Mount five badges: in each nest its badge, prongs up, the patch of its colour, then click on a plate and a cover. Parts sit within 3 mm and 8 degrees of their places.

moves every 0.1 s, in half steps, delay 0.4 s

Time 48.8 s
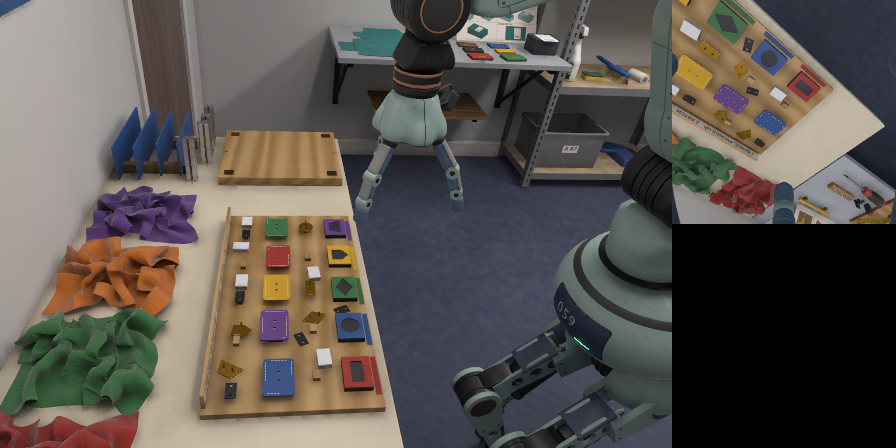C536 R530591399500600500528500404142t500418647i571541647m429541647e613511418

hold
B505499496
B517497486
B532493473
B545490462
B551489457
B551489457
B545490462
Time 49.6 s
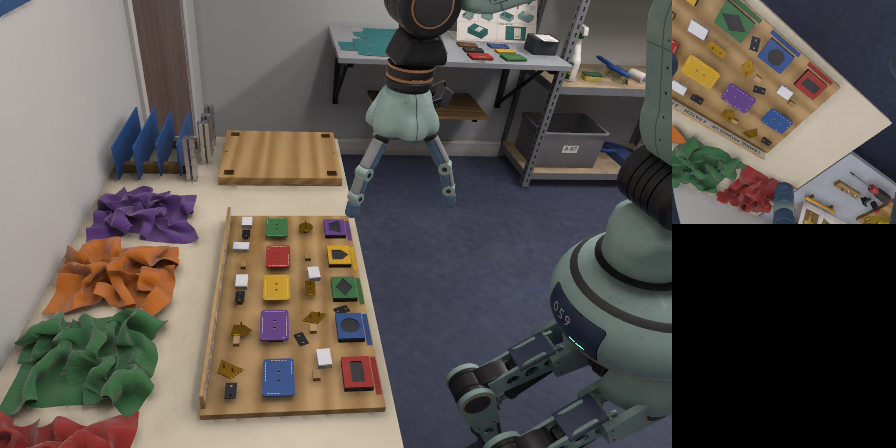C536 R526591402500600500526500403142t500418647i571541647m429541647e610510418

B533493472
B517496485
hold
hold
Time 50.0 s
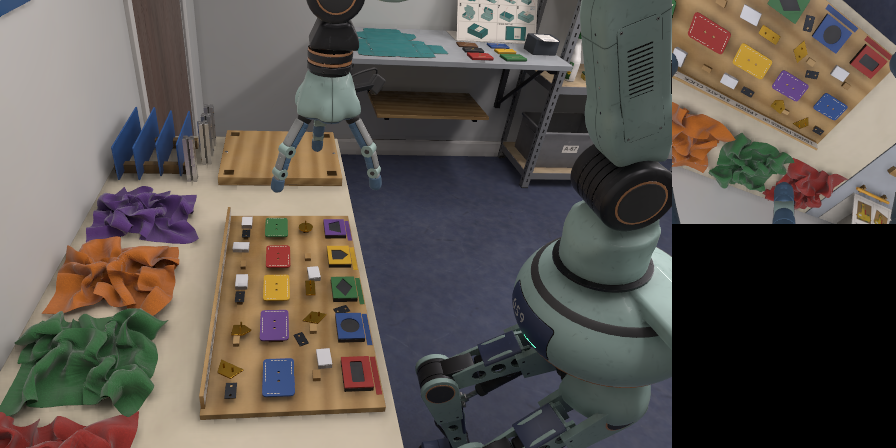C536 R501591416500600500513500401142t500418647i571541647m429541647e588511421

hold
hold
hold
hold
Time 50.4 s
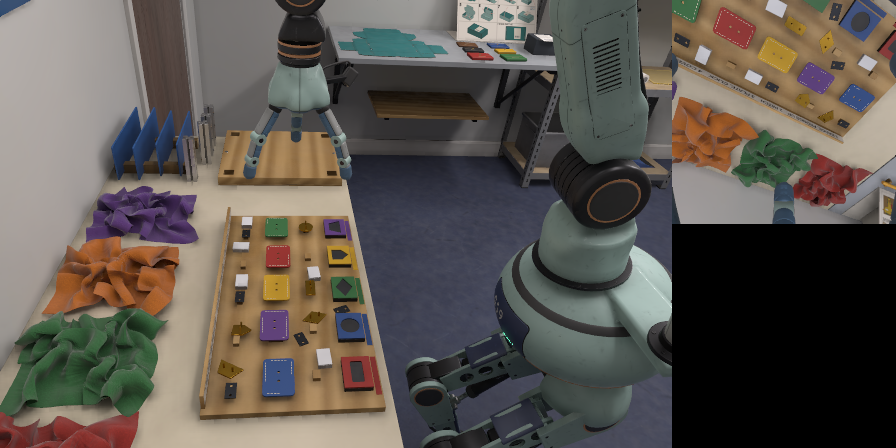C536 R494591421500600500509500400142t500418647i571541647m429541647e578511423

hold
hold
hold
hold
hold
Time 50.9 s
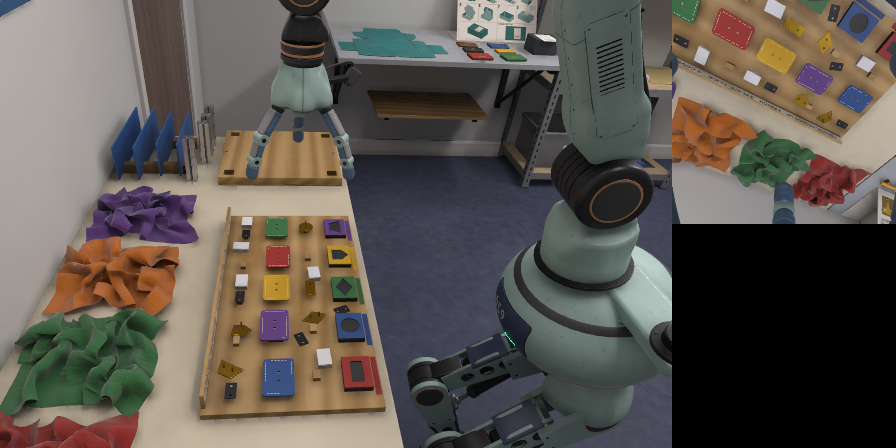C536 R494591421500600500509500400142t500418647i571541647m429541647e579511423

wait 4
Rt500501500i499500500m501500500
R500502500500502500500t500512500i490494500m510494500
R500506500500504500500
R502508499500504500500t500510499i491495499m509495499
R502510499500504500500t500507499i491495499m509495499
R502512499500508500500t500506500i490495500m510495500
R502516499500510500500t500505500i490494500m510494500
R502520499500512500500t500506500i489494500m511494500
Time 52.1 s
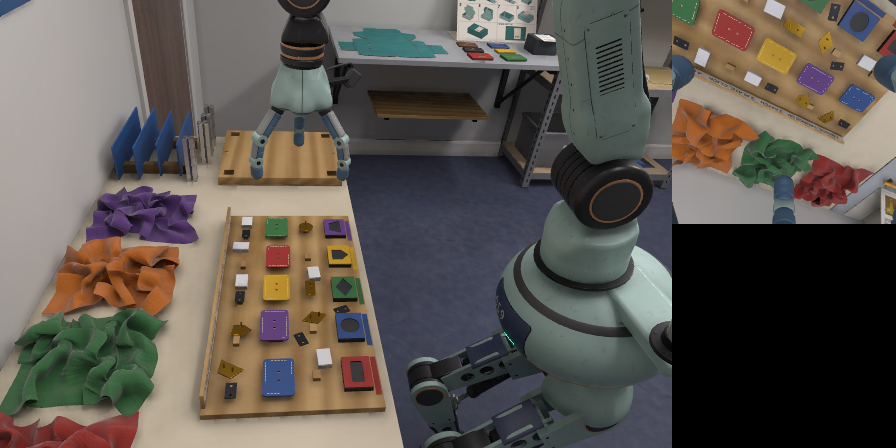C536 R494592421500600500507500400126t500429647i561535647m439535647e578511423

R504522498500514500500t500507500i490494500m510494500
R504526498500514500500t500508500i490494500m510494500
R504528498500516500500t500508500i490494496m510494496
R502528499500516500500t500509500i490494492m510494492
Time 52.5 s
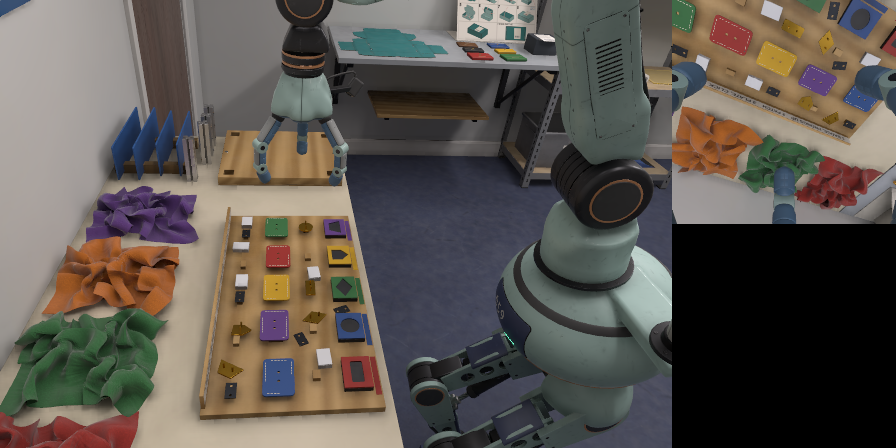C536 R495595420500600500501500400104t500437647i550529647m450529647e578511423

R504528498500516500500t500509500i488493487m512493487
R504528498500516500500t500510498i490494490m510494490
R504526500500516500500t500512493i490494494m510494494
R504528500500516500500t500512490i491495498m509495498
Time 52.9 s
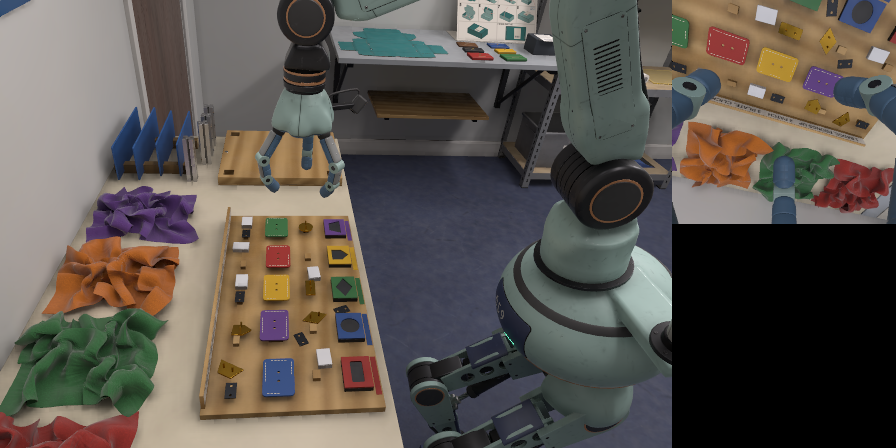C536 R495601420500600500489500401077t500446646i537522645m463522645e577511423

R504528498500518500500t500512489i495497499m505497499
R504528498500518500500t500510492i496498499m504498499
R504528498501516502500t500508496i498499500m502499500
R504528498500516500500t500506499
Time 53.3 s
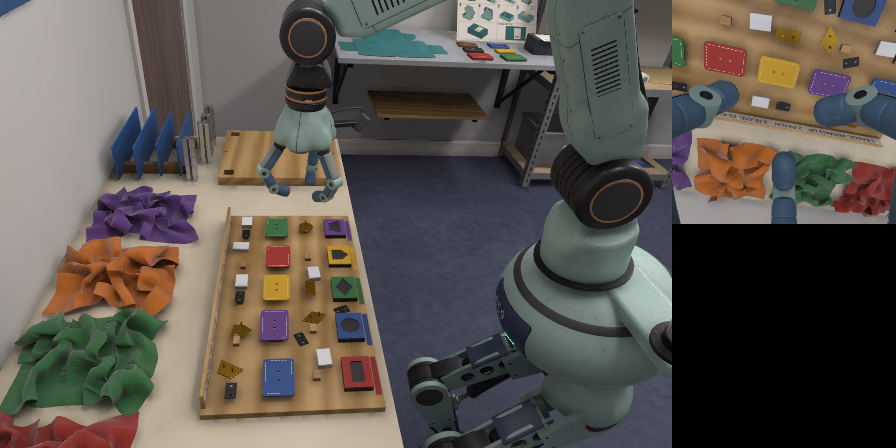C536 R496607420500600500477500403048t500460642i524514633m476514633e576512422

R504526498500516500500t500505500
R504528498500516500500t500497501m501499499
R504528498500516500500t500503500m500499500
R504528498500516500500m500499500
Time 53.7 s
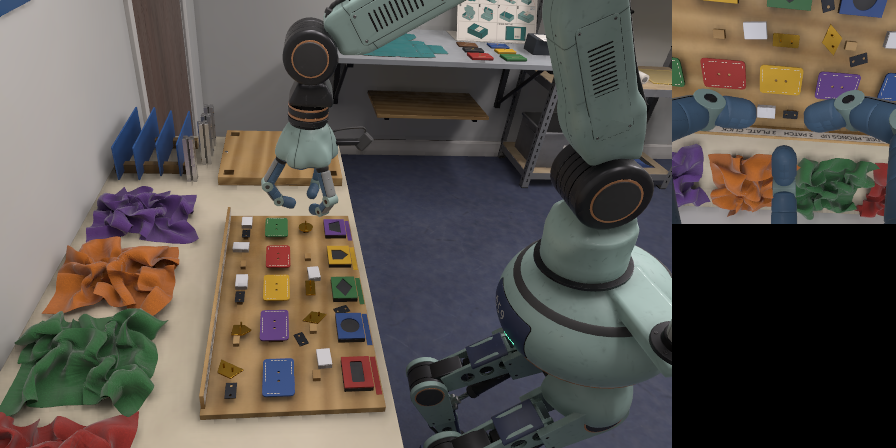C536 R497613419500600500465500406032t500473633i520511633m480511633e574512422

R504528498500516500500m500500501
R504528500500516500500m500501500
R504528498500518500500
R504528498500518500500
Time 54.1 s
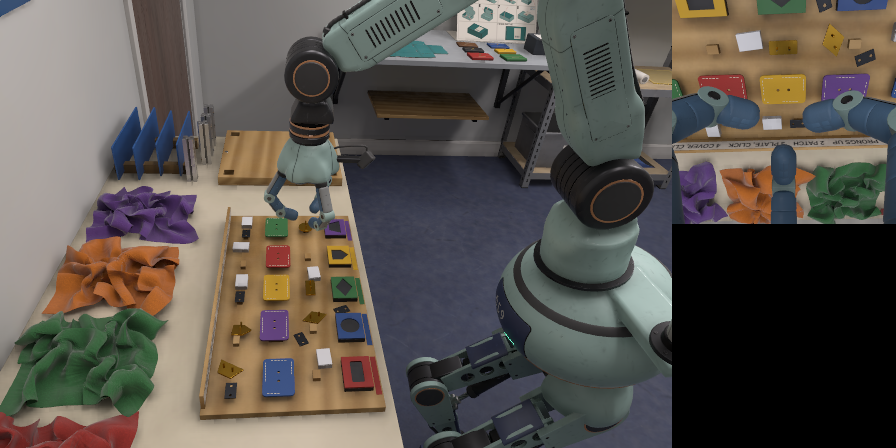C536 R498620419500600500453500412030t500475633i519511633m481511632e572513422

R504528498500516500500
R504528498501516502500
R504530498499516503500
R504530498498516501500
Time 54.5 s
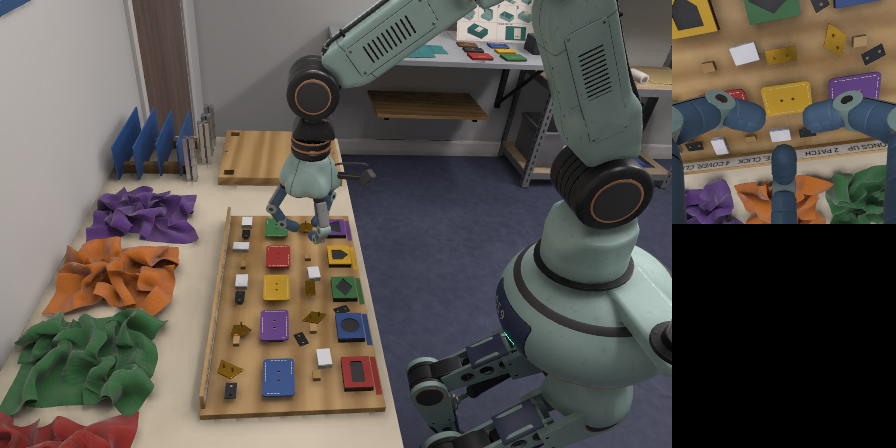C536 R499626419501600500442501419028t500478633i519511633m481511633e570515422

R504532498500516500500
R504534498500516500500
R504534498500516500500
R504532500500514500500
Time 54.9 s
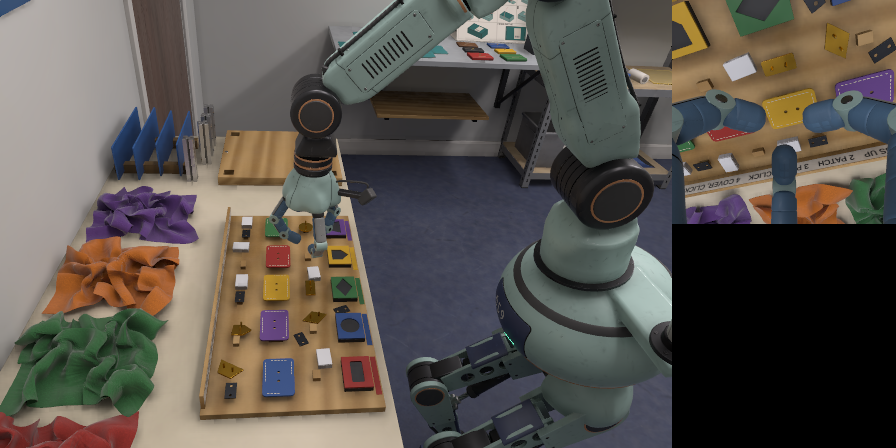C536 R499632418500600500432500426028t500478633i519511633m481511633e568516422

R504532498500512500500
R504534498500510500500
R502530499500508500500
R502526499500506500500
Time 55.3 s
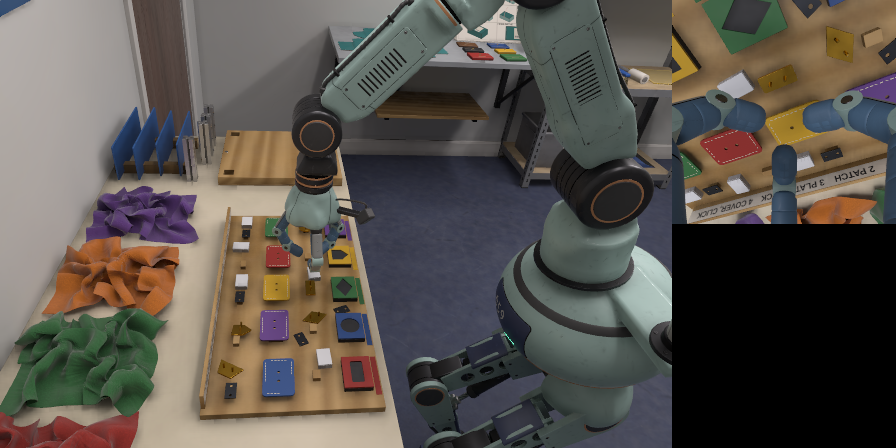C536 R500640418500600500424500435028t500478633i519511633m481511633e564518421

R502524499500504500500
R500520500
R500516500500502500500
R500512500
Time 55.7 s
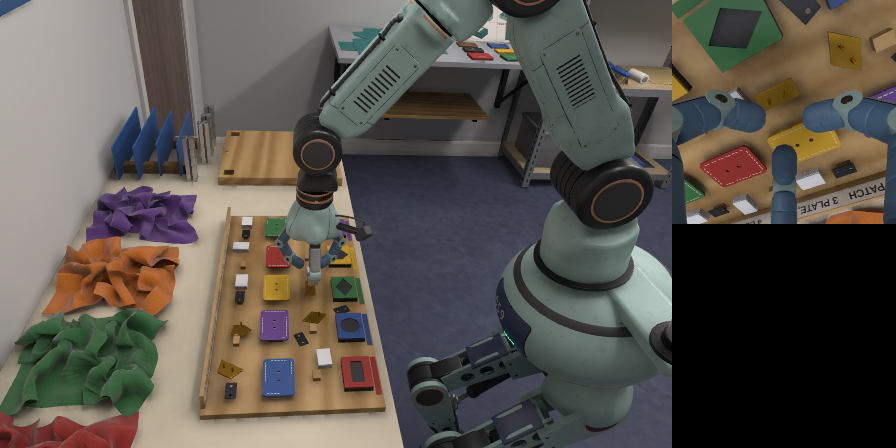C536 R501647418500600500419500441028t500478633i519511633m481511633e560521421

R500506500
R500502500
hold
hold
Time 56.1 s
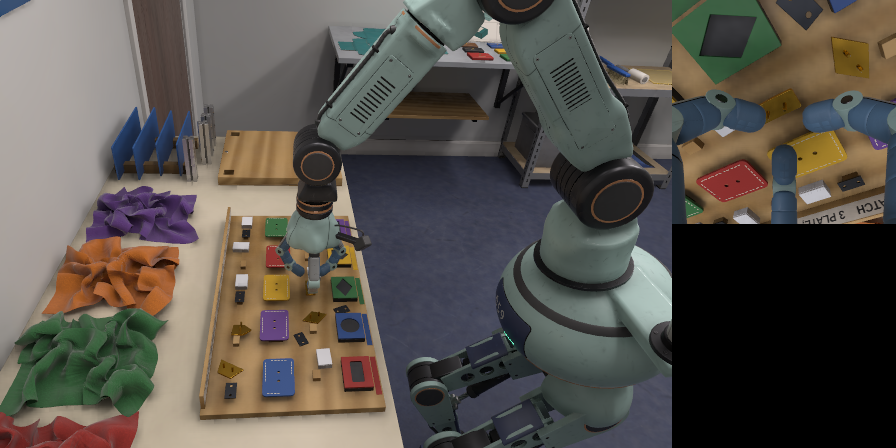C536 R501651418500600500418500442028t500478633i519511633m481511633e558523421

R500508500
R500518500499498503500
R500524500
R500524500500500500500
R500522500
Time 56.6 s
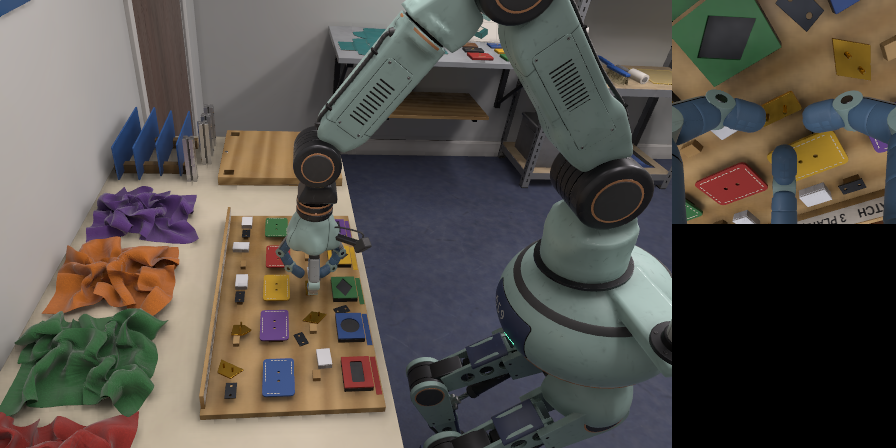C536 R501651418500600500418500442028t500478633i519511633m481511633e557523421

R500518500
R500510500
hold
R500500500
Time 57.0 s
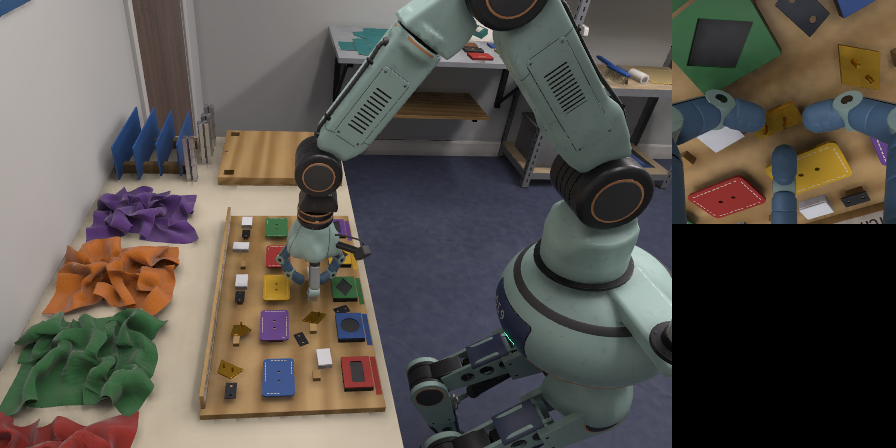C536 R501656418499600500419500442028t500478633i519511633m481511633e555525421

hold
Rt500505500i496497500m504497500
hold
Rt500505500i495497500m504497500
Rt500501499i498499499m502499499
Ri498499498m502499498
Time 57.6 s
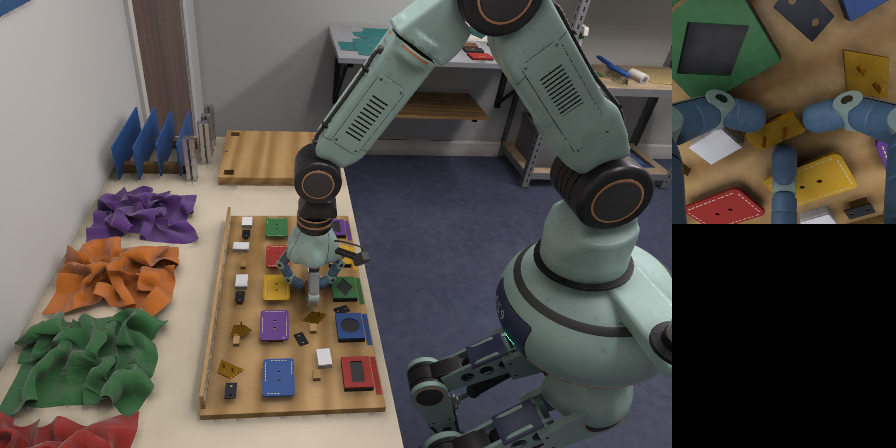C536 R501658418499600500419500442028t500478633i519511633m481511633e553527421

Rt500501499i497499498m503499498
Ri498499499m502499499
hold
R500498500
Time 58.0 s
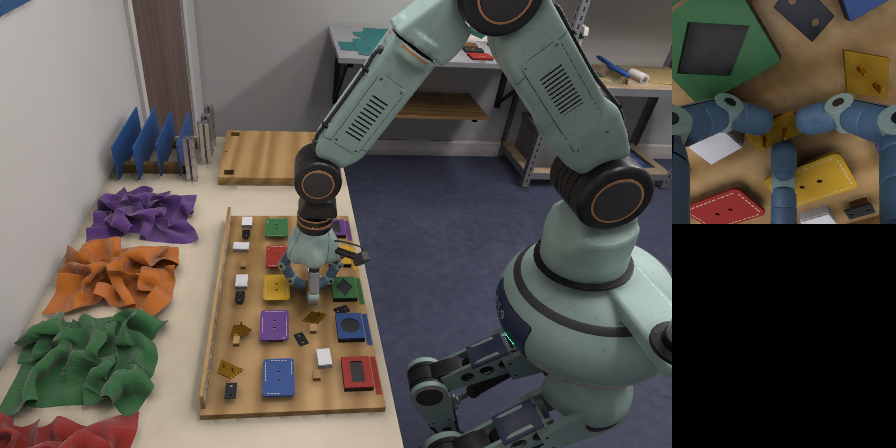C536 R501658418499600500419500442019t500483633i515509633m484509633e553527421

R500490500
R501478497
R504464491
R509458478
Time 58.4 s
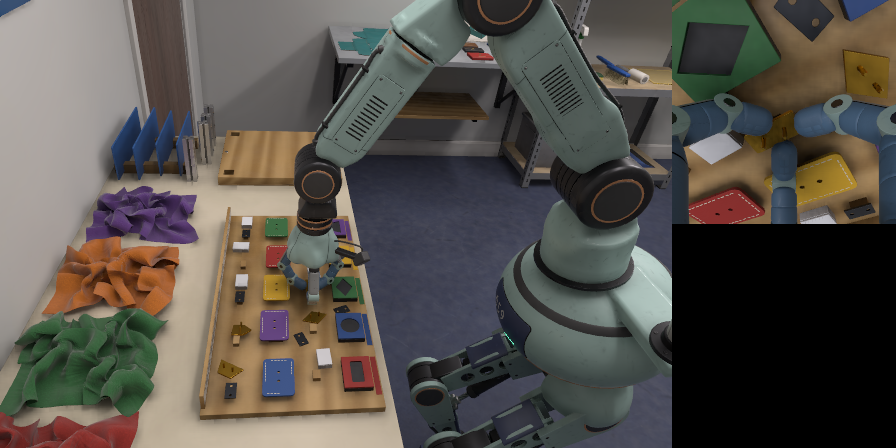C536 R501658418499600500419500442018t500483632i514508632m485509632e553527421

R522472451
R534490425
R538498411
R538500411
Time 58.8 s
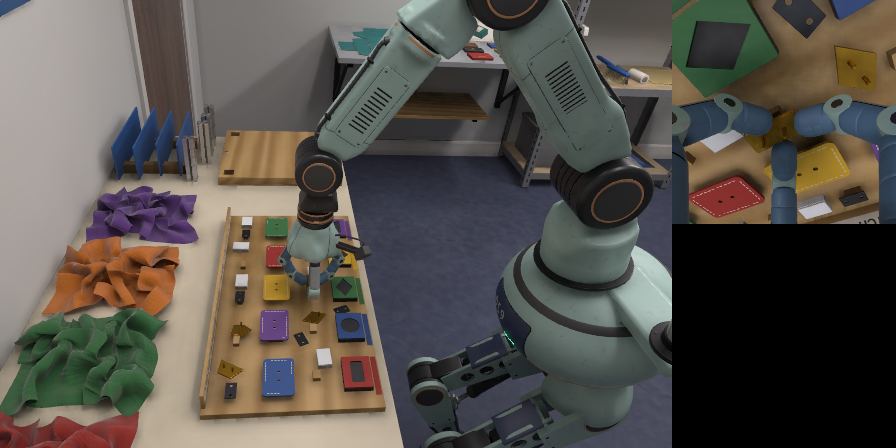C536 R501654417499600500419499442018t500483632i514508632m485509632e556524420

R540500410
R540500410
R540500410
R538504416
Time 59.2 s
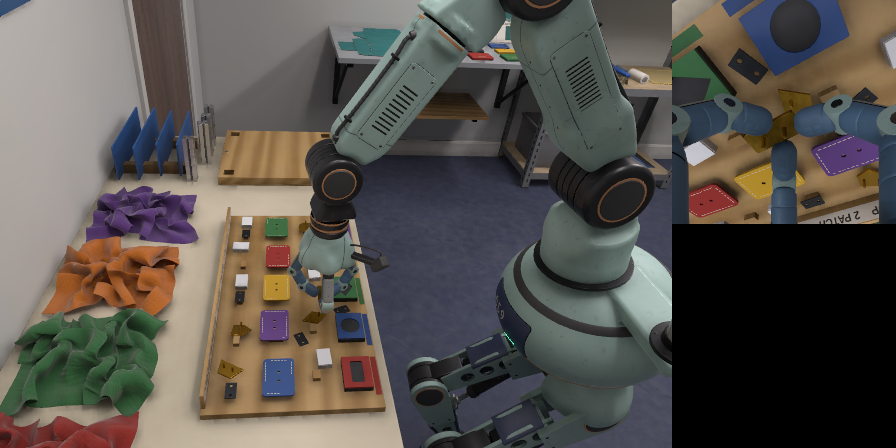C536 R508650402499600500419500442018t500483632i514508632m485509632e561521415

R531514433
R521526453
R510528475
R503522492i499498499m501498500
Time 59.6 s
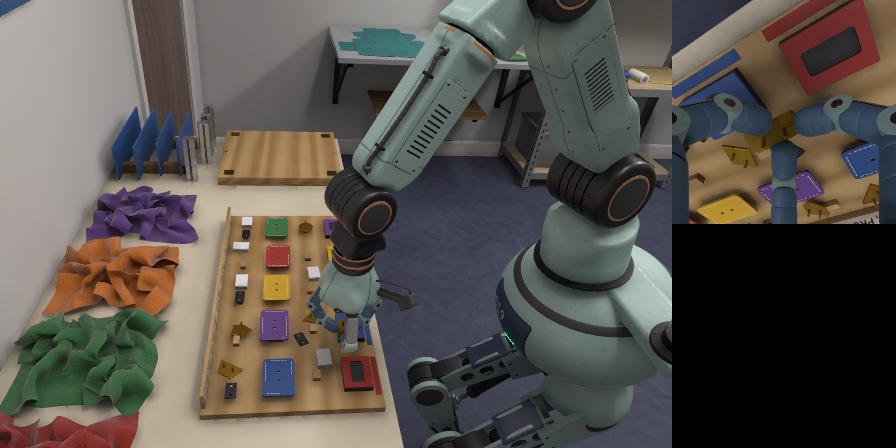C536 R516650383499600501419500442018t500483632i514508632m485509632e565520408

R500510500
R500504500
hold
hold
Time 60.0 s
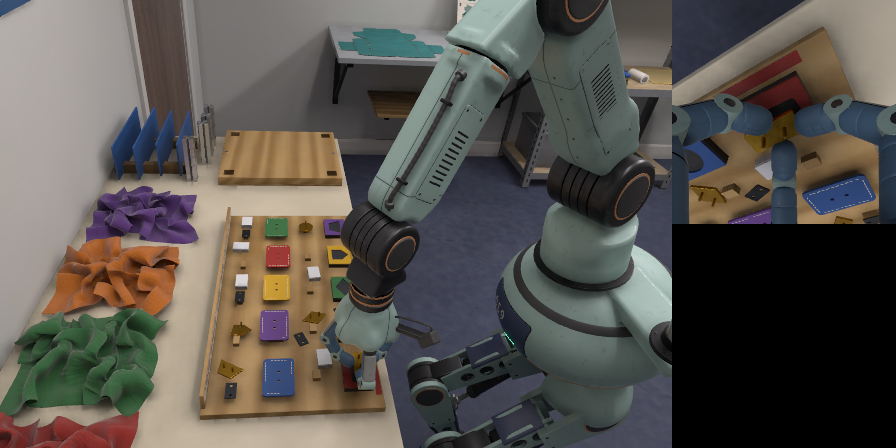C536 R521655372499600501419500442018t500483632i514508632m485509632e563522402

R500502500
R500504500
R500508500
R498508501
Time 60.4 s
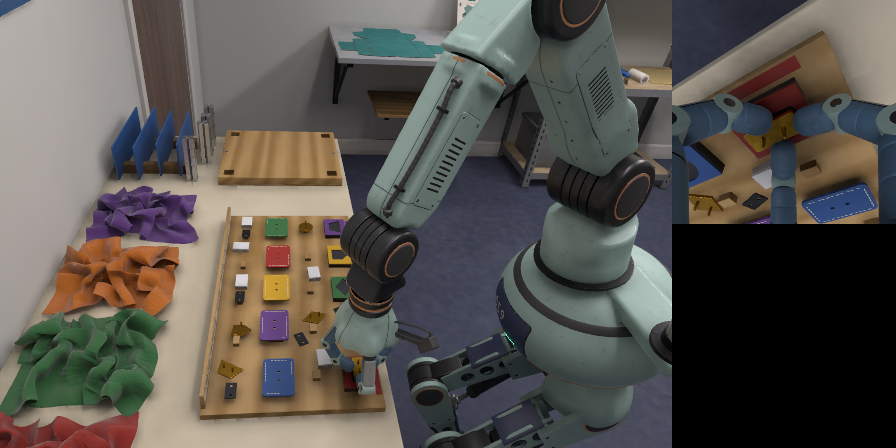C536 R521656371499600500419500442018t500483633i514507632m485508633e562523401

hold
R500502500
hold
hold
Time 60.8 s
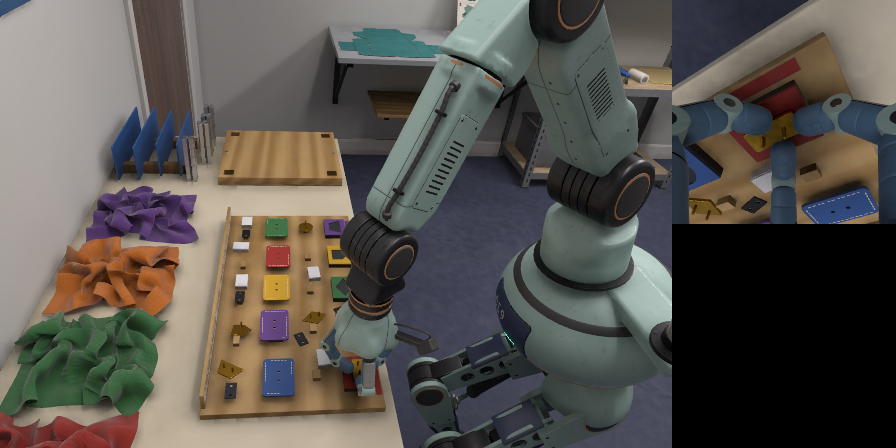C536 R521657371499600500419500442018t500483633i514507632m485508633e562524401

Ri499500499
Rt500501500i499500500m500499500
Rt500499500i501501500m499501500
R500500500t500496500i503502500m497502500
Ri504502500m496502500
hold
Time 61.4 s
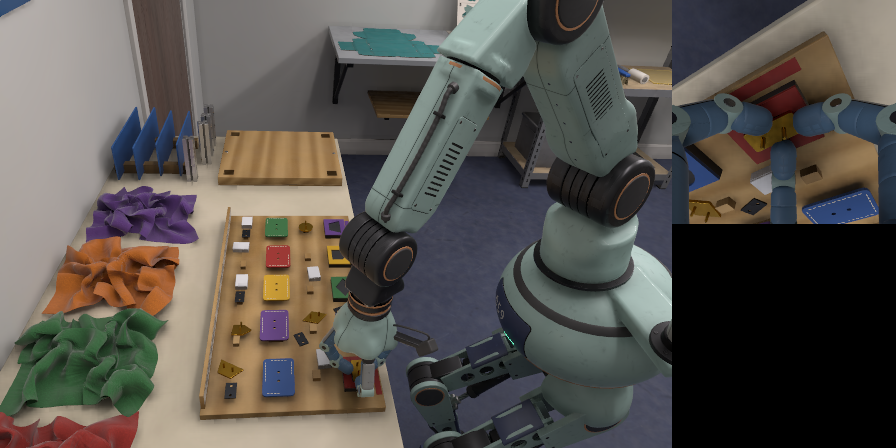C536 R521658371499600500419500442018t500483632i514507632m485508633e561524401

Rt500498500
Rt500499500
R500498500
R500488500
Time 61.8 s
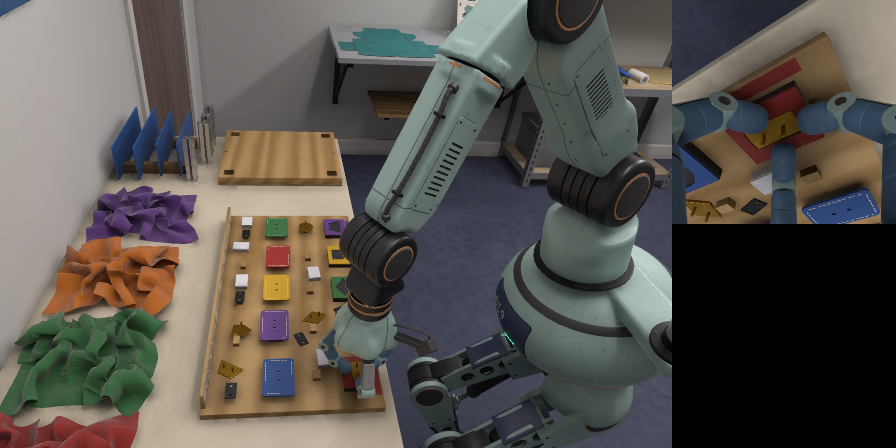C536 R521658371499600500419500442024t500479632i517509632m482510633e561524401

R500478500
R500474500i500501500
R500478500
R500488500i501501501
R500496500
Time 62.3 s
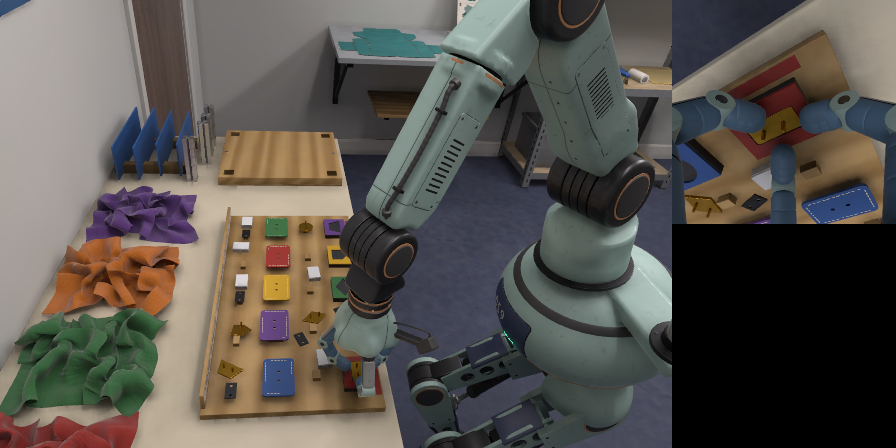C536 R521656372499600500419500442027t500478632i518510632m481510633e562523401

hold
hold
R500496500t500494500i505503500m495503500
R500488500t500488504i515509509m485509509
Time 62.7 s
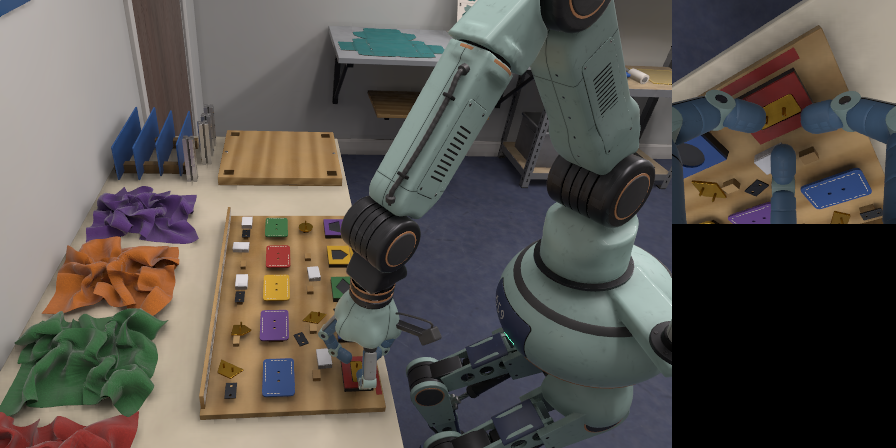C536 R521652372499600500419500442027t500478632i519510633m481510633e564521402

R500478500500498500500t500480512i524514514m476514514
R500468504t500468513i527516511m473516511
R501460511501496497500t500465508i532519505m468519505
R499452516501492497500t500465503i530517501m470518501
R498446523501490497500t500475500i521512500
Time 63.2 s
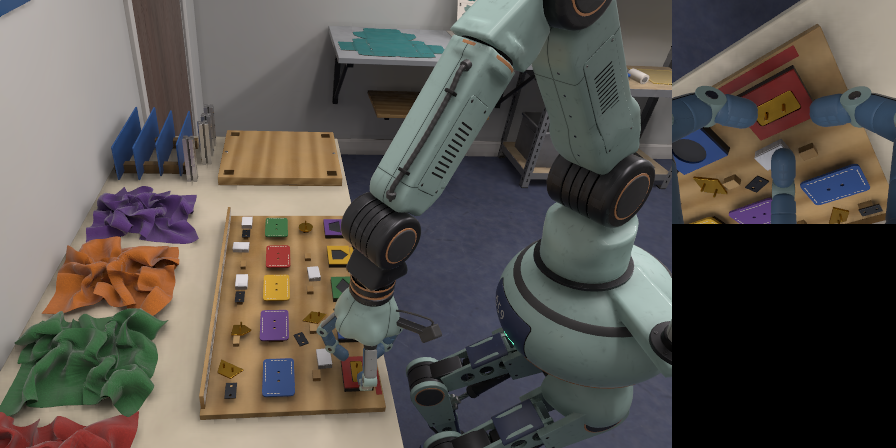C536 R521650372499600500419500442047t500470635i528516638m472516638e565521403

R499444530503490496500t500487500
R498444532504488494500t500495500m498501500
R498444532504486494500t500498500
R497444530502486495500
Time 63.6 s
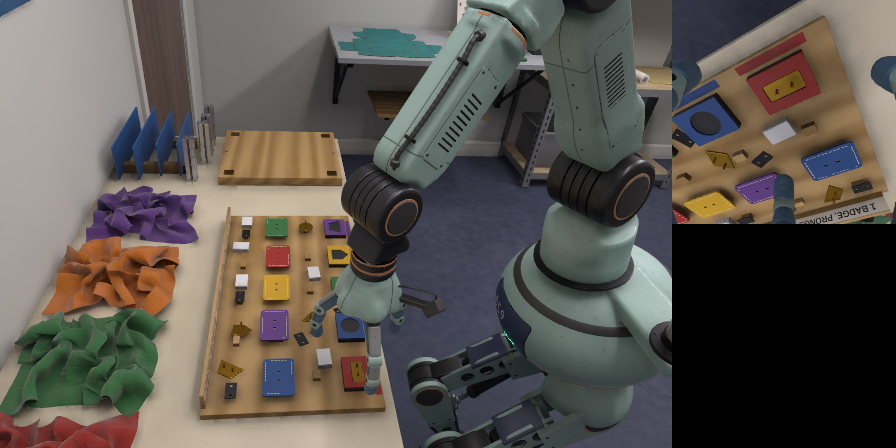C536 R521641374500600500422500438134t500427647i566538647m434538647e570517407

R500444531502486495500
R498446532502486495500
R497446533503486496500
R498444532504486494500
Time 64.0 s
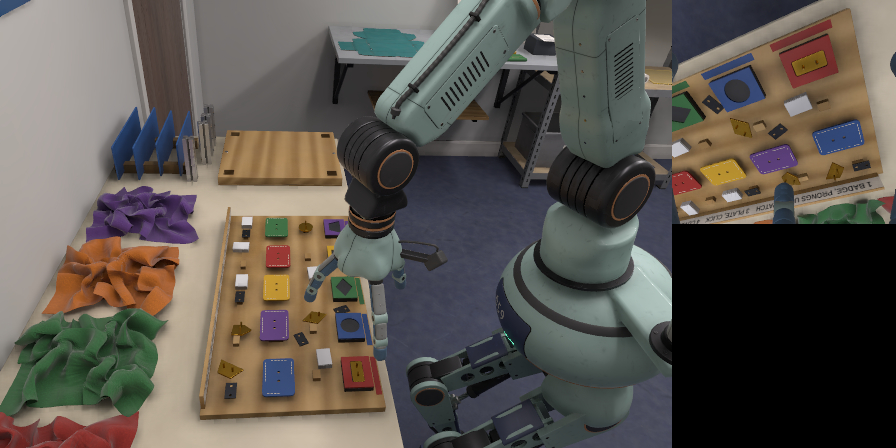C536 R521628381504600502428504431142t500418647i571541647m429541647e577512412

R500444531504486494500
R498446532502488495500
R498446532502488495500
R498446532502486495500
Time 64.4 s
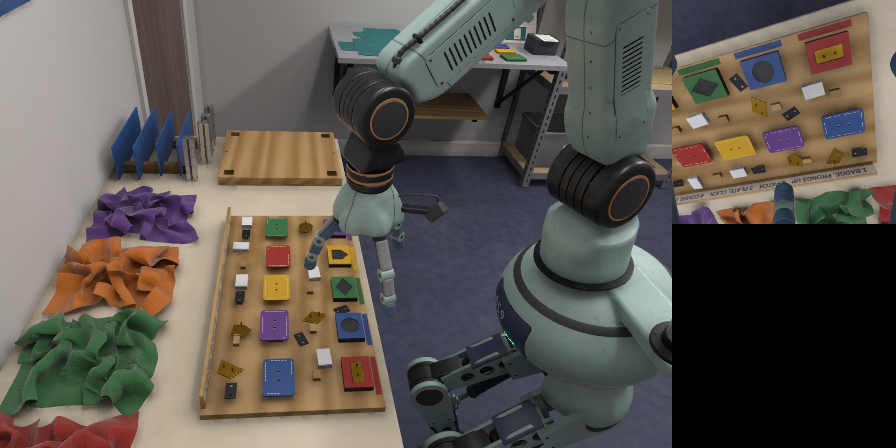C536 R521616389507600504436508423142t500418647i571541647m429541647e583509417

R498444532502486495500
R498446532502486495500
R498446532502486495500
R498444532501486493500
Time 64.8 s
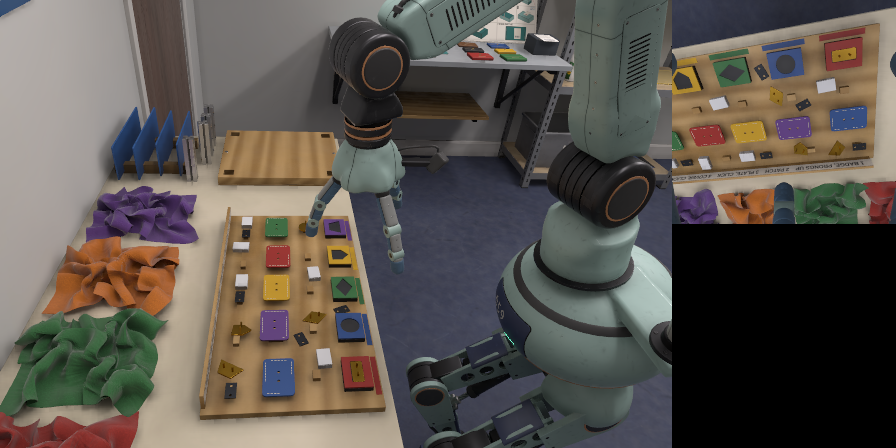C536 R521603396511599506445511417142t500418647i571541647m429541647e588507419

R498444532501488493500
R498446532502488495500
R498446532502486495500
R498448532501486493500
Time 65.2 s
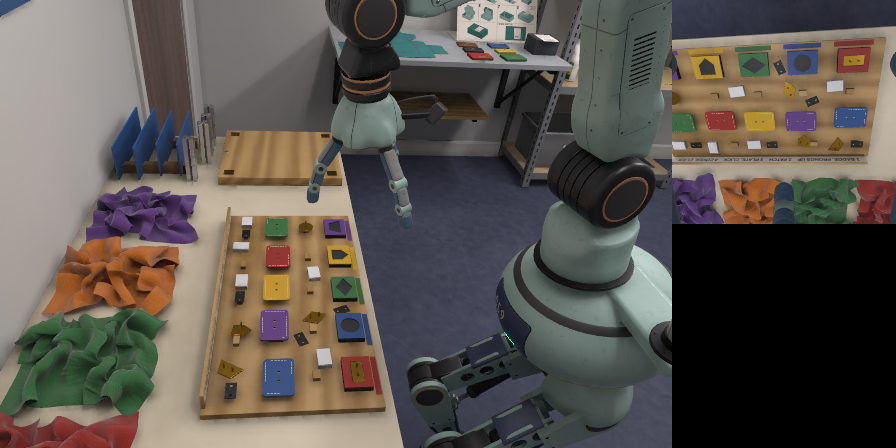C536 R521591403514599508454513412142t500418647i571541647m429541647e591506421

R497450530501488493500
R500454527502490495500
R500462522500490496500
R500470518501492497500
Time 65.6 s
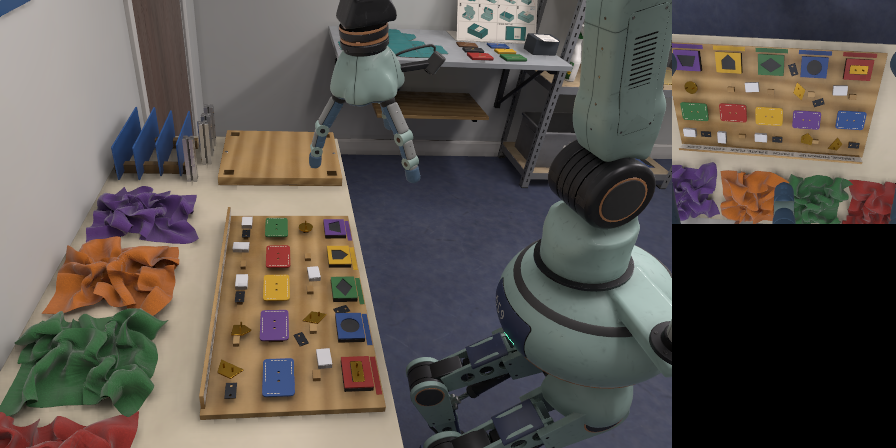C536 R520579410518598510464515408142t500418647i571541647m429541647e593506422

R500480513501494497500
R500484509
R499488507499498498500
R498492505
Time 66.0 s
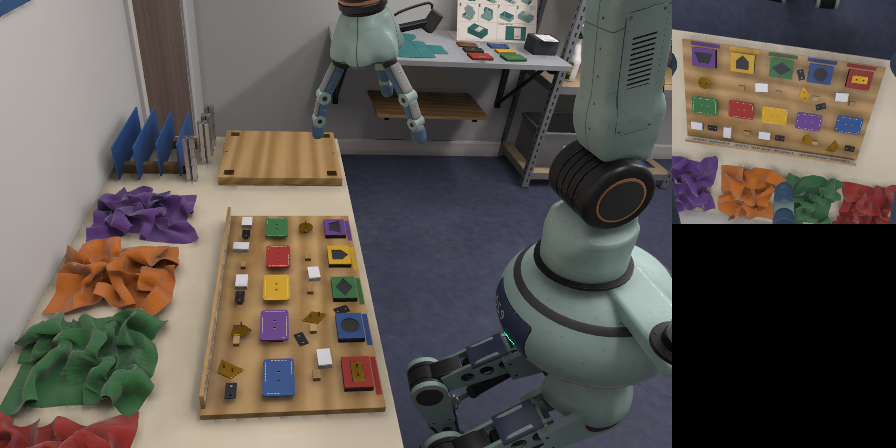C536 R520569416520597511472516405142t500418647i571541647m429541647e593506422

hold
hold
hold
R496506497500502500500t500512500i490494500m510494500
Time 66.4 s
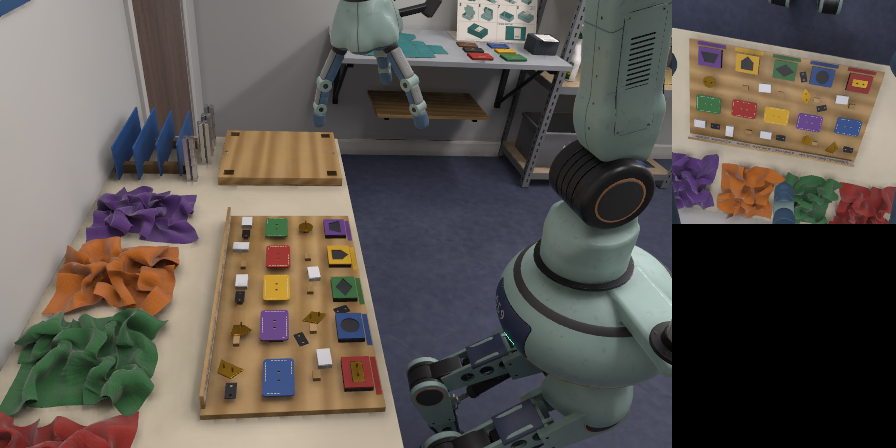C536 R520566418521597511475517405142t500418647i571541647m429541647e592506422

R494510496501506502500
R494510496501508502500t500510499i491495499m509495499
R494512496501508502500t500507499i492495499m508495499
R488518495499508503500t500506500i491495500m509495500
R484524495497510504500t500506500i490494500m510494500
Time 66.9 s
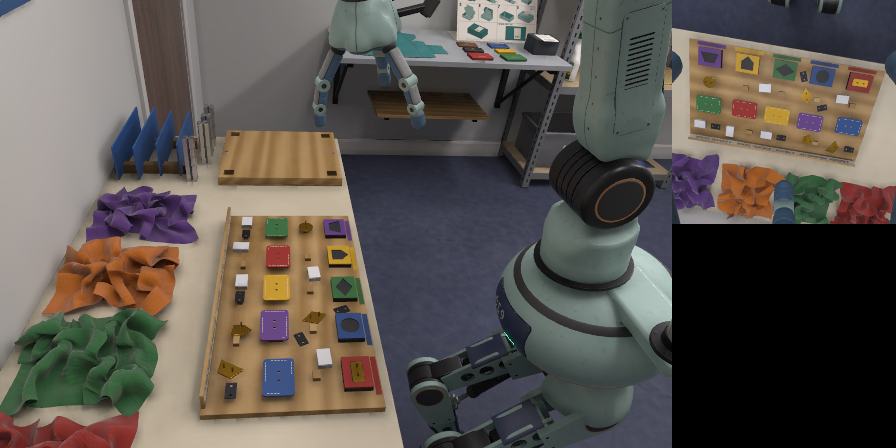C536 R520567417521597511474517405135t500424647i565538648m435538648e592506422

R481528494497514504500t500506500i490494500m511494500
R479532490497516504500t500507500i490494500m510494500
R478536488497516504500t500508500i490494500m510494500
R477538489497516504500t500508500i490494498m510494497
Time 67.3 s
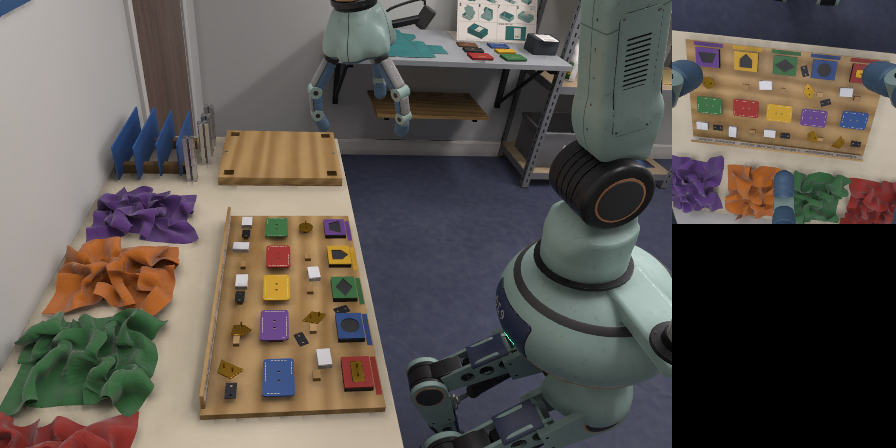C536 R518570416520597510467516407111t500434647i554531647m446531647e590506422

R477536489497518504500t500508500i490494494m510494493
R477536489497518504500t500508500i489494490m510494490
R478536491497516504500t500508500i489494488m511494489
R478536491497516504500t500512494i490495491m510494492
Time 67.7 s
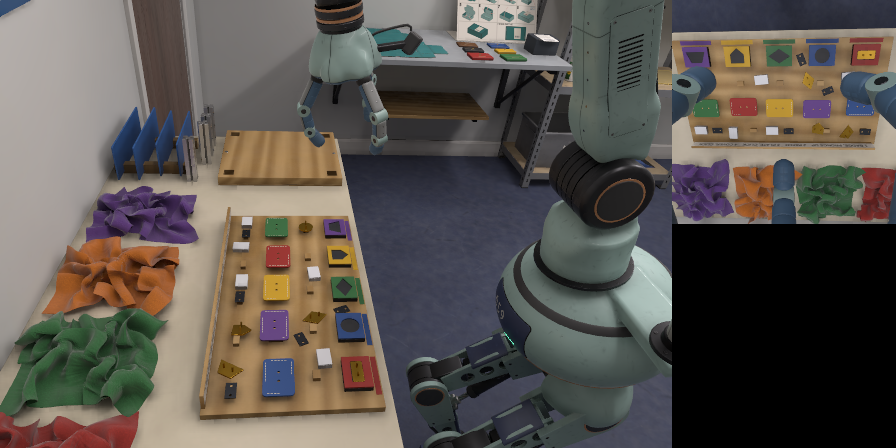C536 R513577414519598506456514411087t500443647i542524647m458524647e587507422

R477538489496518502500t500512491i491495496m509495496
R477538489496518502500t500512488i492495499m508495499
R477536489497518504500t500512491i489494500m511494500
R477536489497518504500t500509495i490494500m510494500
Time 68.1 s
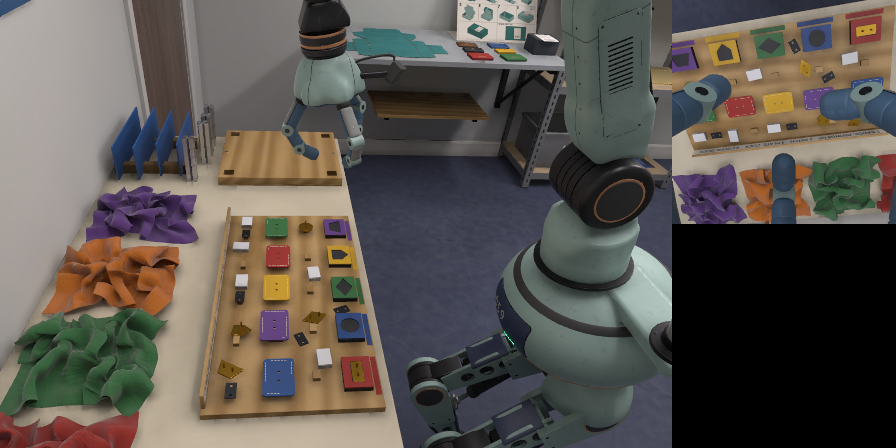C536 R508585412517599501444511418058t500453647i528516635m472516635e582509421

R477536489496516502500t500507498i495497500m505497500
R475536490496516502500t500505499i496498499m504498499
R475538490496518502500t500505500
R478538491496518502500t500507500
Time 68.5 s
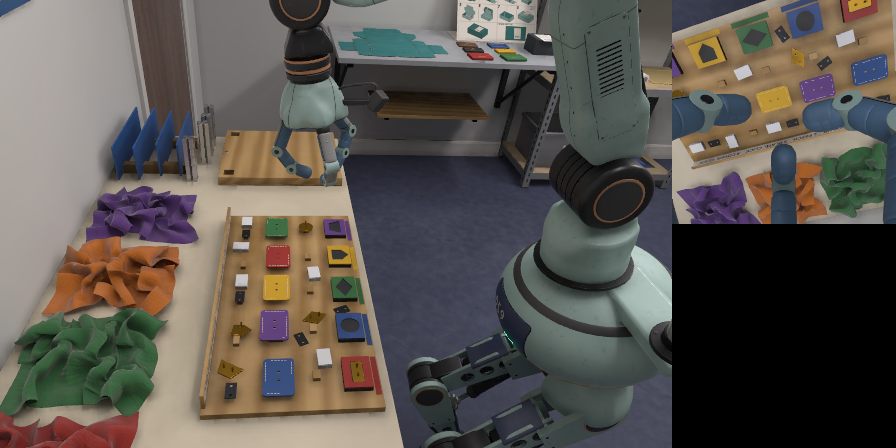C536 R502594409515599497433508426031t500470634i517510633m483510633e577511421

R478538491496518502500t500506500i499499500
R477536489495518503500t500506500
R477536489496518502500t500505500
R477536489496518500500t500501499i498499499m502499499
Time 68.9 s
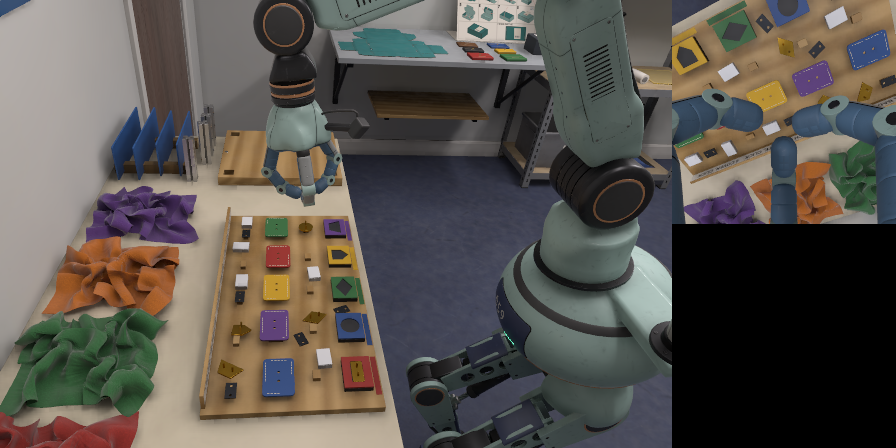C536 R497602407514599493424506435018t500477633i512507633m488507633e571514420

R477538489496516500500t500505496i492495494m508495494
R477536489496516502500t500503499i497498498m503498498
R477536489496518500500t500506498i493496496m506496496
R477538489496518500500t500499502i504503503m496503503
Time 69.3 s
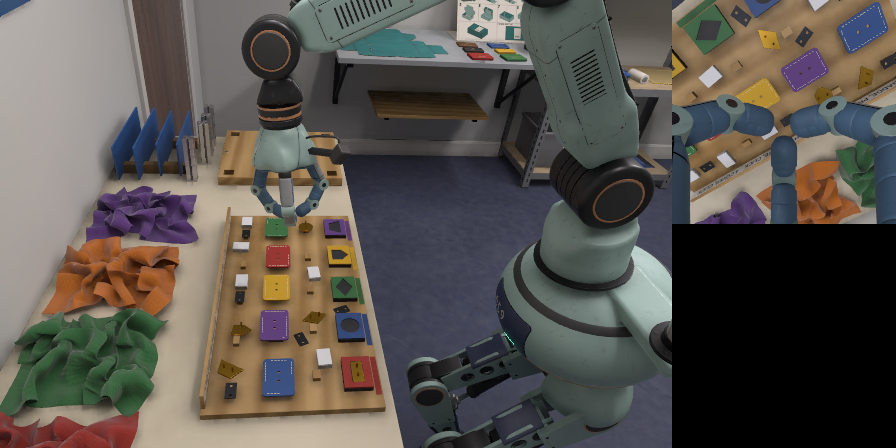C536 R492610405512599488416504446013t500484633i512507633m488507632e565517420

R478538491496518500500
R478538491496518500500m496503503
R477536489496518500500t500499501
R477536489496516500500
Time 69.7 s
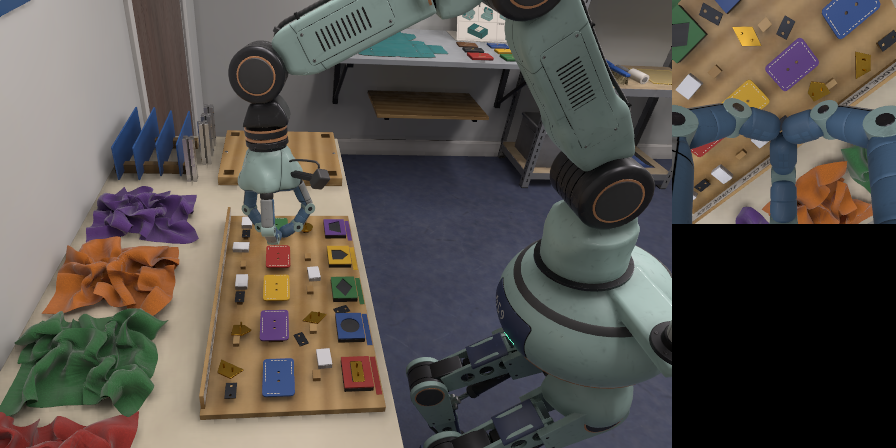C536 R486618402511598483409503458002t500489630i507503630m492504629e559522420

R477538489496516500500
R477538489496518500500
R478538491495518498500
R479538490495516498500
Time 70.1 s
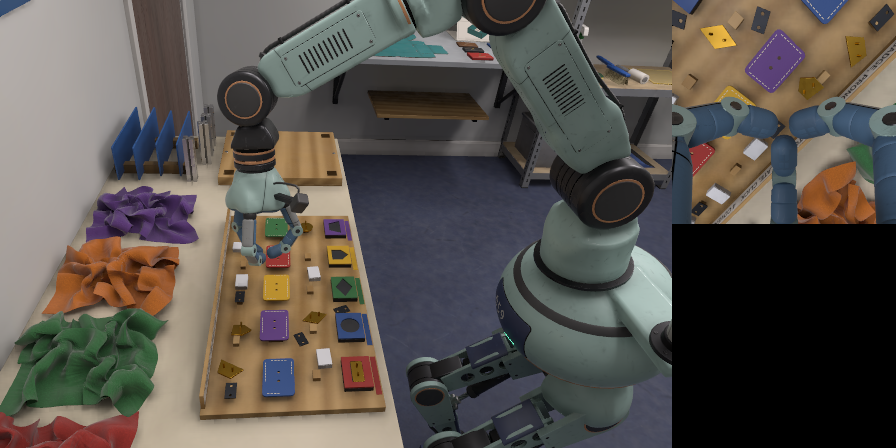C536 R481626400508597479405502470010t500486632i511506632m489507632e554526419

R480540492496514500500
R483538493496512500500
R488536495497510499500
R488534495497508499500
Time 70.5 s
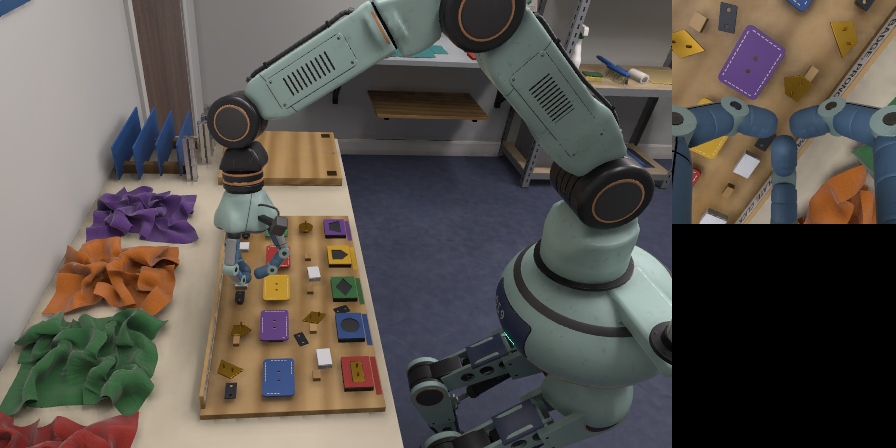C536 R476635397507596475402502483011t500486632i511507632m489507632e548532419

R492530497497506499500
R495528498
R497524499500502500500
R497518499
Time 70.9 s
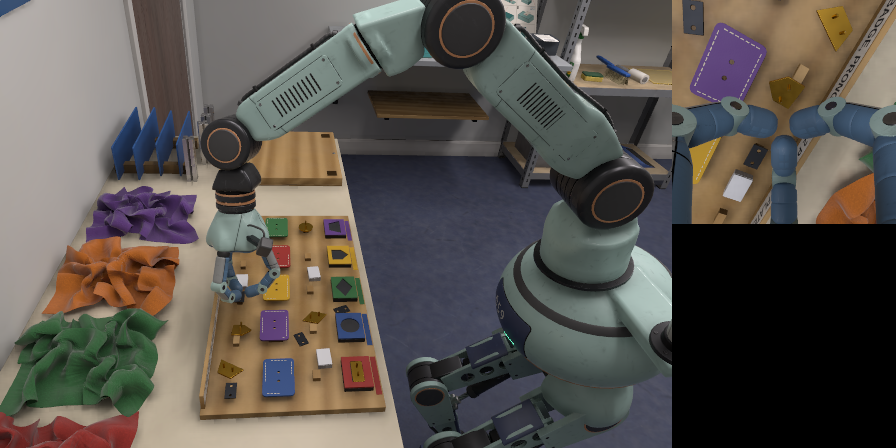C536 R473643396505596472400503491011t500486632i511507632m489507632e543537419

R500512500
R500508500
R500504500
hold
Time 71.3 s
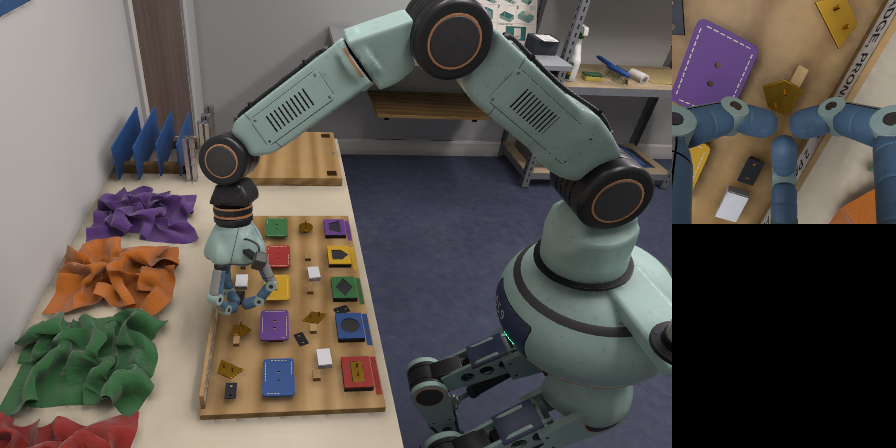C536 R472649395505595471400503494011t500486632i511507632m489507632e540541419

hold
R500508496499502503500
R498518492500502504500
R500526491
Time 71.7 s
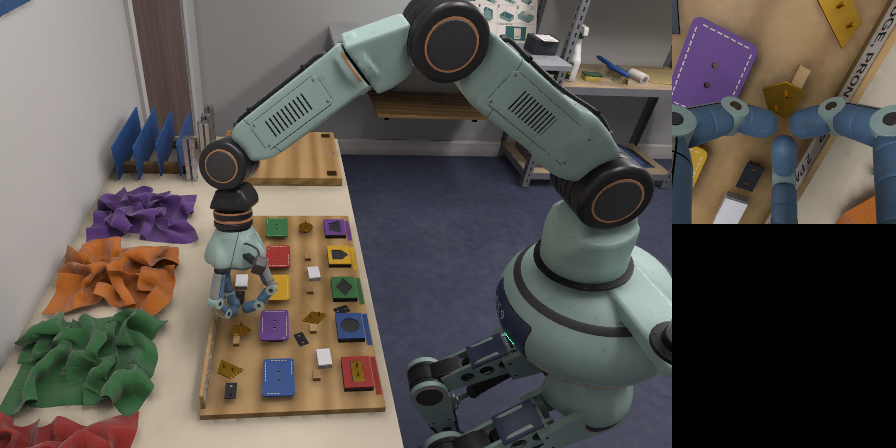C536 R471651395505595471400503494011t500486632i511507632m489507632e539542419

R500526491
R501524493
R502520495
R503512496
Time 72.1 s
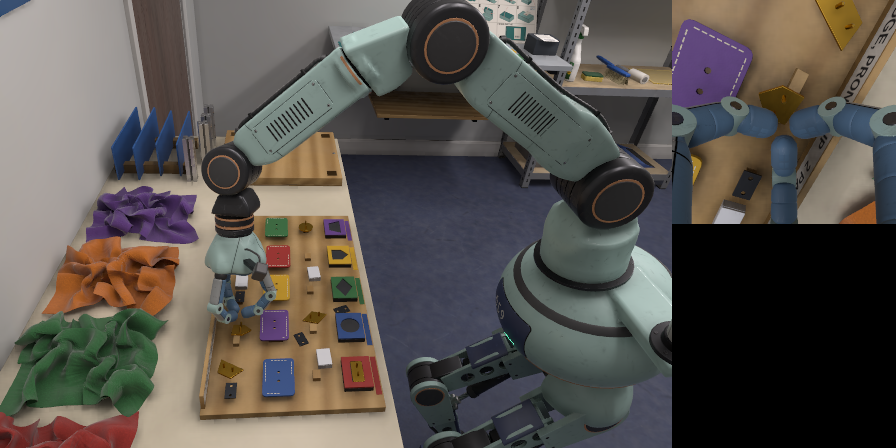C536 R471653394503596471400501495011t500486632i511507632m489507632e539542418

hold
hold
hold
Rt500505500i496498500m504498500
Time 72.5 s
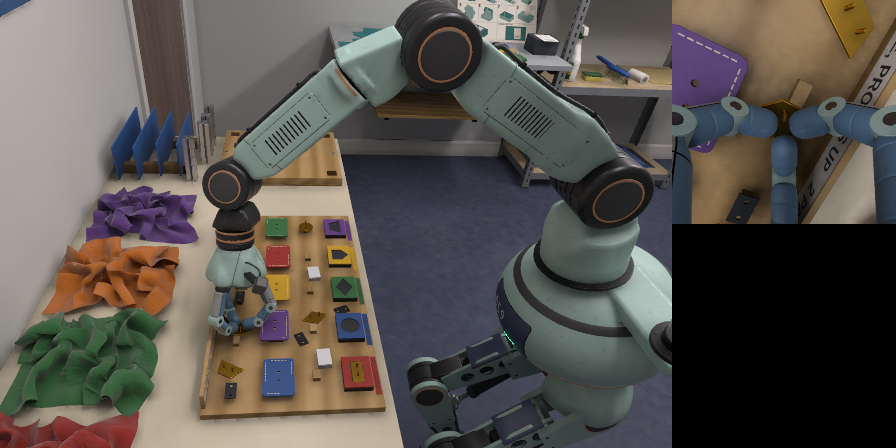C536 R471658393503596471400501495011t500486632i511507632m489507632e538545418

hold
Rt500505500i496498500m504497500
Rt500505500i496497500m504497500
Rt500505500i496497500m504497500
Rt500501499i499499499m502499499
Rt500502499i497498498m503498498
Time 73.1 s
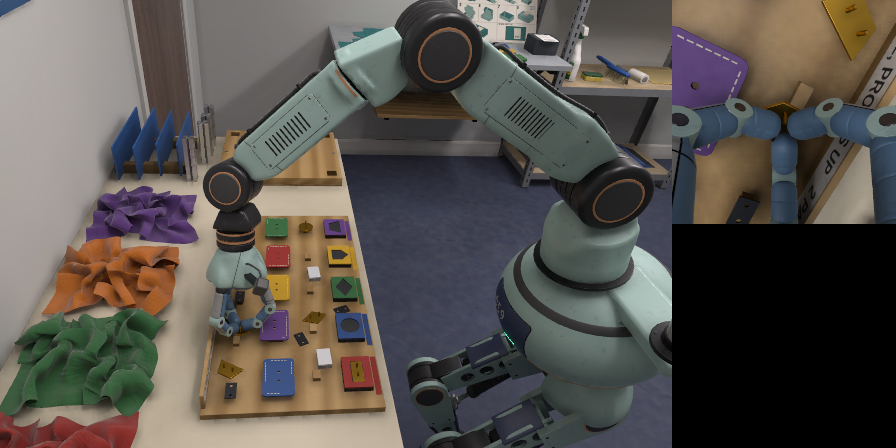C536 R472658393503596471400501495005t500490633i509505632m491505633e538545417

Rt500503498m504498497
hold
hold
R499494498
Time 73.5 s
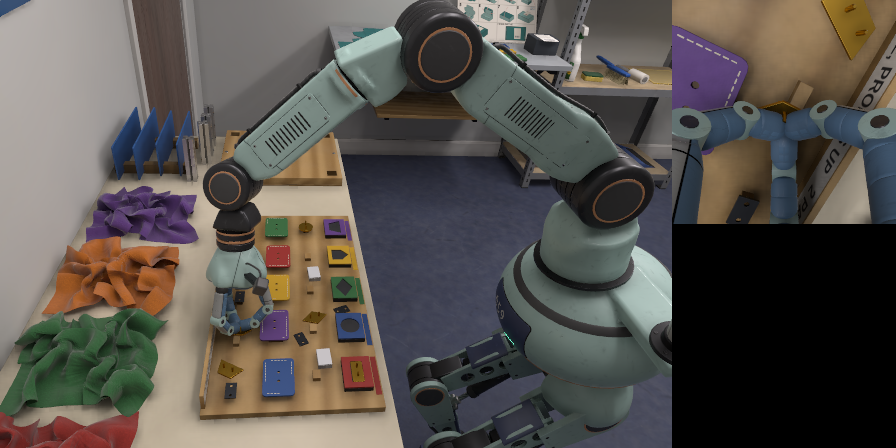C536 R471658393503596471400501495000t500493634i507504634m493504634e538545418

R497482499
R503468505501500502500
R513458516503500501500
R529462535505500502500
R545480558510500502500
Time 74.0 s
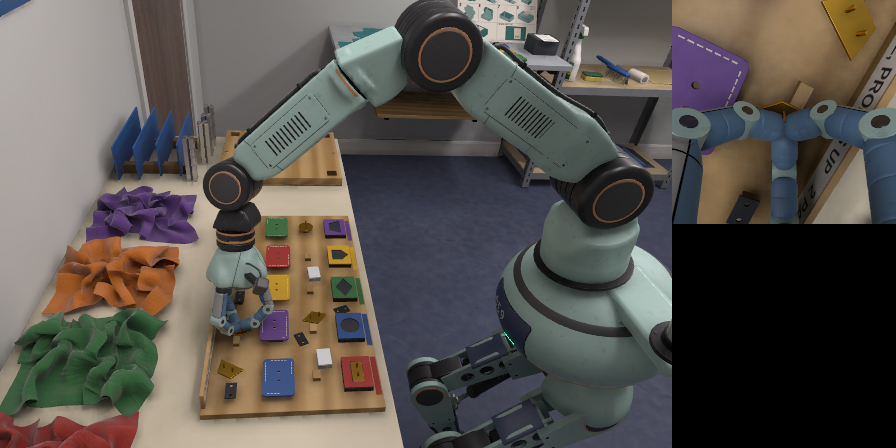C536 R471658393503596471400501495000t500493633i507504633m493504634e538545417

R558494574513498500500
R565500579513498500500
R565500579513498500500
R566498581513498500500
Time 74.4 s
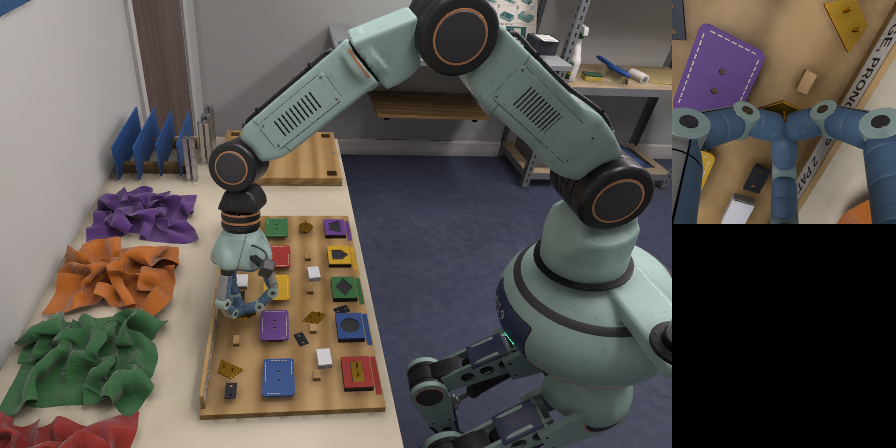C536 R474650397502596473400500495000t500493633i507504633m493504634e543538419

R563498580516498501500
R564500582516498501500
R565500579513498500500
R565500579513496500500
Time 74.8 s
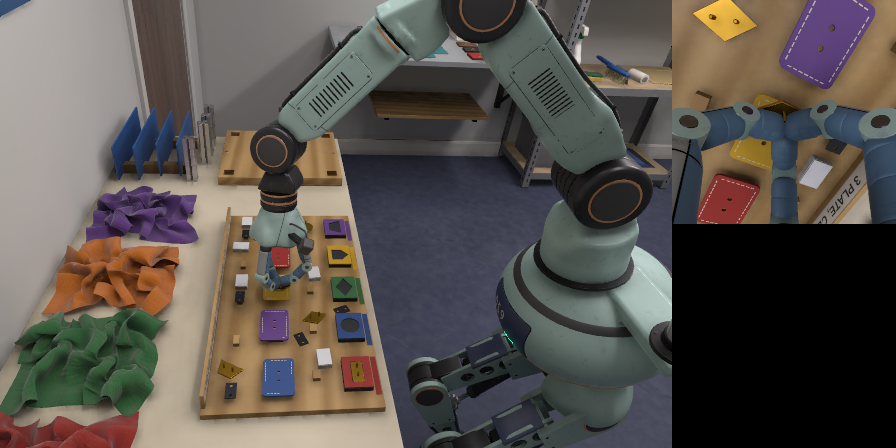C536 R488649414501598482400500494000t500493633i507504633m493504634e551529424

R556506570513498500500
R543520554511498499500
R529528535508498498500
R513526516504500500500
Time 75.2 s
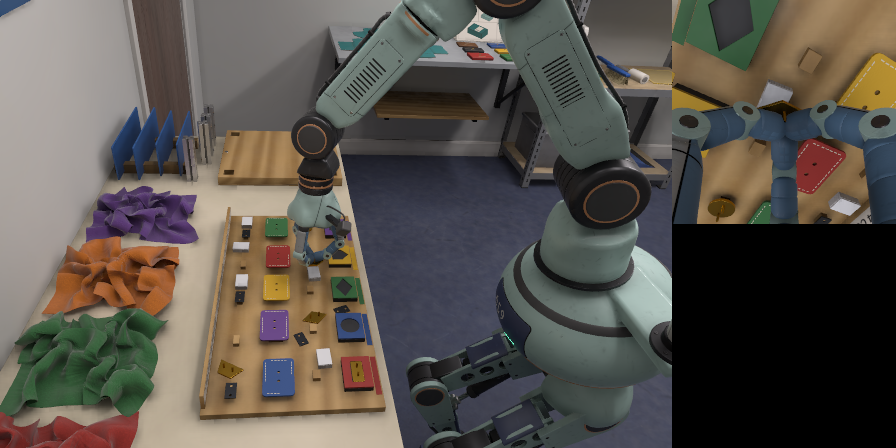C536 R502649432500600492400499492000t500493633i507504633m493504634e559522428

R503518505
R501508502
R500502500
hold
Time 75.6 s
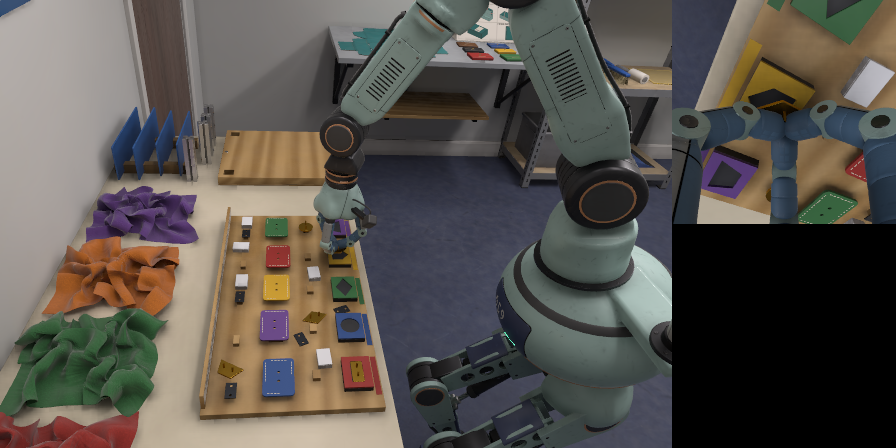C536 R512653444500600499400500490000t500493633i507504633m493504634e561520431

hold
R500502500
R502506499
R502508499
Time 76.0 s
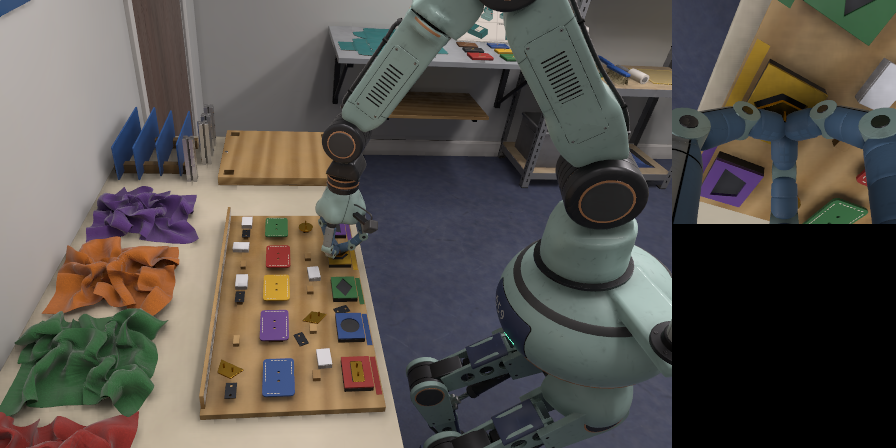C536 R513655445499600500400499491000t500493633i507504633m493504634e560521432

R500508500
R500510500
R500508500
R500504500
hold
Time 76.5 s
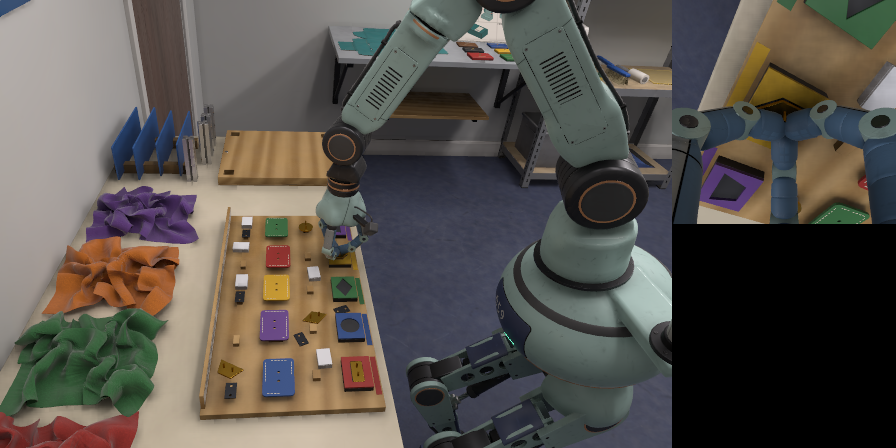C536 R513656445499600500400499491000t500493633i507504633m493504634e559522432

hold
R499500503
R499498503
R498498501500498500500
R497500499500496500500
R496500497500496500500
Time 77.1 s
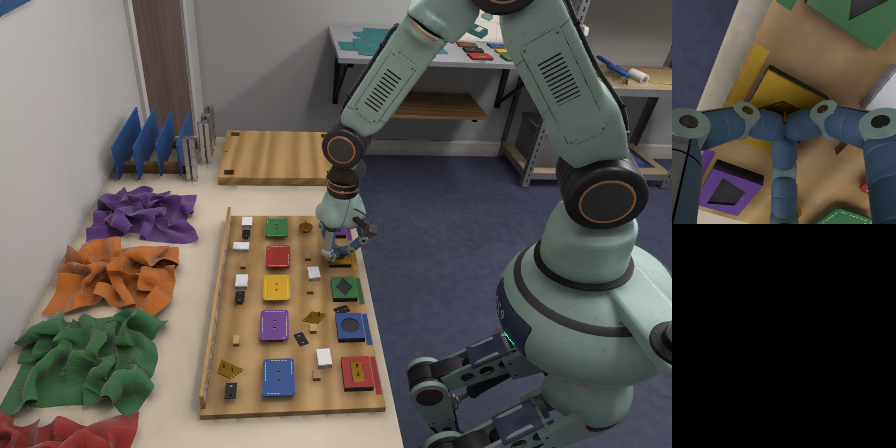C536 R513657445499600500400499490000t500493633i507504633m493504633e559522432

R498500496
R501500497500502500500
R503500496500506500500
R504500498500506500500
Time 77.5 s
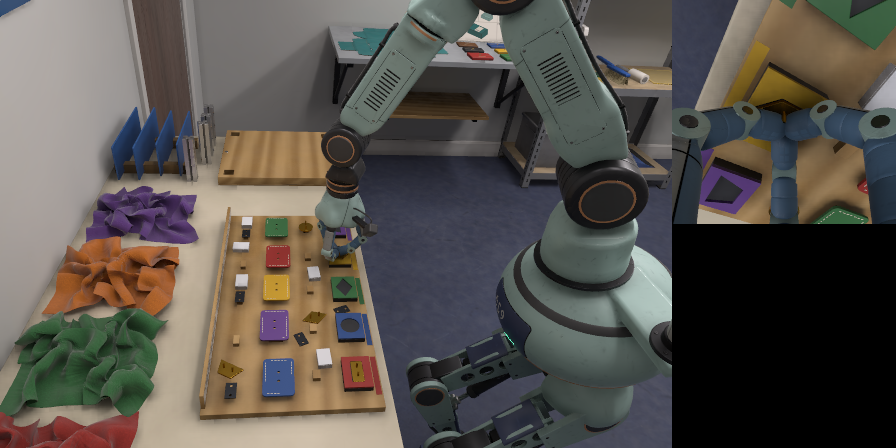C536 R512657445500600500401499489000t500493633i507504633m493504634e559522432

R505502502500504500500
R504502503
R500500504
hold
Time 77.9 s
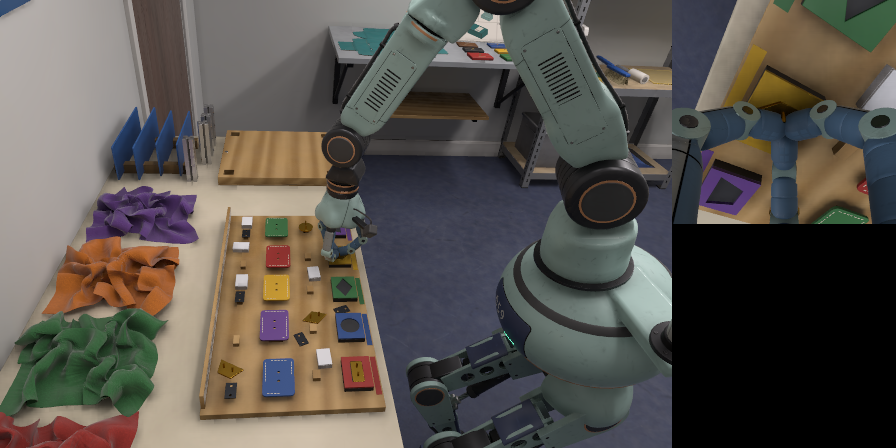C536 R513657444499600500400499491000t500493633i507504633m493504634e559522432

R496502502500496500500
hold
R499504498
hold
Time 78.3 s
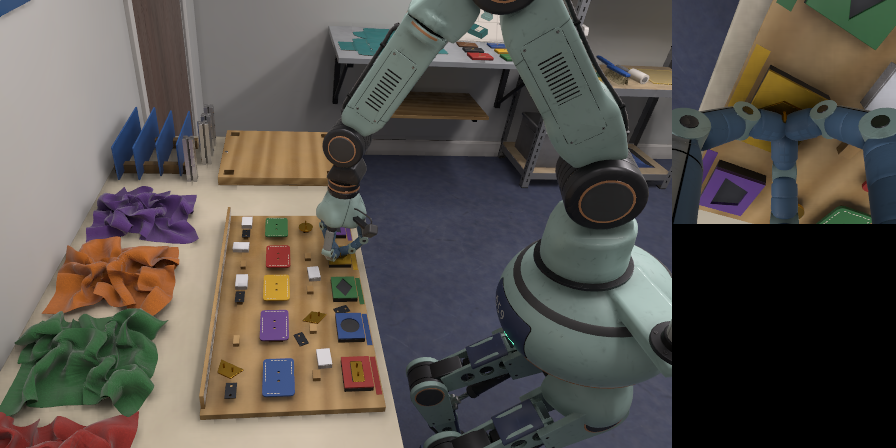C536 R513657445499600500400499492000t500493633i507504633m493504634e559522432

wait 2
Rt500499499i499499499m501499499
Rt500493499i505502499m495502499
Rt500490500i508505499m492505499
Rt500490500i509505500m491505500
Rt500492501i507504501m492505501
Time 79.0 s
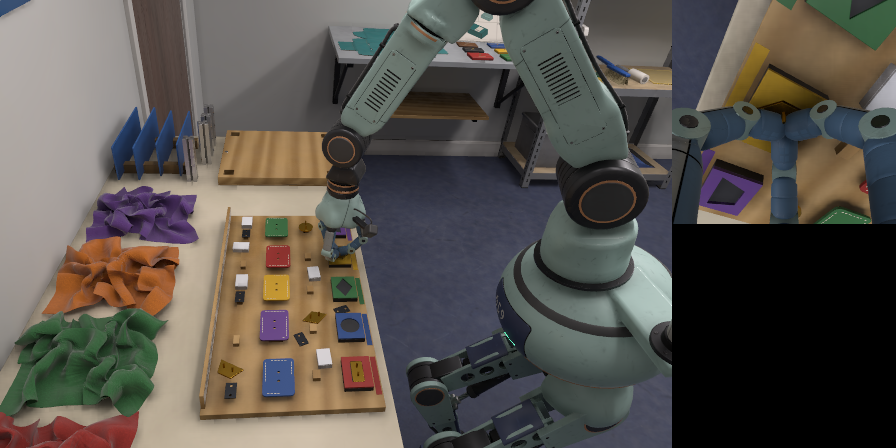C536 R513657445499600500400499490000t500493633i507504633m493504633e559522432

Rt500494501i503502501m496502501
hold
R500500500
R500490500
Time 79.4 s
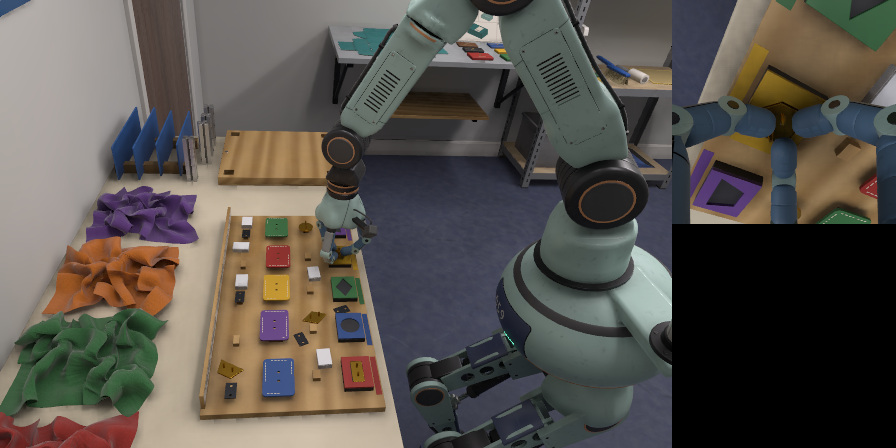C536 R513658445499600500400499490016t500484632i514508632m486508632e558523432

R500478500
R500472500t500502500m501500500
R500476500
R500486500t500503500
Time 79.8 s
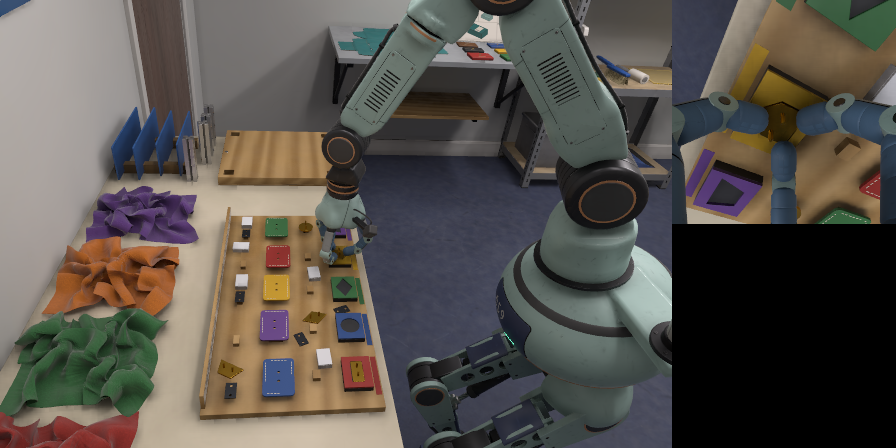C536 R513657445499600500400499490022t500480633i516509633m484509633e558523432

hold
hold
hold
R495496507t500490500i508505500m492505500
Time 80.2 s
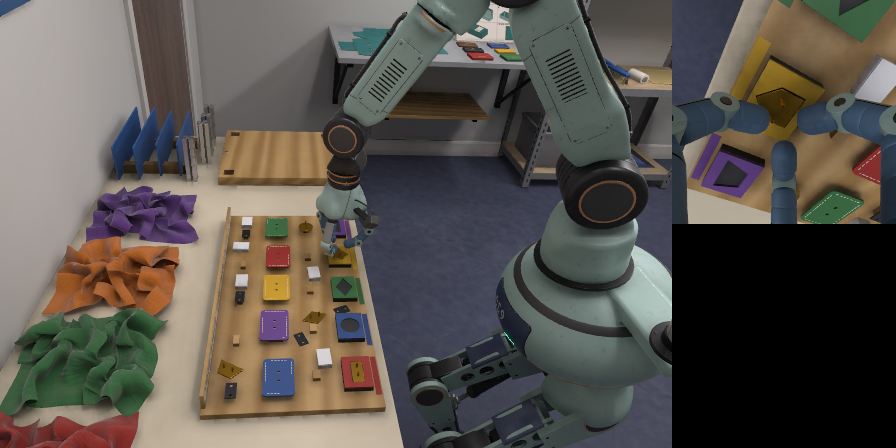C536 R513652445499600500400499490021t500481633i516509633m484509633e562520431

R487492518
R473490536m493504500
R461490551
R455494561
R451498567502500499500
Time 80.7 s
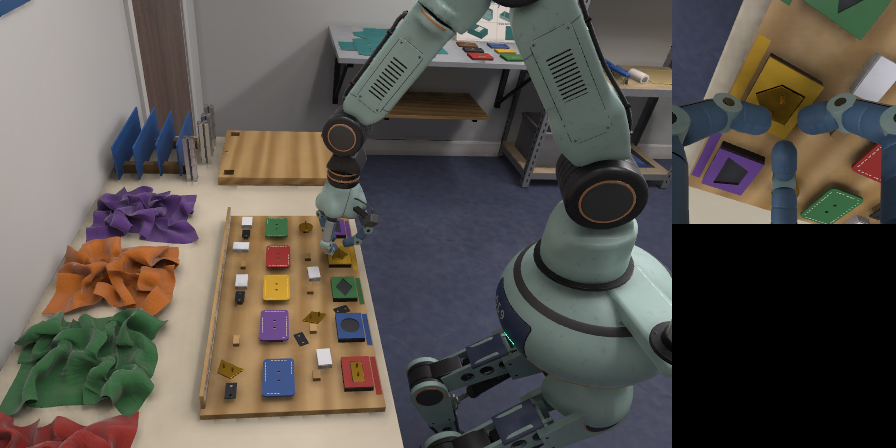C536 R512652445499600500400499490023t500480633i517510633m483510633e562520431

R456506560
R465510547
R478512531
R488512517
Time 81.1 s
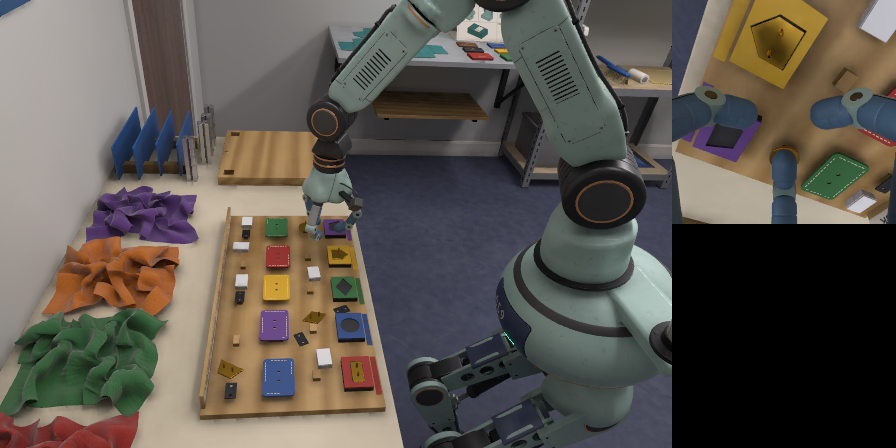C536 R505650456500600500400500490039t500472633i524514633m476514633e559523436

R495508507
hold
R500500500
hold
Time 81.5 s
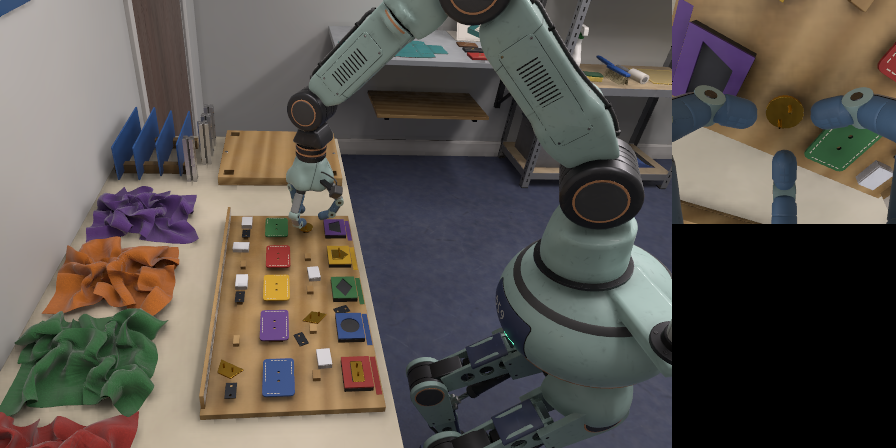C536 R497651466500600500400500490039t500472633i524514633m476514633e553528441

R500502500
R499512498
R497524499
R498528501
R500524500
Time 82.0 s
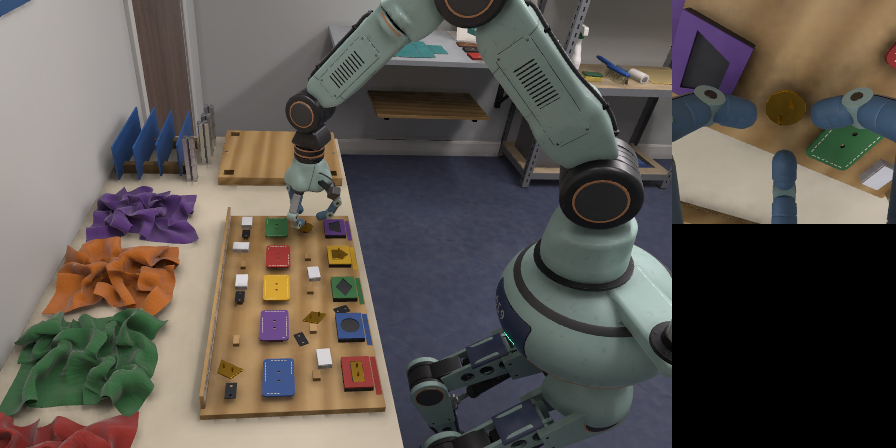C536 R496652467500600501400500490039t500472633i524514633m476514633e552529442

R502514499
hold
hold
Rt500507500i496497500m504497500
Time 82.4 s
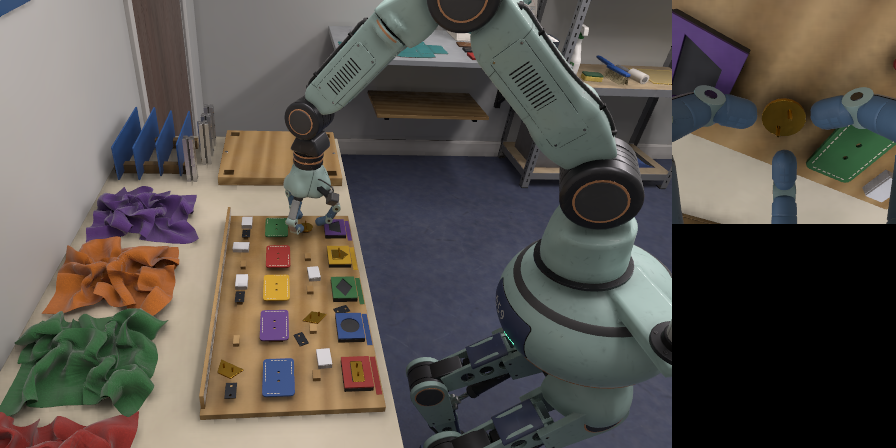C536 R496657467500600501400500490039t500472633i524514633m476514633e550532442

hold
Ri495497500m504497500
Rt500503500i495497500m505497500
Rt500502500
Rt500498499i499499499m501500499
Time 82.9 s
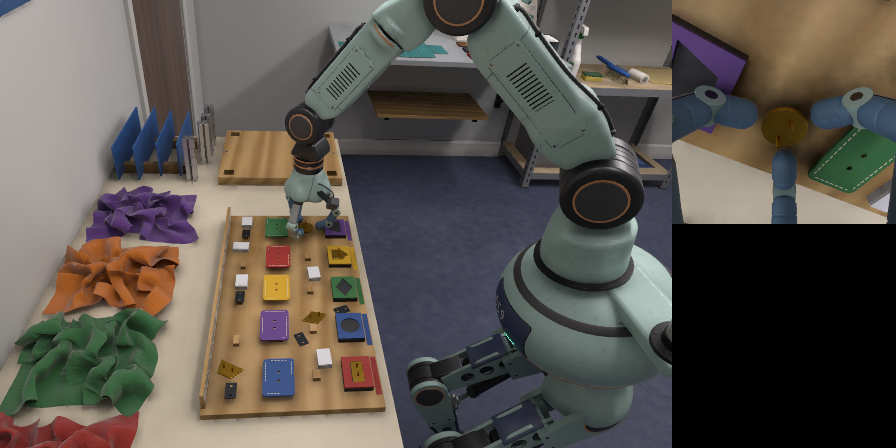C536 R496658467500600501400500490037t500474633i523514633m477514633e549532443

Rt500500498i496498497m504498497
Rt500501498i495498497
Rt500503499i495497498m505497498
hold
R500498500
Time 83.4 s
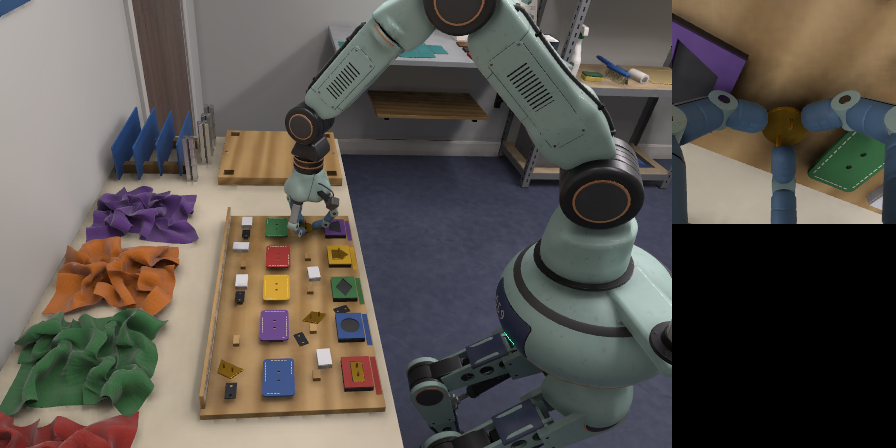C536 R496658467500600501400500490027t500479633i519510633m481511633e550532442

R500490500
R499478498
R504466489
R509460473
R518472446
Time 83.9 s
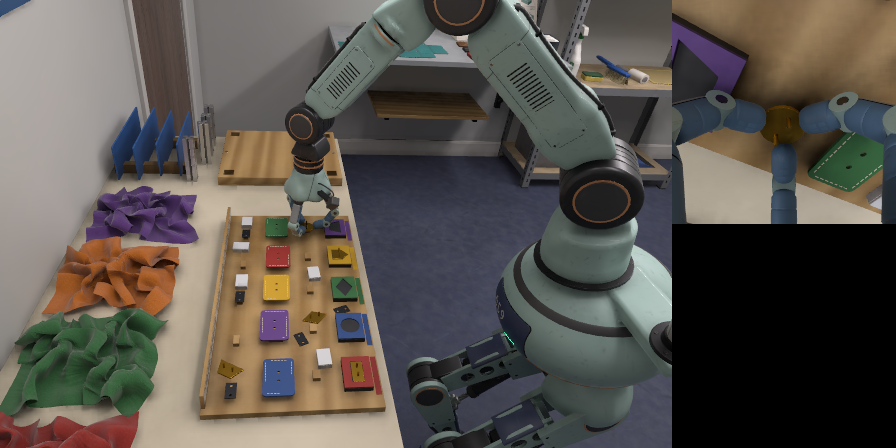C536 R496658467500600501400500490025t500478632i517510633m482510633e550532442

R525488420
R527498408
R530500404
R531500406
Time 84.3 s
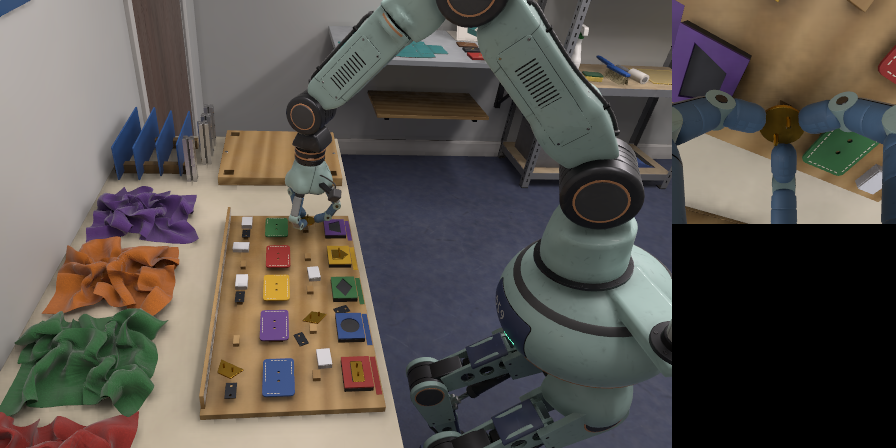C536 R497651464500600501400500490025t500478633i517510633m483510633e553528440

R529500407
R531500406
R531498406
R530498404
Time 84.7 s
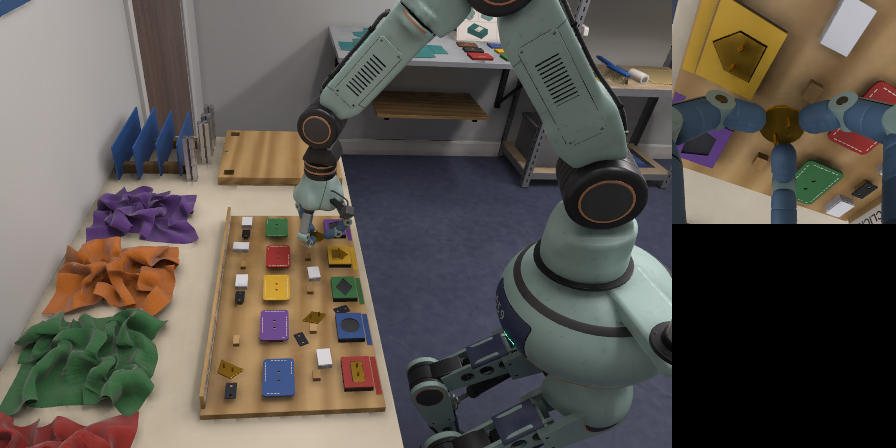C536 R503650445500600501400500490025t500478633i517510633m483510633e558523431

R529500407
R530502409
R529502411
R523514430
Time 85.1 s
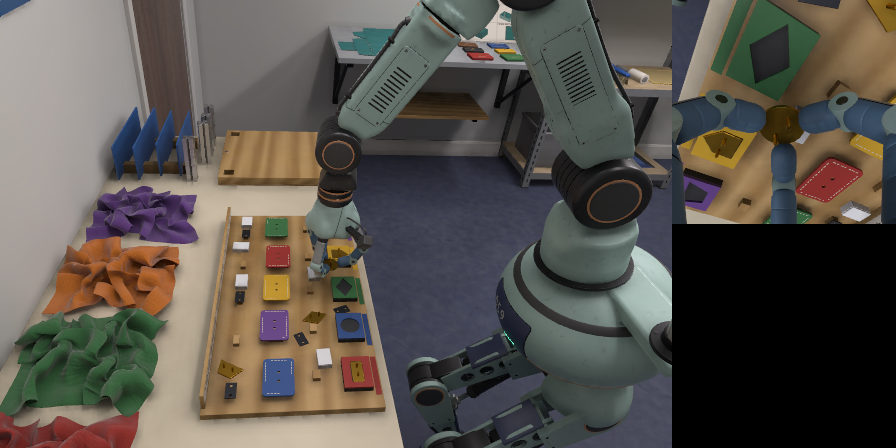C536 R510650425500600501400500490025t500478633i517510633m483510633e563519423

R515526450
R508526471
R504522489
R500512500
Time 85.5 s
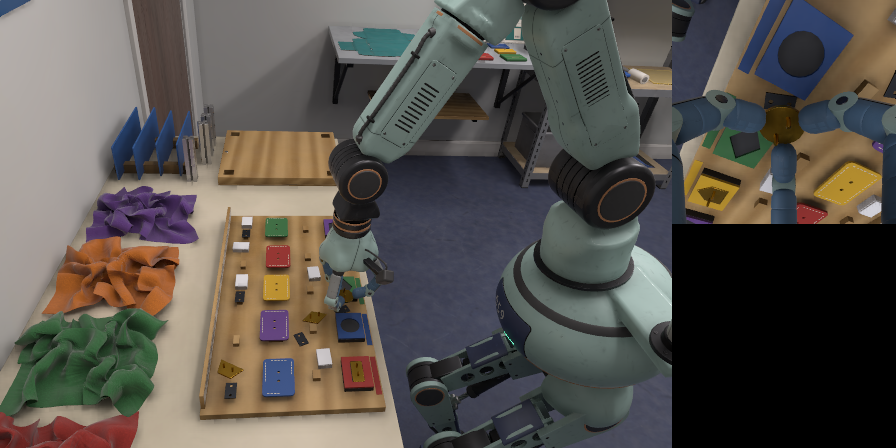C536 R516650404500600501400500490025t500478633i517510633m483510633e566518416

hold
hold
hold
R500502500t500504498i497497498m503497498
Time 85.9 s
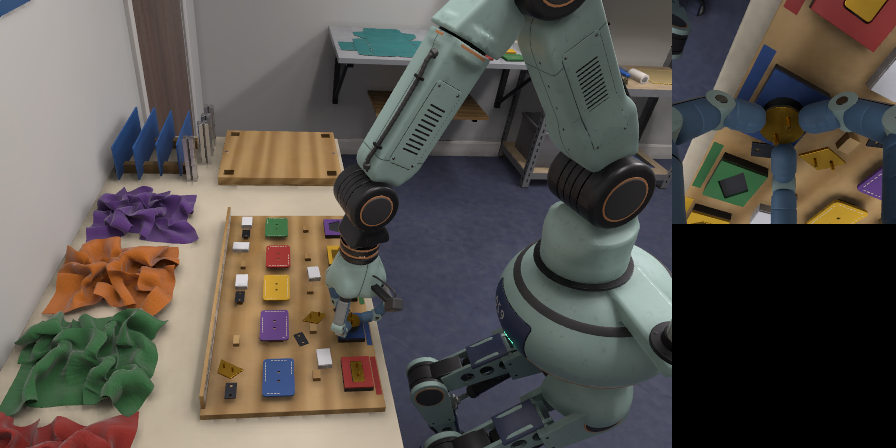C536 R518655397500600501400500490025t500478633i517510633m483510633e563520412

R497506499
R497508499
R500508500
hold
hold
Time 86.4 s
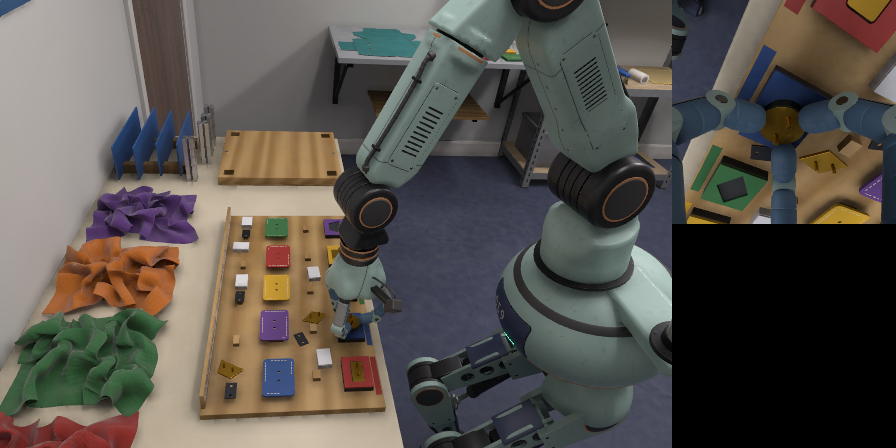C536 R518656397500600501400500490025t500478633i517510633m483510633e562520412

hold
Rt500502499i498499499m502499499
Rt500501500i499500500m501500500
Rt500498500i502501500m498501500
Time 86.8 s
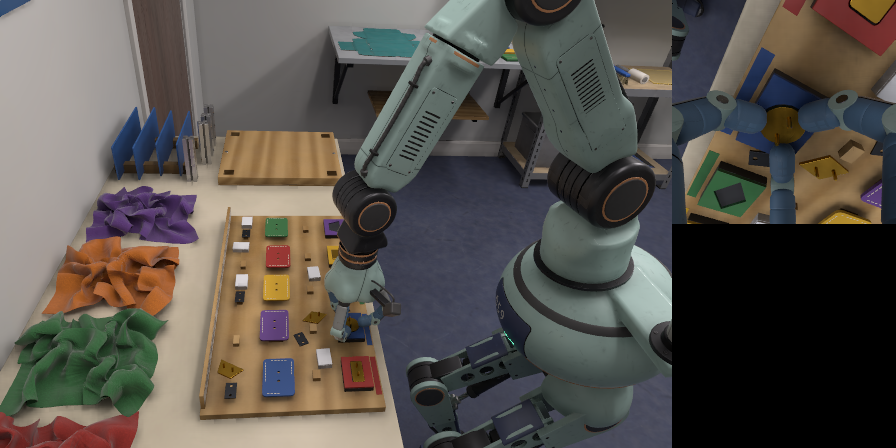C536 R518657397500600501400500490025t500479632i518509633m482509633e561521412

Rt500495500i504502500m496502500
Rt500496500i505503500
Rt500498500i503502500m497502500
Rm499501500
hold
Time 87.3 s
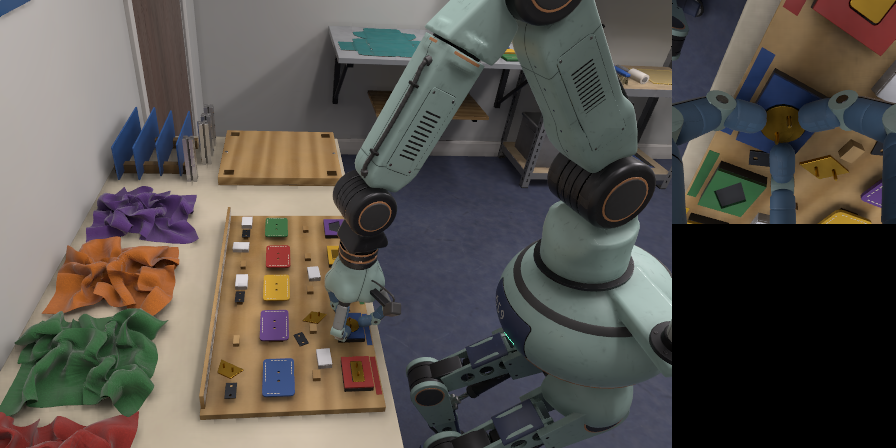C536 R518657397500600501400500490027t500478633i519509633m481510633e561521412

R500494500
R500484500
R500476500i500501500
R500474500m500501500
R500482500
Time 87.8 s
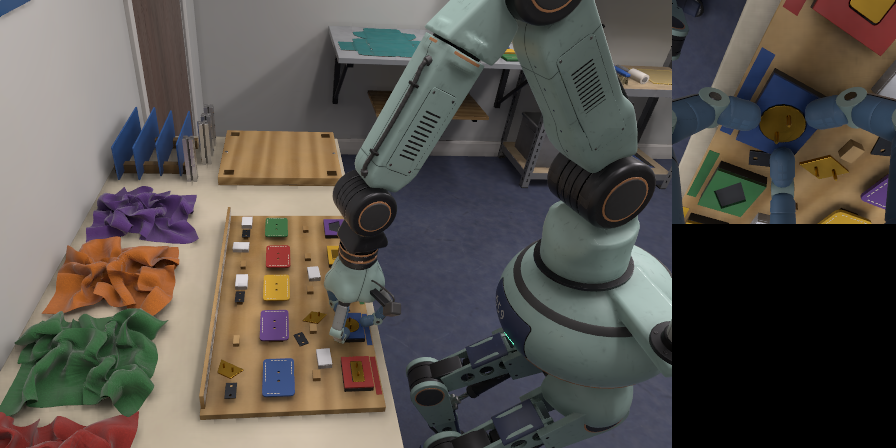C536 R518657397500600501400500490034t500475633i522511633m478512633e561521412

R500492500
hold
hold
R489496496t500506500i494497500m506497500
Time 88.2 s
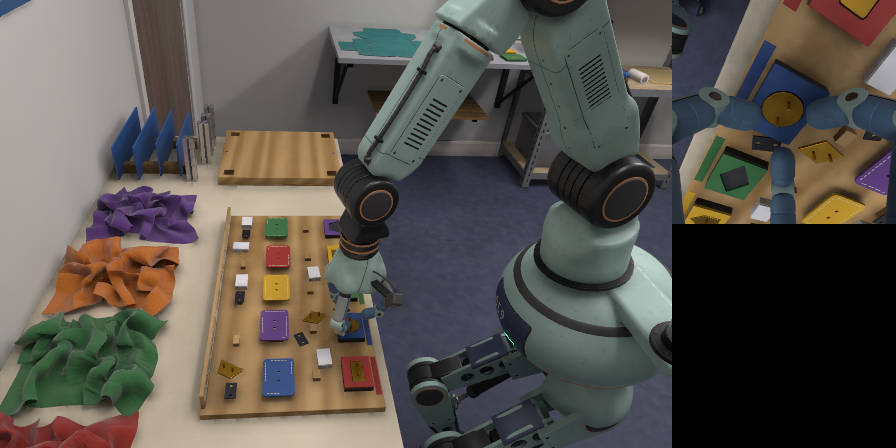C536 R518652397500600501400500490034t500475633i522512633m478512633e564519413

R477492489t500503499i496499498m504498498
R458490479t500509495i487493492m513493492
R440490470t500503500i496498500m504498500
R423494463t500507502m502499502
R414498458t500500503i500500504m500500504
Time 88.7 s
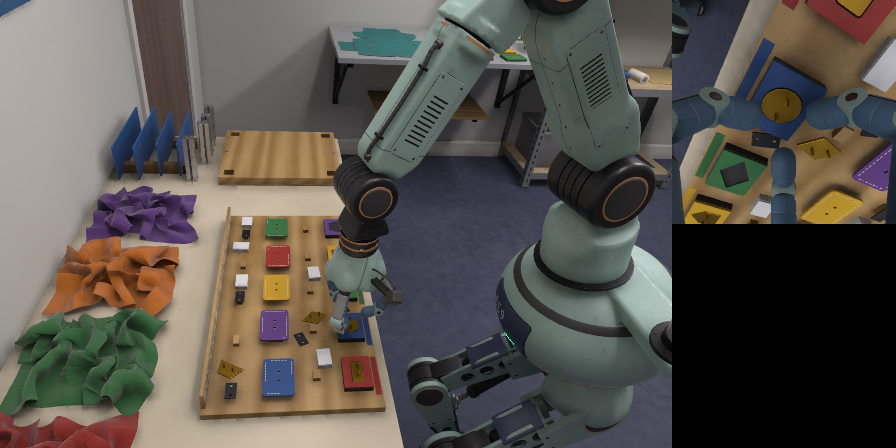C536 R517651397500600501400500490032t500476633i521512633m479512633e565519413

R413500456t500503501i498499501m502499501
R412500455t500505496i492495495m508495495
R413500456t500514490i482489485m518489485
R418502461t500504498i495497497m505497497
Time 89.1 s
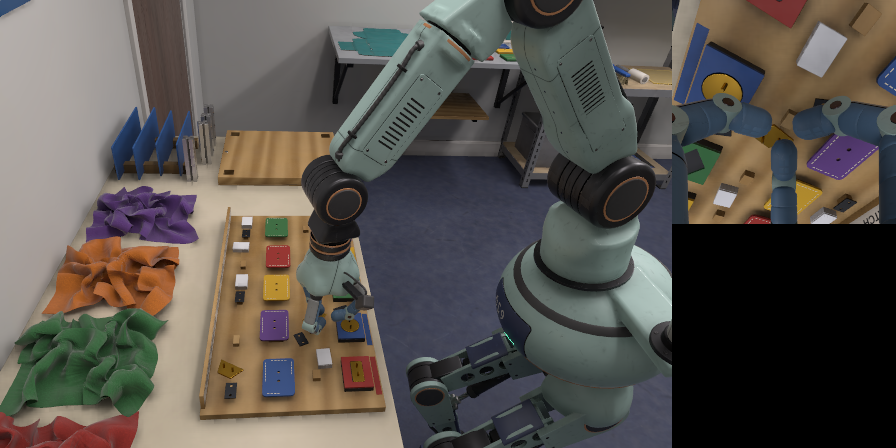C536 R505650391500600501400500490017t500483632i514508631m486508631e559523410

R427506465t500496504i504503504m496504504
R444510472m495504505
R463512480
R481512489t500499501
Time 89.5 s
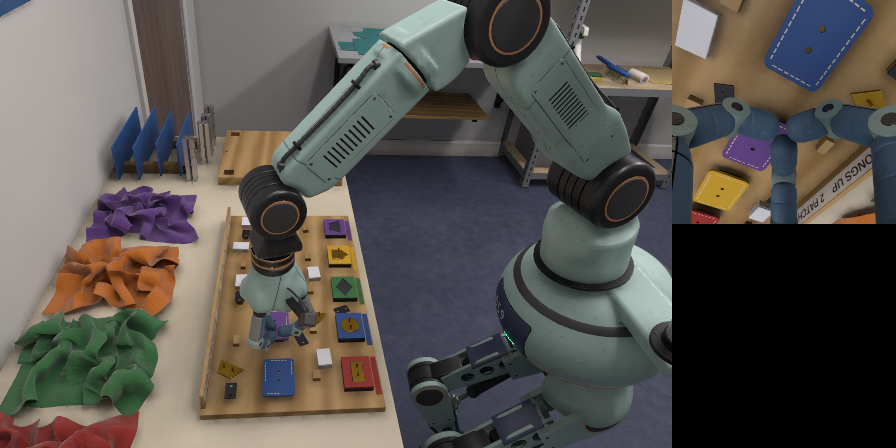C536 R486649381501600501400501490001t500490629i507504628m493503628e549534405

R491508496
hold
hold
hold
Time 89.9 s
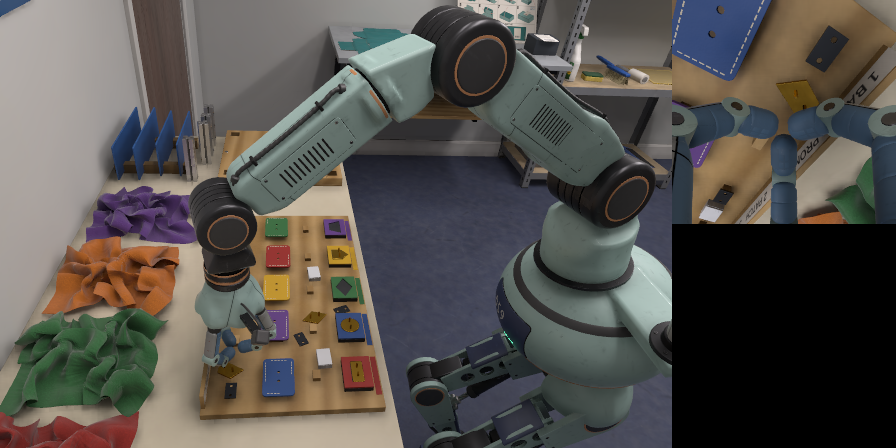C536 R473651375501600501400501490009t500487632i511506632m489506632e541544401

R500508500
R499518498
R499524498
R500526500
R500522500
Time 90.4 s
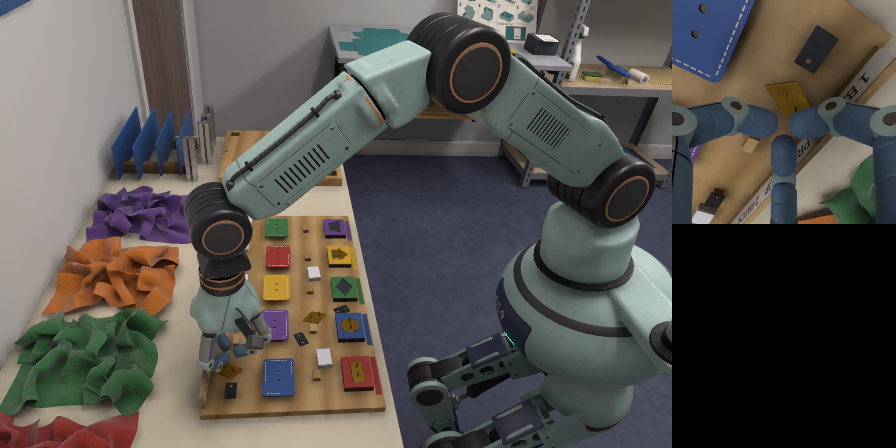C536 R471652374500600501400500490010t500486633i511507632m489506632e541545401

R500518500
R500510500
hold
hold
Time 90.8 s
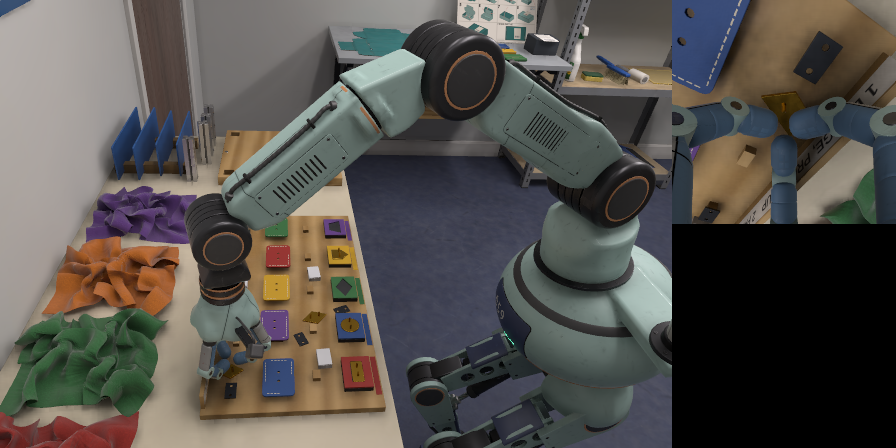C536 R471657374500600501400500490010t500486633i511507632m489506632e539548400

Rt500505500i496498501m504498501
hold
Rt500505500i496498500m505498500
Rt500505500i495497500m505498500
Rt500501499i499500499m501500499
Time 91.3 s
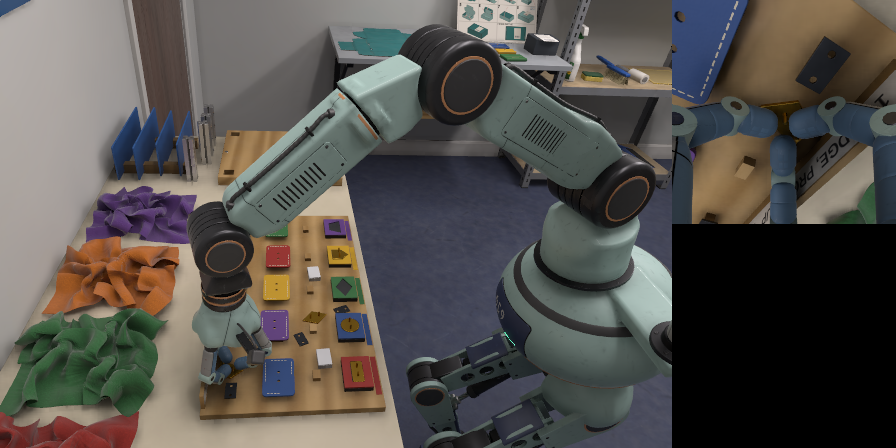C536 R471659374500600501400500490010t500486633i511506632m489506632e539549400

Rt500502499i497498498m503498498
Ri497498498
hold
R500498500t500502499m503498498
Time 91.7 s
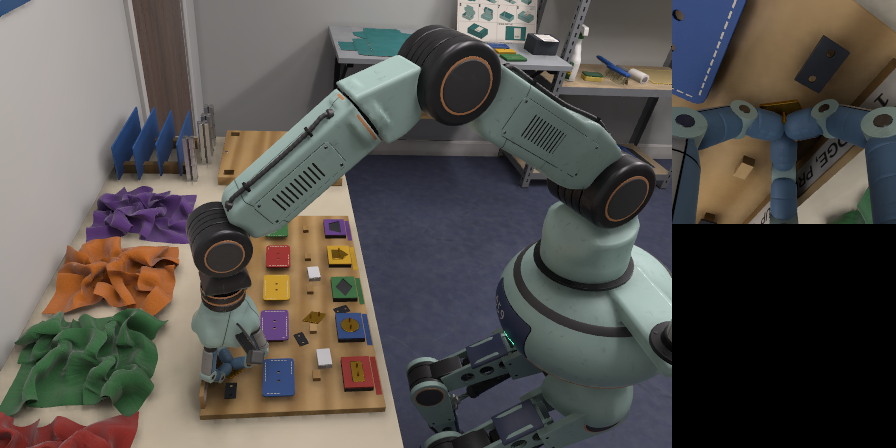C536 R471659374500600501400500490000t500492633i507504633m493504634e539549400

R500488500
R501474502
R503460510500504500500
R510454524500508500500
R523466554500516500500
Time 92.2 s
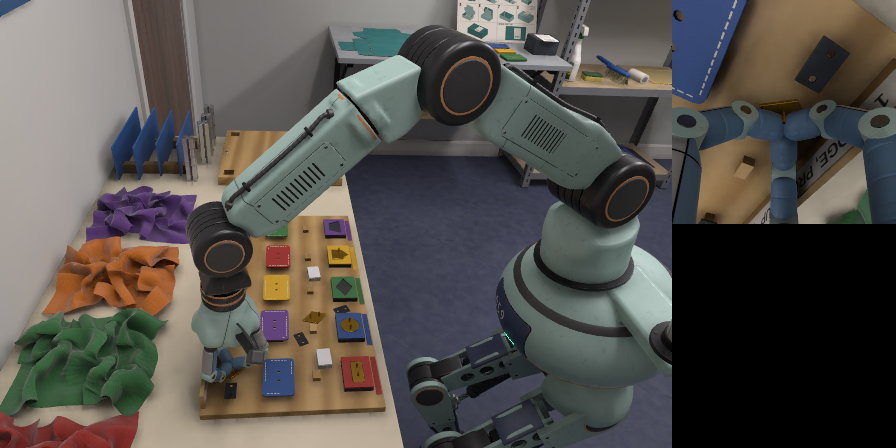C536 R471659374500600501400500490000t500492633i507504633m493504633e539549400

R536482580500526500500
R541494594500530500500
R542498597500532500500
R542500597500532500500
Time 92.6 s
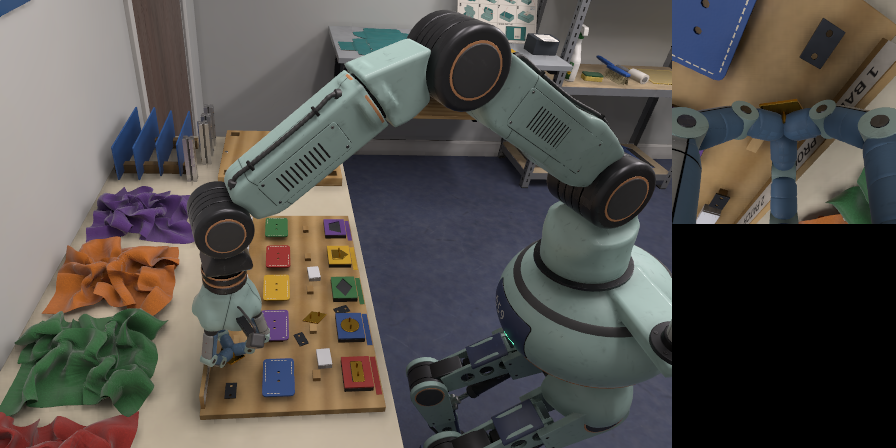C536 R472651377500600501400500493000t500492633i507504633m493504633e542544402

R542500597501530497500
R542500597501530497500
R542500597502530499500
R543500599500532500500
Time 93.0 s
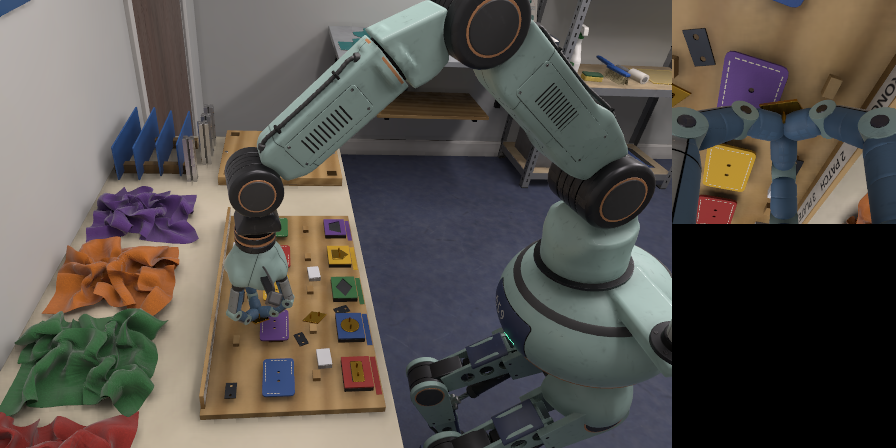C536 R481649396499600500401499515000t500492633i507504633m493504633e548533412

R543500599500532500500
R542500597502532499500
R542500597502530499500
R542500597502530499500
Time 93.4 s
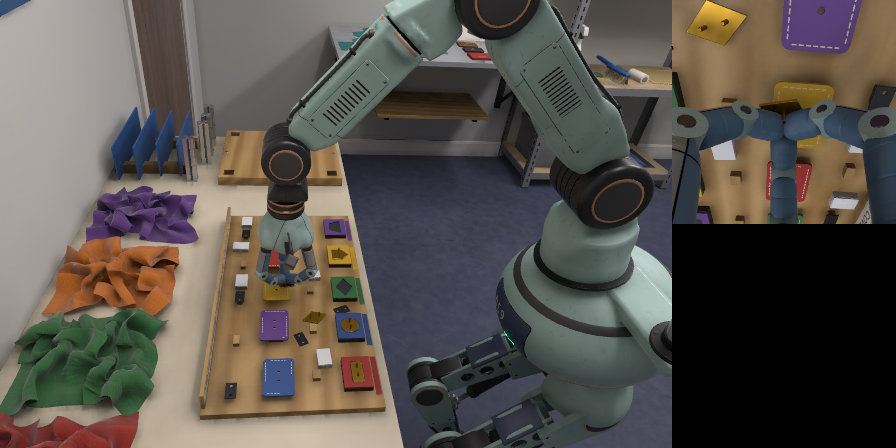C536 R490649418500600500407500537000t500492633i507504633m493504633e553527421

R541500598502530499500
R542500597502530499500
R541502594502530499500
R533512579502526499500
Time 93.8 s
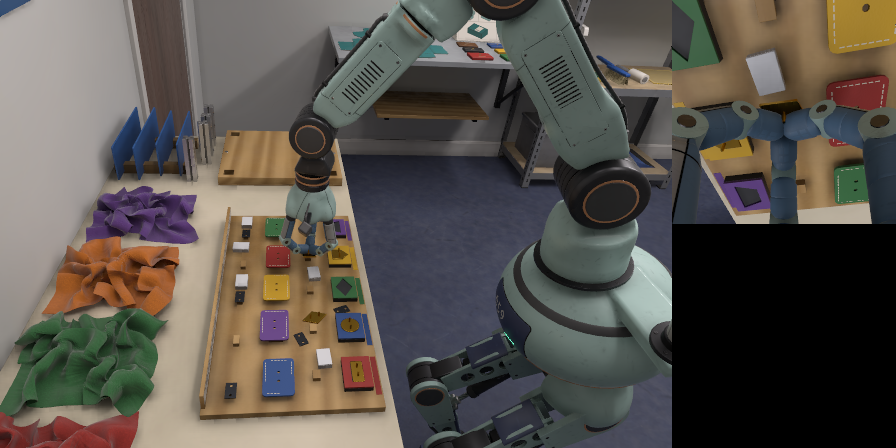C536 R500649439500600500419500559000t500492633i507504633m493504633e558523429

R525524559502518499500
R514528533502510499500
R506524512
R501514502500502500500
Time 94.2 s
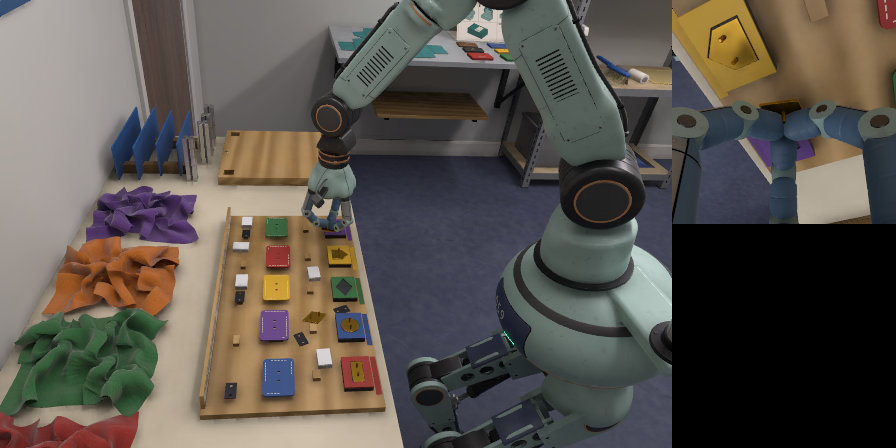C536 R509650460500600500435500576000t500492633i507504633m493504633e561522437

hold
hold
hold
R499502498
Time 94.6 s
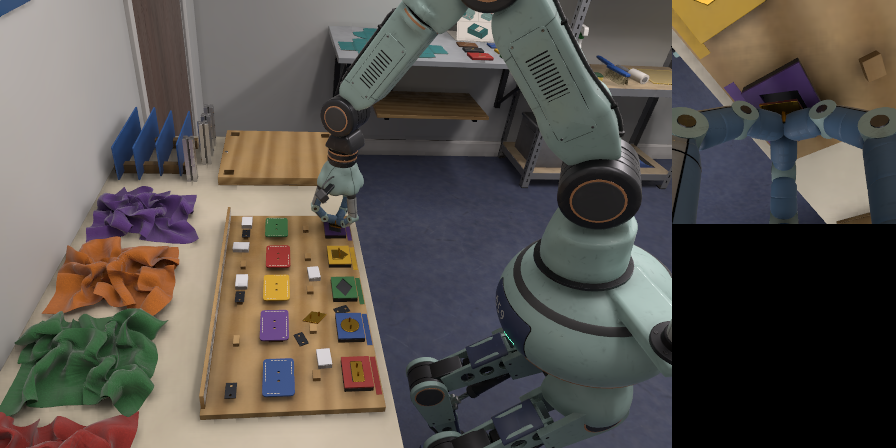C536 R513655469500600501442500581000t500492633i507504633m493504633e559524442

R499506498
R500508500
R500508500
R500508500
R500508500
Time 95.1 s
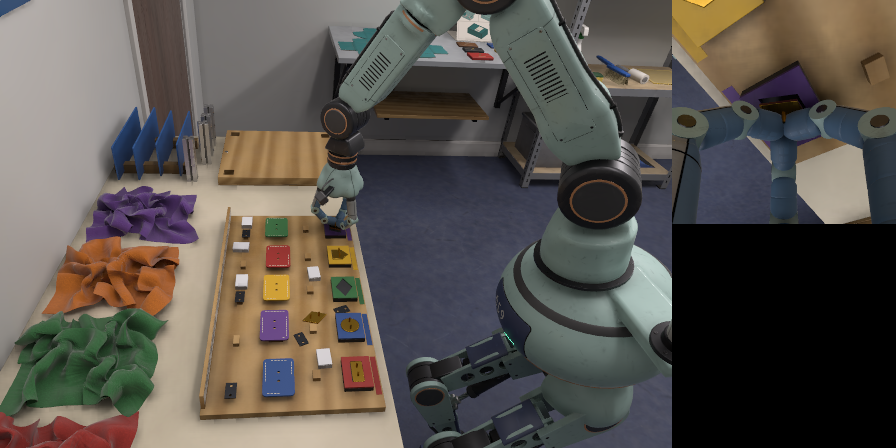C536 R513656469500600500442500582000t500492633i507504633m493504633e558524442

hold
hold
Rt500501499i498499499
Rt500497499i502502499m498501499
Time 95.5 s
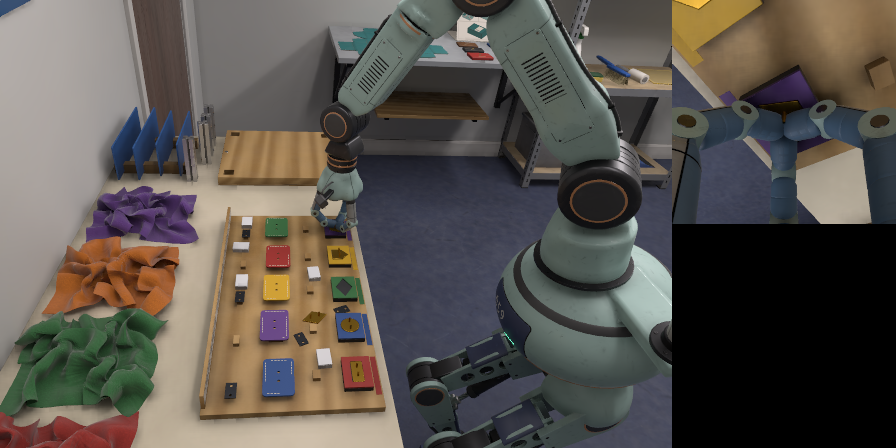C536 R513657469500600500442500582000t500492633i507504633m493504633e557525443

Rt500492500i507504500m493504500
Rt500490500i509505500m491505500
Rt500491501i509505501m491505501
Rt500494501i507504501m493504501
Rt500496501i505503501m495503501
Ri503503501
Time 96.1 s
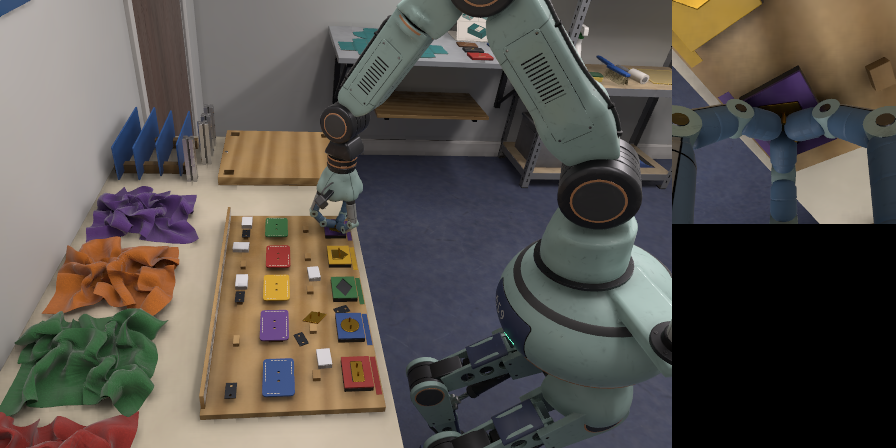C536 R513658469500600500442500582007t500488632i510505632m490505632e557526443

R500496500
R500484500t500502499i499500499m502500499
R500474500t500505498i495497497m506497497
R500472500t500505498
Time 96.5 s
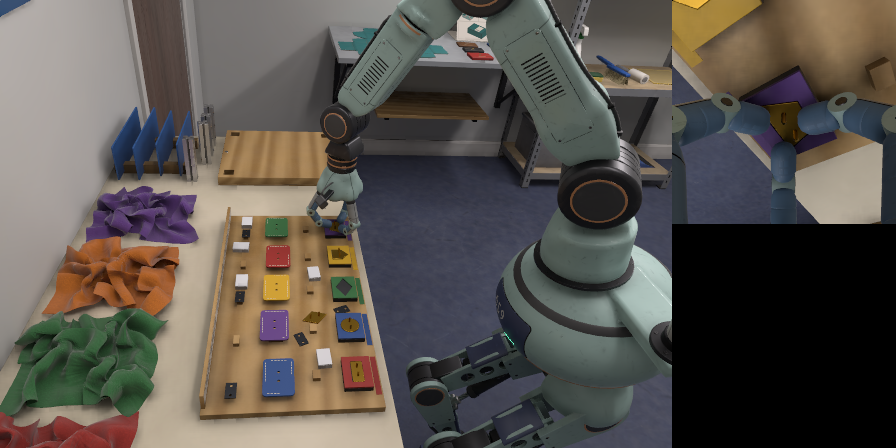C536 R513658469500600500442500582023t500481632i517509632m483510632e557526443

R500480500t500500501i500499500m500499500
Rt500501500i499499500m501499500
Rt500498501i502501502m498501502
hold
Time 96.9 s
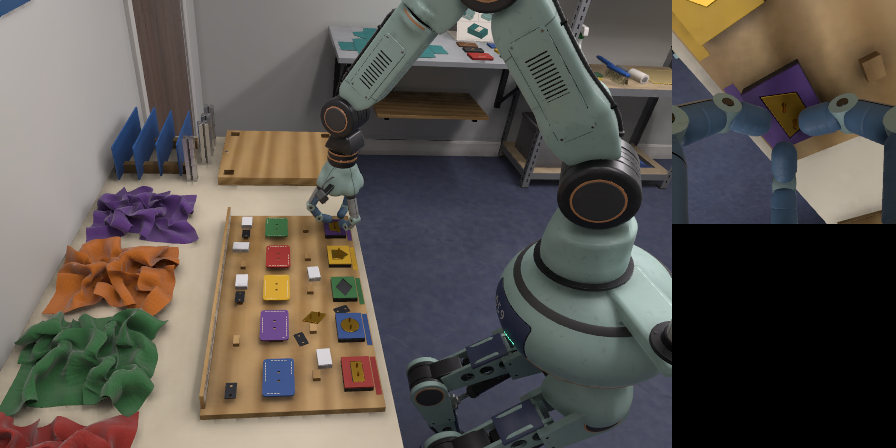C536 R513654469500600500442500582019t500483631i515509631m485509631e559524442

hold
R498496487t500504501i497498501m503498501
R495490473
R493488450500504500500t500501500i499500500m501500500
R489488429500506500500t500505496i493496495m507496495
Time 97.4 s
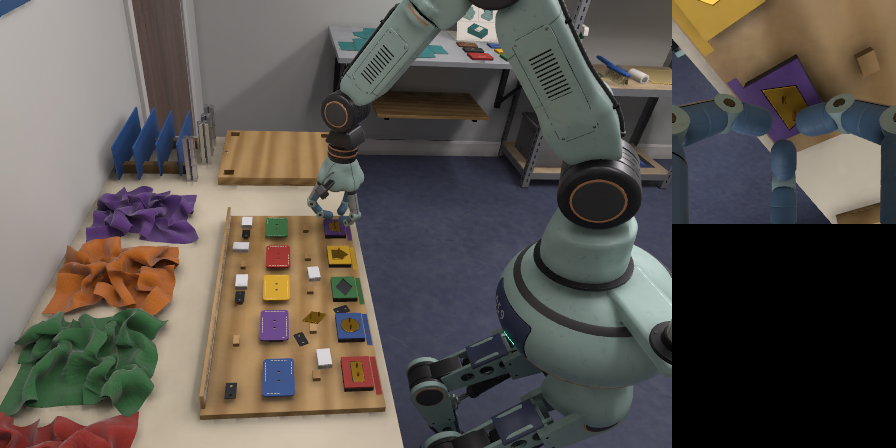C536 R513652469500600500442500582019t500482632i516509632m485508632e560523441

R486494415500508500500t500500499i499500500m501500500
R485498404500510500500t500504498i494497497m506497497
R485500400500510500500t500506497i492495494m509495494
R484500398498510501500t500499502i501501502m498501502
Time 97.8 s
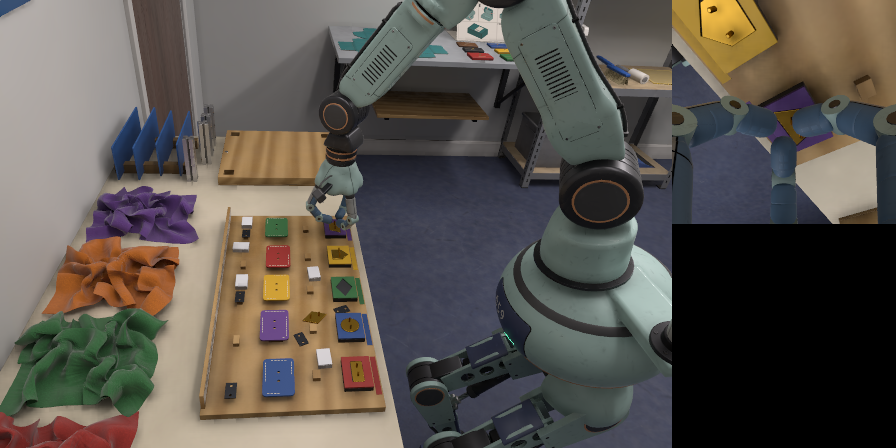C536 R512650460500600501444500583014t500486633i513508632m487507633e561521438

R485500400498510501500
R484500403498510501500
R484500403497512499500
R484502403499512498500i501500500m499501500
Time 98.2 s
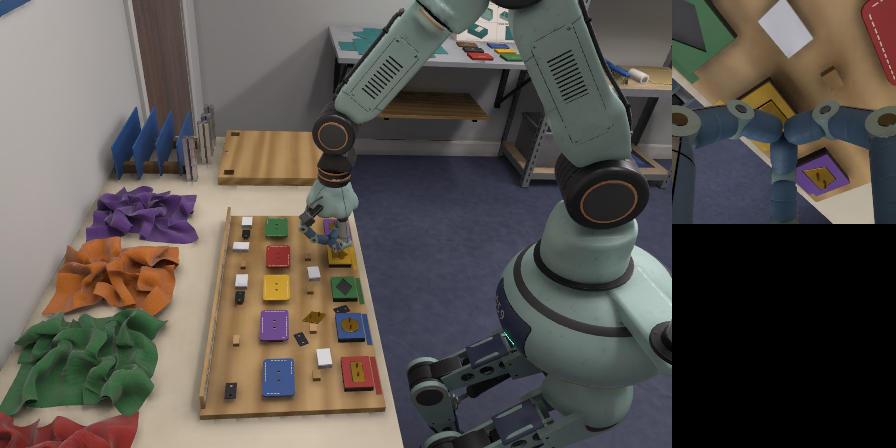C536 R508650439500600501450499587001t500491629i508504629m493503629e562520430

R488506414500508500500
R491508433498506501500
R494512458
R495512478
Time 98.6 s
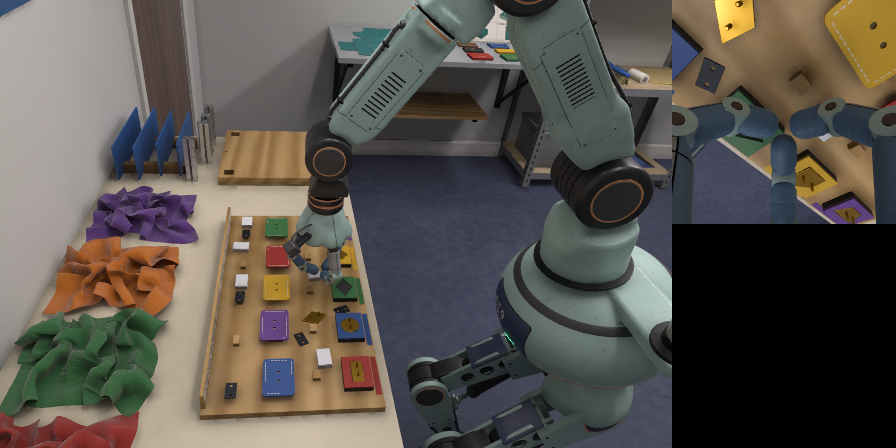C536 R505649418501600501457499590010t500487633i511507633m489506633e561521422

R497508490
hold
hold
hold
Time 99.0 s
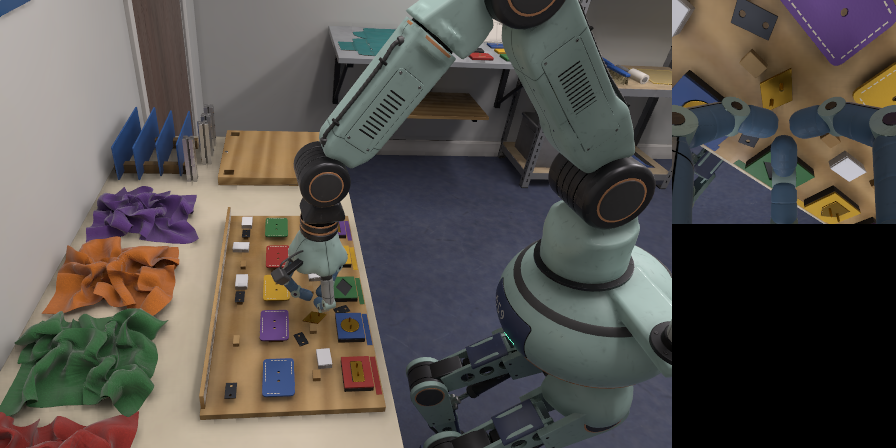C536 R503652405501600501461499592010t500487633i511507632m488507633e558523416

R500508500
R500518500
R500524500
R500524500
R500522500
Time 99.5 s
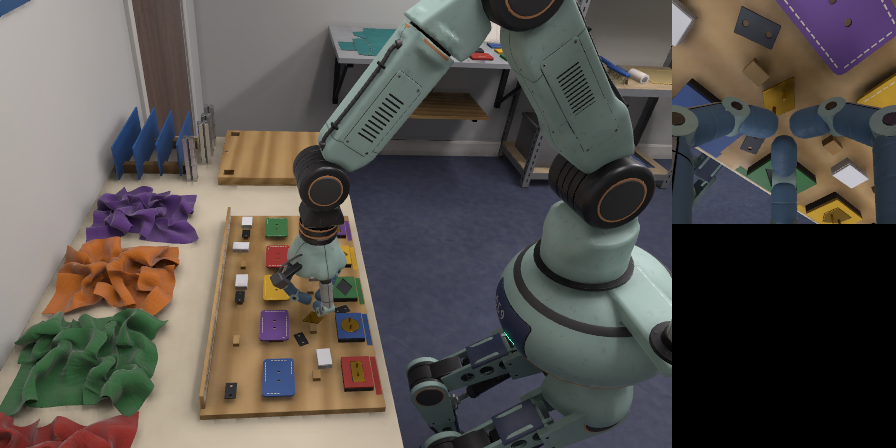C536 R503652404501600501461500592010t500487633i511507632m488507633e557524415

R500518500
R500510500
hold
hold
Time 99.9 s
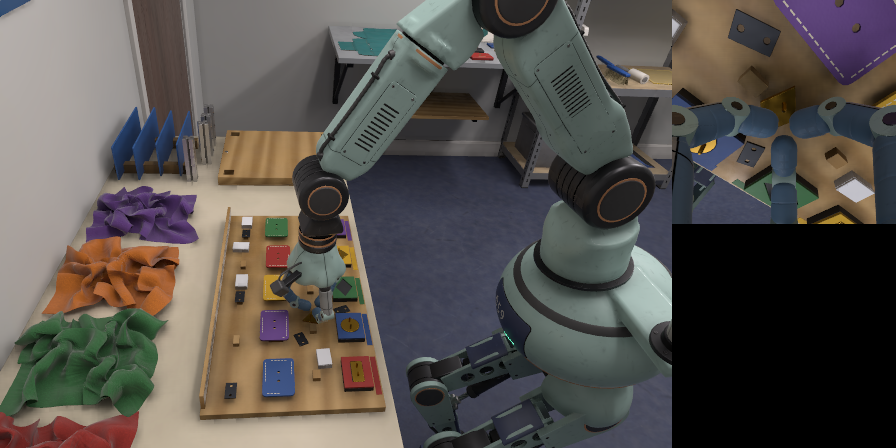C536 R503657404501600501461500592011t500487633i511507632m488507633e554526415

Rt500505500i496498500m504497500
hold
Rt500505500i496497500m504497500
Rt500505500i496497500m505498500
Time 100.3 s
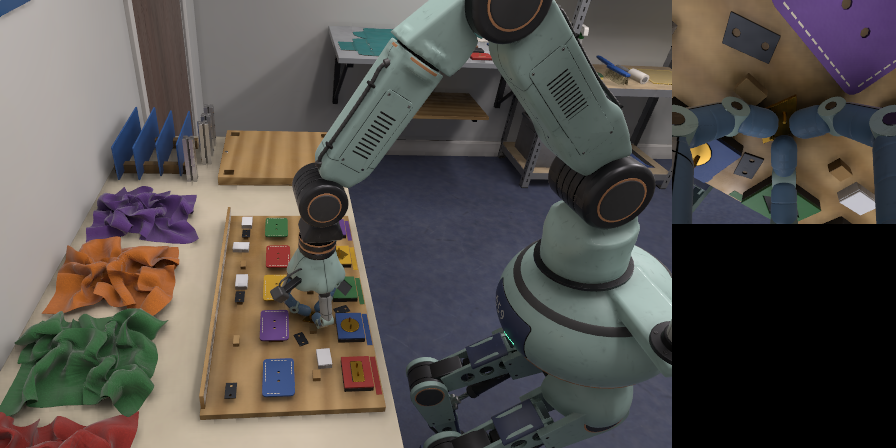C536 R503659404501600501461500592011t500487633i511507632m488507633e553528414

Rt500500499i496497500m501500500
Rt500501498i499499498m502499498
Rt500503498i497498498m503498498
Ri498499498
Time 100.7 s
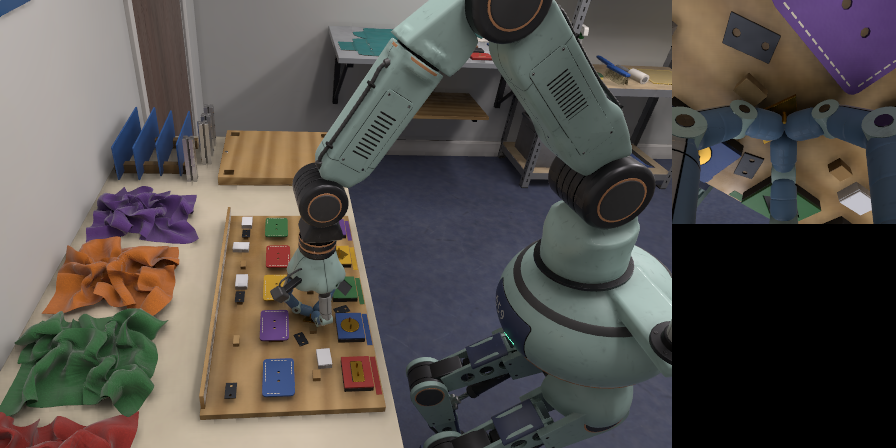C536 R503659404501600501461500592002t500492633i508504633m492504633e553528414

R500498500
R500488500
R500476500
R502466504500494500500
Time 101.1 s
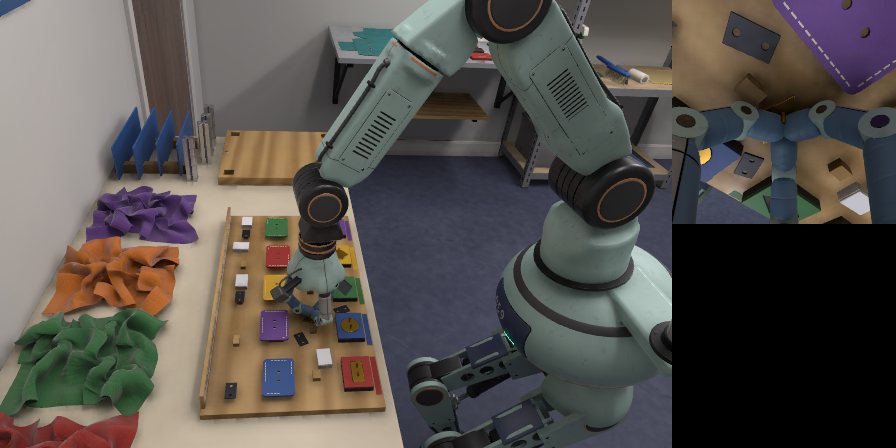C536 R503659404501600501461500592000t500493632i507503633m493504633e553528414

R505462506500486500500
R507468510500476500500
R510480515500468500500
R511488517500466500500
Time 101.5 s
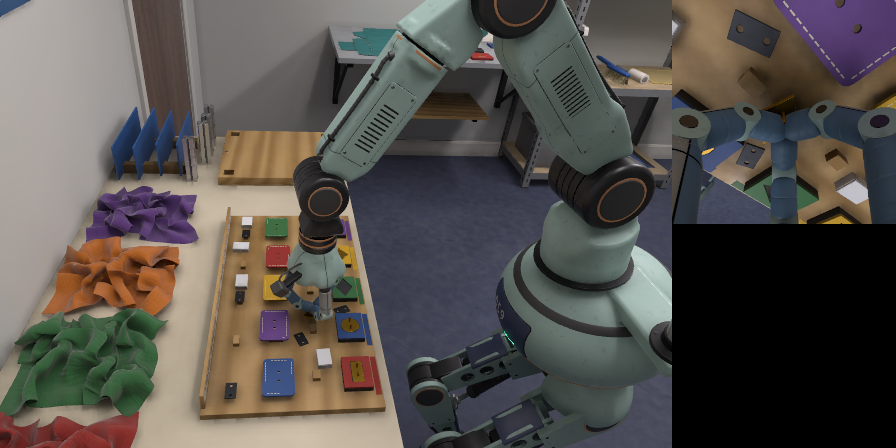C536 R503656404500600501460500592000t500494632i507504633m493504633e555526415

R513494518500464500500
R513496516500464500500
R511500517502464499500
R511500517502464499500
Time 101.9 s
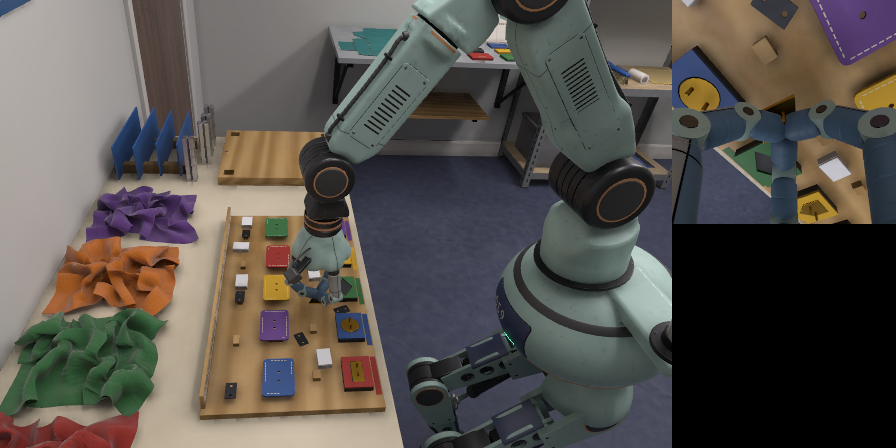C536 R505650407500600500443500582000t500494632i507504633m493504633e560522416

R511500517500464500500
R513500518500466500500
R513500516500464500500
R513500516500464500500
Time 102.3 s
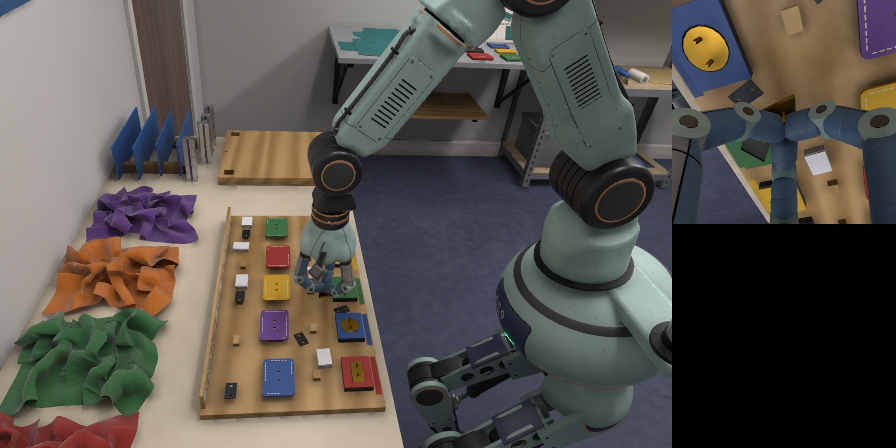C536 R507649411500600501422499563000t500494632i507504633m493504633e562520418

R512500519500464500500
R512500519500464500500
R513502516502464499500
R513504516502464499500
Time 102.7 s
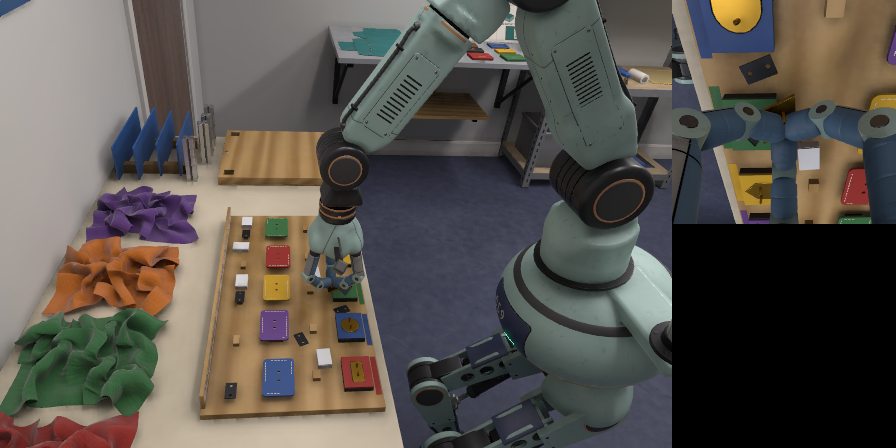C536 R510649414500600501408499540000t500494632i507504633m493504633e563519419

R510508515500466500500
R509514513500472500500
R508518512500478500500
R506520508500484500500
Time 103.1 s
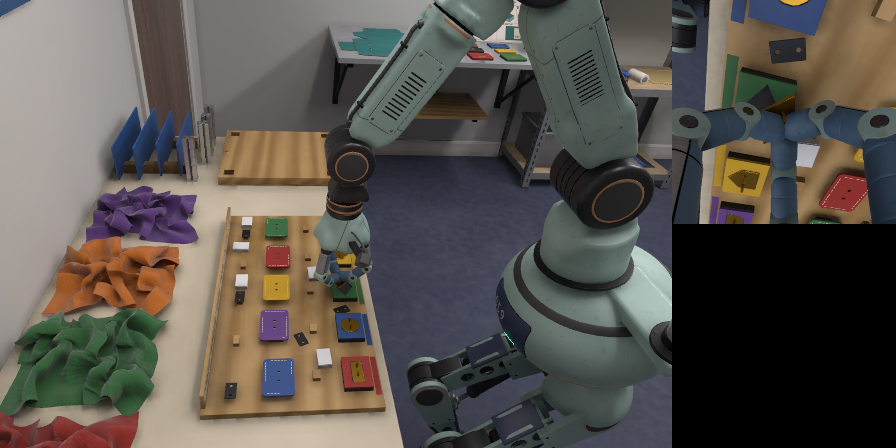C536 R513650418500600501401500513000t500494632i507504633m493504633e565518421

R502520504
R501514502500498500500
hold
hold
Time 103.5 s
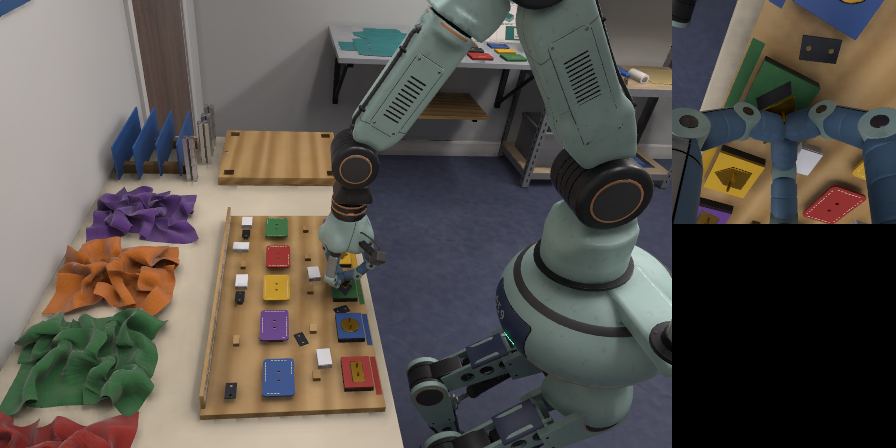C536 R515653421499600501400499493000t500494632i507504633m493504633e564518422

hold
R499502498500504500500
R499506498500506500500
R500508500500504500500
R500508500
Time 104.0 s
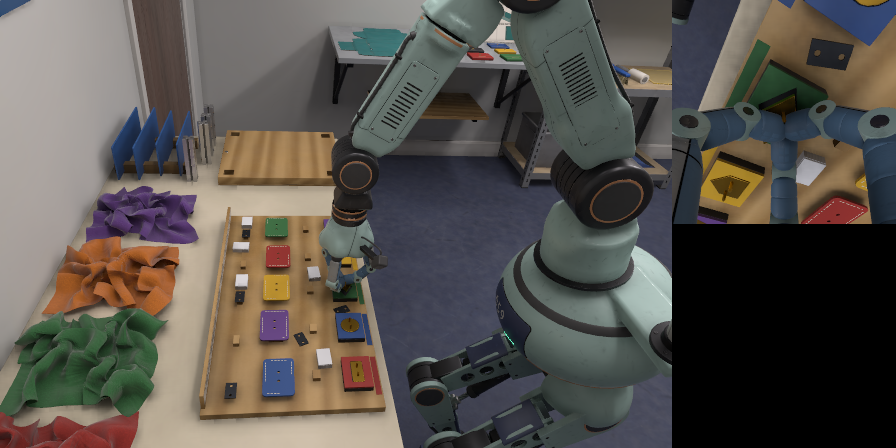C536 R515655421499600500400499491000t500494632i507504633m493504633e562520422

R500508500
R500508500
hold
hold
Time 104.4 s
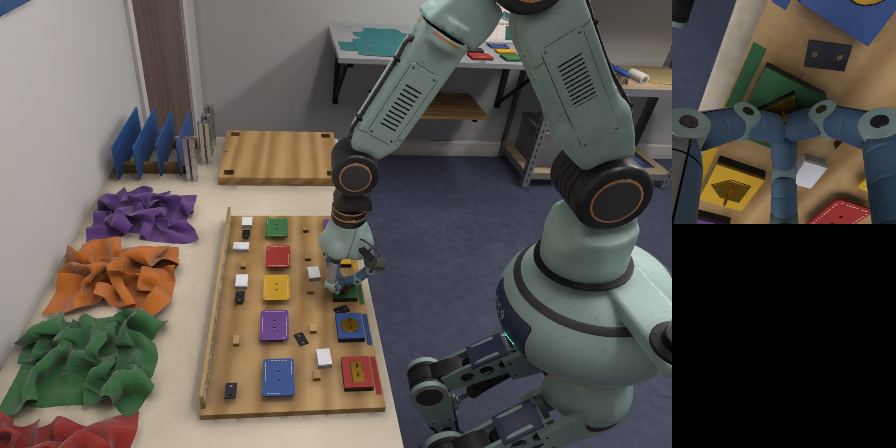C536 R515656421499600501400499494000t500494632i507504633m493504633e561520422

hold
Rt500498500i500501499m500500499
Rt500493500i505503499m495503499
Rt500489501i508505500m492505500
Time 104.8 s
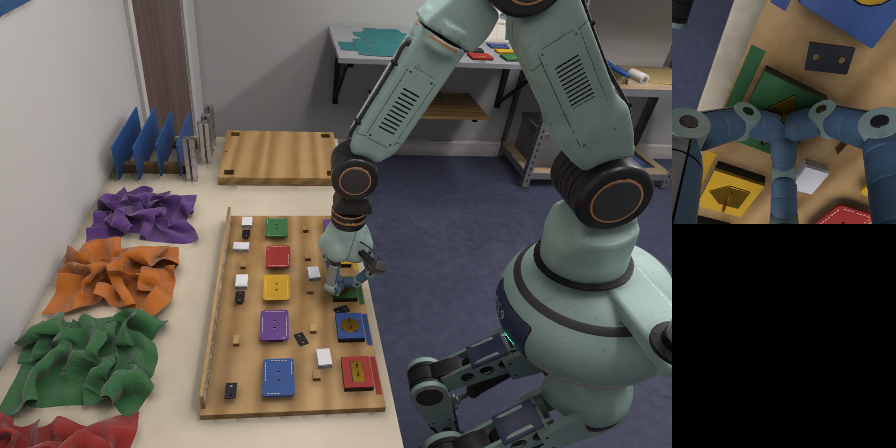C536 R515657421499600501400499494000t500494632i507503633m493504633e560521422

Rt500490500i508505500m492504500
Rt500492501
Rt500494500
Rm499501500
hold
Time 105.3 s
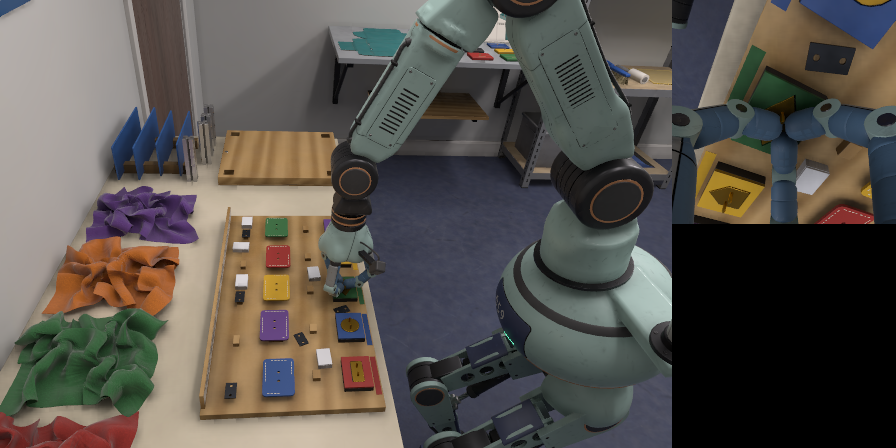C536 R515658421499600501400499494008t500488632i510506632m490506632e560521422

R500492500t500501500
R500480500t500503500
R500468500
R500460500
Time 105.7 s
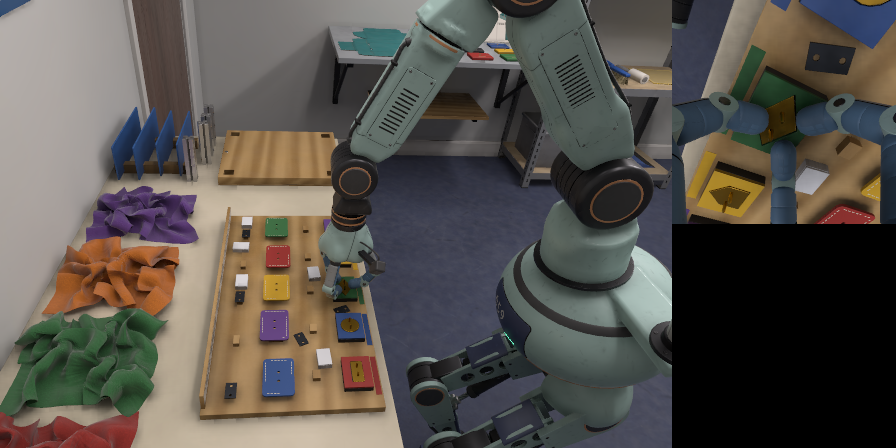C536 R515658421499600500400499494021t500479632i516509632m485509632e560521422

R500466500
R500476500
hold
hold
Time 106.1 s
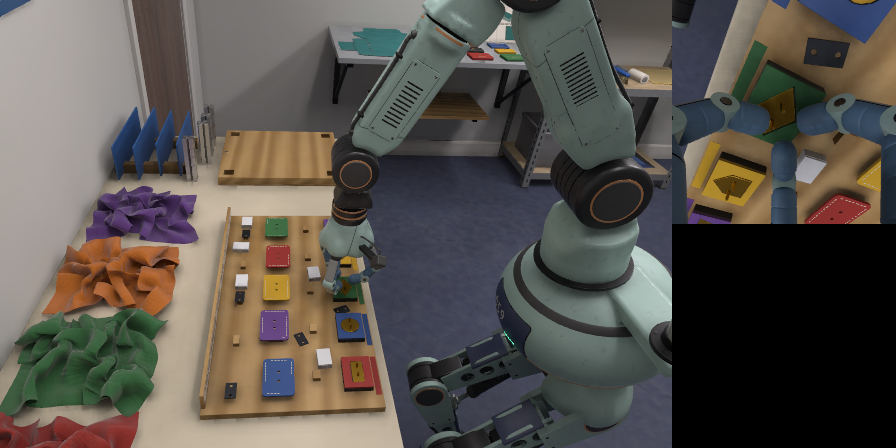C536 R515654421499600500400499494021t500481632i516509632m484509632e563519422

R500500500
hold
Rt500493500i506503500m494503500
R503498496t500485503i516509506m484509506
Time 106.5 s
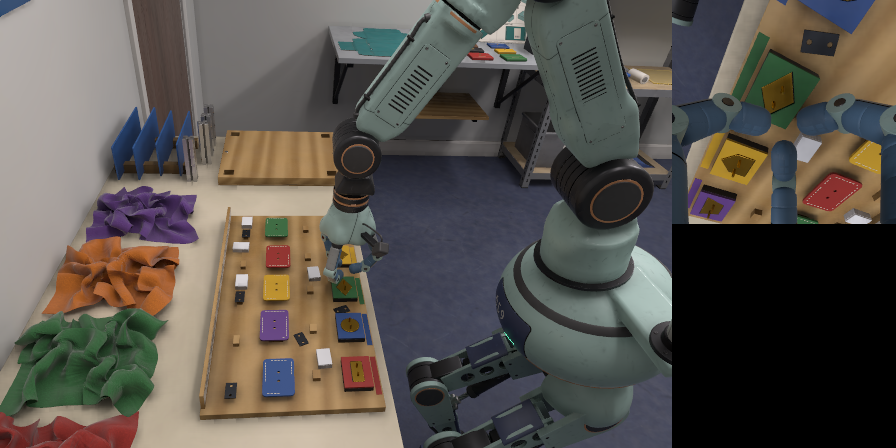C536 R515648421499600501400499494020t500482632i516509632m484509632e567516422

R505494493t500481510i521512514m478512514
R511492486499498498500t500482513i517510513m484510512
R516490478498496496500m491506507
R519490475495492494500m497502502
R519492475491490491500
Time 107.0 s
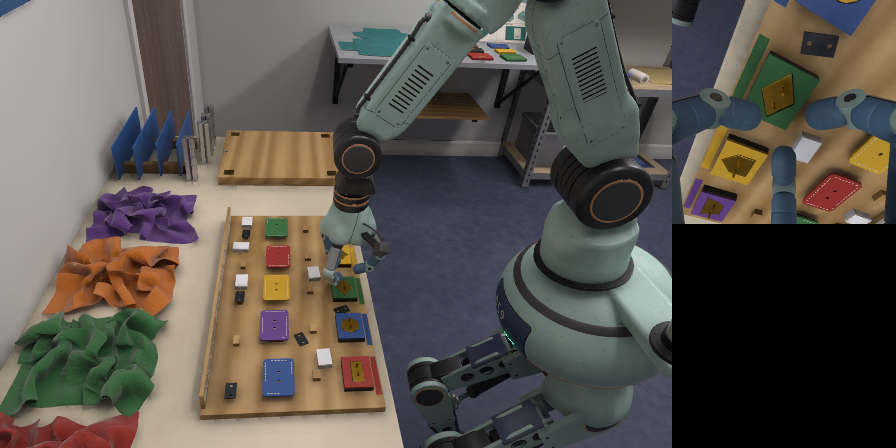C536 R515648420499600501400499494041t500472634i525514636m475514636e567516422

R517496476490488489500
R515498477489486488500t500499500
R514500479487484488500
R513500482487484488500
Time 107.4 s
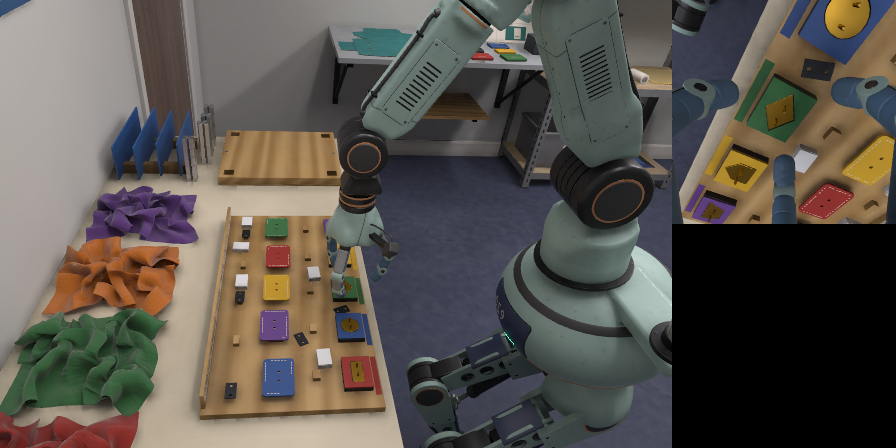C536 R519646416503600498401503489071t500458646i538522646m462522646e570515421

R513502482488486490500
R513502482488488490500
R513502482488488490500
R512504483490490494500
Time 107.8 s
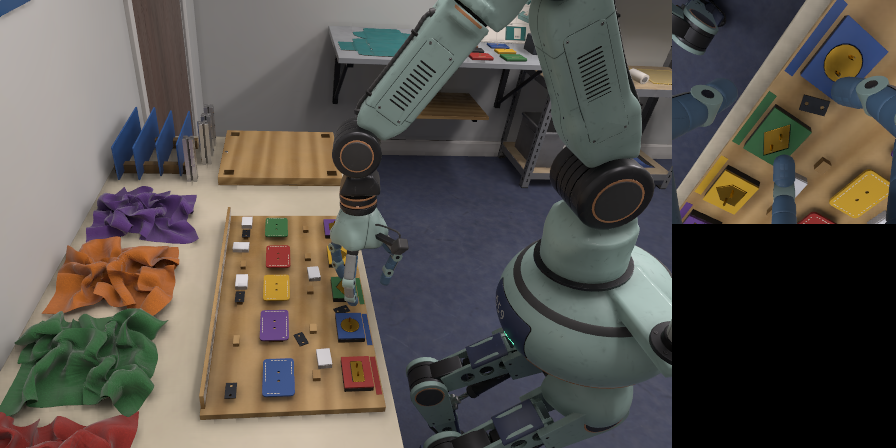C536 R523645411512599490403510478072t500457646i538522647m462522646e569515421

R511506486493492495500
R509506487494494496500
R506506490496498497500
R505504493
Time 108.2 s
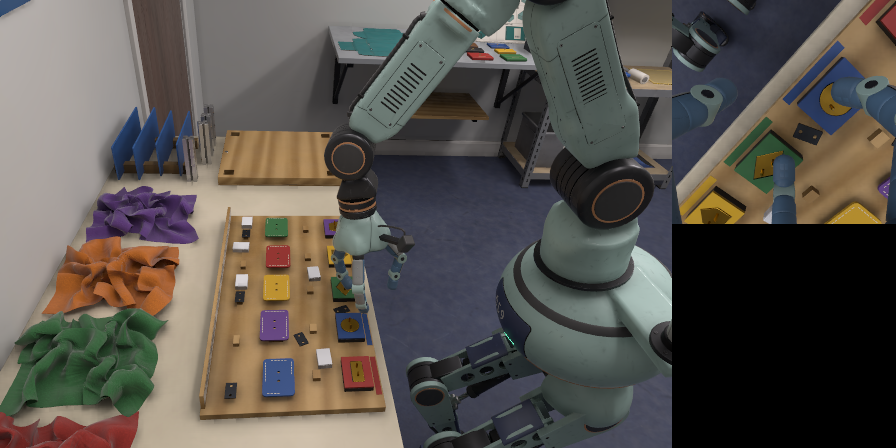C536 R526646407520597484406514468072t500456646i538522647m462522646e566517421

hold
R502500499
hold
hold
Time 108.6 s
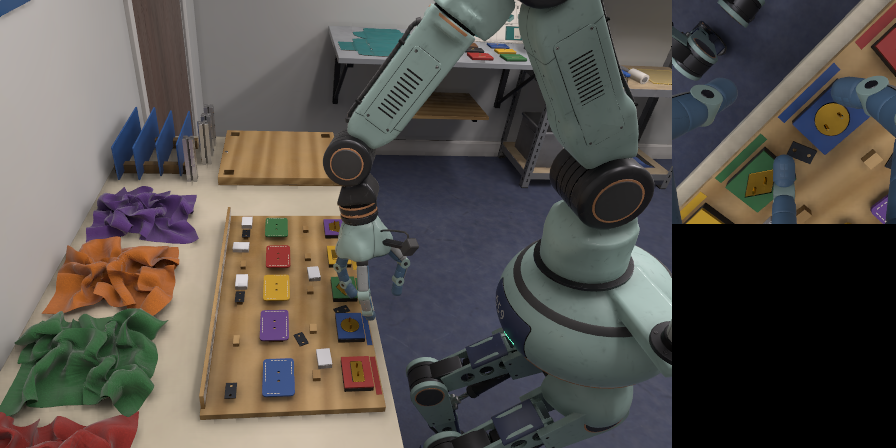C536 R528647404523595481408515464072t500456646i538522647m462522646e565518420

R500512500
R500524500
R500528500
R500526500500498500500
R495516498
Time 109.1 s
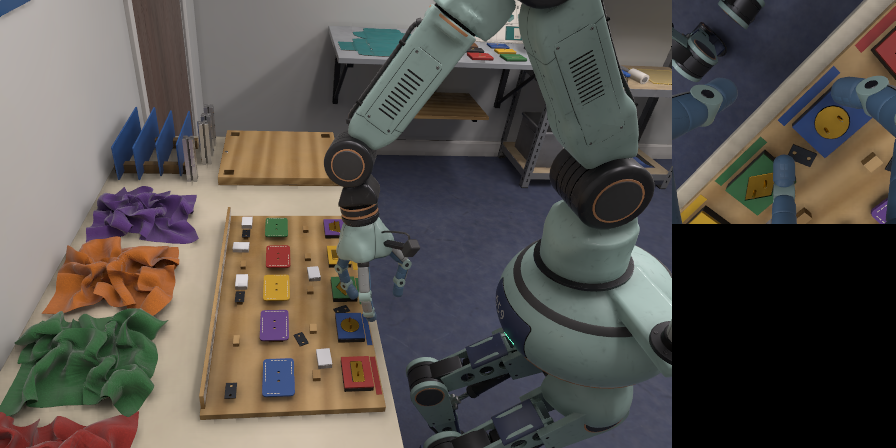C536 R528647404523595481408515464072t500456646i538522647m462522646e565518420

R489506496
R482502496
R477500494
R479500493
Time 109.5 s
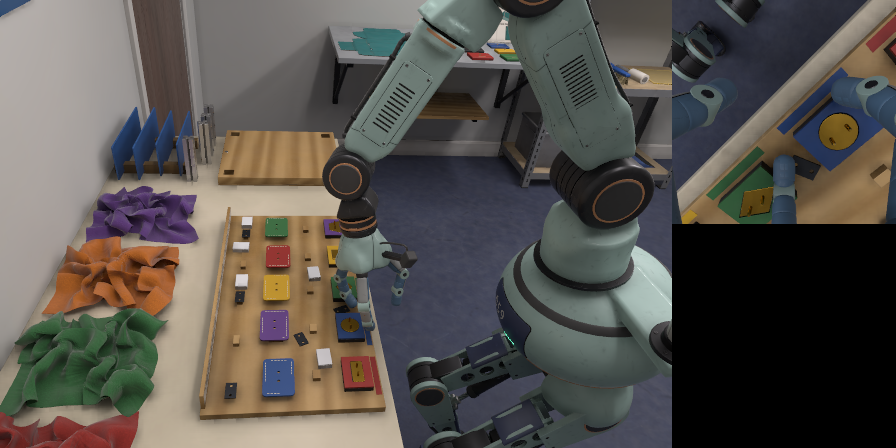C536 R528653404523595481408515463072t500456646i538522647m462522646e561521420

R481498494
R492486497
R500474500
R505472502
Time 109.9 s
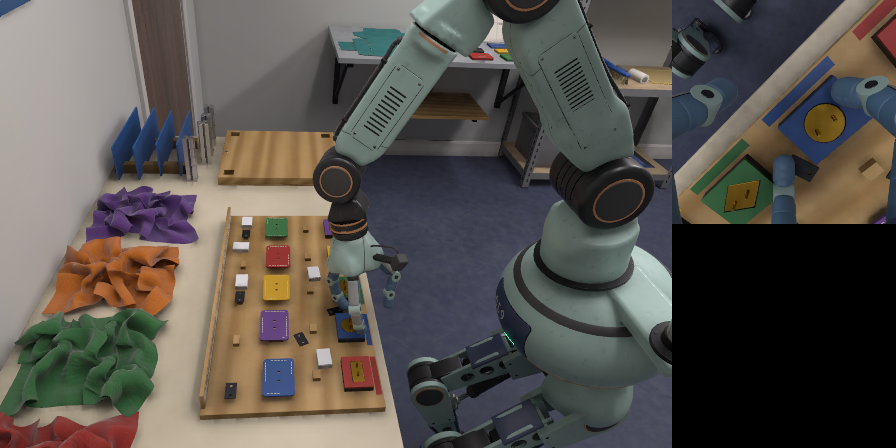C536 R524653402523595481408515463072t500456646i538522647m462522646e559522419

R505476502
R501486502
hold
hold
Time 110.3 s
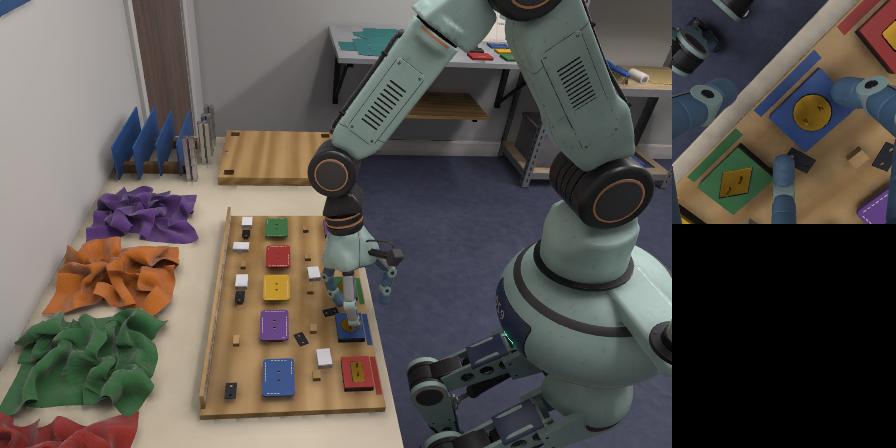C536 R522649402523595481408515463072t500456646i538522647m462522646e560522419

hold
Rt500498501i502501501m498501501
Rt500488503i509505503m491505503
Rt500477503i521512502m479512503
Rt500468500i527516500m473516500
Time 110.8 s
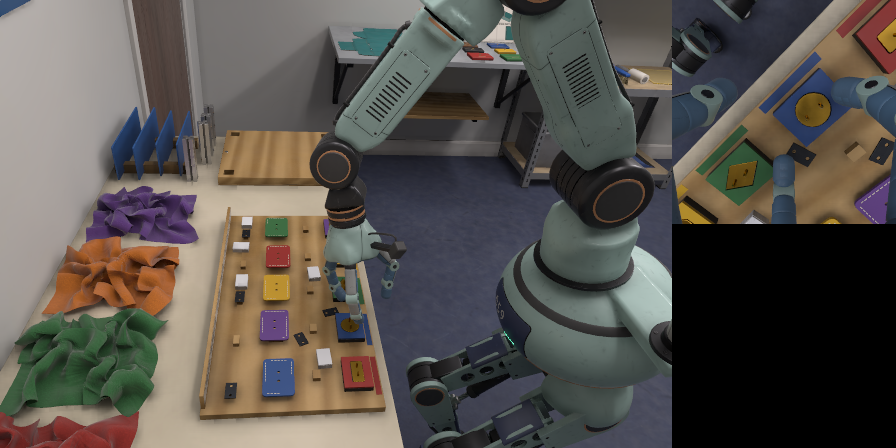C536 R523647402523595481408515463072t500456646i538522647m462522646e562520419

Ri524514497m477514497
Rt500484497i514508497m486508497
hold
Rt500497499
hold
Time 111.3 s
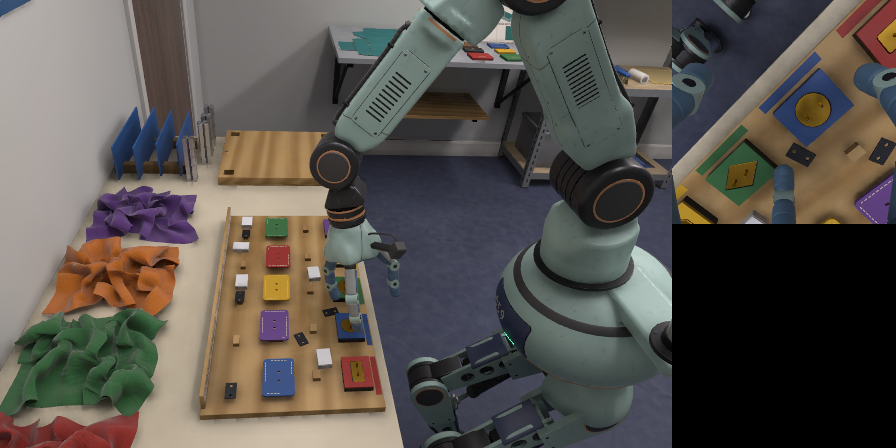C536 R523647402523595481408515463116t500434650i557533650m443533650e562520419

R500500500500502500500t500513500i490494500m510494500
R497500499500504500500
R492500497500504500500t500511499i491495499m509495499
R487502497t500506499i491495499m509495499
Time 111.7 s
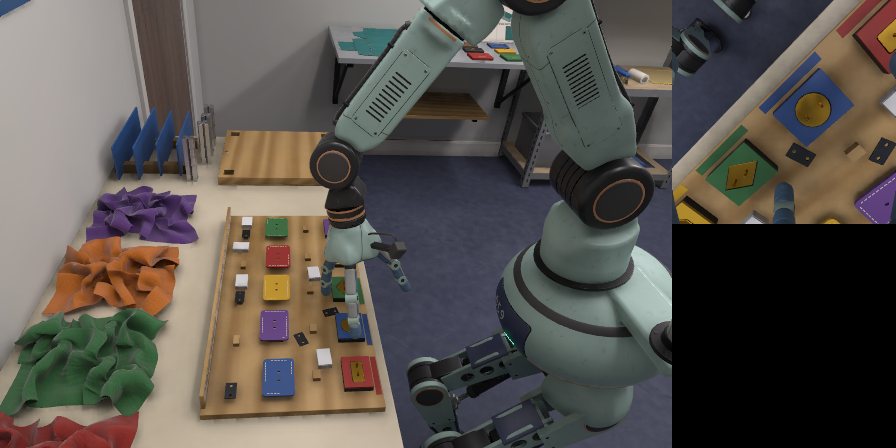C536 R523647402523595481408515463142t500418647i571541647m429541647e562520419

R485504496t500505500i491495500m510494500
R482504496t500505500i490494500m510494500
R475502495501498502500t500506500i489494500m511494500
R470502493502496504500t500507500i490494500m510494500
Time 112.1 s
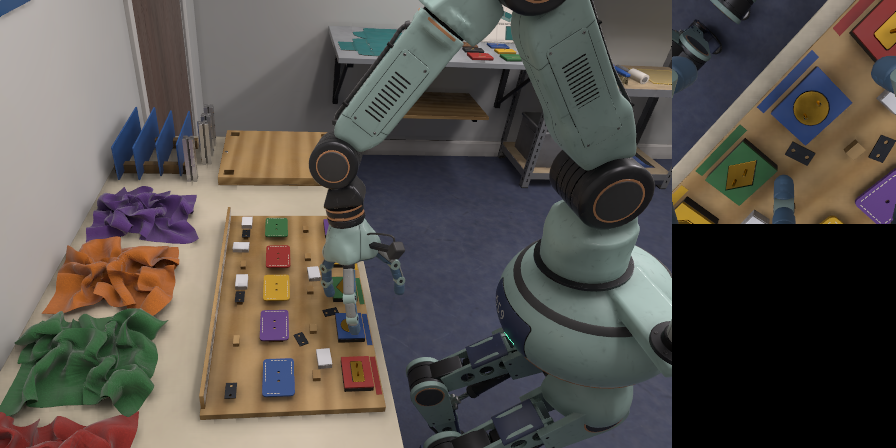C536 R522647402523595481407515465124t500431647i560535647m439535647e562520419

R467502492504494507500t500508500i490494500m510494500
R466502490505492509500t500508500i490494500m510494500
R466500490504490512500t500508500i496498500m504498500
R466500490504490512500t500509500i496498500m504498500
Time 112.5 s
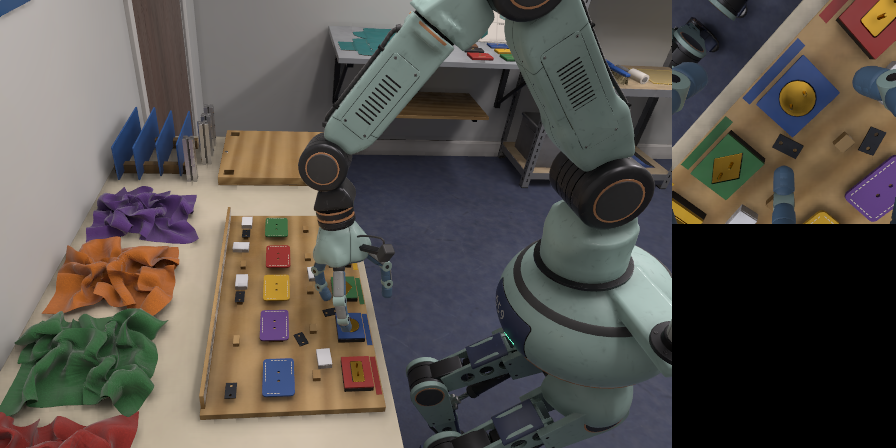C536 R518648401523596481408515465101t500438647i549528647m451528647e559522419

R467500492505490511500t500509500i497498500m503498500
R467500492507490510500t500503500i494496499m506496499
R469500491507490510500t500516497i477487493m523487493
R467500492505492511500t500505499i495497499m505497499
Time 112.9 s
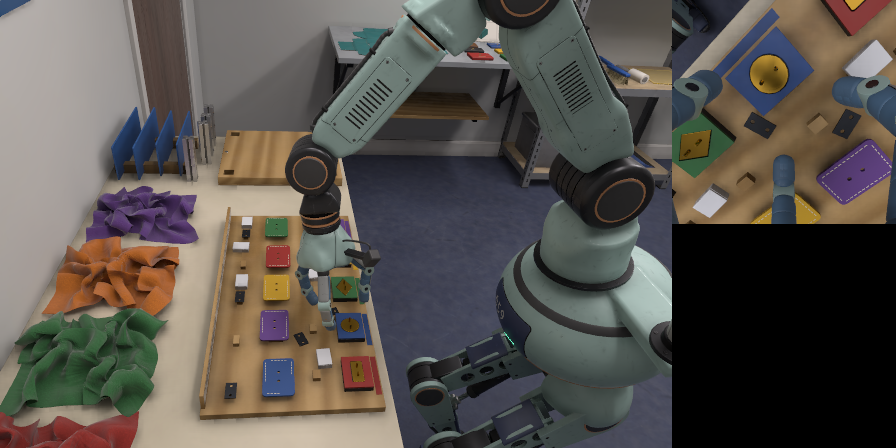C536 R510648399518597485409510460078t500447647i538522647m462522647e557524417

R467500492505490509500t500502500i506503501m495503501
R466500490506490508500i512507503m488507503
R469500491506492508500
R471500492505492509500
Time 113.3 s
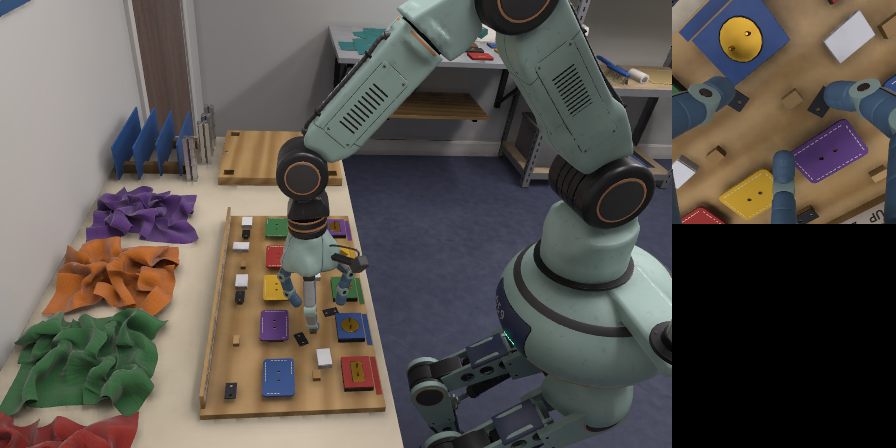C536 R502648398511599491412506453059t500457646i530517645m470517645e555525415

R474502493505492509500
R474506493505492506500
R478508496504494504500
R480510496
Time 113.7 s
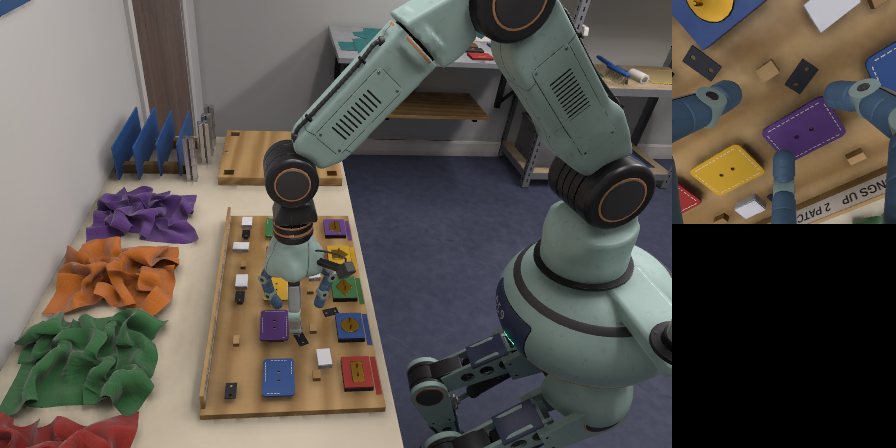C536 R495648396506600496415503448064t500460646i534520646m466520646e553527413

R487510496502498504500
R489510496
R493506499
R496506500
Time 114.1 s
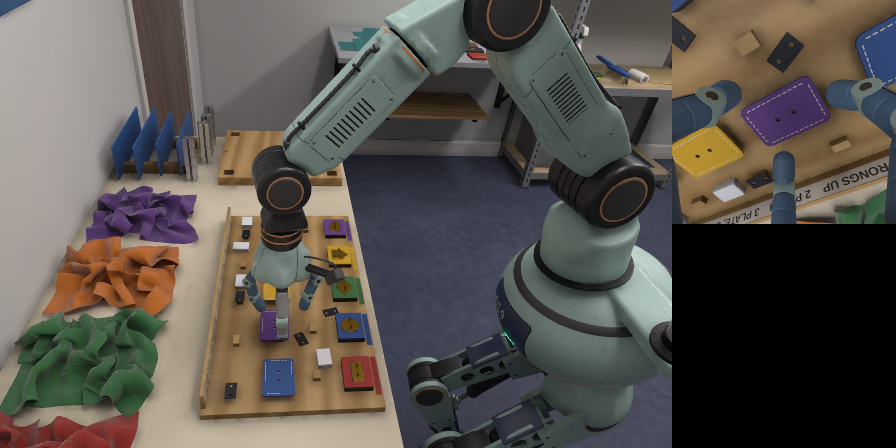C536 R489649395501600499418500443065t500460646i535520646m465520646e551530411

hold
hold
R500500500
hold
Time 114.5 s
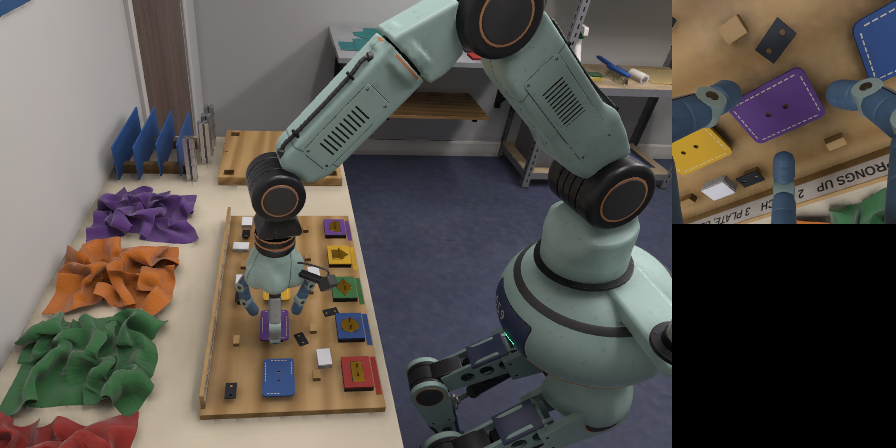C536 R487651394499600500419500442065t500460646i535520646m465520646e550531411

hold
R500510500
R500520500
R500522500
R502518499
R502512499
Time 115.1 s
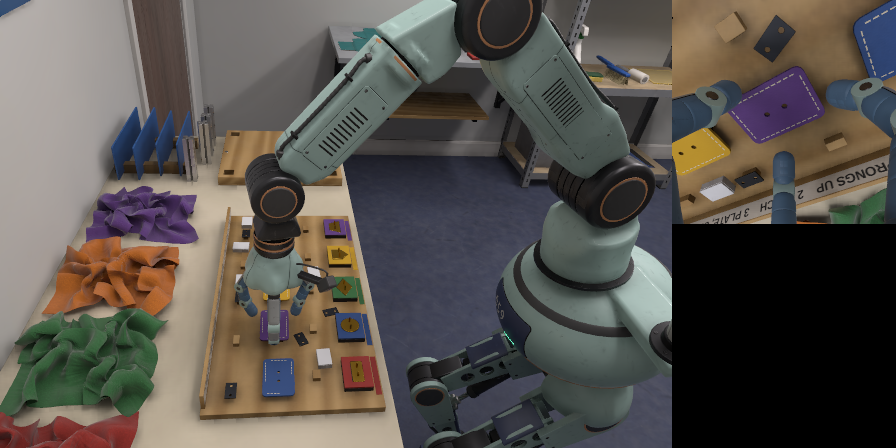C536 R486652394499600500419499442065t500460646i535520646m465520646e549532411

R500504500
hold
hold
Rt500505500i496498500m505497500
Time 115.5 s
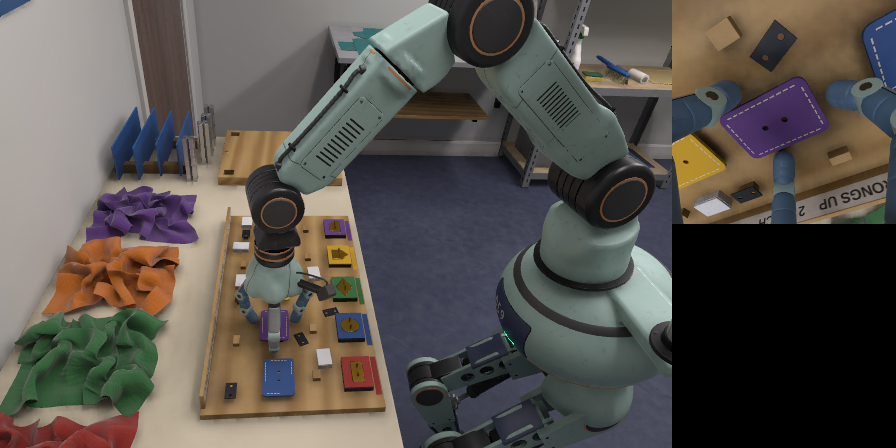C536 R487656394499600500419500442065t500460646i535520646m465520646e547534410

Rt500509500m508495500
Rt500504500i496498500m504498500
Ri496498500
Rt500499500i496498500m499500500
Rt500499500i496498500
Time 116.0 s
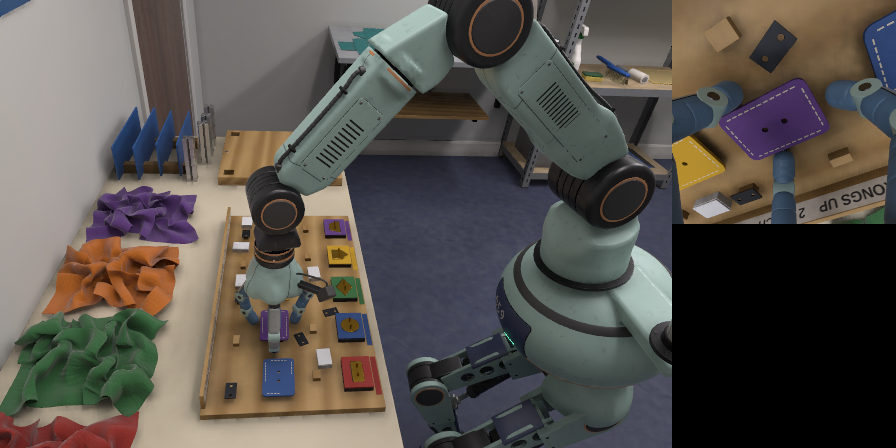C536 R486656394499600500419500442061t500462646i534519646m467519646e547534410

Rt500503499i498499499m504498499
Rt500506499i495497498m508495498
R500498500
R500488500t500506499i495497499
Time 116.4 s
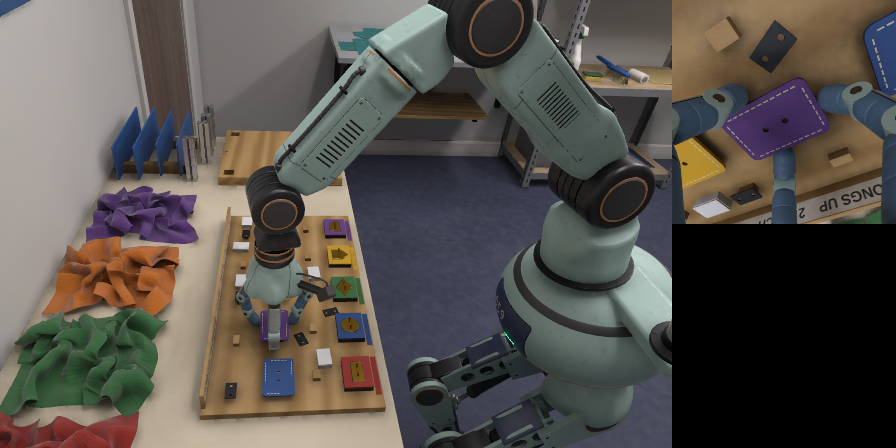C536 R486656394499600500419500442055t500464646i529517646m469518647e547534410

R501478502
R504466512
R510460529
R520472557
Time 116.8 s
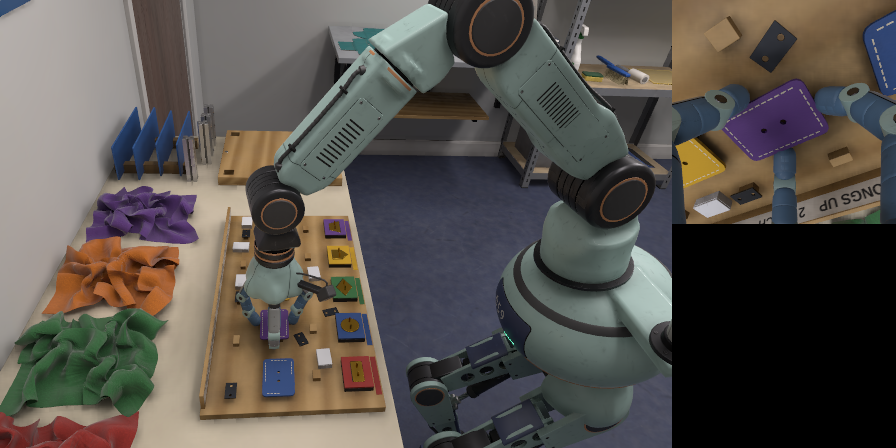C536 R487656394499600500419500442051t500465646i528516645m471518646e547534410

R527492580
R530500590
R532500594
R533500596
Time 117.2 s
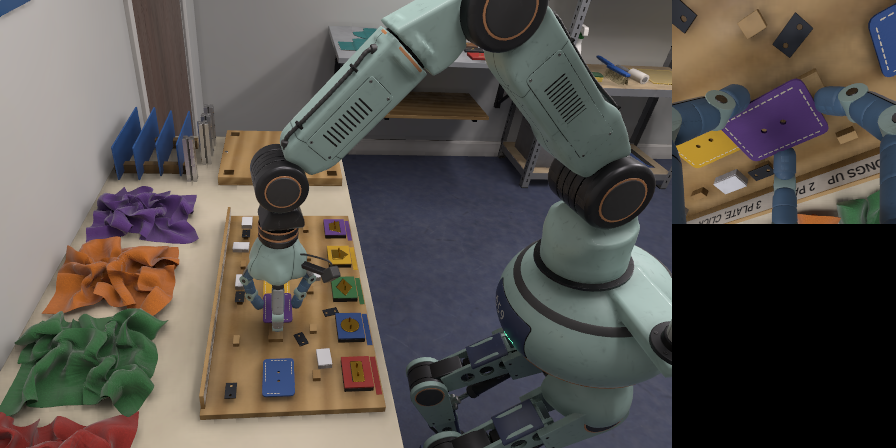C536 R488649399499600500419499442051t500466646i527516646m471518646e551530412

R532498594
R532500594
R532500594
R532500594
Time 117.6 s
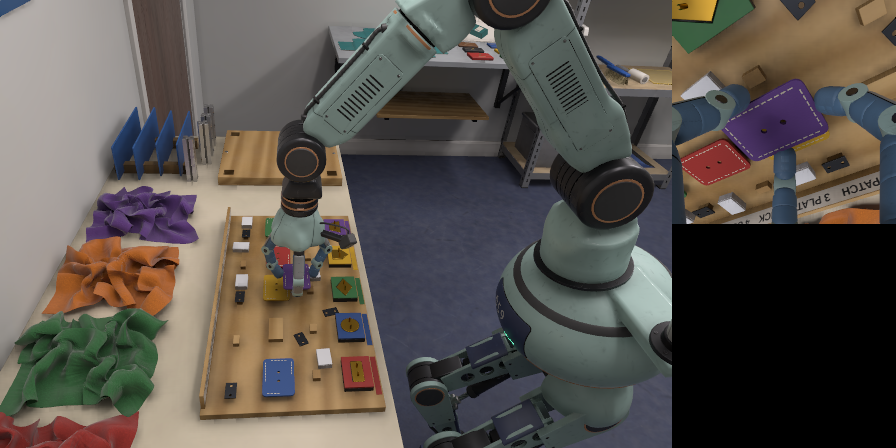C536 R495648418499600500419499442051t500466646i527516646m471518646e556525420

R533500596
R531500592
R530500590
R527506576
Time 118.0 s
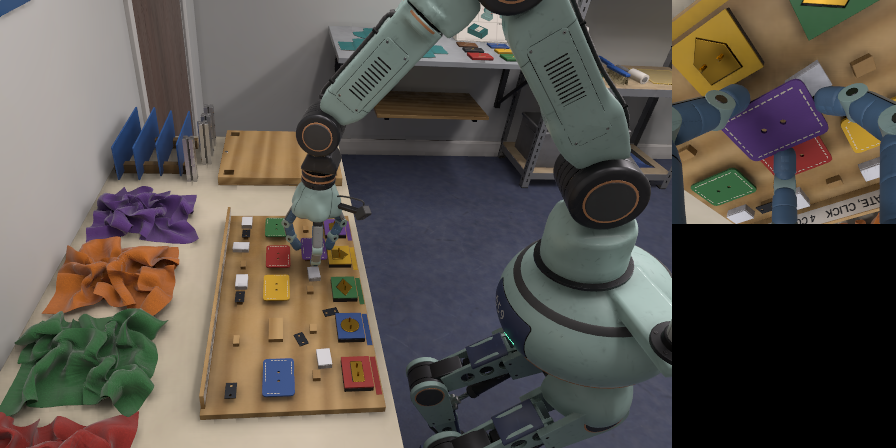C536 R502648439499600499419499442051t500466646i527516646m471518646e559522428

R521512559
R513516538
R506516521m505494499
R504508507
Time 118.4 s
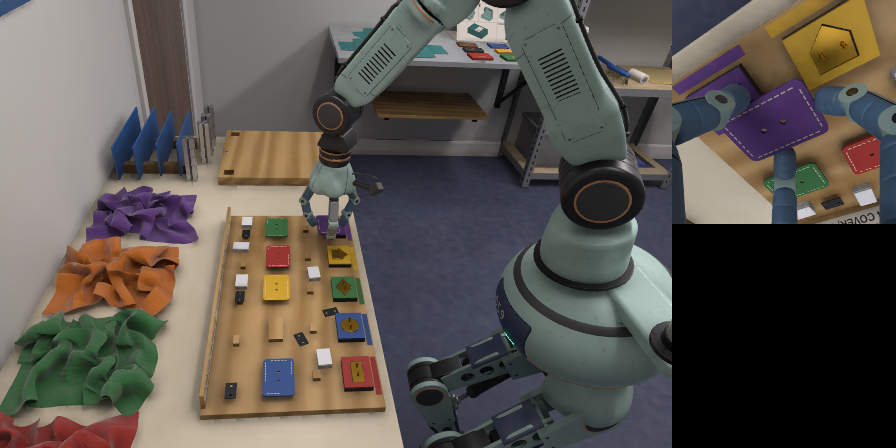C536 R509648459499600499419499442051t500466646i527516646m471518646e561521436

R501502502
hold
hold
R500502500i496498499m507495498
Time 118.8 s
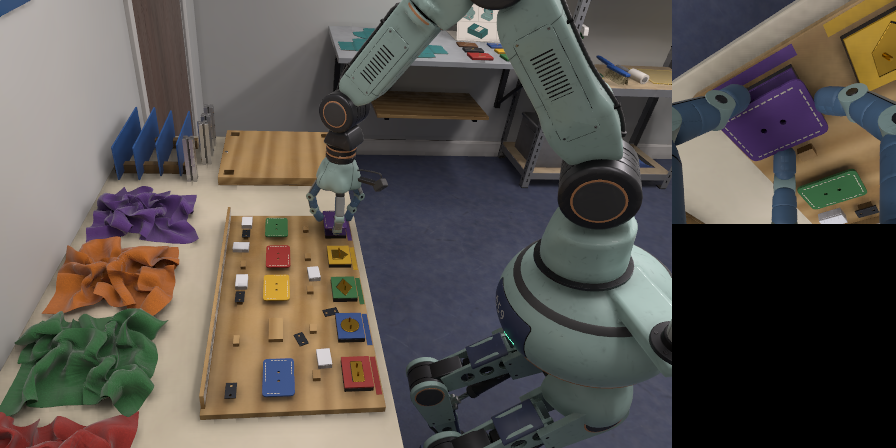C536 R511652467499600500419499442051t500466646i527516646m470518646e560522440

R502506499500502500500
R501510497
R501512497
R500514500
R500514500
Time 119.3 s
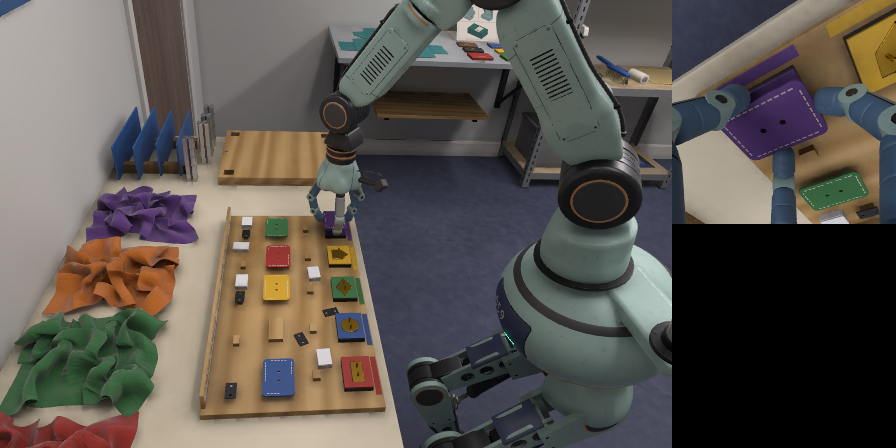C536 R512652467499600500418499442051t500465646i527516646m470517647e560523440

R500510500
hold
hold
Rt500504499i497498499m505496498
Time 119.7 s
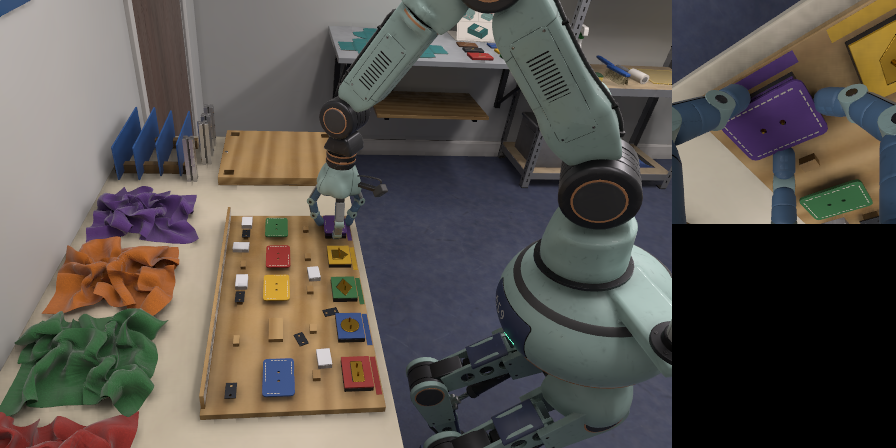C536 R512655466499600500418500443051t500465646i527516646m470517647e559524441

Rt500501500i499499500m502499500
Rt500499500i501501500m499501500
Rt500497500i503502500m497502500
Rt500496500i504502500m496502500
hold
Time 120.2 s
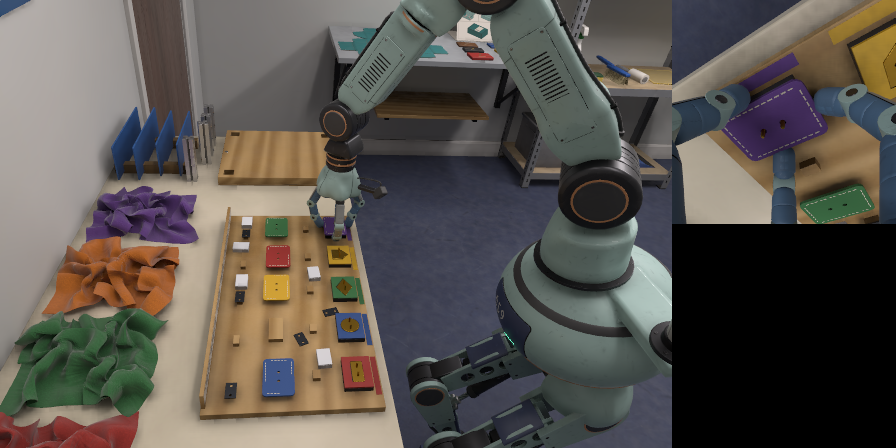C536 R512656466499600500418499443051t500465646i527516646m470517647e558524441

Ri504502500
hold
R500498500
R500490500i502501500
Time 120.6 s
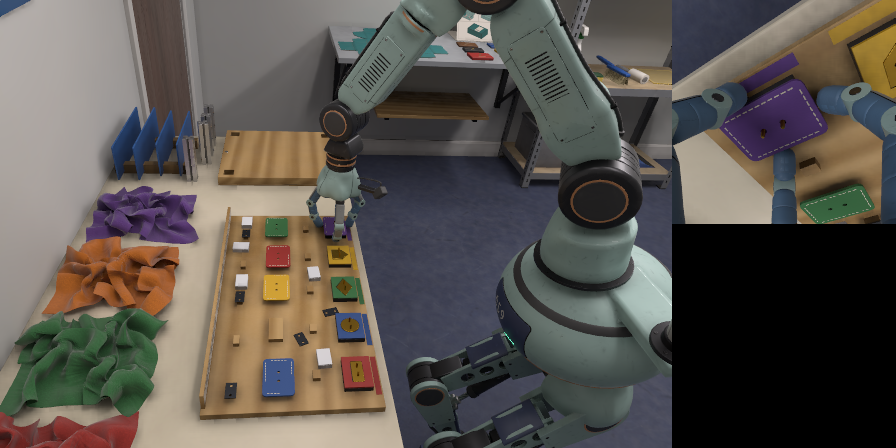C536 R512656466499600500418499443057t500462647i529518646m468519647e558524441

R500480500
R500478500
R500482500
R500490500
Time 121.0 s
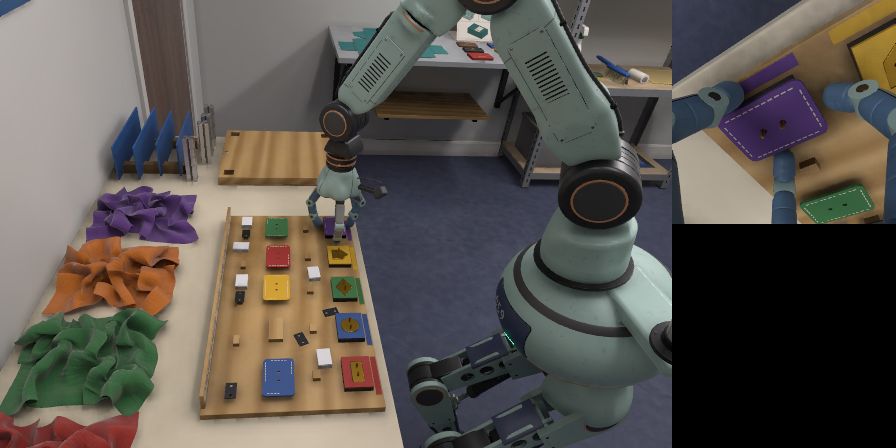C536 R512656466499600500418499443062t500461647i533519646m466520647e558524441

hold
hold
hold
R488494499t500498500i501500501m499501500
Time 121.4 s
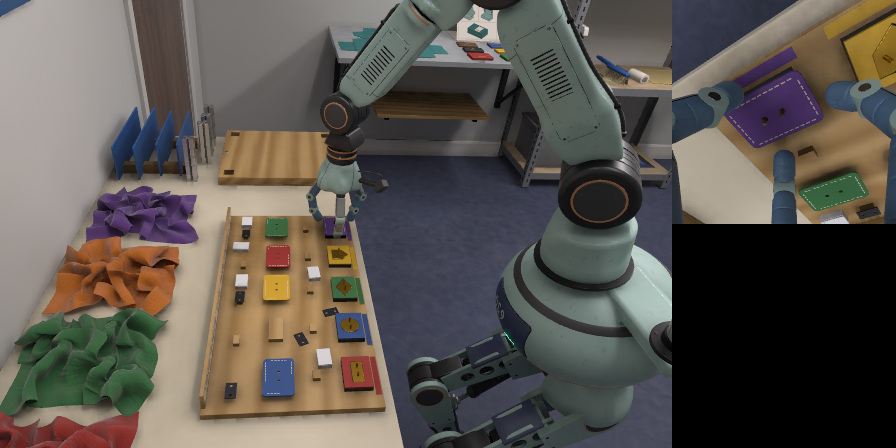C536 R512651466499600500418499443063t500461647i534520646m466520647e561522440

R472490498
R451488496
R429488493m499500500
R413494492
R407500493
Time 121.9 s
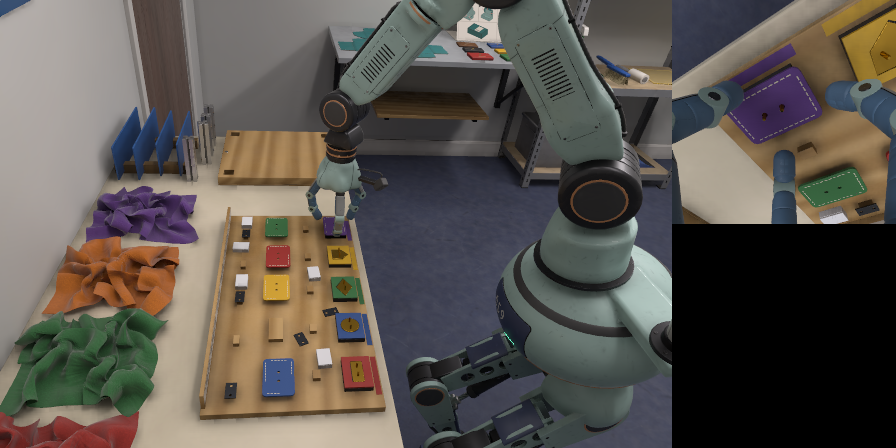C536 R511650466499600500418499443063t500460647i535520646m466520647e561522440

R418506492
R434512493501498502500
R457516495
R477516498
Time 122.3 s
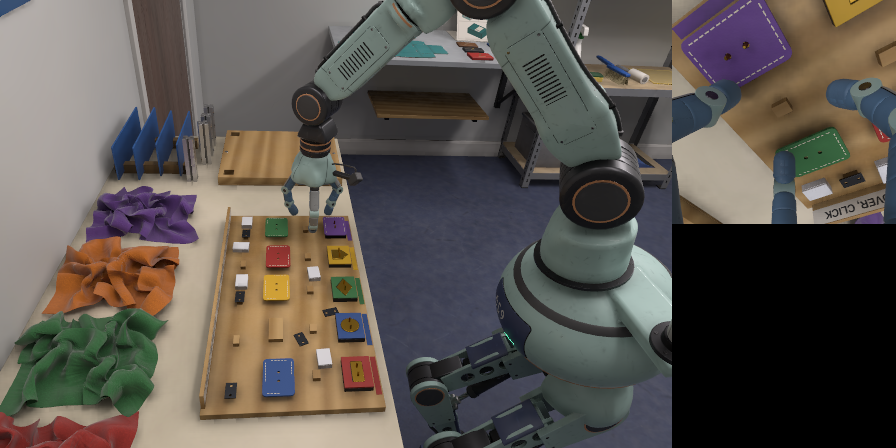C536 R496648465500600500418500443066t500459647i535520647m465521647e555527440

R491508500
hold
R500500500
hold
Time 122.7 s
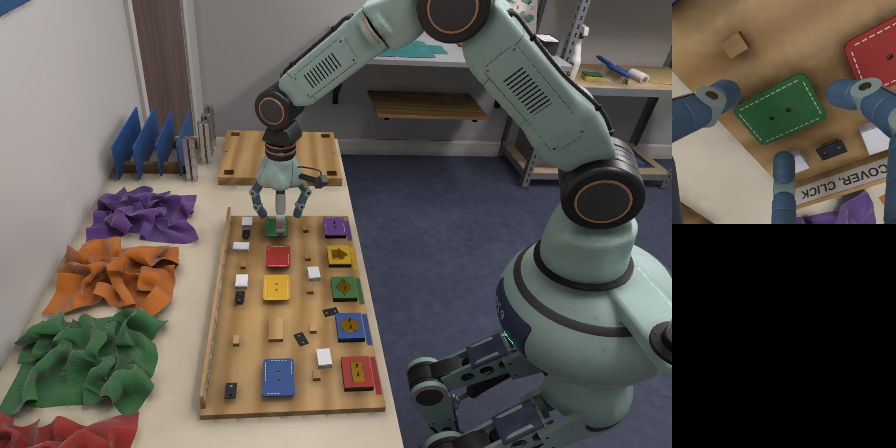C536 R482650464500600500419500442066t500459647i535520647m465520647e546535441

R500502500
R500510500
R500518500
R500520500
R500518500
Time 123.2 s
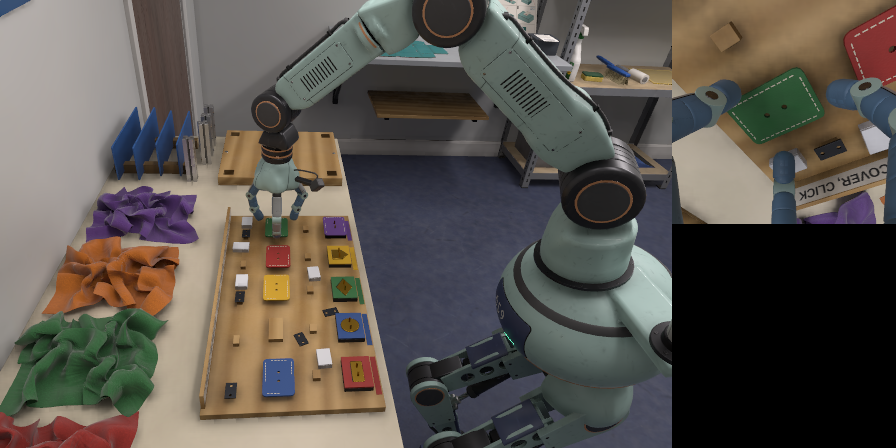C536 R480652464499600500419500442066t500459647i535520647m465520647e545536441

R500512500
R500504500
hold
hold
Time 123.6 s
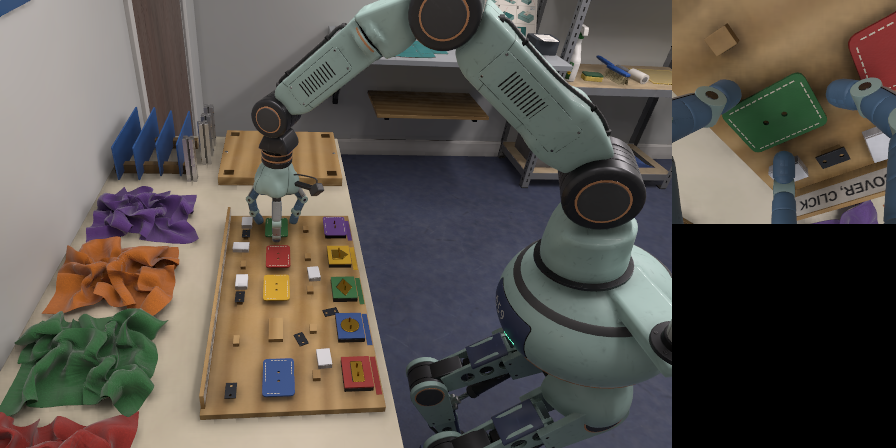C536 R480655464499600500419500442066t500459647i535520647m465520647e544538441

Rt500510500i495497500m504497500
hold
Rt500505500i495497500m505497500
Ri495497500m501500500
Rt500503499i496498499m504497499
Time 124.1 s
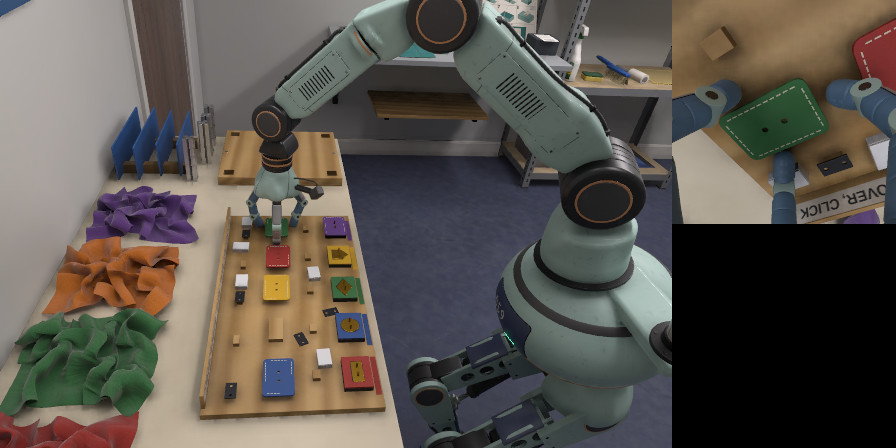C536 R480656464499600500419500442065t500459647i535520647m465520647e544539441

Rt500508498i493496498m507495498
R500494500i494497498
R500482500m508495498
R505470493m508494498
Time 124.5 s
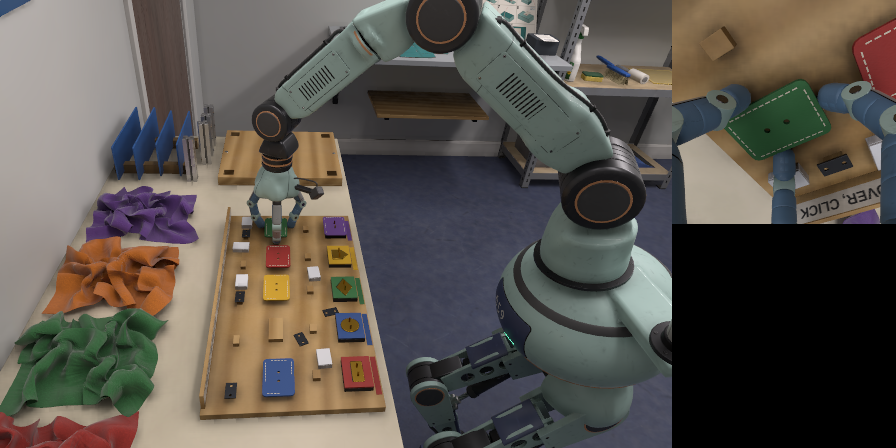C536 R480656464499600500419500442055t500466647i530517647m468519647e544539441

R513462482
R528468463m507494498
R548484440
R561494425
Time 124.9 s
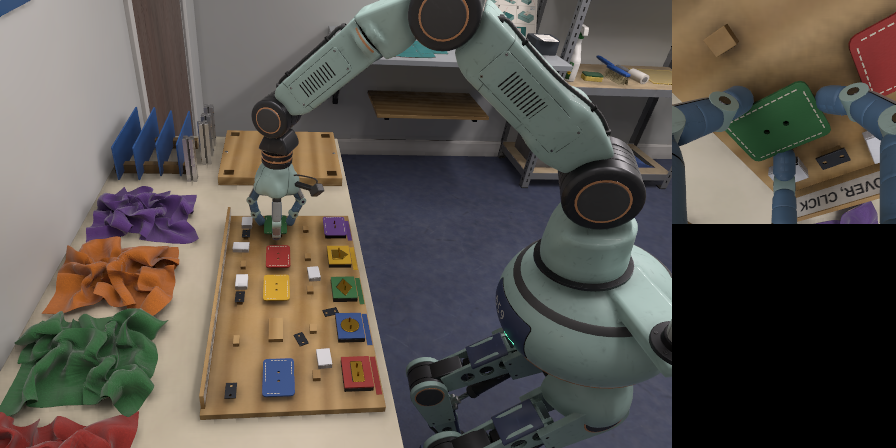C536 R480653464499600500419499442052t500468646i528516646m468519647e544538441

R563498421499500498500
R563500421
R564500423
R565500420
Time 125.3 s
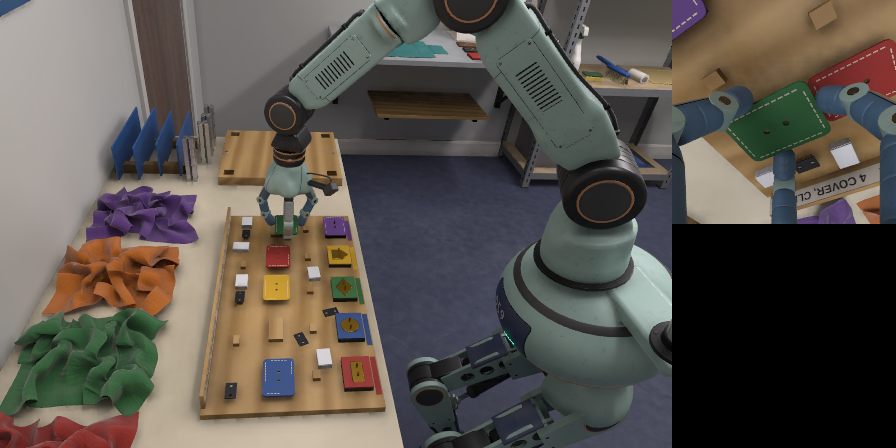C536 R489648453499600501419499442052t500468646i528516646m469519647e551530436

R563500421
R558504428
R546508441m507493498
R535514458
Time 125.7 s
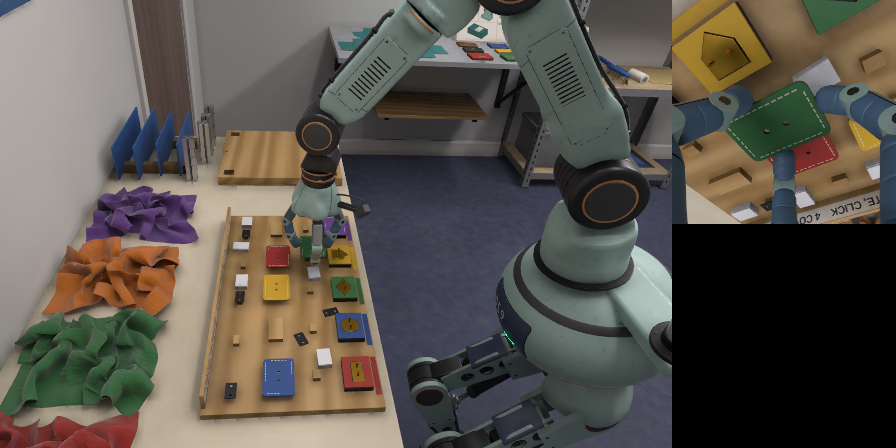C536 R503648436499600501419500442052t500468646i528516646m469519647e559522428

R521516476
R510512488
hold
R499502498
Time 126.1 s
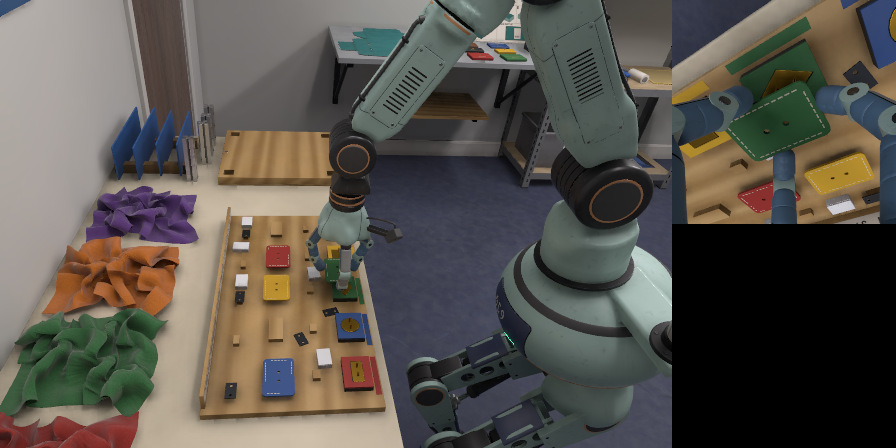C536 R515650422499600501419500442052t500468646i528516646m468518647e566517423

hold
R500500500
hold
R502502499i497497499m507493498
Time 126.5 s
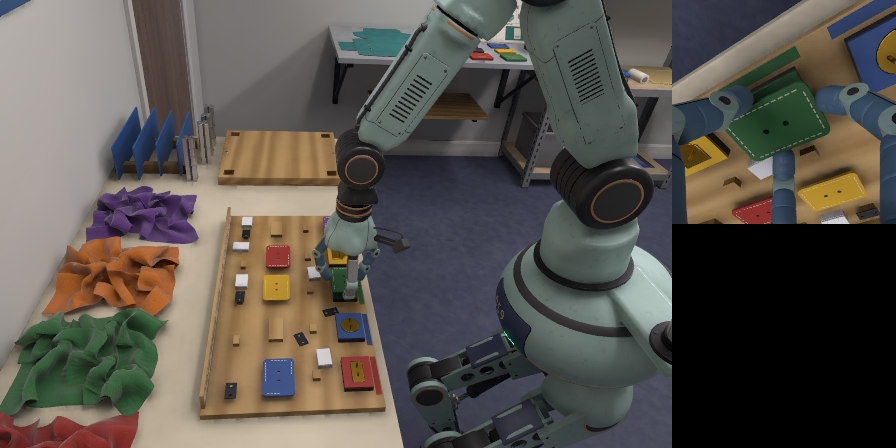C536 R517652419500600500419500442052t500468646i528516646m468518647e565517421

R502508499500498500500
R502512499
R500514500
R500514500
R501512502
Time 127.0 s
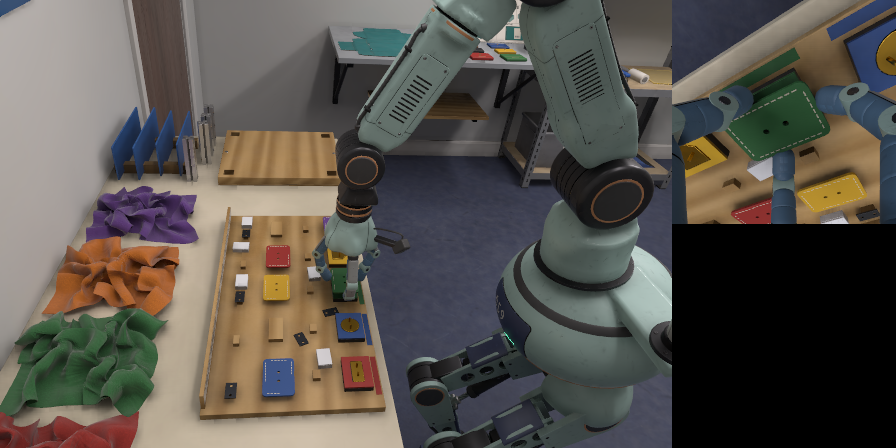C536 R517652419500600500419500442052t500468646i528516646m468518647e565518421

hold
hold
hold
Rt500503499i498499499m503496499
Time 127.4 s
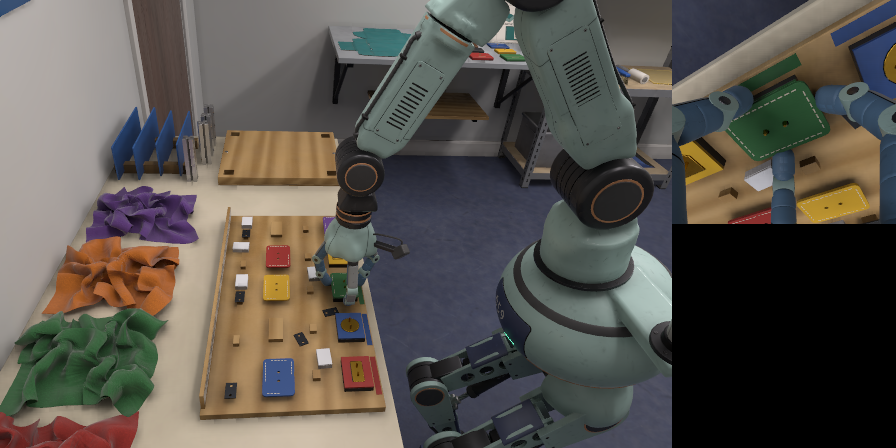C536 R517655419500600500419500441052t500468646i528516646m468518647e563519421

Rt500501500i500500501m501500500
Rt500498500i502501500m498501500
Rt500496500i504502500m496502500
Rt500495500m496502500
Rt500496500i504502500
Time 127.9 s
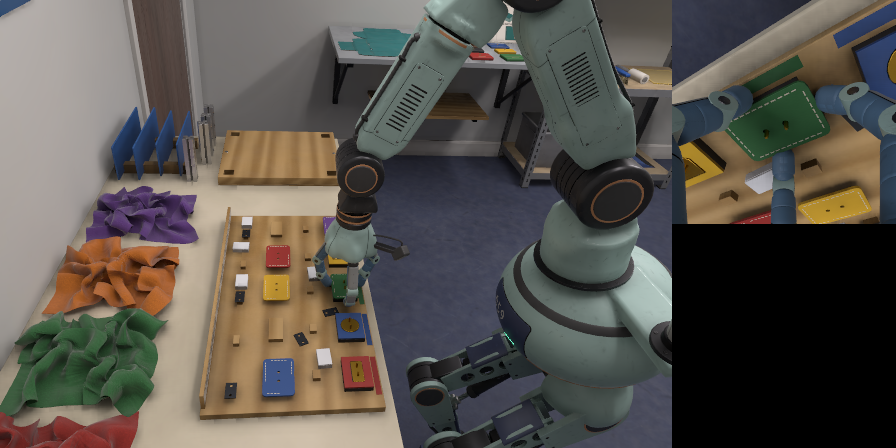C536 R517656419500600500419500441052t500467646i529516646m468518647e563519421

Rt500497500m501500500
Ri502501500
R499496498i501501500
R500486500
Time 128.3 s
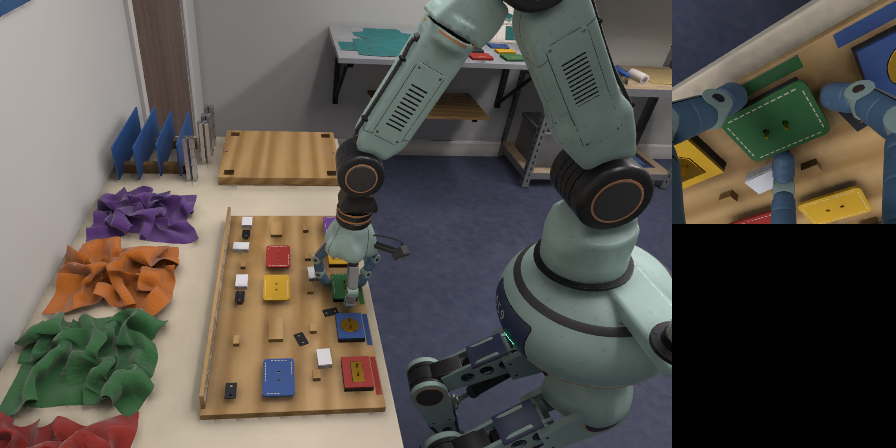C536 R517656419500600500419500441061t500463647i532518647m464520647e563519421

R500478500
R500478500
R500484500
hold
hold
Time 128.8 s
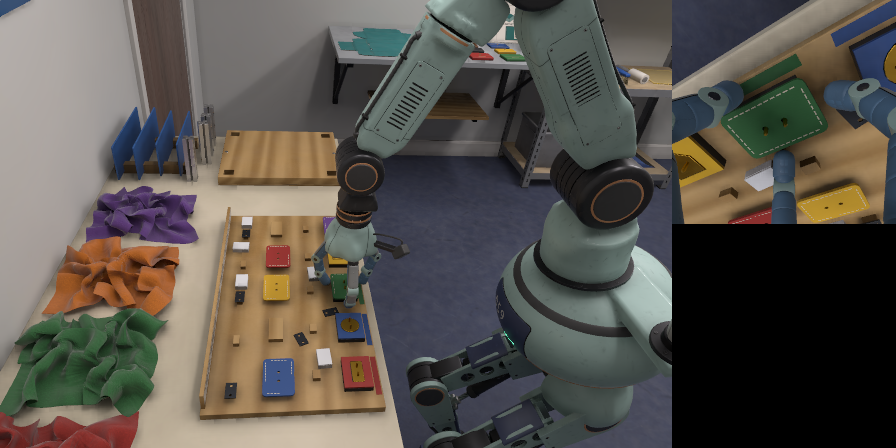C536 R517654419500600500419500441063t500461647i534519647m465520647e564519421

hold
R488496499t500498500i501501500m499500500
R472490498
R451488496t500499500
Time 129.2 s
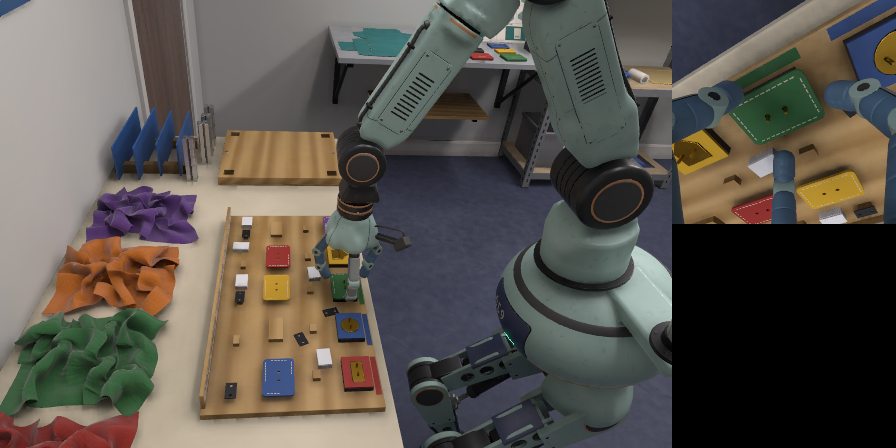C536 R517651419500600500419500441063t500461647i534520647m466520647e566517421

R428488494
R411492493
R405500494
R417508495
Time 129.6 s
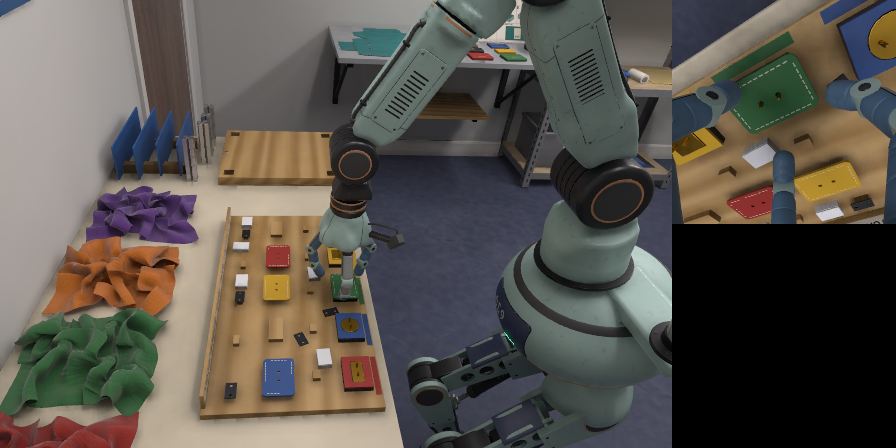C536 R513649419500600500419500441065t500459647i535520647m465520647e565517421

R433512496499502503500
R455516496
R477516498
R491510500
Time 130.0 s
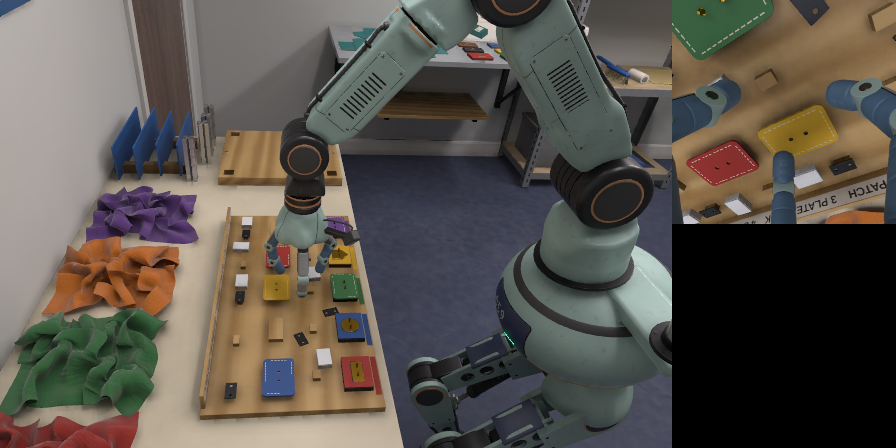C536 R494648418500600500419500441065t500459647i535520647m465520647e556524421

hold
R500500500500500500500
hold
hold
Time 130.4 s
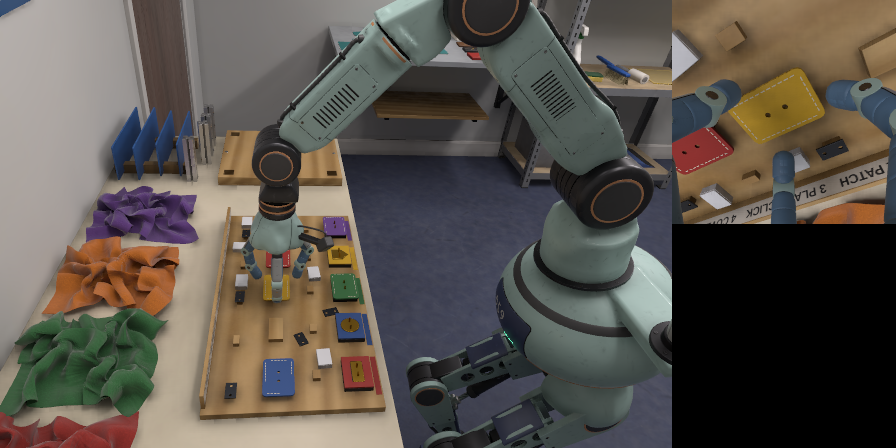C536 R485651417499600500419499442065t500459647i535520647m465520647e549530420

R500510500
R500518500
R500522500
R500520500
R502512499
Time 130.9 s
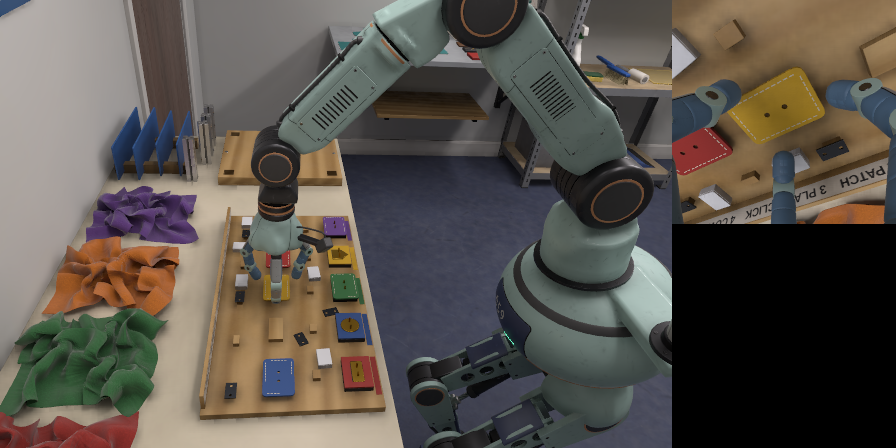C536 R485652417499600500419499442065t500459647i535520647m465520647e549531420

hold
hold
hold
Rt500505500i496497500m505498500
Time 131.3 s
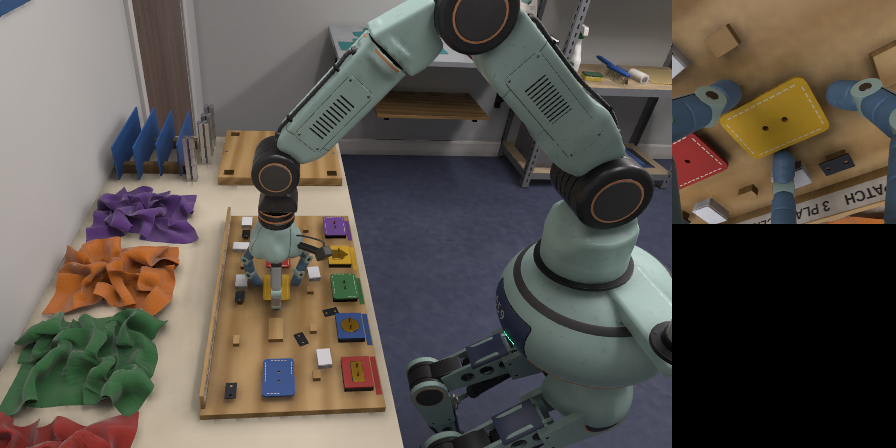C536 R485656417500600500419500442065t500459647i535520647m465520647e547533420

hold
Rt500505500i496497500m505497500
Rt500505500i496498500m505497500
Rt500505500i496498500
Rt500503499i497498499m504497498
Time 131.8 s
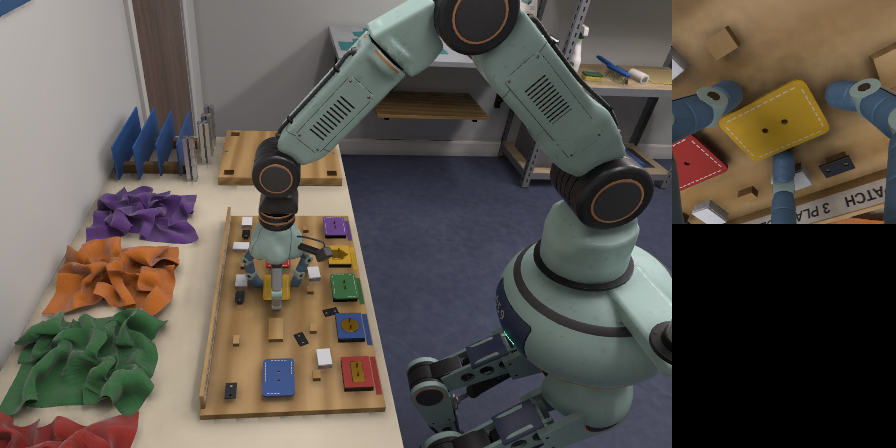C536 R485656417499600500419499442061t500461647i533519647m467519647e547533420

Rt500505498i494496498m508495497
Ri494497498
R500498500
R500490500m506495498
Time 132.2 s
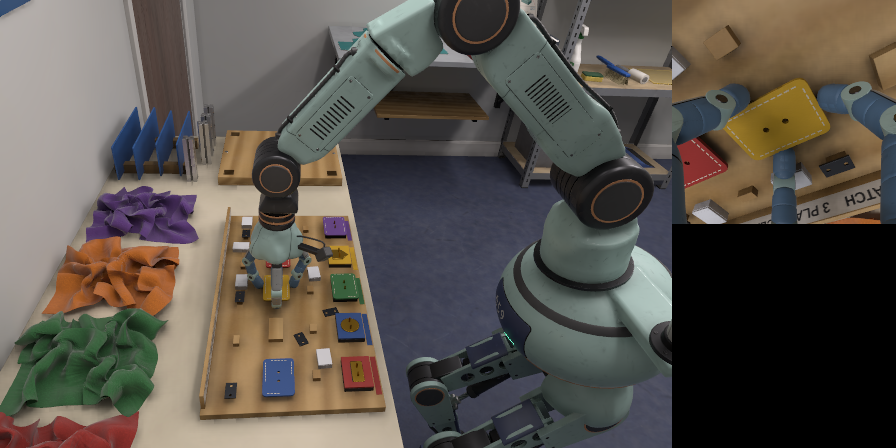C536 R485656417499600500419499442053t500465647i529517647m469518647e547533420

R501480502
R505468506
R516462514
R535470534
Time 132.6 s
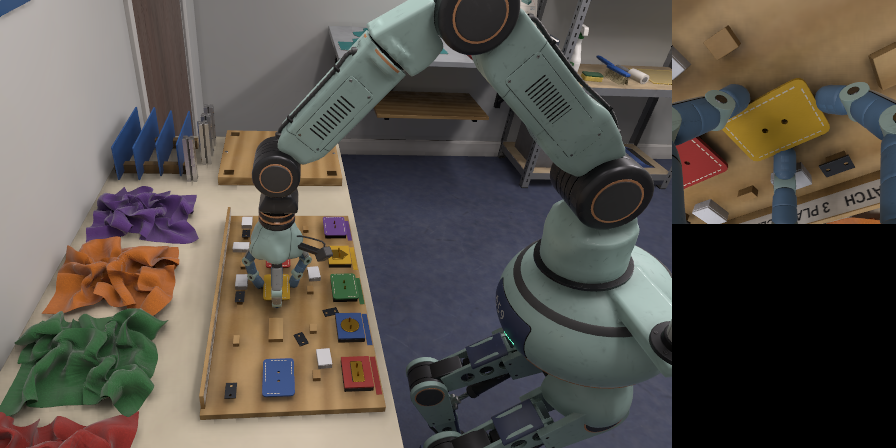C536 R485656417499600500419499442052t500465646i528516646m471518646e547533420

R555488551
R566498559
R570500563
R567500562
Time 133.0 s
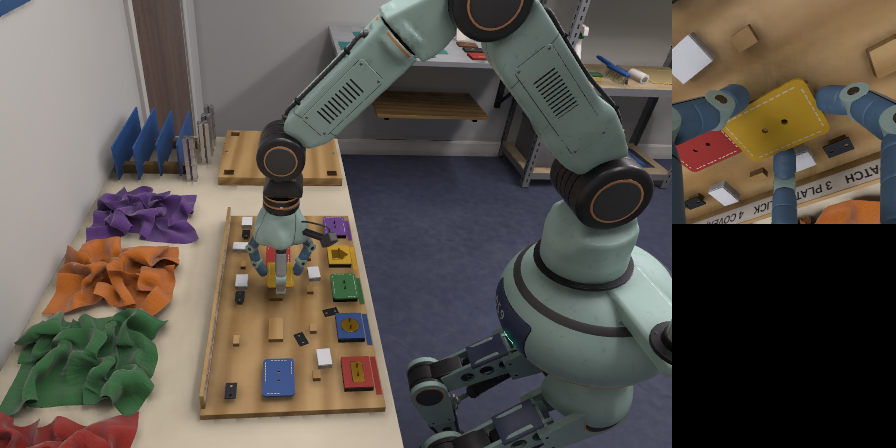C536 R488649419499600500419499442052t500465646i528516646m471518646e551529421

R563502558
R553506547
R541512537502498499500
R528516524i496498499m505494498
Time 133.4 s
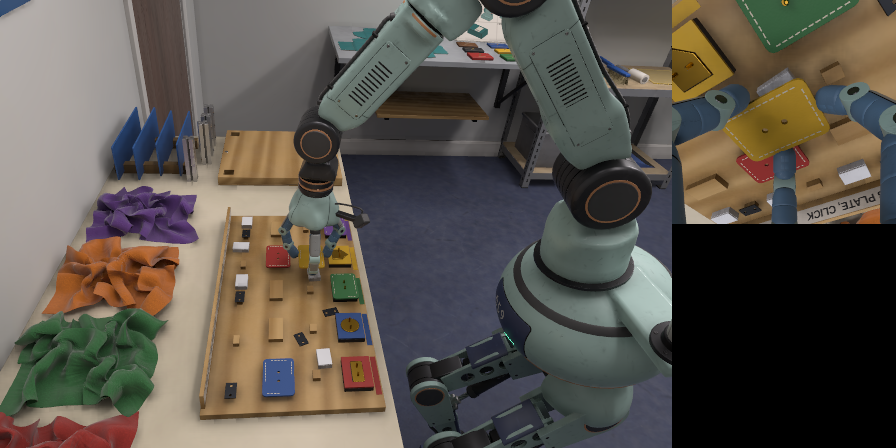C536 R502648432499600500419499442052t500465646i528516646m471518646e559522426

R513514513
R505508506
hold
hold
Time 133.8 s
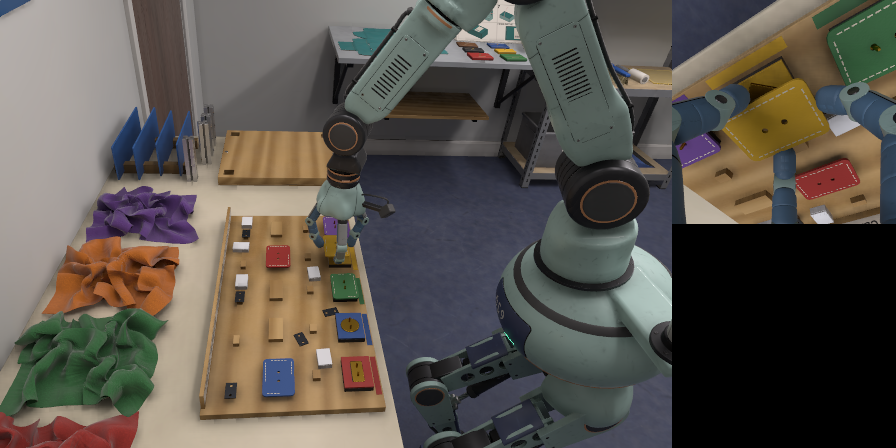C536 R513650442499600500419499441052t500465646i528516646m471518646e564518430

hold
R500504500
R500506500
R499510498
R499514498
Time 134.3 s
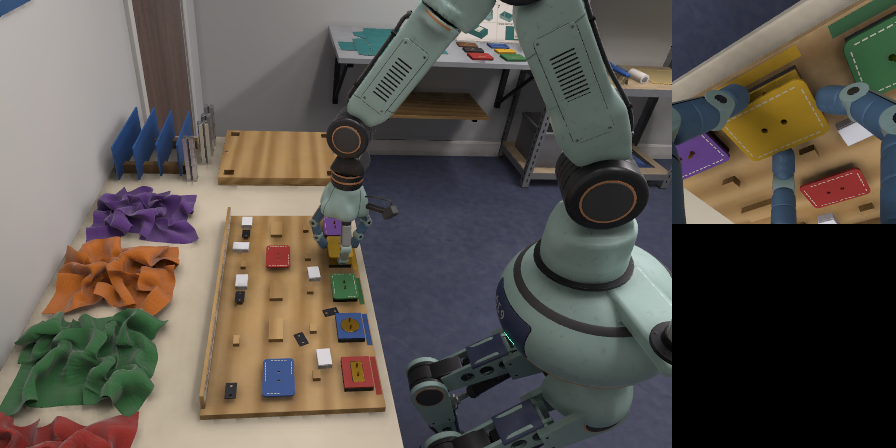C536 R514652443499600500419500441052t500465646i528516646m470517646e563519430

R500514500
R501514502
hold
R500502500
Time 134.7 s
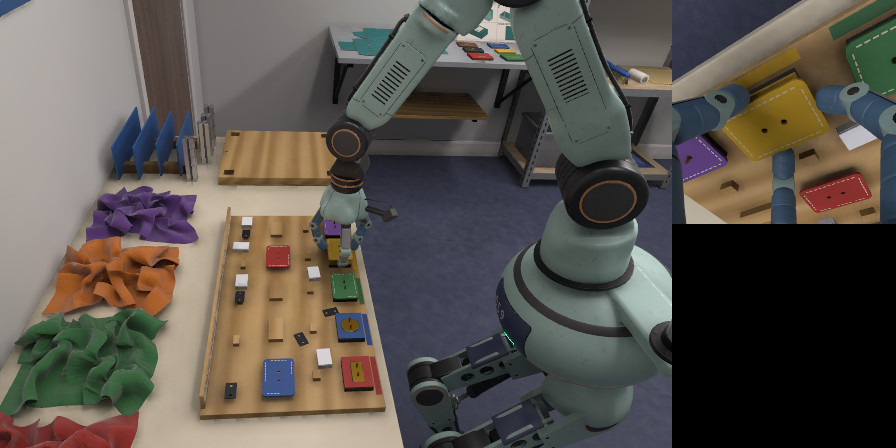C536 R514653443499600500419500441052t500465646i528516646m470517646e562520430

hold
hold
Rt500503499i498499499m503497499
Rt500499500i499500500m501500500
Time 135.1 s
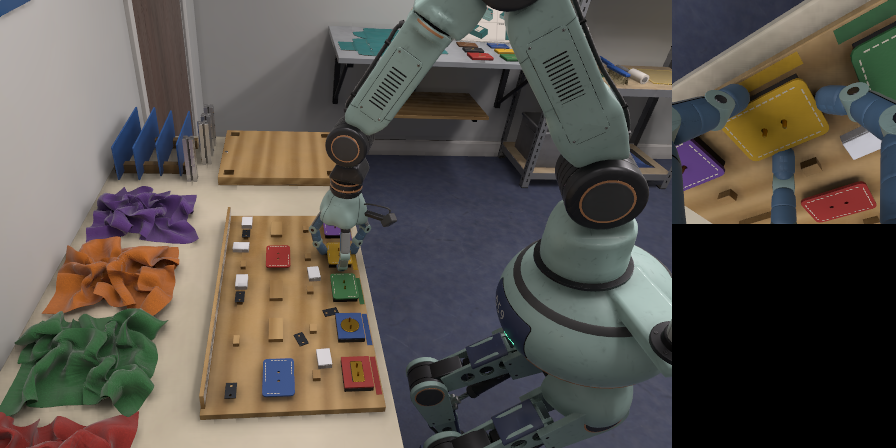C536 R514656443499600500419500441052t500465646i528516646m470517646e560521431

Rt500498500i502501500m498501500
Rt500496500i504502500m497502500
hold
Rt500498500i503502500m498501500
Ri503502500
hold
R500496500
R500486500
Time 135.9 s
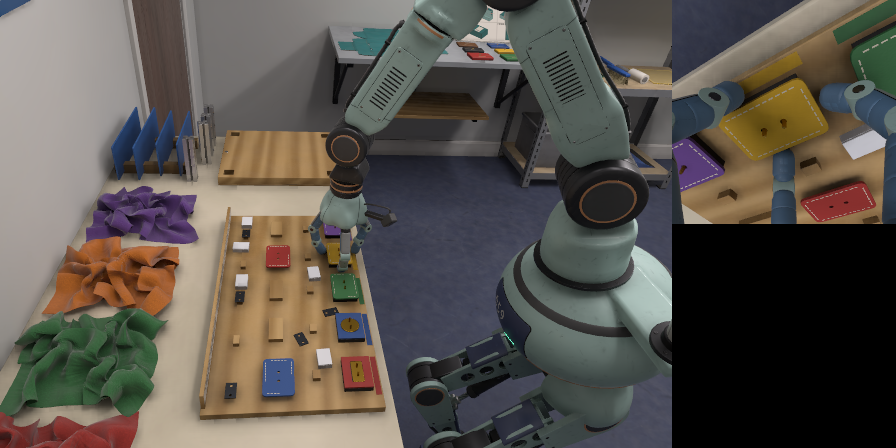C536 R514656443499600500419500441060t500461646i532518646m467519646e560521431

R500478500m499501500
R500478500
R500484500
hold
hold
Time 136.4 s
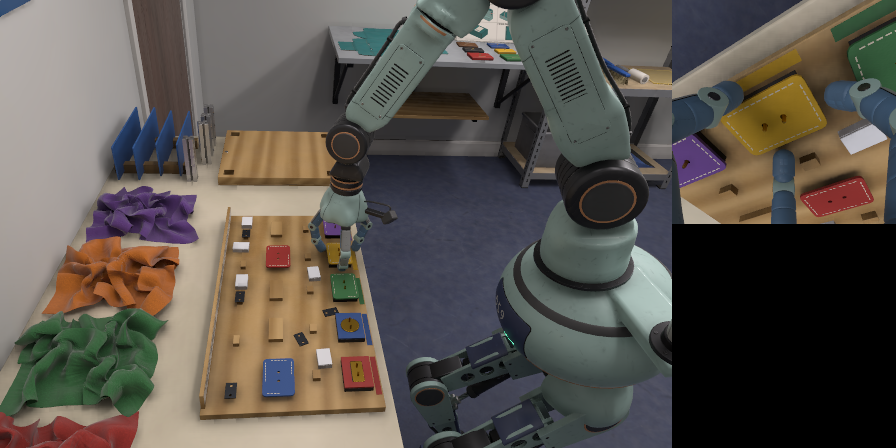C536 R514654443499600500419500441062t500461646i534519646m466519646e562520431

R500500500
hold
R495498498t500498500i501501500m499501500
R482492500
R469490500500506500500
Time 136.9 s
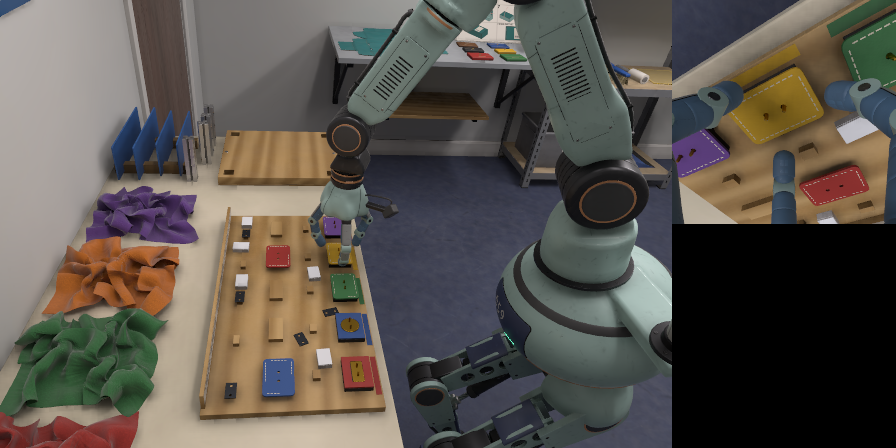C536 R514651443499600500419500441063t500461646i534520646m466520646e564519430

R460490500500518500500
R460490500500528500500
R464494500500534500500
R469498500500536500500
R470500499500536500500
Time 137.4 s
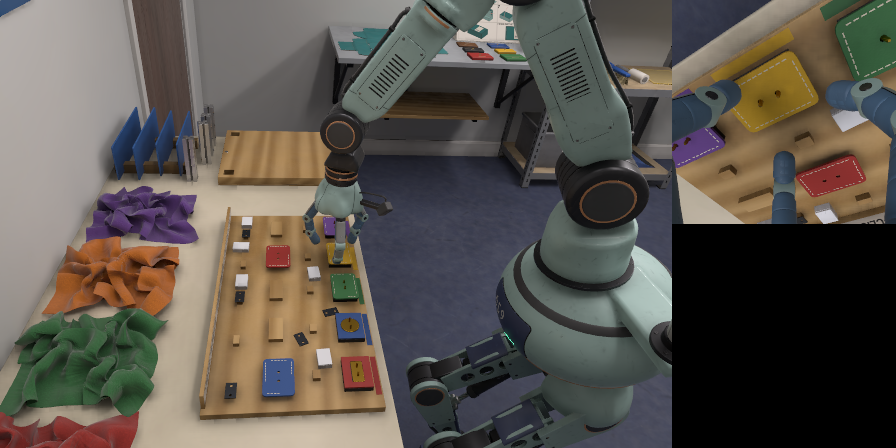C536 R510649443499600500418500443065t500459646i535520646m465521646e563519430

R473500500500536500500
R473500500501538502500
R475500499499536503500
R475500499498536501500
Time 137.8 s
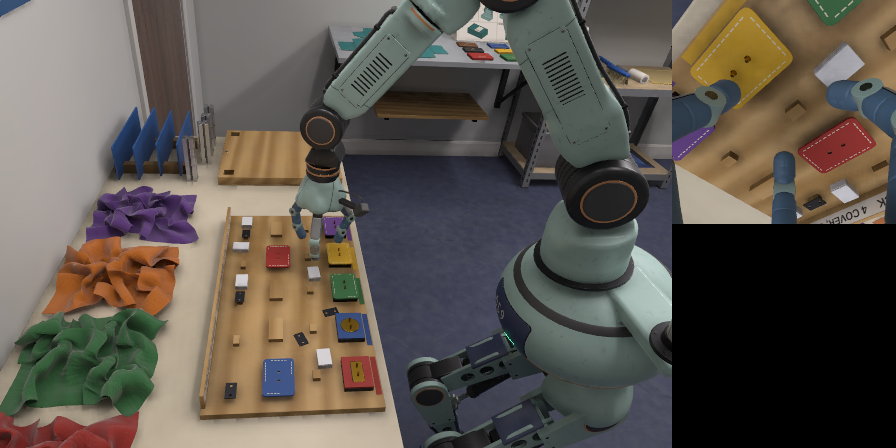C536 R502648443500600500407500464065t500459646i535520646m465521646e559522430

R473500500500536500500
R473500500500536500500
R473502500500536500500
R473504500500534500500
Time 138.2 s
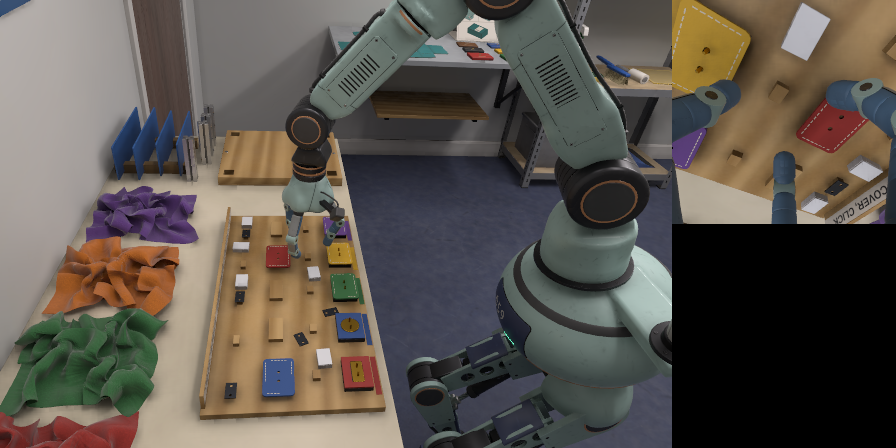C536 R496648443499600501400499492065t500459646i535520646m465521646e556524430

R473506500500532500500
R473508500500528500500
R475512499501520502500
R482516500501512502500
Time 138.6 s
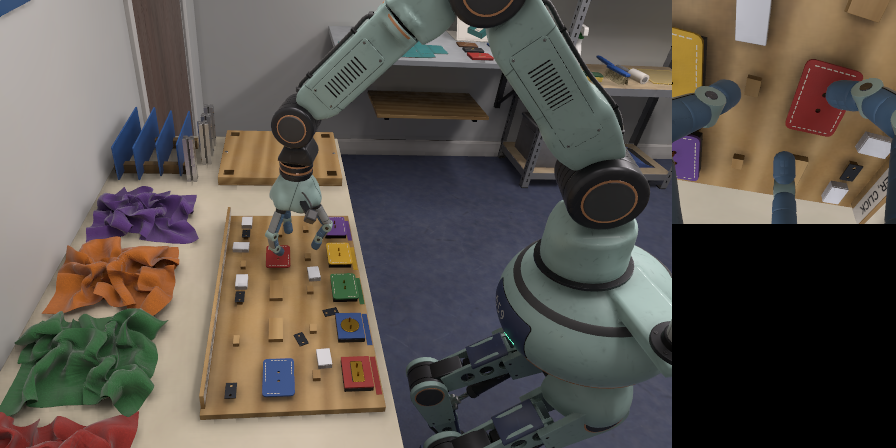C536 R491648443500600501402500520065t500459646i535520646m465521646e553527431

R489512501
hold
hold
hold
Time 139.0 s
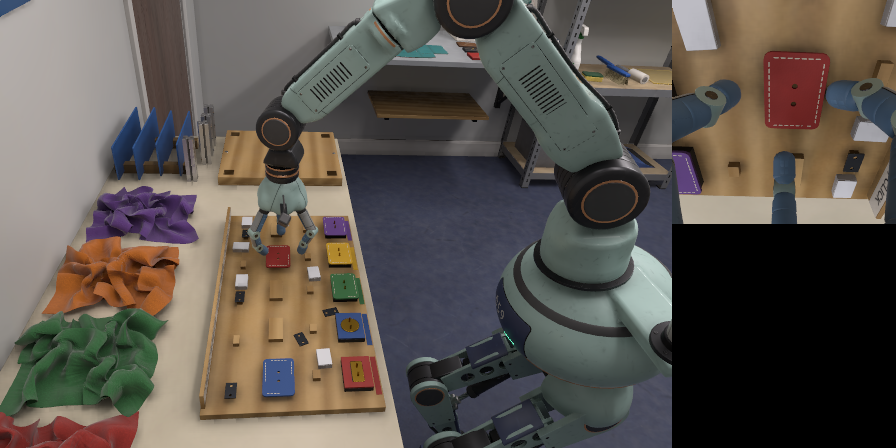C536 R485650443500600501408500540065t500459646i535520646m465521646e549531431

R500510500
R500520500
R499522498
R500518500
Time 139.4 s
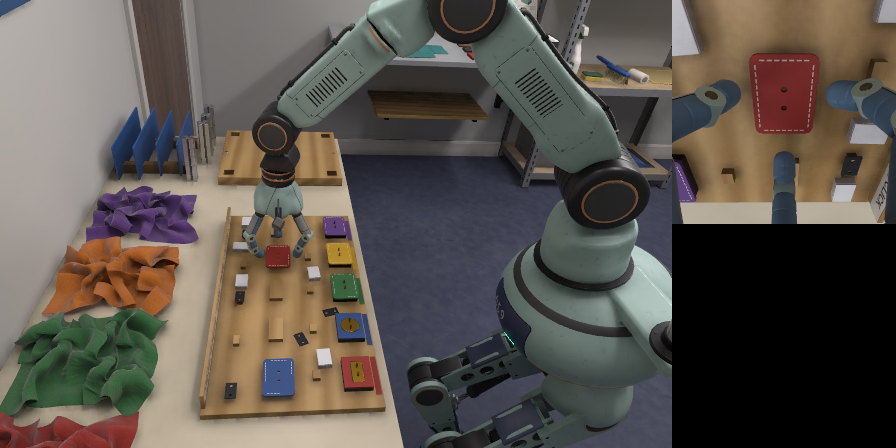C536 R483652443500600501409499542065t500459646i535520646m465521646e548532431

R500510500
R500504500
hold
hold
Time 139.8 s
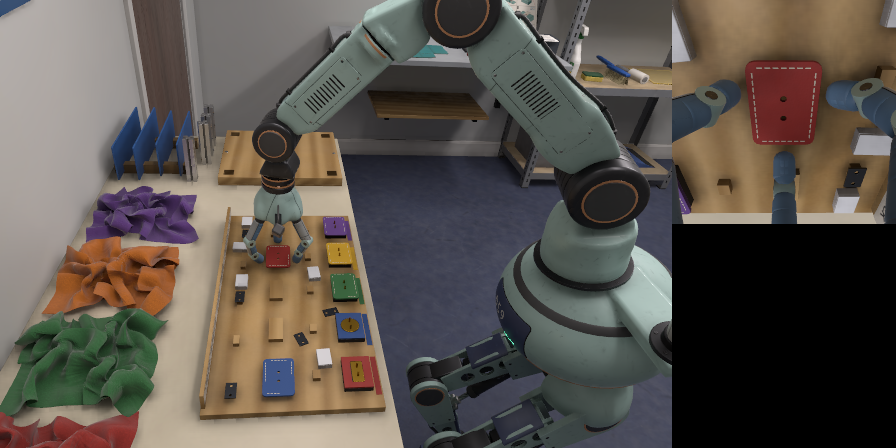C536 R483655443500600501409499541065t500459646i535520646m465521646e546534431

Rt500506500i496497500m504497500
Rt500510500i492495500
Rt500505500i496498500m504497500
Ri500500501m504498500
Rt500499500i502500500m504498500
Rt500501500i500499500m501500500
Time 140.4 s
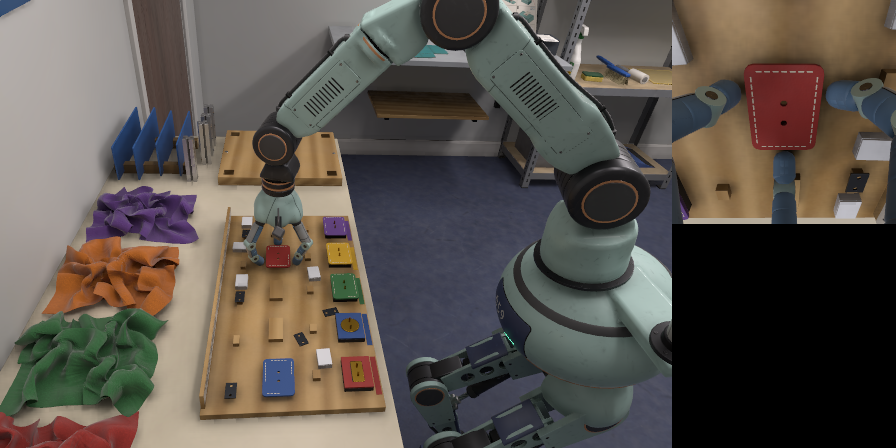C536 R483656443500600501409499541064t500460646i534520646m465520646e545535431

Rt500505499i494497499m504498499
Rt500507498i492495498m506496498
R500498500
R500488500t500506499i493495498m506496498
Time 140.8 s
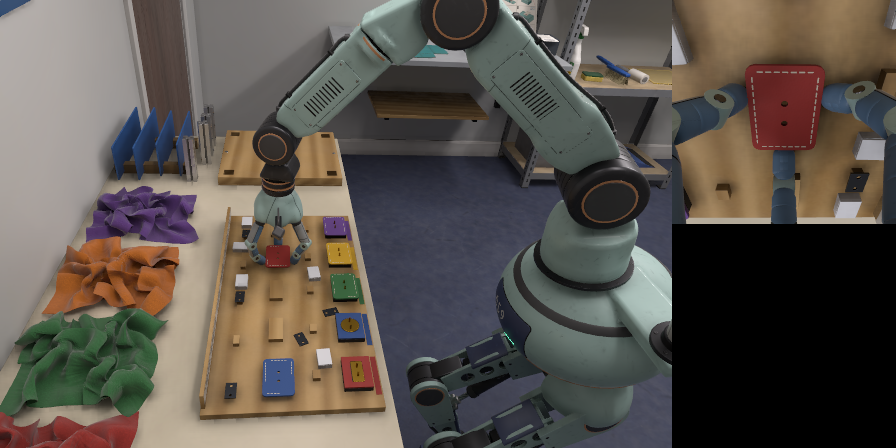C536 R483656443500600501409499541055t500464647i531519647m470517647e545535431

R501476497
R505466488m506497499
R514462475
R528474450
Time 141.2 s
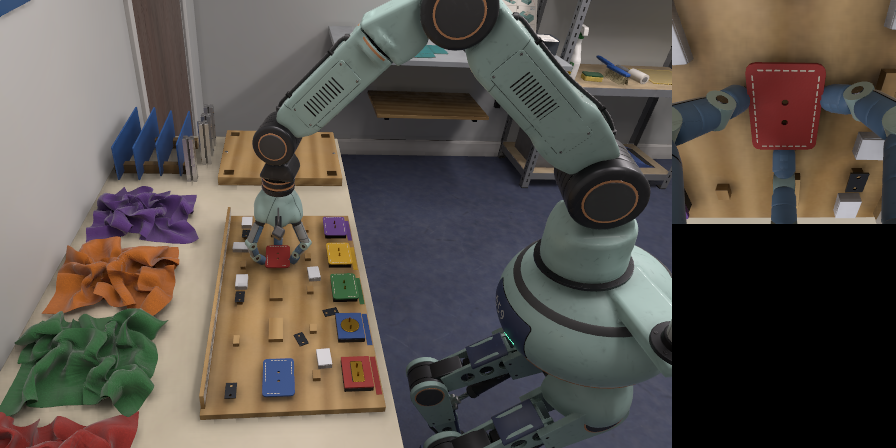C536 R483656443500600501409499541052t500466646i530518646m472516646e546534431

R541490426
R548498413499500498500
R549500410
R548502413
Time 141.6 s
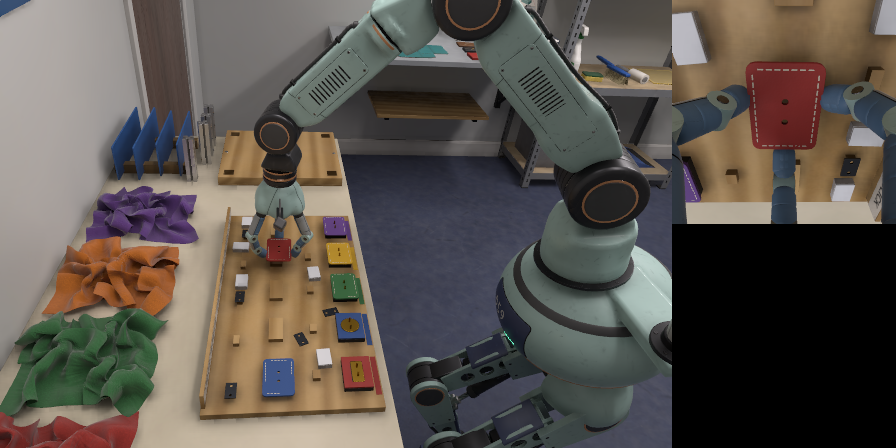C536 R485650440499600501409499541051t500466647i530518646m472516646e550530430

R548500413
R548500413
R546500414
R548500413i493494498
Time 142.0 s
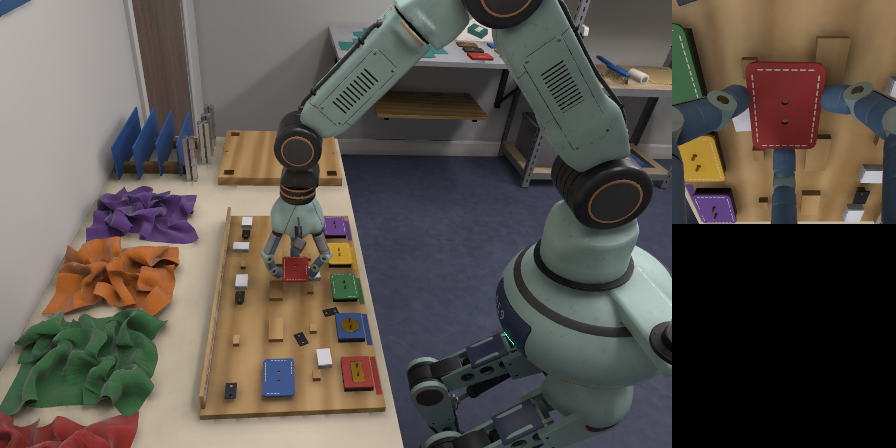C536 R495648422500600501409499541051t500466647i530518646m472516646e556524422

R549500410
R548500413
R545500417
R539506431
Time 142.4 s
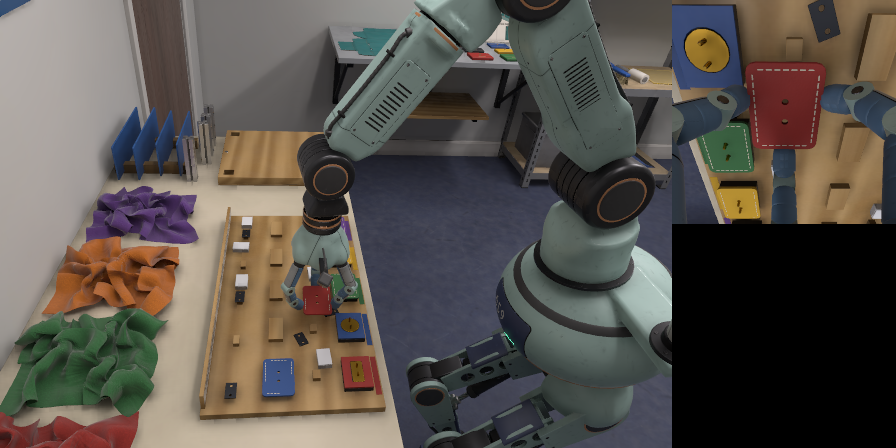C536 R505648403500600501409499541051t500466647i530518646m472516646e561521415

R532512444
R520516463
R510516479498498501500
hold
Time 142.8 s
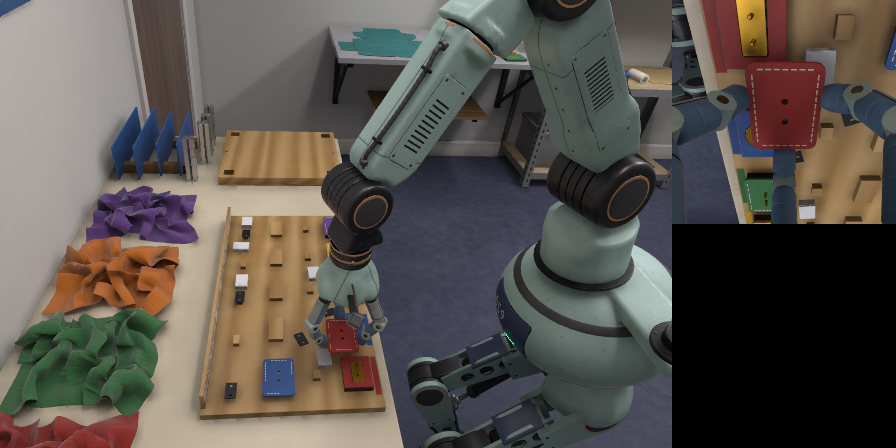C536 R515648384500600501409499541051t500466647i530518646m472516646e565519408

R502502499
hold
R500500500
hold
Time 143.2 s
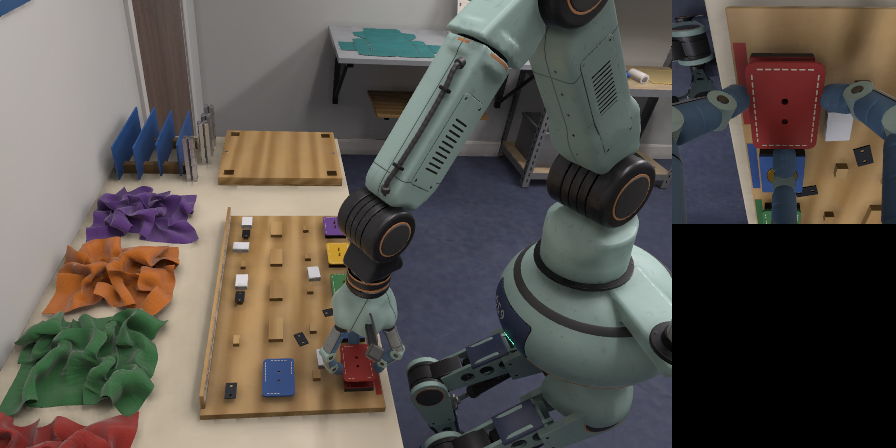C536 R520652376499600501409499541051t500466647i530518646m472516646e565521404

R500502500
R501506502
R501510502
R501514502
R501516502
R500514500
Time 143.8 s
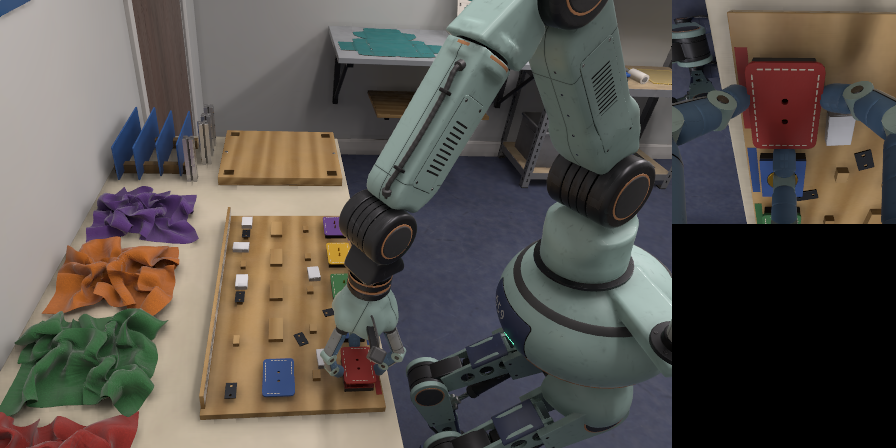C536 R521652375499600501409499541051t500466647i530518646m472516646e565521404

R500508500
hold
hold
Rt500503499i497497499m502499499
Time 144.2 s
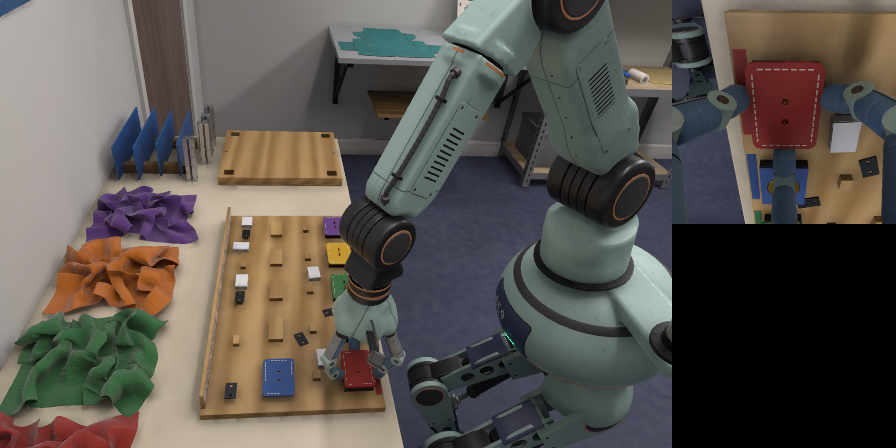C536 R521655376499600501409499541051t500466647i530518646m472516646e563522403

Rt500501500i499500500m500500501
Rt500498500i502501500m498501500
Rt500496500i504502500m497502500
Rt500495500i504502500m496502500
Ri502501500m496502500
hold
Rm498501500
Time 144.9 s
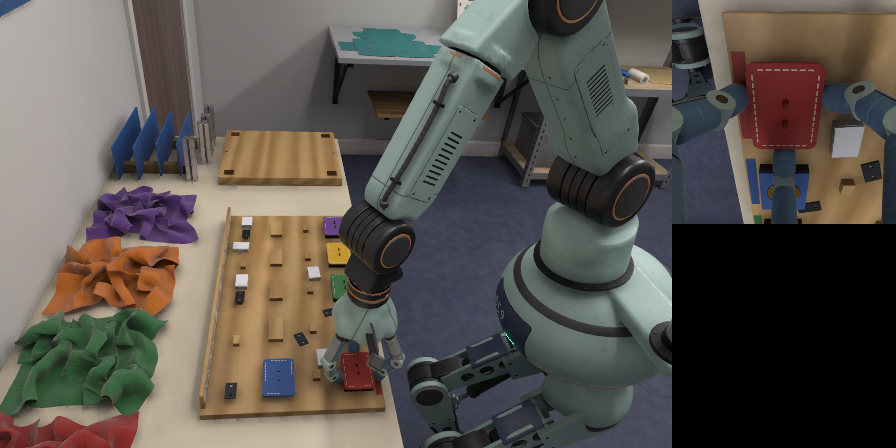C536 R521656376499600501409499541054t500465647i531519647m471517647e562522403

R500494500
R500484500
R500480500
R500480500
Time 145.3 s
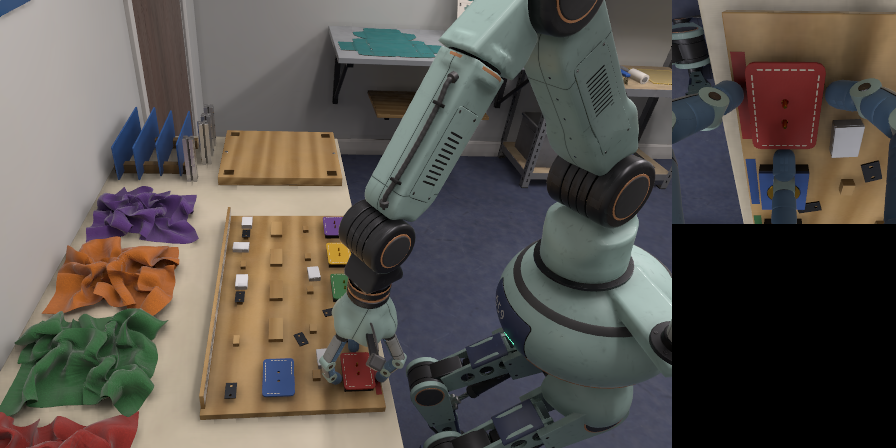C536 R521656376499600501409499541062t500461647i534520647m467519647e562522403

R500484500
hold
hold
hold
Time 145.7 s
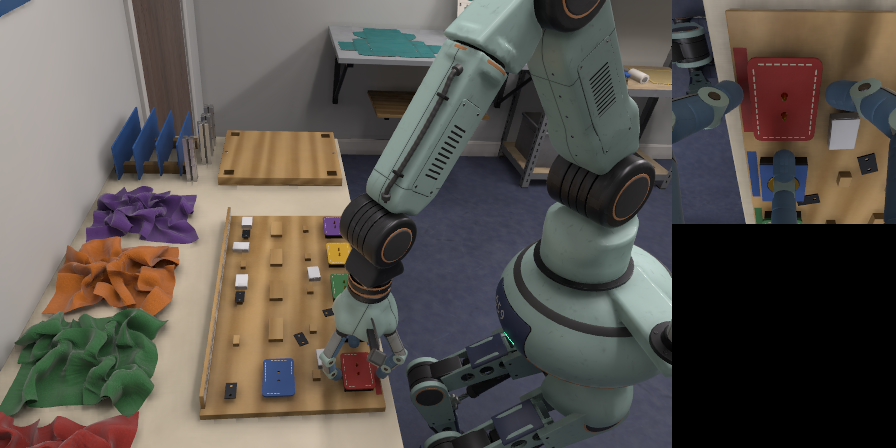C536 R521653376499600501409499541063t500460647i534520647m466520647e564521404

R489496496t500499500i501500500m498501500
R475490495
R452488493t500499500
R430488490
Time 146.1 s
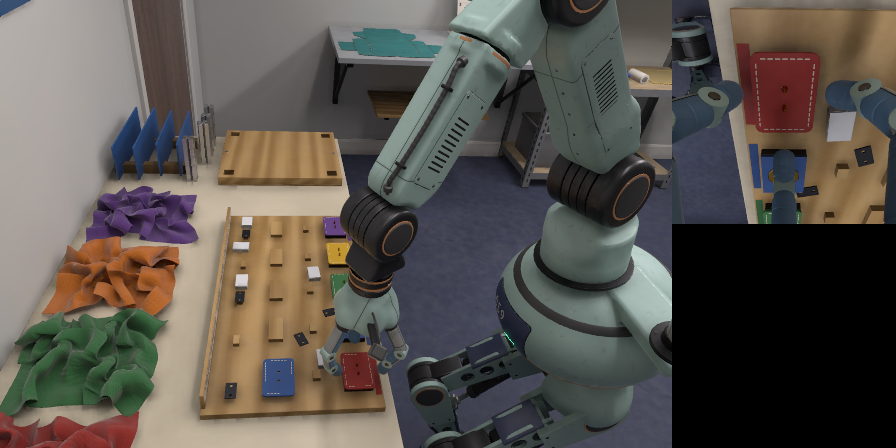C536 R521651376499600501409499541063t500460647i534520647m466520647e565520405

R416492489
R411498487
R419508490500502500500
R436514492
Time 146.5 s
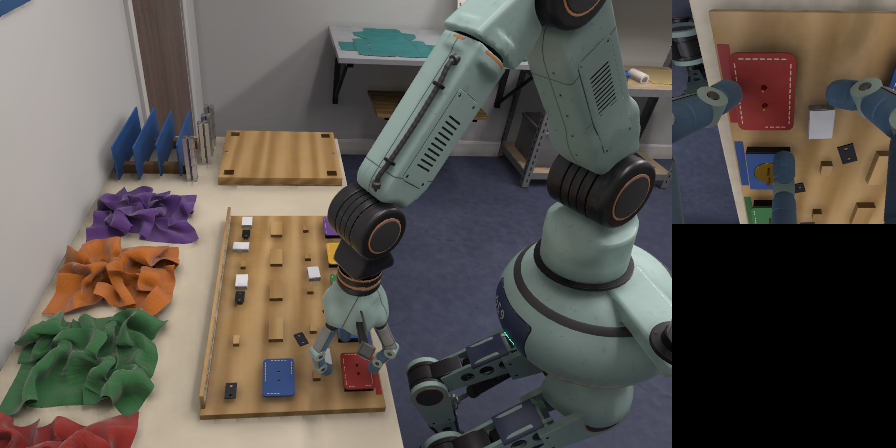C536 R515649375499600501409499541065t500460647i535520647m465520647e563521404

R459516494
R476514497
R490508498
R500504500
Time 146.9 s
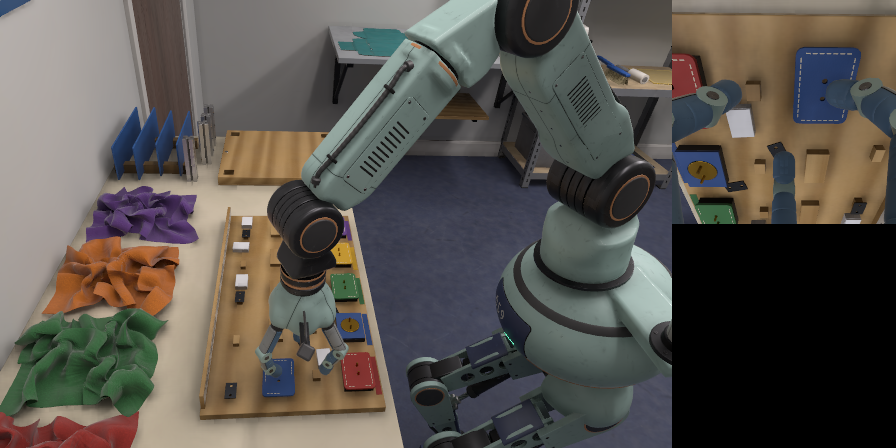C536 R496649372500600501409500541065t500459647i535520647m465521647e554530402

hold
R500500500
R500502500
R500510500
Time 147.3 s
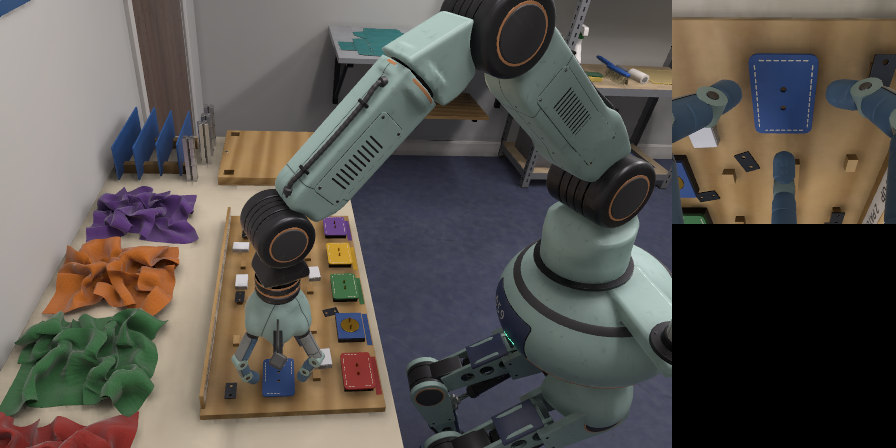C536 R490652371500600501409500541065t500459647i535520647m465521647e550534400

R500518500
R500520500
R500520500
hold
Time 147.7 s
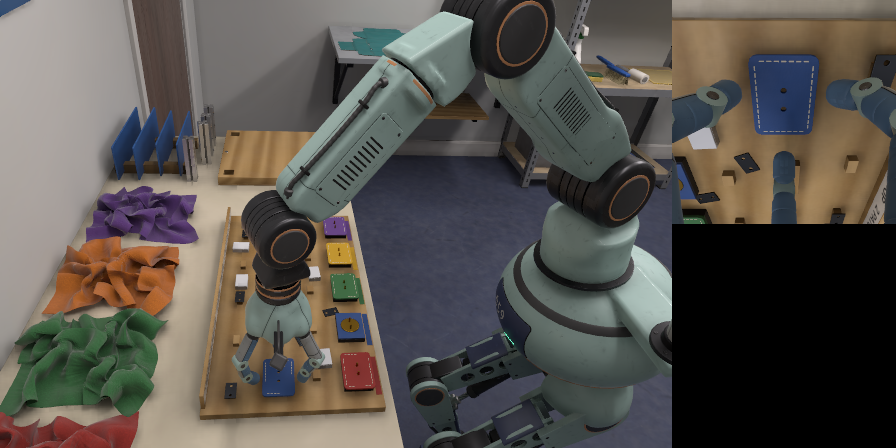C536 R490652371500600501409500541065t500459647i535520647m465521647e550534400

hold
hold
Rt500505500i496498500m504497500
hold
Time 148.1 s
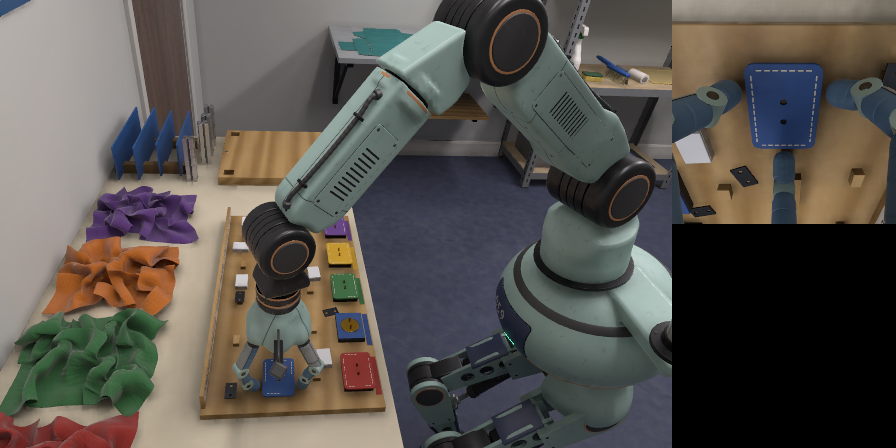C536 R490656371500600501409500541065t500459647i535520646m465520647e548536400

Rt500505500i496498500m504497500
Rt500505500i496498500m505498500
Rt500505500i496498500m505498500
Rt500502499i498498499m502499499
Rt500505498i493495498m506496498
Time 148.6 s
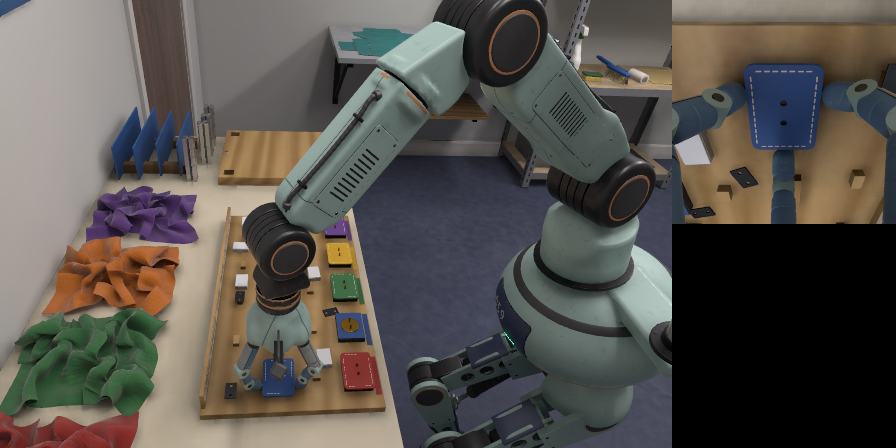C536 R490656371500600501409500541058t500464647i532518647m468518647e548536400

Ri492495498
Rt500506498i492495498m506496498
R500490500
R503478501
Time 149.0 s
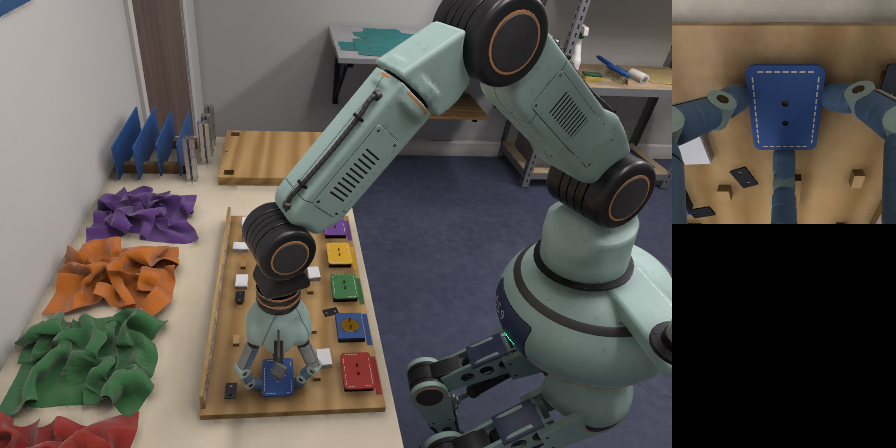C536 R490656371500600501409500541054t500466647i531518647m470517647e548536400

R508468507t500506499m506497499
R514462515
R533472535
R554488553
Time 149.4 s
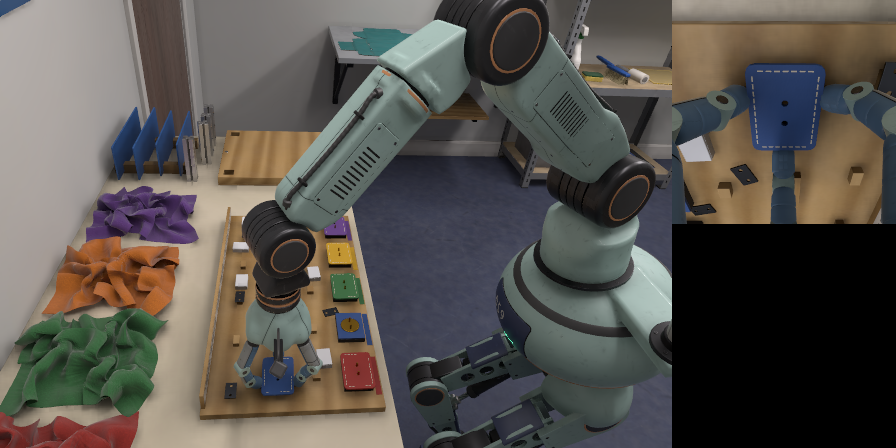C536 R490655371500600501409500541052t500466646i530518646m471516646e549536400

R564496564
R565498566
R564500564i493494498
R560502561
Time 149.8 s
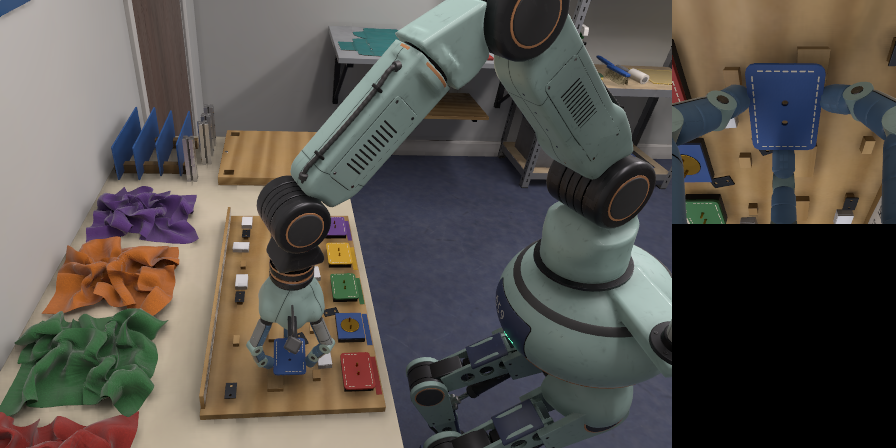C536 R496649377500600500409499541052t500466647i530518646m471516646e554530403

R551506553
R540512540
R526516525
R513514513
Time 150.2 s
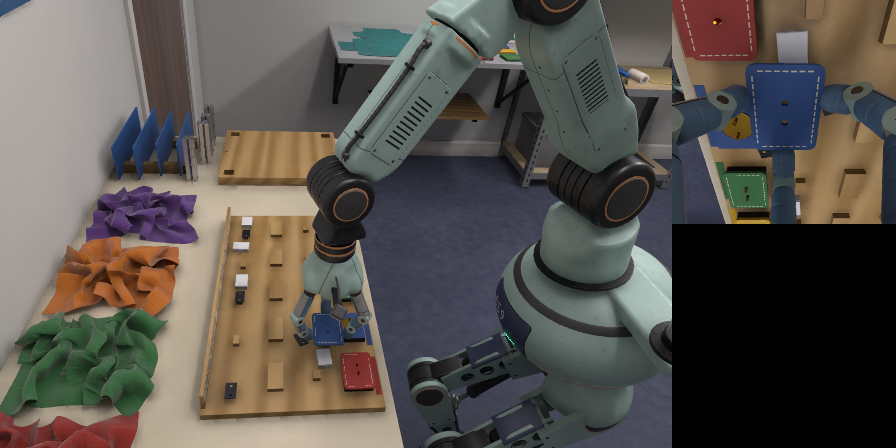C536 R510648391499600500409499541052t500466647i530518646m471516646e562521410

R505508506
hold
hold
hold
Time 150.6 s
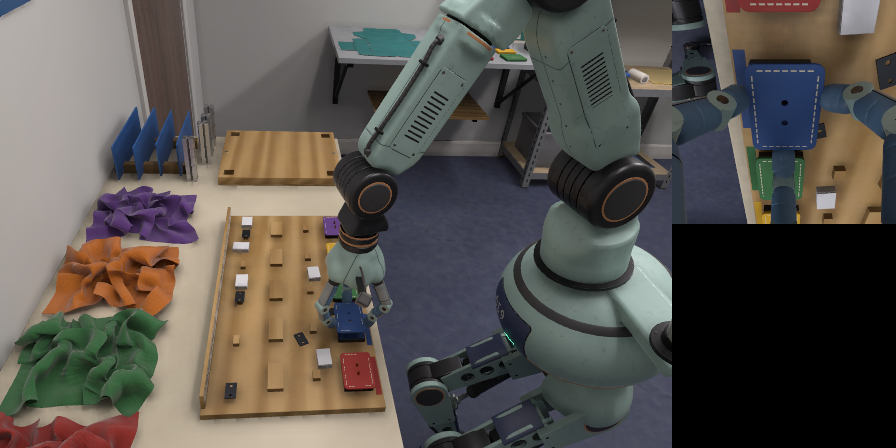C536 R518651399500600500409500541052t500466647i530518646m471516646e566518414

R500502500
R500506500500498500500
R500510500i494493498m505498498
R500514500
R500516500
R500514500
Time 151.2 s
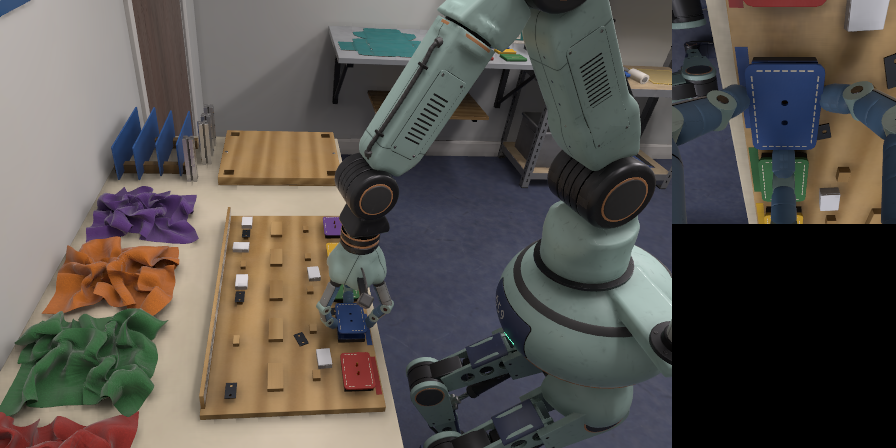C536 R518652399500600501409500541052t500466647i530518646m471516646e565518414

R500508500
hold
hold
Rt500505499i495496499m503498500
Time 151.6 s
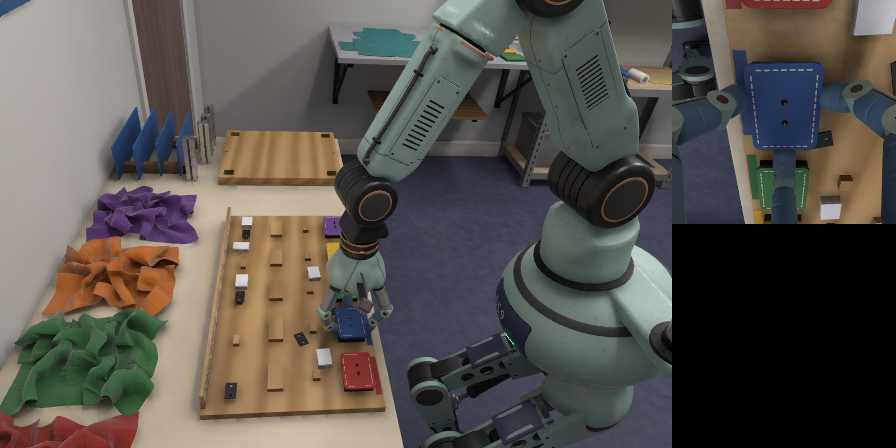C536 R518655399500600501409500541052t500466647i531517646m472517646e563520413

Rt500502500i498499500m501499500
Rt500499500i501500500m499501500
Rt500497500i503501500m497502500
Rt500496500i504502500m496502500
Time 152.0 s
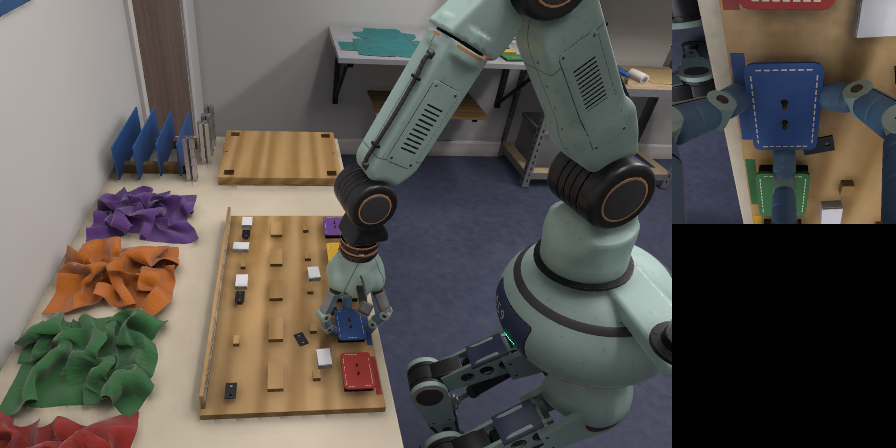C536 R518656399500600501409500541052t500466647i531517646m472517646e563520413

hold
Rt500497500i501501500
Rm498501500
Rt500499500
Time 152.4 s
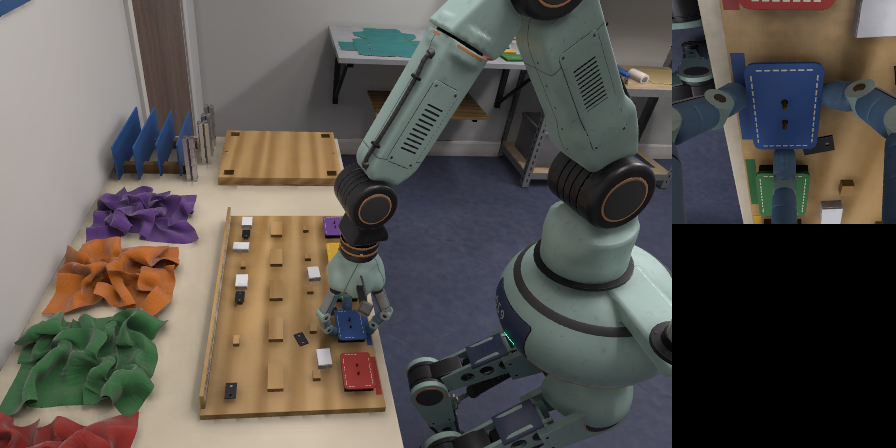C536 R518656399500600500409500541057t500464647i533518647m470518646e563520413

R500494500
R500484500
R500474500
R500468500
R500472500
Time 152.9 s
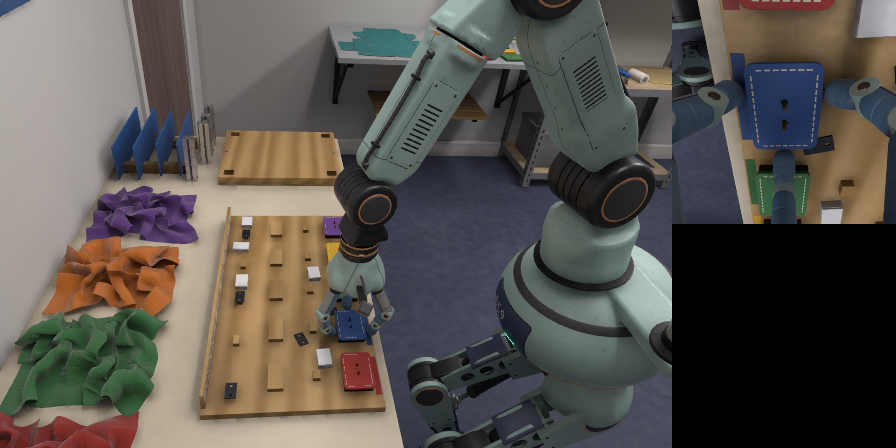C536 R518656399500600501409500541063t500460647i535519647m467519646e563520413

R500482500
R500492500
hold
hold
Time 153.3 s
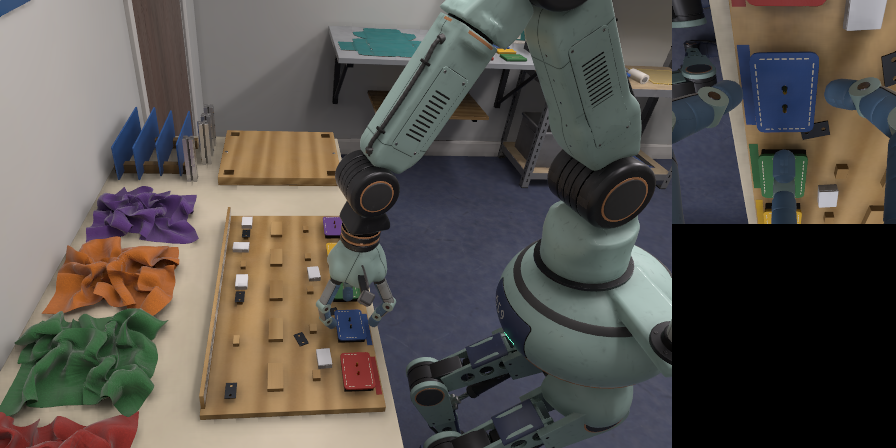C536 R519650399500600500409500541063t500460647i535519647m466520646e566518414

hold
Rt500498500i501502500m498501501
Rt500488503i510507503m489506503
Rt500477503i523514503m476514503
Rt500466500i531518500m468518500
Rt500469497i526515497m473515497
hold
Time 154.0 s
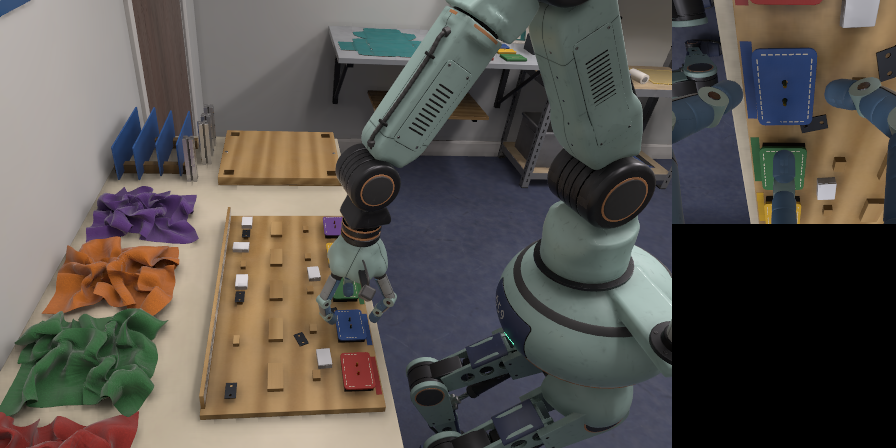C536 R519648399500600501409500541064t500460647i535520647m466520646e568516415

hold
hold
hold
R496500502500502500500t500513500i491494500m510494500
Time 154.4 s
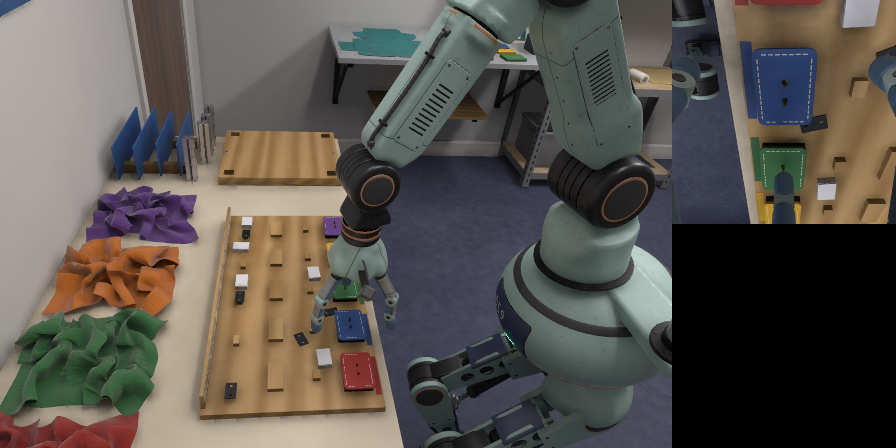C536 R519648399500600501409500541133t500426649i564537649m435537649e568516415

R496500504t500513500i490494500
R494500505500506500500t500511499i491495499m510495499
R494500505500510500500t500507499i492495499m509495499
R496500504500512500500t500506500i491495500m510495500
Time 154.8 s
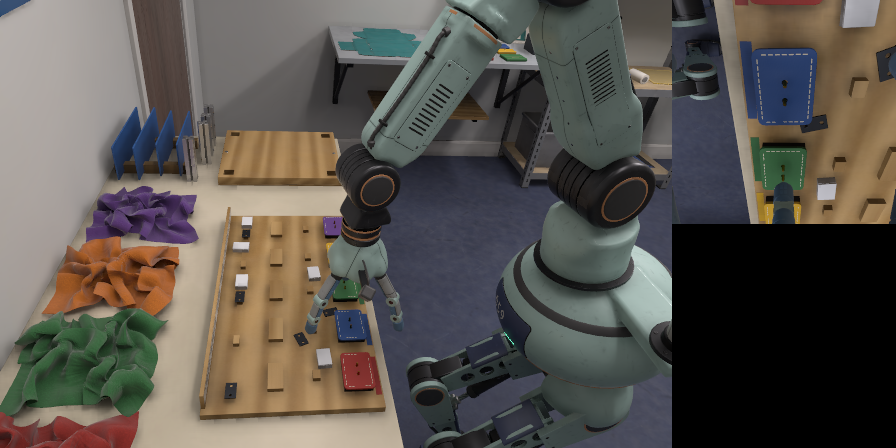C536 R519648399500600501409500541142t500417647i570541647m429541647e568516415

R496500504500516500500t500505500i490494500m511494500
R496500504500520500500t500506500i490494500m511494500
R496500504500520500500t500507500i490494500m510494500
R496500504500520500500t500508500i490494500m510494500
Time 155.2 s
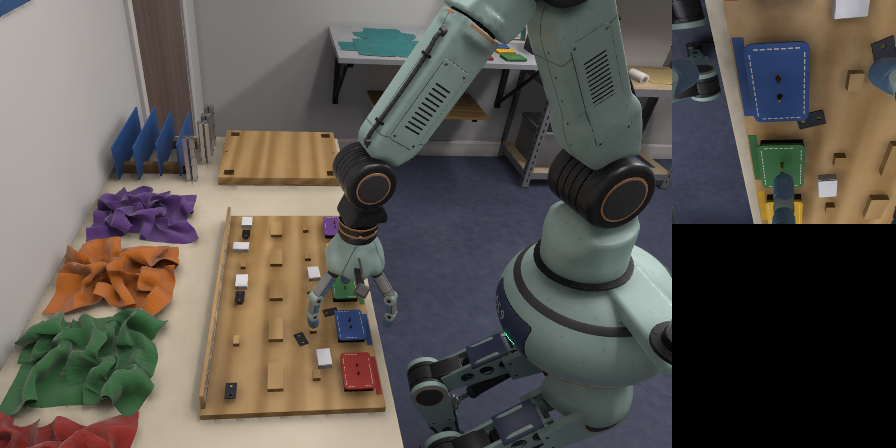C536 R517648400500600501411500545119t500432647i558534647m442533647e567517415

R496500504500520500500t500508500i490494497m510494495
R496500504500522500500t500508500i490494493m510494492
R497500504500522500500t500509500i490494489m512493487
R497500504500520500500t500510499i489494489m511494491
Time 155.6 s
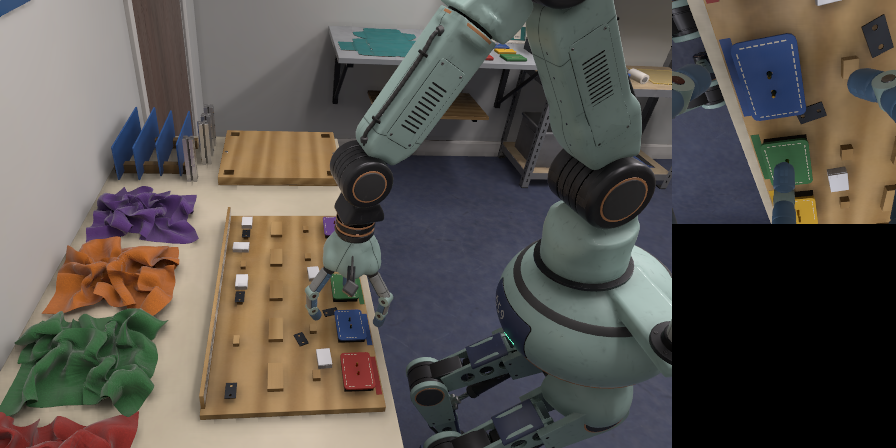C536 R516648401500600501418500557095t500440647i546527647m455526646e567517415

R497500504500520500500t500512493i490494492m510494494
R497500504500522500500t500512489i490495496m509495498
R497500504500522500500t500512488i492496499m506497499
R497500504500520500500t500511492m504498500
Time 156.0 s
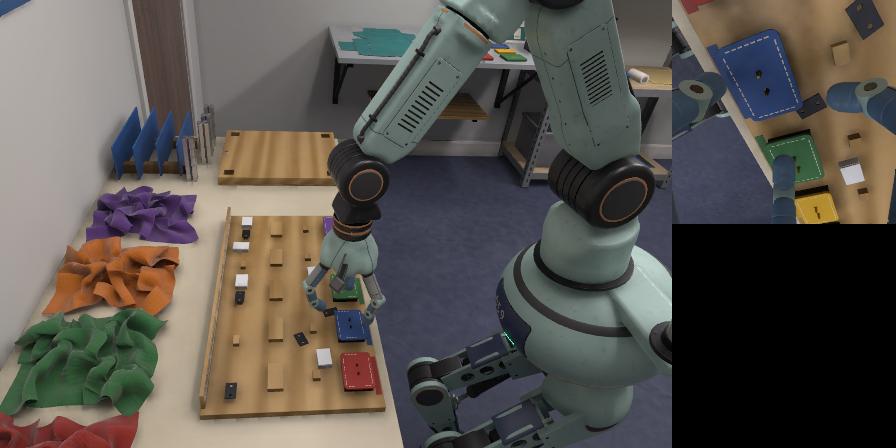C536 R515648402500600500428500569067t500450647i533519640m469518639e567517416

R496500502500520500500t500508496
R496500502500522500500t500506499m501499500
R497502504502522499500t500505500
R497500504502520499500t500505500
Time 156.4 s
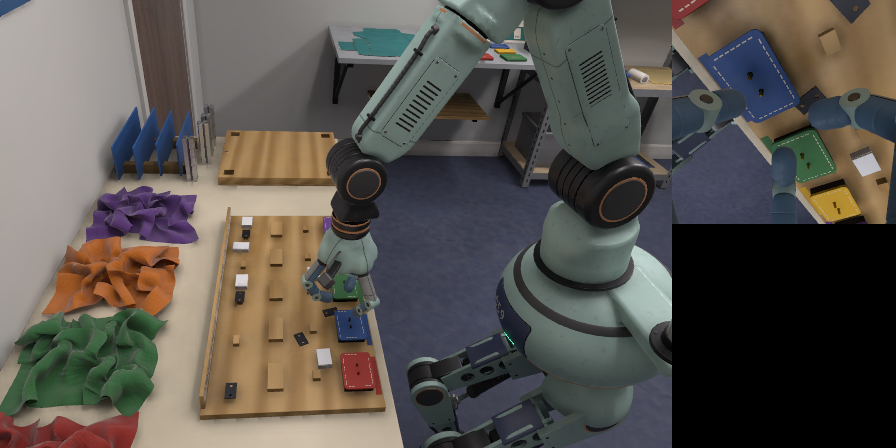C536 R515648403500600500440500580039t500466636i521512633m480512633e566517416

R496500502500520500500
R496500502498522501500
R497500504500522500500
R499500503500520500500
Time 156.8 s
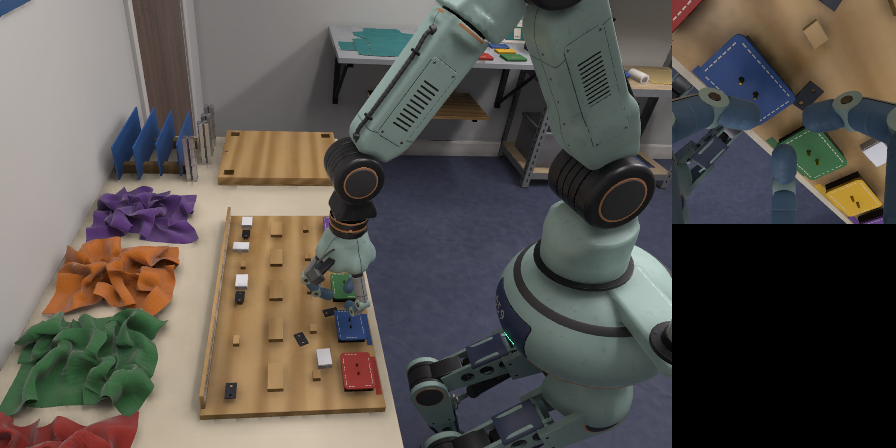C536 R514648404501600501454500589030t500475633i519511633m481511633e566518416

R499500503500520500500
R497500504500522500500
R496502502500522500500
R496502502500522500500
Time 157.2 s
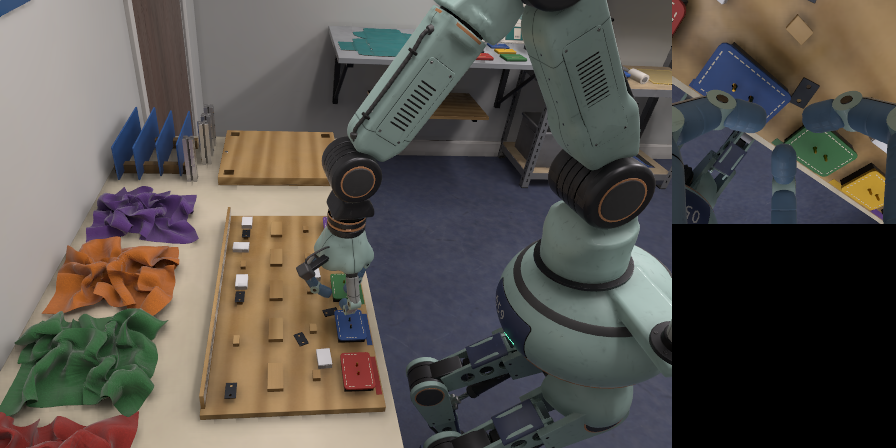C536 R513648404501600501469500595027t500479633i519511633m481511633e565518416

R497502504501520502500
R497502504501520502500
R497502504500520500500
R497502504500520500500
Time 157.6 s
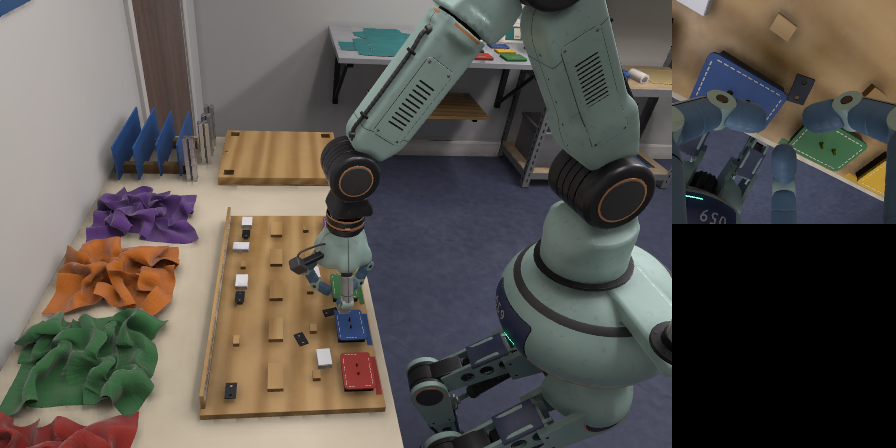C536 R513648405501600500485500599027t500479633i519511633m481511633e565518416

R497504504500522500500
R496504502500520500500
R495504503500518500500
R497506504500516500500
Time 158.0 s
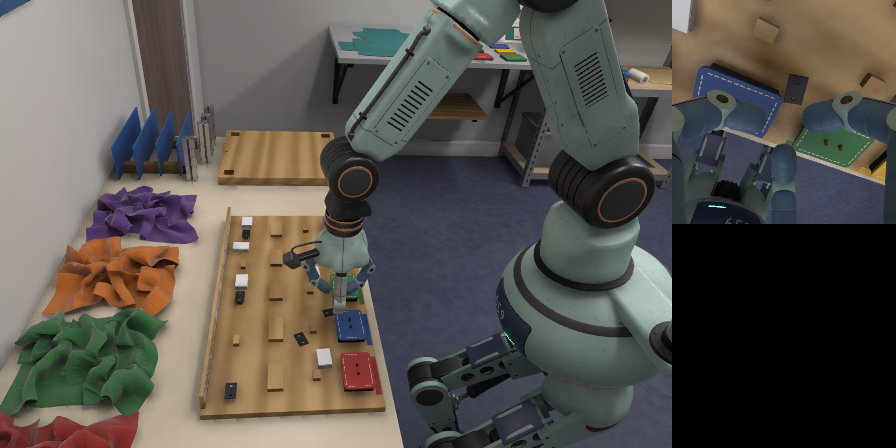C536 R512649405500600501501499600027t500479633i519511633m481511633e564518416

R499506503500514500500
R499508503500512500500
R496508502500508500500
R496508502500504500500
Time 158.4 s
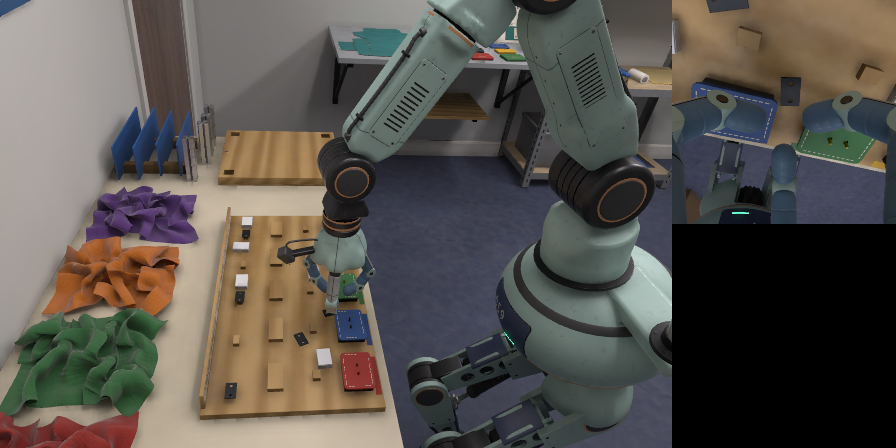C536 R511650406500600500516499599027t500479633i519511633m481511633e563519417

R499508503500502500500
hold
hold
hold
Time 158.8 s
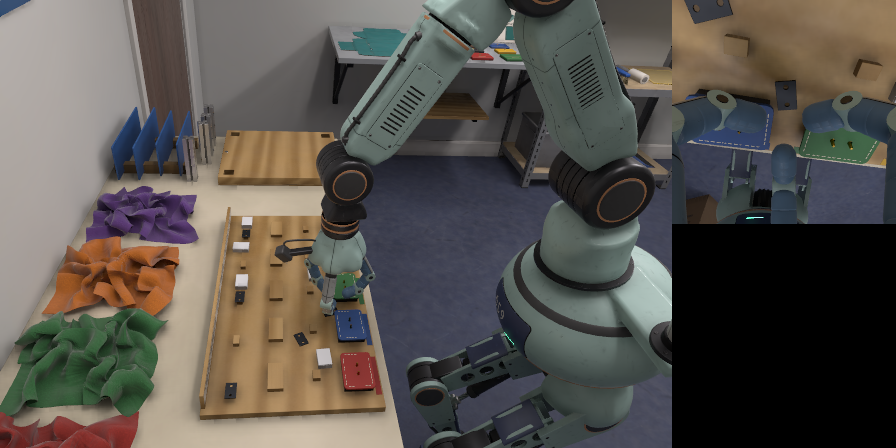C536 R511651407501600500525499597027t500479633i519511633m481511633e562520417

R498510501
R498520501
R500526500
R500528500
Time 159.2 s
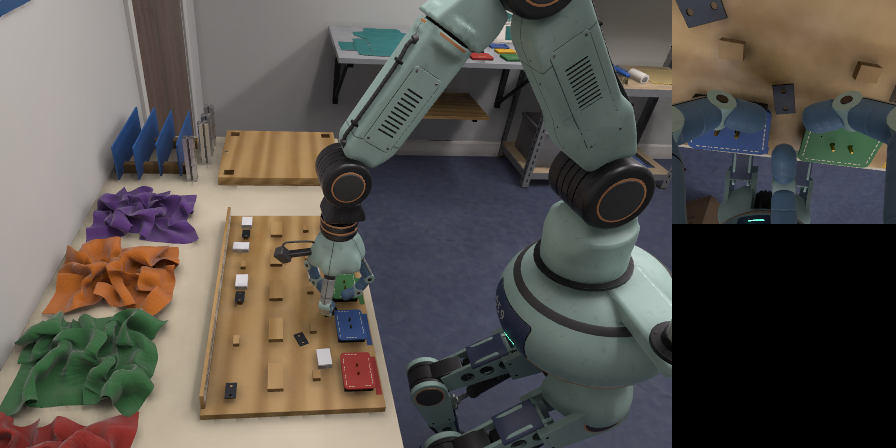C536 R511652407501600500526499597027t500479633i519511633m481511633e561521417

R500528500
R500522500
hold
hold
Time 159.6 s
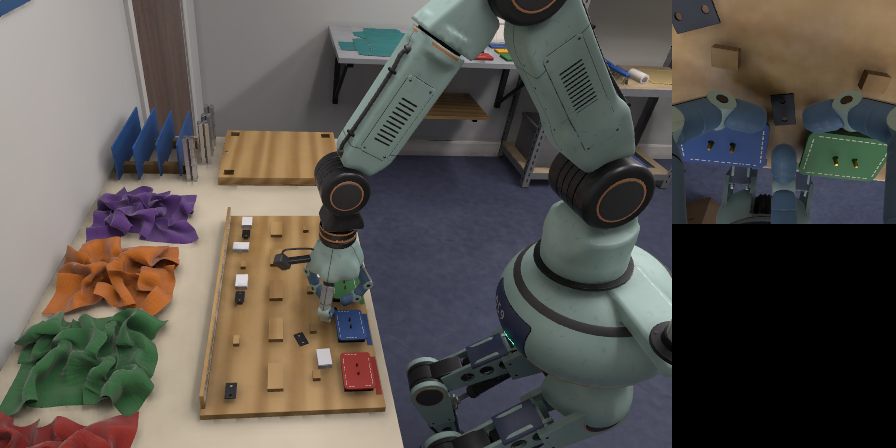C536 R511657407501600500526499597027t500479633i519511633m481511633e559522416

R500502500
hold
Rt500504500i496497500m504498500
hold
Rt500504500i496497500m504498500
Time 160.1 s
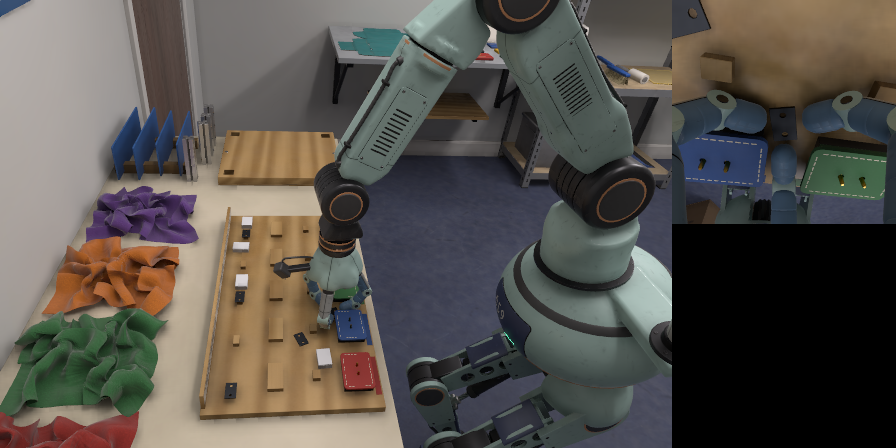C536 R511660407501600500526499597027t500479632i519511632m481511633e556525416

Rt500499500i499500500m501500500
Rt500501499i497498498m504498498
Rt500503498i495497497m505497497
hold
hold
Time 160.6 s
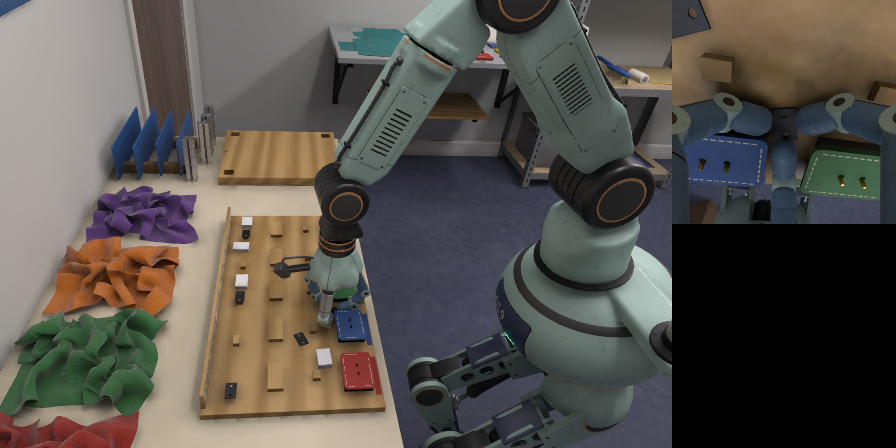C536 R511660407501600500526499597019t500482632i515509633m485509633e556525416

R500494500t500502499i497498498m501499499
R500482500
R502470504500498500500
R502460508500492500500
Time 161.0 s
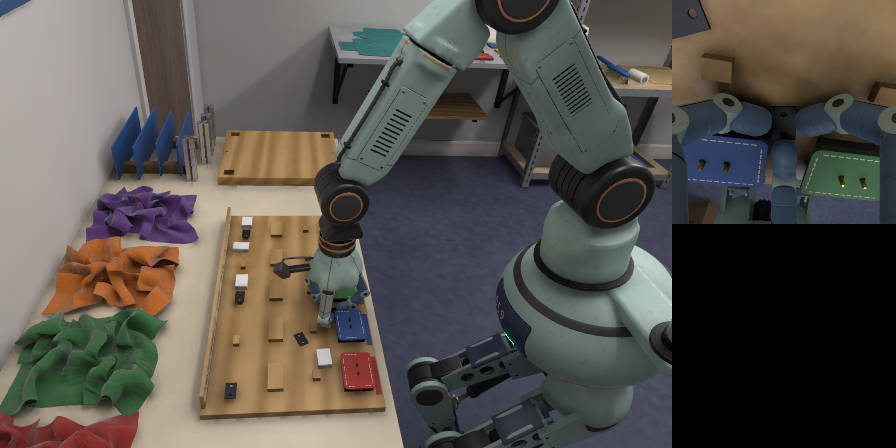C536 R511660407501600500526499597018t500482632i515509632m486508632e556525416

R501460515500482500500
R500470527500472500500
R501484533502468499500
R501492533502466499500
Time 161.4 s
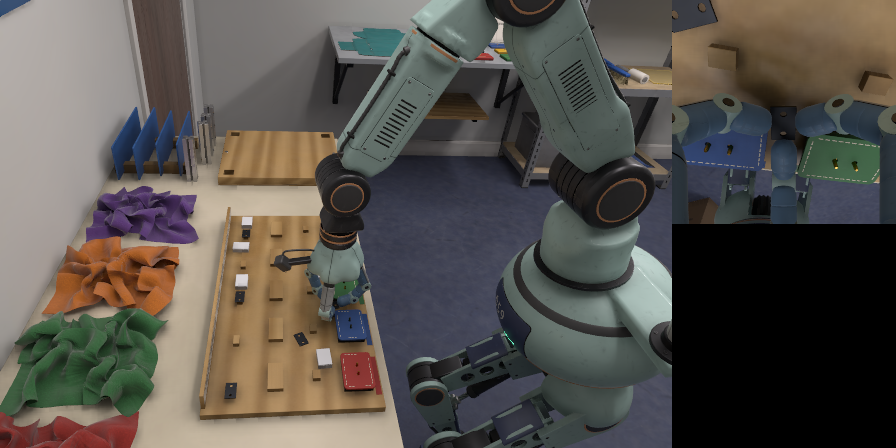C536 R511656408500600500524500597018t500482632i515509632m486508632e558523416

R503498532500464500500
R502500535500462500500
R502500535500464500500
R504500534500464500500
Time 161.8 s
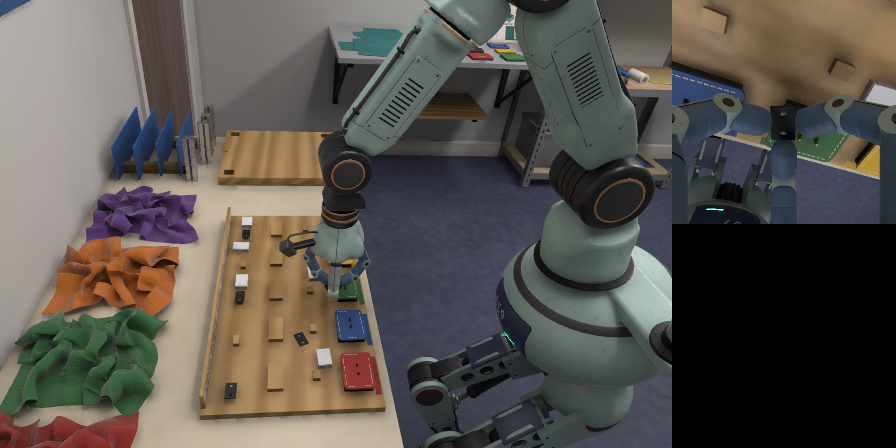C536 R511650413500600501504499600018t500482632i515509632m486508632e563519419

R504500534502464499500
R502500535502464499500
R502500535500464500500
R502500535500464500500
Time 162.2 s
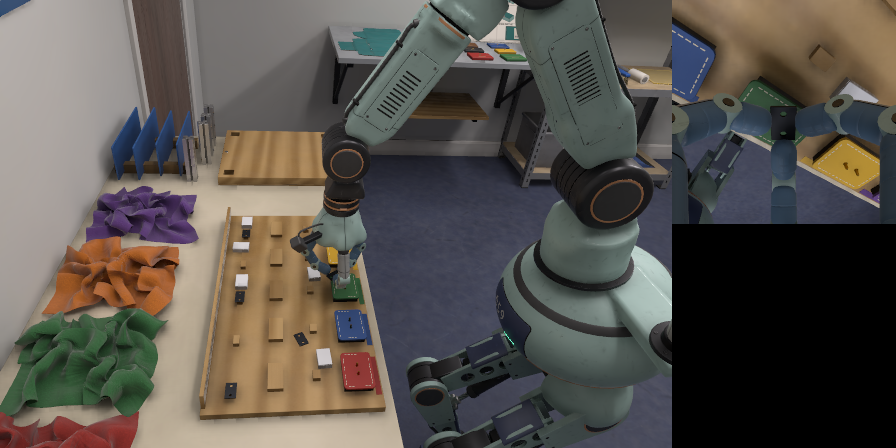C536 R512650421500600500476500597018t500482632i515509632m486508632e564518422

R502500535500464500500
R504500534500464500500i498497499m501500500
R504500534502464499500
R502500535502464499500
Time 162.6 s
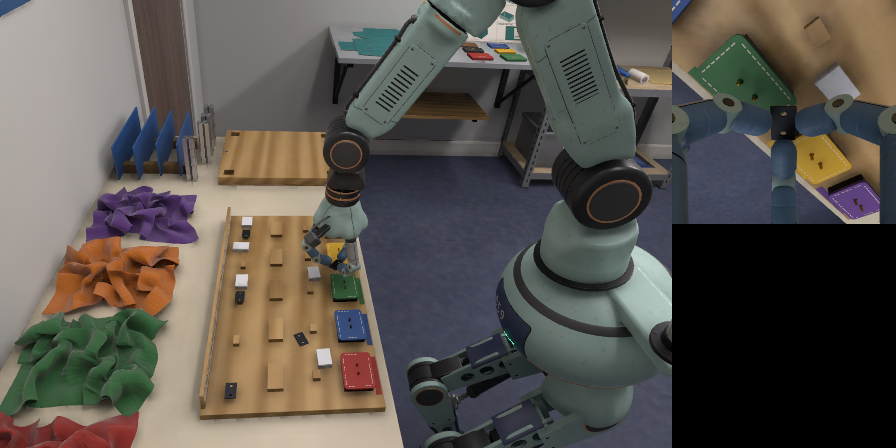C536 R512650429500600501450499587018t500482632i515509632m486508632e564518424

R502502535500464500500
R503502532500464500500
R502504530500466500500
R503508528500472500500t500504498i496496497m502499499
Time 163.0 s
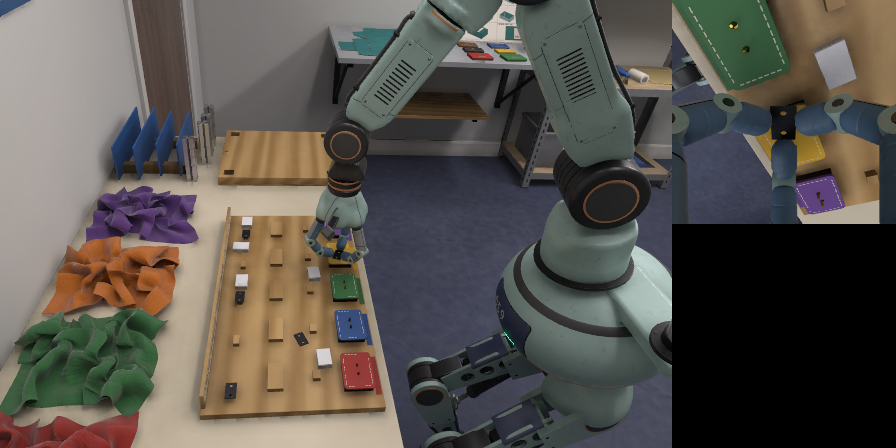C536 R513650436500600501428499569018t500482632i515508632m486508632e564518427

R501514520502480499500
R501518511502488499500
R500514504500494500500m501499500
Rt500503498i497496497m501500500
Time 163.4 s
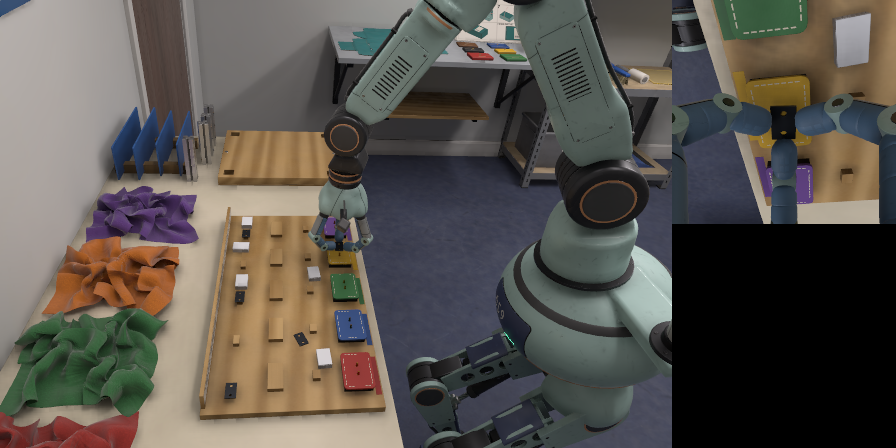C536 R513651443500600501413500549018t500482632i515508632m486508632e564519430

hold
hold
R500502500
R501506502500502500500
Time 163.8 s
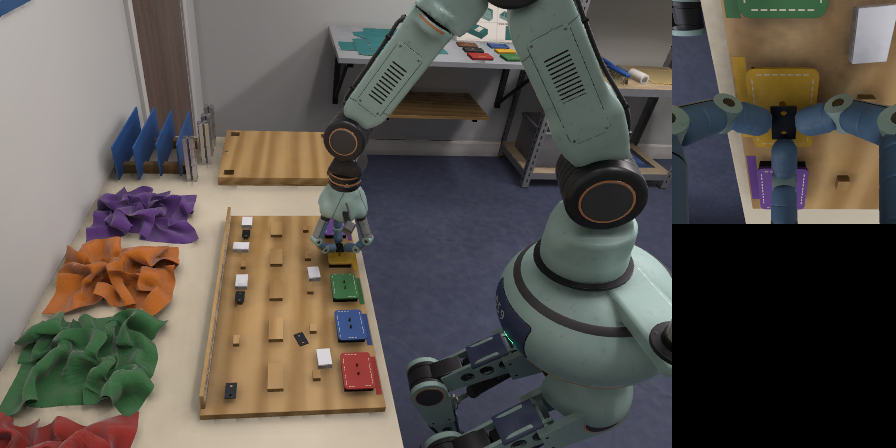C536 R514654445500600501409500541018t500482632i515509632m486508632e561520431

R501508502
R500508500
R500510500
R500510500
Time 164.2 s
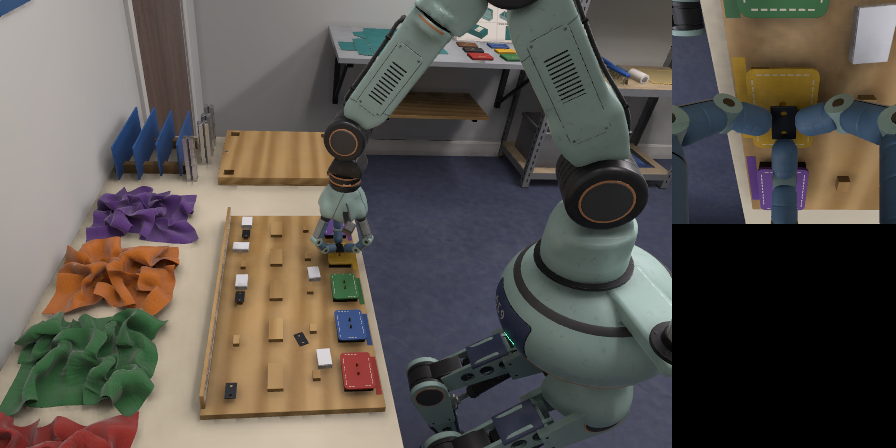C536 R514654445500600501409500541018t500482632i515509632m487508632e561520431

Ri496496497m501499499
R500502500
hold
hold
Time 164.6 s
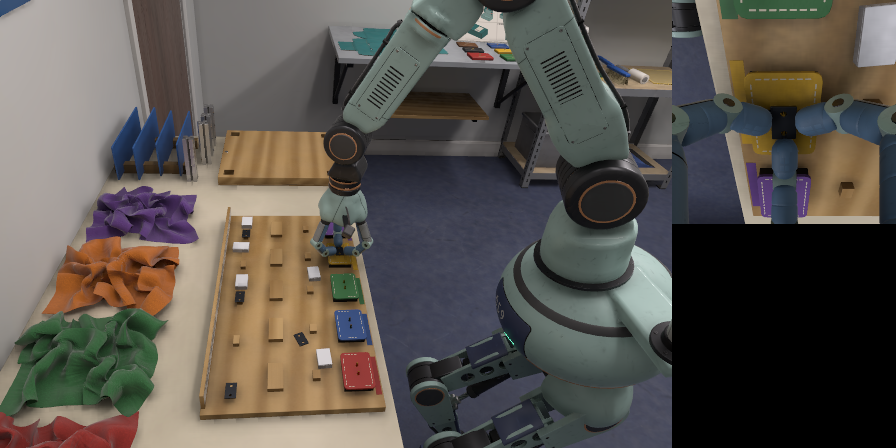C536 R514656446500600501409500542018t500482632i515509632m487508632e560521432

Rt500503499i497497498
Rt500501500i499499500
Rt500499500i501501500m499501500
Rt500496500i503502500m497502500
hold
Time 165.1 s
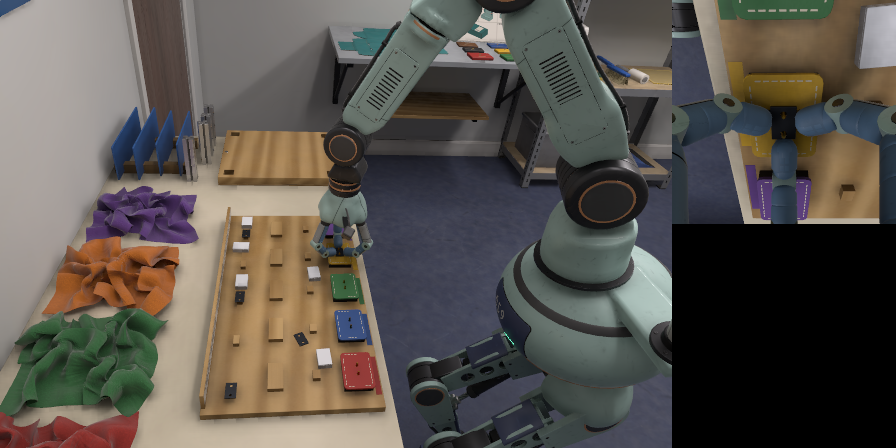C536 R514656446500600501409500542018t500482632i515509632m486508632e559522432

Rm496502500
Ri502501500
hold
R500498500
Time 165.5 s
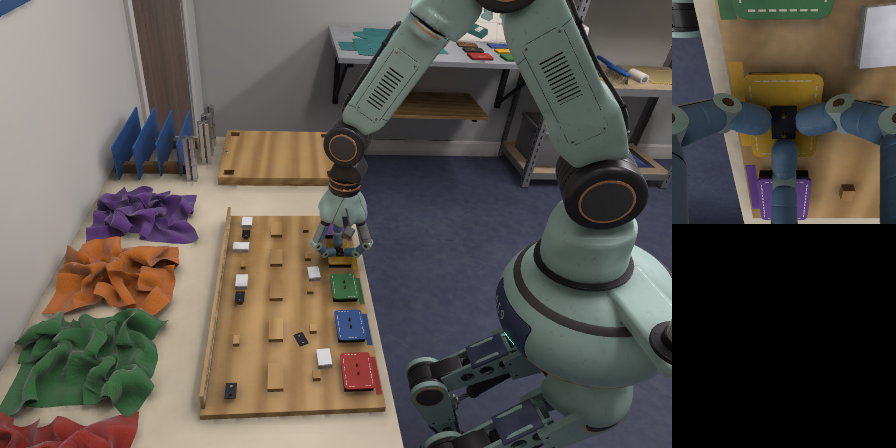C536 R514656446500600501409500542020t500481632i516509632m486509632e559522432

R500492500500498500500
R500486500500494500500
R498488501500484500500
R497494499500474500500
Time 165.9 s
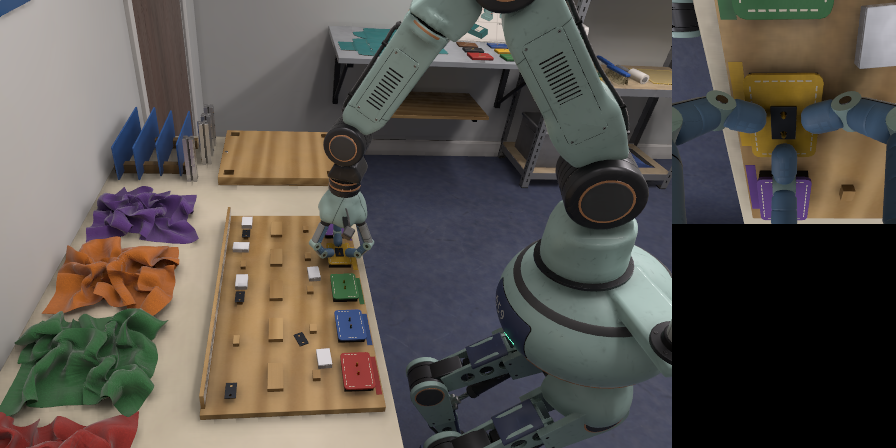C536 R514656446500600501409500542027t500478632i518511632m482511632e559522432

R499498498500468500500
R499498498500466500500
R499498498500464500500
R499500498500464500500
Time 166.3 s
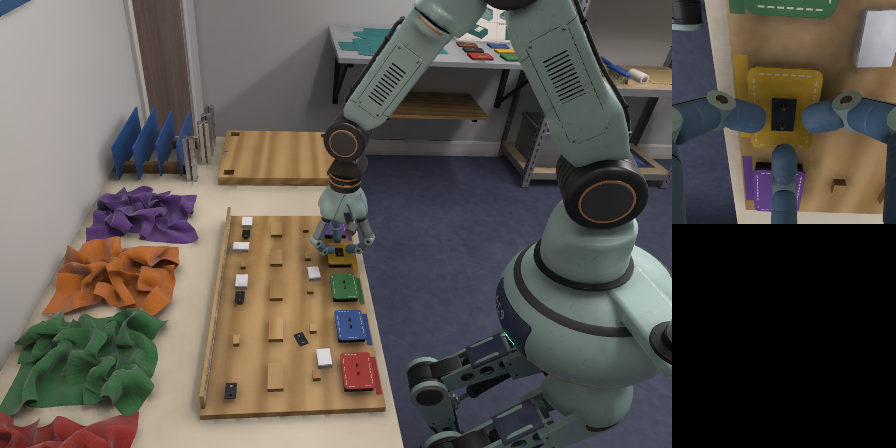C536 R514654446500600501406500534027t500478632i519511632m482511632e561521431

R499500498500470500500
R499500498500476500500
R499500498500482500500
R500500500500488500500
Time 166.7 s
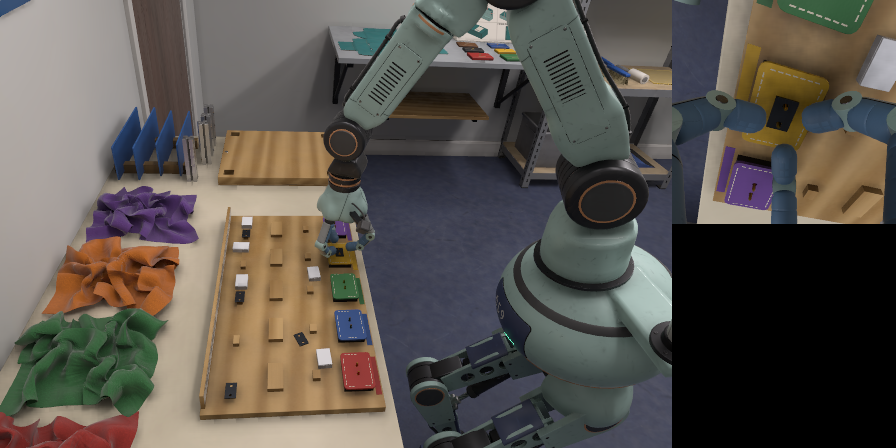C536 R513654445500600501400500508027t500478632i519511632m482511632e561520431

R500500500
hold
hold
Rt500506500i496498500m504498500
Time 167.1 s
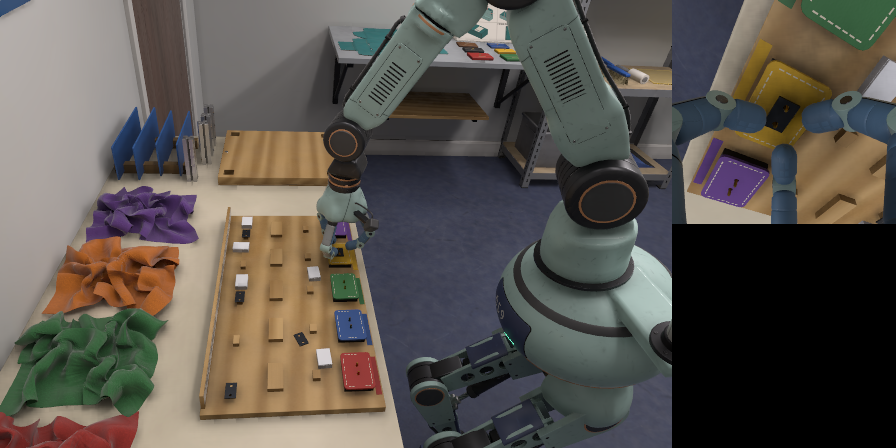C536 R513654445500600501400500491027t500478632i519511632m482511632e561520431

hold
Ri496498500
Rt500503500i496497500m504498500
Rt500500499i498498499m502499499
Rt500502500i498498500m502498500
Rt500501499i498499498m502499499
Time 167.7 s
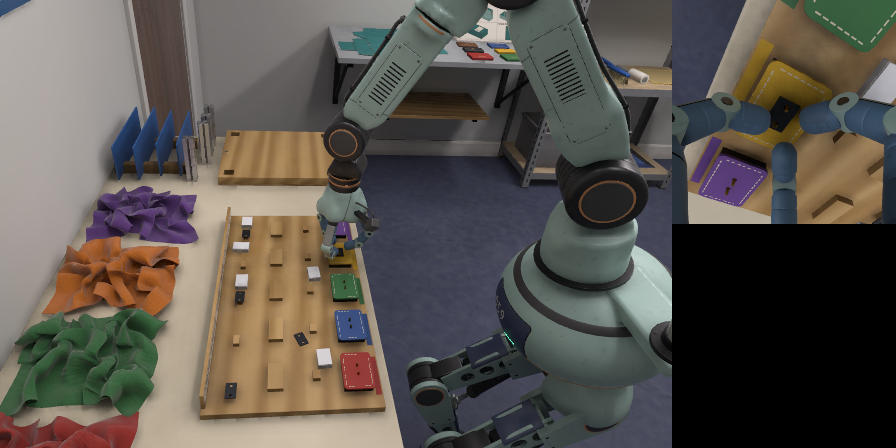C536 R513654445500600501401500490020t500483632i516510633m484509632e561520431

Rt500501501i499500501m501499501
Rt500501499i497499499m502499499
Rt500499501i501501501m499500501
R500504500t500500501i500500501m500500501
R500510500t500500501i501500501m499500501
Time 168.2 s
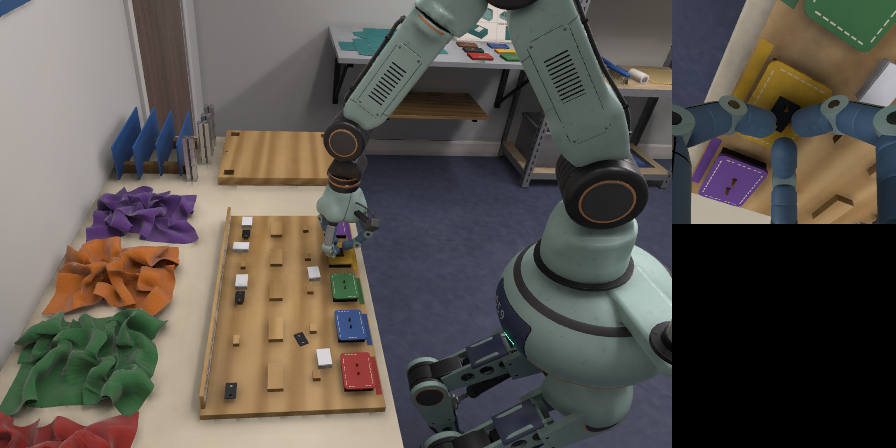C536 R513654445500600501401500490012t500486632i512507632m488507632e561520431

R500512500
R500512500
R500514500
R500518500
R500524500
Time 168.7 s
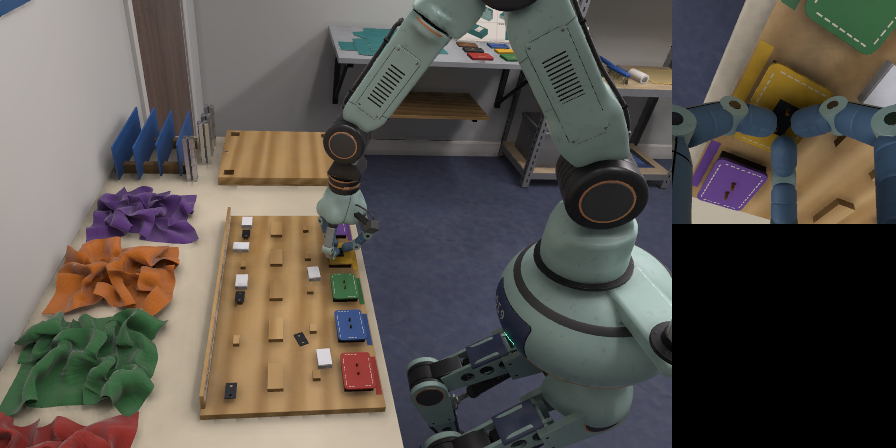C536 R513655445500600501401500490012t500486633i512507633m488507633e560521431

R500528500t500499501i500500501
R502532499t500501500i497499499m503499499
R502536499t500502500i496498499m504498499
R502536499
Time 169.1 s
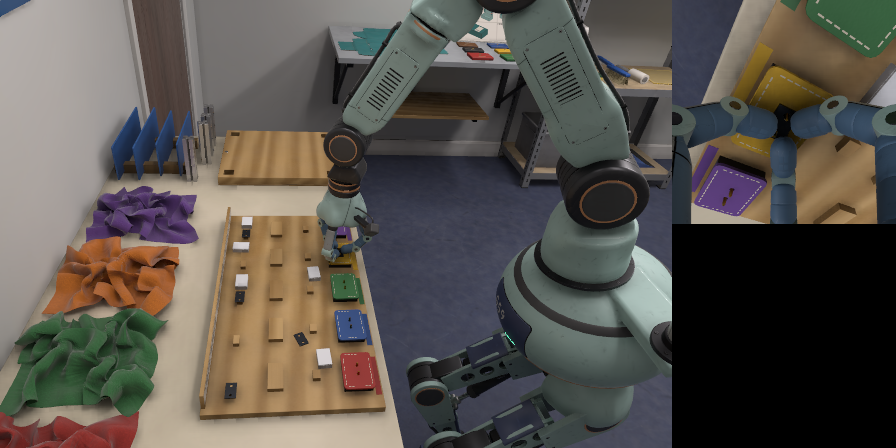C536 R513657445499600501401499490012t500486631i512507631m488507631e559522432

hold
R500526500
R500514500
R500500500
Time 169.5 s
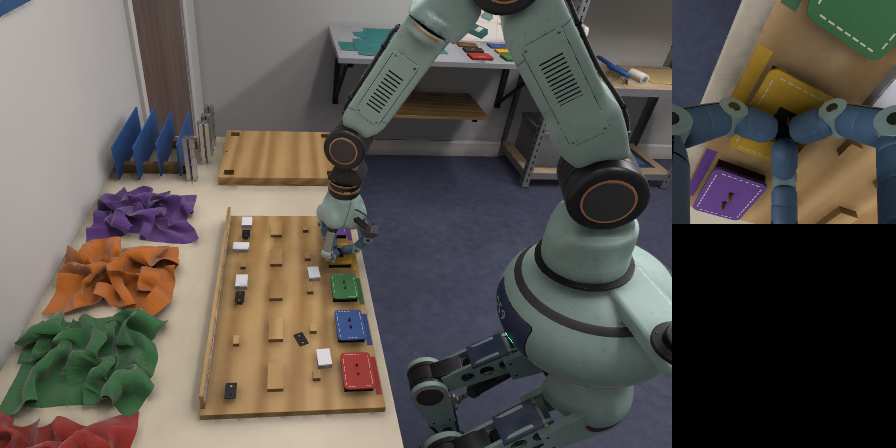C536 R513658445499600501401499490009t500487628i510506628m490506628e558522432

R500488500
R500478500
R500468500t500498502i504502503m496502503
R500472500t500498502
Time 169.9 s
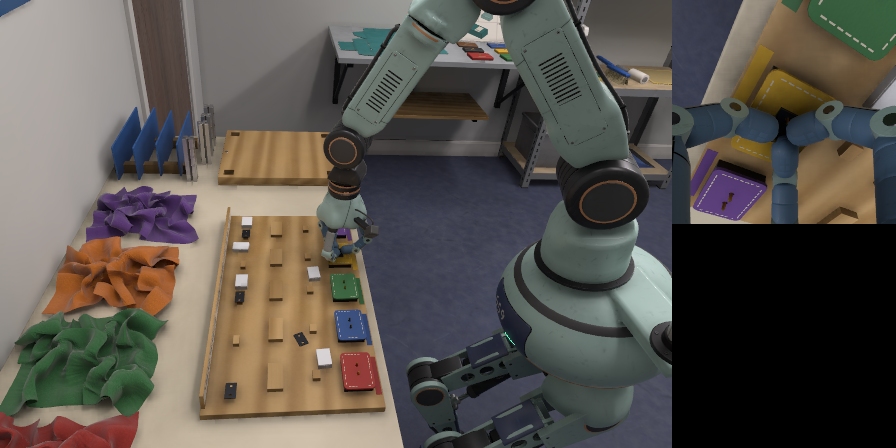C536 R513657445499600501401499490006t500487629i509506628m492506628e559522432

hold
Ri501501501m499501501
Rt500497501i503501501m497502501
R492496502t500493500i506504500m494504500
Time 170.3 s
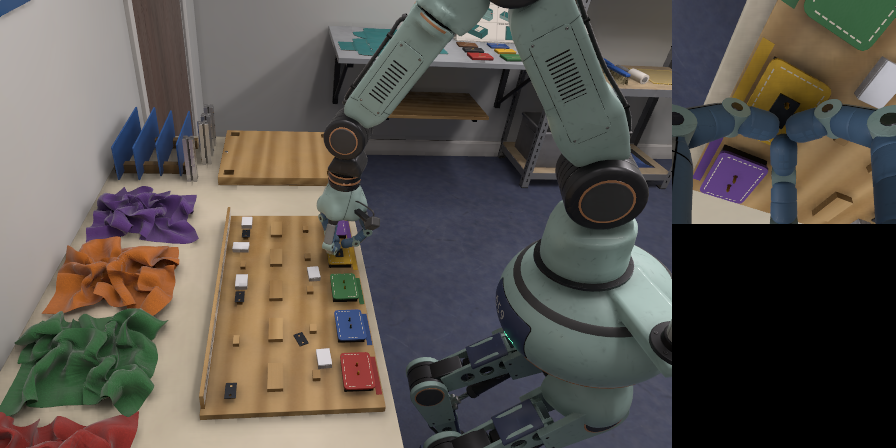C536 R513652445499600501401500490008t500487631i510506631m490506631e562520431

R482492505
R463492512
R441490516
R425494520
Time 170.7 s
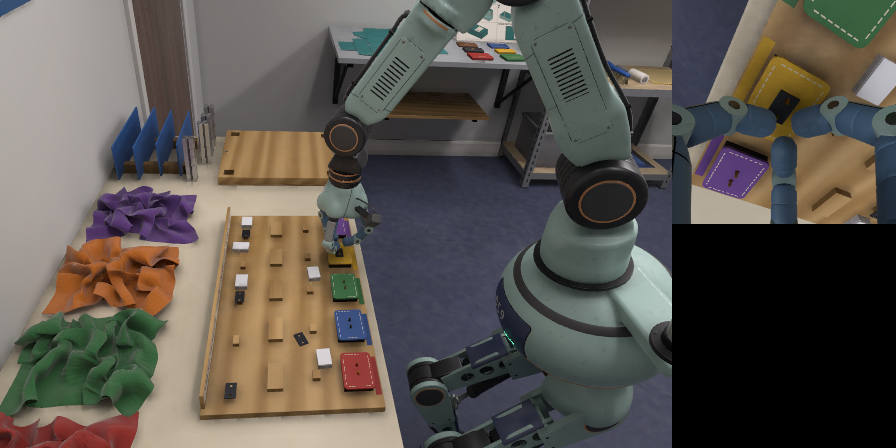C536 R513651445500600501401500490015t500484633i513507633m487508633e563519431

R414498525
R406500527
R404500528
R408500526
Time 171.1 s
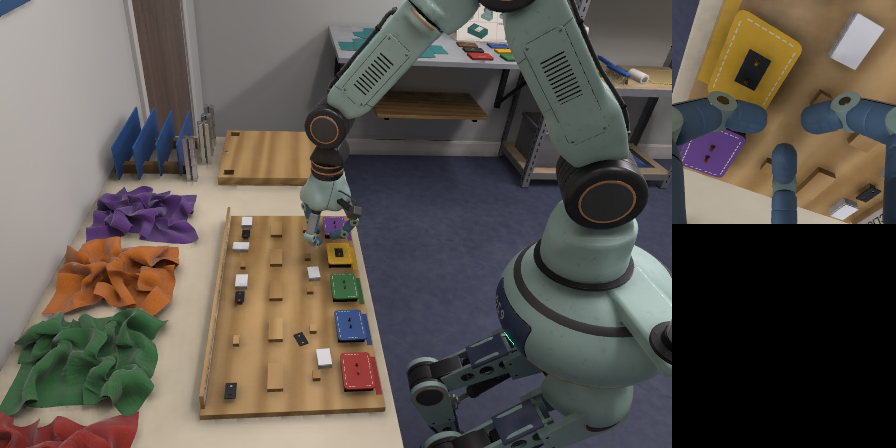C536 R503649448500600501401500490026t500479632i518511632m482511632e560522432

R410502525
R421504522499502503500
R435508517
R454512512
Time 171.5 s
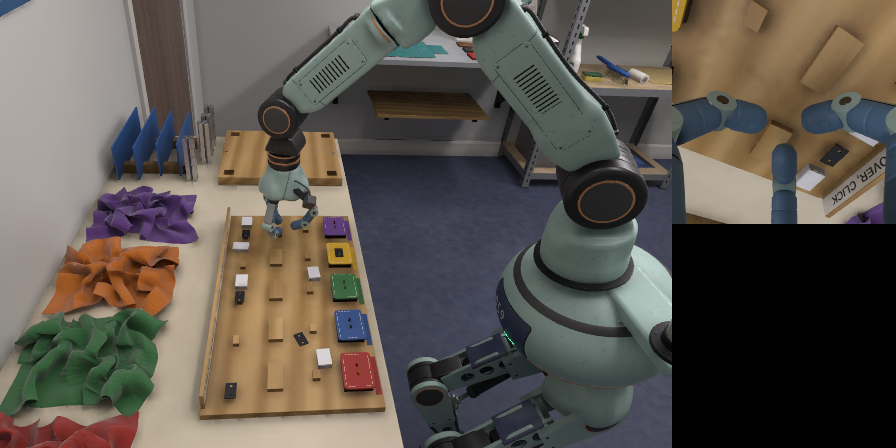C536 R483649454500600501401500490026t500479632i518511632m482511632e549531435

R474514506
R488510504
hold
hold
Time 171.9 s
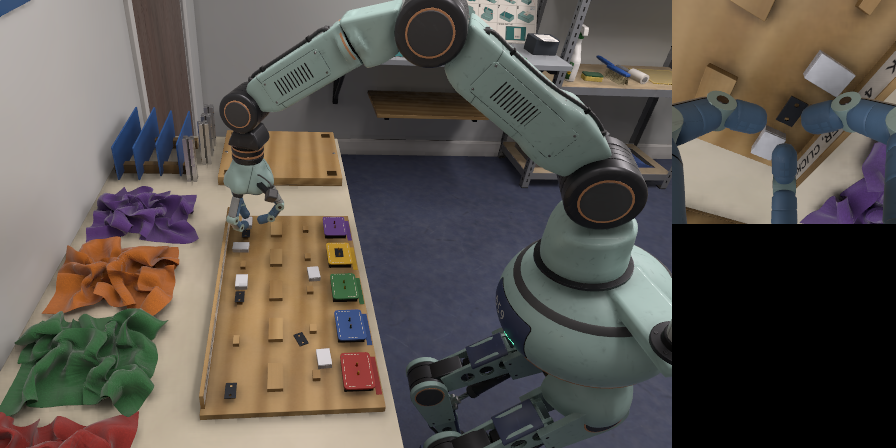C536 R466650458500600500400500491026t500479632i518511632m482511632e540543439

R500506500
R498514501
R498522501
R500524500
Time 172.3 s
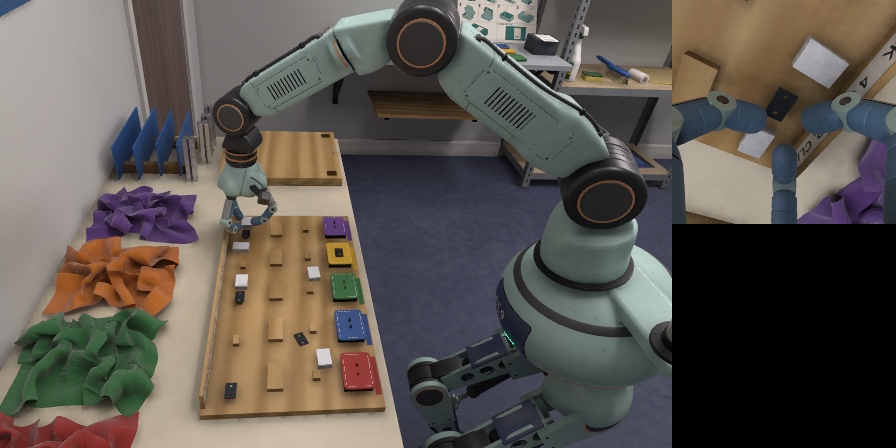C536 R464652459499600500400499491026t500479632i518511632m482511632e537547439

R500520500
R500514500
R500508500
hold
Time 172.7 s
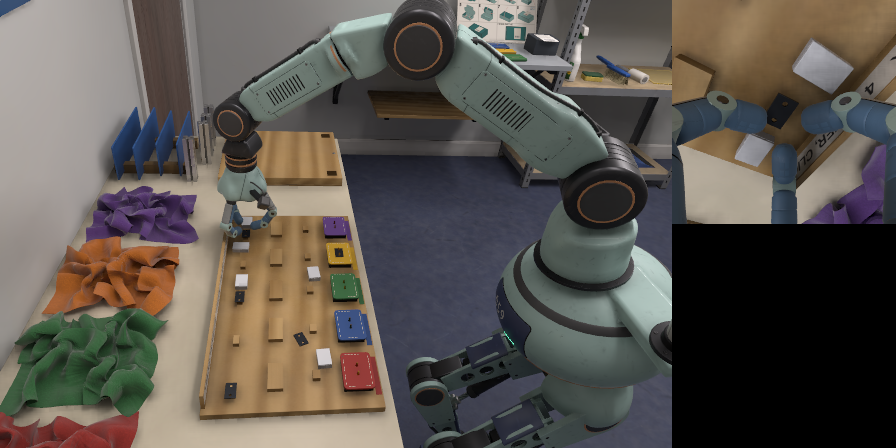C536 R464655459499600500400499491026t500479632i518511632m482511632e536548440

hold
Rt500505500i496497500m504497500
hold
hold
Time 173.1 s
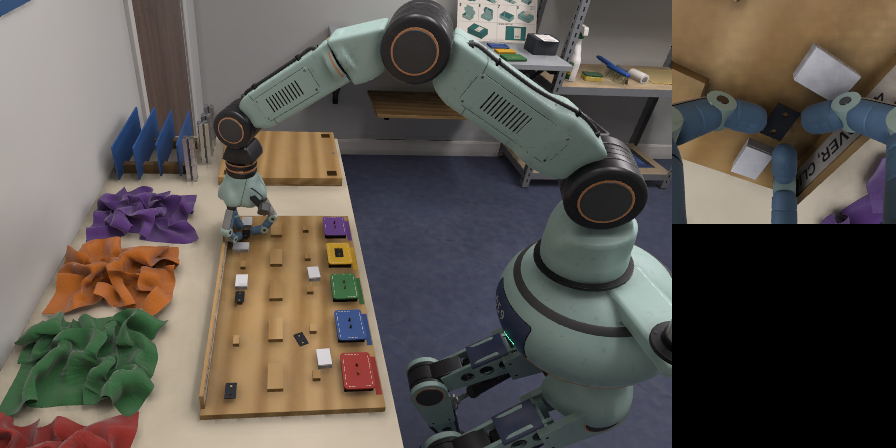C536 R464658459499600500400499491026t500479632i518511632m482511632e535550440

Rt500501499i498499498m502499498
Rt500503498i496497497m504497497
hold
R500498500i496498497m504498497
R500488500
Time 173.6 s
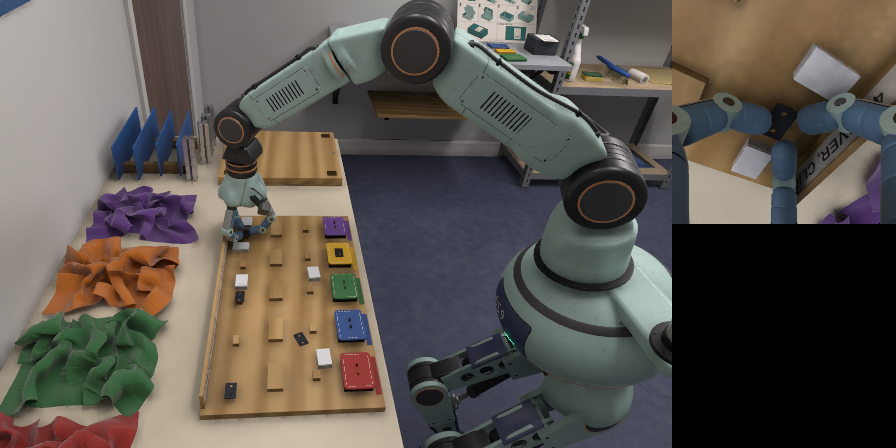C536 R464658459499600500400499491021t500482633i516509633m484509633e535550440

R503476501
R515464504
R535458507
R565472514
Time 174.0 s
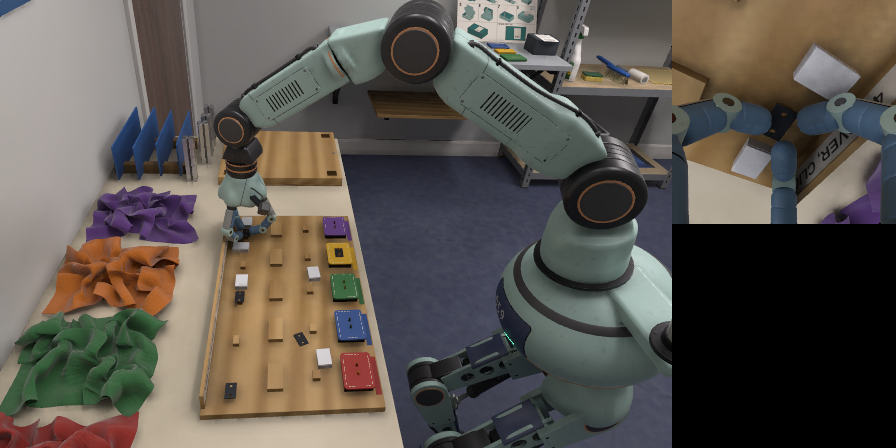C536 R464657459499600500400499491021t500482633i516509632m484509632e536550440

R590490519
R600498521
R603500522
R605500521
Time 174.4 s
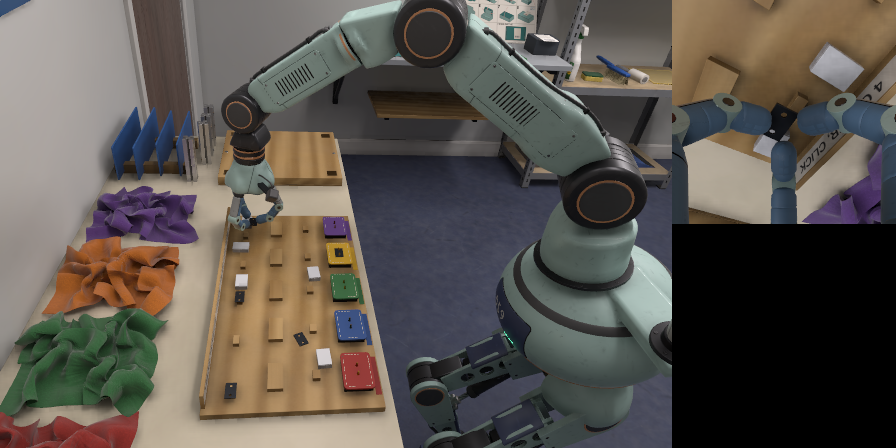C536 R469650460499600500400499491021t500482633i516509632m484509632e540544440

R600500521
R586504519
R571510516501500497500
R543518510
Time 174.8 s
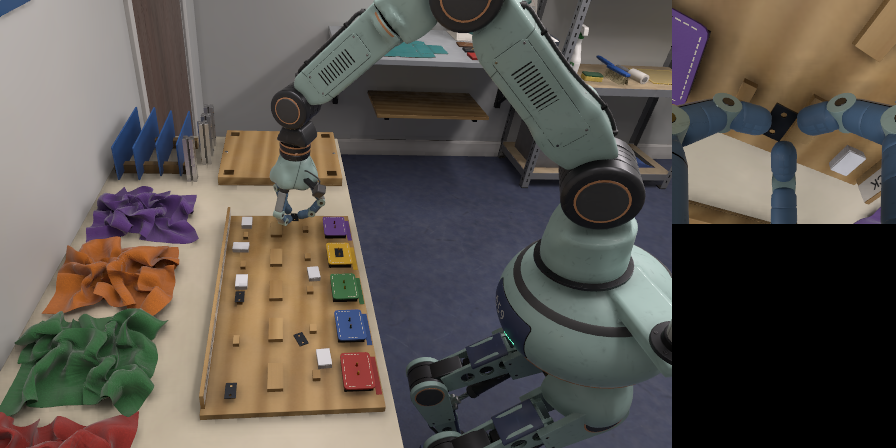C536 R492650465498600500400498491021t500482633i516509632m484509632e551531440

R520520504
R505514502
hold
hold
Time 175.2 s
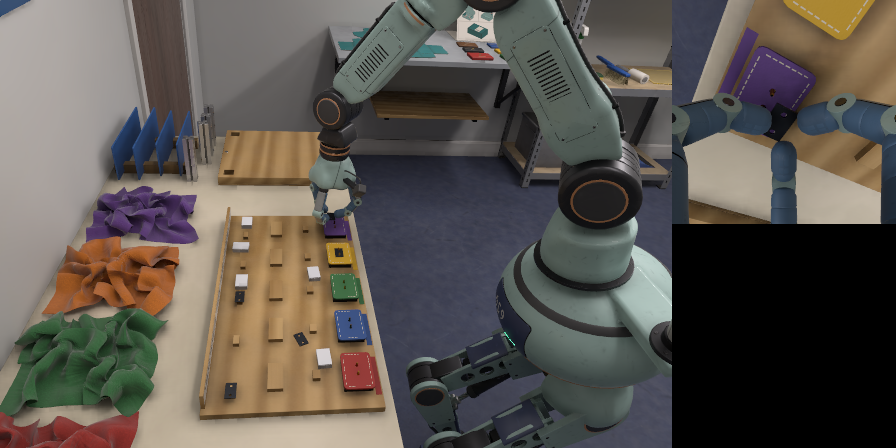C536 R509651468499600500400499491021t500482633i516509632m484509632e559523441

hold
R499502498
R499504498
R499508498
R500510500
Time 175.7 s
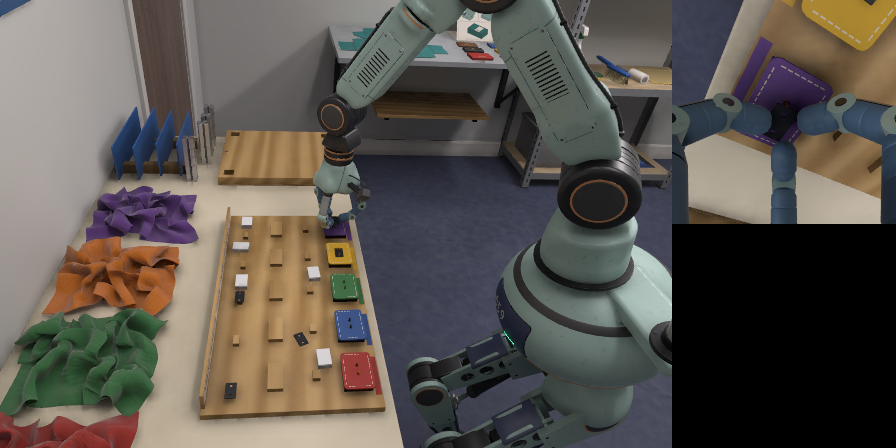C536 R511654469499600501400500491021t500482633i516509632m484509632e559524442

R500510500
R500508500
hold
hold
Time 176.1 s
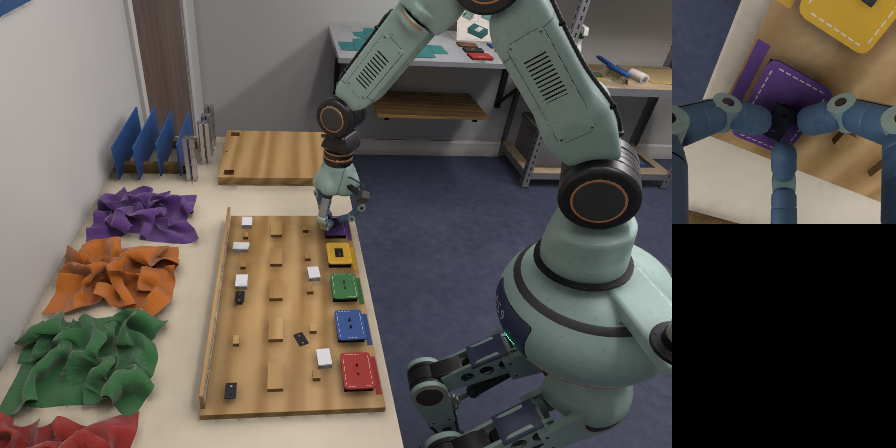C536 R510655468499600501400500491021t500482633i516509632m484509632e558525442

R500500500
hold
Ri497499499m503499499
Rt500501499i499500499m501500499
Rt500499500i501500500m499500500
Rt500497500i503501500m497501500
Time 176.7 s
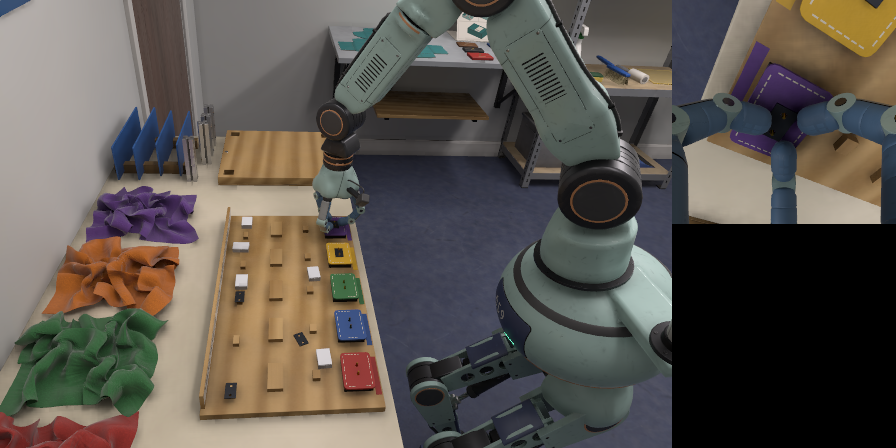C536 R510656468500600501400500491021t500482633i516509632m484509632e557525442

hold
Rt500497500i501501500m498501500
hold
R500494500
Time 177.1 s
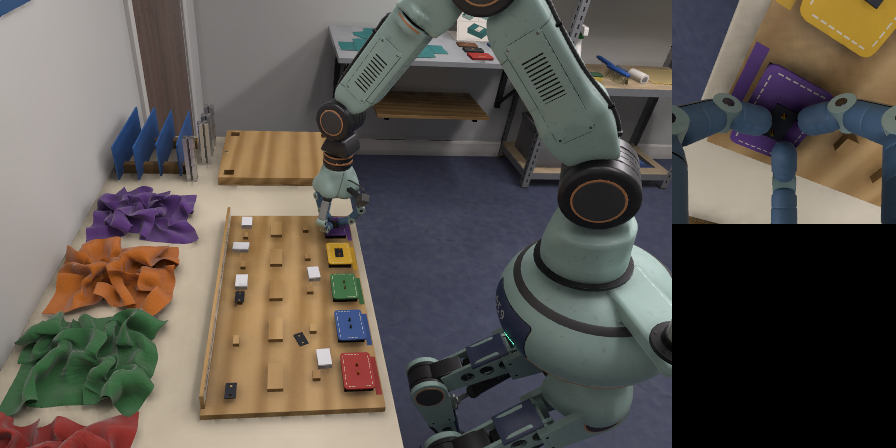C536 R510656468500600501400500491021t500482632i516509632m484509632e557525442

R500490500
R503488501
R504490500
hold
hold
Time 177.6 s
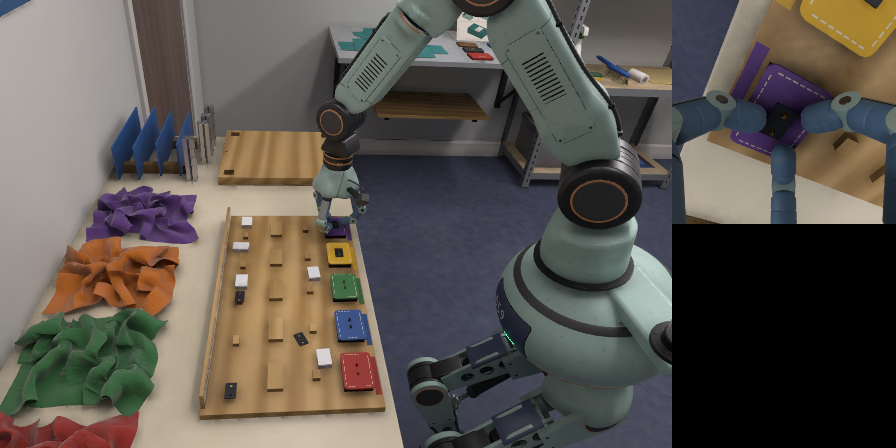C536 R510656468499600501400500491027t500478633i518511632m481510632e557525442

hold
Rt500506500i496498500m504498500
hold
Rt500505500i496498500m504498500
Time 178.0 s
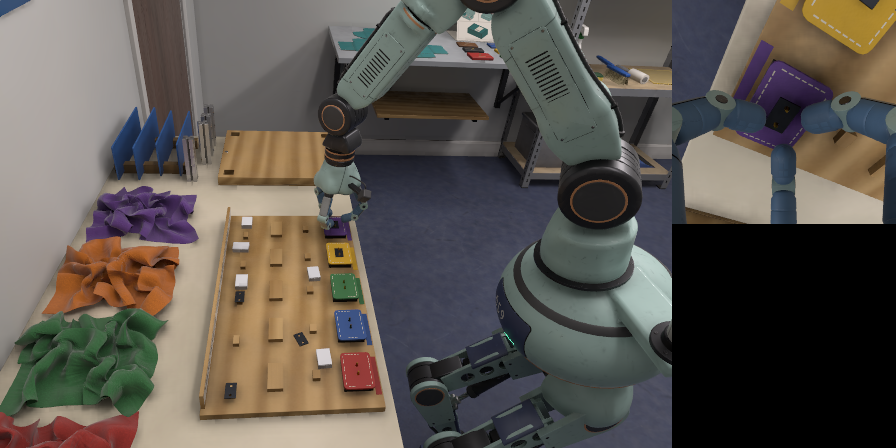C536 R511654468500600501400500491027t500478633i518511632m481510632e559524442

Rt500504500i496498500m504498500
Rt500501499i498498499m503499499
Rt500501500i498499500m502499500
Rt500501499i498498499m502499499
Rt500499500i501500500m499500500
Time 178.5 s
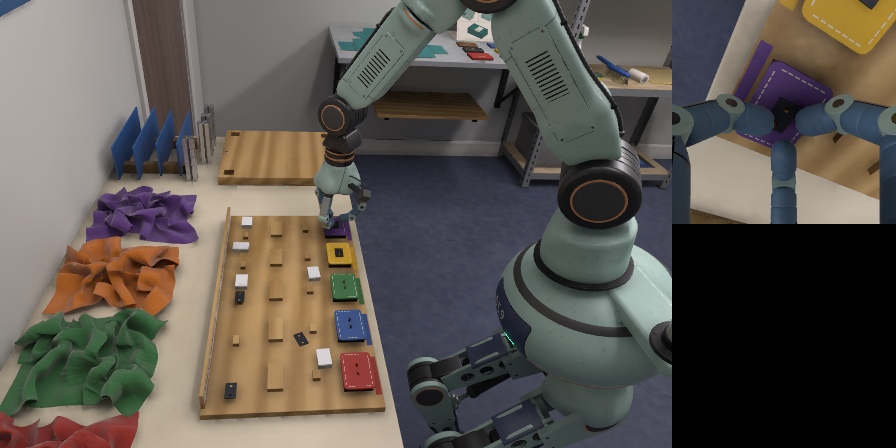C536 R511654468500600501400500491017t500484633i514509632m485508632e559524442

R500504500t500501499i498499499m502498499
R500510500t500499501i500500501m500500501
R500512500t500502500i497499499m503499499
R500512500t500503499i496498498m504498498
R500514500t500500501i501501501m499500501
R500516500t500499501
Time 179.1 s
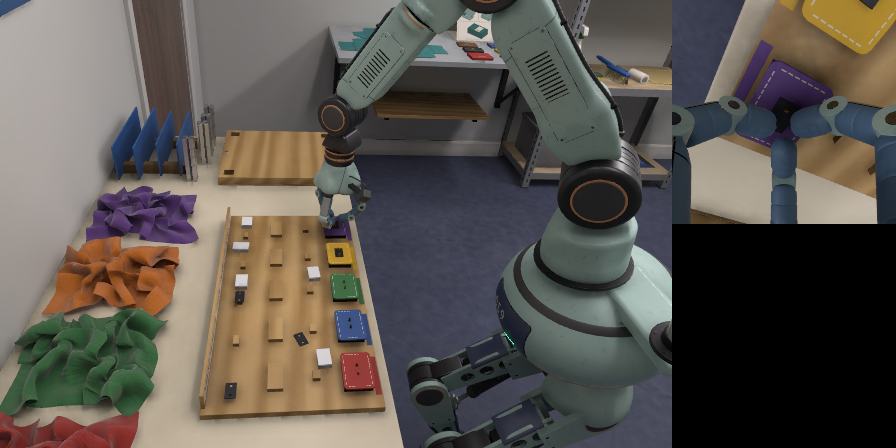C536 R511654468499600501400500491013t500485632i512507632m488507632e558524442

R500520500
R500526500i504502503m497502503
R500530500t500497504m496502504
R500534500t500496503m497502503
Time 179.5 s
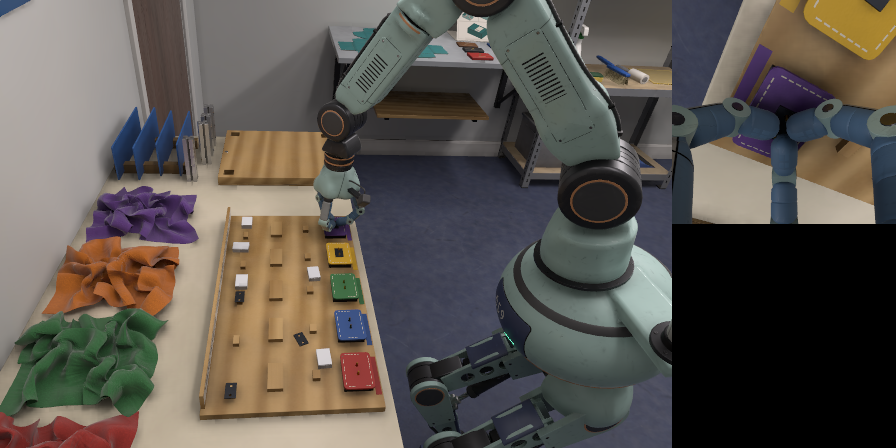C536 R511656468500600501400500491007t500488631i509506631m491506631e557525442

R500534500t500499502i500500502m500500502
R500534500t500500502i499499501m501499501
R500526500
R500514500
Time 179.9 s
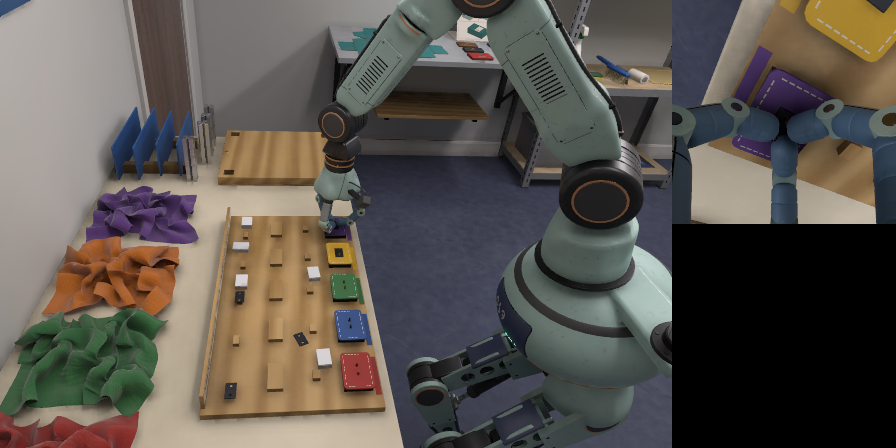C536 R511657468499600501400499491007t500487629i509506629m490506629e556526442

R500502500
R500488500
R500476500
R500468500t500499502i503502503m497502503
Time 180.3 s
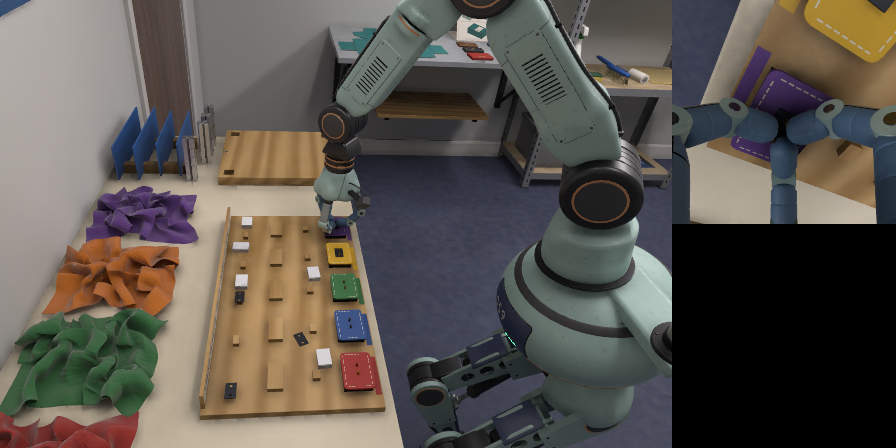C536 R511658468499600501400499491007t500487628i509505628m490505628e556526443

R500474500
R500486500
hold
hold
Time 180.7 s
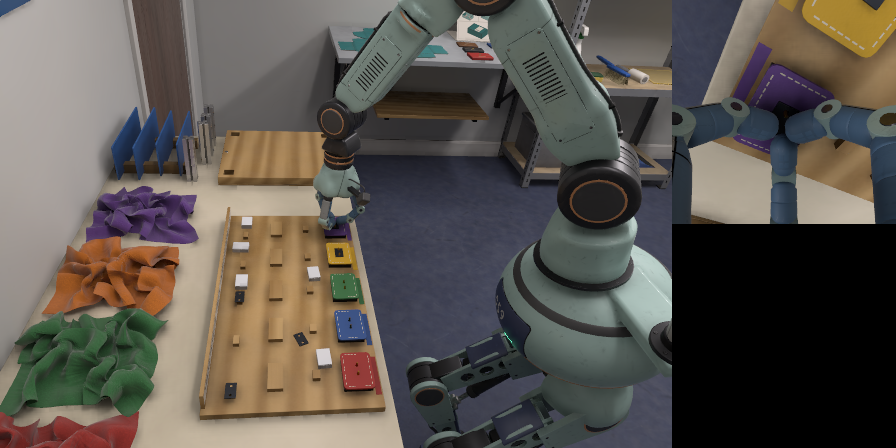C536 R511655468499600501400500491006t500487631i509505630m491505630e558524442

R494496492t500497500i504502500m497502500
R486494480t500493500i507504500m493504500
R473492464
R460492448
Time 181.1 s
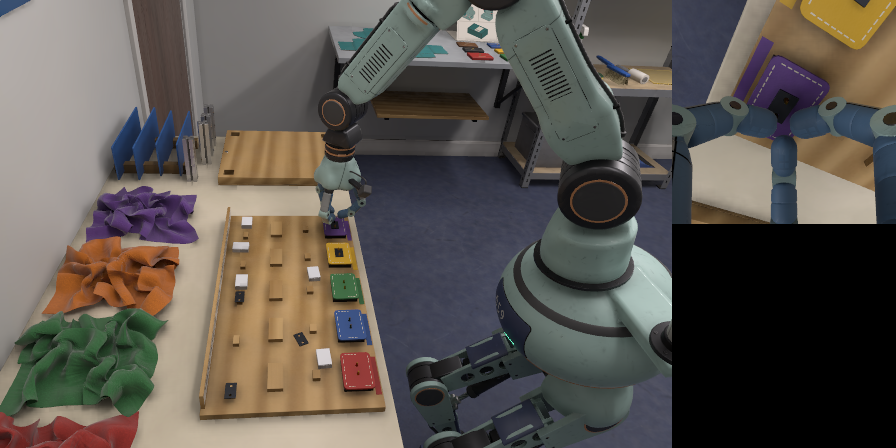C536 R511651468499600501400499491011t500486632i511507632m488507633e560523441

R451494435
R446498424
R442500422
R443500423
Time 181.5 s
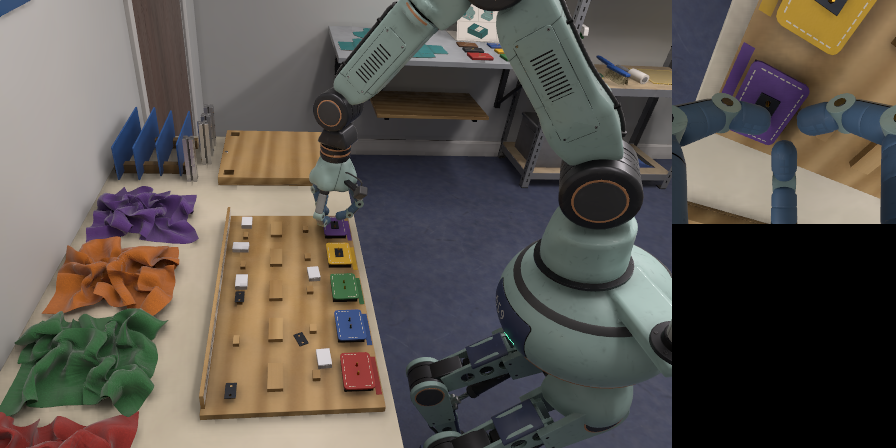C536 R508650464500600501400500491023t500480633i517510632m483510633e559523439

R442500424
R443502423
R442502422
R443500423
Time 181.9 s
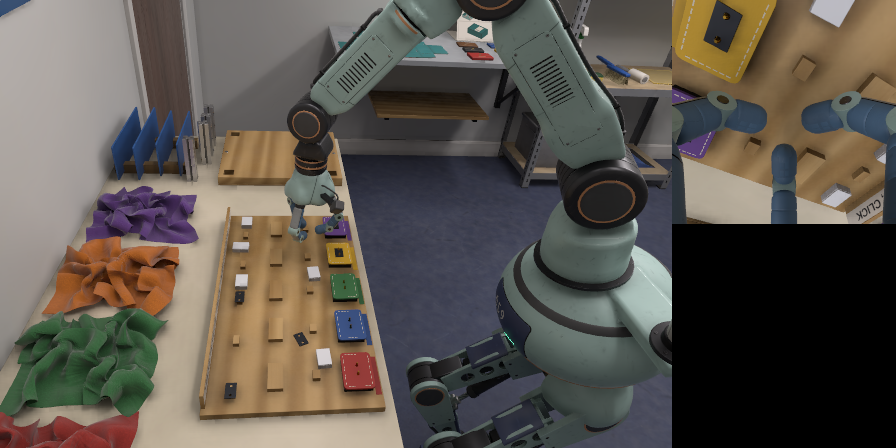C536 R496649448500600501400500491027t500479632i518511632m481511633e555525433

R444500425
R446502429
R453506438
R465510453
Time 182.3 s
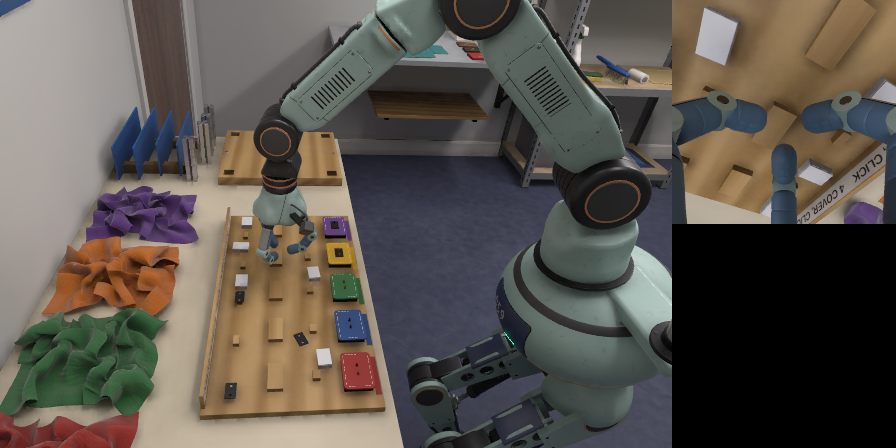C536 R483649432500600501400500491027t500479632i518511632m481511633e549531426

R478512469
R487512484
R495506491
R499502498
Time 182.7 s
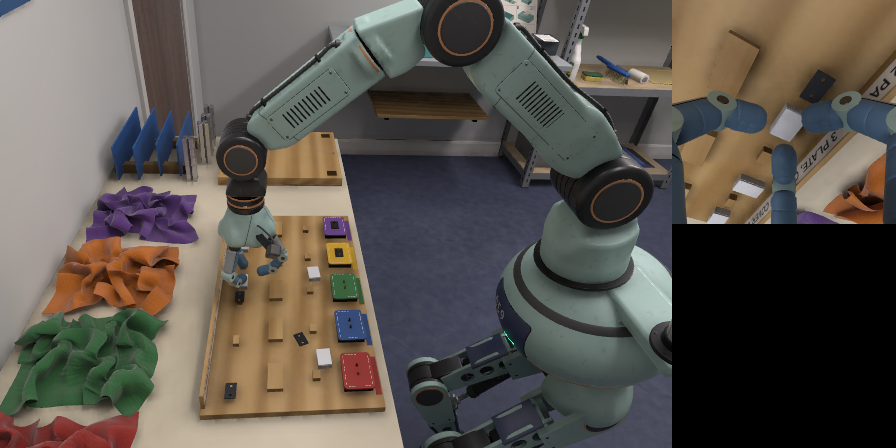C536 R472650416500600501400500491027t500479632i518511632m481511633e543538420

hold
hold
R500508500
R500516500
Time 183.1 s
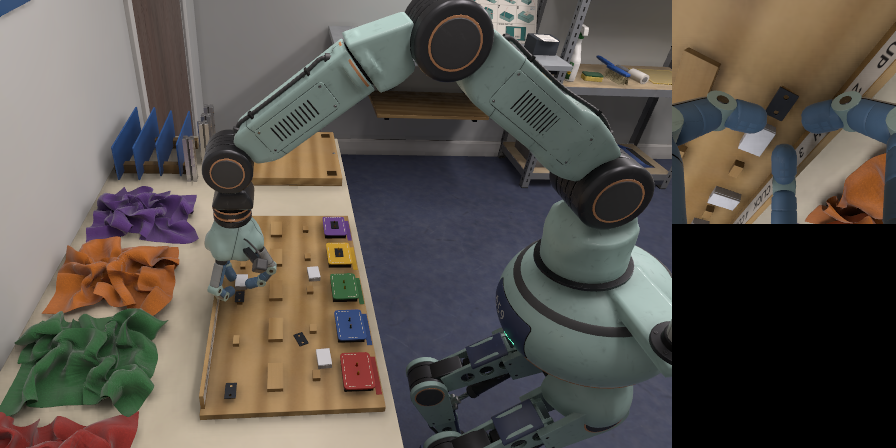C536 R468652411500600501400500491027t500479632i518511632m481511633e540541418

R500522500
R500522500
R500518500
R500516500
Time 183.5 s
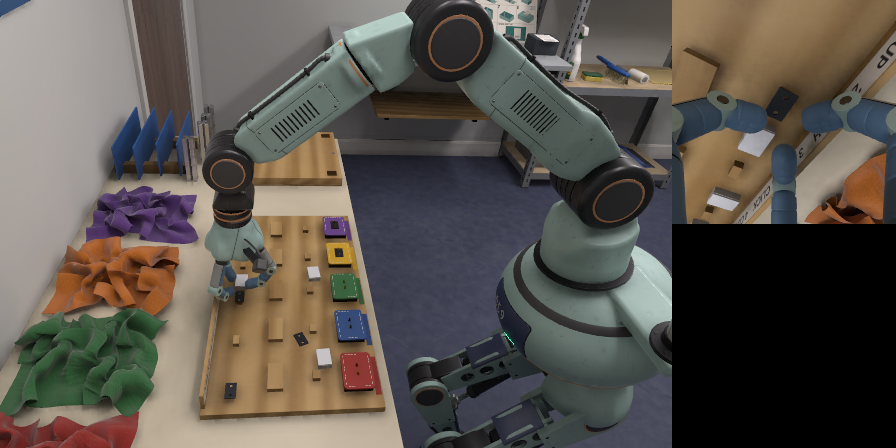C536 R468652412500600501400500491027t500479632i518511632m481511633e540542418

hold
hold
hold
Rt500505500i496498500m504497500
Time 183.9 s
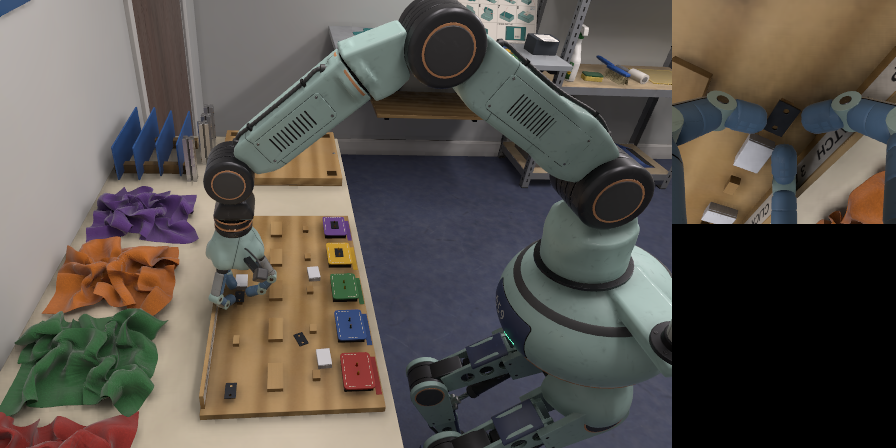C536 R468657412500600501400500491027t500479632i518511632m481511633e538544418

hold
Ri496497500m504497500
Rt500501499i498499498m503499498
Rt500503498i496497497m505498497
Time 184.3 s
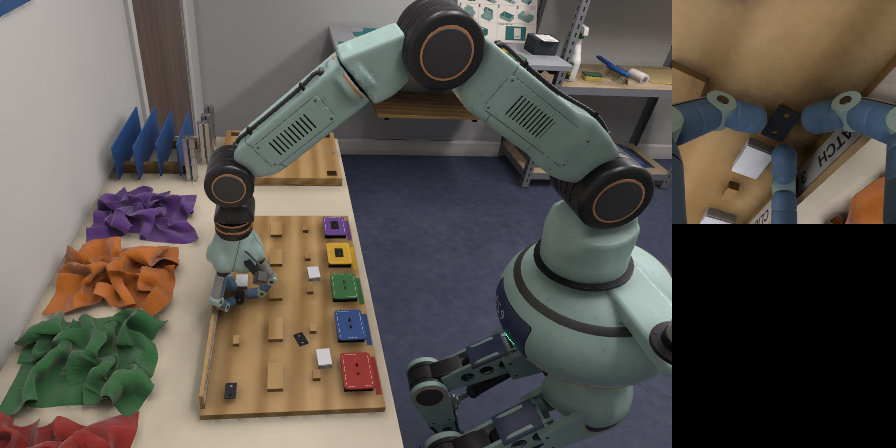C536 R468658412499600501400500491026t500479632i518511632m481511633e538544418

Rm505498496
hold
hold
R500494500
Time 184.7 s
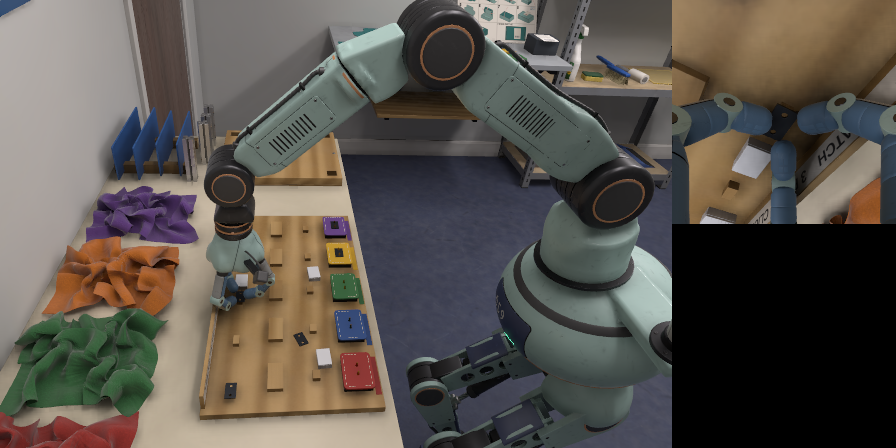C536 R468658412499600501400500491021t500482633i516509633m484509633e538544418

R500482500
R508468503
R523460506
R550466511
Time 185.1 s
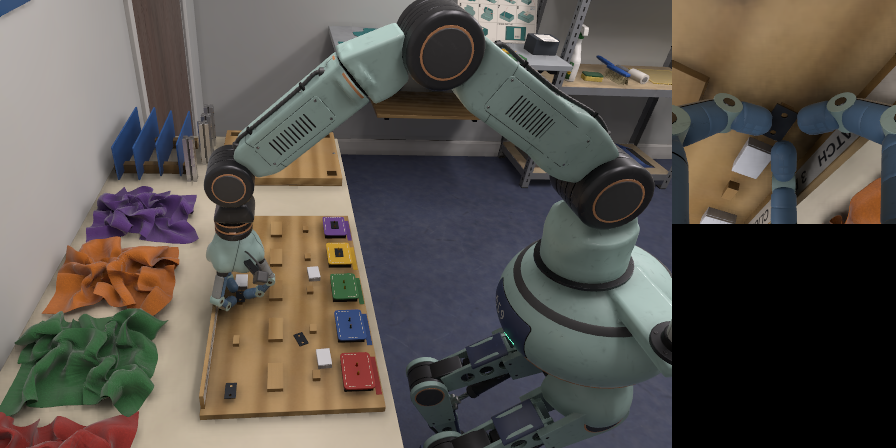C536 R468658412500600501400500491021t500482633i516509633m484509633e538544418

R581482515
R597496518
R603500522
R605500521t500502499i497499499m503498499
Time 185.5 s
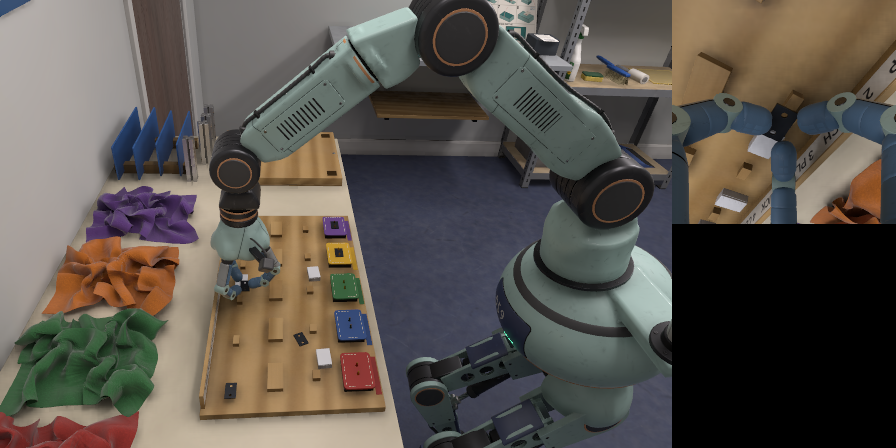C536 R472651413499600501400499491021t500482633i516509633m484509632e541540418

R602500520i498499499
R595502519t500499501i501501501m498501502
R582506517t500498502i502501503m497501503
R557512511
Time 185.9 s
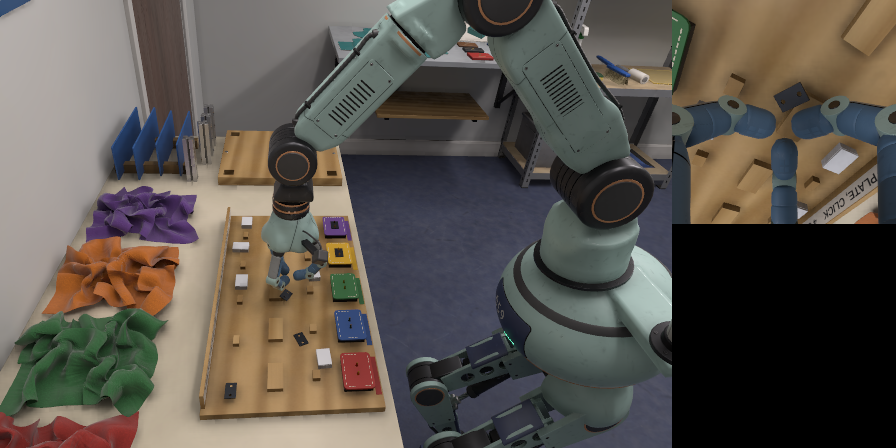C536 R494650417499600501400499491013t500485631i513507630m488507630e553527420

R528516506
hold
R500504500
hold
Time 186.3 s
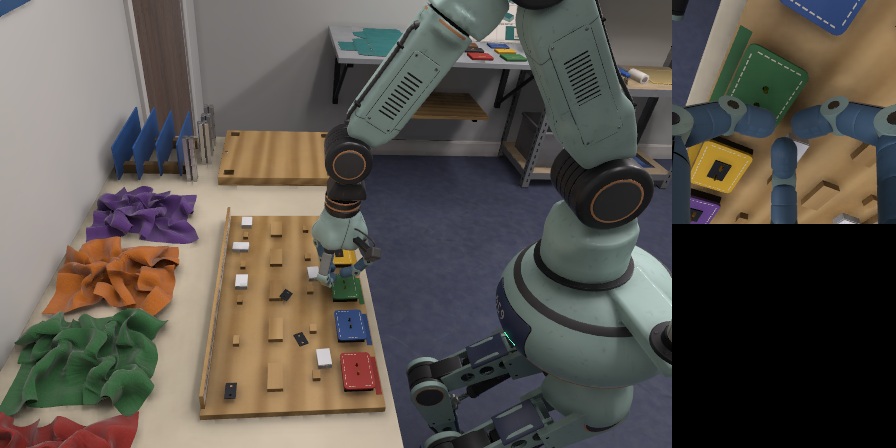C536 R513651421499600501400499491014t500485632i513507632m487507632e564518422

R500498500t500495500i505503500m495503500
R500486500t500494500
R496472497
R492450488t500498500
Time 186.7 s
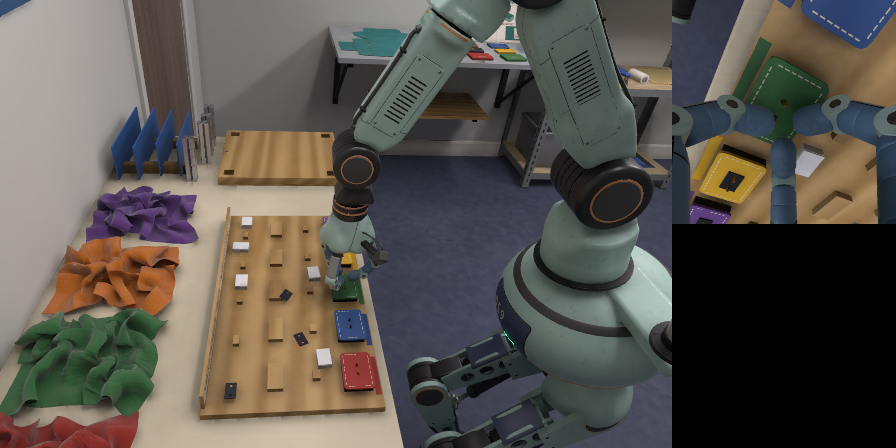C536 R515653421499600501400499491015t500484633i514508633m487507632e564518422

R487432479m499501500
R478418471
R474412462
R473410460
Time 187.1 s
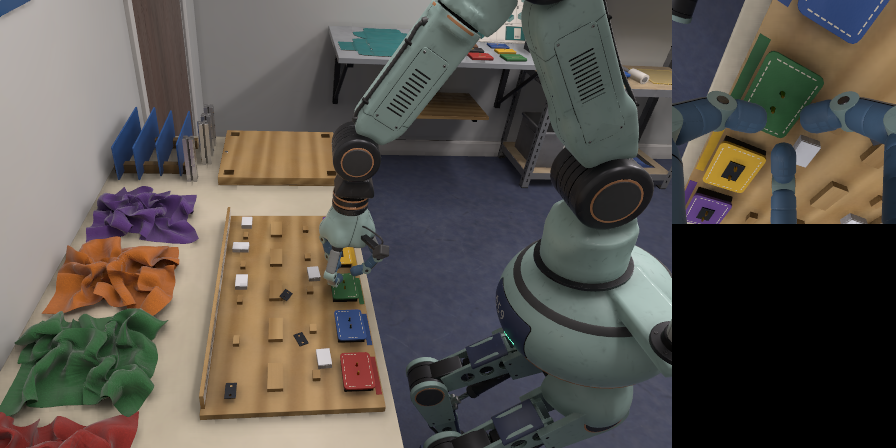C536 R515648420499600501400500491026t500479633i518510633m482510632e566517422

R473410460
R473412460
R473410460
R473412460
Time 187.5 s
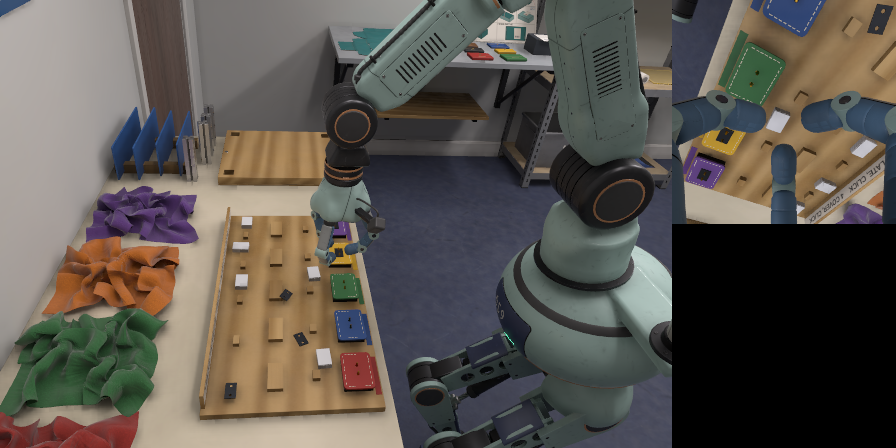C536 R510630413499600501400499491027t500478633i518511633m481511632e575512421

R474416462
R477426467
R480440474
R487458482
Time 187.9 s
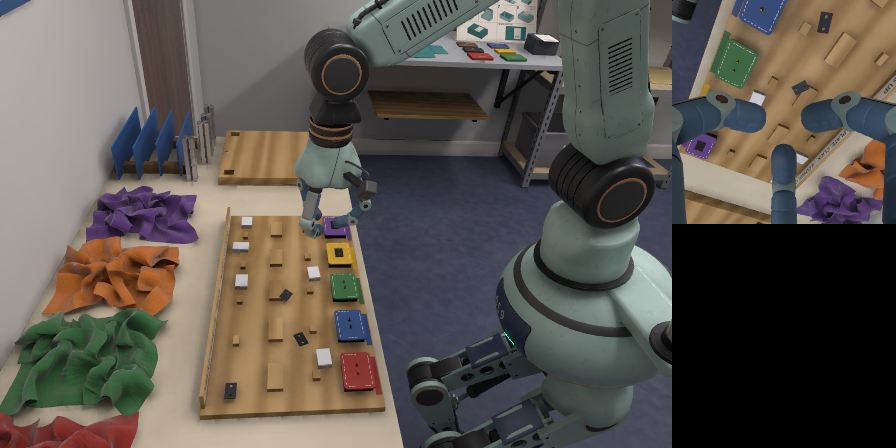C536 R504610405499600501400499491027t500478633i518511633m481511632e580510420

R492474488
hold
R499498498
hold
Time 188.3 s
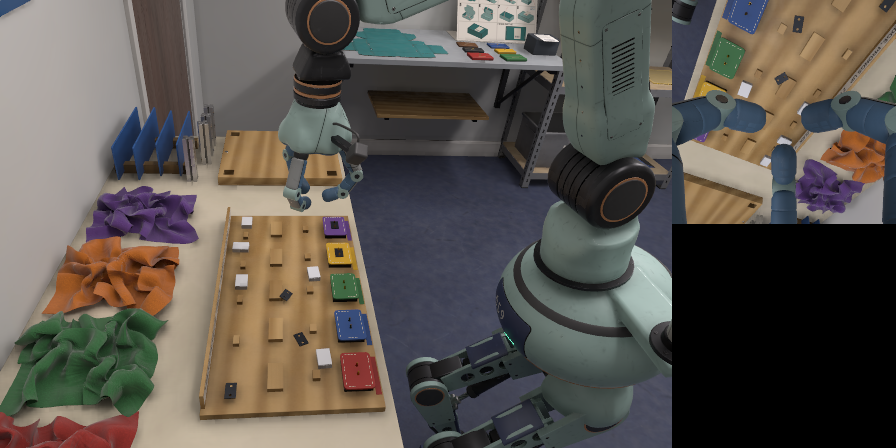C536 R499595398499600501400499491027t500478633i518511633m481511632e581510419

hold
R500512500
R499526498500502500500
R497546495500504500500
R498566492500506500500
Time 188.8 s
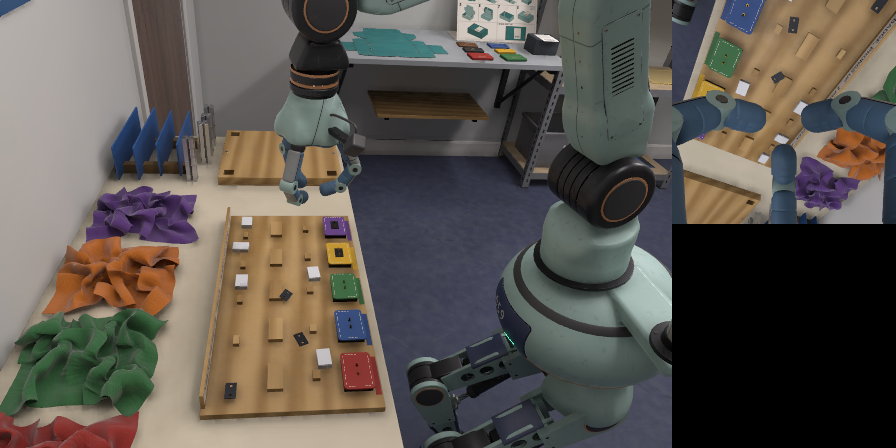C536 R499592397499600501400500491027t500478633i518511633m481511632e580510418

R497582490500506500500
R499592489500506500500
R498596487500506500500
R498596487501506502500
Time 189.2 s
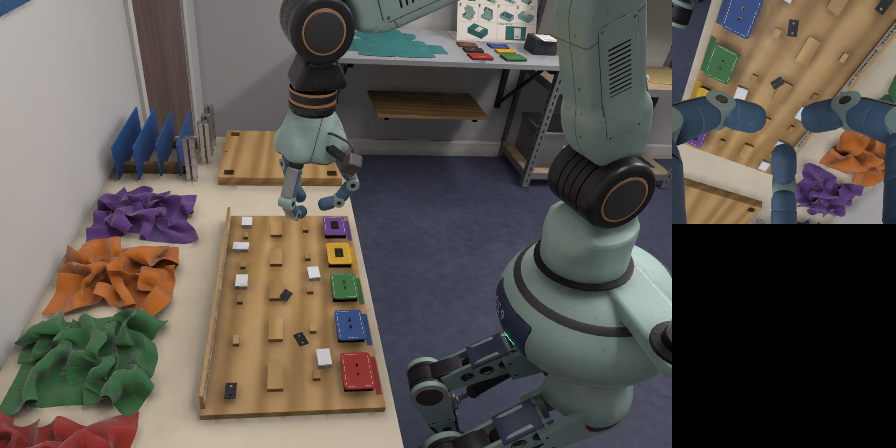C536 R499600396500600501400500493027t500478633i518511633m481511632e579511418

R499594489501506502500
R499590489500506500500
R500586491498506501500
R499578494498506501500
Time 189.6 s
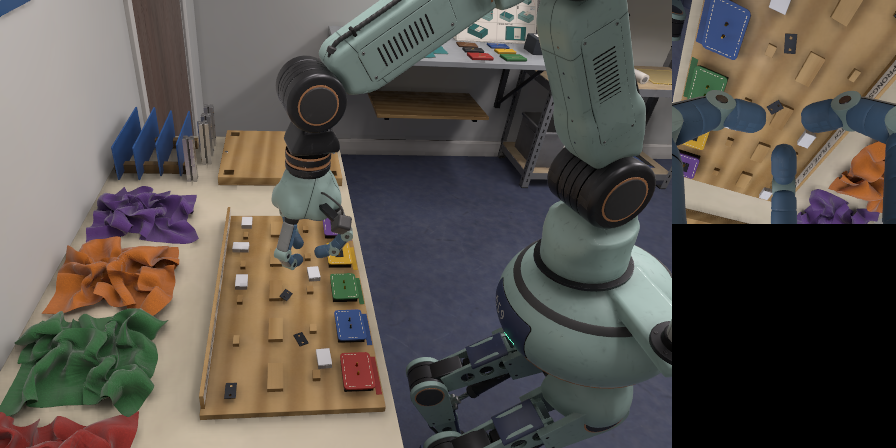C536 R498620394500600501400500498027t500478633i518511633m481511632e571515415

R500568496
R499558498
R499540498
R500524500
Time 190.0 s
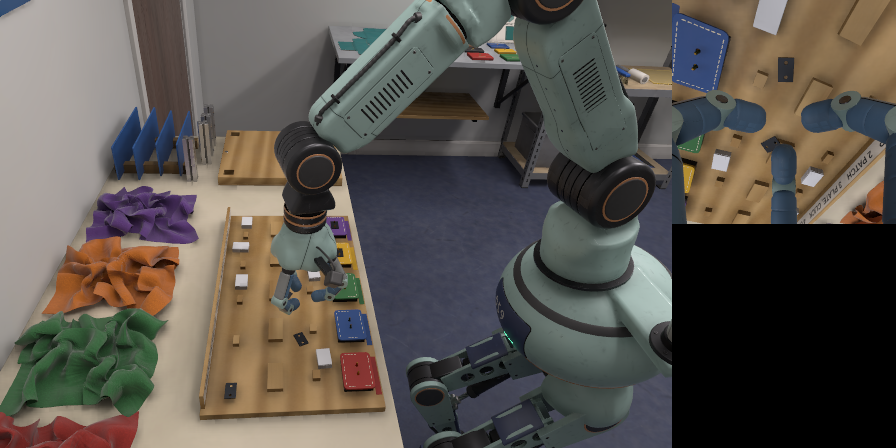C536 R498640392500600501400500502027t500478633i518511633m481511632e562521412

R502512499
R500504500
hold
hold
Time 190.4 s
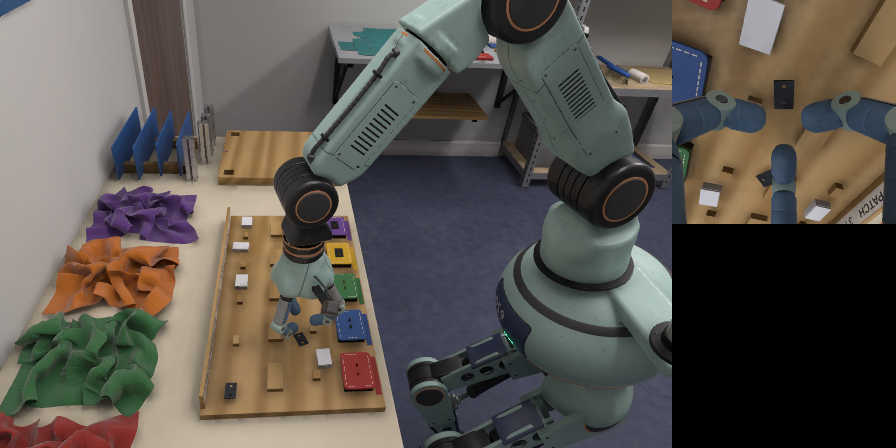C536 R498651391500600501400500503027t500478633i518511633m481511632e555526410

R500510500
R500520500501502502500
R500526500
R502528499500500500500
R500526500
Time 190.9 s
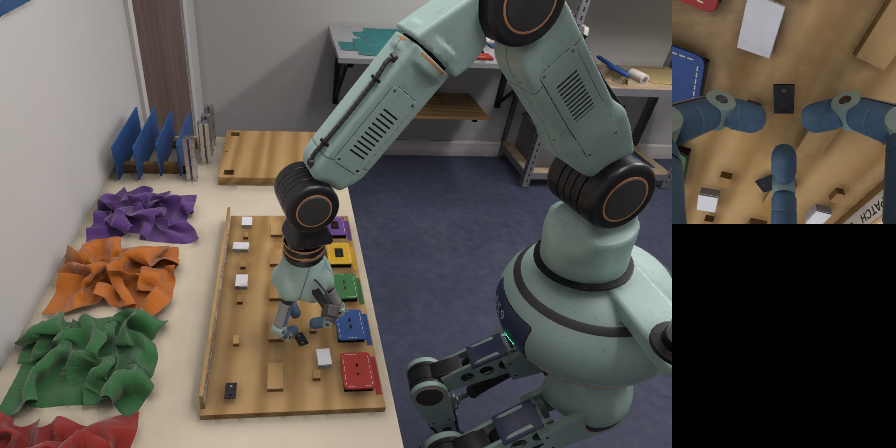C536 R498652391500600501400500503027t500478633i518511633m481511632e554527410

R500522500
R500512500
hold
hold
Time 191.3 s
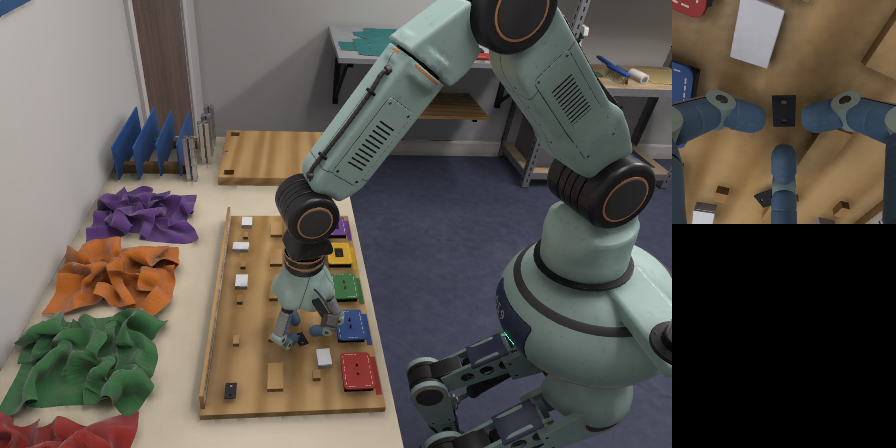C536 R498657391499600501400499504027t500478633i518511633m481511632e552530409

Rt500505500i495497500m504498500
hold
Rt500505500m504498500
Rt500501499i498499498m502499499
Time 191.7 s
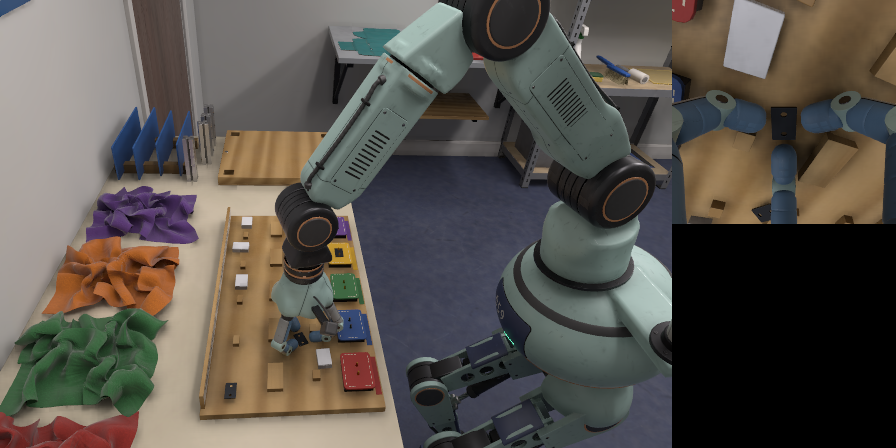C536 R498660391499600501400499504027t500478633i518511633m481511632e550531408

Rt500503498i495497497m504498498
hold
Rm504498498
Rt500502499i497497498m502499499
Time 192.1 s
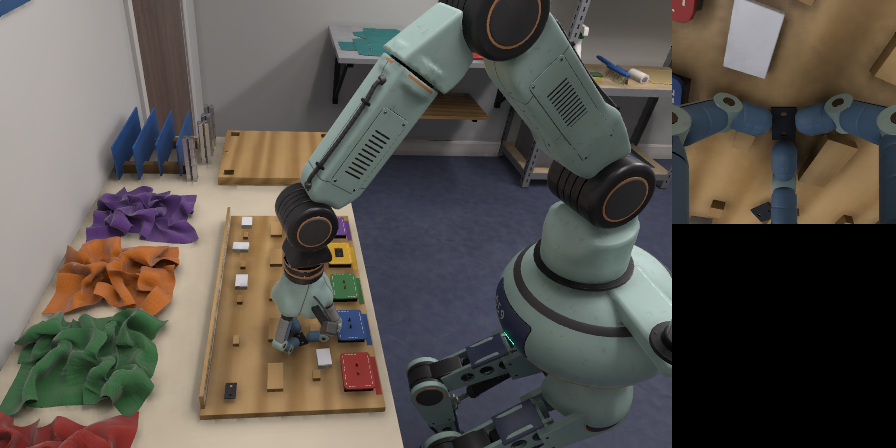C536 R498660391499600501400499504019t500482633i515509633m485509633e550531408

R500494500
R500484500
R505470502500502500500
R511458504500504500500
R522458509500512500500
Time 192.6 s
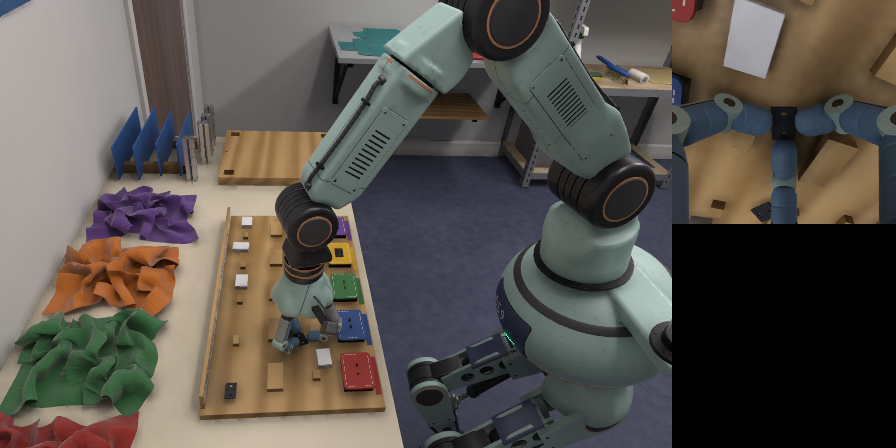C536 R498660391499600501400499504018t500483633i515509633m486508632e550531408

R543470514500524500500
R557484520502532499500
R562496520502534499500
R558504518499532498500
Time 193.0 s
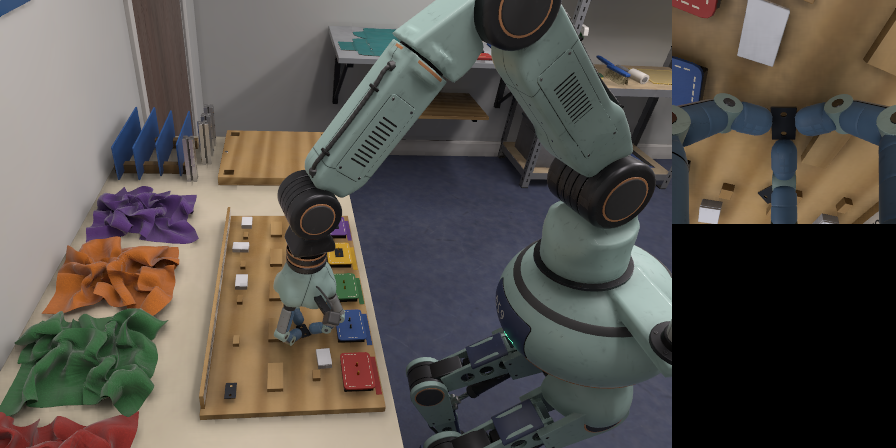C536 R499654391499600501400499505018t500482633i515509633m486508632e554527409

R548508516499526498500
R534512514500518500500
R520518508500510500500
R508516503
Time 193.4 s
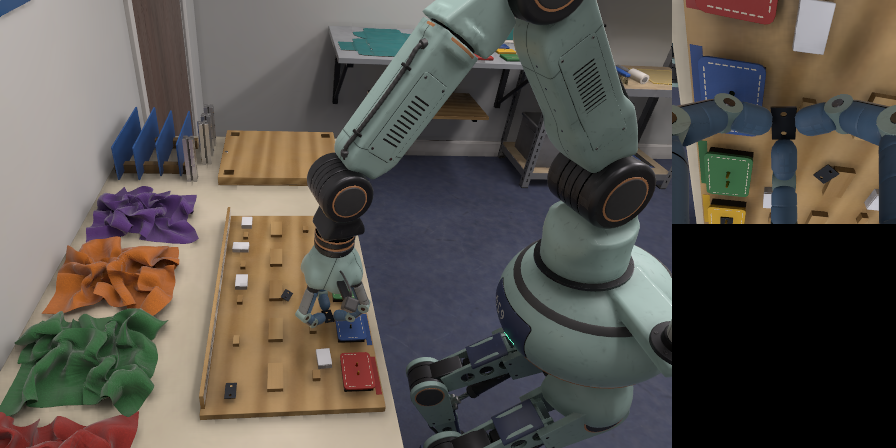C536 R510650395499600502404499527018t500482633i515509633m486508632e562520412

R502508499
hold
hold
hold
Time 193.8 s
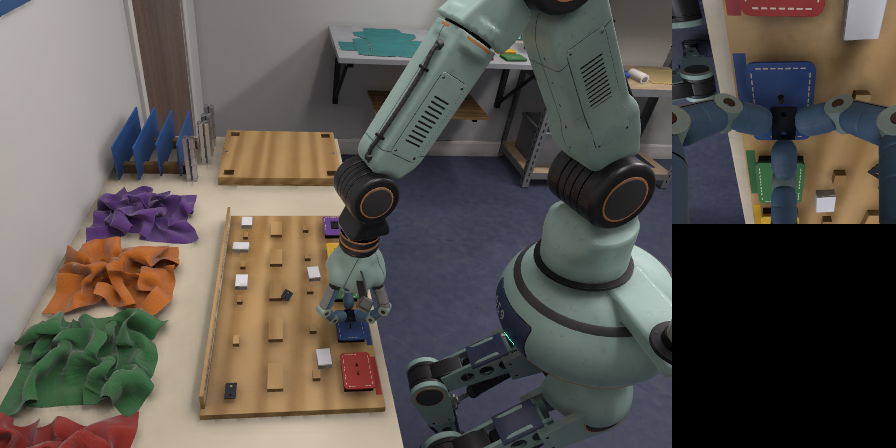C536 R518653398499600501409499541018t500482633i515509633m486508632e565519413

R500502500
R500506500
R500508500
R498508501
R500510500
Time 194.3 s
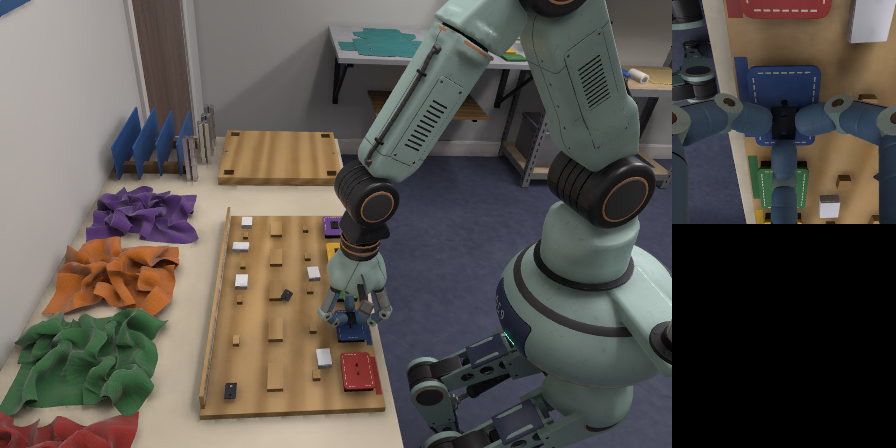C536 R518654398500600501409499541018t500482633i515509633m486508632e564519413

R500510500
hold
hold
hold
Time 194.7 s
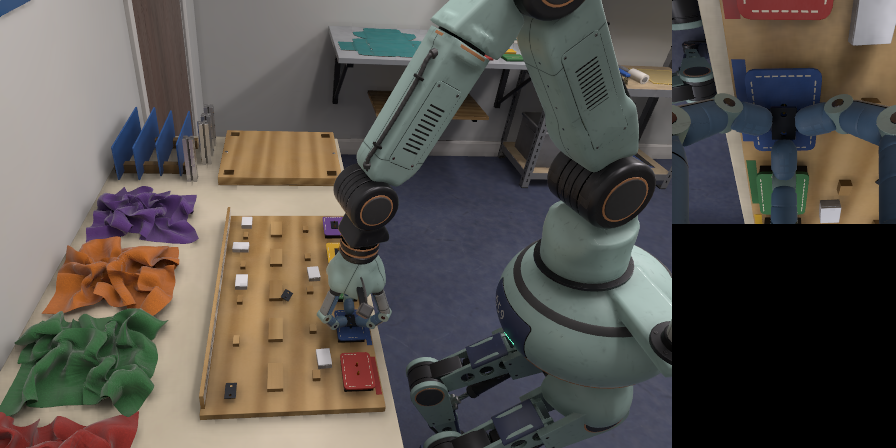C536 R518655398500600501409499541018t500482633i515509633m486508632e563520413

Rt500501499i499498499m501499499
Rt500500499i499500500m501500500
Rt500498500i502501500m498501500
Rt500496500i504502500m496502500
Ri504502500
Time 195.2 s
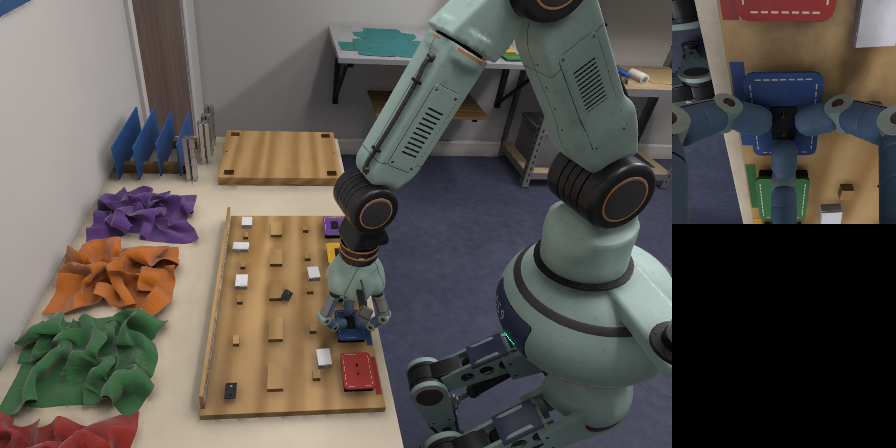C536 R518656398500600501409499541018t500482633i515509633m486508632e562521412

hold
hold
hold
R500496500
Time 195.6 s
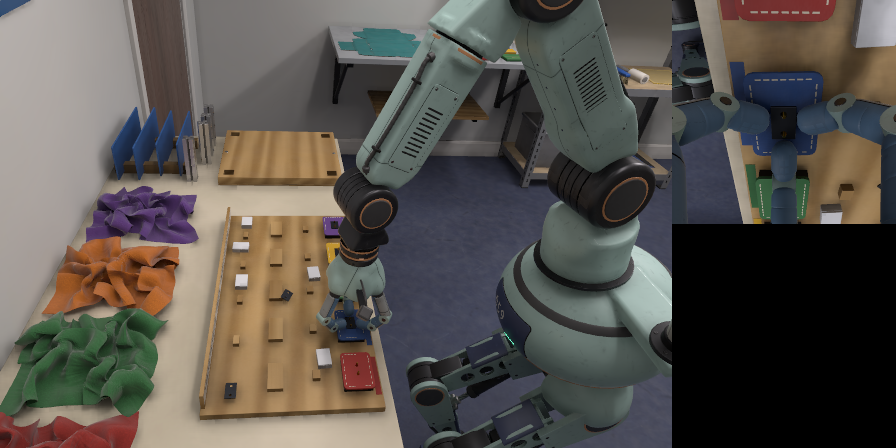C536 R518656398500600501409499541023t500480633i517510633m483510632e562521412

R500488500500498500500
R499486498500490500500
R499492498500480500500
R499496498500472500500
R499498498500466500500
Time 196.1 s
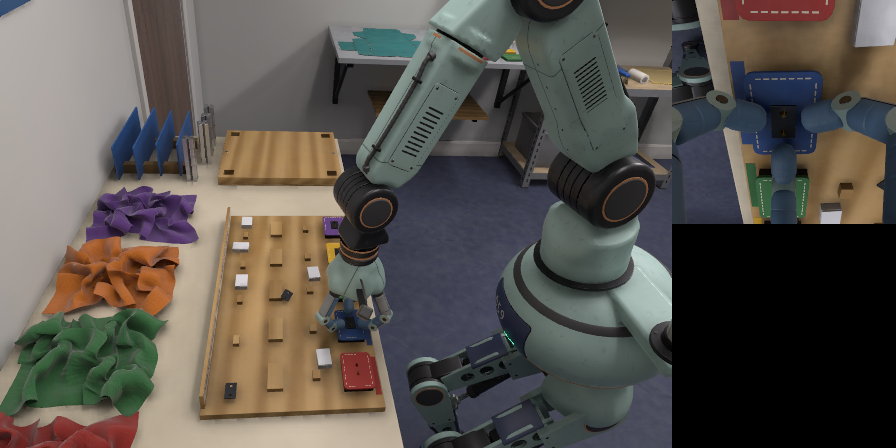C536 R518656398500600501409499541027t500478633i519511633m482510632e562520412

R497500499500464500500
R497500499500466500500
R500500500500470500500
R500500500500472500500
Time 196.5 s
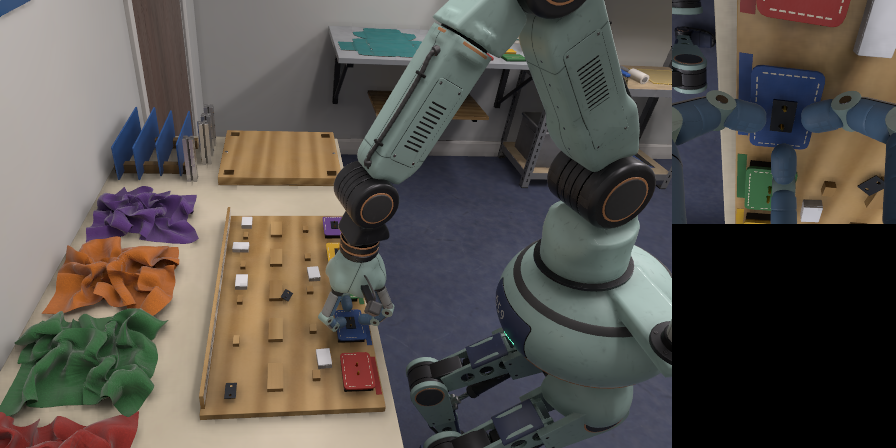C536 R518654398500600501403499525027t500478633i519511633m482510632e564519413

R499500498500478500500
R499500498500486500500
R500500500500492500500
hold
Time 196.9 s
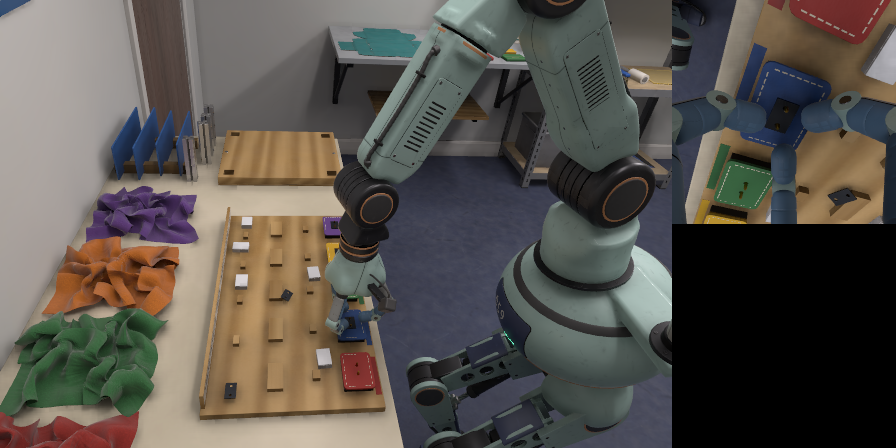C536 R518654397499600501400499500027t500478633i519511633m482510632e564519413

hold
Rt500506500i495497500m504498501
hold
Rm504498500
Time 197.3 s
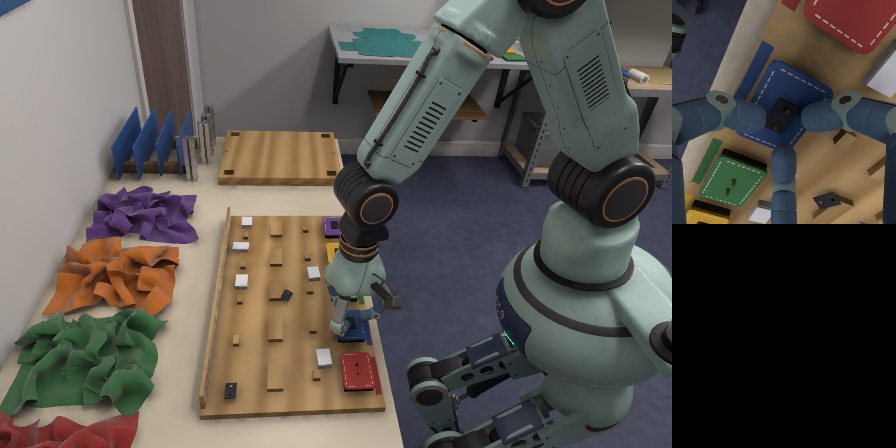C536 R518654397499600501401499490027t500478633i519511633m482510632e564519413

Rt500500499i498499499m501499499
Rt500502498i496498497m504498497
Rt500500499i498499499m502499499
Rt500502499i496498498m504498498
hold
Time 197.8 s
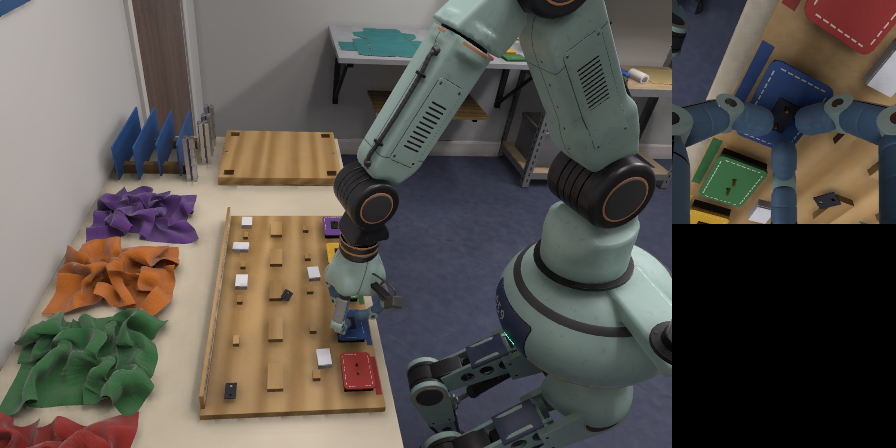C536 R518654397499600501401499490017t500484633i514508633m485508633e564519413

Rt500502500i497498499m503498499
Rt500499501i501500501m499500501
Rt500501500i499499500m501499500
R500506500t500500501i503502502m498501502
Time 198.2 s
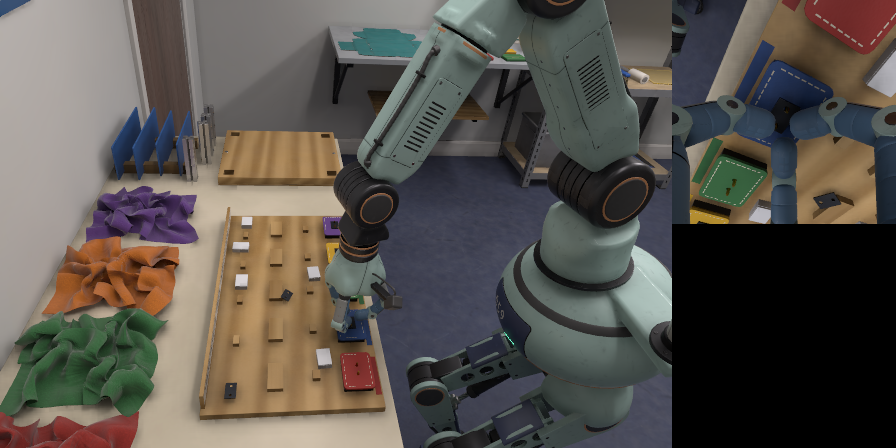C536 R518654397499600501401499490011t500485631i511506631m489507631e564519413

R498512501
R498514501
R500514500t500500501
R502514499
R502518499i500500501
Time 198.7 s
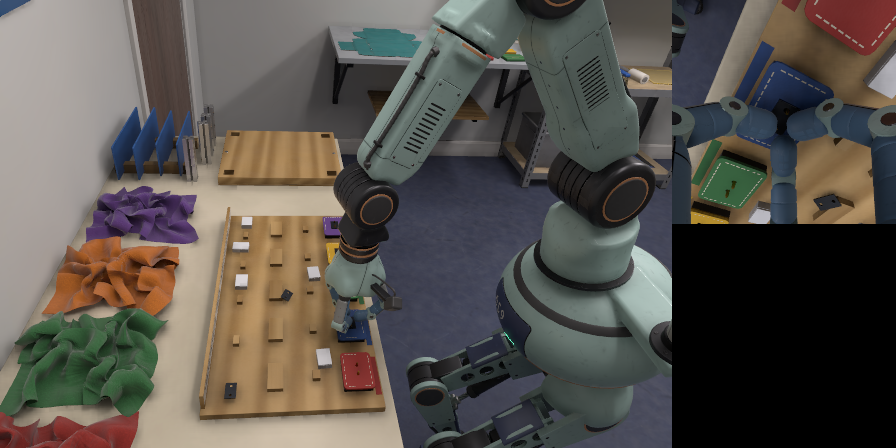C536 R518655397499600501401499490010t500486632i510506631m489506631e563520413

R500524500
R500530500t500501500i498498499m503498499
R503532501t500502500i497497499m504498499
R503536501
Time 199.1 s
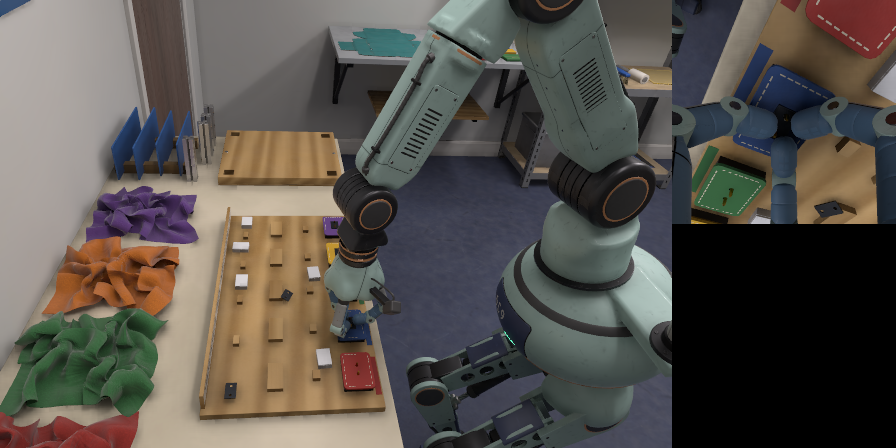C536 R518657397499600501401499490012t500486631i512508631m488507631e562521412

hold
R500530500
R500520500
R500508500
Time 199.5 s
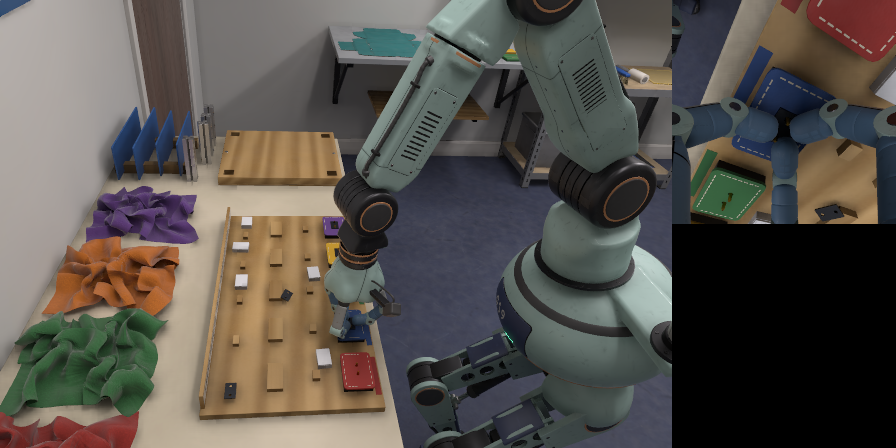C536 R518658397498600501401499490008t500487628i510507628m491506628e561521412

R500494500
R500482500
R500472500i499499500
R500468500t500498502i503502503m496502503
R500480500
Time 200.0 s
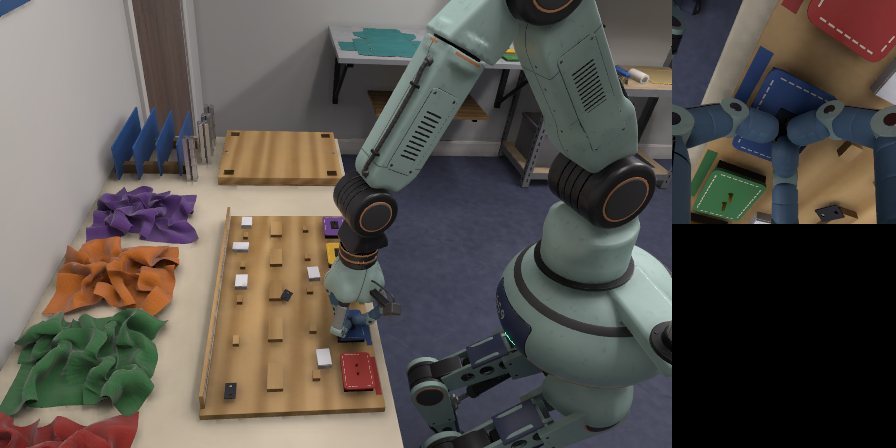C536 R518657397499600501401499490007t500487629i509506628m492506629e561521412

R500494500
hold
Rt500498500i503502500m497501500
R500498500t500485501i513507500m487507500
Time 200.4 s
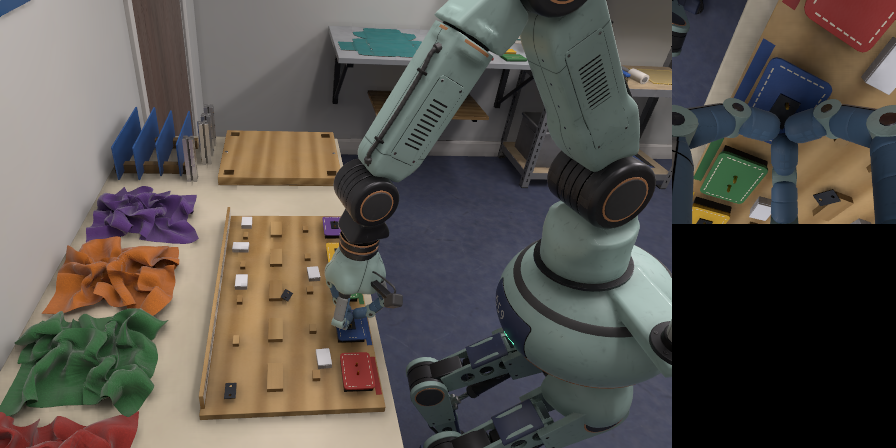C536 R518652397499600501401499490006t500488631i509505630m491505630e565519413

R496496502t500480504i522513510m478513510
R493494504t500478511i523513514m479512513
R491490505t500483513m484509512
R488486506t500490508
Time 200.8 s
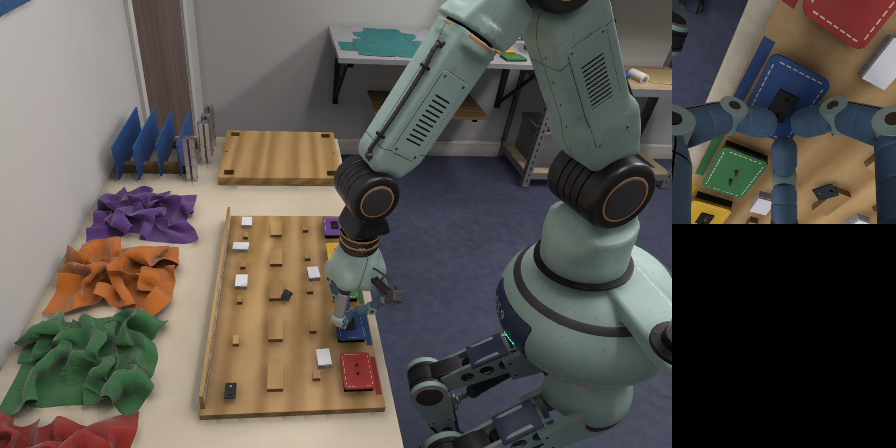C536 R518651397499600501401499490014t500485632i513508632m487508632e565518413

R484484508t500496503
R478482509496500497500
R471484513493500495500
R470490515489500492500t500499500
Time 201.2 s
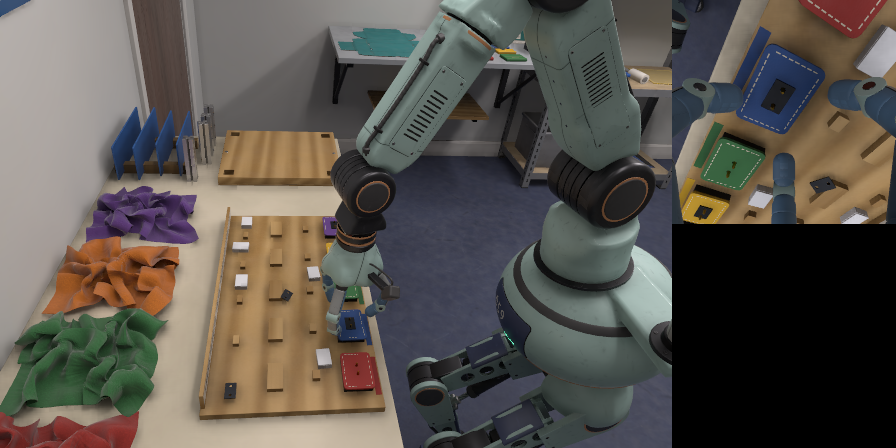C536 R516649398499600501401499490068t500459645i537521646m463521646e566518414

R470494515487500491500
R471498514487500491500
R473500514488500490500
R475502513488500490500
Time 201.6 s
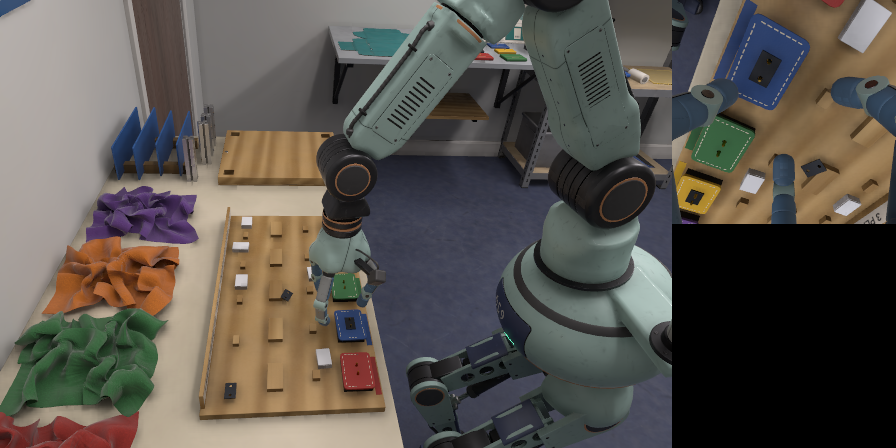C536 R511646400502600497401502490071t500457646i538522646m462522647e565518415

R477502512489502492500
R479502511490502494500
R479502511490500494500
R480504510490500494500
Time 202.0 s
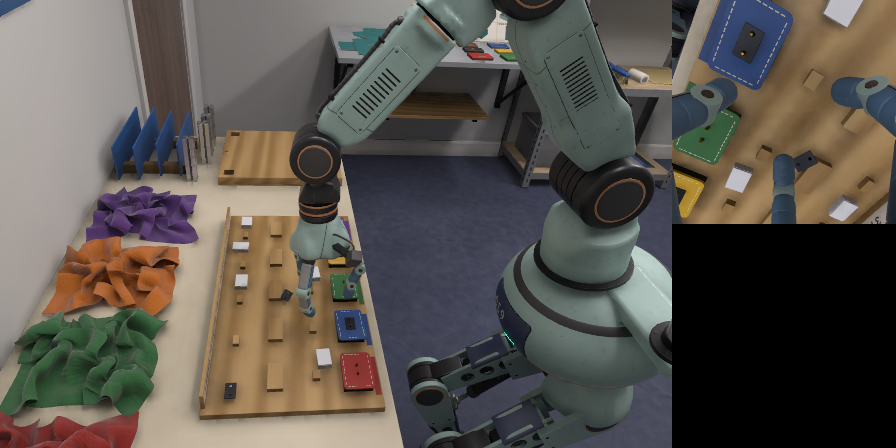C536 R505645403509599488401508490072t500457646i538522646m462522647e560521418

R482504509493500495500
R484504508496500496500
R488506506496500497500
R491506505
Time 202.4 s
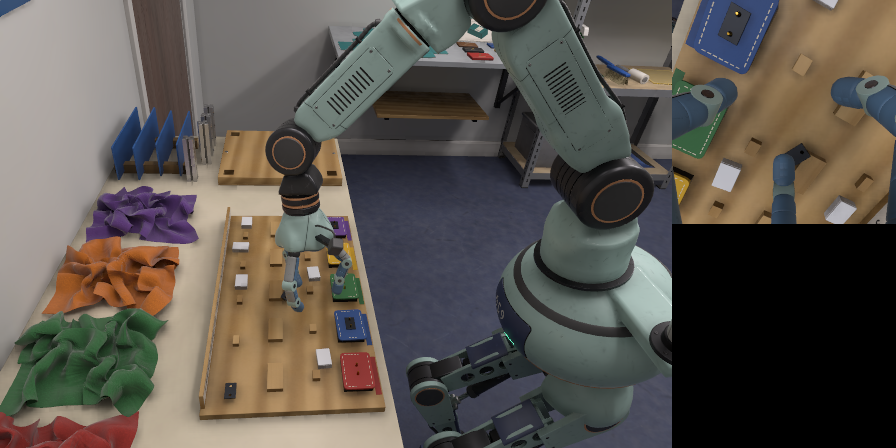C536 R500645405515597480401513489072t500457646i538522646m462522647e555525421

R493504504
hold
hold
R500512500
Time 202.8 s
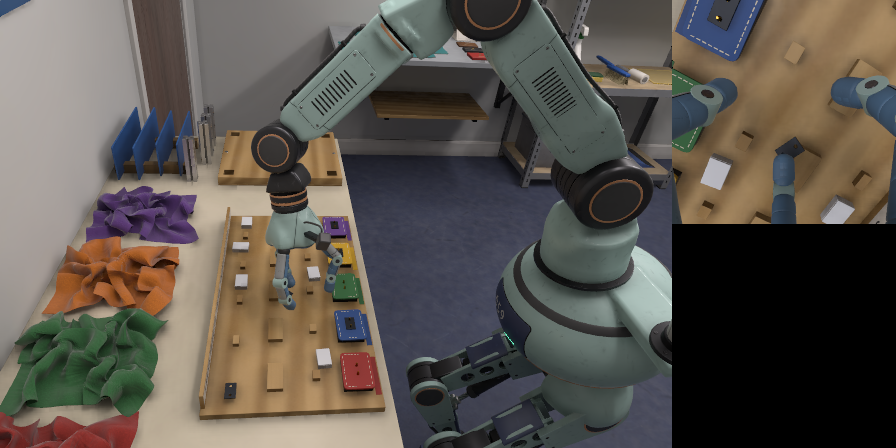C536 R497647407518595476402515489072t500457646i538522646m462522647e551529422

R500522500
R502524499
R502520499
R504514496
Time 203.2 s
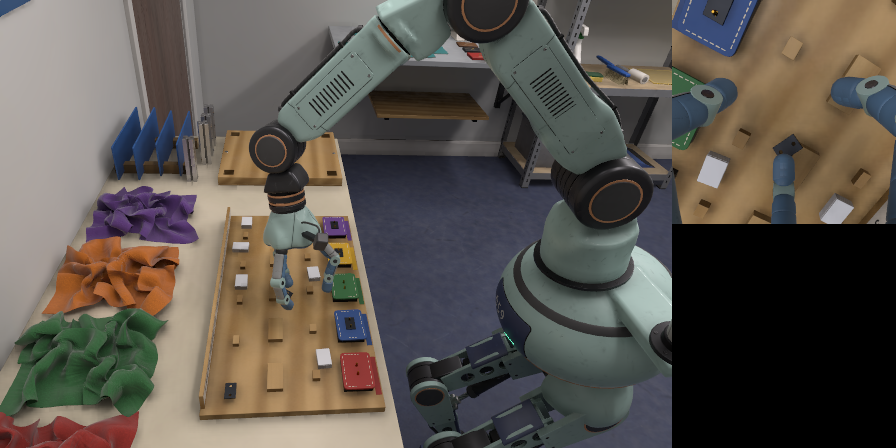C536 R497647407517596476402515489072t500457646i538522646m462522647e550530423

R508508494
R513506491
R517506489
R516502487
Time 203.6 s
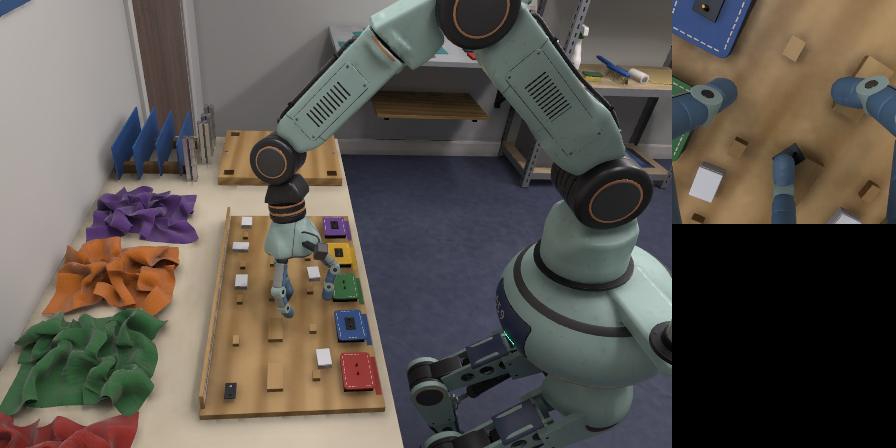C536 R497652407518596476402515489071t500457646i538522646m462521647e548532422

R514498488
R510488493
R502476499
R500472500
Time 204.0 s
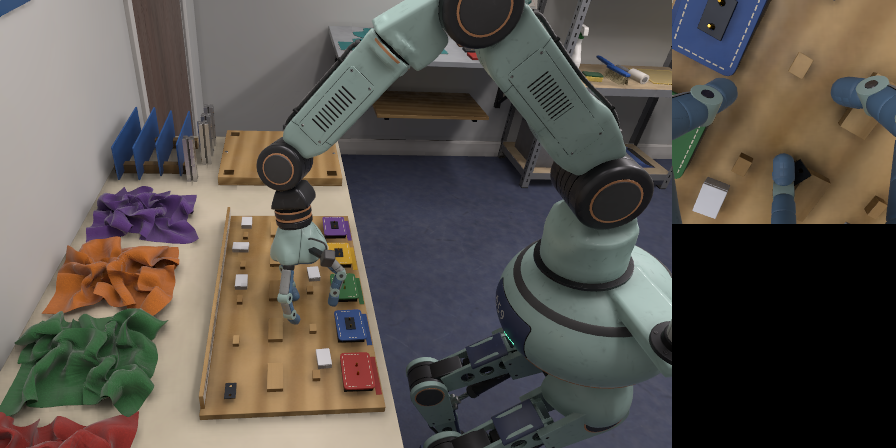C536 R500653405517596476402515489072t500457646i538522646m462522647e548531422

R500474500
R500484500
hold
hold
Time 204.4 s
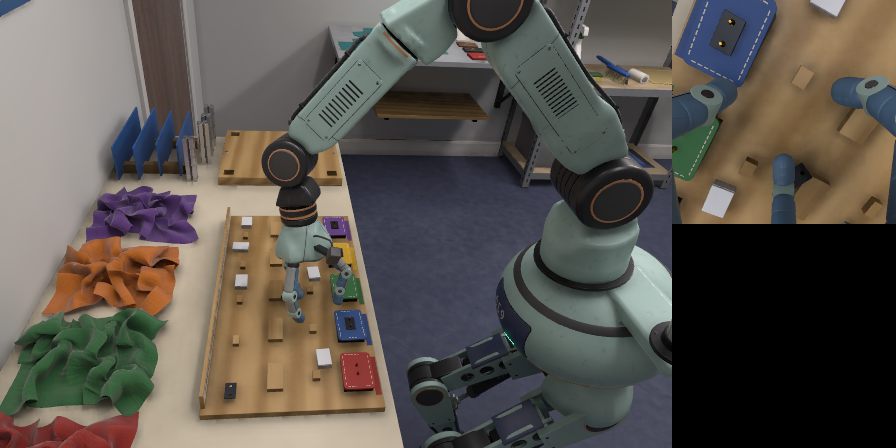C536 R501650404517596476402515489072t500457646i538522646m462522647e551529421

hold
R497500504500506500500
R494502505500514500500
R488502511501520502500
R482502513501524502500
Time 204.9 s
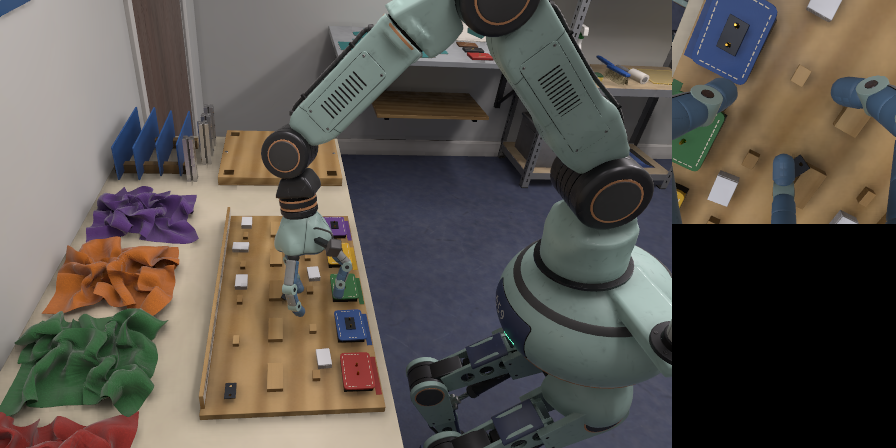C536 R501647404517596476402515489072t500457646i538522646m462522647e553527421

R479502517500528500500
R478502518500532500500
R477502521500534500500
R479504520500532500500
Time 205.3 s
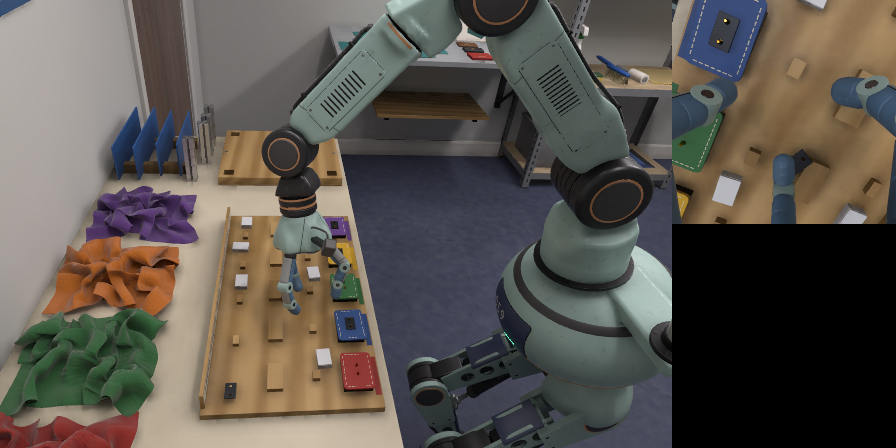C536 R500647405515596475401515498072t500457646i538522646m462522647e553527422

R479506517500528500500
R482506513498524501500
R488512508498516501500
R494520505500508500500
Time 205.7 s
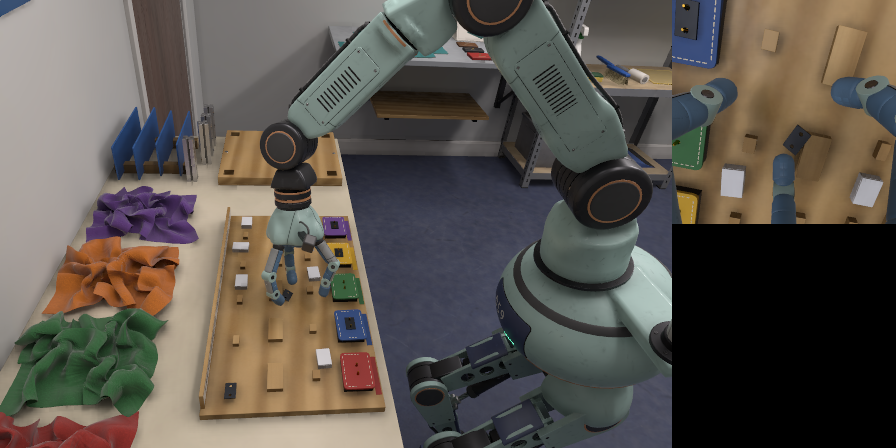C536 R495648409509596472403515521072t500457646i538522646m462522647e552528424

R497522504501504502500
R500518500
R503510492500500500500
R503504483
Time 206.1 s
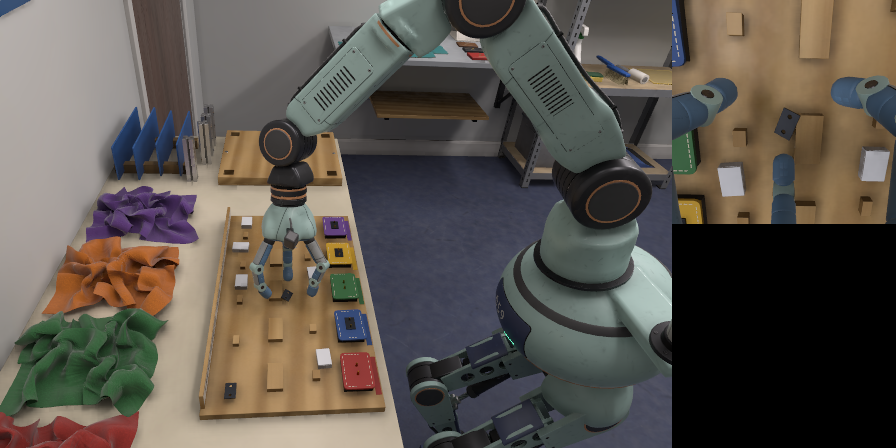C536 R491649412503595470409515538072t500457646i538522646m462522647e550529426

R503500479
R503500476
R503500474
R501500475
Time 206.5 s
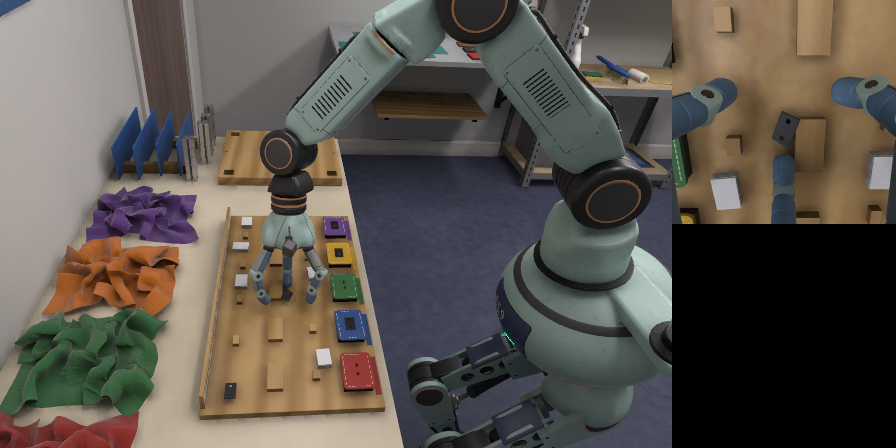C536 R491653411503596471409515540072t500457646i538522646m462522647e549531426

R501500479
R502496486
R501484493
R498474501
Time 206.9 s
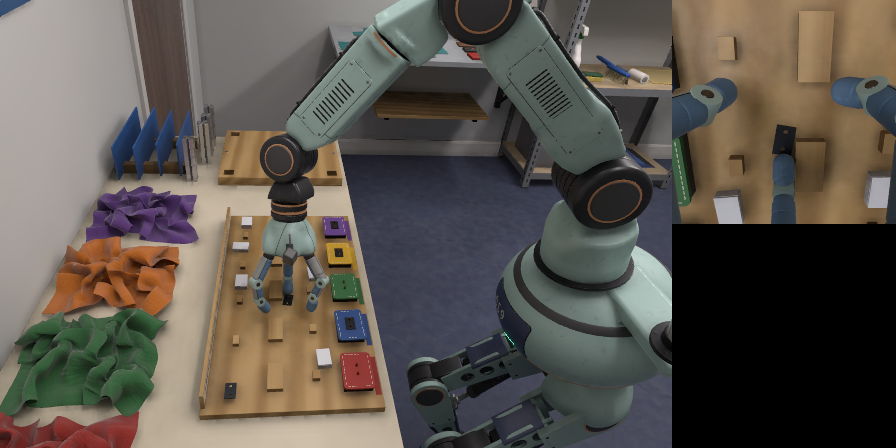C536 R491653406503596471409515539072t500457646i538522646m462522647e549531424

R498472505
R500478504
R501488502
hold
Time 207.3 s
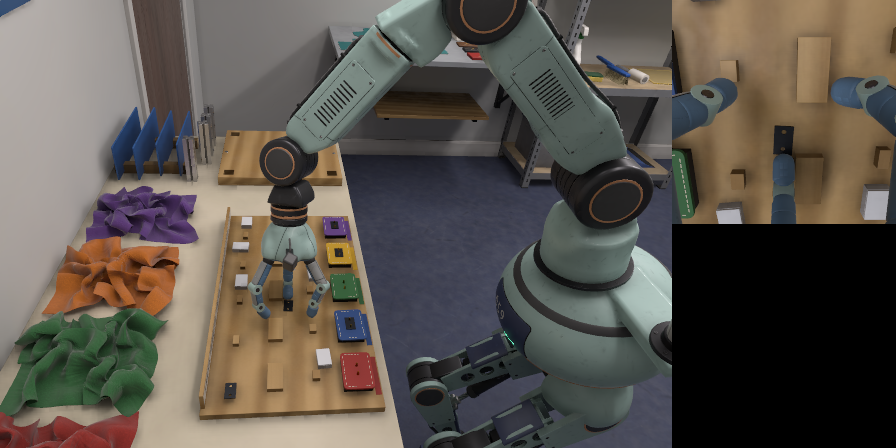C536 R492652403503596471409515539072t500457646i538522646m462522647e550530422

hold
R499502503502502499500t500504496i495497493m505497493
R499504507502504499500t500509492i489494486m511494486
R499504507504504500500t500511487i490494488
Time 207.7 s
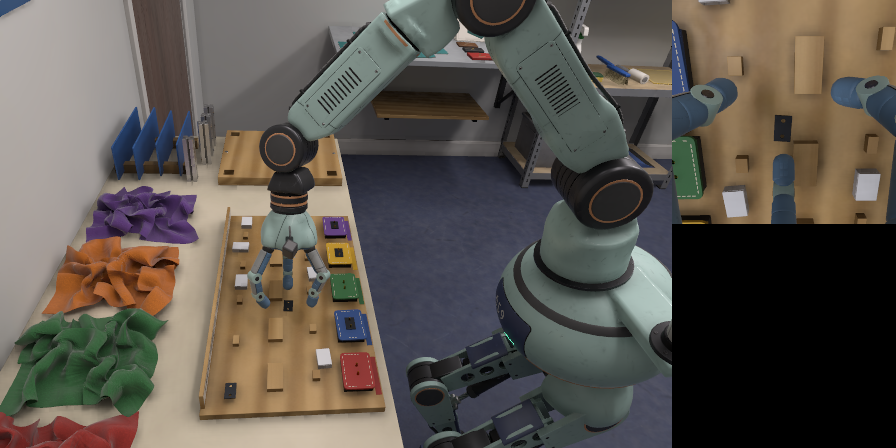C536 R491647404503596471409515540072t500457646i538522646m462522647e552527423

R500504509509504500500t500511490i491495493m509495492
R499502507512502501500i491495497m509495497
R501500506514500502500t500504498i495497499m506497499
R501500506517502503500t500503500i495497500m505497500
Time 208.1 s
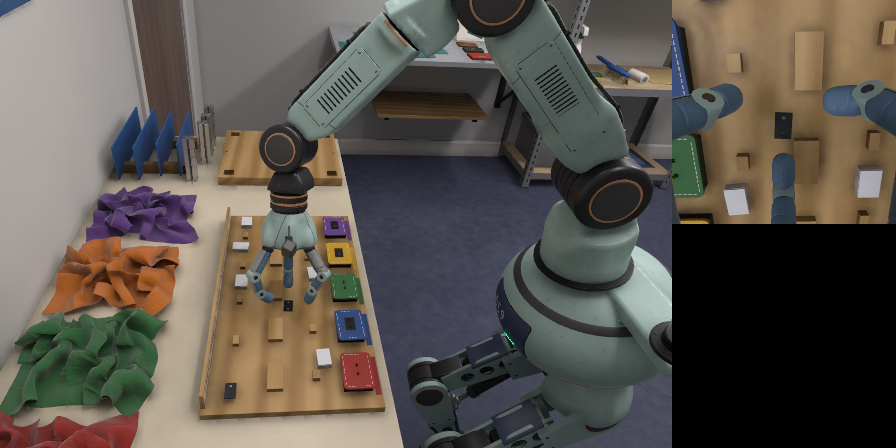C536 R491647405502596472410515541054t500463641i530517637m470517637e552528423

R499500507519502502500t500505500m503498500
R499502507518502500500t500500501i497498500m503498500
R498502505518502500500t500503498i491495496m509495496
R500506504516502501500t500503500i499500500m501500500
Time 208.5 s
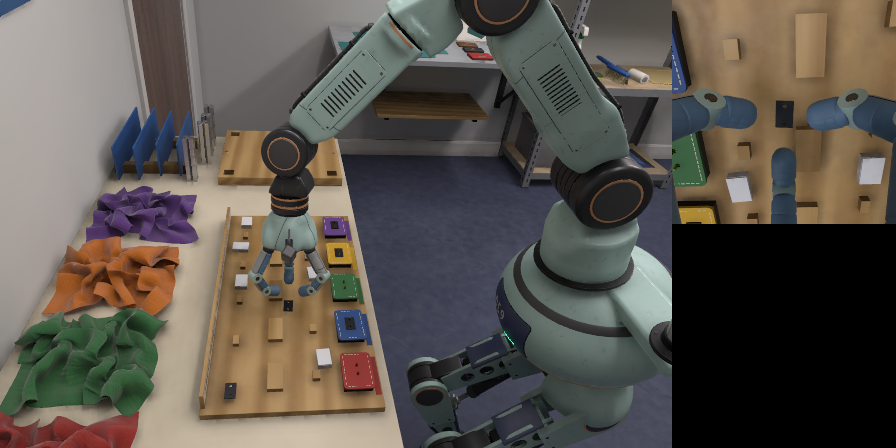C536 R491648407501598481411510544035t500472633i521512632m479512632e553527422

R500508504514502502500t500507497i493496496m507496496
R501512506510502502500t500502501i504502502m496502502
R500514504507500501500
R499512503
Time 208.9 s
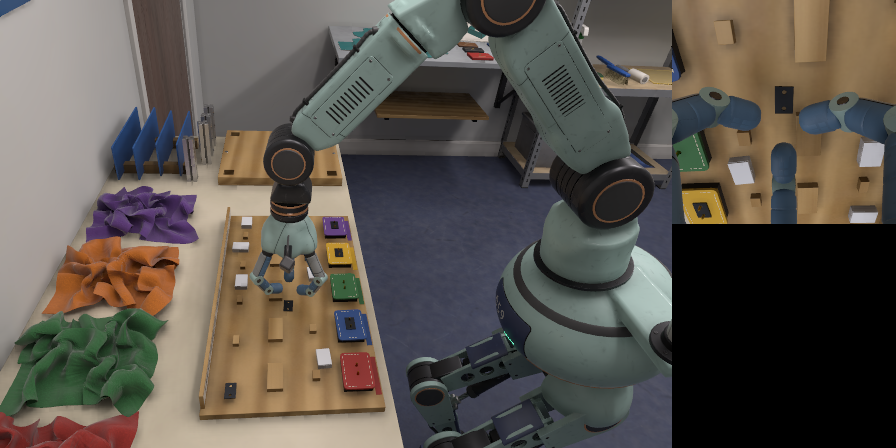C536 R491648409501600494411503546024t500476632i516509631m485509631e553527419

R500508500
hold
R500502500
hold
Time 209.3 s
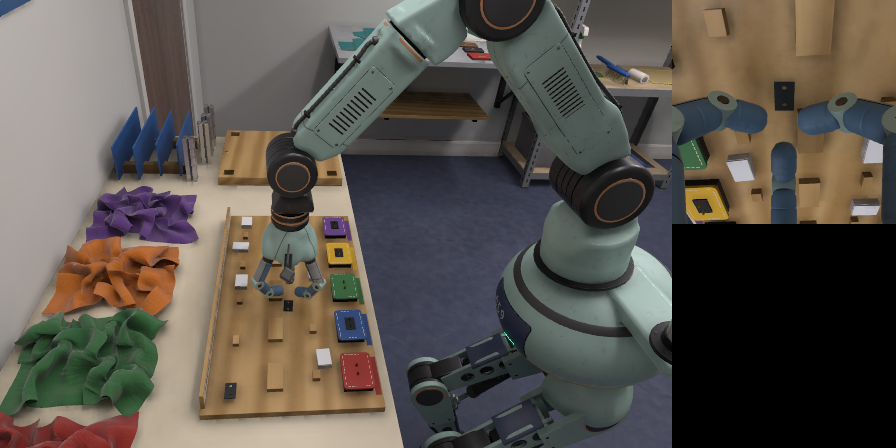C536 R491651410500600502412499547025t500479633i517510632m483510632e552528417

hold
R500510500
R500522500
R500528500
R500528500
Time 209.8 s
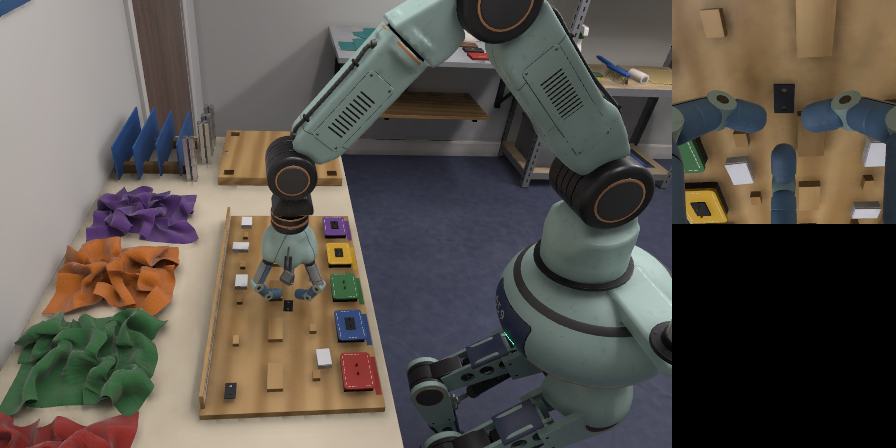C536 R491652410500600502412499547027t500479633i519510633m481511633e552528417

R501526502
R500520500
R500512500
hold
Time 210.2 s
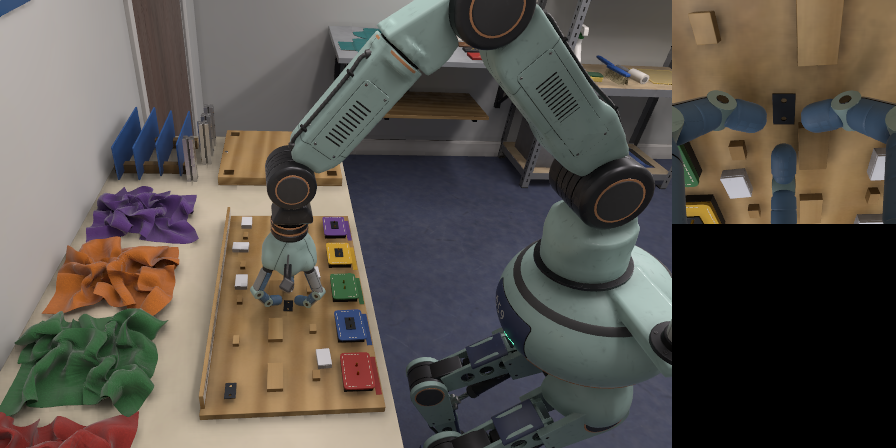C536 R491657410500600502412499547027t500479633i519510633m481511633e550530417

hold
Rt500506500i495498500m505498500
hold
Ri495498500m505497500
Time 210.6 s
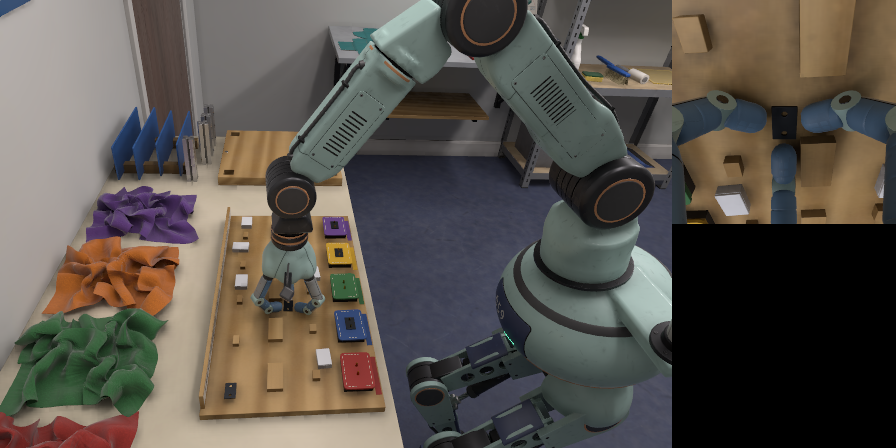C536 R491660410500600502412499547027t500479633i519510633m481511633e548532417

Rt500501499i497498498m503498498
Rt500503498i495497497m504498497
Rt500502498i496497497m503498497
Ri497498498m501499499
hold
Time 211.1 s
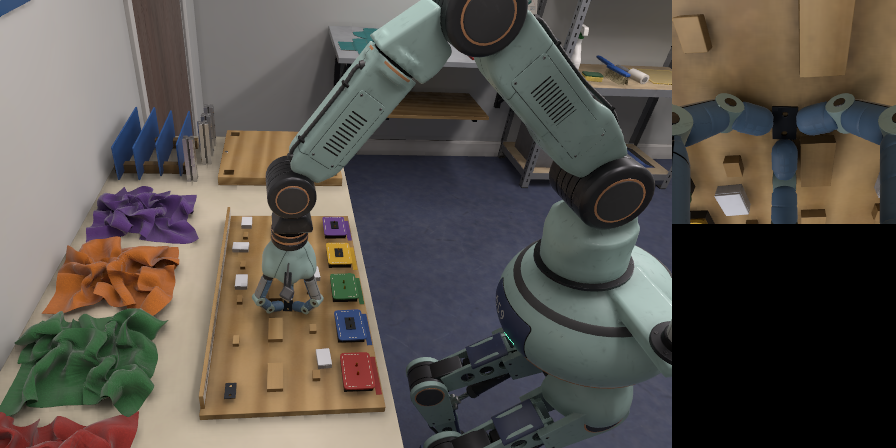C536 R491660410500600501412499547018t500483633i515509633m486509633e548532417

R500494500
R500484500
R503470501
R508460503
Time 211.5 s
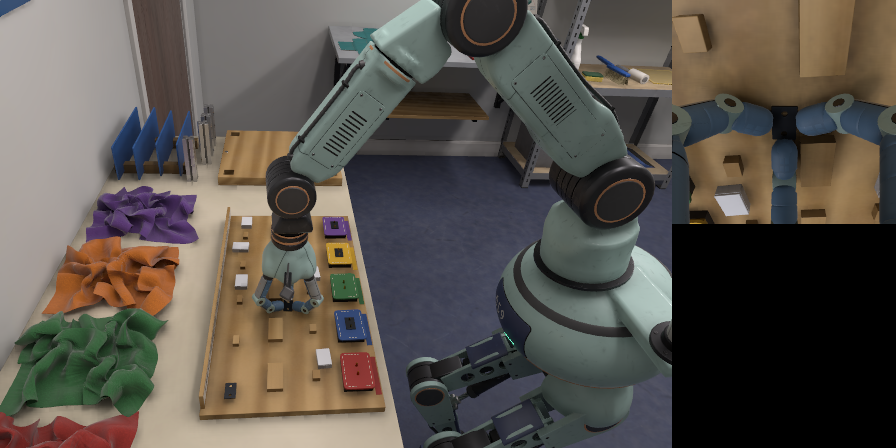C536 R491660410500600501412499547018t500483633i515509633m486508632e548532417

R526460512
R552470523500498500500
R571482534500494500500
R580492538499494498500
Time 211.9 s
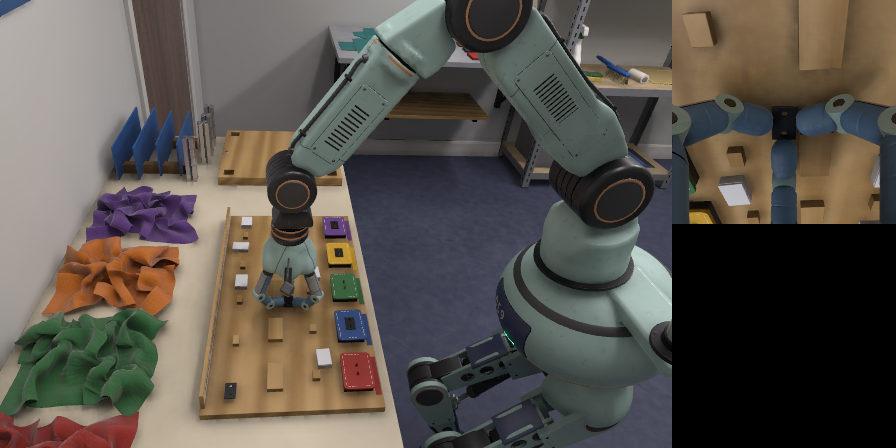C536 R491657410500600502412499547018t500483632i515509633m486508632e550530417

R576500535501496497500
R564508528502496499500i497497498m502499499
R544516520i498497498m501499499
R522518512
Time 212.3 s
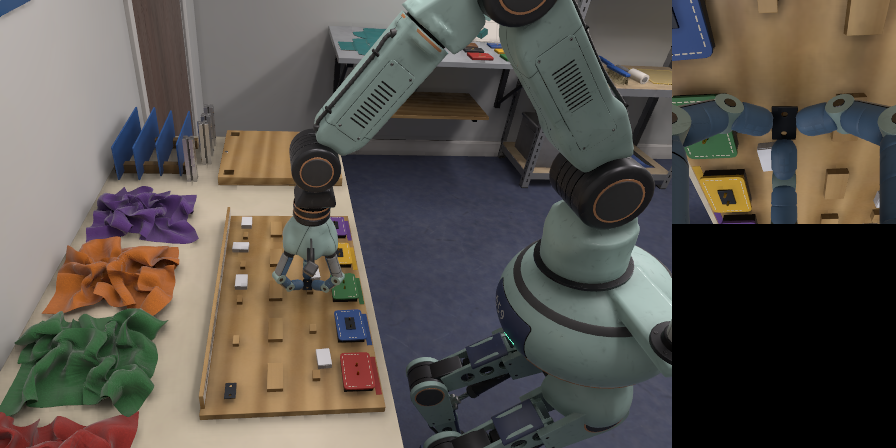C536 R502650415499600501411499545018t500483632i515509633m486508632e558522419

R506514504
R500508500
R500502500
hold
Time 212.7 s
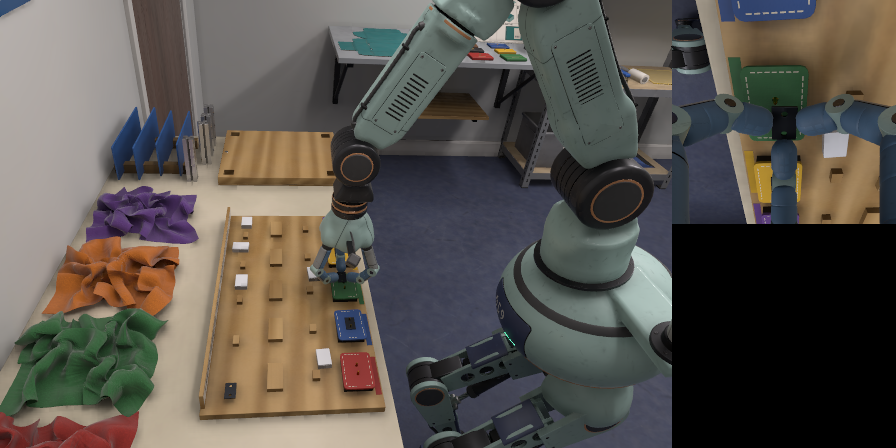C536 R515652421499600502409499542018t500483632i515509633m486508632e565518422

hold
R500502500500498500500
R500506500500496500500
R500508500
R500510500
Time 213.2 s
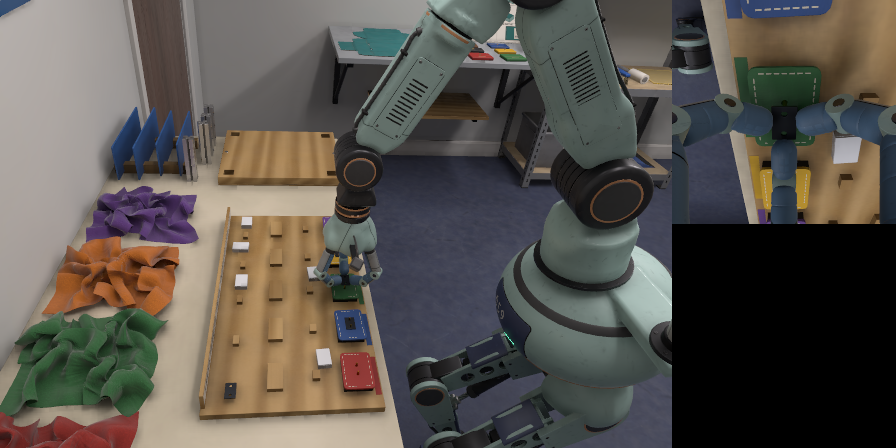C536 R516654422500600502409499542018t500483632i515509633m486508632e564519422

R500510500
R500508500
hold
R500502500
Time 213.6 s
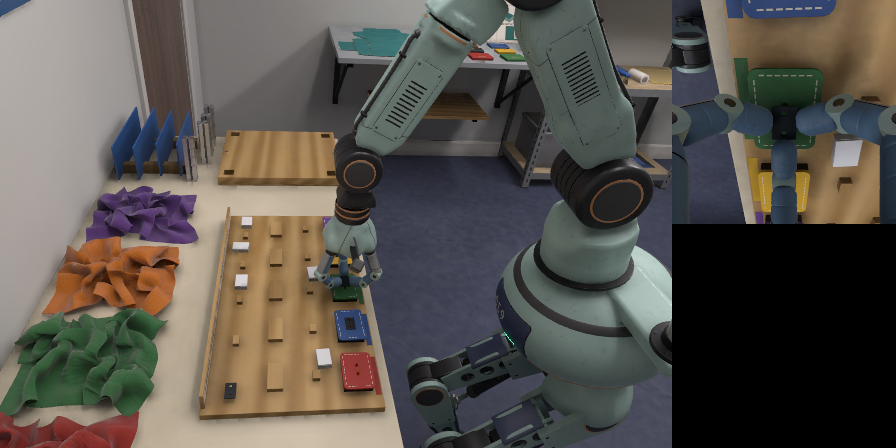C536 R516655422500600502409499541018t500483632i515509633m486508632e563519422

hold
hold
hold
Rt500502499m501500500
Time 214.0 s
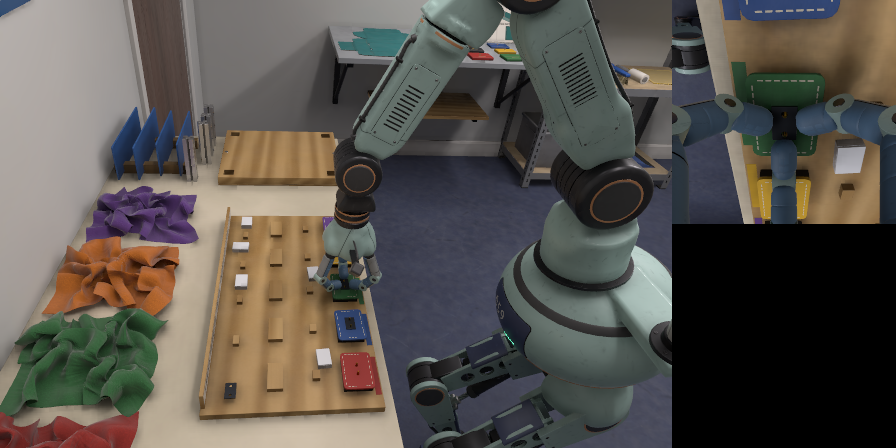C536 R516656422500600502409499541018t500483632i515509633m486508632e562520422

Rt500501500i499499500m501500500
Rt500499500i501501500m499501500
Rt500496500i503502500m497502500
Rm496502500
Rt500497500
Rm498501500
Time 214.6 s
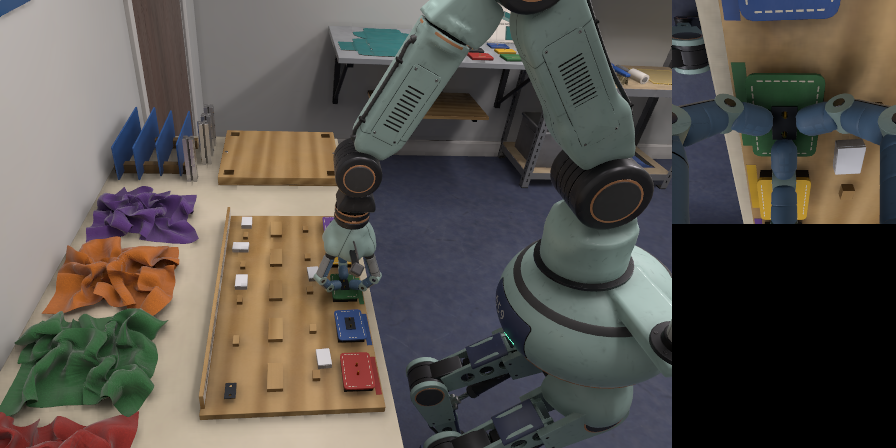C536 R516656422500600502409499541018t500483633i515509633m486508632e562520422

Ri501500500
R500498500
R500492500500498500500
R499486498500494500500
R499488498500486500500
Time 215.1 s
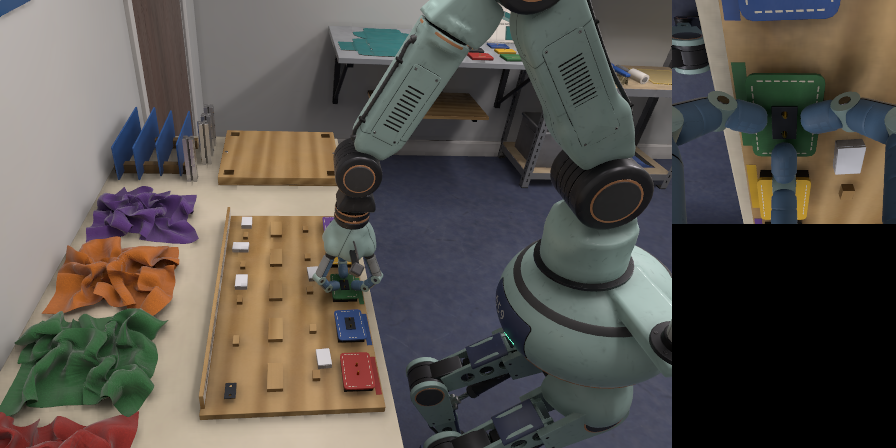C536 R516656422500600502409499541026t500479632i518511633m482510632e562520422

R497494499500476500500
R497498499500470500500
R499498498500466500500
R500500500500464500500
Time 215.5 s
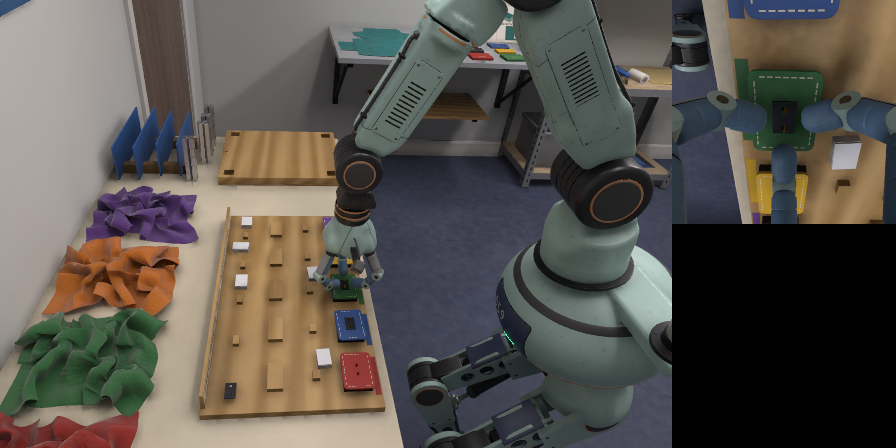C536 R516654421500600502407499538026t500479633i519511633m482510632e563519422

R500500500500466500500
R499500498500472500500
R499500498500476500500
R499500498500484500500
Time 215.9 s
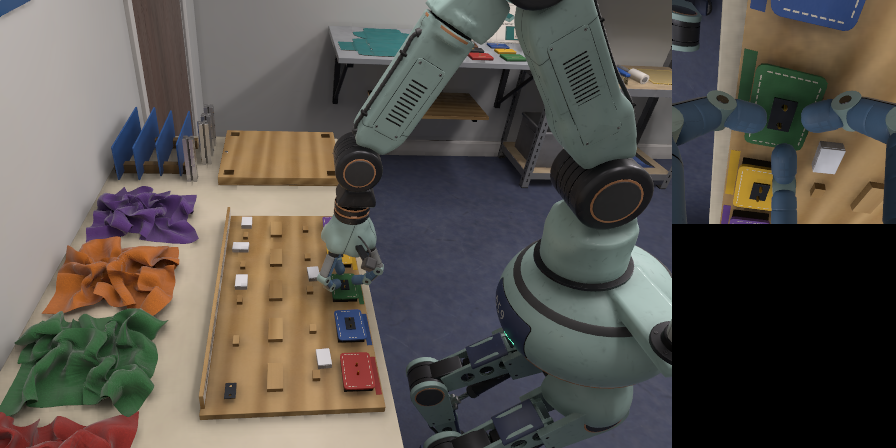C536 R516654421499600502401499515026t500479633i519511633m482510632e563519422

R500500500500490500500
hold
hold
Rt500505500i495498500m504498501
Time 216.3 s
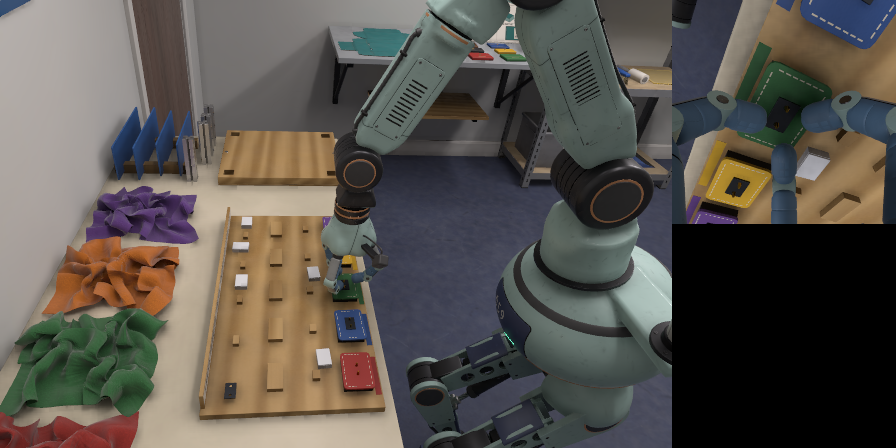C536 R516654421499600501400499494026t500479633i519511633m482510632e563519422

hold
Rt500505500i495497500m504498500
Rt500499500i499499499m501499499
Rt500501499i497498498m504498498
Rt500502500i498499500m502499500
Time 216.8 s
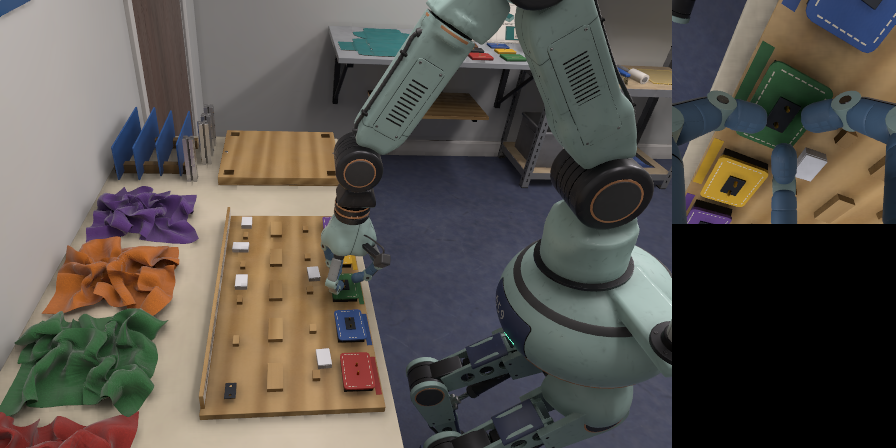C536 R516654421499600501400499491025t500480633i518510633m483510632e563519422

Rt500502499i497498499m502499499
Rt500503499i496498498m503498498
Rt500501500i499499500m501499500
R500506500t500502500i498499499m503498499
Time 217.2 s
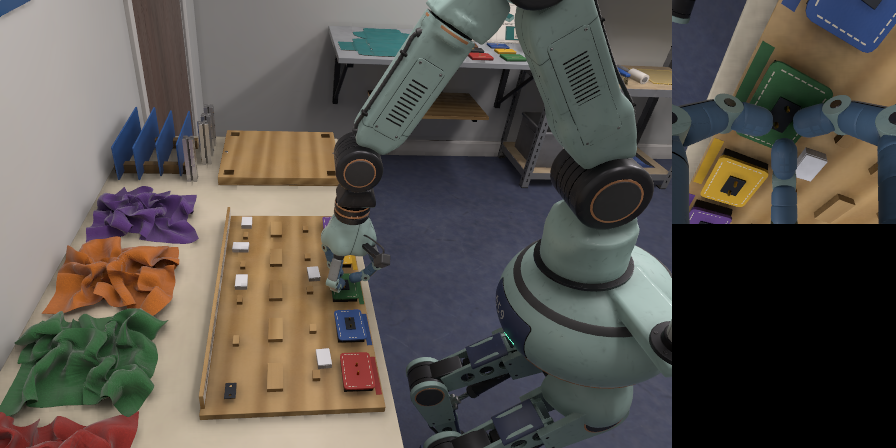C536 R516654421499600501400499491015t500483632i513508632m487508632e563519422

R500512500t500500501i502501502m499501502
R498514501
R498514501
R500514500
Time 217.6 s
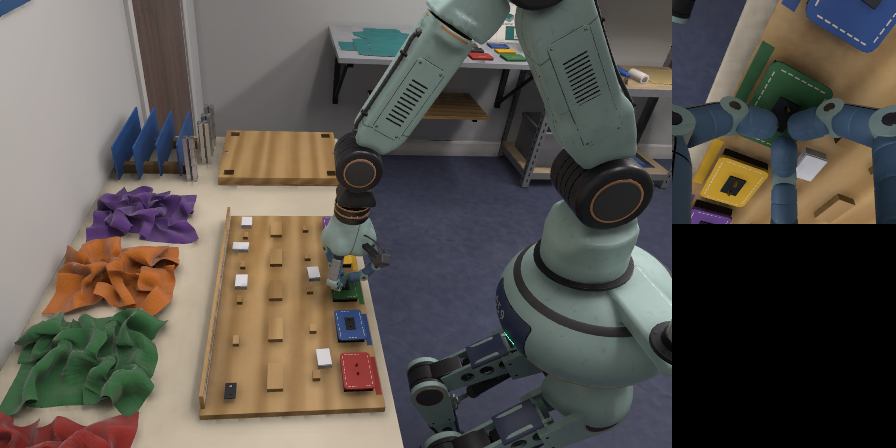C536 R516654421499600501400499491009t500486632i510506631m489506631e563519422

R502518499m499500501
R502524499
R502530499t500499502i502500502m498500502
R502532499t500500502i500499501m501499501
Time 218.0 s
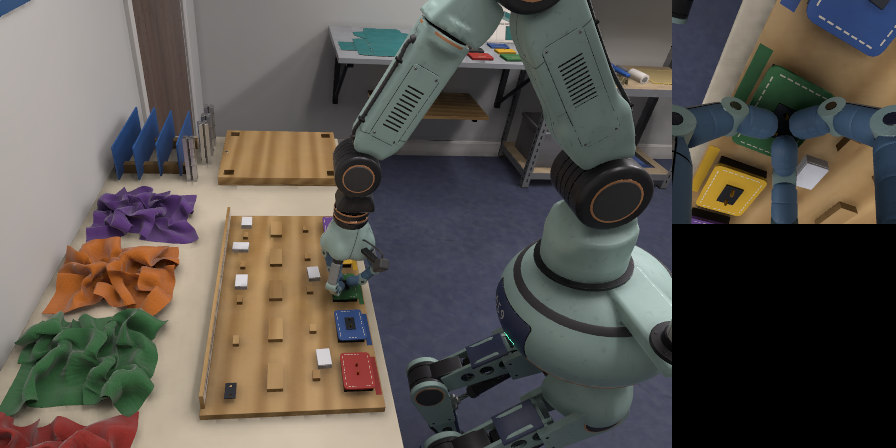C536 R516656421499600501400499491010t500486632i511506632m489507632e561520422

R502536499t500502501i497498500m503498500
hold
hold
R500522500
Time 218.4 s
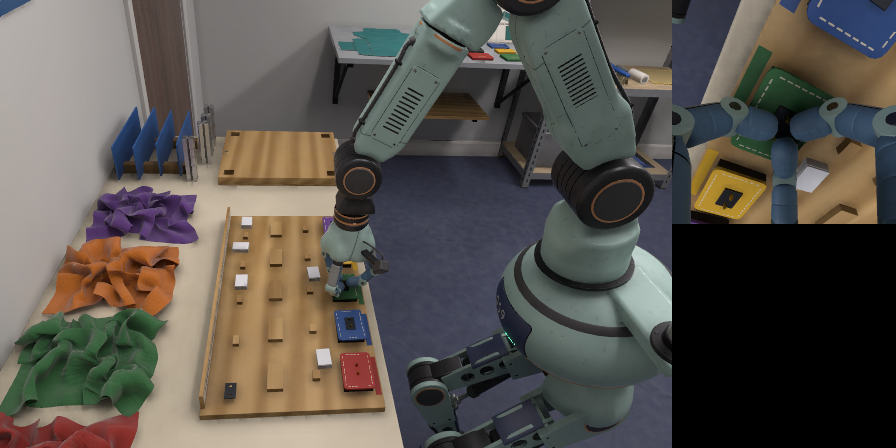C536 R515657421498600501400498491011t500487630i511507630m489507630e561521422

R500508500
R500496500
R500484500
R500472500t500501500i499498500m501498500
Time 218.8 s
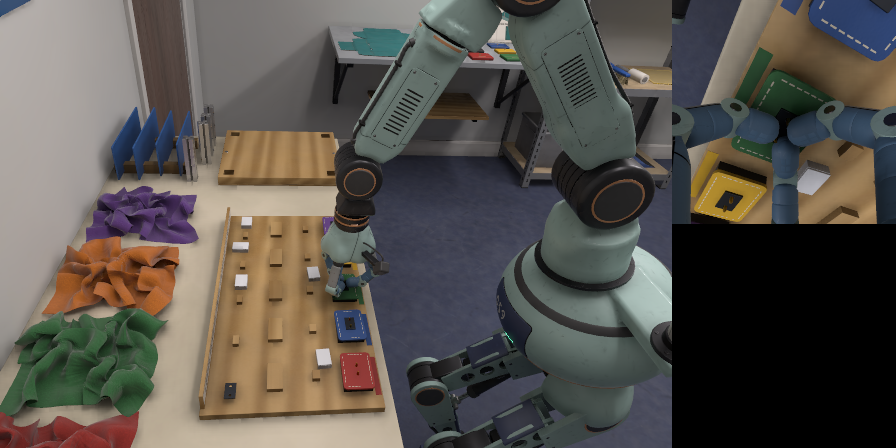C536 R516658421498600501400498491007t500487628i509506628m491506628e560521422

R500466500t500498502i504502503m496502503
R500478500
Rm497502502
hold
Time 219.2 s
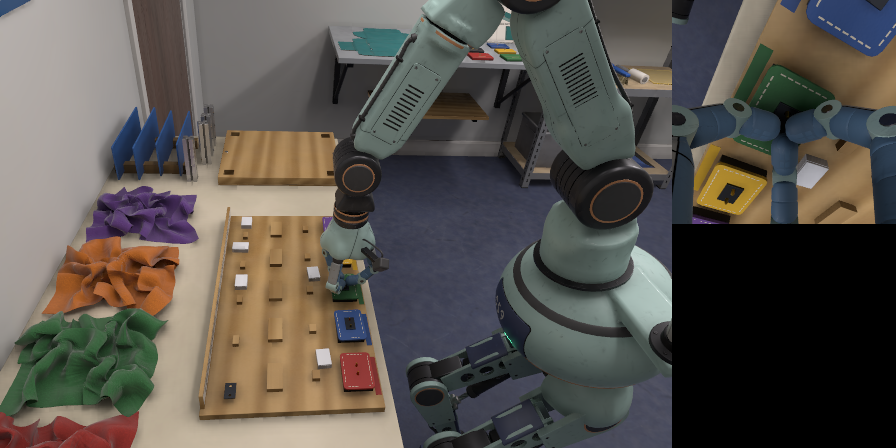C536 R516655421499600501400499491005t500488631i508505630m492505630e562520422

R500500500t500498500i502501500m498501500
R495498494t500492500i506504500m493504500
R490494485
R478492469
R464492451i502501500
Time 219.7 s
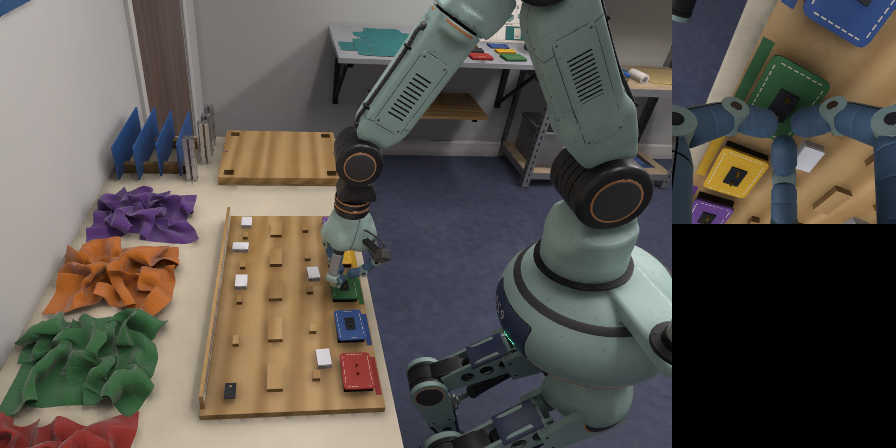C536 R516651421499600501400499491011t500486633i512507633m488507633e565517422

R454494436
R447498426
R442500422
R442502422
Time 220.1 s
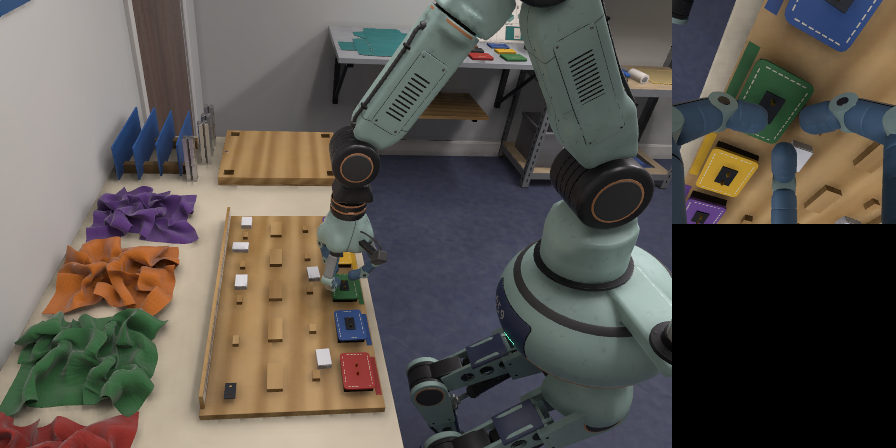C536 R513650417499600501400499491025t500479633i517510633m482510633e565518420

R442500422
R443500423
R442500422
R444502421
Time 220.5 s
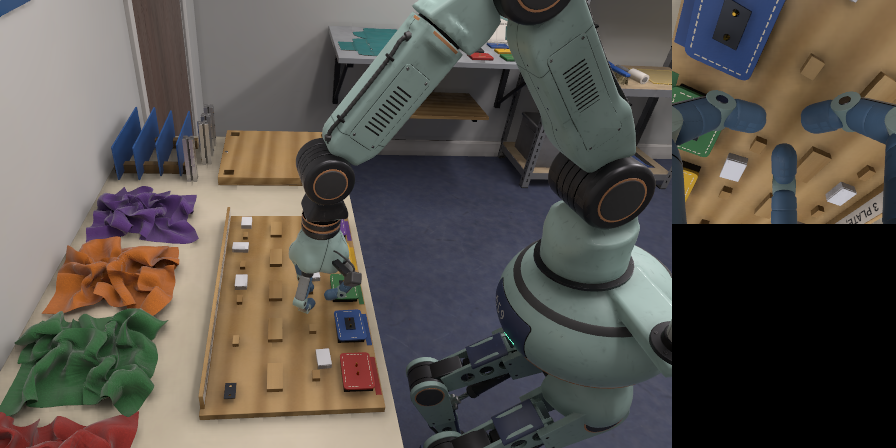C536 R502649402499600502400499491027t500478633i518511633m482511633e559523414

R445502422
R446500424
R451504435
R460510448
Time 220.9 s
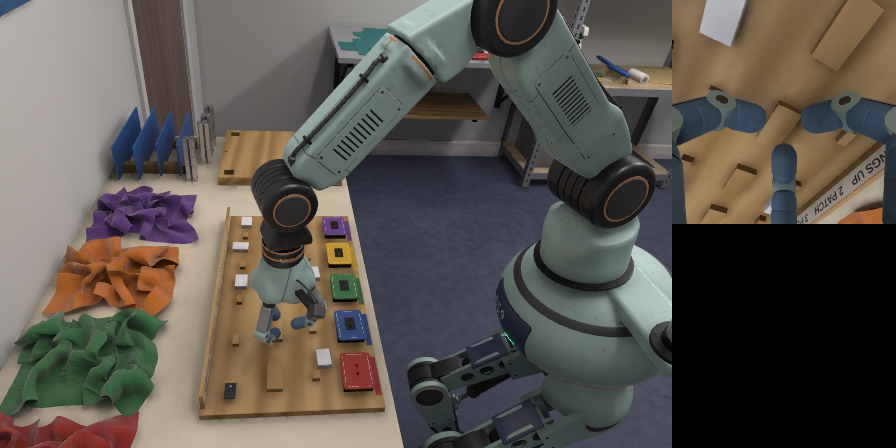C536 R489649385499600502400499491027t500478633i518511633m482511633e551531407

R472512463
R485512479
R493510490
hold
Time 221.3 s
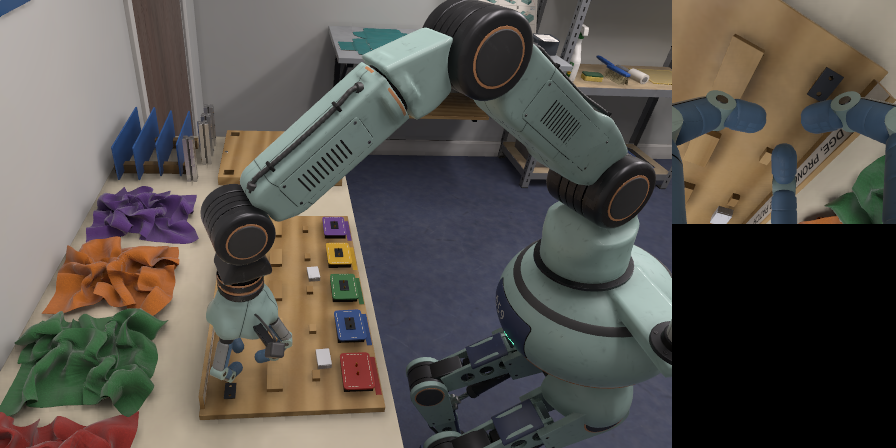C536 R477649368499600502400499491027t500478633i518511633m482511633e544542398

hold
R500508500
R500516500
R500520500
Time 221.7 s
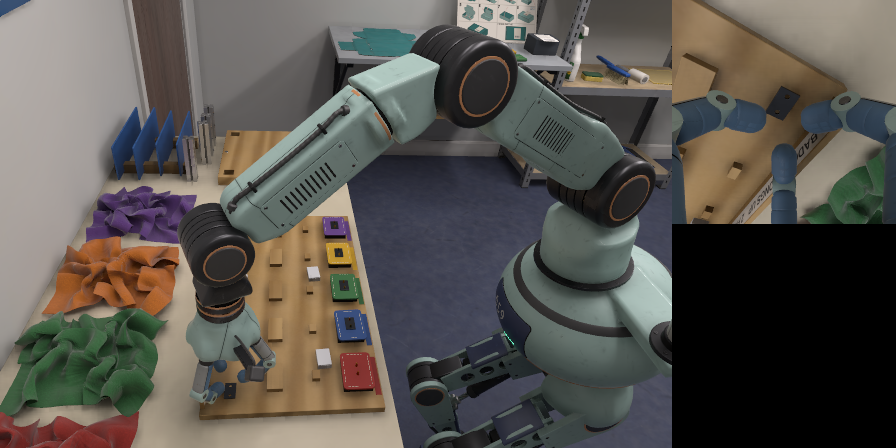C536 R473652363499600502400499491027t500478633i518511633m482511633e541548395

R500522500
R500520500
R500516500
hold
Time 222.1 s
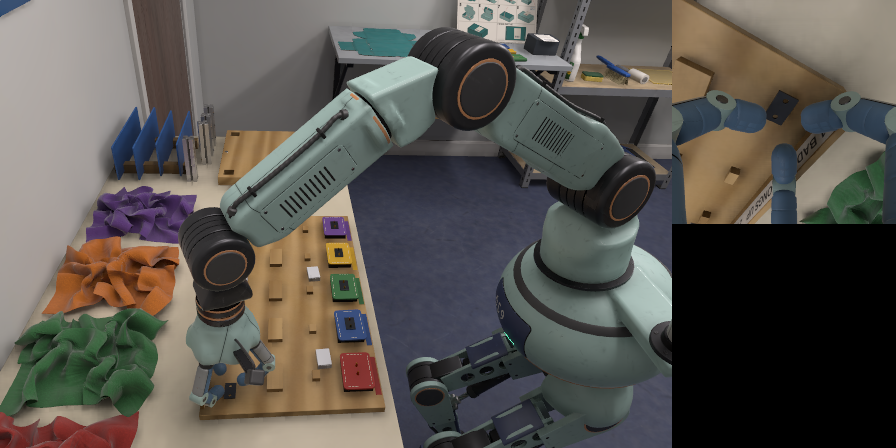C536 R473654362499600501400499491027t500478633i518511633m482511633e541549395

R500502500
hold
hold
Rt500506500i496497500m505497500
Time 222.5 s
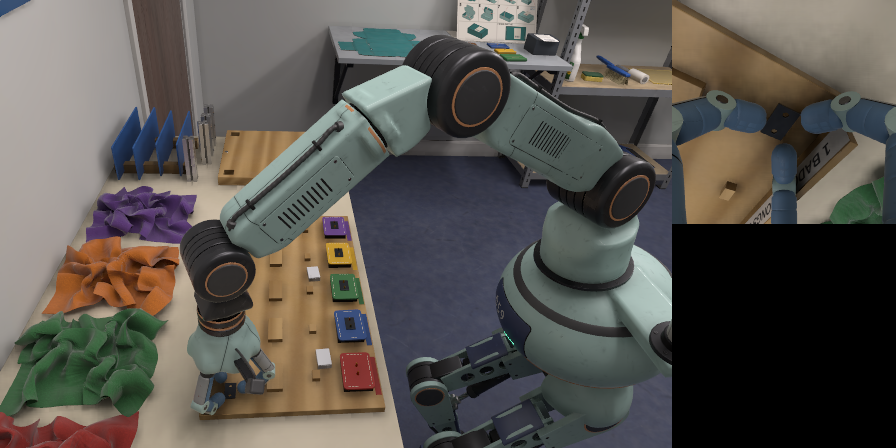C536 R473658362499600501400499491027t500478633i518511633m482511633e540551394

hold
Rt500501500i499499500m501500500
Rt500501499i497498498m503498498
Rt500502498i496498497m504498497
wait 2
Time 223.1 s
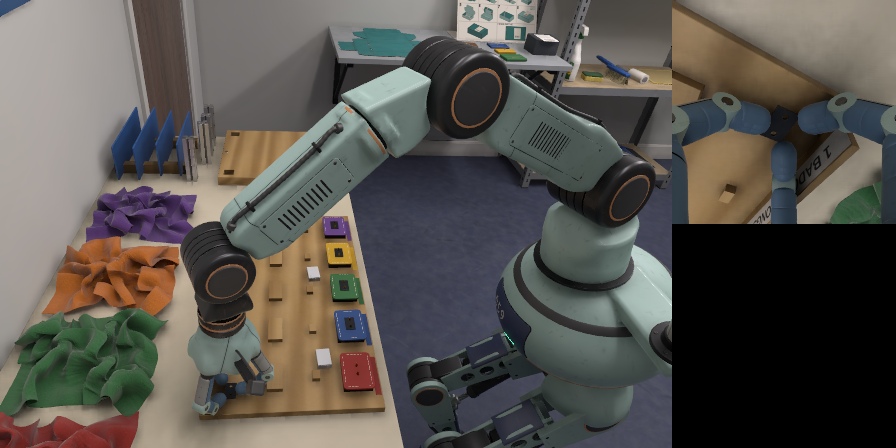C536 R473658362499600501400499491020t500482633i516509633m484509633e540551394

hold
R500494500
R500482500t500503499
R508468503
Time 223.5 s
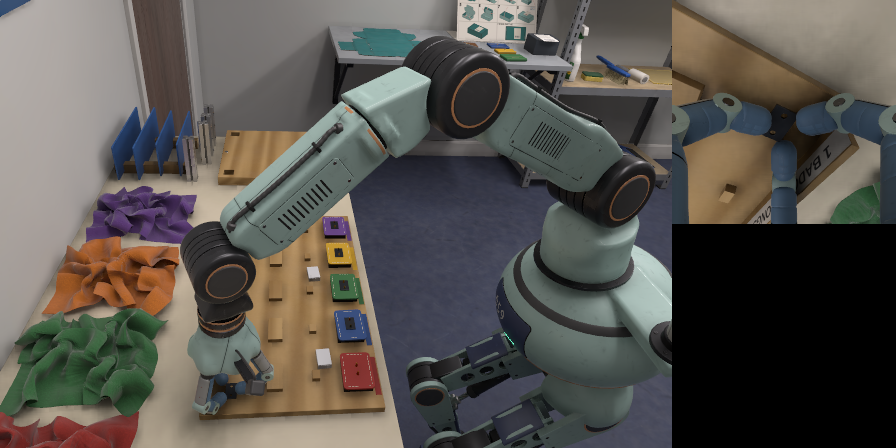C536 R473658362499600501400499491020t500482632i515509632m484509633e540551394

R523458506
R550464511t500503498
R581482518
R598496522i497497498
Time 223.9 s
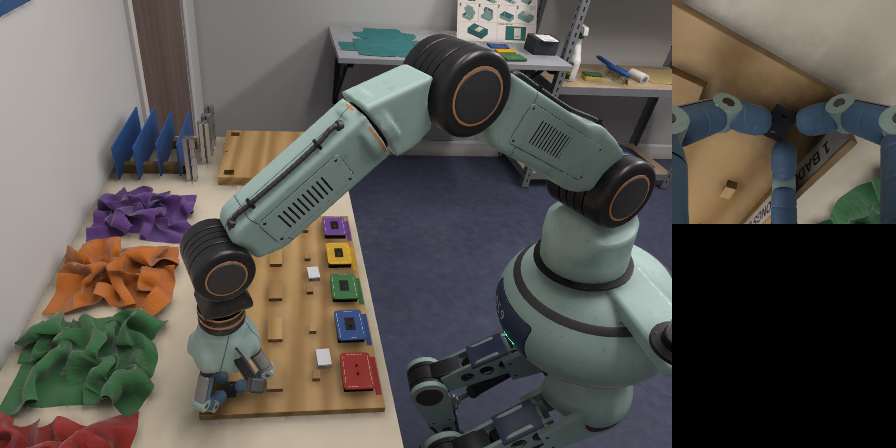C536 R473656362499600501400499491020t500482632i515509632m484509633e540550394

R604498524i496497498m505497497
R604500524
R604500524501498497500
R594502522
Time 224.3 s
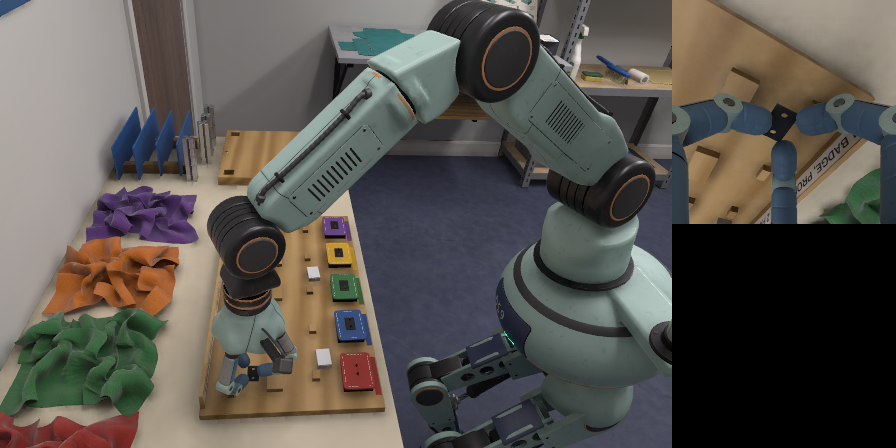C536 R484650365498600501400498491020t500482633i515509632m484509633e548538397

R579506518
R558512513
R530518507
R510518502
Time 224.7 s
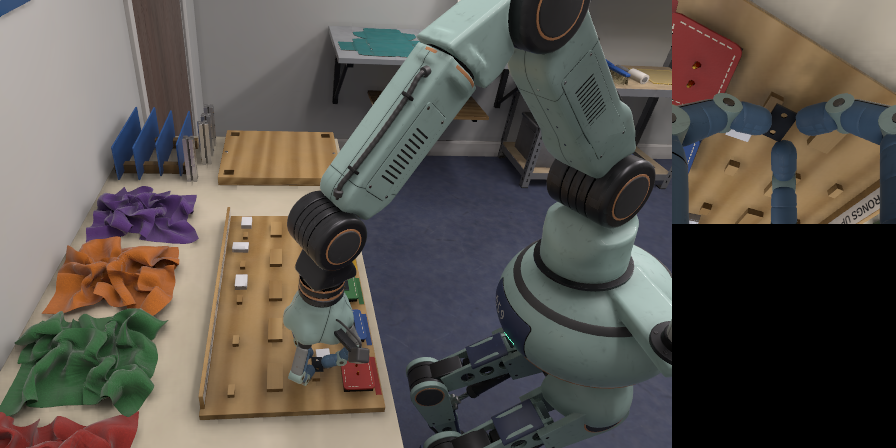C536 R507650370498600501401498490020t500482633i515509632m484509633e559525401

hold
hold
hold
hold
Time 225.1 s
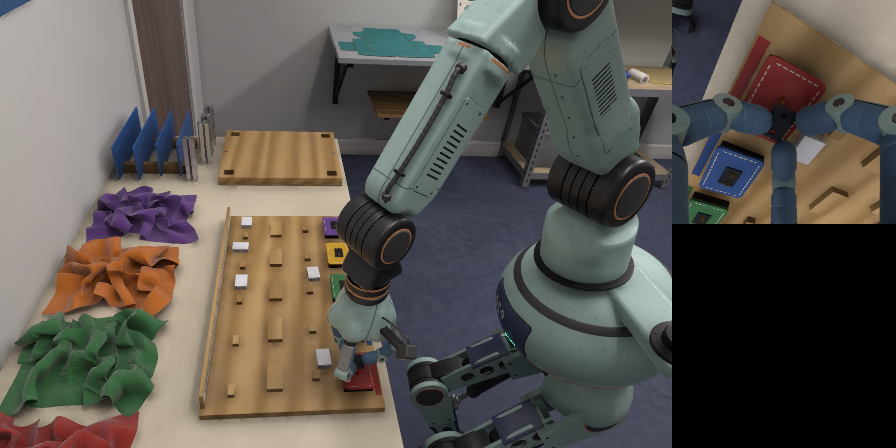C536 R520652373499600501401499490020t500482633i515509632m484509633e564522403

R498502501
R498506501500502500500
R497508499
R497508499
R500508500
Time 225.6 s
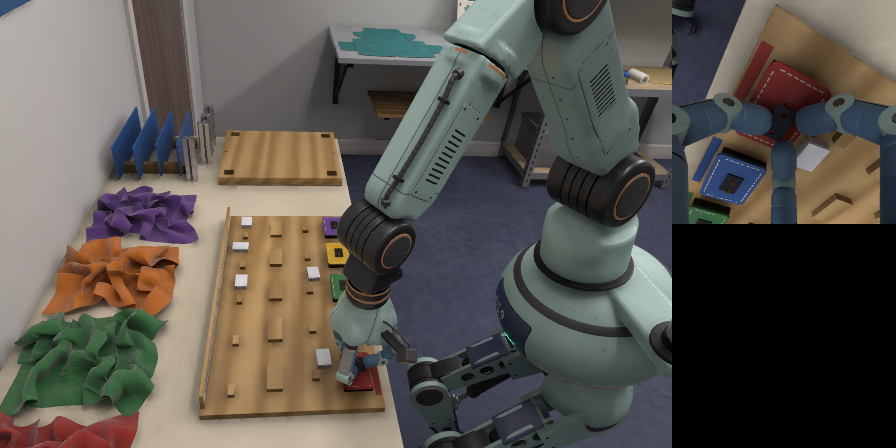C536 R520653373499600502401499490020t500482633i515509632m484509633e563522402

R501510502
hold
hold
hold
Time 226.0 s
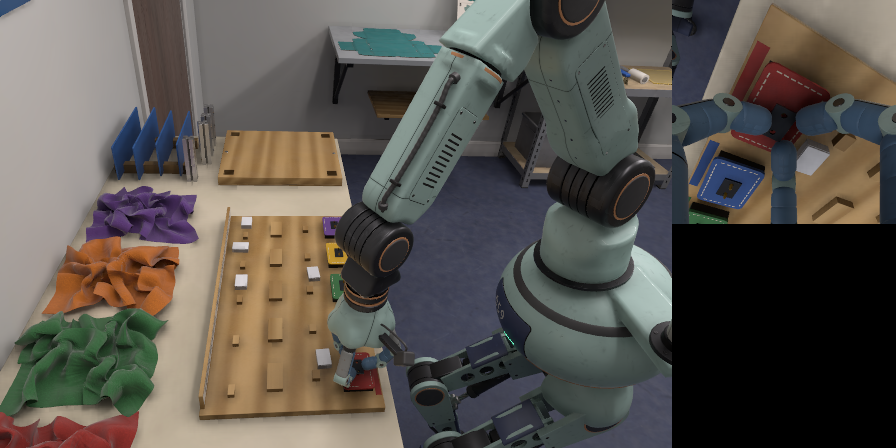C536 R519655373499600502400499491020t500482633i515509632m484509633e562523402

Rt500502499i498499499m502499499
Rt500499500i499500500m501500500
Rt500498500i502501500m498501500
Rt500496500i503502500m497502500
Rt500497500
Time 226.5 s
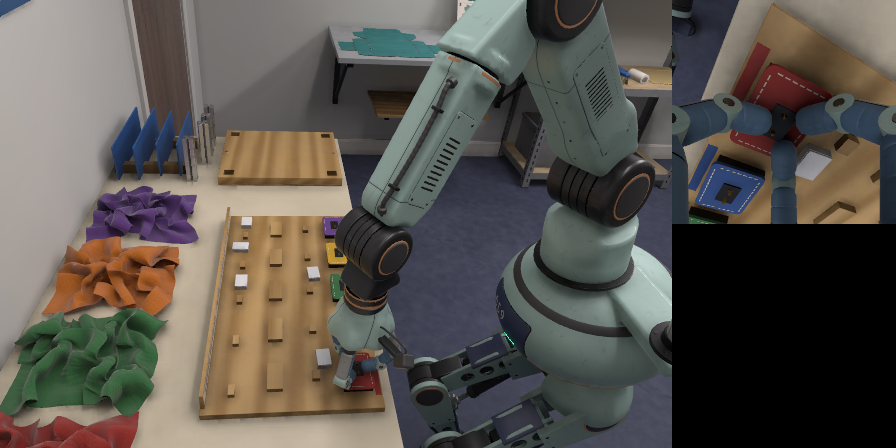C536 R519656373499600502400499491020t500482633i515509632m484509633e562524401

Ri502501500
hold
hold
R500498500
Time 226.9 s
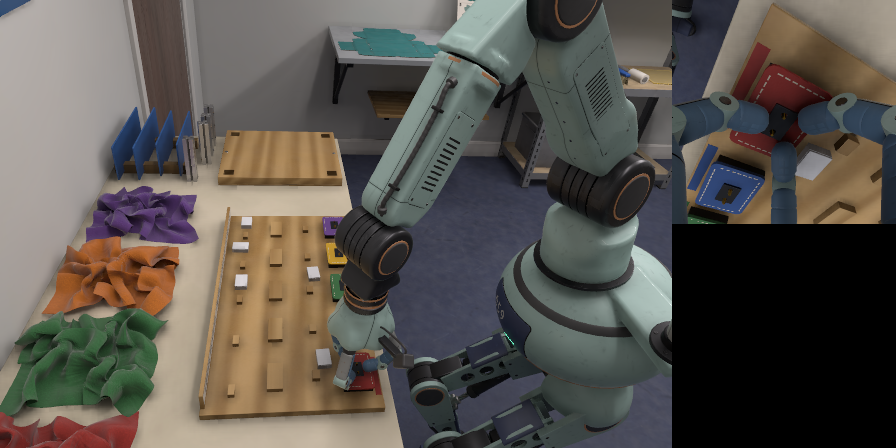C536 R519656373499600502400499491024t500479633i517510633m482510633e562524402

R500492500
R502488499
R503490501
R503492501500498500500
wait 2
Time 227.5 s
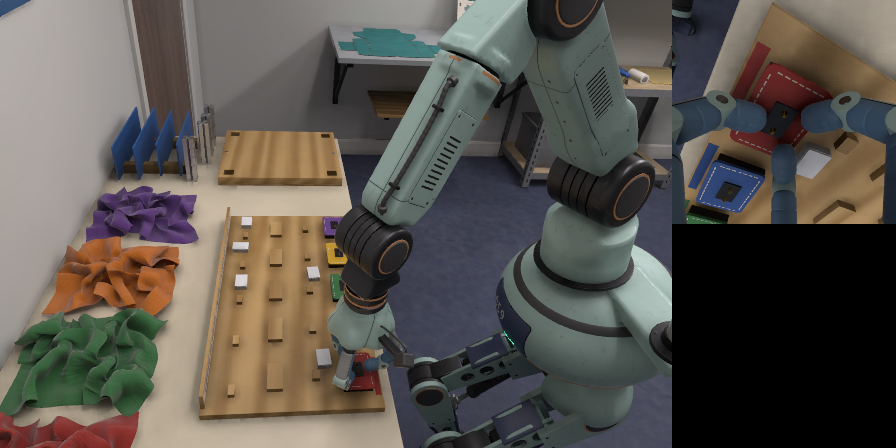C536 R519655373499600502400499491027t500478633i518511633m481511633e562523402

hold
Rt500506500i496497500m505497500
hold
Rt500505500i496497500
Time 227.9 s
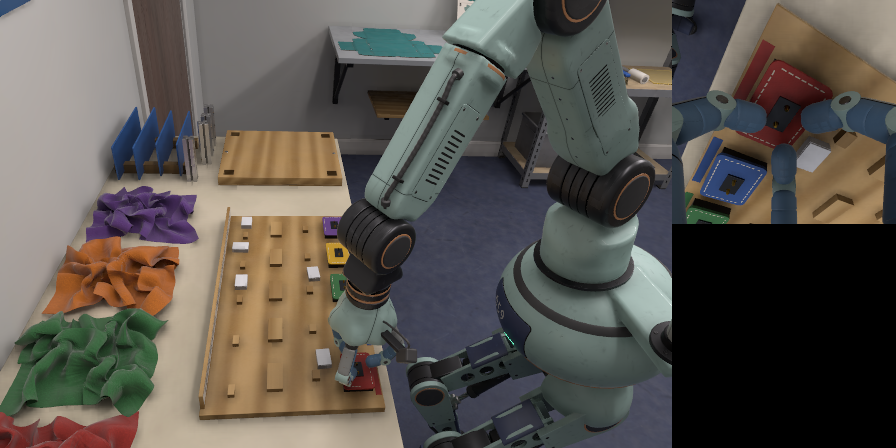C536 R520654374499600502401499490027t500478633i518511633m481511633e563522402

Rt500500499i499500499m502499498
Rt500502498i496498497m504498497
Rt500500499i498500499m502499499
Rt500502499i496498498m504498498
Rm503498499
Rt500502500i497498499
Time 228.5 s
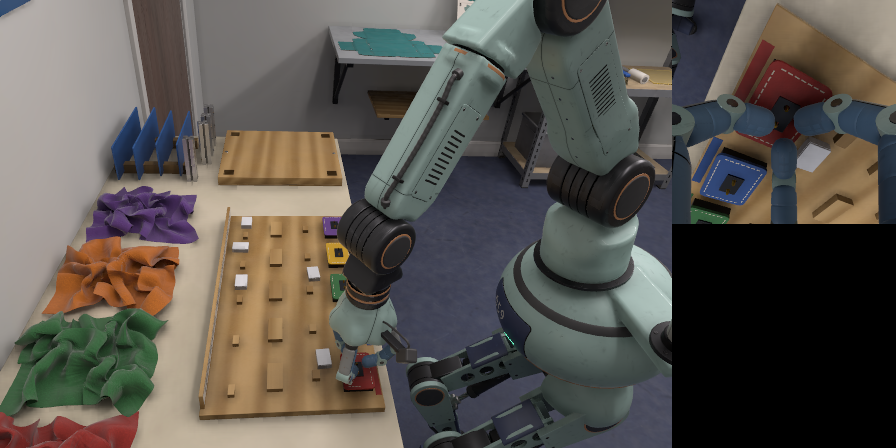C536 R520654374499600502401499490016t500484633i514508632m486508633e563522402

Rt500498501i502501502m498501502
R500504500t500500501i500500501m500500501
R500510500t500500501i502501502m498501502
R500514500t500501501
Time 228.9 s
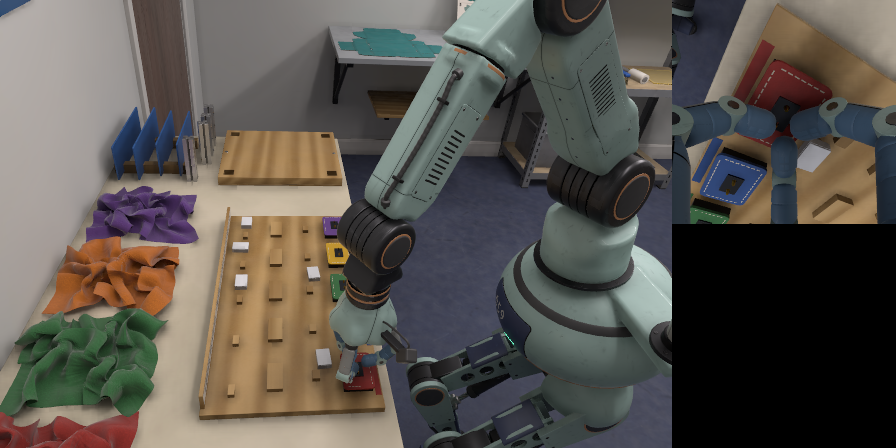C536 R520654374499600502401499490010t500485631i511507630m490506630e563522402

R500514500
R500514500
R500516500
R500522500
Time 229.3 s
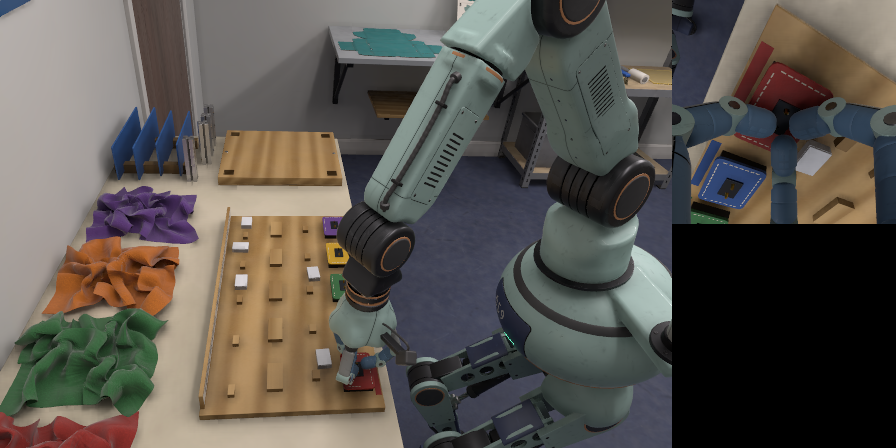C536 R520655373499600501401499490011t500486632i511507632m489506632e563523402

R500528500t500499501
R500530500t500501501i498498500m502499500
R503534501t500502501i497498500m504498500
R503536501m504498500
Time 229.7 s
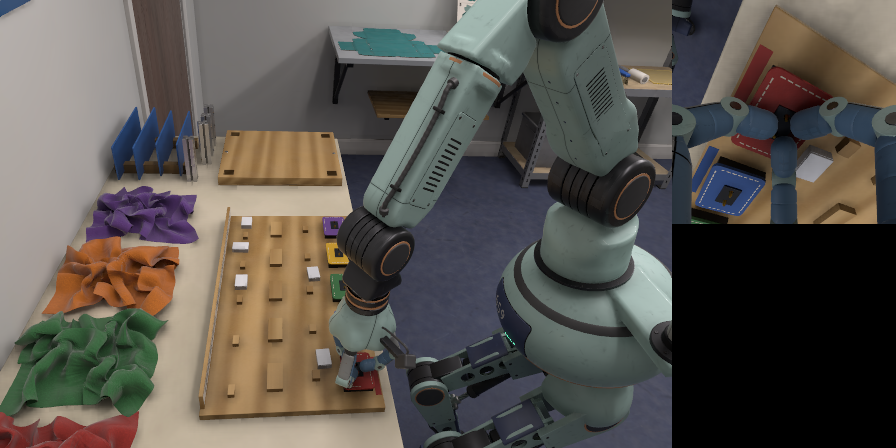C536 R520657373499600501401499490011t500486631i512507631m488507631e561524401

hold
R500526500
R500514500
R500502500
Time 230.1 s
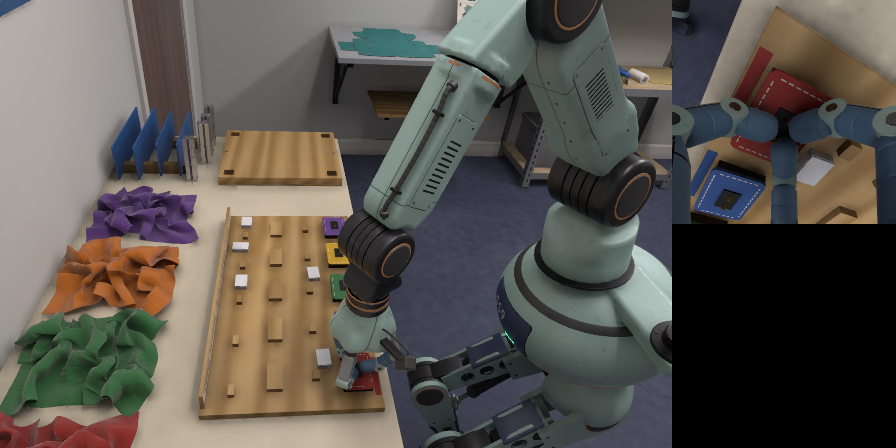C536 R520658373498600501401498490008t500487628i510506628m490506628e561524401

R500490500
R500478500500500500500
R500468500t500498502i503501503m496502503
R500472500
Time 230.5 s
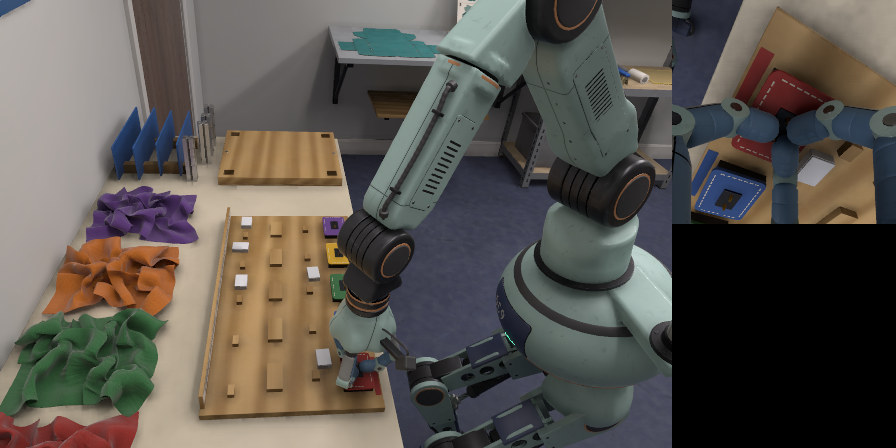C536 R520657373499600501401499490006t500487629i509506629m491506629e561524401

Ri503502502
hold
hold
R494496510t500492500i507504500m493504500
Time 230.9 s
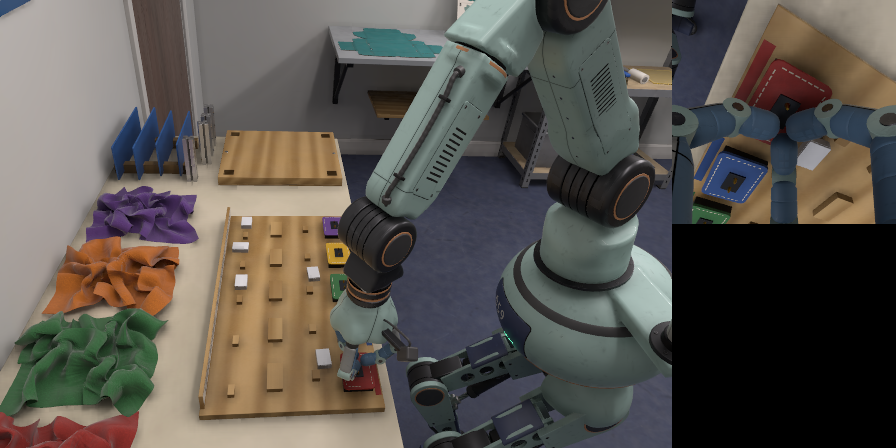C536 R520652373499600501401499490008t500487632i510506631m490506631e564522403

R486492525t500487500i511506500m489506500
R473490545
R462490562
R454494577
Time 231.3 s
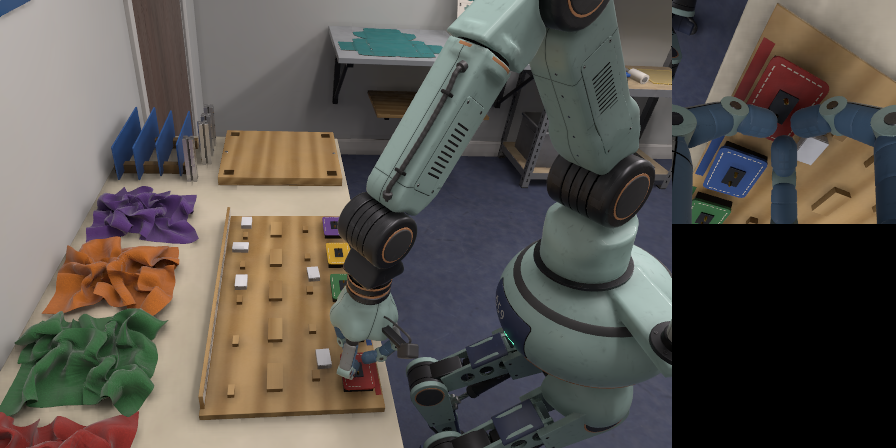C536 R520651374499600501401499490012t500486633i512507633m488507633e565521403

R451500585
R448502589
R448500589
R447500590
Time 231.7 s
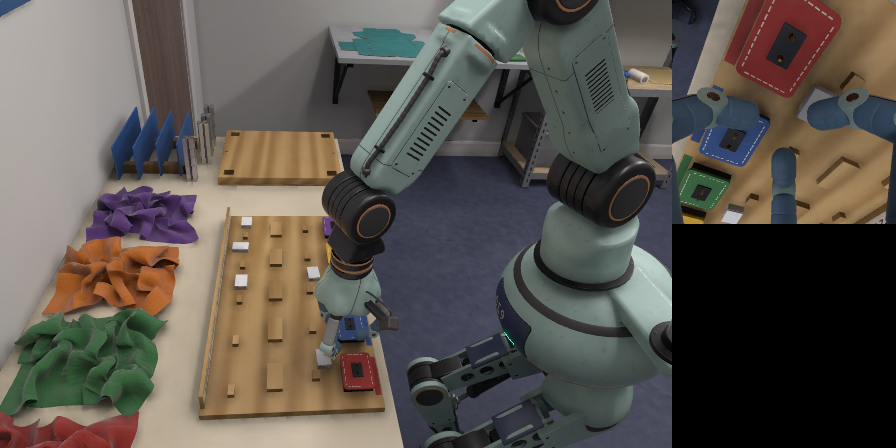C536 R513649385499600501401499490036t500473633i522513633m478513633e564520407

R447500590
R448500589
R448500589
R448502589
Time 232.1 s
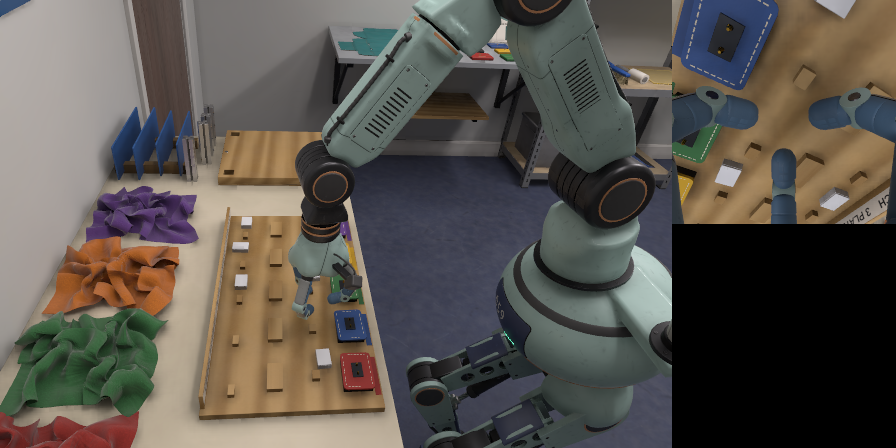C536 R502649404499600501401500490037t500473633i523513633m477513633e560522415

R447502590
R446500588
R448500589
R448500589
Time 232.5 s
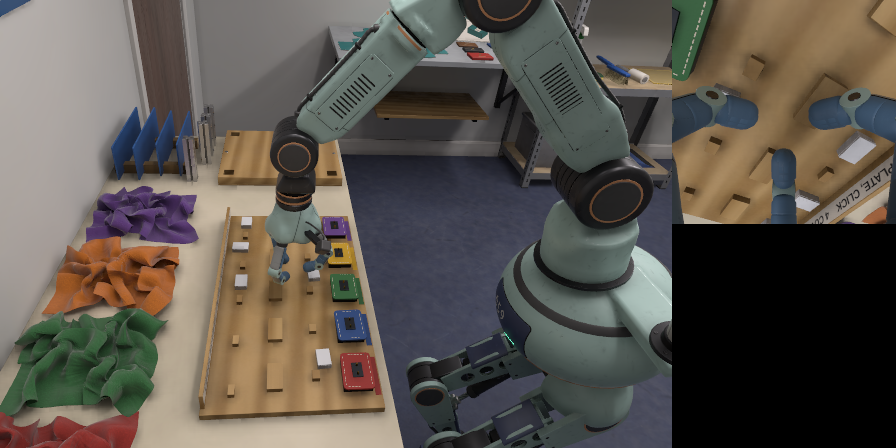C536 R490649424499600501401500490037t500473633i523513633m477513633e554526422

R447500590501502502500
R448502587
R451502585
R458506573
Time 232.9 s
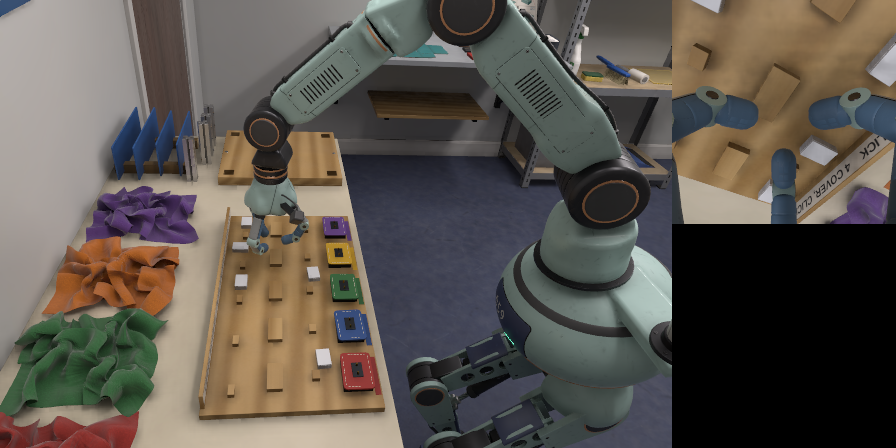C536 R479649443500600501401500490037t500473633i523513633m477513633e547533430

R466510557
R477512539
R487512522
R496508509
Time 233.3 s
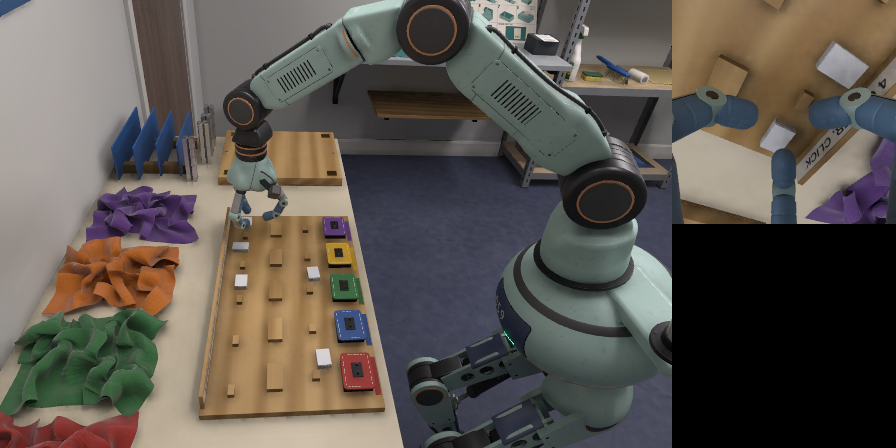C536 R467649462499600501400499491037t500473633i523513633m477513633e540542440

hold
R500500500
hold
R500502500
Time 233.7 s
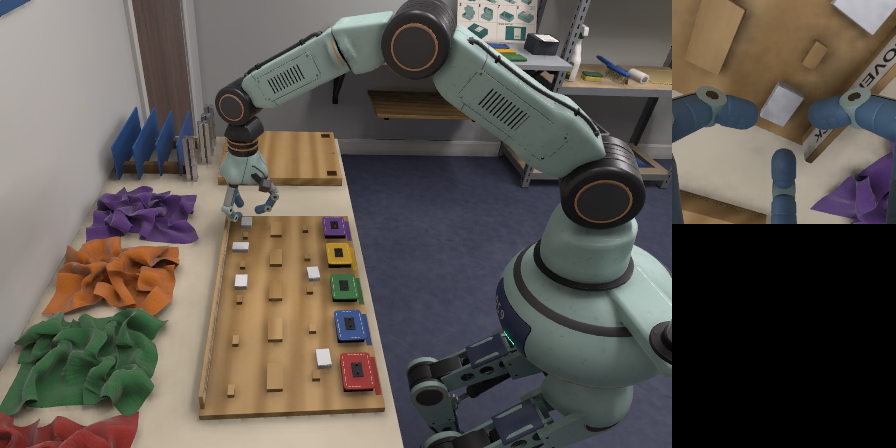C536 R463652470499600501400499491037t500473633i523513633m477513633e537550445

R500508500
R500516500
R500520500
R500522500
R500520500
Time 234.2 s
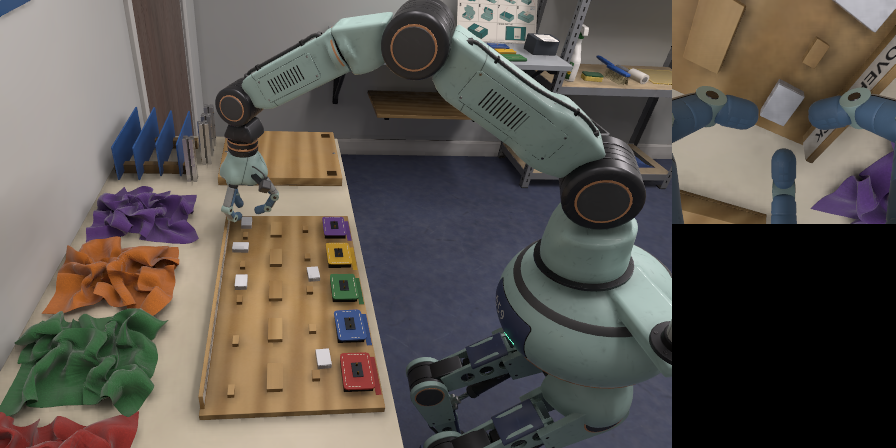C536 R463652470499600501400499491037t500473633i523513633m477513633e537550445

R500516500
hold
R500502500
hold
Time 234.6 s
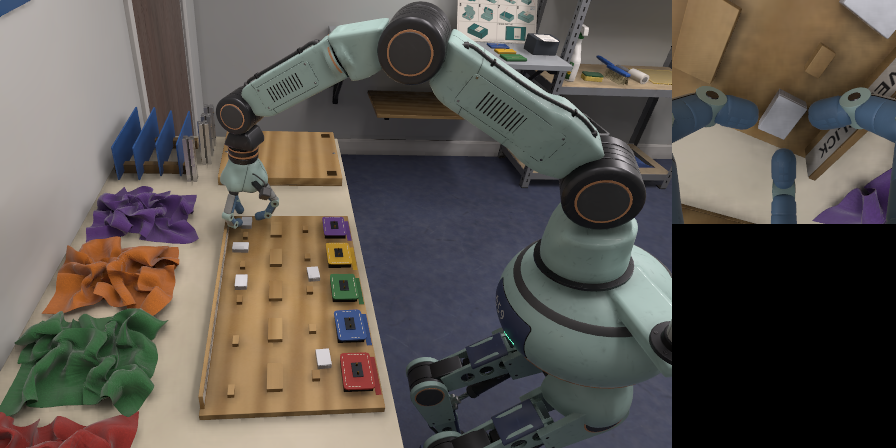C536 R463657470499600501400499491037t500473633i523513633m477513633e535552445

hold
Rt500507500i495497500m505498500
hold
Rm505497500
Rt500503500i500500499m500500499
Rt500502500
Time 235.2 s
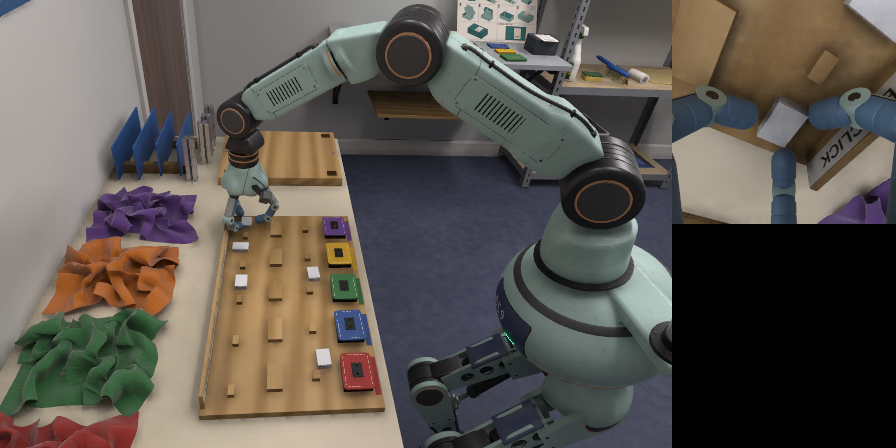C536 R463658470499600501400499491037t500473633i523513633m477513633e535553445

Rt500498499i498499499m502499499
Rt500500498i495497498m505497498
Rt500501498i494497497m506496497
Ri493497497m507496497
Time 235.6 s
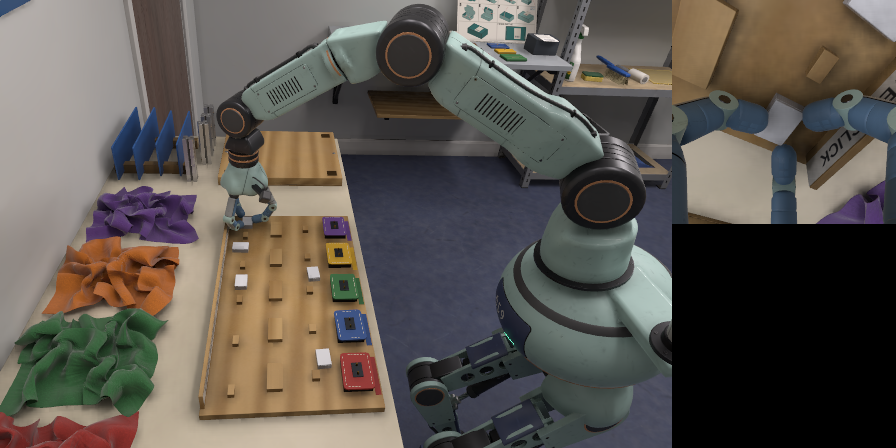C536 R463658470499600501400499491027t500480633i520511633m480511633e535553445

Rt500503499
R500494500t500504498i492496496m508496496
R500482500
R506466499
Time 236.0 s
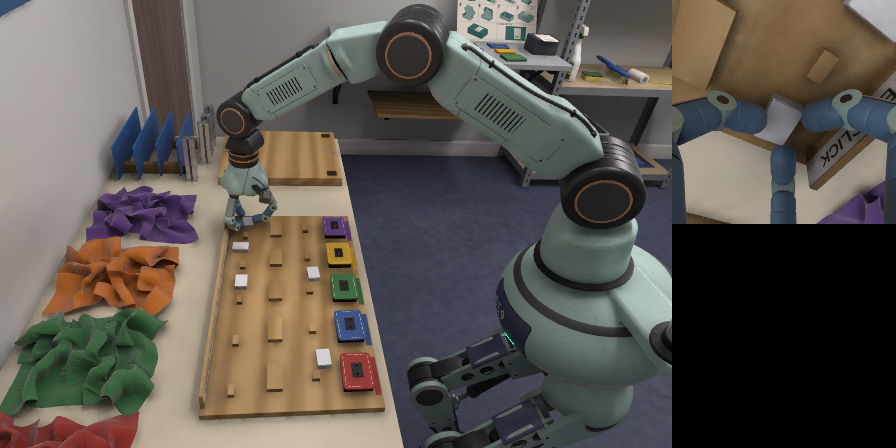C536 R463658470499600501400499491027t500479632i519510632m481510632e535553445

R515454499
R540458500
R573474499
R597490498
R606496496
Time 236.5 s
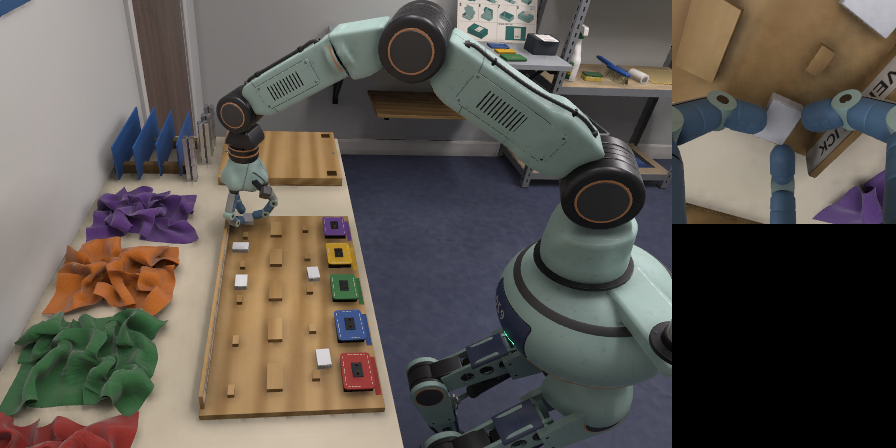C536 R463654470499600501400499491027t500479632i519510632m481510633e536551445

R607498495
R606500496501500497500
R597504496
R580510498
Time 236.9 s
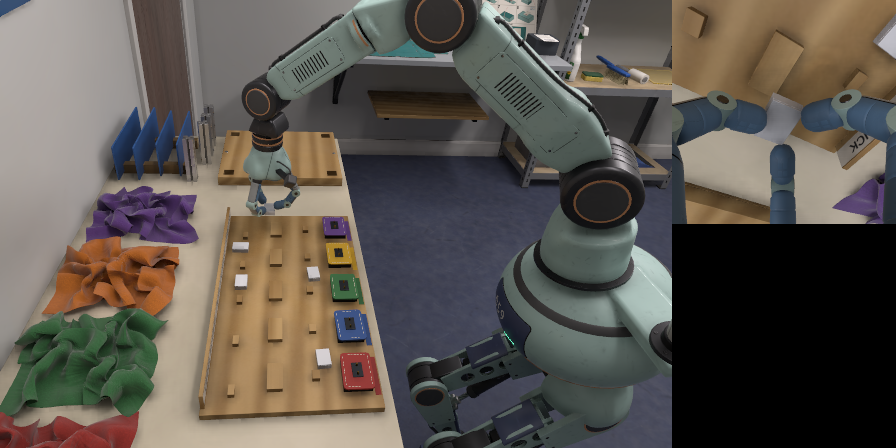C536 R478648470498600501400498491027t500479632i519510632m481510633e545537443

R558514500
R536516500
R518514500
hold
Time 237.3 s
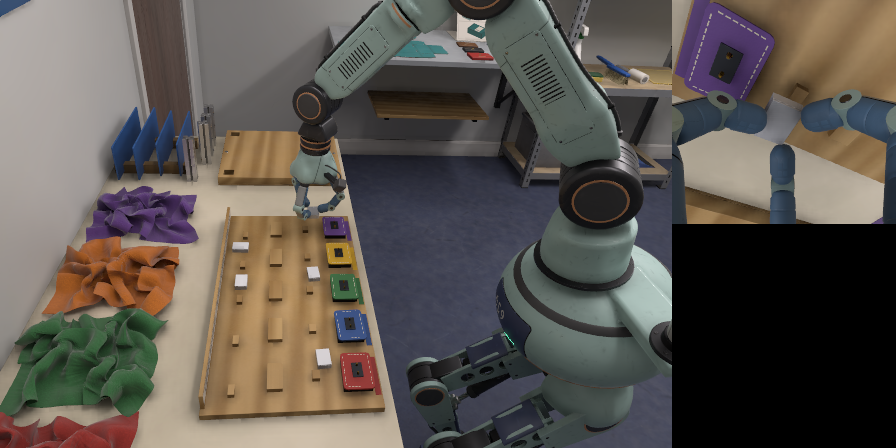C536 R501648469499600502400499491027t500479632i519510632m481510633e557525441

R500502500
hold
hold
R500502500500506500500
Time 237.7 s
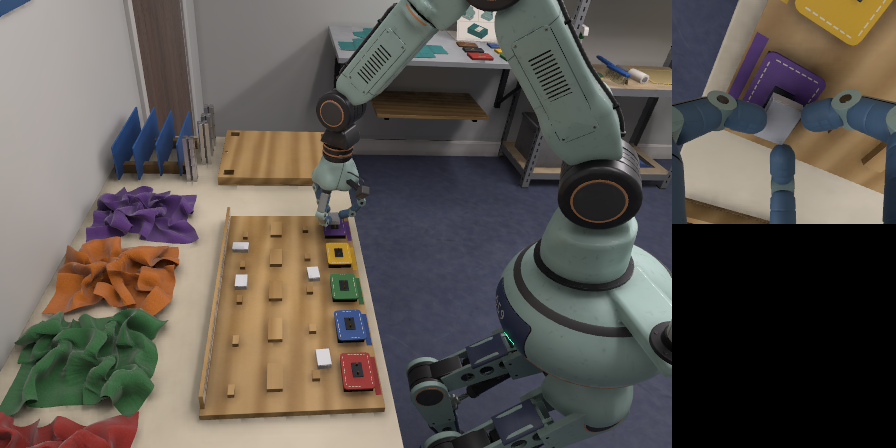C536 R510652468499600501400499491027t500479632i519510632m481510633e560523441

R502506499500510500500
R502508499
R500510500500502500500
R500512500
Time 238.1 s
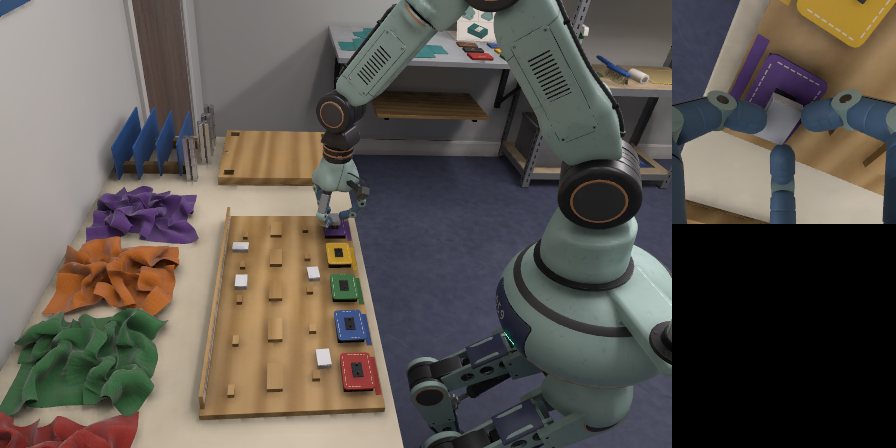C536 R510652468499600501400499491027t500479632i519510632m481510633e559523441

R500510500m509497495
R500506500
hold
hold
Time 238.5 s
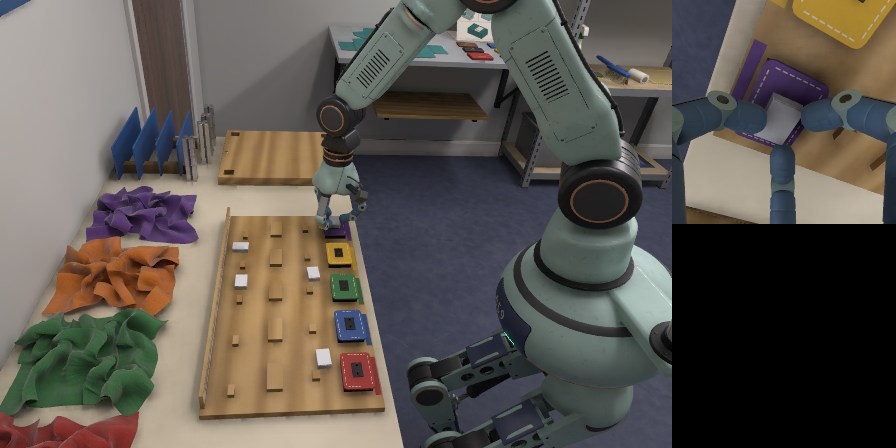C536 R510654468499600501400499495027t500479632i519510632m481510633e558524441

Rt500502499i496498498m505498498
Rt500501500i499500500m500499500
Rt500498500i502501500m498501500
Rt500496500i503502500m496502500
Rm497502500
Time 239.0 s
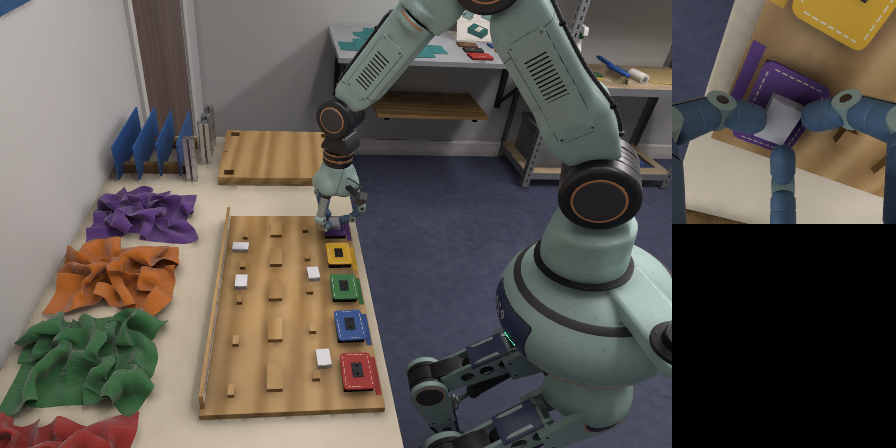C536 R510654468499600501400499495027t500479632i519510632m481510632e558525441

hold
Ri501501500m499501500
Rm500501500
R500494500i500501500
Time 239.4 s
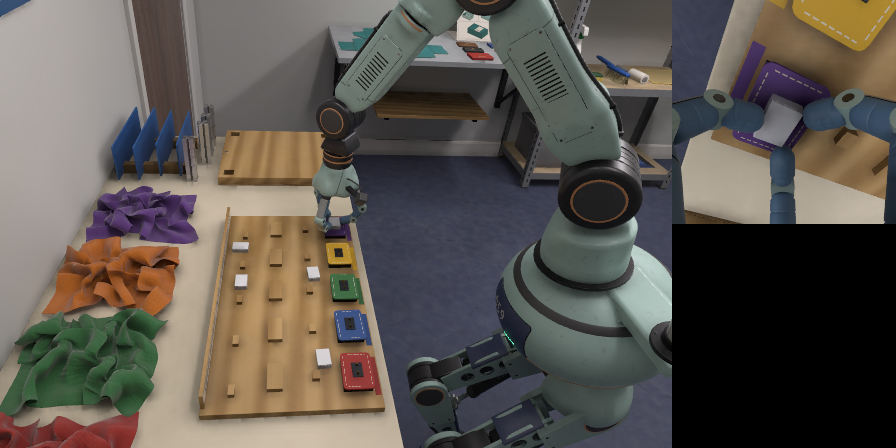C536 R510655468499600501400499495032t500476632i521511632m478511632e558525441

R500484500500498500500t500499501
R503482501500496500500
R503490501500494500500
R503498501500494500500
hold
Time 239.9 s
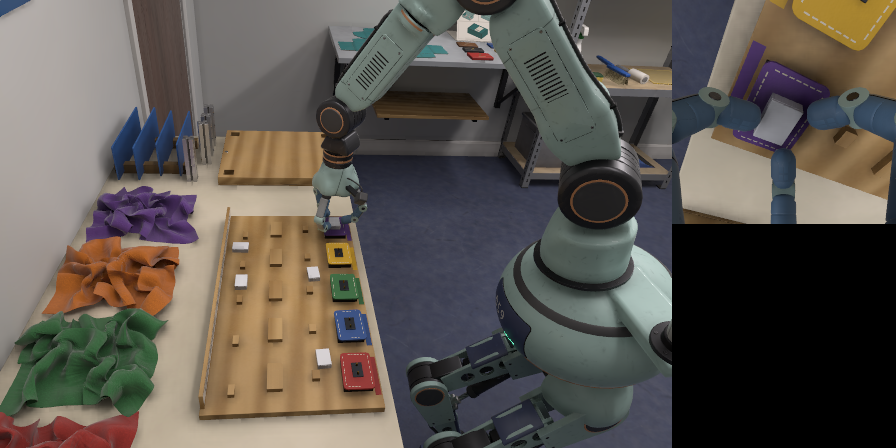C536 R510654468499600501400499495035t500475632i522512633m478513632e558525441

hold
hold
Rt500511500i491495500m509495500
Rt500503499i497499499m503499499
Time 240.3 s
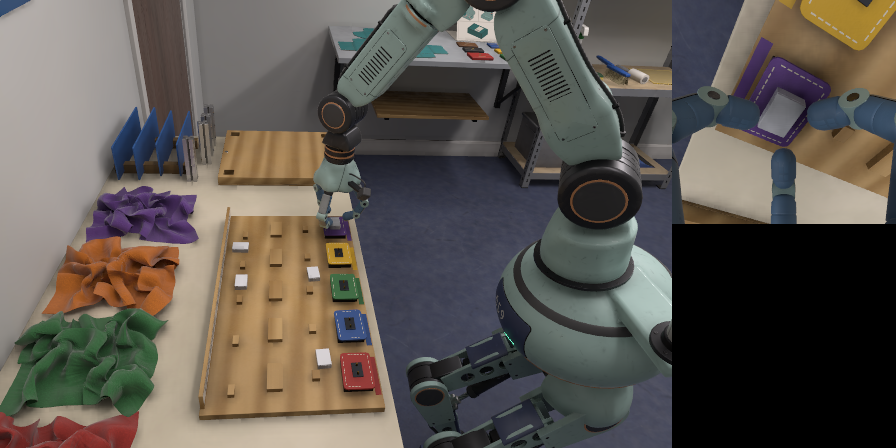C536 R511652468499600501400499491036t500474633i522513633m478513632e559523441

Rt500503500i497498500m503498500
Rt500502500i496498500m504498500
Rt500503500
Rt500504500i496498500m504498500
Rt500500499i499499499m501499499
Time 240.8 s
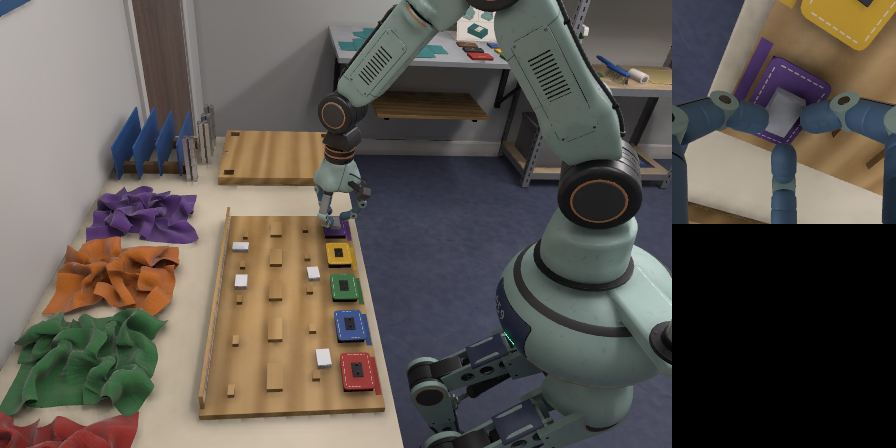C536 R511652468499600501400499491025t500479632i518510632m482510632e559523441

Rt500502499i496498498m504498498
Rt500500499i499499499m501499499
Rt500502499i496498498m503498498
Rt500502501i501501501m499500501
Rt500501500i499499500m501499500
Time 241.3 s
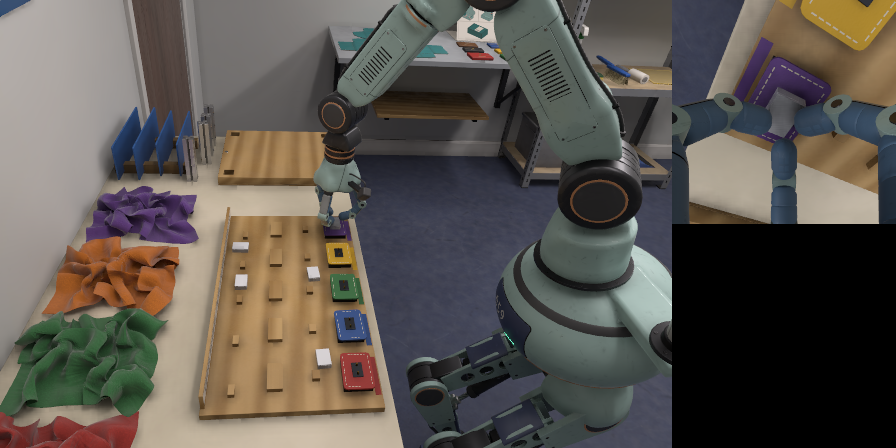C536 R511652468499600501400499491017t500482632i514508632m486508632e559523441

R500502500t500502499i497498499m503498499
R500506500t500500501i501501501m499501501
R500510500t500500501
R500512500
R500514500
R500516500
R500522500i501500501
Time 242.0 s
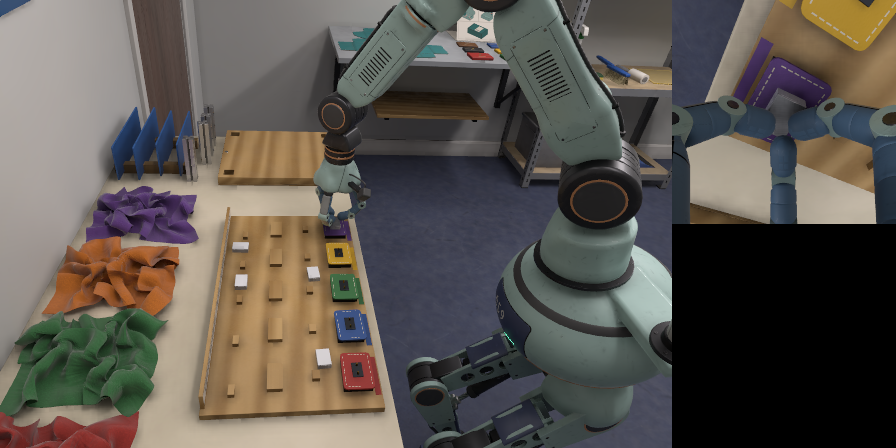C536 R511653468499600501400499491010t500485631i510506631m489506631e559523441

R500528500i502500502
R500532500t500500501i500499500m501499500
R500534500t500502500i497498499m503498499
R500536500t500502501
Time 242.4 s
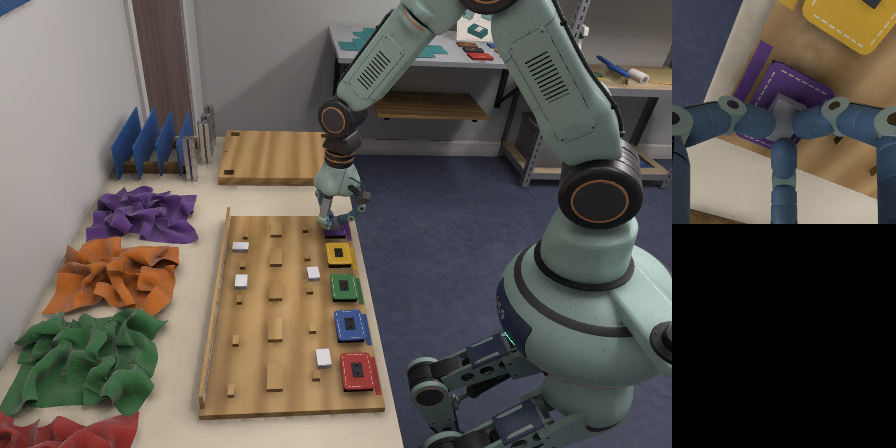C536 R511654468499600502400499491014t500485631i512508631m487508631e558524442

Ri499498502
R499524498m500499503
R499512498
R499498498
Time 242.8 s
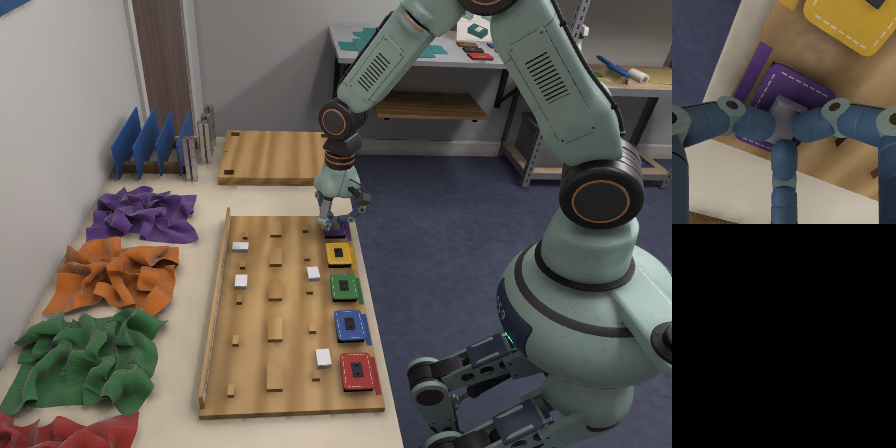C536 R511655469499600502400499491012t500485628i511507628m488507629e557525442

R500486500
R500480500t500501501i500500501m500500501
R500480500t500498502i504502503m496502503
R500486500
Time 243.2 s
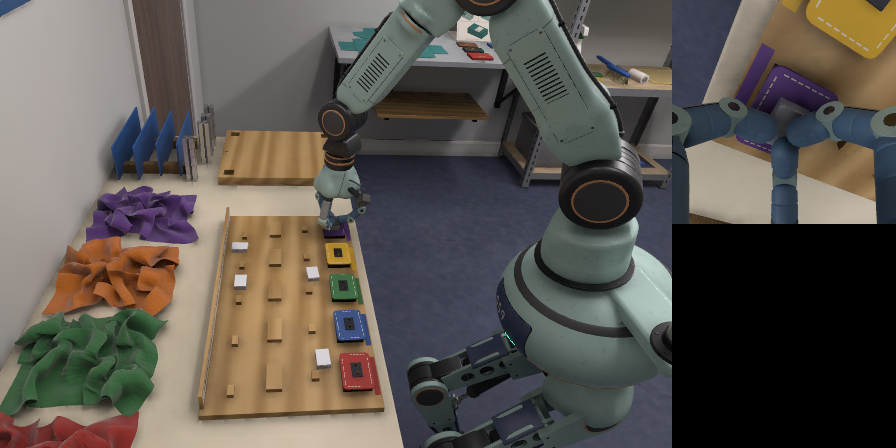C536 R511656468499600501400499491007t500486628i508506628m491506628e557525442

Rm497502502
hold
Rt500498500i502502500m498501500
R495498494t500489501i510506500m490506500
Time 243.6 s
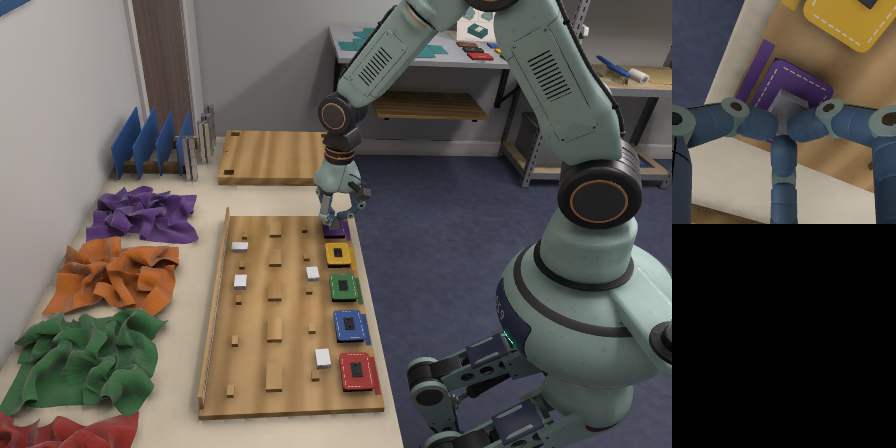C536 R511652468499600501400499491009t500487631i510506630m490506631e560523441

R487494487
R472490471t500492500
R459490454
R444494438
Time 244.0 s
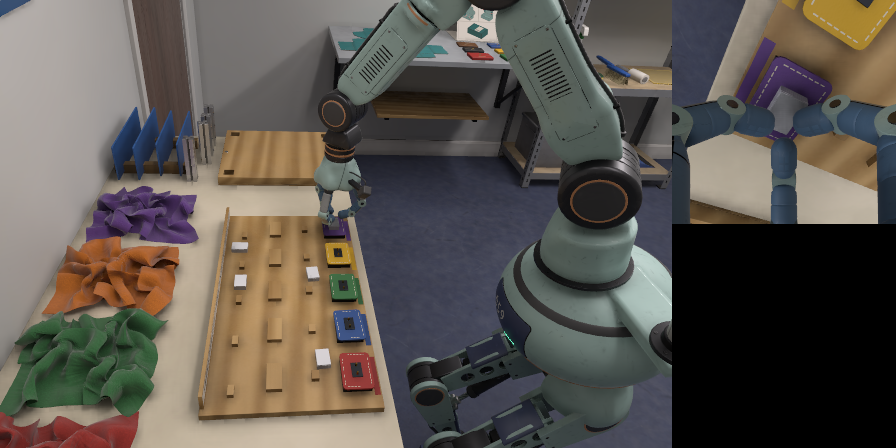C536 R511651468499600501400499491017t500484632i514508632m486508633e560523441

R435498430
R433500429
R433500429
R433500429
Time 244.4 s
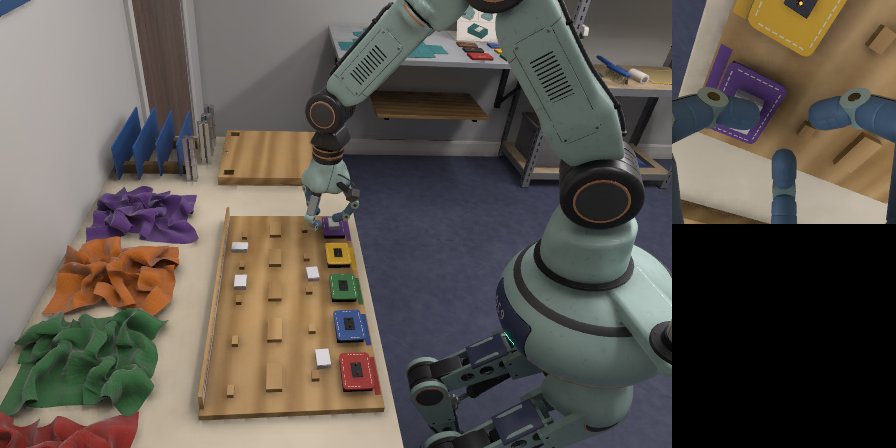C536 R503649461499600502400499491037t500474633i523513633m477513633e559523438

R433500429
R433500429
R435502430
R442506438
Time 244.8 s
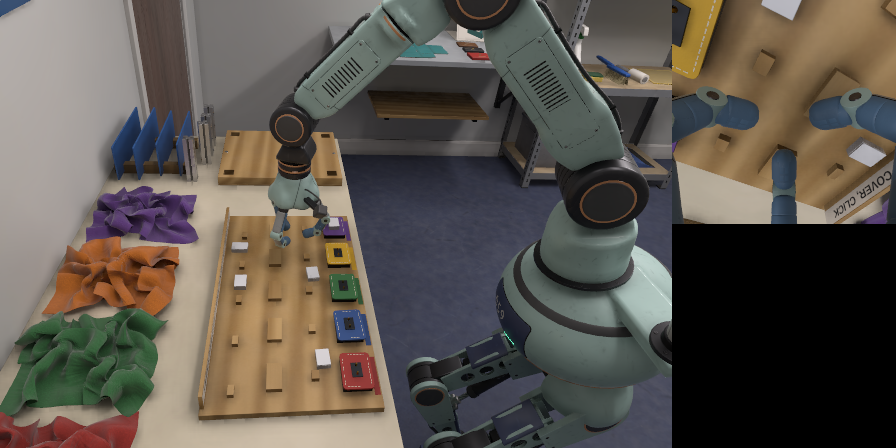C536 R488649445500600502400500491037t500473633i523513633m477513633e552528432

R452508450
R467512465
R480514479
R491510491
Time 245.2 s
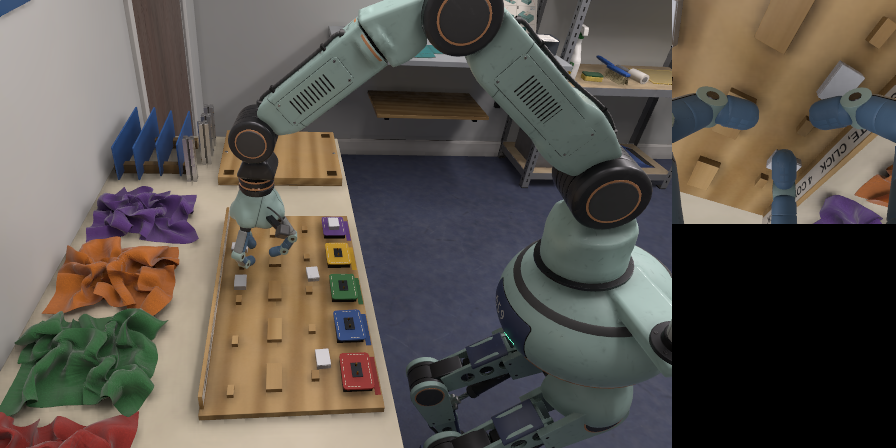C536 R474649429500600502400500491037t500473633i523513633m477513633e545535426

hold
hold
R502508499
R501516497500498500500
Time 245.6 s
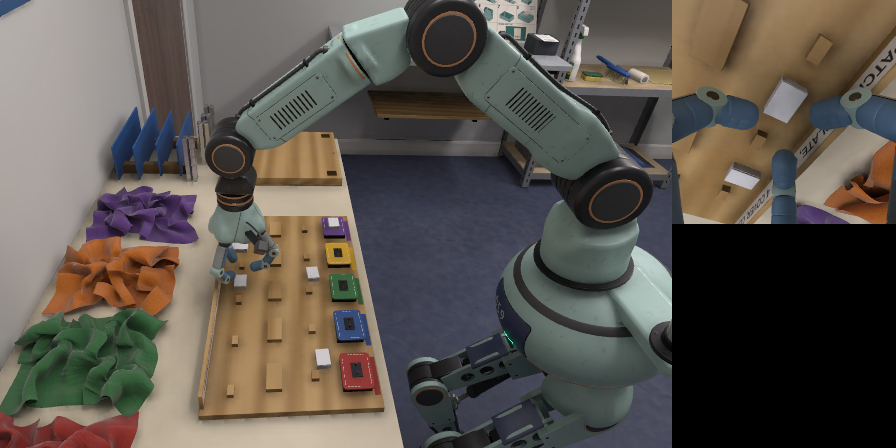C536 R467652423500600502400500491037t500473633i523513633m477513633e540541422

R499520498
R500522500
R501520502
R500516500
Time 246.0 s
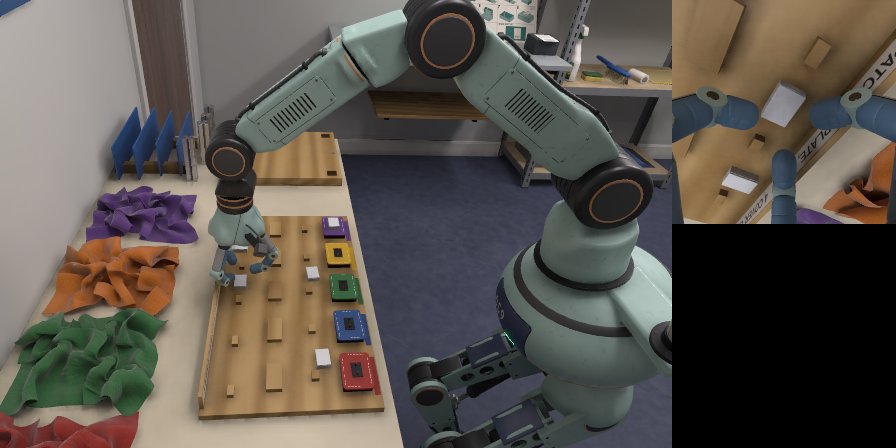C536 R467653422499600502400500491037t500473633i523513633m477513633e539542422

hold
R500502500
R500500500
hold
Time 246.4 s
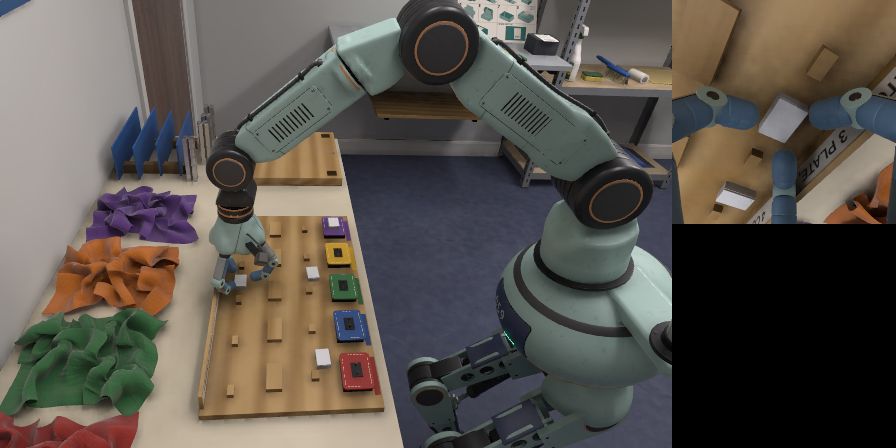C536 R467658422499600502400500490037t500473633i523513633m477513633e538544422

Rt500507500i496498500m504497500
hold
Ri496498500m504497500
Rt500503500i496498500m502499500
Rt500502500i501500500m500501500
Rt500498499i499499499m502500499
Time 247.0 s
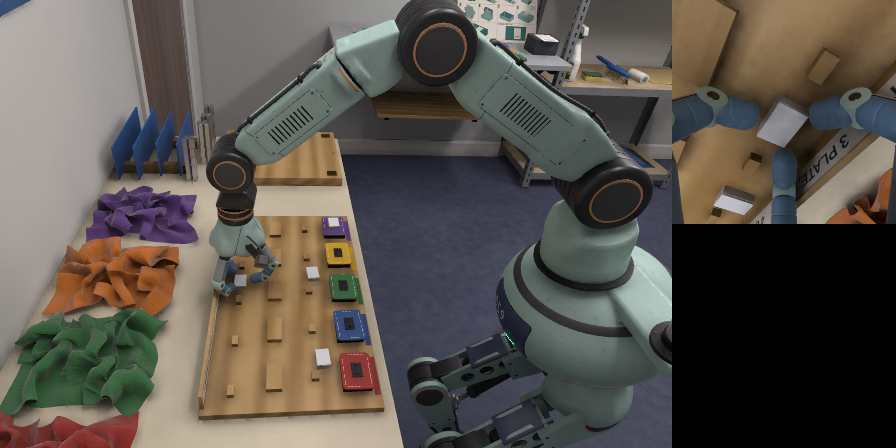C536 R467658422499600502400499490035t500475633i523513633m478513633e537545422

Rt500500499i496498498m504498498
Rt500501498i495497497m505497497
Ri494497497m506497497
hold
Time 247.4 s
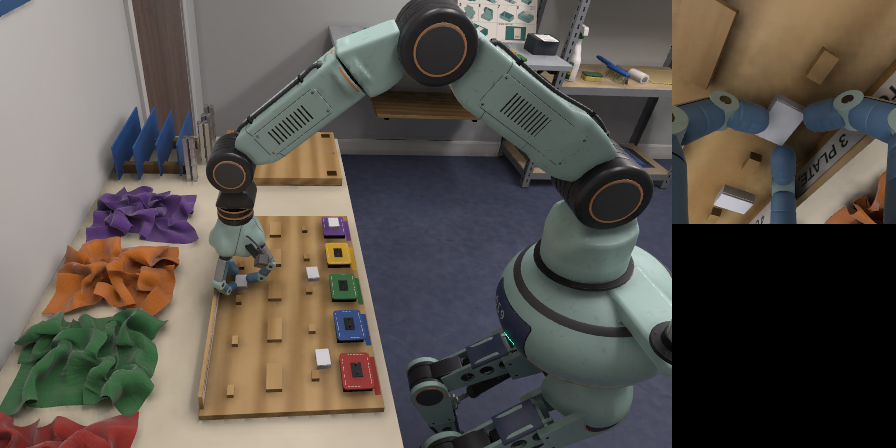C536 R467658422499600502400499490027t500481633i520511633m480511633e538545422

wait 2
R500498500
R500488500
R502474499
R511460499
R527454500
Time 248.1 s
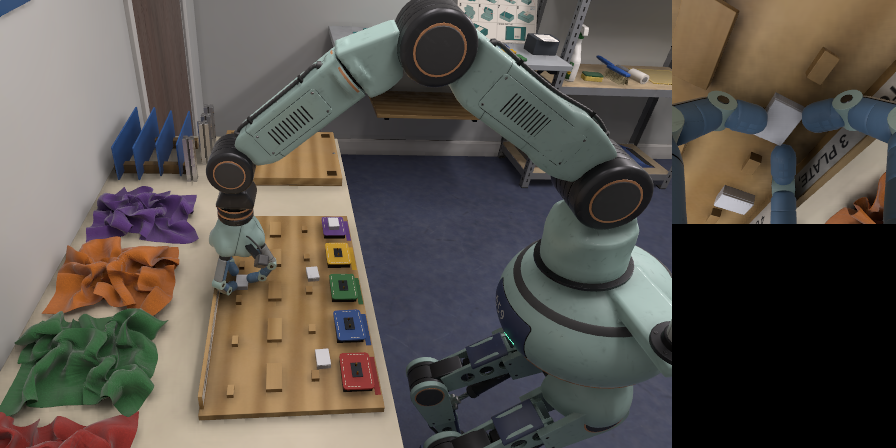C536 R467658422499600502400499490027t500479632i519511632m481511632e537545422

R558466500
R587484499
R601494496500500500500
R606498496
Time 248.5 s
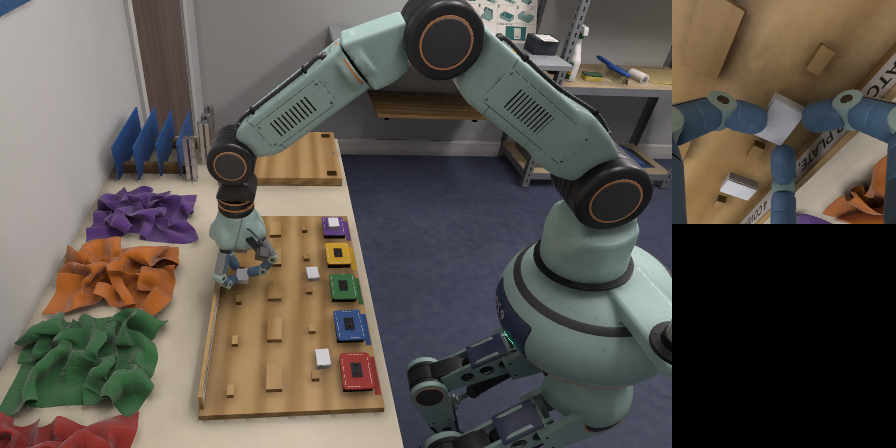C536 R468653422499600502400499490027t500479632i519510632m481511632e540541422

R608500497t500504498i493497497m507497497
R602500498i492497496m508496496
R590506497t500505498i492496496
R571512498
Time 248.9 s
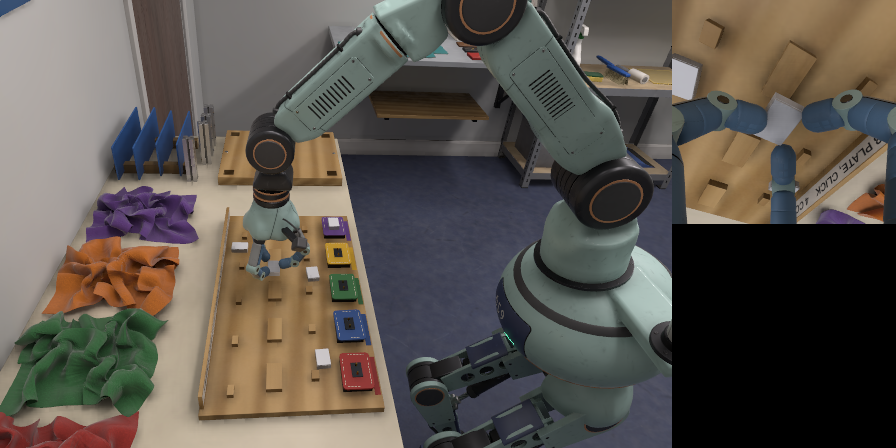C536 R485648422499600502400499490027t500479632i519510632m481511632e551529422

R547516499t500504498i493497496m507497496
R527518500t500503498i494497497m506497497
Ri494498497
hold
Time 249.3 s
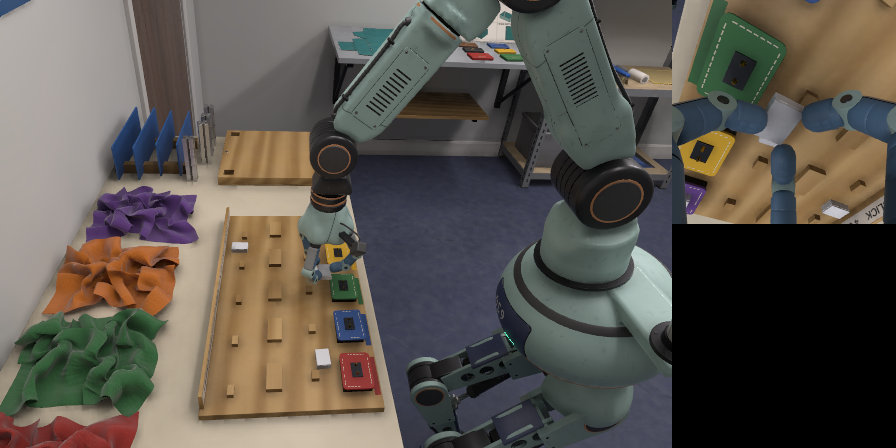C536 R508649421498600502400498490027t500479632i519510632m481510633e563519422

R500500500
hold
hold
R500504500
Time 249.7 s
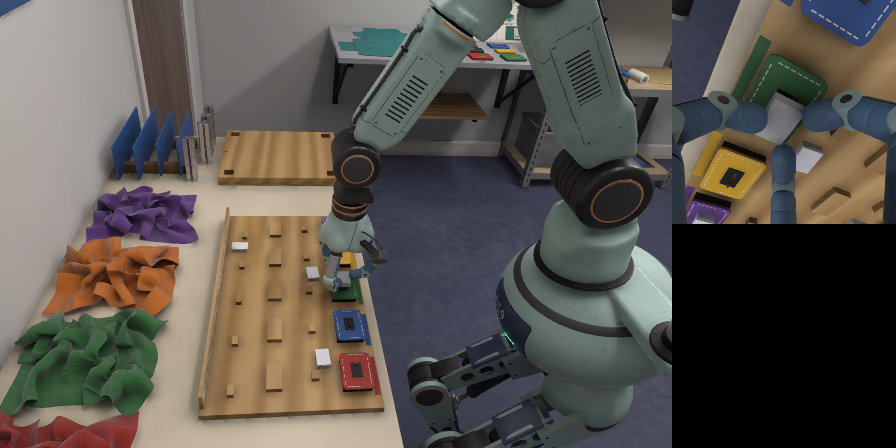C536 R515652421499600502400499490027t500479632i519510632m481510633e564518422

R500506500
R500508500500498500500
R500510500
R502510499
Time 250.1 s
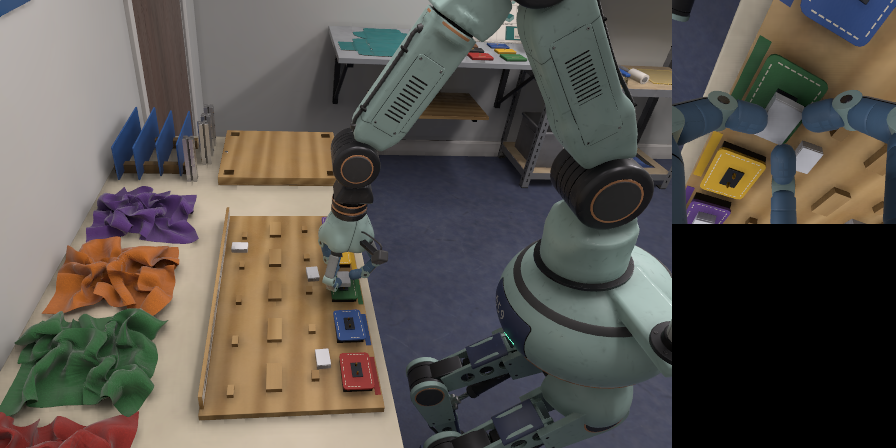C536 R515652421499600502400499490027t500479632i519511632m481511633e564518422

R502510499
R500506500
hold
Rt500504498i493497497m507497496
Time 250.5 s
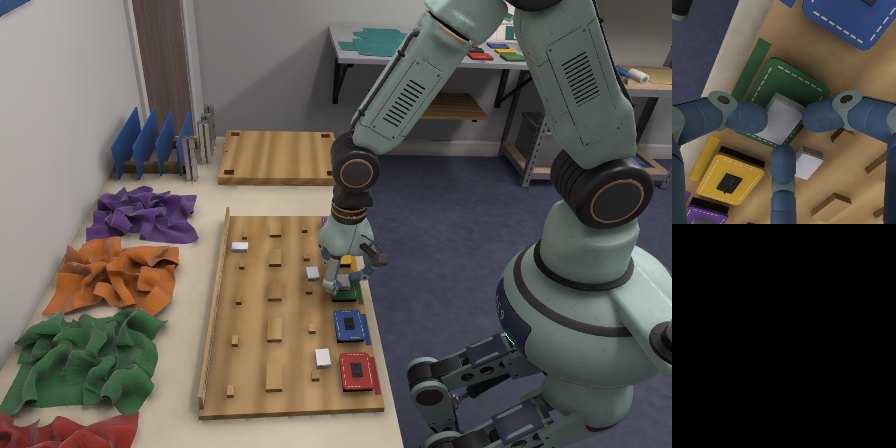C536 R515654421499600502401499490027t500479632i519511632m481511633e563519422

Ri493496496m508496495
Rt500503498i494497497m506497496
Rt500501499i498499499m502499499
Rt500499500i501501500m499501500
Rt500497500i503502500m497502500
Rt500496500
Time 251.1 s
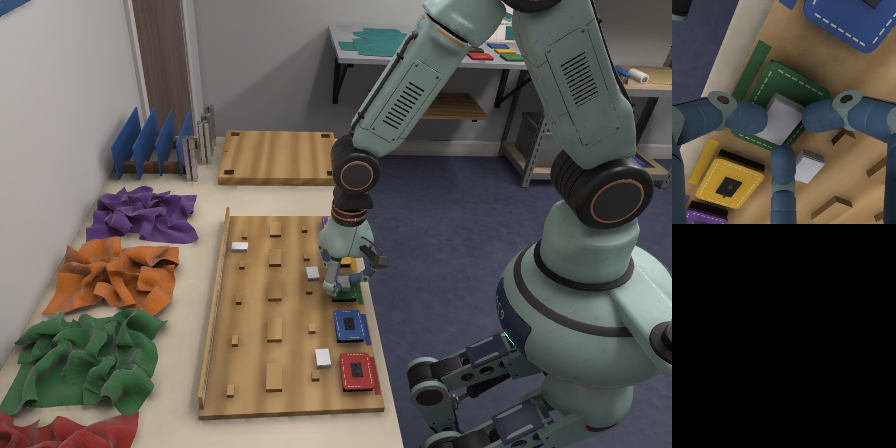C536 R515655421499600502401499489027t500479632i519511632m481511633e562519422

hold
hold
Rt500499500m499501500
Rt500499501i500501500
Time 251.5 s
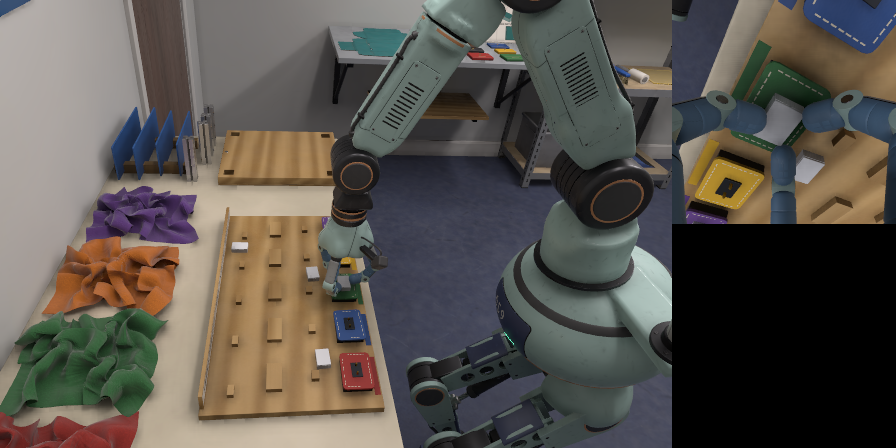C536 R515655421499600502401499489029t500478632i520511632m480511632e562520422

R500494500
R500486500
R503486501500502500500
R504492500
R503496501500502500500
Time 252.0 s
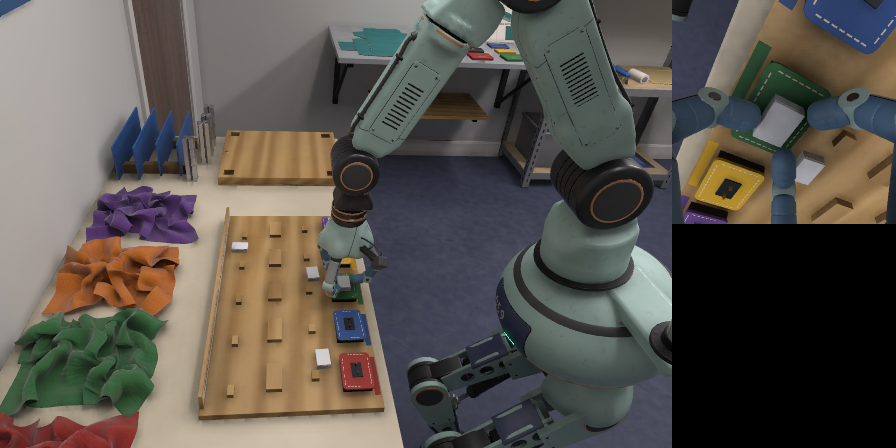C536 R515655421499600502401499490035t500474632i522513632m477513632e562520422

hold
hold
hold
Rt500510500i491495500m509495500
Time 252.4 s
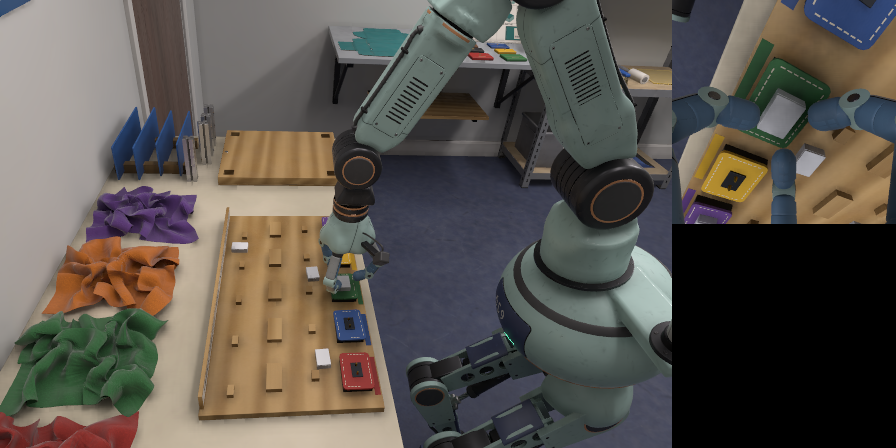C536 R515652421499600502400499491036t500474633i522513632m477513632e564518422

Rt500503499i498498499m503498499
Rt500503500i497498500m503498500
Rt500502500i496497500m504498500
Ri496498501
Rt500503500i496498500m504498500
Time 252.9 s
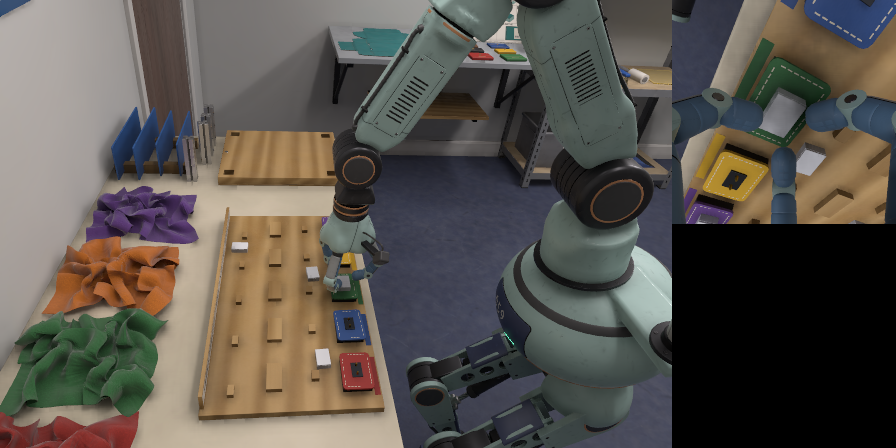C536 R515652421499600502400499491027t500479633i519511633m481511633e564518422

Rt500500499i499500500m501500500
Rt500502499i496498498m503498498
Rt500503500i499499500m501499500
Rt500501500i498498499m502498499
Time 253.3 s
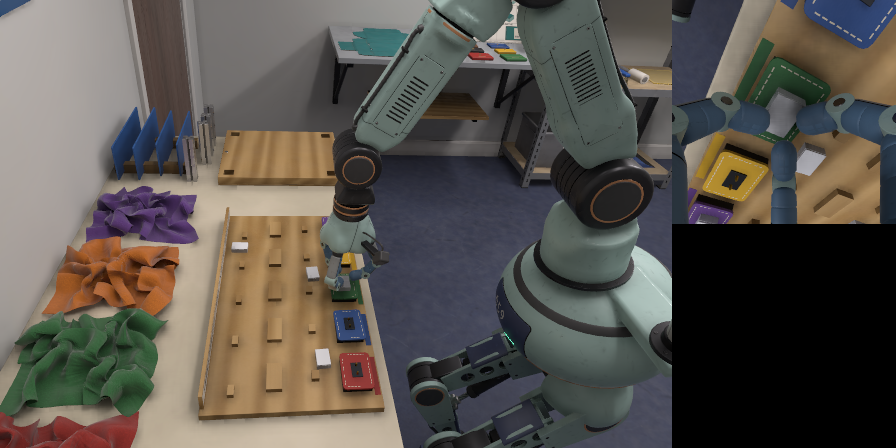C536 R515652421499600502400499491020t500481633i515509633m485509633e564518422

Rt500501501i501500501m500500501
hold
R500502500
R500506500
R500510500
R500512500
R500514500
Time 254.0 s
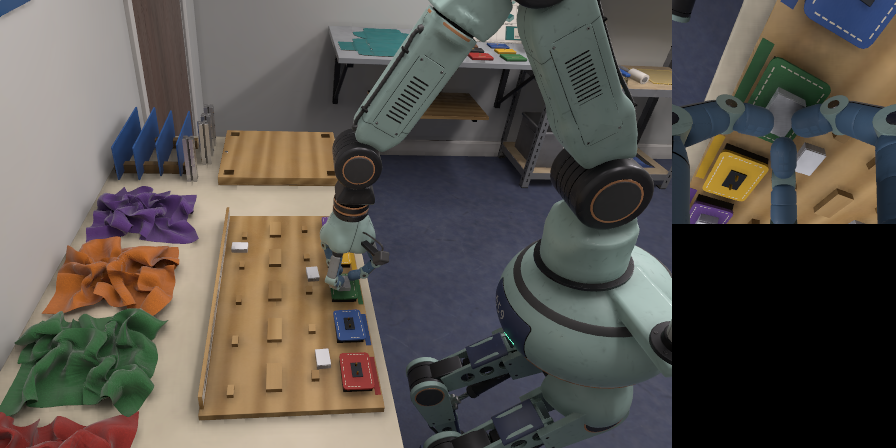C536 R515652421499600502400499491015t500484633i513507632m487507632e564518422

R500516500
R500522500
R502526499t500500501
R502530499t500500501i499499500m501499500
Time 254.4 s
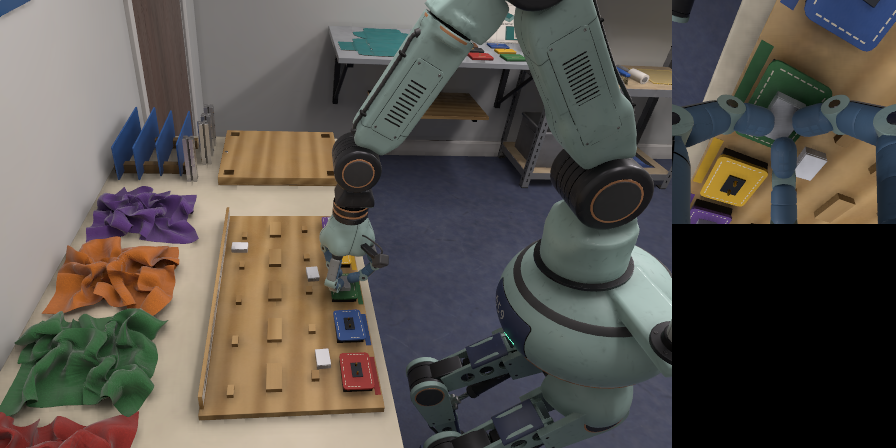C536 R515654421499600502400499491015t500484632i513507632m487508633e563519422

R500534500t500502500i497498499m504498499
R500536500
R500534500
R500524500i500499503m500499503
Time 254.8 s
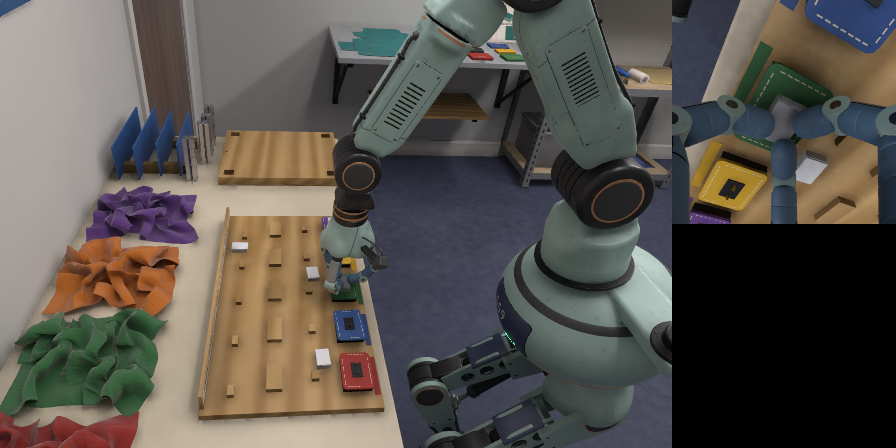C536 R515655421498600501400498491015t500485630i513508631m487508631e562520422

R500512500
R500498500
R500486500
R500480500t500500502i500499501m499500501
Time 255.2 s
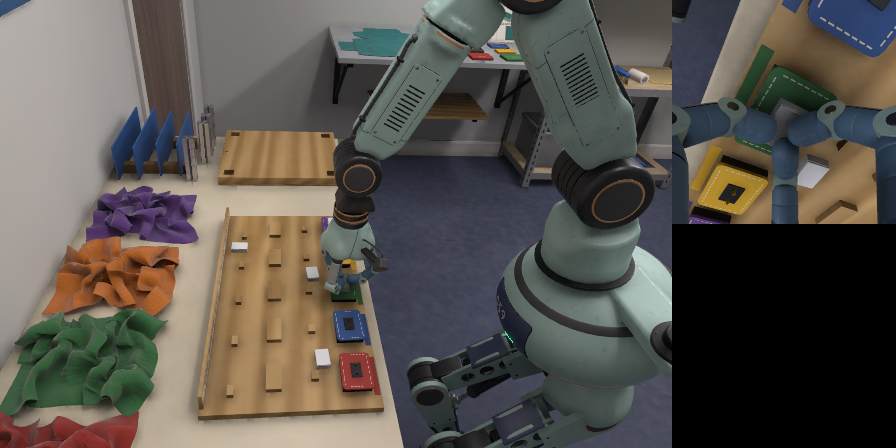C536 R515656421498600501400498491007t500486627i509506626m492506626e561520422

R500478500t500498503i504502503m496502503
R500486500t500498502
hold
hold
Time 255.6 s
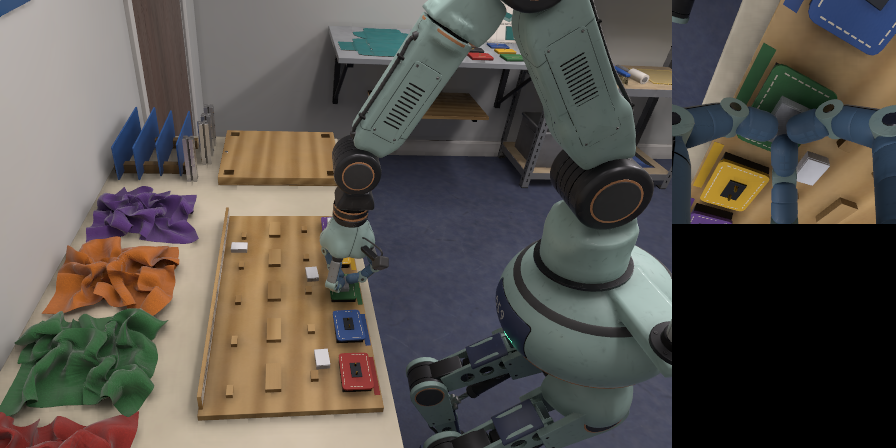C536 R515654421499600501400499491007t500487630i509506630m491505630e563519422

hold
R491496505t500492500i507504500m493504500
R479492513500498500500t500489500i510506500m490506500
R463490523500496500500
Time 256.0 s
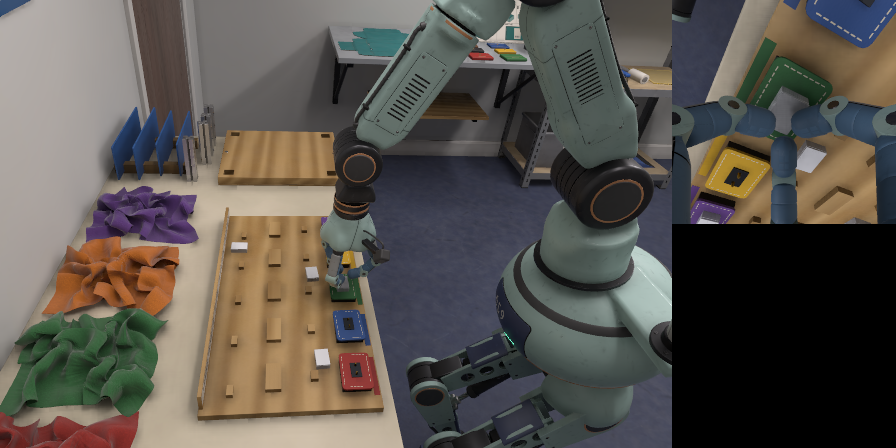C536 R515651421499600502400499491014t500485632i513507632m487507633e565518422

R448492531500492500500
R447500533500490500500
R453508531500490500500
R468512521500492500500
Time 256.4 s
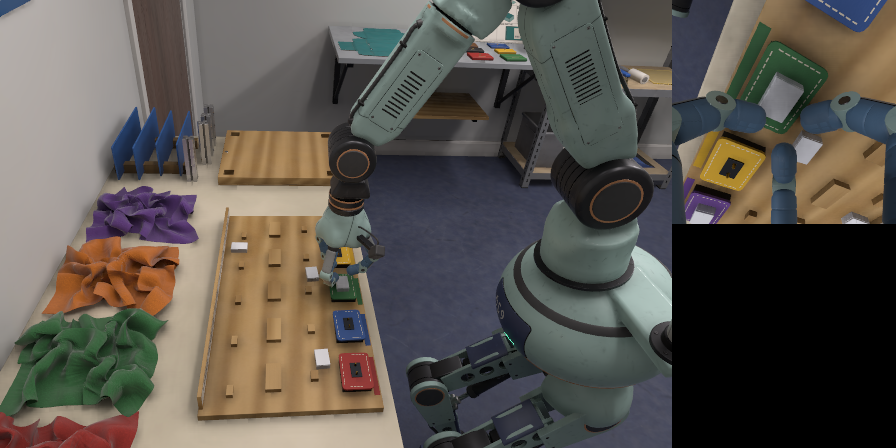C536 R512650423499600502401499490030t500476632i520511632m481511633e565518422

R480512510
R493508504
hold
hold
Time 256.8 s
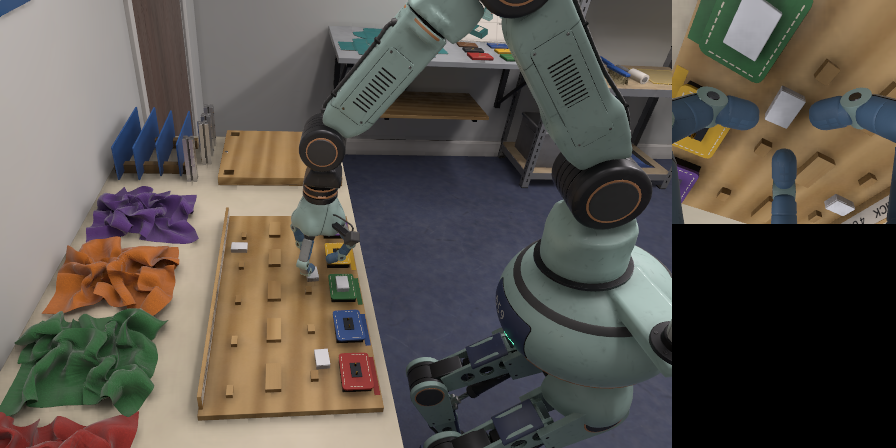C536 R501650430499600501401499483037t500474632i523513632m477513633e559522425

hold
R500508500
R500516500
R500522500501500502500
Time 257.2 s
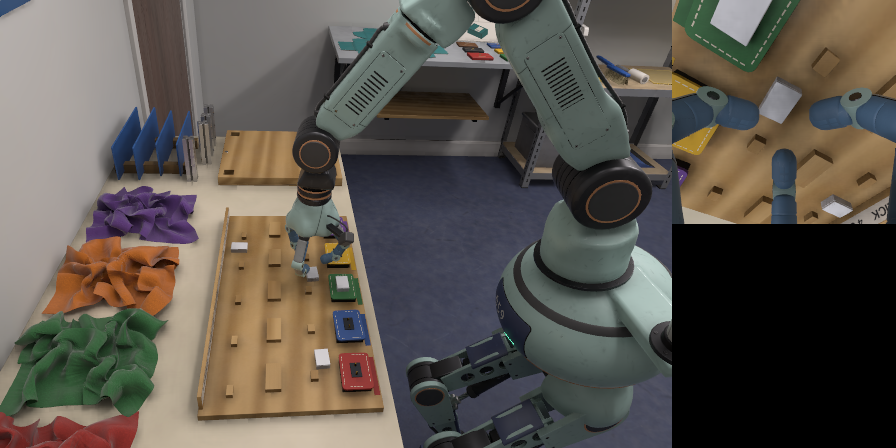C536 R500652430499600501402499482037t500474632i523513632m477513633e556524425

R500524500
R500520500
R500516500
hold
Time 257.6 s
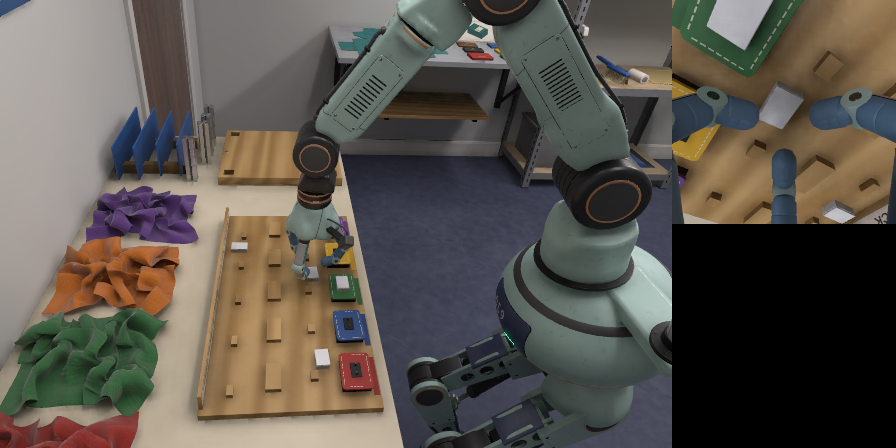C536 R500654430499600501402499482037t500474632i523513632m477513633e555525426

R500502500
hold
hold
Rt500506500i496498500m504497500
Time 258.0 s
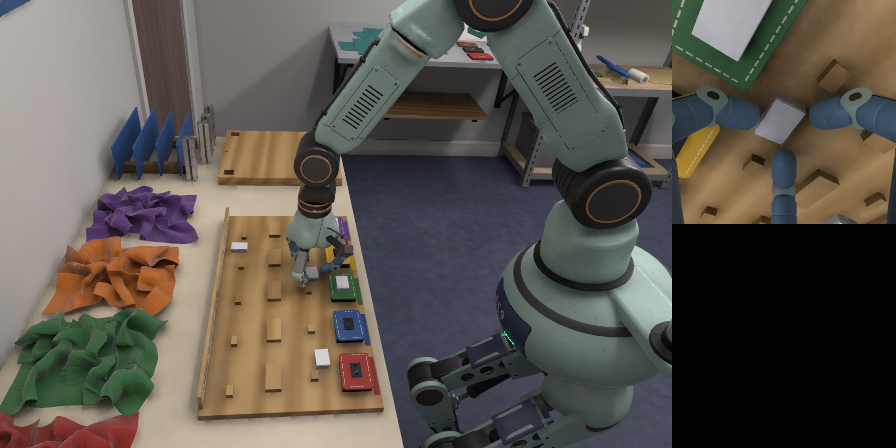C536 R500658430498600502402499482037t500474632i523513632m477513633e553527426

hold
Ri496498500m504497500
Rt500503500i496497500m505498500
Rt500502500i496497500m504498500
Rt500499500i498499499m502499499
Rt500501498i496498497m505498497
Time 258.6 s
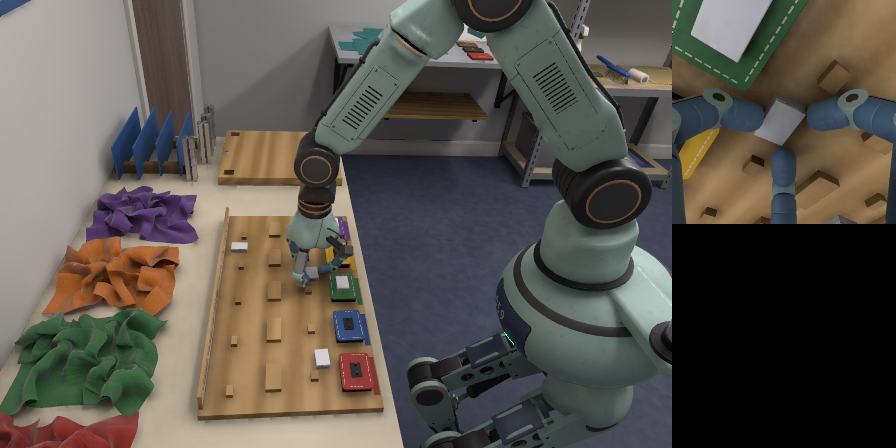C536 R500658430498600502402499482030t500478632i521512632m480511633e553527426

Ri495498496m505498496
Rt500502498m505497496
Rt500503498i494497496m506497496
R500494500i493497496m507497496
R500484500t500504498
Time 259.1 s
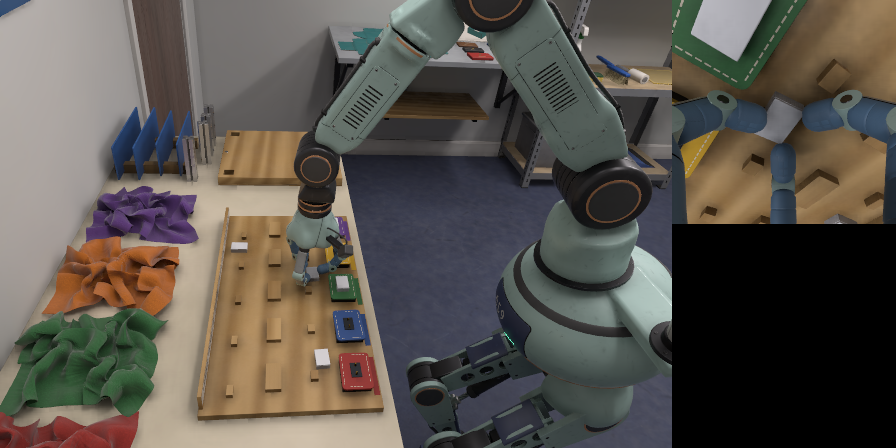C536 R500658430498600502402499482027t500479633i519511633m481510633e553527426

R502470504
R505458506
R518460522500504500500
R539472545499510498500
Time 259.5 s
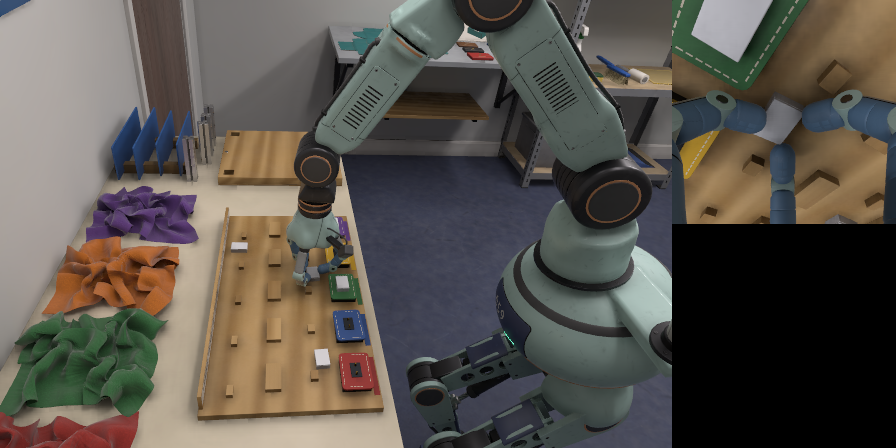C536 R500658430498600502402499482027t500479632i519511632m481510633e553527426

R546490555499512498500
R542504553502510499500
R531514538
R518518522500502500500
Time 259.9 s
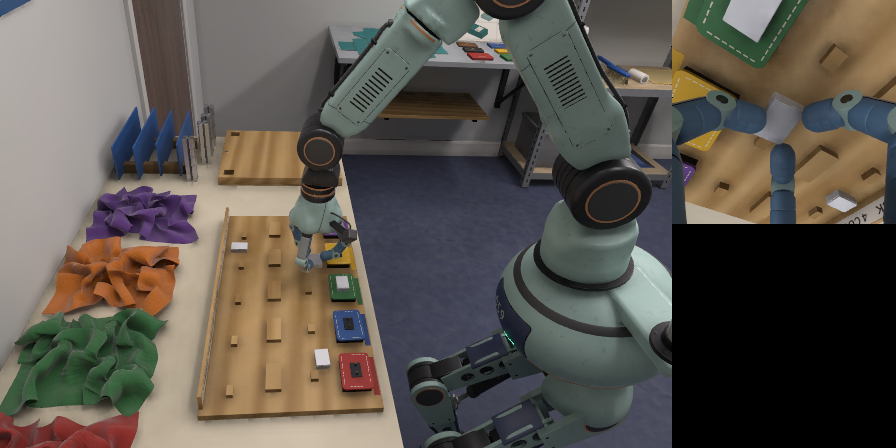C536 R502650433498600502401498483027t500479632i519511632m481510633e559522426

R507514510
R502506504
hold
hold
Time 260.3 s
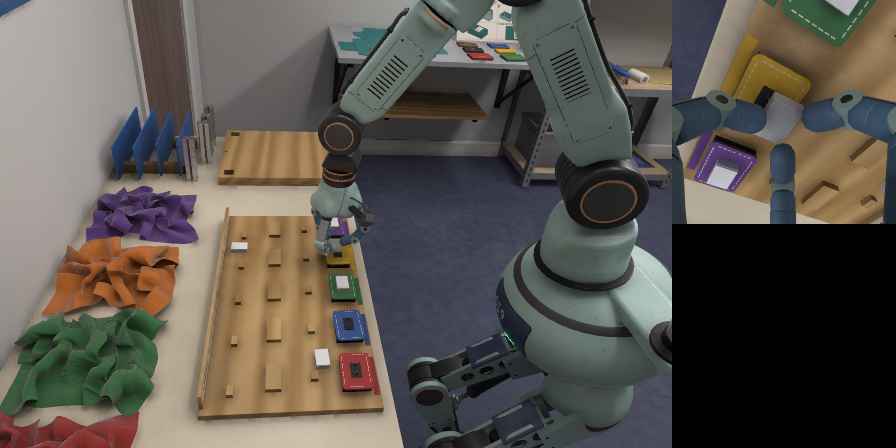C536 R511650443499600502401499490027t500479632i519511632m481510633e563519430

R500502500
R500506500
R500508500
R502510499
R502510499
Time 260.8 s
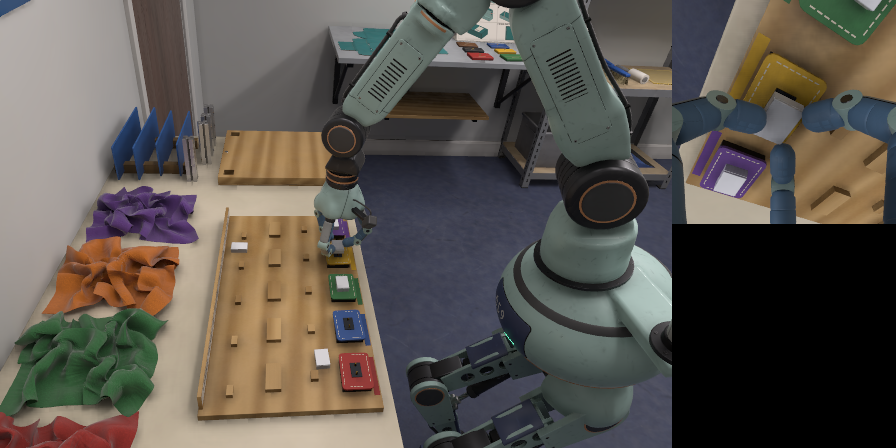C536 R512652445499600501400499490027t500479632i519511632m481510633e562520431

R500510500
R500506500
hold
hold
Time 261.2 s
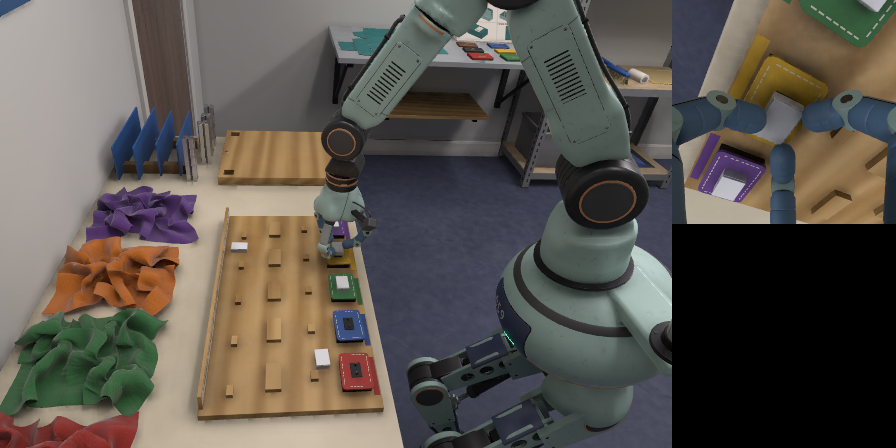C536 R512654445499600502400499490027t500479632i519511632m481510633e561521431

Rt500502499i496498498m504498498
Rt500500501i499500500m501500500
Rt500498500i502501500m498501500
Rt500496500i503502500m497502500
hold
Rm497502500
hold
Rm499501500
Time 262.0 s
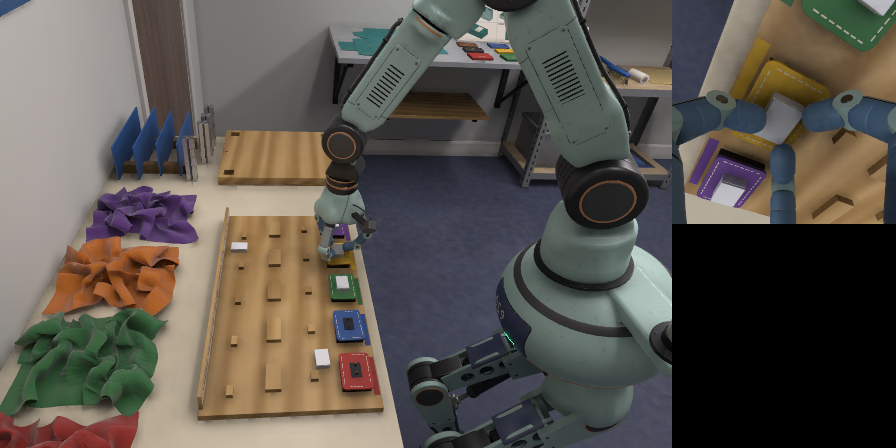C536 R512655445499600502400499490028t500478632i520511632m481510632e560521431

R498496501
R500490500t500499501
R502488499
R504488500
R504492500
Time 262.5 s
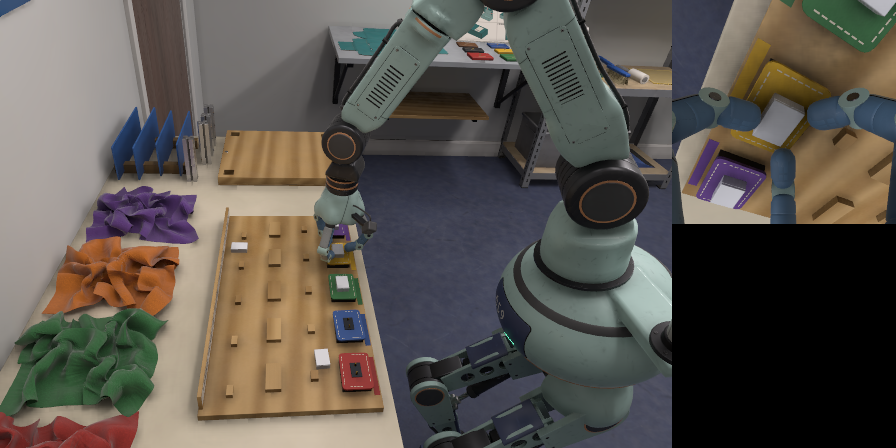C536 R512655445499600501400499490035t500475632i522512632m477512632e560521431

hold
hold
hold
Rt500511500i491495500m509495500
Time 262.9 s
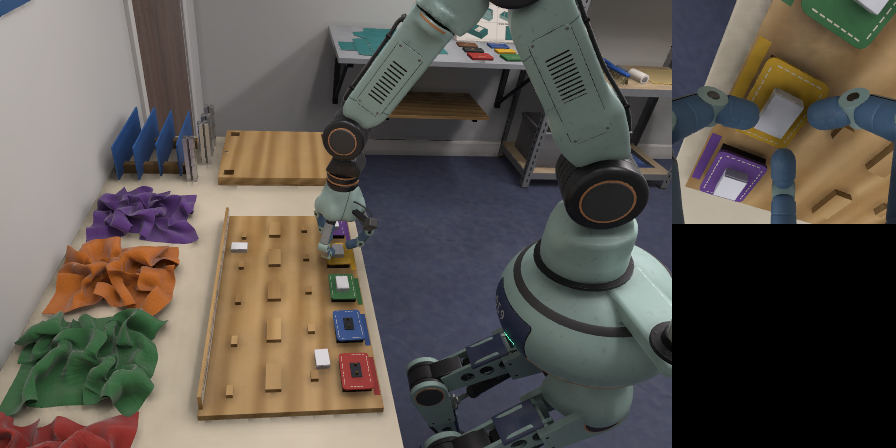C536 R512653445498600502400499490036t500474633i522512632m477513633e562520431

Rt500503499i497499499m503499499
Rt500503500i497499500m503499500
Rt500503500i496498500m504498500
Rt500503500
Rt500504500
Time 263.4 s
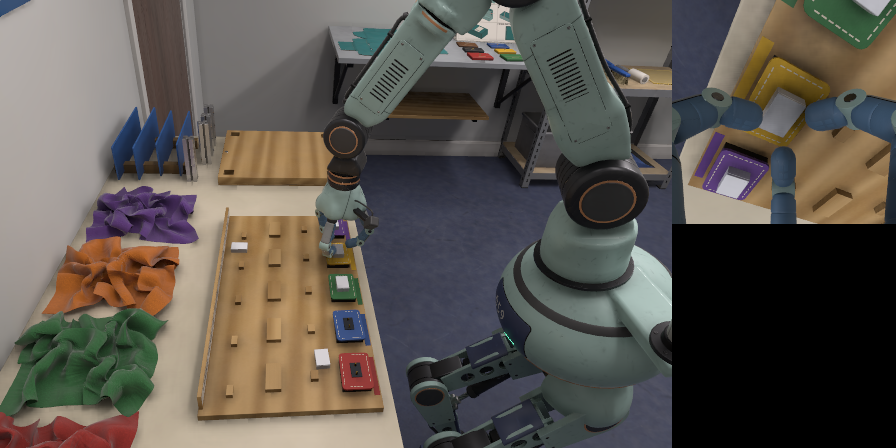C536 R512652445499600501400499490027t500479633i519511633m481511633e562520431

Rt500500499i499499499m501499499
Rt500503498i496498497m504498497
Rt500500499i499499499m501499499
Rt500502499i497498498m503498498
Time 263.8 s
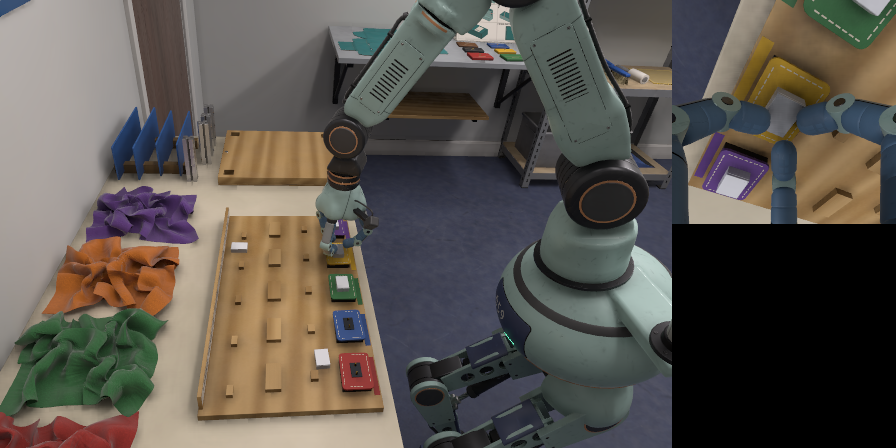C536 R512652445499600501400499490019t500482633i515509633m485509633e562520431

Rt500502499i497498499m503498499
hold
R500502500t500500501i501501501m499501501
R500506500t500500502i503502503m497502503
R500510500
R500512500t500500501
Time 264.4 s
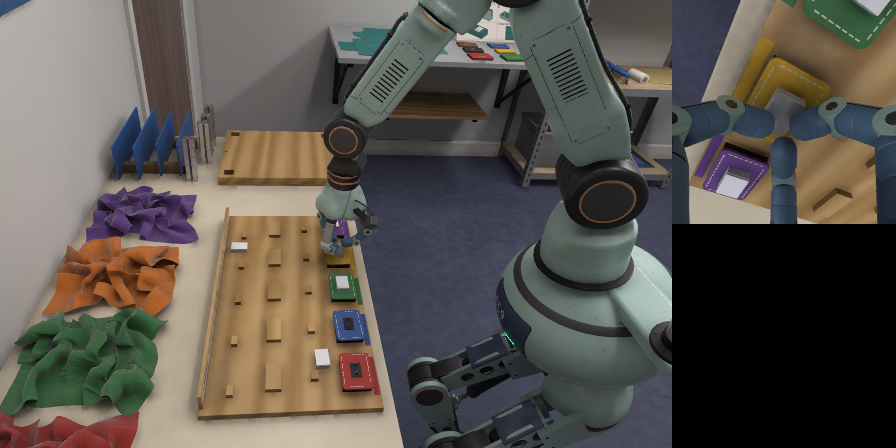C536 R512652445499600501400499490011t500485631i511506630m489506630e562520431

R500514500
R500516500
R500522500
R500528500
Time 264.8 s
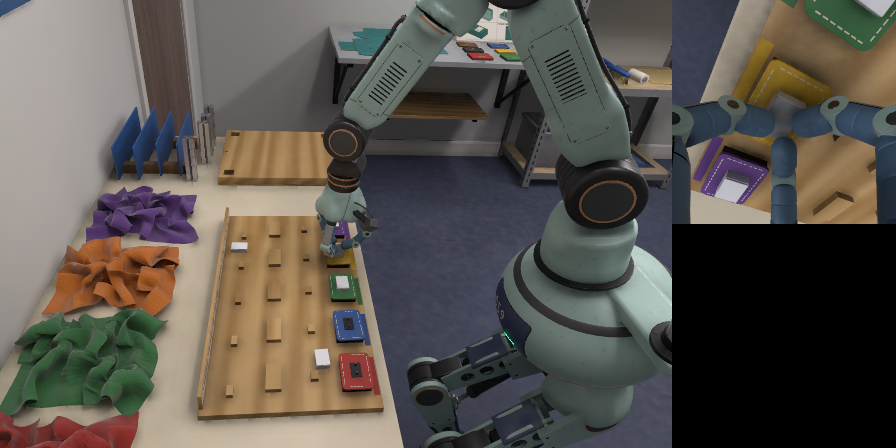C536 R512654445499600501400499490014t500485632i513507632m487507633e561520431

R500530500t500499502i501500501m500500501
R500534500t500501501i498498500m503498500
R502536499t500502501i497498500m504498500
hold
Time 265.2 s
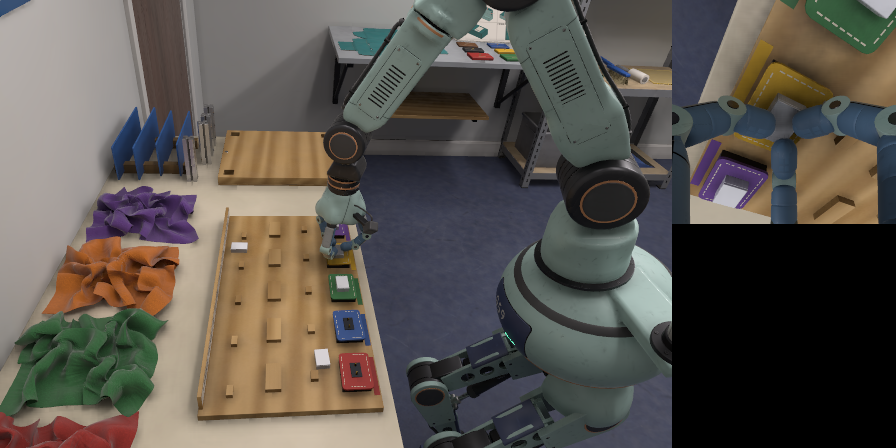C536 R512655445498600502400498490014t500485631i513508631m487508631e560521431

R500526500501500497500
R500514500
R500500500
R498488501
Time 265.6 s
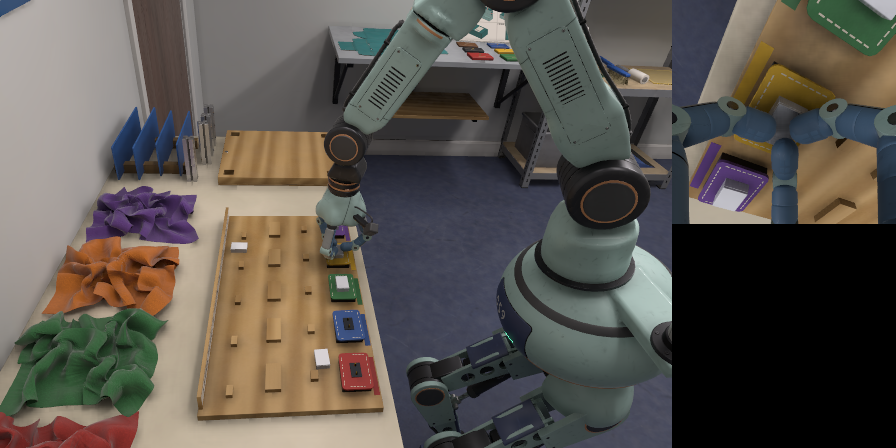C536 R513656445498600502400498490009t500486628i510507627m490507628e560521431

R497480499i500499501
R499478498t500498502i504502503m496502502
R502486499
Ri503502502
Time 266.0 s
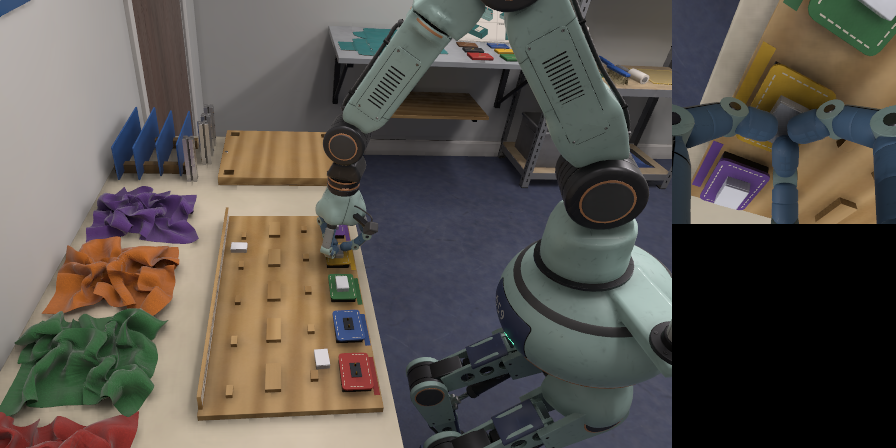C536 R513655445499600502400499490008t500487630i510506630m491506630e560521431

hold
Rm499500501
R500498496t500491500i507504500m492504500
R499496485i508505500m492504500
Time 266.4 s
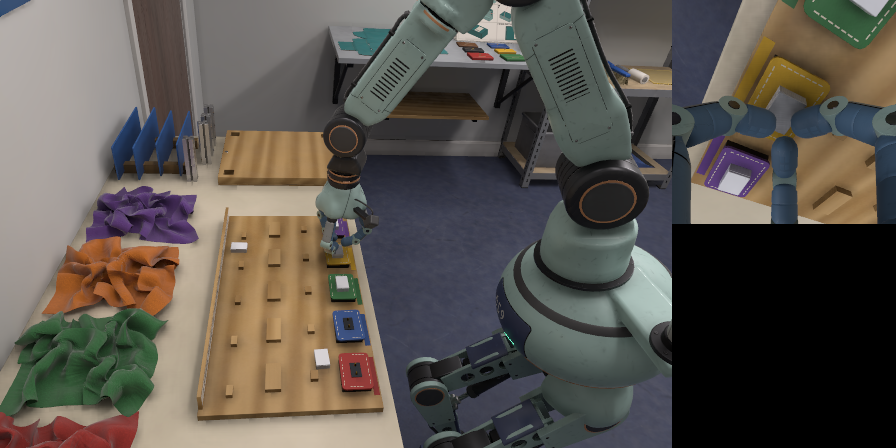C536 R513651445499600502400499490013t500485632i513507632m488508632e563519430

R498494470500498500500i507504500m493504500
R495492446500492500500
R493492425500486500500t500499500
R493494410500478500500
R492498399498472501500
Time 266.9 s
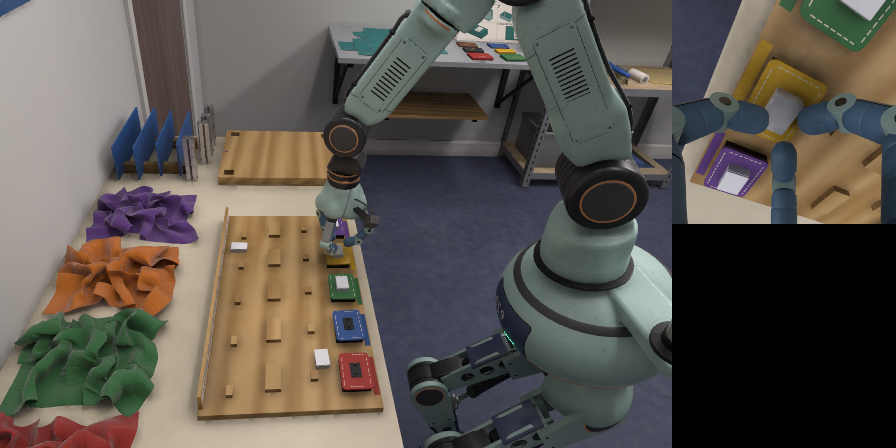C536 R512651443499600502400499490026t500478632i518510632m482510632e563519430

R491500397497470499500
R492500399499470498500
R492500399498470501500
R492502396498470501500
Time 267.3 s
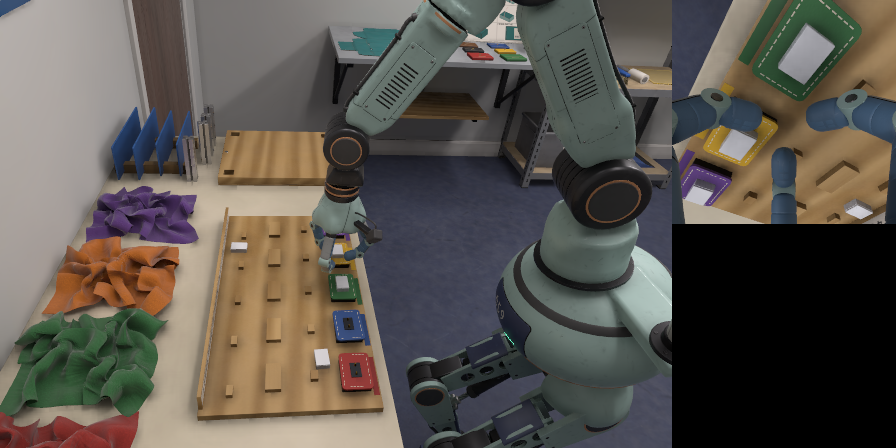C536 R511649428499600503402499480033t500476632i521512632m479512632e564518424

R492502401498472501500
R492502405497472499500
R493504420497478499500
R494510436498484501500
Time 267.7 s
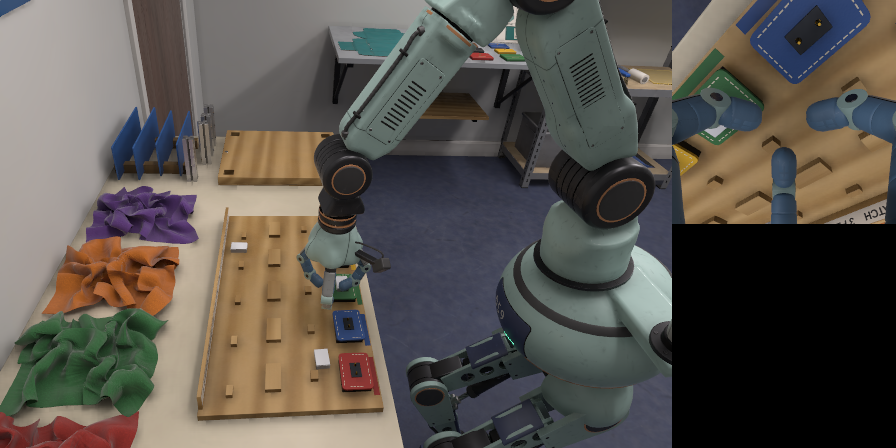C536 R509649405498600502409499458033t500475632i521512633m479512632e563519416

R497514459
R500512478500496500500
R500506491
hold
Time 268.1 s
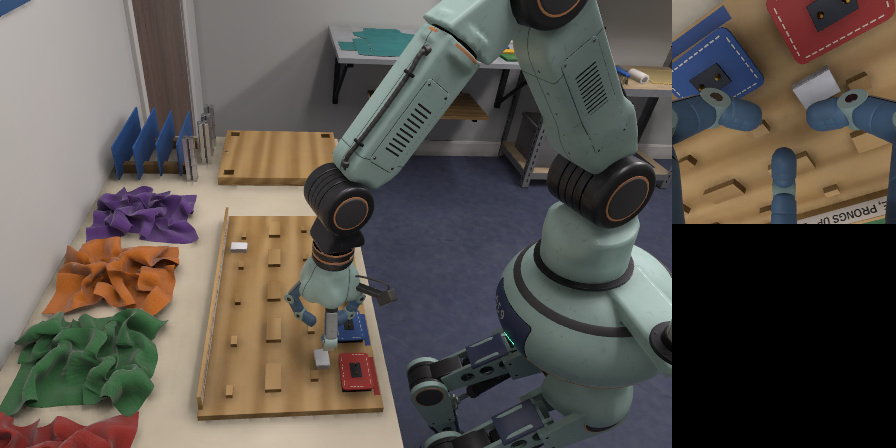C536 R507650385498600501420499441033t500475632i521512633m479512632e561522408

hold
R498508501
R498516501
R500522500
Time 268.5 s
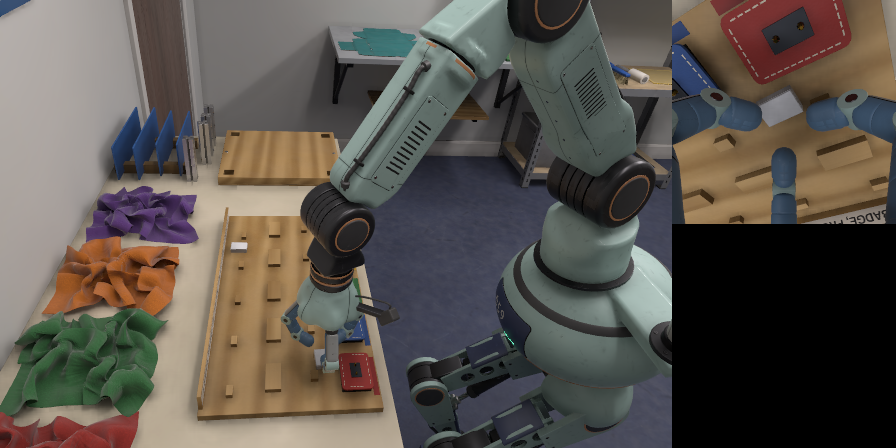C536 R507652379498600501422499437033t500475632i521512633m479512632e559525405

R501524502
R501520502498500501500
R500516500
hold
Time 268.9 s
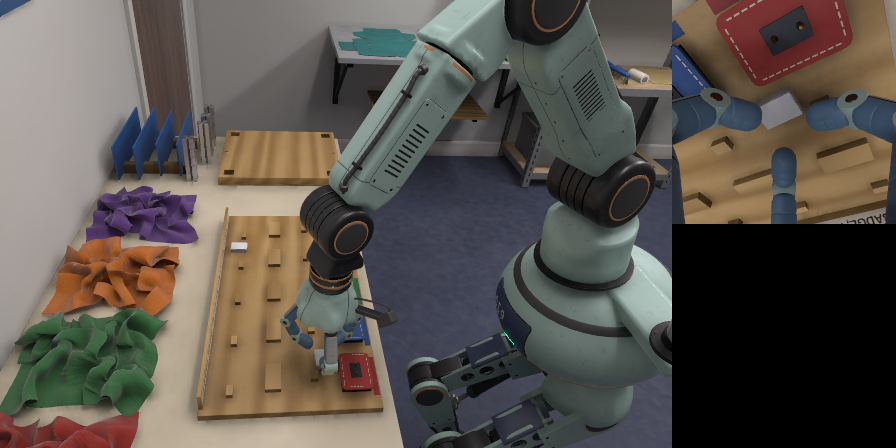C536 R507654379498600501422499437033t500475632i521512633m479512632e558526404

hold
R500500500
hold
Rt500506500i496497500m504498500
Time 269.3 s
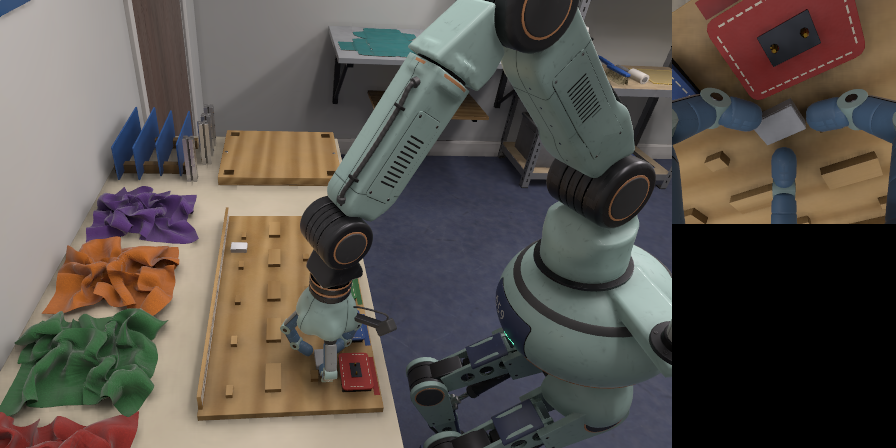C536 R507658379498600500422499437033t500475632i521512633m479512632e556528404

hold
Ri496498500m504498500
Rt500503500i496498500m504497500
Rt500499499i499500499m501499499
Rt500501498i497498498m504497497
Rt500503497i495497496m507495495
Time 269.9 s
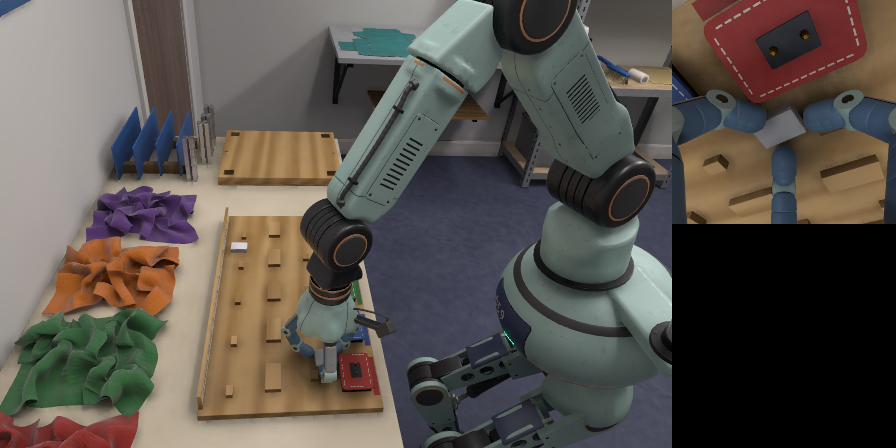C536 R507658379498600500422498437027t500480632i519511633m481511632e556528403

Rt500505498
Rt500506497i495497497
Rt500505498i498499499m504495497
R500498500t500504498i499499500m503495498
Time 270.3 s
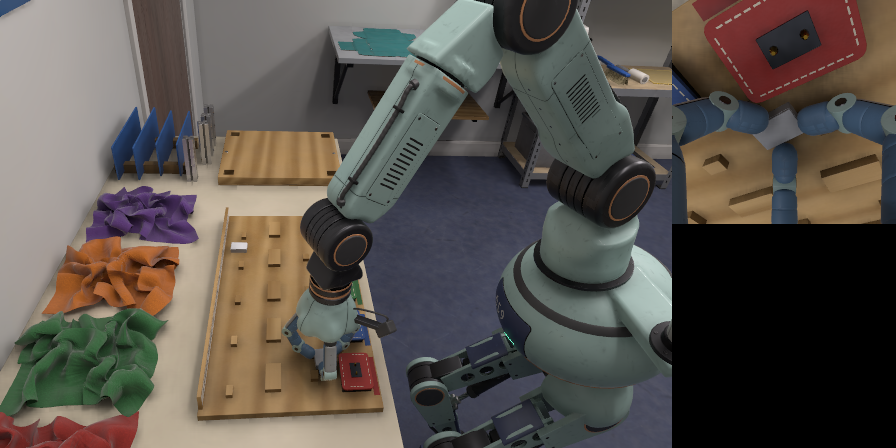C536 R507658379498600500422498437023t500480632i516509632m483511632e556528403

R500490500
R500480500
R504468498i500500501m502495498
R509460495500502500500t500503499i501500501m501495499
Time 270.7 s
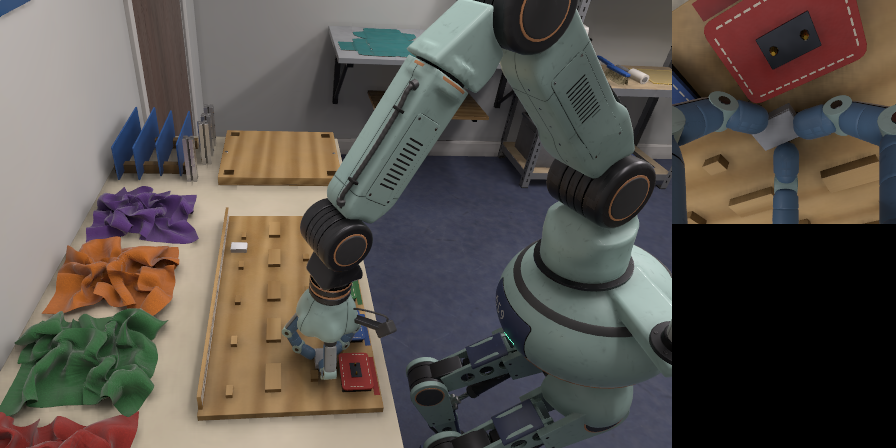C536 R507658379498600500422498437021t500480632i514508630m484511632e556528403

R529462486500504500500t500503498
R547474474501506497500i500500499
R553494471501506497500m502496497
R545510477500504500500m503496497
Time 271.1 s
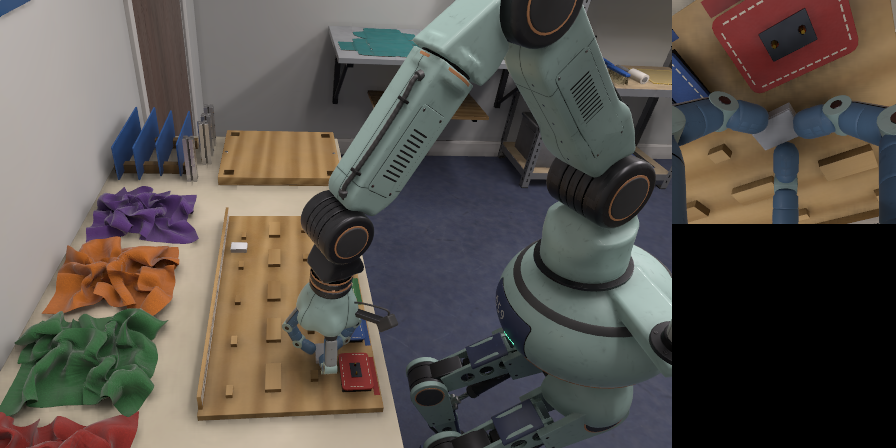C536 R507654379498600500422498437021t500480633i514508631m484511632e558526404

R529516486
R514516493500502500500i499500500
R505510497m504495497
hold
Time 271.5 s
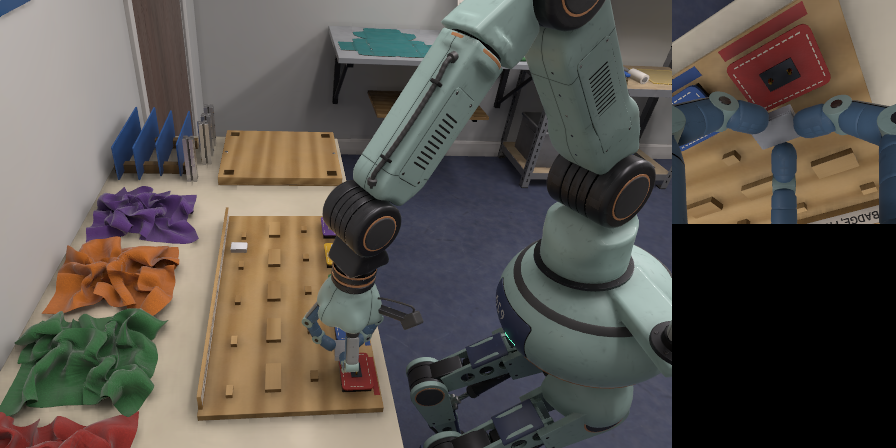C536 R516649374498600501420499440022t500480632i514508631m482510633e564521404

hold
hold
R502504499500488500500t500504498
R504506498500478500500i499499499m504495496
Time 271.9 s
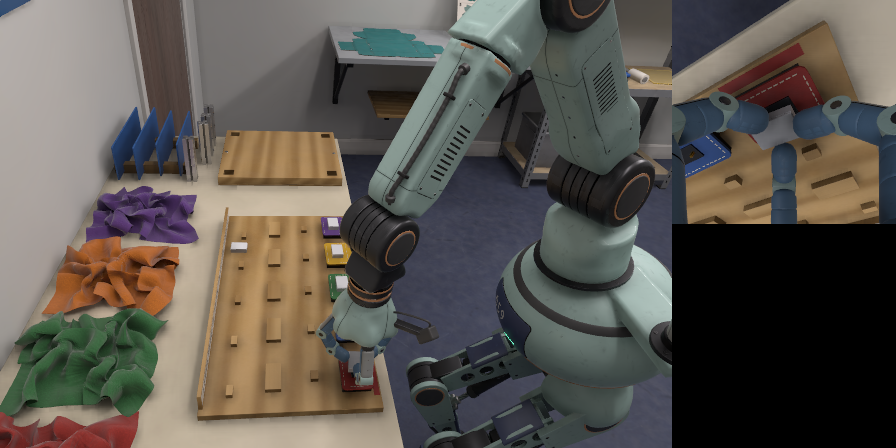C536 R520652372498600501419499441021t500480632i513508630m482510633e564521403

R504508498500484500500
R502510499m505494496
R500510500
R500510500
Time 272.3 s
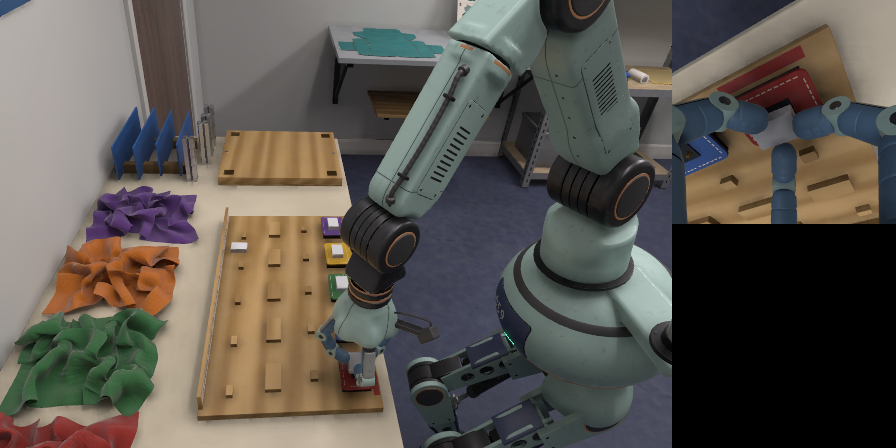C536 R520652372498600501423499437021t500480632i513508630m482510633e564521402

hold
hold
Ri499500500
hold
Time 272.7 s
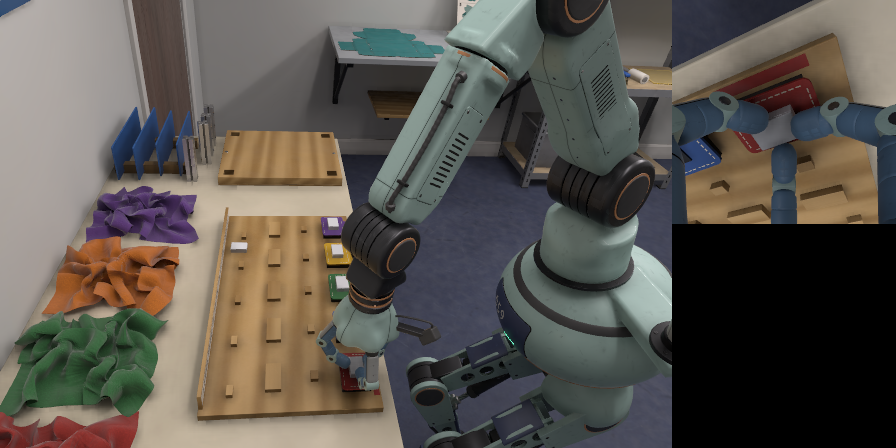C536 R521654372498600501426499433020t500480633i512507629m482510633e563522402

Ri499499500m506494496
R499488498t500505498
R499478503t500505497
R498472519m505493496
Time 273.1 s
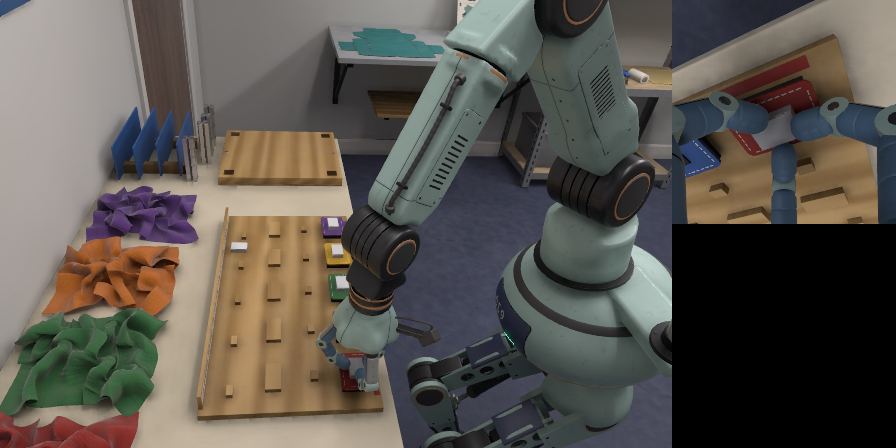C536 R521655372498600501426499433020t500480633i512507629m482510633e563523401

R496474540
R493484566i499500499
R491496585t500506496
R491504581500502500500
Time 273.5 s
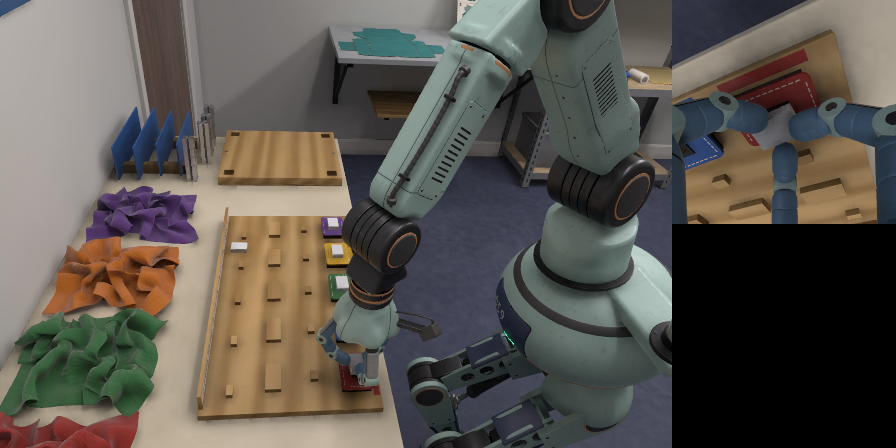C536 R520652372498600501426499433019t500480633i511506629m483511632e564521402

R495512565
R497514542
R498514523
R498510510
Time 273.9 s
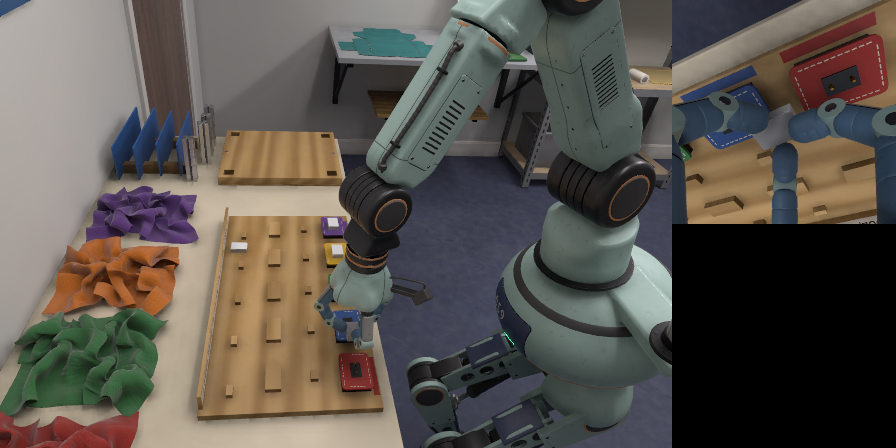C536 R519649387498600500425499433019t500480633i510506629m483511633e567518409

Rt500505497m505492495
hold
hold
R500502500500504500500
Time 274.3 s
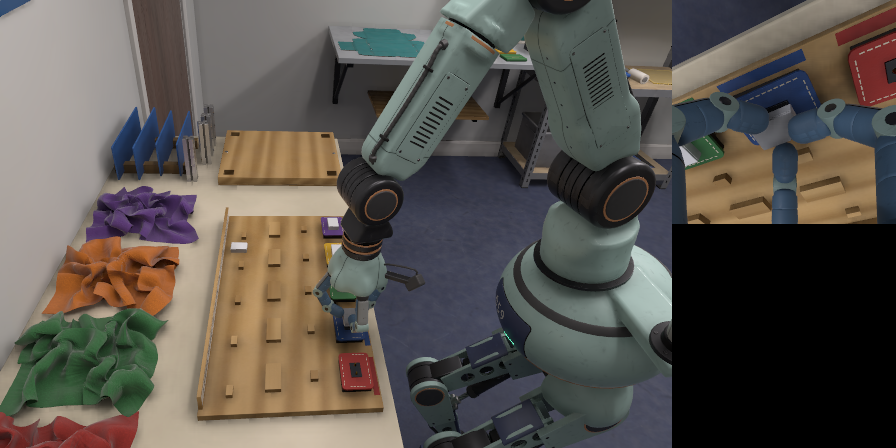C536 R518652396498600500425499434019t500480632i510506629m483511633e566518413

R500504500500508500500
R500508500
R500510500
R500512500
R500510500
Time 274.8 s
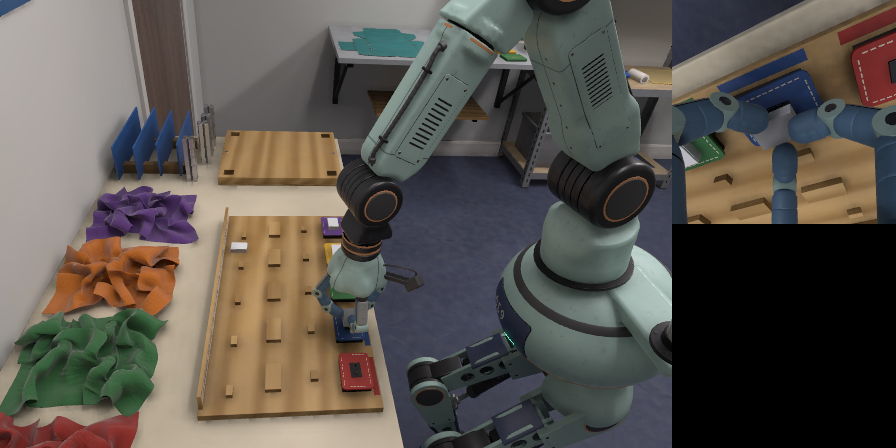C536 R518652396498600500424499435019t500480632i510506629m483511633e565518413

R500506500
hold
hold
Rt500503499m503495498
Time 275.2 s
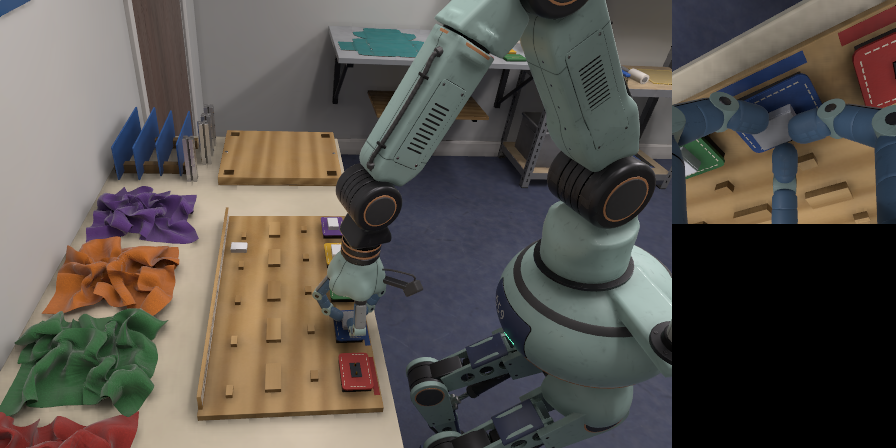C536 R518654396498600500423499437019t500480632i510506629m483511633e564519412

Rt500500501m501500500
Rt500498500i502501500m498501500
Rt500495500i504502500m496502500
Rt500493500i509505502m494503500
Rt500496500i509505503m496502500
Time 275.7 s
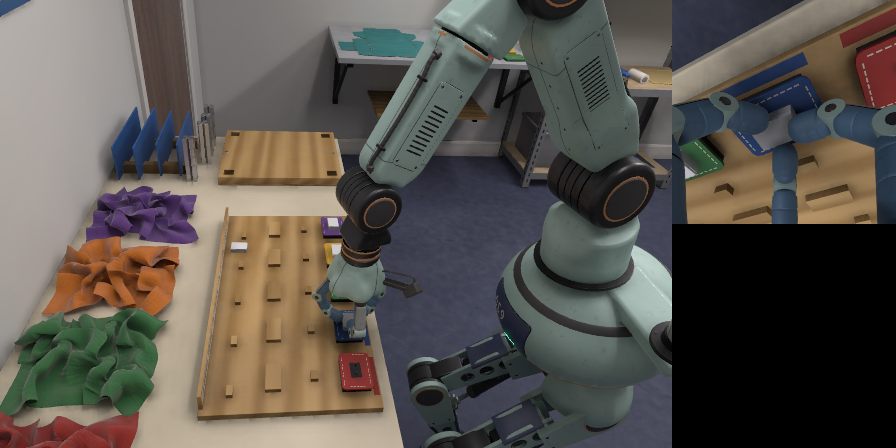C536 R518655396498600501423499437019t500480632i510506629m483511633e563520412

Ri508504503
Ri505503502
hold
Rm500499500
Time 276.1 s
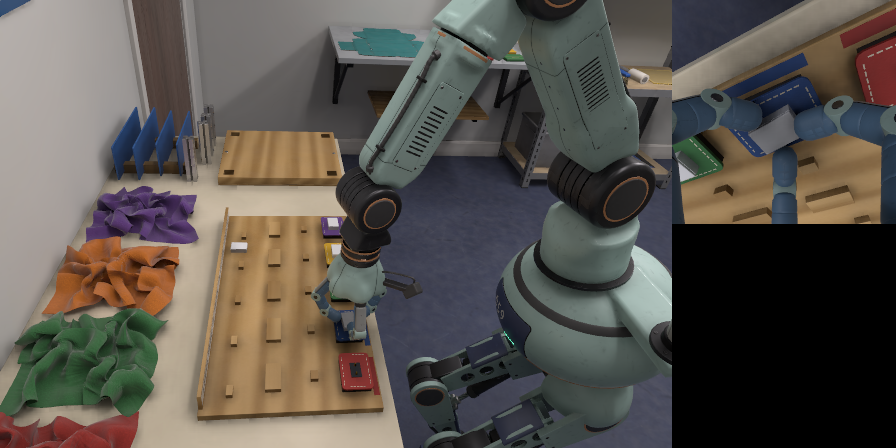C536 R518655396498600501423499436030t500474633i516509629m479513633e563520412

R500496500
R500486500500502500500i501500501
R500484500500508500500
R498490501500516500500
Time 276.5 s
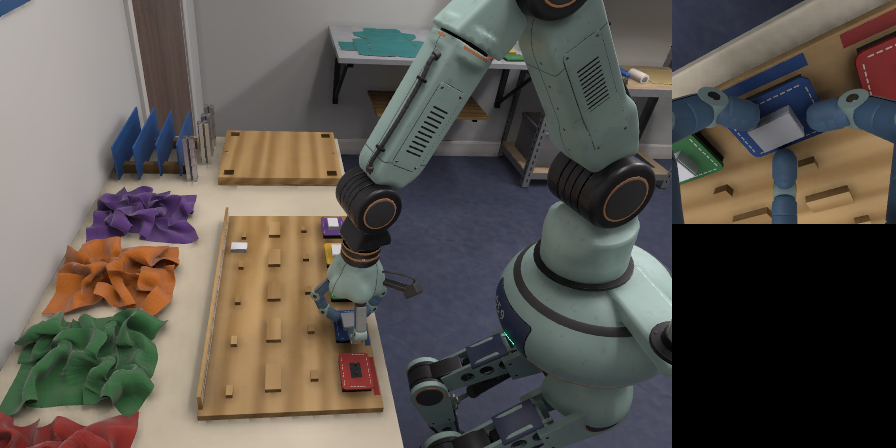C536 R518655396498600500423499436036t500474632i522513632m478514633e563520412

R496496502500524500500
R497498504500530500500
R497500504500532500500
R497500504500532500500
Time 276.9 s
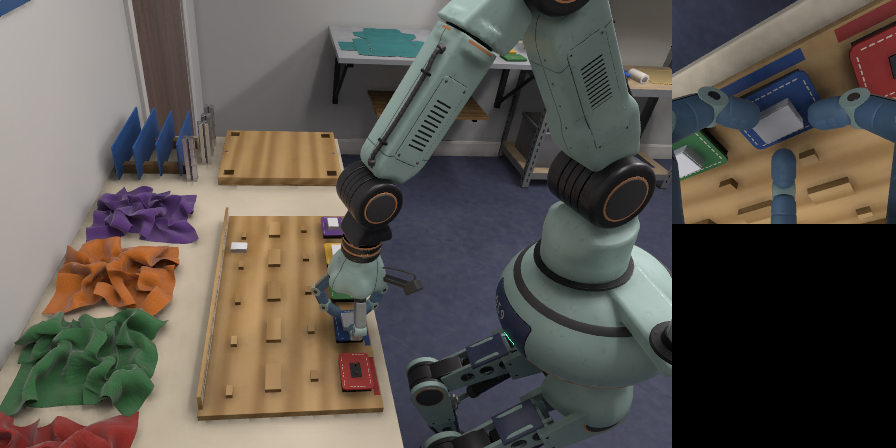C536 R518653396498600501420499440036t500474632i523513633m477513633e565519412

R499500503500532500500
R499500503500534500500
R497500504500530500500
R496500502500524500500
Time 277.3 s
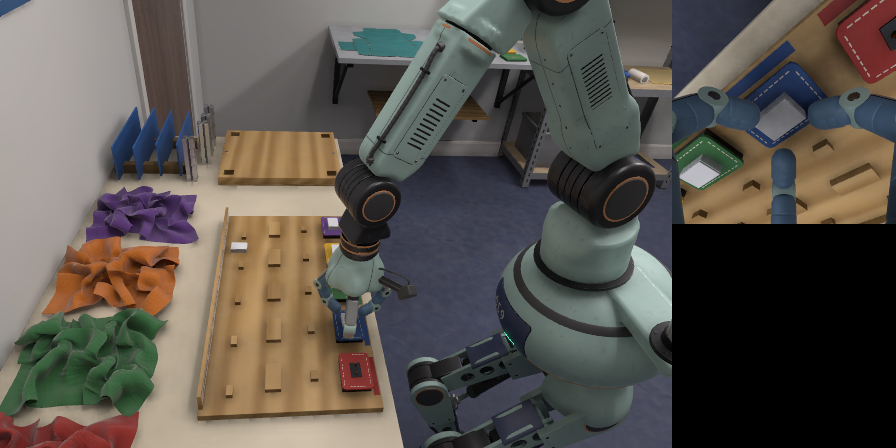C536 R518652396498600501409499459036t500474632i523513633m477513633e565519413

R498500501500518500500
R500500500500512500500
hold
R500500500499502498500
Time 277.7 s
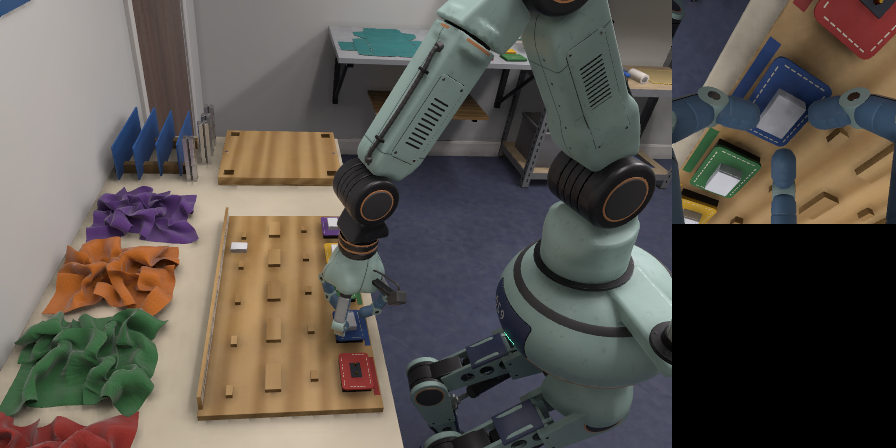C536 R517652397498600501402499482036t500474632i523513633m477513633e565519413

hold
R501500502500500500500
hold
R500500500
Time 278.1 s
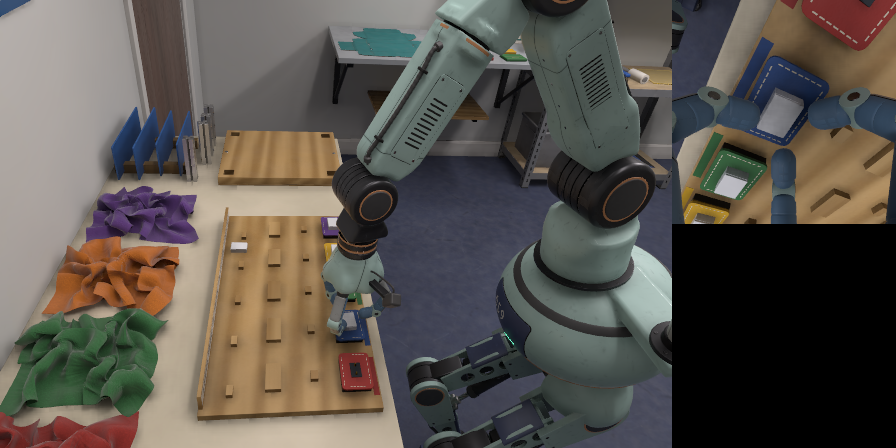C536 R517652397499600501401499489036t500474632i523513633m477513633e565519413

Rt500510500i491495500m509495500
Rt500502499i497499498m503499498
Rt500503500i496498500m503498500
Rt500502500i496498500m504498500
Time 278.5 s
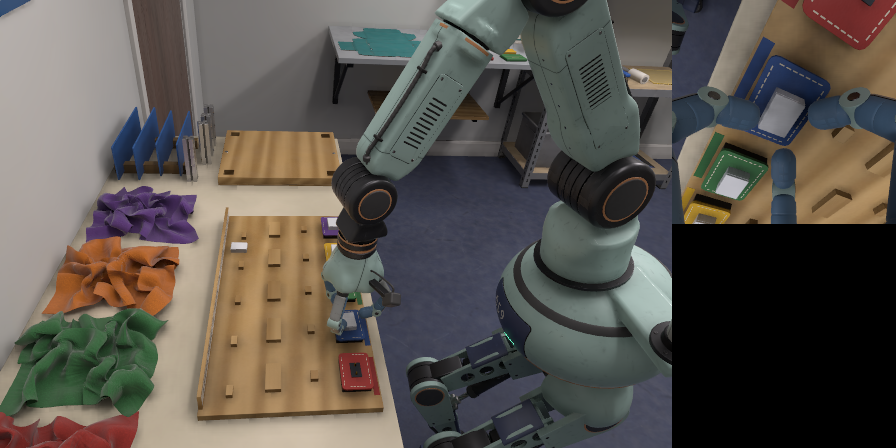C536 R517652397499600501401499490036t500474632i523513633m477513633e564519413

Rt500503501i497498501m503498501
Rt500503500i496498500m504498500
Ri499500500m501500500
Rt500502499i497498498m503498498
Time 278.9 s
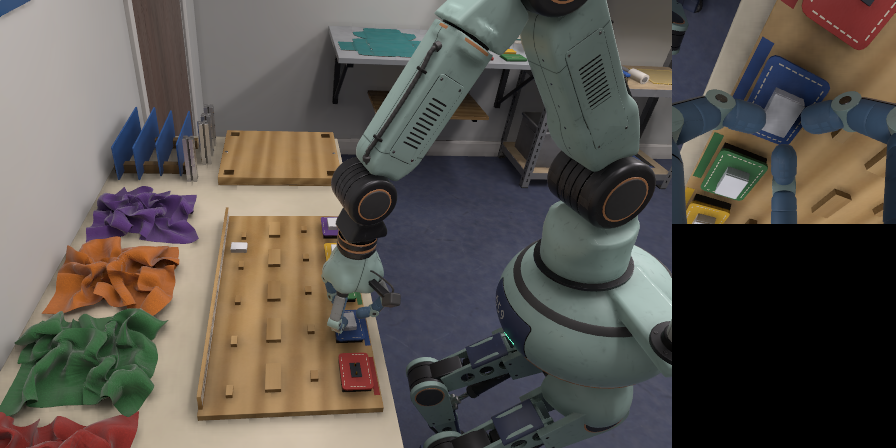C536 R517652397499600501401499490026t500478632i518510632m482510632e564519413

Rt500503500i499499500m501499500
Rt500501499i497498499m502498499
Rt500501501i500500501m500500501
Rt500501499i498499499m502499499
R500502500t500501501i501501501m500501501
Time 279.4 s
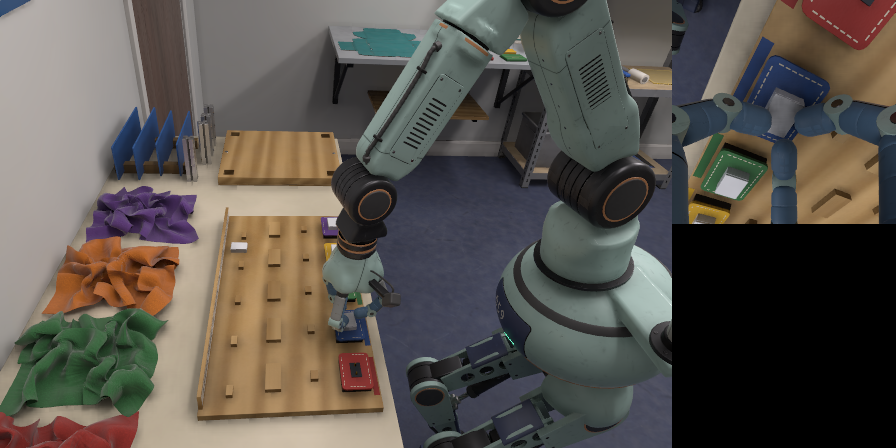C536 R517652397499600501401499490017t500483632i514508632m486508632e564519413

R500506500
R500510500
R500512500
R500514500
R500516500
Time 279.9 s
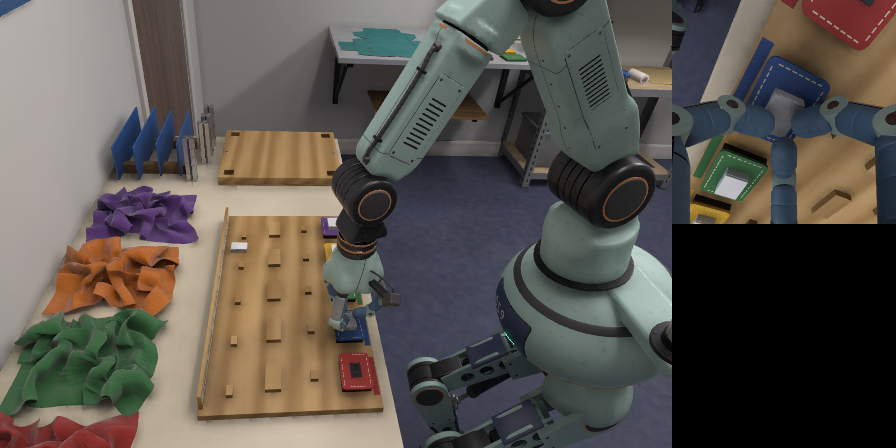C536 R517653397499600501401499490014t500485632i513507632m487507632e564519413

R500522500m499500500
R500528500
R501532502t500499501i501500501
R501534502t500501501i498498500m502498500
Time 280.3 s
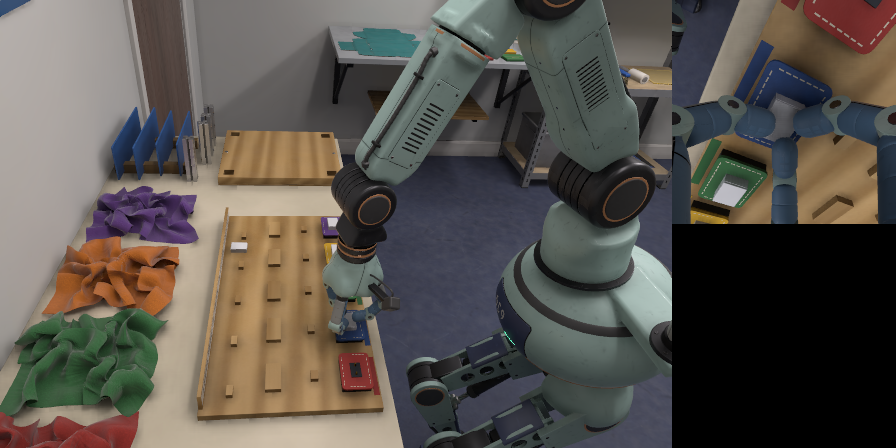C536 R517654397499600501401499490014t500485632i513508632m487508632e563520412

R501536502t500502501i497497500m504497500
hold
R500526500m502498502
R500512500
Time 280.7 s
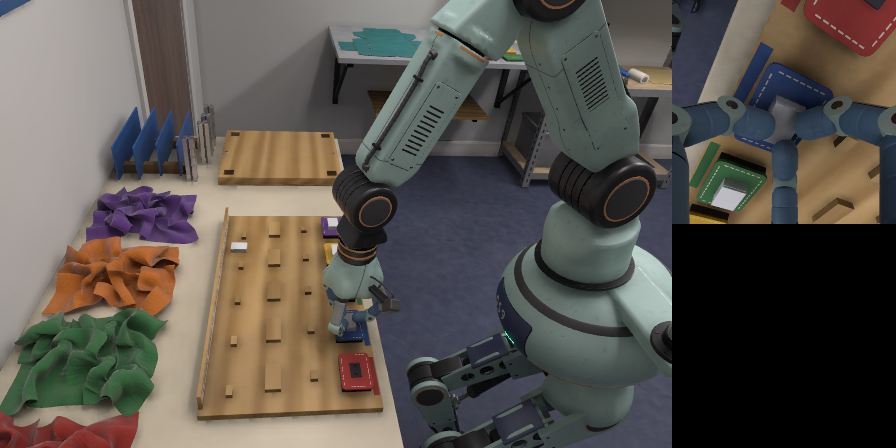C536 R517655397498600501401498490015t500485629i513508630m487508630e562520412

R498500501
R498488501
R498480501i500500501
R500478500t500498502i504502503m496502503
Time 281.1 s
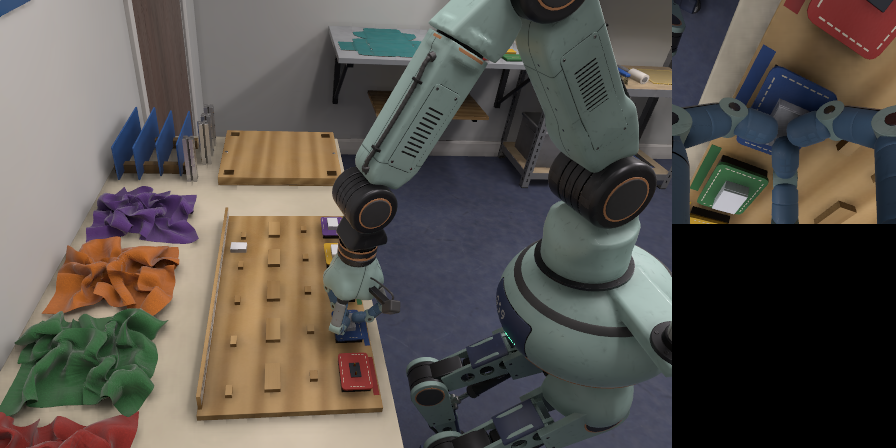C536 R517656397499600501401499490007t500487628i509506627m492506627e562521412

R500486500
R500494500
Ri501501501
hold
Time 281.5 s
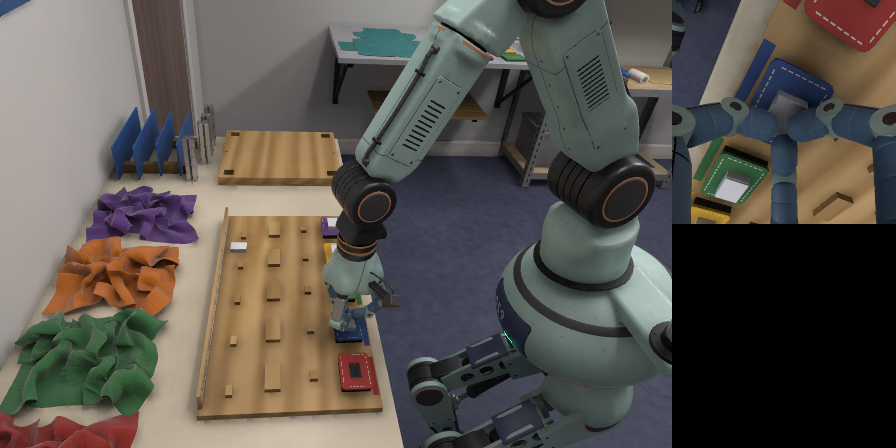C536 R517653397499600501401499490008t500487631i510506630m491506630e564519413

Rt500498500i502501500m497501500
R497496504t500485502i512507500m487507500
R493490508t500481505i522513511m477513511
R481480516t500479512i522513514m478513514
R471472526499500498500t500483512
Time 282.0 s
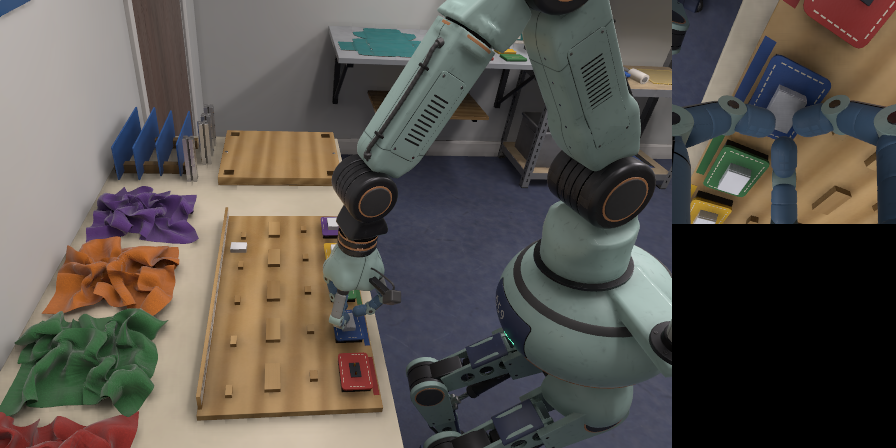C536 R517651397499600501401499490014t500485632i513508632m487507633e565518413

R455476540496500497500
R444486553493500495500
R439496560490500494500
R437500561490500494500
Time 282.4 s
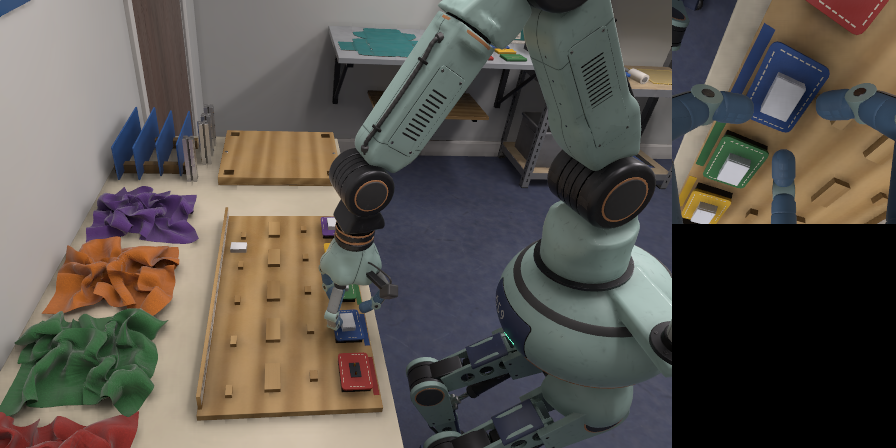C536 R515649399499600501401499490055t500466639i532518642m468518642e566518414

R435500562490500494500
R436500559492502493500
R436502559492502493500
R438502558490500494500
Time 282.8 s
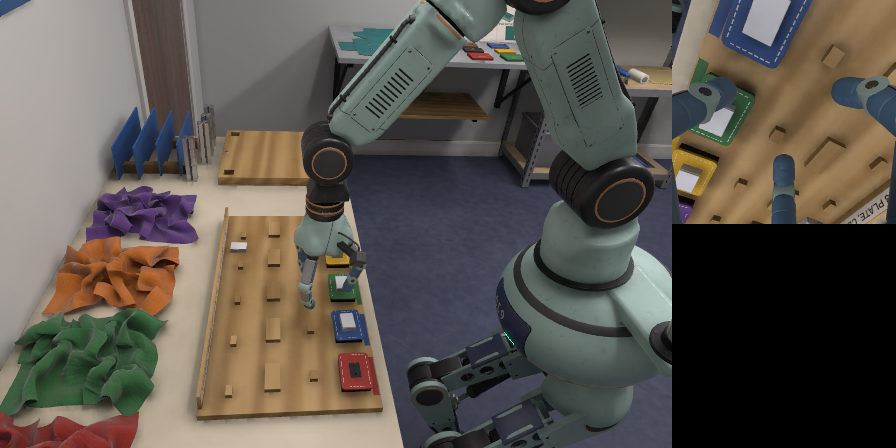C536 R504645410503600496401502490072t500456647i538522646m462522647e561520419

R437502561490500494500
R437502561490500494500
R439502557490500494500
R443502556490500494500
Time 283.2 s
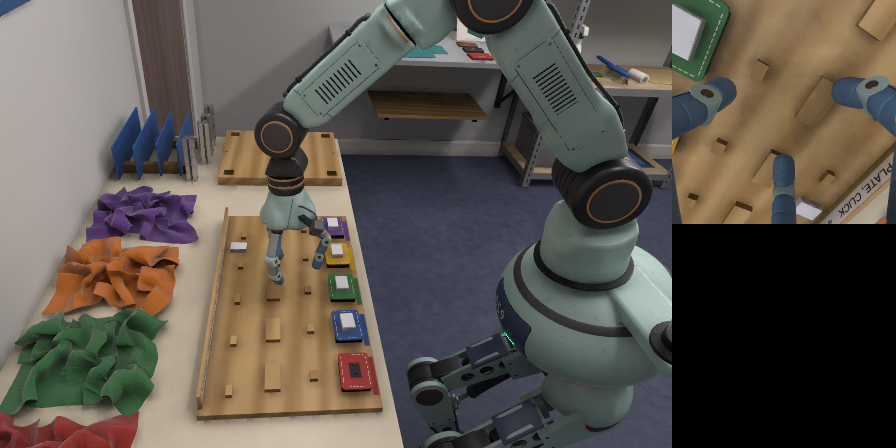C536 R490645423509599489401507490072t500456647i538522646m462522647e551528426

R452504547493502495500
R461506538496502497500
R471508526497500499500
R483508515
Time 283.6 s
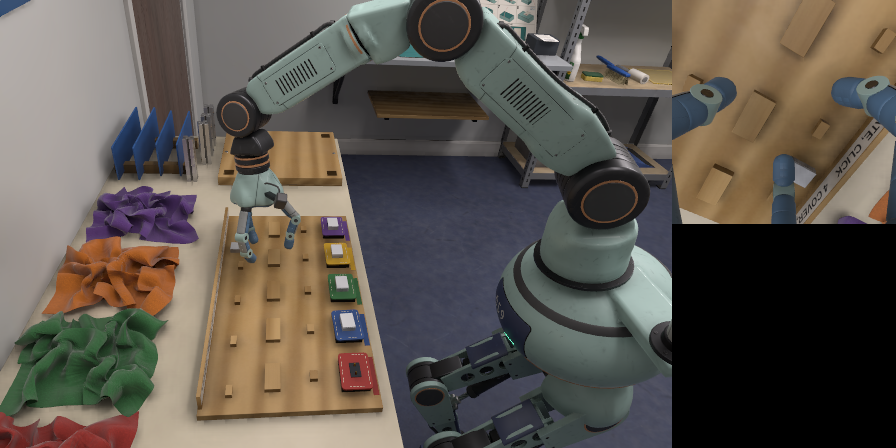C536 R476645436514597481401512489072t500456647i538522646m462522647e541541434

R492506506
R496502502
hold
hold
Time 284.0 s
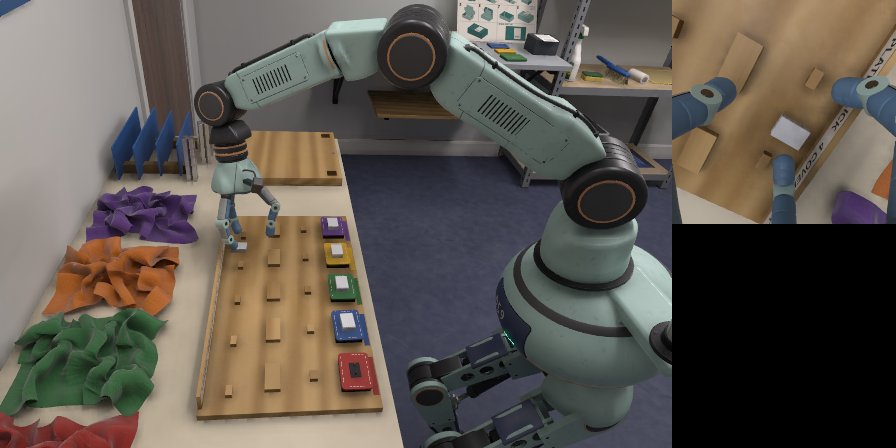C536 R467646444517596476402515489072t500456647i538522646m462522647e534553440

R500510500
R500520500
R500524500
R500524500
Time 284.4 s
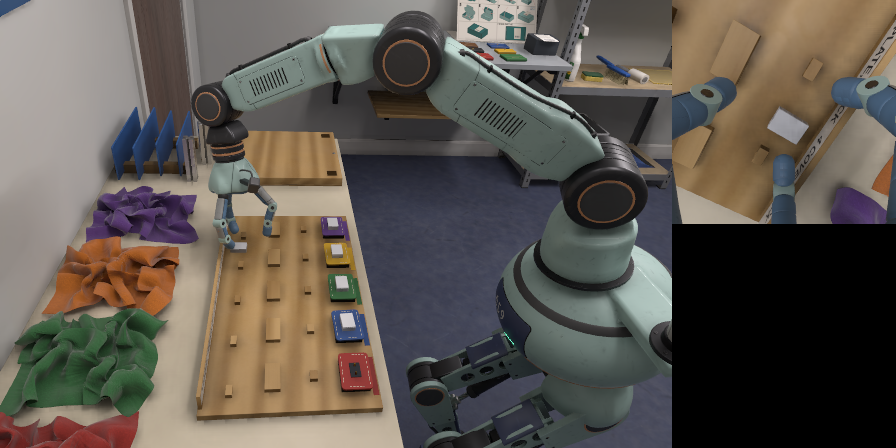C536 R466647445517596476402515489072t500456647i538522646m462522647e533555441

R503518496
R504508494
R506502486
R509500482
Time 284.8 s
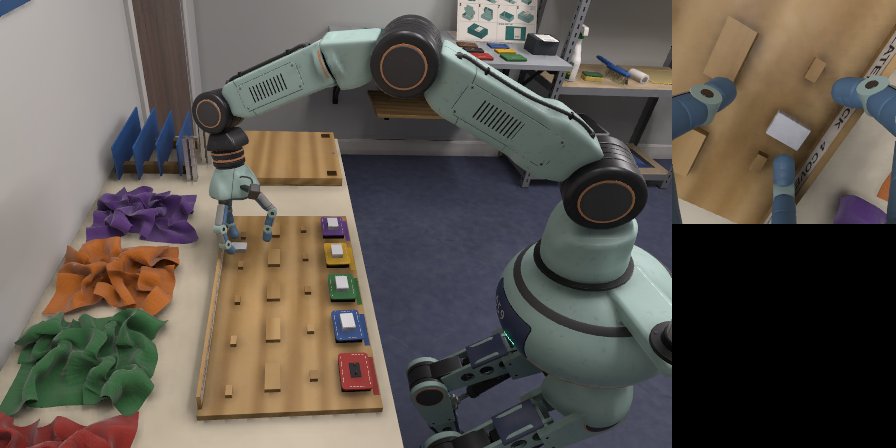C536 R466651445517596476402515489072t500456647i538522646m462522647e532556441

R509498482
R505496488
R503486496
R499474503
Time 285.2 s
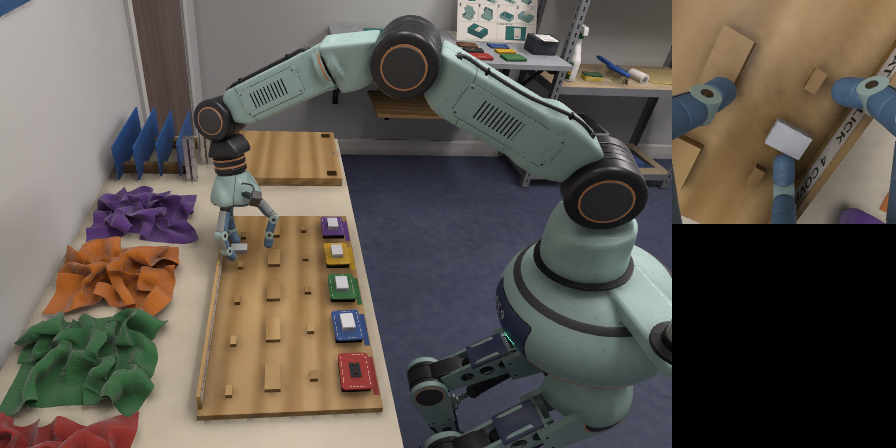C536 R467653443517596476402514489072t500456647i538522646m462522647e532556440

R497472504
R499480503
R499490503
hold
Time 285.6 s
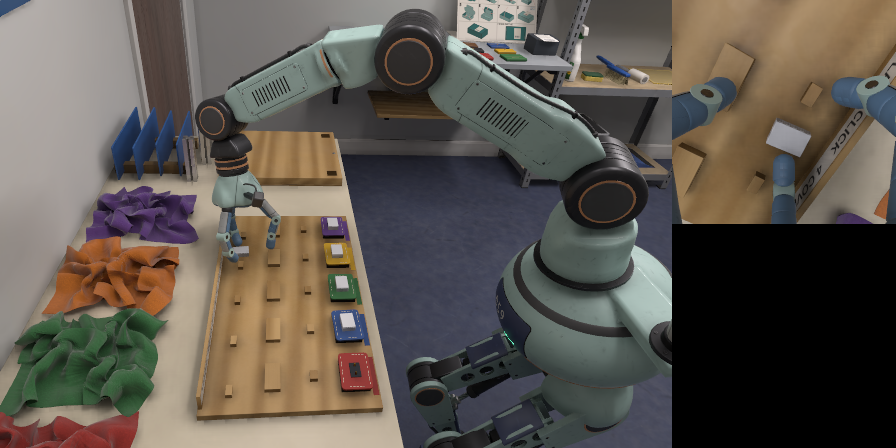C536 R468650441517596476402514489072t500456647i538522646m462522647e533553439

R500500500
hold
Rt500505495i494497493m505497493
R499502503503502501500t500510491i489494486m511494486
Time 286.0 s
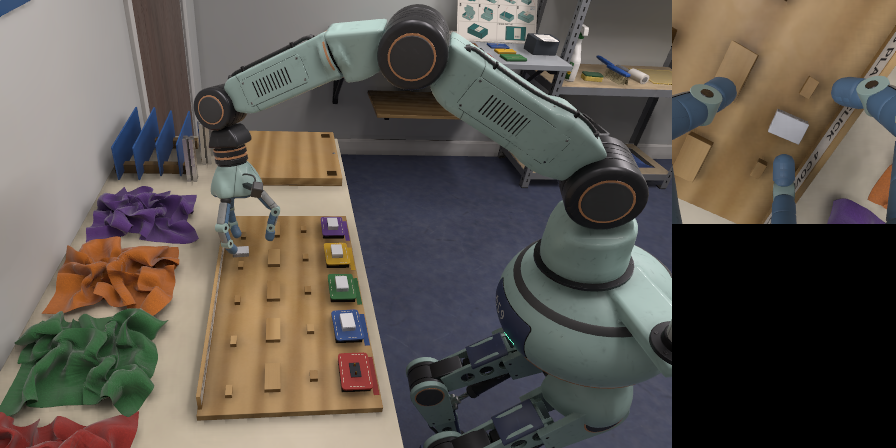C536 R468647442517596476402514489072t500456647i538522646m462522647e534552439

R496504504504504503500t500512487i490494487m510494487
R496504504504500504500t500511491i491495493m509495493
R498502505508496507500t500507495i497498498m503498498
R497502504512494510500i495497499m505497499
R497502504514494511500t500503499i497498500
R496500504515494512500t500496502i496497498m505497498
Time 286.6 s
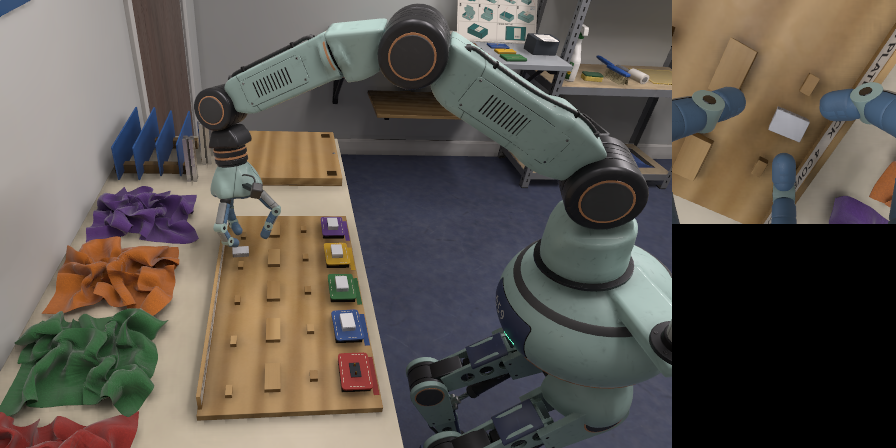C536 R467647442516596477401514491050t500466638i528516635m472516635e534552439

R497500504518492513500t500506497i485491492m515491492
R497502504517492512500t500506497i495497497m505497497
R497506504513494509500t500514493i490494494m510494494
R497512504511496508500t500499502i507505505m492505505
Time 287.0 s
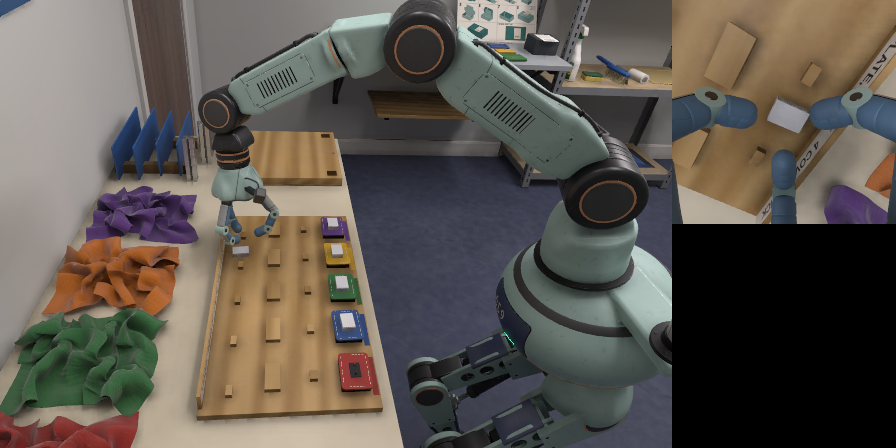C536 R467648443510598486401508488037t500473633i523513632m477513633e536548437

R499516503508496507500t500496503
R498514501
R498510501
R498506501
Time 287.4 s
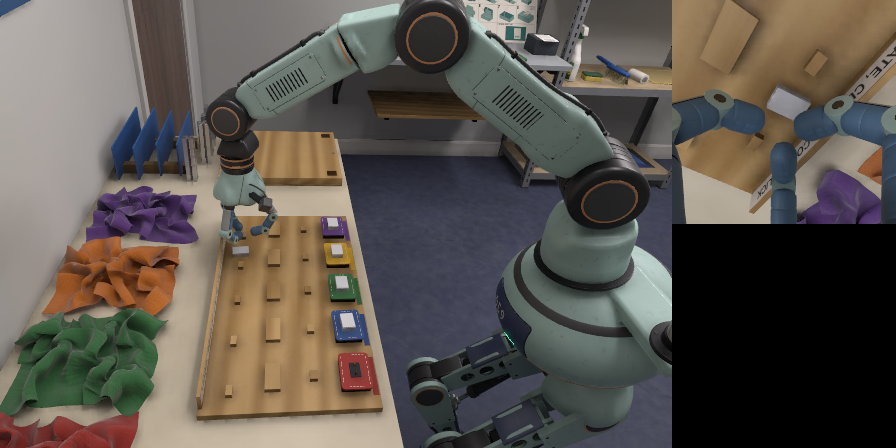C536 R466649445502600498401501483018t500480630i514508628m486508628e539544433

Ri501500500
hold
hold
R502508499
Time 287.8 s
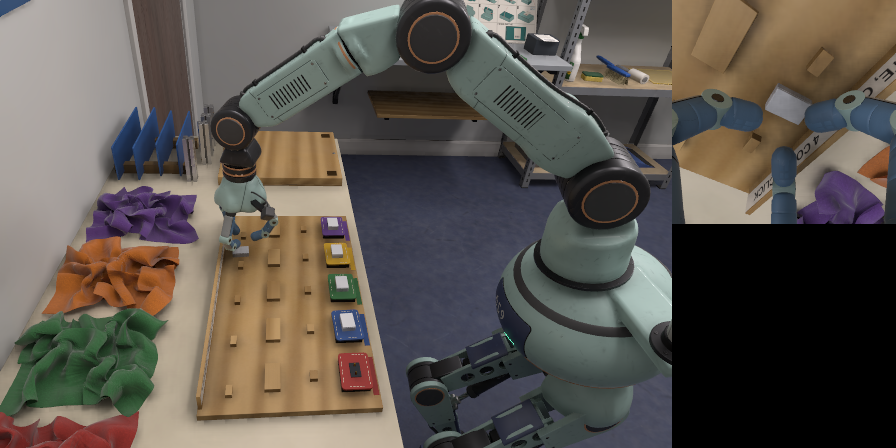C536 R465652445499600501402499481032t500476633i520512633m479512633e539544433

R502516499
R500522500
R500524500
R500520500
R500516500
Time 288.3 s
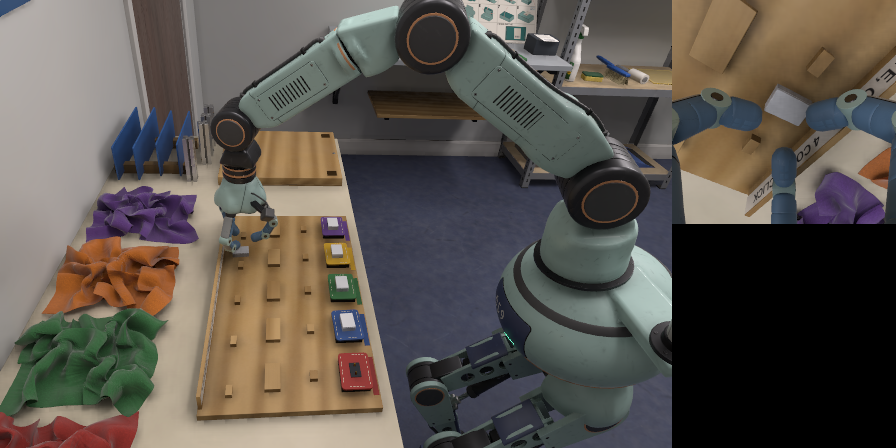C536 R465652445499600501402499481033t500476633i521512633m479512633e538544433

hold
hold
hold
hold
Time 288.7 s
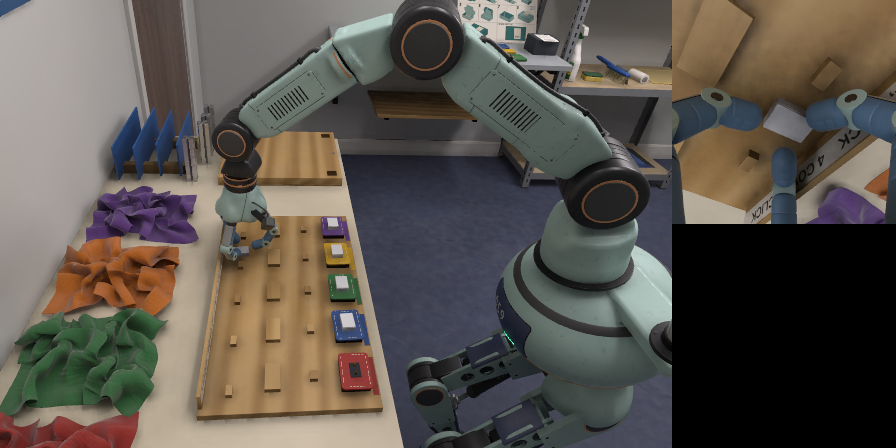C536 R465657445499600501402499481033t500476633i521512633m479512633e537546433

Rt500505500i496497500m505497500
hold
Rt500505500i496497500
Rt500504500i496498500m504498500
Rt500499499i499500499m501499499
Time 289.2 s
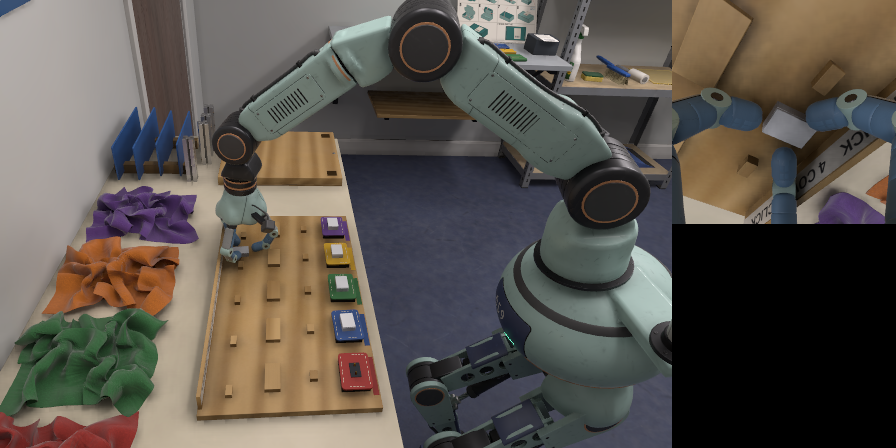C536 R465658445499600501402499481033t500476633i521512633m479512633e536547433

Rt500500498i496498497m504498497
Rt500501497i493497495m507497495
Rt500503498i492496495m508496495
Rt500503499
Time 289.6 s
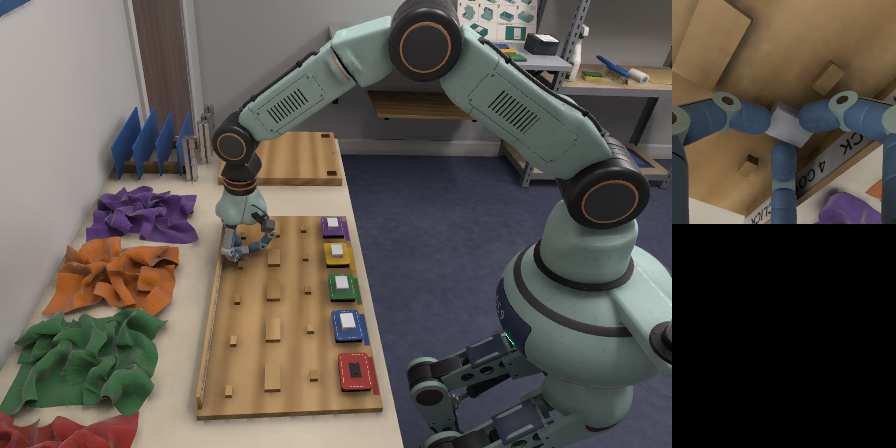C536 R465658445499600501402499481023t500482633i518509633m483510633e537547433

hold
hold
hold
R500494500
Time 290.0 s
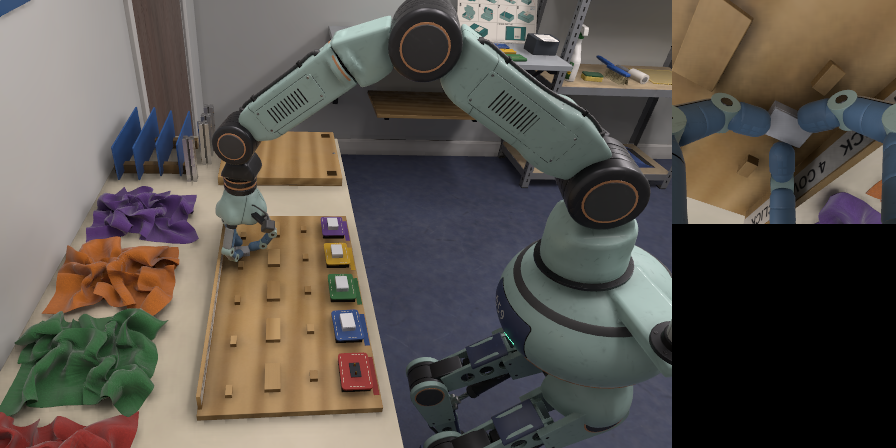C536 R465658445499600501402499481022t500481631i518508632m483508632e536547433

R500482500t500503498
R504468498500498500500
R507458492502494499500i492498496
R518460478502486499500
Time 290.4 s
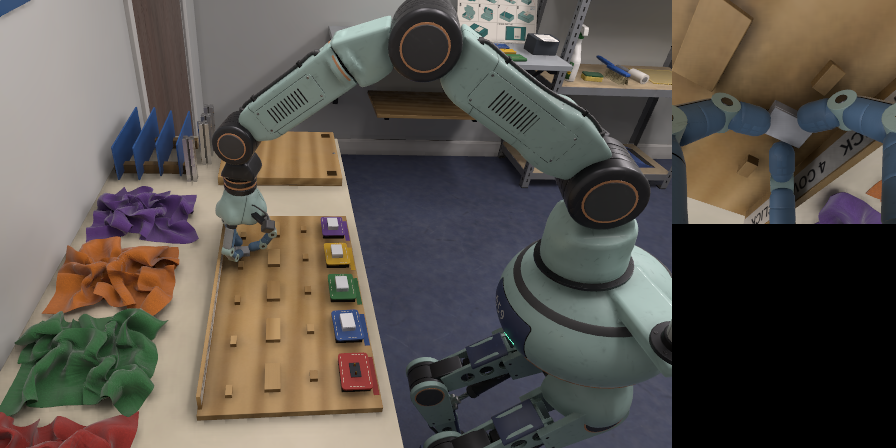C536 R465658445499600501402499481022t500481631i518508632m483508632e536547433

R531474460500476500500
R538486447500468500500
R543496443500466500500
R543500443499464498500
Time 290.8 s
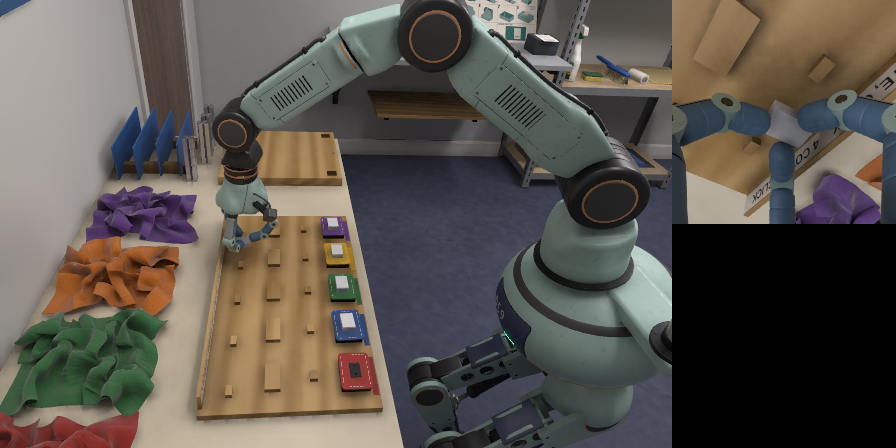C536 R467651444499600502402499478022t500482631i518508632m483508632e539543432

R544500444499464498500
R545500443500464500500
R545498442500464500500
R545498442499464498500
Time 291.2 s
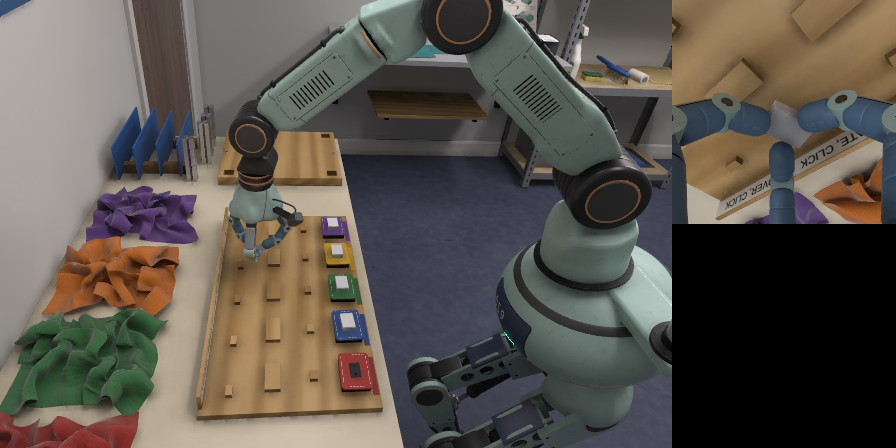C536 R475648432498600502411499455022t500482631i518508632m483508632e545535427

R543500443499466498500
R545500442500464500500
R544500444500464500500
R544500444499464498500
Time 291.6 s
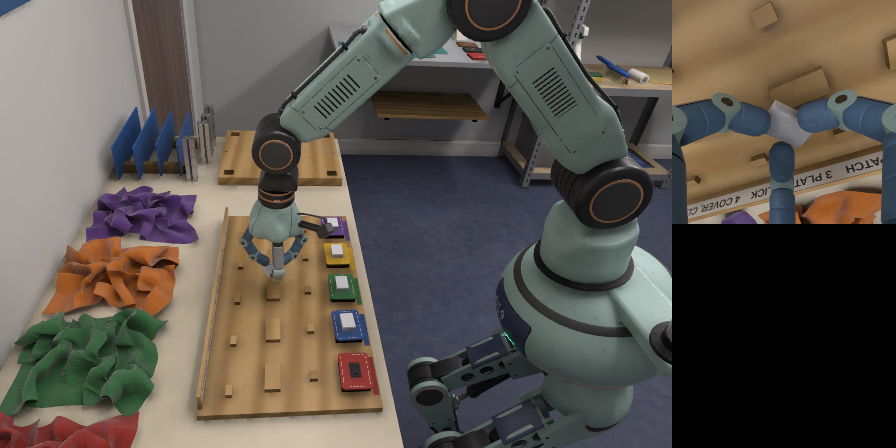C536 R485648420498600501426499432022t500482631i518508632m483508632e551529422

R543500443499464498500
R543500443499466498500
R545500442498466501500
R545500443498464501500
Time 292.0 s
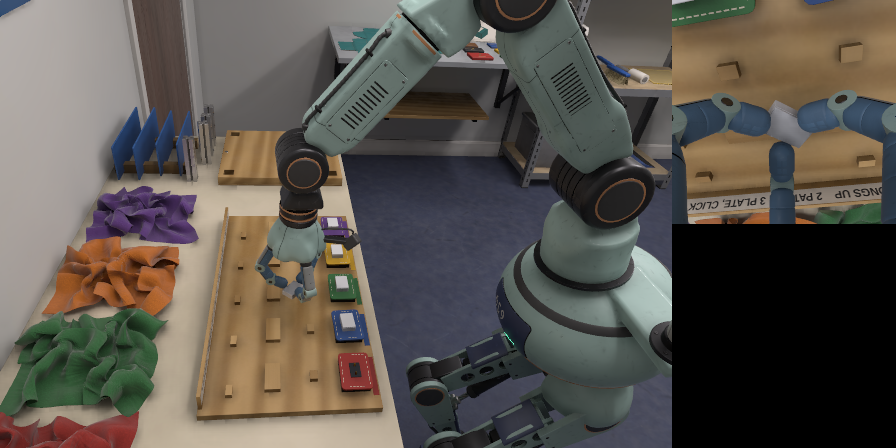C536 R495648407498600501448499415022t500482631i518508632m483508632e556525417

R545500443499464498500
R543500443499464498500
R541500443500466500500
R541504448500470500500
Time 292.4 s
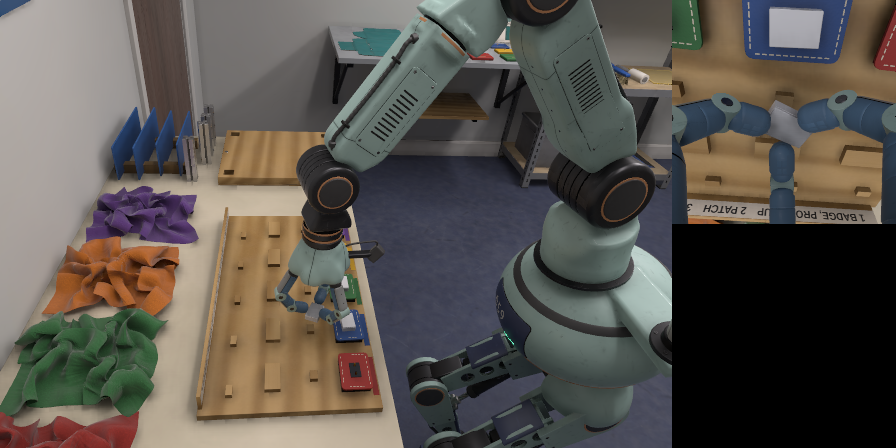C536 R505648394497600500472499404022t500482631i518508632m483508632e560522413

R536510452499474498500
R528516463499482498500
R518518478500492500500
R510514488
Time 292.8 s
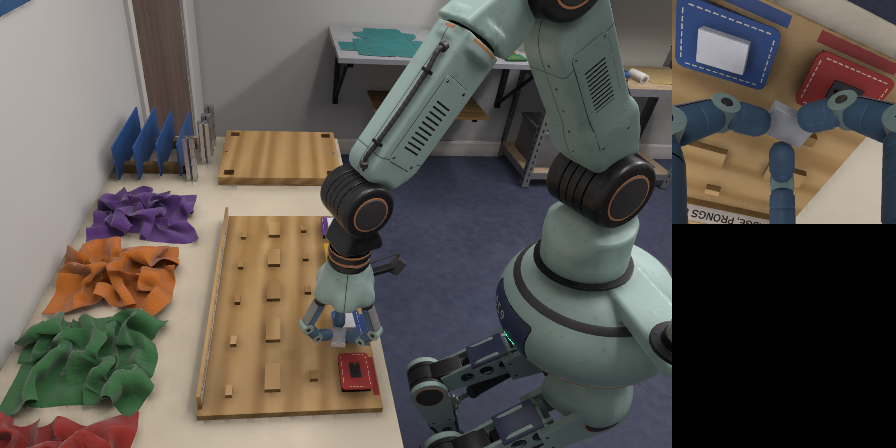C536 R514648382498600499499499400022t500482631i518508632m483508632e564520408

hold
hold
hold
R501502497500498500500
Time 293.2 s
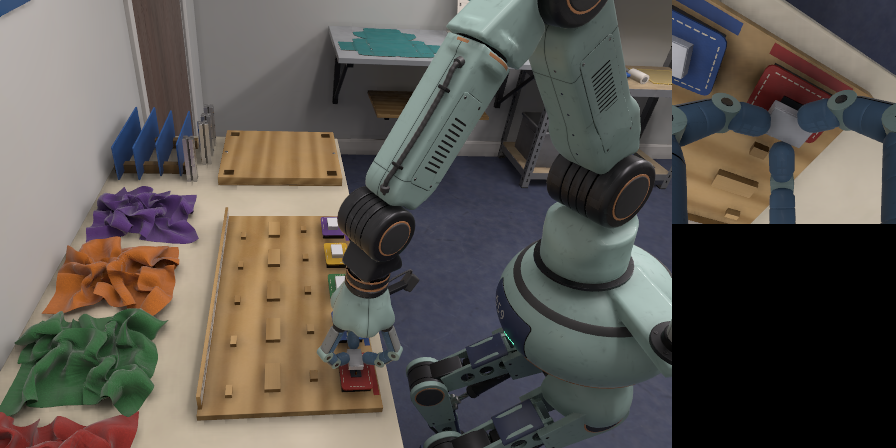C536 R519652375498600499510500401022t500482631i518508632m483508632e565520405

R500506496
R500508496
R501510497
R500512500
R500512500
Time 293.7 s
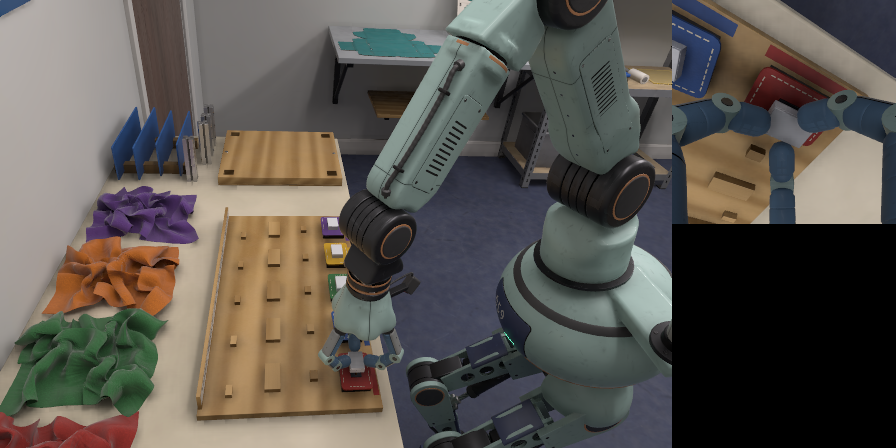C536 R520652375498600499511499401022t500482631i518508632m483508632e564521404

hold
Rm508498496
Rm509499496
hold
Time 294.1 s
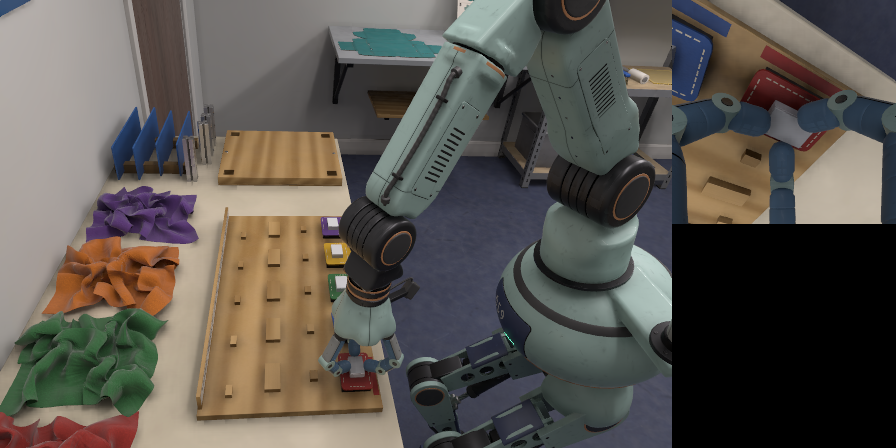C536 R520654374498600499511499401022t500482631i518508632m483508632e563522403

hold
hold
hold
Rm509500496
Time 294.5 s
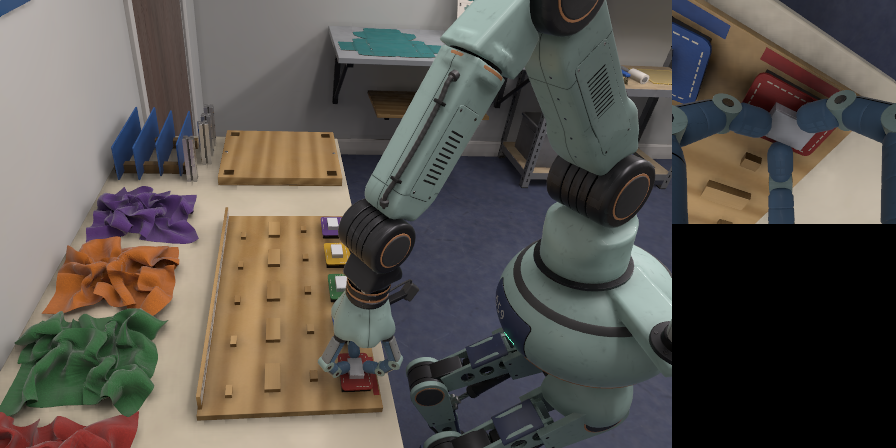C536 R520655374498600499511499401021t500482631i517508632m482507632e563522403

hold
hold
hold
hold
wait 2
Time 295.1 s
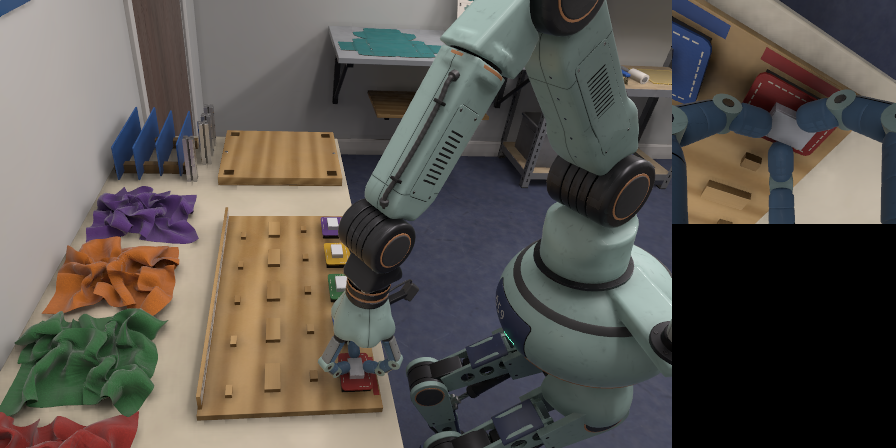C536 R520655374498600499511499401021t500483630i518508632m483508632e563522403

Rt500501500i495500498m505500498
Rt500501500i499500500m501500500
Rt500498500i502501500m498501500
Rt500496500i504502500m496502500
Rt500493501i505504500m494504500
Ri504504500m496504500
Rt500496501
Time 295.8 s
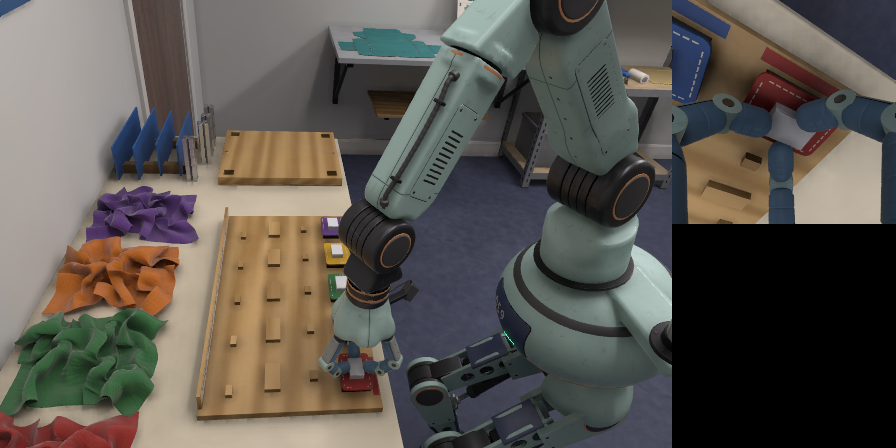C536 R520655374498600499511499401021t500482631i518507632m482508633e563522403

Rt500498501i501502500
Rm500501500
hold
R500496500
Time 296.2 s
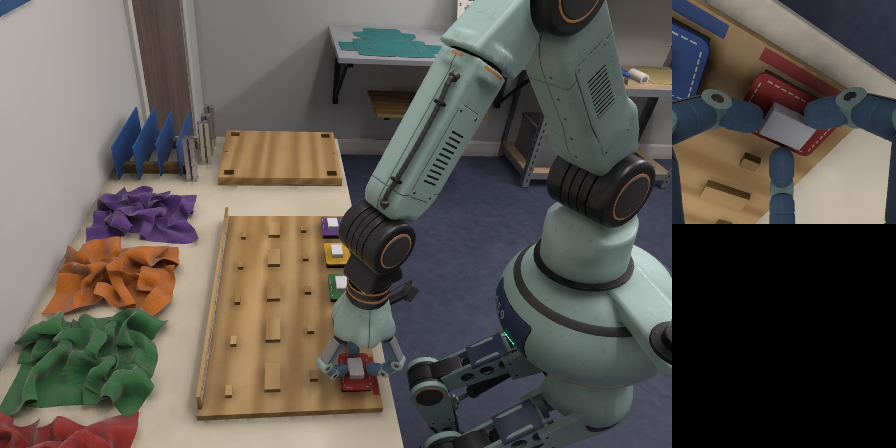C536 R520655374498600499511499401034t500476632i522511632m477511633e563522403

R500488500499498498500
R500484500499492498500
R497490499500480500500
R499496498500472500500
R499498498500468500500
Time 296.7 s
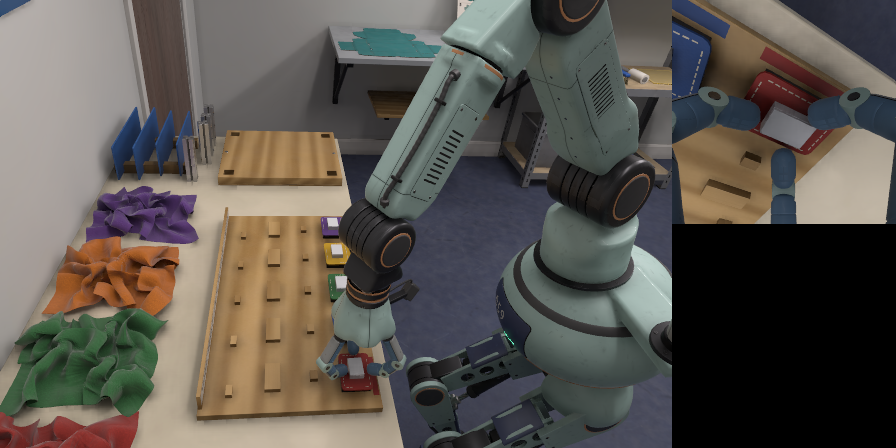C536 R520654374498600499511499401036t500474632i523513632m477513633e563522403

R499498498500464500500
R499500498500464500500
R499500498500468500500
R497500499500472500500
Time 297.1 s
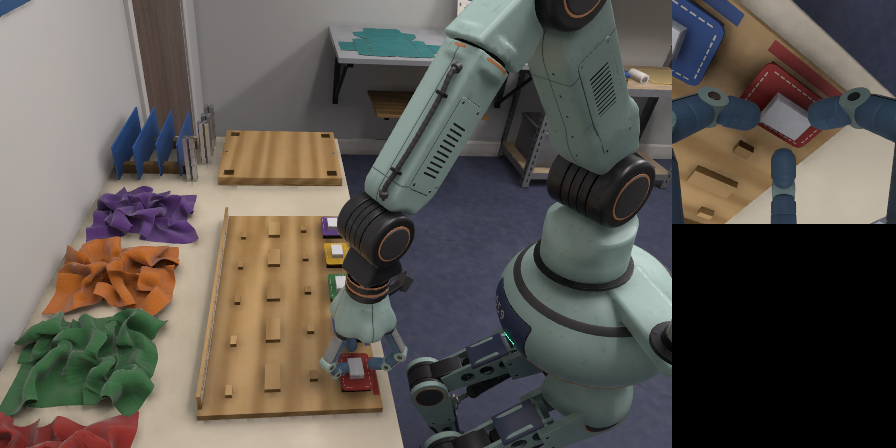C536 R520652374499600499527499404036t500474632i523513632m477513633e564521404

R497500499500478500500
R499500498500486500500
R500500500500492500500
hold
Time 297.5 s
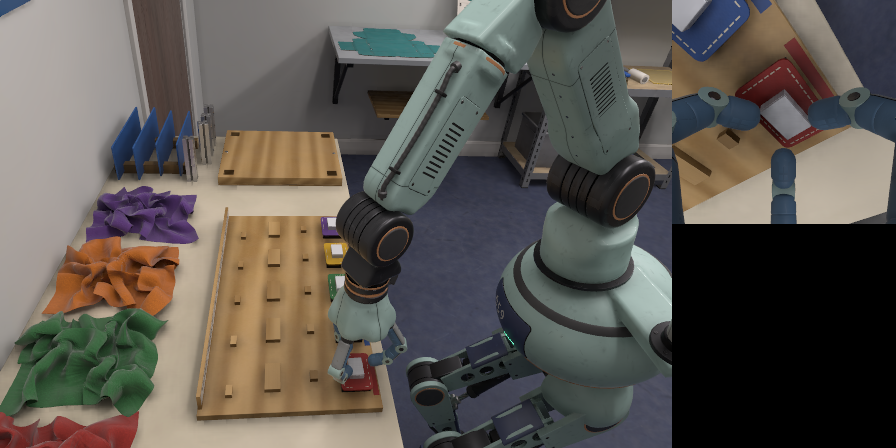C536 R519652373499600498551499414036t500474632i523513632m477513633e564521404

R500502500
hold
hold
Rt500510500i491495500m509495500
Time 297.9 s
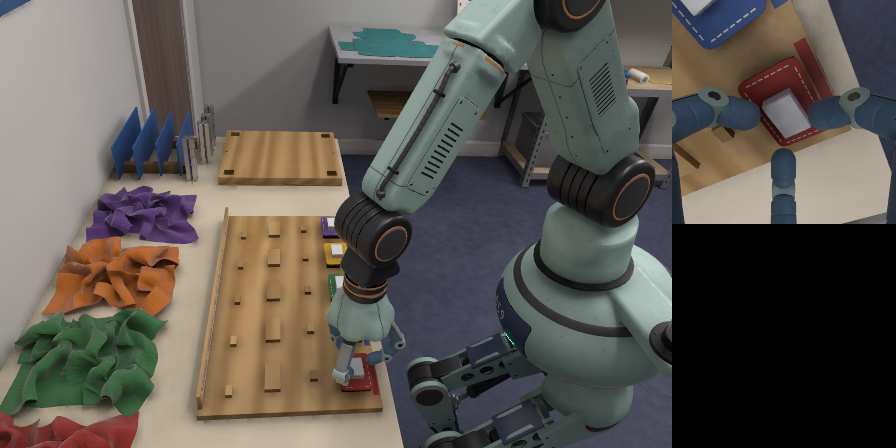C536 R519652373500600498559499419036t500474632i523513632m477513633e564521404

Rt500502499i498499499m502499499
Rt500502500i498499500m503499500
Rt500502500i496498500m505498500
Rt500503501i496498501m504498501
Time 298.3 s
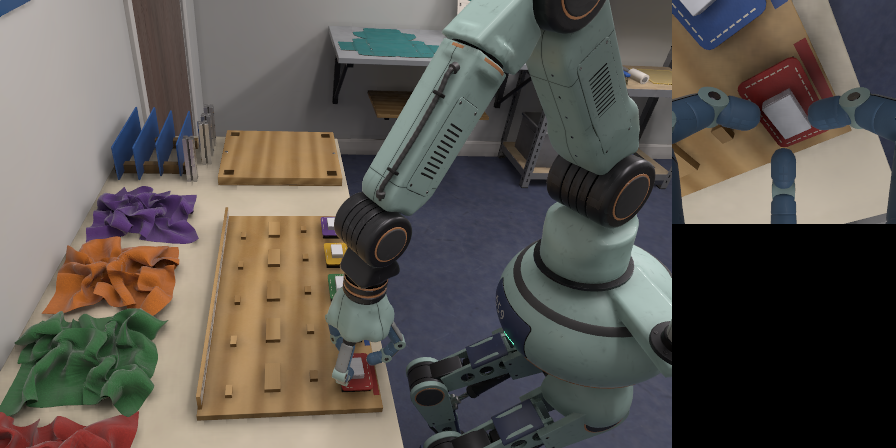C536 R519652373500600498559499419035t500475632i523512632m478512633e563522403

Rt500504500i496498500m504497500
Rt500504500i497499500
Rt500501499i497499498m503498498
Rt500502500i498499500m501500500
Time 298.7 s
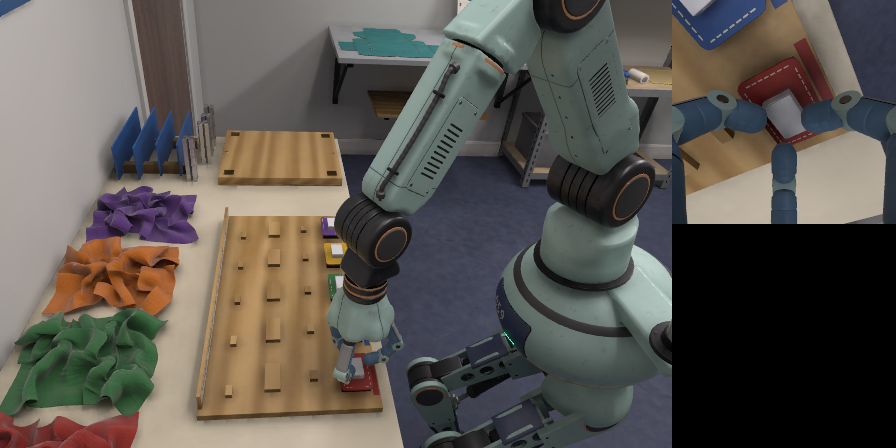C536 R519652373500600498559499419024t500480632i518510632m483510633e564522403

Rt500501499i498499499m503499499
Rt500501501i500500501m500500501
R500506500
R500510500
R500512500
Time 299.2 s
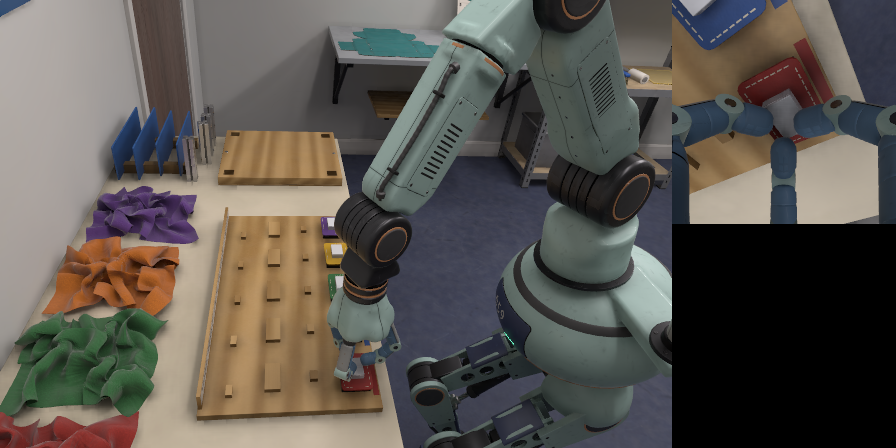C536 R519652373500600498559499419015t500484632i513508632m487507632e564522403

R500512500
R502516499
R502522499
R502526499500500500500m499501501
R502532499t500499501i501500501
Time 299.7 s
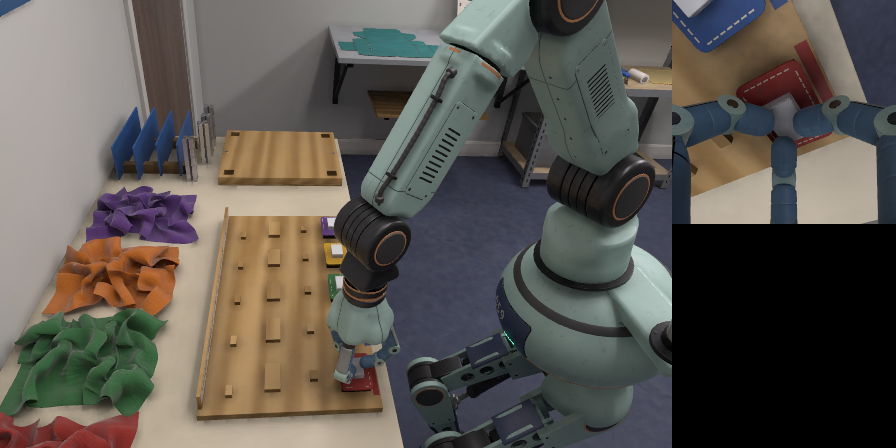C536 R519654373500600498559499419014t500485633i513508632m487507633e563522403

R502536499t500501501i498499501m502499500
R502536499t500502501i497498500m504498500
R502536499m504498500
R501530502
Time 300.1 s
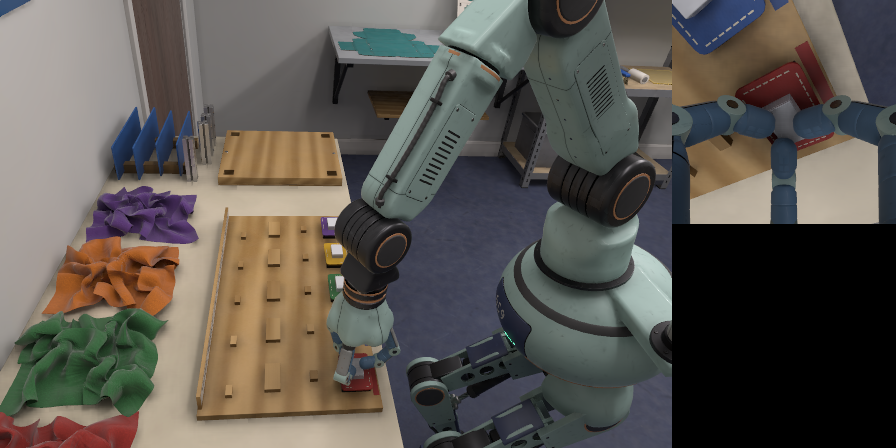C536 R519655373499600498559499419014t500485631i513508631m487507631e562523403

R500516500m501500502
R500502500
R500490500
R500482500i497498501m500500501
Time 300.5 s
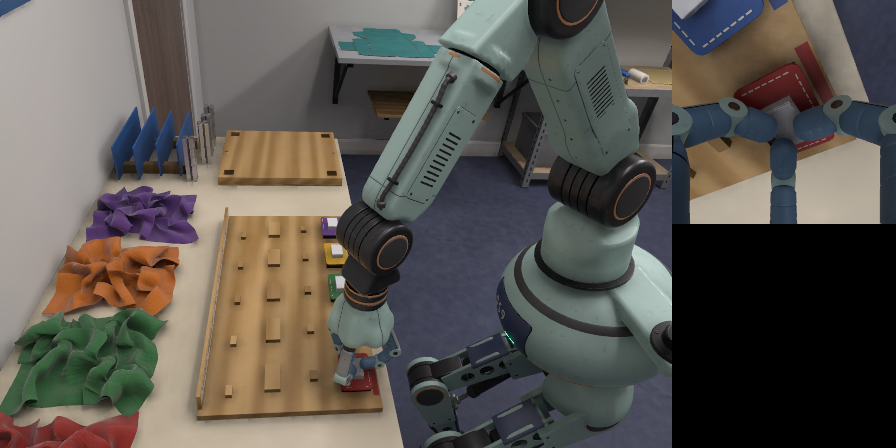C536 R519656373498600498559499419011t500487628i514507628m490505628e562523402

R499478498t500497502i502501503m496503503
R499484498
R500494500
Rm498501501
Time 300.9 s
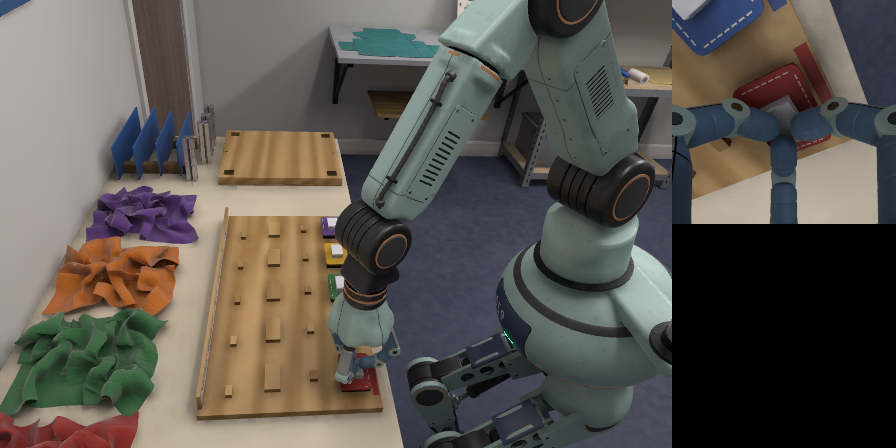C536 R519655373499600499559499419008t500487630i511507630m491505630e562523403

hold
Rt500494500i506503500m494503500
R500496500t500483501i516509502m484509502
R500490500t500482506i519511507m481511507
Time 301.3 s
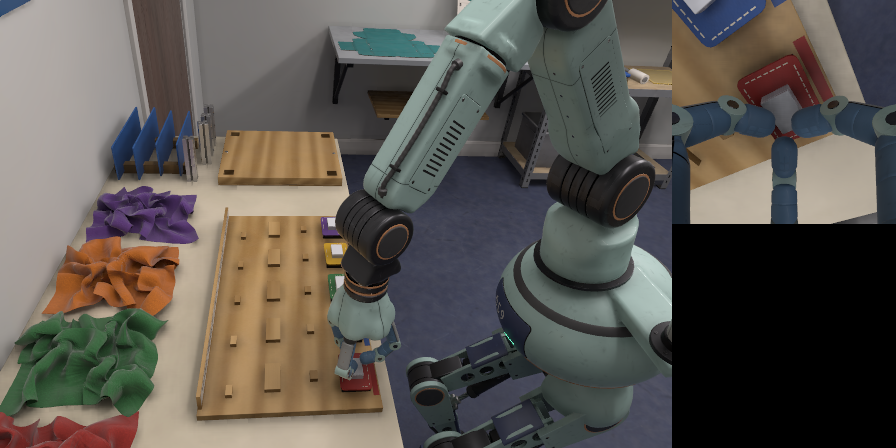C536 R519651373499600498559499419014t500484632i513507632m487508632e564521404

R500482500t500485506
R502476499
R503466496
R505460493
R510454488
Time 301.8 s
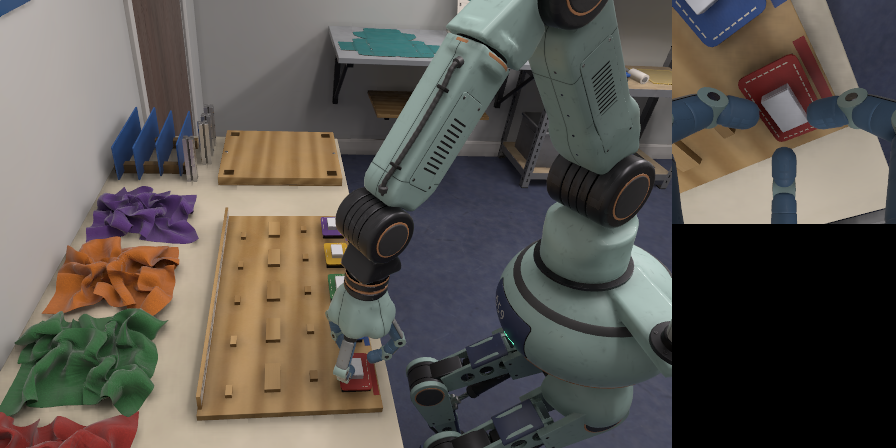C536 R519650373499600498559499419043t500470634i525514635m474515635e565520404

R512452485
R515456481
R518460478t500499501
R518466478
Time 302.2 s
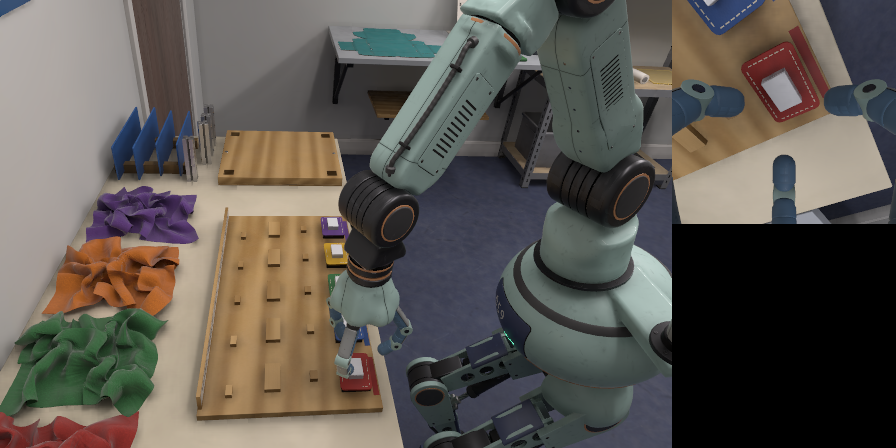C536 R520643372499600498559499419059t500463639i533519640m467519639e569517406

R517474480
R512478483
R509482487
R507490492
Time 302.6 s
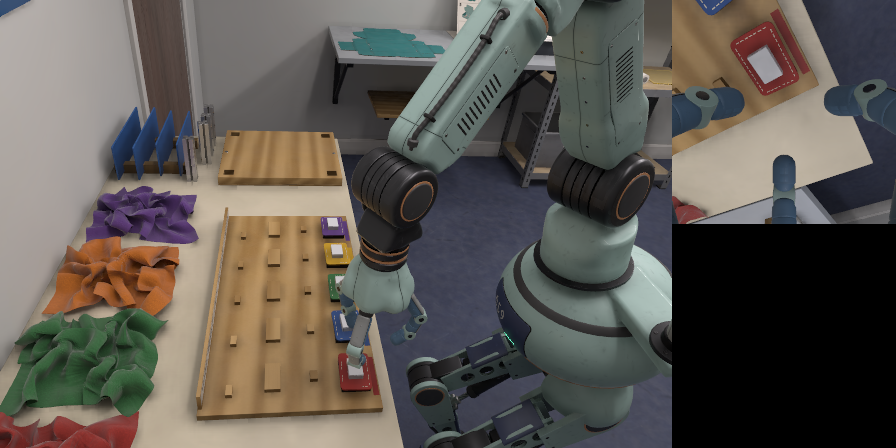C536 R523633368499600498559499419060t500463639i533519640m467519639e576513408

R504494496
hold
hold
hold
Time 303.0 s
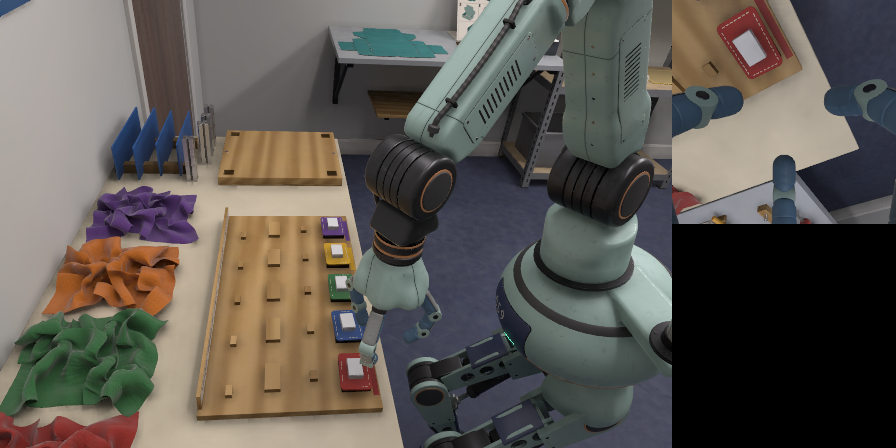C536 R526628365499600498559499419060t500462640i533519640m467519639e579512409

hold
hold
hold
hold
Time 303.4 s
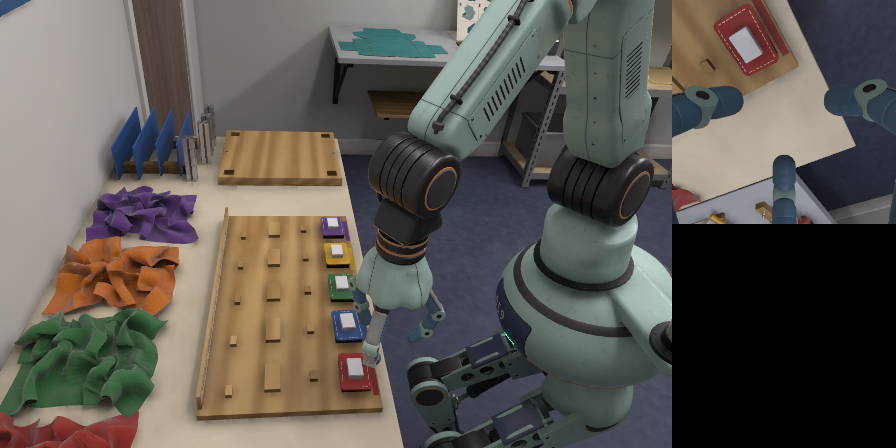C536 R527627364499600498559499419060t500462640i533519640m467519639e579512409

hold
hold
hold
hold
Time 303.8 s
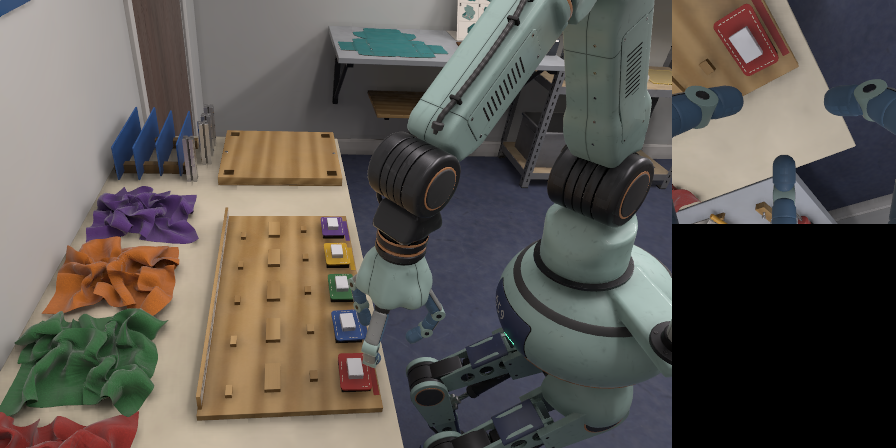C536 R527627364499600498559499419060t500462640i533519640m467519639e579512409

hold
hold
hold
hold
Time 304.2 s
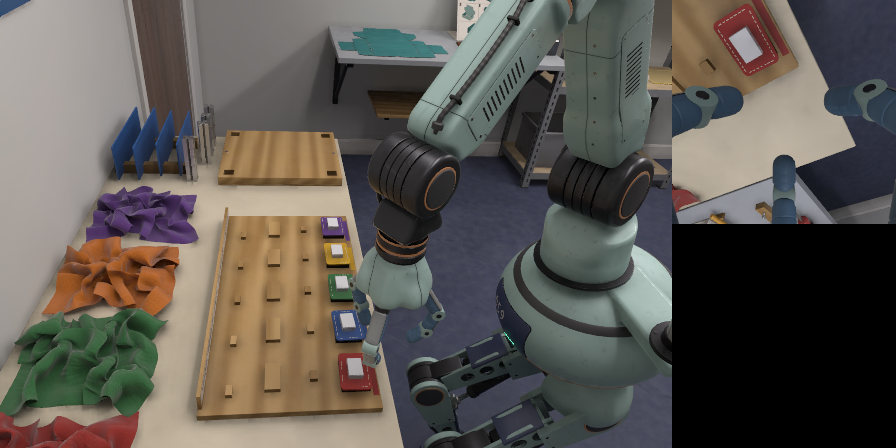C536 R527627364499600498559499419060t500462640i533519640m467519639e579512409

done
